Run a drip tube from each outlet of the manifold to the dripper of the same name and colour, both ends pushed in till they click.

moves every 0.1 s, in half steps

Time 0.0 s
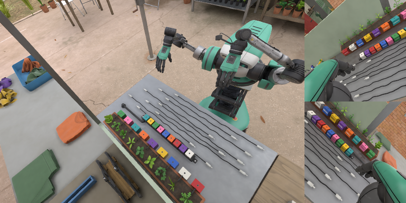C552 R494683463499600500443499418096t515488623i521606624m504606625r487607622l472604602e522690545 L569660400500600501558499581096t515512623i521394624m504394625r487393622l472396602e651656393

hold
Lm500502500
Li498500500m500519499r500511501l500502501
Li496500500m500544485r500542494l502524507
Li495500500m502555462r502563467l506554496
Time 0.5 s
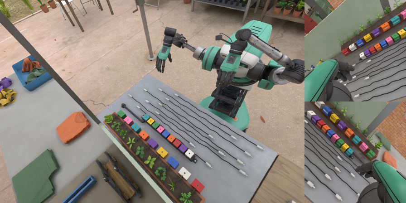C552 R494683463499600500443499418096t515488623i521606624m504606625r487607622l472604602e522690545 L569660400500600501558499581086t515512623i518395624m504428617r487422620l473411608e651656393

Lm502541456r503551448l507561468
Li498500500m502518469l505539455
Ll501511465
Lm500501494l500499484
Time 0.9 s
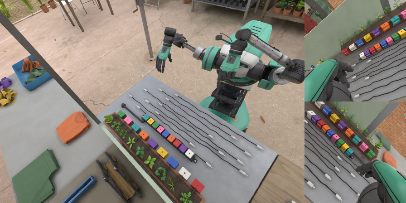C552 R494683463499600500443499418096t515488623i521606624m504606625r487607622l472604602e522690545 L569660400500600501558499581071t515512623i516395624m506457579r490460571l478462564e651656393

Lm500500495r500499495l500499494
Rm500498500 Ll501500497
Ri498500500m500481499r500489501l500498501
Ri496500500m500456485r500458494l502476507 Lr500500499
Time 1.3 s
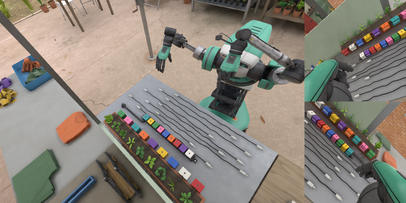C552 R494683463499600500443499418096t515488623i520606624m504594625r487600622l472602603e522690545 L569660400500600501558499581072t515512623i515394624m506456574r490459567l479461560e651656393

Ri495500500m502445462r502437467l506446496
Rm502459456r503449447l507439468
Ri498500500m502482469r502476456l505461455
Rr501496479l501488464
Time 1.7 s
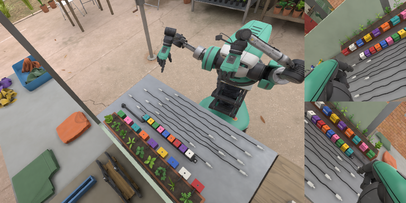C552 R494683463499600500443499418072t515488623i516604624m506544580r490539572l479537570e522690545 L569660400500600501558499581072t515512623i515394624m506456574r490460566l479461560e651656393

Rm500499494l500500486
Rm500500495r500500498l501500497
Rr500501496l501501497
Rl500501497
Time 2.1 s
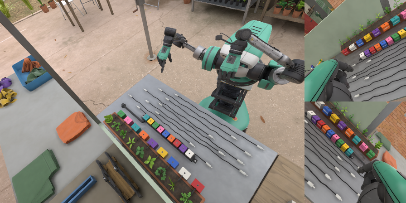C552 R494683463499600500443499418072t515488623i516605624m506544574r490540567l479539561e522690545 L569660400500600501558499581072t515512623i515394624m506456574r490460566l479461560e651656393

R500502500r500500498e497500501 L500502500e504494498
Rr500500499l500500499e496500502 Le507490497
Re493498503 Le508486496
Re492500502 Le509486494
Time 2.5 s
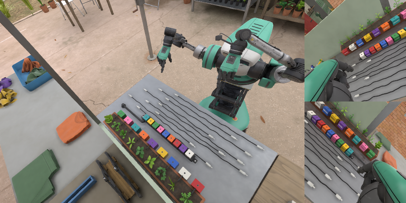C552 R494683463499600500443499418072t515488623i516605624m506544574r490540566l479539560e521690546 L569660400500600501558499581072t515512623i515394624m506456574r490460566l479461560e652654392

R500502500e492502502 Le512480496
R500504500e488508497 L499504497e512480496
Re483516489 Le512478496
Re477528477 Le512476496
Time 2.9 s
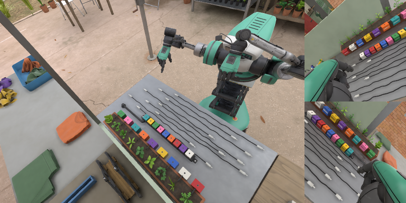C552 R494683463499600499443499418072t515488623i516605624m506544574r490540566l479539560e518692545 L568661400500600501558499582072t515512623i515394624m506456574r490460566l479461560e655649392

R501502498e473540461 Le514472497
Re480540458 L502502501e516470498
Re492524468 Le516468498
R502502501503500499500e504512483 Le516468498
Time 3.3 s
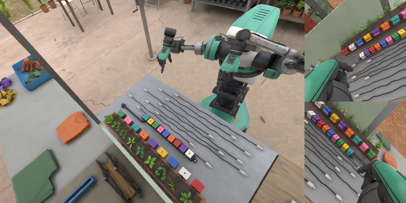C552 R494683463499600499443499418072t515488623i515605624m506544574r490540566l479539560e514700537 L568661400500600501558499582072t515512623i515394624m506456574r490460566l479461560e658643391

Re510504492 Le514466500
Re514500497 Le513468499
R500502500e516498501 Le512466500
R500502500e519496503 Le513466502
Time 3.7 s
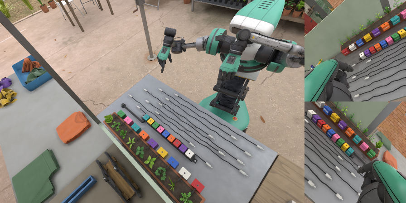C552 R494683463500600500443500418072t515488623i515605624m506544574r490540566l479539560e517700536 L568661400500600501558499582072t515512623i515394624m506456574r490460566l479461560e661635391

Re520494506 Le512466500
R502500501e522490507 L503500499e512466500
Re523490508 Le511466502
Re522488510 L502500501e508466503
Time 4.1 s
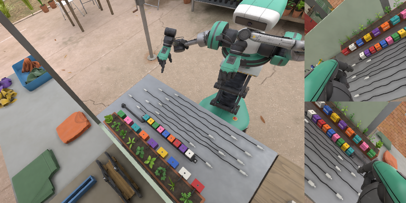C552 R494683463499600500443500418072t515488623i515605624m506544574r490540566l479539560e522698537 L569661400500600501558500582072t515512623i515394624m506456574r490460566l479461560e663628392

Re522486510 Le508468503
Re524486511 Le506468502
R502500501e526484512 Le506466502
Re526482512 L502500501500502500500e505466503
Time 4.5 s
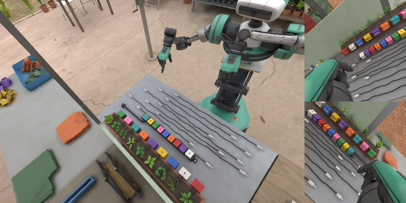C552 R494683463499600500443500418072t515488623i515605624m506544574r490540566l479539560e527695540 L569661400500600501558499582072t515512623i515394624m506456574r490460566l479461560e664621392

Re524482511 Le505466503
Re523480513 Le503468502
Re523478513 L500498500e503468502
Re521480512 Le502470501
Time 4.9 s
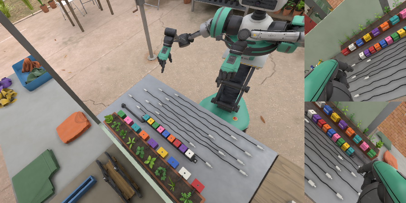C552 R494683463500600500443500418072t515488623i515605624m506544574r490540566l479539560e532690542 L569661400500600501558499581072t515512623i515394624m506456574r490460566l479461560e665614393

Re518482509 Le501474503
Re516486508 Le502480501
R502498501e513486506 L500498500e500482500
Re511488505 L500496500e502484501
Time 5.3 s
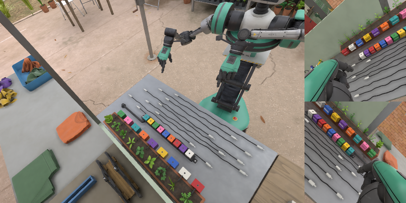C552 R494683463500600500443500418072t515488623i515605624m506544574r490540566l479539560e535687544 L569661400500600501558500581072t515512623i515394624m506456574r490460566l479461560e665609393

Re509490504 Le500486500
hold
Re505492503 Le502492501
hold
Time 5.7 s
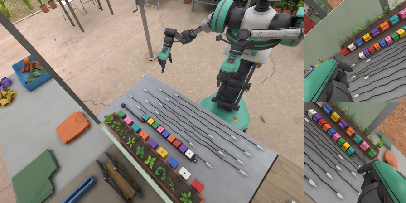C552 R494683463500600500443500418072t515488623i515605624m506544574r490540566l479539560e537685545 L569661400500600501558500581072t515512623i515394624m506456574r490460566l479461560e665607394

hold
hold
R499496502
hold
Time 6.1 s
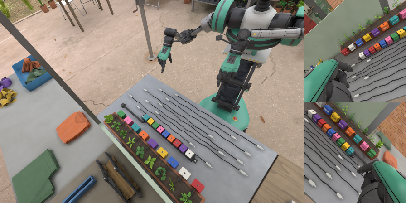C552 R494683463499600500443500418072t515488623i515605624m506544574r490540566l479539560e537685545 L569661400500600501558500581072t515512623i515394624m506456574r490460566l479461560e665607394

hold
hold
B502500499
B508501497
B514502494
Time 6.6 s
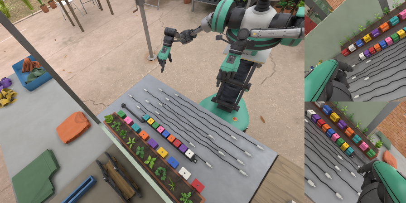C552 R493683463499600499442499418072t515488623i515605624m506544574r490540566l479539560e537685544 L567660400500600500559500581072t515512623i515394624m506456574r490460566l479461560e664607392

B521502491
B526502489
B531503487
B535503485
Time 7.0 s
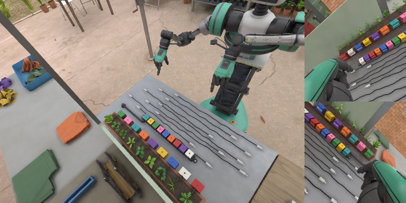C552 R487683458499600500440499420072t515488623i515605624m506544574r490540566l479539560e533685538 L559660392500600500561500579072t515512623i515394624m506456574r490460566l479461560e656607382

B538503484
B540504483
B541504483
B542504483
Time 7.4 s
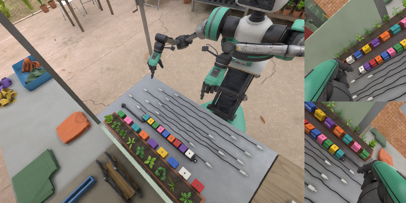C552 R475683450499600500435500424072t515488623i515605624m506544574r490540566l479539560e527685529 L544660380500600501565500576072t515512623i515394624m506456574r490460566l479461560e641607367

B541504483
B539504483
L502498501 B535503485
B531502487
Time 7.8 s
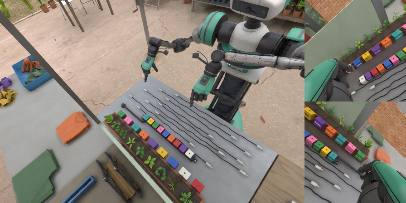C552 R465683444500600500432500427072t515488623i515605624m506544574r490540566l479539560e520685519 L530661370500600501569499573072t515512623i515394624m506456574r490460566l479461560e627607353

B526502489
B521502491
B515502494
B509501496
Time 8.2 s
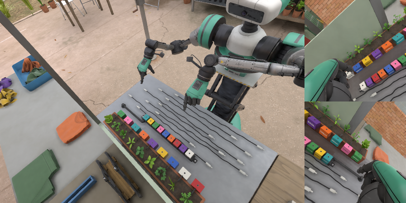C552 R460683441500600500430500428072t515488623i515605624m506544574r490540566l479539560e516685515 L523661366500600501571499571072t515512623i515394624m506456574r490460566l479461560e618607345

hold
hold
hold
hold
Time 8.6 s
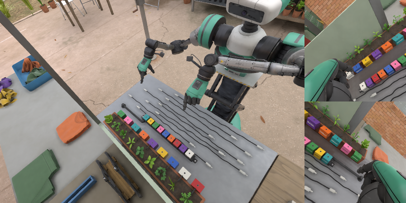C552 R460683441499600500430499429072t515488623i515605624m506544574r490540566l479539560e516685514 L523660367500600500571500571072t515512623i515394624m506456574r490460566l479461560e617607344

R499500497
hold
hold
hold
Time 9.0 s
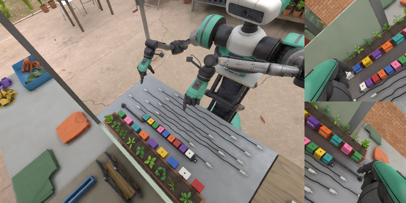C552 R460683441499600500430500429072t515488623i515605624m506544574r490540566l479539560e516685514 L523660366500600501571500571072t515512623i515394624m506456574r490460566l479461560e617607344

hold
R495504497503500502500t500504501i500496501 L504510491497500498500t500496501i500504501
R489512491507500507500t500510501i500491501 L507522478493500493500t500490501i500509501
R484518487511500509500t500511501i500489501 L510534466490500489500t500489501i500511501
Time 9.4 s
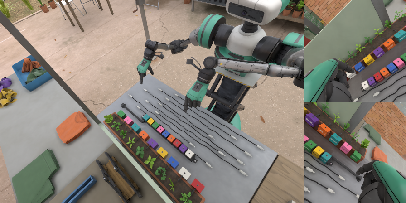C552 R458685440496600503430500429061t515495624i516598625m506544574r490540566l479539560e515684514 L524663363503600497571500571061t515505624i516402625m506456574r490460566l479461560e617607344

R481520485511502512500t500511500i500487497 L512540460489500488500t500489500i500513497
R476524482515502514500t500510495i500487489 L515550452485500486500t500490495i500513489
R473530480518500517500t500512488i500486483 L516554446482500483500t500488488i501514483
R469532477518500519500t501512483i501489486 L518558443480500482500t501488483i501511486e491510499
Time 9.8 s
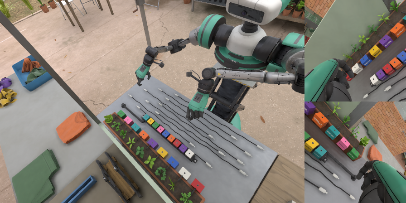C552 R452690436486598515429501429037t516510617i516579611m506544574r490540566l479539560e512681513 L528674352515598486571500571036t516490617i516421611m506456574r490460566l479461560e616610343

R469534477518502519500t501509487i501490493 L518560443482498483500t501491487i501510493e488512500
R470534476518502519500t500511493i501490499 L518560443482500483500t501489493i501510499e486514500
R470534476518500519500t501511498i501495500 L518560443482500481500t500489498i500505500
R470534476518500519500t501507499i501495500 L518558443482500481500t500493499i500505500
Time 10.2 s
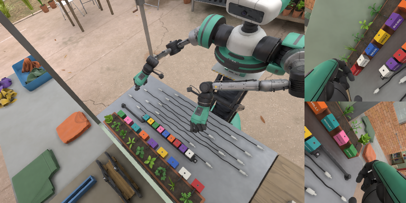C552 R445697432473592529428501430019t517523607i517570608m506544574r490540566l479539560e509681508 L532687339528592474570499571019t517477607i517430608m506456574r490460566l479461560e613613343

R469534477518502519500t500501500 L517560444482500483500t500499500
R469534477518502519500t500499500 L518560443482500483500t500501500
R469536477518500519500t500501500 L518560443482500483500t500499500
R469540477518500519500t501504500i500499500 L518560443480500482500t500496500i500501500
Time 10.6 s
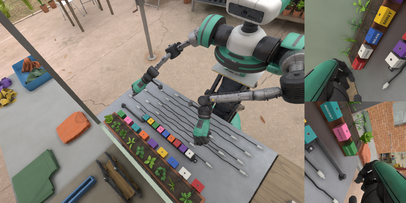C552 R437705427461582542427500431016t517524607i518567608m506544574r490540566l479539560e507683501 L537700326539584462570499572016t517476607i517433608m506457574r490460566l479461560e610619342

R472546477517500518500t500503499i500496499l500500499 L516562446482500483500t501497499i501504499r500500499l500500499e482550495
R478558483515500514500i500499500l501500500e502512479 L514566454485500486500i500501500e489568491
R483568489511500512500t500503499i500497499e510516478 L512572460486500488500t500498499i500503499e491572492
R487566491509500508500t500501500i500501500e514520478 L510574466488500492500t500499500i500499500e491570496
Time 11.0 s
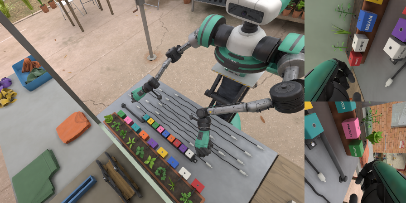C552 R432717424454573550427500432012t517528606i518565607m506544574r490540566l479539560e508686494 L540715316548574454570500572012t517473606i517435607m506457574r490460566l479461559e606632341

R491566492506500506500e513520480 L509574475491502492500i500499500r500500501e489564502
R492558495506500506500 L509568479493502493500e489558505
R493548496506500506500 L505556482493500496500e494554506
R495540497504500505500 L504548486495500497500e497548505
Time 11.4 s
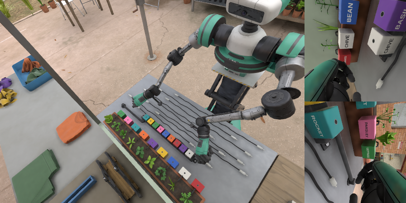C552 R430729423451569553427500432012t517528606i518566608m506544574r490540566l479539560e510689490 L541728311552570450569500572012t517472606i518434608m506457574r490460566l479461559e604645342

R495532497502500504500 L505538489495500497500e496534507
R497518498 L503520492e494514506
Le499502502
R502500501
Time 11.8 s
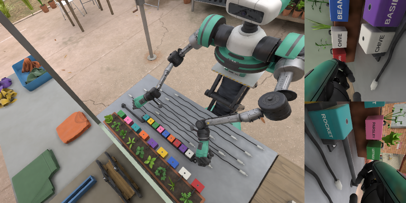C552 R430732422450568554427500432012t517528606i518566608m506544574r490540566l479539560e511691488 L542732310553568449569500572012t517472606i518434608m506457574r490460566l479461559e603650343

hold
hold
hold
R495512497500494500500 L502516497500502500500
R490524493500490500500 L504532493500504500500
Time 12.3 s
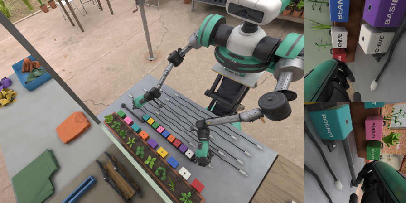C552 R429733422449568553428500431012t517528606i518566608m506544574r490540566l479539560e511691488 L542733310552568449570500572012t517472606i518434608m506457574r490460566l479461559e603650343

R493534496 L503542495
R498536499 L501540498
R503536499 L499536502e502536508
R501530498 L500530500
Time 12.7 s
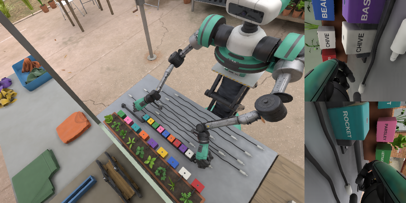C552 R428741421448568552430500429012t517528606i518566608m506544574r490540566l479539560e512692487 L542742309552568448571500571012t517472606i518434608m506457574r490460566l479461559e603657344

R500524500 L503524499
R500516500 L500516500
R502508501
hold
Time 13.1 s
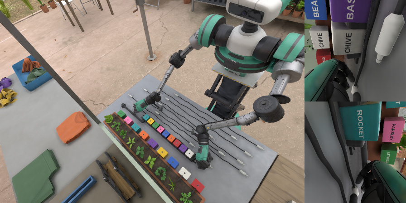C552 R428744421448568551430499429012t517528606i517566607m506544574r490540566l479539560e513693486 L543746309552568448570500571012t517472606i517434608m506457574r490460566l479461559e603660346

hold
Ri500500501
Rt501502501i500498501 Lt501498500i500503500
Rt501505500i501495500 Lt501495500i501505500
hold
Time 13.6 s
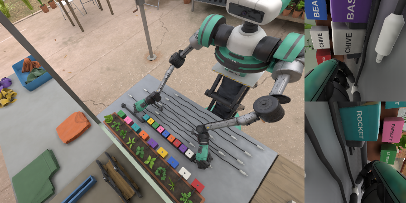C552 R428744421448568551430499429009t517530606i518565608m506544574r490540566l479539560e513693486 L543745309552568448571500571008t517470606i518436608m506457574r490460566l479461559e603660346

Ri501495500 Li501505500
Rt500502500i500495500 Li500505500
Ri500495500 Li500505500
Rt500502500i501495500 Lt500498500i500505500
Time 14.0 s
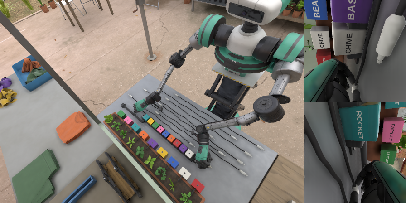C552 R428744421448568551430499429004t517533606i518561608m506543574r490540566l479539560e513693486 L542745309552568448571501571004t517467606i518440608m506457574r490460566l479461559e603660346

Rt500502500i501495500 Lt500497500i501505500
Rt500503500i500495500 Li501505500
Rt500499500i500499500 Lt501497498i501505497r500500499
Rt501509495i502490494m500500499r500501499l500500499 Lt502486492i503514491m500500497r500500497l500499498
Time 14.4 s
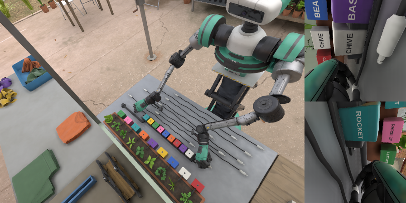C552 R428744421448568551430499429002t517534607i518559608m506543574r490540566l479539560e513693486 L542745309552568448571501571002t518466606i518442608m506457574r490460566l479461559e603660346

Rt503519488i504482487m500500497r500500497l500500497 Lt503477485i505521483
Rt504525483i506477482 Lt504475483i506523482m500500497r500500497l501500497
R502496501m500500497r500500497l501500497 L501494503t504474482i506524481m500500497r500500497l501500498
R503486499i506475482m500500497r500500497l501501497 L501484503i506525481m500500497l501500498
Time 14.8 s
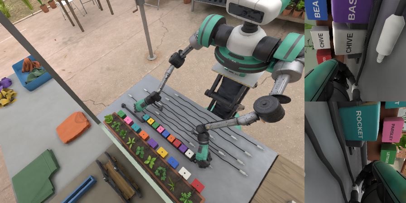C552 R428743421448568551430500429001t518535606i518559607m506544570r490540562l479539556e513693486 L543745309552568448571500571001t518465606i518442608m506456570r490460562l479460556e603659345

R506468494t504525482m500500497r500500497 L494466506t503475483i506523483m500500497r500500497l500500498
R509452489t502522484i505479485m500500497r500500497l500500498 L489454510t502479486i505520486m500500497r500500497l500500498
R513440487t501519487i504482488m500500497r500500497l500500498 L487442513t501483489i504516489m500500497l500500498
R514436485t500515490i503486491m500500497l500500498 L488438514t500487492i502512492m500500497r500499497l500499498
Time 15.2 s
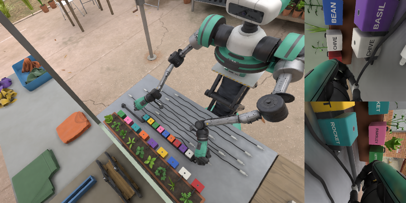C552 R431733419448568551430500429001t519535607i518558608m506544566r490540559l479540553e512692487 L540734311551568448571500571001t518465607i518442608m506456566r491460559l479460553e604655343

R510442488t500512492i503488493m500500497r500501497l500501498 L490442512m500500497l500499498
R508454491m500500497l500501498 L492456509r499499498l500499498e498472496
R505476496 L497476505
R501492498t502511494m500501498r499502499l500501499 L499490502m500499499r499499499l500499499
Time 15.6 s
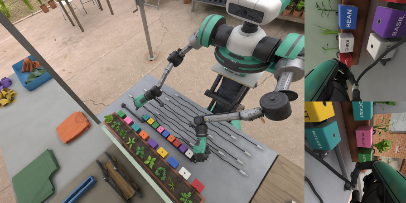C552 R432725417448568551430500429000t516537605i527556608m506544563r491541556l479541551e510690487 L539727313552568448571500571001t518465606i518442608m506456563r490459557l479459551e604649342

hold
hold
Rt505510495i494490493r500501500 Lm500499500r500498499
R500502500
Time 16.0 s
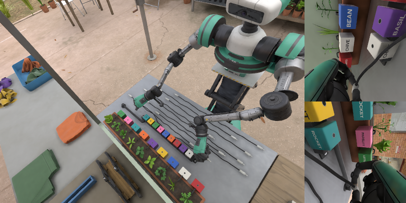C552 R432725417448568551430500429000t516537605i526557608m506545562r490542556l478541551e510690487 L539726313552568448571500571002t518465606i518442608m506455563r490457556l478458551e604649342

R497520505i495489492
R491540511
R488550514
R490550512i503489493e504502501
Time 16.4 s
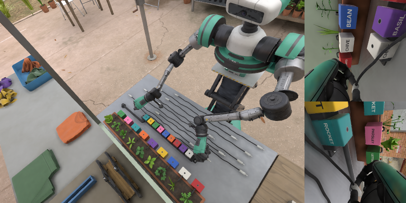C552 R430734419448568552430500429001t519535605i519557608m506545562r490543556l478541551e511691487 L539727313552568448571500571002t518465606i518442608m506455563r490457556l478458551e604649342

R491550511 L500500500
R491546511
R496540507t502512494i497487492
R498528503t503511495i496488492
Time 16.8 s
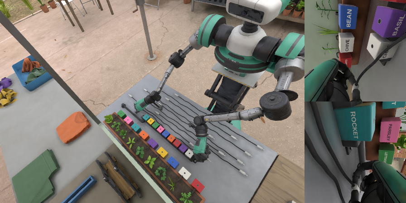C552 R428743421448568551430500429000t518536605i523557608m506545562r490543556l478541551e512692486 L539727313552568448571500571002t518465606i518442608m506455563r490457556l478458551e604649342

R500514500
Rt504511495i499488493
R499502502t504514493i502487492
Rt503517491i502484490
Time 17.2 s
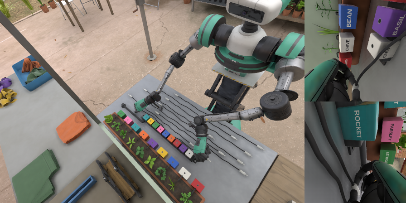C552 R428744421448568551430499429001t520535605i519557607m506545562r490543556l478541551e513692486 L539727313552568448571500571002t518465606i518442608m506455563r490457556l478458551e604649342

Rt503520488i502482487
Rt503522486i505480486
Rt503524484i505479484
Rt503525483i506478483
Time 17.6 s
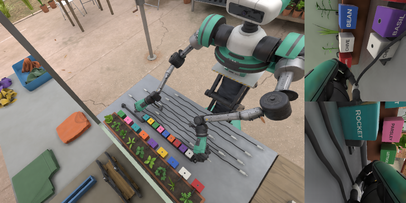C552 R428744421448568551430500429000t520536605i519557607m506545562r490543556l478541551e513693486 L539727313552568448571500571002t518465606i518442608m506455563r490457556l478458551e604649342

Rt503524484
hold
hold
R500500500
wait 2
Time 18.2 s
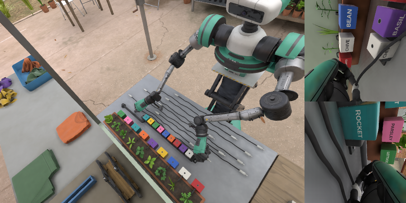C552 R428744421448568551430500429000t520536605i518557607m506545562r490543556l478541551e513693486 L539727313552568448571500571002t518465606i518442608m506455563r490457556l478458551e604649342

hold
hold
R500500500
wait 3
Rt501515492i503485491
Rt500503499i501497499
Rt500499500i500501500
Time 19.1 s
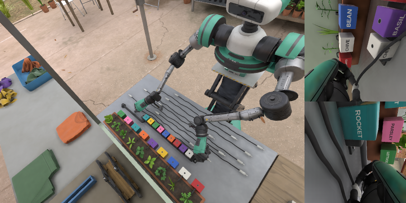C552 R428743421448568551430500429000t520536605i519558608m506545562r490543556l478541551e513693486 L539727313552568448571500571002t518465606i518442608m506455563r490457556l478458551e604649342

Rt500499500
Rt501498500i500501499
Rt501497500i500501499
Rt500492500i499507499m500499503r500499502l500499501
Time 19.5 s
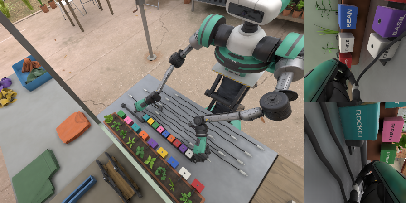C552 R428744421448568551430500429004t520534605i519560607m506545562r490543556l478541551e513693486 L539727313552568448571500571002t518465606i518442608m506455563r490457556l478458551e604649342

Rt498491501i498508500m500499506r500499504l500499503
Rt497491502i499505501r500497505l501498507
Rm500500506r500499506
R500496500t499499501m500500506l500500503
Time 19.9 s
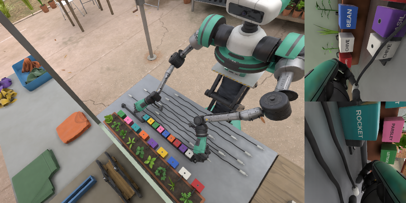C552 R428744421448568551430500429017t517524607i517567608m506543569r490540562l479539557e513693486 L539727313552568448571500571002t518465606i518442608m506455563r490457556l478458551e604649342

R500488500t500503500m500500505r500501503l500500502
R500478500m500500503r500500502l500500502
R500470500r500500502
R500464500t500502500m500500501
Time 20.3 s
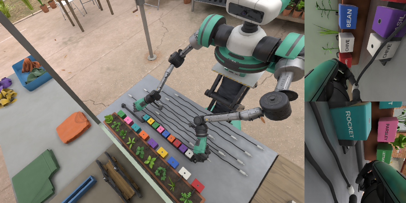C552 R428740421448568551430500429014t517526607i517567608m506543574r490540565l479539559e512692487 L539727313552568448571500571002t518465606i518442608m506455563r490457556l478458551e604649342

R501460498
R501462498
R500466500
R500476500
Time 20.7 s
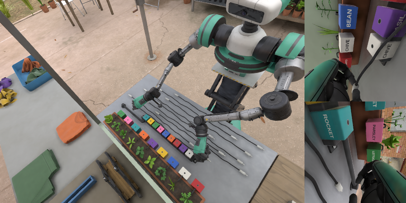C552 R429732421448568551430500429013t517527607i517567608m506543574r490541566l479539559e511690489 L539727313552568448571500571002t518465606i518442608m506455563r490457556l478458551e604649342

R500486500
R500496500
hold
hold
R501502503501500498500t499495500i499504500
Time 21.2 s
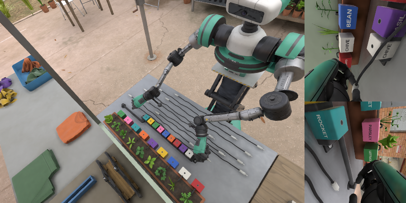C552 R428730421448568551430500429013t517527607i517567608m506543574r490541566l479539559e510690489 L539727313552568448571500571002t518465606i518442608m506455563r490457556l478458551e604649342

R504502505505500496500t499490501i499510500
R504502508506500494500t497485505i498515505
R504502508503500495500t498488506i499512506
R504500508503500495500i499507505
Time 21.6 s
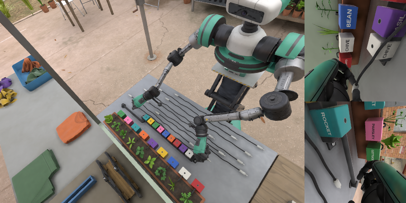C552 R429731422450568553430504429031t516516610i516579611m506543574r490541566l479539559e510690489 L539727313552568448571500571002t518465606i518442608m506455563r490457556l478458551e604649342

R506500506505500496500
R504500505505500496500
R503502507505500496500
R504502508505502496500
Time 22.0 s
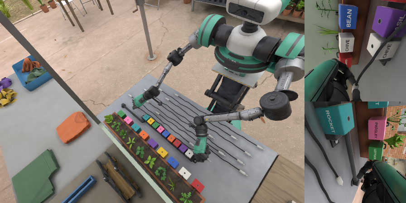C552 R430731424452568556430509429037t515511613i515583614m506543574r490541566l479539559e510689489 L539727313552568448571500571002t518465606i518442608m506455563r490457556l478458551e604649342

R504504508505502496500
R502520504502500497500
R502536501
R502540501
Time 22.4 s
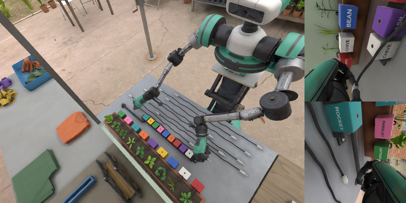C552 R431734425454568557430512430037t515511613i515583614m506543574r490541566l479539559e510690488 L539727313552568448571500571002t518465606i518442608m506455563r490457556l478458551e604649342

R502534501
R502524501500500500500
R503516502
R509508508
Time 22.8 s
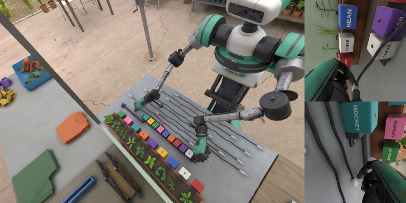C552 R431741425454568558430512430037t515511613i515583614m506543574r490541566l479539559e512691487 L539727313552568448571500571002t518465606i518442608m506455563r490457556l478458551e604649342

R516500515
R511488512
R504482505
R500486500
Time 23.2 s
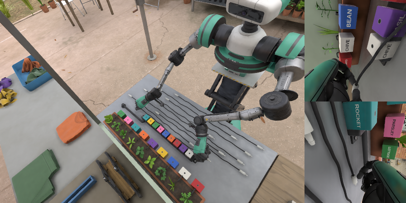C552 R433740427454568557430512430037t515511613i515583614m506543574r490541566l479539559e512691491 L539727313552568448571500571002t518465606i518442608m506455563r490457556l478458551e604649342

hold
hold
hold
R500486500t500503496i500497496
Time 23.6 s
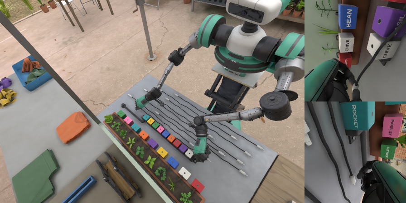C552 R433739427454568557430512430037t515511613i515583614m506543574r490541566l479539559e512691491 L539727313552568448571500571002t518465606i518442608m506455563r490457556l478458551e604649342

R498472499t501508493i501491493
R493466496498496503500t502512494i502488494
R491470492494494506500t502510497i502490497
R489480491493494507500t501504499
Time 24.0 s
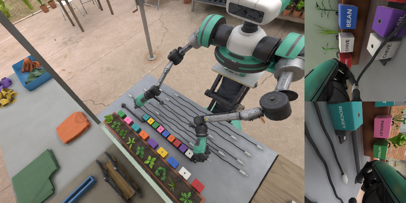C552 R432734426452568556431510428023t516521607i517573608m506543574r490541566l479539559e511690492 L539727313552568448571500571002t518465606i518442608m506455563r490457556l478458551e604649342

R489486491491494506500i500495500
R488492492494494506500i500497500
R488494492494494506500t500501500
R492496495495494504500t500504500
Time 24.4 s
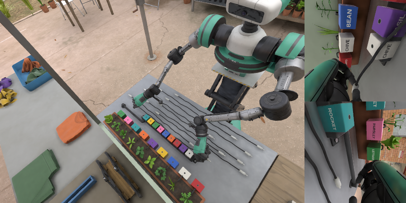C552 R429731424446568549434502425017t517523606i517567608m506543574r490541566l479539559e511689493 L539727313552568448571500571002t518465606i518442608m506455563r490457556l478458551e604649342

R493496496495496504500t500502500
Rt501503499i501495499m500500499l500500499
Rt500501500i500499500m500501500l501500500
Rt500503499i500497499m500500499
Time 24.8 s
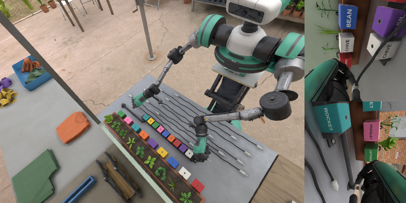C552 R428730423444568547436500423012t517527606i518564607m506543574r490541566l479539559e511689494 L539727313552568448571500571002t518465606i518442608m506455563r490457556l478458551e604649342

Rt500501500i499502500m500500501l500500501
R500502500
R497518498500504500500
R493536496500508500500
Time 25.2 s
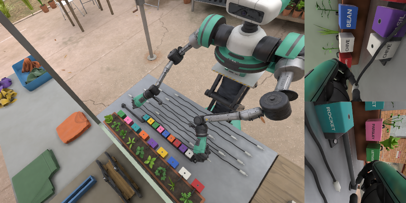C552 R428733423445568548434500425012t517528606i517566607m506543574r490541566l478539560e511690493 L539727313552568448571500571002t518465606i518442608m506455563r490457556l478458551e604649342

R495544497e503508478
R498542499
R500534500
R502530501500500500500
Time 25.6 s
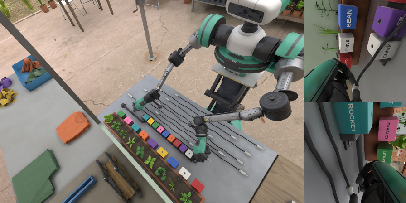C552 R427741422446568549433500426012t517528606i517566607m506543574r490541566l478539560e512692489 L539727313552568448571500571002t518465606i518442608m506455563r490457556l478458551e604649342

R502522501
R500516500
R500510500
hold
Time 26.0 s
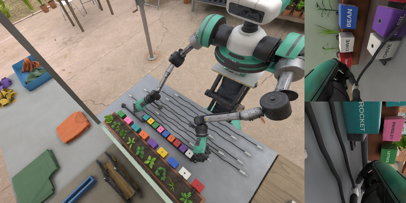C552 R427744422446568549433499426012t517528606i517566607m506543574r490541566l478539560e513692488 L539727313552568448571500571002t518465606i518442608m506455563r490457556l478458551e604649342

Ri500501501
Rt501499501
Rt501502501i500498501
Rt501504501i501496501
R502506501
Rt501504500i501495500
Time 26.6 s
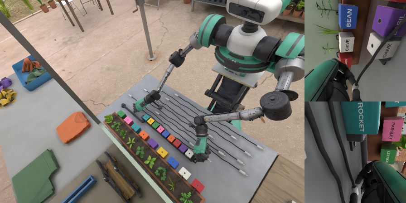C552 R427744422445568549433499426009t517530607i518565608m506543574r490541566l478539560e513692488 L539727313552568448571500571002t518465606i518442608m506455563r490457556l478458551e604649342

Ri500495500
Ri500495500
Rt500502500i500495500
Rt500502500i500495500
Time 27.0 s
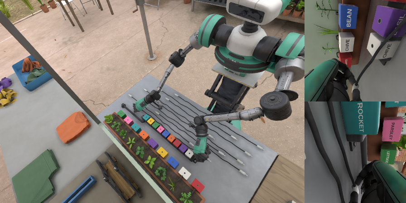C552 R427744422445568549433499426005t517533606i518561608m506543574r490541566l478539560e513692488 L539727313552568448571500571002t518465606i518442608m506455563r490457556l478458551e604649342

Rt500503500i500495500
Ri501495500
Rt501503498i501495498m500500499
Rt502513492i503486491m500500497r500500498l501500498 Lt501487492i502512494
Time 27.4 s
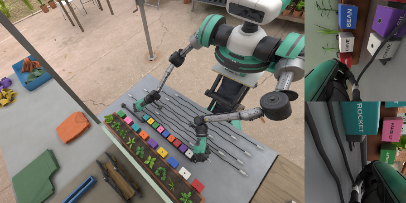C552 R427744422445568549433499426002t517535606i518559608m506543574r490541566l478539560e513692488 L539727313552568448571500571002t518465606i518442608m506455563r490457556l478458551e604649342

Rt503522485i505478484r500500497
Rt504524483i506476482m500500497l501500497
Rt504525482i506475481m500500497r500500497
R502498504i506475481m500500497r500500497l501500497
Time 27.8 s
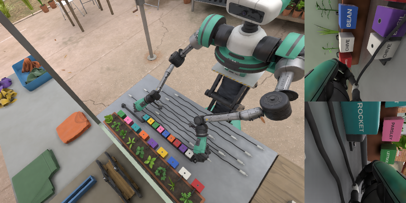C552 R427744422446568549433499426001t518536606i518559608m506544570r490540562l479539557e513692488 L539727313552568448571500571002t518465606i518442609m506455563r490457556l478458551e604649342

R503486502m500500497
R505468496m500500497r500500497l500500498
R510452488t501522485i505478484m500500497l500500498
R513440487t500518488i504481488m500500497r500501497l500500498
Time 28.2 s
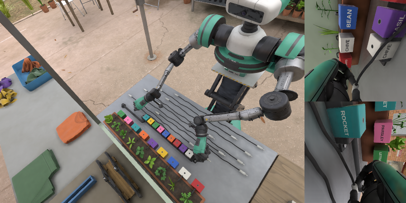C552 R429737421446568549433500426001t519535607i518558608m506544566r490540559l479539554e512691490 L539727313552568448571500571002t518465606i518442609m506455563r490457556l478458551e604649342

R513436487t499514491i503485491m500500497l500501498
R510442488t500511492i503487492m500500497r500501497l500501498
R508454491m500501498r499501498
R505474496
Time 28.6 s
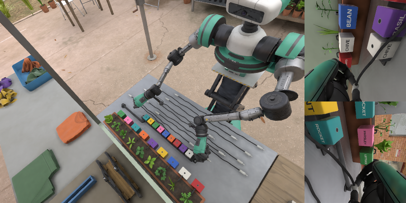C552 R431725419446568549433500426002t518535606i518558608m506544563r490542556l479540551e510690490 L539727313552568448571500571002t518465606i518442609m506455563r490457556l478458551e604649342

Rm500501499r499502499l500501499
hold
hold
R502476497492504497500 L498472503502494511500
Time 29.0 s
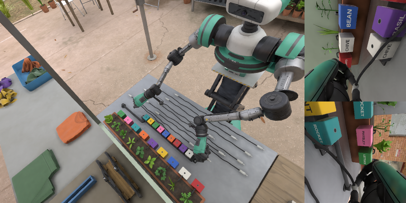C552 R431725419446569549433500426002t518535606i518558608m506545562r490543555l478541551e510689490 L539726313551569449570500571002t518465606i518442609m506455563r490457556l478458551e604649342

R504448493483508493500 L494442506506490520500
R507428493476510489500e487484506 L493420507508486527500t501486491i503514491
R508422491473512487500 L495416508508484532500t501487492i503513492
R505422489470514487500 L490416508507484533500e533462483
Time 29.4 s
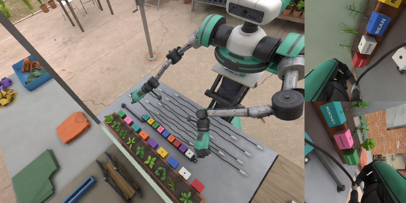C552 R433710417455581539427492432002t518535606i518558608m506545562r490543555l478541551e508687491 L537710315540581457561511578002t517465606i518442609m506455563r490457556l478458551e610642338

R503430485470514487500 L488424507508484532500t502484490i503515490e525470488
R497440479470514487500 L484436502510484533500t502485491e520478492
R492450473472512489500 L482450498510484533500t501487492i502513492
R485462468472512489500 L478464493508484532500t502488493
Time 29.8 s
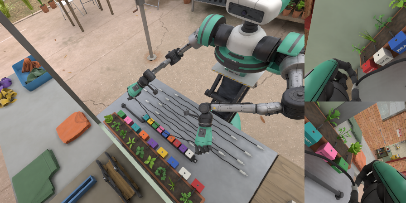C552 R432698412466591524420485442002t518535606i518558608m506545562r490543555l478541551e506685487 L533698315523591466548519586000t516464605i525443609m506455563r490457556l478458551e615637336

R483476465471512486500 L476478493508484532500
R476482460470514487500 L473484490509484534500
R472488455472514489500 L472490489509484534500
R472492455472512489500t500513493i503486491m500500501 L471492490508484532500
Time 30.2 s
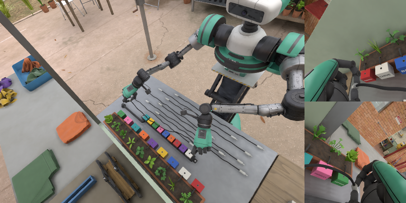C552 R428695402477597506413483453002t518535606i518558608m506545562r490543555l478541551e506684477 L526695313504596474532524592000t515463605i527445608m506455563r490457556l478458551e616639336

R475492455469512489500t501516491i504484489 L470494495508484532500t505489494
R480494454469514489500t501519489i504481487 L468494505509484534500e493508503
R490498450471514490500t502521487i505479485 L466498516509484534500
R502500446472512489500 L461502530507484533500t506489494i494512492
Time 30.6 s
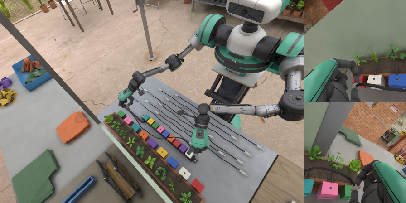C552 R424694391486598486408482466002t517535606i518558608m506545563r490543555l478541551e506683468 L518694315483596479514524596000t516463605i527445608m506455563r490457556l478458551e614641336

R514504442472512489500t502518489i504482487m500500499 L456508545507486533500
R526508438470514487500t501514492i503485490m500501499r500501499l500501499 L450512561509486534500
R537510433469514489500t501512494i503487492l500501500 L448514571509484534500t505488494i500512492e459524523
R548514431471512490500 L447514577509484534500e452522529
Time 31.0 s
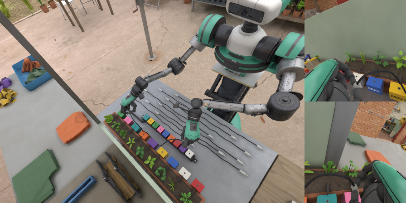C552 R431696376492594465404484479002t517535606i518558608m506546562r490544555l478542550e510685460 L506697328462590481497520598001t521465606i519443608m506455563r490457556l478458551e607647340

R553518430472512489500r500500501 L446518582509484534500i502511494e451528535
R556518429470512487500 L447526577509484534500e449536541
R556520429470512487500e530520479 L452540574508486532500t500486492i501512493e454544544
R551526438472512489500e518514495 L460562560507488529500t500487493e463552545
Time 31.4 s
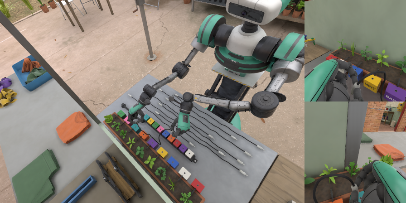C552 R443700360497584446401490490002t517535606i518558608m506546562r490544556l478542551e517690455 L494704344443580481482511598001t521465606i524444608m506455563r490457556l478458551e597654349

R541532448473512490500e509510504 L470578545507488526500i498512492e473554542
R531542463478510490500t501513493i503486491m500499501e513514506 L485582526506490520500t502486492i497513491e487556534
R521546475481508492500t501512494i503487492e512516508 L494572513505494515500t503483490i499516489e501560527
R513542487484506495500e504510512 L499558504502496511500t502483490i501515490e509556523
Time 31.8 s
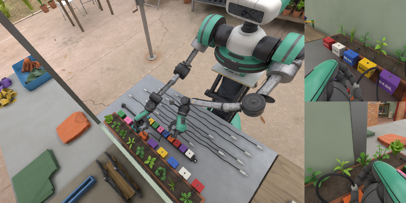C552 R449709352498575434400496498002t517535606i518558608m506545563r490544556l478542551e520693455 L491720349434573479475505597001t522465606i519444608m506455563r490457556l478458551e593667356

R504536498489504495500e501508513 L502542501t500487493i502510495m500500499e510546518
R501518503 L502522501
L500508500
Li502510494
hold
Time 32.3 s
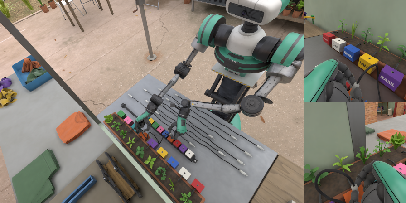C552 R449712352498573431400497500002t517535606i518558608m506545563r490544556l478542551e520694457 L491724349433572479474504597001t522465606i518443608m506455562r490457556l478458551e595673359

hold
hold
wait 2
R500502500494502498500 L502502501496500507500
R500504500487502498500 L502504501492500512500e508520505
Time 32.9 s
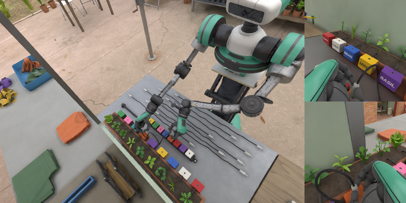C552 R449712352498571429400498500002t517535606i518558608m506545563r490544556l478542551e520694458 L491725349431569477474506596001t522465606i518443608m506455562r490457556l478458551e595673359

R502504501482500498500 L502508501491500513500
R501504503484500499500 L502506501492498516500e508524510
R499506502490500501500 L502506501490498515500t498488493i502511494m500500501
R498506499 L501508503490500515500e508524513
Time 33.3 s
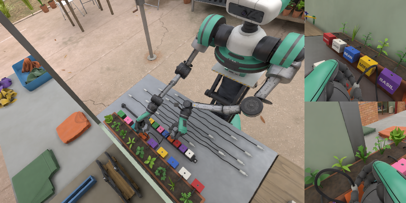C552 R449713352499564423400498500002t517535606i518558608m506545563r490544556l478542551e522696460 L491726349425560472472510596001t521465606i518443608m506455562r490457556l478458551e597678361

L502508501490500515500e508524513
R498502499 L502508501491500513500e508522513
R500500500 L498506499495500508500e505518511
L498506496e503514509
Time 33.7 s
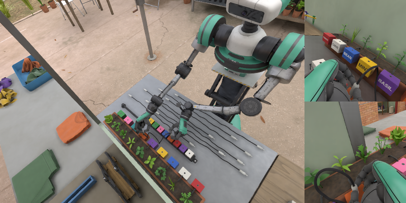C552 R449714352499564423400498500002t517535606i518558608m506545563r490544556l478542551e522696460 L491727349421552469472512595001t520465606i518443608m506455563r490457556l478458551e598682364

L499504497
L501502498
hold
hold
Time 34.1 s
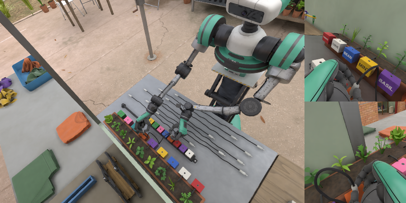C552 R449714352499564423400498500002t517535606i518558608m506545563r490544556l478542551e522696460 L491728348421552469471512595001t520465606i518443608m506455563r490457556l478458551e598683364

R498502499 L497500498
R497504498 L494500494e500506507
L494500494e502510508
R499502497 L498502496e504510508
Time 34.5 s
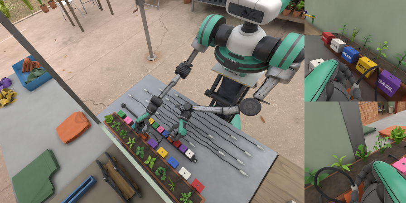C552 R448715352499564423400498500002t517535606i518558608m506545563r490544556l478542551e522696459 L490728347421553469471512595001t520465606i518443608m506455563r490457556l478458551e599684365

R499502497 L500502500e504510508
R498502499 L500502500e504510508
L498504499e503510507
R498502499 Le503510507
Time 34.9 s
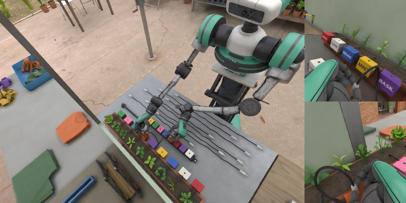C552 R448715351499564423400498500002t517534606i518558608m506545563r490544556l478542551e522696459 L490729347421553469471512595001t520465606i518443608m506455563r490457556l478458551e599686367

R498504499 L498502499
Rt502513493i503486490 L498502499
Rt502516491i504484488
Rt502519489i504482486 Lt498488493i502512493
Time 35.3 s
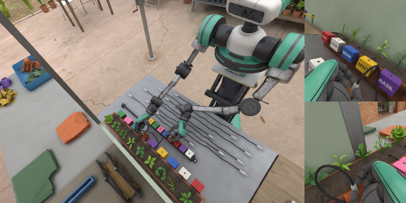C552 R448715351499564423400498500002t518534606i518558608m506545563r490544556l478542551e522696459 L490730347421553469472512595001t520465606i519443608m506455563r490457556l478458551e599687368

Rt503522487i505480484
Rt503524484i506478482 L501500498
Rt503526482i506476480 Lt500485492i500514491
Rt502522486i505479484m500501499r500500499 Lt502489495i498511493
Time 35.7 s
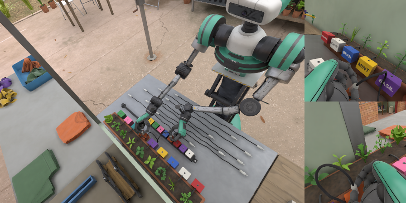C552 R448715351499564423400498500002t519534607i518558608m506545563r490544556l478542551e522696459 L490729347421552469471512595000t516464605i522443608m506455563r490457556l478458551e599687367

Ri505480485
Rt502524484i505478482 Lt504486493i503515490
Rt502522486i505480484 Lt504484491i504517488
Rt502524484i505478482 Lt504481489i505519486
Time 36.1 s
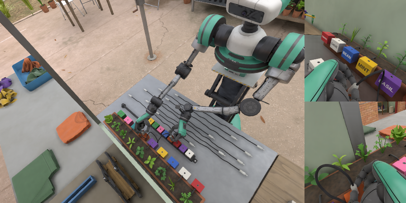C552 R448715351499564423400498500003t518534607i519557608m506546562r490543555l478542551e522696459 L490729347421552469471512595000t517464605i518443608m506455563r490457556l478458551e599687367

Rt503526481i506476480m500499501 Lt504479487i505521484
Lt505476484i506524481
R498504499 L500498500
R500504500 L500496500
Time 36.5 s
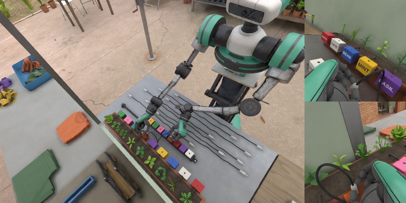C552 R448715351499564423400498500002t519534607i518557608m506545563r490543555l478542551e522696459 L490729347421553469471512595000t517464605i518443608m506455563r490457556l478458551e600687367

R503506499 L501494503i506523481
R506506499 Lt504480488i505520485m500500499
L501498503t503484491i504517488m500499498r500499498l500499499
Lt503489495i503513492
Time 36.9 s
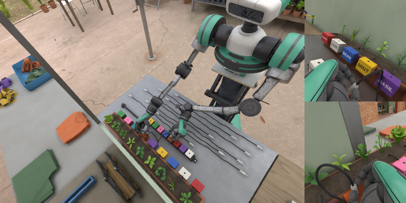C552 R448715351498564423400498500002t519534607i518558608m506545563r490543555l478542551e522696459 L490728347421553469471512595000t517464605i518443608m506454561r490456555l478458550e600687367

Li503512492r500500499
Lt502489495m500501501r500500501
hold
hold
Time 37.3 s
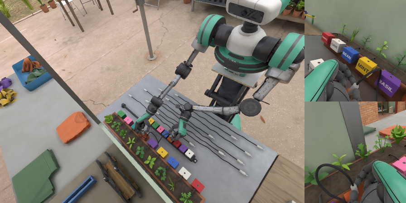C552 R448715351498564423400498500002t519534607i518558608m506545563r490543555l478542551e522696459 L490728347421553469471512595001t518465606i518443608m506455562r490456555l478457550e600687367

L499498502506500502500
L498496503511500502500l500501501
L499496504512500503500
L501498503512500503500
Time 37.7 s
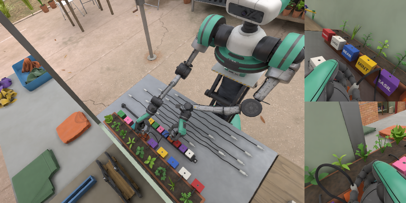C552 R448715351498564423400498500002t519534607i518558608m506545563r490543555l478542551e522696459 L490728348420553473471506596001t518465606i518443608m506455562r490456555l478458550e600687366

hold
hold
hold
L502504497
L502506494
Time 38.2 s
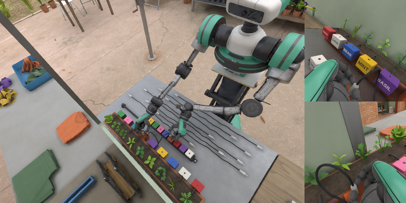C552 R448715351498564423400498500002t519534607i518558608m506545563r490543555l478542551e522696459 L490728348419553474471503596001t518465606i518443608m506455562r490456556l478458551e601688366

L499506494
L498504496
hold
L499502497
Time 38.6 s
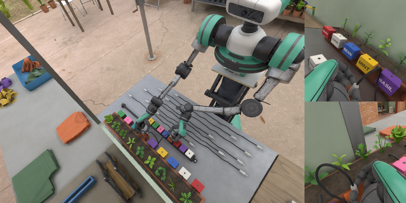C552 R448715351498564423400498500002t519534607i518558608m506545563r490543555l478542551e522696459 L489729347419553474471503596001t518465606i518443608m506455562r490456556l478458551e601688366

Rt502526480i506476481r500500501 L499502497
L499504497
hold
L501504498
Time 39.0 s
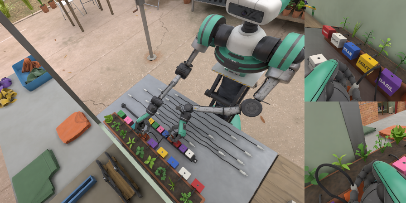C552 R448715351498564423400498500002t519535607i518558608m506545563r490543556l478542551e522696459 L489730347419553474471503596001t519465606i519443608m506455562r490456556l478458551e601688367

hold
Lt501487493i503513491r500501500l501500500
Lt501484491i503515489
Lt501482489i504518487
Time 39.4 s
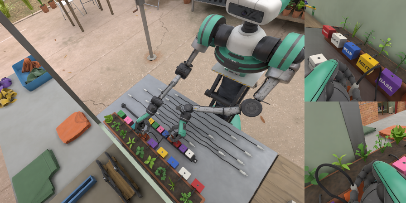C552 R448715351498564423400498500002t519535607i518558608m506545563r490543556l478542551e522696459 L489730347419553474471503596001t519465606i519443608m506455562r490457556l478458550e601688367

Lt502478486i505521484
Lt502476484i505522482
L500502500t502475483i505523481
L499502502
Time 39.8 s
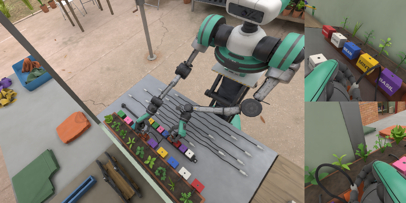C552 R448715351498564423400498500002t519535607i518558608m506545563r490543556l478542551e522696459 L489730347419553474471503596000t519464605i519443608m506455562r490457556l478458550e601688367

L499502504
hold
hold
R502508497507500500500 L501502503502500494500
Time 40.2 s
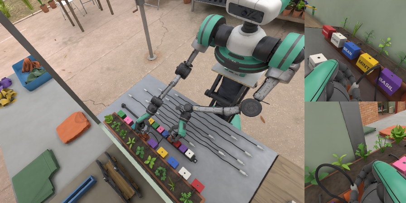C552 R448716351498564423400498500002t519535607i518558608m506545563r490543556l478542551e522696459 L489730347420554474471503596000t519464605i519443608m506455562r490457556l478458550e600688367

R503510495513500499500 L502502504504500486500
R503512495 L502502504504500483500
R504518498 L502502504504500483500
R504522501 L504502505504500483500
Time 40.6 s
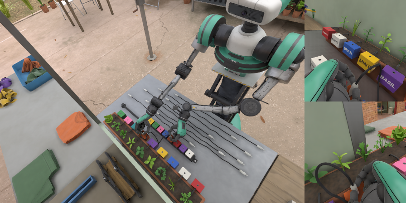C552 R448716351498567426400498500002t519535607i518558608m506545563r490543556l478542551e522695457 L489730348426563476471504596000t519464605i519443608m506455562r490457556l478458550e599687367

R506520499 L504504505504500483500
R506520499 L504510505503500488500
L504516505
L504520505
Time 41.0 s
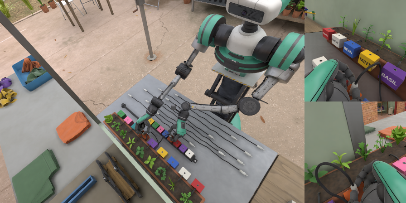C552 R448717351498567426400497500002t519535607i519558607m506545563r490543556l478542551e522695457 L490731348430567476472505596000t519464605i519443608m506455562r490457556l478458550e598686368

R504520498504500498500 L502522504t502477484i505524479
L502520504
hold
hold
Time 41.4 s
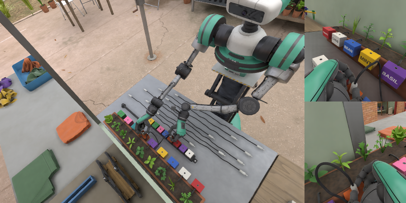C552 R448717351498568426400497500002t519535607i519558607m506545563r490543556l478542551e522695457 L490732348430567476472505596000t519463604i519443608m506455562r490457556l478458550e597686369

hold
hold
Rt501526480i505476482
Rt501523483i505479485 Lt501480488i504522483
R504512498t500511494i502490495 L502506504t500491496i501511494
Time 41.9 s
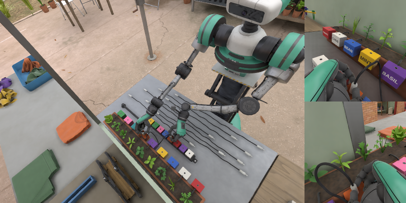C552 R448717351498568426400497500002t519535607i519558607m506545563r490543556l478542551e522695457 L490732348430567476472505596000t519463604i519443608m506455562r490457556l478458550e597686369

R504504498t500499500i499500500 L502500504t500501500i500501500e502494494
R504500498i499501500 L502496504i501499500
R503496499t500497500i499502500 L501494503t501502500i501499500
R503492499t500497500i500502500 L501494503t500502499i500499499
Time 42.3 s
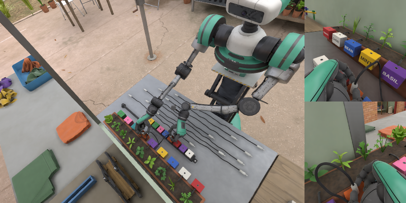C552 R449717351499568427400498500004t518533607i518560608m506545563r490543556l478542551e522695457 L490732348431568477472504596003t519465605i519440609m506455562r490457556l478458550e598685368

R500488500 Lt500505501i499496499m500500501r500500501
R498484499503500499500 L500496500t499509501i499492499m500501505r500501502l500501501
R496480499508500498500 L500494500501500498500t499506501i499493499m500501506r500502506l500502505
R496476499508500498500m500499504r500498503l501498502 L503492499502500497500t498502501i499497500m500500506r500501504l500502504
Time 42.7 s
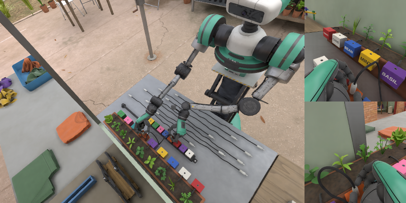C552 R448714351499570428400499500007t518531607i518561608m506545563r490543556l478542551e521694456 L490731349431568477472504596012t519472606i518435608m506456565r490458557l478459551e598685367

R496478499508500498500t500501500m500498507r500499503l500499502 L503488499505500496500m500500506r500503504l501501506
R497486501m500499508r500498506l500498504 L503486499505500496500m500500505r500502504
Rt499501500m500500506l501497504 L504484498505500496500m500501504l501500504
Rm500501504l501498505 L504484498503500495500l500500502
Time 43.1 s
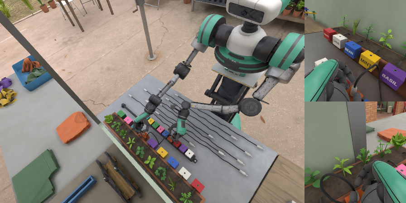C552 R448711351500573432400500500005t518532607i518561608m506543570r490541561l478540554e519692455 L491728349433571479472502596013t517472607i517433608m506456572r490461563l479461558e598684366

R500500500m500500502r500500502 L503486499503500495500r500499501
Rm500500502r500500502l500501503 L503492499m500500501r500499501
Rr500500502l500500502 Lr500499501
Rr500500502
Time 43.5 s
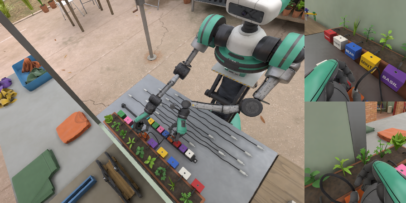C552 R447711351500573432400500500005t517532607i518561608m506543574r490541565l478539559e519692455 L491726348435573481472500596012t517472607i517433608m506457574r490460565l478461559e598684365

Lr500500501
Rt500502500i500498500r500499501 Lt500499500i500502500
Rt500505500i500495500 Lt501495500i501505500
Li501505500
Ri501495500 Lt500496500i501505500
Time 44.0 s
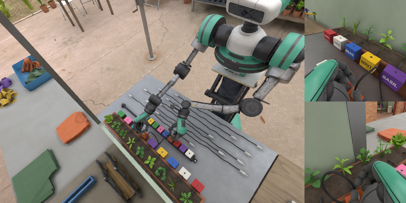C552 R448711351500573431400500500000t517536607i518557608m506543574r490540566l478539559e519692455 L491726348435573481472501596006t518468607i518438608m506457574r490460566l478461559e598684365

Ri501495500 Li501505500
Rt500501500i501495500 Li500505500
Rt500502499i500495499 Lt500499500i500505500
Rt500504499i501495498 Lt500497500i500505500
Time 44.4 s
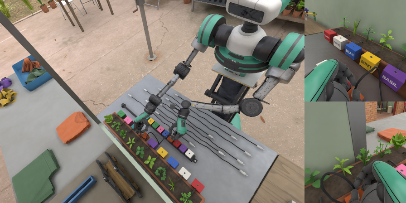C552 R448711351500573431400500500000t518537607i519553609m506543574r490540566l478539559e519692455 L491726348435573481472501596001t517466607i518443608m506457574r490460566l478461559e598684365

Rt500505499i501495498 Lt500496500i501505500
Rt500502498i500497498 Li501505500
Rt500508495i501492495m500500498r500501498l501501499 Lt500497500i501505499
Rt502514491i503486490m500500497r500500497l501501497 Lt500497499i501505498
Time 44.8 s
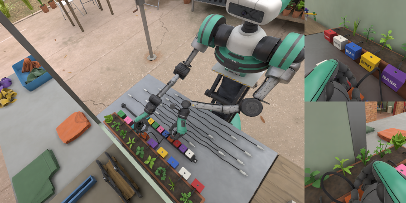C552 R448711351500573432400500500000t518537607i519552608m507543573r490540565l479539559e519692455 L491726348435573481472500596000t518463607i519448609m506457574r490460566l478461559e598684365

Rt502517490i504484489m500500497r500500497 Lt500495499i501505498
Rm500500497r500500497l501500497 Li500501499
Rm500500497r500500497 Lt500495497i500506496m500500499r500500499
Rm500500497r500500497l500500498 Lt501489493i502512492m500500497r500500497l501500498
Rm500500497r500500497l500500498 Lt502484489i504516488
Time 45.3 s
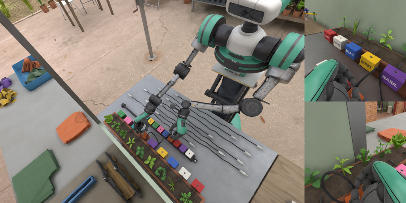C552 R448711351500573431400500500000t518538606i519552608m507544568r490540560l479540555e519692455 L491726348435573481472500596000t518462607i519448608m506457572r490460564l479461558e598684365

R500502500m500500497l500500498 L500502500m500500497r500500497l501500497
R502506501m500500497r500501497l500501498 L499506502m500500497r500500497
R502514501m500500497l500501498 L499512502m500500497r500500497l500500498
R500522500 L500520500m500500497r500500497l500500498
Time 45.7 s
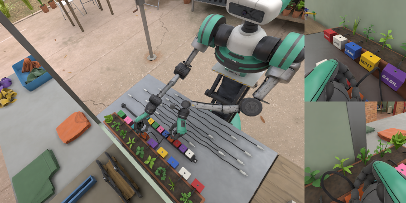C552 R448711351499572431400499500000t518538606i519552608m507544564r490541557l479540552e520692455 L491727349434573480472501596000t518462606i519448608m506456569r491460561l479461555e598684366

R498528499m500501498r499501499l500501499 L501526498m500500497r500500497l500500498
R498536499t502516491i503485490 L499534497m500500497l500499498
R496544499504500498500m500501499r499501499l500501499 L498540496t501484491i503515490m500500497r500499498l500499498
R496550499r500502499 L499548494m500500497l500499498
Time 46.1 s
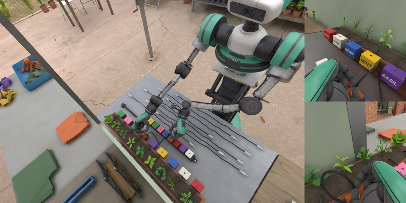C552 R448713351499572431400499500000t518538605i520552607m507545563r490542556l478542551e520692454 L491728349433571480472501596000t519462605i520449606m507456565r491460558l479460553e598684367

R494550498 L499548494m500499498r499499498
Lm500499498r499499499l500499499
Lm500499499l500499499
Lr500498499
hold
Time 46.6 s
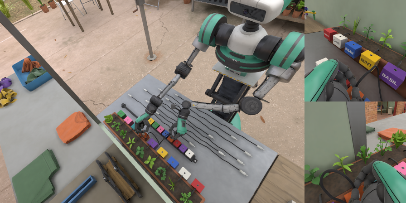C552 R448713351499572430400498500000t518538605i520552607m507545563r490543556l478542551e520692454 L491728349433571480472501596000t519462604i520449606m507455563r490458556l478458551e598685367

R492534497 L498534489
R491524496 L499520487
R491528496 L497520486
R493536496 L498528489
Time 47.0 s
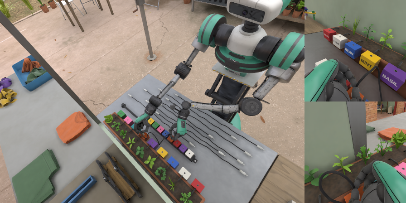C552 R447713351499572431400499500000t518538605i520551607m507545563r490543556l478542551e520692454 L491728348434572481472501596000t519462605i520449607m507455563r490457556l478458551e598684366

R497544498 L499536494e498500503
R494552498 L499544494
R494554498 L497550491
L497556491
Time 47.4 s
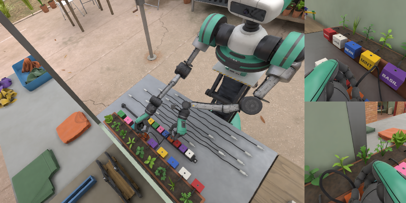C552 R448713351499571430400498500000t518538604i520551606m507545563r490543556l478542551e520692454 L491728349433571480472501596000t519463604i520449606m507455563r490457556l478458551e597684366

L498556489
L497550491
Lt501484493
hold
R494550498t501515494 L498548492
R495538497t501511496i502491495m500500502r500499501l500500501 L498530492t500488496i501510495m500500502r500500501l500500501
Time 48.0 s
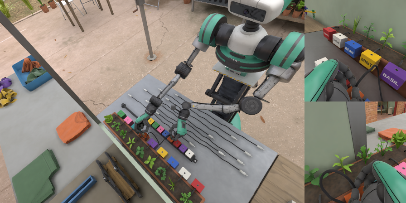C552 R448713351499572430400498500000t519538604i520551606m507545563r490543556l478542551e520692454 L491729348433571480472501596000t519463604i520449606m507455563r490457556l478458551e597684367

R495520497t499501500i499503500m500499506r500498504l501497503e497500505 L498510492t499499500i499497500m500501506r500501504l500500503
R494510498t499492503i498513502m500497507r500499506l501498507 L497496493t499508502i498487501m500503508r500502508l500501505
R494502498t499489503i498515502m499499508r500498508l501498507 L499488494t499511503i497485501m500501508r500501505l501502507
R496494514t498487505i498513502 L513482502500500500500t499512504i498486502m500500503l501502505
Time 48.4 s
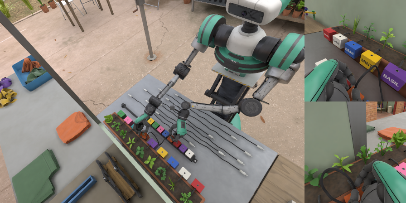C552 R447713351500573432400500500000t519535604i518559607m507543569r490542561l479539556e519692455 L491728348435573481472500596001t518466605i519441606m507457570r490459562l478459555e598684365

R499486531t498490503i499505501m500501504 L532478509t499505501i499494501m500499504r500500502
R501468542508496503500t499498500i500501500r500500502l500500501 L543460511498504492500i500499500e528494468
R501452542517494507500t500502499i500499500 L540434512497508483500r500500502l500500501e519480464
R500440533523492508500 L529412510494512477500t500499499i500501500r500500502e504466464
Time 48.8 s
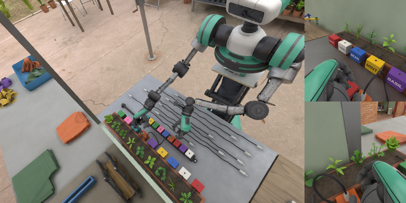C552 R447707358499577436400497498015t517526607i517567608m507543574r490540566l479539559e517692460 L499718350438576482475503597014t517473607i517433607m507457575r490459564l479461559e603683359

R500440526529490510500 L523402505491514470500e494456470
R498444532532488509500 L521406502490516467500r500501501e489452473
R499454542532488509500 L522420503491516466500e488454478
R499470557534488510500 L528442504491516466500e494462480
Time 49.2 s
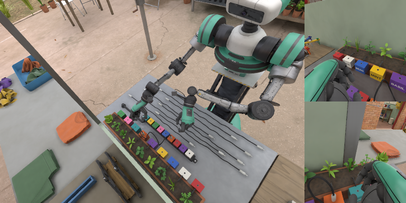C552 R447696366497589455401492489013t517527607i517567608m507543574r490540566l479539559e511687462 L504700351455587483488513598013t517473606i517433608m507457575r490460566l479461560e602673353

R497480567533488512500 L534458503491518466500
R495490576532488509500 L537476503491518466500
R497498582532488509500 L538492501490516467500
R496502586532488509500 L540500500492516468500
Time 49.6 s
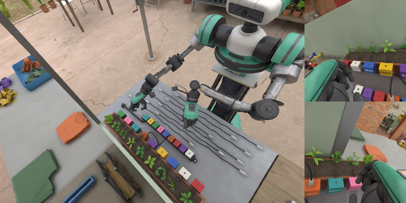C552 R446694383492597477403487478013t517527607i517567608m507543574r490540566l479539559e507685471 L513694351475595482505520598013t517473606i517433608m507457575r490460566l479461560e602668349

R497504589532488509500 L542504501493516467500
R497504592533488512500 L543504500491516466500
R498506590533488512500e489484572 L542506501490516467500
R497506589532488509500 L542508501490516467500
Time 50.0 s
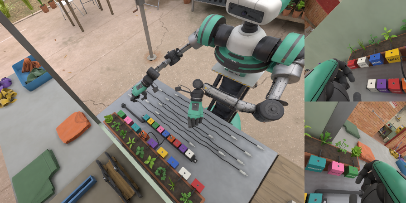C552 R445695403484599500407485467013t517527607i517567608m507543574r490540566l479539559e505683486 L523695351496597478522523595013t517473606i517433608m507457575r490460566l479461560e605666346

R497504589532488509500 L540506500491518466500e508470484
R496504590532490509500 L541506503493518467500e507450478
R497506592532490509500 L543506500493516467500e504442479
R498508590534488510500 L543508500491516466500e504444483
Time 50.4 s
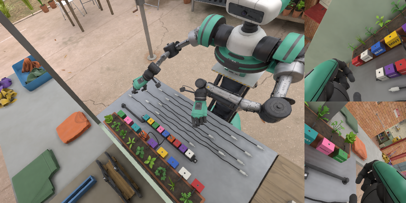C552 R444696424476595522411487456013t517527607i517567608m507543574r490540566l479539559e504678502 L532696352516594471540521589013t517473606i517433608m507457575r490460566l479461560e607657342

R498508590533488512500 L542508501491516466500e503448488
R497518592531490511500 L544512502493516467500e503458492
R498532590532490509500 L544520502493516467500e502468494
R497548584531490508500 L542538501492516468500e496474499
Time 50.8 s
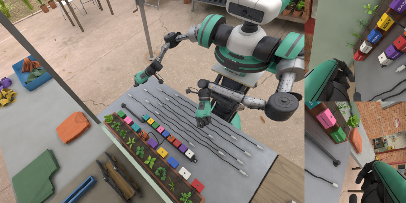C552 R443700444466585541416492446013t517527607i517567608m507543574r490540566l479539559e507668518 L542698352534586462555514582013t517473606i517433608m507457575r490460566l479461560e607648340

R498564575528490509500 L542560501492516468500e491478503
R499576564523492508500 L539582502494516470500e478478512
R498584554518494505500 L534596503493512474500e469490518
R499582545514496504500 L526594500494510480500e473516518
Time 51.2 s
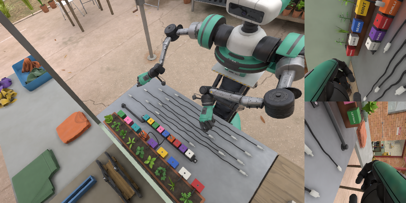C552 R442716458458574553420497440013t517527607i517567608m507543574r490540566l479539559e509660526 L551715352547574453566506575013t517473606i517433608m507457575r490460566l479461560e603644342

R499574538511496505500 L521586502497508486500e483534515
R502562530509496504500 L516572501498506489500
R502550523508496503500 L513558502498504492500
R501528513506498502500 L509534501501504496500
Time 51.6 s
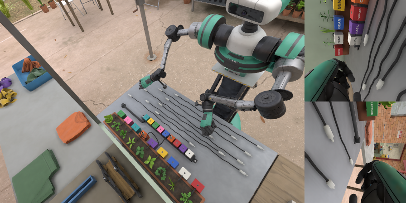C552 R442729465455569557422499438013t517527607i517567608m507543574r490540566l479539559e511663527 L555730352552568449570501572013t517473606i517433608m507457575r490460566l479461560e600651345

hold
R500500500 L500500500500500500500
hold
hold
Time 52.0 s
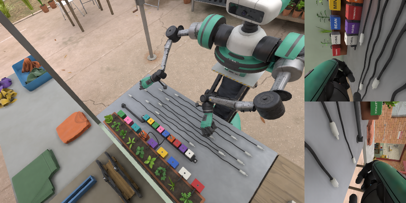C552 R442731466455568557422500438013t517527607i517567608m507543574r490540566l479539559e511664527 L555732352552568448570500571013t517473606i517433608m507457575r490460566l479461560e600652345

L499514502
L496534502500502500500
L496544502
L499544502
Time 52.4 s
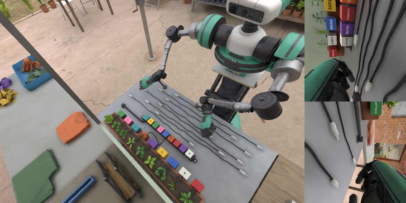C552 R442730465455568557422500438013t517527607i517567608m507543574r490540566l479539559e511664527 L555737352552568448571500571013t517473606i517433608m507457575r490460566l479461560e599656347

L502536501e493518510
L503526502e496510507
L509514508e498506503
L516506515
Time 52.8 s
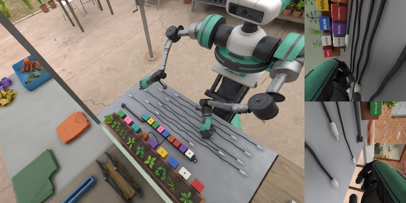C552 R442730465455568557422500438013t517527607i517567608m507543574r490540566l479539559e511664527 L555744353552568448571500571013t517473606i517433608m507457575r490460566l479461560e598659349

L520502520
L522500521
L522500521
L523500523
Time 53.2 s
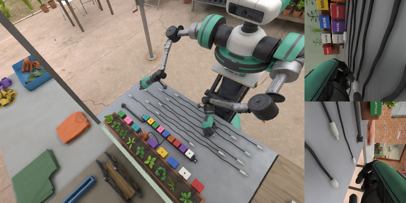C552 R442730465455568557422500438013t517527607i517567608m507543574r490540566l479539559e511664527 L560744357552568448571500571013t517473606i517433608m507457575r490460566l479461560e599660349

L523500523
L525500521i500501500
L523500520
L522500521
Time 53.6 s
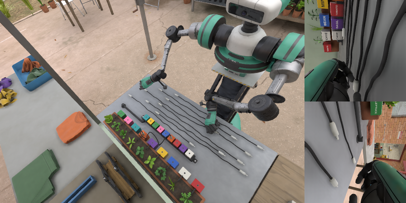C552 R442731465455568557422500438013t517527607i517567608m507543574r490540566l479539559e511664527 L564744361551568448571500571012t517473606i517433608m507457575r490460566l479461560e599662349

L513494513e497496501
L502484504
L495468497
L494456494
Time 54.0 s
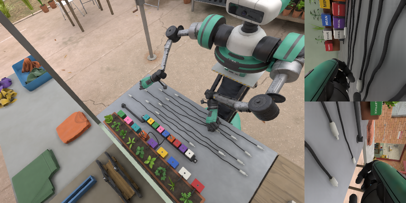C552 R442731465455568557422500438013t517527607i517567608m507543574r490540566l479539559e511664527 L566741364551568448571500570012t517473606i517434608m507457575r490460566l479461560e599660348

L496452495
L499456497
L500470500
hold
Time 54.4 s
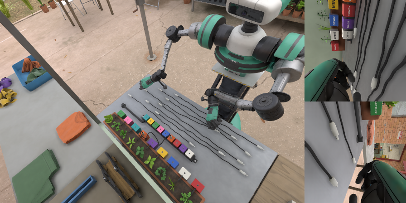C552 R442730465455568557422500438013t517527607i517567608m507543574r490540566l479539559e511664527 L565732363551568448571500570012t517473606i517434608m507457575r490460566l479461560e601655346

hold
hold
R502508494500494500500 L498510499500490500500
R504518491500488500500 L497518498500480500500e491516511
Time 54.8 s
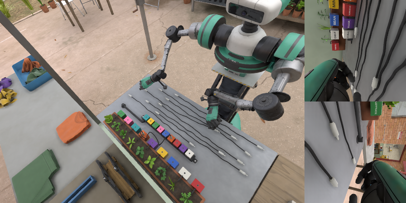C552 R442731465454568557423500437013t517527607i517567608m507543574r490540566l479539559e511664527 L565732363553568449569500572012t517473606i517434608m507457575r490460566l479461560e600656346

R505524489500484500500 L495522497500476500500
R504526491500484500500 L495524497500478500500
R502532494500490500500 L498532499
R502540497 L500538500
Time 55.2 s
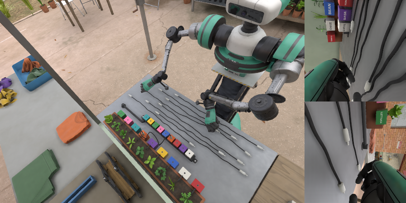C552 R442737463448568552429500429013t517527607i517567608m507543574r490540566l479539559e512666527 L565738363560568458558500582012t517473606i517434608m507457575r490460566l479461560e599661349

R503532499 L501532498
R502520501 L498522496
R500512500 L492512487
R500508500 L485508478
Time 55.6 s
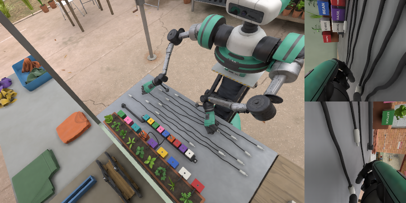C552 R442742463448568552429500429013t517527607i517567608m507543574r490540566l479539559e514670526 L564743362560568458558500582012t517473606i517434608m507457575r490460566l479461560e598664350

L479504470
L479500470
R500502500 L486502481
R500506500 L496506495
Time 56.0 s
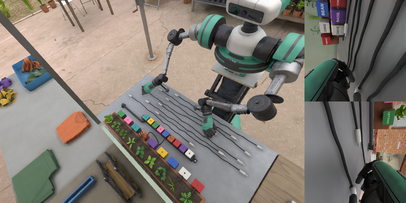C552 R442743463448568552429500429013t517527607i517567608m507543574r490540566l479539559e514671526 L560744356560568458558500582012t517473606i517434608m507457575r490460566l479461560e599663350

R500508500 L502508504e495500504
R500508500 L504508505
hold
R500502500 L502502501
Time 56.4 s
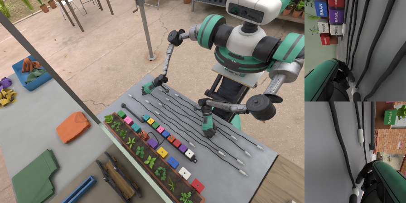C552 R442744463448568552429500429013t517527607i517566608m507543574r490540566l479539559e514672525 L561746356560568457558500582012t517472606i517434608m507457575r490460566l479461560e598663350

hold
hold
R499498502 Li500499500
R497494501
R494496501
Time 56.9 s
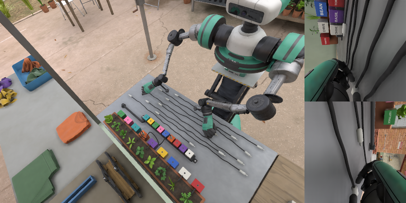C552 R442744463448568552429500429013t517527607i517566608m507543574r490540566l479539559e514672526 L561746357560568458558500582012t517472606i517433607m507457575r490460566l479461560e598663350

R493498503 Lt502501501
R496504502
R497506501 Li500500501
hold
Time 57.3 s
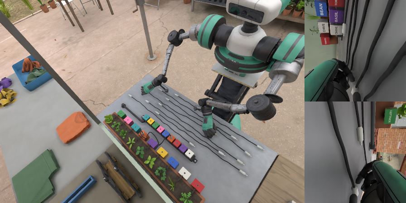C552 R441745463448568552429500429013t517527606i517566608m507543574r490540566l479539559e514672525 L561746357560568458558500582012t517472606i517433608m507457575r490460566l479461560e598663350

R500504500
hold
Lt502502501
Rt501502500i500498500 Lt501498501i500503500
Rt501504500i501495500 Lt501496500i501505500
Li501505500
Rt501504500i501495500 Lt501496500i501505500
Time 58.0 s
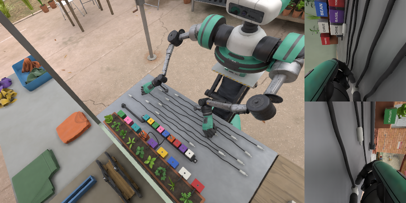C552 R441744463448568552429500429009t517530606i518563608m507543574r490540566l479539559e514672525 L561745357560568457558500582008t517470606i518437608m507457575r490460566l479461560e598663350

Ri500495500 Li500505500
Ri500495500 Li500505500
Rt500502500i500495500 Lt500498500i500505500
Rt500503500i500495500 Lt500497500i501505500
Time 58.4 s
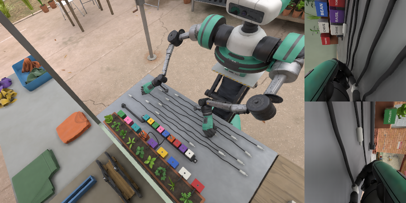C552 R441744463448568552429499429004t517532606i518559608m507543574r490540566l479539559e514672525 L561745356559568457558500582004t517467606i518441608m507457575r490460566l479461560e598663350

Rt500502500i500497500 Lt500499500i501506500
Rt501509495i502491495m500500499r500500499l500500499 Lt501492495i502509494m500500498r500500499l500500499
Rt503518489i504483488m500500497r500500497l501500497 Lt503482488i504518487m500500497r500500497l500500497
Rt504525482i506477481 Lt504475482i506523480m500500497l501500497
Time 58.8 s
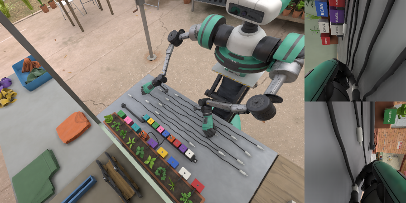C552 R441744463448568552429499429002t517534606i518558608m507543573r490540565l479539558e514672525 L561745356560568457558501582001t518466606i518442608m507456573r490460565l478461558e598663350

R503504502t504525483m500500497r500500497 L501502503t504475484m500500497r500500497
R502496501t504526482i506475481m500500497r500500497l501501497 L501494503t504474483i506525481m500500497r500500497l501499498
R503484499m500500497 L501484503m500500497l500500498
R506466494t503524483i506476482m500500497r500500497 L492466504500498500500t503476483i506524481m500500497r500500497l500500498
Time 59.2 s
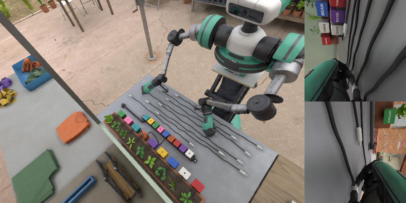C552 R441743463448568552429500429001t518535607i518558608m507543569r490540561l479540555e514671526 L561744357560568458558500581001t519465607i518442609m507456569r490460561l479460555e598662350

R512454489t502521486i505479485m500500497r500500497l500500498 L487454508t501480487i505521485m500500497r500500497l500500498
R513442487t501517489i504483488m500500497l500500498 L485444512t500484489i504517488m500500497l500499498
R513438487t500512492i503487492m500500497r500501497l500500498 L486438510t499488493i503513492m500500497r500499497l500499498e492466497
R510444488m500500497l500501498 L487444508m500500497l500499498
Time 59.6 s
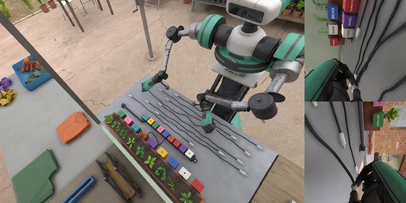C552 R444732461448568552430500429001t518534607i518557608m507544565r490540558l479540552e512664527 L558733359560568458557500582001t519465607i518442609m507456565r490460558l479459553e597657349

R508456491 L488456507l500499498
R506476494m500501498r499501499 L494476506m500499498r499499499
hold
Rm500501499r499501499l500501500
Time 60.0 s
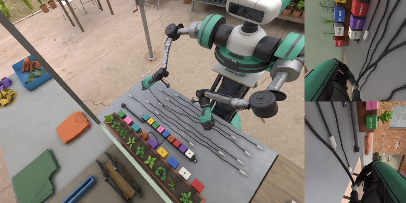C552 R445726459448568552429500429002t518534607i518557608m507544562r490542557l479541551e511660528 L556727360560568458557500582001t518465606i518442609m507456563r490459556l478458551e597654349

Lr500498499
R499494497498500499500 L499496497
R499474480492504497500 L493476481501498506500
R499450461485508497500 L488454463501496513500e517454478
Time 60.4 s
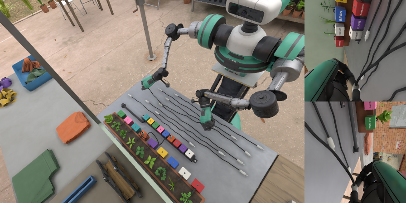C552 R445724458449570551429499430002t518534606i518557608m507545562r490542556l478542551e510660527 L556725358559569459557501582002t518465606i518442609m507455563r490457556l478458551e598653348

R501430443481510497500 L484436449502492518500e518420476
R501420436477510495500 L481426442504490519500e525412476
R501416433476512493500 L479422441505490522500t501487492i503515490e534426477
R501416433476512493500 L479422441505492522500t501488493i503514491e541446477
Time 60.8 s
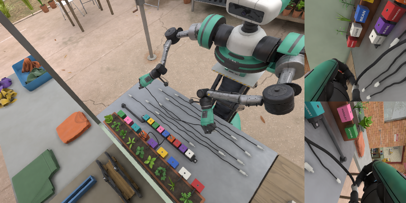C552 R445708445456579542423491437002t518534606i518557608m507545562r490542556l478542551e509666522 L551710347551578464551507586001t518465606i519442609m507455563r490457556l478458551e603636342

R500418431476512493500 L479422441503492521500e546458478
R501424429476512493500 L479424438503490521500
R501434422473514494500 L476430431503490524500
R501446415468516494500 L475440426504490527500
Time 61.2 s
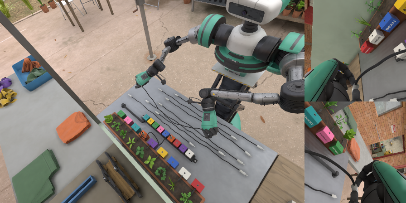C552 R446692429463588530417484447002t518534606i518557608m507545562r490542556l478542551e505675508 L546694334539587469544512589002t518466606i518442609m507455563r490457556l478458551e613629338

R501460412467516492500 L472450419505488529500
R502474413468516494500 L471462414505488532500
R502484413468516494500e494518422 L471474414505488532500t501487493i503515490
R502490413467516492500t501514492i503485490r500501500e499514425 L471484414504488531500t501484491i504517488
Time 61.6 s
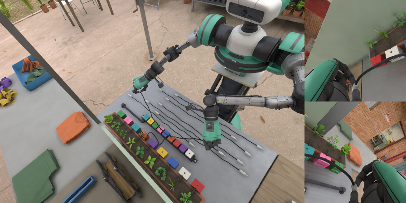C552 R447686409471595512410478462002t518534606i518557608m507545562r490542556l478542551e503681489 L539686316521595476532517593002t518466606i518442609m507455563r490457556l478458551e620629335

R502494413467516492500t502517490i504483488 L471490414504488531500t501481489i504519486
R506494415468516494500t502519489i504481486 L471490414504486534500t502479487i504521483
R512496419468514494500t503522486i505479483 L468494421504486534500t503477485i505523481
R520498422466514494500t502519488i504481486r500501499 L465496429505488532500t504475482i506525478
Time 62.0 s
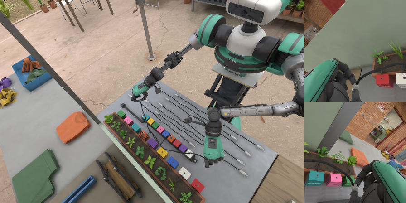C552 R448684390478597492405476478002t518534607i518557608m507545562r490543556l478542551e505683473 L532684298501598480518519596001t517465606i519442609m507455563r490457556l478458551e622632334

R530502429466516494500 L460498448505488532500
R542506436467516492500t501514492i503485490m500501500l500500499 L457504467504488534500
R552512443468516494500t501512493i502487491 L449506490504488534500t504475483e478512507
R561514447468516494500 L444508509504488534500
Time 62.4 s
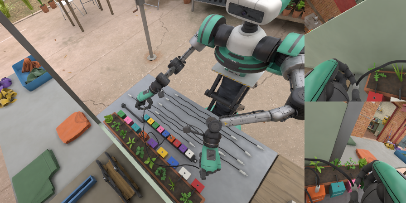C552 R457685375481594470403478495002t518534606i520557608m507545562r490543556l478542550e511688464 L522685289480596483504518598001t517465606i519442609m507455563r490457556l478458551e618636335

R568514451467516492500e536530478 L440512530505488532500
R570518452467516492500t501512494l500500501e539530480 L438516543505486532500t504477485i506524481
R568524454468516491500e545532482 L434516550504486531500t503481488i505521484m500499499
R568532454468514491500e550532485 L433518551505488532500t502485491i504517487m500499498r500499499l500499499
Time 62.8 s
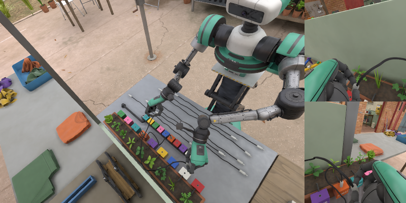C552 R469688365481586453402484509002t517535606i522557608m507546562r490543555l478542550e520695459 L510687296462591484492514599001t517465606i518442609m507455563r490457556l478458551e610640338

R560554460471514493500e539530502 L437528549505488532500t501489494i503514490m500499499
R549578470473514494500e528526516 L444542545505488532500
R531594482479510496500e526526526 L454560537505488529500m500500501
R514596493485506497500t503512494e527524528 L467572529502490526500
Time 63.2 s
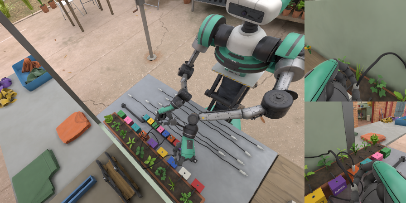C552 R481704357480575437403493522002t517535606i522557608m507546562r490543556l478542551e527701461 L495696306442579482479507598002t517465606i519442609m507454561r490456555l478457550e602648344

R506588499489504498500e523520523 L482572517502494518500
R503574502492504497500e518516517 L493564507503496514500r500500501l500501501
R503556502 L499550502502496508500
R502540501497502498500 L502538501501498506500
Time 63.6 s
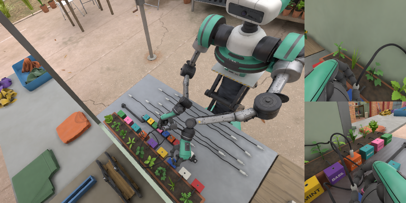C552 R482720356479571433403496525002t517534606i522557608m507546562r490543556l478542551e531704465 L492710308434573481474503597002t517465606i520442609m507454562r490456556l478458551e599656347

R501522503 L502518501l501500500
R499506502 L502506501
hold
Rt504512495i500487491
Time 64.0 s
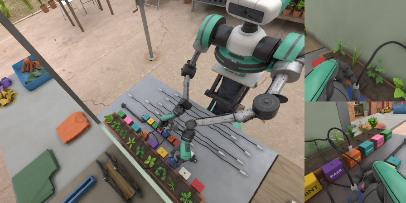C552 R482723356480571432403497526002t517534606i522557608m507546562r490543556l478542551e532705466 L492712308433572480474502597002t517465606i520442609m507454562r490456556l478458551e599657347

R502500501 L500500500
R503506502494500498500 L502504501504500505500
R506510506489500495500t501513492 L504508505506500509500
R506514509487500494500i503488492 L506510506507500512500
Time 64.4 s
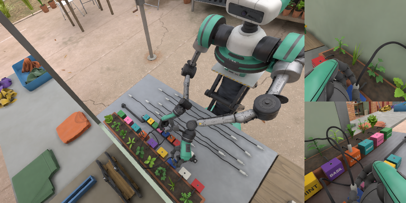C552 R482724357480569430403499526003t520533607i518556608m507546562r490543556l478542551e533705467 L492713308432571482474500597002t517465606i520442609m507454562r490456556l478458551e600658347

R504512508489500495500 L506508506507500512500
R502512504492500497500 L503508502504500508500
R497508501 L498508499
R497506501 L499506497
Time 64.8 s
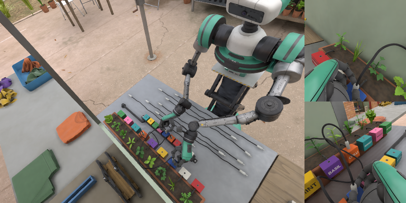C552 R483727357483565426403504526003t520533607i519556608m507546562r490543556l478542551e534707470 L493715309427567484474495596002t517465606i520442609m507454562r490456556l478458551e602660346

hold
hold
hold
hold
R500498500501500506500 L498500499
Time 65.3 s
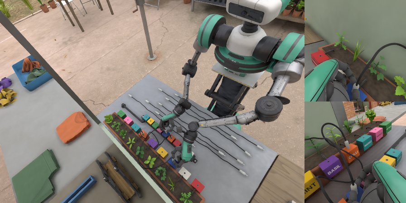C552 R483727357482565426403503526003t520533607i519556608m507546562r490543556l478542551e534707470 L493715309427567484474495596002t517465606i520442609m507454562r490456556l478458551e602660346

R500498500505500511500 L498500496
R501500498506498513500 L499502497t502489495
R501500498506498513500
R500500500506500513500 L500502500
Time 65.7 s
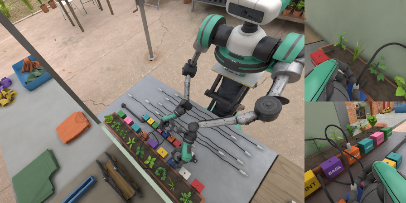C552 R483727357477566428403494525003t520533607i519556608m507546562r490543556l478542551e534707470 L492716309427567484474495596002t518466606i520443609m507454562r490456556l478458551e602660346

R500498500504500512500t499514493i503488493 L498502499
R500498500503500507500 L498504499
hold
L500502500
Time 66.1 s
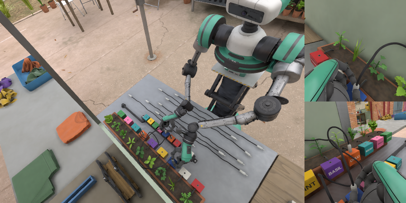C552 R483727357474566430404488525003t519533607i518557608m507546562r490543556l478542551e534706469 L492717308427567484474495596002t518466606i520443609m507454562r490456556l478458551e602661347

hold
L502502501
hold
Lt502487494i502515490
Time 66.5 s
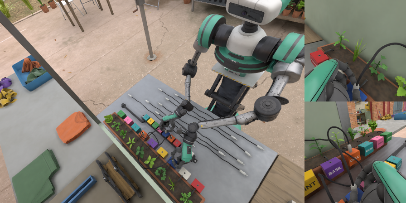C552 R483727357474566430404488525003t519533607i518557608m507546562r490543556l478542551e534706469 L492717308427567484474495596002t518466606i520443608m507454562r490456556l478458551e602661347

Lt502484492i503517488
Lt503480488i504520484
R499500502 Lt503477486i505522483
R497502501 L498502503t503475483i506523481
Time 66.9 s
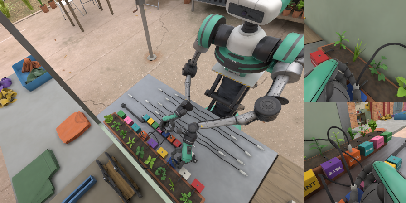C552 R483727357474566430404488525003t519533607i518557608m507546562r490543556l478542551e534706469 L492717308427567484474495596002t519466607i518443608m507454562r490456556l478458551e602661347

R497504501 L498504506t503474482i506524480
R497502501 L497504508
R497502501
R496504499
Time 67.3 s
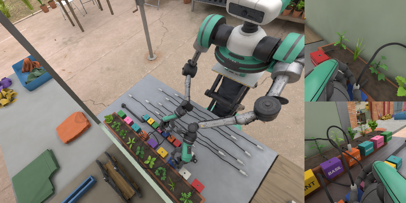C552 R482728357474566430404488525003t519533607i518557608m507546562r490543556l478542551e534706469 L492717308427567484474495596002t519466607i519443608m507454562r490456556l478458551e602661347

hold
R498502499
hold
R499504502
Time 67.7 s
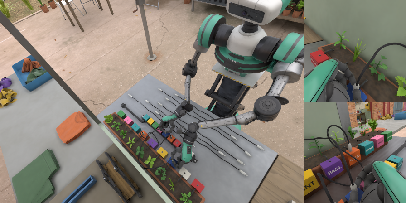C552 R482728357474566429404488525003t519533607i519557608m507546562r490543556l478542551e534706469 L492717308427567484474495596002t519466607i519443608m507454562r490456556l478458551e602661347

Rt500515491i503487491
hold
R497502501t500518489i503484489
Rt501520487i504482487l501500500
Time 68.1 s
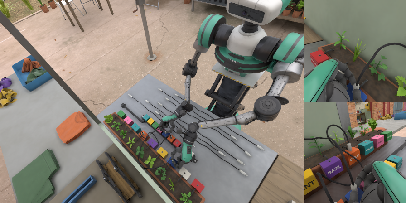C552 R482728357474566429404488525003t519533607i519557608m507546562r490543556l478542551e535706469 L492717308427567484474495596002t519466607i519443608m507454562r490456556l478458551e601661347

Rt501523485i504480485
Rt502525483i505478483
Rt502527480i505476480 Lt502474481
hold
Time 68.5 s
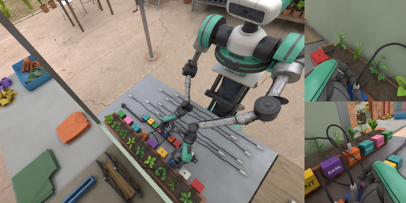C552 R482728357474566429404489525003t519533607i519557608m507546562r490543556l478542551e535706469 L493717308427567484474495596002t519466607i519443608m507454562r490456556l478458551e601661347

R497504501i506476481 L495504504
R500504500 L496504502
R502506501
L497506501
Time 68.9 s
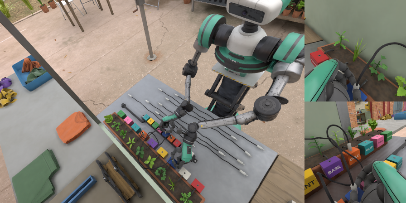C552 R482728357474566429404488525002t519534607i518557608m507546562r490543556l478542551e535707469 L492717308427567484474495596002t519466607i519443608m507454562r490456556l478458551e601661347

L498508503
L497508508e496496502
L495508511
hold
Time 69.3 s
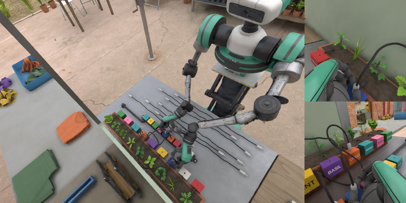C552 R482728357473566429404488525002t519534607i518557608m507546562r490543556l478542551e535706469 L492717308427567483474495596002t519466607i519442608m507454562r490456556l478458551e601660347

hold
R498508499504500498500 L493510510502502497500
R499510497506500494500 L492512512502502494500
R498512499e493496496 L492514512502502494500
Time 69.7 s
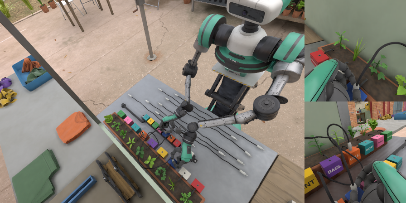C552 R482729357474567430404488525002t519534607i518557608m507546562r490543556l478542551e535706468 L492717308428567483474496596002t519466607i519442608m507454562r490456556l478458551e600660348

R498516499 L492516512
R500520500 L492520512
R500522500 L495522511
R501522498 L493520510
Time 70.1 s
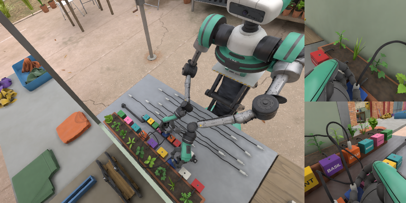C552 R482730357475568431404489525002t520534607i518557608m507546562r490543556l478542551e534706468 L492718309429569483474497596002t519465607i519442607m507454562r490456556l478458551e600661348

hold
Lt502475481i506525482
hold
hold
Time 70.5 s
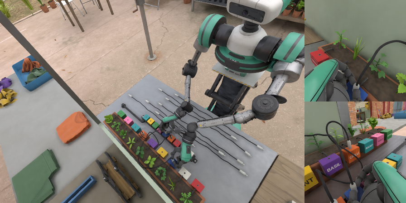C552 R482730357474568431404489525002t520535607i518557608m507546562r490543556l478542551e534706468 L492718309429569483474497596002t519465607i519442607m507454562r490456556l478458551e600661348

hold
hold
hold
R499506497t499516490i503484490 L493508510t500485491i503515492
R499502497t500502499i500498499 L493502510t500498499i500502499
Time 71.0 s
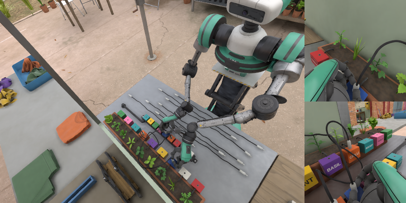C552 R482730357475568431404489525002t520535607i519557609m507546562r490543556l478542551e534706468 L492718309429569483474497597002t518465607i518442607m507454562r490456556l478458551e600661348

R499498497t500499500i500501500 L493498510t500501500i500499500
R500494500t500498500i499502500 L495496508t501502500i500499500
R500492500501500498500t501497500i500502500 L497492505500500500500t500502500i500499500
R500490500501500496500t501497500i500503500 L499490502498500499500t500502500
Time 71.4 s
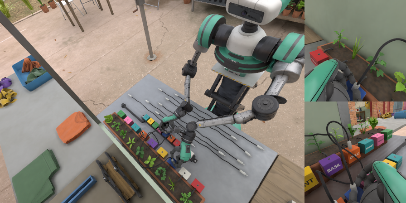C552 R482730357475569432404490525005t520533607i518559609m507546562r490543556l478542551e534706468 L491718310430569484474496597005t519467607i518439608m507454562r490456556l478458551e600660348

R498482499501500491500t500498500m500500501 L499484497498500496500i500501499
R497476498503500488500t498500500i499502499m500499505r500499502l500499501 L502480494497500493500
R495474497504502486500i500501499m500498507r500498506l501498505 L503478492496500492500
R498476496505500489500t498501500i500500499m500498507r500498504l500498504 L504482493497500493500m500501503r500501502l500501501
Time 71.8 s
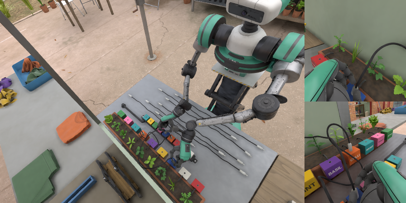C552 R482725357481572433403497525007t519531607i518562608m507544567r490542558l478541552e533705466 L492714309433572483474499597006t518468607i518439607m507454562r490456556l478458551e599658348

R499486497503500492500m499499507r500498506l501499506 L502490497m500502507r500502506l501502505
Rt499501500r500499505 Lt499500500i500499501m500502507r500501504l500501504
R499500502500500500500m500500502r500499505l501499504 Lm500501507r500502506l501502504
Rm500500502r500500502l500500502 Lm499500505r500501504l500501504
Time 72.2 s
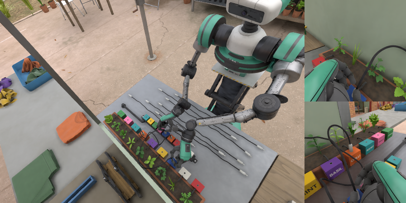C552 R481724356483573434403500525005t518532607i518562608m506543573r490540565l479539558e532704465 L492713309434573483475500597005t518468607i518439608m507457570r490458561l478460555e599657347

Rt500502500i500497500r500500501l500500501 Lt500497500i500503500m499500505r500502505l500501505
Rt500505500i501495500 Lt500495500i501505500l500500503
hold
Ri501495500 Li501505500
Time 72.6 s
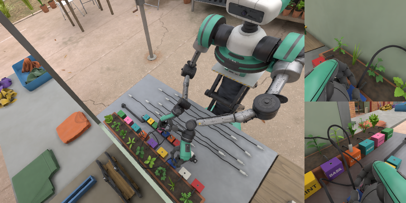C552 R481724356483573434403500525000t518536607i519558608m506543574r490540566l478539559e532704465 L492713309434573483474500597000t518464607i519442608m506457574r490460566l478461559e599657347

Ri500495500 Li500505500
Ri500495500 Lt500499500i500505500
Rt500502500i500495500 Lt500498500i500505499
Rt500503500i501495499 Lt500496500i501505499
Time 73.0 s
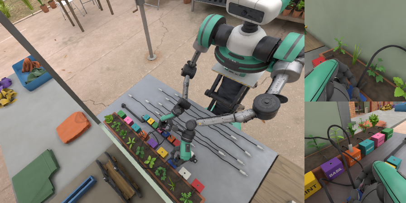C552 R481723356483573434403500525000t518537607i519553609m506543574r490540566l478539559e532704465 L492713309434573483474500597000t518462607i519447609m506457574r490460566l479461559e599657347

Rt500505499i501495498 Li501505498
Rt499501499i500498499 Lt500500499i500501499
R501500498t500507496i501493496m500501499r500500499l500500499 Lt500493496i501507495m500500498r500499499l500500499
Rt501513492i502488492m500500497r500500497l501500497 Lt501487492i502513491m500500497r500500497l501500497
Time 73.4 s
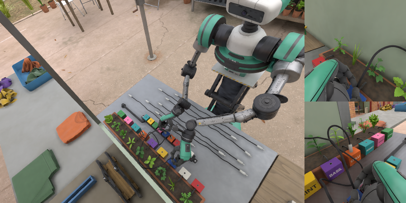C552 R481723356483573434403500525000t518537607i519553609m506543574r490540566l478539559e532704465 L492713309434573483475500597000t518462607i519447609m506457574r490460566l479461559e599657347

Rt502517489i504484489m500500497 Lt502483490i504516489m500500497
R502504501m500500497r500500497 L500502500m500500497r500500497l501499497
R502508501m500500497r500500497l501500498 L498508499m500500497r500500497l501499497
R500514500m500500497l501500498 L498514499m500500497r500500497
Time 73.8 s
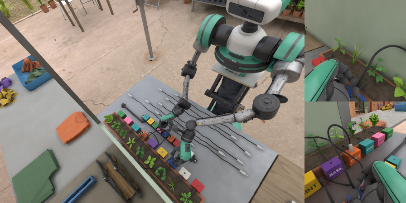C552 R482724356483573434403500525000t518538607i519551608m506543571r490540562l479539557e533704465 L492713308434573483474500597000t518461607i519448609m506457571r490460562l479460556e599658348

R500520500m500500497r500500497l500500498 L500520500m500500497r500500497l500500498
R499526502m500500497l500500498 L498526499m500500497r500500497l500500498
R497532501m500500497r500501497l500500498 L498530499m500500497l500500498
R496538499m500500497l500501498 L498536496m500500497r499499498l500499498
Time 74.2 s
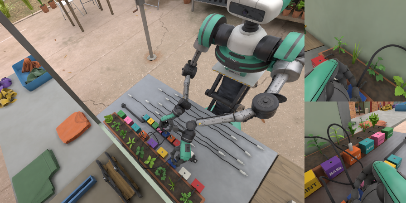C552 R482725356482572433403499525000t518538605i519551607m506543566r490540559l479539553e533705465 L492714309433572482475500597000t518461606i519448608m506457566r491460558l479460553e599659349

R494544498i503486491m500500497e498502503 L496542495m500500497
R494550498t501516492m500501498r500501499l500501499 L496548495m500499498e491510511
R494554498l500501499 L494552494r500499499l500499499
R492556497m500501499r499501499 L494552494m500499499
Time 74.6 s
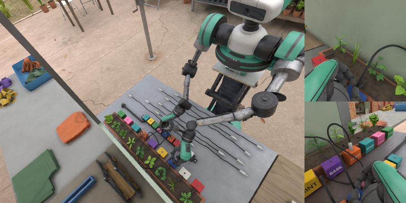C552 R482725356482571432403499525000t519537604i520550605m506544563r490541557l478541552e533704465 L492715309432571482474501597000t518462605i519448607m506456563r490459557l479459551e598659349

Rr499501499l500501499 Li503515491r500499499
Lr500498499
Rr500501499
R492550497 L493548493t501483492
R489536495 L492534490
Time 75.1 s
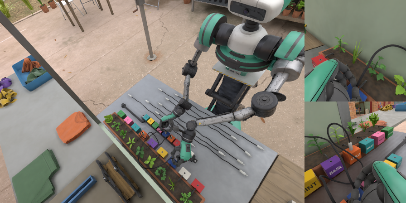C552 R482725356482571432403499525000t519537604i520550605m506545563r490543556l478542551e533704465 L492715309432571482474500597000t518462605i520448607m506455563r490457556l478458551e598659349

R486524493 L490522489
R486526493 L489526488
R489534495 L493534493
R496542499e498500503 L497540498
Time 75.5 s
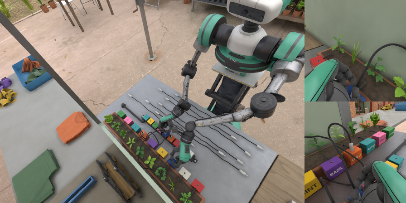C552 R481725355483572433403500525000t519537605i520550606m506545563r490543556l478542551e532704464 L491715308433572482474500597000t518462605i519448607m506455563r490457556l478458551e597659349

R496550499e494498506 L498548496
R493556500e497500505 L496554495
R493562500 L494556494
R493562500
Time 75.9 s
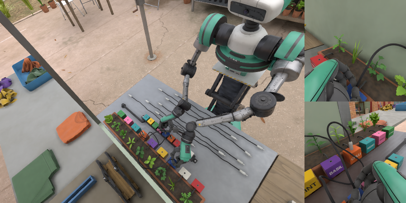C552 R481726356482571432403499525000t519538604i520550605m506545563r490543556l478542551e531703464 L492716308432571482474500597000t518462605i520448607m506455563r490457556l478458551e597660350

R492556497 L493554496
hold
Ri502487494
R492552497 L492550495t501484493i503515492
R492532497t500510497i501494497m500500502r500499502l500499501 L492530495t500490496i501508495m500500502r500501502l500501501
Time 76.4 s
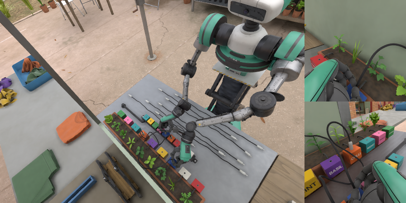C552 R482726356482571432403499525000t519538604i520550605m506545563r490543556l478542551e531703465 L492716308433572482474500597000t518462605i519448607m506455563r490457556l478458551e597660350

R491512496t499499502i499506501m500498507r500498507l501499503 L493510496t499501501i499496500m500501507r500501504l501502505
R492500495t498491502i497515502m500499507r500498506l501497506 L492498495501500496500t499510503i498487501m500500508r500503507l501503506
R494490498t498489503i497516503l501498507 L496488495t498512503i495486501m500500506r500502508l500501507
R502484516t498488504i498512502m500500503r500500502 L515484503t499513504i497489501m500500506r500501505
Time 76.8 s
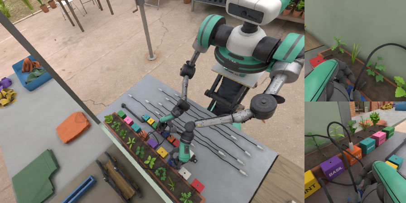C552 R480725356483573434403500525010t517529606i517565608m506544570r490540562l479539558e531704464 L491714307434573483474500597011t518471607i518435607m506456571r490460564l479461558e598659349

R509476534502500501500t499494501i499504500m500500505r500500502 L537478510498500499500t500505500i499496500e535480468
R513456542509496504500t500499500r500500502 L544466512497504491500t500500499m500500502r500500501e542468465
R512432537516490505500i500499500r500500502l500500501e472488520 L540450512495510482500e534460470
R506414528524486507500t500502500r500500502e463476502 L529442507493514474500e524454478
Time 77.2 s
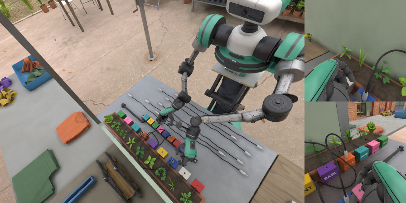C552 R483714364484578440402495520014t517526607i517567608m506543574r490540565l479539559e528703470 L500706310440578483479505598013t517473606i517433607m506456574r490460566l478461559e605653342

R500406522531484508500t500501500e458470484 L523440505492516468500
R495412526533484508500e458468484 L521444509493516467500
R490426537533484508500e458468494 L524456514493516467500
R482442546532484506500e460470510 L527466520492516468500
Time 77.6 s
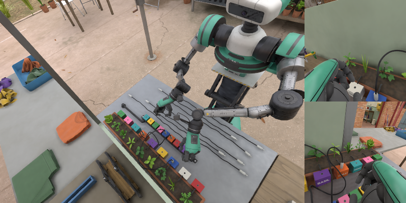C552 R482697372484589458401486507013t517527607i517567608m506543574r490540566l478539560e519697468 L505695312458589485493514599013t517473606i517433607m506456574r490460566l478460559e608643339

R475460556531482508500 L531476523490516467500
R470476564532482509500 L533486526490516467500
R464488570533484508500 L536494529492516468500
R462494573532484506500 L537498531492516468500
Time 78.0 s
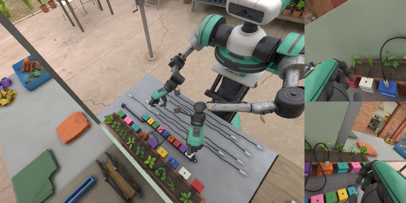C552 R475693386483596478402480490013t517527607i517567608m506543574r490540566l478539560e512691475 L514693318478596482509520598013t517473606i517433607m506456574r490460566l478460559e610638338

R462498576531484508500 L537500531492516468500
R461500577532484509500e474470565 L537500531492514468500
R461500577532484509500 L538500532492514468500e499480502
R458500578531484508500 L538502532491516466500e498476503
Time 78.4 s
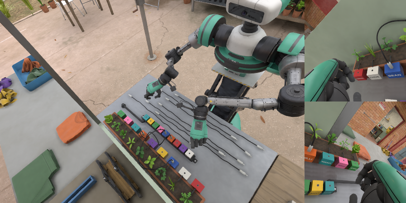C552 R467693401478597496406478476013t517527607i517567608m506543574r490540566l478539560e506685489 L521693324496598478523522595013t517473606i517433607m506456574r490460566l478460559e611634338

R461500577532484506500 L537502531491516466500
R461500577533484508500 L537500531492516468500
R462500576532484509500 L538502532492516468500
R462500576531484508500 L538502532492516468500
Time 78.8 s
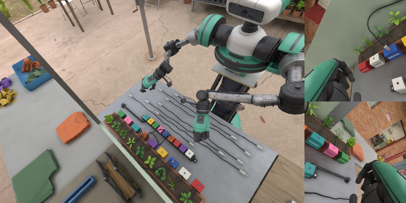C552 R458693421470594518412480457013t517527607i517567608m506543574r490540566l478539560e504677503 L531693332518594470542520589013t517473606i517433607m506456574r490460566l478460559e611631339

R461500577531484508500 L537502534492516468500
R461502577531484508500 L537502534492516468500
R463502578531484508500 L538502532492514468500e490482508
R463500578533484508500 L538502532491514466500
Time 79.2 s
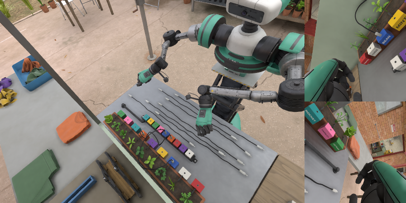C552 R449693438461585535419486443013t517527607i517567608m506543574r490540566l478539560e505665517 L540693338535585462556514582013t517473606i517433607m506456574r490460566l478460559e610628340

R463500578532482509500 L538502532491516466500
R462500576531484508500 L538502532492516468500
R466500573529484507500 L537502531493514471500
R469500566526486508500 L532504528493512474500
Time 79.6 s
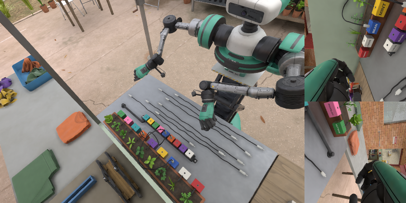C552 R442693453453575547426495433013t517527607i517567608m506543574r490540566l478539560e507644527 L548693344547575453566505575013t517473606i517433607m506456574r490460566l478460559e608626341

R475500553520490506500 L526502522495510478500e482468520
R485500531512494503500 L516502513497506486500e486466517
R494500513
hold
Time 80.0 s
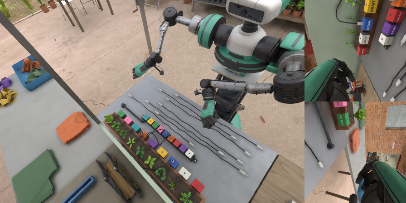C552 R438693460448568551430500429013t517527607i517567608m506543574r490540566l478539560e508631528 L551693347552568449570500571013t517473606i517433607m506456574r490460566l478460559e605621344

L501500498
hold
hold
B500503500
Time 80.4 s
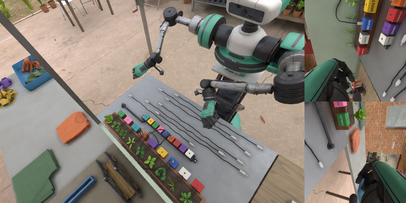C552 R438693460448568551430500429013t517527607i517567608m506543574r490540566l478539560e508631528 L552693347552568449570500571013t517473606i517433607m506456574r490460566l478460559e605622344

B500512500
B500525500
B500537501
B500547501
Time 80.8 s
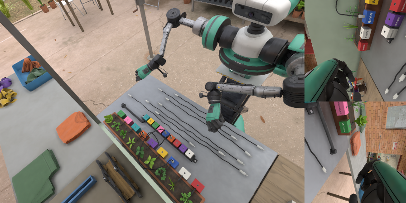C552 R443694455448569551430500429013t517527607i517567608m506543574r490540566l478539560e515631522 L557693342553568448570500572013t517473606i517433607m506456574r490460566l478460559e612622337

B500553501
B500556500
B500555500
B500552501
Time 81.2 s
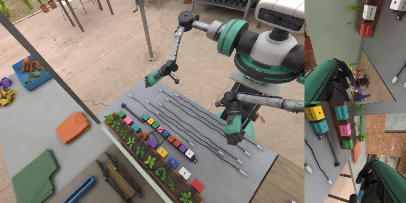C552 R463693435448568551430500429013t517527607i517567608m506543574r490540566l478539560e531632505 L577693322552568449570500572013t517473606i517433607m506456574r490460566l478460559e629622321

B500545501
B500536501
B500525500
B500512500
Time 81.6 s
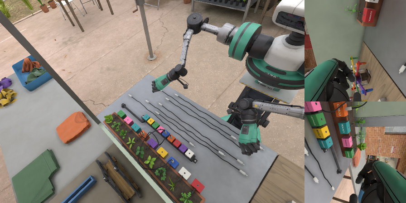C552 R474692424447568552430500429013t517527607i517567608m506543574r490540566l478539560e543632494 L588693311552568449570500572013t517473606i517433607m506456574r490460566l478460559e641622310

hold
hold
R493522507 L491518506 B500500500
R498538503 L494540501
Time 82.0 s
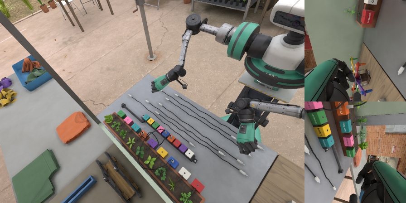C552 R472696426448568551430500429013t517527607i517567608m506543574r490540566l478539560e543632493 L586696313553568449570500572013t517473606i517433607m506456574r490460566l478460559e640622309

R502560501 L498564499
R500578500 L498578499
R498594503 L496592502500502500500e475546510
R498598503498500499500 L496596502
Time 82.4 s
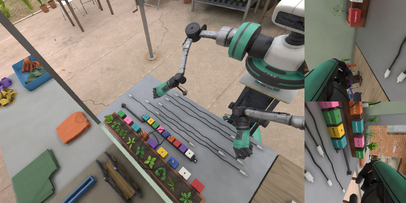C552 R472713425448568551430500429013t517527607i517567608m506543574r490540566l478539560e543645492 L586713312553568449570500572013t517473606i517433607m506456574r490460566l478460559e635632311

R501594503 L499590502
R503580499 L502580501e488560507
R506564499 L502564501e499560502
R503548499 L503550499e506556499
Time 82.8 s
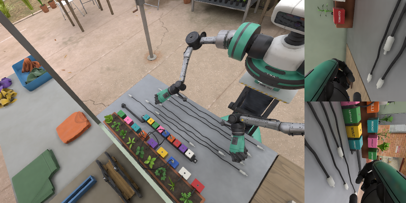C552 R472729425448569551430500429013t517527607i517567608m506543574r490540566l478539560e544660491 L586729313553568449570500572013t517473606i517433607m506456574r490460566l478460559e632644312

R502526501 L501528498e509532497
R499508502
hold
hold
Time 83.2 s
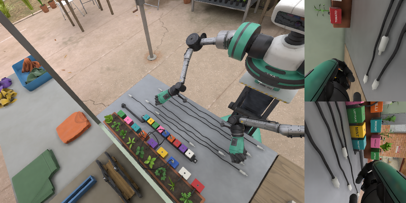C552 R472732426448569551430500429013t517527607i517567608m506543574r490540566l478539560e545663490 L586732313553568449570500572013t517473606i517433607m506456574r490460566l478460559e633649312

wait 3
R500498500
hold
hold
R501518491 L500518500500502500500
R500538486 L500538500e502532504
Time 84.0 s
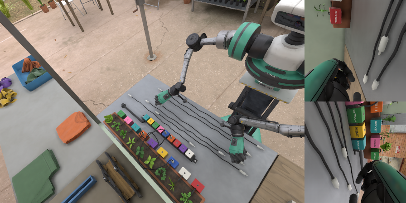C552 R472733425448569551430500429013t517527607i517567608m506543574r490540566l478539560e545664490 L586733312552568448570500571013t517473606i517433607m506456574r490460566l478460559e633649313

R500546488 L500546500e507548504
R501542496 L500542500e512550503
R501536498 L500536500e511544505
R503530499 L502530501e508532505
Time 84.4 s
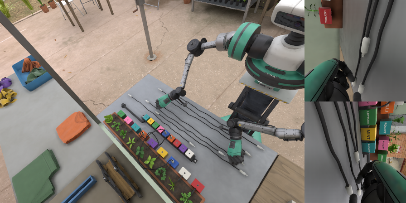C552 R472742423448569551430500429013t517527607i517567608m506543574r490540566l478539560e547672487 L586742312553568448570500571013t517473606i517433607m506456574r490460566l478460559e635659314

R502522501 L502522501
R502516501 L500516500
R499508502 L500510500
hold
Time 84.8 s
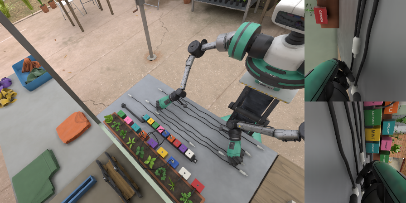C552 R472745423448569551430499429013t517527606i517567607m506543574r490540566l478539560e548674486 L586746312552568448570500571013t517472606i517433607m506456574r490460566l478460559e635662315

Rt501500500
Li500501500
hold
L501498498
L501494496
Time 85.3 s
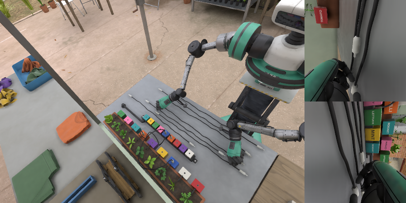C552 R472745423448569550430499429013t517527606i517566607m506543574r490540566l478539560e548674486 L586745312552568448570500571013t517473606i517433607m506456574r490460566l478460559e635662315

Ri500500501
Rt502500501 L499498497
L499504497
L499508497
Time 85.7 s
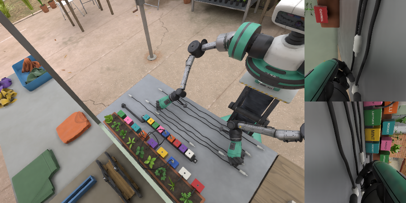C552 R472744423448569550430499429012t517527606i517566608m506543574r490540566l478539560e548674486 L587745311552568448570500571013t517473606i517433607m506456574r490460566l478460559e636662314

hold
Ri500501501
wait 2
Rt501505500i500495500 Lt501495500i501505500
hold
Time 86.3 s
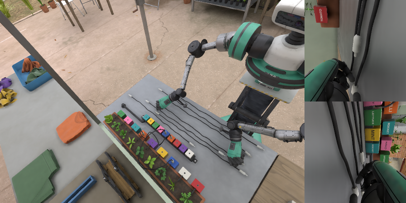C552 R472744423448569550430499429012t517528607i517566608m506543574r490540566l478539560e548674486 L586746311552568448570500571012t517472606i517434607m506456574r490460566l478460559e636662314

Ri501495500
Ri501495500 Li500505500
Ri501495500 L501504503
Rt501502500i501495500 Lt500499500i500505500
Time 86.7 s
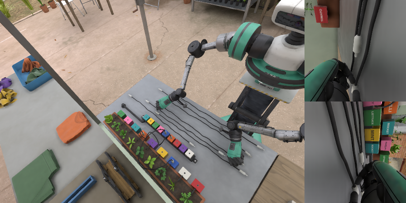C552 R472744423448569550430499429006t517532606i518563608m506543574r490540566l478539560e548674486 L586745311552568448570500571005t517468606i518439608m506456574r490460566l478460559e635662314

R502508504t500502500i501494500 Lt500498500i500505500
Rt500503500 Lt500497500
Rt500503500i501494499 Lt501497500i501505500
Ri501494499 Lt501497499i501505498
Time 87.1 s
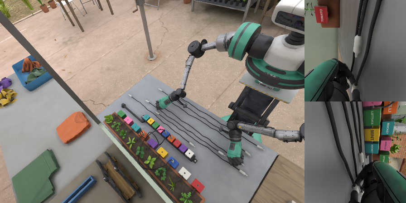C552 R472744423448569550430498429003t517534607i518560609m506543574r490540566l478539560e548674486 L586745311552568448570501571003t517466606i518441608m506456574r490460566l478460559e635662314

Rt500503498i501494497m500500499 Lt502487492i503514491m500500498r500499498l501500498
Rt502514491i503484490m500500497r500500498l501501498 Lt503478485i505521484m500500497r500500497
Rt504523484i506476482r500500497 Lt504476483i506524482m500500497l501500497
Rt504524482i506474480m500500497l501500497 Lt504475483m500500497r500500497
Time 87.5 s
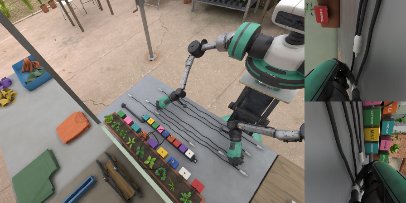C552 R472744423448569550430498429000t518536606i519560608m506543572r490541564l479540558e548674486 L586745311552568448570501571001t517465606i518441608m506456571r490460563l479460557e635662314

R505504503m500500497r500500497l501500497 L501500503t504475482i506525481m500500497r500500497l500500498
R503494502t504524482m500500497r500500497 L502490501m500500497r500500497l500500498
R503478499t503524482m500500497l500500498 L497476505m500500497r500500497l500499498
R507462493t503525481m500500497r500500497l500500498 L491460511t502478485i505522484m500500497l500499498
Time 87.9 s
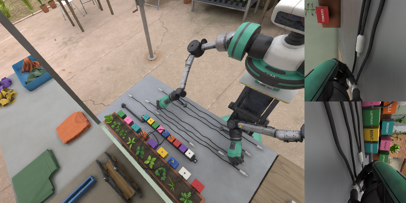C552 R472743423448569551430499429000t519536606i518560608m507543569r490540561l479540555e547673487 L586744312552568448570500571001t518465607i518441608m506456568r491460560l479460555e636661313

R510448488t502522484i506476483m500500497l500500498 L486448515t501482488i504519488m500500497r500499497l500499498
R510438488t501518488i504479487m500500497r500501497l500501498 L485438516t500486491i503515491m500500497l500499498e491466496
R509438489t500514491i503483490m500500497r500501497l500501498 L486440515500500500500t500488492i502513492m500500497r500499497l500499498e489464498
R508450491t500512492i503485491m500500497l500501498 L487450513m500499498r499499498l500499498
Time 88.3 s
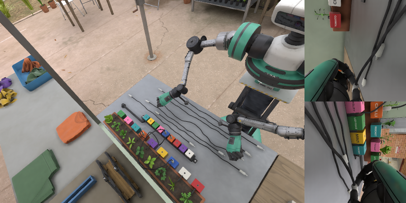C552 R475731421448569551430500429000t519536607i519559609m507544565r490541557l479540553e545666489 L583731315552568448571500571000t518464606i522442609m506456563r491459557l478459552e634655313

R504466493m500501498r500501498l500501498 L492466509
R502484497 L497484505t503490495i493510493r499498500
hold
Rm500501500r499502500l500501500 Lt505490495
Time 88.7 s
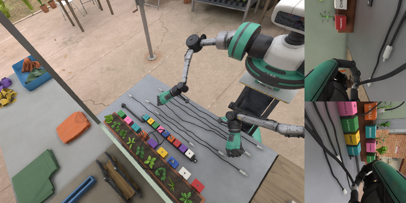C552 R475726420448569551430500429001t518536606i519559609m507544563r490542556l478541551e545664489 L582727316552568448571500571000t515463605i527445607m506455562r490457556l478458551e634653313

hold
hold
Lt506490495i494511492
hold
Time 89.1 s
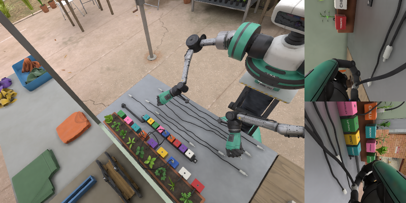C552 R475726420448569551430500429001t518536606i519559609m507545563r490543556l478542551e545664489 L582727316552568448571500571000t516463605i525443608m506455562r490457556l478458551e634653313

hold
Li501512493
hold
hold
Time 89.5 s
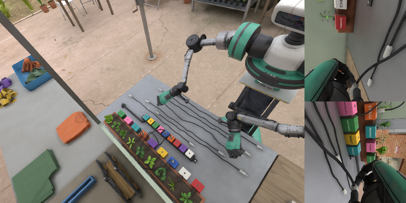C552 R475726420448569551430500429001t518536606i519559609m507545563r490543556l478542551e545664489 L582727316552568448571500571001t520465606i518443608m506455562r490457556l478458551e634653313

hold
Rt502513493
hold
hold
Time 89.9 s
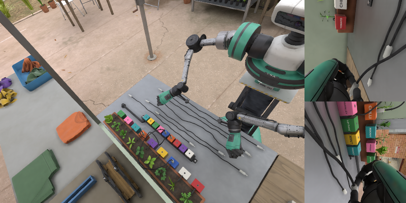C552 R475726420448569551430500429002t518535606i519558609m507545563r490543556l478542551e545664489 L582727316552568448571500571001t520465606i518443608m506455562r490457556l478458551e634653313

hold
hold
hold
hold
R500500500
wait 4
Lt499489494
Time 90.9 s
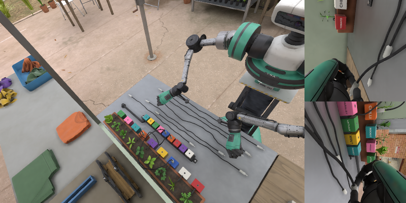C552 R475726420448569551430500429002t518535606i519558609m507545563r490543556l478542551e545664489 L582727316552568448571500571001t520465606i518443608m506455562r490457556l478458551e634653313

hold
Rt503513493
hold
hold
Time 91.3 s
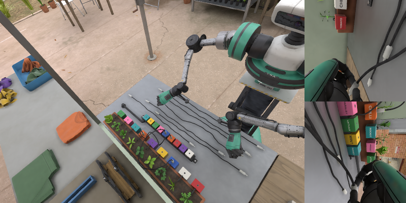C552 R475726420448569551430500429002t520535607i519558609m507545563r490543556l478542551e545664489 L582727316552568448571500571001t519465605i518443608m506455562r490457556l478458551e634653313

hold
hold
hold
hold
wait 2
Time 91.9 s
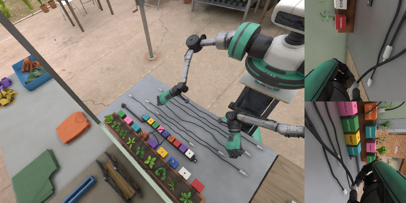C552 R475726420448569551430500429002t520535607i519558609m507545563r490543556l478542551e545664489 L582727316552568448571500571001t519464605i518443608m506455562r490457556l478458551e634653313

hold
hold
hold
hold
hold
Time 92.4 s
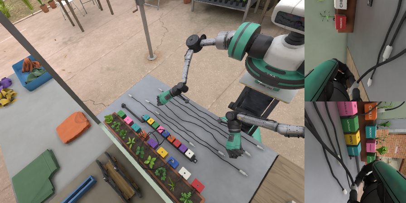C552 R475726420448569551430500429002t520535607i519558609m507545563r490543556l478542551e545664489 L582727316552568448571500571001t519464605i518443608m506455562r490457556l478458551e634653313

hold
hold
hold
hold
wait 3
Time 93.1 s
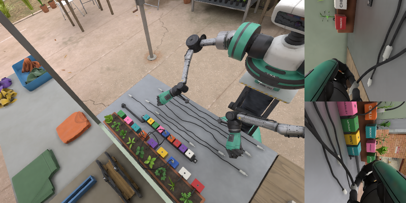C552 R475726420448569551430500429002t520535607i519558609m507545563r490543556l478542551e545664489 L582727316552568448571500571001t519464605i518443608m506455562r490457556l478458551e634653313

hold
hold
hold
Lt500490495i502512492
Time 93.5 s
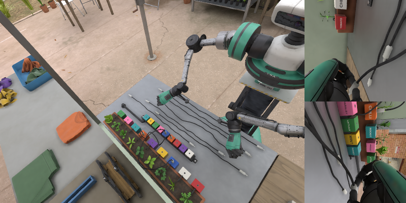C552 R475726420448569551430500429002t520535607i519558609m507545563r490543556l478542551e545664489 L582727316552568448571500571000t519464605i518443608m506455562r490457556l478458551e634653313

L501500498
L506516494
L511536490
L513548487t504490496
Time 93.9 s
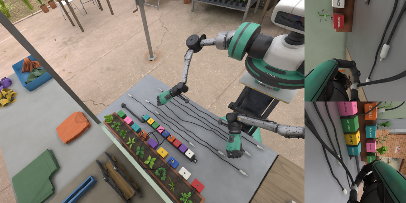C552 R475726420448569551430500429002t520535607i519558609m507545563r490543556l478542551e545664489 L583730315552568448570500571000t515463605i527445607m506455562r490457556l478458551e634655313

L514548485
L516548487
L515548488t506490495i494511492
L511540490e501516506
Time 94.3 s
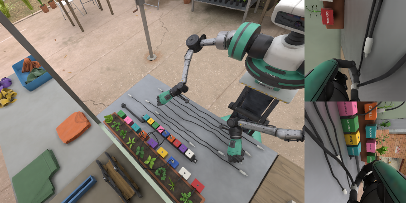C552 R475726420448569551430500429002t520535607i519558609m507545563r490543556l478542551e545664489 L586741312552568448570500571000t515463605i526444607m506455562r490457556l478458551e636660313

L503530495e496510507
L500516500
Li500512492
Lt503486494i500514491
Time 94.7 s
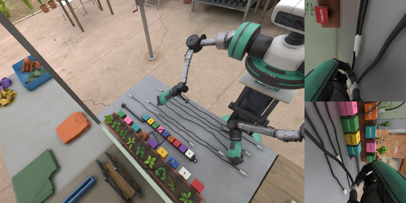C552 R475726420448569551430500429002t520535607i519558609m507545563r490543556l478542551e545664489 L586745312552568448570500571001t519465605i520443607m506455562r490457556l478458551e635662314

Lt503485493i502514491
L500500500t502487494i502512493
Lt503484492i503514490
Lt502487494i501513492r500500499
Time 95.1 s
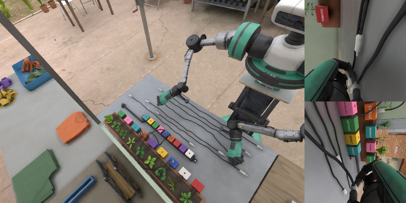C552 R475726420448569551430500429002t520535607i519558609m507545563r490543556l478542551e545664489 L586745311552568448570501571001t520465605i523443607m506455562r490457556l478458551e636661314

Lt502485492i499515489
R500500500 Lt502488495i501512493
Lt502486493i501514491
Lt503484492i503515490
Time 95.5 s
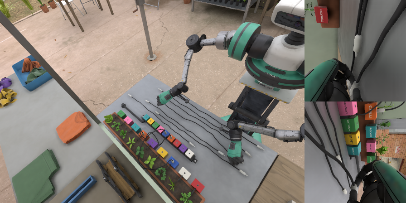C552 R475726420448569551430500429002t520535607i519558609m507545563r490543556l478542551e545664489 L586745312552568448571500571001t519465605i519443608m506455562r490457555l478458550e636662314

Lt503483491i504516489
Lt501491496i501508495
Lt500501500i500501500
Li500499500
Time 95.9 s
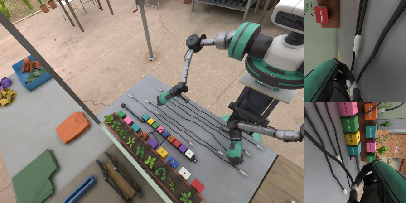C552 R475726420448569551430500429002t520535607i519558609m507545563r490543556l478542551e545664489 L586745312552568448571500571001t519465605i518442608m506455562r490457555l478458550e636662314

Lt500502500i500499500
Lt500503500i500498499
Lt501504501i500497499
Lt499508501i499492500m500501505r500501502l500501501
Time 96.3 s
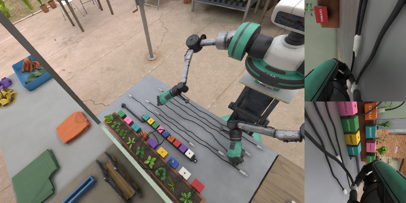C552 R475726420448569551430500429002t520535607i519558609m507545563r490543556l478542551e545664489 L586745312552568448571500571006t519468605i518440607m506455562r490457555l478458550e635662314

Lt498508501m500502507r500502506l501502505
Lt498508501i499496500m500501508r500501505l500502504
Lt499502500i500499500m500500506r500501507l501501506
L500494500t500497500m500500505
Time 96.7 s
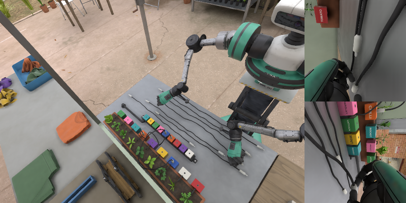C552 R475726420448569551430500429002t520535607i519558609m507545563r490543556l478542551e545664489 L586745312552568448571500571017t517477606i517433608m506457571r490459561l478460555e635662314

L499484502m500500503r500501504l501501504
L498474503r500500502l500500502
L498466503
L498462503r500500501l500500501
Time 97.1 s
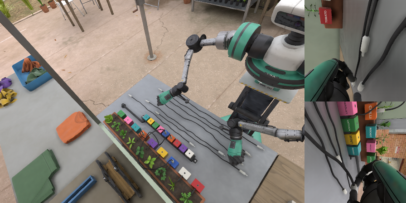C552 R475726420448569551430500429002t520535607i519558609m507545563r490543556l478542551e545664489 L586741312552568448571500571013t518473606i518433608m506457574r490460565l479461559e636659313

L498460503
L498464503
L496468502
L499480502
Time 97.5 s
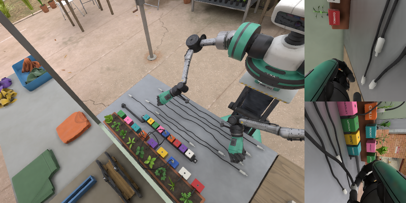C552 R475726420448569551430500429002t520535607i519558609m507545563r490543556l478542551e545664489 L585733313552568448571500571013t518473606i518433608m506457574r490460566l478461560e637656311

L500492500
L500498500
hold
hold
L502506501500506500500e498494499
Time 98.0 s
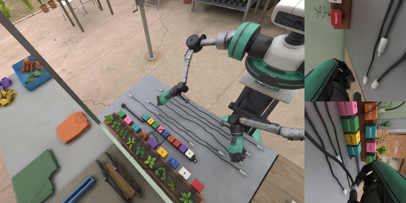C552 R475726420448569551430500429002t520535607i519558609m507545563r490543556l478542551e545664489 L585732313552568448571500571013t518473606i518433608m506457574r490460566l478461560e637655311

L503516499500514500500
L501520498500518500500
L501522498500520500500
L503528499500514500500
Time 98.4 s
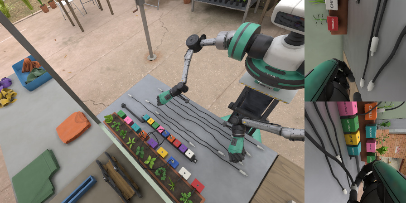C552 R475726420448569551430500429002t520535607i519558609m507545563r490543556l478542551e545664489 L585736313545568442579500562013t518473606i518433608m506457574r490460566l478461560e637655310

L503536499500506500500
L500536500
L500534500
L500526500
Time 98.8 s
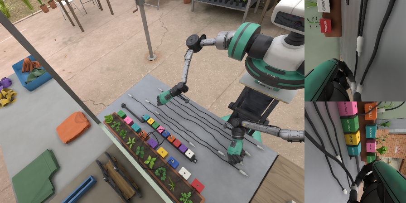C552 R475726420448569551430500429002t520535607i519558609m507545563r490543556l478542551e545664489 L585743312544568441580500560013t518473606i518433608m506457574r490460566l478461560e637659312

L500520500
L500512500
L500504500
hold
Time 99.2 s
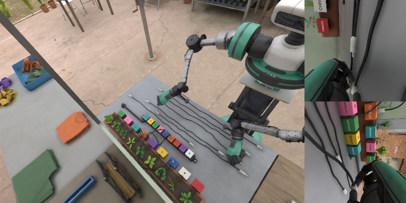C552 R475726420448569551430500429002t520535607i519558609m507545563r490543556l478542551e545664489 L585746312544568441580500560012t517473606i517433607m506457574r490460566l478461560e637661312

hold
Lt501497500i500503500
Lt501495500i501505500
hold
Li501505500
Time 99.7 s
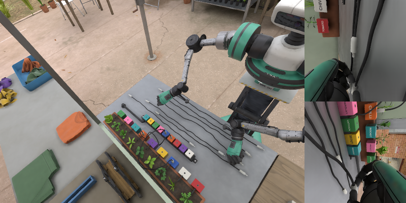C552 R475726420448569551430500429002t520535607i519558609m507545563r490543556l478542551e545664489 L585745312544568441580501560007t517469606i518436608m506457574r490460566l478461560e637661312

Li500505500
hold
Lt500498500i500505500
Lt500497500
Li500505500
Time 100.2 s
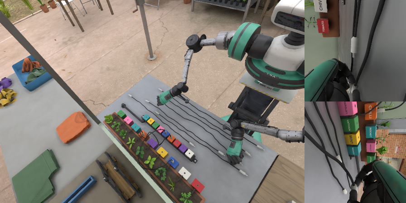C552 R475726420448569551430500429002t520535607i519558609m507545563r490543556l478542551e545664489 L585745312544568441580501560003t517467606i518440608m506457574r490460566l478461560e637661312

Ri502487492 Li501505500
Lt501496498i501506497r500500499l500500499
Lt502486492i503515491m500500497r500500497l501500498
Lt503477484i505522483l501500497
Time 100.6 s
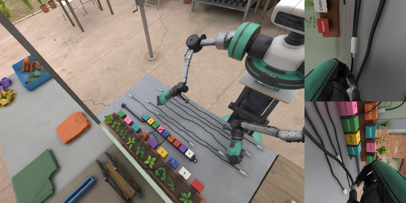C552 R475726420448569551430500429002t521535607i518558608m507545563r490543556l478542551e545664489 L585745312544568441580501560001t517465606i518441608m506457573r490460565l479461559e637661312

Lt504476483i506523482m500500497r500500497
L503504502t504475482i505525481m500500497r500500497l501500497
L503494502m500500497r500500497
L501482503t504475482m500500497r500500497l501499498
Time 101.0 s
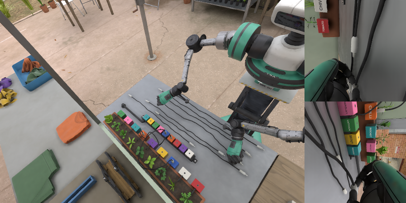C552 R475726420448569551430500429002t521535607i518558608m507545563r490543556l478542551e545664489 L585745313544568441580500560001t518464606i518441608m506457569r490460561l479461555e637661312

L493464507t503477483i505524482m500500497r500500497l500500498
L487452516t502481487i504520486m500500497l500500498
L487442520t501485490i503517489m500500497r500499497l500500498
L486438517t500488493i502513492m500500497l500499498
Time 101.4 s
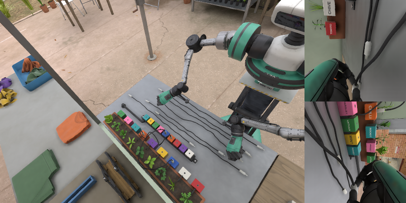C552 R475726420448569551430500429002t521535607i518558608m507545563r490543556l478542551e545664489 L583736315544568441580500560001t518465606i519441608m507457565r490460558l479461553e637656311

L488446514r500499498
L491458511m500499498r500499499l500499499
L496476507
hold
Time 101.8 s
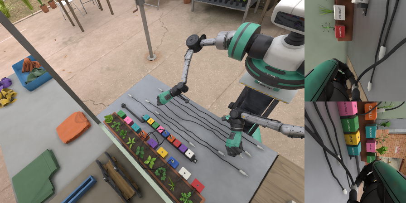C552 R475726420448569551430500429002t521535607i518558608m507545563r490543556l478542551e545664489 L581727318544568441580500560001t518465606i519442608m507456563r490459556l479459551e636653311

Lt501488493m500499500r499499499l500499500
hold
R501492496500502500500 L499494497502500501500
R499468480492508502500 L496474488503498507500
R497438465482516502500 L489450476506494513500e522468481
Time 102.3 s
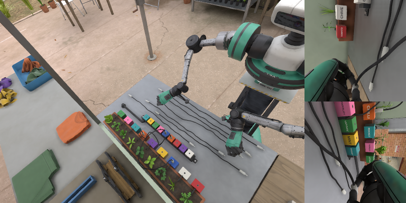C552 R475724418449570550428498431002t521535607i518558608m507545563r490543556l478542551e544665488 L581724317543569442580501560002t518465606i519442608m506455563r490458556l478458551e637651310

R497416453473520504500 L486434470508492517500e531458475
R497406446471524505500 L485422464510490518500e536460474
R497406443471524505500 L485420461511490519500e537464476
R494408443471524505500 L481418459510490521500e538462479
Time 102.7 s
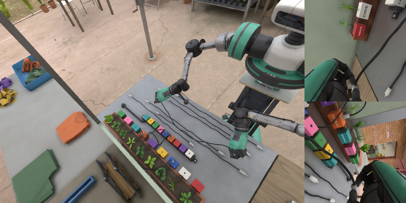C552 R475705407455578543418483445002t521535607i518558608m507545563r490543556l478542551e542670482 L577709310536578450575507566002t518465606i519442608m506455563r490458556l478458551e645643304

R494418443471524505500 L480418458510490521500e535466483
R494430443471524505500 L478422457512488522500e534472484
R495446442471524505500 L475432450512488525500e536478485
R494460441471524505500 L472442444511488527500
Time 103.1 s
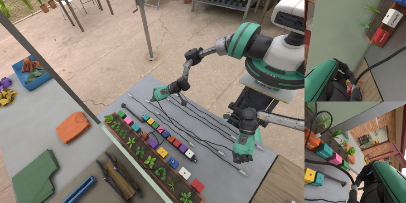C552 R474690395459586532411470466002t521535607i518558608m507545563r490543556l478542551e540677467 L572693300526588459568514572002t518465606i519442608m506455563r490458556l478458551e652637301

R493474438472524506500 L470454440511488527500
R492486440472524506500 L467468440512488525500t502487492i503514491r500499500
R492492440471524505500 L464480438512488525500
R492494440471524505500 L464488435513488528500e507506497
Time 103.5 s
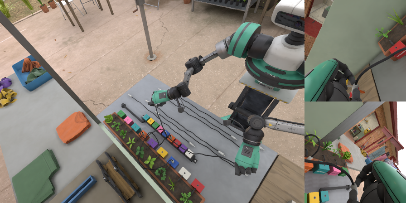C552 R472686383461590522408463487002t521535607i518558608m507545563r490543556l478542551e539682451 L566686289514594468559518579002t518465606i518442608m506455563r490457556l478458551e656637300

R494494441471524505500 L462490434513488528500t502484490i504516489
R494492441471524505500 L462490434511488527500t501481488i504518487
R498494441470524506500 L461494439511488527500t502479486i505521485
R501496443470524506500t500515491i503486492 L462496444511488527500t502476484i505523483
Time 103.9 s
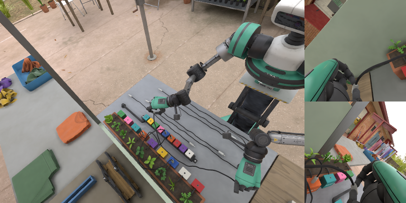C552 R471685368461592507409461515002t521535607i518558608m507545563r490543556l478542551e541683436 L556684274496598479546520587002t518465606i518442608m506455563r490457556l478458551e655639300

R510500449471524505500t500514492i503487493e512498448 L460498455511488527500t503474481i506525480
R519502453471524505500 L460500466511488527500
R529506459470524506500 L456502483513488528500
R539510463471524505500 L456506495513488528500e477512509
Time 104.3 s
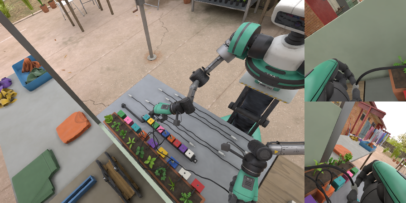C552 R474685357458591493416464540002t520535607i518558609m507545563r490543556l478542551e544684425 L547685266479597487534519592001t518465607i518442608m506455563r490457556l478458551e651643301

R546512466471524505500 L453508510510488528500
R551512466471524505500 L452512521511488527500t502477483i505523482
R552512467471524505500 L454512530513488528500t502481487i504520486m500500499r500499499l500499499
R551514469471524505500 L453512531513486528500t501485490i503516489m500499498r500499498
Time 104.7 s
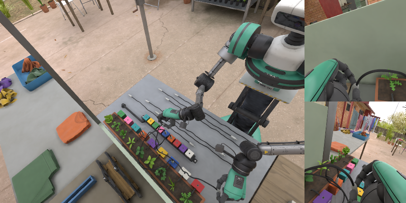C552 R484688349453586481426473561002t520535607i518558609m507545563r490543556l478542551e551688418 L536687270461592493521516596001t518465607i519442608m506455562r490457556l478458551e646646304

R551518469471524505500 L454516534511486527500t500488493i502513492m500500499
R549526470471524505500 L454522534512488525500e472522520
R545550472472524503500 L455534532512488525500r500500501e476524522
R539574478474522502500 L460546529511488527500e476532522
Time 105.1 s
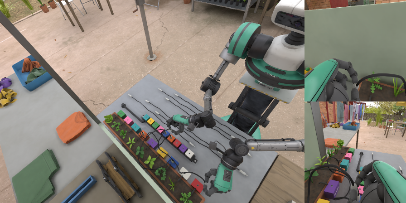C552 R494694343446580472439486578002t520535607i518558609m507545563r490543556l478542551e560691412 L525691277444583497509510599000t516464605i524443609m507455561r490456555l478457550e640651308

R526592486479518503500 L471560522511490524500t504488494i498513491m500500501l501501501
R514598493483512503500e528524509 L481568514510492518500t504489495i497512492
R506592499487508501500e518518512 L490564508506494513500
R502578501493506500500t500515491i503486491 L497554505503496509500t503488493
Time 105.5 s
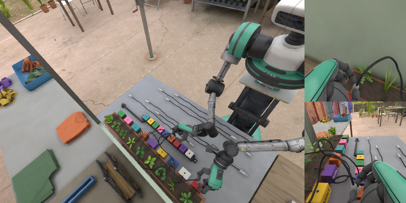C552 R498714340442575468448496585002t520535607i518558609m507545563r490543556l478542551e566696413 L520705280433575498501504600001t517465606i521442609m506455562r490456556l478458551e637660312

R502560501494504501500t500518489i503484489 L502542501503498507500
R502542501496502499500t500514492i503487492 L502532501502498504500
R502520501 L502516501501498503500
hold
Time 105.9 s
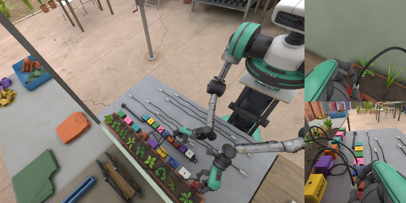C552 R498724340441574467450499586002t520535607i518558609m507545563r490543556l478542551e568698413 L520712280431572498500503600001t517465606i522442609m506455562r490456556l478458551e637664314

R502500501500500500500 L500498500
hold
R500498500 Lt503488494i499513491
hold
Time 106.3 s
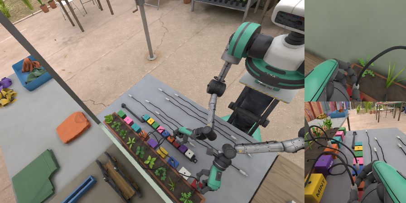C552 R498724340441574467450499586002t520535607i518558609m507545563r490543556l478542551e569698413 L520712280431572498499503600001t517465606i522442609m506455562r490456556l478458551e637664314

hold
hold
hold
Li501512492
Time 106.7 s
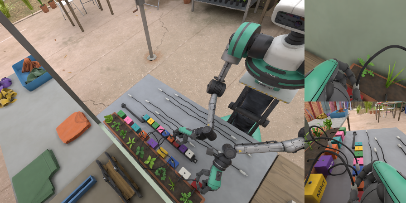C552 R498724340441574467450499586002t520535607i518558609m507545563r490543556l478542551e568698413 L520712280431572498500503600002t519465607i520442608m506455562r490456556l478458551e637664314

hold
hold
hold
R504504501498500506500 L506504499506500502500
R507506500500500512500 L510508499511500505500
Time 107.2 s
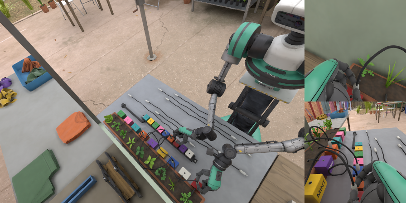C552 R498724340440573466450498586002t520535607i518558609m507545563r490543556l478542551e569698414 L520712280430572499500501600002t519465607i520442608m506455562r490456556l478458551e637664314

R507508500498500513500 L513510499514500507500
R508506498498500513500 L514510497514500507500
R507508500498500513500 L508512498
R507508500500500512500 L501510498
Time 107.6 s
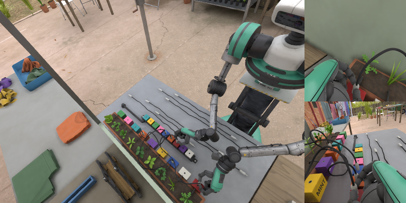C552 R500725340433566466450494587002t520535607i518558609m507545563r490543556l478542551e570699415 L522714280427568505500492600002t519465607i520442608m506455562r490456556l478458551e640666312

R503508502500500507500
R499508502
R496504502
hold
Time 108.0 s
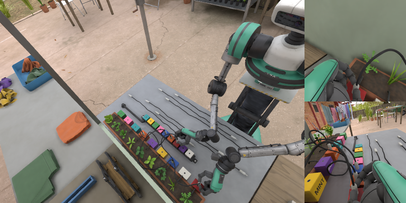C552 R500727340431564466451493587002t520535607i518558609m507545563r490543556l478542551e571700415 L522715280427569505500493600002t519465607i520442608m506455562r490456556l478458551e640666313

hold
R500500500 L500500500
hold
hold
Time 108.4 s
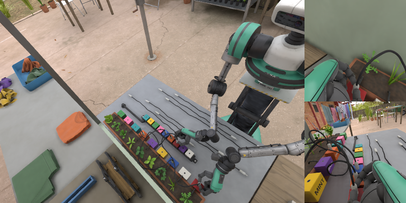C552 R499727340431564466451493587002t520535607i518558609m507545563r490543556l478542551e571700415 L522715280427569505500493600002t519465607i520442608m506455562r490456556l478458551e640666313

hold
hold
hold
R499500502 L500500500495500504500
R499502502 L500500500487500508500e507504497
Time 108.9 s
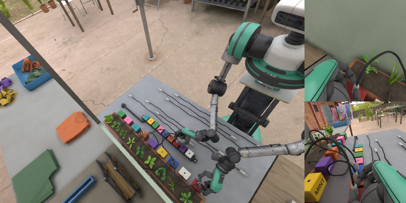C552 R499727340431564466450493587002t520535607i518558609m507545563r490543556l478542551e571700415 L522715280427568505500493600002t519465607i520442608m506455562r490456556l478458551e640666313

R498504503 L500500500485500509500
L500500500487500508500
R499502502 L502500501491500506500
L502500501
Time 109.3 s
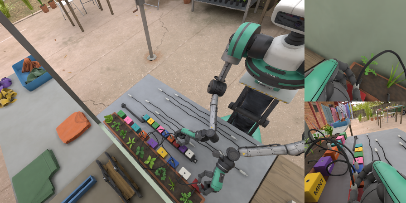C552 R499728341431564466450493587002t520535607i518558609m507545563r490543556l478542551e570700416 L522715280423564498500503600002t519465607i520442608m506455562r490456556l478458551e641668312

R500502500
R500504500
hold
R499504502t500515491i503486491
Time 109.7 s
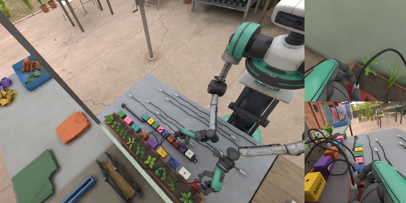C552 R499728340431564466451493587002t520535607i518558609m507545563r490543556l478542551e571700415 L522715280423563497500504600002t519465607i520442608m506455562r490456556l478458551e641668312

Rt500518489i503483489
Rt501520487i504481487
Rt501523485i505479485
Rt502525482i505477482
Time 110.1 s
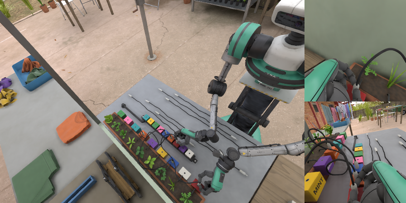C552 R499728340431564466450493587002t520535607i519558609m507545563r490543556l478542551e571700416 L522715280423563497500504600002t519465607i520442608m506455562r490456556l478458551e641668312

Rt502527480i506475480
hold
hold
hold
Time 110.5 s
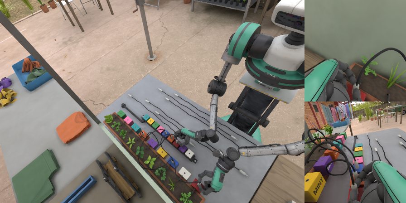C552 R499728341431564466450493587002t520535607i518558609m507545563r490543556l478542551e571700416 L522715280423563497500504600002t519465607i520442608m506455562r490456556l478458551e641668312

hold
R500504500 L497502498
L496506495
R501506498 L497506498
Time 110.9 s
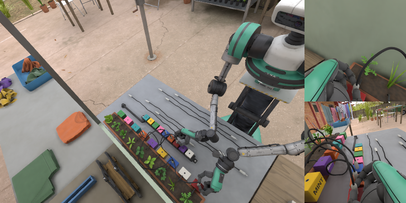C552 R499728341431564466451493587002t520535607i518558609m507545563r490543556l478542551e571700415 L521716279423563497500504600002t519465607i520442608m506455562r490456556l478458551e641668313

R502506497 L497504498
L498502499
L499504497
L499504497
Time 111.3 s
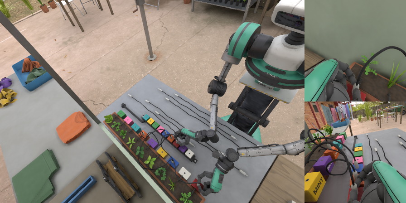C552 R499728340431564466451493587002t520535607i518558609m507545563r490543556l478542551e571700415 L521716279423563497500504600002t519466607i520442608m506455562r490456556l478458551e640669313

hold
L498504499
hold
L498504499
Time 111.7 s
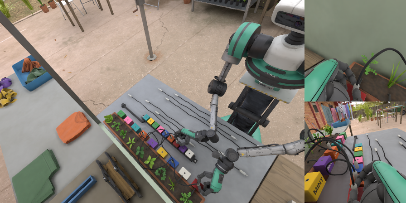C552 R499728340431564466451493587002t520535607i518558609m507545563r490543556l478542551e571700415 L521717279423563497500504600002t519466607i520442608m506455562r490456556l478458551e640669314

Lt502484490i502514491
Lt502481488i502516489
Lt503479486i504518487
L498502499t502476484i505520486
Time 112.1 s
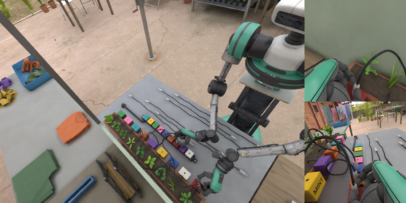C552 R499728340431564466451493587002t520535607i518558609m507545563r490543556l478542551e571700415 L521717279423563497500504600002t520466607i518443608m506455562r490456556l478458551e640669314

Lt502474481i505522483
Lt503473480i506523482
hold
Lt502473480
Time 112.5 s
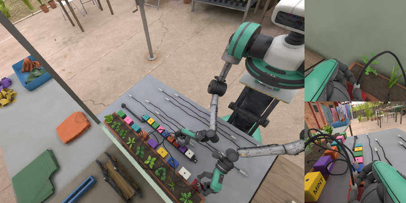C552 R499728340431564466451493587002t520535607i518558609m507545563r490543556l478542551e571700415 L521717279423563497500504600002t521465607i518442608m506455562r490456556l478458551e640669314

hold
hold
hold
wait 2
L498504499
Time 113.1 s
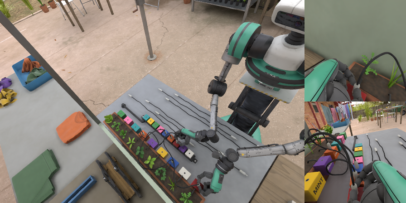C552 R499728340431564466451493587002t520535607i518558609m507545563r490543556l478542551e571700415 L521717279423563497500504600002t520465607i518442608m506455562r490456556l478458551e640669314

hold
L500506500
L499506502
L498506503
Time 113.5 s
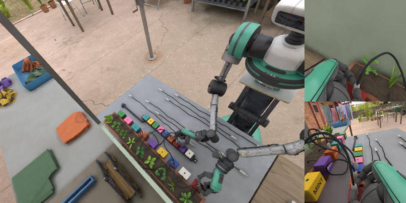C552 R499728340431564466451493587002t520535607i518558609m507545563r490543556l478542551e571700415 L521717279423563497500504600002t520465607i518442608m506455562r490456556l478458551e640669314

L498506503
hold
hold
hold
R498506496504500493500 L496508502500500493500
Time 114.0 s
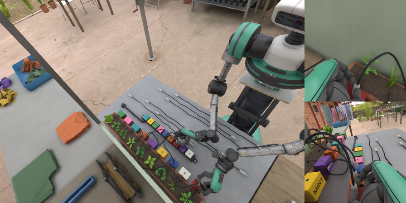C552 R499728340431564466451493587002t520535607i518558609m507545563r490543556l478542551e571700415 L521717279423563497500504600002t520465607i518442608m506455562r490456556l478458551e640669314

R496508495507500486500 L494510501500500486500
R496512495 L496514502
R501516496503500495500 L498518503
R502518497 L498518503501500498500t501473479
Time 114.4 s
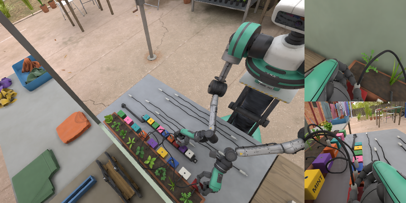C552 R499729340434569469451492587001t520535607i518558609m507545563r490543556l478542551e570699413 L521718279427568497500504600001t521465607i518442608m506455562r490456556l478458551e638668315

R501516496 L496516502
R501516496 L496516502
hold
L496512502
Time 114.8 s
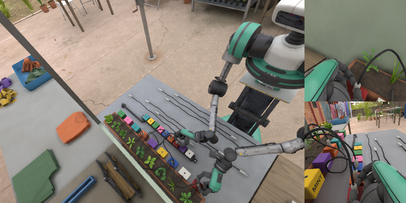C552 R499729340434569469451492587001t520535607i518558608m507545563r490543556l478542551e570699413 L521719279427568497500504600001t521465607i518442608m506455562r490456556l478458551e638669315

hold
Rt500521485i504480486 L496510502t499479485i504519487
R499508497t500508496i502492497 L496506502t499492496i501507497
R499500497t500499500i499500500 L496502502t500501500i500500501
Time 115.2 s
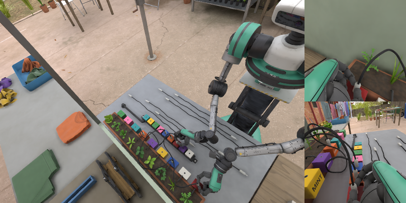C552 R499730340435569469451492587002t520535607i519558609m507545563r490543556l478542551e570699413 L521719279427568497500504600001t521465607i518442608m506455562r490456556l478458551e638669315

R499496497i499501500 L496498502t500502500i500499500
R499492497498500499500t500498500i499502500 L496496502t500503500i500498500
R498492499t501497500i500502500 L497492501501502498500t500503500i500497499
R497490501498500496500t500497500i500502499 L497488501
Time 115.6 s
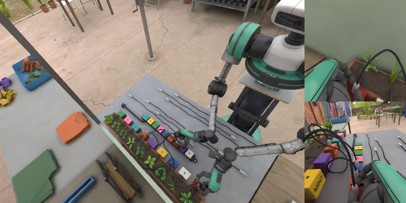C552 R499728340435570468450493587006t520533607i518561609m507545563r490543556l478542551e570699413 L521718280428569498501503600006t521468607i518439608m506455562r490456556l478458551e638668315

R496486502497500493500t500498500i500502499 L497484501502500494500
R494480506496500492500 L497480501503498492500t499500500m500501503r500502502l500501502e489478498
R494480506496500492500t499500500m500499503r500498502l500499502 L496478499504498493500t498500500m500502507r500501503l500501503
R494482506497500491500t498501500i500499500m500498507r500499503l500499503 L497480498504500493500t498499500m500501508r500502507l501503504
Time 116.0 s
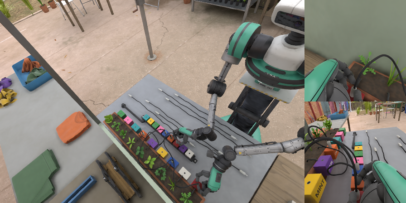C552 R498725341440572466450499587007t520531607i518563608m507544564r490542557l478542552e569699414 L520715280431572499500501600006t519468607i518439607m506456567r490458558l478459553e636665315

R496490502497500493500m500498507r500498507l501498505 L498488499t498499500m500501507r500500504l501501505
Rm500499507r500500505l501499503 L500494500m500500505r500500504
Rm500500505r500499503l501498504 Lr500500502l500500503
Rm500500502r500500502 Lm500500502r500500502
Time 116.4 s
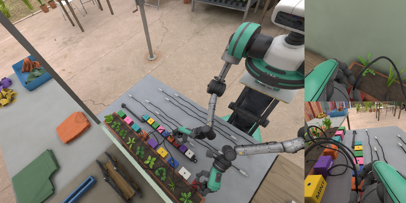C552 R497724341441573465450501587005t518532607i518562608m507543572r490541562l478540556e569699414 L520713280432573500500500600005t518467607i518438608m507457573r490458563l479461557e636664314

Rt499502500i500497500m500501502r500499504l501499503 Lt500498500i500502501r500502503l500500502
Rt499504500i500495500 Lt499495500i500505501
Ri501495500 Li500505500
Rt500503499i501494499l500500501 Lt500497500i501506500
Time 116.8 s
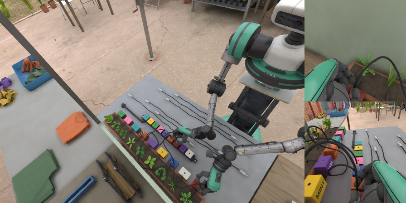C552 R498724341441573465450501587000t517535607i519557608m507544574r490540566l479539559e569699414 L520713280432573500500500600000t517463607i518443608m507457574r490460566l478461559e636664314

Ri501494499 Li501506500
Rt500502500 Lt500499500
Rt500503500i500496500 Lt500498499i501506498
Ri500496500 Lt500496499i501506498
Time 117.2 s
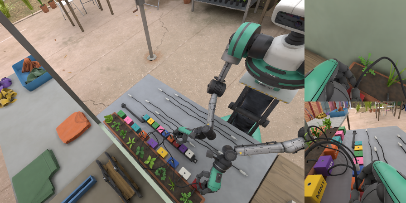C552 R498724341441573465450501587000t517536607i519553608m507544574r490540566l479539560e569699414 L520713280432573500500500600000t518463607i519446609m507457574r490460566l478461559e636664314

Rt500505499i501495498 Lt500495499i500502499
Rt500504498i501497498 Lt500496497i500505497
R499500502t501510494i502491494m500500498r500500497l500501498 Lt501490494i502511493m500500498r500499498l501500498
Rt502516490i503486490m500500497l501500497 Lt502485490i504516489m500500497r500500497
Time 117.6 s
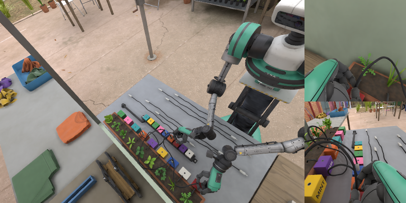C552 R498724341441573465450501587000t518537607i519551608m507544573r490540565l478539559e569699414 L520713280432573500500500600000t518462607i519447609m507457573r490460565l479460558e636664314

Rt502517489i503485489m500500497r500500497l501500497 Lt502483490i504516489m500500497r500500497l501500497
R500504500t502516490m500500497r500500497l501501497 L501502503t502484490m500500497r500500497
R500506500i503488492m500500497r500500497l501501497 L501508503m500500497r500500497l500500498
R501512503t503515492m500500497r500500497 L501514503m500500497r500500497l500500498
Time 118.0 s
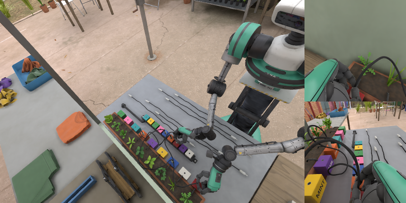C552 R497724340441573465450501587000t517539605i520548606m507544569r490540561l479540555e569698414 L520714280431573500500500600000t518462606i519447608m507457569r490460561l479460556e636664315

R499520502m500500497r500500497l500500498 L500520500m500500497r500500497l500500498
R500526500m500500497l500500498 L498524499m500500497r500500497l500499498
R500530500t503514492m500500497r500501497l500500498 L498530499m500500497l500499498
R499532502t503515492m500500497l500501498 L498536499i503515491m500500497r500499498l500499498
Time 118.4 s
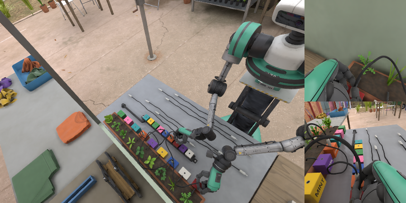C552 R497726340440572465450501587000t517539605i520548606m507544566r490540558l479540553e569698414 L520715280431572500501501600000t518462604i519448606m507457566r490460559l479460553e635665316

R499538502i503488491 L498542499t501484493m500499498l500499498
R497544501m500501498r500501499 L498550496m500499498
R497550501l500501499e499502502 L498552496r499499499l500499499
R498550503r500501499 Lt501485494m500499499
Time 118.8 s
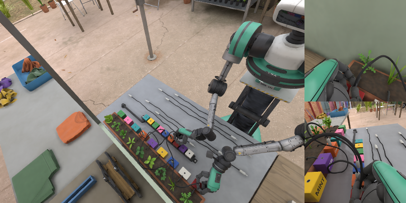C552 R497728340440572464450501586000t517539605i520548606m507545563r490542557l478541551e569698413 L520717280431572500501501600000t518462603i520447605m507456563r490459557l478458551e634666317

Rr499501499 L498546499r500499499
Li502515493r500498499
Li502515494
R503520507r500501500 L503540499t501486494i502514494
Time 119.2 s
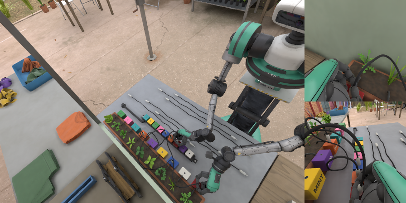C552 R497730339441572465450501586000t518539605i520548606m507545563r490542556l478542551e569698413 L519717280431572500501501600000t519461603i520447605m507455563r490457556l478458551e634666317

R503512507t501510495i501494495m500500502r500500502l500499501 L503522499t500491498i501509497m500501503r500501502l500501501
R503504507t500500499i499506499m499499504r500499503l501498505 L503502499t499500502i499498502m500502507r500501504l501501503
R503500507t500493501i498514501m499499509r500498508l500499506 L503492499t499507504i498491503m499501507r500503507l501502507
R503494507t500492501i498514502m500499507r500499505l501498507 L500488500t499508503i498489503m499500506r500502508l501502506
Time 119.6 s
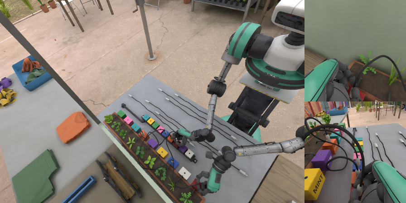C552 R497730340441573466450501587000t519535606i519557607m506544568r490541562l478540556e569698413 L520716279432573500500500600001t518465605i519442607m506457569r490460562l479460556e635665315

R503478507t499492501i498511501m500500506 L499488502500500500500t499508502i498490502m500500503r500501505
R501462503t499495500i499504500m500500503r500500502 L501490503t500503500i500496500m500500502r500500502l500501502
R502470501t499498500m500500504r500500502 L503494502i500500499m500500502r500500501l500500502e501490496
R502486501t500501500i500499500m500500502r500500502 L502496501t500499500i500502500m500500502
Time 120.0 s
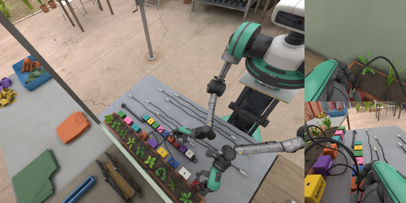C552 R498724341441573465450501587010t517529606i518564607m506544574r490541564l479539559e569698414 L520714280432573500500500600008t518470606i518436608m506457572r490460565l479461559e636664315

Rm500500501 L501496498m500500502
R500500500r500499501 Li500501500
hold
hold
R504500505
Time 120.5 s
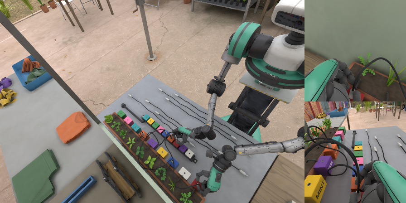C552 R497724341441573465450501587008t518531607i518563608m506544574r490540566l479539559e569698414 L520713280432573500500500600007t517469606i518437608m506457574r490460566l479461560e636663315

R505500511
R503500509
R502500504
R502502501
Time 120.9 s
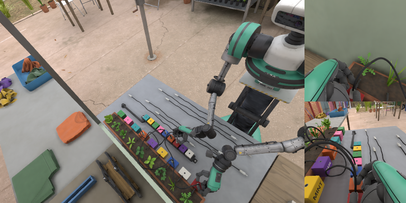C552 R498724342441573465450501587008t518531607i518563608m506544574r490540566l479539559e569699416 L520713280432573500500500600007t517469606i518437608m506457574r490460566l479461560e636663315

hold
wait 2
Rt500504500i501495500
hold
Rt500504500i501495500
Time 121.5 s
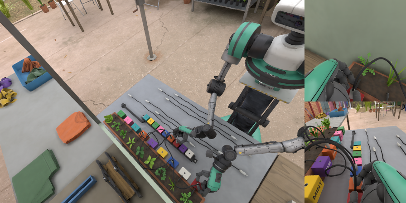C552 R498724342441573465450501587004t518533607i518560608m506544574r490540566l479539559e569699416 L520714280432573500500500600007t517469606i518437608m506457574r490460566l479461560e636663315

Ri500495500
Ri500495500
Rt500503499i500495500
Ri501495500
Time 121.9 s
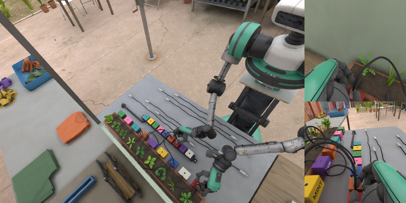C552 R498724342441573465450501587000t518535607i519554608m506543574r490540566l479539559e569699416 L520714280432573500500500600007t517469606i518437608m506457574r490460566l479461560e636663315

Rt500504500i501495500
Rt500504500i501495499
Rt500505499i501495498
Rt500504497i500496497
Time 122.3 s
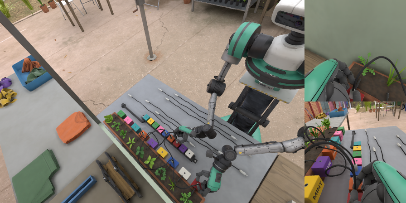C552 R498724342441573465450501587000t518536608i520552609m506544574r490540566l479539559e569699416 L520713280432573500500500600007t517469606i518437608m506457574r490460566l479461560e636663315

Rt500508495i501492495m500500497r500500497l500501498
Rt500509495l501500497
Rm500500497r500500497l501501497
R499502497m500500497r500500497l501501497
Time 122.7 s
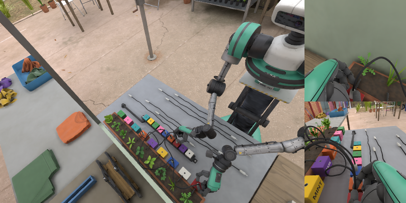C552 R498724342441573465450501587000t518536607i520551608m506544571r490540563l479539557e569699416 L520714280432573500500500600007t517469606i518437608m506457574r490460566l479461560e636663315

R496506492m500500497
R494510491i501492494m500500497r500500497l500500498
R496518495t500511495i501490494m500500497r500501497l500500498
R498524499t501512494i502489493m500500497l500500498
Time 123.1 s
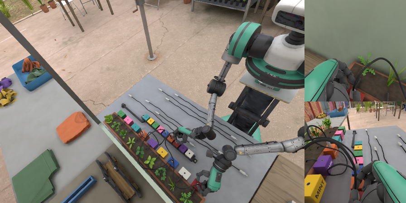C552 R497725341441573465450501587000t519537606i520551607m506544567r490540559l479540554e569698414 L520713280432573500500500600007t517469606i518437608m506457574r490460566l479461560e636663315

R500530500t501513493i502488492m500500497r500501498l500501498
R499536502t501514493i502487492m500500497r500501498
R497542501t501516492i503486491m500501498l500501499
R496546502r500501499l500501499
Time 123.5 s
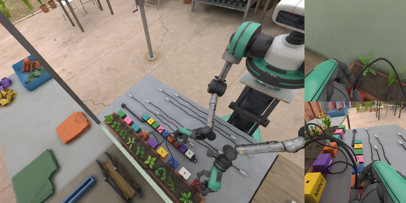C552 R498726340440572465450501587000t519537604i520550606m506544563r490542557l478541552e569698414 L520713280432573500500500600007t517469606i518437608m506457574r490460566l479461560e636663315

R497546501m500501499r500501499
R496548502i503486493
R496548502r499501499
Rt500516495
hold
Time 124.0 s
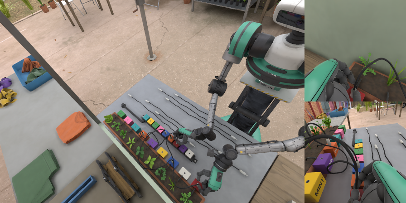C552 R498727340440571464450501586000t519537603i520550605m506545563r490543556l478542551e569698414 L521713280432573500500500600007t517469606i518437608m506457574r490460566l479461560e636663315

hold
R496524502t500514496i502489495m500500501r500500501 Lt500504500i500496500
R497502501t499505500i500499500m500501503r501498503l501499503
R496490499t498495503i498512502m500499508r500499505l501498507 Lt500503500
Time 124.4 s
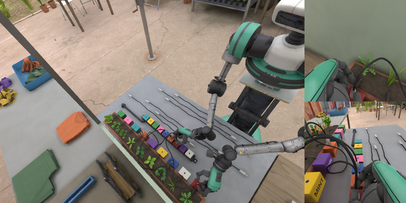C552 R498726340442573465450501586000t519537605i519552606m506545564r490542558l478541553e569699414 L520714280432573500500500600012t517472606i518434608m506457574r490460566l479461560e636664315

R499482502t499491502i498516502m500499509r500499505l500498505e492498502 L500498500
R517474511t499489502i498516501m500499507r500499504e497506512 L515490503
R534470518502500501500i499507501m500499504r500500502l500500502e506514520 L531486501
R539450521507496500500t500498500m500500502r500500502e503512521 L540474500499500497500
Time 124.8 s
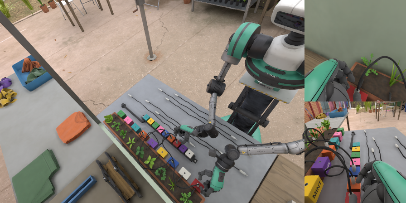C552 R502721343442574466450500586014t517526607i517568608m507543573r490541563l478539558e569700416 L524712280432574500500500600013t517473606i518433608m506457574r490460566l479461560e639663312

R533424519513490499500i500499500r500500502e493504517 L543462500497502493500
R526404515517486499500r500500502l501500501e482494510 L539442499494506487500
R520400513521482497500r500500502l501500501e473484501 L534432499493508481500
R515412514526480498500 L540436498492508476500
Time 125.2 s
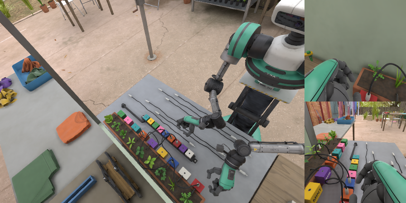C552 R508701347446579470440489579014t517527606i517567608m507544574r490541565l479539559e566699419 L532699280440580499505504600013t517473606i518433608m506457574r490460566l479461560e647657305

R509430515528476497500r500499501 L549450494490510475500
R506456513531476496500 L559468491490510472500
R503476514531476496500 L564480487490510472500
R500490514531476496500 L566488486492510473500
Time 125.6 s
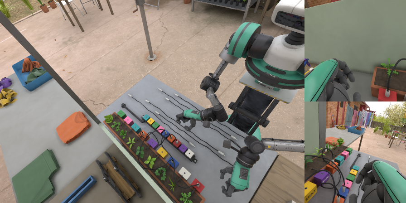C552 R509693350453586479427475563014t517527606i517567608m507544574r490540566l479540559e560696421 L546693277457590496513510599013t517473606i518433608m506457574r490460566l479461560e654650301

R498496513528474497500e496506517 L568496487490510475500e542476484
R498498513528474497500e506512513 L568498487489510473500
R500500514529476495500e510512511 L568498487490510472500
R500500514531476496500e507510512 L568498487492510473500
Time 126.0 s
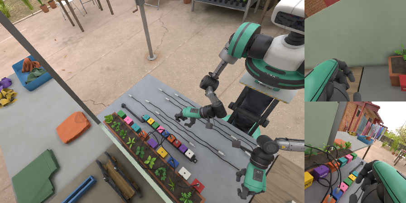C552 R509693353457590489417466544014t517527606i517567608m507544574r490540566l479540559e560698424 L559693275473596492522514597013t517473606i518433608m506457574r490460566l479461560e664646298

R500500514530476498500e508510513 L566498486492510473500
R500500514528476497500e511510512 L564500487490510475500
R500500514528476497500e512510510 L560498489491508477500
R501500513526480498500e512510508 L553500492493506478500
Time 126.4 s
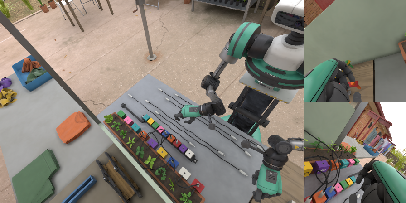C552 R509693357460592502411460521014t517527606i517567608m507544574r490540566l479540559e562700426 L574692272490599487531516594013t517473606i518433608m506457574r490460566l479461560e672643296

R501500510520484499500e504506508 L543500493493506481500
R499498504510490499500 L525500495496504488500
L508500498
hold
hold
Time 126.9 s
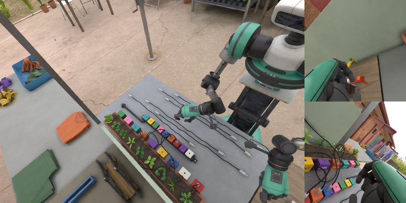C552 R509693358460591507409460510014t517527606i517567608m507544574r490540566l479540559e563701427 L580693271498599484535515592013t517473606i518433608m506457574r490460566l479461560e676642296

B500498500
B500493500
B500484500
B500474500
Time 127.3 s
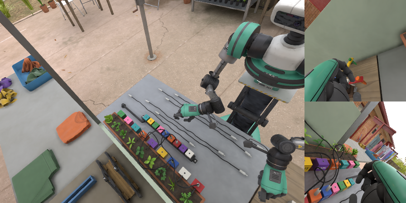C552 R508693360460591507409459510014t517527606i517567608m507544574r490540566l479540559e560701430 L579693273498599485535515592013t517473606i518433608m506457574r490460566l479461560e673642298

B500465500
B500458500
B500452500
B500447500
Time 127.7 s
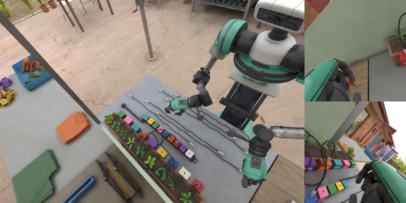C552 R495693373460591507409459510014t517527606i517567608m507544574r490540566l479540559e548701442 L566693285498599484535515592013t517473606i518433608m506457574r490460566l479461560e661642310

B500443500
B500440500
B500439500
B500439500
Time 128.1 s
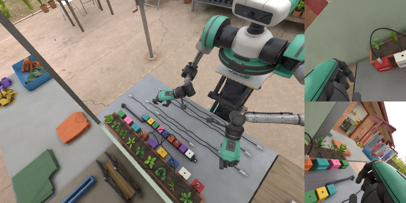C552 R476693390460591507409459510014t517527606i517567608m507544574r490540566l479540559e530701459 L547693303498599484535515592013t517473606i518433608m506457574r490460566l479461560e643642328

B500440500
B500442500
B500446500
B500451500
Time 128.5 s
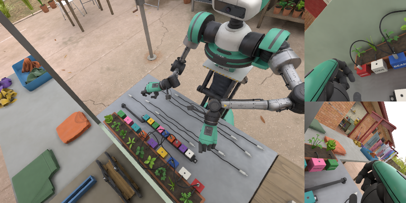C552 R458693408460591507409460510014t517527606i517567608m507544574r490540566l479540559e512701477 L529692321498599484535515592013t517473606i518433608m506457574r490460566l479461560e625642345

B500457500
B500464500
B500472500
B500481500
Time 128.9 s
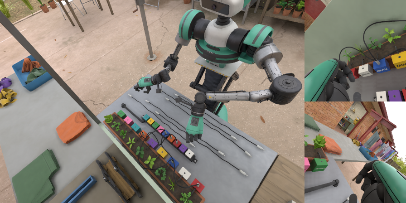C552 R447693419460592507409460510014t517527606i517567608m507544574r490540566l479540559e501701488 L518692332499599484535515592013t517473606i518433608m506457574r490460566l479461560e613642357

B500490500
hold
hold
hold
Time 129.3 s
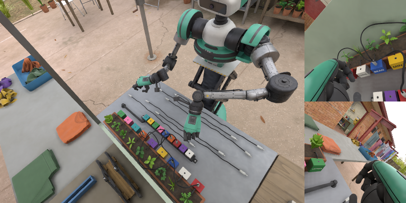C552 R445693421460591507409460510014t517527606i517567608m507544574r490540566l479540559e499701490 L516693333498599484535515592013t517473606i518433608m506457574r490460566l479461560e612642358

hold
hold
R499502504506496499500 L509500501499502494500
R501502506513490499500e507506504 L524502497495504489500
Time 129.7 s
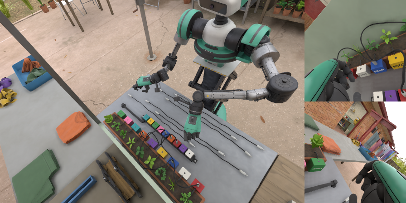C552 R445693421460591508409460508014t517527606i517567608m507544574r490540566l479540559e499701490 L517693334500599484536515592013t517473606i518433608m506457574r490460566l479461560e612642358

R501502506518484498500e511508505 L535504494494506484500
R502504508523482498500 L542506494492508480500
R501504510526478498500 L550508492490510475500
R501508513528476497500 L555508493490510472500
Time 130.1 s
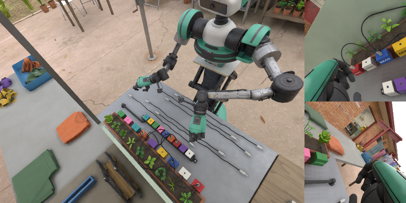C552 R445694423460590517409461490014t517527606i517567608m507544574r490540566l479540559e499701492 L526694332513597478543515589013t517473606i518433608m506457574r490460566l479461560e616641358

R501508513529476495500 L558508492490510472500
R501506513529476495500 L559508491490510472500
R501506513528476497500 L560510492490510472500
R501508513528476497500 L559510494490512472500
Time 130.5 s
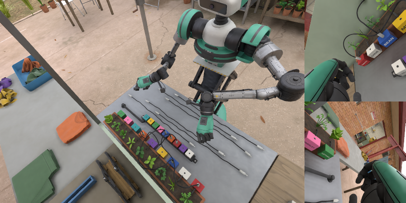C552 R445696426458586529412468465014t517527606i517567608m507544574r490540566l479540559e496701497 L540696330530590469553511584013t517473606i518433608m506457574r490460566l479461560e623640359

R501508513528476497500 L558510492490512472500
R501506513528476497500 L558512492488510471500e524494504
R501508513529476495500 L558524492489510473500
R501512513529476495500 L552538494489510476500
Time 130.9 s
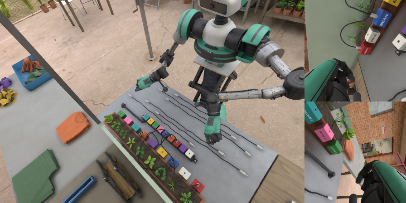C552 R446697429453579540419480444014t517527606i517567608m507544574r490540566l479540559e493699501 L553699328545579459562506579013t517473606i518433608m506457574r490460566l479461560e629640360

R501530513527478496500 L539562495493506481500
R502556511524480497500 L526582498496504488500
R502584508518484498500 L518590498497504491500
R502600508513488499500 L516586498497504491500e482524498
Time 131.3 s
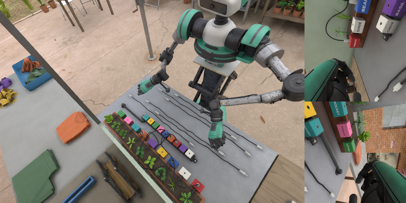C552 R446708431448572546428493431014t517527606i517567608m507544574r490540566l479540559e493700507 L560714326552572454565502576013t517473606i518433608m506457574r490460566l479461560e629645360

R502598508510492499500 L514576500497502493500e479520498
R501586506510492499500 L514566500498502496500e481520500
R502570504508492498500 L513554499498502496500
R502554504506494499500 L510542499498502496500
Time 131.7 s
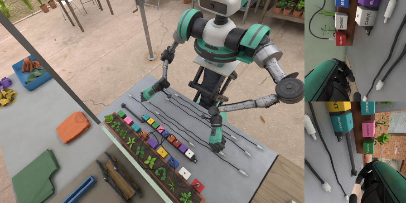C552 R446726432446569548432498427014t517527606i517567608m507544574r490540566l479540559e496702512 L562728326554569452566501575013t517473606i518433608m506457574r490460566l479461560e625650360

R501528503 L503522499
R501510503
R500500500500500500500
hold
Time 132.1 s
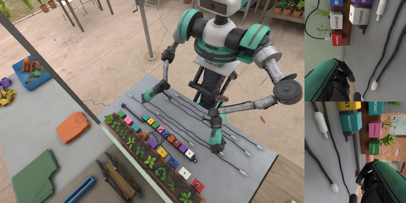C552 R446731433445568548434500425014t517527606i517567608m507544574r490540566l479540559e496702513 L563732326555568451567501575013t517473606i518433608m506457574r490460566l479461560e624651360

L502500501
hold
R501510503500498500500 L502510497
R500528507500492500500 L505528492501504498500
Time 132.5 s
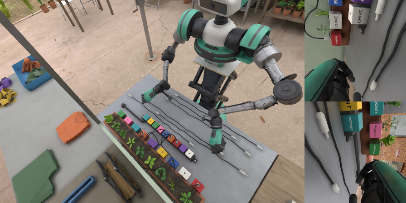C552 R446733433445568548435500424014t517527606i517567608m507544574r490540566l479540559e497702513 L563733325554568451567500574013t517473606i518433608m506457574r490460566l479461560e624651360

R500542507500490500500 L508542491
R499544504 L505546496
R501538503 L501538498
R502528501 L500526500
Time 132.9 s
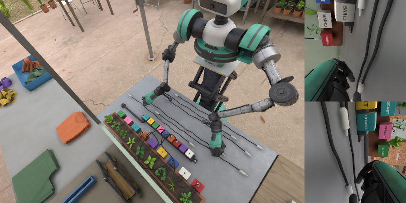C552 R446741434443568546437500422014t517527606i517567608m507544574r490540566l479540559e498703516 L564742324554568450568500573013t517473606i518433608m506457574r490460566l479461560e622655360

R501516498 L504516505
R500508500 L508508510
R500504500 L513504513
L515502514
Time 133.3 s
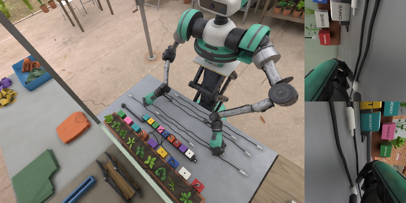C552 R446743434443568546437500422014t517527606i517567608m507544574r490540566l479540559e498703515 L566744326554568450568500573013t517473606i518433608m506457574r490460566l479461560e623656361

R502502501 L510502511
R502504501 L504504505
R500506500 L501508498e494498498
R500508500 L496510495
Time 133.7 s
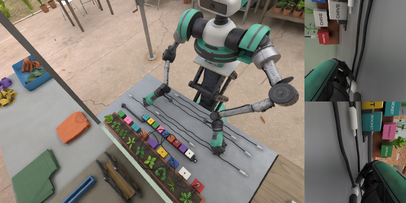C552 R446744434443568546437500422014t517527606i517567608m507544574r490540566l479540559e499703515 L567745327554568450568500573013t517473606i518433608m506457574r490460566l479461560e623657361

R500508500
L498504499i499500500
hold
Rt501501500 L498504499
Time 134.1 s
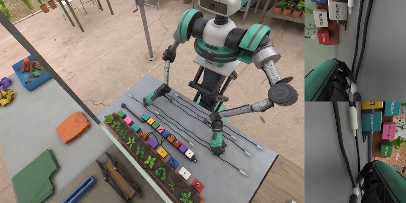C552 R446744434443568545437499422013t517527606i517567607m507544574r490540566l479540559e499704515 L567745327554568450568500573012t517473606i517434607m506457574r490460566l479461560e622657360

hold
Rt501505500i501495500 Lt501495500i500504500
hold
Li501504500
Ri500495500 Li501505500
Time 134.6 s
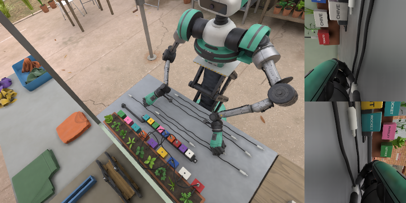C552 R445744433443568545437499422008t517531606i518564607m507544574r490540566l479540559e499704515 L566745327554568450568500573007t517468606i518436608m506457574r490460566l479461560e622657360

hold
Rt500502500i500495500 Lt500498500i500505500
Rt500502500 Li500505500
Rt500503500i500495500 Lt500498500i501505500
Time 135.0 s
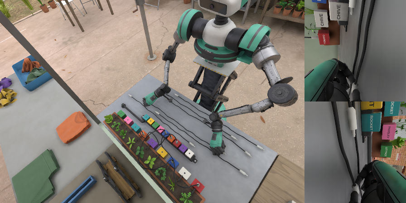C552 R445744433443568545437499422005t517533606i518562608m507544574r490540566l479540559e499704515 L566745326554568450568501573003t517466606i518439608m506457574r490460566l479461560e622657360

Lt500498500i501505500
Rt501503500i501495500 Lt500497500i501506499
Rt501498500i501495500 Lt501498498i501505497l500500499
Rt501503498i501495498 Lt502487492i503515491m500500498r500499498l500500498
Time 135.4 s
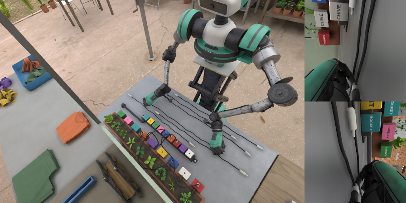C552 R445744433443568545437499422003t518534606i518559608m507544574r490540566l479540559e499704515 L566745326554568450568501573001t517465606i518441608m506457574r490460566l479461559e622657360

Rt502513492i503486491m500500498r500501498l500500498 Lt503478485i505523484m500500497r500500497l501500497
Rt503523485i505479485m500500497r500500497 Lt504475483i506525482m500500497r500500497
R502502504t503525483i505477483m500500497r500500497l501500497e494496501 L503502502t504475482i506525481m500500497r500500497l501499497
R501494503i506476483m500500497r500500497e492494502 L503492502t504474482m500500497r500500497
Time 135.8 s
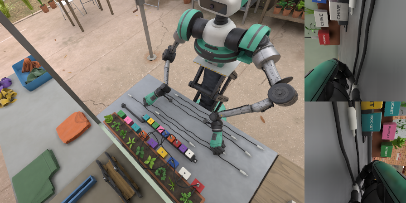C552 R446744433443568545437499422001t518535606i518559608m507544571r490540563l479540557e498703515 L566745327554568450568500573001t517465606i518441608m506457570r490460562l479461556e622657360

R503478499t504525483i506476482m500500497r500500497l501501498 L499476504t504474481i506526480m500500497r500500497l500500498
R510460492t503524484i505477483m500500497r500500497l500500498 L491460511500500500500t504475482i506525482m500500497r500500497l500500498
R512446489t503520487i505480486m500500497r500500497l500500498 L486448515t503479485i505521485m500500497l500500498
R513436487t501516489i503484489m500500497l500500498 L487438516t502483489i504518488m500500497r500499497l500499498
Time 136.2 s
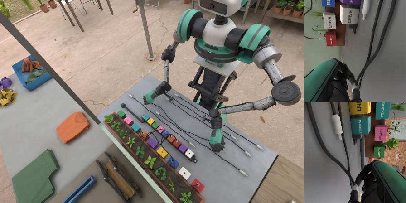C552 R447737432443568546437500422001t518535607i518559608m507544567r490540560l479540554e497703515 L565738329554568450568500573001t518465607i518442609m506457567r490460559l479460554e624654360

R512438489t501512492i503488492m500500497r500501497l500501498 L487438513t502487492i503514492m500500497l500499498
R511448490m500500497l500501498 L490448512t501486491i503515491m500500497r500499498l500499498e504478498
R506466494t501511493m500500497r500501498l500501498 L493466507m500499498
R504484498 L496486502t501487492i503514491r499499499l500499499
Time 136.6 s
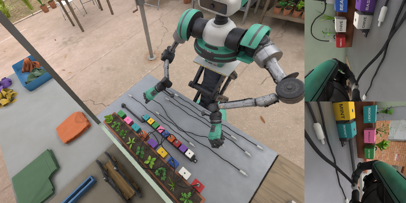C552 R449726431443568546437500422000t517537605i525558608m507544564r490541557l478541552e496702512 L563727331554568450568500573001t517465607i519442609m506456563r490459557l478459551e626649360

Lm500499499
R500500500t503510496m500501500r499501499l500501499 L500498500m500499500r499498499
hold
R496512502
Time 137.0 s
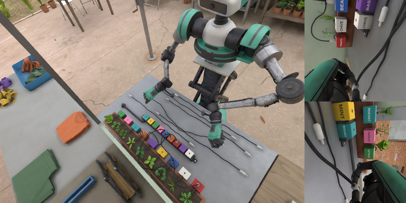C552 R450726430443568546437500422000t516537605i525557608m507545563r490542556l478542551e496702512 L563726331554568450568500573001t517465606i519442609m506455563r490457556l478458551e626649360

R493530507
R491546511t504510495i496488492r500501500
R488550511
R488550511
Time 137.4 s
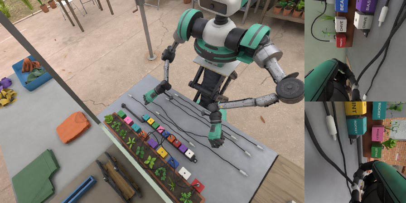C552 R447735432443568546437500422000t517536605i523558608m507545563r490542556l478542551e497702514 L563726331554568450568500573001t517465606i519442609m506455563r490457556l478458551e626649360

R489550510
R492544509
R497534505t505511495
R499522502
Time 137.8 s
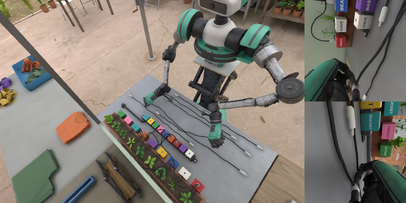C552 R445743434443568546437499422001t518535606i522558607m507545563r490543556l478542550e499703515 L563726331554568450568500573001t517465606i519442609m506455563r490457556l478458551e626649360

hold
Rt503515492i500486491
Rt502518490i500484490
R502506501t503521487i502482488
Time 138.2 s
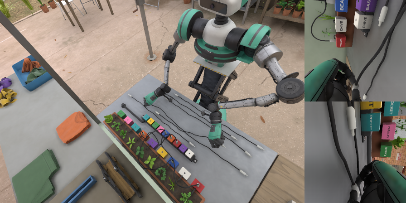C552 R446744434443568545437499422002t520535606i518558607m507545563r490543556l478542550e499703515 L563726331554568450568500573001t517465606i519442609m506455563r490457556l478458551e626649360

Rt503523485i504481487
R500500500500500500500t503524484i505480486 Lt503487493
hold
hold
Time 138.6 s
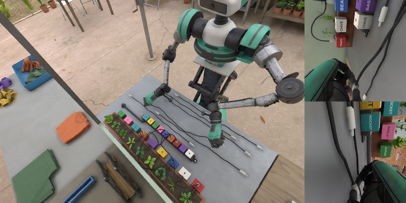C552 R446743434443568545437499422001t521535606i518558607m507545563r490543556l478542550e499703515 L563726331554568450568500573002t518465607i519442609m506455563r490457556l478458551e626649360

R500502500
R500500500
hold
hold
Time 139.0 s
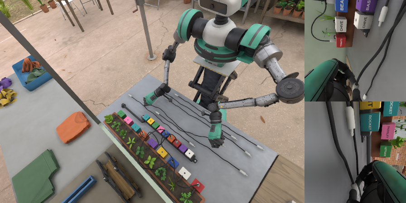C552 R445743434443568545437499422001t521535607i518558607m507545563r490543556l478542550e499703515 L563726331554568450568500573002t518465607i519442609m506455563r490457556l478458551e626649360

hold
hold
Rt500513493i502489494
Rt499500500i500499500
Rt500499500i500501500
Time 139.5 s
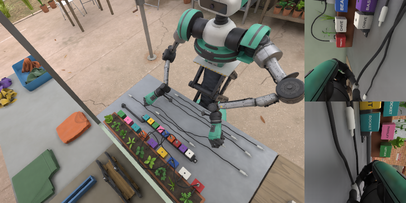C552 R446743433443568545437499422002t521535607i518558608m507545563r490543556l478542550e499703515 L563726331554568450568500573002t518465607i519442609m506455563r490457556l478458551e626649360

Rt501498500i500502500
Rt501497500i500502499
Rt501496501i500502500
Rt499492501i499507500m500499504r500500503l500498503
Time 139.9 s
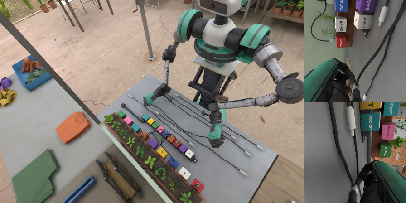C552 R445743433443568545437499422005t521532606i518560607m507545563r490543556l478542550e499703515 L563726331554568450568500573002t518465607i519442609m506455563r490457556l478458551e626649360

Rt497492501m500499506r500499504l500499503
Rt496493500i499504500m500500506r500498507l501498506
Rt498498499m500500506l501499503
R500496500t499502499m500500505r500500504
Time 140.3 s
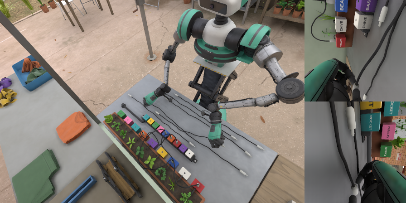C552 R446743433443568545437499422016t517525606i517566607m507544571r490541563l478540556e499703515 L563726331554568450568500573002t518465607i519442609m506455563r490457556l478458551e626649360

R502490501m500499504r500500502l500500502
R502480501501500498500t500502500r500500502
R500470500
R498462499r500500502l500500502
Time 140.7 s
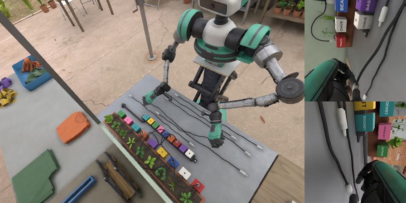C552 R446739434443569546437500422013t517527606i517566607m507543574r490541565l478540558e498703516 L563726331554568450568500573002t518465607i519442609m506455563r490457556l478458551e626649360

R498460499
R500462500
R500468500l501499501
R500478500
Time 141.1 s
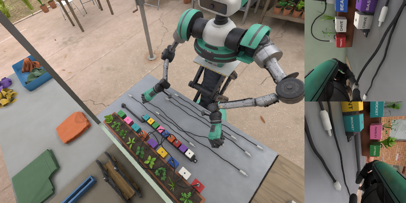C552 R446732434443569546437500422013t517527606i517566607m507543574r490541566l478539559e497702515 L563726331554568450568500573002t518465607i519442609m506455563r490457556l478458551e626649360

R499490502
hold
hold
hold
R497518498500492500500
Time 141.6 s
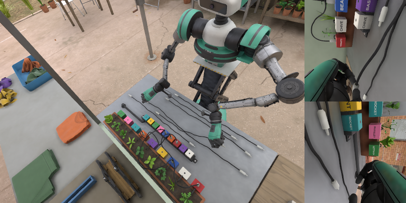C552 R446731434443568546437500422013t517527606i517566607m507543574r490541567l479539560e496702516 L562726331554568450568500573002t518465607i519442609m506455563r490457556l478458551e626649360

R493538496500486500500
R494544498500490500500
R497542501
R500536500
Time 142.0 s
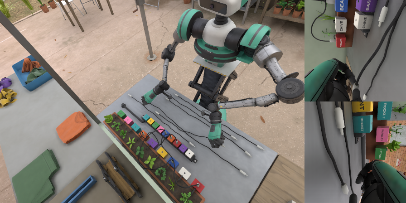C552 R444739433440568542443500418013t517527606i517566607m507543574r490541567l479539560e497702517 L562726331554568450568500573002t518465607i519442609m506455563r490457556l478458551e626649360

R500530500 L500500500
R502524501
R502518501
hold
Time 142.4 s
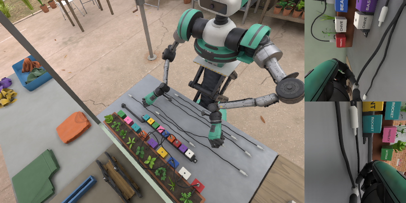C552 R444744433440568542442500418012t517527606i517566607m507543574r490541567l479539560e498703517 L562726331554568450568500573002t518465607i519442609m506455563r490457556l478458551e626649360

R500506500500498500500
hold
Ri500501501
Rt501502501i500498501
Rt501505501i501496501
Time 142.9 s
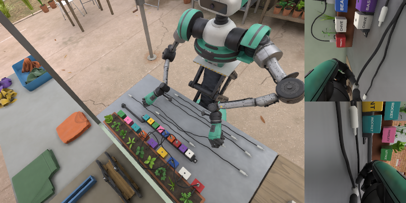C552 R444744433440568541443499418012t517528606i517566607m507543574r490541567l479539560e498703517 L563726331554568450568500573002t518465607i519442609m506455563r490457556l478458551e626649360

hold
Ri501495500
Ri501495500
Rt501502500i501495500
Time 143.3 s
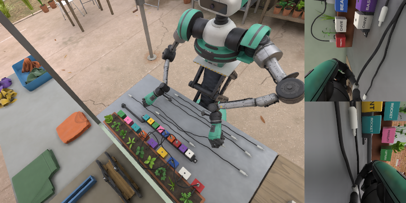C552 R444744432440568541443499418006t517532607i518563608m507543574r490541567l479539560e498703517 L563727331554568450568500573002t518465607i519442609m506455563r490457556l478458551e626649360

Ri501495500
Rt500503500i500495500
Ri500495500
Ri500495500
Rt501503497i501495497r500500499l500500499
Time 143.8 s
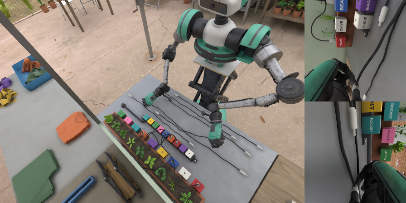C552 R444744432440568541443499418002t517534607i518559608m507543574r490541567l479539560e498703517 L563727331554568450568500573002t518465607i519442609m506455563r490457556l478458551e626649360

Rt502514491i503486491m500500498r500500497l500500498
Rt504523484i505478484m500500497l501500497
R502506504t504525483i506477483m500500497r500500497
Ri505476482m500500497r500500497l501501497
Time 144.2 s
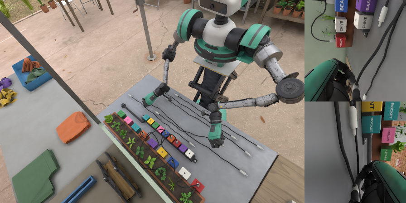C552 R444744433440568541443499418001t517535606i518559607m507543571r490541564l479539557e498703517 L563727331554568450568500573002t518465607i519442609m506455563r490457556l478458551e626649360

R502496504t504525482i506475482m500500497r500500497
R502486501m500500497r500500497l500500498
R505468496m500500497r500500497l500500498
R511452490t503522484i505478484m500500497l500500498
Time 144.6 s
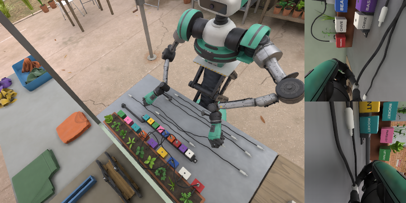C552 R445742433440568541443500418001t518535607i518558608m507543568r490540561l479539555e498703517 L562727331554568450568500573002t518465607i519442609m506455563r490457556l478458551e626649360

R515442488t501519487i504482487m500500497r500501497l500501498e489494491
R515438488t501515491i503486491m500500497l500501498e486492488
R511444490t500512492i502488492m500500497r500501497l500501498
R509456494m500501498
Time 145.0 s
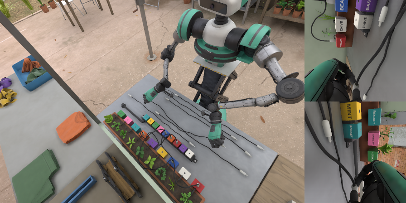C552 R448729430440568541443500418001t518535607i518558608m507543564r490541557l479541552e496701516 L563726331554568450568500573002t518465607i519442609m506455563r490457556l478458551e626649360

R505474496
Rm500502499r499502499l500501500
hold
hold
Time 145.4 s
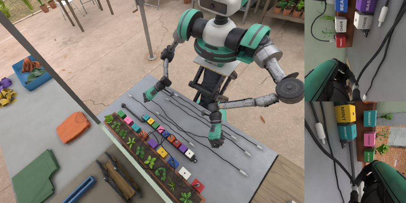C552 R449725430440568541443500418002t518534606i518558608m507545562r490543556l478542551e495701515 L562727331554568450568500573002t518465607i519442609m506455563r490457556l478458551e626649360

R503472492493504496500 L492468490502496508500
R507440483486508493500 L485434478505492518500
R509418475478512490500 L483410472505488525500
R510410471476512489500 L480402468506486528500
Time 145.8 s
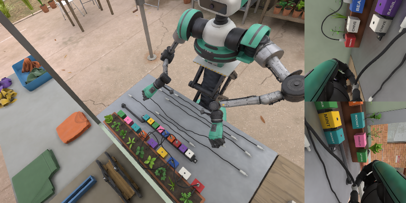C552 R449718428444573539440496420002t518534606i518558608m507545562r490543556l478542551e495701510 L560718328550573454565504576002t518465607i519442609m506455563r490457556l478458551e631646360

R509404468476512486500 L477398466507486529500e524464504
R506406466476514486500 L475400462507486529500
R500414460473514487500 L474410459508484532500
R496426452473514487500 L471424457508484532500
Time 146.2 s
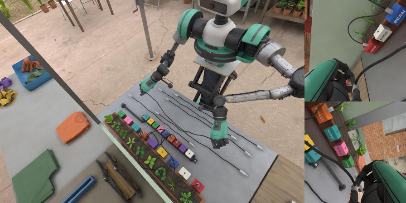C552 R452696419456586526431487429002t518534606i518558608m507545562r490543556l478542551e494700497 L554695320535587464553514584002t518465607i519442609m506455563r490457556l478458551e635640361

R489442445473514487500 L469442456507484533500
R480458436473514487500 L468460455507484533500
R473474428471514486500e487470446 L467476452509484534500
R468484424471516486500t501514492i503487492m500500501e469458463 L466486454509484534500
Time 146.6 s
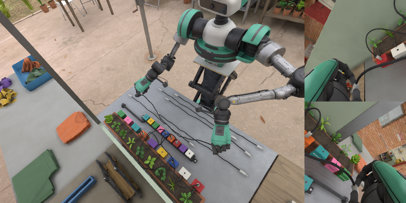C552 R449687405468594512422481440002t518534606i518558608m507545562r490543556l478542551e494695483 L547686310516595472538520590002t518465607i519442609m506455563r490457556l478458551e633638361

R464490424470516487500t501517490i503484490e468454469 L466492454507484533500t503485492
R462492423470514487500t501519488i504482488e471454471 L466492456507484533500t503483490i503517489
R468496421470514487500t502522486i505480486e474454471 L464494467507484533500t503485492i503514491
R473496425470514487500t503524484i505478483e478454471 L464498479507484533500t502486492
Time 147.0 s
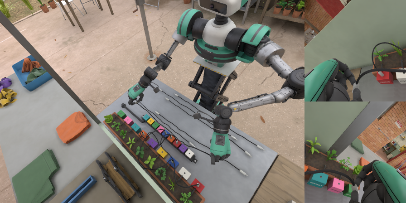C552 R442685387479598495414479453002t517535606i519558608m507545563r490543556l478542551e487684476 L538684302495598479521522595002t519465607i518442608m506455563r490457556l478458551e629639360

R482498426470514487500t504526481i506476480e485458471 L460500500507484533500i503513492
R493502426470514487500e493464471 L459504519509484534500t501486492
R510508427471514486500e508478467 L454510541509484534500i503512493
R521510428471514486500e523490462 L450510558506484535500
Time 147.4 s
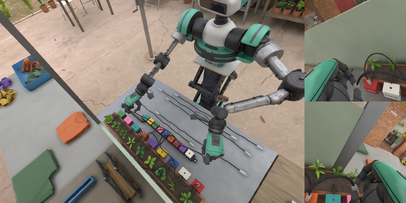C552 R441685370487596476408480466002t517535606i518558608m507545563r490543556l478542551e486676468 L528685305473595483504519598002t520465607i520442608m506455563r490457556l478458551e626641359

R533514431470514487500e531500463 L449516570507484533500
R543514430470516487500 L449518577509484534500i497513491
R549516432470516487500 L448524579509486534500e477518499
R551518433470514487500t504523484i506477482e525492473 L451534575510486533500e471522500
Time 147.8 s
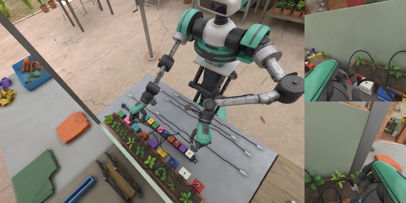C552 R448687356493591459404483479002t517535607i518558608m507545563r490543556l478542551e494676460 L518688318455587483490514598001t517465606i521442609m506455563r490457556l478458551e622645359

R550526435471514486500t503520487i504480486m500500499l500500499e509482479 L457558565508486532500i503512493e470534502
R544534440471514486500t502516490i503484489m500500498r500501499l500501499e506480480 L467582550508486527500e472546503
R537552450473514487500m500500499e507488486 L482596531506490520500t501486492i502513492e478548507
R530564462476512489500t502519488i503482486e507492490 L493598514505494515500t502488494i497513491e485546509
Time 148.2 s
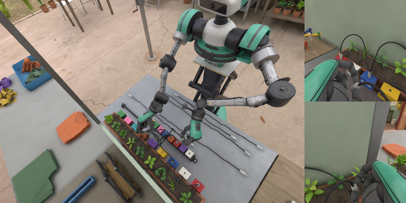C552 R458693342497581442401490492002t517535606i520558608m507546561r490544555l478542550e496672456 L509702331439577482478505597000t518464606i525443608m506455563r490457556l478458551e616654360

R517568478482508491500t503521487i503480484m500500501l501499501e502498497 L498590506503496509500e489540510
R507562493486506493500t504523485i504477482r500499501e499502502 L501576503503496507500t504486493e489534510
R502550501491504496500t505527481i505474479e498500503 L502558501501498506500i503513492e493526507
R501538503495502497500t505525482i505476481e497498501 L502542501499498504500t502487493i503512493
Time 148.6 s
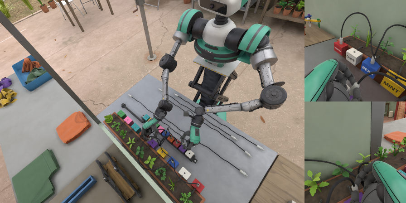C552 R462707337497573432400496499002t516535606i519558608m507545562r490543556l478542551e497672456 L508720332434573481474502597001t520464606i518443608m506455563r490457556l478458551e613661361

R499520502t504522486i504478485m500500499r500501499l500501499 L502524501
Rt504518489i504482488m500500498r500501498
R502498501500500500500t503514492i503486491m500500499 Li499513491
R502500501i503485491
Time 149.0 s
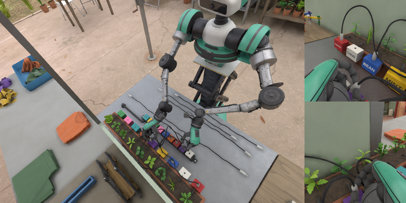C552 R462711337498572431400497500002t517535607i518558609m507546561r490544555l478543550e496672456 L508725332433572481474502597000t519464606i522443608m506455563r490457556l478458551e613663362

Rm500500501r500500501
Li502512493
hold
hold
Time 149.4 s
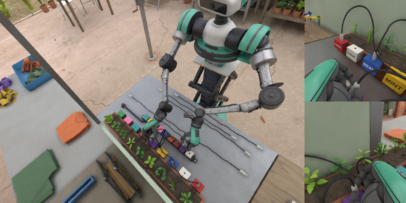C552 R462711337498572431400497500002t517534607i518557609m507546562r490544555l478543550e496672456 L508725332434572481474502597001t520464606i518443608m506455563r490457556l478458551e613663362

hold
hold
hold
hold
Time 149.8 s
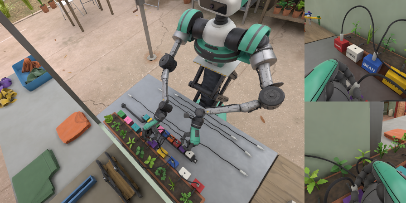C552 R462711337498572431400497500002t517534607i518557609m507546562r490544555l478543550e497672456 L508725332434572481474502597001t520464606i518443608m506455563r490457556l478458551e613663362

Rm500500501l501499501
hold
hold
Lt500488494
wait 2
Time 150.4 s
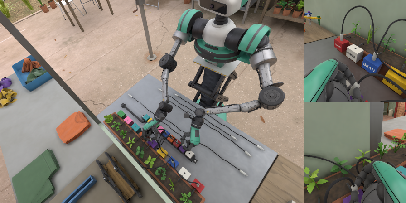C552 R462711337498572431400497500002t517534607i518557609m507546563r490544556l478542551e497672456 L508725332434572481474502596001t520464606i518443608m506455563r490457556l478458551e613663362

R503504502493500500500 L499502502496500507500
R508508503487500498500 L499504502492500512500
R511510505485500497500 L498508503490500515500e508528510
R509510504485500497500 L498506503488498514500e508532513
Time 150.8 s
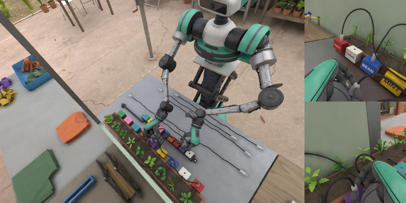C552 R463712338499566425400498500002t517534607i518557609m507546563r490544556l478542551e496675458 L507726332428565476473505596001t520464606i518443608m506455563r490457556l478458551e614666363

R504510501 L498506503488498514500t500486492i503513492
R500510500 L499506502488500514500t500488493i503512493e502526511
L498508503490500515500
L498508503490500515500e503530514
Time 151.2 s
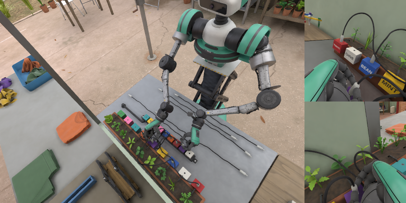C552 R464714338499564423400498500002t517534607i518557609m507546563r490544556l478542551e496677459 L507727332423557472472510596001t520464606i518443608m506455563r490457556l478458551e615672365

R500498500 L496506499e501526513
L498508496498500503500e501518510
hold
hold
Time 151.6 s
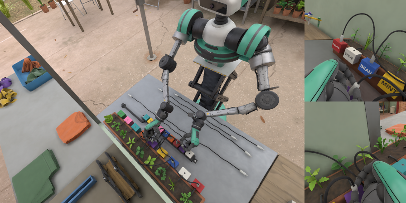C552 R464714337499564423400498500002t517534607i518557609m507546563r490544556l478542551e496676459 L506728331420553470472512595001t520464606i518443608m506455563r490457556l478458551e615675367

hold
R498502499 L498498499498500499500
R498504496 L496498495e498508503
R498504496 L496500495
R499504497
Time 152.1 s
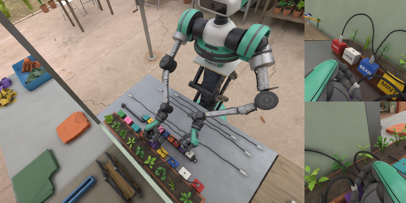C552 R463715337499564423400498500002t517534607i518557609m507546563r490544556l478542551e497676458 L506728331421553470472512595001t520464606i518443608m506455563r490457556l478458551e615676368

hold
R499502502
hold
R500504500 Lt499488493
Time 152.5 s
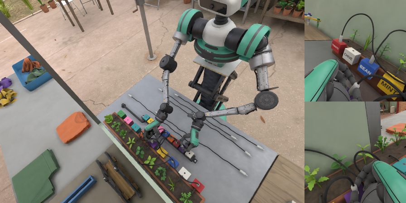C552 R463715337499564423400498500002t517534607i518557609m507546563r490544556l478542551e497676458 L506728331421553470472512595001t520464606i518443608m506455563r490457556l478458551e615676368

R500504500
R500504500t502516491i503485490
Rt502519489i504482488
Rt503521487i505480486
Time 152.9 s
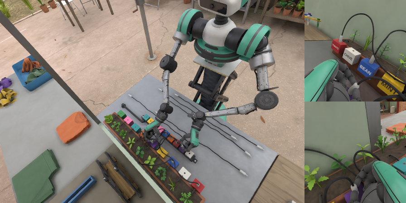C552 R463715337499564423400498500002t518534607i519557609m507546563r490544556l478542551e497676458 L506728331421553470472512595001t518464606i518443608m506455563r490457556l478458551e615676368

Rt503524485i504478484
Rt504526482i506476481
Rt504528480i506474479
hold
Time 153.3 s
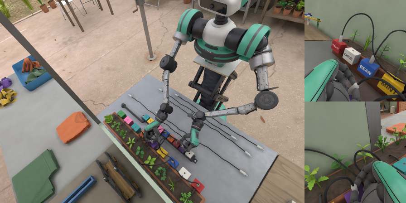C552 R463715337499564423400498500002t518535607i518558609m507546563r490544556l478542551e497676458 L506728331421553470472512595001t518464606i518443608m506455563r490457556l478458551e615676368

R500504500 L496500502
R500506500 L495502504e497512508
R502506501 L494502501e501516510
R504506501 L498504499e502514508
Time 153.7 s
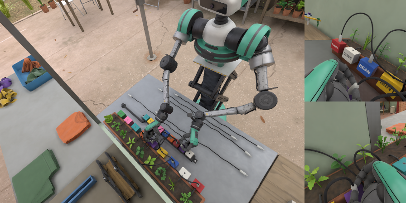C552 R463715337499564423400498500002t518535607i519558609m507546563r490544556l478542551e497676458 L505728331421553470472512595001t518464606i518443608m506455563r490457556l478458551e615678369

L499504497e501512506
R503506499 L499502497e501512506
L499502497e502512508
L498502496e500512507
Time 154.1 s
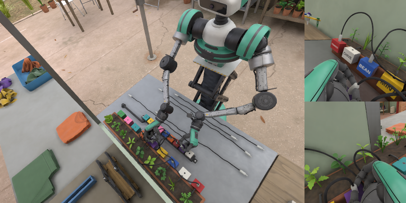C552 R463715337499564423400498500002t517535607i519558609m507546563r490544556l478542551e497677458 L505729331421553469472512595001t518464606i518443608m506455563r490457556l478458551e615681370

L498504499e500510507
Le500510507
hold
hold
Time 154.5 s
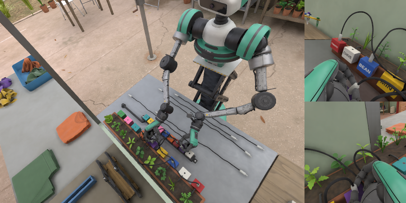C552 R463715337499564423400498500002t517535607i519558609m507546563r490544556l478542551e497676458 L505729331421553470472512595001t518464606i518443608m506455563r490457556l478458551e615682372

hold
L499502497
Le502512508
L500504500
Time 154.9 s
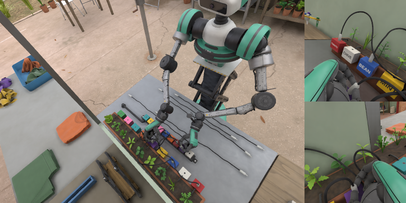C552 R463715337499564423400498500002t517535607i519558609m507546563r490544556l478542551e497676458 L505729330421553470472512595001t518464606i518443608m506455563r490457556l478458551e616683372

L501504503
Lt501486493i503515490e501510506
Lt502483491i504518488
Lt502480489i504520486
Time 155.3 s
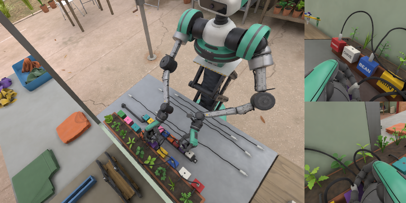C552 R463715337499564423400498500002t517535607i519558609m507546563r490544556l478542551e497677458 L505730331421553469472512595000t518464606i519443608m506455563r490457556l478458551e616685374

Lt503478486i505522483
Lt504475483i506524480
R502508497506500499500 L503504499502500494500
R501510496511500498500e508480481 L504504501504500486500
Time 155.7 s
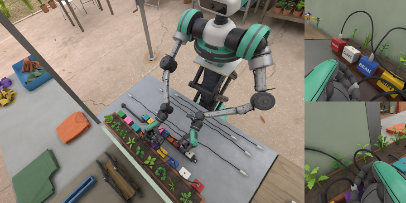C552 R463716337499564423400498500002t517535607i519558609m507546563r490544556l478542551e497676458 L505730331421553469472512595000t518464606i518443608m506455563r490457556l478458551e616685373

R501514496509502497500e505478484 L507502500507498483500
R501516498e504488491 L509502501508498484500
R503518499e502498497 L509504501508500484500
R503520499e502498497 L511506502508500484500
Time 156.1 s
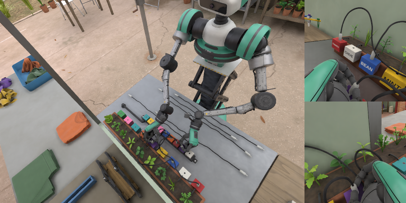C552 R463717336499568426400499500002t518535607i519558609m507546563r490544556l478542551e498673455 L506730331428564472473511596000t519464606i518442608m506455563r490457556l478458551e615683372

Re504500498 L509510501505500489500
L506514502
L505518503502500497500
L505520503
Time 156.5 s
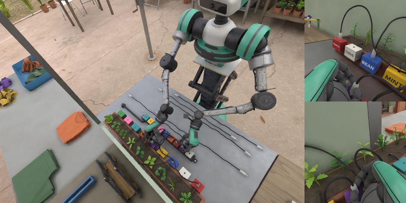C552 R463717336499568426400499500002t518535607i519558609m507546563r490544556l478542551e497672455 L507730331431567473473511596000t520464606i518442609m506455563r490457556l478458551e615682371

L505520503
hold
hold
hold
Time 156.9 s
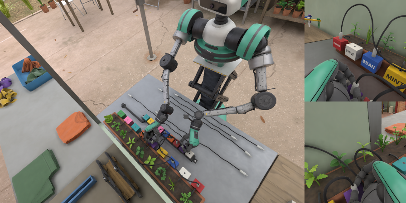C552 R463717336499568426400499500002t518535607i519558609m507546563r490544556l478542551e497672455 L507731331431567473473511596000t521463606i518442609m506455563r490457556l478458551e615683372

Lt500476483i506526478
hold
hold
hold
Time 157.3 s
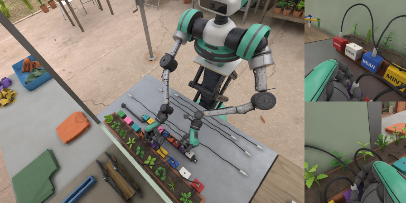C552 R463717336499568426400499500002t518535607i519558609m507546563r490544556l478542551e497672455 L507731331431567473473511596000t520463606i519442609m506455563r490457556l478458551e615683372

hold
hold
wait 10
L502506501506500499500
L501504498509500501500
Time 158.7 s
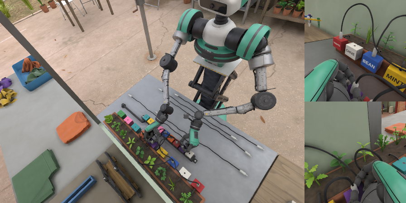C552 R463717336499568426400499500002t518535607i519558609m507546563r490544556l478542551e497672455 L507731331431568474473510596000t520463606i519442609m506455563r490457556l478458551e615682372

L501508498
L500512500
L500518500
L500522500504500498500
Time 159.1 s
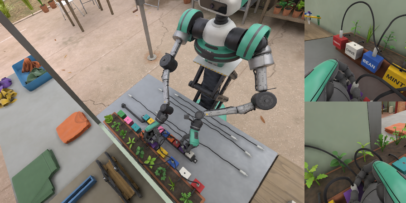C552 R463717337499568426400499500002t518535607i519558609m507546563r490544556l478542551e497672455 L507731331430567475473507596000t520463606i519442608m506455563r490457556l478458551e616682372

Lt500476484i506526477
hold
hold
R504510498t504526482i505475481m500499501r500499501l500500501 L502512501t499487493i503515490
R501504498t502516490i503485490m500499505r500498503 L502504501t500500501i500501500
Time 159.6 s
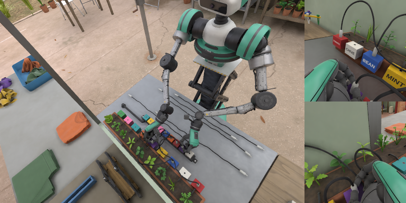C552 R463717337499568426400499500002t518535607i519558609m507545563r490543556l478542551e497672455 L507731331431568476473507596000t520464606i519442608m506455563r490457556l478458551e615682372

R502500497t500502498i500498497m500498508r500499505l501498505e492490502 L502500501t500501500i500499500
R503496499t500497500i499503499m499500506r500498505l501498508e491486499 L502496501t500502500i500499500
R503492499t500497500i500504499m499500503r500499504 L500492500t500502500i500498500
R500488500503500499500m500500502l500499504 L500490500501500498500
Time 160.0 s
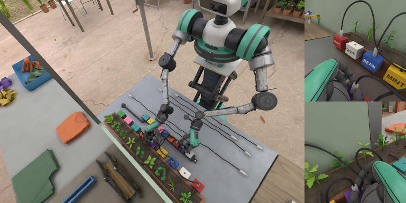C552 R464716336499568427400499500003t517534607i518560608m506544570r490541561l479540557e496671455 L507731331431569477473506596003t520466606i518440609m506455563r490457556l478458551e616682371

R497486501506500499500m500500502r500500502 L503486499505500496500
R496480499507500500500m500500503r500500502 L503482499508500496500
R496478499507500500500i500499500r500500502 L503480499509500494500
R496480499508500498500m500500502r500500502 L504482501509500494500i500499500m500501502r500501502l500501501
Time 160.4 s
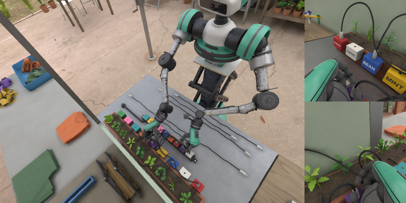C552 R463712336499571430400500500006t517532607i518562608m506544573r490541564l479539559e495668454 L508727331433572480473502596005t520467606i518439608m506455563r490457556l478458551e616680370

R497488501 Lt499500500m500501506r500501504l500502504
Lm500502507r500502507l501503504
Lt498500500m500501507l501501505
Lm500500506r500500502
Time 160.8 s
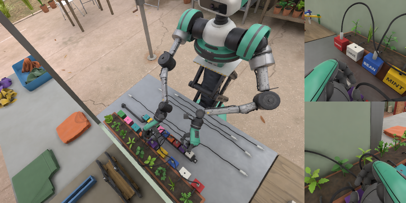C552 R463711336500573432400500500006t517532607i518561608m506544574r490541565l479539559e495667454 L508726331434573482473500596004t519467606i518438608m506457570r490459562l478461555e617679369

L500498500r500500502l500500503
Li500501499r500500502
L500498500l500500502
Lr500500502
Ll501500501
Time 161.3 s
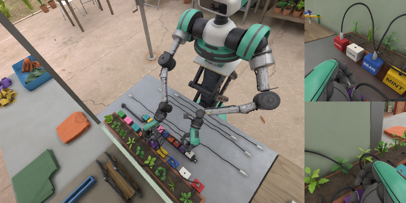C552 R463711337500573432400500500006t517532607i518561608m506544574r490541565l479539559e495667454 L508726331434573482473500596004t518467606i518439608m506456574r490459565l478461559e617679369

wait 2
Rt500505499i500495500 Lt500496500i500505500
hold
Rt500504500i500495500 Lt500496500i500505500
Ri500495500 Li501505500
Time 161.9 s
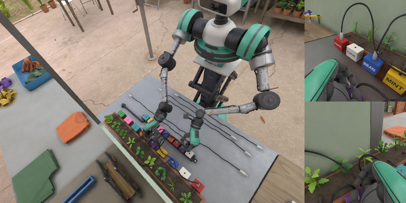C552 R463711336500573432400500500000t517536606i518557608m506544574r490541565l479539559e495667454 L508726331434573482473500596000t518463606i518443608m506456574r490459565l479461559e617679369

Ri500495500 Li501505500
Rt500502500i501495500 Lt500498500i501505500
Rt500503500i501495499 L500498500t500498500i501505499
Rt500504499i501495498 Lt500496500i501505499
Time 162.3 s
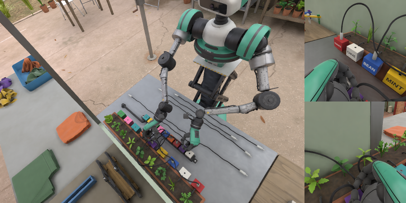C552 R463711337500573432400500500000t517537607i519553609m506544574r490541565l479539559e495667454 L508726331434573482473500596000t518462607i519448609m506456574r490459565l479461559e617679369

Rt500505499i501494498 Lt500495500
Rt500503498i500496497 Lt500499499i500501499
Rt501510494i502490493m500500498r500500498l500501498 Lt500493496i500507495m500500499r500500499l500500499
Rt502515490i503485489m500500497r500500497l501500497 Lt501487491i502513490m500500497r500500497l500500497
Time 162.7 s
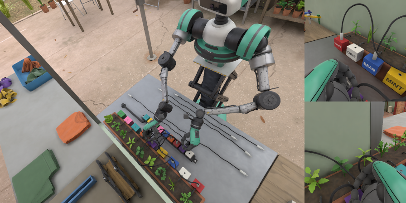C552 R463711337500573432400500500000t517538607i519552609m506544573r490541565l479539559e495667454 L508726331434573482473500596000t518462607i519448609m506456574r490459565l479461559e617679369

Rt502517490i504484489m500500497l501500497 Lt502483489i504516488
Rt502516490i504484489m500500497r500500497l501501497 Lm500500497r500500497l501499497
R500502500m500500497r500500497l501500498 L502502501m500500497r500500497l501499498
R500506500m500500497l500500498 L502506501m500500497l501499498
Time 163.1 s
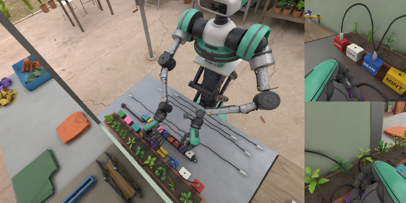C552 R463711336500573432400500500000t518538606i519552609m506544569r490541561l479540555e495667454 L508726331434573482473500596000t518462607i519448609m507456570r490459561l479460556e617679369

R502510501m500500497r500500497l500500498e498496499 L500512500m500500497r500500497l500500498e497498498
R500518500m500500497l500500498e500492500 L499518502m500500497l500500498
R497524501m500500497r500501497l500501498e502498497 L500524500m500500497r500499497l500500498
R498528499m500500497l500501498e508502496 L500530500m500500497l500499498
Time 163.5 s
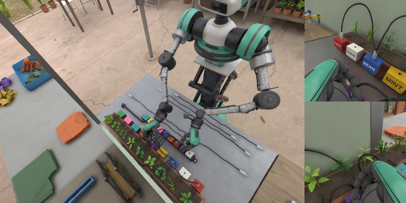C552 R463712337500572431400500500000t518538606i519552608m507544566r490541558l479540553e495666453 L508726331434572481473501596000t518462607i519448608m507456566r490459558l478460553e616679369

R497534498e511502495 L499538497m500500497r500499498l500499498
R495540497m500501498r499501499l500501499e511504495 L499544497m500499498r500499498
R492546497t502516492e511506495 L501550496l500499499
R493550496r499501499e516510494 L499556494r500499499
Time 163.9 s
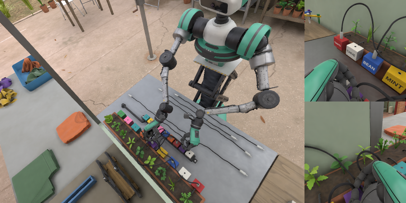C552 R463714337500572431400499500000t518538605i519552607m507545563r490542557l478541551e496665452 L508727332433571480473501596000t518463605i519448607m507455563r490458556l478458551e616679370

R493548496i503485491r500501499 L499558494
hold
Li503516491
hold
hold
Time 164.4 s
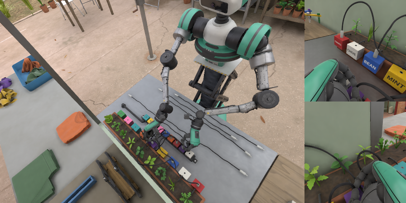C552 R463714337500572431400499500000t518538604i520552606m507545563r490543556l478541551e497665452 L508728331433571480473501596000t518462605i520448607m507455563r490457556l478458551e616680370

R493526496t501514494i502488493m500500501r500500501 L497528498t501485493i502513492r500500501l500501501
R493508496t500504499i500498498m500499505r500499504l500499501 L497510498t500495498i500503497m500501505r500500503l501502502
R493496496t499494502i498510501m500498508r500498508l501498505 L495498497t499506501i498490500m500500506r500502508l501501505
R496490502t499490502i498514501m500499506r500499506l501498508 L499490497t499511502i498486501m500502508r500502505l501502505
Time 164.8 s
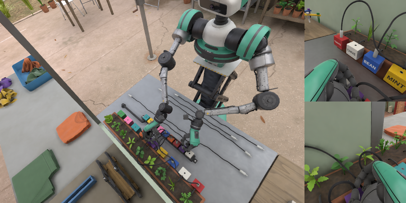C552 R463713336500573432400500500000t518536604i519556606m507543569r490541562l479540554e495665453 L508728331435573482473500596000t518464605i519443606m507456568r490459561l479460554e616679369

R497484519t499488503i498515502 L517482504t499513503i498485502m500500504r500501503
R500478536502498501500t499490502i499508501m500500502r500500502 L536474511498500499500t500508501i499493501r500500502l500500502
R500468543509496504500t500497500i500502500m500500504r500500502 L542454513498504492500t500502500m499500503l500500502
R501454539517492507500t500501500 L537428510497508483500t500499499r500500502e532456480
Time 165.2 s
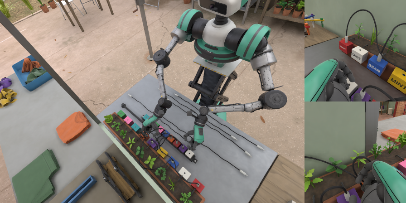C552 R462708344500576435400498499015t517525607i517567608m507543573r490541565l479539559e487665459 L515720333437576482475502597014t517474607i517433608m506457572r490459564l478460558e622676368

R500444529522488510500r500499501e467462517 L527408506495512475500r500500502l500500502e520446477
R499442523528486511500r500499501e477454506 L522402503494514470500e510448478
R501450524532486514500 L523408498491516466500l500500501e505452482
R503460528532486514500 L529422493491518466500
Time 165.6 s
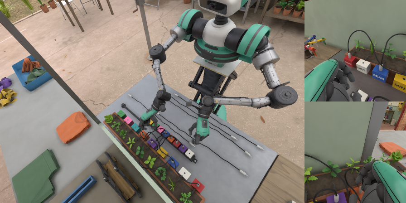C552 R463697350497588452401490488013t517527607i518567608m507543574r490540566l479539559e482656462 L521701333453587484487512598013t517473606i517433608m506457574r490459565l478461559e625666364

R504470531530486513500 L536440485491516466500
R503482535531486511500 L542462480491516466500
R504492538531486511500 L547480476493516467500
R503498543532486514500 L551492469493516467500
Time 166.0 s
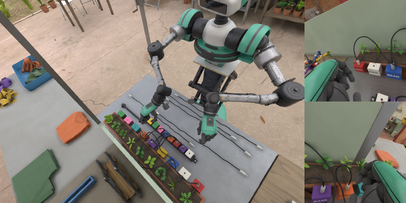C552 R463694358493595470404486477013t517527607i518567608m507543574r490540566l479539559e479651463 L529694330472594483501518598013t517473606i517433608m506457574r490459565l478461559e629659362

R505502544532486514500 L554500469493516467500
R505502544530486513500 L555504467491516466500
R505506544530488513500 L554506469491516466500
R506506545530488513500 L552506467492516468500
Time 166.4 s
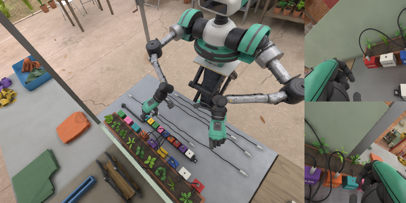C552 R464695369484598493409483462013t517527607i518567608m507543574r490540566l479539559e477649466 L544694322496598479520521596013t517473606i517433608m506457574r490459565l478461559e635655363

R505504544530486513500e491482506 L554506466492516468500
R505504544530486513500 L554506469491516466500
R506506545532486514500 L556506470491516466500
R506506545532486514500 L554506469492516468500
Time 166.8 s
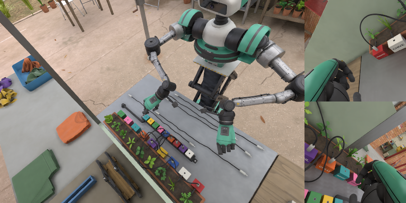C552 R464696380473595513416483449013t517527607i518567608m507543574r490540566l479539559e475646468 L556696315517595473537519591013t517473606i517433608m506457574r490459565l478461559e641652364

R506506545531488511500 L554506469492516468500
R506508545531488511500 L554508469493516467500
R505514547530486513500 L557516468491516466500
R505526547532486514500 L556526470490516467500
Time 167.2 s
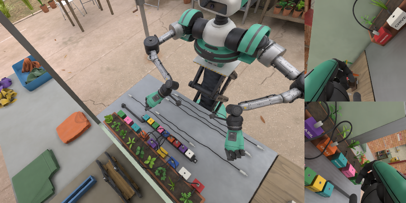C552 R465698390462587531422488438013t517527607i518567608m507543574r490540566l479539559e473645470 L569698308536586465551513585013t517473606i517433608m506457574r490459565l478461559e646650366

R506546545532486514500e500504500 L553546470492516468500e516494508
R507564543530488513500e503512499 L553568470494516470500
R505580539527490510500e505526496 L546586473493514474500
R504590534522490510500e510536492 L538596479495510478500
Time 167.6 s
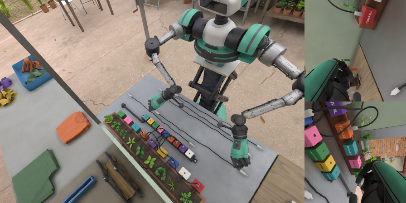C552 R466713400452575544429496430013t517527607i518567608m507543574r490540566l479539559e474647470 L580713301549575456562505578013t517473606i517433608m506457574r490459565l478461559e649651368

R504588527516492508500e512536489 L529592485495508482500
R504576519511494505500 L522580488494508487500
R503564517509496504500 L519568493498506489500
R501548513508496503500 L513550494498504492500
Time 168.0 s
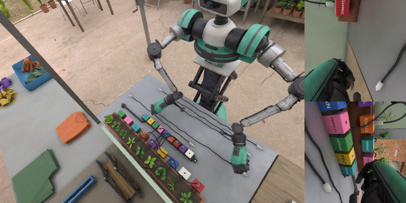C552 R466728404447569549432499427013t517527607i518567608m507543574r490540566l479539559e476655468 L585729298555569452566500575013t517473606i517433608m506457574r490459565l478461559e646656367

R500526507 L508526496
hold
hold
R500500500
R500504500500502500500 L500504500
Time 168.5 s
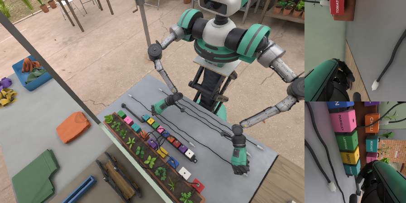C552 R466730404446569549433500426013t517527607i518567608m507543574r490540566l479539559e477657468 L586731298555568451566500575013t517473606i517433608m506457574r490459565l478461559e646657367

R493520503500508500500 L505520496500504500500
R487540506500514500500 L508536491500506500500
R489548505500512500500 L507546493
R497544501 L502544497
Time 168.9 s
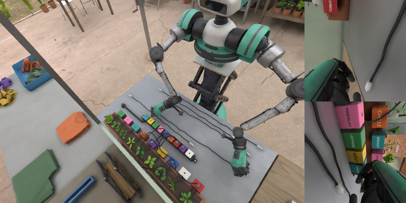C552 R464736405450569553428500431013t517527607i518567608m507543574r490540566l479539559e480662466 L587737297554568450568500573013t517473606i517433608m506457574r490459565l478461559e644659367

R500534500 L500532500
R503522502 L502520501
R509510508 L499512502
R516506515e499498502 L500506500
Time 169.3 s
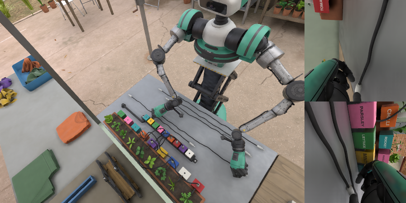C552 R465743406450569553427500432013t517527607i518567608m507543574r490540566l479539559e482665466 L587743297554568450568500573013t517473606i517433608m506457574r490459565l478461559e642662367

R518504519 L500502500
R518500517
R511504512 L502504501
R502506504 L500506500
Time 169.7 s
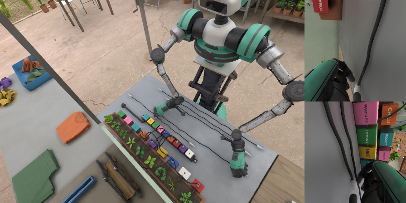C552 R468743409450569553427500432013t517527607i518567608m507543574r490540566l479539559e481665467 L587744297554568450568500573013t517473606i517433608m506457574r490459565l478461559e642662367

R497510498 L500508500
R496508495 L500508500
R498504496
L499502502
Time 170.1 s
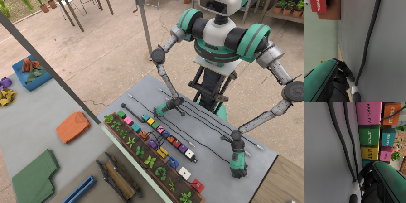C552 R468745408450569553427500432013t517527607i518566607m507543574r490540566l479539559e482665466 L587745297554568450568500573013t517473606i517433608m506457574r490459565l478461559e642663367

Li500501500
hold
Rt502500500i500501501
Rt501502500i500498501 Lt501498501i501503500
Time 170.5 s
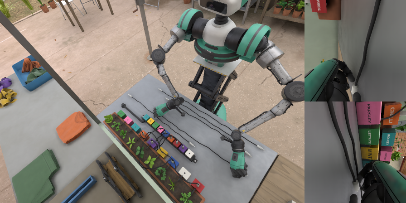C552 R468745408450569553427500432013t516527607i517566607m507543574r490540566l479539559e482666466 L587745297554568450568500573013t517473606i517433608m506457574r490459565l478461559e642663367

Rt501505500i500496501 Lt501495501i501505500
Ri501495500 Li501505500
Ri501494500 Li500505500
Li500505500
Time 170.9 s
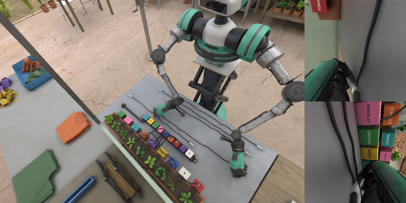C552 R468744408450569553427499432007t517531607i518563608m507543574r490540566l479539559e482665466 L587745297554568450568500573007t517469607i518437608m506457574r490459565l478461559e642663367

Rt501502500i501494500 Li501505500
Rt500502500i501494500 Lt501498500i501506500
Ri501494499 Lt501497500i501506500
Rt500503500i501494499 Lt500496500i500506500
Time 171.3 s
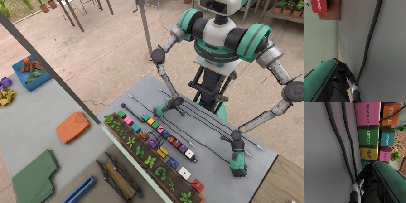C552 R467744408450569553427499432003t518533607i518560609m507543574r490540566l479539559e482665466 L587745297553568450568500573003t517467607i518441608m506457574r490459565l478461559e642663367

Rt500503498i501494497 Lt501497497i501505497
Rt502514491i504484490m500500497r500500498l500500498 Lt502486491i503514490m500499498r500500498l501500498
Rt503523484i505477482r500500497 Lt503477484i505521483m501500497r500500497
Rt504526482i506474480m500500497l501500497 Lt504474482i506523481m501500497l501500497
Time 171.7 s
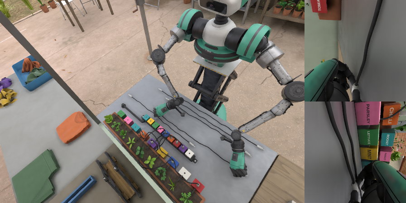C552 R467744408450569553427499432001t518535606i518558608m507544572r490540564l479539558e482665466 L587745296554568450568500573002t517466606i519443608m506456572r490459564l479461558e642663367

R501494503m500500497r500500497 L502494501t504473482i506525481m500500497r500500497
R502484501m500500497r500500497l501501497 L501484503m500500497r500500497l500500498
R506468494i506473479m500500497 L494466506t504475482i506524482m500500497l500500498
R512454489t503523484i505476482m500500497r500500497l500500498 L488452511t503479485i505521485m500500497r500500497l500499498
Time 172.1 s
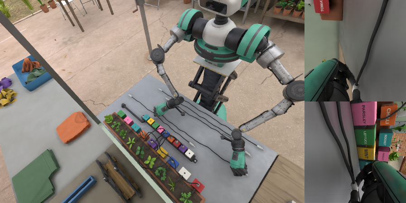C552 R468741408450569553427500432001t518535607i519558609m507544568r490540561l479540555e481664467 L586742297554568450568500573001t518466607i518443609m507457568r490459561l479461555e643661367

R513444487t502519488i504479486m500500497l500500498 L486440515t502483488i504517488m500500497l500499498
R510438488t501514491i503483489m500500497r500501497l500500498e493466493 L486436515t501487492i503513492m500500497r500499497l500499498
R509444489t501512492i503485491m500500497r500501497l500501498 L488442511m500500497l500499498
R508456491m500500497l500501498 L492456509r499499498l500499498
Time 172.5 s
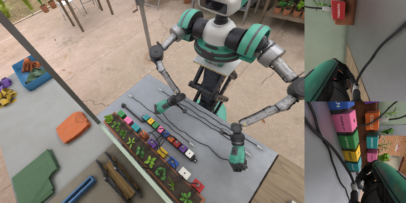C552 R471729405450569553427500431001t518535607i518558609m507544565r490541557l479540552e479658466 L583729300553568450568500573001t518466607i518443609m507457564r491459557l479459552e646657368

R505476496 L495476504m500499498r499499498
R501492498m500501499r499501499l500501499 L499490502l500499499
Lm500499499r500498499
L500500500
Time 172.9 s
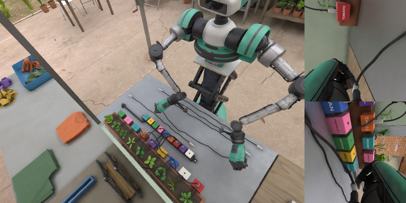C552 R471726405450569553427500432002t518534606i518557609m507544562r490541556l478541551e479656466 L583726301554568450568500573002t518466607i518443609m507456563r490458556l478458551e647656368

Rm500501500r500502500
hold
L500502500
hold
hold
R500498500
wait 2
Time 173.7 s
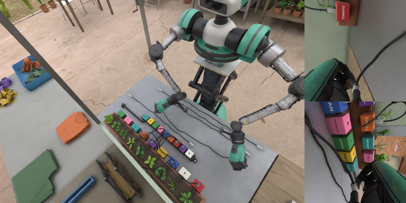C552 R471726405450569553427500432002t518534606i518557609m507545562r490543556l478542551e479656465 L583726301554568450568500573002t518466607i518443609m507455562r490457556l478458551e647656368

R498472499497502498500 L494468501498496506500
R498444499493502496500 L487434501500492512500
R497422498487502494500 L482408502498488518500e508470498
R497414498484504492500 L477400502496484521500
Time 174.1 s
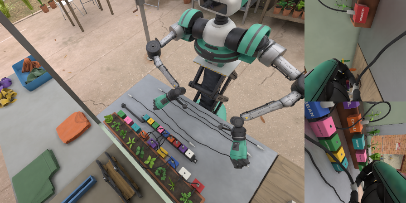C552 R471714404453574549426498433002t518534606i518557609m507545562r490543556l478542551e475652469 L580712301550572452563508577002t518466607i518443609m507455562r490457556l478458551e648652368

R496408495481506490500e477454523 L476402501495480526500
R494410494479508488500 L473410501496478528500
R496416492477508487500t502515492i504485490 L471422500496478528500
R494424494477508487500t501514493i503486491 L473434501495478526500t500487492i503513491
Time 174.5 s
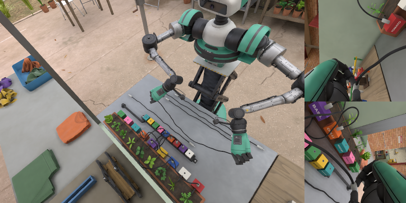C552 R471695402462585538422494437002t518534607i518557609m507545562r490543556l478542551e471643475 L574694301541580457547522586002t518466607i518443609m507455562r490457556l478458551e648650367

R494438494479506488500 L476446501496482524500
R495452497482504491500 L480456501497486519500
R497472498489502495500 L490474501498490511500
hold
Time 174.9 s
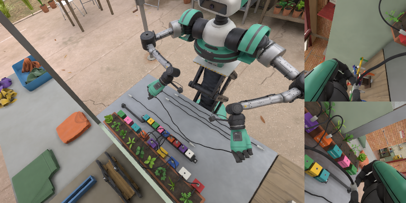C552 R470687401468590529421491440002t517534607i519557609m507545562r490543556l478542551e468641480 L570687302536584459536528589002t518466607i518443609m507455562r490457556l478458551e645650365

hold
hold
hold
hold
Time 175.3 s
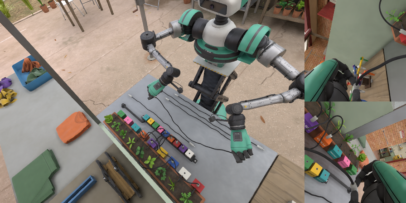C552 R470687401468590529421491440002t517534607i519557609m507545562r490543556l478542551e468641480 L570687302536584459536528589002t518466607i518443609m507455562r490457556l478458551e645650365

hold
B500498500
B500490500
B500479500
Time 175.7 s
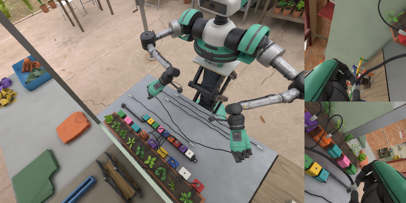C552 R469687402468590530421491440002t517534607i519557609m507545562r490543556l478542551e467641481 L570688302536584459536528589002t518466607i518443609m507455562r490457556l478458551e644650366

L494496506 B500467500
B500457500
B500449500
B500444500
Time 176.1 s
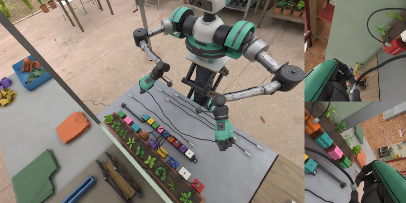C552 R457687414468590529421491440002t517534607i519557609m507545562r490543556l478542551e455641493 L557687315536584459536528589002t518466607i518443609m507455562r490457556l478458551e631650378

B500442501
B500442501
B500444500
B500448500
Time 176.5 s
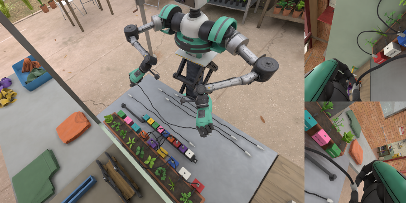C552 R436687434468590529421491440002t517534607i519557609m507545562r490543556l478542551e437641510 L537687334536584459536528589002t518466607i518443609m507455562r490457556l478458551e614650396

B500456500
B500465500
B500476500
B500487500
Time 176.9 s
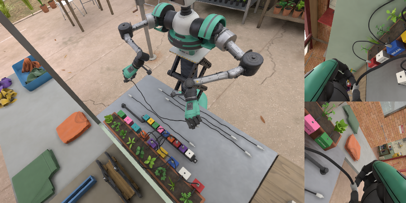C552 R426687444468590529421491440002t517534607i519557609m507545562r490543556l478542551e426641521 L527687344536583459536529589002t518466607i518443609m507455562r490457556l478458551e602650407

hold
hold
Rt503513493
hold
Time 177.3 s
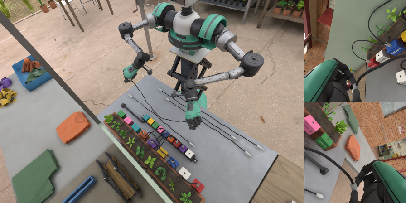C552 R427687443468590529421491440002t517534607i519557609m507545562r490543556l478542551e425641522 L528687343536584459536528589002t518466607i518443609m507455562r490457556l478458551e602650407

hold
hold
hold
hold
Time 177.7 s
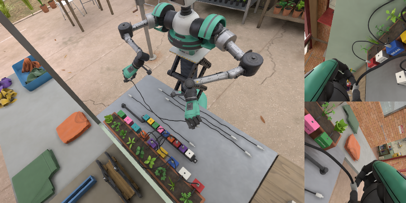C552 R427687443468590529421491440002t519534607i519557609m507545562r490543556l478542551e425641522 L527687344536584459536528589002t518466607i518443609m507455562r490457556l478458551e602650408

hold
hold
hold
R498498499498500499500 L497498501499498502500
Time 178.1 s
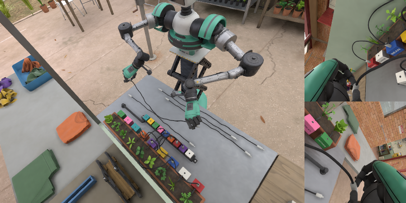C552 R427687443468590529421491440002t519534607i519557609m507545562r490543556l478542551e425641522 L527687344536584459536528589002t518466607i518443609m507455562r490457556l478458551e602650408

R487496487493502496500 L486496496499494509500
R474496474487504494500 L473496490498488518500
R462496463482506491500 L461494486496482524500
R455494459478506490500 L455492485494478527500
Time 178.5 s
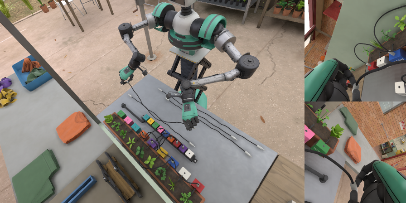C552 R421686437474594521418490443002t519534607i519557609m507545562r490543556l478542551e425642522 L521686341528587460522534591002t517466607i518443609m507455562r490457556l478458551e597652406

R453494455476506489500t501515491i503485490 L452490483495478530500
R451494454476506489500t501518489i503483488 L453492484495478530500
R453492452474506488500t502521487i504481486e501502498 L453492484495478530500
R454492453474506488500t502523485i505479484 L455492485495478530500
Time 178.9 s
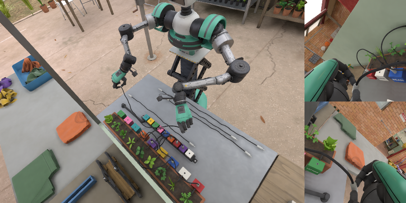C552 R412685427482598507415488448002t519534607i519557609m507545562r490543556l478542551e425643521 L511685338517591461501539592002t517466607i518443609m507455562r490457556l478458551e586655403

R457494453474506488500t503525483i506476481 L455492485495478530500
R461496453474508488500t503527481i506475479 L453494488495478530500
R469498453474508488500t503527480 L454496496495478530500
R476500453476506489500 L458498506495478530500
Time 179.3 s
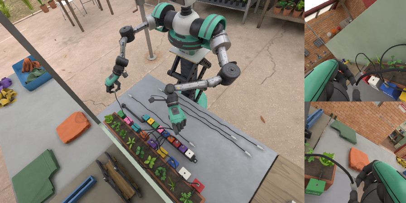C552 R404684415493599488411488456002t519534607i518557609m507545562r490543556l478542551e427645518 L500684336501591459474540588002t517466607i518443609m507455562r490457556l478458551e575658403

R489502452476506489500 L461500515493478529500e463508502
R500502452474506488500 L464504526493478529500
R510506452474506488500 L466508537495478530500
R516510453474508488500 L466512547496478531500t500487493
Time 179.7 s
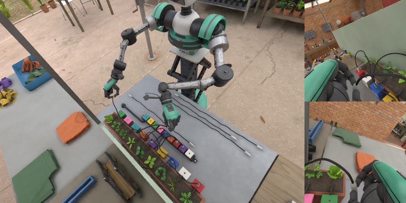C552 R404685405500596473408489461002t519535607i518557609m507545562r490543556l478542551e430648514 L492685341490589455454536581002t517466607i518443609m507455562r490457556l478458551e568661404

R526510453475508491500t502524483i506477482r500500499 L466510552495478530500
R531512453475506491500t501520487i504480486m500501498r500501498l500501499e513514480 L465512553496478528500
R534512453474506488500t500516490i503484489 L465512553496478528500
R534516453476506486500t500513492i503486491m500500499 L467514555496478528500e464522515
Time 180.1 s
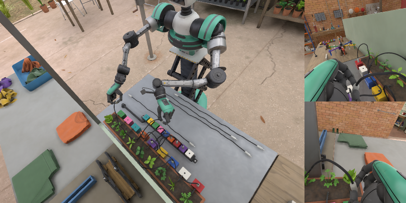C552 R410687394506590456406491468002t519534607i519557609m507546561r490544555l478542550e433652510 L484688352480584449434527570002t516466607i518443609m507455562r490457556l478458551e561667406

R535522454476506489500m500499501r499500500 L467520555495478530500e466522516
R532526454476508489500 L469530551495480530500
R531542460476508489500t501515491i503485490r500499501l500499501 L473556545496480528500
R525552466478506490500t501514492i503486491 L477578535498482525500
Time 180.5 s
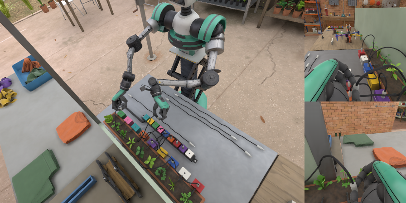C552 R417693384511580441404494474002t518534607i518557609m507545562r490543555l478542550e438658505 L477695362471576442420514558002t516466607i518443609m507455562r490457556l478458551e554674411

R517560478484504492500t502516490i504484489m500500501 L485596523498486518500
R510558488487504494500t501514492i503486491 L493596510500492512500e493534524
R506552494491502496500 L499588504499496509500e500526519
R503544499494502498500 L502574501498496506500t502486492i503515489
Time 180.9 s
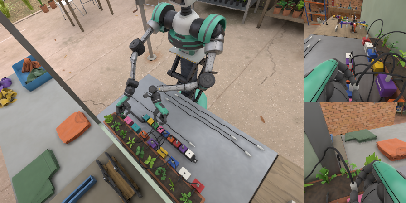C552 R420706380514572432403497477002t518534607i518557609m507545563r490543556l478542551e442665503 L475717365468572438414506551002t516466607i518443609m507455562r490457556l478458551e552682416

R501536503497502498500 L502558501499498504500t502487493i503515490
R502526501497500498500 L499542502501498503500i503514491
R502514501 L500520500
R500504500 L500506500
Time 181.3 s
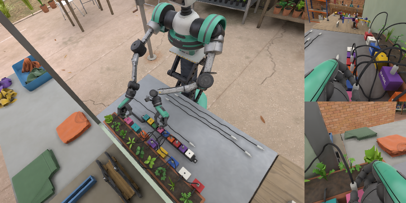C552 R420711380514571431403498477002t518534607i518557609m507545563r490543556l478542551e444668504 L475724365468571437413504550002t516466607i518443609m507455562r490457556l478458551e551685419

Li503514490
hold
hold
hold
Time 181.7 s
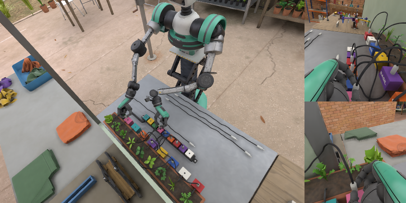C552 R420711380514571431403498477002t518534607i518557609m507545563r490543556l478542551e444668503 L475725365468571438413504550002t516466606i519443609m507455562r490457556l478458551e551685419

R499498502
hold
L502496501
hold
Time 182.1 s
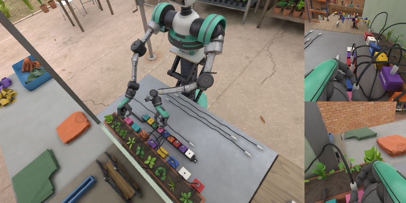C552 R420711380514571431403498477002t518534607i518557609m507545563r490543556l478542551e444668504 L475724365468571438413504550002t516466606i519443609m507455562r490457556l478458551e551685419

hold
L500500500
R501504503499500502500 L501504503499500504500
R504510505495500504500 L500508507501500510500
R506514506492500504500e495510511 L501512510500500514500e515518510
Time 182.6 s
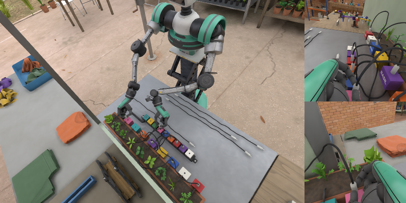C552 R420712380513570430403496477002t518534607i518557609m507545563r490543556l478542551e444669504 L475725366465570438413501550002t516466606i519443609m507455562r490457556l478458551e552686419

R506516509492500504500 L500512512499502516500e517522514
R503514507495500504500 L501512510500502512500t502488494e516520513
R500512500496500502500 L502510501e508514510
R499508497 L502508497e502510508
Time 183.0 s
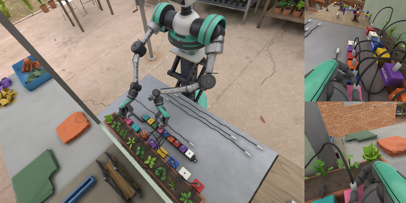C552 R421715381512567427403492478002t518534607i518557609m507545563r490543556l478542551e444671506 L475728367459567438414494550002t517466607i519443609m507455562r490457556l478458551e555690422

hold
hold
hold
R497502501 L500500500
R497504498 L501502498e500508507
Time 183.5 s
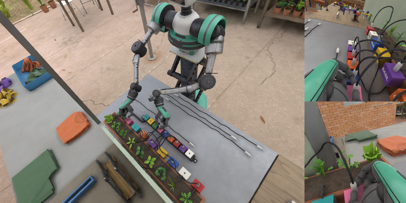C552 R420716381512567427403492478002t518534607i518557609m507545563r490543556l478542551e444672506 L475728367459567438414495550002t517466607i519443609m507455562r490457556l478458551e555690423

R497504498 L502504497e501512510
R498502499 Le500510512
R500500500 L501500498
R500502500 L500502500e499508509
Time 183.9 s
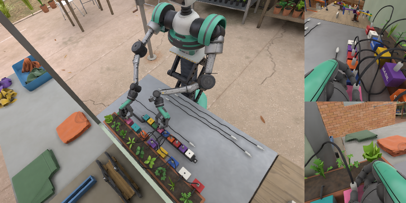C552 R420717381512567427403492478002t518534607i518557609m507545563r490543556l478542551e445671505 L475729366459567438414495550002t517466607i519443609m507455562r490457556l478458551e555692425

R500504500 L501504498e498512511
Le498510511
R500502500 L500502500
Lt503488494
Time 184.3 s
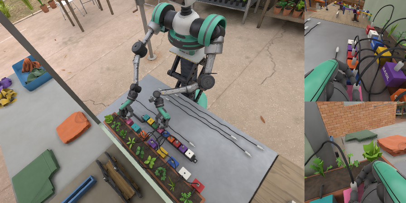C552 R420717380512567427403492477002t518534607i518557609m507545563r490543556l478542551e445672505 L476730366459567438414495550002t517466607i520443608m507455562r490457556l478458551e555694426

hold
hold
hold
hold
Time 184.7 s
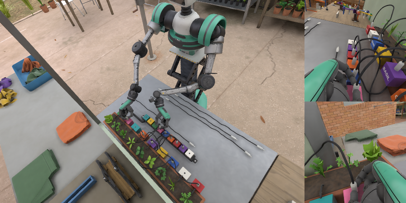C552 R420717380512567427403492478002t518534607i518557609m507545563r490543556l478542551e445672505 L476730366459567438414495550002t518466607i520443608m507455562r490457556l478458551e555694427

L500500500
hold
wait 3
R500502500
L500502500
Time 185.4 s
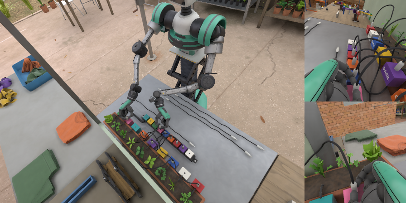C552 R420718380512567427403492478002t518534607i518557609m507545563r490543556l478542551e445672505 L476730366459567438414495550002t518466607i520443608m507455562r490457556l478458551e555694426

R500504500 L500504500
Rt500514492
R502504501t500515491i503485490 L497506501t501484492i502516489
R503506499t501518490i504482488 Lt502482490i503518487
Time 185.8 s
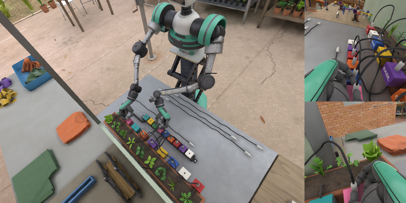C552 R420718381511567427403492478002t518534607i519557609m507545563r490543556l478542551e445672505 L476730366459567437414495550002t519466607i520443608m507455562r490457556l478458551e555694427

Rt501520487i504480485 L497506501500500500500t502479488i503520485
Rt502523485i505478483 Lt503477486i505522483
Rt502525483i505476481 Lt503474483i505524480
Rt503527480i506474478 Lt504473482i506524479
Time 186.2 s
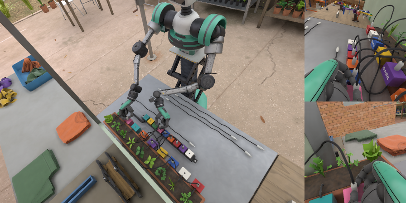C552 R420718381511567427403492478002t518534607i519557609m507545563r490543556l478542551e445672505 L476730366459566437414495550002t519466607i519444608m507455562r490457556l478458551e554694427

Lt503473482
hold
L500500500
L500494500
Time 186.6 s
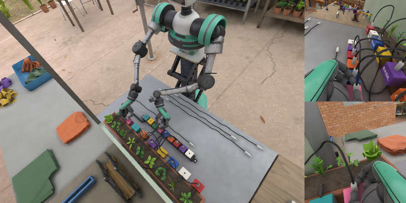C552 R420718381511567427403492478002t518535607i519558609m507545563r490543556l478542551e445672505 L476730366459567437414495550002t519466607i519444608m507455562r490457556l478458551e555694427

L500490500
Lt503476484i505520484m500499500
Lt502480487i504517488m500499498r500499498l500500499
Lt501485490i503513491
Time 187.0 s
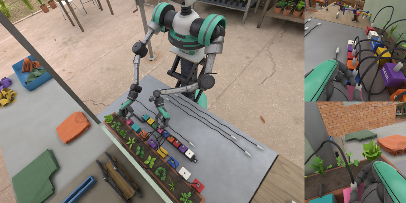C552 R420718381511567427403492478002t518535607i519558609m507545563r490543556l478542551e445672505 L476729366459567438414495550001t518466608i519445607m507455562r490456555l478458551e555694426

Lt501487492i503511493m500500499r500500499
Lm500500501r500500501
hold
hold
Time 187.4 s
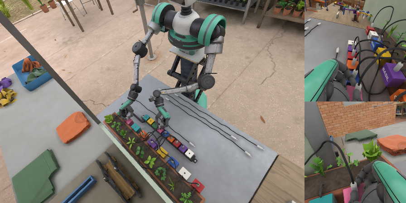C552 R420718381511567427403492478002t518535607i519558609m507545563r490543556l478542551e445672505 L476729366459567437414495550002t518466608i519445607m507454561r490456555l478458550e555694426

hold
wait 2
L500500500498500496500
L502500504497500491500
L504500505497500491500
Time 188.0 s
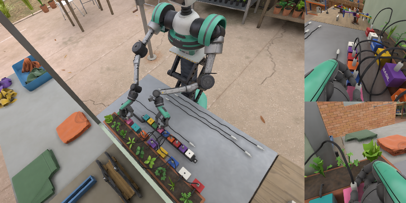C552 R420718381511567427403492478002t518535607i519558609m507545563r490543556l478542551e445672505 L476729367462567437414499550002t518466608i519445607m507454562r490456555l478458550e554694427

L502500504497500491500
hold
hold
L502504501
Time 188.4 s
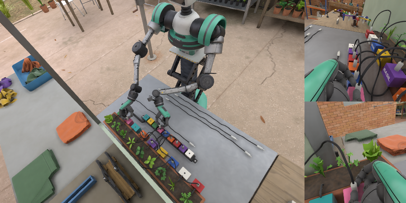C552 R420718381511567427403492478002t518535607i519558609m507545563r490543556l478542551e445672505 L476729367464568436414502550002t518466608i519445607m507454562r490456555l478458550e554694427

hold
L501504498
L499504497
L501504498
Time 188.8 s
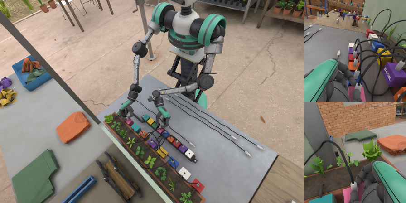C552 R420718381511567427403492478002t518535607i519558609m507545563r490543556l478542551e445672505 L477730367464568436414502550002t518466608i519445607m507454562r490456555l478458550e554694427

L500504500
Lt500486491m500501501r500501500l501500501
L500504500
hold
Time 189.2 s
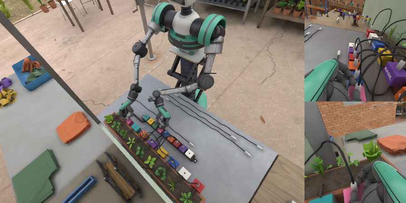C552 R420718381511567427403492478002t518535607i519557609m507545563r490543556l478542551e445672505 L477730367464568436414502550001t518466607i519444608m507455562r490457556l478458551e554694427

L500504500
hold
hold
Lt502483489i503515490
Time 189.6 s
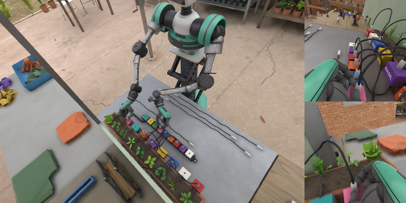C552 R420718381511567427403492478002t518535607i519558609m507545563r490543556l478542551e445672505 L477731367464568436414502550001t517466607i519444608m507455563r490457556l478458551e554694427

L498504499t503480487i504517488
Lt503478484i504519486
L494504501t504475482i505521484
Lt504473480i506523482
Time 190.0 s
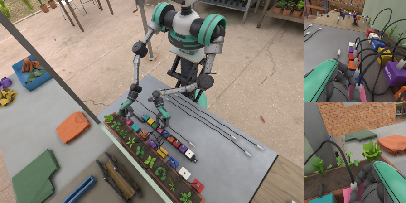C552 R420718381511567427403492478002t518535607i519558609m507545563r490543556l478542551e445672505 L476731367464568435414502550001t517466608i519444607m507455563r490457556l478458551e553694427

hold
Lt504473478
hold
hold
L499504497
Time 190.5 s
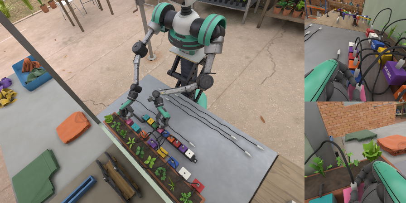C552 R420718381511567427403492478002t518535607i519558609m507545563r490543556l478542551e445672505 L476731368464568436414502550001t517466608i519445607m507455563r490457556l478458551e553694427

hold
L501504496
L503504495
L503506495
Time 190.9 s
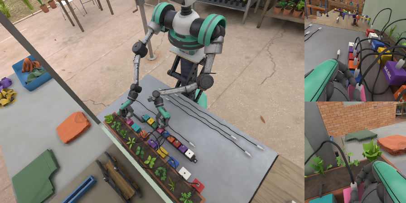C552 R420718381511567427403492478002t518535607i519557609m507545563r490543556l478542551e445672505 L476731367464568436414502550001t518466608i519445607m507455563r490457556l478458551e553694427

L501508496
L497508498
L496508499
hold
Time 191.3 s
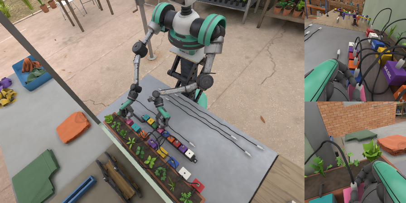C552 R420718381511567427403492478002t518535607i519558609m507545563r490543556l478542551e445672505 L476731367464567435414502550001t518466608i519445607m507455563r490457556l478458551e553694428

Lt504473477i505522484
hold
hold
L501500498
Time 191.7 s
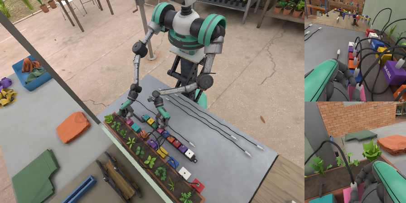C552 R420718381511567427403492478002t518535607i519558609m507545563r490543556l478542551e445672505 L476731368464567436414502550001t518466608i519445607m507455563r490457556l478458551e553694428

L502494497
L501492496
L498494499t503476480i504519487
L499496502t503480484i504517489m500499498r499499498l500500499
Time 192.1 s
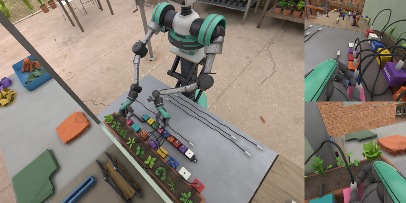C552 R420718381511567427403492478002t518535607i519558609m507545563r490543556l478542551e445672505 L476730367464568436414502550000t517464607i518444609m507455563r490457556l478458551e553694427

Lt502485488i503513491
Lt502489493i503513491m500499499r499499499
Lt501491497i503513492m500500501r500500501
Lt502488496i503515491l500500501
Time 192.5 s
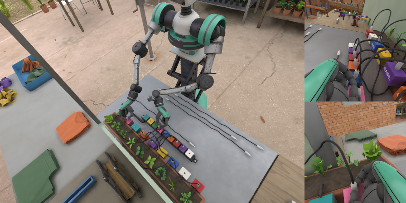C552 R420718381511567427403492478002t518535607i519558609m507545563r490543556l478542551e445672505 L476730368464568436414502550000t518459603i519449607m507454561r490456555l478458550e553694427

Lt502485492i504517488
Lt503482489i504518486
Lt504479485i505520483
R502504501 Lt504477483i505522481m500500501
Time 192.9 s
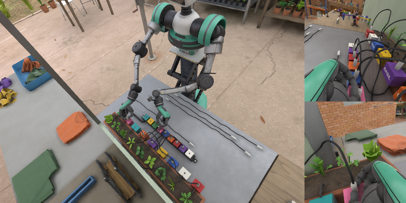C552 R420718381511567427403492478002t518535607i519558609m507545563r490543556l478542551e445672505 L476730368464568436414502550000t518458604i520450607m507455562r490456556l477458551e553694427

R504504501 Lt504479485i505520483m500500499r500500499l500500499
Lt503484488i504516487m500499497r500499498l500499498
Lt502488492i503512491
Lt501493495i502507494m500499498r500499498l500499498
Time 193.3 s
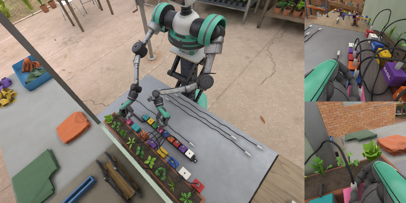C552 R420718381511567427403492478002t518535607i519558609m507545563r490543556l478542551e445672505 L476730367464568436414502550000t518458604i519450607m507454560r490456554l477457549e553694427

R500500500 Lt501498497i502503497m500499498r500499498
Lt500503500i501498500m500499499
Lt500503501i500498501m500501503r500500502l501501502
Lm500502506r500501504l502502504
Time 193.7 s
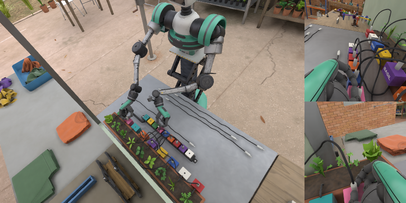C552 R420718381512567427403492478002t518535607i519557609m507545563r490543556l478542551e445672505 L476730367464568436414502550000t518461604i520447607m507454560r490456554l477457549e553694427

Lm500502507r500502505l502502505
Rt502523484i505477482m500500499r500501500 Lt501491495i502509493m500501505r500502504l501502504
Rt502522485i505478483 Lt503481487i504518485
Rt503525482i506475480 Lt504477483i506520482m500500499r500500499l500500499
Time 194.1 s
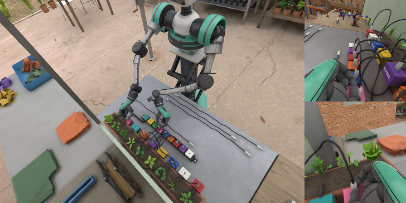C552 R420718381512567427403492478002t518535607i518557609m507545562r490544556l478542551e445672505 L476730367464568436414502550000t518459603i519449606m507456566r490458559l479460553e553694427

R504502501t503527480i506474478 Lt503482488i505517487m500500497r500499497
R507504500m500500501 Lt503486491i504513491l500499498
R507506500 Lt502491494i503509494m500500497r499499498l500499498
Lt501496496i502505496m500499497r499499498l500499498
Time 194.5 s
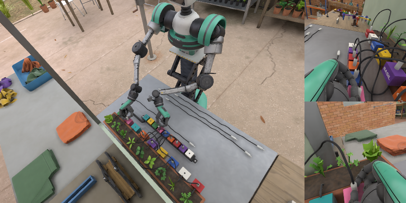C552 R420718381511567427403492478002t518535607i519558609m507545563r490544556l478542551e445672505 L476730367464568436414502550000t517459604i519449606m507456563r490457556l478458551e553694427

Lt500500499i501500499r500499498l500499498
Lt500503501i500498501r500499498l500499499
Li498497502m500500502r500500501l501501502
Lm500501504r500501504l501501503
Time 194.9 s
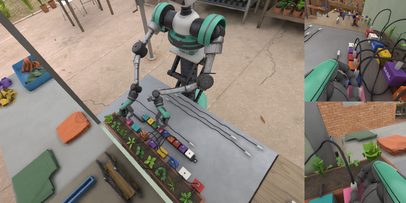C552 R420718381511567427403492478002t518535607i519558609m507545563r490544556l478542551e445672505 L476730367464568436414502550000t518462604i520447607m507455562r490457555l478458550e553694427

R506506499506500499500 Lt501494497i501506496m500501505r500502505l501502504
R505508496513500499500 Lt502483490i503516488m500501504
R505512496513500499500 Lt504476482i505522481m500500501r500500501l500500501
R506514499 Lt504480485i504518485m500500497r500499497l500499498
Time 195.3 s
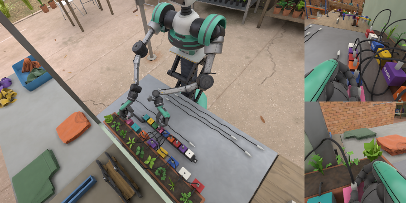C552 R420719380511572431403494478002t518535607i519558609m507545563r490544556l478542551e446671503 L476730368464568436414502550000t517459604i520449606m507456566r490458559l478459553e553694427

R506516499 Lt503485489i504515489m500500497r500499497
R507516500 Lt503489492i504511492m500500497l500499498
R507518500 Lt502493495i502507495m500499497r500499498l500499498
Lt501498498i501502498r500499498
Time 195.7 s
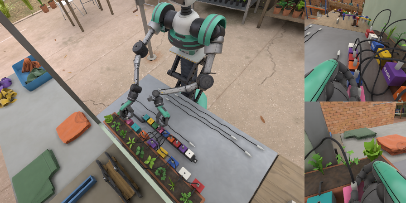C552 R420719380511571431403493478001t518536606i519559609m507545563r490544556l478542551e447671502 L476729368464568436414502550000t517459604i520449606m507455562r490457556l478458550e553694427

Lt501503501i501498501m500499497r500499498l500499498
Lt501503501i501497501m500500501r499500500l501500500
Lt500503501m500500503r500501502l500501501
L502500501t500503501i500497501m500501505r500501502l501502503
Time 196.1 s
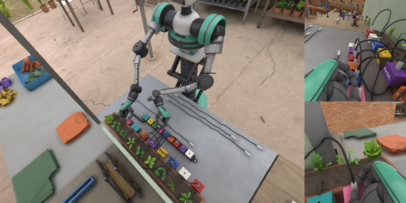C552 R420719380511572431403493478001t518536606i519559609m507545563r490544556l478542551e447671502 L476729368464568436414502550000t517462604i520447607m507455563r490457556l478458550e553694427

L504500505t499507502i498492502m500502507r500502505
L506500509t499511502i497486501m499501509r500502508l501503506
L507500512t500511502i498487500m499499507r500501505l500501505e509510508
L504496512512498500500t500506500i498493499m500500506l500501504e503512514
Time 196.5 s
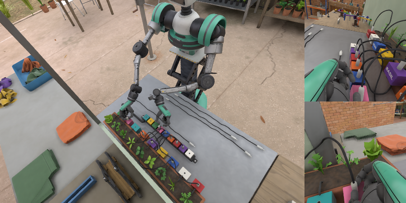C552 R420719380511572431403493478001t518536606i519559609m507545563r490544556l478542551e447671502 L478729370464568436414502550014t517474607i518433608m506456572r490459563l478461556e555695428

L501494513526498500500i499498500m500500503r500500502e495508511
L500492512534496499500r500501503l501500502
L498494511537496498500t500499500i500501500
L498492511536496500500r500500502l501500502
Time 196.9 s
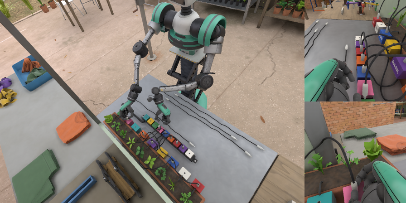C552 R420719380511572431403493478001t518536606i519559609m507545563r490544556l478542551e447671502 L477728374466582454412489547014t517474606i517432608m506456574r490460565l479461558e553696429

L500492512536496500500
L500496507527498499500t500499500i500501500l500500501
hold
hold
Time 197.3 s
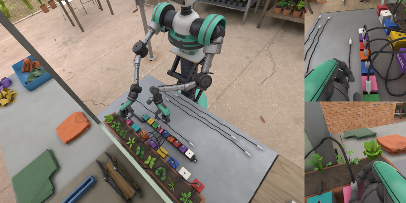C552 R420719380511572431403493478001t518536606i519559609m507545563r490544556l478542551e447671502 L477728376466588467412483544013t517473606i517433608m506456574r490460566l479461560e550694429

hold
hold
L499500497
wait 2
L497508491499494509500
L494514484498488518500
L494518484498486521500
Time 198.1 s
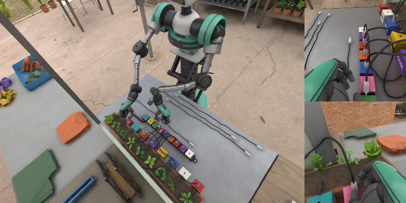C552 R420719380511572431403493478001t518536606i519559609m507545563r490544556l478542551e447671502 L477729374462586464411478540013t517473606i517433608m506456574r490460566l479461560e550695430

L494518484500488519500
L494514484500492512500
L492510483
L490508482
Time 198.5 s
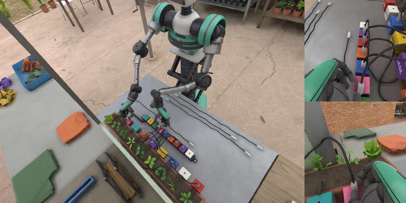C552 R420719380511572431403493478001t518536606i519559609m507545563r490544556l478542551e447671502 L475732371457582461411470535013t517473606i517433608m506456574r490460566l479461560e550696431

L490508482
hold
hold
hold
Lt501496500i501505500
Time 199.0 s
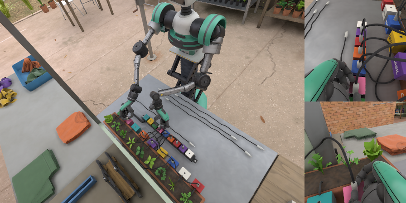C552 R420719380511572431403493478001t518536606i519559609m507545563r490544556l478542551e447671502 L474732369457582461411470535013t517473606i517433608m506456574r490460566l479461560e548695430

L499502497
Lt500496500i500505500
Li500505500
Lt500498500i501505500
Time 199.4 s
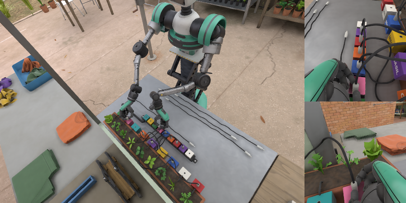C552 R420719380511572431403493478001t518536606i519559609m507545563r490544556l478542551e447671502 L474733369457582461411470535006t517469606i518439608m506456574r490460566l479461560e548695430

Lt500498500i501505500
Lt500497500i500505500
Lt501496498i501505497r500500499
Lt502485491i503514490m500500497r500500497l500500498
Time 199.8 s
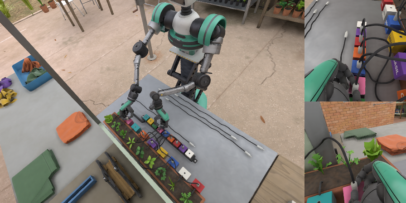C552 R420719380511572431403493478001t518536606i519559609m507545563r490544556l478542551e447671502 L474732369457582461411470535003t517468607i518443609m506456574r490460566l479461560e548695430

Lt503476484i505521483l501500497
L501498498t503474482i505522483m500500497r500500497
L501490498t503472481i506523483m500500497r500500497l501499497
L499480497t503472480m500500497r500500497
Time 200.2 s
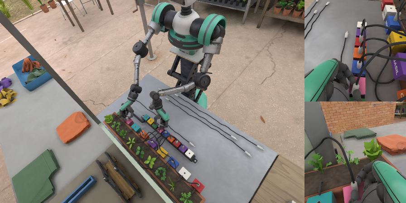C552 R420719380511572431403493478001t518536606i519559609m507545563r490544556l478542551e447671502 L474732369457582461411470535002t519467607i519443607m506456570r490460562l479461556e548695430

L499468497i506524482m500500497r500500497l500500498
L501472498t503472479m500500497r500500497l500500498
L501486498
L498498499t503472478m500500497r500499497l500499498
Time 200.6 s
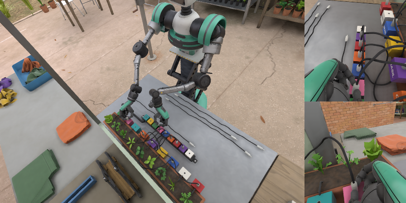C552 R420719380511572431403493478001t518536606i519559609m507545563r490544556l478542551e447671502 L474727369457582461411470535001t519467608i519444608m506456567r490460559l479460554e548694429

hold
Lm500500497l500499498
hold
L499500497498500499500m500499498r499499499l500499499
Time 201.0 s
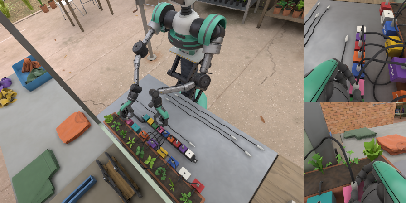C552 R420719380511572431403493478001t518536606i519559609m507545563r490544556l478542551e447671502 L474726369457582461411470535001t519466608i519444608m506456563r490459557l478459551e548694429

L501500496487504494500e507498493
L502500494477506487500
L503498492472508484500
L502498494472508484500
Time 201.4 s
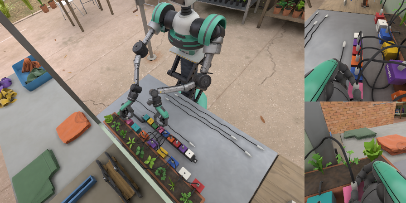C552 R420719380511572431403493478001t518536606i519559609m507545563r490544556l478542551e447671502 L474726368462579452411482542002t519466608i519444608m506455562r490458556l478458551e549693428

L502500494472508484500
L502500494472508484500
L503500492469508485500
L504500493471508486500
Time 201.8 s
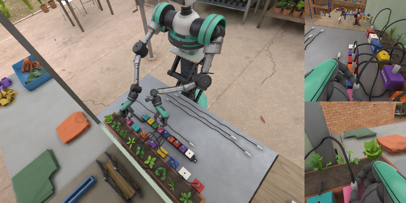C552 R420719380511572431403493478001t518536606i519559609m507545563r490544556l478542551e447671502 L475725366467571438413503549002t520466608i519444608m506455562r490458556l478458551e550694428

L502502497484504492500t501473477r500499499
L499502497495502497500
hold
hold
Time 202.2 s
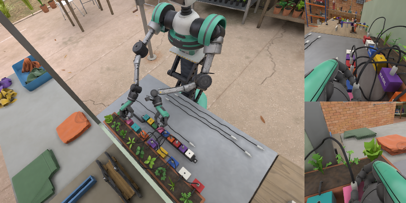C552 R420719380511572431403493478001t518536606i519559609m507545563r490544556l478542551e447671502 L476725365469567433414510550002t519466608i518443608m506455562r490457556l478458551e550694428

L502508501494500501500
L501514506489500505500
L500518507486498507500
L500516507486498507500
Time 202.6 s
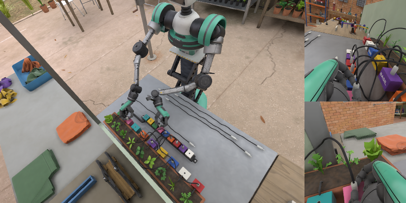C552 R420719380511572431403493478001t518536606i519559609m507545563r490544556l478542551e447671502 L476727366467562429414511549002t519466608i518443608m506455562r490457556l478458551e551695430

L500514500491500503500e501510513
L501512496e501508513
Le500506507
hold
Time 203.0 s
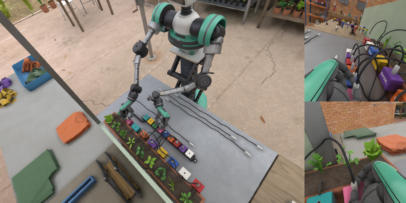C552 R420719380511572431403493478001t518536606i519559609m507545563r490544556l478542551e447671502 L476729366466558426413512549002t519466608i518443608m506455562r490457556l478458551e551697432

hold
Li506524482
hold
L501502496
L501504496
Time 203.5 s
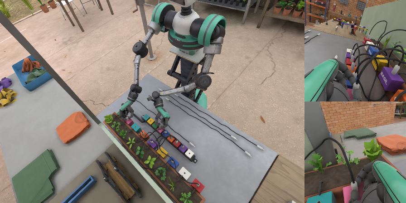C552 R420719380511572431403493478001t518536606i519559609m507545563r490544556l478542551e447671502 L476729366467558426413512548001t519466608i518443608m506455562r490457556l478458551e551697432

L501504496
L502504497
L502504497
L499504497
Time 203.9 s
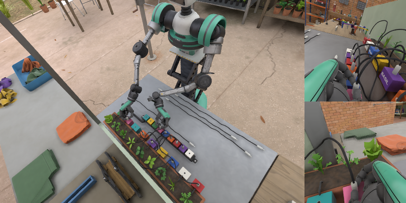C552 R420719380511572431403493478001t518536606i519559609m507545563r490544556l478542551e447671502 L477730365467558426413512548001t519466608i518443608m506455562r490457556l478458551e551697432

L498504499t500473476i505524483
L498504499
hold
L501506498
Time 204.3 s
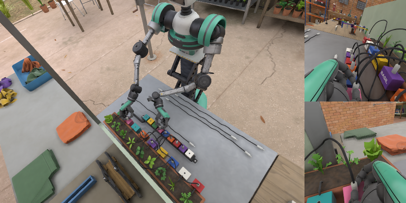C552 R420719380511572431403493478001t518536606i519559609m507545563r490544556l478542550e447671502 L476730366466558426413512549001t517465607i519442610m506455562r490457556l478458551e551697432

Li505526479
hold
Lt504476479
hold
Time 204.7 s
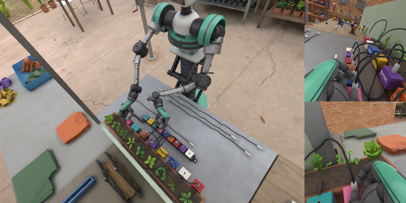C552 R420719380511572431403493478001t518536606i519559609m507545563r490544556l478542550e447671502 L475730366466558426413511549000t514463605i519441611m506455562r490457556l478458551e551697432

Lt505477481i505527477
L505506492
hold
hold
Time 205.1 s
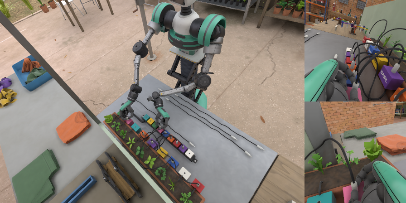C552 R420719380511572431403493478001t518536606i519559609m507545563r490544556l478542550e447671502 L476730366466558426413511549000t514463605i519441610m506455562r490457556l478458551e551697432

hold
Lt506477482
hold
hold
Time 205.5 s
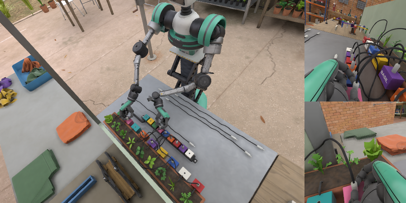C552 R420719380511572431403493478001t518536606i519559609m507545563r490544556l478542550e447671502 L476730366466558426413511549000t514463605i519441611m506455562r490457556l478458551e551697432

hold
hold
L504498493t506477483i506528476
L503492495
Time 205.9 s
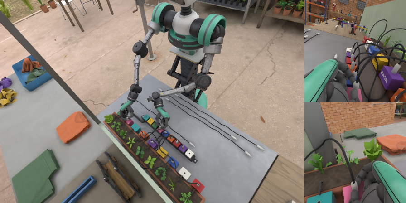C552 R420719380511572431403493478001t518536606i519559609m507545563r490544556l478542550e447671502 L476730365466558426413512549000t515463605i519441610m506455562r490457556l478458551e551697432

L502492497
L499496502t505480486i505525480r500499500
Lt505484489i505521484m500499498r500499499l500499499
Lt504488492i503517487r500499498
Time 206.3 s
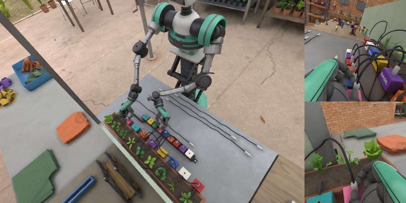C552 R420719380511572431403493478001t518536606i519559609m507545563r490544556l478542550e447671502 L476729366467558426413512548001t516464606i518443610m506455561r490457555l478458550e551697432

Lt504489493i503515489m500499499r500499499
Li503513491m500500501
Lt502489495i502510495r500500501l500501501
Lt502486494i502512494
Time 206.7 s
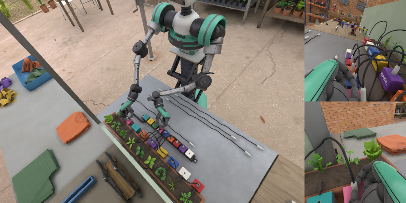C552 R420719380511572431403493478001t518536606i519559609m507545563r490544556l478542550e447671502 L476729366466558426413512549000t517461604i520450605m506454562r490456555l478458550e551697432

Lt500499503i499499503m500502513r500504511l501504510
Lt500497502
L499500497502500501500t500503501i499493501
L497502498509496504500t501508501i499489500m500500502r500500502l501500502
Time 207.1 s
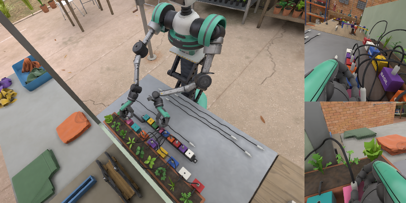C552 R420719380511572431403493478001t518536606i519559609m507545563r490544556l478542550e447671502 L476729366466559427413511548000t517461607i519445608m506457574r490460566l478462560e551697432

L494504498518490505500t500513500i498487499m500500501r500500501
L492504497520488506500i499490500
L494504498520490506500
L495504497520490506500
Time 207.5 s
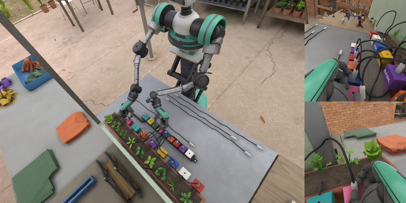C552 R420719380511572431403493478001t518536606i519559609m507545563r490544556l478542550e447671502 L475730366469568433409500542012t517473607i518434608m506457574r490460566l479461560e547696433

L495504497522488507500
L492504497522488507500
L493506496518490505500
L494506491511494502500
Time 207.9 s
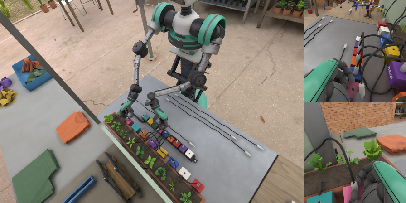C552 R420719380511572431403493478001t518536606i519559609m507545563r490544556l478542550e447671502 L474731366471575440407491535013t517473607i518433608m506457575r490460566l479461560e542694433

L494506487
L495508485
L495508485
L494506484
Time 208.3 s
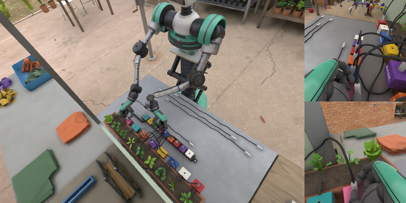C552 R420719380511572431403493478001t518536606i519559609m507545563r490544556l478542550e447671502 L473733363471575441406490534013t517473607i518433608m506457575r490460566l479461560e540693433

L495506485
hold
L498502496
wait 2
L500500500
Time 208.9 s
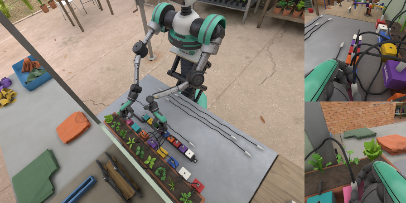C552 R420719380511572431403493478001t518536606i519559609m507545563r490544556l478542550e447671502 L472733362471575441406490534013t517473607i518433608m506457575r490460566l479461560e538691433

hold
L500500500
L498500499
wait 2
Lt500495500i500505500
hold
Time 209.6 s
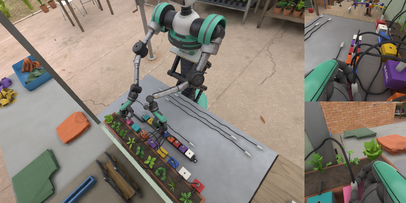C552 R420719380511572431403493478001t518536606i519559609m507545563r490544556l478542550e447671502 L472733362471575441406490534011t517472607i518434608m506457575r490460566l479461560e539692433

Li500505500
Lt500498500i500505500
Lt500503500i501505500
Lt500502499i500501499
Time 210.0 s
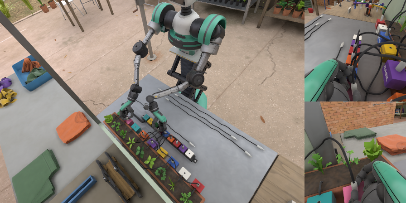C552 R420719380511572431403493478001t518536606i519559609m507545563r490544556l478542550e447671502 L472733362471575441406490534005t517469607i518440608m506457575r490460566l479461560e539692433

Lt501493496i501506496m500500498r500499498l500499498
Lt501485493i502512493m500500497r500500497l500500497
L501498498m500500497r500500497l501500497
L501490498m500500497r500500497l501500497
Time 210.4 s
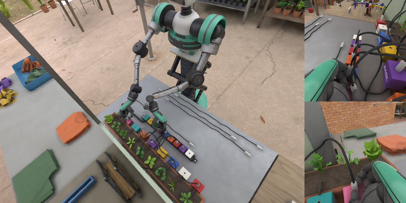C552 R420719380511572431403493478001t518536606i519559609m507545563r490544556l478542550e447671502 L472733362471575441406490534002t518467606i519443606m507457572r490460563l479461557e539692433

L501480498t501488494i502511495m500500497r500500497
L498468499m500500497r500500497l500500498
L498472499t501489495i502510495m500500497r500500497l500500498
L499486497t501489495i502509496m500500497l500500498
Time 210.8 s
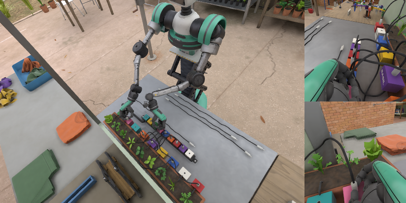C552 R420719380511572431403493478001t518536606i519559609m507545563r490544556l478542550e447671502 L472727362471575441406490534000t518460603i520449604m507457568r490460560l479461554e539691432

Lt501486493i502512494m500500497r500499497l500499498
Lt499502502i499498503m500500507r500500507l500500506
Lt499498502i500502502
Lt499497502i500503501
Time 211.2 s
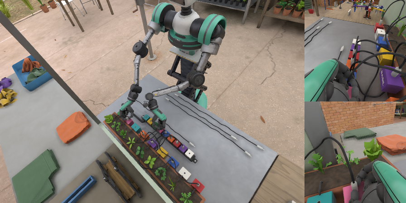C552 R420719380511572431403493478001t518536606i519559609m507545563r490544556l478542550e447671502 L472727362471575441406490534000t517461606i519448608m507457572r491460564l479461558e539691432

R499500497500500500500
Lt501494499
Lt501493499
R500502500
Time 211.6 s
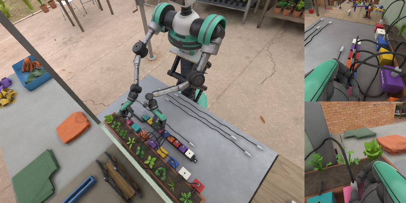C552 R420719380511572431403493478001t518536606i518559609m507545563r490544556l478542551e447671502 L472727362471575441406490534000t517459608i519448609m507457573r490460566l479461560e539691432

Lt502493495i502507495r500499499l500500499
Lt503484488i504516488m500500498r500500497l500500497
Lt505476479i505523479m500500497
Lt506473476i505525476m500500497r500500497l501500497
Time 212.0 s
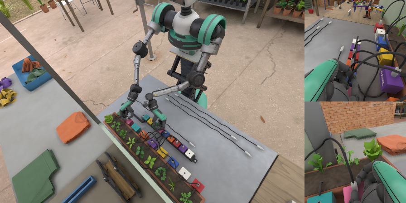C552 R420719380511572431403493478001t518536606i518559609m507545563r490544556l478542551e447671502 L472727362471575441406490534000t516457607i520449608m507457572r491460564l479461557e539691432

Lt507474477m500500497r500500497l501499498
Lm500500497l501499498
Lm500500497r500500497l500500498
Lm500500497l500500498
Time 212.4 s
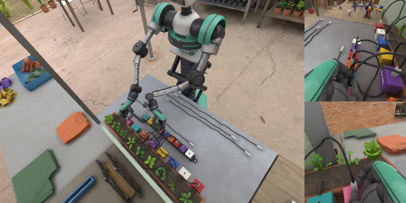C552 R420719380511572431403493478001t518536606i518559609m507545563r490544556l478542551e447671502 L472727362471575441406490534000t516457607i519449608m507457568r491460561l479460555e539691432

Lm500500497r499500497l500500498
Lm500500497r499499498l500499498
Lm500500497r500499498l500499498
Lm500499498
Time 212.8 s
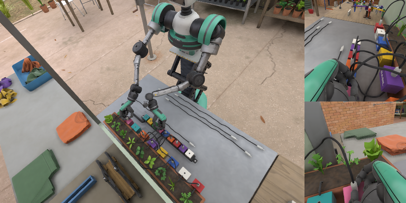C552 R420719380511572431403493478001t518536606i518559609m507545563r490544556l478542551e447671502 L472727362471575441406490534000t516457607i519449608m507457564r490459558l479459552e539691432

Lr500499499l500499499
Lm500499499l500499499
Lr499499499
Lr499499499
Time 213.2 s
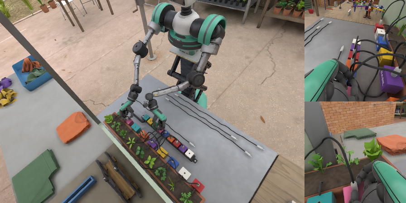C552 R420719380511572431403493478001t518536606i518559609m507545563r490544556l478542551e447671502 L472727362471575441406490534000t516457607i519449608m507455563r490459557l478458551e539691432

Lr500498499
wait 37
Rt503525481l501500500
hold
hold
hold
hold
hold
hold
L501500498t507474478i506525477
L504500498t505482486i504517485m500500502r500501502l500501501
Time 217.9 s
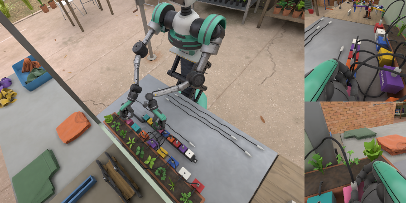C552 R420719380511572431403493478001t518536606i519559609m507545563r490544556l478542550e447671502 L472727362471575441406490534000t516457607i519449608m507455563r490457556l478458551e539691432

L507500497t502500495i500500495m500502507r500501504l501501503
L507500497t501513500i498486499m499501507r500502508l501502507
L507500500t501516501i498485500r500501505l500502505
L505500503m500500503l500501502
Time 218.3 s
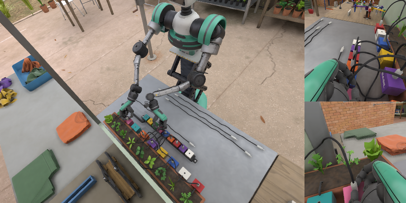C552 R420719380511572431403493478001t518536606i519559609m507545563r490544556l478542550e447671502 L473727361471575441406490534004t517467606i518438607m506457570r490459563l479460557e540692431

L506500506t500506500m500500503r500500502l500500502
L507500512m500500504
L508502517
L508500520r500500502l500500501
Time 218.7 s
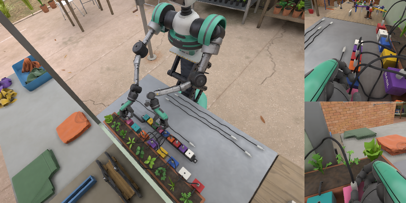C552 R420719380511572431403493478001t518536606i519559609m507545563r490544556l478542550e447671502 L475727364471575441406490534012t517472606i517433607m506457574r490459564l478460558e542693432

L509502523r500501501
L505502525r500501501
L500504526l501500501
L495504526
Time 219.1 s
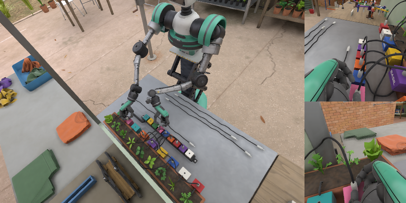C552 R420719380511572431403493478001t518536606i519559609m507545563r490544556l478542550e447671502 L476728369471575441406490534012t517472606i517433608m506457574r490460566l478461559e545696434

L496502517
hold
hold
hold
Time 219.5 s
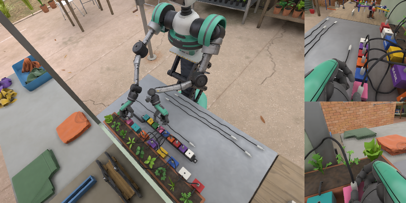C552 R420719380511572431403493478001t518536606i519559609m507545563r490544556l478542550e447671502 L475728371471575441406490534012t517472606i517433608m506457574r490460566l479461560e544696435

L500506500507506507500
L501510498516512513500
L504510498519516515500
L501508498519516515500
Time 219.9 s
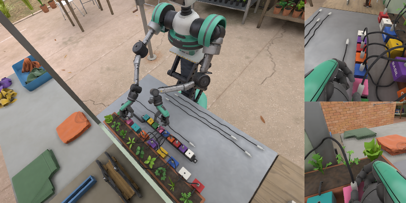C552 R420719380511572431403493478001t518536606i519559609m507545563r490544556l478542550e447671502 L475730372459578452411478540012t517473606i517433608m506457574r490460566l479461560e549698435

L501510498516516515500
L499512497516514515500
L498510492511508509500
L494508487
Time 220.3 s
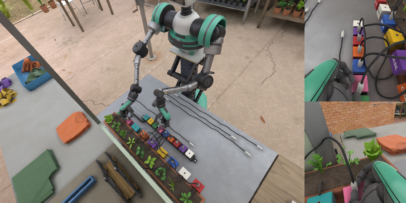C552 R420719380511572431403493478001t518536606i519559609m507545563r490544556l478542550e447671502 L475732371449578463417467544012t517473606i517433608m506457574r490460566l479461560e554700434

L490508486e492490490
L492508487
L497504491
L498500496
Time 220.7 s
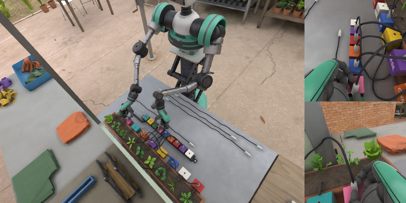C552 R420719380511572431403493478001t518536606i519559609m507545563r490544556l478542550e447671502 L473733368449578463417467544012t517473606i517433608m506457574r490460566l479461560e552698433

hold
hold
hold
hold
L501500503
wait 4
L499500497
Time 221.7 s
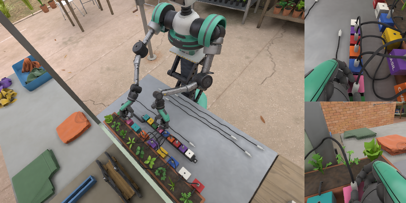C552 R420719380511572431403493478001t518536606i519559609m507545563r490544556l478542550e447671502 L473733369449578463417467544012t517473606i517433608m506457574r490460566l479461560e552698433

hold
L498498499
hold
hold
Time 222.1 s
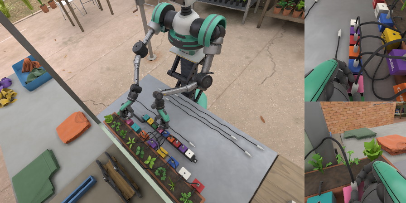C552 R420719380511572431403493478001t518536606i519559609m507545563r490544556l478542550e447671502 L473733369449578463417467544012t517473606i517433608m506457574r490460566l479461560e552698433

Lt500498500i500503500
Lt501495500i501505500
hold
Li500505500
Li500505500
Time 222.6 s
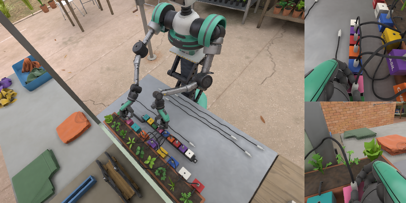C552 R420719380511572431403493478001t518536606i519559609m507545563r490544556l478542550e447671502 L473733369449578463417467544005t518468606i518438608m506457574r490460566l479461560e552698433

Lt500499500
Lt500498500i501505500
Lt500497500i500501500
Lt501492496i502509495m500500499r500500499l500500499
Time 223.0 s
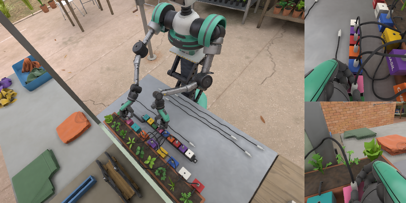C552 R420719380511572431403493478001t518536606i519559609m507545563r490544556l478542550e447671502 L473733369449578463417467544002t518467607i518442608m506457574r490460566l479461560e552698433

Lt502482489i504517488m500500497r500500497l500500497
Lt503475483i505523481
L500494500i505522483m500500497r500500497
L500484500t503480488i505520486m500500497r500500497l501500498
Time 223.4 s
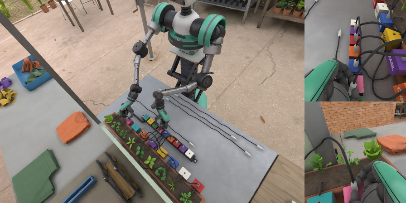C552 R420719380511572431403493478001t518536606i519559609m507545563r490544556l478542550e447671502 L473733369449578463417467544000t518464604i519444606m506457571r490460563l479460557e552698433

L500472500t502484492i503517490m500500497l501499498
L500466500t502489495i502513493m500500497r500500497l501499498
L500476500t502491496i502512494m500500497r500500497l500500498
Lm500500497l500500498
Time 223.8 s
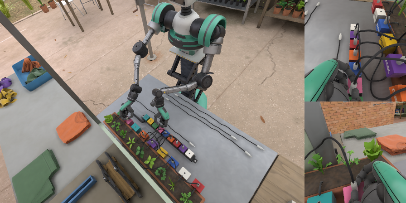C552 R420719380511572431403493478001t518536606i519559609m507545563r490544556l478542550e447671502 L473727369449578463417467544000t517464605i521443607m506457567r491460560l479460554e552697432

Lt502490495m500500497r499499497l500500498
hold
Lt503490495m500499498l500499498
L498494499
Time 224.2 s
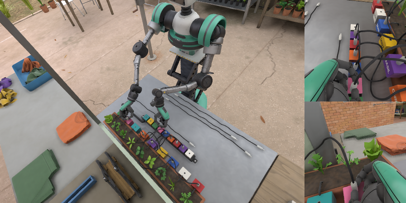C552 R420719380511572431403493478001t518536606i519559609m507545563r490544556l478542550e447671502 L473727369449578463417467544000t517464605i524444608m506456564r490459557l479459552e552697432

L500466500
L500434500i497512492m500499499r500498499l500499499
L501410498e488478478
L501398498t504489494i498513491e483472472
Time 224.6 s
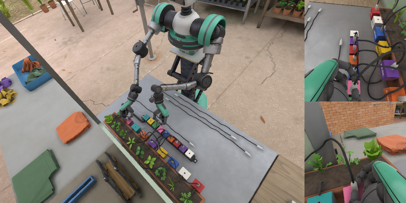C552 R420719380511572431403493478001t518536606i519559609m507545563r490544556l478542550e447671502 L473714369449578463417467544000t517464605i522444608m506455563r490458556l478458551e550695430

L498392499e477466473
L500392500499502497500t504486492i501516489
L501394498499506494500t503486493i502515490r500499500e458474499
L507402497498508492500t502488495i502512493e419498550
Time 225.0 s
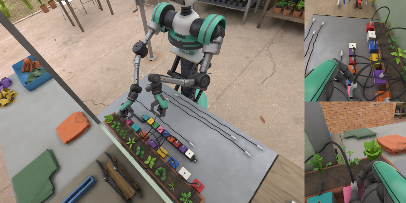C552 R420719380511572431403493478001t518536606i519559609m507545563r490544556l478542550e447671502 L473691369449578464417468546000t520464605i519444607m506455562r490457556l478458551e544688426

L517426497500512486500t501485493i503515491e417506568
L526456498498518477500t502483491i504517489e449502548
L527478496496524473500t502480489i504519486e483502522
L529494495497526472500t503478487i505521484e504508505
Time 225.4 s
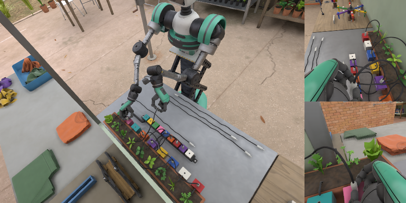C552 R420719380511572431403493478001t518536606i519559609m507545563r490544556l478542550e447671502 L478680369456585470421479558000t520464605i519444607m506455562r490457556l478458551e532689436

L529504495497526472500t503476485i506523482e515510495
L527506496499526473500t502479487i505522484e522512493
L526504498499528473500t502482489i505520485e523510491
L526504498499528473500t501486493i504516489m500500499r500499499l500500499e525510490
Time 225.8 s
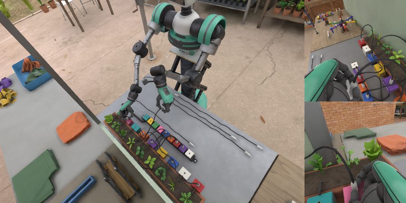C552 R420719380511572431403493478001t518536606i519559609m507545563r490544556l478542550e447671503 L484681368469592477432495573000t520463605i519444607m506455562r490457556l478458551e536691434

L526504498498526474500t501490495i503513492
L527504499498526474500t501491496i503512493
L527504499499528473500r499501500l500500501
L526506498499528473500
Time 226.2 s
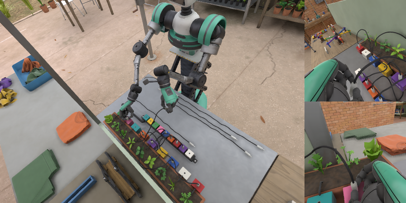C552 R420719380511572431403493478001t518536606i519559609m507545563r490544556l478542550e447671502 L490682368481596480446506584000t520465605i519444608m506455562r490456555l478458550e542693431

L526506498499526473500
L527506499499526473500
L526504500499526473500e529510495
L527506499499528473500e528510497
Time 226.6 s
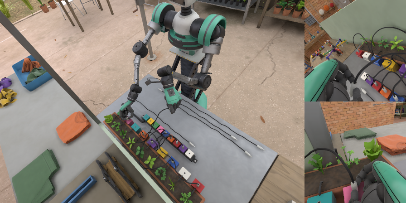C552 R420719380511572431403493478001t518536606i519559609m507545563r490544556l478542550e447671503 L496683368497598482467516593000t520465606i519444608m506455562r489457555l477458551e549694429

L526506498498528474500t501488494i503513492m500500501e534506491
L526506498498526474500t500489495i502511493
L526506500499526473500
L526506500499528473500i501512492
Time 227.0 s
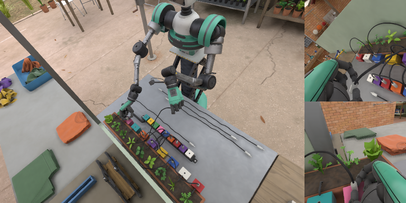C552 R420719380511572431403493478001t518536606i519559609m507545563r490544556l478542550e447671503 L503685368514597479493522597000t518464605i525445607m506455562r489457555l477458551e557695427

L526506500500528474500
L526506500500526474500
L526508500498526474500
L526510500498526474500
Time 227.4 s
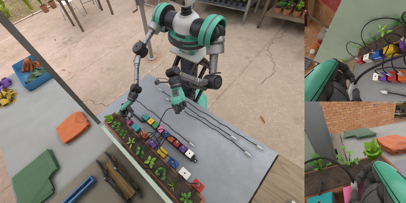C552 R420719380511572431403493478001t518536606i519559609m507545563r490544556l478542550e447671503 L510686367528592474517522596000t518465606i519444607m506455562r489457555l477458551e566695425

L528520501499528473500
L528532501499528473500
L527552499500526474500
L527574499500526474500
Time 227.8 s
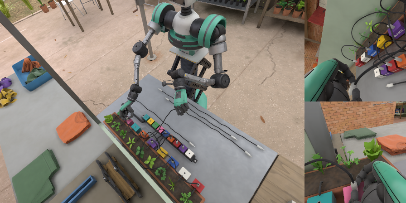C552 R420719380511572431403493478001t518536606i519559609m507545563r490544556l478542550e447671502 L516692367540585466540517590000t518465606i519444607m506455562r489457555l477458551e578696426

L528592501499526476500
L525602502498526477500
L522608503500524478500
L522608503499522480500e556492517
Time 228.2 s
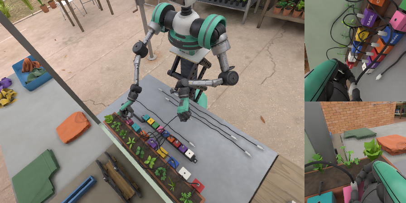C552 R420719380511572431403493478001t518536606i519559609m507545563r490544556l478542550e447671503 L522713367548577457559508580000t518465606i519444607m506455562r489457555l477458551e592697432

L521606502498520482500t503486493i502513492
L518604502498518484500t503483491i503515490
L513594502500514488500t503484492
L509580501500508493500t503484491i503516489
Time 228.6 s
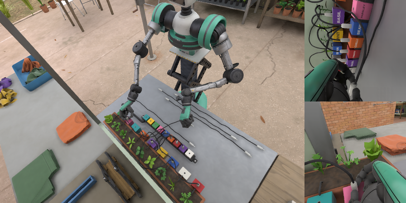C552 R420719380511572431403493478001t518536606i519559609m507545563r490544556l478542550e446671503 L526735367551571450569501572000t519464605i519444607m506455562r489457555l477458551e599696435

L503562499501504496500t503482489i504518487
L500546500t502486493i503514491m500500499l501500500
L500526500t501488495i502512493
L500512500t501490496i502511494
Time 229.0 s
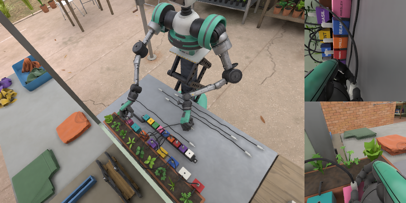C552 R420719380511572431403493478001t518536606i519559609m507545563r490544556l478542550e446671503 L527745367551570450570499571000t520464605i519444607m506455562r489457555l478458550e599698437

Lm500500501
Lt501488494i500513492
L500500500t502484491i500516489
hold
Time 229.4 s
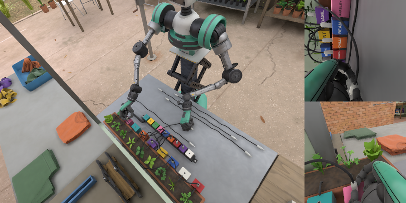C552 R420719380511572431403493478001t518536606i519559609m507545563r490544556l478542550e447671502 L527746367551570450570500571000t519464606i520445607m506455563r489457555l478458550e599698437

Lt502482491i502517489
hold
hold
Lt501491496i501510495
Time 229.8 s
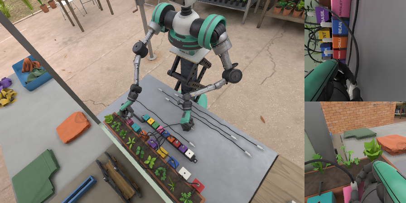C552 R420719380511572431403493478001t518536606i519559609m507545563r490544556l478542550e447671503 L527745367551570450570500571000t520464606i519445607m506455563r489457555l478458550e599698437

Lt500500499i500501499
Lt500501500i501500500
Lt500501499i500499499
Lt500502500i500499499
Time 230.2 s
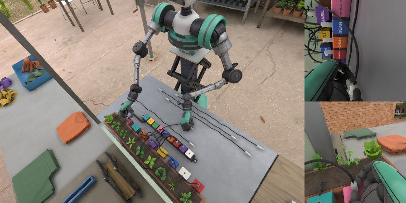C552 R420719380511572431403493478001t518536606i519559609m507545563r490544556l478542550e447671503 L527745367551570450570500571002t520466606i519443608m506455563r489457555l478458550e599698437

Lt500503501i500498499
Lt499508501i499491499m500501504r500501502l500501501
Lt498508501i499491500m500501506r501502506l501502505
Lt498505500i499494501m500500506r501501504l500502504
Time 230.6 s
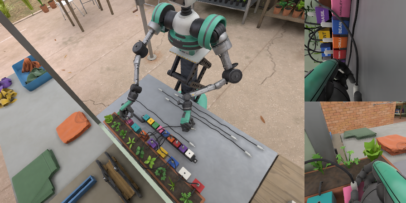C552 R420719380511572431403493478001t518536606i519559609m507545563r490544556l478542550e447671503 L527745367551570450570500571010t519472607i518437607m506456565r489458556l478459551e599698437

Lt499500500m500500506r500501507l501502506
Lm500501505r500501505l500500503
Lm500501504l500500503
L500494500r500500502l501500502
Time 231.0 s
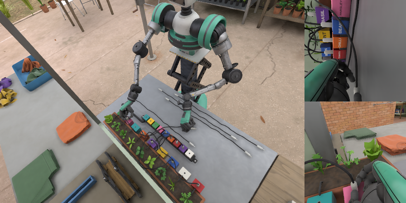C552 R420719380511572431403493478001t518536606i519559609m507545563r490544556l478542550e447671503 L527745367551570450570500571014t518474607i518433608m506456572r490459564l478461557e599698437

L499482502m500500501
L499468502m500500501r500500501
L500456500498500499500l500500501
L500452500
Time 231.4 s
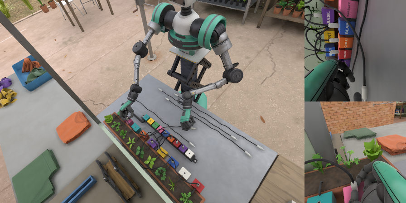C552 R420719380511572431403493478001t518536606i519559609m507545563r490544556l478542550e447671503 L527739367551569449571500571013t518473607i518433608m506457574r490459566l479461559e600697436

L500456500498500499500
L500466500
L498484499498500499500
L498496499
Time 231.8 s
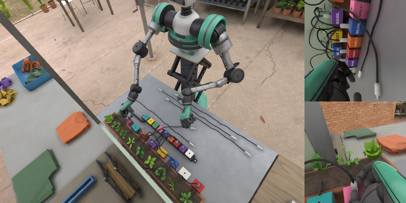C552 R420719380511572431403493478001t518536606i519559609m507545563r490544556l478542550e447671502 L527732367551569448571500571013t518473607i518433608m506457574r490460566l479461560e600696435

hold
hold
L502500501500488500500
L503500499500476500500
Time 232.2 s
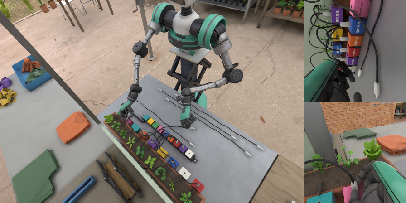C552 R420719380511572431403493478001t518536606i519559609m507545563r490544556l478542550e447671503 L527732367553568450568500573013t518473607i518433608m506457574r490460566l479461560e599696435

L504500498500470500500
L504500498501466498500
L504500498500464500500
L503500499500462500500
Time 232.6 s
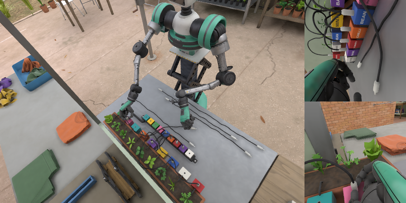C552 R420719380511572431403493478001t518536606i519559609m507545563r490544556l478542550e447671503 L529732368565569467545500589013t518473607i518433608m506457574r490460566l479461560e589701436

L504500501500466500500
L503500499498470499500
L504500498498476499500
L503500499500482500500
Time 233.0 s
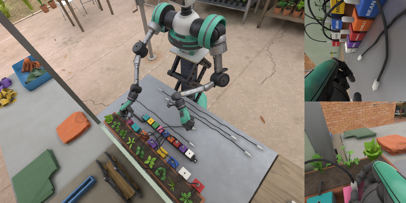C552 R420719380511572431403493478001t518536606i519559609m507545563r490544556l478542550e447671503 L530732368570568481526500597013t518473607i518433608m506457574r490460566l479461560e580703436

L503498499500490500500
hold
L500500500
hold
L500504500
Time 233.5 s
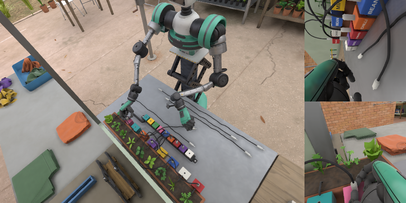C552 R420719380511572431403493478001t518536606i519559609m507545563r490544556l478542550e447671503 L530732368571568483523500597013t518473607i518433608m506457574r490460566l479461560e578703436

L499520502
L498538503
L499544502e499502504
L499542502
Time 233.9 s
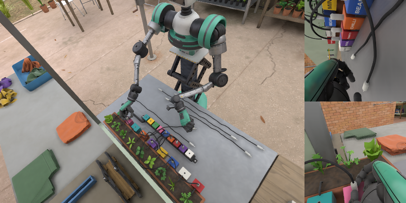C552 R420719380511572431403493478001t518536606i519559609m507545563r490544556l478542550e447671502 L530739369571568483523500597013t518473607i518433608m506457574r490460566l479461560e578704437

L498536499
L498532499
L500524500
L500518500
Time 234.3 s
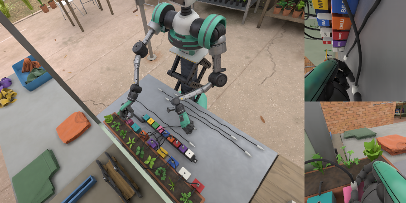C552 R420719380511572431403493478001t518536606i519559609m507545563r490544556l478542550e447671502 L530746369571568483523500597013t517473606i518433608m506457574r490460566l479461560e577704438

hold
Lt501500500
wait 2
Lt501495500i500505500
hold
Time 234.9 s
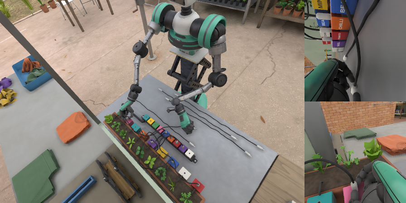C552 R420719380511572431403493478001t518536606i519559609m507545563r490544556l478542550e447671502 L530746369571568483523501597012t516472606i517434608m506457574r490460566l479461560e577704438

hold
Li501505500
Li501505500
L502506501503502499500t501498500i501505500
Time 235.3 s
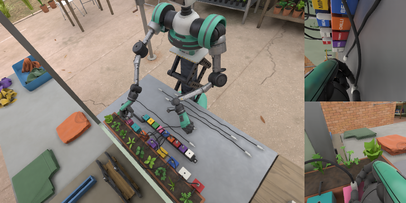C552 R420719380511572431403493478001t518536606i519559609m507545563r490544556l478542550e447671502 L530746369571568482523501597005t517468606i518439608m506457574r490460566l479461560e577704438

Lt501497500i501505500
Li500505500
L501506503t500497500i500505500
Lt501497498i501505497
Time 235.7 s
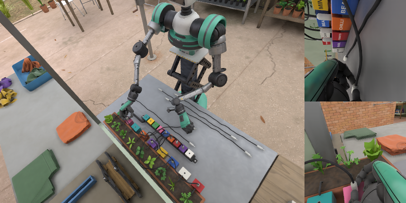C552 R420719380511572431403493478001t518536606i519559609m507545563r490544556l478542550e447671502 L530746368571568482524500597002t517466606i518441609m506457574r490460566l479461560e577704438

Lt502487492i503514491m500500497r500500498l500500498
Lt503478486i505522484r500500497l501500497
L501500503t504476484i506524482m500500497
L501492503t503475483i505525482m500500497r500500497l501499497
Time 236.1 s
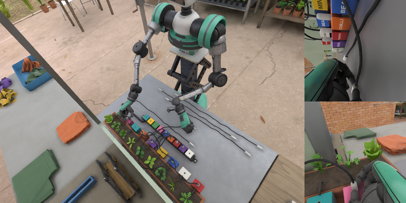C552 R420719380511572431403493478001t518536606i519559609m507545563r490544556l478542550e447671502 L530746369571568483524500597001t518465606i518442608m506457571r490460563l479461557e577704438

L496476502t504474482i506525481m500500497r500500497
L489460502t503477485i505522484m500500497l500500498
L482448505t502481488i504519487m500500497r500500497l500500498
L480438506t501485491i503515491m500500497l500500498
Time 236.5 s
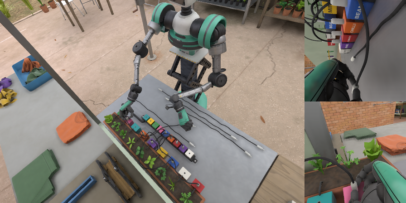C552 R420719380511572431403493478001t518536606i519559609m507545563r490544556l478542550e447671503 L527737370571568483524500597001t518465607i518442609m506457567r490460560l479460554e577704437

L482440505t501487492i503513492m500500497r500499497l500499498
L486448503m500500497r500499497l500499498
L492466502
L494484501
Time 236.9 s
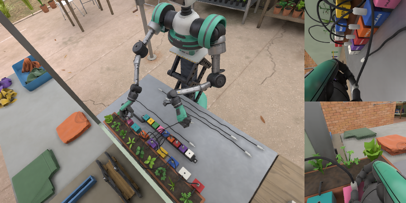C552 R420719380511572431403493478001t518536606i519559609m507545563r490544556l478542550e447671502 L525728370571568483524500597001t518465607i518442609m506456564r490459557l478459552e574703435

Lm500499499r499499499l500499499
hold
hold
L494490498497496505500
L488476497494492513500
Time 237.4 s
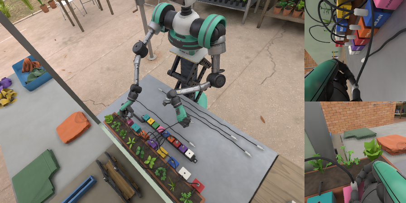C552 R420719380511572431403493478001t518536606i519559609m507545563r490544556l478542550e447671502 L524727370570569483523501597001t518465607i518442609m506456563r490458556l478458551e573703435

Rt504525482i507473477 L481462497492488519500
L476454496490484522500
L472448496487482527500e472494491
L471444497486482529500
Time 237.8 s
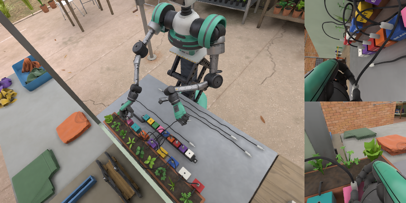C552 R420719380511572431403493478001t518536607i518559609m507545563r490544556l478542550e447671502 L519718370560579484511511599001t518465607i518442609m506456563r490458556l478458551e568702434

L471442497487482530500
L471444497487480530500e458500506
L469448496486480529500
L469452496486482529500
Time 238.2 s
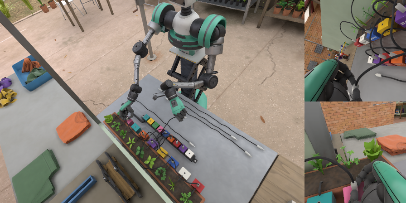C552 R420719380511572431403493478001t518536607i518559609m507545563r490544556l478542550e446671503 L511707369543589483493522597001t518465607i518442609m506456563r490458556l478458551e560702434

L471456497487482530500
L471464497487482530500
L471472497487482530500
L471480497486482529500
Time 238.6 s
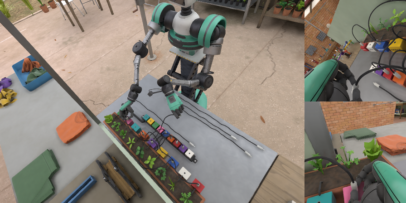C552 R420719380511572431403493478001t518536607i518559609m507545563r490544556l478542550e446671503 L504699368525594479475528593001t518465607i518442609m506456563r490458556l478458551e553700435

L469484499486480529500
L469486499487480530500
L469488499487482530500
L471490497486482529500
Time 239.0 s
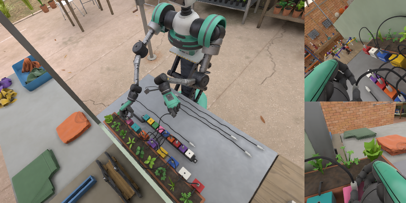C552 R420719380511572431403493478001t518536607i518559609m507545563r490544556l478542550e446671502 L497696368508596472456529585001t518465607i518442609m506456563r490458556l478458551e547700438

L471488497486482529500t500487493m500499500r500499500
L469488499486482532500
L469488499486482532500
L469490499487482530500
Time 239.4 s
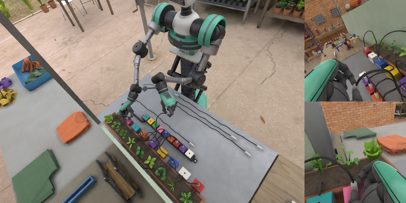C552 R420719380511572431403493478001t518536607i518559609m507545563r490544556l478542550e446671502 L491694367493593463440526576002t518465607i518442609m506455563r490457556l478458551e542700441

L469490499487482530500
L469492499487482530500
L469498499486482529500e487494506
L469510499486482529500e496496499
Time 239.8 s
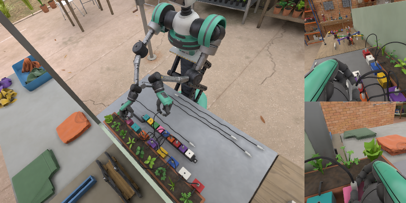C552 R420719380511572431403493478001t518536607i518559609m507545563r490544556l478542550e447671502 L483692367478584451424517563002t517465607i518442609m506455563r490457556l478458551e538699444

L469542499489482528500e509504497
L474574500491486525500e516512505
L481594500492490519500t501486492i503514491e517518518
L488598500494494513500e516518520
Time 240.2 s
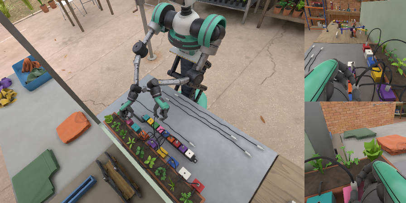C552 R420719380511572431403493478001t518536607i518558609m507545563r490544556l478542550e447671502 L477705366470575441415507553002t517465607i518442609m506455563r490457556l478458551e540701445

L492590502497496508500e519512503
L494576501499498504500t502483490i504517489e519506493
L496560499499498504500t502481487i504519486e515502488
L498544499t502481488m500500499r500499499e512500486
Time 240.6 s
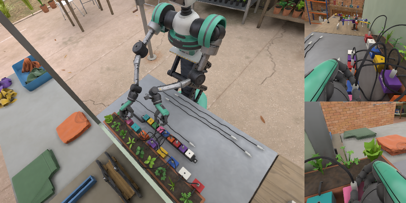C552 R420719380511572431403493478001t518536607i518559609m507545563r490544556l478542550e446671502 L476722366469573439414505550002t517465607i518442609m506455563r490457556l478458551e544702445

L498522499t501486491i503515490l500500499e507498490
L500508500t501488493i502513492
Li502513491
Ll501500501
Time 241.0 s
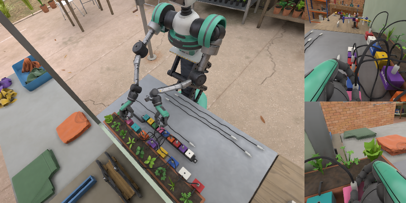C552 R420719380511572431403493478001t518536607i518558609m507545563r490544556l478542550e447671502 L476725366468573439413504550001t516465606i520442609m506455562r490457555l478458550e545702444

hold
hold
L498510503503500507500
L497520508504500512500
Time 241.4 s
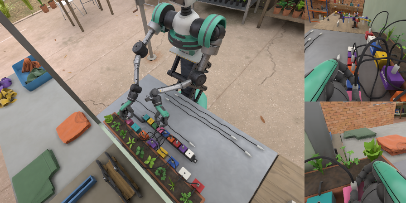C552 R420719380511572431403493478001t518536607i518558609m507545563r490544556l478542550e447671502 L476726366467572439413502550002t517465606i518442609m506455562r490456555l478458551e545702444

L499520504
L501512498
hold
hold
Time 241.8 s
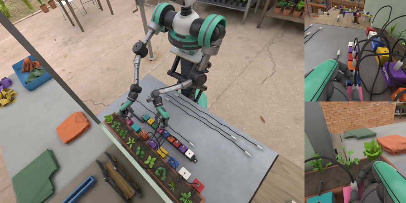C552 R420719380511572431403493478001t518536607i518558609m507545563r490544556l478542550e447671502 L475729367465572440413499550002t517465606i518442609m506455562r490456555l478458551e546703445

hold
L502504497
Rt502525481 L503506495e509498487
L503506495e509496482
L502504497e507496486
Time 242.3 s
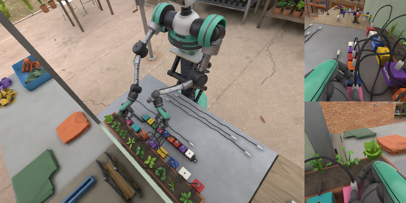C552 R420719380511572431403493478001t518536607i518559609m507545563r490544556l478542550e446671502 L476730366465572440413499550002t517465606i518442609m506455562r490456555l478458551e547703443

L501502498502500501500
L500502500
L498504499
hold
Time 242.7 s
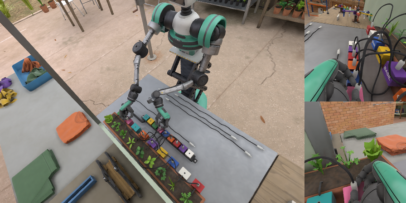C552 R420719380511572431403493478001t518536607i518558609m507545563r490544556l478542550e447671502 L476730366464572440413498550001t517465606i519443607m506455562r490456555l478458551e547703443

L500504500t502487493i502511494m500500501
hold
Lt503486492i503512493
Lt503483490i503514491
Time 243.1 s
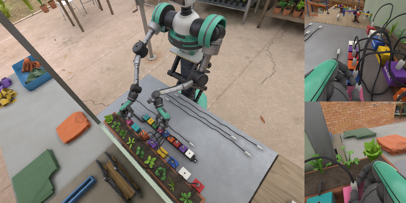C552 R420719380511572431403493478001t518536607i518559609m507545563r490544556l478542550e447671502 L476730366464572440413498550001t517465606i518443607m506455563r490456555l478458551e548703443

Lt504481488i504517489
Lt504478486i504519487
L499504497t504475482i505522484
Lt505474481i506523483
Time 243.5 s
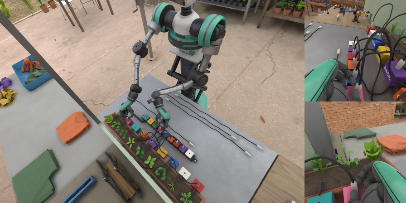C552 R420719380511572431403493478001t518536607i518559609m507545563r490544556l478542550e447671502 L476730366464572440413498550001t517465606i519443608m506455563r490456555l478458551e547703443

L500506500t505473480i506524482
L497506501
L496508502
hold
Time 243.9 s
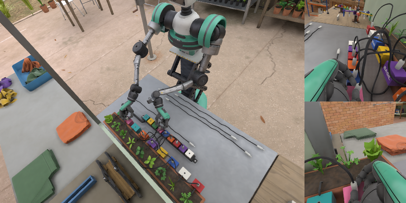C552 R420719380511572431403493478001t518536607i518559609m507545563r490544556l478542550e447671502 L476731366464572440413498550001t517465607i519444608m506455563r490456555l478458551e547703443

L497508501t505472478
hold
hold
L501510503498500503500
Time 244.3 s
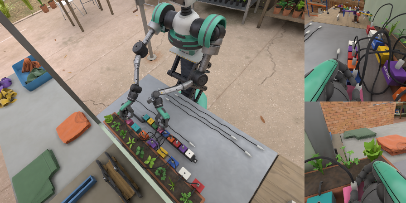C552 R420719380511572431403493478001t518536607i518559609m507545563r490544556l478542550e447671502 L476731366464572440413498550001t517465608i519444608m506455563r490456555l478458551e547702443

L502514504493500507500
L501516503
L500518500
L501518498t505471475i505522484
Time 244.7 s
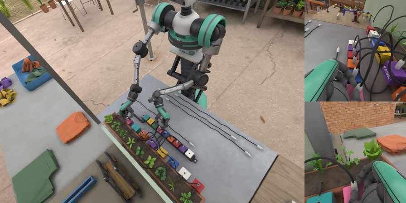C552 R420719380511572431403493478001t518536607i518559609m507545563r490544556l478542550e447671502 L476731367462568437413497550001t517466608i519445606m506455563r490456555l478458551e548704444

L501518498i505521486
Lt503477483i504519488
Li504519487
Lt503478484i504520486
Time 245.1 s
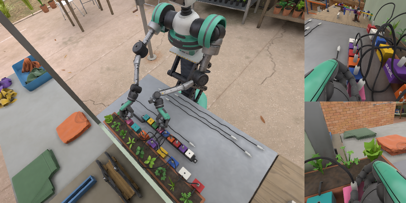C552 R420719380511572431403493478001t518536607i518558609m507545563r490544556l478542550e447671502 L476734367462569438413497550000t519458604i520450605m506455563r490456555l478458551e549704444

Lt504476482i505521484
hold
Rt501520487i505478485 Lt504477482i505520484
R501500498t500507496i502491496 L501502498t502484489i503513490m500500502r500502502l500501501
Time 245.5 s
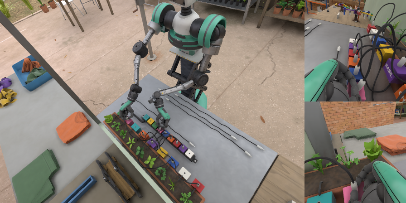C552 R420719380511572431403493478001t518535607i518558609m507545563r490544556l478542550e447671502 L476733367462569438413497550000t518458605i520450605m506455563r490456555l478458551e549704444

R501498498t500499500i500501500 L502502501t500498498i500499499m500503505r500504504l501501503
L502500504t499509503i498488502m500501507r500501506l501502507
R501496498t500498500i499503500 L502498504t500511503i498487502m500501509r500501508l500502505
R500492500t500497500i499503500 L502492501501500498500t500510503l500501502
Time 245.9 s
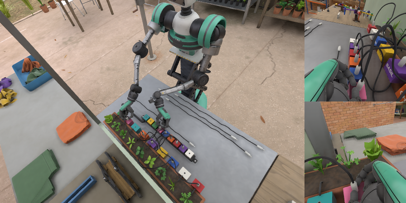C552 R420719380511572431403493478004t518534607i518560609m507545563r490544556l478542550e446671502 L476734368462569438413497550001t518465607i518441607m507456570r490459562l479460556e549704445

R498486499501500498500t500497500 L502482501502500497500t500505500i499496501r500501503l500500502
R498478499503500495500t500498500m500499502r500499502l500499501 L500474500503500495500r500500502
R497472498504500493500t499500500i500500499m500499506r500498503l500499503 L499472497504500493500
R496470499503500492500r500498507l500498506 L499474497504500493500l500500501
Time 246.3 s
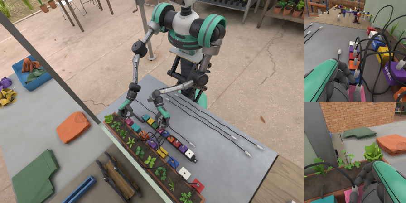C552 R420715380513573433403497478007t518531607i518562609m507544565r490543557l478541552e445669502 L476729367465571440413499550008t518470607i518437608m507457574r490460566l478460558e548703444

R497474498503500492500t500501500m500500506r500499504l501499505 L501478498503500495500
R498482499m500500505
Rm500500505r500500502l500500502 L500494500l501500501
Ri500499500l500500502 L500498500
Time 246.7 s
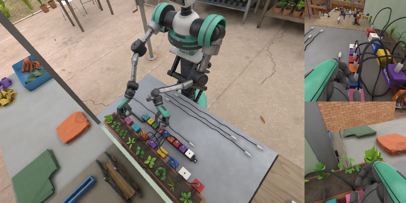C552 R420711380516573433403500478006t518532607i518562608m507544572r490541562l479540557e444667502 L477726367466573441413500550008t518470607i518437608m507457574r490460566l478461559e547703443

R500500500
Rr500500502l500500502
hold
Rl501500501
R503502499r500499501
hold
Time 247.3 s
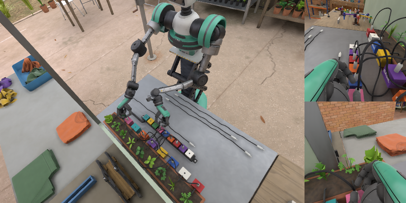C552 R420711380516573433403500478005t518533607i518561608m507544574r490541565l479540559e445667502 L477726367466573441413500550008t518470607i518437608m507457574r490460566l479460560e547703443

R500500500r500499501
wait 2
R502498501 L498500499
L496502495
R503500499 L494502494
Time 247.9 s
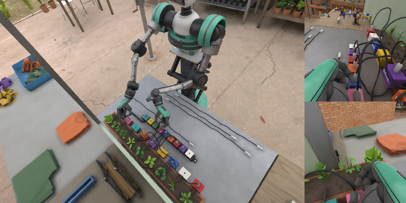C552 R420711380515573433403500478005t518533607i518561608m507544574r490540566l479540559e445667502 L476726367466573441413500550008t518470607i518437608m507457574r490460566l479460560e547702443

R503500499 L496500495
hold
L500500500
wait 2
Rt500503500i501497500 Lt500497500i500503500
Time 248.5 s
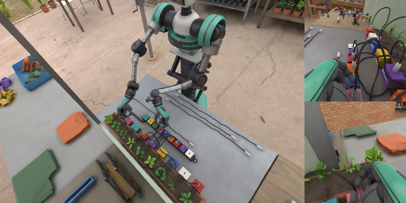C552 R420711380515573433403500478005t518533607i518561608m507544574r490540566l479540559e445668502 L476727366466573441413500550008t518470607i518437608m507457574r490460566l479460560e546702443

Rt500505500i501495500 Lt500495500i501505500
Ri501495500 Li501505500
Ri500495500 Li501505500
Ri500495500 Li500505500
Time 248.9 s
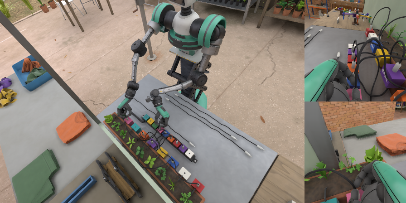C552 R420711380515573433403500478000t518537607i519555608m507544574r490540566l479540559e445668502 L476727366466573441413500550000t518465607i519443608m507457574r490460566l479460560e546702443

Ri500495499 Lt500499500i500505500
Rt500502500i501494499 Lt500498500i500505500
Rt500504499 Lt500497499i501505499
Rt500505499i501497499 Lt500496500i501505499
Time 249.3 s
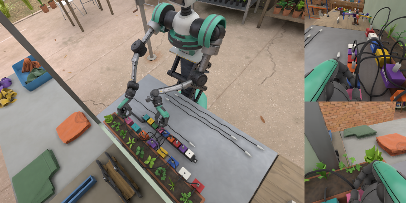C552 R420711380515573433403500478000t518537608i519553609m507544574r490540566l479540559e445668502 L476727366466573441413500550000t518464607i519447608m507457574r490460566l479460560e546702443

Rt500504497i501495497 Lt500495499i501505498
Rt501510494i502490493m500500498r500500498l500500498 Lt500498499i500501499
Rt501516490i503485489m500500497r500500497 Lt500494496i501507496m500500499r500500499l500500499
Rt501517489i503484488l500500497 Lt501488493i502512492m500500497r500500497l500500497
Ri503485489m500500497r500500497 Lt502483490i504516489
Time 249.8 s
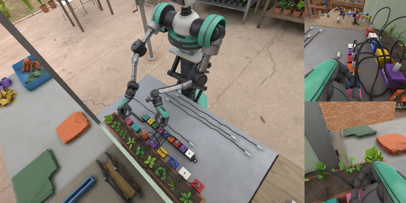C552 R420711380516573433403500478000t518539607i519551608m507544571r490540563l479540557e445668502 L476727366466573441413500550000t518463607i519448608m507457573r490460565l479460558e546702443

Rm500500497r500500497l501500498 L500500500m500500497r500500497
R499502502m500500497l501501498 L501506498m500500497r500500497l501499498
R499506502m500500497r500500497l501501498 L501512498m500500497r500500497l501499498
R497512501m500500497l500500498 L501518498m500500497r500500497l501499498
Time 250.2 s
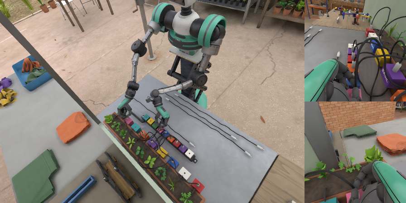C552 R420712380516573433403500477000t518539606i520551608m507544568r491540560l479540555e445668502 L476727366466573440413500550000t518462607i519448608m507456569r490460562l479460555e546702443

R497520501m500500497r500500497l500500498 L499522497m500500497r500500497l500500498
R497526501m500500497r499501498l500500498 L499530497m500500497l500500498
R497530498t501515491m500500497 L499536497m500500497r500499497l500500498
R495536497i503486491m500501498r499501499l500501498 L501542496504500498500l500499498
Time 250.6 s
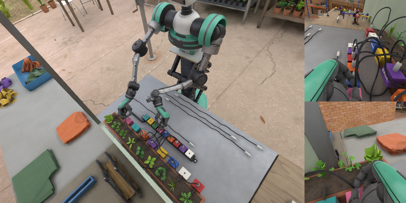C552 R420712380516572433403500477000t519539605i520551607m507544564r490540558l479540552e446668502 L476728366465572440413500550000t518462606i519448607m507456565r490460559l479459553e546702443

R495544497r500501499 L499550494t501484491m500499498
R492550497l500501499 L499556494i503515491r499499499e502500497
R492556497r500501499 L497560493e502502497
R493556496r500501499 L497560493r500499499e501504503
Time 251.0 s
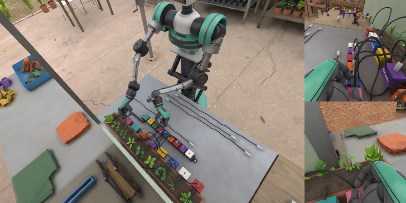C552 R421713380515571432403499477000t519538604i520551605m507545563r490542557l478542551e447669501 L476729366464571439413499550000t519463604i520448605m507455563r490458557l478458551e546701442

R492556495i503486493r500502499 Lr500499499l500500499
Lt500484494
Rt501515494
hold
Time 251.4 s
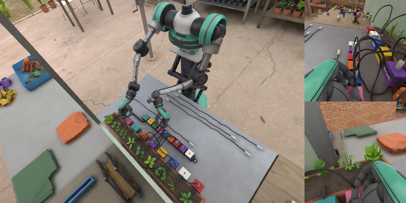C552 R420714380515572432403499477000t519539604i520551605m507545563r490543556l478542551e447669500 L476730366465571439413499550000t519463604i520448605m507455563r490458556l478458551e546702442

Lr500499500
hold
R495538497 L495536489
R492524495 L493518486
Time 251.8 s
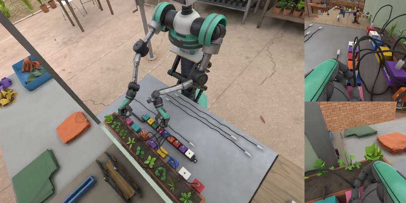C552 R420714380515572432403499477000t519539604i520551605m507545563r490543556l478542551e447669501 L476730366465572440413499550000t519463604i520448605m507455563r490457556l478458551e546702442

R490520493t501515493 L494514484
R492528495 L494522487i503514493
R494538498 L496530488t500487495i502512494l500500501
R494548498 L497538491t500490497i502509496m500500501r500501501
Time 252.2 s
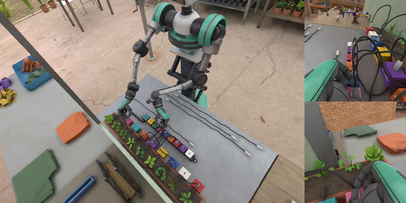C552 R420714379516572432403500477000t519538605i519551606m507545563r490543556l478542551e447669500 L475729365465572440413500550000t519464605i519448606m507455563r490457556l478458551e546701442

R494552498 L497546491t500493499i501506498m500500502r500501502l501501502
L497552491t500494500i501505500m500501504r500501503l501501503
L497554491t499494500m500501504r500501503l501501503
L497554491
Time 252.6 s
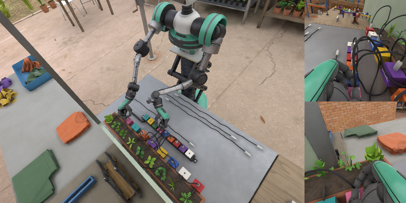C552 R420714379516572432403499477000t519538604i520551605m507545563r490543556l478542551e448669500 L475730365465571439413500550000t519464604i520448606m507456567r490458559l479460554e545701442

Lm500500503r500501502l500501502
hold
hold
R492536497e498502503 L498536492
R492524497e492498504 L501520491
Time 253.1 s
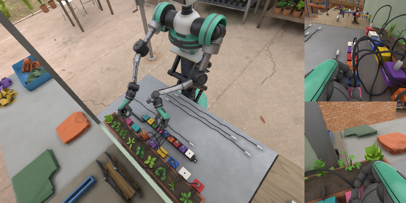C552 R420714379516572432403500477000t519538604i520551606m507545563r490543556l478542551e448668500 L475730365465572440413499550000t519464604i520449606m507456570r490459561l478461556e545701442

R488526497
R488530497 L502526489
R494530501 L497526493
R500530500 L492526495
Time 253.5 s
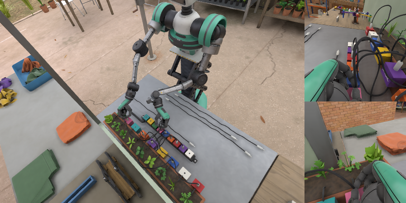C552 R420714380516572433403500477000t519538605i520550606m507545563r490543556l478542551e447668500 L476729365465572440413500550000t519464606i520449607m507456570r490459561l478461556e546702442

R498530496 L491526492
R496530492 L496526488
R494530498 L500526493i500505498r500500501
R492532504 L503528499t499493498i500506498
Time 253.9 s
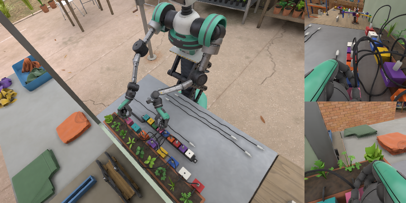C552 R420714379516572432403500477000t519538605i520550606m507545563r490543556l478542551e447668500 L475729365465572440413500550000t519464606i520448607m507456570r490459562l478461556e545701442

R492536504 L501536498t499492498i500506497m500500499
R493544503 L499544497t500491497i501507497r500500499
R493550500 L498552496
R494554498 L499558494t499490497i501508497m500500499l501499499
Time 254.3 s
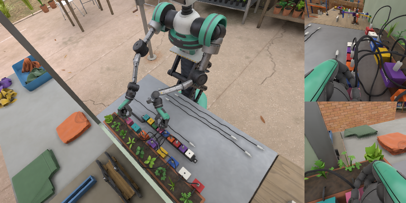C552 R420714379516572432403499477000t519538604i520550606m507545563r490543556l478542551e447668500 L475730365464571439413500550000t520464605i520449606m507456569r490459561l478461556e545701442

R494556498 L499560494
Lt498489497m500500498r500499498l500499499
hold
Lt497489497i496509498l500500499
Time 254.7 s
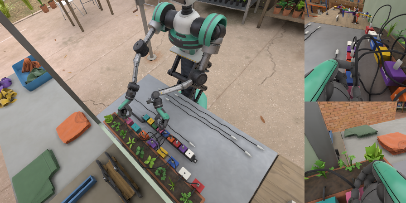C552 R420714379516571432403499477000t519538604i520551605m507545563r490543556l478542551e448668500 L475730365464571439413499550000t521463604i525448605m507456567r490458560l478459554e545701442

hold
Lt498488496i497510497m500499499r500500499l500500499
Li499512496
Lt499487495i500513495m500499498r499500499l500499499
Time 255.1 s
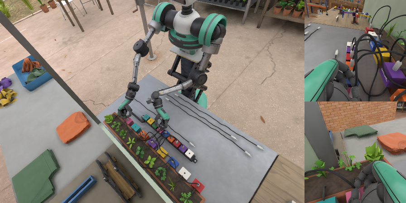C552 R420714379516572432403499477000t519538604i520551605m507545563r490543556l478542551e448668500 L475730364464571439413500550000t520462604i520448605m507455566r490458559l478459553e545701442

Li502513495r499499499
Lt500486495r500499499l501499499
R491544499t500513495i502489495m500500501r500500501 L501544498t499488496i501511496
R491522499t499505499i500498499m500500502r500499502l501498502 L501522498t499495499i500503500m500501504r500501503l500500502
R492506497t499496502i499508502m499499506r500499505l501498505 L499506497t498504502i499493502m499502508l501502505
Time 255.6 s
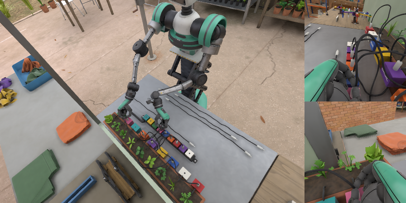C552 R420714379516573433403500477000t519538604i519552605m507545564r490543557l479540552e447668500 L475730365465573441413500550000t520463605i520448606m507456567r490458559l478459554e545702442

R492496497t498493502i498512502m499499506r500498505l501498508 L499496497t498506502i498489502r500502506l500501503
R496490499t498492502i498512502l500499506 L501490498t498507502i498488502m500501504r500501505l500501502
R501488503t498493502i499507501m500500502r500500502 L502488501i499493501m500500502r500501504l500500502
R504490505t500496502i500502501m500500502r500500502l500500502 L503492507i500499500m500499502
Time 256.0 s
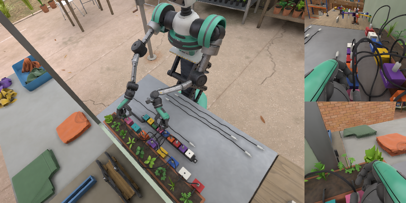C552 R419712379515573433403500478010t517529606i518564608m506544570r490541562l479539559e445668501 L475728365466573441413500550008t518469607i518436608m506457573r490460565l478460557e545702442

R507494504t500500501i500499500m500500502l500500501 L503494509t500500499i500501500l500500502
R506498502m500500502r500500502 L502496508t500499500
Rt501502500m500500502r500500502
Rt500502499m500500502 Ll501501501
Rm500500502r500499501
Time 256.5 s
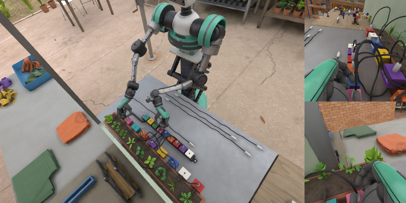C552 R420711380515573433403500478008t517531607i518563608m506544573r490541565l478539560e445668502 L476727366466573441413500550007t518469607i518437608m506456574r490460566l479461559e546702443

Rm500500502r500499501
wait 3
R502502501
hold
R499502502
hold
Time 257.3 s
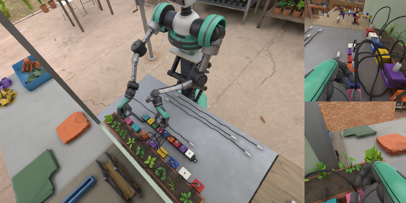C552 R420711380515573433403500478007t517531606i518563608m506544574r490540566l479539560e445668502 L476727366466573441413500550007t518469607i518437608m506456574r490460566l479461560e546702443

hold
L499500502
L498500503
hold
hold
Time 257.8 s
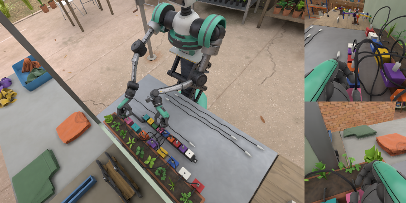C552 R420711380515573433403500478007t517531606i518563608m506544574r490540566l479539560e445668502 L475727366466573441413500550007t518469607i518437608m506456574r490460566l479461560e546702443

hold
Rt500504500i500495500 Lt500496500i501505500
hold
Ri501495500 Li500505500
Ri501495500 Lt500498500i500505500
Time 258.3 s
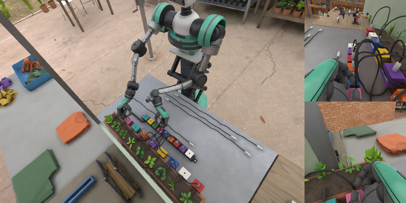C552 R420711380515573433403500478001t517535606i518559608m506544574r490540566l479539560e445668502 L475727366466573441413500550001t518465607i519441608m506456574r490460566l479461560e546702443

Rt500501500i500495500 Li500505500
Rt500502500i500495500 Lt500498500i501505500
Rt500502500i500495499 Lt500498500i501505500
Rt500503500i501495499 Lt500497500i501505499
Rt500503500i501495499 Lt500496499i501505498
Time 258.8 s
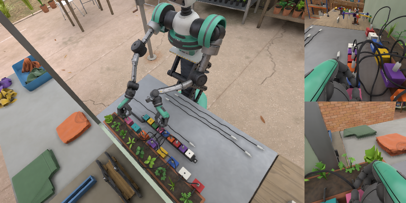C552 R420711380515573433403500478000t517537607i519553609m506544574r490540566l479539560e445668502 L475727366466573441413500550000t518463607i519447609m506456574r490460566l479461560e546702443

Rt500504500i501495498 Lt500495499i500503498
Rt500505500i500499499 L499500502t500495499i500501499
Rt500506497i501493496m500500499r500500499l500500499 Lt500497498i500504498
Rt502511493i503487492m500500497r500500497l501500497 Lt501492494i502510494m500500498r500499498l500500498
Rt502516489i504483488 Lt502487491i503515490m500500497r500500497
R500502500m500500497r500500497l501501497 L500502500t502485490i504516489m500500497l501500497e504498493
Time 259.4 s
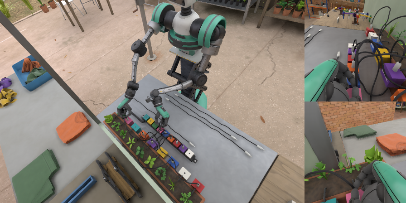C552 R420711380515573433403500478000t517538607i519552609m506544572r491540563l479539557e445668502 L475727366466573441413500550000t518461607i519447609m506456572r490460564l479461558e546702443

R500506500m500500497r500500497l501500497 L503506499m500500497r500500497
R500510500m500500497l500500498 L503512499m500500497r500500497l501499497
R500516500m500500497r499500497l500500498 L501518498m500500497
R500524500m500500497r499500497l500500498 L501524498m500500497r500500497l500500498
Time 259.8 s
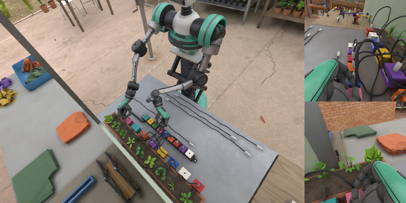C552 R420712380515572433403500477000t517539606i519553608m506544568r490540560l479539554e445668502 L476728366465572440413500550000t518461606i519447608m506456568r490460561l479460555e547702442

R498530499m500500497l500501498e506502494 L501530498m500500497l500500498
R498534499m500500497r500501498l500501498 L499536497m500500497r500499497l500500498
R497540498m500500497 L499540497m500500497l500499498
R496546499m500501498r500501499l500501499 L498546496m500500497
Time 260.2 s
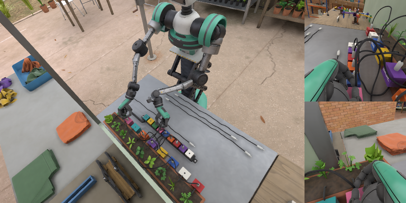C552 R420713380515572432403499477000t518539605i519553607m507544564r490541557l478540552e446668501 L476729366465571439413500550000t518462605i519447607m506456565r490459558l479460552e546702442

R496552499t502515492m500501498r500501499l500501499 L498552496m500499498r500499499l500499499
R497552498i503484491 L496550495l500499499
R495550497r500501499l500501499 L496548495r499499499
Rr500502499 L494544494r499499499
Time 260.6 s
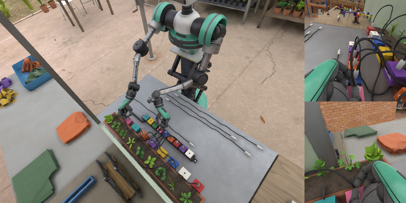C552 R420714380515572432403499477000t518538604i520552606m506545563r490542556l478542551e447668500 L476731367465571439413499550000t519462604i519447606m506455563r490458557l478458551e547702443

Lt501487495i503513494
Lt500490497i502511496m500500501r500499500
R495540497 L493534493t499493499i501508498m500500502r500500501l501501501
R496526495 L491520492t499495501i501505500m500501503r500501503l501501503
R494524494 L492518490m500501504r500501504
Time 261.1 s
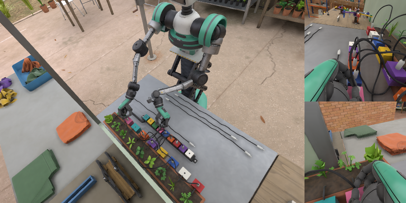C552 R420713380515572433403499477000t518538604i520552606m506545563r490543556l478542551e446668501 L476730366465572440413500550000t519462604i519447606m507456565r490458558l479459553e546702443

R495534497 L494528491t499495500i501506499m500501504l500501503
R497540498 L494536494t499494499r500500502
R497548498 L494542494i500508498
R495554497 L493548493t500493499i501508498
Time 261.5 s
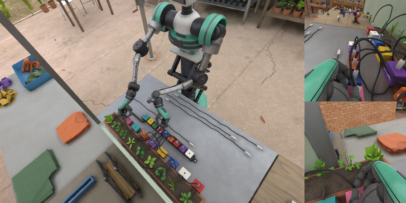C552 R420714380515572432403499477000t518538604i520552606m506545563r490543556l478542551e447669500 L476731366465571439413500550000t519462604i519447606m507457569r490459561l478460555e546702443

R495558497 L493552493t500492499m500500499
R495560497 L494554491t499495500i501506499
R495560497 L492552490i500506500m500500501
Lt498496501
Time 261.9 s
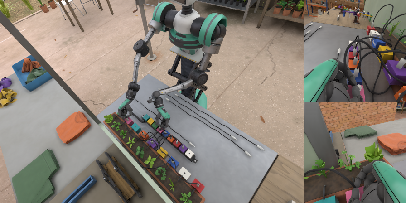C552 R420714380515571432403499477000t518539603i520553605m506545563r490543556l478542551e448669500 L476732367465571439413500550000t521461603i519446605m507457569r490459561l478460555e546702443

Lr500500501l501500501
Rt501515495
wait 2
R493536496t501515494i502484493 L490526489m500500501
R493514496t501511497i502489496m500500502r500499502l500499501 L490508489t497498502i500503502m500500502r500501501l500500501
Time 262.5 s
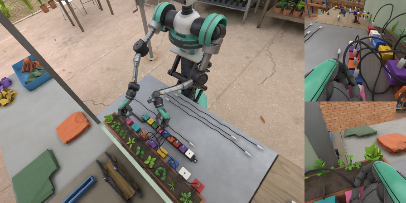C552 R420714380515572432403499477000t518538603i520553606m506545563r490543556l478542551e447669500 L476731367465571440413499550000t521461604i519446606m507457569r490459562l479460556e546702443

R494504494t500501501i499500500m500499507r500498506l501499502 L492498487t497503502i499496502r500500502l500500502
R495500497t500494502i499509501m500499507r500498505l501498507 L494494491t497507502i499491502m500501503r500500502l500501502
R498498499t500492502i499511501r500498507l501498505 L496492495t498508502i499491502m500500502r500500502l500500502
R499496502t499491503i499510502m500500502l500499503 L499484497t499508503m500500502r500500502
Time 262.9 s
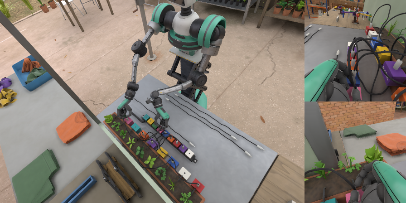C552 R420712379516573434403500478005t518532606i518562607m507544570r490540563l479539557e445668502 L475729365466573441413500550005t518468606i518438608m507457573r490459564l478461559e546702443

R501494503i499504501m500500502r500500504l500500502e494490501 L503484502t499503501m500499502l500500501
R502492504t499499500m500500504r500500502l500500502 L507490504r500501501
Rt500501500i500499500 Lt500499499
Rl500500501
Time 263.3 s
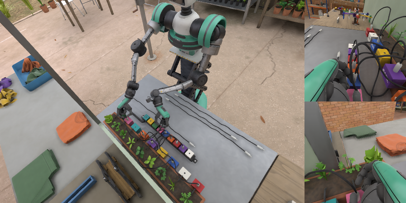C552 R420711380515573433403500478009t518530607i518564608m507544573r490540566l478539558e444667502 L476727366466573441413500550008t517469607i518437608m507456574r490460566l478461559e546702443

Rt500501500l500500501
hold
R502502501
R502508501 L498506499
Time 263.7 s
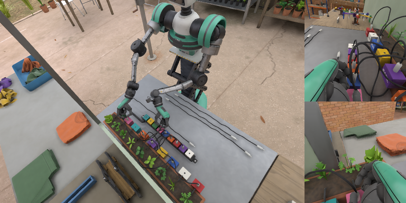C552 R420711380515573433403500478008t518531607i518563608m507544574r490540566l478539559e444667502 L476727366466573441413500550008t517469606i518437608m507456574r490460566l478461559e546702443

R501512503 L497512498
R500510500
hold
hold
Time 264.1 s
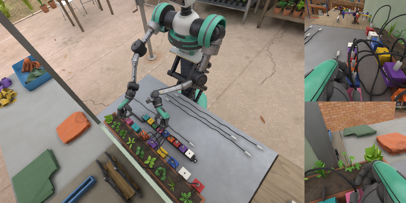C552 R420713380516573433403500478008t518531607i518563608m507544574r490540566l478539559e445668502 L475729366466573441413500550008t517469606i518437608m507456574r490460566l478461559e546702443

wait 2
Rt500502500i500497500 Lt500497500i500503500
Rt500504500i500495500 Lt500495500i500505500
Rt500504500i501495500 Li500505500
Rt500503500i501495500 Li501505500
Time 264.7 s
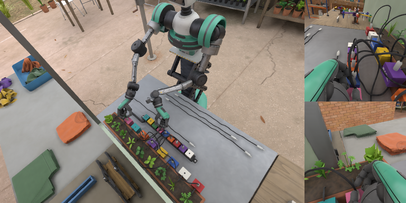C552 R420713380515573433403500478002t518534607i518559608m507544574r490540566l478539559e445668502 L476729366466573441413500550001t517465606i518441608m507456574r490460566l478461559e546702443

Rt500502500i501495500 Li501505500
Rt500502500i500495500 Lt500499500i501505500
Rt500502500i500495500 Lt500498500i500505499
Rt500503500i501495499 Lt500497500i500505499
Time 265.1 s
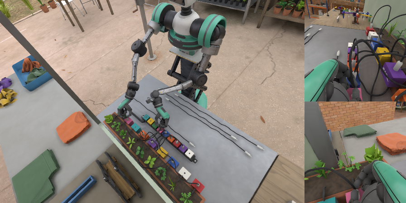C552 R420713380515573433403500478000t518536607i519554609m507544574r490540566l478539559e445668502 L476729366466573441413500550000t518464607i519446608m507456574r490460566l478461559e546702443

Rt500503499i501495498 Lt500497500i501505499
Rt500505499i501494498 Lt500496500i500501500
Rt500502499i500499499 Lt500497498i501504497
Rt500506496i501493496m500500499r500500499l501500499 Lt501491495i502510494m500500497r500499498l501500498
Rt501512493i502488492m500500497r500500497l501500497 Lt502486491i503515490r500500497
Rt502517489i504484488 Lt502484490i504516489m500500497r500500497l501499497
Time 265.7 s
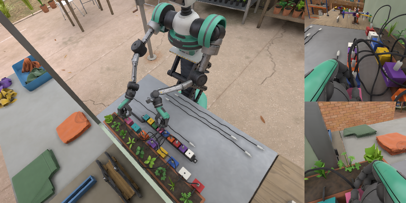C552 R420713380516573433403500478000t518537607i519552608m507544573r490540565l479539559e445668502 L476729366466573441413500550000t518462606i519447608m507456573r490460565l479461558e546702443

Rm500500497r500500497 L500500500m500500497r500500497
R502502501i503485489m500500497r500500497l500500498 L500502500m500500497r500500497l501500498
R500504500m500500497l501501498 L500506500m500500497r500500497l500500498
R500508500m500500497r500500497l501501498 L500510500m500500497r500500497l500500498
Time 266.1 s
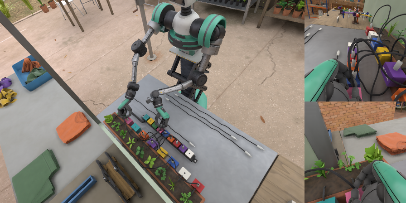C552 R420713380516573433403500478000t518538606i519552608m507544569r491540561l479540555e445668502 L475729366466573441413500550000t518462606i519447608m507456569r490460561l479460555e546702443

R500514500i503485490m500500497r500500497l500501498 L500514500m500500497l500500498
R500518500m500500497l500500498 L499518497m500500497r500499497l500499498e502498494
R498522499t501515491m500500497r499501498l500500498 L499522497m500500497l500499498
R498526499m500500497r499501498l500501498 L499528497t501485492i503515491m500500497
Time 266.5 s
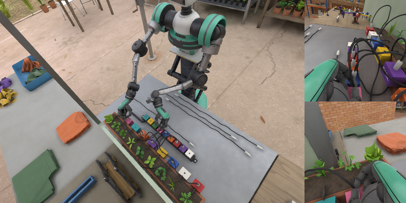C552 R420714380516572433403500477000t519539606i519552607m507544565r490540558l479540553e446668501 L475729366465572440413500550000t518462605i519447607m507456565r490459558l479459552e546702442

R497530498m500501498 L498532496m500499498r499499499l500499499
R497530498r500501499 Ll500499499
Rr500502499 Lt501485493r500499499
Lr500499499
Lr500498499
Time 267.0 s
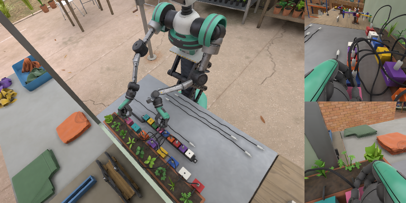C552 R420714380516572433403500477000t519539605i520551607m507545563r490542556l478542551e446668501 L476730366465572440413500550000t519462604i520447606m507455563r490457556l478458551e546702442

R496530499
hold
R493530500 L499532494
R491534499 L497538493
R491540499 L497544493
R492544497 L497544493
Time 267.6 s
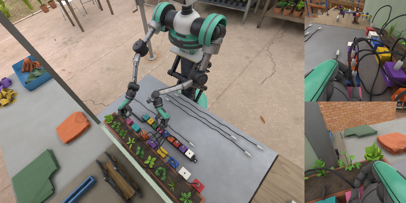C552 R420714380516572432403499477000t519538605i520551606m507545563r490542556l478542551e447668500 L476730366465571439413500550000t519463604i520448606m507455563r490457556l478458551e546701442

R492548497
hold
R491548499
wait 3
R490548501 L496544492
R490554501 L497552491
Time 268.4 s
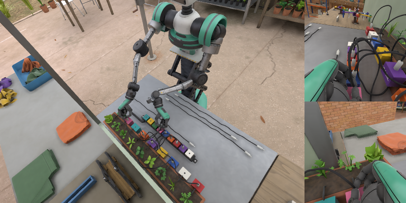C552 R420714380516572432403499477000t519538604i520551606m507545563r490542556l478542551e447668500 L476730366465571440413499550000t519463603i520448605m507455563r490457556l478458551e546701442

R488562500 L496558492
L496558492
hold
Li502514494
hold
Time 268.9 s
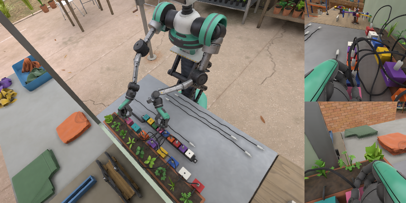C552 R420714380516571432403499476000t519538604i520551605m507545563r490542556l478542551e448668500 L476730365464571439413499550000t519463603i520447605m507455563r490457556l478458551e545701442

hold
R487562501 L497558491
R484562502
R484564502
R484566502 L498560489
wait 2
L497560491
R483566503
hold
R483568503
hold
R490514486501500498500 L490512486501500498500
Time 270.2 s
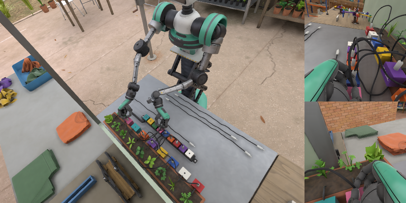C552 R420714379516571432403499476000t519538603i520551605m507545563r490542556l478542551e448669500 L476730365464571439413499550000t519463602i520448605m507455563r490457556l478458551e545701442

hold
hold
hold
hold
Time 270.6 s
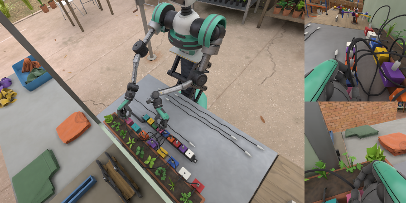C552 R419714378516571432403499476000t519538605i520550606m507545563r490542556l478542551e447669500 L475729365464571439414499550000t519462604i520447606m507455563r490457556l478458551e546702442

hold
R493516496t501513493i502490493m500500501 L497514493t501487494i502512493m500500501r500501501l500500501
R495512497503500499500t500504498i500500498m500499505r500500503l501498502 L498510496t500496499i500502498m499501505r500500503l501502503
R498510503506500499500t499495501i498511501m500500506r500497506l501498505 L502508501505500496500t499506503i498491501m499499507r500502508l501502507
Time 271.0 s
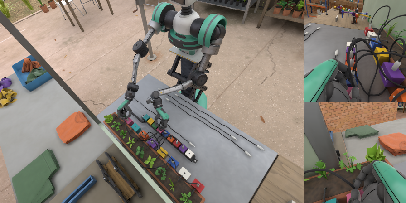C552 R419714378517571432403499476000t519538605i520551606m507544564r490542557l479541552e447668500 L475729365464571439414499550000t518462604i519447606m507456564r490457557l478459552e546702442

R500510507507500500500t499491503i498514501m499499509r500498506l501498507 L506508506506500494500t499509502i498488501m499501509r500502508l500501504
R500514507t499489504i498514502l500499506 L506514506505500496500t499511503i498488502r500502506l500501502
R499516504t498491503i499506501m500499504r500500502 L503518502t498510503i499494501m500501504r500501503l500500502
R501516503t499498499m500500502r500500502 L500516500t500503501i500499500
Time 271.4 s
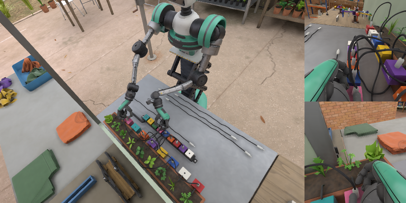C552 R419716379517574434403500476013t518527608i517566608m506543573r490540563l479539559e446669501 L476731365466574442414500550012t517472607i517434608m506457573r490460565l478461557e546702442

R502518501i500499500r500500502 L502516501t500499500r500500501
R502520501t500502499r500500502 L501516503t500498499l501500501
R502516501 L500514500
R500510500r500500501 L500510500
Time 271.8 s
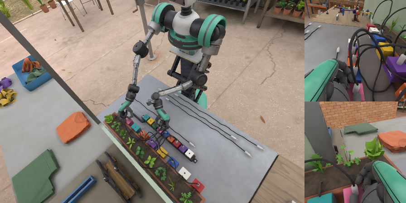C552 R419719380516574434403500476011t517528607i517566608m506543574r490540565l479539559e448670501 L476734366466574442414500550011t517472607i518435608m506456574r490460566l479460559e546702443

R500510500 Ll500501501
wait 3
Rl499501501
L499502497
hold
hold
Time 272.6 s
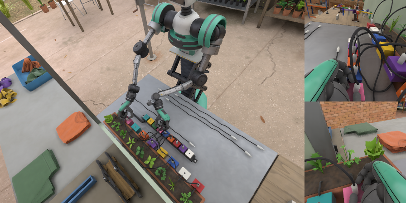C552 R420719380516574435403500476011t517529607i517566608m506543574r490540566l479539560e448670500 L476735366466574442414500550011t517471606i518435608m506456574r490460566l479461560e546702443

Rl500500501
hold
Rt500503500i500497500 Lt500497500i500503500
Rt500505500i500495500l500499500 L499496502t500495500i500505500
Ri501495500l500500499 L499492502
R498506499i501495500l500500499 L497492501i501505500
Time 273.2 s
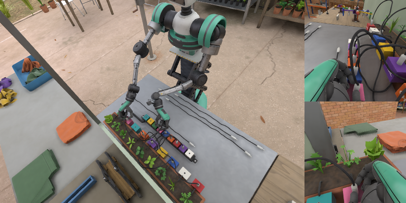C552 R419719380516574435403499476005t517532607i518561608m506543574r490540566l479539559e448670500 L476734366466574442414500550005t517467607i518439608m506457574r490460566l479461560e546702443

R500504500t500497500i501495500l500501500 L498494499i501505500
R498500499t500497499i500495500 L498494499t501504500i501505500
R498498499i500495500 L501494498i500505500
R500496500i500495500 L500492500t501497498i500504498
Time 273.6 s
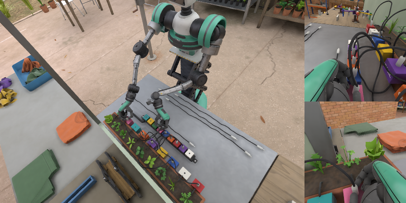C552 R419719380516574435403500476005t517530606i518556609m506543574r490540566l479540559e448670501 L476732366466574442414500550005t518470607i518444609m506456574r490460566l479461560e546702443

R500492500t501507498i501494496m500500499r500500499l500500499 L499492502t501485493i502511492m500500498r500500497l500499498
R500490500t502516493i503487490m500500497r500500497l500500498 L499490502t503476487i505519485m500500497l501500497
R503490499t503520490i504484487m500500497l500500497 L500490500t504474483i506523480m500500497r500500497l501499497
R500490500t503521488i504481485m500500497r500500497 L500490500m500500497r500500497l501499497
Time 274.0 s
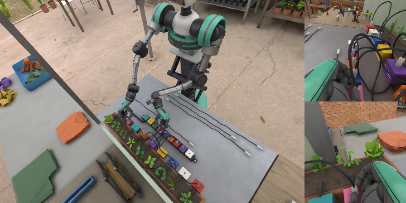C552 R420718380516574435403500476002t517533607i519556609m506543571r490540563l479540557e447670501 L476732366466574442414500550001t517466607i518443609m506456571r490460563l479461557e546702443

Rt503523485i505478482m500500497r500500497l501500498 Lt504473481i506525479m500500497r500500497
Rt504525482i506477479m500500497r500500497l501501498 Lm500500497r500500497l500500498
Rm500500497r500500497l500501498 Li507526478m500500497r500500497l500500498
Ri506476478m500500497r500500497l500500498 Lt504474480m500500497l500500498
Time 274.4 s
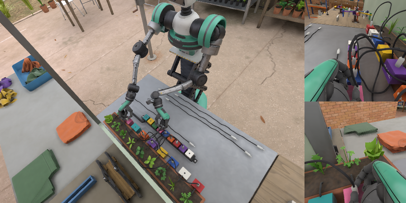C552 R420718380517574435403501476002t517533607i518556609m506543567r490540560l479541554e447670501 L476731366466574442414500550000t517465607i518443609m506456567r490460559l479460554e546702443

R498488499m500500497l500500498 L500490500m500500497r500499497l500499498
R500486500m500500497r500501498l500501498 L500488500
R500482500 L500486500m500499498l500499498
R500480500m500501498r499501499l500501498 L500484500
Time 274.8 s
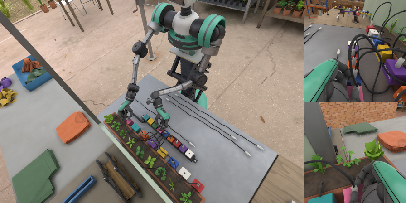C552 R420718380517574435403501476001t517534608i518556610m506544564r491541558l479541552e447670502 L476731366466574442413500550000t516464607i518443609m506456564r490459557l478459551e546702443

R500478500 L500486500m500499498r499499499l500499499
Rm500501499r499501499
hold
Lr500498499
R500486500r500502499
R500492500 L500496500
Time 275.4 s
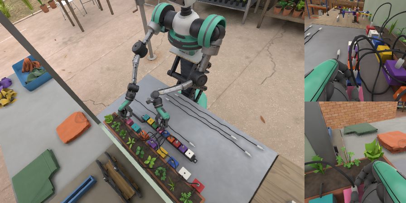C552 R420717380517574434403501476002t516534608i518556610m506545563r490542556l478542551e446670502 L476730366466574442413500550000t515464607i518443609m506455562r490457556l478458551e546702443

R500496500 L500500500
R502502501 L500504500
R502508501 L499508502
R502514501 L499512502
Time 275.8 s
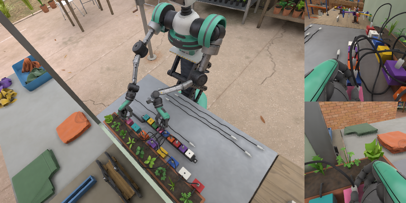C552 R420717380516573434403500476002t517534608i519557609m506545563r490543556l478542551e447670502 L476730366466573441414500550000t516464607i518443609m506455562r490457556l478458551e546702443

R499520502 L500518500
R499526502 L500522500
R500528500 L500524500
R501524498t502524481i505476481e503500495
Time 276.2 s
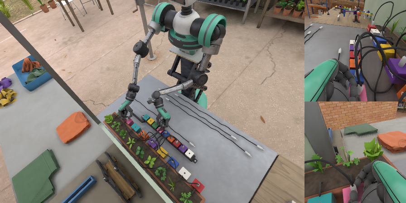C552 R420718380516573433403499476002t519534607i519556608m506545563r490543556l478542551e447671501 L477733367466573441413500550000t517458603i519448605m506455562r490457556l478458551e547703444

R501524498 L493510493t504480487i505521485
Lt504480486
hold
Lt504479485i505523483
Ri505477482 Lt505479485
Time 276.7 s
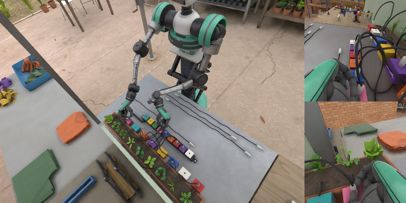C552 R420718381516573433403499476002t519534607i519557608m506545563r490543556l478542551e447670501 L477733367466573441413500550000t517458604i519448606m506455562r490457556l478458551e547703444

R496504495500500500500 L496504495500500500500
Lt505478484
Lt505478483i506522481
hold
Li506521481
R498502496 L498502496500500500500t504481485i505519484m500499498r500499499l500499499
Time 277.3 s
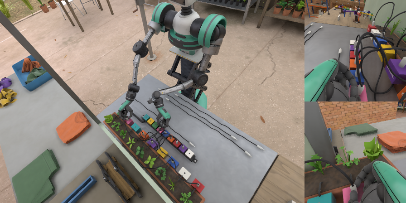C552 R420718380516573433403499476002t519534607i518556608m506545563r490543556l478542551e447670502 L477732367466573441413500550000t517458604i519449607m506455562r490457556l478458551e548703444

Lt503485489i504515488m500499497r500499498l500499498
Lt502490492i503511491
Lt502494495i503507495m500499498r499499498l500499498
Rt501521486i504481487 Lt501497497i502504497m500499498
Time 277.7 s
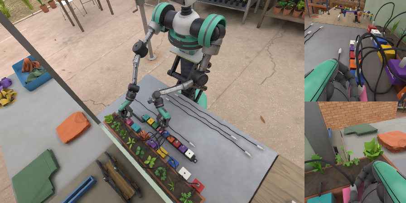C552 R419718380516573433403499476002t519534607i518556608m506545563r490543556l478542551e447670502 L477732367466572440413500550000t517459604i519449606m506454559r490456554l478457549e548703444

Rt500507496i501493497 L495504497t501504504i500496506m500501502r500501501l500501501
Rt500499500i500501500 L495504497503500499500t500523517i497475518m500502508r501504505l502503506
Rt500498500 L493502496t495538520i495459520m500503511r500503510l502504507
Ri500502500 Lt498539517i496464512m500501513r500502508l501503509
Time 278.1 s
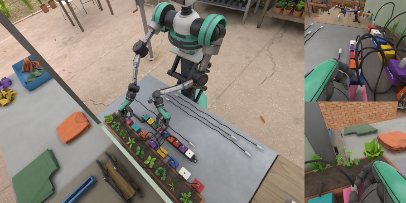C552 R420718380516573433403499476004t518532608i518558609m506545563r490543556l478542551e447670501 L477732367465573441413499550031t514484622i516418626m506457568r490460561l479460554e548703444

Rt501497500i500502500 L496508492502500497500t500529506m500501508
Rt500494501i499507500m500500502r500499501l500499501 Lt501509500i500490499m500500504r500500502
Rt500491500i499508499m500499506r500500503 Lt501501500i500490498r500500502
Rt499494499m500500506r500498506l500498505 Lt500498500r500500502
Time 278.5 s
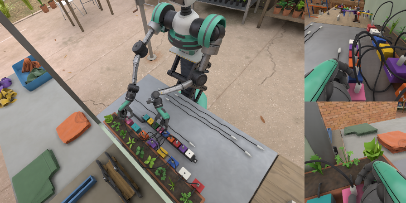C552 R419718380516573433403499476015t518525608i518565608m506544567r490543558l478541552e447670501 L476732367466573441413500550049t515500624i515414626m506457574r490460565l478461559e546703444

Rt499500498m500500506r500499503l500499504 L505504496i500490498r500500502
Rt499503499m500500505r500497504l501498504 Lt500499500i500489498
R500502500m500499505r500498504l501499504 Lt500499500i500488498
R501502503l501500504 L508500498i500488499
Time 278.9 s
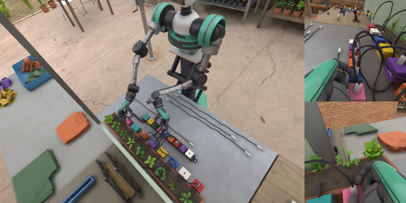C552 R419719380516573433403499476014t517526606i517566608m506543573r490539564l479538558e447670501 L476732367466573441413499550049t515498624i515413625m506457574r490460566l479461559e546703444

R498498513t500501500 L516494513t500499501i500488499
R493492524r500501502 L524482525499502497500i500488499
R490476534504498501500l500500501 L523458534501508491500t500499500i500501500
R489460538509498504500 L519432534504514483500i500506501
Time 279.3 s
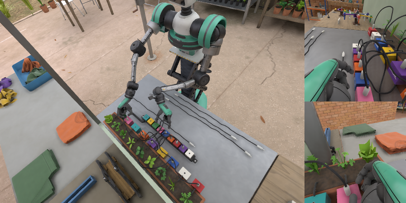C552 R418715386516575435403499475013t517527606i517566608m506543574r490540566l479539560e442670507 L480726372467575443415503553052t515497624i515403624m506457574r490460566l479461559e551705446

R492444531516496508500 L512412525504518476500i500507501
R496434521521494512500 L511404517504522472500e505486467
R497432515524492511500 L511404509504524472500e500480460
R497438515526492512500 L511412505506524473500i500501500e498478460
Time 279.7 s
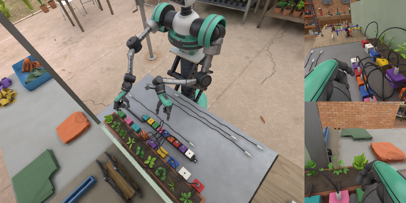C552 R416703391512585448404495471013t517527606i517566608m506543574r490540566l479539560e436663510 L483706376473583451427516567049t515497624i515409625m506457574r490460566l479461559e553703440

R496448521526492512500 L511426502505524470500
R496460528526492512500 L513442499505524470500e498484474
R495472533526492512500e489466502 L519458493504522472500e499494490
R497480534524492514500 L522472488504522472500e504500498
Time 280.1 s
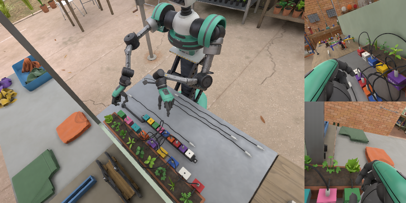C552 R415695398505594465407492464013t517527606i517566608m506543574r490540566l479539560e434656510 L486695376484590458445527579049t515497624i515409625m506457574r490460566l479461559e552700435

R497488537524492514500 L524486482504524472500e511502498
R498496539526492512500 L525498480504524472500e520500492
R497500541526494512500 L526502479504524472500
R497502541527494513500 L526502479506524473500
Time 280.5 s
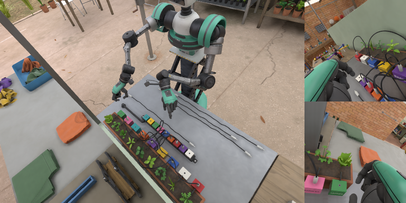C552 R414695406498598481409490459013t517527606i517566608m506543574r490540566l479539560e431652512 L491694372494593463464532587049t515497624i515409625m506457574r490460566l479461559e556699433

R496502543527492513500 L527504477506524473500
R496502543524492514500 L527504477505522470500
R498502544524492514500 L526504479504522472500
R498504544526492512500 L525504480504524472500
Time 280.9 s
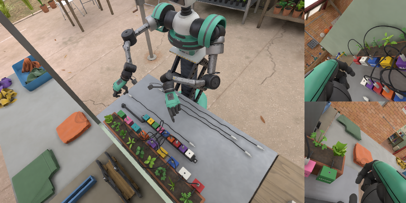C552 R413695417487599501413489451013t517527606i517566608m506543574r490540566l479539560e430650514 L498695367510594468489533594049t515497624i515409625m506457574r490460566l479461559e563697428

R498504544526494512500 L526504479504524472500
R499504542526494512500 L526504479506524473500
R497504541526492512500 L526504479506524473500
R496504543524492514500e494486506 L526504479504524472500
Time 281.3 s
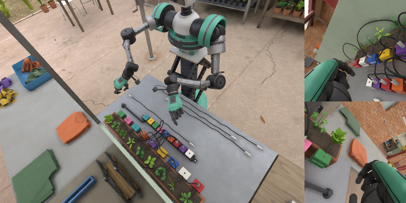C552 R412696427477596518417491445013t517527606i517566608m506543574r490540566l479539560e428649516 L504696362524592468513529595049t515497624i515409625m506457574r490460566l479461559e569695424

R498506544524494514500 L528504480504524472500
R498506544526494512500 L527506482506524473500
R498512544526492512500 L525506480506522473500
R498522544526492512500 L526506479504522472500
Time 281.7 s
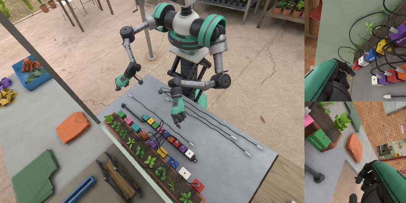C552 R411699437467588534421493439013t517527606i517566608m506543574r490540566l479539560e427647519 L510697358537587467535520592049t515497624i515409625m506457574r490460566l479461559e576692421

R498536544527494513500 L528508480504524472500
R498550544524494514500 L527514482506524473500
R501564539523494513500e502518501 L527526482506524473500
R499572535519494510500e505522496 L527542482504524472500
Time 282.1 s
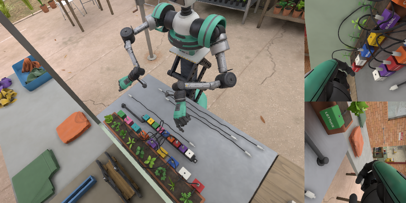C552 R410710446457577547424497435013t517527606i517566608m506543574r490540566l479539560e427649520 L517701354548579463554507584049t515497624i515409625m506457574r490460566l479461559e582688419

R499574528516496508500e508526496 L528562480504524472500
R499572523513496506500 L527576482506522473500
R500564519511496505500 L524582485505520477500
R499556516507498504500 L519580489503518481500
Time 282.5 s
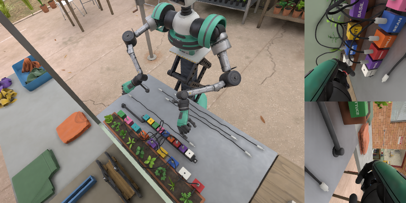C552 R409724451452570553426500433013t517527606i517566608m506543574r490540566l479539560e428656518 L522717350556571457567492574049t515497624i515409625m506457574r490460566l479461559e589687420

R501546513505498503500 L514568493503514485500
R501536510505498503500 L512550493502510489500
R499518504 L507528497
R501506503
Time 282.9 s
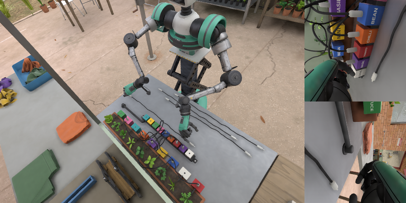C552 R409731453450568554427500432013t517527606i517566608m506543574r490540566l479539560e430660518 L524726348558568455570487570049t515497624i515409625m506457574r490460566l479461559e591688421

L500498500500500500500
L500498500
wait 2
L500498500
R499496502 L499496502
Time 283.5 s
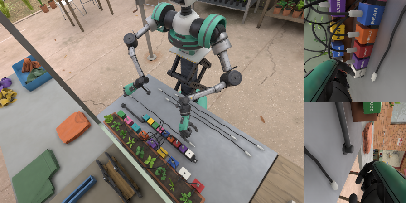C552 R409731453450568554427500432013t517527606i517566608m506543574r490540566l479539560e430660518 L524726348558568455570487570049t515497624i515409625m506457574r490460566l479461559e590688421

hold
R500498500
hold
hold
R500500500 L511520495
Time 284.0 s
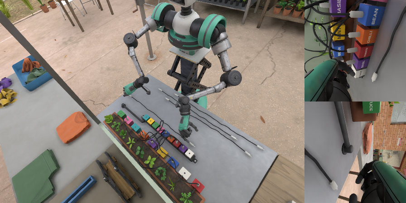C552 R409730453451568554427500432013t517527606i517566608m506543574r490540566l479539560e430659518 L524726348558568455570487570049t515497624i515409625m506457574r490460566l479461559e590688421

L518540490e511500502
L514550493e507502504
L507548497
L500540500
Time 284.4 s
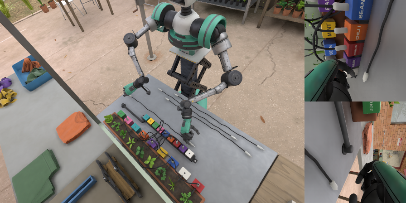C552 R409730453450568554427500432013t517527606i517566608m506543574r490540566l479539560e430659518 L527735347558568455570487570049t515497624i515409625m506457574r490460566l479461559e591689422

L499532502
L501524503
L504516505
L510508511
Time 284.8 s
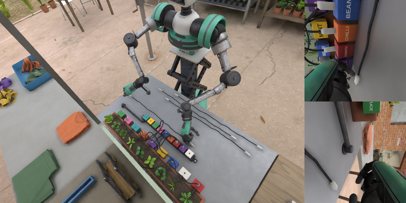C552 R409730453451568554427500432013t517527606i517566608m506543574r490540566l479539560e430660518 L527741347558568455570487570049t515497624i515409625m506457574r490460566l479461559e591690424

L515502517
L520500520
L520496518
L512488510
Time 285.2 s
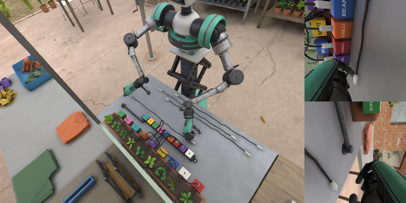C552 R409730453451568554427500432013t517527606i517566608m506543574r490540566l479539560e430660518 L531741351558568454570487570049t515497624i515409625m506457574r490460566l479461559e596690425

L503482502
hold
L498494499
hold
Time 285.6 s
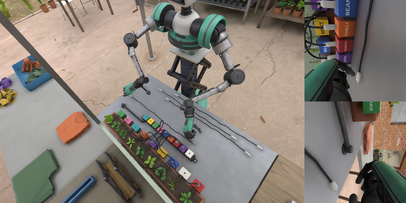C552 R409730453451568554427500432013t517527606i517566608m506543574r490540566l479539560e430660518 L531739351558568455570487570049t515497624i515409625m506457574r490460566l479461559e596689425

hold
L500488500t500499499i500503496
L499478497t500494494i500509487
L496472492498500503500t501489486i501512483
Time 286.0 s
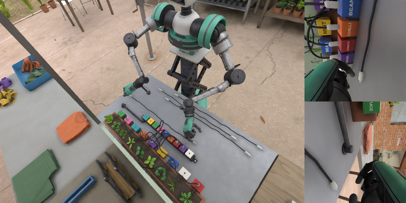C552 R409730453450568554427500432013t517527606i517566608m506543574r490540566l479539560e430660518 L531737351558568455570487570047t515496624i515412623m506457574r490460566l479461559e597688424

L494474487496500507500t501489484i501510487
L492482483494500506500t501490488i502510494
L492490480494500506500t501489494i501510499
L492496483493500507500t501490498i501505500
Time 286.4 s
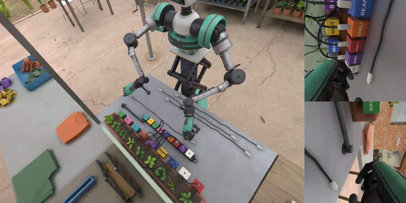C552 R409730453450568554427500432013t517527606i517566608m506543574r490540566l479539560e430660518 L529733348556568452571492570025t516482607i517427607m506457574r490460566l479461559e596688423

L492498483493500507500t500497499i500505500
L494500487494500506500i500503500
L493500488495500504500t500501500
L497500493t500498500
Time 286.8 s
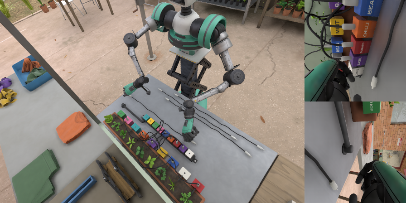C552 R409730453450568554427500432013t517527606i517566608m506543574r490540566l479539560e430660518 L528732344553568449571498571017t517477606i517433608m506457574r490460566l479461559e595688424

Lt501496500
Lt500499500i500502499
Lt500496499i501505498m500500498r500500498l500500499
R500500500 L500500500500498500500t500499500i500501500m500499500r500500501l500500501
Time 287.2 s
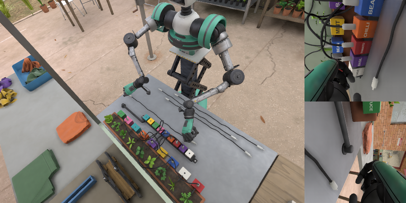C552 R409730453451568554427500432013t517527606i517566608m506543574r490540566l479539560e430660518 L528732344552568449571499571012t517474606i518435607m506457573r490460566l478461559e595688423

R499510502500496500500 L498508499500492500500i499498501r500500501
R499518502501490498500 L497518498500486500500i499497501r500500501
R497522501500488500500 L497522498500482500500m500500501
R497524501500490500500e499502502 L497522498500482500500
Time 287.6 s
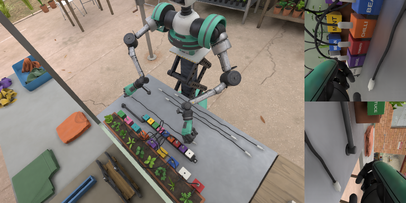C552 R409734453448568551430501428013t517527606i517566608m506543574r490540566l479539560e430660519 L527736344557568454564499577013t517473606i517434608m506456574r490460566l478461560e590691424

R499532502500494500500 L498530499500488500500
R500536500 L500536500
R502534501 L499536502
R502530501 L500530500
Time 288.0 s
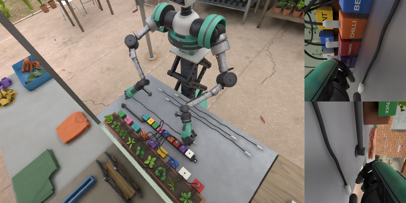C552 R408740453446568550432501427013t517527606i517566608m506543574r490540566l479539560e431663518 L527742344559568457560499580013t517473606i517434608m506456574r490460566l478461560e586694425

R500522500 L502522501
R500518500 L499516502
L499510502
R500502500
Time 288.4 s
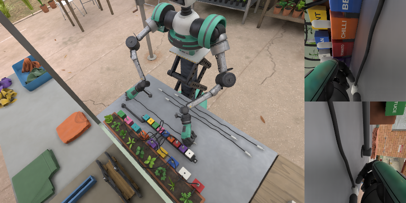C552 R408744453446568550432501427013t517527606i517566608m506543574r490540566l479539560e432666517 L527746344559568457560499580013t517473606i517434607m506456574r490460566l478461560e585695426

hold
Lt501500501
Rt500503500i500497500 Lt501498501i500502501
Rt500505500i500495500 Lt501495501i501504501
Lt501495500i501505500
Ri501495500 Li501505500
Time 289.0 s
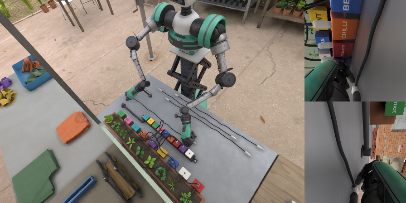C552 R408744453446568550432500426008t517530606i518564608m506543574r490540566l479539560e432666517 L527746344559568457560499580010t517470607i518435608m506456574r490460566l478461560e585695426

Ri501495500 Li500506500
Rt500501500 Lt500499500
Rt500502500i500495500 Lt500498500i501505500
Rt500503500i500495500 Lt500497500i501506500
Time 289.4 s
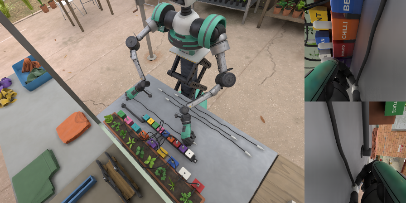C552 R408744453446568550432500426003t517533606i518559608m506543574r490540566l479539560e432666517 L527746344559568457560499580004t517467606i518440608m506456574r490460566l478461560e585695426

Rt500502500i500495500 Lt500497500
Rt502508495i502491495m500500499r500500499l500500499 Lt500501500i500501499
Rt503518488i504483488m500500497r500500497l500500497 Lt501491495i502510494m500500498r500500498l501500498
Rt504525482i506477481l501500497 Lt503481488i504518487m500500497r500500497l501500497
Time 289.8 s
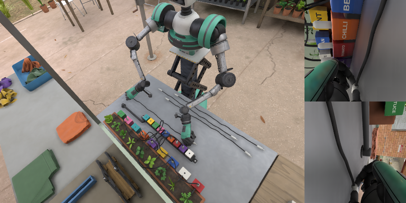C552 R408744453446568550432500427002t518534606i518558608m506543574r490540566l479539559e432666517 L527746344559568457560499580003t517466607i518441608m506456574r490460566l478461560e585695426

R502502501m500500497r500500497 L503504502t504475483i506524482m500500497r500500497
R500492500t503527482i506475481m500500497r500500497l501501497 L502496501m500500497r500500497l501500497
R501482498m500500497 L502484501t504475482i506525481m500500497r500500497
R504466493t503525482i506476481m500500497r500500497l500500498 L495468504t503476483i505524482m500500497r500500497l501499498
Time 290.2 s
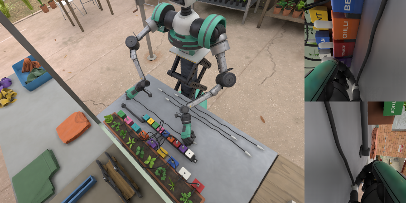C552 R408743453447568550432501426001t518535607i518558609m506543569r490540561l479540555e432665518 L527745344559568457560499580001t519465607i518442608m507456570r490460562l479461556e586694426

R512454489t502521486i505479485m500500497r500500497l500500498e493474496 L489454510t502479486i505520486m500500497r500500497l500500498e505488489
R513442487t501517489i504483488m500500497l500500498e492468495 L484442513t501483489i504516490m500500497l500500498
R512438486t501512492i503487491m500500497r500501497l500501498e492468497 L485438512t500488492i502512493m500500497r500499497l500500498
R510444488m500500497l500501498 L487444508m500500497l500499498
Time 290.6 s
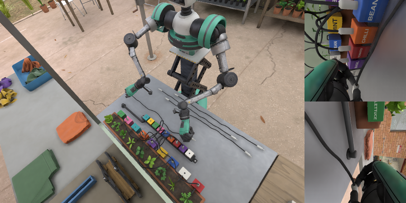C552 R411731450446568550432500426001t518535607i518558609m507543565r490540558l479540553e430659517 L524734346559568457560499580001t519465607i518442608m507456566r490460559l479461553e587692424

R508456491 L488454507m500500497r500499498l500499498
R505476496 L494474506
Rt500513493i503487492m500501499r499501499l500501499 Lm500499498r499499499l500499499
R500498500
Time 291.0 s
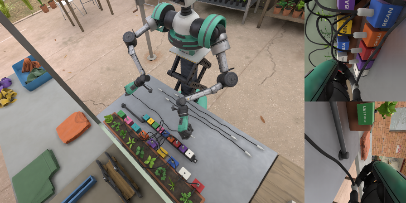C552 R412726449446568550432501426002t518534606i518558608m507544563r490541557l478541551e429656517 L523727347559568457560499580001t519466607i518442608m507456563r490459557l479459551e586691423

hold
Rm500501500r500502500 Lr500499499l500499500
L500500500
R500486500497500498500 L498482503498496506500
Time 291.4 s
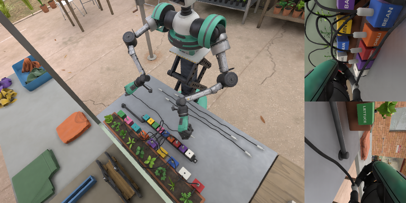C552 R412725449446568550432501426002t518534606i518558608m506545563r490543556l478542551e429656517 L523727347559568457560499580002t519466607i518442608m507455562r490458556l478458551e586691423

R500462500491504496500 L493452507496490514500
R497438501483508493500 L488424511494484520500
R497424501479508491500e479466532 L486406515495480526500
R497414501478510490500e480458530 L483398515493478529500
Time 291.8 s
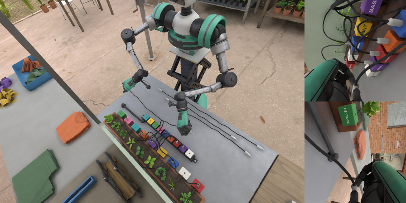C552 R412716449451574545430497429002t518534606i518558608m506545563r490543556l478542551e426651522 L521716349555573460553508585002t519466607i518442608m507455562r490458556l478458551e585691422

R497412501478510490500 L483398515493478529500t500485490i503515490r500499500
R495414497478512490500 L480406513493478529500t501482488i504517488
R490420493476512489500 L476418511493478529500t501479486i504519486
R483432489474512488500 L471434505493478529500t502480487i504519487
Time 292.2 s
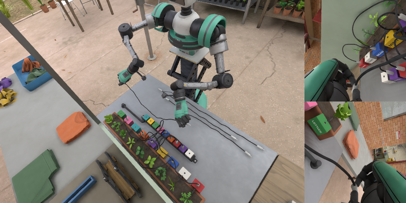C552 R411696448461586533423490437002t518534606i518558608m506545563r490543556l478542551e423645528 L515694352542583464532523592002t518465606i518442608m507455562r490457556l478458551e577690420

R478444483474512488500 L465450499493476529500t501484490i503516490m500499499r500499499l500500499
R470458476476512489500 L459466492493478529500t500488492i502513492
R465468470475512491500 L456480488493478529500m500499500e451494499
R463480466473510490500 L452488485493478529500t501488493m500500501
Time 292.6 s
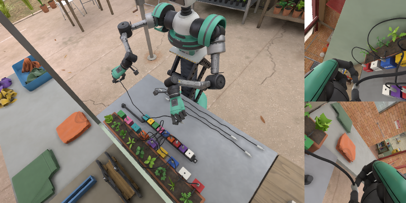C552 R407688444470593522418486445002t518534606i518558608m506545563r490543556l478542551e422643531 L508687351531589465513532594001t516464605i524443608m507454561r490456555l478458550e566690420

R458488463473510490500e502500494 L452490485492478531500i494510494
R456494461475512491500t501514492i503485490e503502492 L451492487492478531500t505490495m500501501r500501500
R454494460473512490500t501517490i504483488e503506488 L452492485492478531500i496511493
R457496460473510490500t501519488i504481486e503510488 L453494488493478529500l501500501
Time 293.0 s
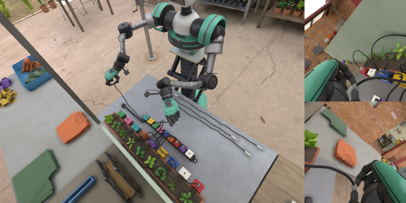C552 R397685434480598503412483456002t518534606i519558608m506545563r490543556l478542551e422644529 L495685348515592464487538592001t516465606i518443609m507455563r490457555l478458550e554688421

R463494459473510490500t502522486i504479484e505508489 L454494494493480529500
R471496460473512490500t503524484i506477482 L456498505492480531500
R480498458473512490500t504526482i506475479 L461500515492478531500
R490504457475510491500 L464504526494478532500
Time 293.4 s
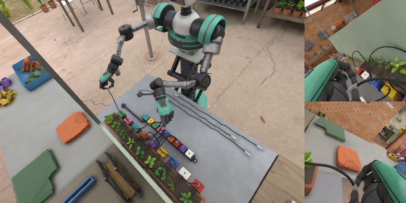C552 R391684424488598486407484467002t517535606i518558608m506545563r490543556l478542551e424646525 L485685348500592460464537586001t517465605i521443609m507455563r490457556l478458551e545687424

R500506457474512492500 L467508536494478532500
R510508456472512491500t503525483i506476480r500500499 L469512544493478529500
R521510454473512490500t503521487i505479484m500500499 L469512551493478529500
R525512454473512490500t502517490i504483488m500501498r500501498l500501499 L469512554495478530500
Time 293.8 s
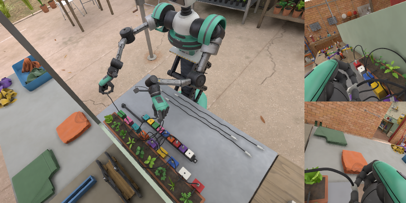C552 R392686413493595468404486478002t517535607i518558608m506545563r490543556l478542551e426650520 L478687357487588455443531576000t517465605i521443609m507455563r490457556l478458551e539690431

R531514453473510490500t501512493i503486491 L471514555495480530500
R532516454473510490500r500500499 L472518553493480529500t504489495i500512492
R532518454473512490500m500499501l500499501e515518477 L470526552493478529500e484514535
R531528456475512491500e518520476 L474546547495478530500
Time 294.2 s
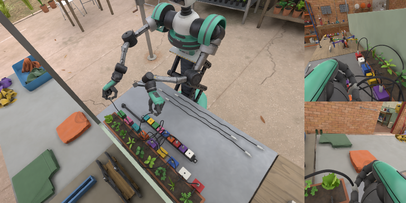C552 R399689403498587451401490488003t517534606i518558608m506546561r490544555l478543550e430654515 L471691368477582447426520564001t518465606i518443608m507455563r490457556l478458551e535694439

R528542461475512491500e520530480 L478574541494480527500e504520531
R524554468475510491500e519536486 L484592528496484521500e515520522
R517562478479508491500r500500501l501500500 L494600513497490515500e518520517
R512564489486506493500 L499596504500492512500t501486493
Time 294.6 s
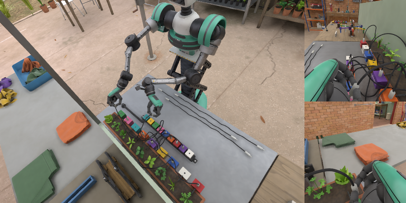C552 R404698395499578438400496496002t517534606i518558608m507545562r490543555l477542551e434661512 L467706374471576441417511554001t520466606i519443608m507455563r490457556l478458551e537698444

R507556497491504496500 L501584503499494509500
R502546501492504497500 L501566503498496506500t501484491i503515490
R502536501494502498500 L501550503499498504500t501488494i503511493
R502524501 L500530500i502511493
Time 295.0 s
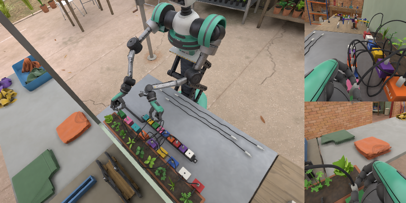C552 R405710394500573432400499500002t517534606i518558608m507545562r490543556l478542551e436667512 L467724374469573439414506550001t519465606i522443608m507455563r490457556l478458551e538700448

L500514500i500512492
hold
hold
L502498501i502511494
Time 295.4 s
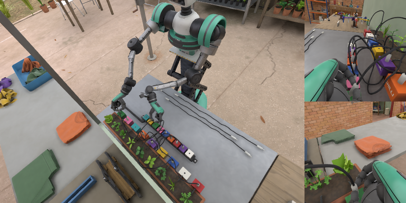C552 R405711394500573432400499499002t517534606i518558608m507545562r490543556l478542551e437668512 L467726374469573439414506550001t519465606i518443608m507455563r490457556l478458551e538700448

R501502503494502501500 L500500500496500502500
R503508507487502501500 L498504499491500503500
R506512509483500503500 L497506501485500505500
R506510509482500502500 L496506502482500505500
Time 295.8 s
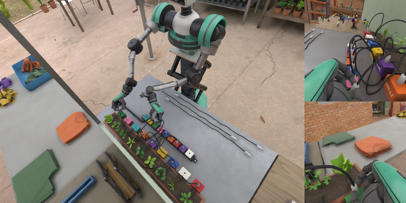C552 R406713395498568426400498500002t517534606i518558608m507545562r490543556l478542551e436670515 L467726374468568434414507550001t520465606i518443608m507455563r490457556l478458551e539701449

R504510508486500503500 L497506501482500505500
R502510501 L497508501483500503500
R498508499 L497508501483500503500
L497508501485498505500
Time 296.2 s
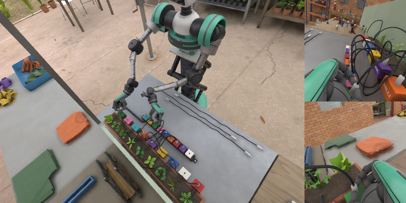C552 R406714395497563422400496500002t517534606i518558608m507545562r490543556l478542551e436673517 L466728374466560427413511549001t520465606i518443608m507455563r490457556l478458551e540702449

R500500500 L499508497488498504500
L501506496
L502506497
hold
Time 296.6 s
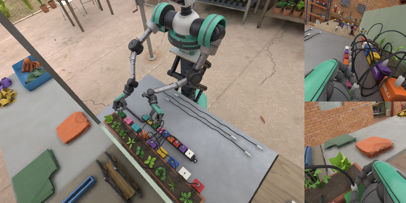C552 R406715395497563422400496500002t517534606i518558608m507545562r490543556l478542551e436673516 L466729373466554423413512547001t520465606i518443608m507455563r490457556l478458551e539702449

hold
L500500500
hold
R500500500 L501498498
R498502499 L502498497
R498502496 L503500495t500488494i503511493
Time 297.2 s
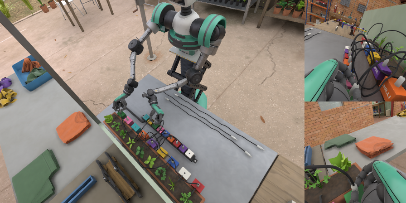C552 R405715395497563422400496500002t517534606i518558608m507545562r490543556l478542551e436673516 L466729373466554423413512547001t520465606i518443608m507455563r490457556l478458551e539702449

R499502497 L502502497
R498502499 L502504497
hold
R500502500 L501502498
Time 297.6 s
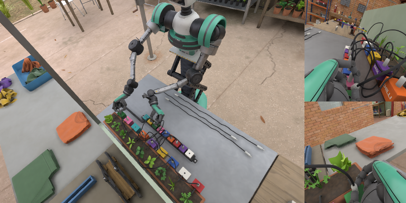C552 R405715395497563422400496500002t517534606i518558608m507545562r490543556l478542551e437673516 L467730372466554423413512547000t517464605i527445607m507455563r490457556l478458551e540702449

R500504500 L500502500t504489494i494511493
R500504500 L500502500
L500502500
R500502500 Lt504488494i500514491
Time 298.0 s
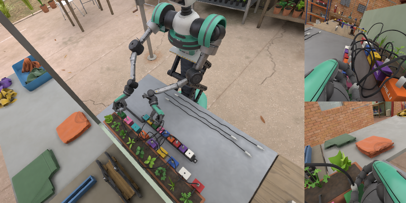C552 R405716395497563422400496500002t517534606i518557608m507545562r490543556l478542551e437673516 L467730372466553423413512547001t518465605i520443608m507455563r490457556l478458551e540701449

Lt504485492i502516489
Lt503482490i503518488
L500506500500500500500t503480488i505519486
Lt502477486i505521484
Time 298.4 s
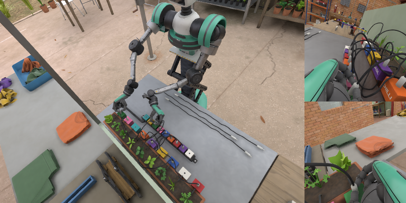C552 R405716395497563422400496500002t517534606i518557608m507545562r490543556l478542551e437673516 L467730372466553423413512547000t520464605i519443608m507455563r490457556l478458551e540701449

Lt503476484i506523482
Lt502476484
Rt501512494i503486490
hold
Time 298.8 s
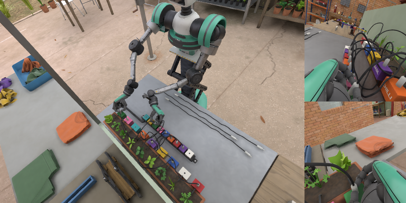C552 R405716395497563422400496500002t517534606i519557608m507545562r490543556l478542551e437673516 L467730372466553423413512547000t521464605i519443607m507455563r490457556l478458551e540701449

hold
hold
R498502499 L496502502
L495502504
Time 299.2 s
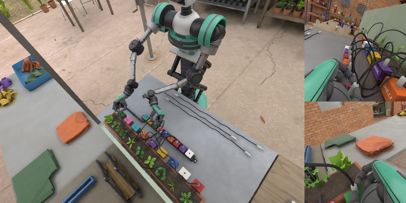C552 R405716395497563422400496500002t517534606i519557608m507545562r490543556l478542551e437673515 L467730372466553423413512547000t520464605i518443607m507455563r490457556l478458551e539701449

R498504499t501514494i502485490
R500504500t502517492i503483488 Lt501479487i505522484
R502504501t502519489i503481486e497496501 Lt502477484i506524481
R503504499t503522487i504480484
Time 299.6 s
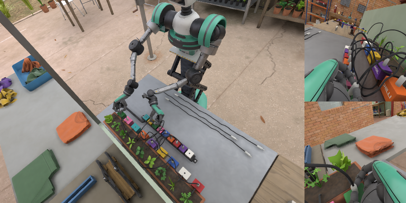C552 R405716395497563422400496500002t517534607i519557608m507545562r490543556l478542551e437673516 L466730372466553423413512547000t520464605i519443608m507455563r490457556l478458551e539701449

Rt503525484i505478481 Lt501477484
Rt504527481i506476479
hold
hold
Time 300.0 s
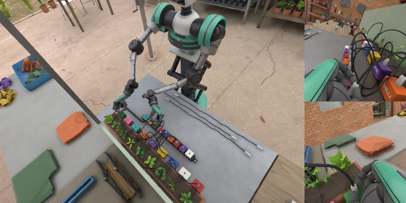C552 R405716395497563422400496501002t517534607i519557608m507545562r490543556l478542551e437673515 L466730372466553423413512547000t520464605i518443607m507455563r490457556l478458551e539701449

L498502499
L498504496
hold
L501504498
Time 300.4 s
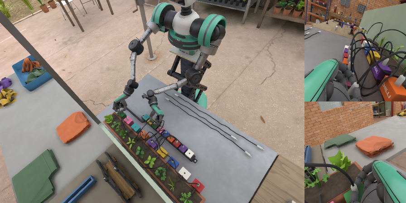C552 R405716395497563422400496501002t517534607i519557608m507545562r490543556l478542551e437673515 L466730372466553423413512547000t520463605i519443607m507455563r490457556l478458551e539701449

hold
L500504500
L497506501
L494506501
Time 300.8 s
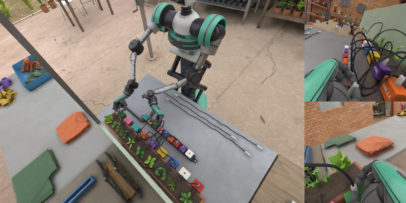C552 R405716395497563422400496501002t518534607i519557608m507545562r490543556l478542551e437673515 L466730372466553423413512547000t520463605i518443607m507455563r490457556l478458551e539701449

hold
hold
hold
R504506498509500497500 L499506504507500497500t501477485e502498494
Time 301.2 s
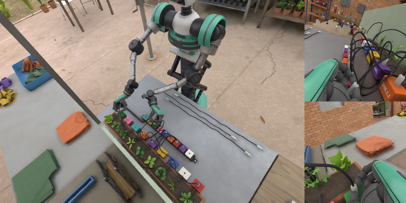C552 R405716395497563422400496501002t518534607i519557608m507545562r490543556l478542551e437673515 L466730372466553423413512547000t520463605i518443607m507455563r490457556l478458551e538701449

R503508495515500495500 L500506507513500494500e502496489
R503512495512500496500 L500506507517500492500
R504516498i506476480 L501508506518500490500e498496492
R504518498 L502508508517500489500e498496492
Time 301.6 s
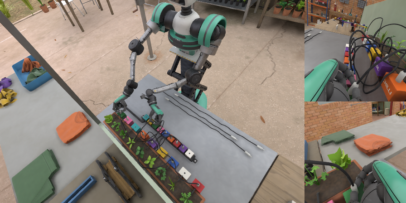C552 R405717395498568427400498501002t518534607i519557607m507545562r490543556l478542551e438671513 L466730373468561428413511548000t519463605i519443608m507455563r490457556l478458551e538700446

R506520499 L503508507515500491500
L501510503511500495500
L501514498
L499516497
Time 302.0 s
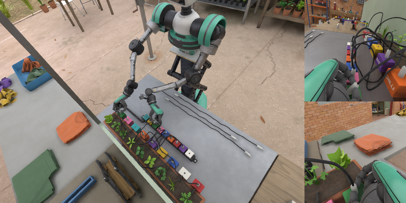C552 R405718395498568427400498501002t519534607i519557607m507545562r490543556l478542551e438672513 L466731374471569433414511549000t519463605i518443607m507455563r490457556l478458551e537699446

Rt502527480i505476481 L499518497
Lt502478486i506524480
Lt503480489i506523481
Lt503484492i505520485m500500499r499499500l500500499
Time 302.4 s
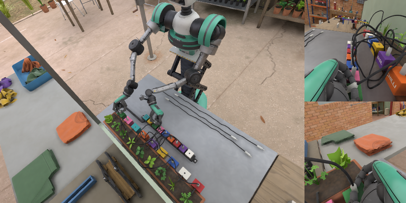C552 R405718395498568427400498501002t519534607i519557607m507545562r490543556l478542551e438672513 L466733374471569434414511549000t516463604i519443607m507455563r490457556l478458551e537699446

Lt503482491i505522483
Rt501522486i503481487 Lt504478487i506524480
R504508498t500508496i501493496
R504502498t500499500i499500500 Lm500500501l500500501
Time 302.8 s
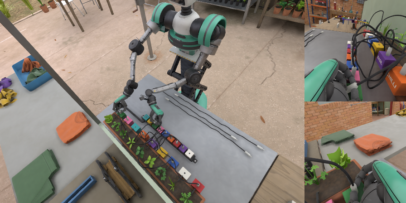C552 R405718395498568427400498501002t519534607i519557607m507545562r490543556l478542551e438672513 L466733374471569434414511549000t516463604i519443607m507455562r489456556l478458550e537699446

R505498496t500498500i500501500
R504494498t500497500i500502500
R502490497
R499488497503500499500
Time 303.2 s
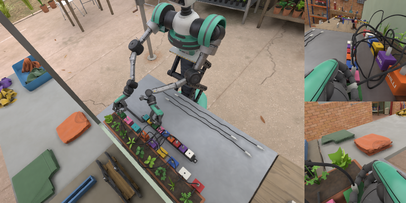C552 R406717394499569427400499501006t518531607i519560607m507545562r490543556l478542551e438671513 L466734374471569434414511549000t516463604i519443607m507455563r489456556l477458551e537699446

R498482499506500499500
R497476498507500497500
R497474498508500498500i500501500m500500501r500499501l500500501 L500502500
R497478498508500498500t500501500m500499505r500499502l500499501
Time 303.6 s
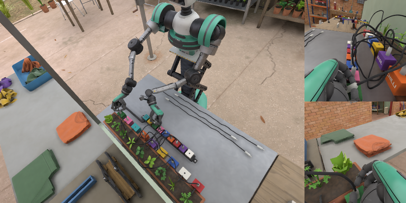C552 R405713394499572431400500501007t518531607i519560607m507545562r490543556l478542551e437669512 L466734374471569434414511549000t516463604i519443607m507455563r489456556l477458551e537699446

R498486499i499501501m500500507r500498506l501498505
Rt499501500m500500506r500499504l501497505
Rm500500506r500497504l501499505
Rm500499505r500499505l500500504
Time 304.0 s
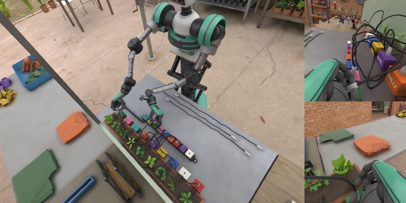C552 R405711394500574432400500501006t518532607i518561608m507544570r490541561l479539556e437667512 L466734374471569434414511549000t516463604i519443607m507455563r489456556l477458551e537699446

hold
R502500501
R505500503m500500501r500500502l501500501
hold
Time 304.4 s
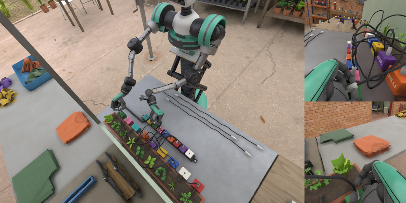C552 R405711395500573432400500501005t518532607i518561608m507543573r490540565l478539559e436668512 L466734374471569434414511549000t516463604i519443607m507455563r489456556l477458551e537699446

hold
R500500500
hold
Rt500503500i500497500
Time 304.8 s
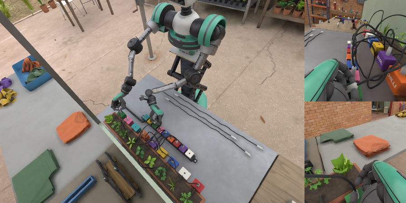C552 R406711395500573432400500501005t518532607i518561608m507543574r490540566l479539559e436668512 L466734374471569434414511549000t516463604i519443607m507455563r489456556l477458551e537699446

Rt500505500i501495500 Lt506478487
Ri501495500
Ri501494500
Ri500495500
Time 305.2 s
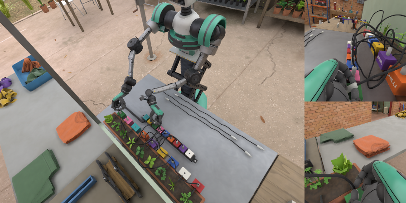C552 R406711395500574432400500501000t518537607i519555608m507543574r490540566l479539559e436668512 L466734374471569434414511549000t517463604i519443607m507455563r489456556l477458551e537699446

Rt500501499i500495499
Rt500503499i501494498
Rt500505499
Ri500499499
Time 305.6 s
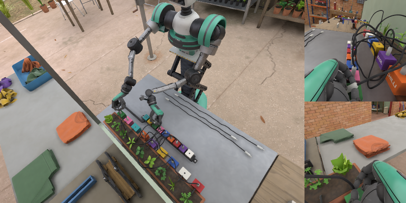C552 R406711395500574432400500501000t518537607i519553609m507543574r490540566l479539559e436668512 L466734374471569434414511549000t517463604i519443607m507455563r489456556l477458551e537699446

Rt500504498i501495497r500500499
Rt501510494i502489493m500500498r500500497l500500498
Rt502515490i503484489m500500497
Rt502516489i503484488m500500497r500500497l500500497
R497504498t502516490m500500497r500500497
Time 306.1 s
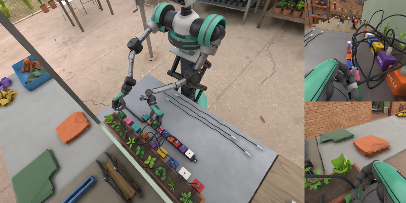C552 R406711395500574432400500501000t518538607i519553609m507544571r490540563l479539557e436668512 L466734374471569434414511549000t517463604i519443607m507455563r489456556l477458551e537699446

R495508497m500500497r500500497l501501498e501494496
R497514498m500500497r500500497l501501498
R498522499i503484489m500500497r500500497l500501498
R498528499m500500497l500500498
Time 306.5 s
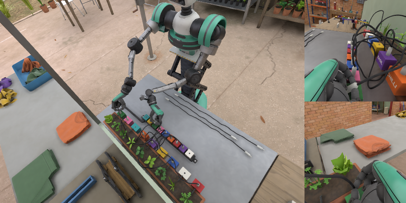C552 R405712394500573432400500500000t518538606i519552608m507544568r491540560l479540554e437667511 L466734374471569434414511549000t517463604i519443607m507455563r489456556l477458551e537699446

R497534501m500500497r500501497l500500498
R497540501m500500497l500501498 Lt505479489i505522483l501500500
R497544501 Lt504483492i504519486m500499499r500500499l501500499
R497544501i503485491m500501498r499501499l500501499 Lt504487495i504516489m500499498r500499498l500499498
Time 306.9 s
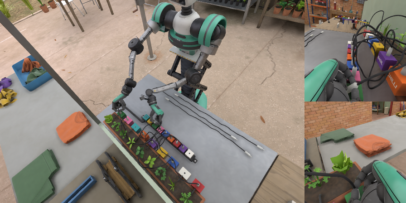C552 R405714394499573431400500500000t518538605i520552607m507544564r491541557l479541552e438668511 L466733375471569434414511549000t517464605i519443607m507455563r489456556l478458551e537699446

R497550501l500501499 Lt503491497i502512492l500499499
R496550502504500498500t501516493r499501499 Li502512493r500500499
Rr500502499 L494504494t502489495i502511494m500501501r500501500l501501501
Ri503485493
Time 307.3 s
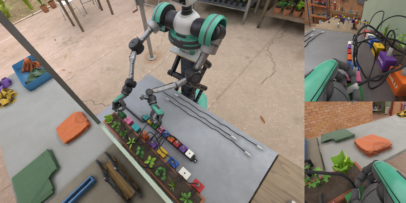C552 R405714394500572431400499500000t519537603i520552605m507545563r490542556l478542551e438669510 L466733375471569434414511549001t518466607i521444606m507454561r490456555l478457550e537699446

hold
Rt501516494 Lt503488494r500500501
R496546502t501515494i503486493 L494500494
R497528501t500510497i501492497m500500502r500499502l501499501 L494484494
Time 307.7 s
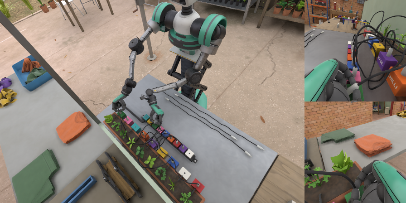C552 R405714394500572431400500500000t519537603i520552605m507545563r490543556l478542551e438669510 L467733375471569434414511549001t519466607i519444606m507455562r490457556l478458550e537699446

R497508501t499499501i499505501m500499504r500498506l501497503 L496464495501500498500
R497496501t498491502i497514502m500499509r500499506l500498505 L502438497502506494500
R498490503t498489503i497516503m499501507r500499504l500499504 L511422498502512487500
R499484516t498489504i497512502m499500506r500500502l500499503 L522430500502520482500t501486492
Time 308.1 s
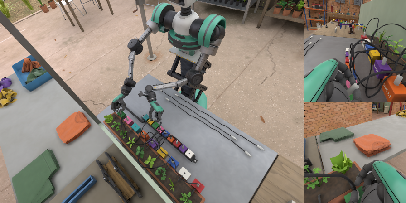C552 R405713394500574432400501500008t517531605i518563607m506544571r490541562l478540556e437668511 L467721374471571436417515553001t519466607i519444606m507455562r490457556l478458550e540700444

R501476532t500495501i499504500m500500504r500500502l500500502e475490534 L529446503504524479500t501483490i503513492
R500464543t500499500i499500500r500500502l500500502e468484546 L533458505505526474500t502480488i504516491
R499448545t500501499r500500502e465480549 L531466504505526474500t502478486i504518489
R499442538i500499500r500500502l500500502e471480541 L529472503505528474500i504517489
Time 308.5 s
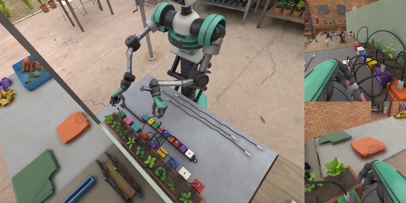C552 R405705402500573432400500500014t517526606i517567608m506544574r490541564l478540558e431665520 L473711375472578444432525569001t519465607i519445606m507455562r490457556l478458550e549702440

R500438526t500501500e477478531 L529474503505528474500t502481489i503515491
R500442519r500499501l501500501 L531472501505526474500t502484491i503513493r500500499
R502456516r500499501 L531472501505526474500t502487493i502510495e540490471
R501474510 L529472500505528474500
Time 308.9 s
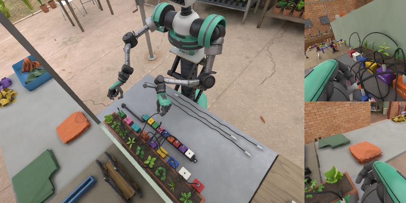C552 R405694407500574432400500500013t517527606i517567608m507544574r490540566l479540559e427661526 L480706376477585453453533582001t519466607i519444606m507455562r490457555l478458550e559701434

L528470501505528474500
L529472503505526474500t501487493
L529472503507526476500
L529478500507526476500
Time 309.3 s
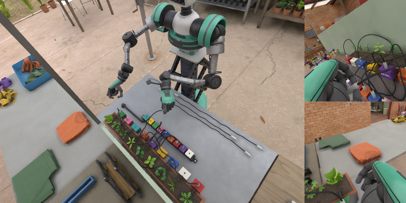C552 R405693408500574432400500500013t517527606i517567608m507544574r490540566l479540559e426661526 L486699376485590460477536591001t519466607i520444607m507455562r490457555l478458550e566698429

L531484501505528474500
L529496503505528474500
L528508504507526476500
L529524503507526476500
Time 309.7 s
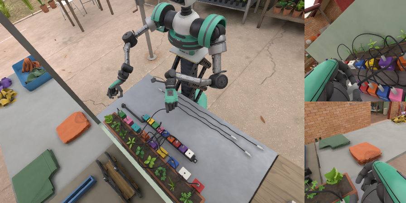C552 R405693408500574432400500500013t517527606i517567608m507544574r490540566l479540559e427661526 L493698377494594467503534594001t519466607i520444607m507455562r490457555l478458550e575696426

L529536503505528474500
L529546503504528476500e555486493
L528552504505526477500e552484494
L528556504507526476500
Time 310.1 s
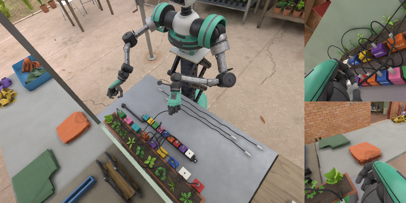C552 R405693408500574432400500500013t517527606i517567608m507544574r490540566l479540559e426661526 L500708378505595470528527592001t519466607i520444607m507455562r490457555l478458550e586693424

L528556504507528476500
L528558504507528476500
R500500500 L528556504507528476500t502487492i501510495
L528556504505528474500
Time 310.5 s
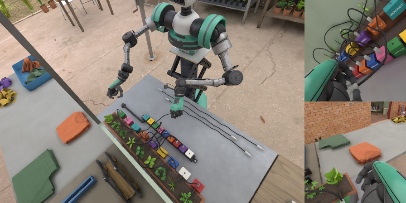C552 R405693408500574432400500500013t517527606i517567608m507544574r490540566l479540559e426661526 L506720379517595472550516585001t519466607i519444607m507455562r490457555l478458550e595690424

L528558504505526474500
L528566504505526477500
L526574505506524480500
L518574505503518485500
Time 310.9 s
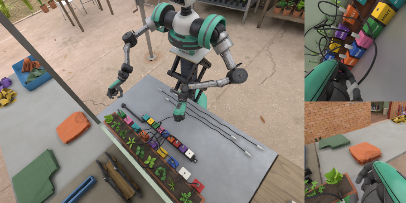C552 R405693408500574432400500500013t517527606i517567608m507544574r490540566l479540559e427661526 L512734379528592472567502574001t520465606i519443608m507455562r490457555l478458550e600687425

L512566503501510491500
L506552502
L502538501
L499520502500500500500
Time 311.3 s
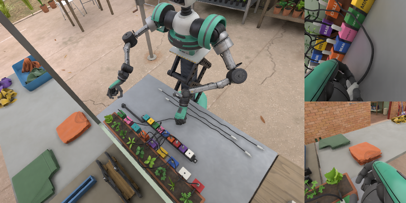C552 R405693408500574432400500500013t517527606i517567608m507544574r490540566l479540559e426661526 L514746380530591471571499571001t520465606i519443608m507455562r490457555l478458550e600689427

hold
hold
L500500500t500485492i503513492r500500501
Lt500488494i502511494
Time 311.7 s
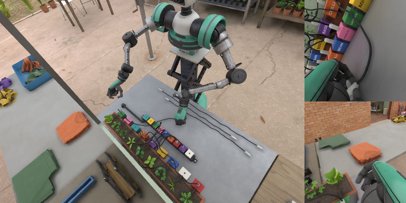C552 R405693408500574432400500500013t517527606i517567608m507544574r490540566l479540559e427661526 L514747380531591471571499571001t520465606i519443608m507455562r490457555l478458550e600689427

hold
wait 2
Lt500493497i501507497
Lt500499499i500501499
Lt500501500i500499500
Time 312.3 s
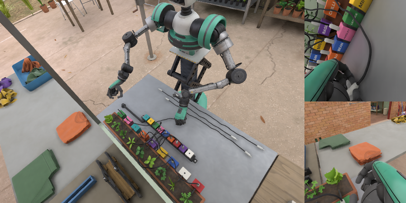C552 R405693408500574432400500500013t517527606i517567608m507544574r490540566l479540559e427661526 L514747380531591471571499571002t519466606i518443608m507455562r490457556l478458550e600689427

Lt500501500i500499500
Lt500502500i500499500
Lt500503501i500498500
Lt499507500i499491500m500501503r500501502l500501502
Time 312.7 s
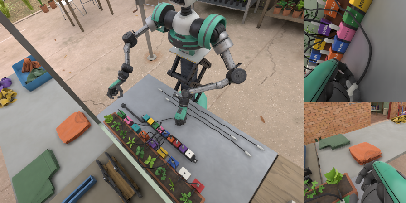C552 R405693408500574432400500500013t517527606i517567608m507544574r490540566l479540559e427661526 L514747380531591471571499571004t519467606i518441608m507455562r490457556l478458550e600689427

Lt499508500i499490500m500502507r500502504l500501503
Lt499508500i499492500m500502508r500502507l501502506
Lt499501500i499496500m500501507l501501503
Lt499498500m500499505
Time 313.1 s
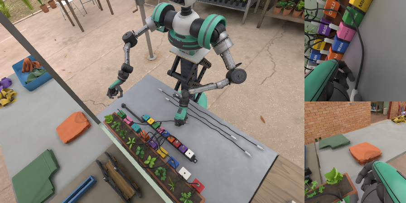C552 R405693408500574432400500500013t517527606i517567608m507544574r490540566l479540559e427661526 L514747380531591471571499571017t518476606i517431607m507457570r490459562l478460556e600689427

Lt500497500m500499504r500500502l501501503
L500492500t500498500i500501500r500500502
L500476500r500500502
L500458500497500498500i500502500l500500502e502484487
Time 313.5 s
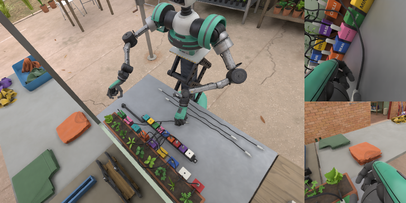C552 R405693408500574432400500500013t517527606i517567608m507544574r490540566l479540559e427661526 L514744380531591471571499571014t517473606i517432607m507456574r490459565l479461558e600689426

L500448500493500493500
L498452499485500486500
L497468501480500480500i500501500
L499484502478500476500
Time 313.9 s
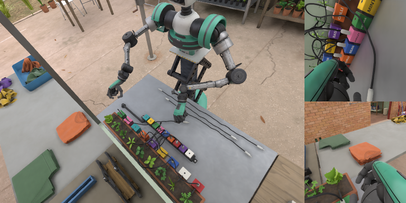C552 R405693408500574432400500500013t517527606i517567608m507544574r490540566l479540559e427661526 L514736380537586464571499571013t517473606i517433607m507456574r490459566l479461559e598688424

L499490502477500477500
L499490502480500480500
L499492502484500485500
L500494500489502488500
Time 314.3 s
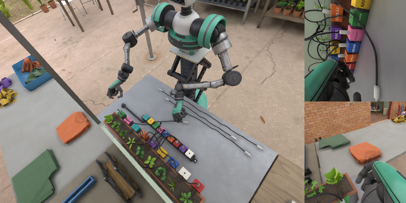C552 R405693408500574432400500500013t517527606i517567608m507544574r490540566l479540559e427661526 L514732379550571451571499571013t517473606i517433607m507456574r490459566l479461560e592690424

L500498500494500494500
L500500500497500498500
hold
hold
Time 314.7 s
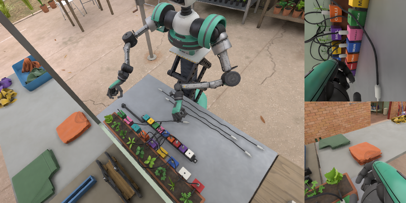C552 R405693408500574432400500500013t517527606i517567608m507544574r490540566l479540559e427661526 L514732379552568449571499571013t517473606i517433607m507456574r490459566l479461560e591691424

L503498499500488500500
L506498499500476500500
L506498499500468500500
L507500500500464500500
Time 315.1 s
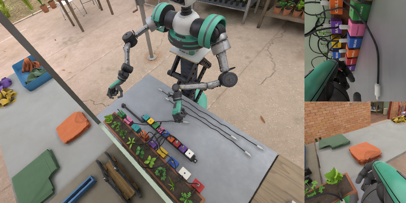C552 R405693408500574432400500500013t517527606i517567608m507544574r490540566l479540559e427661526 L516732379559568457560499580013t517473606i517433607m507456574r490459566l479461560e587693425

L509500501500462500500
L507498500500462500500
L507498500500464500500e458508501
L507500500498470499500
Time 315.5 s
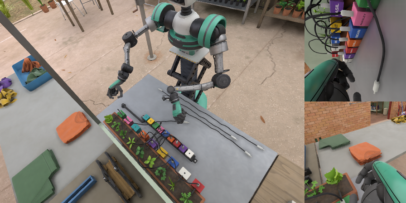C552 R405693408500574432400500500013t517527606i517567608m507544574r490540566l479540559e427661526 L518732380568568473538499592013t517473606i517433607m507456574r490459566l479461560e578696427

L506500499498476499500
L506498499500480500500
hold
hold
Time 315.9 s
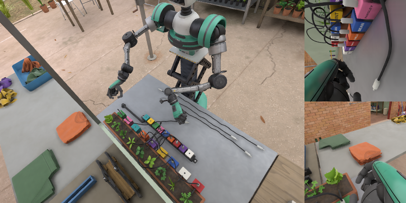C552 R405693408500574432400500500013t517527606i517567608m507544574r490540566l479540559e427661526 L519732381572568485522499598013t517473606i517433607m507456574r490459566l479461560e573697427

hold
L501520503500498500500
L501538503500496500500
L501546503
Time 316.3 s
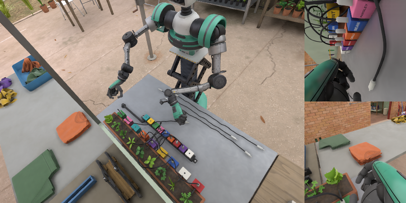C552 R405693408500574432400500500013t517527606i517567608m507544574r490540566l479540559e427661526 L519736381572568486520499598013t517473606i517433607m507456574r490459566l479461560e573698429

L499542502
L500536500
L500530500
L502522501
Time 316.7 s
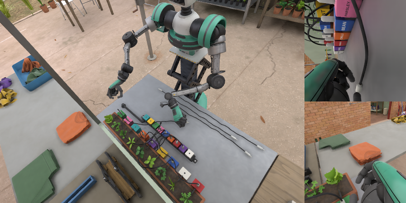C552 R405693408500574432400500500013t517527606i517567608m507544574r490540566l479540559e427661526 L519744381572568486520499598013t517473606i517433607m507456574r490459566l479461560e572700431

L502516501
L500508500
hold
hold
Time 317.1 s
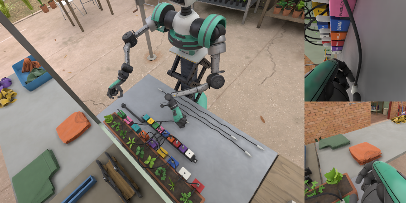C552 R405693408500574432400500500013t517527606i517567608m507544574r490540566l479540559e427661526 L519746381572568486520499598013t516473606i517433607m507456574r490459566l479461560e572700431

L500502500
Lt501498500i500502500
Lt501495500i500504500
hold
Li501505500
Li501505500
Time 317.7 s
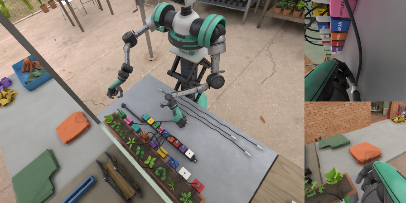C552 R405693408500574432400500500013t517527606i517567608m507544574r490540566l479540559e427661526 L519746381572568486520499598007t517469606i518436607m507456574r490459566l479461560e571700431

hold
Lt500498500i500505500
Lt500497500i500505500
hold
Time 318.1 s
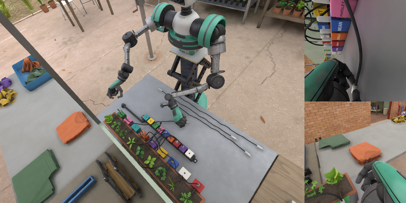C552 R405693408500574432400500500013t517527606i517567608m507544574r490540566l479540559e427661526 L519746381572568486520500598003t517466606i518441608m507456574r490459566l479461560e571700431

Lt500502500i500501500
Lt502492495i502509495m500500499r500500499l500500499
Lt503482489i504518488m500500497r500500497l501500497
Lt504475483i505523483
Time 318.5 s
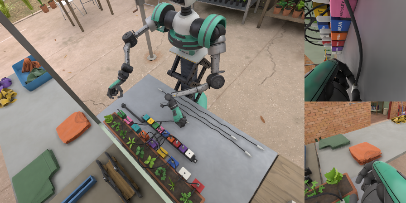C552 R405693408500574432400500500013t517527606i517567608m507544574r490540566l479540559e427661526 L519746381572568486520499598002t518466605i519442607m507456573r490459564l479461558e571700431

L501494503m500500497r500500497l501499497
L501482503t504475483i506524483m500500497r500500497l501500497
L494466501t503476483i505523483m500500497l500500498
L484454502t502480487i504519487m500500497r500500497l500500498
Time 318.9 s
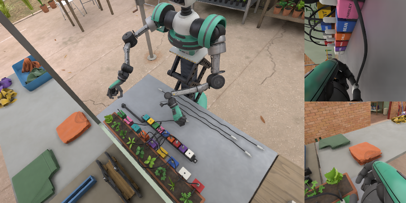C552 R405693408500574432400500500013t517527606i517567608m507544574r490540566l479540559e427661526 L518741381572568486520499598001t519465607i518442608m507456569r490459560l479461555e572700430

L481442504t500483489i503515490m500500497l500500498
L481436504t500488492i503512493m500500497r500499497l500499498
L483442503m500500497l500499498e479506510
L487454501m500500497r500499498e477520528
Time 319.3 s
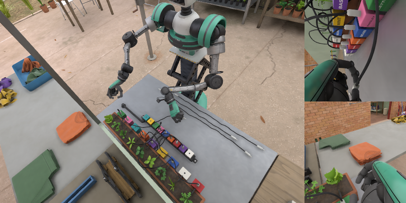C552 R405693408500574432400500500013t517527606i517567608m507544574r490540566l479540559e427661526 L514729382572568486520499598000t517464605i527444608m507456565r490459557l479460552e568699430

L496476502t502488493i495512492l500499499e485516523
Lt503489495i494510493m500499498r499499498l500499499
Lt504490495
L500500500r500499499l500499499
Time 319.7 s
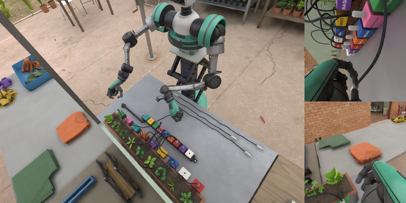C552 R405693408500574432400500500013t517527606i517567608m507544574r490540566l479540559e427661526 L514727382572568486520499598000t516464605i523443608m507455563r490458556l478459551e566701433

Lr500499500l500499500
Lt504489495
L500502500
L506520499
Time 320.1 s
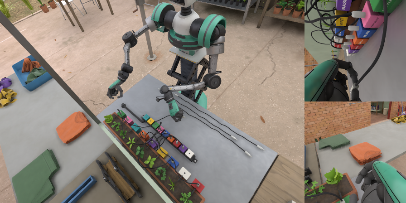C552 R405693408500574432400500500013t517527606i517567608m507544574r490540566l479540559e427661526 L514728382572568486520499598000t517464605i523443608m507455562r490457556l478458551e566701433

L513540499
L517548497
L518550498t505489495i498512492
L517548497
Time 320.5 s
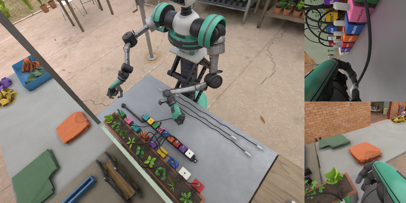C552 R405693408500574432400500500013t517527606i517567608m507544574r490540566l479540559e427661526 L518738382572568486520499598001t518465606i520443608m507455562r490457556l478458551e569703435

L516548498
L508538498t502488493i502510493
L504528501
L500514500
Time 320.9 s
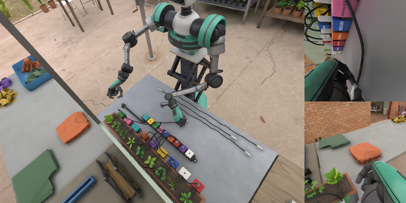C552 R405693408500574432400500500013t517527606i517567608m507544574r490540566l479540559e427661526 L519745381572568486520499598001t521466606i519443607m507455562r490457556l478458551e570704437

hold
Lt500485492i502513493
L500502500t500482490i503515491
Lt501480488i503518489
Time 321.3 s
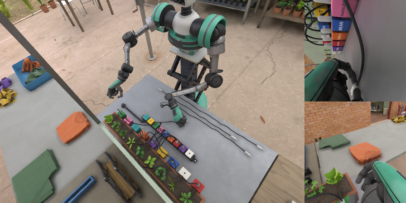C552 R405693408500574432400500500013t517527606i517567608m507544574r490540566l479540559e427661526 L519746381572568486520499598001t520465606i521443607m507455562r490457556l478458551e570704437

Lt502478485i502520485
Lt503479486i503520486
Lt502478486
Lt502476484i505522484
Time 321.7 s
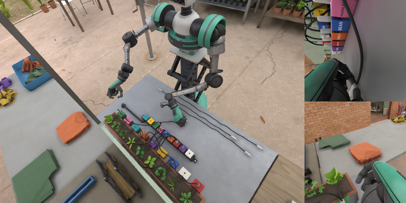C552 R405693408500574432400500500013t517527606i517567608m507544574r490540566l479540559e427661526 L519746381572568486520499598000t520465606i519443607m507455562r490457556l478458551e570704437

Lt502475483i505523482
Lt502478485i505521484
Lt502480488i504518487r500499499
Lt501483490i503517489m500499499l500500499
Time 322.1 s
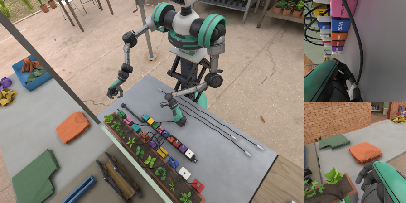C552 R405693408500574432400500500013t517527606i517567608m507544574r490540566l479540559e427661526 L519746381572568486520499598000t520464606i519443608m507455562r490457556l478458551e570704437

Lt501491495i502509495
Lt500500499i500501500m500501500r500501500l500500501
Lt500501500i499500500m500501501r500501501l500500501
Lt500501500i499499500
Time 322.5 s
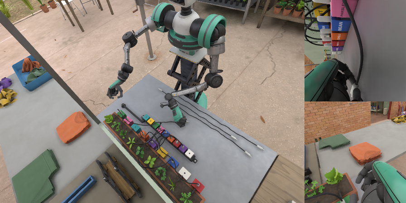C552 R405693408500574432400500500013t517527606i517567608m507544574r490540566l479540559e427661526 L519746381572568486520499598002t520466606i518441608m507456562r490457556l477458551e570704437

Lt500502500i500499499
Lt500503500i500498499
Lt499508501i499492499m500501504r500501502l500500501
Lt498509502m500502507r500502506l501502505
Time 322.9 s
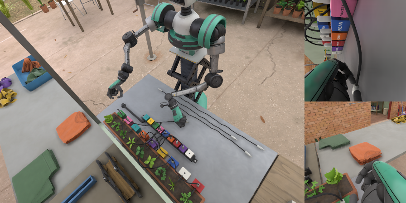C552 R405693408500574432400500500013t517527606i517567608m507544574r490540566l479540559e427661526 L519746381572568486520499598010t519471606i518436607m507456565r490458557l477458552e570704437

Lt498508501m500502507r500500505l502503505
Lt498503500i500499501m500500506r500501503l501502505
L500494500t499499500m499499505r500500502l500500503
L500486500t500496499r500500502l500500502
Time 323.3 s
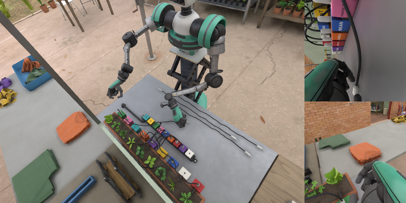C552 R405693408500574432400500500013t517527606i517567608m507544574r490540566l479540559e427661526 L519745381572568486520499598015t517476607i517433608m506457573r490459562l478460558e570704437

L500476500r500500502l500500502
L500466500t500498500m500500501r500500502
L500462500t500499500r500500502l501500501
L500462500r500500502
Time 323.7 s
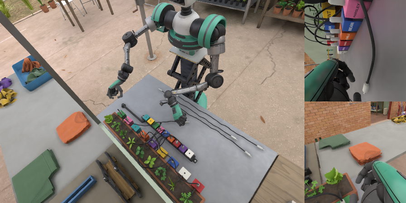C552 R405693408500574432400500500013t517527606i517567608m507544574r490540566l479540559e427661526 L519738381572568486520499598013t517473606i517433608m506457574r490459565l479461559e571703436

L500464500r500501501
L501468498r500501501
L501478498
L500488500
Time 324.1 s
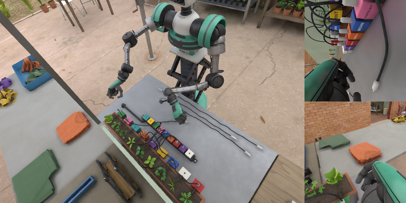C552 R405693408500574432400500500013t517527606i517567608m507544574r490540566l479540559e427661526 L519732381572568486520499598012t517472606i517433608m506457574r490460566l479461559e571702434

hold
hold
hold
L503520502500492500500
L505540503500486500500
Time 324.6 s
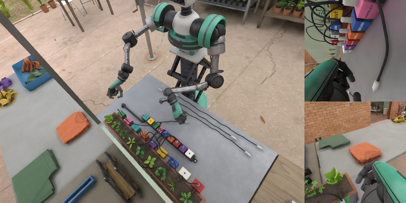C552 R405693408500574432400500500013t517527606i517567608m507544574r490540566l479540559e427661526 L519734381572568488518499598012t517472606i517433608m506457574r490460566l479461559e570703435

L503546502500488500500
L502542501
L502536501
L502530501
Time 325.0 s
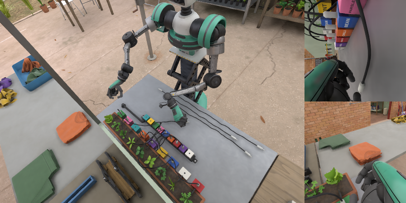C552 R405693408500574432400500500013t517527606i517567608m507544574r490540566l479540559e427661526 L520743382573568492513499599012t517472606i517433608m506457574r490460566l479461559e568704437

L500522500
L500516500
L499508502
hold
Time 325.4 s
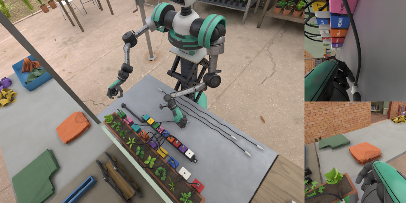C552 R405693408500574432400500500013t517527606i517567608m507544574r490540566l479540559e427661526 L520746382573568491513499599012t517472606i517433608m506457574r490460566l479461559e568704438

hold
L500504500
Li500501499
Lt501498501i501503500
Lt501495500i501505500
hold
Li501505500
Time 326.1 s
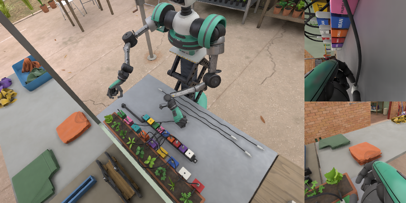C552 R405693408500574432400500500013t517527606i517567608m507544574r490540566l479540559e427661526 L520746382573568491513499599007t517468606i518436608m506457574r490460566l479461559e568704438

Li500505500
Li500505500
Lt500499500i501505500
Lt500498501i501506500
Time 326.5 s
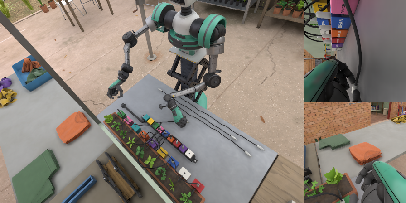C552 R405693408500574432400500500013t517527606i517567608m507544574r490540566l479540559e427661526 L520746381573568491513500599004t517467606i518439608m506457574r490460566l479461559e568704438

Lt500497500
Lt500497500i501506500
Lt501497498i501505497
Lt502487492i503515491m500500497r500500497l500500498
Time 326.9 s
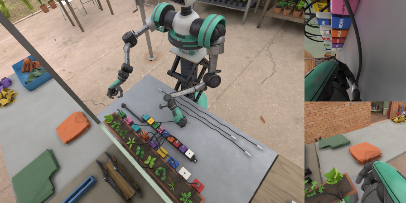C552 R405693408500574432400500500013t517527606i517567608m507544574r490540566l479540559e427661526 L520746381573568491513500599001t517465606i518441608m506457574r490460566l479461559e568704438

Lt503478485i505522483
Lt504475483i506524482m500500497r500500497l500500497
L502502504t504474482i506525481m500500497r500500497
L503494502m500500497r500500497l501499498e505496492
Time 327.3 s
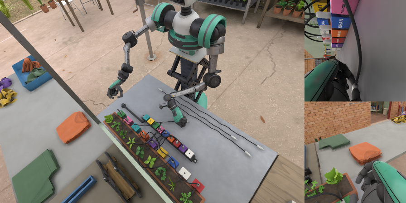C552 R405693408500574432400500500013t517527606i517567608m507544574r490540566l479540559e427661526 L520746382573568491513499599001t517465606i518441608m506457570r490460562l479460556e568704438

L502484501m500500497r500500497l501499498
L493466500t504476483i506524482m500500497r500500497l501499498
L483454503t503480486i505521485m500500497l500500498
L481442504t502484489i504517489m500500497r500499497l500500498
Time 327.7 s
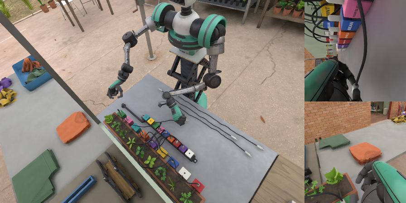C552 R405693408500574432400500500013t517527606i517567608m507544574r490540566l479540559e427661526 L518738382573568491513499599001t518465607i518442608m506457566r490460559l479460553e567703436

L482436502t501488492i503513492m500500497l500500498
L483442501m500500497r500499498l500500498e479500503
L487456501m500499498l500499498e475508520
L493476503t501486491i503514491r499499499e483508518
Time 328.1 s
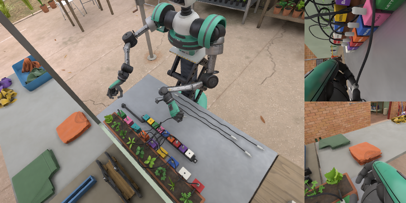C552 R405693408500574432400500500013t517527606i517567608m507544574r490540566l479540559e427661526 L514728382572568492513499599001t518466607i518442608m506456563r491459557l479459551e563703436

L499490502t501487493i503512493m500498500
Lr499498499
L501500498498500499500i500512492
hold
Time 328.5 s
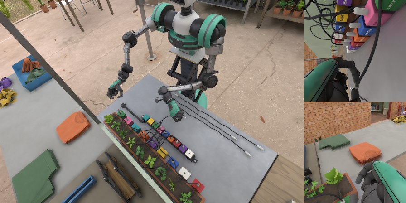C552 R405693408500574432400500500013t517527606i517567608m507544574r490540566l479540559e427661526 L514727382573568491513499599000t516464605i526444608m506454563r490457556l478458551e562703437

hold
hold
hold
Lt505490495i495512492
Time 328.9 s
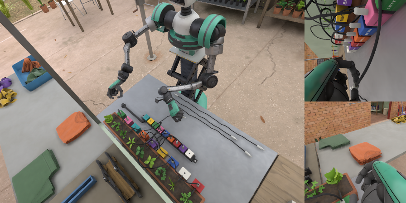C552 R405693408500574432400500500013t517527606i517567608m507544574r490540566l479540559e427661526 L514727382573568491513499599000t516463605i526444608m506454563r490457556l478458551e562703437

hold
hold
hold
L507520500t502487492i503511493e503510517
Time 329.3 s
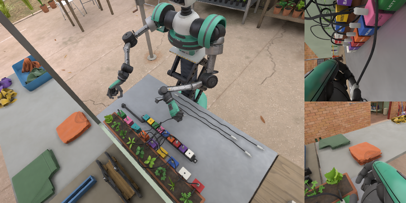C552 R405693408500574432400500500013t517527606i517567608m507544574r490540566l479540559e427661526 L514727382573568491513499599002t520466607i519443608m506454563r490457556l478458551e562703437

L514540500e506518530
L517550499t501485492i501512492e507520536
L517548497t501487494i496512492e506516535
L517548497e510512525
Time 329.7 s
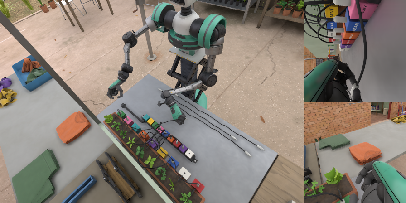C552 R405693408500574432400500500013t517527606i517567608m507544574r490540566l479540559e427661526 L518738382573568491513499599002t519466607i519443608m506454563r490457556l478458551e563707444

L516546498t502487493i501512493
L510540499
L504528501
L500514500
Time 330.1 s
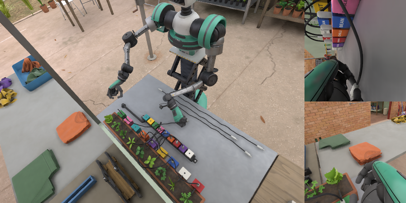C552 R405693408500574432400500500013t517527606i517567608m507544574r490540566l479540559e427661526 L520746382573568491513499599002t520466607i518443608m506454563r490457556l478458551e565708446

L500504500
Lt501485492
Lt501483490i503515491
Lt502480488i504517489
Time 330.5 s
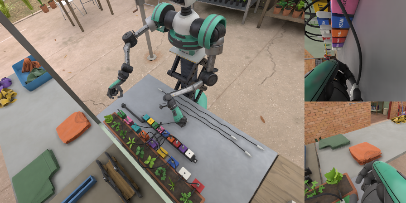C552 R405693408500574432400500500013t517527606i517567608m507544574r490540566l479540559e427661526 L520746382573568491513499599002t520466606i519443608m506454563r490457556l478458551e565708446

Lt501484490i503514491
Lt501494497i501505497
Lt500501500i500499500
Lt500502500
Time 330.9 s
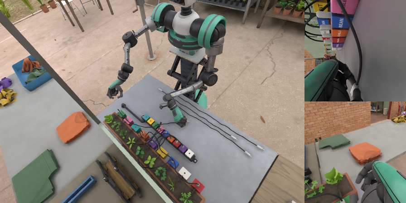C552 R405693408500574432400500500013t517527606i517567608m507544574r490540566l479540559e427661526 L520746382573568491513499599003t519466606i518442608m506454563r490457556l478458551e565708446

Lt500503500i500498500
Lt501503501i500498500
Lt500506502i499493500m500501502r500501501l500501501
Lt499508501i499493500m500501505r500501502
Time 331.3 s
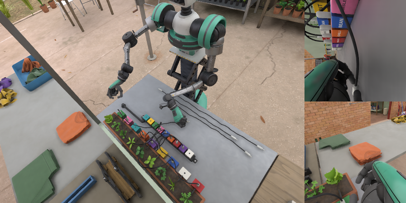C552 R405693408500574432400500500013t517527606i517567608m507544574r490540566l479540559e426661526 L520746382573568491513499599009t519470607i518437608m506455564r490458556l478459551e565708446

Lt498508501m500500506r500501505l500501504
Lt498506500m500500506r500501504l500501504
L500498500t499501500m500500505r500501506l501501506
L500490500t500497499m500501505r500501505
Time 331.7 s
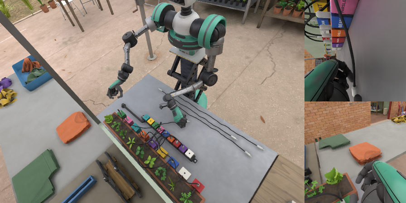C552 R405693408500574432400500500013t517527606i517567608m507544574r490540566l479540559e426661526 L520746382573568491513499599017t517477607i517433608m506455571r490459561l478460556e565708446

L500480500r500501505l501501504
L500470500r500500502l500500502
L500464500t500498500r500500501l500500501
L500460500t500499500
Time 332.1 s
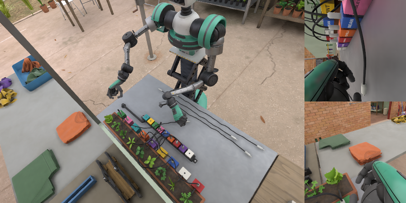C552 R405693408500574432400500500013t517527606i517567608m507544574r490540566l479540559e427661526 L520739382573568491513499599013t517473606i517433608m506456574r490460565l478461559e565708446

L500460500e494500501
L500464500e492502509
L499472502e492502509
L500484500e495502504
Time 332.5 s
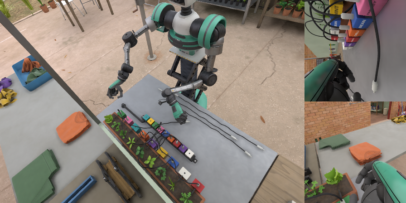C552 R405693408500574432400500500013t517527606i517567608m507544574r490540566l479540559e427661526 L520732382573568491513499599013t517473606i517433608m506456574r490460566l478461559e564708447

hold
hold
hold
L503504499500492500500
L506510499500482500500
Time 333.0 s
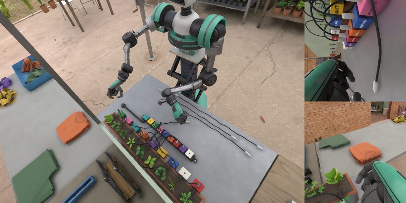C552 R405693408500574432400500500013t517527606i517567608m507544574r490540566l479540559e426661526 L520733382573568493511499599013t517473606i517433608m506456574r490460566l478461559e563708447

L507512500500476500500
L507512500500476500500
L506510499500478500500
L508510498500478500500
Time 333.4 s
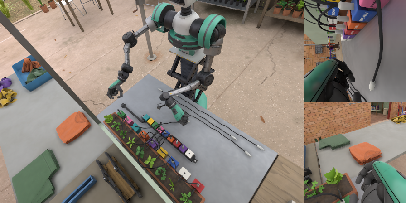C552 R405693408500574432400500500013t517527606i517567608m507544574r490540566l479540559e426661526 L521735382573568505494499600013t517473606i517433608m506456574r490460566l478461559e558707446

L507510500500478500500
L507514500500478500500
L506524499500486500500
L502534501
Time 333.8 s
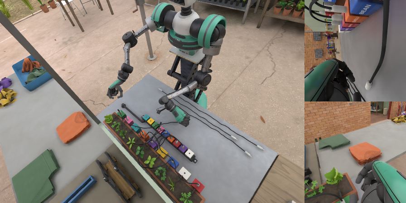C552 R405693408500574432400500500013t517527606i517567608m507544574r490540566l479540559e426661526 L523739382572568516479499598013t517473606i517433608m506456574r490460566l478461559e553706446

L500536500
L500530500
L500522500
L500518500
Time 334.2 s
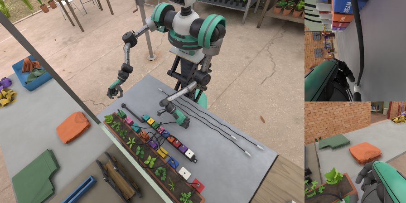C552 R405693408500574432400500500013t517527606i517567608m507544574r490540566l479540559e426661526 L523746383572567516479499598013t517473606i517433608m506456574r490460566l478461559e553706447

hold
hold
L502502501t500498500i500503500
Lt501496500i501505500
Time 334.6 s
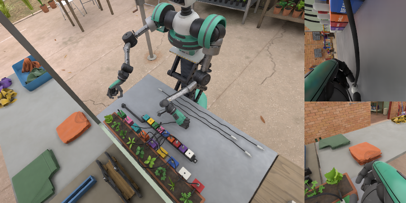C552 R405693408500574432400500500013t517527606i517567608m507544574r490540566l479540559e426661526 L523746382572568516479499598012t517472606i517434608m506456574r490460566l478461559e553706447

hold
Lt501497500i501505500
Li500505500
Lt500498500i500505500
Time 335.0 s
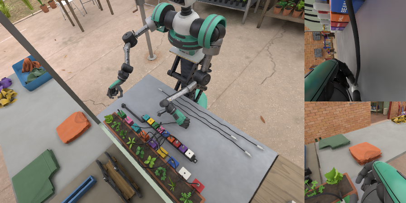C552 R405693408500574432400500500013t517527606i517567608m507544574r490540566l479540559e426661526 L523746382572568516479499598006t518468606i518439608m506456574r490460566l478461559e553706447

Lt500498500i501505500
Lt500497501i501505500
Li501505500
Lt501497498i501505497
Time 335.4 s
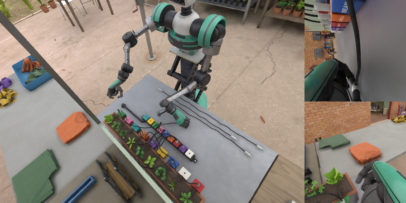C552 R405693408500574432400500500013t517527606i517567608m507544574r490540566l479540559e426661526 L523746382572568516479500598003t517466607i518441609m506456574r490460566l478461559e553706447

Lt502487492i503514491m500500498r500500498l501500498
Lt503478485i505522484m500500497r500500497
Lt504475483i506523482m500500497l501500497
L499494502t504474483i506525481m500500497r500500497
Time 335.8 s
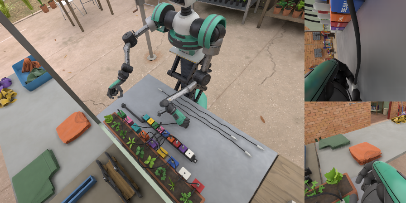C552 R405693408500574432400500500013t517527606i517567608m507544574r490540566l479540559e426661526 L523746382572568516479499598001t518465606i518442608m506456571r490460563l479461557e553706447

L499482502m500500497r500500497l501500498
L492466497t503476483i506524482m500500497l501499498
L485454497t501480486i505521485m500500497r500500497l500500498
L481442497t499484489i503517489m500500497l500500498
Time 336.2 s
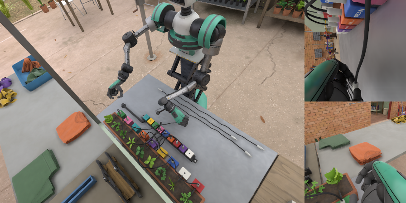C552 R405693408500574432400500500013t517527606i517567608m507544574r490540566l479540559e426661526 L520739382572568516479499598001t520465607i518442608m506456567r490460560l479460554e552706446

L482436495t498488492i503513492m500500497r500499497l500500498e473490501
L486442496m500500497r500499497l500499498e468492512
L488454497t500486492i503514491m500500497l500499498e471494512
L494476498t500487493i503513492m500499498r500499498e484496506
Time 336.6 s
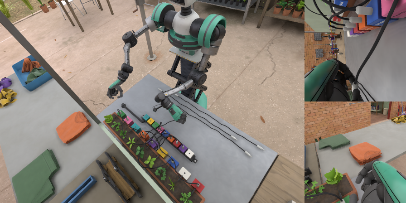C552 R405693408500574432400500500013t517527606i517567608m507544574r490540566l479540559e427661526 L517728381572568516479499598001t519466606i518442608m506456563r490459557l478460552e546704447

L497492501l500499499
L500498500498500499500r499498499
hold
L500498500
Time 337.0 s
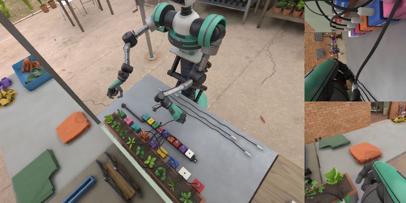C552 R405693408500574432400500500013t517527606i517567608m507544574r490540566l479540559e427661526 L517727381572567516479499598002t518466606i518442608m506455563r490457556l478459551e545704447

L494490498497496505500
L487478498492494512500
L478466497486492517500
L471458497483490522500e476494508
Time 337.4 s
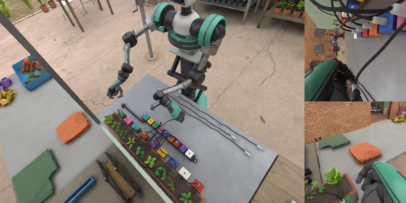C552 R405693408500574432400500500013t517527606i517567608m507544574r490540566l479540559e427661526 L513723381565575514474504597002t518466606i518442608m506455563r490457556l478459551e544703447

L466452497481486526500e470490509
L466450497480486527500e471488507
L464448496479486529500
L466452497479486529500
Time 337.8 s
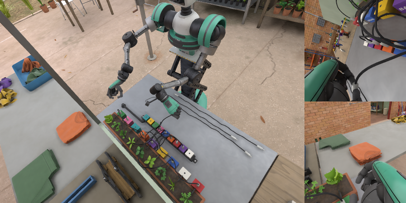C552 R405693408500574432400500500013t517527606i517567608m507544574r490540566l479540559e427661526 L505713379546588507463512592002t518466606i518442608m506455563r490457556l478459551e537700449

L466454497480486527500
L466462497480486527500e483488496
L464468496479486529500e491492492
L466476497479486529500e497494491
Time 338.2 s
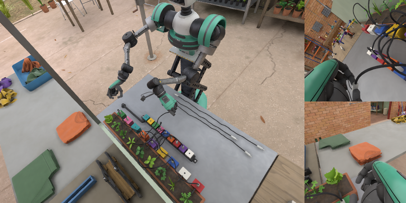C552 R405693408500574432400500500013t517527606i517567608m507544574r490540566l479540559e427661526 L497705378527596496450517585002t518466606i518442608m506455563r490457556l478459551e534698448

L465482499480486527500e499496490
L465484499479486529500e503496488
L465488499479486529500e507496486
L465488499479486529500e508496484
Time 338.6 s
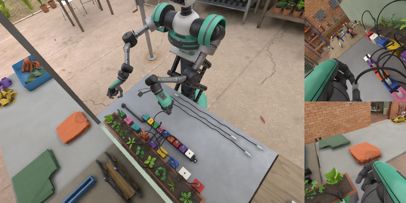C552 R405693408500574432400500500013t517527606i517567608m507544574r490540566l479540559e427661526 L488702377508598482437519576002t518466606i518442608m506455563r490457556l478459551e534697446

L465490499480486527500e507496483
L463490497481488528500e507496483
L463490497480488530500e504496486
L465490499479486529500e498498499
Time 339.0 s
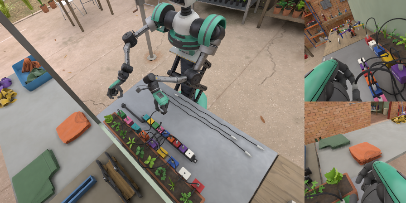C552 R405693408500574432400500500013t517527606i517567608m507544574r490540566l479540559e426661526 L480700376490594467427516566002t518466606i518442608m506455563r490457556l478459551e535696442

L465490499479486529500e497496498
L464494500479486529500e497496498
L465514499480486530500e501502503
L465538499481488528500e507506504
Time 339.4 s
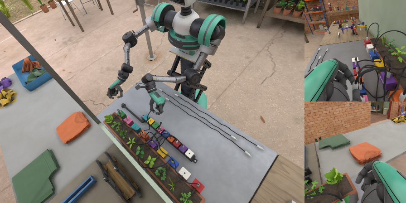C552 R405693408500574432400500500013t517527606i517567608m507544574r490540566l479540559e427661526 L472701375476584451417509556002t518466606i518442608m506455563r490457556l478459551e535696442

L472568499486490522500e512514510
L482588498490494515500t500486492i503514491e512518518
L490590501493496510500t501483490i504517489e511518519
L494576501496498507500t501481488i504519487
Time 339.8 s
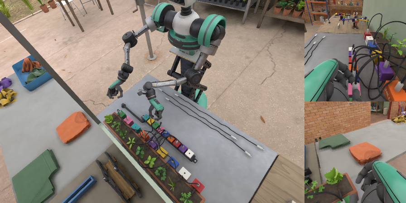C552 R405693408500574432400500500013t517527606i517567608m507544574r490540566l479540559e427661526 L468719374471577444414504551002t518466606i518442609m506455563r490457556l478459551e537699445

L496560502497498505500t502478486i505521484
L496544502t501481488i504519486e504502501
L497522501t501485491i503516489m500499499l500499499e504500493
Lt501488493i503513491
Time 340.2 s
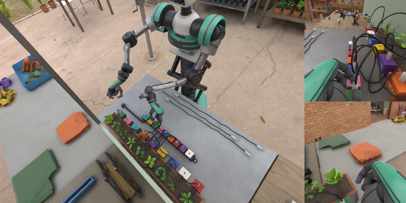C552 R405693408500574432400500500013t517527606i517567608m507544574r490540566l479540559e427661526 L467726374470576442413504550002t517465606i519442609m506455562r490457555l478458550e538699446

L502500501500500500500
Lm500500501l501500500
hold
L499504502496500502500
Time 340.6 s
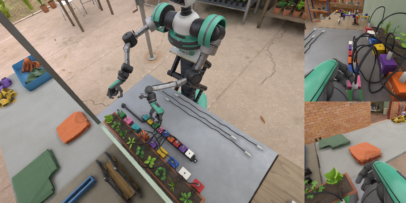C552 R405693408500574432400500500013t517527606i517567608m507544574r490540566l479540559e426661526 L467726375470576442413504550002t517466606i518442609m506454563r490457555l478458550e538700446

L497512505492500504500
L496516507491500506500
L497512505491500506500
L501510503495500504500
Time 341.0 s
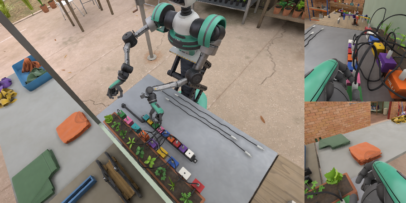C552 R405693408500574432400500500013t517527606i517567608m507544574r490540566l479540559e426661526 L466729375467571438413503550002t517466606i518442609m506454563r490457555l478458550e539701447

L503510499
hold
hold
hold
L501500496
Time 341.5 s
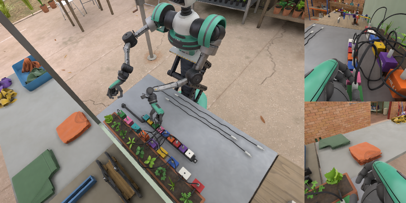C552 R405693408500574432400500500013t517527606i517567608m507544574r490540566l479540559e426661526 L467730375467571437413503550002t517466606i518442609m506454563r490457555l478458550e539701448

L502502494
hold
L501502498
L501504498
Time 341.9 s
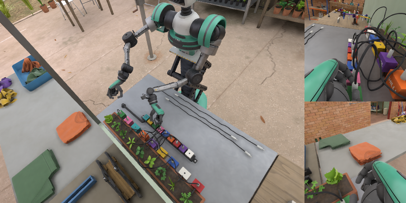C552 R405693408500574432400500500013t517527606i517567608m507544574r490540566l479540559e426661526 L467731374467571437413503550002t517466606i518442609m506454563r490457555l478458550e539701447

hold
L500502500
L500502500
L500502500
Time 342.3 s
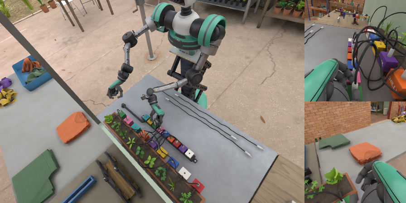C552 R405693408500574432400500500013t517527606i517567608m507544574r490540566l479540559e426661526 L467732374467571437413503550002t517466606i518442609m506454563r490457555l478458550e539701447

L500502500
hold
hold
hold
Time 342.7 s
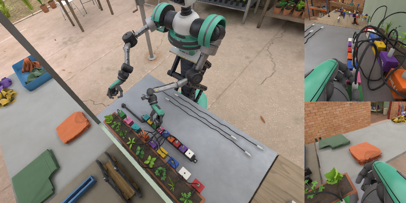C552 R405693408500574432400500500013t517527606i517567608m507544574r490540566l479540559e426661526 L467732374467571437413503550002t517466606i518442608m506454563r490457555l478458550e539701447

L500500500
hold
hold
L500502500
hold
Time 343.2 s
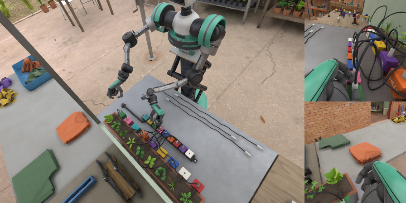C552 R405693408500574432400500500013t517527606i517567608m507544574r490540566l479540559e426661526 L467732374467571437413503550002t517466606i518442608m506454563r490457555l478458550e539701447

L500504500
Lt502488494l500500501
L497504501t501487493i503515490
L497504501t502484492i504517489
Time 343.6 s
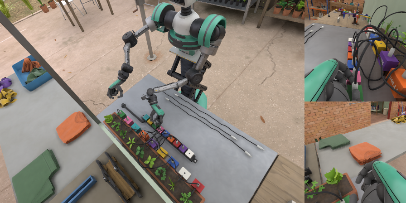C552 R405693408500574432400500500013t517527606i517567608m507544574r490540566l479540559e426661526 L467732374467570437413503550002t518466606i519442608m506454563r489457556l478458551e539701447

Lt502481490i504519487
Lt503479487i505521484
Lt503476485i506523482
Lt503474483i506525480
hold
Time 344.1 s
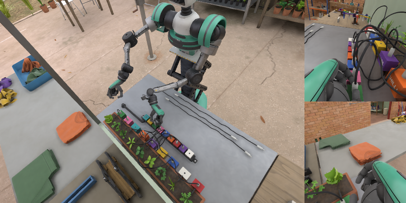C552 R405693408500574432400500500013t517527606i517567608m507544574r490540566l479540559e426661526 L467732374467570437413503549002t517466606i518442608m506454563r489457556l478458551e539701447

L497506498507500497500
L497508498513500494500i506525479
L497512498
L498516499
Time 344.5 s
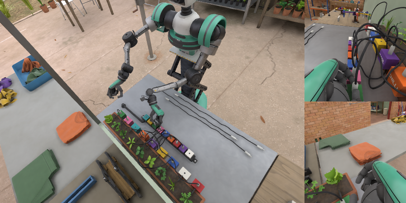C552 R405693408500574432400500500013t517527606i517567608m507544574r490540566l479540559e426661526 L467733374468574441413502550002t517465606i519442608m506454563r489457556l478458551e538700447

L497518501
L497520501
hold
hold
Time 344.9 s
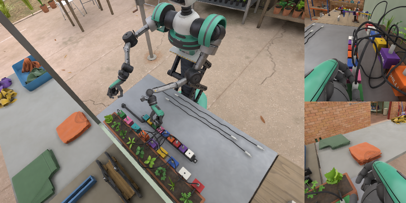C552 R405693408500573432400500500013t517527606i517567608m507544574r490540566l479540559e426661526 L467734374468574441413502550002t518465606i519442608m506454563r489457556l478458551e537700447

hold
L497508501t502486492i503515491
L497496501t499500500i500501500
L496490502t500501500i500499500
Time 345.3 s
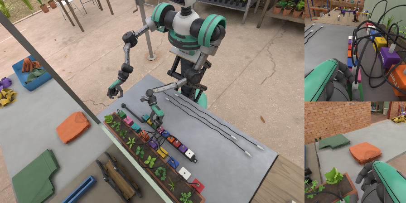C552 R405693408500574432400500500013t517527606i517567608m507544574r490540566l479540559e426661526 L467734374469575442413502550002t518465606i518442609m506454563r489457556l478458551e538700447

L496488502t500502500i500498500
L499488502t500502500i500498499
L502488501
L504486501
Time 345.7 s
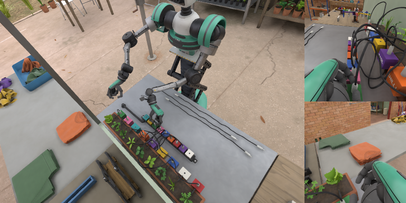C552 R405693408500574432400500500013t517527606i517567608m507544574r490540566l479540559e426661526 L466732374468575442413502550006t517468606i518439608m506454563r489457556l478458551e537700447

L506482499501500503500
L504480498499500504500i500499500m500501502r500501502l500501501
L503482499m500501505r500502504l500501502
L503490499499500502500m500500506r501503505l501502505
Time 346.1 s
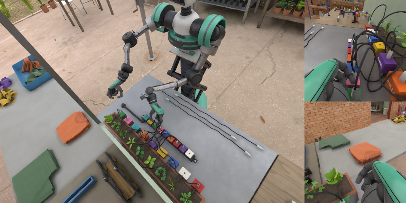C552 R405693408500574432400500500013t517527606i517567608m507544574r490540566l479540559e426661526 L467728374467574442413501550006t517468606i518438608m506455565r490458558l477459552e539700447

Lm500500506r500501506l501501503
Lm500500505l501501505
Li500501500m500501504r500500504l501501504
Lt500497500i500503500m500501504r500500503l501501504
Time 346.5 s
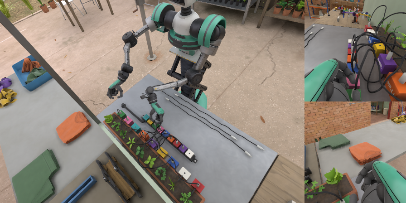C552 R405693408500574432400500500013t517527606i517567608m507544574r490540566l479540559e426661526 L467728374466574441413500550006t517468606i518438608m506456572r490459564l478460558e539701447

Lt500495500i500505500
Li500505500r500500501
Li500505500
Li501505500
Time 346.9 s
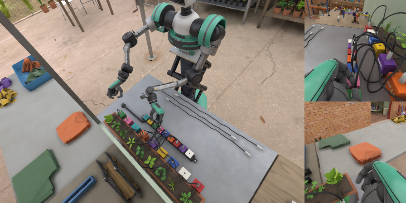C552 R405693408500574432400500500013t517527606i517567608m507544574r490540566l479540559e426661526 L467728374466574441413500550000t517464606i518443608m506456574r490460566l479461560e539701447

Lt500499500i501505500
Lt500498500i501505499
Lt500497500i501506499
Lt500495500i501506498
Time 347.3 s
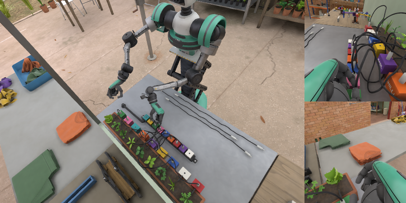C552 R405693408500574432400500500013t517527606i517567608m507544574r490540566l479540559e426661526 L467727374466574441413500550000t518463607i519447609m506456574r490460566l479461560e539701447

Lt500500499i500502498
Lt500493496i501507495m500500499r500500499l500500499
Lt501487492i502513491m500500497r500500497l500500497
Lt502483490i504516488l501500497
L500504500m500500497r500500497
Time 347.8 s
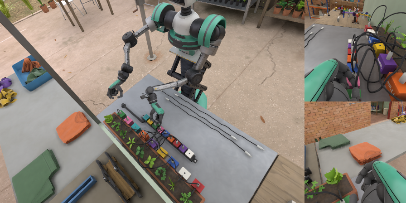C552 R405693408500574432400500500013t517527606i517567608m507544574r490540566l479540559e426661526 L467728374467574441413500550000t518462607i519448609m506456572r490460563l479461557e539701447

L500508500m500500497r500500497l501499498
L499514502m500500497l500500498
L500522500m500500497r500500497l500500498
L500528500m500500497l500500498
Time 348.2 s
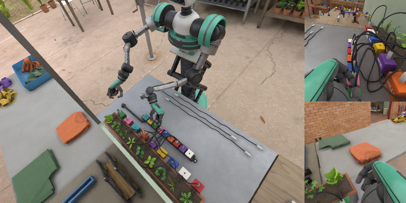C552 R405693408500573432400500500013t517527606i517567608m507544574r490540566l479540559e426661526 L467728374466573441413500550000t518462606i519448608m507456569r490460561l479461555e539700447

L501536498i503516490m500500497r500499497l500499498
L501542498m500500497l500499498
L500542500m500500497r500499498l500499498
L500550500t501484492r500499498
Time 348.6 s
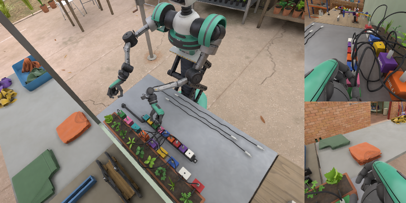C552 R405692408500573432400500500013t517527606i517567608m507544574r490540566l479540559e427661526 L467730374466572440413500550000t519462605i520448607m507456565r490459558l478460552e539700447

L500556500i503515491m500499498l500499499
L500558500r500499499
Lr499499499
hold
hold
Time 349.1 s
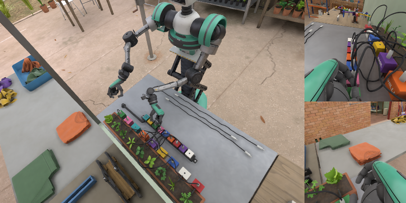C552 R405692409500573432400500500013t517527606i517567608m507544574r490540566l479540559e427661526 L467730374465571439413500550000t519462603i519447605m507455563r490458556l478459551e538700447

R499504497504498501500 L502528501t501485494i503515493r500499500e505500496
R504502505511496502500 L502502501t500491498i501509497m500500502r500500502l500500501
R508500513514496504500 L498488499t499502501i499496500m500500504r500502506l501501503
R515498522516494505500 L501476503t498510502i497487501m500501510r500502505l501502507
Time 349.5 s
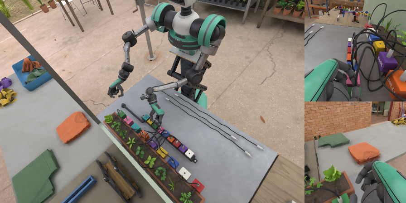C552 R406693410500577437400498498013t517527606i517567608m507544574r490540566l479540559e426660527 L467729374467574442413500550000t519462605i521447607m507455565r490458558l478459552e539700446

R522494529519492508500 L511472517t498512503i497485501r500502507
R526494534521490509500 L520472532501502498500i497489500m500501507
R526496534523490508500 L522460536501508491500t500503500i499496500r500500504l500500502
R524498533526490508500 L518438531501512484500i499500500
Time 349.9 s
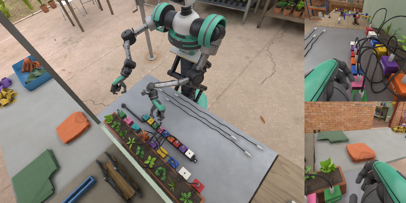C552 R411693418499586449401493491013t517527606i517567608m507544574r490540566l479540559e424658529 L470722379467575443415502552013t517473608i517432607m507457574r490460565l479461558e542702448

R524498533525490509500e494478506 L513424523503518478500
R526498534525490509500 L509416515503520473500i500501500
R526498534525490509500 L512418510503522471500e500484464
R526500534525490509500 L516428508504522469500e504484462
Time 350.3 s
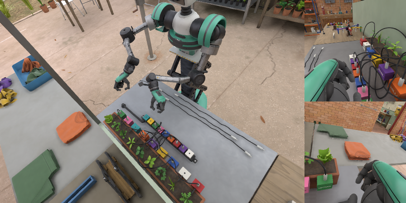C552 R416692425495594465402488482013t517527606i517567608m507544574r490540566l479540559e423654530 L473705383473582449425516564013t517473607i517433608m507457574r490460566l478460559e543701443

R526498534523492508500 L522440503505522470500e511486464
R527496532524492507500 L530450498504522472500
R526500534526490508500 L540466493504522472500
R526498534525490509500 L547476490504524472500
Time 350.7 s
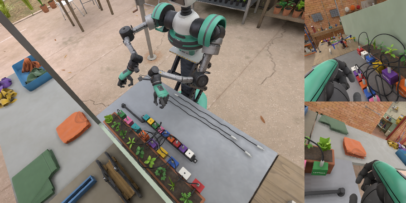C552 R421693433491598482405486473013t517527606i517567608m507544574r490540566l479540559e423651530 L479694383483588456442527576013t517473607i517433608m507457574r490460566l478460559e547698436

R529498533525490509500 L553488485503522471500e542510491
R529500533525490509500 L557496482503522471500e539520509
R526500534525490509500 L560500482504522472500e540524519
R526498534523490508500 L560498482504522472500e539522521
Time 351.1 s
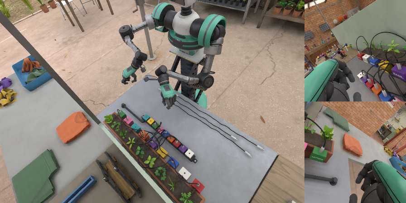C552 R427692441484599499408485464013t517527606i517567608m507544574r490540566l479540559e423649530 L492693380495592461463535586013t517473607i517433608m507457574r490460566l478460559e556702436

R527498535523490508500 L560498482503522471500e535520523
R527500535525492509500 L560500482503522471500e534520525
R526500534526492508500 L560500482503522471500e537516520
R527500532526490508500e503484488 L560500482503522471500e548508503
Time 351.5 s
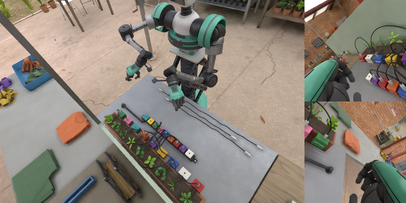C552 R432692449477596515412486455013t517527606i517567608m507544574r490540566l479540559e423647528 L505693376508593463486538591013t517473607i517433608m507457574r490460566l478460559e564706441

R527500532525490509500e502474487 L560500482503522471500
R529500533525490509500e503466485 L560502482504522472500
R527498535523490508500e505462484 L559502484504522472500
R527498535523490508500e507462483 L559500484504524472500
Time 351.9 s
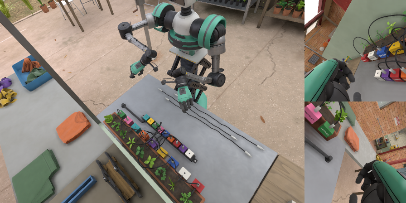C552 R438692457469590530416489446013t517527606i517567608m507544574r490540566l479540559e424641525 L518693372522590463509536593013t517473607i517433608m507457574r490460566l478460559e577705439

R527500535525492509500e509464479 L560500485504524472500
R527502535526492508500e514464476 L560502485504522472500
R526500534525492509500e512466479 L560500482503522471500
R527502535523490508500e516464475 L560502482503522471500
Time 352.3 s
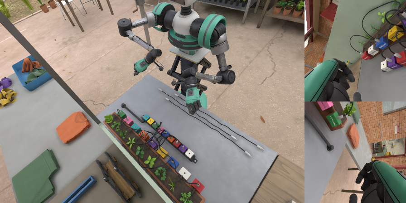C552 R443692465460581543421493439013t517527606i517567608m507544574r490540566l479540559e426633521 L532693369534586461532529590013t517473607i517433608m507457574r490460566l478460559e591701437

R527502532523490508500e516460475 L560502485504522472500
R523498530522492507500e519460474 L560500485504522472500
R521500526520494506500e520468477 L560502485504522472500e561474513
R517500521516494505500e518470480 L560500485504522472500
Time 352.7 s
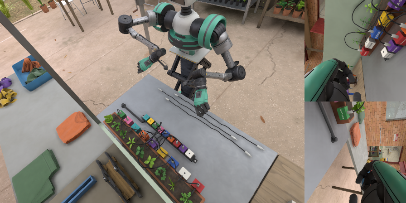C552 R448692472453571553425499434013t517527606i517567608m507544574r490540566l479540559e430625515 L545692365544579457552517584013t517473607i517433608m507457574r490460566l478460559e605695439

R510504514e509486489 L559504484504522472500
L556500484503522473500
L549502487504518476500
L540502490503514481500
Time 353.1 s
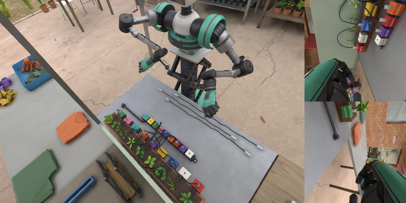C552 R449692474451568554426500433013t517527606i517567608m507544574r490540566l479540559e431623514 L558693362552571451567503575013t517473607i517433608m507457574r490460566l478460559e616690443

L523500494500508488500
L508500498
L502500501500500500500
L500500500
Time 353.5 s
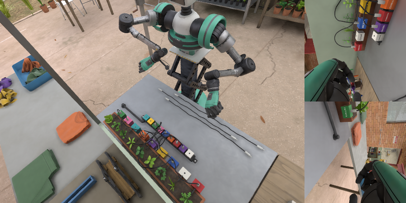C552 R449692474451568554426500433013t517527606i517567608m507544574r490540566l479540559e431623514 L561693361553568450569499572013t517473607i517433608m507457574r490460566l478460559e618689444

hold
B500505500
B500514500
B500524500
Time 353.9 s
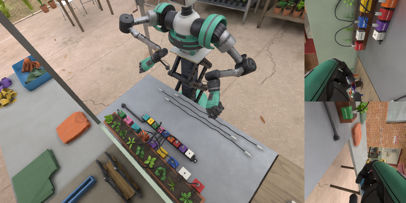C552 R450693472451569554426500433013t517527606i517567608m507544574r490540566l479540559e433623512 L562692359553568450569499572013t517473607i517433608m507457574r490460566l478460559e620689442

R507498493502500501500 B500533500
B500540499
L505502496 B500546499
B500549500
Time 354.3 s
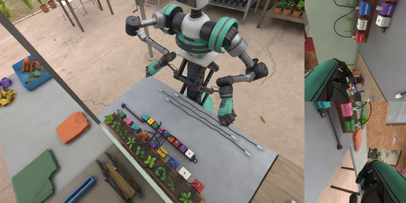C552 R464692459451568555426501433013t517527606i517567608m507544574r490540566l479540559e445623501 L576693346553568450569499572013t517473607i517433608m507457574r490460566l478460559e631689431

B500551500
B500551499
B500548499
B500543500
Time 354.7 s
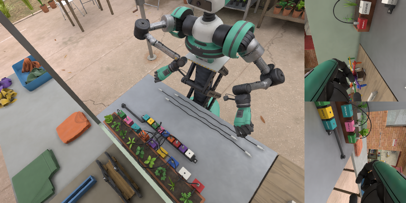C552 R480692444451568555426501433013t517527606i517567608m507544574r490540566l479540559e460623486 L591693330553568450570499572013t517473607i517433608m507457574r490460566l478460559e647689416

B500537500
B500530500
B500520500
B500510500
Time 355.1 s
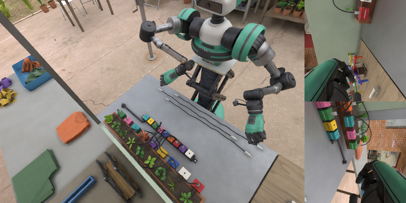C552 R488692436451568555426501433013t517527606i517567608m507544574r490540566l479540559e470623477 L600693322553569450570499572013t517473607i517433608m507457574r490460566l478460559e656689406

hold
hold
hold
hold
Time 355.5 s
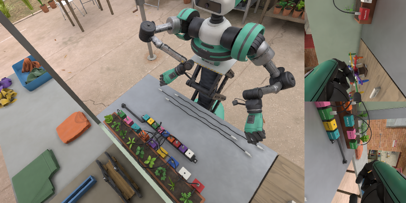C552 R487692437451568555426501433013t517527606i517567608m507544574r490540566l479540559e470623476 L599692323553568450570499572013t517473607i517433608m507457574r490460566l478460559e656689406

hold
R503518495e508500488 L505520496
R502540497e512508479 L504542498499500502500
R501562498 L503566499
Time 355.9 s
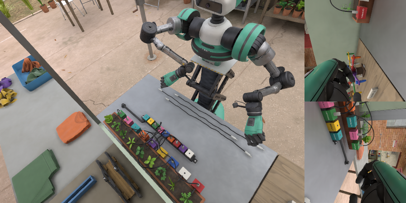C552 R488698436451568555426501433013t517527606i517567608m507544574r490540566l479540559e471624474 L600699322553568449569500572013t517473607i517433608m507457574r490460566l478460559e657690408

R501578498499498502500 L503582499
R501592498 L501594498
R501596498e514556471 L500600500
R500590500e513550477 L499596502
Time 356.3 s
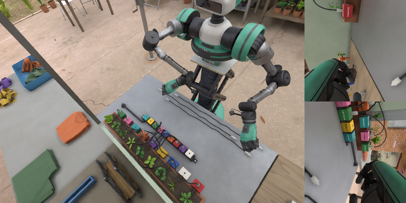C552 R488718435450567555426500433013t517527606i517567608m507544574r490540566l479540559e474635468 L600719322553568450569499572013t517473607i517433608m507457574r490460566l478460559e657693416

R502580501e512548482 L499584502
R502566501e512542486 L499566502
R502550501 L500550500
R500526500 L500528500
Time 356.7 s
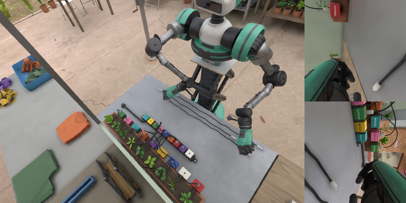C552 R488731435451568555426500433013t517527606i517567608m507544574r490540566l479540559e476644465 L600733322553568450569500572013t517473607i517433608m507457574r490460566l478460559e655696420

hold
hold
hold
hold
R499510502500498500500 L504510501500508500500
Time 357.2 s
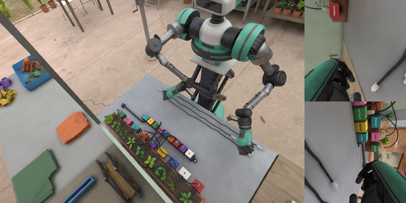C552 R488731435450568554426500432013t517527606i517567608m507544574r490540566l479540559e476644465 L600733322552568449570500572013t517473607i517433608m507457574r490460566l478460559e655697420

R496518502500494500500 L510520499500516500500
R496522502500492500500 L511522498500520500500
R496524499500492500500e496518507 L510522499499518502500
R497530501e495536511 L504532501499512502500
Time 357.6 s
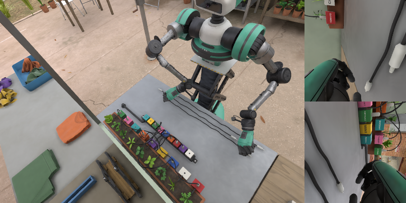C552 R487736435448568552430500429013t517527606i517567608m507544574r490540566l479540559e476647465 L602738322545568443579500562013t517473607i517433608m507457574r490460566l478460559e660693421

R499536502e496546514 L502538501
R500536500e500544512 L498534499
R500532500e501534510 L500530500
R500524500e502526508 L500522500
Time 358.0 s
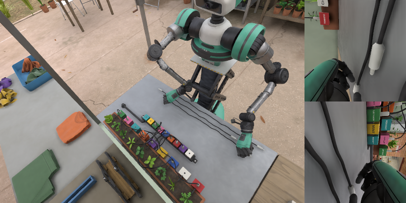C552 R487743435448568552430500429013t517527606i517567608m507544574r490540566l479540559e476656467 L602746322545568442579500561013t517473607i517433608m507457574r490460566l478460559e658694423

R502518501e499522509 L499516502
L499510502
L502510501503500499500
R498502499
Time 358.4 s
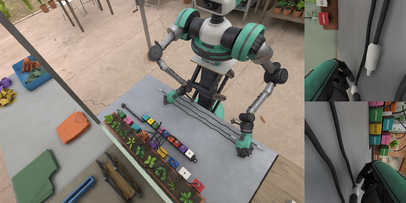C552 R487745435448568552430500429013t517527606i517567608m507544574r490540566l479540559e476659468 L602746322544568442579500561013t516473606i517433607m507457574r490460566l478460559e657695423

Lt502500501
R500500500
R498496499 L499506502
R496494499
R496496499 L502504501t503500501i500500501
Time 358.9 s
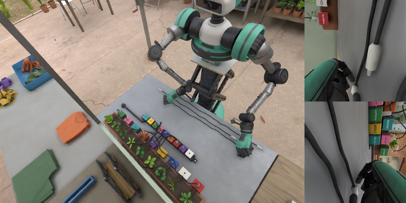C552 R486744435448568552430500429013t517527606i517567608m507544574r490540566l479540559e476659469 L602746322545568442579500561013t516473606i517434607m507457574r490460566l478460559e658695423

R496500499 L502504501i500500501
R497504501
R499506502e499512509
R500504500e498512511 Lt503500500
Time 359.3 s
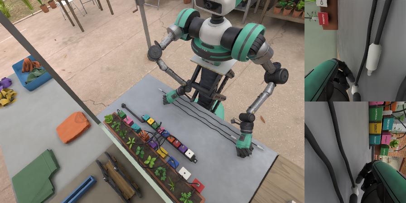C552 R486745436448568552430500429013t517527606i517567608m507544574r490540566l479540559e475659470 L602746322544568442579500561012t516473607i517434608m507457574r490460566l478460559e658695423

hold
Lt503500500
hold
Rt501502500i500497500 Lt502498500i500503500
Rt501504500i501495500 Lt501495500i501505500
Li501505500
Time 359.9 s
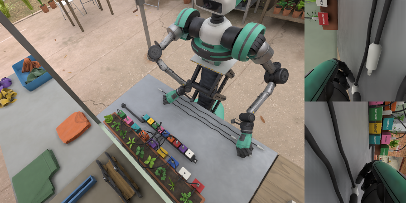C552 R486745435448568551430500429011t517529606i517565608m507544574r490540566l479540559e475660470 L602746322544568442579500561010t517471606i517435608m507457574r490460566l478460559e658695423

Rt501504500i501495500 Li501505500
Ri500495500 Li500505499
Rt500502500 Li501506499
Rt500502500i500495500 Lt500498500i501505500
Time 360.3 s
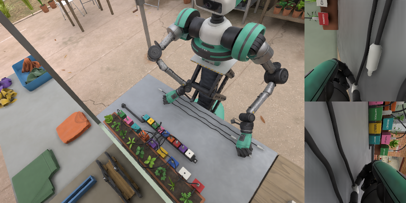C552 R486745435448568551430500429005t517532606i518561608m507544574r490540566l479540559e475660470 L602746322544568442579500561004t517467606i518440608m507457574r490460566l478460559e658695423

Rt500503500i500495500 L502506501t500497500i500505500
Rt500503500 Lt500498500i500505500
Rt501503498i501496498 Lt502492496i502509495m500500498r500500499
Rt502513492i503487492m500500497r500500498l500500498 Lt503482489i504517488m500500497r500500497l500500498
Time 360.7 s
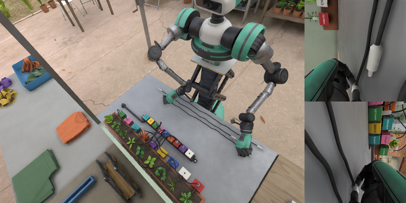C552 R486745435448568551430500429002t517534606i518559608m507544574r490540566l479540559e475660470 L602746322544568442579500561001t517466606i518442608m507457574r490460566l478460559e657695423

Rt503522485i505479484r500500497 Lt504475482i506523481m500500497l501500497
Rt504524483i506477482m500500497l500500497 Lt504475483m500500497r500500497
R502494501t504525483i506475482m500500497r500500497 L502496501t504474482i506525481m500500497r500500497l501499498
R503482499m500500497r500500497l501501498 L501486503m500500497l501500498
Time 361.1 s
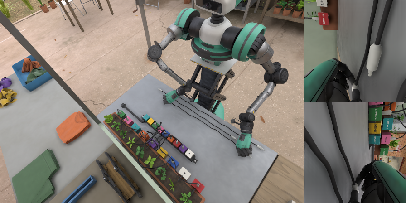C552 R486745435448568551430500429001t518535606i518559608m507544571r490540563l479540557e475660470 L602746322544568442579500561001t517465606i518442608m507457570r490460563l479460556e658694423

R507466493t502524483i505477483m500500497r500500497l501501498 L498468506t504476483i506524482m500500497r500500497l500500498
R513456487t501521486i505480486m500500497r500500497l500501498 L492454512t502479486i504521485m500500497l500500498
R516444487t500517489i503484489m500500497r500500497l500500498 L490442515t501483489i503517489m500500497r500499497l500500498
R514438485t499512492i502488492m500500497l500500498e494466494 L490438515t500487492i502513492m500500497r500499497l500499498
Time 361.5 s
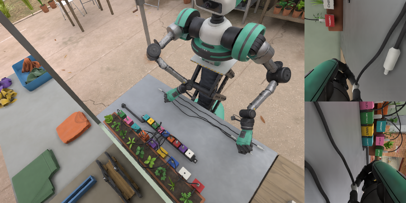C552 R488737434448568551430500429001t519535607i518558608m507544567r491540560l479541554e474656470 L601739323545568442579500561001t519465607i519442608m507457567r490460560l479460554e660692422

R512444486m500500497r500501497l500501498e498468492 L492444512i502513492m500500497l500499498
R511456490t500512493m500500497l500501498 L495456508t501488493m500499498r500499498l500499498
R506476494t502511494m500501498 L497474505
R501492498r499501499 L499492502
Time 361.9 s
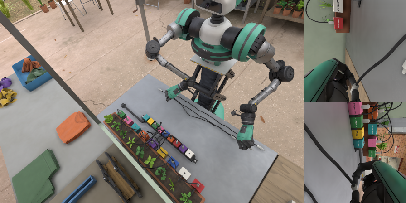C552 R490726431448568551430500429000t516536605i524557608m507544563r491541557l478542551e474651469 L599727326544568442579500561001t516466606i518442609m507456563r490459557l478459551e662690421

Rt504511495i497488492r499502499 Lt504487493m500499499r500499499l500499500
hold
R500500500
hold
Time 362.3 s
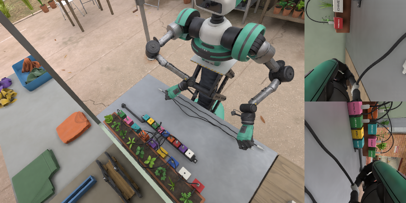C552 R490726431448568552430500429002t518534607i518558608m507545563r490542556l478542551e474651469 L599727326545568442579500561002t518466607i518443608m507455562r490458556l478458551e662690421

hold
hold
hold
hold
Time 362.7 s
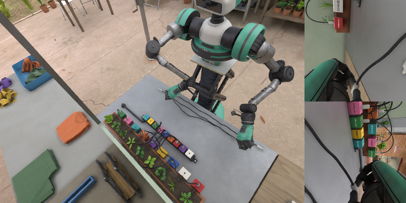C552 R490726431448568552430500429002t519534607i518557608m507545563r490542556l478542551e474651469 L599727326545568442579500561002t518466607i518443608m507455562r490458556l478458551e662690421

R484472492492504497500e489460505 L479476496503496507500
R465444484483508496500e479436517 L457450489505492515500e479508460
R450424477477510495500t501514491e470436538 L440430482505490518500t501485491i503513491r499499500
R444416475476512493500t501513492e465442553 L433424482506490520500t500487492i502512492
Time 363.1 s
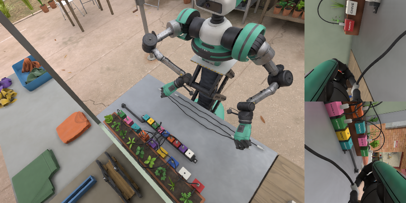C552 R483714427453576545426493433002t519534607i518557608m507545563r490542556l478542551e470641473 L589717323540575447575506566002t518466607i518443608m507455562r490457556l478458551e658692414

R443412474476512493500e467448557 L430418483507490522500
R443412474476512493500e475456556 L431418481507488522500t501487493
R438414474474514492500e479458558 L431418481507488522500
R433418470471514493500 L429420480506488523500e423504435
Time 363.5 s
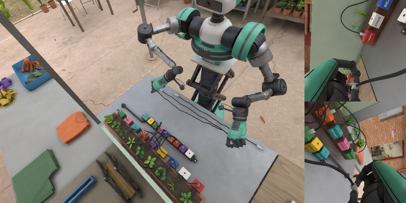C552 R470696421461586534419486443002t519534607i518557608m507545563r490542556l478542551e464630485 L574700319532583454568514572000t515464605i527445607m507455562r489457556l478458551e645693400

R430438471469514492500 L424434481508488524500e414510438
R427450469467516492500 L417438477508486527500t505489495i494511493
R425462468467516492500 L409444474507486529500
R428480472467516492500t501514492 L404462475509486530500
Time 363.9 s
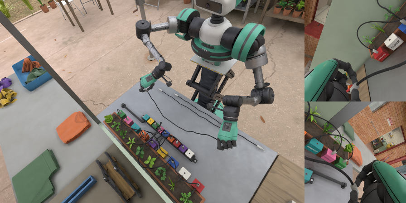C552 R455686414470594516412479457002t519534607i518557608m507545563r490542556l478542551e461629494 L555688315519591463556521580001t517465606i521443609m507455562r489457556l478458551e625694388

R428488472467516492500t501517490i503485490 L402474474510484533500t505487493i499514490
R429492470467516492500t501520488i504482488 L402482474510484533500t505484491i502516489
R432492469467514492500t502522485i505480485 L402488474508484532500t504481489i502518487
R433494470467514492500t503524483i505478483 L401490473507484533500t503479487i503520485
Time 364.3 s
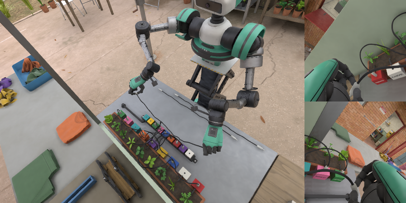C552 R440684406477597496407477472002t518534607i518557608m507545563r490543556l478542551e460632499 L533685309501596471540526588001t521465606i519443608m507455562r489457556l478458551e604692384

R448496470467516492500t503526481i506476481 L401492476509482534500t502476484i505521484
R465500470467516492500 L405494481510482533500t502475482i506523482
R489504466466516494500t502525482i505478482r500501500 L411496487510484533500
R509508465467516492500t501521486i504481486m500501499r500501499l500501499 L418500494509484534500
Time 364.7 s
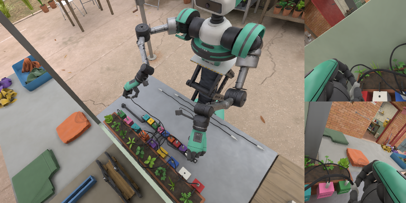C552 R435685398481595475403478490002t519534607i519557608m507545563r490543556l478542551e459636499 L512684306482596478522526594000t522464606i519444608m507455562r489457556l478458551e587687385

R530510465467516492500t500517489i503484489m500501498r500501498l500501498e504514483 L426506507509484534500t500475482e460492514
R546512466467516492500t500512492i502488492e504514479 L433510518510484533500e480496506
R556516465467516492500r500501500e507520476 L441514528510482533500t499477484i505522483e494500501
R559520465468514494500m500499501r500500501l500499501 L445516533510482533500t499481487i505518486m500500499r500499499l500500499e501504503
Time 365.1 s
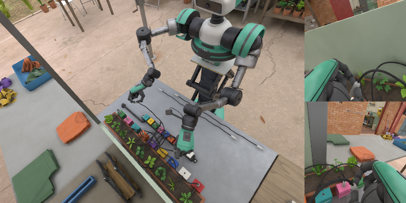C552 R444688390482587454402483506002t517535606i522557608m507546561r490544554l478543549e460640495 L497686310462590480504523597000t522464606i519444608m507455562r489457556l478458551e581686386

R559522462467514492500 L446516539510484533500t498485491i503515490m500499498r500499498l500499498e501502503
R556534465468516491500 L446518541510484533500t497489494i502511493l500500499e501504503
R549558473469516492500 L449526538511484534500m499500500e499504504
R540582479473514494500t503511495 L451538537511484534500m500501501r500500501e502506504
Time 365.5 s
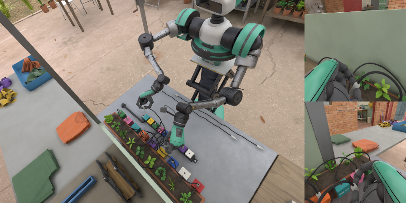C552 R455697383481576438402492520001t516535605i522557608m507545562r490543555l478542551e463648488 L485691318444580481487514598001t520465607i518443608m506454561r490456554l477458550e581687387

R525594488479510496500 L460558531511486531500e505514511
R512598496486506496500e517566492 L470578523510488525500e507520514
R504588501491504496500e518574505 L480580516507490522500e511518509
R501574503492502497500t504512494i499486490e522574510 L492572509505492515500e511516509
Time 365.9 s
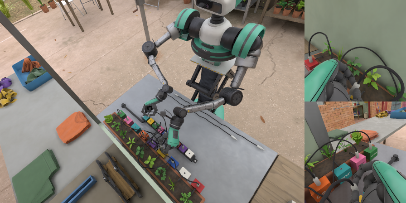C552 R458716381480570431403497525001t517535605i522557608m507545562r490543555l478542551e467662485 L479706323432571479476506597001t519465606i518443608m507455562r490456555l477458550e582690389

R501558503e521562512 L499558502503496509500
R501542503497502501500e519546508 L502542501503498507500
R502522501497502501500t503512494i501488492e511526502 L502522501
hold
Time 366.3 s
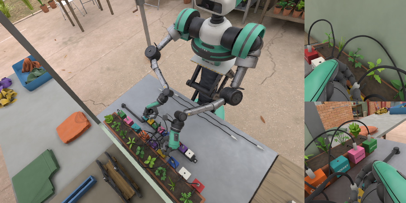C552 R458724381480568430403498526002t519534607i519557608m507545562r490543555l478542551e471672487 L478714323430568479474503597001t519465606i518443608m507455562r490456555l477458550e583692392

hold
hold
hold
hold
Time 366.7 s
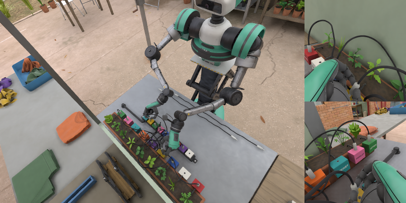C552 R458724381480568430403498526002t519534607i519557608m507545562r490543555l478542551e471672487 L478714323430568479474503597001t519465606i518443608m507455562r490456555l477458550e583692391

R501504503495500504500 L500502500497500505500
R503508507491500506500e507520512 L499506502492500509500
R503512509490500508500e509528515 L498508503491500511500
R503510509487500508500e509526515 L498506503492500512500
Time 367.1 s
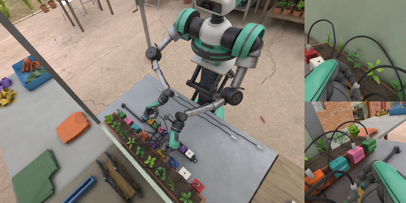C552 R458725382477563426404495526002t519534607i519557608m507545562r490543555l478542551e472675489 L478715323426563475474507596001t519465606i518443608m507455562r490456555l477458550e585694393

R503510507487500508500e510524514 L498506503492498512500t500487493i503513493m500500501l501500501
R503510507488500507500e511524512 L496506502492498512500
R501510503e512520508 L496506502492500512500
R497508501e509516504 L499508502492500512500
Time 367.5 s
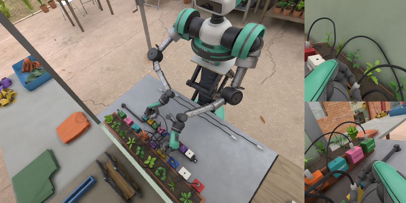C552 R458727383475557422404493526002t519534607i519557608m507545562r490543555l478542551e474680492 L477716323421555472472510596001t519465606i518443608m507455562r490456556l478458551e586696395

R498504499 L498508499
L498508496e500498493
R498500499 L498502496e501494491
hold
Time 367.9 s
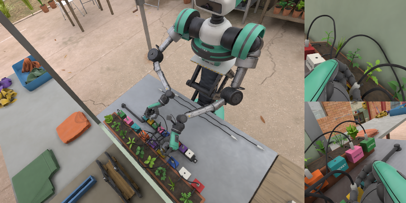C552 R458728383475557422404493526002t519534607i519557608m507545562r490543555l478542551e474681492 L477717322420553471472511595001t519465606i518443608m507455562r490456556l478458551e586696394

hold
hold
hold
Rt500513493
R500500500 L498500499
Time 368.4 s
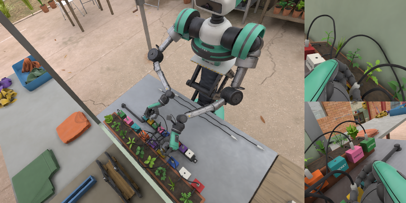C552 R458728383475557422404493526002t519534607i519557608m507545562r490543555l478542551e474681492 L477717322420553471472511595001t519465606i518443608m507455562r490456556l478458551e586696394

R496502499 L497502498
Re507512504 L497502498
R497502501 L499502497
R500504500e509514504 L499502497
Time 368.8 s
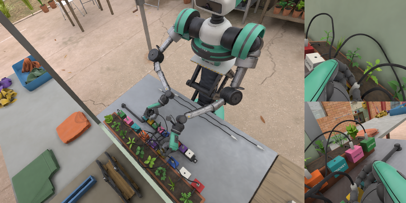C552 R457728382475557422404493526002t519534607i519557608m507545562r490543555l478542551e475683493 L476718322420553471472511595001t519465606i518443608m507455562r490456556l478458551e585695394

R498502499e509514504 L499502497
R500504500e509514504
R499504502e509514504 L501504498
Rt500515492i503487492e509512504
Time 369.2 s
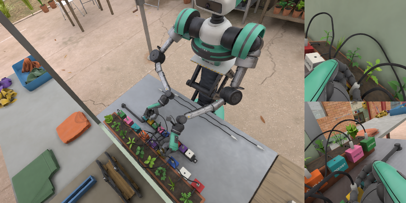C552 R457729382475557422404493526002t519534607i518557608m507545562r490543555l478542551e477686494 L476718322420553471472511595001t519465606i518443608m507455562r490456556l478458551e585695394

R498504499t500517490i503485490 L500504500
R498504499t501520488i504483488e506510502 L500504500t501484491i504516490
Rt501522486i504480486 Lt501481489i504518488
Rt502525483i505478483 Lt502479487i505520486
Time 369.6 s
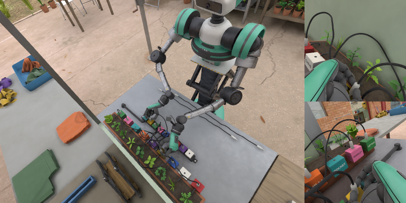C552 R457729382475557422404493526002t519534607i519557608m507545562r490543555l478542551e478687494 L476718322420553471472511595001t519465606i518443608m507455562r490456556l478458551e584695394

Rt502527481i505477481 Lt502476484i505522483
Ri505477481 Lt502474482i506524481
Lt502473481i506525480
hold
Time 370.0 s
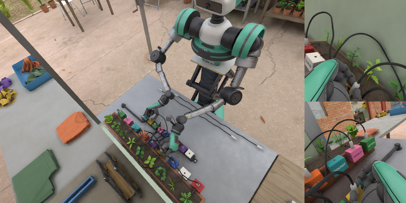C552 R457729382475557422404493526002t519534607i519557608m507545562r490543555l478542551e478687494 L476718322420553471472511595000t519464607i518443608m507455562r490456556l478458551e585695394

hold
hold
hold
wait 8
R498504499 L499504502
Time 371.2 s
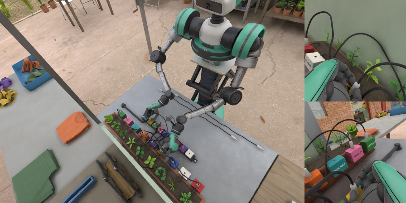C552 R457729382475557422404493526002t519534607i519557608m507545562r490543555l478542551e478687494 L476718322420553471472511595000t519464607i518443608m507455562r490456556l478458551e585695394

R500506500e509510501 L499504504
Re514516504
R503506499
L499506502
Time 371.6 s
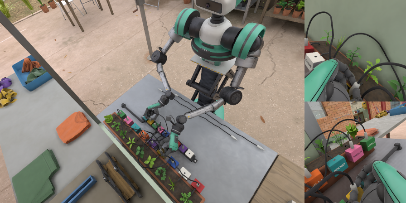C552 R457729382474557422404493527002t519534607i519557608m507545562r490543555l478542551e480689495 L476718322420553470472511595000t519464607i519443609m507455562r490456556l478458551e585695395

R503506499
hold
hold
R501506498t501527479i505477482
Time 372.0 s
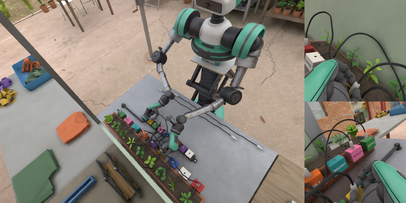C552 R457729382474557422404493527002t519534607i519557608m507545562r490543555l478542551e480689495 L476718322420553470472511595000t519464607i519443609m507455562r490456556l478458551e584695395

R501506498506500499500 L502504501501500496500
R501506496512500496500 L503504502502500489500
R499506494516500494500 L503504502505500484500
R499508494519500493500 L503506502507500483500
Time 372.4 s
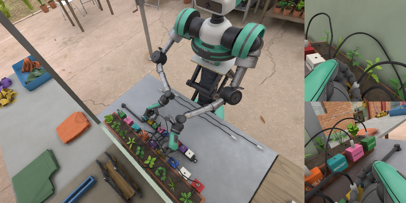C552 R457729382475562426404493526002t519534607i519557608m507545562r490543555l478542551e480689493 L476718322424558471473511596000t519464607i519442609m507455562r490456556l478458551e584694394

R501510496516500494500 L506506502505500482500t502474480i506527479
R499514497509500497500 L508506503505500482500
R501518498 L507510504505500484500
R503518499 L505514503
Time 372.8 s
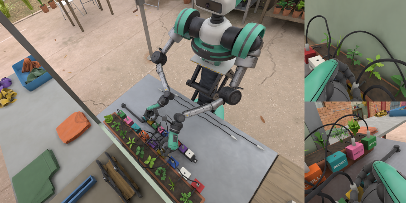C552 R457730382477568430404494526002t519534607i519557608m507545562r490543555l478542551e480688491 L477719323430566473474511596000t519464607i519442609m507455562r490456556l478458551e582693393

R503520499 L503520502
L503522502t502473479i506528477
L501520503
hold
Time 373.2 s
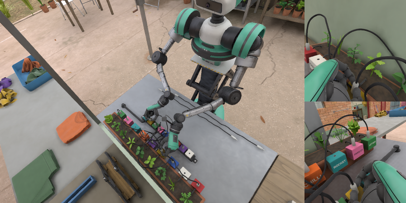C552 R457730382477567430404493526002t519535607i519558608m507545562r490543555l478542551e480688491 L477720323431567474474511596000t520463607i519442609m507455562r490456556l478458551e582693393

hold
hold
hold
hold
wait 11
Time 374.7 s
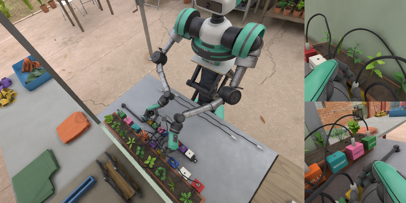C552 R457730382477568430404493526002t519535607i519558608m507545562r490543555l478542551e480688491 L477720323431567474474511596000t520463607i519442609m507455562r490456556l478458551e582693393

hold
R501510498t500520487i503482488 L502508501t502474480i506528478r500501500
R501500498t500506497i501494498 L502504501t500481487i504521485m500501503r500501502l500501501
R501496498t500499500i500501500 L501500503t498494496i501507494m500501506r500502505l501502505
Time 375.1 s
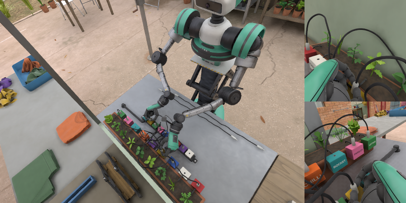C552 R457730382477568431404494526002t518534607i519558608m507545562r490543555l478542551e480688492 L477720323431568474474511596000t520463607i519442609m507456564r490457557l478458551e582693393

R501492498t500498500 L502498504t497503500i499498498m500502509r500504507l501503506
R501488498501500498500t500497500i499502500 L503496502503500499500t497504500i499496498m500501508r500502507l501502507
R501486498t501497500i500502500 L504492501506500499500t498504500m500500503
R499484497503500495500i500502500 L504484498508500498500t499503500m499500502r500500502l500500502
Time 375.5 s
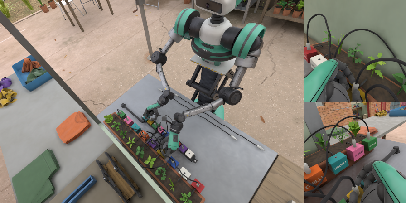C552 R457728381478569431404494526006t518532607i518560608m507545562r490543555l478542551e480688491 L478719323432569475474509596004t517467606i518438607m507457572r490460564l479461558e583693393

R498482499505500492500 L503480495512500496500t500501500m499499502r500500502l500500501
R498478499505500492500m500499503r500499502l500499501 L504478493513498494500i500501500
R498480499505500492500t499501500i499500500m500499506r500498506l501498505 L503480495512500496500
R498486499t499502500m500500507r500499504l501499504 L501488498508500498500
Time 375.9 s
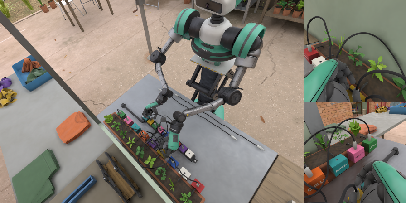C552 R457724381482573434403499526007t519531607i519561608m507544565r490542558l478541552e478686491 L479715322434573482474501597006t517468606i518438607m506456574r490460566l478461559e581691391

Rm500500506r500497504l501498504
Rm500500506r500499505l501499504
Rm500499504l501499504
Rm499500502
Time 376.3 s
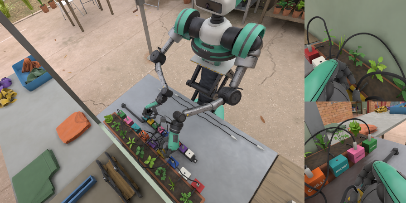C552 R457724381482573434403500526005t518533607i518561608m507543573r490540565l479539559e478686491 L479715322434573483474499597006t517468606i518438607m506456574r490460566l478461559e581690391

Rm499500501r500500502
Rm500500501l500500501
R502502501m500500501
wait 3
Rt500505500i501494500 Lt500495500i500504501
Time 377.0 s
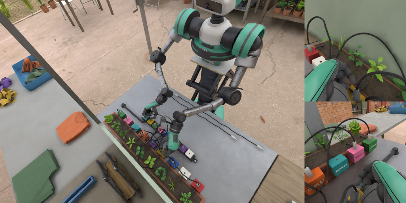C552 R457724381482573434403500526005t518533607i518561608m506543574r490540566l479539560e478686491 L479715322434573482474500597005t517468606i518438607m506456574r490460566l478461559e581690391

hold
Ri501494499 Li500505500
Ri501494499 Li501506500
Lt500499500i501506500
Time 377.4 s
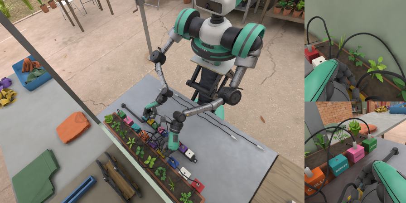C552 R457724381482573434403500526000t518537607i519554609m506543574r490540566l479539560e478686491 L479715322434573482474500597000t517463607i519444609m506456574r490460566l478461559e581690391

Rt499502499i500495499 Lt500499500i501506500
Rt499503499i500494498 Lt500498500i501506499
Rt499505499 Lt500497500i501506498
Rt500503498i501496498 Lt500496500
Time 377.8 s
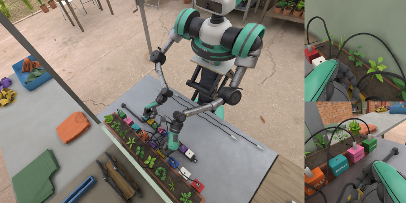C552 R457724381482573434403500526000t518537607i519553609m506543574r490540566l479539560e478686491 L479715322434573482474500597000t517463607i519448609m506456574r490460566l478461559e581690391

Rt500510494i502490493m500500498r500500498l500501498 Lt500500499i500502498
Rt501515490i503485489m500500497r500500497l501500497 Lt501495496i501506495m500500499r500500499l500500499
Rt501517489i503484488m500500497l501500497 Lt501492495i502509493m500500497r500500497l501500497
R500500500t501516490m500500497r500500497l501501497 L500502500
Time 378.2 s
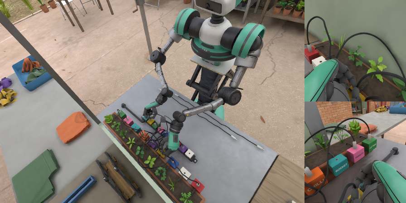C552 R457724381482573434403500526000t519539606i520551608m506543571r490540563l479539557e478686491 L479715322434573483474500597000t518463606i519449608m506456572r490460564l479461558e581690391

R500504500i502486490m500500497r500500497l501500497 L500504500m500500497r500500497l501499497
R502510501m500500497l500500498 L500510500m500500497r500500497l501499497
R500516500m500500497r500500497l500500498 L500518500t501490495i502510493m500500497
R500522500m500500497l500500498 L498528499t501489494i502511492m500500497r500500497l500500498e501500498
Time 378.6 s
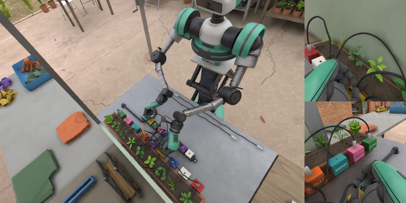C552 R457725381482573434403500525000t519539605i520551607m506543567r491540559l479540554e479686491 L479715322433572482474500597000t518462606i519449608m506456569r490460561l479460554e581690391

R498530499m500500497r500501497l500501498 L498534499t502487494i503512492m500500497r500499497l500500498
R497536498m500500497 L499540494t501486493i502514491m500500497l500500498
R496544499t501514493m500501498l500501499e504504498 L499548494t502484492i503515490m500500497r500499497l500499498
R496550499i502486492m500501498r499501499l500501499 L497556493m500500497
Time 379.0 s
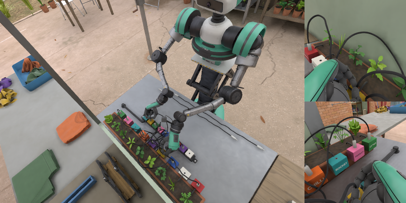C552 R458726381481571432403499525000t519539604i520551605m506544564r491541557l479541552e479686490 L479716323432571482474500597000t518463605i519449607m506456565r490459558l479460552e581690391

R494558498i502486493m500501499 L496562492r500499498
R495560497r499501499l500501499 L496564492m500499498l500499499
R496558499r500501499 Lr500499499
Lr499498499
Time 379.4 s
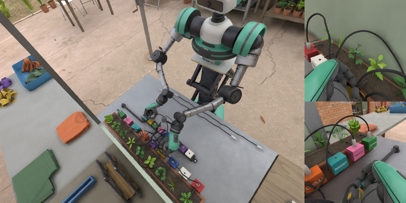C552 R457727381481571432403499525000t519539603i520551605m506545563r490542556l478542551e479686490 L478717322432571481474501597000t518463604i519449607m506455562r490457556l478458551e580690391

Rr500501499
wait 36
Ri502487494
hold
hold
hold
hold
R499530497 L499536494
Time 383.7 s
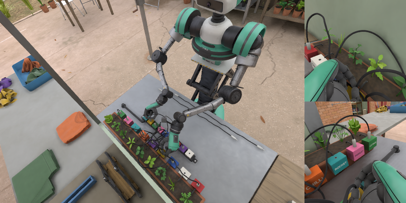C552 R457727381482571433403499525000t519539603i520551605m506545563r490543556l478542551e479687490 L478717322432571482474501597000t518463604i519449607m506455562r489457556l478458551e580690391

R499508497t500509497i501492497m500500502r500499502l500499501 L499516494t501489496i502509494m500500502r500501502l500501501
R498498496t499499501i499504501m500500506r500498506l501499503 L499506494t500499500i500497499m500502504r500502506l501501503
R498488499t498490503i497514502m500499510l501498507 L502496497t499508502i498487500m500502511l501503506
R505482518t498488502i497516502m500499509r500499508l500499505 L519488503t500511503i498485501r500502507l501501505
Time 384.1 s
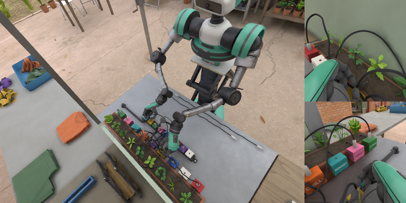C552 R457725382483573434403500526003t518534606i518560607m506544571r490541561l479540556e479686491 L479716322434573483474499597002t517466606i518441607m506457570r490459561l479461555e581690391

R511476534502500501500t499488501i498513501l500499503e483490530 L536478507498502499500t499512503i498488501l500501503
R511456541509496504500t500495500i500504500l500500502e474480528 L543462511498506489500t500505500l500500502
R510430535518490505500t500499500e472470520 L540446512494510480500t500501499i500499500m500499501r500500502l500500502
R507414529526486505500t500502500l500500502e471462507 L529436510493514471500t500499499
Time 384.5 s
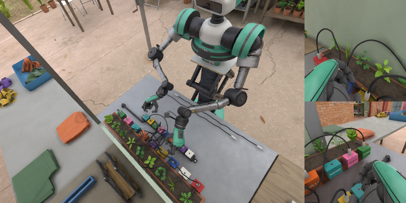C552 R459716389483577439403496522015t517526607i518567608m506543574r490540566l478539558e474683496 L487708324439577483478503597014t517474607i517433608m506457574r490460565l478461558e588691388

R506404520532484506500i500499500e470454495 L524434507492516468500l501500502
R506414523533484508500t500501500e475456491 L533442508491516466500t500499500
R507430529533482508500l501500501e479458496 L544456510491516466500
R509450537533482508500 L555470515491518466500
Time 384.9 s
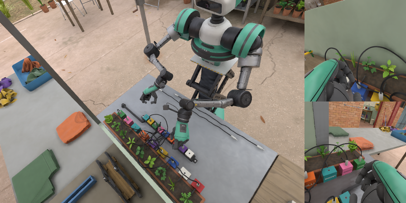C552 R461697397484590458401486506013t517528607i518567608m506543574r490540566l479539560e468673496 L496695326460590484494514599013t517473607i517433608m506456574r490460566l479461560e590686382

R512466544533484508500 L564482518491518466500
R514482548533484508500 L573494520493516467500e555492479
R512494551533482508500 L581502519493516467500e564492480
R514502552533482508500 L584508522491516466500e568492485
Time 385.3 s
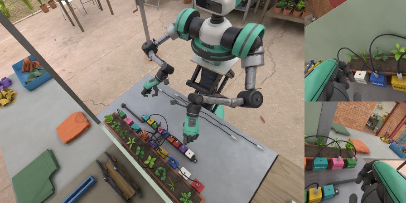C552 R463694408482596479403480490013t517528607i518567608m506543574r490540566l479539560e465668499 L513694330481596482510520597013t517473607i517433608m506456574r490460566l479461560e602684378

R514504555532484509500 L584508522491516466500
R514506555532484509500 L584508522493516467500
R514506555533484508500 L586508523493516467500
R514506555533484508500 L586508523494516465500
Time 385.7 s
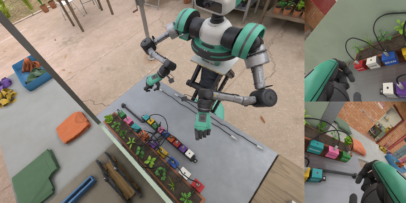C552 R466695419478597497406478475013t517528607i518567608m506543574r490540566l479539560e463666503 L529695335499597478525522594013t517473607i517433608m506456574r490460566l479461560e617682376

R516506556533482508500 L585508520493516464500
R514506555533482508500e486468517 L584510522491516466500
R514506555533484508500e481442511 L586510523493516467500
R514506555533484508500e481428507 L586508523493516467500
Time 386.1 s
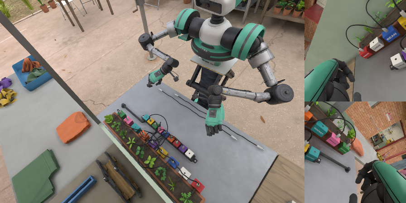C552 R469697433469593520412481456013t517528607i518567608m506543574r490540566l479539560e460659507 L551697340523592470543518588013t517473607i517433608m506456574r490460566l479461560e632676375

R516506556533484508500e487430506 L586510523493516467500
R515512558533484508500e493438500 L586522523493516467500
R515522558533484508500e494454501 L584534522493516467500
R516544556533484508500e497474493 L581554522492516468500
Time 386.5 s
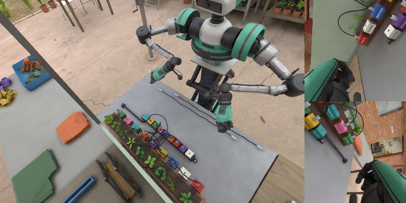C552 R472700447460584537420488442013t517528607i518567608m506543574r490540566l479539560e458646508 L570702344540583460558511581013t517473607i517433608m506456574r490460566l479461560e648663377

R515562553531484508500e500496488 L573570520493514471500
R513582549527486506500e504522486 L561586516495512475500
R510592543524488507500e505534482 L551592514496510481500
R510592533518492505500e507538478 L540590512498506484500
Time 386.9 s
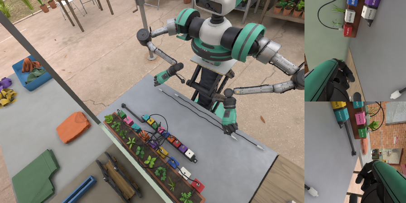C552 R474715456452574548426495433013t517528607i518567608m506543574r490540566l479539560e459648505 L581717347549574453565505576013t517473607i517433608m506456574r490460566l479461560e655656380

R508582524515494503500e509538479 L534582510499506487500
R506568520511494502500e508532484 L526566508497506491500
R506552516509494501500 L519550508498504492500
R503528509 L511526505
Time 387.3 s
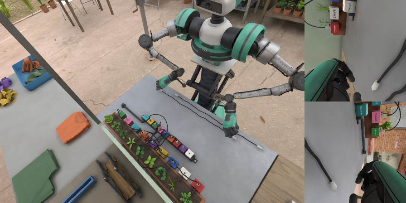C552 R475731461448568552429500430013t517528607i518567608m506543574r490540566l479539560e461655501 L588732349553568450568500573013t517473607i517433608m506456574r490460566l479461560e656661382

L503508502
hold
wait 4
R498498499 L500500500
hold
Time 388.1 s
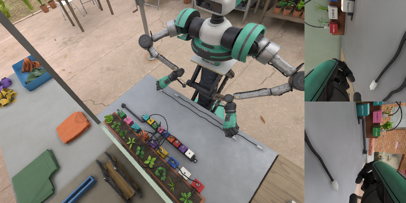C552 R475731461449568552429500430013t517528607i518567608m506543574r490540566l479539560e461656501 L588733349553569450568500573013t517473607i517433608m506456574r490460566l479461560e656662382

hold
hold
R497520498 L505518492500510500500
R494538498500498500500 L509536487500518500500
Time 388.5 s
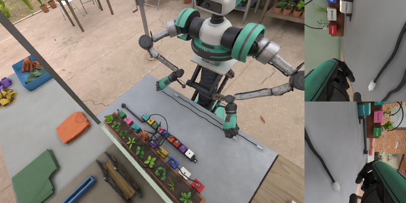C552 R474734460449568552429500430013t517528607i518567608m506543574r490540566l479539560e461657501 L589735347551568448572500570013t517473607i517433608m506456574r490460566l479461560e656661382

R496546499 L509544489
R499542502 L504542498
R500536500 L500536500
R500530500 L499530502
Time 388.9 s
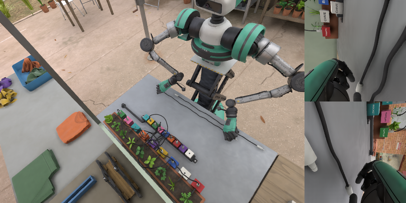C552 R474741460448568552429500429013t517528607i518567608m506543574r490540566l479539560e462661499 L589743346549568446574500568013t517473607i517433608m506456574r490460566l479461560e656664384

R500524500e505508489 L500524500
R500516500 L500518500500502500500
R500508500
hold
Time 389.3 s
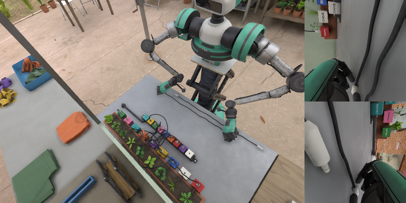C552 R474745461448568552429500429012t517528606i517567607m506543574r490540566l479539560e463663498 L589746346549568446574501567013t516473606i517434607m506456574r490460566l479461560e656666384

hold
R500498500 L501508503t502500501i500500501
R497494501t501499500 L501504503
R494494501
R494498501 Li500500501
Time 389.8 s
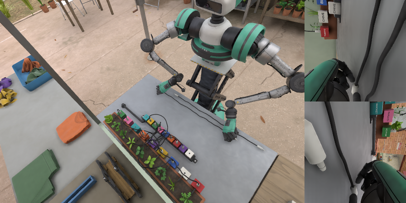C552 R473744461448568552429500429013t518527606i518567608m506543574r490540566l479539560e463662499 L589746346549568446574500567012t516472606i517434607m506456574r490460566l479461560e656666384

R497504501
R498506499 Lt503501500
hold
hold
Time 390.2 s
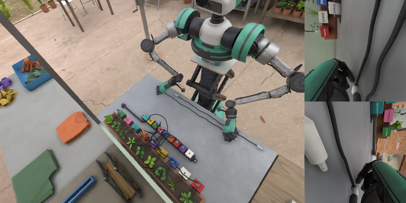C552 R473745461448568552429500429013t517527606i518566607m506543574r490540566l479539560e463662499 L589746346549568446574500567013t517473606i517434608m506456574r490460566l479461560e656666384

R500502500
Rt500501501
Rt500503500i500498500 Lt501498501i500503501
Rt500505500i500495500 Lt501495500i501505500
hold
Ri501495500 Li501506500
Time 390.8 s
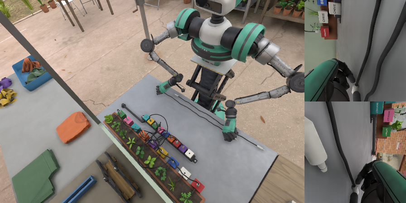C552 R473745461448568552429500429008t517531606i518564608m506543574r490540566l479539560e463662499 L589745346549568446574500567008t517470606i518436608m506456574r490460566l479461560e656666384

Ri501495500
Rt501502500 Lt500498500i500505500
Ri500495500 Li501506499
R502504501t500503500i500495500 Lt500498500
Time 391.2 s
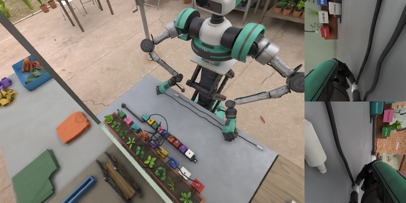C552 R473745461448568552429500429004t517533606i518561608m506543574r490540566l479539560e463662499 L589745346549568445574501567005t517467606i518439608m506456574r490460566l479461560e656666384

Rt500503500 Lt500497500i501506500
Rt501503498i501496498l500500499 L503506502t500497500i500501500
Rt502513492i503487492m500500498r500500498l500500498 Lt501492496i502509495m500500499r500500499l500500499
Rt503522486i505479485m500500497r500500497l500500497 Lt503483489i504518488m500500497r500500497l500500497
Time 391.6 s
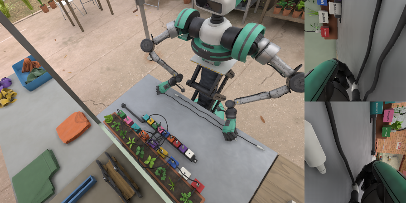C552 R472745461448568552429499429001t518535605i519559607m506543574r490540565l479539559e463662499 L589745346549568446574501567001t517465606i518441608m506456574r490460566l479461560e656666384

R503502502t503524484i504476482m500500497r500500497 Lt504476483i506524482
R504496501t504524484i504475482m500500497r500500497l501500497 L503496502m500500497r500500497l501500497
R503484499t504525483i505475481m500500497r500500497 L502486504t504475483i506525482m500500497r500500497l501499497
R507466493t504524484i505476482m500500497r500500497l501501498 L497468505t503477483i505524482m500500497
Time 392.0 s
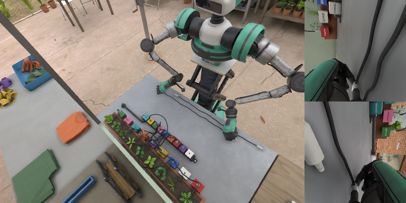C552 R473744461448568552429500429001t518535606i519558608m506544570r490540562l479539556e462662499 L589745347549569446574500567001t518465606i518441608m506456571r490460563l479461556e656665384

R512454489t502520486i504480485m500500497r500500497l500500498 L491452511t502480487i505520486m500500497r500500497l500500498
R514444485t501516490i503483489m500500497l500500498e497476491 L487442513t501484489i503517489m500500497r500499497l500500498
R513438484t501512493i503487492m500500497r500501497l500500498 L487438513t500489492i502513492m500500497l500500498
R513444487m500500497l500501498 L491444511m500500497r500499497l500499498
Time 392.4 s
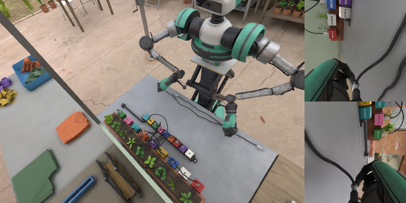C552 R475733458448568551430500429001t518535607i519558609m506544566r490540559l479540553e461657499 L587735349549569446574500567001t518465607i519442608m506456567r490460559l479460553e657659382

R511458490t501513492i503486491m500500497l500501498 L493456507t501489493m500500497l500499498
R504476493t501512493i503487492m500501498r499501499 L497476505
Rl500501499 L499490502t504490496m500499498r500499499l500499499
Rr500501499
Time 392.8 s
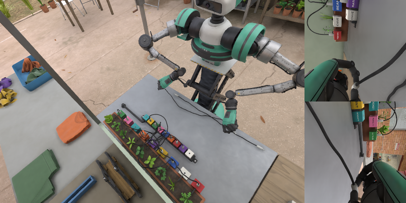C552 R477726457448568552429500429002t518535607i518558608m506544563r490542557l478541551e461655498 L586727350549569446574500567000t516464605i526444608m506456563r490459557l478459551e657656382

hold
Lt505490495i495511492r500498499
hold
L501512498
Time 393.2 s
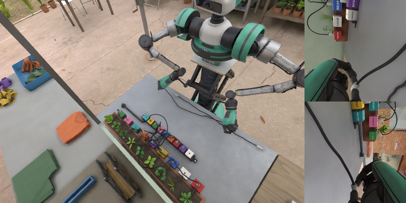C552 R477726457448568552429500429002t518535607i518558608m506545563r490542556l478542551e461655498 L586727350549568446574500567001t517465605i520442608m506455563r490457556l478458551e657656382

L506532494
L511546490i502511493
L512548489
L509548489
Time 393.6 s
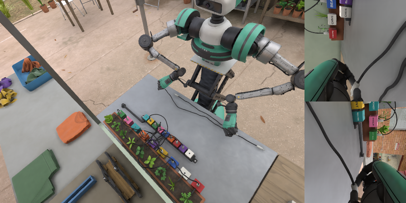C552 R477726457448568552429500429002t518535607i518558608m506545563r490542556l478542551e461655498 L588735348549568446574500567001t520466606i519443607m506455563r490457556l478458551e657660383

L509548489
L507544493
L504534498
L500520500
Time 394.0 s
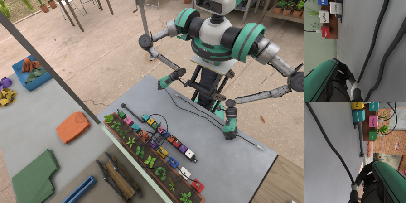C552 R477726457448568552429500429002t518535607i518558608m506545563r490542556l478542551e461655498 L589744347549568446574500567001t520466606i519443607m506455563r490457556l478458551e656665384

L500508500
Lt500486493i502512493
Lt500484491i503515491
Lt501481489i502517488
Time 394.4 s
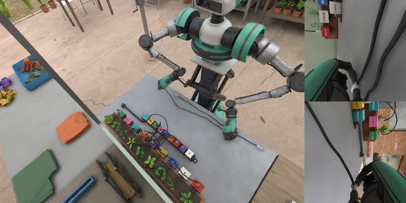C552 R477726457448568552429500429002t518535607i518558608m506545563r490542556l478542551e461655498 L589745346549568445574500567001t519465606i523443607m506455562r490457556l478458551e656665384

Lt503479487i500519486
Lt505477485i503522484
Lt505475483i505523482
hold
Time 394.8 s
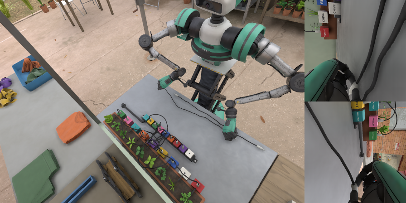C552 R477726457448568552429500429002t518535607i518558608m506545563r490542556l478542551e461655498 L589745347549569446574500567000t518464605i519443608m506455562r490457556l478458551e656666384

Lt503484491i503515490
Lt500497499i500503499
Lt500501500i500499500
Lt500502500i500499500
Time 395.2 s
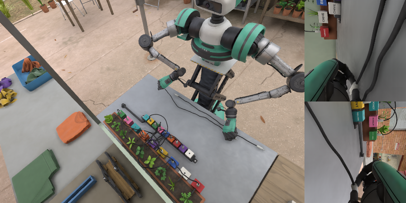C552 R477726457448568552429500429002t518535607i518558608m506545563r490542556l478542551e461655498 L589745347549569446574500567002t517465606i518442608m506455562r490457556l478458551e656666384

Lt500503501i500498500
Rt500512493i503487491r499501500 Lt500503501i500498500
Lt500507500i499491500m500501503r500502502l500501502
Lt500508500i499490500m500501506r500501504l500501503
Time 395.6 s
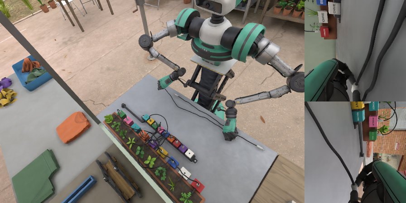C552 R477726457448568552429500429002t518535607i518558608m506545563r490543556l478542551e461655498 L589745347549568446574500567007t517469606i518439607m506455563r490457556l478459551e656666384

Lt500508500i499491500m500500507r500502507l501503504
Li499495500m500500506l501501505
L500496500t500501501i499500501m500500505r500500504
L500488500i500503501m500501504r500500502l500500503
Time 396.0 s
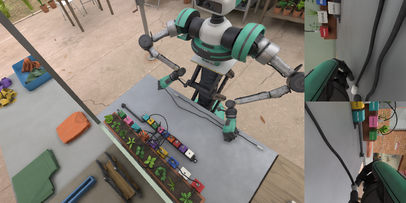C552 R477726457448568552429500429002t518535606i518558608m506545563r490543556l478542551e461655498 L589745347549568446574500567019t517477606i517430607m506456571r490459563l479461557e656666384

L501478498t500498500r500500502
L501468498t500497500i500502500l500500502
L500464500t500497500m500500501r500500502
L502462501r500501501
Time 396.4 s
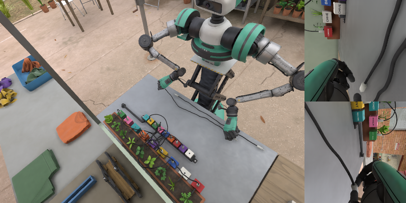C552 R477726457448568552429500429002t518535606i518558608m506545563r490543556l478542551e461655498 L589739346549568446574500567014t517474607i517433608m506457574r490459565l478461559e657661383

L503462499
L501466498
L500476500
L500488500
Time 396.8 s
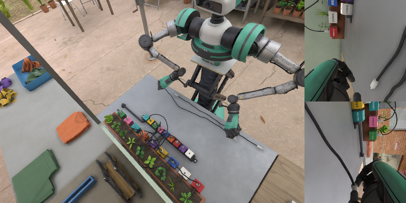C552 R477726457448568552429500429002t518535606i518558608m506545563r490543556l478542551e461655498 L589733346549569446574500567013t517473607i517433608m506457574r490460566l478461559e658655382

hold
hold
L500518500500508500500
L500538500500516500500
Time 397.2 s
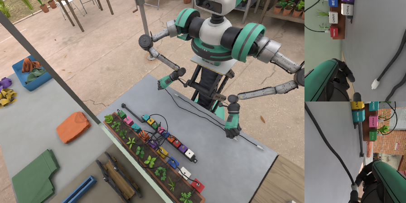C552 R477726457448568552429500429002t518535606i518558608m506545563r490543556l478542551e461655498 L589732346548568445575500566013t517473607i517433608m506457574r490460566l478461559e658655382

L502544501500514500500
L502542501
L500536500
L500530500
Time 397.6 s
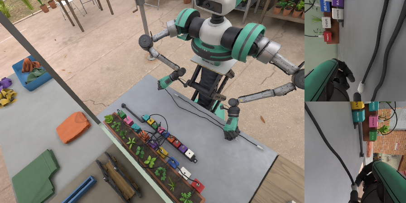C552 R477726457448568552429500429002t518535606i518558608m506545563r490543556l478542551e461655498 L589742346544568442580500561013t517473607i517433608m506457574r490460566l478461559e658660383

L500524500
L500518500e494510498
hold
hold
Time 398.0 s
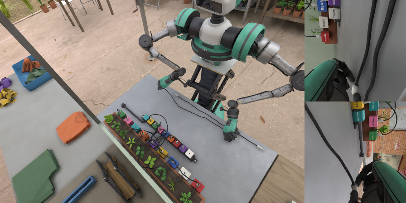C552 R477726457448568552429500429002t518535606i518558608m506545563r490543556l478542551e461655498 L589746346544568442580500561013t516473607i517433608m506457574r490460566l478461559e657662383

Lt501499500
hold
Lt501498500i500503500
Lt501495500i500505500
hold
Li501505500
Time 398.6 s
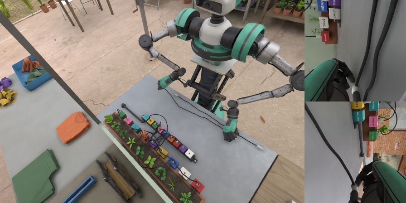C552 R477726457448568552429500429002t518535606i518558608m506545563r490543556l478542551e461655498 L589745346544568442580500560009t517470606i517435608m506457574r490460566l478461559e657662383

Li501505500
Lt501498500i501505500
Lt501498500i501505500
Lt501497500i501506500
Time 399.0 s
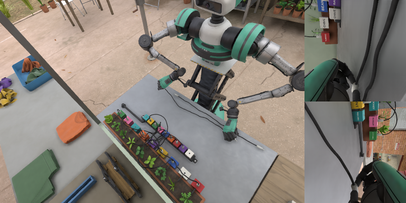C552 R477726457448568552429500429002t518535606i518558608m506545563r490543556l478542551e461655498 L589745346544568441580501560004t517467606i518438608m506457574r490460566l478461559e657662383

hold
Lt500497500i500506500
Rt499512493 Lt501497498i501505497
Lt502487492i503514491m500500497r500500498l501500498
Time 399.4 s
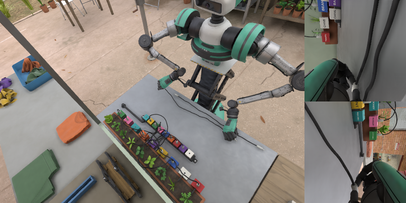C552 R477726457448568552429500429002t518535606i518558608m506545563r490543556l478542551e461655498 L589745346544568441580501560002t517465607i518441609m506457574r490460566l478461559e657662383

Lt503478485i505522483r500500497
Lt504476483i506524482m500500497l501500497
Lt504475483i505525482m500500497r500500497
L503498502m500500497r500500497l500500498
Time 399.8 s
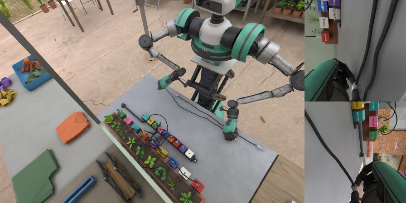C552 R477726457448568552429500429002t516535606i518558608m506545563r490543556l478542551e461655498 L589745346544568442580500560001t517465606i518441608m506457570r490460562l479461556e657662383

L502486504i506525481m500500497l500500498
L497470505t504475481m500500497r500500497l500500498
L492454512t504478484i505522483m500500497l500499498
L491442513t503482488i504519487m500500497r500499497l500499498
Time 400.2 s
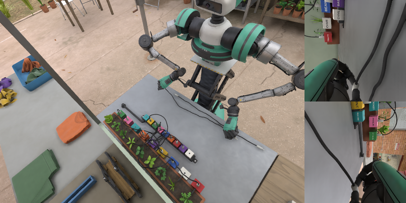C552 R477726456448568552429500429002t516535606i518558608m506545563r490543556l478542551e461655498 L588740347544569442580500560001t517465607i518442609m507457567r491460559l479460554e658658383

Rt502511495 L490436512t502486491i503515490m500500497l500499498
L491444511t501488492i502513492m500500497r499499497l500499498
L495456508m500499498l500499498
L497474505
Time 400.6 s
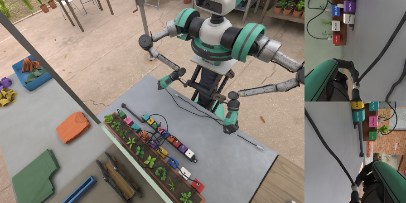C552 R477726457448568552429500429002t517534606i518558608m506545563r490543556l478542551e461655498 L586728350544569442580500560000t516464605i527444608m507456563r490459556l478459551e658651381

Lt503489494m500498499r500498500
hold
hold
Lt506490495i494511492
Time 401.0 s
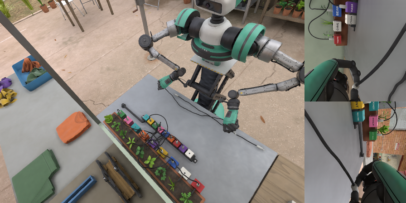C552 R477726457448568552429500429002t517534606i518558608m506545563r490543556l478542551e461655498 L586727350544568442580500560000t515463605i527444608m507454562r490457556l478458551e658651381

hold
hold
Li502512493
hold
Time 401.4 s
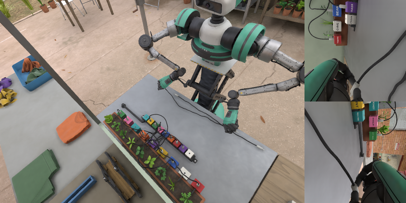C552 R477726457448568552429500429002t517534606i518558608m506545563r490543556l478542551e461655498 L586727350544568442580500560001t520465606i519443608m507454562r490457556l478458551e658651381

hold
L503520495
L508540491i497512492
L510550488
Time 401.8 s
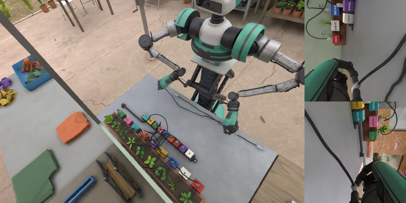C552 R477726457448568552429500429002t517534606i518558608m506545563r490543556l478542551e461655498 L587730349544568442580500560001t519465606i524443608m507454562r490457556l478458551e658653382

L509550489
L508548488
L508546491
L506538494
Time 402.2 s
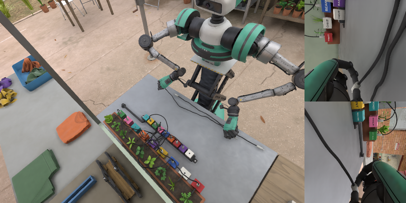C552 R477726457448568552429500429002t517534606i518558608m506545563r490543556l478542551e461655498 L589742346544568442580500561001t519465606i524443608m507454562r490457556l478458551e657659383

L501528498
L500514500
L502510501t503484491i498513490m500500501
Lt504481489i499516488
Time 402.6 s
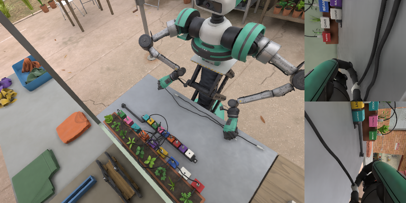C552 R477726457448568552429500429002t517534606i518558608m506545563r490543556l478542551e461655498 L589745346544568442580501560002t519466606i523444607m507454562r490457556l478458551e657661384

Lt504479487i500518487
Lt504476485i503520486
Lt504474483i505521485
Lt503473482i505522484
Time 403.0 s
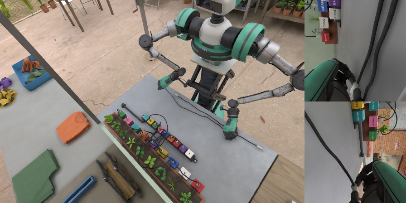C552 R477726457448568552429500429002t517534606i518558608m506545563r490543556l478542551e461655498 L589745346544568442580500560001t520466606i519443607m506454563r490457556l478458551e657661384

Lt503474482
hold
L498500499
hold
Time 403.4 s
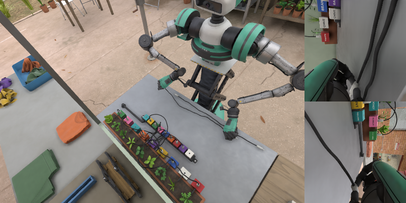C552 R477726457448568552429500429002t517534606i518558608m506545563r490543556l478542551e461655498 L589745346544569442580500560001t520464606i519443607m507454563r490457556l478458551e657661383

hold
hold
L500500500
hold
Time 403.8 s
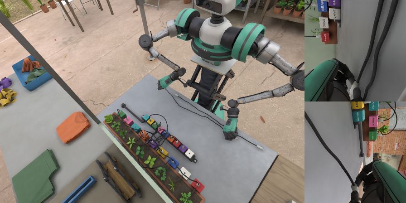C552 R477726457448568552429500429002t517534606i518558608m506545563r490543556l478542551e461655498 L589745346544568442580500560000t521464606i519443607m507454563r490457556l478458551e657661383

hold
hold
Lt501481488i504518488
Lt500493497i501507497
Lt500501500i500500501
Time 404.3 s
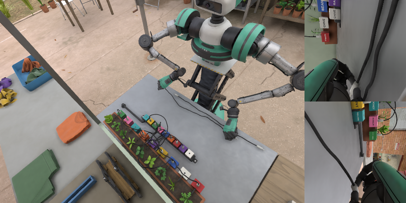C552 R477726457448568552429500429002t517534606i518558608m506545563r490543556l478542551e461655498 L589745346544568442580500560001t520465606i518443608m507454563r490457556l478458551e657661383

Lt500501500i500499500
Lt501502499i500499499
Lt501503500i500498499
Lt500506500i499494499m500501502r500501501l500501501
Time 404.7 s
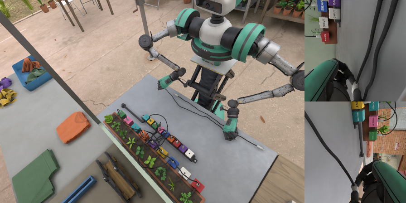C552 R477726457448568552429500429002t517534606i518558608m506545563r490543556l478542551e461655498 L589745346544568442580500561005t520467605i518440608m507454563r490457556l478458551e657661383

Lt498509501i499492500m500501505r500502504
Lt497509501i499494500m500500506r500501504l500501504
Lt497505501i500498500m500500506r500501507l501501504
L500498500t498499501m500500505l501501506
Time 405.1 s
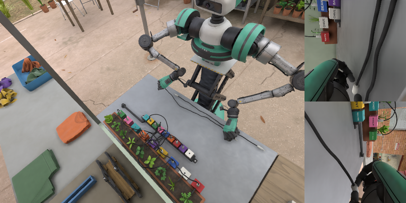C552 R477726457448568552429500429002t517534606i518558608m506545563r490543556l478542551e461655498 L589745346544568442580500561017t518476606i517433608m507455569r490459561l478460554e657662384

Rt503512495 L500492500t499497500m500501504r500501505
L501484498t500497500m500501503r500500502l500501504
L499472497r500500501l500500502
L501464498m500500501r500500501
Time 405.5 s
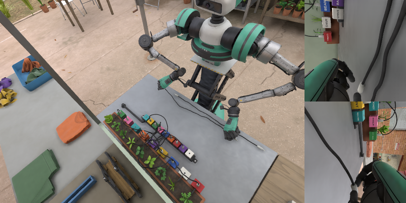C552 R477726457448568552429500429002t519534607i519558608m506545563r490543556l478542551e461655498 L589741346544568442580500560013t517473607i518434607m506456574r490460565l479461559e658659383

L500462500
L500462500
L500464500
L502472501
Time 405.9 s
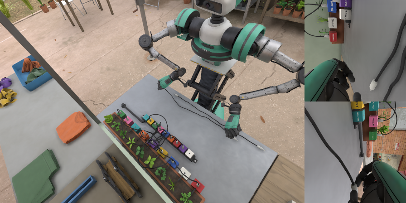C552 R477726457448568552429500429002t519534607i519558608m506545563r490543556l478542551e461655498 L589733346544568442580500560013t517473607i518434607m506456574r490460566l479461559e658652382

L502484501
hold
hold
hold
L500518500500504500500
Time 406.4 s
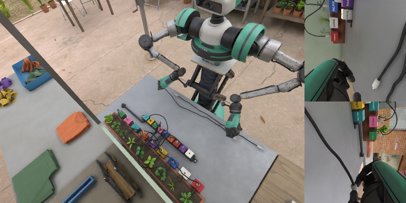C552 R477726457448568552429500429002t519534607i519558608m506545563r490543556l478542551e461655498 L589732346544568442580500560013t517473607i518434607m506456574r490460566l479461559e659650381

L500536500500508500500
L500544500500508500500
L500542500
L500536500
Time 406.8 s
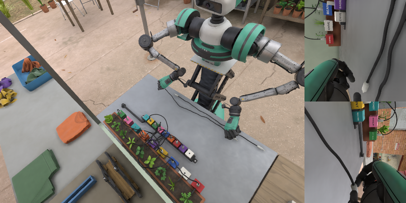C552 R477726457448568552429500429002t519534607i519558608m506545563r490543556l478542551e461655498 L589740346542568440582500557013t517473607i518434607m506456574r490460566l479461559e658656382

L499530502
Rt500512493 L499524502
L500518500
L500508500
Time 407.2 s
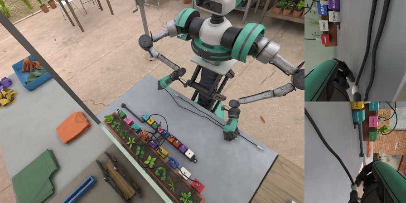C552 R477726457448568552429500429002t518534607i518558608m506545563r490543556l478542551e461655498 L589746346542568440582500557013t517473606i518434607m506456574r490460566l479461559e658660384

hold
hold
Lt501495500i500504501
hold
Li500505500
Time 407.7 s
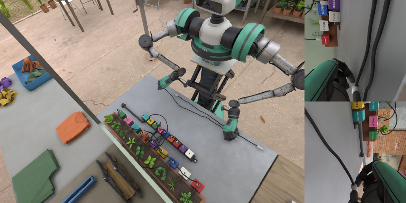C552 R477726457448568552429500429002t518534607i518558608m506545563r490543556l478542551e461655498 L589745346541568440582500557008t517469606i518436608m507456574r490460566l479461559e658660384

Li501505500
Li501505500
Lt501498500i501505500
Lt500497500i500505500
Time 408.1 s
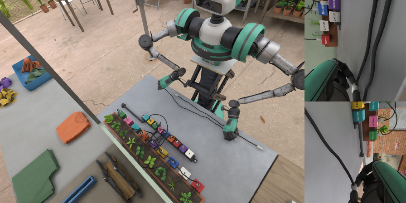C552 R477726457448568552429500429002t518534607i518558608m506545563r490543556l478542551e461655498 L589745346541568440582500557004t517467606i518440608m507456574r490460566l479461559e658660384

Lt500497500i500505500
Lt500501500i500503500
Lt501492495i502509494m500500499r500500498l500500499
Lt503482488i504518487m500500497r500500497l500500497
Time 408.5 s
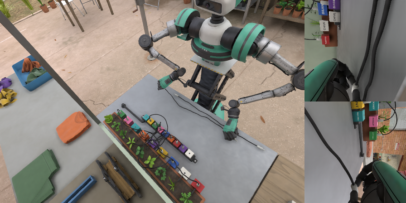C552 R477726457448568552429500429002t518534607i518558608m506545563r490543556l478542551e461655498 L589745346541568440582500557002t517466606i518442607m507456573r490460565l478461559e658660384

Lt504474483i506523482l501500497
L503498502t504475483m500500497r500500497
L503490502t504474483i506524482m500500497r500500497l501499498
L498474503t503476483i505523482m500500497l501499498
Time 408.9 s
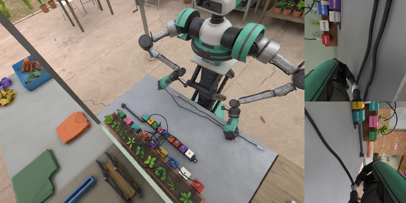C552 R477726457448568552429500429002t518534607i518558608m506545563r490543556l478542551e461655498 L589744346542568440582500557001t518466607i518442608m507456569r490460562l479460556e658659383

L493460507t502479486i505520486m500500497r500500497l500500498
L491448513t501483489i503516489m500500497l500500498
L490440515t500488493i502512493m500500497r500500497l500500498
L491440513m500500497l500499498
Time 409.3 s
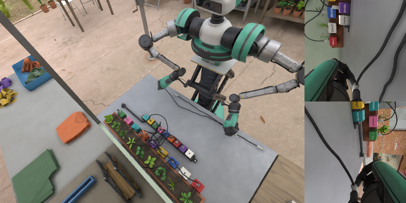C552 R477726457448568552429500429002t518534607i518558608m506545563r490543556l478542551e461655498 L587733349541568440582500557001t518466607i518442608m507456565r490460559l479460553e659653382

L493450510m500500497r500499497l500499498
L496466507
hold
Lm500499499r499498499l500499499
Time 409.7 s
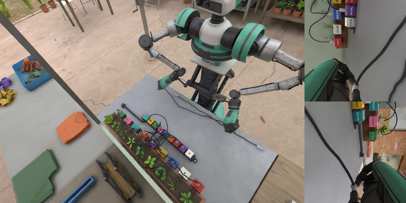C552 R477726457448568552429500429002t518534607i518558608m506545563r490543556l478542551e461655498 L586727350541568440582500557001t518466606i518442608m507456563r491459556l479459551e659648381

hold
hold
R482474495494502498500 L477476495504498505500
R461450486487504494500 L452452490507494512500
R447432482483506489500 L432434487509494515500
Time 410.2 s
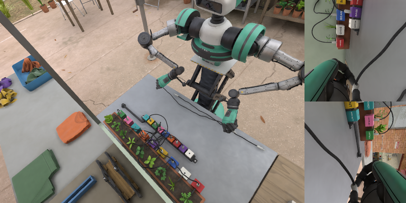C552 R473721455450571549428498430002t518534607i518558608m506545563r490543556l478542551e460651503 L582722349540572443581502558002t518466606i518442608m507455562r490457556l478458551e658649381

R441424480482506488500 L426426485511494517500
R438420478481506490500e495448566 L423422483511494517500
R436420477479506491500t500512493 L423424483510494518500
R436420477479506491500 L421424482511494519500
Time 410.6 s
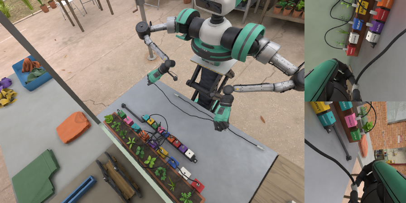C552 R461705450458581541425495434002t518534607i518558608m506545563r490543556l478542551e458641517 L565707346533580450578507562002t518466606i518442608m507455562r490457556l478458551e653658379

R433424478479506488500 L422424480511492519500e438558481
R426432475477508487500 L417430481511492519500e423556478
R418440472474508488500 L412438481511492519500
R413454469471508486500 L406448479513492520500
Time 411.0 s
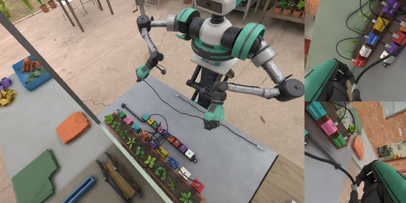C552 R446690444468590528421491439002t518534607i518558608m506545563r490543556l478542551e460636528 L547692342523589460572512568002t518466606i518442608m507455562r490457556l478458551e637670374

R408466468469508485500t500514493i503486491 L403460477513492523500
R406478469469510485500t501516491i504484489 L400472477513492523500t501486492i503514491
R406488469469510485500t501519488i504482486 L397482478513492523500t502483490i504516489
R407492470469510485500t502521486i505480484e498500492 L397488478514490526500t502481488i504518487
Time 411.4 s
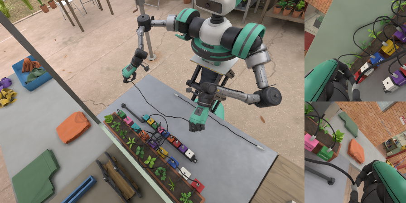C552 R426685436481598509416489447002t518534607i518558608m506545563r490543556l478542551e460637531 L525686338510595472566515574002t518466606i518442608m507455562r490457556l478458551e615677372

R411494468469508485500t502524484i505478482e498496489 L398492476514490526500t503478486i505521485
R429496463469508485500t503526482i506476480 L397494475514490526500t503476484i505523483
R449500457469510485500 L397494475514490526500t504474481i506524480
R480506451469510485500 L398496481514490526500
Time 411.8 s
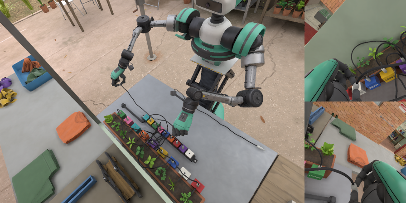C552 R411684428493599488411489455002t518535607i519558608m506545563r490543556l478542551e459637527 L502684334494598483557517580002t518466607i519442608m507455562r490457556l478458551e595677374

R510510444469510485500t503526481 L398496488514490526500
R542512439471510486500t503524483i506477481m500501500 L399500501515490529500t503474481
R565512437473508487500t502520487i505480485m500501499r500501499l500501499 L401502516515490529500
R577514438474508488500t501516490i504483488m500501498r500501498 L407508532515488529500e442496526
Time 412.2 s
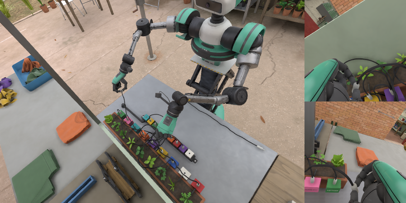C552 R416686416502595470408490463002t518535607i518558608m506545563r490543556l478542551e459640523 L482684334479598493550517585002t518465607i518442608m507455562r490457556l478458551e579674379

R580514440474506488500t500512493i503487492e497510479 L412512547516488527500
R579514442476506486500e498510474 L417516558516490527500
R577516441477506487500m500500501r500500501e498516470 L418512563516490527500
R576528442477508487500e499526468 L421514565514490526500t502476482i505523481r500499500
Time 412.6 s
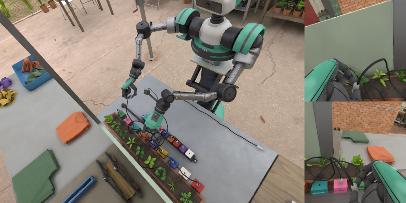C552 R435689401509587451405493470002t517534607i518558608m506546561r490544555l478543550e458643517 L460687346459591503538514591002t518465607i518442608m507455562r490457556l478458551e568675387

R570544448477508487500e501534462 L421518565514490526500t502479486i505520485
R556562458479506488500 L421524565517490525500t501480487i504519486r500499499e462498540
R541582470482504491500 L425536563517490525500t500484490i503516489e470490528
R524592485486504493500t501513492i503486490l501499501 L437556552515492524500t501482489i504517488e480490516
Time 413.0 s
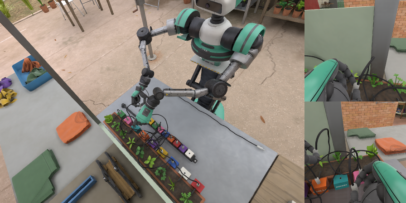C552 R448701391514578438403497475002t517534607i518558608m506546562r490543556l478543550e459651511 L442692361442581509529509595002t518465607i519442609m507455562r490457555l478458550e559674395

R509592497490504493500 L456574538515494522500t502480486i504520485e489496510
R503582502493502496500t500512493i502487491 L477582521511494517500t503478484i505522483e497502505
R501568503496502499500i502487492 L492574509507496512500t503475482i505524481e502502501
R502552501496502499500t501511494 L499560502504498508500t503474481i506524480e503502499
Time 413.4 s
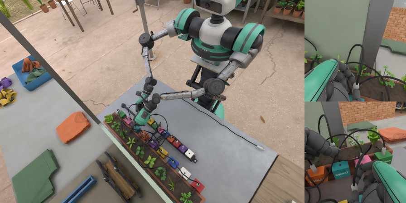C552 R449719390515573434403499477002t516535606i522557608m506546562r490543556l478542551e461661509 L435708366432573512524506597002t518465607i519442609m507455562r490457555l478458550e558674397

R500538500 L503544499504498505500e501500498
R499522502 L503524499t503478484i505522483e501500498
L501508498t502481488i504519487m500499498r500499499l500499499
Lt501486491i503515490
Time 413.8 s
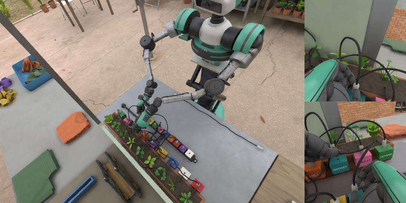C552 R449724390515572433403499477003t517534606i518557608m506546562r490543556l478542551e462664509 L435713366430571513522505597002t518465607i518442608m507455562r490457555l478458550e558674397

Lt500488493i502513492m500500499
Li502513492m500500501l500501501
Lr500501501
hold
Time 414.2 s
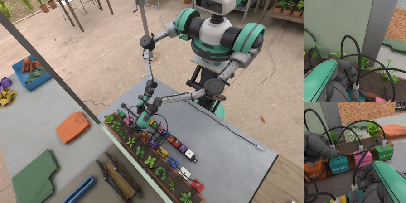C552 R449724390515572433403499477003t517534606i518557608m506546562r490543556l478542551e462664509 L435714366430571513523505597001t515465606i524444608m507454561r490456555l478458550e558674397

hold
Lt504489494m500501501
hold
hold
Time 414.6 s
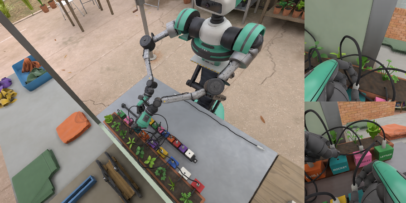C552 R449724390515572433403499477003t517534606i519557608m506546562r490543556l478542551e462664509 L435714366431571513523505597001t516465606i523444609m507455562r490457556l478458551e558674397

hold
hold
Lt504488494i498512491l501500500
R503504502 L502500501502500501500
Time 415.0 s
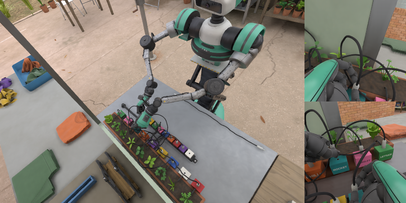C552 R449724390515572433403499477003t517534606i519557608m506546562r490543556l478542551e462664509 L435714366431571513523505597001t516465606i523443609m507455563r490457556l478458551e558674397

R504514508497500501500 L501504503506500502500
R505520511496500502500 L501508503509500504500e501498496
R503516507 L499510504511500505500t502487493i502512493e503496492
R500510500 L501510503508500503500e502496494
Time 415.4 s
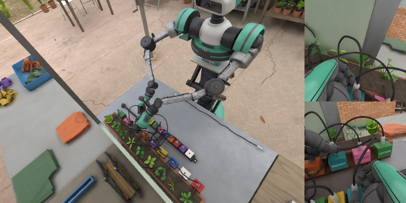C552 R450727392514571431403498477003t517534606i519557608m506546562r490543556l478542551e463666510 L435715367429568517522499597002t519466607i519443608m507455563r490457556l478458551e558673396

L499510502504500501500e497494501
L498506499e494492501
hold
L500500500
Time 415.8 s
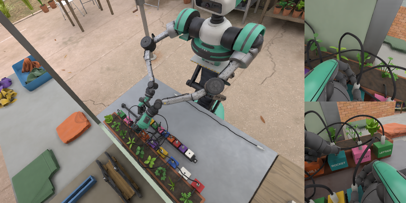C552 R450728391514571431403498477003t517534606i519557608m506546562r490543556l478542551e463666510 L434717367428567518522498597002t520466607i520443608m507455563r490457556l478458551e558672396

hold
hold
R498500499 L500500500494500501500
R497502498 L500500500489500502500
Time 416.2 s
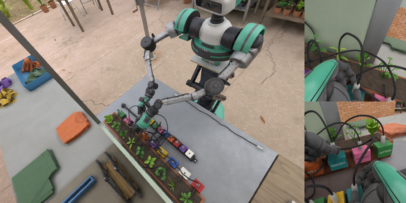C552 R449728391514571431403498477003t517534606i519557608m506546562r490543556l478542551e463666510 L434717367428567517522499597002t520466607i520443608m507455563r490457556l478458551e558672396

R497504498 L497502501485500505500e501498498
L497502501485500505500
R500502500
R501502498
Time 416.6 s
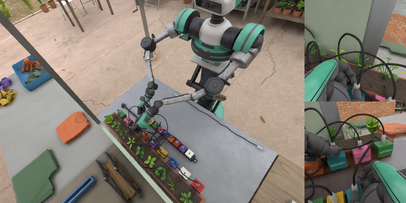C552 R449729391514571431403498477002t517534606i519557608m506546562r490543556l478542551e463667509 L434717366427567511522509597002t520466607i520443608m507455563r490457556l478458551e558672396

R500502500t502513494
R500502500t503514493i503487491m500499501
R500504500t502512494i502489493
Rt502511494i502492496
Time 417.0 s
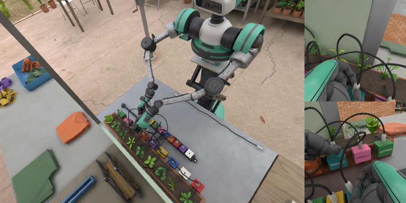C552 R449730391514571431403497477000t518540604i520551604m506545563r490543556l478542551e463667509 L434717367427567511522508597002t520466607i520443608m507455563r490457556l478458551e558672396

Ri501493497
R500500500t499497503i499502504m500499511r500497510l501497509
Rt499501503i499500503
Rt499502502
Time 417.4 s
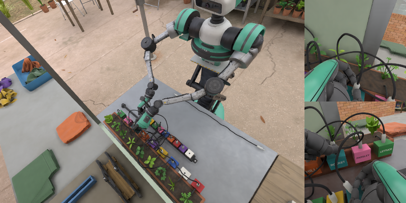C552 R449730391514571431403498477000t517539607i519552608m506543573r490540565l479539559e463667509 L434717367427567511522508597002t520466607i520443608m507455563r490457556l478458551e558673396

Rt500503499i500498499
Rt502512492i503488492m500500499r500500498l500501499
Rt502515490i503485490m500500497r500500497l501500497
Rt502512492i502488492l501500497
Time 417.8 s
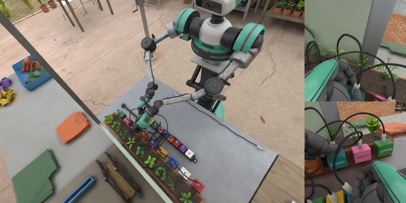C552 R449730391514571431403498477000t517541606i519551607m507544571r490540563l479539557e463667509 L434717367427567511522508597002t520466607i520443608m507455563r490457556l478458551e558673396

Rt503514492i503487492m500500497r500500497l501500497
Rt503516489i503485489m500500497r500500497
Rt503519487i503483487m500500497l500500498
Rt504522484i505481484m500500497r500500497l500500498
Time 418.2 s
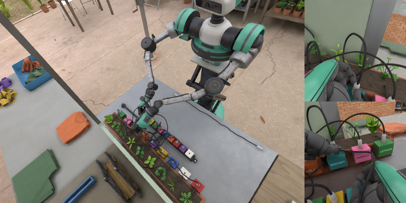C552 R449730391514571431403498477000t517541606i520550607m507544568r490540561l479539555e463667509 L434717367427567511522508597002t520466607i520443608m507455563r490457556l478458551e558673396

Rt504524482i505479482m500500497l500500498
Rt505526479i506477479m500500497r500501497l500501498
Rm500500497l500501498
Rm500501498r500501498
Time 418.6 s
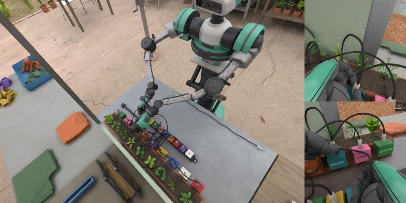C552 R449730391514571431403498477000t517542606i519551608m507544564r490541557l479540552e463667509 L434717367427567511522508597002t520466607i520443608m507455563r490457556l478458551e558672396

Rm500501498r500501499l500501499
Rm500501499r500501499l500501499
Rr500501499l500501499
Rr499501499
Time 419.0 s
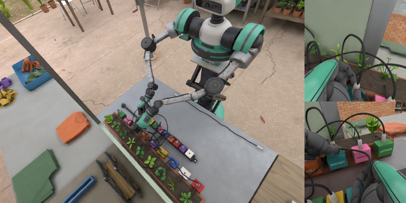C552 R449730391514571431403498477000t517542606i519551608m507545563r490542556l478541551e463667509 L434717367427567511522508597002t520466607i520443608m507455563r490457556l478458551e558673396

Rl500501500
hold
Rr500501500
hold
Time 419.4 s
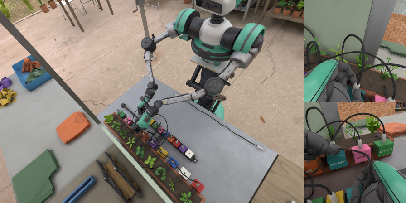C552 R449730391514571431403497477000t517542606i519551608m507545563r490543556l478542551e463667509 L434717367427567511522508597002t520466607i520443608m507455563r490457556l478458551e558673396

hold
hold
hold
hold
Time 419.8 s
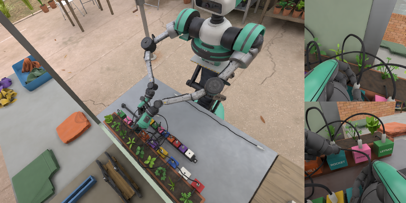C552 R449730391514571431403497477000t517542606i519551608m507545563r490543556l478542551e463667509 L434717367427567511522508597002t520466607i520443608m507455563r490457556l478458551e558673396

hold
hold
hold
hold
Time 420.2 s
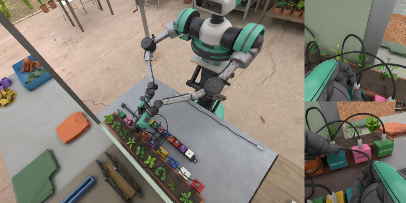C552 R449730391514571431403497477000t517542606i519551608m507545563r490543556l478542551e463667509 L434717367427567511522508597002t520466607i520443608m507455563r490457556l478458551e558672396

L503494502501500498500
L502490504
L502494501501500498500
L499504497
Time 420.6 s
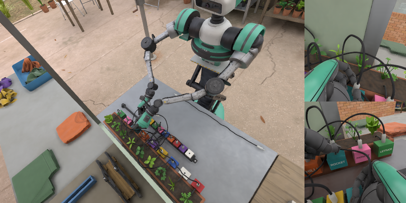C552 R449730391514571431403497477000t517542606i519551608m507545563r490543556l478542551e463667509 L434716367427568511522507597002t520466607i520443608m507455563r490457556l478458551e558672395

hold
hold
hold
Lt501486492
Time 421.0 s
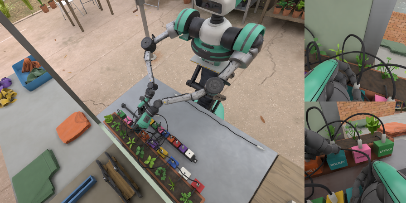C552 R449730391514571431403498477000t517542606i519551608m507545563r490543556l478542551e463667509 L434717367427568511522507597002t520466607i520443608m507455563r490457556l478458551e558672396

L500500500e498494496
Le497490498
L498502499
L498502499
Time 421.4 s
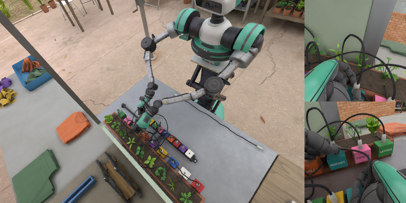C552 R449730391514571431403497477000t517542606i519551608m507545563r490543556l478542551e463667509 L434717367427568511522507597002t520466607i520443608m507455563r490457556l478458551e557671396

L498504499e496492499
L498502499e495488497
L499502497e497490498
L501502498e498494499
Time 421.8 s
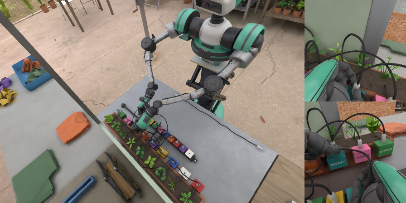C552 R449730391514571431403498477000t517542606i519551608m507545563r490543556l478542551e463667509 L433718366427568511522507597002t520466607i520443608m507455563r490457556l478458551e556669396

L500502500e498496499
L500502500e498496499
Li500511493
L501502498
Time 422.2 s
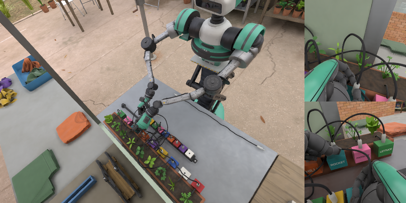C552 R449730391514571431403497477000t517542606i519551608m507545563r490543556l478542551e463668509 L433718366427568511522508597002t520466607i518443608m507455563r490457556l478458551e556668395

L500502500
Lt500483490i504516490
Lt500481488i504518488
Lt501478486i505520486
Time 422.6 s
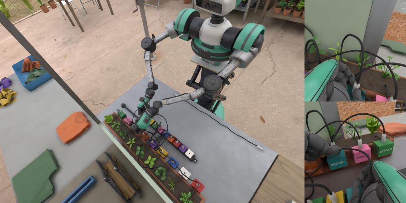C552 R449730391514571431403497477000t517542606i519551608m507545563r490543556l478542551e463668509 L433718366427568511522507597002t520466607i518443608m507455563r490457556l478458551e556668395

Lt501476484i505522484
Lt502473482i506524482
Lt502472480i506525480
hold
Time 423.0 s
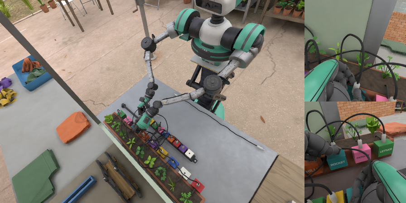C552 R449730391514571431403497477000t517542606i519551608m507545563r490543556l478542551e463668509 L433718366427568511522507597001t520465607i518443608m507455563r490457556l478458551e556668395

hold
hold
hold
hold
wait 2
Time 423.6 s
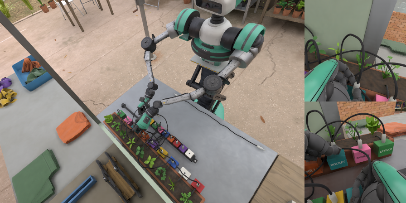C552 R449730391514571431403497477000t517542606i519551608m507545563r490543556l478542551e463668509 L433718366427568511522507597001t520465607i518443608m507455563r490457556l478458551e556668395

hold
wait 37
L501504503
L501504506
hold
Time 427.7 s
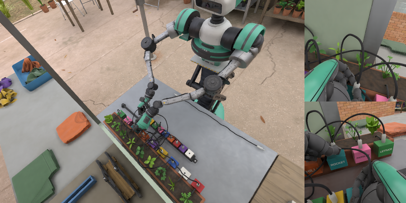C552 R449730391514571431403497477000t517542606i519551608m507545563r490543556l478542551e463668509 L433718366427568511522508597001t520465607i519442608m507455563r490457556l478458551e556669395

hold
hold
hold
hold
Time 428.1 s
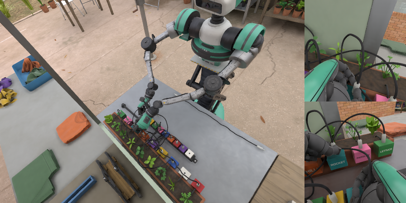C552 R449730391514571431403497477000t517542606i519551608m507545563r490543556l478542551e463668509 L433718366427568511522508597001t520465608i519442608m507455563r490457556l478458551e556669395

hold
hold
hold
hold
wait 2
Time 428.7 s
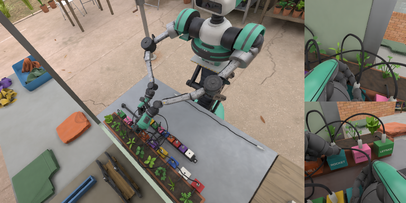C552 R449730391514571431403497477000t517542606i519551608m507545563r490543556l478542551e463668509 L433718366427568511522508597001t520465608i519442608m507455563r490457556l478458551e556669395

hold
hold
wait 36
L501506506
L501508506501500498500
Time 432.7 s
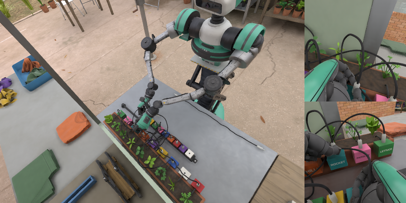C552 R449730391514571431403497477000t517542606i519551608m507545563r490543556l478542551e463668509 L434718366427568511522508597001t520465607i519442608m507455563r490457556l478458551e556669395

L501512506
L500516507
L500518507
L500516507
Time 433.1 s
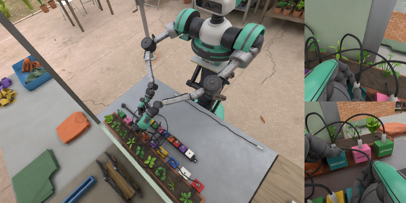C552 R449730391514571431403497477000t517542606i519551608m507545563r490543556l478542551e463668509 L434720366427568511522508597001t521464607i519442608m507455563r490457556l478458551e556669396

hold
L501514506
hold
hold
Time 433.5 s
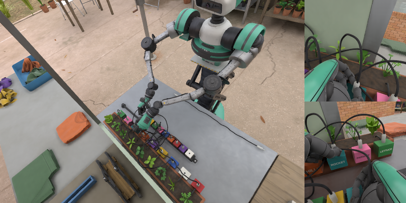C552 R449730391514571431403497477000t517542606i519551608m507545563r490543556l478542551e463668509 L434720366427568511522508597001t521464607i519442608m507455563r490457556l478458551e556669396

hold
hold
hold
hold
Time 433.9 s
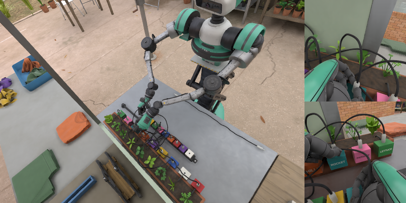C552 R449730391514571431403497477000t517542606i519551608m507545563r490543556l478542551e463668509 L434720366427568511522508597001t521464607i519442608m507455563r490457556l478458551e556669396

hold
hold
hold
L500506507t500476482i505525482m500500501r500500501l500500501
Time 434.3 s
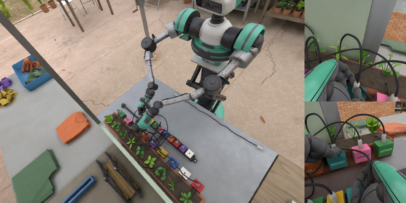C552 R449730391514571431403497477000t517542606i519551608m507545563r490543556l478542551e463668509 L434720366427568511522508597001t521464607i519442608m507455563r490457556l478458551e556669396

L500500507t498485490i503515490m500501505r500500503
L500496507t497498498i500502498m500502508r500502507l501503505
L500492507t496503500i499497499m500500506r500503508l501503507
L501490503501500498500t497504500i500497499m500500504r500502506
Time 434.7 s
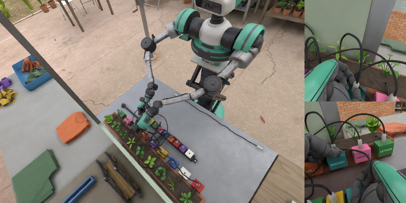C552 R449730391514571431403498477000t517542606i519551608m507545563r490543556l478542551e463668509 L434719367428568511522507597001t519464607i518440608m507457570r490459562l479461555e556669395

L500488500502500497500t498504499m500500502r500501503l500500504
L499486497503500495500t500502500m500500502r500500502
L499482494505500492500m499500503
L497480493507500490500
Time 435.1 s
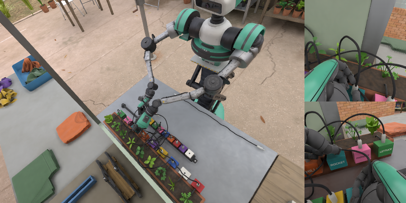C552 R449730391514571431403497477000t517542606i519551608m507545563r490543556l478542551e463667509 L434716367431571513522504597006t517468607i518438608m506457572r490460566l478461559e555667395

L499482494505500492500i500501500m500500502
L499488497503500495500
hold
Lt500499500
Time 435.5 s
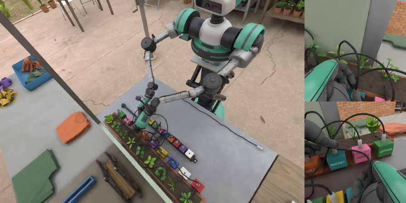C552 R449730391514571431403497477000t517542606i519551608m507545563r490543556l478542551e463667509 L433714366434573515522500597005t518468607i518439608m506457574r490460566l479461559e554665395

hold
Lt500497500i500503500
Lt500496500i501505500
Lt500496500
Li501505500
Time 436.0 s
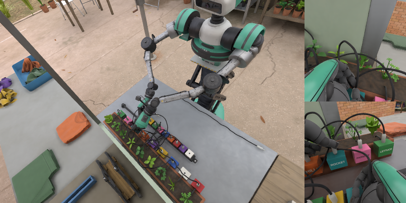C552 R449730391514571431403497477000t517542606i519551608m507545563r490543556l478542551e463668509 L433714366434573515522500597000t518464607i519443608m507457574r490460566l479461559e554665395

Li500505500
Lt500498500i500505500
Lt500498499i500505499
Lt500496500i501505499
Lt500495499i501505498
Lt500499499i500501499
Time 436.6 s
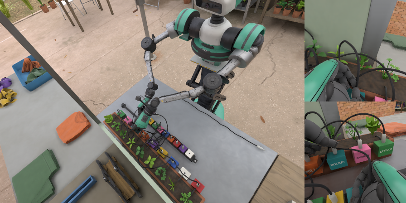C552 R449730391514571431403497477000t517542606i519551608m507545563r490543556l478542551e463668509 L433714366434573515522500597000t518462608i519448609m507457574r490460566l478461559e554665395

Lt500493496i501507496m500500499r500500499l500500499
L500500500t501487492i502512492m500500497r500500497l501500497
Lt502483489i504516489
L502504501m500500497r500500497
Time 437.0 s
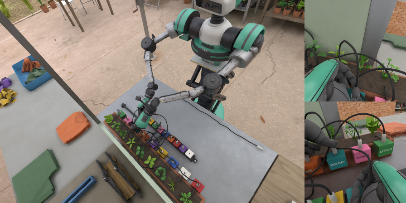C552 R449730391514571431403497477000t517542606i519551608m507545563r490543556l478542551e463668509 L433714366434573515522500597000t518462607i519448608m507456572r490460563l479461557e554665395

L501508503m500500497r500500497l501500498
L499514502m500500497l500500498
L500522500m500500497r500500497l500500498
L501530498m500500497r500500497l500500498
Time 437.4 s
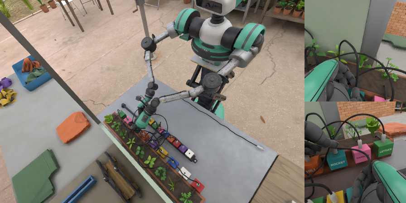C552 R449730391514571431403497477000t517542606i519551608m507545563r490543556l478542551e463667509 L433715367433573515523500597000t518462606i519448608m507456568r490460560l479461555e554665396

L501536496m500500497l500499498
L501542496t501483491m500500497r500499498l500499498
L501548496i503515491m500500497
L499548497m500499498r499499498l500499499
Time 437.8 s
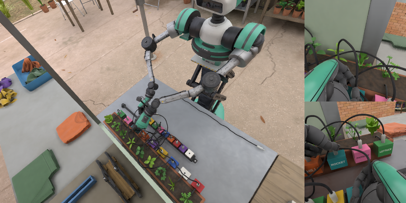C552 R450729391514571431403497477000t517542606i519551608m507545563r490543556l478542551e463667509 L433716366432572515523501597000t519463605i519448606m507456564r491459558l479460552e553666398

L501554496t501483492r499499499l500499499
L501556496m500499499
Lr500498499l500499499
Li503515493
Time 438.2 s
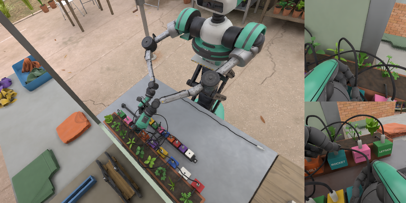C552 R450729391514571431403497477000t517542606i519551608m507545563r490543556l478542551e463668509 L433717367432572516523501597000t519463604i520448605m507455563r490458557l478459551e552666400

hold
hold
Lt501483494
hold
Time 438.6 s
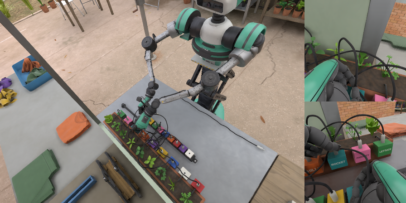C552 R450729391514571431403497477000t517542606i519551608m507545563r490543556l478542551e463668509 L433717367432572516523501597000t519463604i520448605m507455563r490457556l478458551e552666400

hold
hold
hold
hold
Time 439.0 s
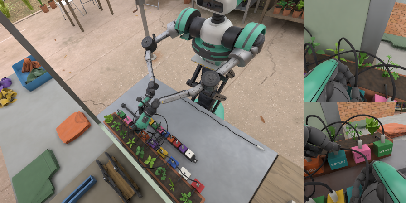C552 R450729391514571431403497477000t517542606i519551608m507545563r490543556l478542551e463668509 L433717367432572516523501597000t519463604i520448605m507455563r490457556l478458551e552666400

hold
hold
hold
hold
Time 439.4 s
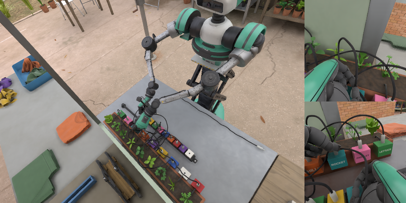C552 R450729391514571431403497477000t517542606i519551608m507545563r490543556l478542551e463668509 L433717367432572516523501597000t519463604i520448605m507455563r490457556l478458551e552666400

hold
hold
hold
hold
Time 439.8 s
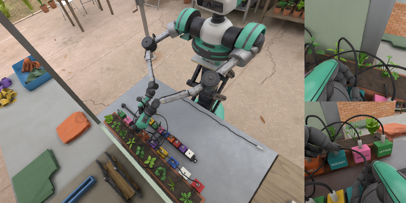C552 R450729391514571431403497477000t517542606i519551608m507545563r490543556l478542551e463668509 L433717367432572516523501597000t519463604i520448605m507455563r490457556l478458551e552666400

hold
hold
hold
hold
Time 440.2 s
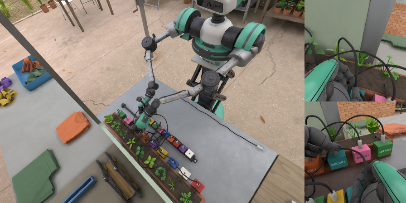C552 R450729391514571431403497477000t517542606i519551608m507545563r490543556l478542551e463668509 L433717367432572516523501597000t519463604i520448605m507455563r490457556l478458551e552666400

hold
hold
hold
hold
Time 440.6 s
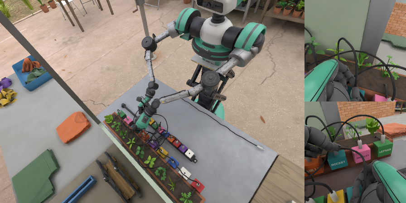C552 R450729391514571431403497477000t517542606i519551608m507545563r490543556l478542551e463668509 L433717367432572516523501597000t519463604i520448605m507455563r490457556l478458551e552666400

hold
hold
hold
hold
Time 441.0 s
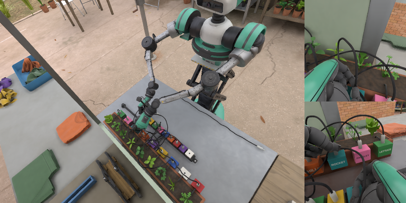C552 R450729391514571431403497477000t517542606i519551608m507545563r490543556l478542551e463668509 L433717367432572516523501597000t519463604i520448605m507455563r490457556l478458551e552666400

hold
Li503514494
hold
hold
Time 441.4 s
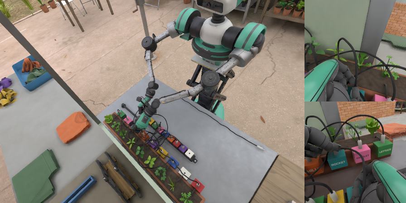C552 R450729391514571431403497477000t517542606i519551608m507545563r490543556l478542551e463668509 L433717367432572516523501597000t519463604i520448605m507455563r490457556l478458551e552666400

hold
hold
hold
hold
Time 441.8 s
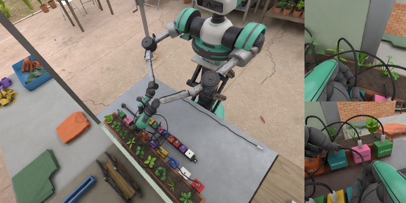C552 R450729391514571431403497477000t517542606i519551608m507545563r490543556l478542551e463668509 L433717367432572516523501597000t519463604i520448605m507455563r490457556l478458551e552666400

hold
hold
hold
hold
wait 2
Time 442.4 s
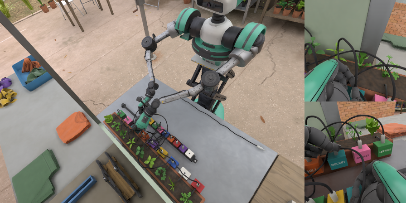C552 R450729391514571431403497477000t517542606i519551608m507545563r490543556l478542551e463667509 L433717367432572516523501597000t519463604i520448605m507455563r490457556l478458551e552666400

hold
hold
hold
hold
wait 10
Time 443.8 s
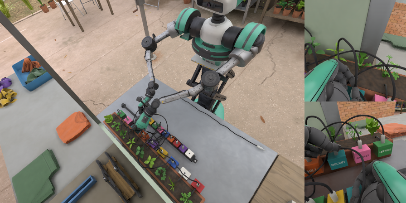C552 R450729391514571431403497477000t517542606i519551608m507545563r490543556l478542551e463667509 L433717367432572516523501597000t519463604i520448605m507455563r490457556l478458551e552666400

hold
hold
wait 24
L502526497t501484494i503513494
L502502497t500491498i501505498m500501503r500501502l500501501
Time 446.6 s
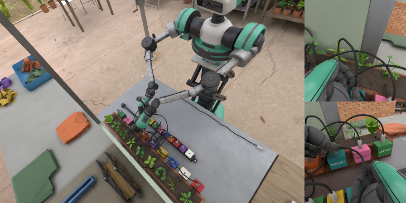C552 R450729391514571431403497477000t517542606i519551608m507545563r490543556l478542551e463668509 L433716367433573516523500597000t519463604i519448606m507455563r490457556l478458551e552666398

L499490497t499503501i499493501m500501504r500501504l501502505e509492482
L504478498t499510501i498486501m499500507r500502509l501503507e510488481
L528466494t499511502i498485502m500500505l501502507e536492452
L552456491t500509501i499490501m500500503
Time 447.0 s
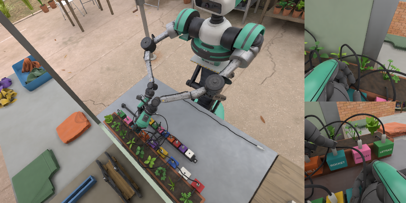C552 R449730391514571431403497477000t517542606i519551608m507545563r490543556l478542551e463667509 L437711365434573515522500598012t517472606i518434608m506456570r490459565l479461558e557664392

L558438485t500503500i500497500m500501505r500500502
R500500500498500499500 L554418487500500500500
R499496504491500496500 L563424489500496500500t500499500i500501500
R498490511478498493500 L579442492501490498500e571482446
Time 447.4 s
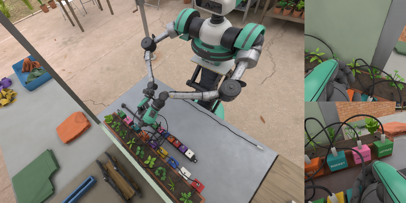C552 R449729391516568428403498477000t517542606i519551608m507545563r490543556l478542551e463668510 L450696362433573513520501598013t517473606i518433608m506457574r490459566l479461559e571661378

R498486513469496492500 L596468492501486498500e580492452
R500482514466498490500e523546549 L606488491500484500500e584502460
R501482513464498489500e536562550 L609498490502482501500e587506466
R498482513462498489500e547572548 L609500490503482499500e584504474
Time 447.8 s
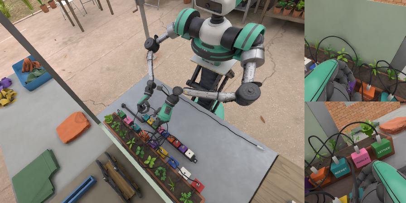C552 R449724393522546414403500475000t517542606i519551608m507545563r490543556l478542551e468676520 L472692360432573504507500600013t517473606i518433608m506457574r490459566l479461559e588661369

R494482520462496489500e557574545 L608500489501482498500e584502478
R489484528464494489500e570578543 L609500490500480500500e584498486
R482486538469492489500e578576537 L609500490500480500500e584496488
R479488546472492491500 L609500490501482498500e583492494
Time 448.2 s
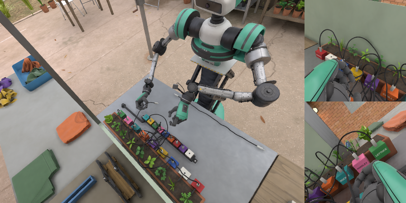C552 R446719399529522407405500470000t517542606i519551608m507545563r490543556l478542551e481691529 L495692358432573495493501600013t517473606i518433608m506457574r490459566l479461559e606661365

R477490550475492491500 L608500489501482498500e585490498
R475490548475492491500e554538509 L605498490500480500500e582486503
R474490547478492493500 L596500492501482498500
R472490546483492496500 L586500492501484498500
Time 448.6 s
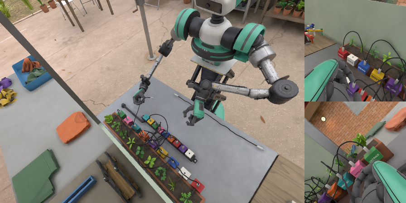C552 R441716410536506407407500464000t517542606i519551608m507545563r490543556l478542551e492699532 L516692356433573486480500598013t517473606i518433608m506457574r490459566l479461559e624658366

R472494546491492496500 L571502494501488498500
R472498546495492497500 L554500495500490500500
R471500548497492498500 L528500497
R472500546496492499500 L510500499
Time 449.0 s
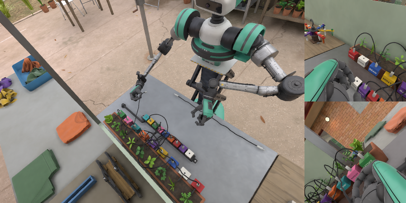C552 R435716420542502409409500458000t517542606i519551608m507545563r490543556l478542551e491697536 L526692355434573482474500597013t517473606i518433608m506457574r490459566l479461559e633656368

R474500540496492499500
R478500533498492499500
R487498520
hold
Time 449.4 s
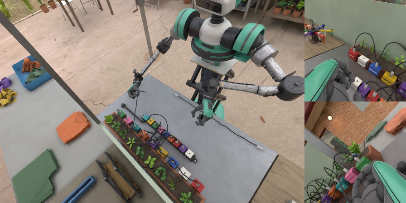C552 R431716426546500411411500454000t517542606i519551608m507545563r490543556l478542551e489695537 L526692355434573482474500597013t517473606i518433608m506457574r490459566l479461559e633656368

L500500500
hold
hold
hold
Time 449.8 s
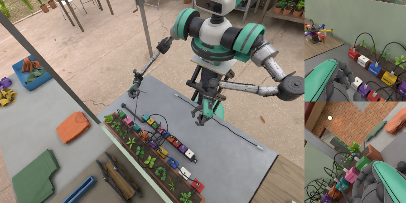C552 R432716426546500411411500454000t517542606i519551608m507545563r490543556l478542551e489695537 L526692355434573482474500597013t517473606i518433608m506457574r490459566l479461559e633656368

hold
hold
hold
hold
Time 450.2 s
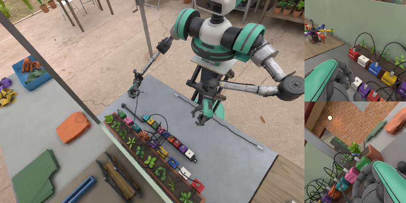C552 R432716426546500411411500454000t517542606i519551608m507545563r490543556l478542551e489695537 L526692355434573482474500597013t517473606i518433608m506457574r490459566l479461559e633656368

hold
hold
hold
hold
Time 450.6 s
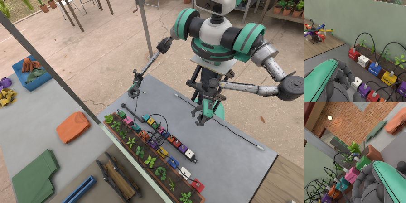C552 R432716426546500411411500454000t517542606i519551608m507545563r490543556l478542551e489695537 L526692355434573482474500597013t517473606i518433608m506457574r490459566l479461559e633656368

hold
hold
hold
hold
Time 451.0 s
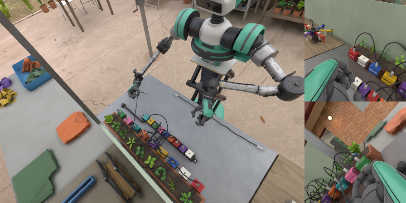C552 R432716426546500411411500454000t517542606i519551608m507545563r490543556l478542551e489695537 L526692355434573482474500597013t517473606i518433608m506457574r490459566l479461559e633656368

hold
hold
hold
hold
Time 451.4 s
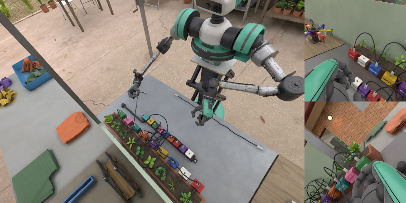C552 R432716426546500411411500454000t517542606i519551608m507545563r490543556l478542551e489695537 L526692355434573482474500597013t517473606i518433608m506457574r490459566l479461559e633656368

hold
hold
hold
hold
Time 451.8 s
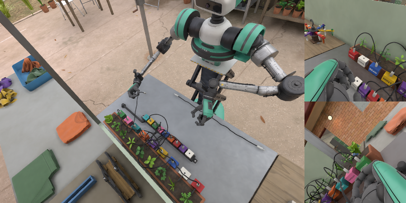C552 R432716426546500411411500454000t517542606i519551608m507545563r490543556l478542551e489695537 L526692355434573482474500597013t517473606i518433608m506457574r490459566l479461559e633656368

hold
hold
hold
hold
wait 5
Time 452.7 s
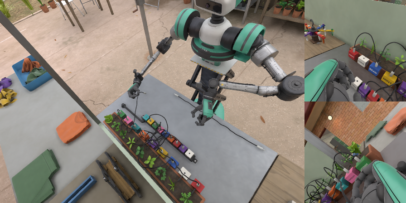C552 R432716426546500411411500454000t517542606i519551608m507545563r490543556l478542551e489695537 L526692355434573482474500597013t517473606i518433608m506457574r490459566l479461559e633656368

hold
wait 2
Re486486507
Re473472511
Re471468512
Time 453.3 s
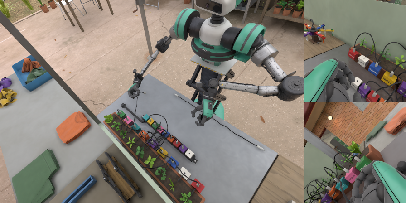C552 R432716426546500411411500454000t517542606i519551608m507545563r490543556l478542551e486692538 L526692355434573482474500597013t517473606i518433608m506457574r490459566l479461559e633656368

Re473470508
Re474472507
Re473470504
R500498500e474470502
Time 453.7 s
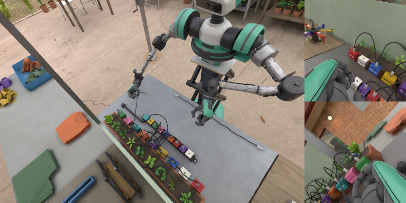C552 R432716426546500411411500454000t517542606i519551608m507545563r490543556l478542551e480686540 L526692355434573482474500597013t517473606i518433608m506457574r490459566l479461559e633656368

Re476470501
R499498502e477472499
Re478472497
Re477472495
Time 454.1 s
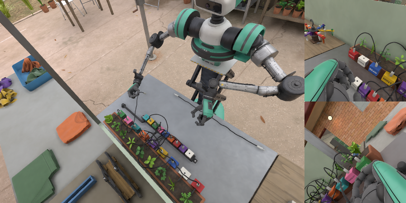C552 R432716426546500411411500454000t517542606i519551608m507545563r490543556l478542551e475680540 L526692355434573482474500597013t517473606i518433608m506457574r490459566l479461559e633656368

Re478470493
R500498500e479472491
R498498499499500502500e481472490
Re481474490
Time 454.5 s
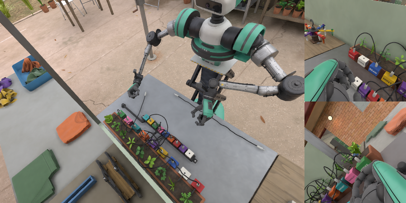C552 R432716426546500411411500454000t517542606i519551608m507545563r490543556l478542551e471674538 L526692355434573482474500597013t517473606i518433608m506457574r490459566l479461559e633656368

Rt504519485i504483486e480474487
Rt503516488i504486489m500501498r500501498l500501498e483472489
Rt502513490i503488491m500501497e484472487
Rt502510492i503491493r500501498e484474487
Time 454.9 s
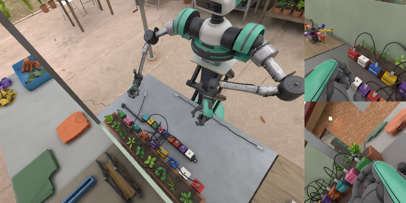C552 R432716426546500411411500454000t517542606i519551607m507546561r490544555l478543549e467668535 L526692355434573482474500597013t517473606i518433608m506457574r490459566l479461559e633656368

R500498500t502507494i502493495m500501498r500501498l500501498e484474485
Rt501503497i501498498m500501498e485474483
Rt501499499i501502500m499500500r500501499l501500500e486472481
Rt500499499m500499504r500499502l501498503e487474480
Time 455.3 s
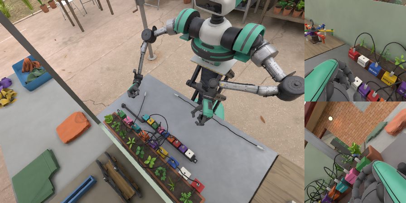C552 R432716426546500411411500454000t517540605i520552607m506546559r490544553l477544548e464663532 L526692355434573482474500597013t517473606i518433608m506457574r490459566l479461559e633656368

Rm500499505e487474477
R499506504505500503500i500501500m500499505e491476485
R498518513514500507500t500498501i499503501m500498507r500499504l501499503e496482499
R496528521522500510500t500496501i499505501m500498508r500498508l501497506
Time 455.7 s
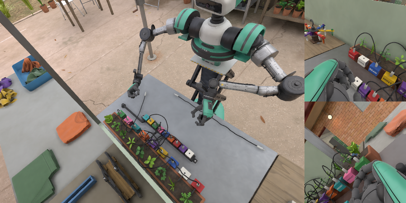C552 R431718427545505411411500455000t517539605i520554607m506544566r490543556l478541551e462658529 L526692355434573482474500597013t517473606i518433608m506457574r490459566l479461559e633656368

R495532526526500512500i499505501m500500506r500498506l501498505
R496532521527500513500i499503500m500500505l500499503
R496532517531500515500t500500501i499500500r500500502l500500502
R500530507534498518500t500501500r500500502
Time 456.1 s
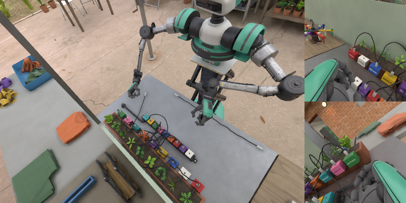C552 R430725431544524413411500455000t517536606i519558608m506544573r490541562l478539556e462655532 L526692355434573482474500597013t517473606i518433608m506457574r490459566l479461559e633656368

R499528502534500518500t500501500m500500501r500500502l500500502
R498526499532500516500t500501500r500500502
R497524501532500516500l501500502
R490516508532500516500
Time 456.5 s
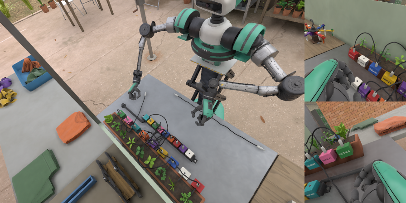C552 R430733432539553424411500455000t517537606i518558608m506543574r490541565l478539559e462653534 L526692355434573482474500597013t517473606i518433608m506457574r490459566l479461559e633656368

R477506516531500515500
R469496522531500515500
R465488525529500514500
R471478522527504513500t500501500
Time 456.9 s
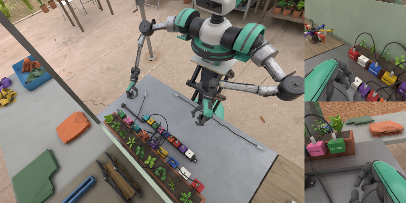C552 R424734436532570436411500455000t517537606i518558608m506543574r490541566l479539560e462648536 L526692355434573482474500597013t517473606i518433608m506457574r490459566l479461559e633656368

R479464517527506510500
R486458517525508509500
R490452512524508511500
R491456513524510511500
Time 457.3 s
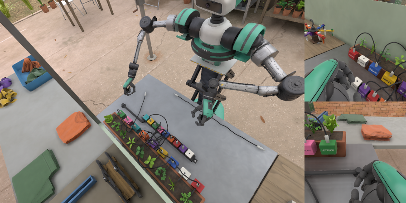C552 R419726441522585452408501460000t517538606i518558608m506543574r490541566l479539560e464645542 L526692355434573482474500597013t517473606i518433608m506457574r490459566l479461559e633656368

R489456510522508510500
R493470507516506505500
R498486503508502503500
hold
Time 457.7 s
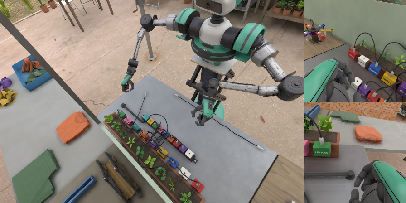C552 R418719443515591461407500464000t517538606i518558608m506543574r490541566l479539560e465643543 L526692355434573482474500597013t517473606i518433608m506457574r490459566l479461559e633656368

R500500500
Rt500498500i500501500
R504500501504502501500t500493500i499507500
R512498503515504503500t500490500i499510500
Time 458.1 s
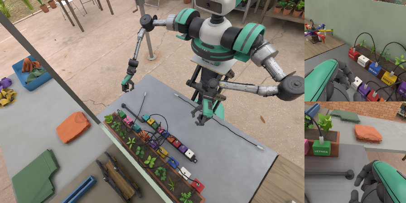C552 R418719443514592463406501465004t517534606i518562608m506543574r490541566l479539560e464643543 L526692355434573482474500597013t517473606i518433608m506457574r490459566l479461559e633656368

R518496505524508504500
R519494508531510504500
R521494509534510503500
R522494507536510504500
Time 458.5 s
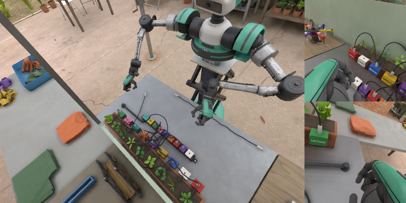C552 R422719446510598484404505473013t517528606i517568608m506543574r490541566l479539560e463642540 L526692355434573482474500597013t517473606i518433608m506457574r490459566l479461559e633656368

R522496507536510504500i500499500
R523496505534510506500
R523498508534510506500
R523498508536510504500
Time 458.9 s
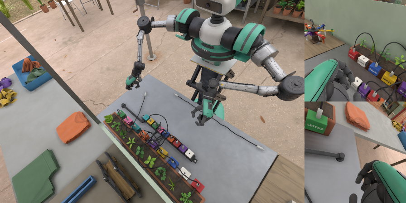C552 R427718449505600509402507482013t517527606i517567608m506543574r490541566l479539560e460640531 L526692355434573482474500597013t517473606i518433608m506457574r490459566l479461559e633656368

R522498507536510504500
R521496509536510504500
R521498509534510503500
R522498507534510503500
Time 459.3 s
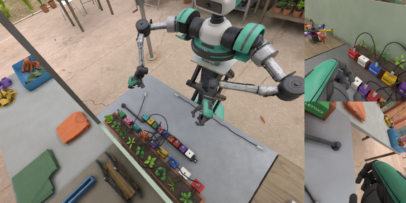C552 R431718452504594533401507491013t517527606i517567608m506543574r490541566l479539560e458639520 L526692355434573482474500597013t517473606i518433608m506457574r490459566l479461559e633656368

R523502508536510504500e497494438
R521504509534510506500e500498431
R521516509534510506500
R521532509534510503500
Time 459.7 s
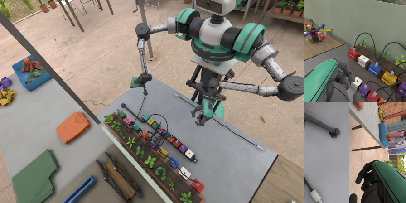C552 R436720455504583555400504500013t517527606i517567608m506543574r490541566l479539560e458640506 L526692355434573482474500597013t517473606i518433608m506457574r490459566l479461559e633656368

R521544509531510504500
R519548508528508504500
R514544507524506504500
R511538505519506503500
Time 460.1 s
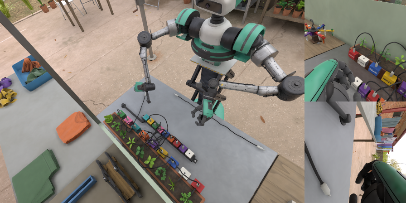C552 R439729457506571570400501507013t517527606i517567608m506543574r490541566l479539560e461647494 L526692355434573482474500597013t517473606i518433608m506457574r490459566l479461559e633656368

R507524504512504503500
R503510502
hold
hold
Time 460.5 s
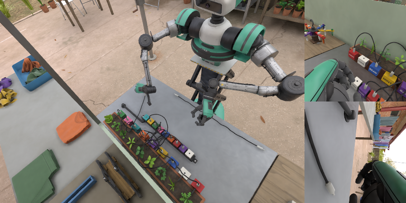C552 R440731457506568573400499508013t517527606i517567608m506543574r490541566l479539560e462650491 L526692355434573482474500597013t517473606i518433608m506457574r490459566l479461559e633656368

R509518489
R516538479500502500500
R513546484
R506542494e513520480
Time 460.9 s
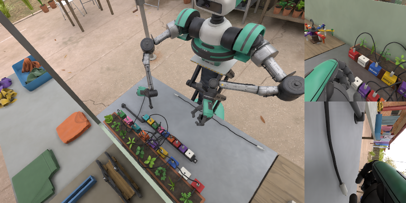C552 R442739454507568573400500509013t517527606i517567608m506543574r490541566l479539560e465655486 L526692355434573482474500597013t517473606i518433608m506457574r490459566l479461559e633656368

R502536501
R501528503
R500524500
R498516499
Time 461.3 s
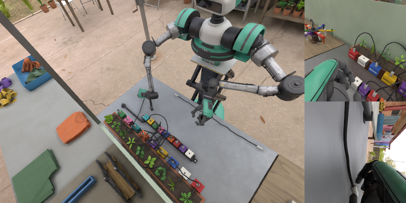C552 R442745454507568573400500509013t517527606i517567608m506543574r490541566l479539560e467658484 L526692355434573482474500597013t517473606i518433608m506457574r490459566l479461559e633656368

R500508500
hold
hold
R500504500t501502500i501497500
Rt501505500i501495500
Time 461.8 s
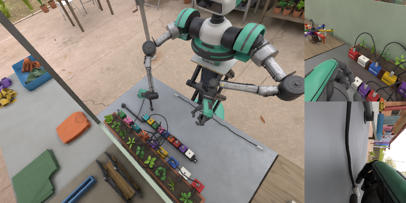C552 R442745454506568573400499509013t517528606i517567608m506543574r490541566l479539560e467659484 L526692355434573482474500597013t517473606i518433608m506457574r490459566l479461559e633656368

hold
Ri501495500
Ri501495500
R502504501499500497500i500494500
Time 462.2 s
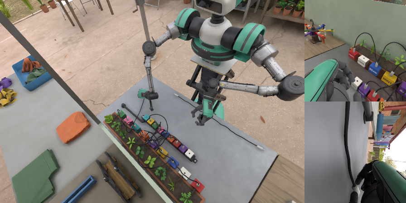C552 R442745454506568573400499509007t517532606i518564608m506543574r490541566l479539560e467659484 L526692355434573482474500597013t517473606i518433608m506457574r490459566l479461559e633656368

Rt500502500
Rt500502500i501494499
Rt500503500
Rt500503500i501494500
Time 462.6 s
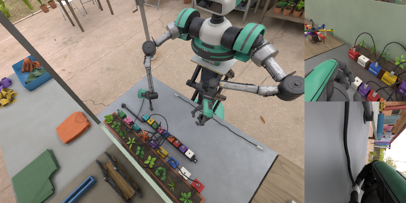C552 R442745454507568573400500510003t517534606i518560608m506543574r490541566l479539560e467659484 L526692355434573482474500597013t517473606i518433608m506457574r490459566l479461559e633656368

Rt501503498i501495498
Rt502513492i503486491m500500497r500500498l500500498
Rt503522485i505478484r500500497
Rt503524484i505476482m500500497l501500497
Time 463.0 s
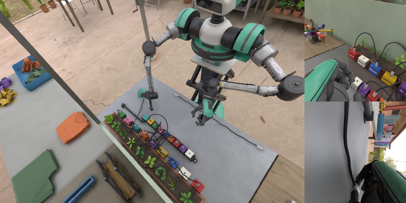C552 R442745454507568573400500510001t518535605i519559608m506543572r490541564l479539558e467659484 L526692355434573482474500597013t517473606i518433608m506457574r490459566l479461559e633656368

R503504499t503525483m500500497r500500497
R503496499i506475481m500500497r500500497l501500497
R503484499m500500497
R500466493t503523484i505476482m500500497r500500497l500500498
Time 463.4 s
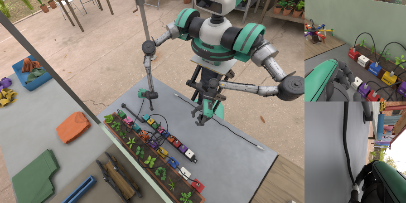C552 R442743454507568573400500509001t518536606i518559608m507544568r490541561l480539555e466658484 L526692355434573482474500597013t517473606i518433608m506457574r490459566l479461559e633656368

R499454483t502520487i504479485m500500497l500500498
R497442479t502516490i504483489m500500497r499501497l500500498
R499438480t501511493i502487492m500500497l500501498
R498442484m500500497r500501497l500501498e495466497
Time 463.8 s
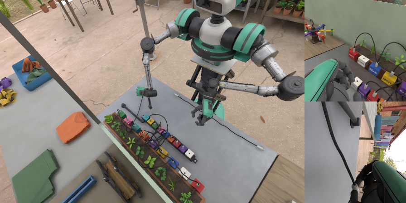C552 R442732450507568573400500509001t518535606i518559608m507544565r490541558l479540552e465652485 L526692355434573482474500597013t517473606i518433608m506457574r490459566l479461559e633656368

R499456487m500501498r500501498
R500474493
Rr499502499l500501500
hold
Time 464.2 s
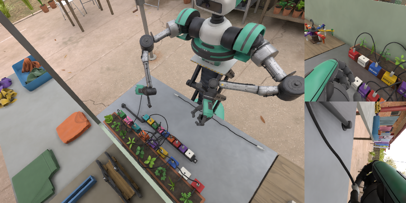C552 R442726449507568573400500509002t518535606i518558608m507544563r490543556l478541551e464649484 L526692355434573482474500597013t517473606i518433608m506457574r490459566l479461559e633656368

hold
R501494491494502501500
R502486482486502503500
R503478473477502506500
R503474466470502506500
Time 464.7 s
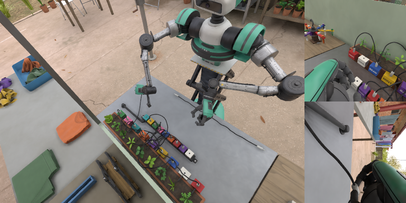C552 R442724445506575566401499510002t518535606i518558608m507544563r489543556l478541551e464647486 L526692355434573482474500597013t517473606i518433608m506457574r490459566l479461559e633656368

R505470460465502506500
R506468458465502506500
R506468458464504507500
R506470458462504506500
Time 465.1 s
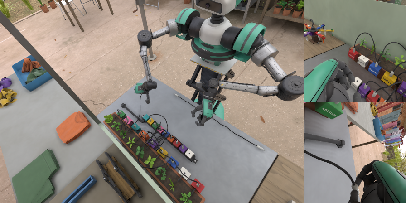C552 R443718436503590544401497513002t518535606i518558608m507544563r489543556l478541551e462643490 L526692355434573482474500597013t517473606i518433608m506457574r490459566l479461559e633656368

R507472457462502506500
R506476458464502507500e495486516
R508480459464504507500e496488514
R508484459462504506500
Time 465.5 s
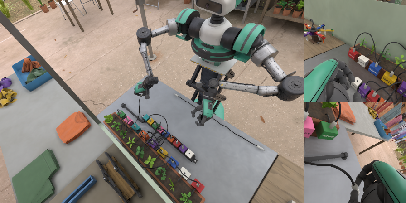C552 R445713425499598518401496516002t518535606i518558608m507544563r489543556l478541551e461641494 L526692355434573482474500597013t517473606i518433608m506457574r490459566l479461559e633656368

R506484458462502506500
R506488458462502506500
R506488458462504506500
R506490458464504507500
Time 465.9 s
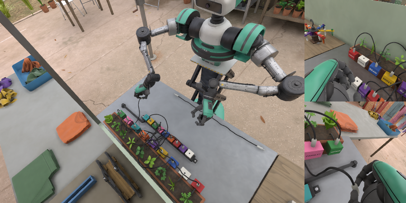C552 R446710415494599490402496519002t518535606i518558608m507544563r489543556l478541551e460641496 L526692355434573482474500597013t517473606i518433608m506457574r490459566l479461559e633656368

R508490459464502507500
R509490458462502506500
R507490457462502506500e499506504
R506492458464502507500e501506498
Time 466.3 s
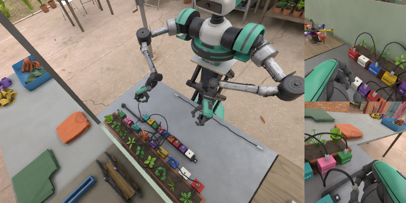C552 R447707405489593464402497522002t518535606i518558608m507544563r489543556l478541551e460643497 L526692355434573482474500597013t517473606i518433608m506457574r490459566l479461559e633656368

R508494459464502507500
R508502459462504506500
R508524459464504507500
R506550461467502507500t500513493i503485491
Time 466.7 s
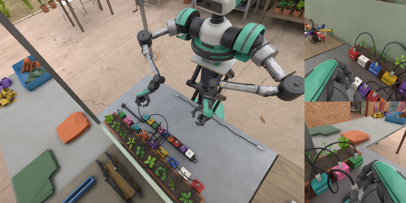C552 R448707396484581444403498525002t518535606i518558608m507544563r489543556l478541551e461648496 L526692355434573482474500597013t517473606i518433608m506457574r490459566l479461559e633656368

R504566472475500505500e514570490
R504568483483500503500t501516491i504483489e517580499
R502560494491502503500t502518489i504481486e518570502
R501544496493502503500t503521487i505479484e517550504
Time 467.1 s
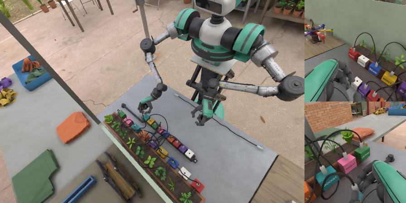C552 R449721390481570431403499526002t517535606i518558609m507544563r489543556l478541551e464663494 L526692355434573482474500597013t517473606i518433608m506457574r490459566l479461559e633656368

R501524498t502520487m500501500l500501500e511528502
Rt502516491i504483488m500501499r500501499l500501499
Rt501512494i503486491
Rt501511494
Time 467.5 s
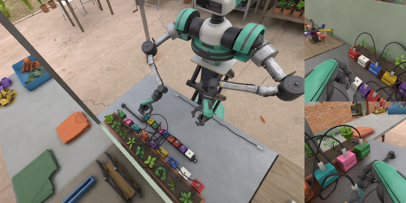C552 R449724390480569430403499526002t517535606i518558609m507545562r490544555l478542550e465666495 L526692355434573482474500597013t517473606i518433608m506457574r490459566l479461559e633656368

R499502502498500499500
R502506504493500503500
R503510507488500504500e505522515
R504514508484500506500i503487491m500500501r500499501e508530520
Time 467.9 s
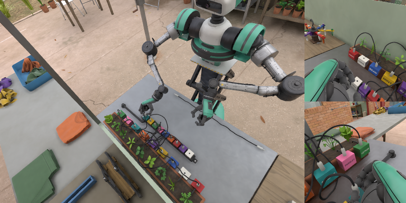C552 R449725390480566428403499526002t517535606i518558609m507545562r490544555l478542550e466668496 L526692355434573482474500597013t517473606i518433608m506457574r490459566l479461559e633656368

R504514508484500506500e508530520
R501510506489500502500e508522513
R497510501e507516507
hold
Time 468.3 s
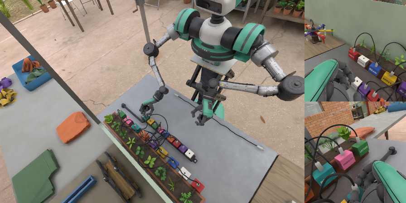C552 R449727391478559422403499526002t517535606i518558608m506545563r490543556l478542550e467673499 L526692355434573482474500597013t517473606i518433608m506457574r490459566l479461559e633656368

hold
hold
hold
R498500499
R497502498e506512502
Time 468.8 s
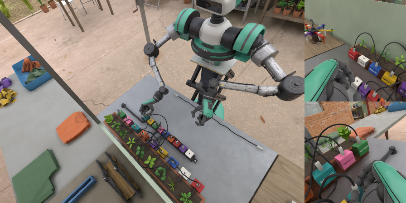C552 R449728391478559422403499526002t517535606i518558608m506545563r490543556l478542550e468674499 L526692355434573482474500597013t517473606i518433608m506457574r490459566l479461559e633656368

R497504498e507516504
R498504499e507516504
R498502499e507514504
R497504501e507512504
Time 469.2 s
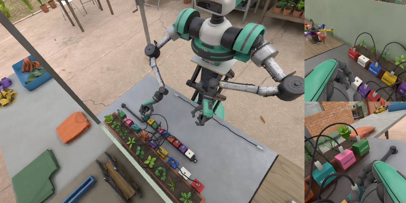C552 R449728390478559422403499526002t517535606i518558608m506545563r490543556l478542550e469677500 L526692355434573482474500597013t517473606i518433608m506457574r490459566l479461559e633656368

Rt501513493i503486490l501500501e507512504
R500504500i503486491
R500506500t501516491i503484489e508514503
Rt502519489i504482487e508514503
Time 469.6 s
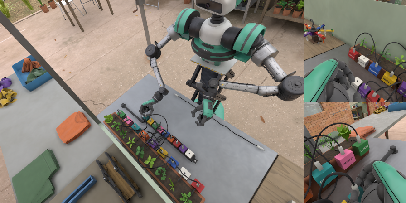C552 R448729390478559422403499526002t518534606i518558608m506545563r490543556l478542551e470679501 L526692355434573482474500597013t517473606i518433608m506457574r490459566l479461559e633656368

R500506500t502521487i505480485
Rt502523485i505478483
Rt503526483i506476481
hold
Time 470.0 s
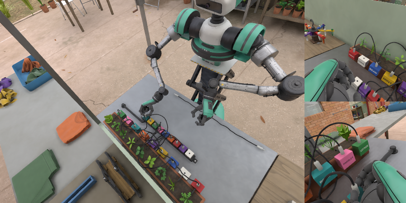C552 R448729390478559422403499526002t519535606i518558608m506545563r490543556l478542551e471680501 L526692355434573482474500597013t517473606i518433608m506457574r490459566l479461559e633656368

hold
Rt502526482
hold
hold
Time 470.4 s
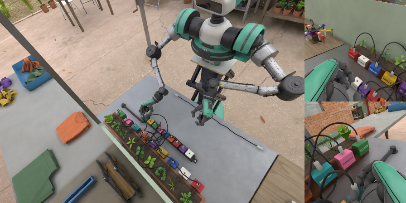C552 R448729390478559422404499526002t519535607i518558608m506545563r490543556l478542551e471680501 L526692355434573482474500597013t517473606i518433608m506457574r490459566l479461559e633656368

R504504498e506510502
R506506499e509514501
R506506499
hold
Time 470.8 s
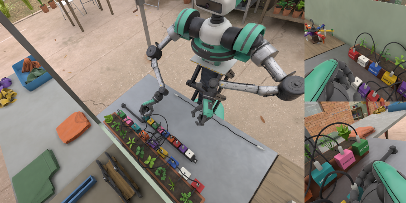C552 R448729390478559422404498526002t519535607i518558608m506545563r490543556l478542551e472681502 L526692355434573482474500597013t517473606i518433608m506457574r490459566l479461559e633656368

hold
R505506496508500498500
R506506494514500497500
R506506494517498497500
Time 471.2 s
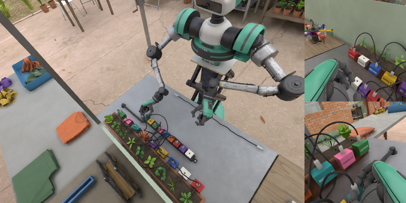C552 R448729390478562425404498527002t519535607i518558608m506545563r490543556l478542551e472681500 L526692355434573482474500597013t517473606i518433608m506457574r490459566l479461559e633656368

R508508496517498497500
R508512496
R508516498
R507520500
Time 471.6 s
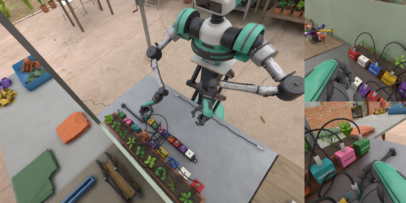C552 R448730389479568430403497526001t519536606i518558608m506545563r490543556l478542551e472680498 L526692355434573482474500597013t517473606i518433608m506457574r490459566l479461559e633656368

R509520501
hold
hold
hold
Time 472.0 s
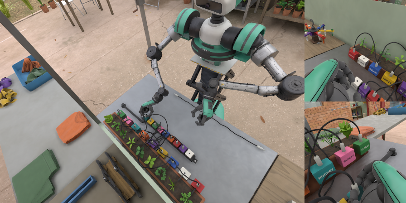C552 R448730389478567429403496526001t520536606i518558608m506545563r490543556l478542551e472681498 L526692355434573482474500597013t517473606i518433608m506457574r490459566l479461559e633656368

R510510499t500513492i503486492
R510504499t499500500i500499500
R508498498t500499500i500501500
R506494499t500498500i500501500
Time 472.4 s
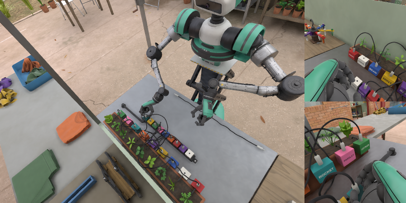C552 R449730390479568430403497526003t519535606i518560608m506545563r490543556l478542551e472681498 L526692355434573482474500597013t517473606i518433608m506457574r490459566l479461559e633656368

R503492499501500498500t501497500i500501500
R500490500
R497484501504500498500t500499500i500500499
R494478501508500496500i500500499
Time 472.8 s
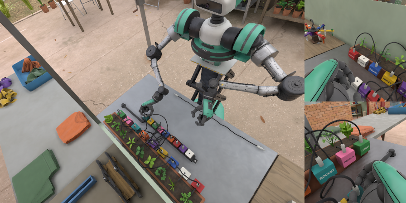C552 R449727390480570431403498526006t520533606i518561608m506545563r490543556l478542551e471680499 L526692355434573482474500597013t517473606i518433608m506457574r490459566l479461559e633656368

R494476501508500496500m500499502r500499501l500499501
R496478502506500494500t499500500m500499505r500500503l500500503e489482498
Rm500500506r500499504l500499504
Rt499500500m500500506l501498506
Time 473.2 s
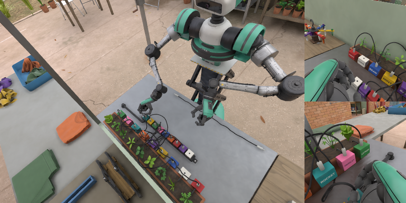C552 R448724390483573434403500525005t519533606i518561608m507545568r490542560l478541554e469677498 L526692355434573482474500597013t517473606i518433608m506457574r490459566l479461559e633656368

Rt499500500m500500506r500497504
Rm500499504r500498504l500499502
R500498500t499502500i500497500m500499504r500499505l500499503
Rt500505500i501495500
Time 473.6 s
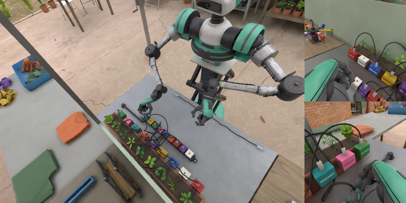C552 R448724390483573434403500525003t518534606i518560608m507543574r490540565l478539559e469677498 L526692355434573482474500597013t517473606i518433608m506457574r490459566l479461559e633656368

Rt500504500
Rt500503500i501495500l501500500
Ri500495500
Rt500502500i500495500
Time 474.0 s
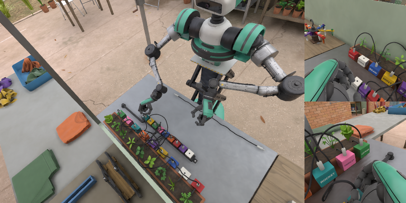C552 R448724390483573434403500525000t518537607i519554608m507543574r490540566l479539560e469677498 L526692355434573482474500597013t517473606i518433608m506457574r490459566l479461559e633656368

Ri501495499
Rt500504500i501495499
Rt500505499i501495498
Rt500504497
Rt501510494i502490494m500500497r500501498l500500498
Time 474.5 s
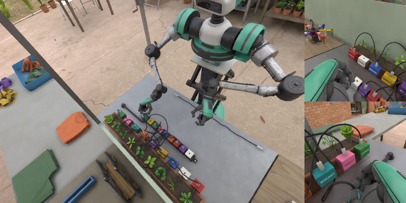C552 R448724390482573434403500526000t518538608i519553609m507543574r490540566l479539560e469677498 L526692355434573482474500597013t517473606i518433608m506457574r490459566l479461559e633656368

Rt502516490i503485490r500500497
R500502500t502517489i504485489m500500497r500500497l501500497
R500504500m500500497r500500497
R500508500m500500497r500500497l501501497
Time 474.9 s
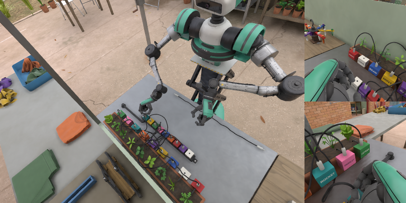C552 R448724390483573434403500525000t518538607i519551608m507543571r490540563l479539557e469677498 L526692355434573482474500597013t517473606i518433608m506457574r490459566l479461559e633656368

R499514502m500500497r500500497
R499522502m500500497r500500497l500500498
R499528502m500500497r500501497l500500498
R499534502m500500497l500500498
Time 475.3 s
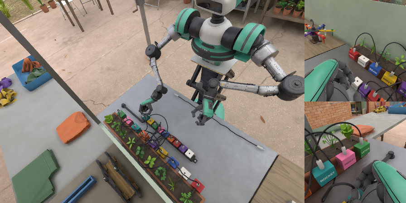C552 R449725390482572433403500525000t518538606i519551607m507544567r490540559l479540554e470678498 L527692355434573482474500597013t517473606i518433608m506457574r490459566l479461559e633656368

R499538502i503486491m500500497r500501498l500501498
R496544502t501516492r500501498
R497546501m500501498l500501499
R499552502r499501499l500501499
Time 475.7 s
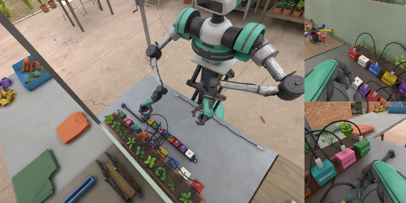C552 R448727390482572433403499525000t519538604i520551605m507544564r490542557l479541552e471679498 L527692355434573482474501597013t517473606i518433608m506457574r490459566l479461559e633656368

R499552502i503487493r499501499
Rl500501499
Rr500501499
hold
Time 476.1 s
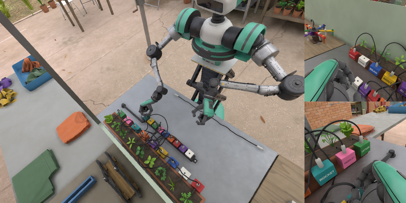C552 R448727390482571432403499525000t519538603i520551604m507545563r490543556l478542551e471679498 L527692355434573482474501597013t517473606i518433608m506457574r490459566l479461559e633656368

R499546502r500501500 L493502496501500498500
R499526502t500510498i501493498m500500502r500499502l500499501 L499502497500502493500
R499504502t499498503i499506502m499500504r500498506l501498505e496492499 L504502501499506487500
R498492499t498490504i497515503m499499510r500498509l501499506 L512500503495510482500
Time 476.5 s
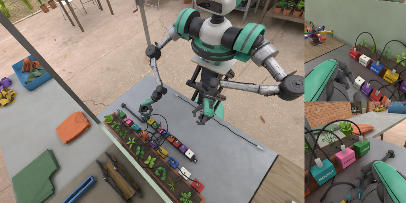C552 R448726390483573434403500525000t519538604i520554606m506544566r490541559l478540554e470678498 L528692356438577483477503597013t517473606i518433608m506457574r490459566l479461559e634655368

R499482502t498488503i497516502l501498507 L521498509494512477500
R505478518t498488503i497512501m500500503 L527498513493514474500
R511474534502500501500t499496500i499504500m500500502r500500502 L531496515493514471500
R511456541511496502500t500500499m500500502l500500501 L531498515491516470500
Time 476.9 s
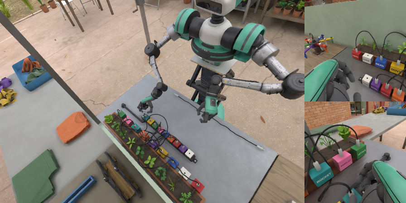C552 R450722395483574435403499525015t517526607i517568608m506544573r490541565l479539559e469676501 L534692358453587484489512599013t517473606i518433608m506457574r490459566l479461559e636653368

R507432536517490504500i500499500e477464528 L527498513492516468500
R504414527524486507500e473452516 L525500509492516468500
R506406520529484507500i500499500e476448503 L523500508492516468500
R505412525533484508500e481450504 L522500507491514470500
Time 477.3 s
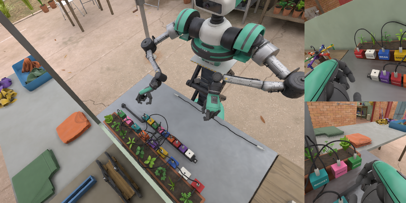C552 R451704401484584448401491515013t517527606i517567608m506543574r490541566l479539560e463668506 L540692360472595483504518598013t517473606i518433608m506457574r490459566l479461559e637651368

R505424532533484508500e483454508 L518498505491514470500
R505444544533484508500 L517502504492516468500
R506460552532482506500 L515502503492516468500
R506474559531482508500 L516500501491516470500e491490496
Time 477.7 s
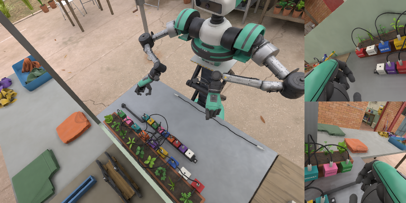C552 R452694412484593467401483499013t517527606i517567608m506543574r490541566l479539560e460659509 L545693361492598480520522596013t517473606i518433608m506457574r490459566l479461559e635651368

R506486564532484509500 L516500501491514470500
R507494569533484508500 L517500504493514471500
R506498571533484508500 L515502503494516470500
R508500572532484506500 L515502503492516468500
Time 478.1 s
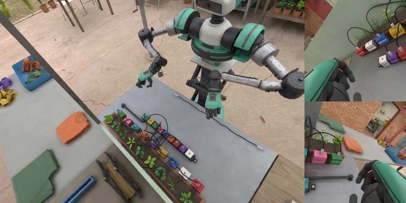C552 R454693428480597488404479483013t517527606i517567608m506543574r490541566l479539560e459655518 L549693361511596474536520591013t517473606i518433608m506457574r490459566l479461559e633649367

R508500572532484506500 L516500501491516470500
R506500571533484508500e502476544 L516500501491516470500
R506500571532484509500 L513502502491514470500
R504498567531484508500 L513504502492514468500
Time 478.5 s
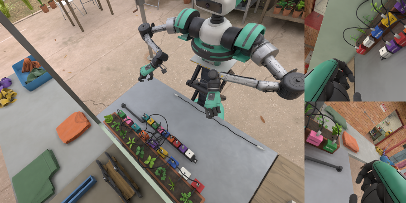C552 R455693442475597506408478468013t517527606i517567608m506543574r490541566l479539560e460651528 L553693361527590467548517586013t517473606i518433608m506457574r490459566l479461559e631649366

R499500564532484506500 L514504500492516468500
R489500553533484508500 L514502500491516470500
R482502546533484508500 L514502500491514470500
R476502540533484508500 L516502501493514471500
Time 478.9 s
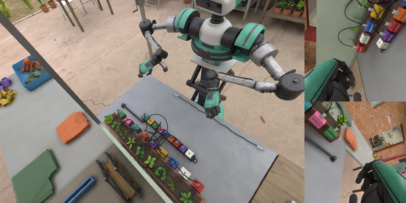C552 R452693456467590528414483451013t517527606i517567608m506543574r490541566l479539560e462648536 L557693361544579457562508578013t517473606i518433608m506457574r490459566l479461559e628649365

R473502537532484506500 L518502505493514471500
R473500537531484508500 L519504508495514475500
R475500538531484508500 L518502509494510480500
R480502542531484508500 L513500506496506488500
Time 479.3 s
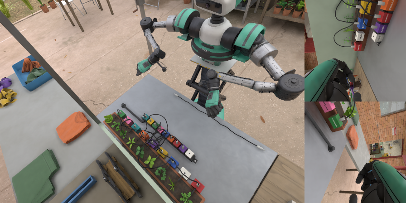C552 R446693465457580543422492438013t517527606i517567608m506543574r490541566l479539560e464647541 L561693362552568449569500572013t517473606i518433608m506457574r490459566l479461559e627649365

R485502545531484508500
R494502546526486508500
R499502542521488504500
R500500526512494503500
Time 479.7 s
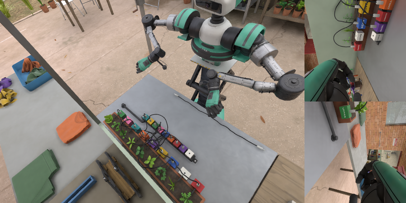C552 R444693474449569552428500430013t517527606i517567608m506543574r490541566l479539560e467646548 L561693362553568449570500572013t517473606i518433608m506457574r490459566l479461559e628649365

R501500510
hold
hold
hold
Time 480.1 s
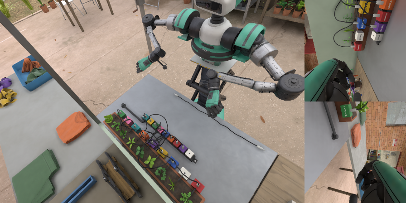C552 R444693475449568552428500430013t517527606i517567608m506543574r490541566l479539560e467646549 L561693362553568449570500572013t517473606i518433608m506457574r490459566l479461559e628649365

B500505500
B500514500
B500525500
B500534500
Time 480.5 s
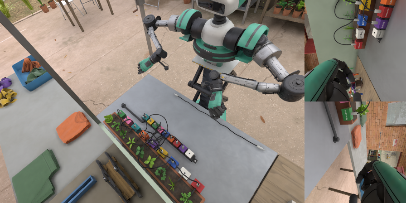C552 R447693472449569552428500430013t517527606i517567608m506543574r490541566l479539560e471646545 L564693360553568449570500572013t517473606i518433608m506457574r490459566l479461559e631649361

B500542499
B500548499
B500553500
L500500500 B500556500
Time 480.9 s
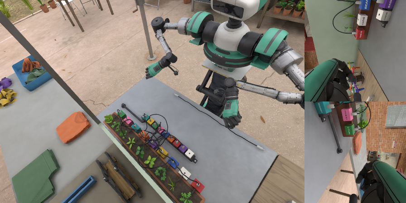C552 R464693455449568552428500430013t517527606i517567608m506543574r490541566l479539560e486646531 L581693343553568449570500572013t517473606i518433608m506457574r490459566l479461559e645649347

B500556499
B500555499
B500552500
B500548500
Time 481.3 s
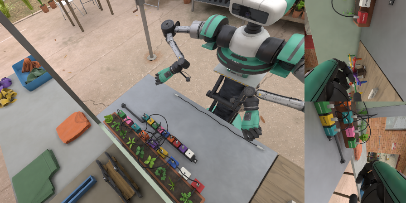C552 R481693438449568552428500430013t517527606i517567608m506543574r490541566l479539560e503646515 L598693326552568449570500572013t517473606i518433608m506457574r490459566l479461559e662649330

B500541500
B500533500
B500524500
B500514499
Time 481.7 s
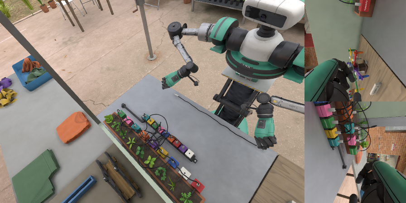C552 R491693429449568553428500431013t517527606i517567608m506543574r490541566l479539560e513646504 L607693316552568449570500572013t517473606i518433608m506457574r490459566l479461559e673649320

hold
hold
hold
hold
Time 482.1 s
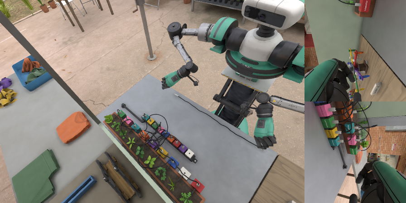C552 R490693430449568552428500431013t517527606i517567608m506543574r490541566l479539560e514646504 L606693317552568449570500571013t517473606i518433608m506457574r490459566l479461559e673649319

hold
R513512502 L513514502
R517530507 L517530507
R511552505 L511552505
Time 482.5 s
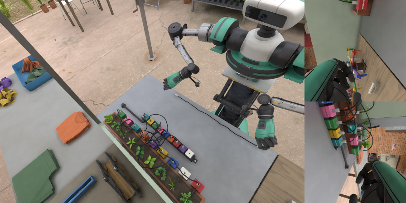C552 R493697430449568552428500431013t517527606i517567608m506543574r490541566l479539560e514646504 L609697317552568449570500571013t517473606i518433608m506457574r490459566l479461559e675650320

R504566501500498500500 L504566501502498501500
R508580505 L510580507
R520584518 L520586518
R534580532 L532582531e500528507
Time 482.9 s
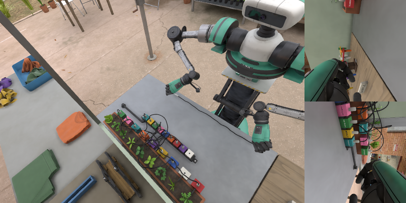C552 R495714433449568552428500430013t517527606i517567608m506543574r490541566l479539560e514651502 L612715320553568450569500572013t517473606i518433608m506457574r490459566l479461559e675657321

R542572542500500500500 L540572541
R540562541 L540562541
R535554535 L536554536
R529544529 L527544528
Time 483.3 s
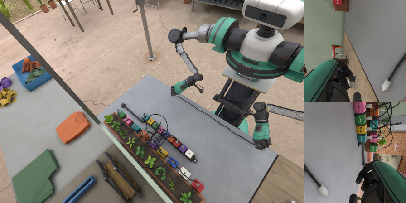C552 R503728441449568552428500430013t517527606i517567608m506543574r490541566l479539560e515655503 L620728328552568449569500572013t517473606i518433608m506457574r490459566l479461559e676662323

R522534521 L520536520
R511520512 L511520512
hold
hold
hold
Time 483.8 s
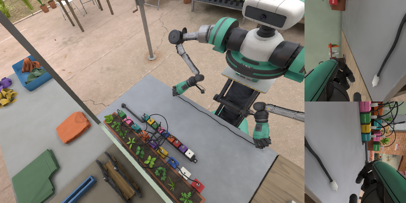C552 R505731443449568552428500430013t517527606i517567608m506543574r490541566l479539560e516657503 L622732330553568449569500572013t517473606i518433608m506457574r490459566l479461559e676665324

R501518498500498500500 L492518497500496500500
R499538497500496500500e493512481 L487538498500492500500
R499544497 L489546498
R498540499 L496542499e482514502
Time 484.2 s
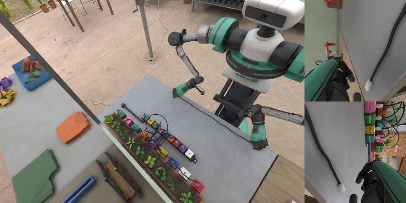C552 R505737442448568551430500429013t517527606i517567608m506543574r490541566l479539560e515659500 L620738330554568451567500574013t517473606i518433608m506457574r490459566l479461559e672669324

R502536501 L500536500
R502530501 L502528501
R502524501 L502524501
R500516500 L500516500
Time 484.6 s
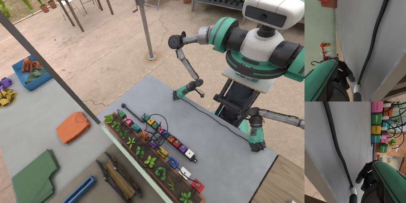C552 R505744442448568552429500429013t517527606i517567608m506543574r490541566l479539560e515662498 L620745330554568451567500574013t517473606i518433608m506457574r490459566l479461559e670671325

R500508500 L498508499
R500504500
L500502500
hold
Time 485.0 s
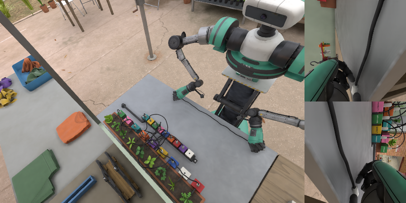C552 R505745442448568551429500429013t517527606i517567607m506543574r490541566l479539560e515663497 L620746330554568451567500574013t517473606i517434608m506457574r490459566l479461559e669671325

Rt501502500i500498500 Lt501498500i500503500
Rt501504500i501495500 Lt501496500i501505500
hold
Rt501504500 Lt501496500i501505500
Ri501495500 Li500505500
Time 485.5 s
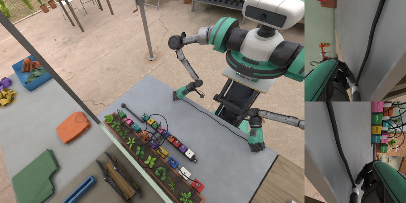C552 R505745442448568551429499429009t517530606i518564608m506543574r490541566l479539560e515663497 L620746329554568451567501574007t517469606i518437608m506457574r490459566l479461559e669671325

Li500505500
Rt500502500i500495500 Lt500498500i500505500
Rt500502500i500495500 Lt500497500i500505500
Rt500502500 Lt500497500
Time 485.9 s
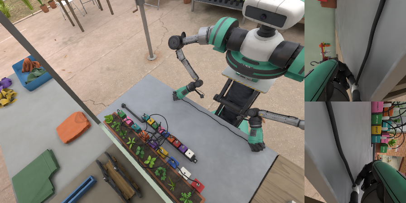C552 R505745442448568551429499429005t517533606i518562608m506543574r490541566l479539560e515663497 L620746329554568451567501574003t517467606i518441608m506457574r490459566l479461559e669671325

Rt501503500i501495500 Lt500501500i500501500
Ri501495500 Lt501491495i502510494m500500499r500500499l500499499
Rt500499500 Lt503481488i504518487m500500497r500500497l500500498
Rt501508496i502491495m500500499r500500499l500500499 Lt504475483i506523482l501500497
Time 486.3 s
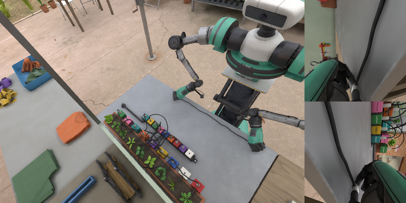C552 R505745442448568551429499429002t517534607i518560608m506543574r490541566l479539560e515663497 L620746329554568451567501574001t517466606i518442607m506457573r490459565l479461558e669671325

Rt503518489i504482488m500500497r500500497l501500497 Lm500500497r500500497l501499497
R502504504t504525482i506477482 Lt504474483i506525482m500500497r500500497l501499497
R502494504m500500497r500500497l501501497 L502492501t504475482m500500497r500500497
R503484502t504525482i506476482m500500497r500500497l501501497 L501482503t504475482i506525481m500500497r500500497l500500498
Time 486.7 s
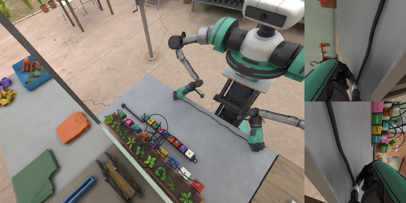C552 R505745442448569551430500429001t518535606i518559608m506544571r490541563l479539556e515662498 L620745330554568451567500574001t517465607i518442608m506457569r490459561l479460555e670671325

R505466492t503524483i506477483m500500497 L495466504t504476482i506524481m500500497r500500497l500500498
R510456485t501520487i504480487m500500497r500500497l500500498 L490458508t503480486i505520485m500500497l500500498
R512454486t500516490i503484490m500500497l500500498 L489456510t502484489i504517489m500500497r500499497l500499498
R508458488t500512493i503488493m500500497r500501497l500500498 L492460509t501488492i503513492m500500497l500499498e493488493
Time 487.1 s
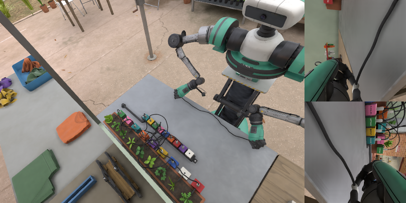C552 R507736440448568551430500429000t519536607i519559608m506544567r490540559l479540554e515660499 L618737331554569451567500574001t519466607i518442608m506457565r490459558l479460552e670669324

R507462490m500500497l500501498 L492464509t500488492e465464480
R508462488t501511493m500500497r500501497 L490464508m500499498r499499499l500499499e432430465
R508460488 L492460504t501486491i503513491e423414468
R505468492i497488492m500501498r500501499l500501499 L497466501t501483490i503516490m500498499r499498499e447434482
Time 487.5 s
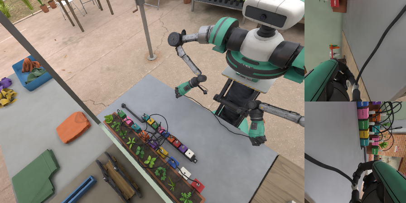C552 R509728438448568551430500429000t516537605i524558608m506544564r490542557l479541551e514658499 L617729333554569451567501574002t518466607i518443608m506456562r490458556l478458551e659657319

Lt502481488i504518487m500499500
L502496501501498498500
Lt501486492i502514491m500500499
Lt501488493i502512492
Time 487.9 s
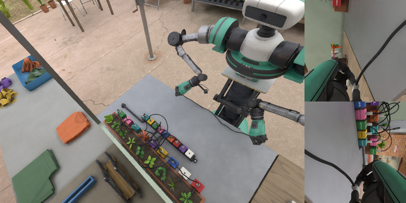C552 R509726437448568551430500429002t517535606i518559608m506545562r490542556l478542551e514658499 L617727333554568451567500575002t518466606i519443608m506455562r490457556l478458550e656653318

R500500500 Lm500499500
R494490487498502499500 L492488490501500503500m500500501
R484472466492504497500t503512494r499501499 L480464472500498507500
R476452446486504496500 L470440459502496511500
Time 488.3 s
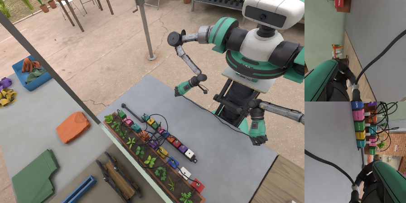C552 R507723434450570551429499430002t517535606i518558608m506545562r490542556l478542551e513658498 L615724330553570452566501575002t518466606i519443608m506455562r490457556l478458550e658651317

R473436432483506493500 L468424450503494514500
R473428428481508492500 L469412449503494517500e551450502
R475426429479508491500 L471408452503494517500e550452504
R478424428479508491500 L473404454503494517500e548456507
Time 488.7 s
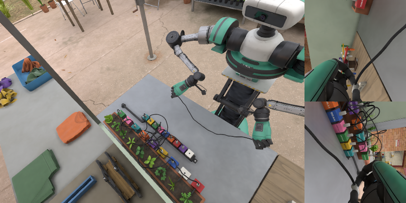C552 R502709419456579543425494434002t519535606i518558608m506545562r490543556l478542551e510655493 L608706320547577456562506578002t518466606i519443608m506455562r490457556l478458550e669641318

R475424429479508491500 L475404455503492517500
R473428425478508493500e484482458 L478402457502492518500
R472436422478508493500e485486454 L481400459502492518500
R470444418477508492500e487486446 L483400460504492519500
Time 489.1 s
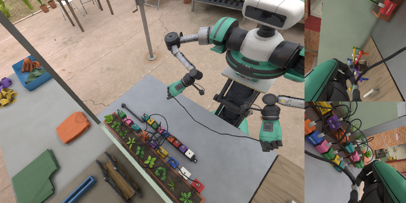C552 R497694403463587532421489440002t519535606i518558608m506545562r490543556l478542551e507651483 L603685311539583461557512582002t518466606i519443608m506455562r490457556l478458550e677634320

R468454414477508492500e489494447 L483400460504492519500
R466464410475508491500t501514492 L479406452505492522500
R463476406473510490500t501517490i503485490 L470420440506490528500
R463486404473510490500t502519488i504483488 L463440425506488530500
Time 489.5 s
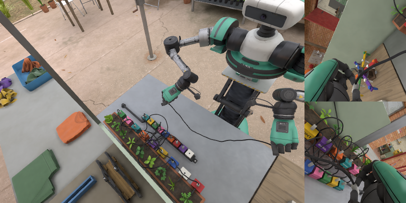C552 R490686383472594518416485448002t519535606i519558608m506545562r490543556l478542551e505651471 L597666301526591467548518586002t518466606i519443608m506455562r490457556l478458550e681630322

R463492404472510491500t502522486i504480486 L455460415505488532500t501486492i502513491
R464496405472510491500t503524484i505478484e505506438 L453476412507488533500t502483490i503516489
R464496405472510491500t503526482i506477482e507504438 L453486412506486535500t502481488i503518487
R464496405472510491500t503526481e511506436 L452492413506486535500t503478486i504520485
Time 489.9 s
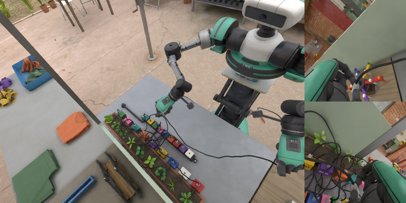C552 R483685362481598502411483458002t519535607i518558608m506545562r490543556l478542551e506652457 L587659282506596473535523591002t518466606i519443608m506455562r490457556l478458550e678630321

R464496405472510491500e515508433 L452494413506488535500t503476484i505522483
R473498403472510491500e521508432 L454494417506488535500t504474481i506524480e476498493
R488502401469512492500e525510430 L457492426506486535500
R506506403468512491500e528512435 L463486440505486537500
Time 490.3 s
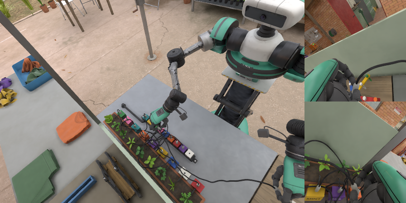C552 R478684340488598483407483468001t519535607i518558608m506545562r490543556l478542551e511654441 L576657265484596478519525595002t519466607i518443608m506455562r490457556l478458550e672630319

R524510406466512490500e532516437 L469486456506486535500i506524481
R542512410467512488500e536516442 L475476476507486536500
R554518418469512489500e536520445 L482472495507486536500t502475482i505523482
R560518420471512490500e540520450 L488466507506486535500t501479486i504520486m500500499
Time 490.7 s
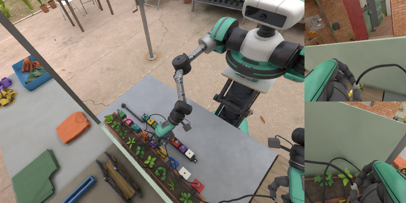C552 R486686319495592461403486480001t519535607i518558608m506545562r490543556l478542551e518657429 L570652259462590480503523597002t519466607i519443608m506455562r490457556l478458550e670630319

R563520422471512490500e543520449 L492466516506488535500t501483489i504516489m500499498r500499498l500499499
R563520422469512489500e547516450 L493462522507488536500t500488492i502512492r500499499
R562528424469512489500 L492462523509488534500m500499500
R556542434471510490500 L492464523507486533500m500501501r500500501l500501501
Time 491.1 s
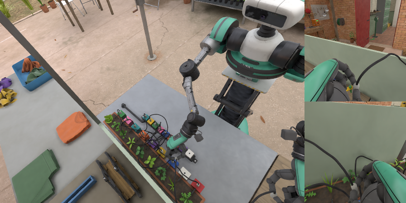C552 R500690302498582442401492491001t519535607i518558608m506545562r490543556l478542551e529660417 L567644263441579480488516598002t518466606i520443608m506454561r490456555l478457550e673631319

R545564446472510491500 L492466523507488533500
R531574463477510492500e540520476 L493466522506488530500
R518574480483506493500t502527480i506475481e523508484 L493470517507490526500
R503562495488504497500e511504490 L495476516506492520500
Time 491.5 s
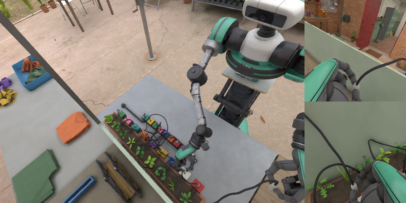C552 R507704292499571430400497498001t519535607i518558608m506545562r490543556l478542551e537664412 L565637267427565477477508597001t517465606i520443608m506455562r490456556l477458550e675631319

R499550502492504497500e508504496 L494482513503494517500
R501530503t502526481i506475482e507502497 L496488509502496511500
R501512503498500499500t501522484i505478485m500501499r500501499l500501499
R500502500t501518488i504482489m500501498r500501498
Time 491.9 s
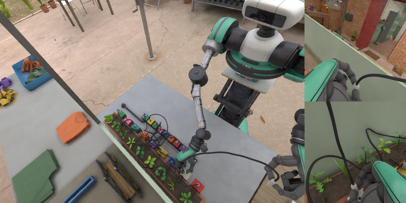C552 R507712292499568427400499500001t519535607i518558609m506545562r490543555l478542550e539665411 L564634269423559476473504596001t517465606i520443608m506455562r490456556l477458550e675631320

Rt500515491i503485491 L500500500
Rm501500500r500501500 Lt503488494m500500501r500501500l501500500
Rm500500501r500500501l500499501
hold
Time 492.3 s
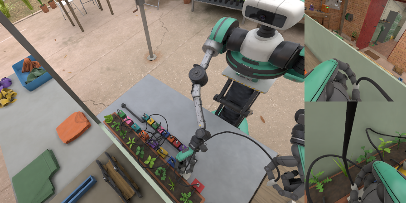C552 R507712292499568427400499500002t518535607i519558609m507545561r490544555l478543550e539665411 L564634269423559476473504596002t518466606i520443608m506455562r490457556l478458550e675631320

hold
hold
R501504506493500503500
R502510511487502506500
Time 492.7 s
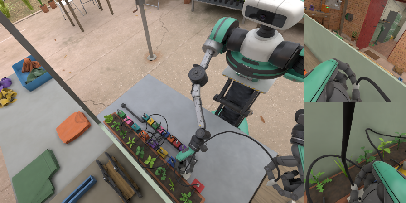C552 R507712292499568426400499500002t518535607i519558609m506546562r490544555l477542551e538666412 L564634269423559476473504596002t518466606i520443608m506455563r490457556l478458550e675631320

R506512513484502506500
R505510511484500506500
R501512506
R497508501
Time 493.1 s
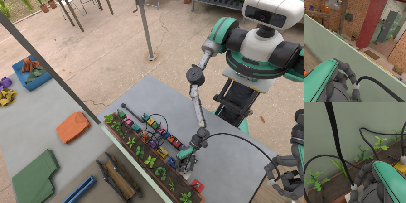C552 R507714294496559419400494501002t518535607i519558609m506546562r490544555l477542551e536670415 L564634269423559476473504596002t518466606i520443608m506455563r490457556l478458550e675631320

R498504499
hold
hold
hold
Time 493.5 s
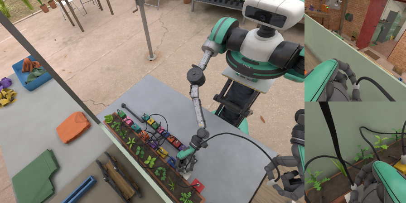C552 R507715294496559419400494501002t518535607i519558609m506546562r490544555l477542551e536670415 L564634269423559476473504596002t518466606i520443608m506455563r490457556l478458550e675631320

hold
hold
hold
R498502499
R498504496
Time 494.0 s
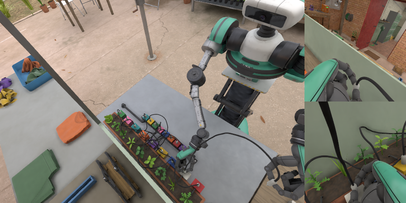C552 R507715294496559419400494501002t518535607i519558609m506546562r490544555l477542551e537670415 L564634269423559476473504596002t518466606i520443608m506455563r490457556l478458550e675631320

R498504496
R497502498
R496504499t501516490i502484490m500500501l501500500
Rt502519488i503482488
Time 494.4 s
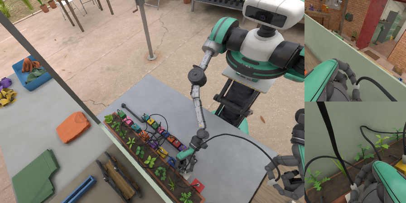C552 R507716293496559419400494501002t518535607i519558609m506546562r490544555l478542551e538670414 L565634269423559476473504596002t518466606i520443608m506455563r490457556l478458550e675631320

R497506501t502522486i503480486
Rt502524484i504477484
R498506499t503526482i505475482
R497508501t504528479i506474479
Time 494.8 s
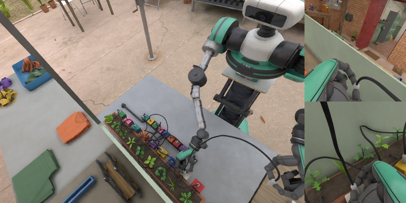C552 R507716293496559419400494501002t519535607i519558609m506546563r490544555l478542551e538670414 L565634269423559476473504596002t518466606i520443608m506455563r490457556l478458550e675631320

hold
Rt503528479
hold
Lt504488494
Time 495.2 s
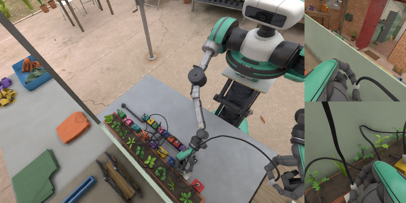C552 R506716293496559419400494501002t520535608i518558608m506546563r490544555l478542551e538670414 L565634269423559476473504596002t518466606i520443608m506455563r490457556l478458550e675631320

hold
R501504498
R503504499
R506504499
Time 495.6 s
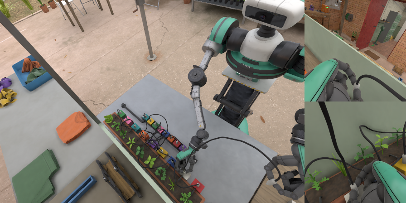C552 R506716293496559419400494501002t520535608i518558608m506546563r490544555l478542551e538670414 L564634269423559476473504596002t520466607i520443608m506455563r490457556l478458550e675631320

hold
hold
hold
hold
R505506496506500499500
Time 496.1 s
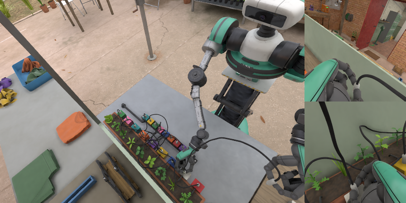C552 R507716293496559420400494501002t520535608i518558608m506546563r490544555l478542551e538670414 L564634269423559476473504596002t520466607i520443608m506455563r490457556l478458550e675631320

R505506496513500499500
R506506494517500497500
R506506494517500497500 L501500498
R508508496
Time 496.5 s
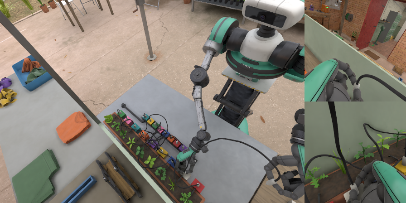C552 R507717293496567426400495501001t520535608i518558608m506546563r490544555l478542551e541668411 L564634269423559476473504596002t520466607i520443608m506455563r490457556l478458550e675631320

R507512497
R508516498503498499500
R508520498
hold
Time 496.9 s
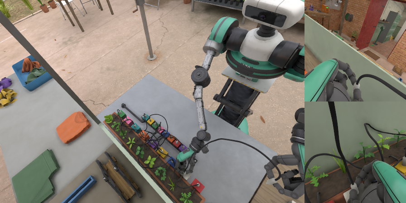C552 R507718293496568427400494500001t521536607i518559608m506546563r490544555l478542551e542668410 L565633269423559476473504596002t520466607i520443608m506455563r490457556l478458550e675631320

hold
hold
hold
hold
R506506499t501526480i506473480
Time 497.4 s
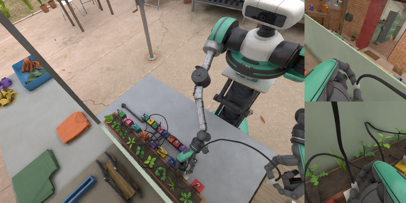C552 R507718293496568427400494500000t521537606i518560608m506546563r490544555l478542551e543668410 L565633269423559476473504596002t520466607i520443608m506455563r490457556l478458550e675631320

R506500499t500520486i505478486m500499503r500498502l500499501
R506496499t498507495i502491494m500499506r500496504l501498505
R504492498498500499500t497496500i500501499m500499509r500499506l501498508 Lt500487493
R504490498t497495500i500502499m500500506r500499508
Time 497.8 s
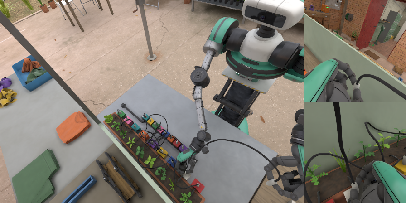C552 R507718293496569427400495500001t520536606i518560608m506544568r490540560l478540555e542668410 L564634268423559476473504596002t520466607i520443608m506455563r490457556l478458550e675631320

R501486498501500498500t497495500m500501503
R498482499505500496500m500500502r500499503l500500502
R497478498509500494500t500499500r500500502
R497478498509500494500
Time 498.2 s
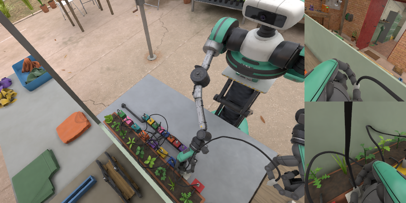C552 R507714292498571430400497500006t517532606i518562608m506544572r490540565l478539559e541666410 L565634269423559476473504596002t519466606i520443608m506455563r490457556l478458550e675631320

R497480498506500494500t501501500m500500502
R496488499t500501500
Rm500500501
R499498502
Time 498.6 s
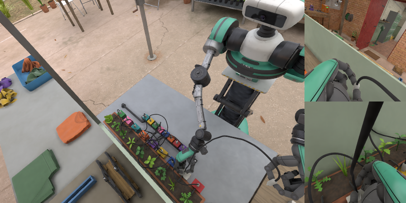C552 R507712292500573432400500500006t518532606i518562608m506544574r490540566l478539560e541664409 L565634269423559476473504596002t519466606i520443608m506455563r490457556l478458550e675631320

hold
hold
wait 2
R502500501
R501502503e496492499
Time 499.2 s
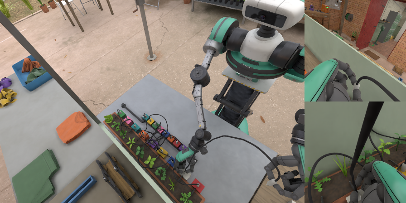C552 R507711292500573431400500500005t518533606i518562608m506544574r490540566l478539560e541664409 L565634269423559476473504596002t519466606i520443608m506455563r490457556l478458550e675631320

Re496492499
hold
hold
hold
Rt500504500i500495500
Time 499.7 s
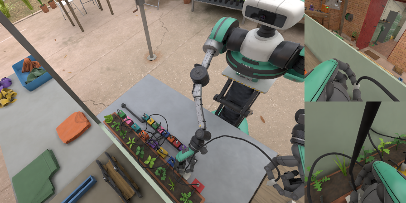C552 R507712292500573432400500500005t517533606i518562608m506544574r490540566l478539560e540663409 L565634269423559476473504596002t519466606i520443608m506455563r490457556l478458550e675631320

hold
Rt500504500i501495500
Ri501495500
Ri501495500
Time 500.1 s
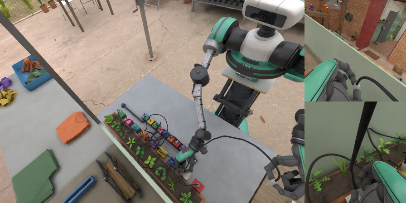C552 R507712292500573432400500500000t517537607i519556608m506544574r490540566l478539560e540663409 L565634269423559476473504596002t519466606i520443608m506455563r490457556l478458550e675631320

Rt500502500i500495500
Rt500503500i500495499
Rt500504499i501495498
Rt500505499i500499499
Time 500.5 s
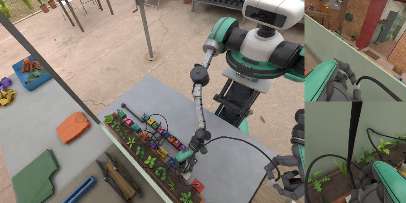C552 R507712292500573432400500500000t518537607i519553609m506544574r490540566l478539560e540663409 L565634269423559476473504596002t519466606i520443608m506455563r490457556l478458550e675631320

Rt500504497i501495497r500500499
Rt501509494i502490493m500500497r500500497l501500498
Rt502515490i504485489
R501502498t502516490i504485489m500500497r500500497l501500497
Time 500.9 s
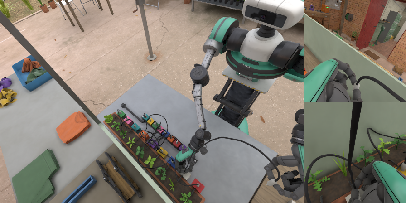C552 R507712292500573432400500500000t518538606i519552608m506544572r490540564l479540558e540663409 L565634269423559476473504596002t519466606i520443608m506455563r490457556l478458550e675631320

R502504501i503485490m500500497r500500497
R502510501m500500497r500500497l500500498
R499516502m500500497r500500497l500500498
R499522502t501515491m500500497r500500497l500500498
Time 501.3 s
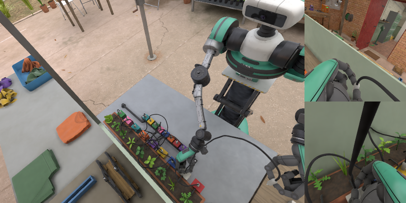C552 R507713292500573431400500500000t519539606i520552607m506544568r490540561l479540555e541664409 L565633269423559476473504596002t519466606i520443608m506455563r490457556l478458550e675631320

R497530501503500499500m500500497l500501498
R496538499m500500497r500501497l500501498
R497544501m500500497l500501498
R497544501t501514493l500501498
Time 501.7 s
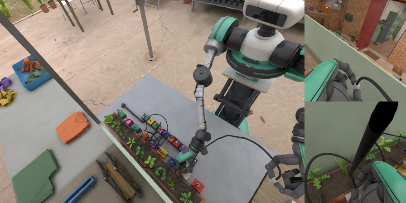C552 R507714292500573431400499499000t519539604i520551606m507544564r490541557l478541553e544664407 L565633269423559476473504596002t519466606i520443608m506455563r490457556l478458550e675631320

R497550501i502486493m500501498r500501499
R496554502l500501499
Ri502487494r499501499
R498552503r499501499
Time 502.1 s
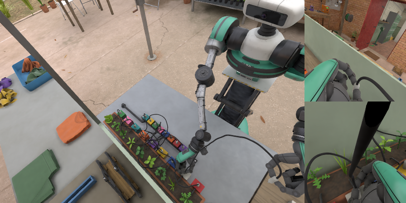C552 R507715292500572431400499499000t519538603i520551604m507545563r490542556l478542551e546664406 L566633270423559476473504596002t519466606i520443608m506455563r490457556l478458550e675631320

Ri502487495r499501499
hold
hold
hold
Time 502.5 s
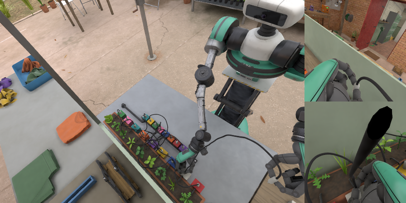C552 R507715292500573431400499499000t519538602i520551604m507545563r489543556l478542551e546664406 L566633270423559476473504596002t519466606i520443608m506455563r490457556l478458550e675631320

hold
Lt502487492i500511493
hold
hold
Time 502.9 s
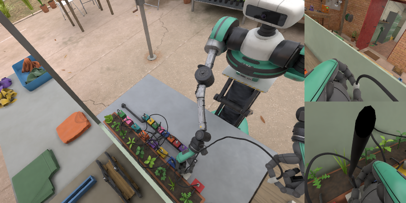C552 R507715292500573431400499499000t519538602i520551604m507545563r489543556l478542551e546664406 L566633270423559476473504596002t520466606i518443608m506455563r490457556l478458550e675631320

hold
hold
hold
hold
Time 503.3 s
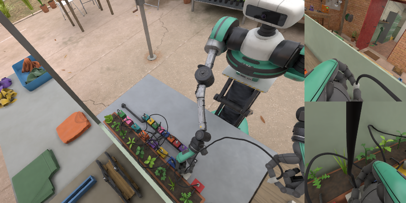C552 R507715292500573431400499499000t519538602i520551604m507545563r489543556l478542551e546664406 L566633270423559476473504596002t520466606i518443608m506455563r490457556l478458550e675631320

hold
hold
hold
hold
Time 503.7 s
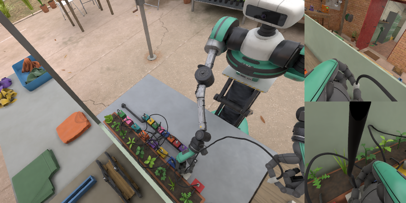C552 R507715292500573431400499499000t519538602i520551604m507545563r489543556l478542551e546664406 L566633270423559476473504596002t520466606i519443608m506455563r490457556l478458550e675631320

hold
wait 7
Lt500487493i502511494
hold
hold
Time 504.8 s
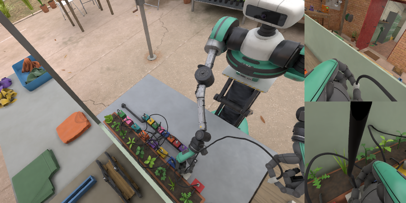C552 R507715292500573431400499499000t519538602i520551604m507545563r489543556l478542551e546664406 L566633270423559476473504596002t520466606i518443608m506455563r490457556l478458550e675631320

R499526502t500514496i502487496
R499502502t500508499i501494499m500499503r500499502l500500501 L490508493
R498490499t499497503i499507502m500499506r500499503l501498505 L473518516502500497500
R499482502t498490503i497514502m500499510r500499506 L454526544501500496500
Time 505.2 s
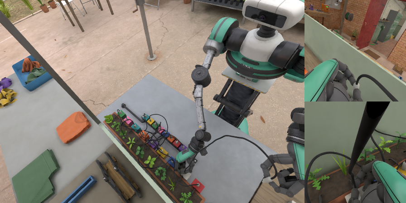C552 R507713292500574433400500500000t518537605i520555607m507544567r490541558l478541554e542664408 L562636272423560477473503596002t519466606i518443608m506455563r490457556l478458550e674631319

R500478514t498488503i496515501m500501507r500499505l501498506 L443534565502500494500
R497478534t499489502m500500506 L438540576502500494500
R491474549t500496499i500503500m500500502r500500502l501499503 L433542580502500494500
R484464557t500500499m500499502r500500502l500500502e429494561 L431544579503500492500e430488497
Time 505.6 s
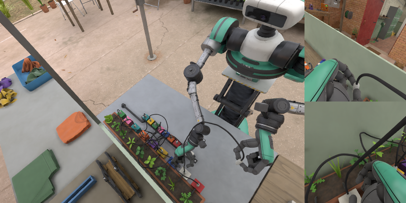C552 R506708298500573432400499500015t517526607i517567608m507544574r490541563l479539558e532665416 L550643285426563477473504596002t519466606i518443608m506455563r490457556l478458550e662632317

R475452560e432484563 L432544575503500492500e425486501
R465444563r500500502e438480565 L436546573502500494500t500485491i503513492e423498504
R457446565e444480566 L439556570502500494500t499487492i502512493e423508507
R449456567e451484568 L443566568502502494500e427516509
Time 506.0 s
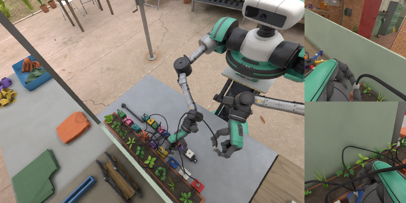C552 R498696313499573432400499500013t517527607i518566608m507543575r490541565l478539560e519661430 L534655303430568478473504596002t518466606i521443608m506455563r490457556l478458550e645631318

R441470569r500500501e458488571 L449576560502502494500e433522511
R439484568e466492571 L456586552502500497500e441528514
R442494562e473494563 L464594543502500497500e448534514
R450500554e480496552 L470600535t504489495e455542514
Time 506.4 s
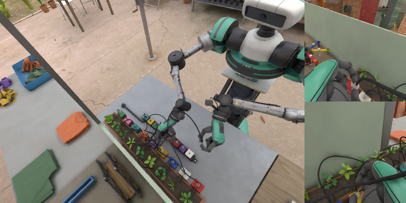C552 R487693326500573432400500500013t517527607i518566608m507543575r490541566l478539560e511659444 L526672313432570479474503596001t516465605i523443608m506455563r490457556l478458550e632637321

R470500531 L476602530501500498500e458544516
L479604529501500498500e462546518
L479604525501500498500e466548519
L480604523501500498500
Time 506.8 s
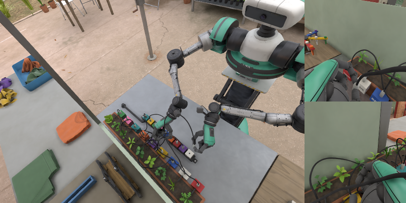C552 R483693330500573432400500500013t517527607i518566608m507543575r490541566l478539560e510658448 L521694319433571479474503596001t517465605i523443608m506455563r490457556l478458550e624646325

R500500500 L484604521t504486493i499515490e476572525
L486600517t504483491i499517488e487586527
L492590512501502498500t505480488i501520485e494580527
L496578507t504477484i505521484e500568526
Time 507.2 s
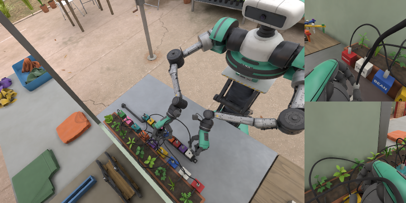C552 R483693330500573432400500500013t517527607i518566608m507543575r490541566l478539560e510659448 L517717322434572480474503597002t519466607i519443608m506455563r490457556l478458550e620663330

L498558503t503474481i505522482e498546521
L501544503t503473480i506523481e502536516
L500522500t502475482i505522483
Lt502478485i504519486m500499499r500499499
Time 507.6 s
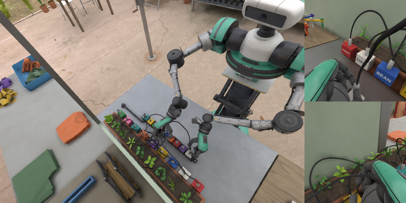C552 R483693330500573432400500500013t517527607i518566608m507543575r490541566l478539560e510659448 L517725323434572480474503597002t519466607i518443608m506455563r490457556l478458550e621671334

Lt501483489i503515490m500499498r500499498l500499499
L502500501t501487492i502511493
Lr500500499
Lm500501501r500500501l501500501
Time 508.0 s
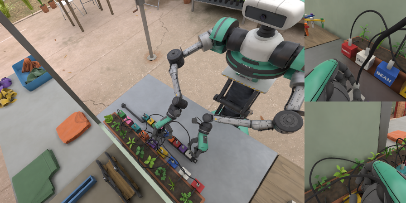C552 R483693330500573432400500500013t517527607i518566608m507543575r490541566l478539560e510659448 L517725323434572480474503597002t519466607i518443608m506455561r490456555l478457550e621671334

hold
hold
L501504503495500504500
L503508507490500508500e503522509
L503512509489498510500e506530513
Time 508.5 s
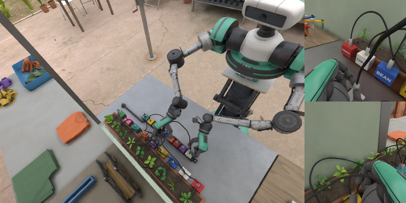C552 R483693330500573432400500500013t517527607i518566608m507543575r490541566l478539560e510659448 L518727323431569477474506596002t519466607i518443608m506455562r490456556l478457550e621672334

L502510508489498510500e506526513
R500498500 L501510503e504520512
L498508499498500503500e504514508
L499506497e502508504
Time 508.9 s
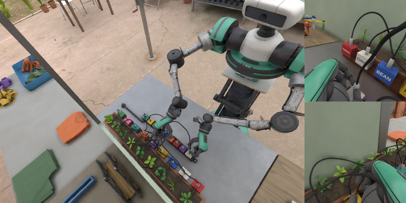C552 R483693330500573432400500500013t517527607i518566608m507543575r490541566l478539560e510658448 L517729324429565474473509596002t519466607i518443608m506455562r490456556l478457550e622677337

Le502504501
hold
hold
L500500500t500487492l500501500
L499502497e505510503
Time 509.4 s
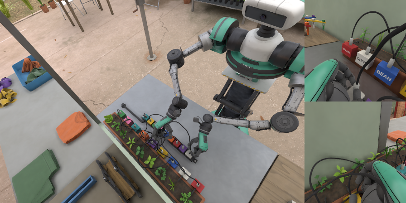C552 R483693330500573432400500500013t517527607i518566608m507543575r490541566l478539560e510658448 L517729323429565474473509596002t519466607i519443608m506455562r490456556l478458550e622678337

L499502497e507516507
L499504497e506514506
Le502506504
L500504500
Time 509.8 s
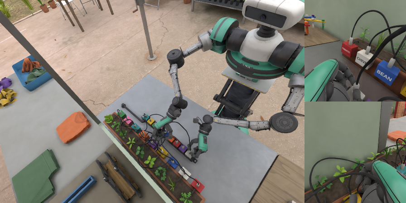C552 R483693330500573432400500500013t517527607i518566608m507543575r490541566l478539560e510659448 L517730323429565474473509596002t519466607i518443608m506455562r490456556l478458550e623680338

hold
L502504501
hold
L501504498e504510505
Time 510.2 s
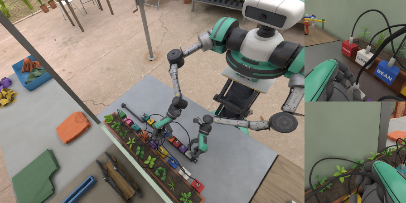C552 R483693330500573432400500500013t517527607i518566608m507543575r490541566l478539560e510658448 L517730323429565474473509596002t519466607i519443608m506455562r490456556l478458550e623680339

Lt500485491i503513492m500500501
Lt500483489i503515490
Lt501480487i504518488
Lt501478485i504520486
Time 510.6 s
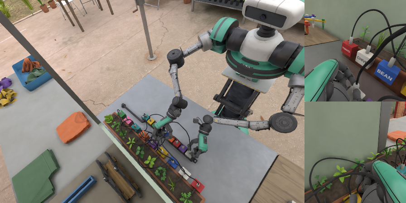C552 R483693330500573432400500500013t517527607i518566608m507543575r490541566l478539560e510659448 L517730323429565474473509596002t519466606i519443608m506455563r490456556l478458550e623682339

Lt502475482i505523483
Lt502474480i505524481
L500504500t502474481
L499504502
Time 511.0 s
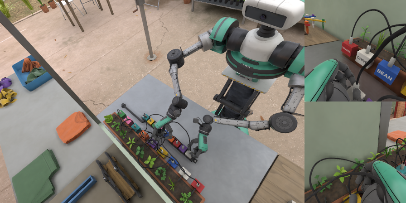C552 R483693330500573432400500500013t517527607i518566608m507543575r490541566l478539560e510659448 L517730323429565474473509596002t519466607i519443608m506455563r490456556l478458550e623682339

L501504503
L499504502
L499504502
hold
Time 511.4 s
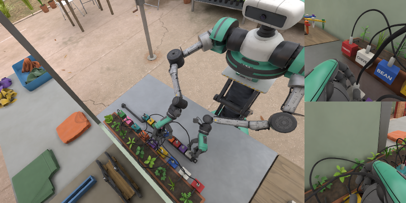C552 R483693330500573432400500500013t517527607i518566608m507543575r490541566l478539560e510659448 L517730323429565473473509596002t519466607i519443608m506455563r490456556l478458550e623682339

hold
L498506499503500492500
L497508498504500486500
L498512499
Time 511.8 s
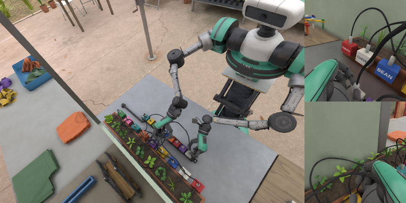C552 R483693330500573432400500500013t517527607i518566608m507543575r490541566l478539560e510659448 L517731323432569474473509596002t519466607i519443608m506455563r490456556l478458550e622681340

L499516502
L499516502
L501520503
hold
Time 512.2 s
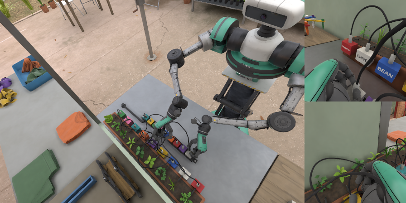C552 R483693330500573432400499500013t517527607i518566608m507543575r490541566l478539560e510659448 L517732323433569474473509596002t520465607i519442608m506455563r490456556l478458550e622682340

L499516502
L497510501501502498500
hold
hold
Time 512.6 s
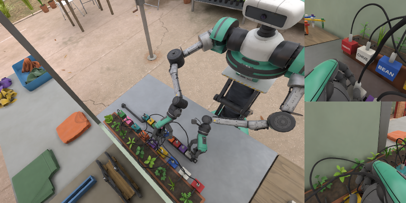C552 R483693330500573432400499500013t517527607i518566608m507543575r490541566l478539560e510659448 L517732323433570475474509596001t520465606i519442608m506455563r490456556l478458550e622682340

L497504501t500480487i504520487
L499500502t500493496i501508496
L499496502t500501500i500499500
L499494502
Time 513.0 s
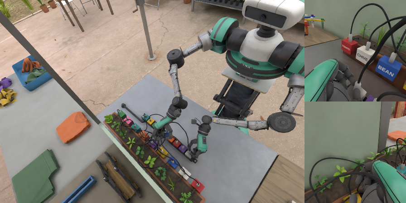C552 R483693330500573432400500500013t517527607i518566608m507543575r490541566l478539560e510659448 L517732323433570475474509596001t519465606i518443608m506455563r490456556l478458550e622682340

L497490501503500499500t500502500i500498500
L498488499504500501500t501503500i500497500
L499484497507500500500t501503500
L499480494508500498500i500498500
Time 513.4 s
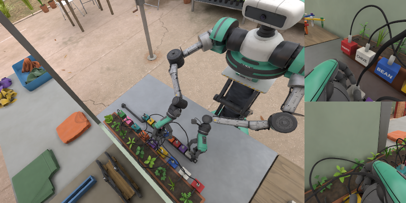C552 R483693330500573432400500500013t517527607i518566608m507543575r490541566l478539560e510659448 L517729323433571478474505596007t520469606i518439608m506455563r490456556l478458550e623681339

L500478493511500498500t499500500m500501505r500501502l500500503
L502480494510500499500t498499500m500502507r500502504l501503504
L499486497506500499500i500500499m500502508r500502505l500501505
L500496500m500500506r500503505l500501503
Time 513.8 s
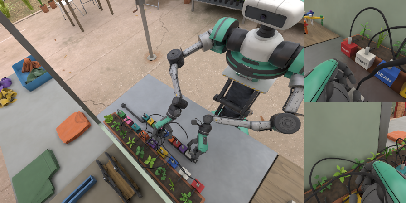C552 R483693330500573432400500500013t517527607i518566608m507543575r490541566l478539560e510659448 L517726322434573482474500597005t518468606i518439608m506457571r490459560l478460555e624679337

Lt499499500m500499504r500503504l500500502
Lr500502503l501500502
Lt500497500i500503500m500500502r500499504l501501504
Lt500495500i500505500r500499503
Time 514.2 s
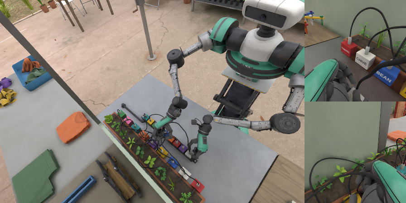C552 R483693330500573432400500500013t517527607i518566608m507543575r490541566l478539560e510659448 L517726322434573482474500597003t518467606i518440608m506456574r490460565l479461558e624679337

hold
Li501505500
Li501505500
Lt500499500
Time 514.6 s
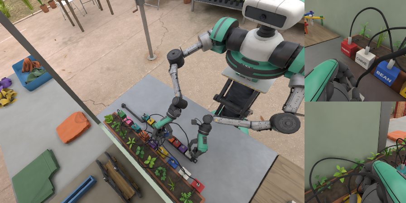C552 R483693330500573432400500500013t517527607i518566608m507543575r490541566l478539560e510659448 L517726322434573482474500597000t518463606i519446608m507457575r490460566l479461560e624679337

Lt500498500i500505500
Lt499497500i500505499
Lt500496500
L500500500t500498499i501505498
Lt500494497i501507496m500500499r500500499l500500499
Lt501488493i503512492m500500497r500500497l501500497
Lt502483489i504515488
L500504500m500500497r500500497l501499497
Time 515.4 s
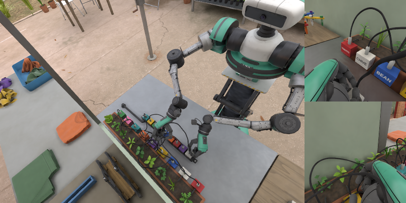C552 R483693330500573432400500500013t517527607i518566608m507543575r490541566l478539560e510659448 L517726322434573482474500597000t518462607i519449609m507457572r490460563l479461557e624679337

L502510501m500500497r500500497l501500497
L502516501m500500497r500500497l500500498e497500501
L500522500m500500497r500500497l500500498
L501530498t502484490m500500497r500500497l500500498
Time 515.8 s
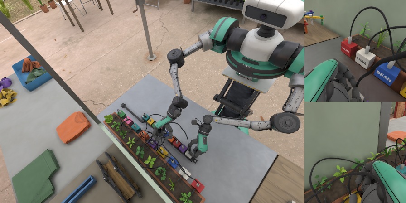C552 R483693330500573432400499500013t517527607i518566608m507543575r490541566l478539560e510659448 L517727322433572482474500597000t518463606i519449608m507456568r490460560l479461554e623679337

L501536498m500500497l500499498
L499540497m500500497r500499498l500499498
L499542497i503515490m500500497
L499548497t501483492l500499499
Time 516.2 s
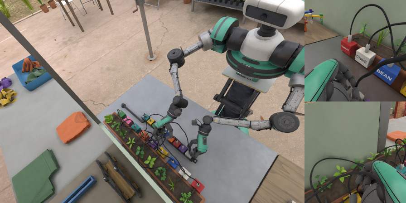C552 R483693330500573432400499500013t517527607i518566608m507543575r490541566l478539560e510659448 L517729322433572482474500597000t519463604i519449606m507456565r491460558l479460552e623680338

L501554496m500499498r499499499
L502556497l500499499
Li503515492r500499499
Lt501483494r500499499
hold
Rt500497500i499503500 L502550497t501484494i503514493
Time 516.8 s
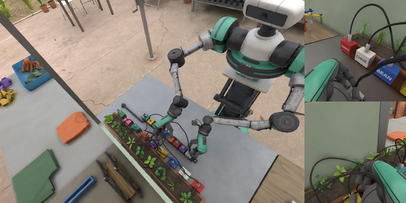C552 R484693331500573432400499500013t517527607i518566608m507543575r490541566l478539560e510659448 L516729322432571482474500597000t519463603i520449605m507455563r490458556l478459551e623680338

R493502500t500496500i499504500 L502526497t500490498i501507497m500500502r500500501l500501501
R493498507 L502502497t499502503i499492501m500501504r500501506l501502506e501492496
R493494514 L501486496t498511502i497482502m499501509l501502505e500488493
R497488519 L502476497t498513502i497481502m499499507e503488492
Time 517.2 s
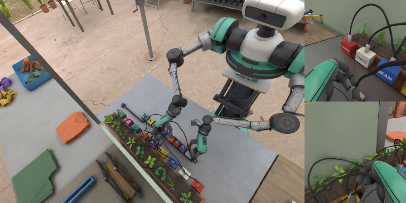C552 R482692332500573432400500500018t517524607i517570608m507543575r490541566l478539560e509658451 L517728322435574483474500597002t518466605i519441607m507456567r490459561l479461555e623679337

R501484527 L520474506t498514502i497488501m500500506r500500502l500500502e516494487
R501480532 L537472510t499506501i499496500m500500504r500500502l500500502e530496479
R501484532 L543456511t500501500r500500502e535490475
R497486529 L538432511m500500501r500500502l500500502e532482473
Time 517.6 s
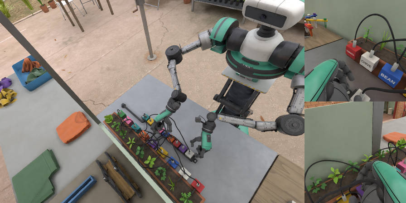C552 R482689338500573432400499500019t517523607i517570608m507543575r490541566l478539560e507657456 L523721323434573482474500597019t517478607i517430608m506456574r490459564l479461558e629678333

R497486527 L531410508r500500502e523472472
R498490525 L527402506e518468473
R498490521 L534400503e522468474
R501492517 L545404501e529468474
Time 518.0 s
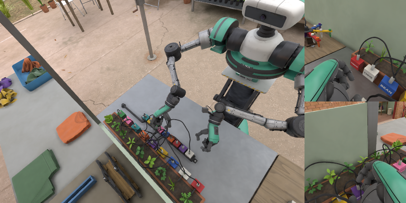C552 R482686344500573432400499500019t517523607i517570608m507543575r490541566l478539560e506655462 L530701325434573482474500597018t517476606i517430608m506456574r490459566l478461559e634671328

R502494508 L556422499r500501501e540474476
L560440496e543478478
R500500500 L554458497e542484484
L544472498e537488488
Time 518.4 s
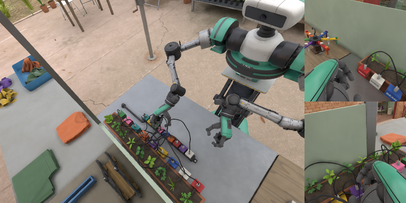C552 R482686345500573432400500500019t517523607i517570608m507543575r490541566l478539560e506655463 L542687325434573482474500597018t517476606i517430608m506456574r490460566l478461559e642667323

L526486498
L510496499
hold
hold
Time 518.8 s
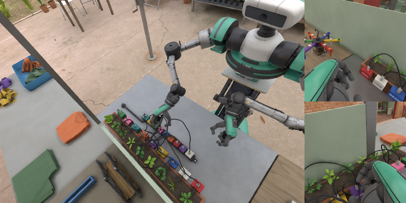C552 R482686345500573432400500500019t517523607i517570608m507543575r490541566l478539560e506655463 L545686325434573482474500597018t517476606i517430608m506456574r490460566l478461559e646666322

R493498517506504499500
R485496538510508499500
R479494561516510498500
R477494578517510499500
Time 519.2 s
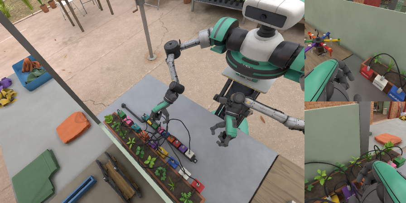C552 R479685352497578437400500505019t517523607i517570608m507543575r490541566l478539560e506654467 L545686324434573482474500597018t517476606i517430608m506456574r490460566l478461559e645666322

R481490595512510500500
R488490605504510501500e507480588
R497492610498510499500e515476605
R504492610496508499500 L500498500500498500500
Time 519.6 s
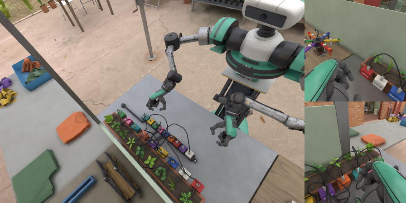C552 R476684374492580441401500512019t517523607i517570608m507543575r490541566l478539560e507649485 L545686324434573482474500597018t517476606i517430608m506456574r490460566l478461559e645666322

R505492601493506500500
R504492589493506500500 L500498500
R502496573494504501500
R501496556497502501500
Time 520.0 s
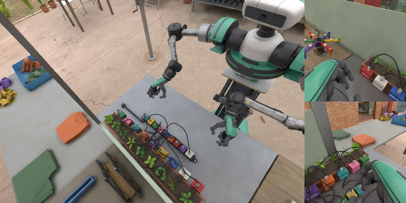C552 R477682393489577437401500517019t517523607i517570608m507543575r490541566l478539560e514645504 L545685324434573482473500596018t517476606i517430608m506456574r490460566l478461559e645666322

R502496530498502499500
hold
R500500500500500500500
hold
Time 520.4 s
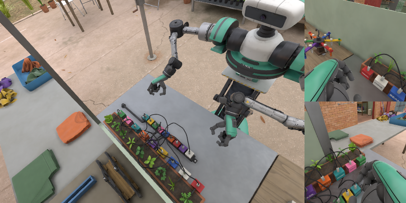C552 R477682397489577437402500517019t517523607i517570608m507543575r490541566l478539560e517644508 L545686324434573482473500596018t517476606i517430608m506456574r490460566l478461559e645666322

hold
hold
hold
L500500500
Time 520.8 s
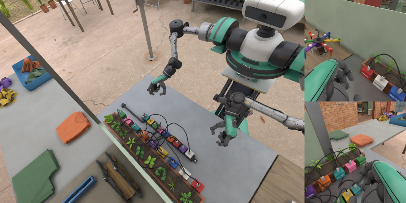C552 R477682397489577437402500517019t517523607i517570608m507543575r490541566l478539560e517644508 L545685324434573482473500596018t517476606i517430608m506456574r490460566l478461559e645666322

hold
hold
hold
hold
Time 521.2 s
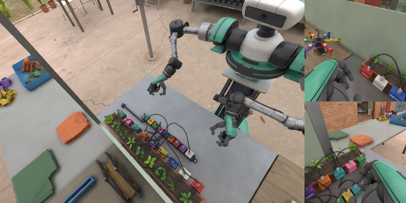C552 R477682397489577437402500517019t517523607i517570608m507543575r490541566l478539560e517644508 L545686324434573482473500596018t517476606i517430608m506456574r490460566l478461559e645666322

done
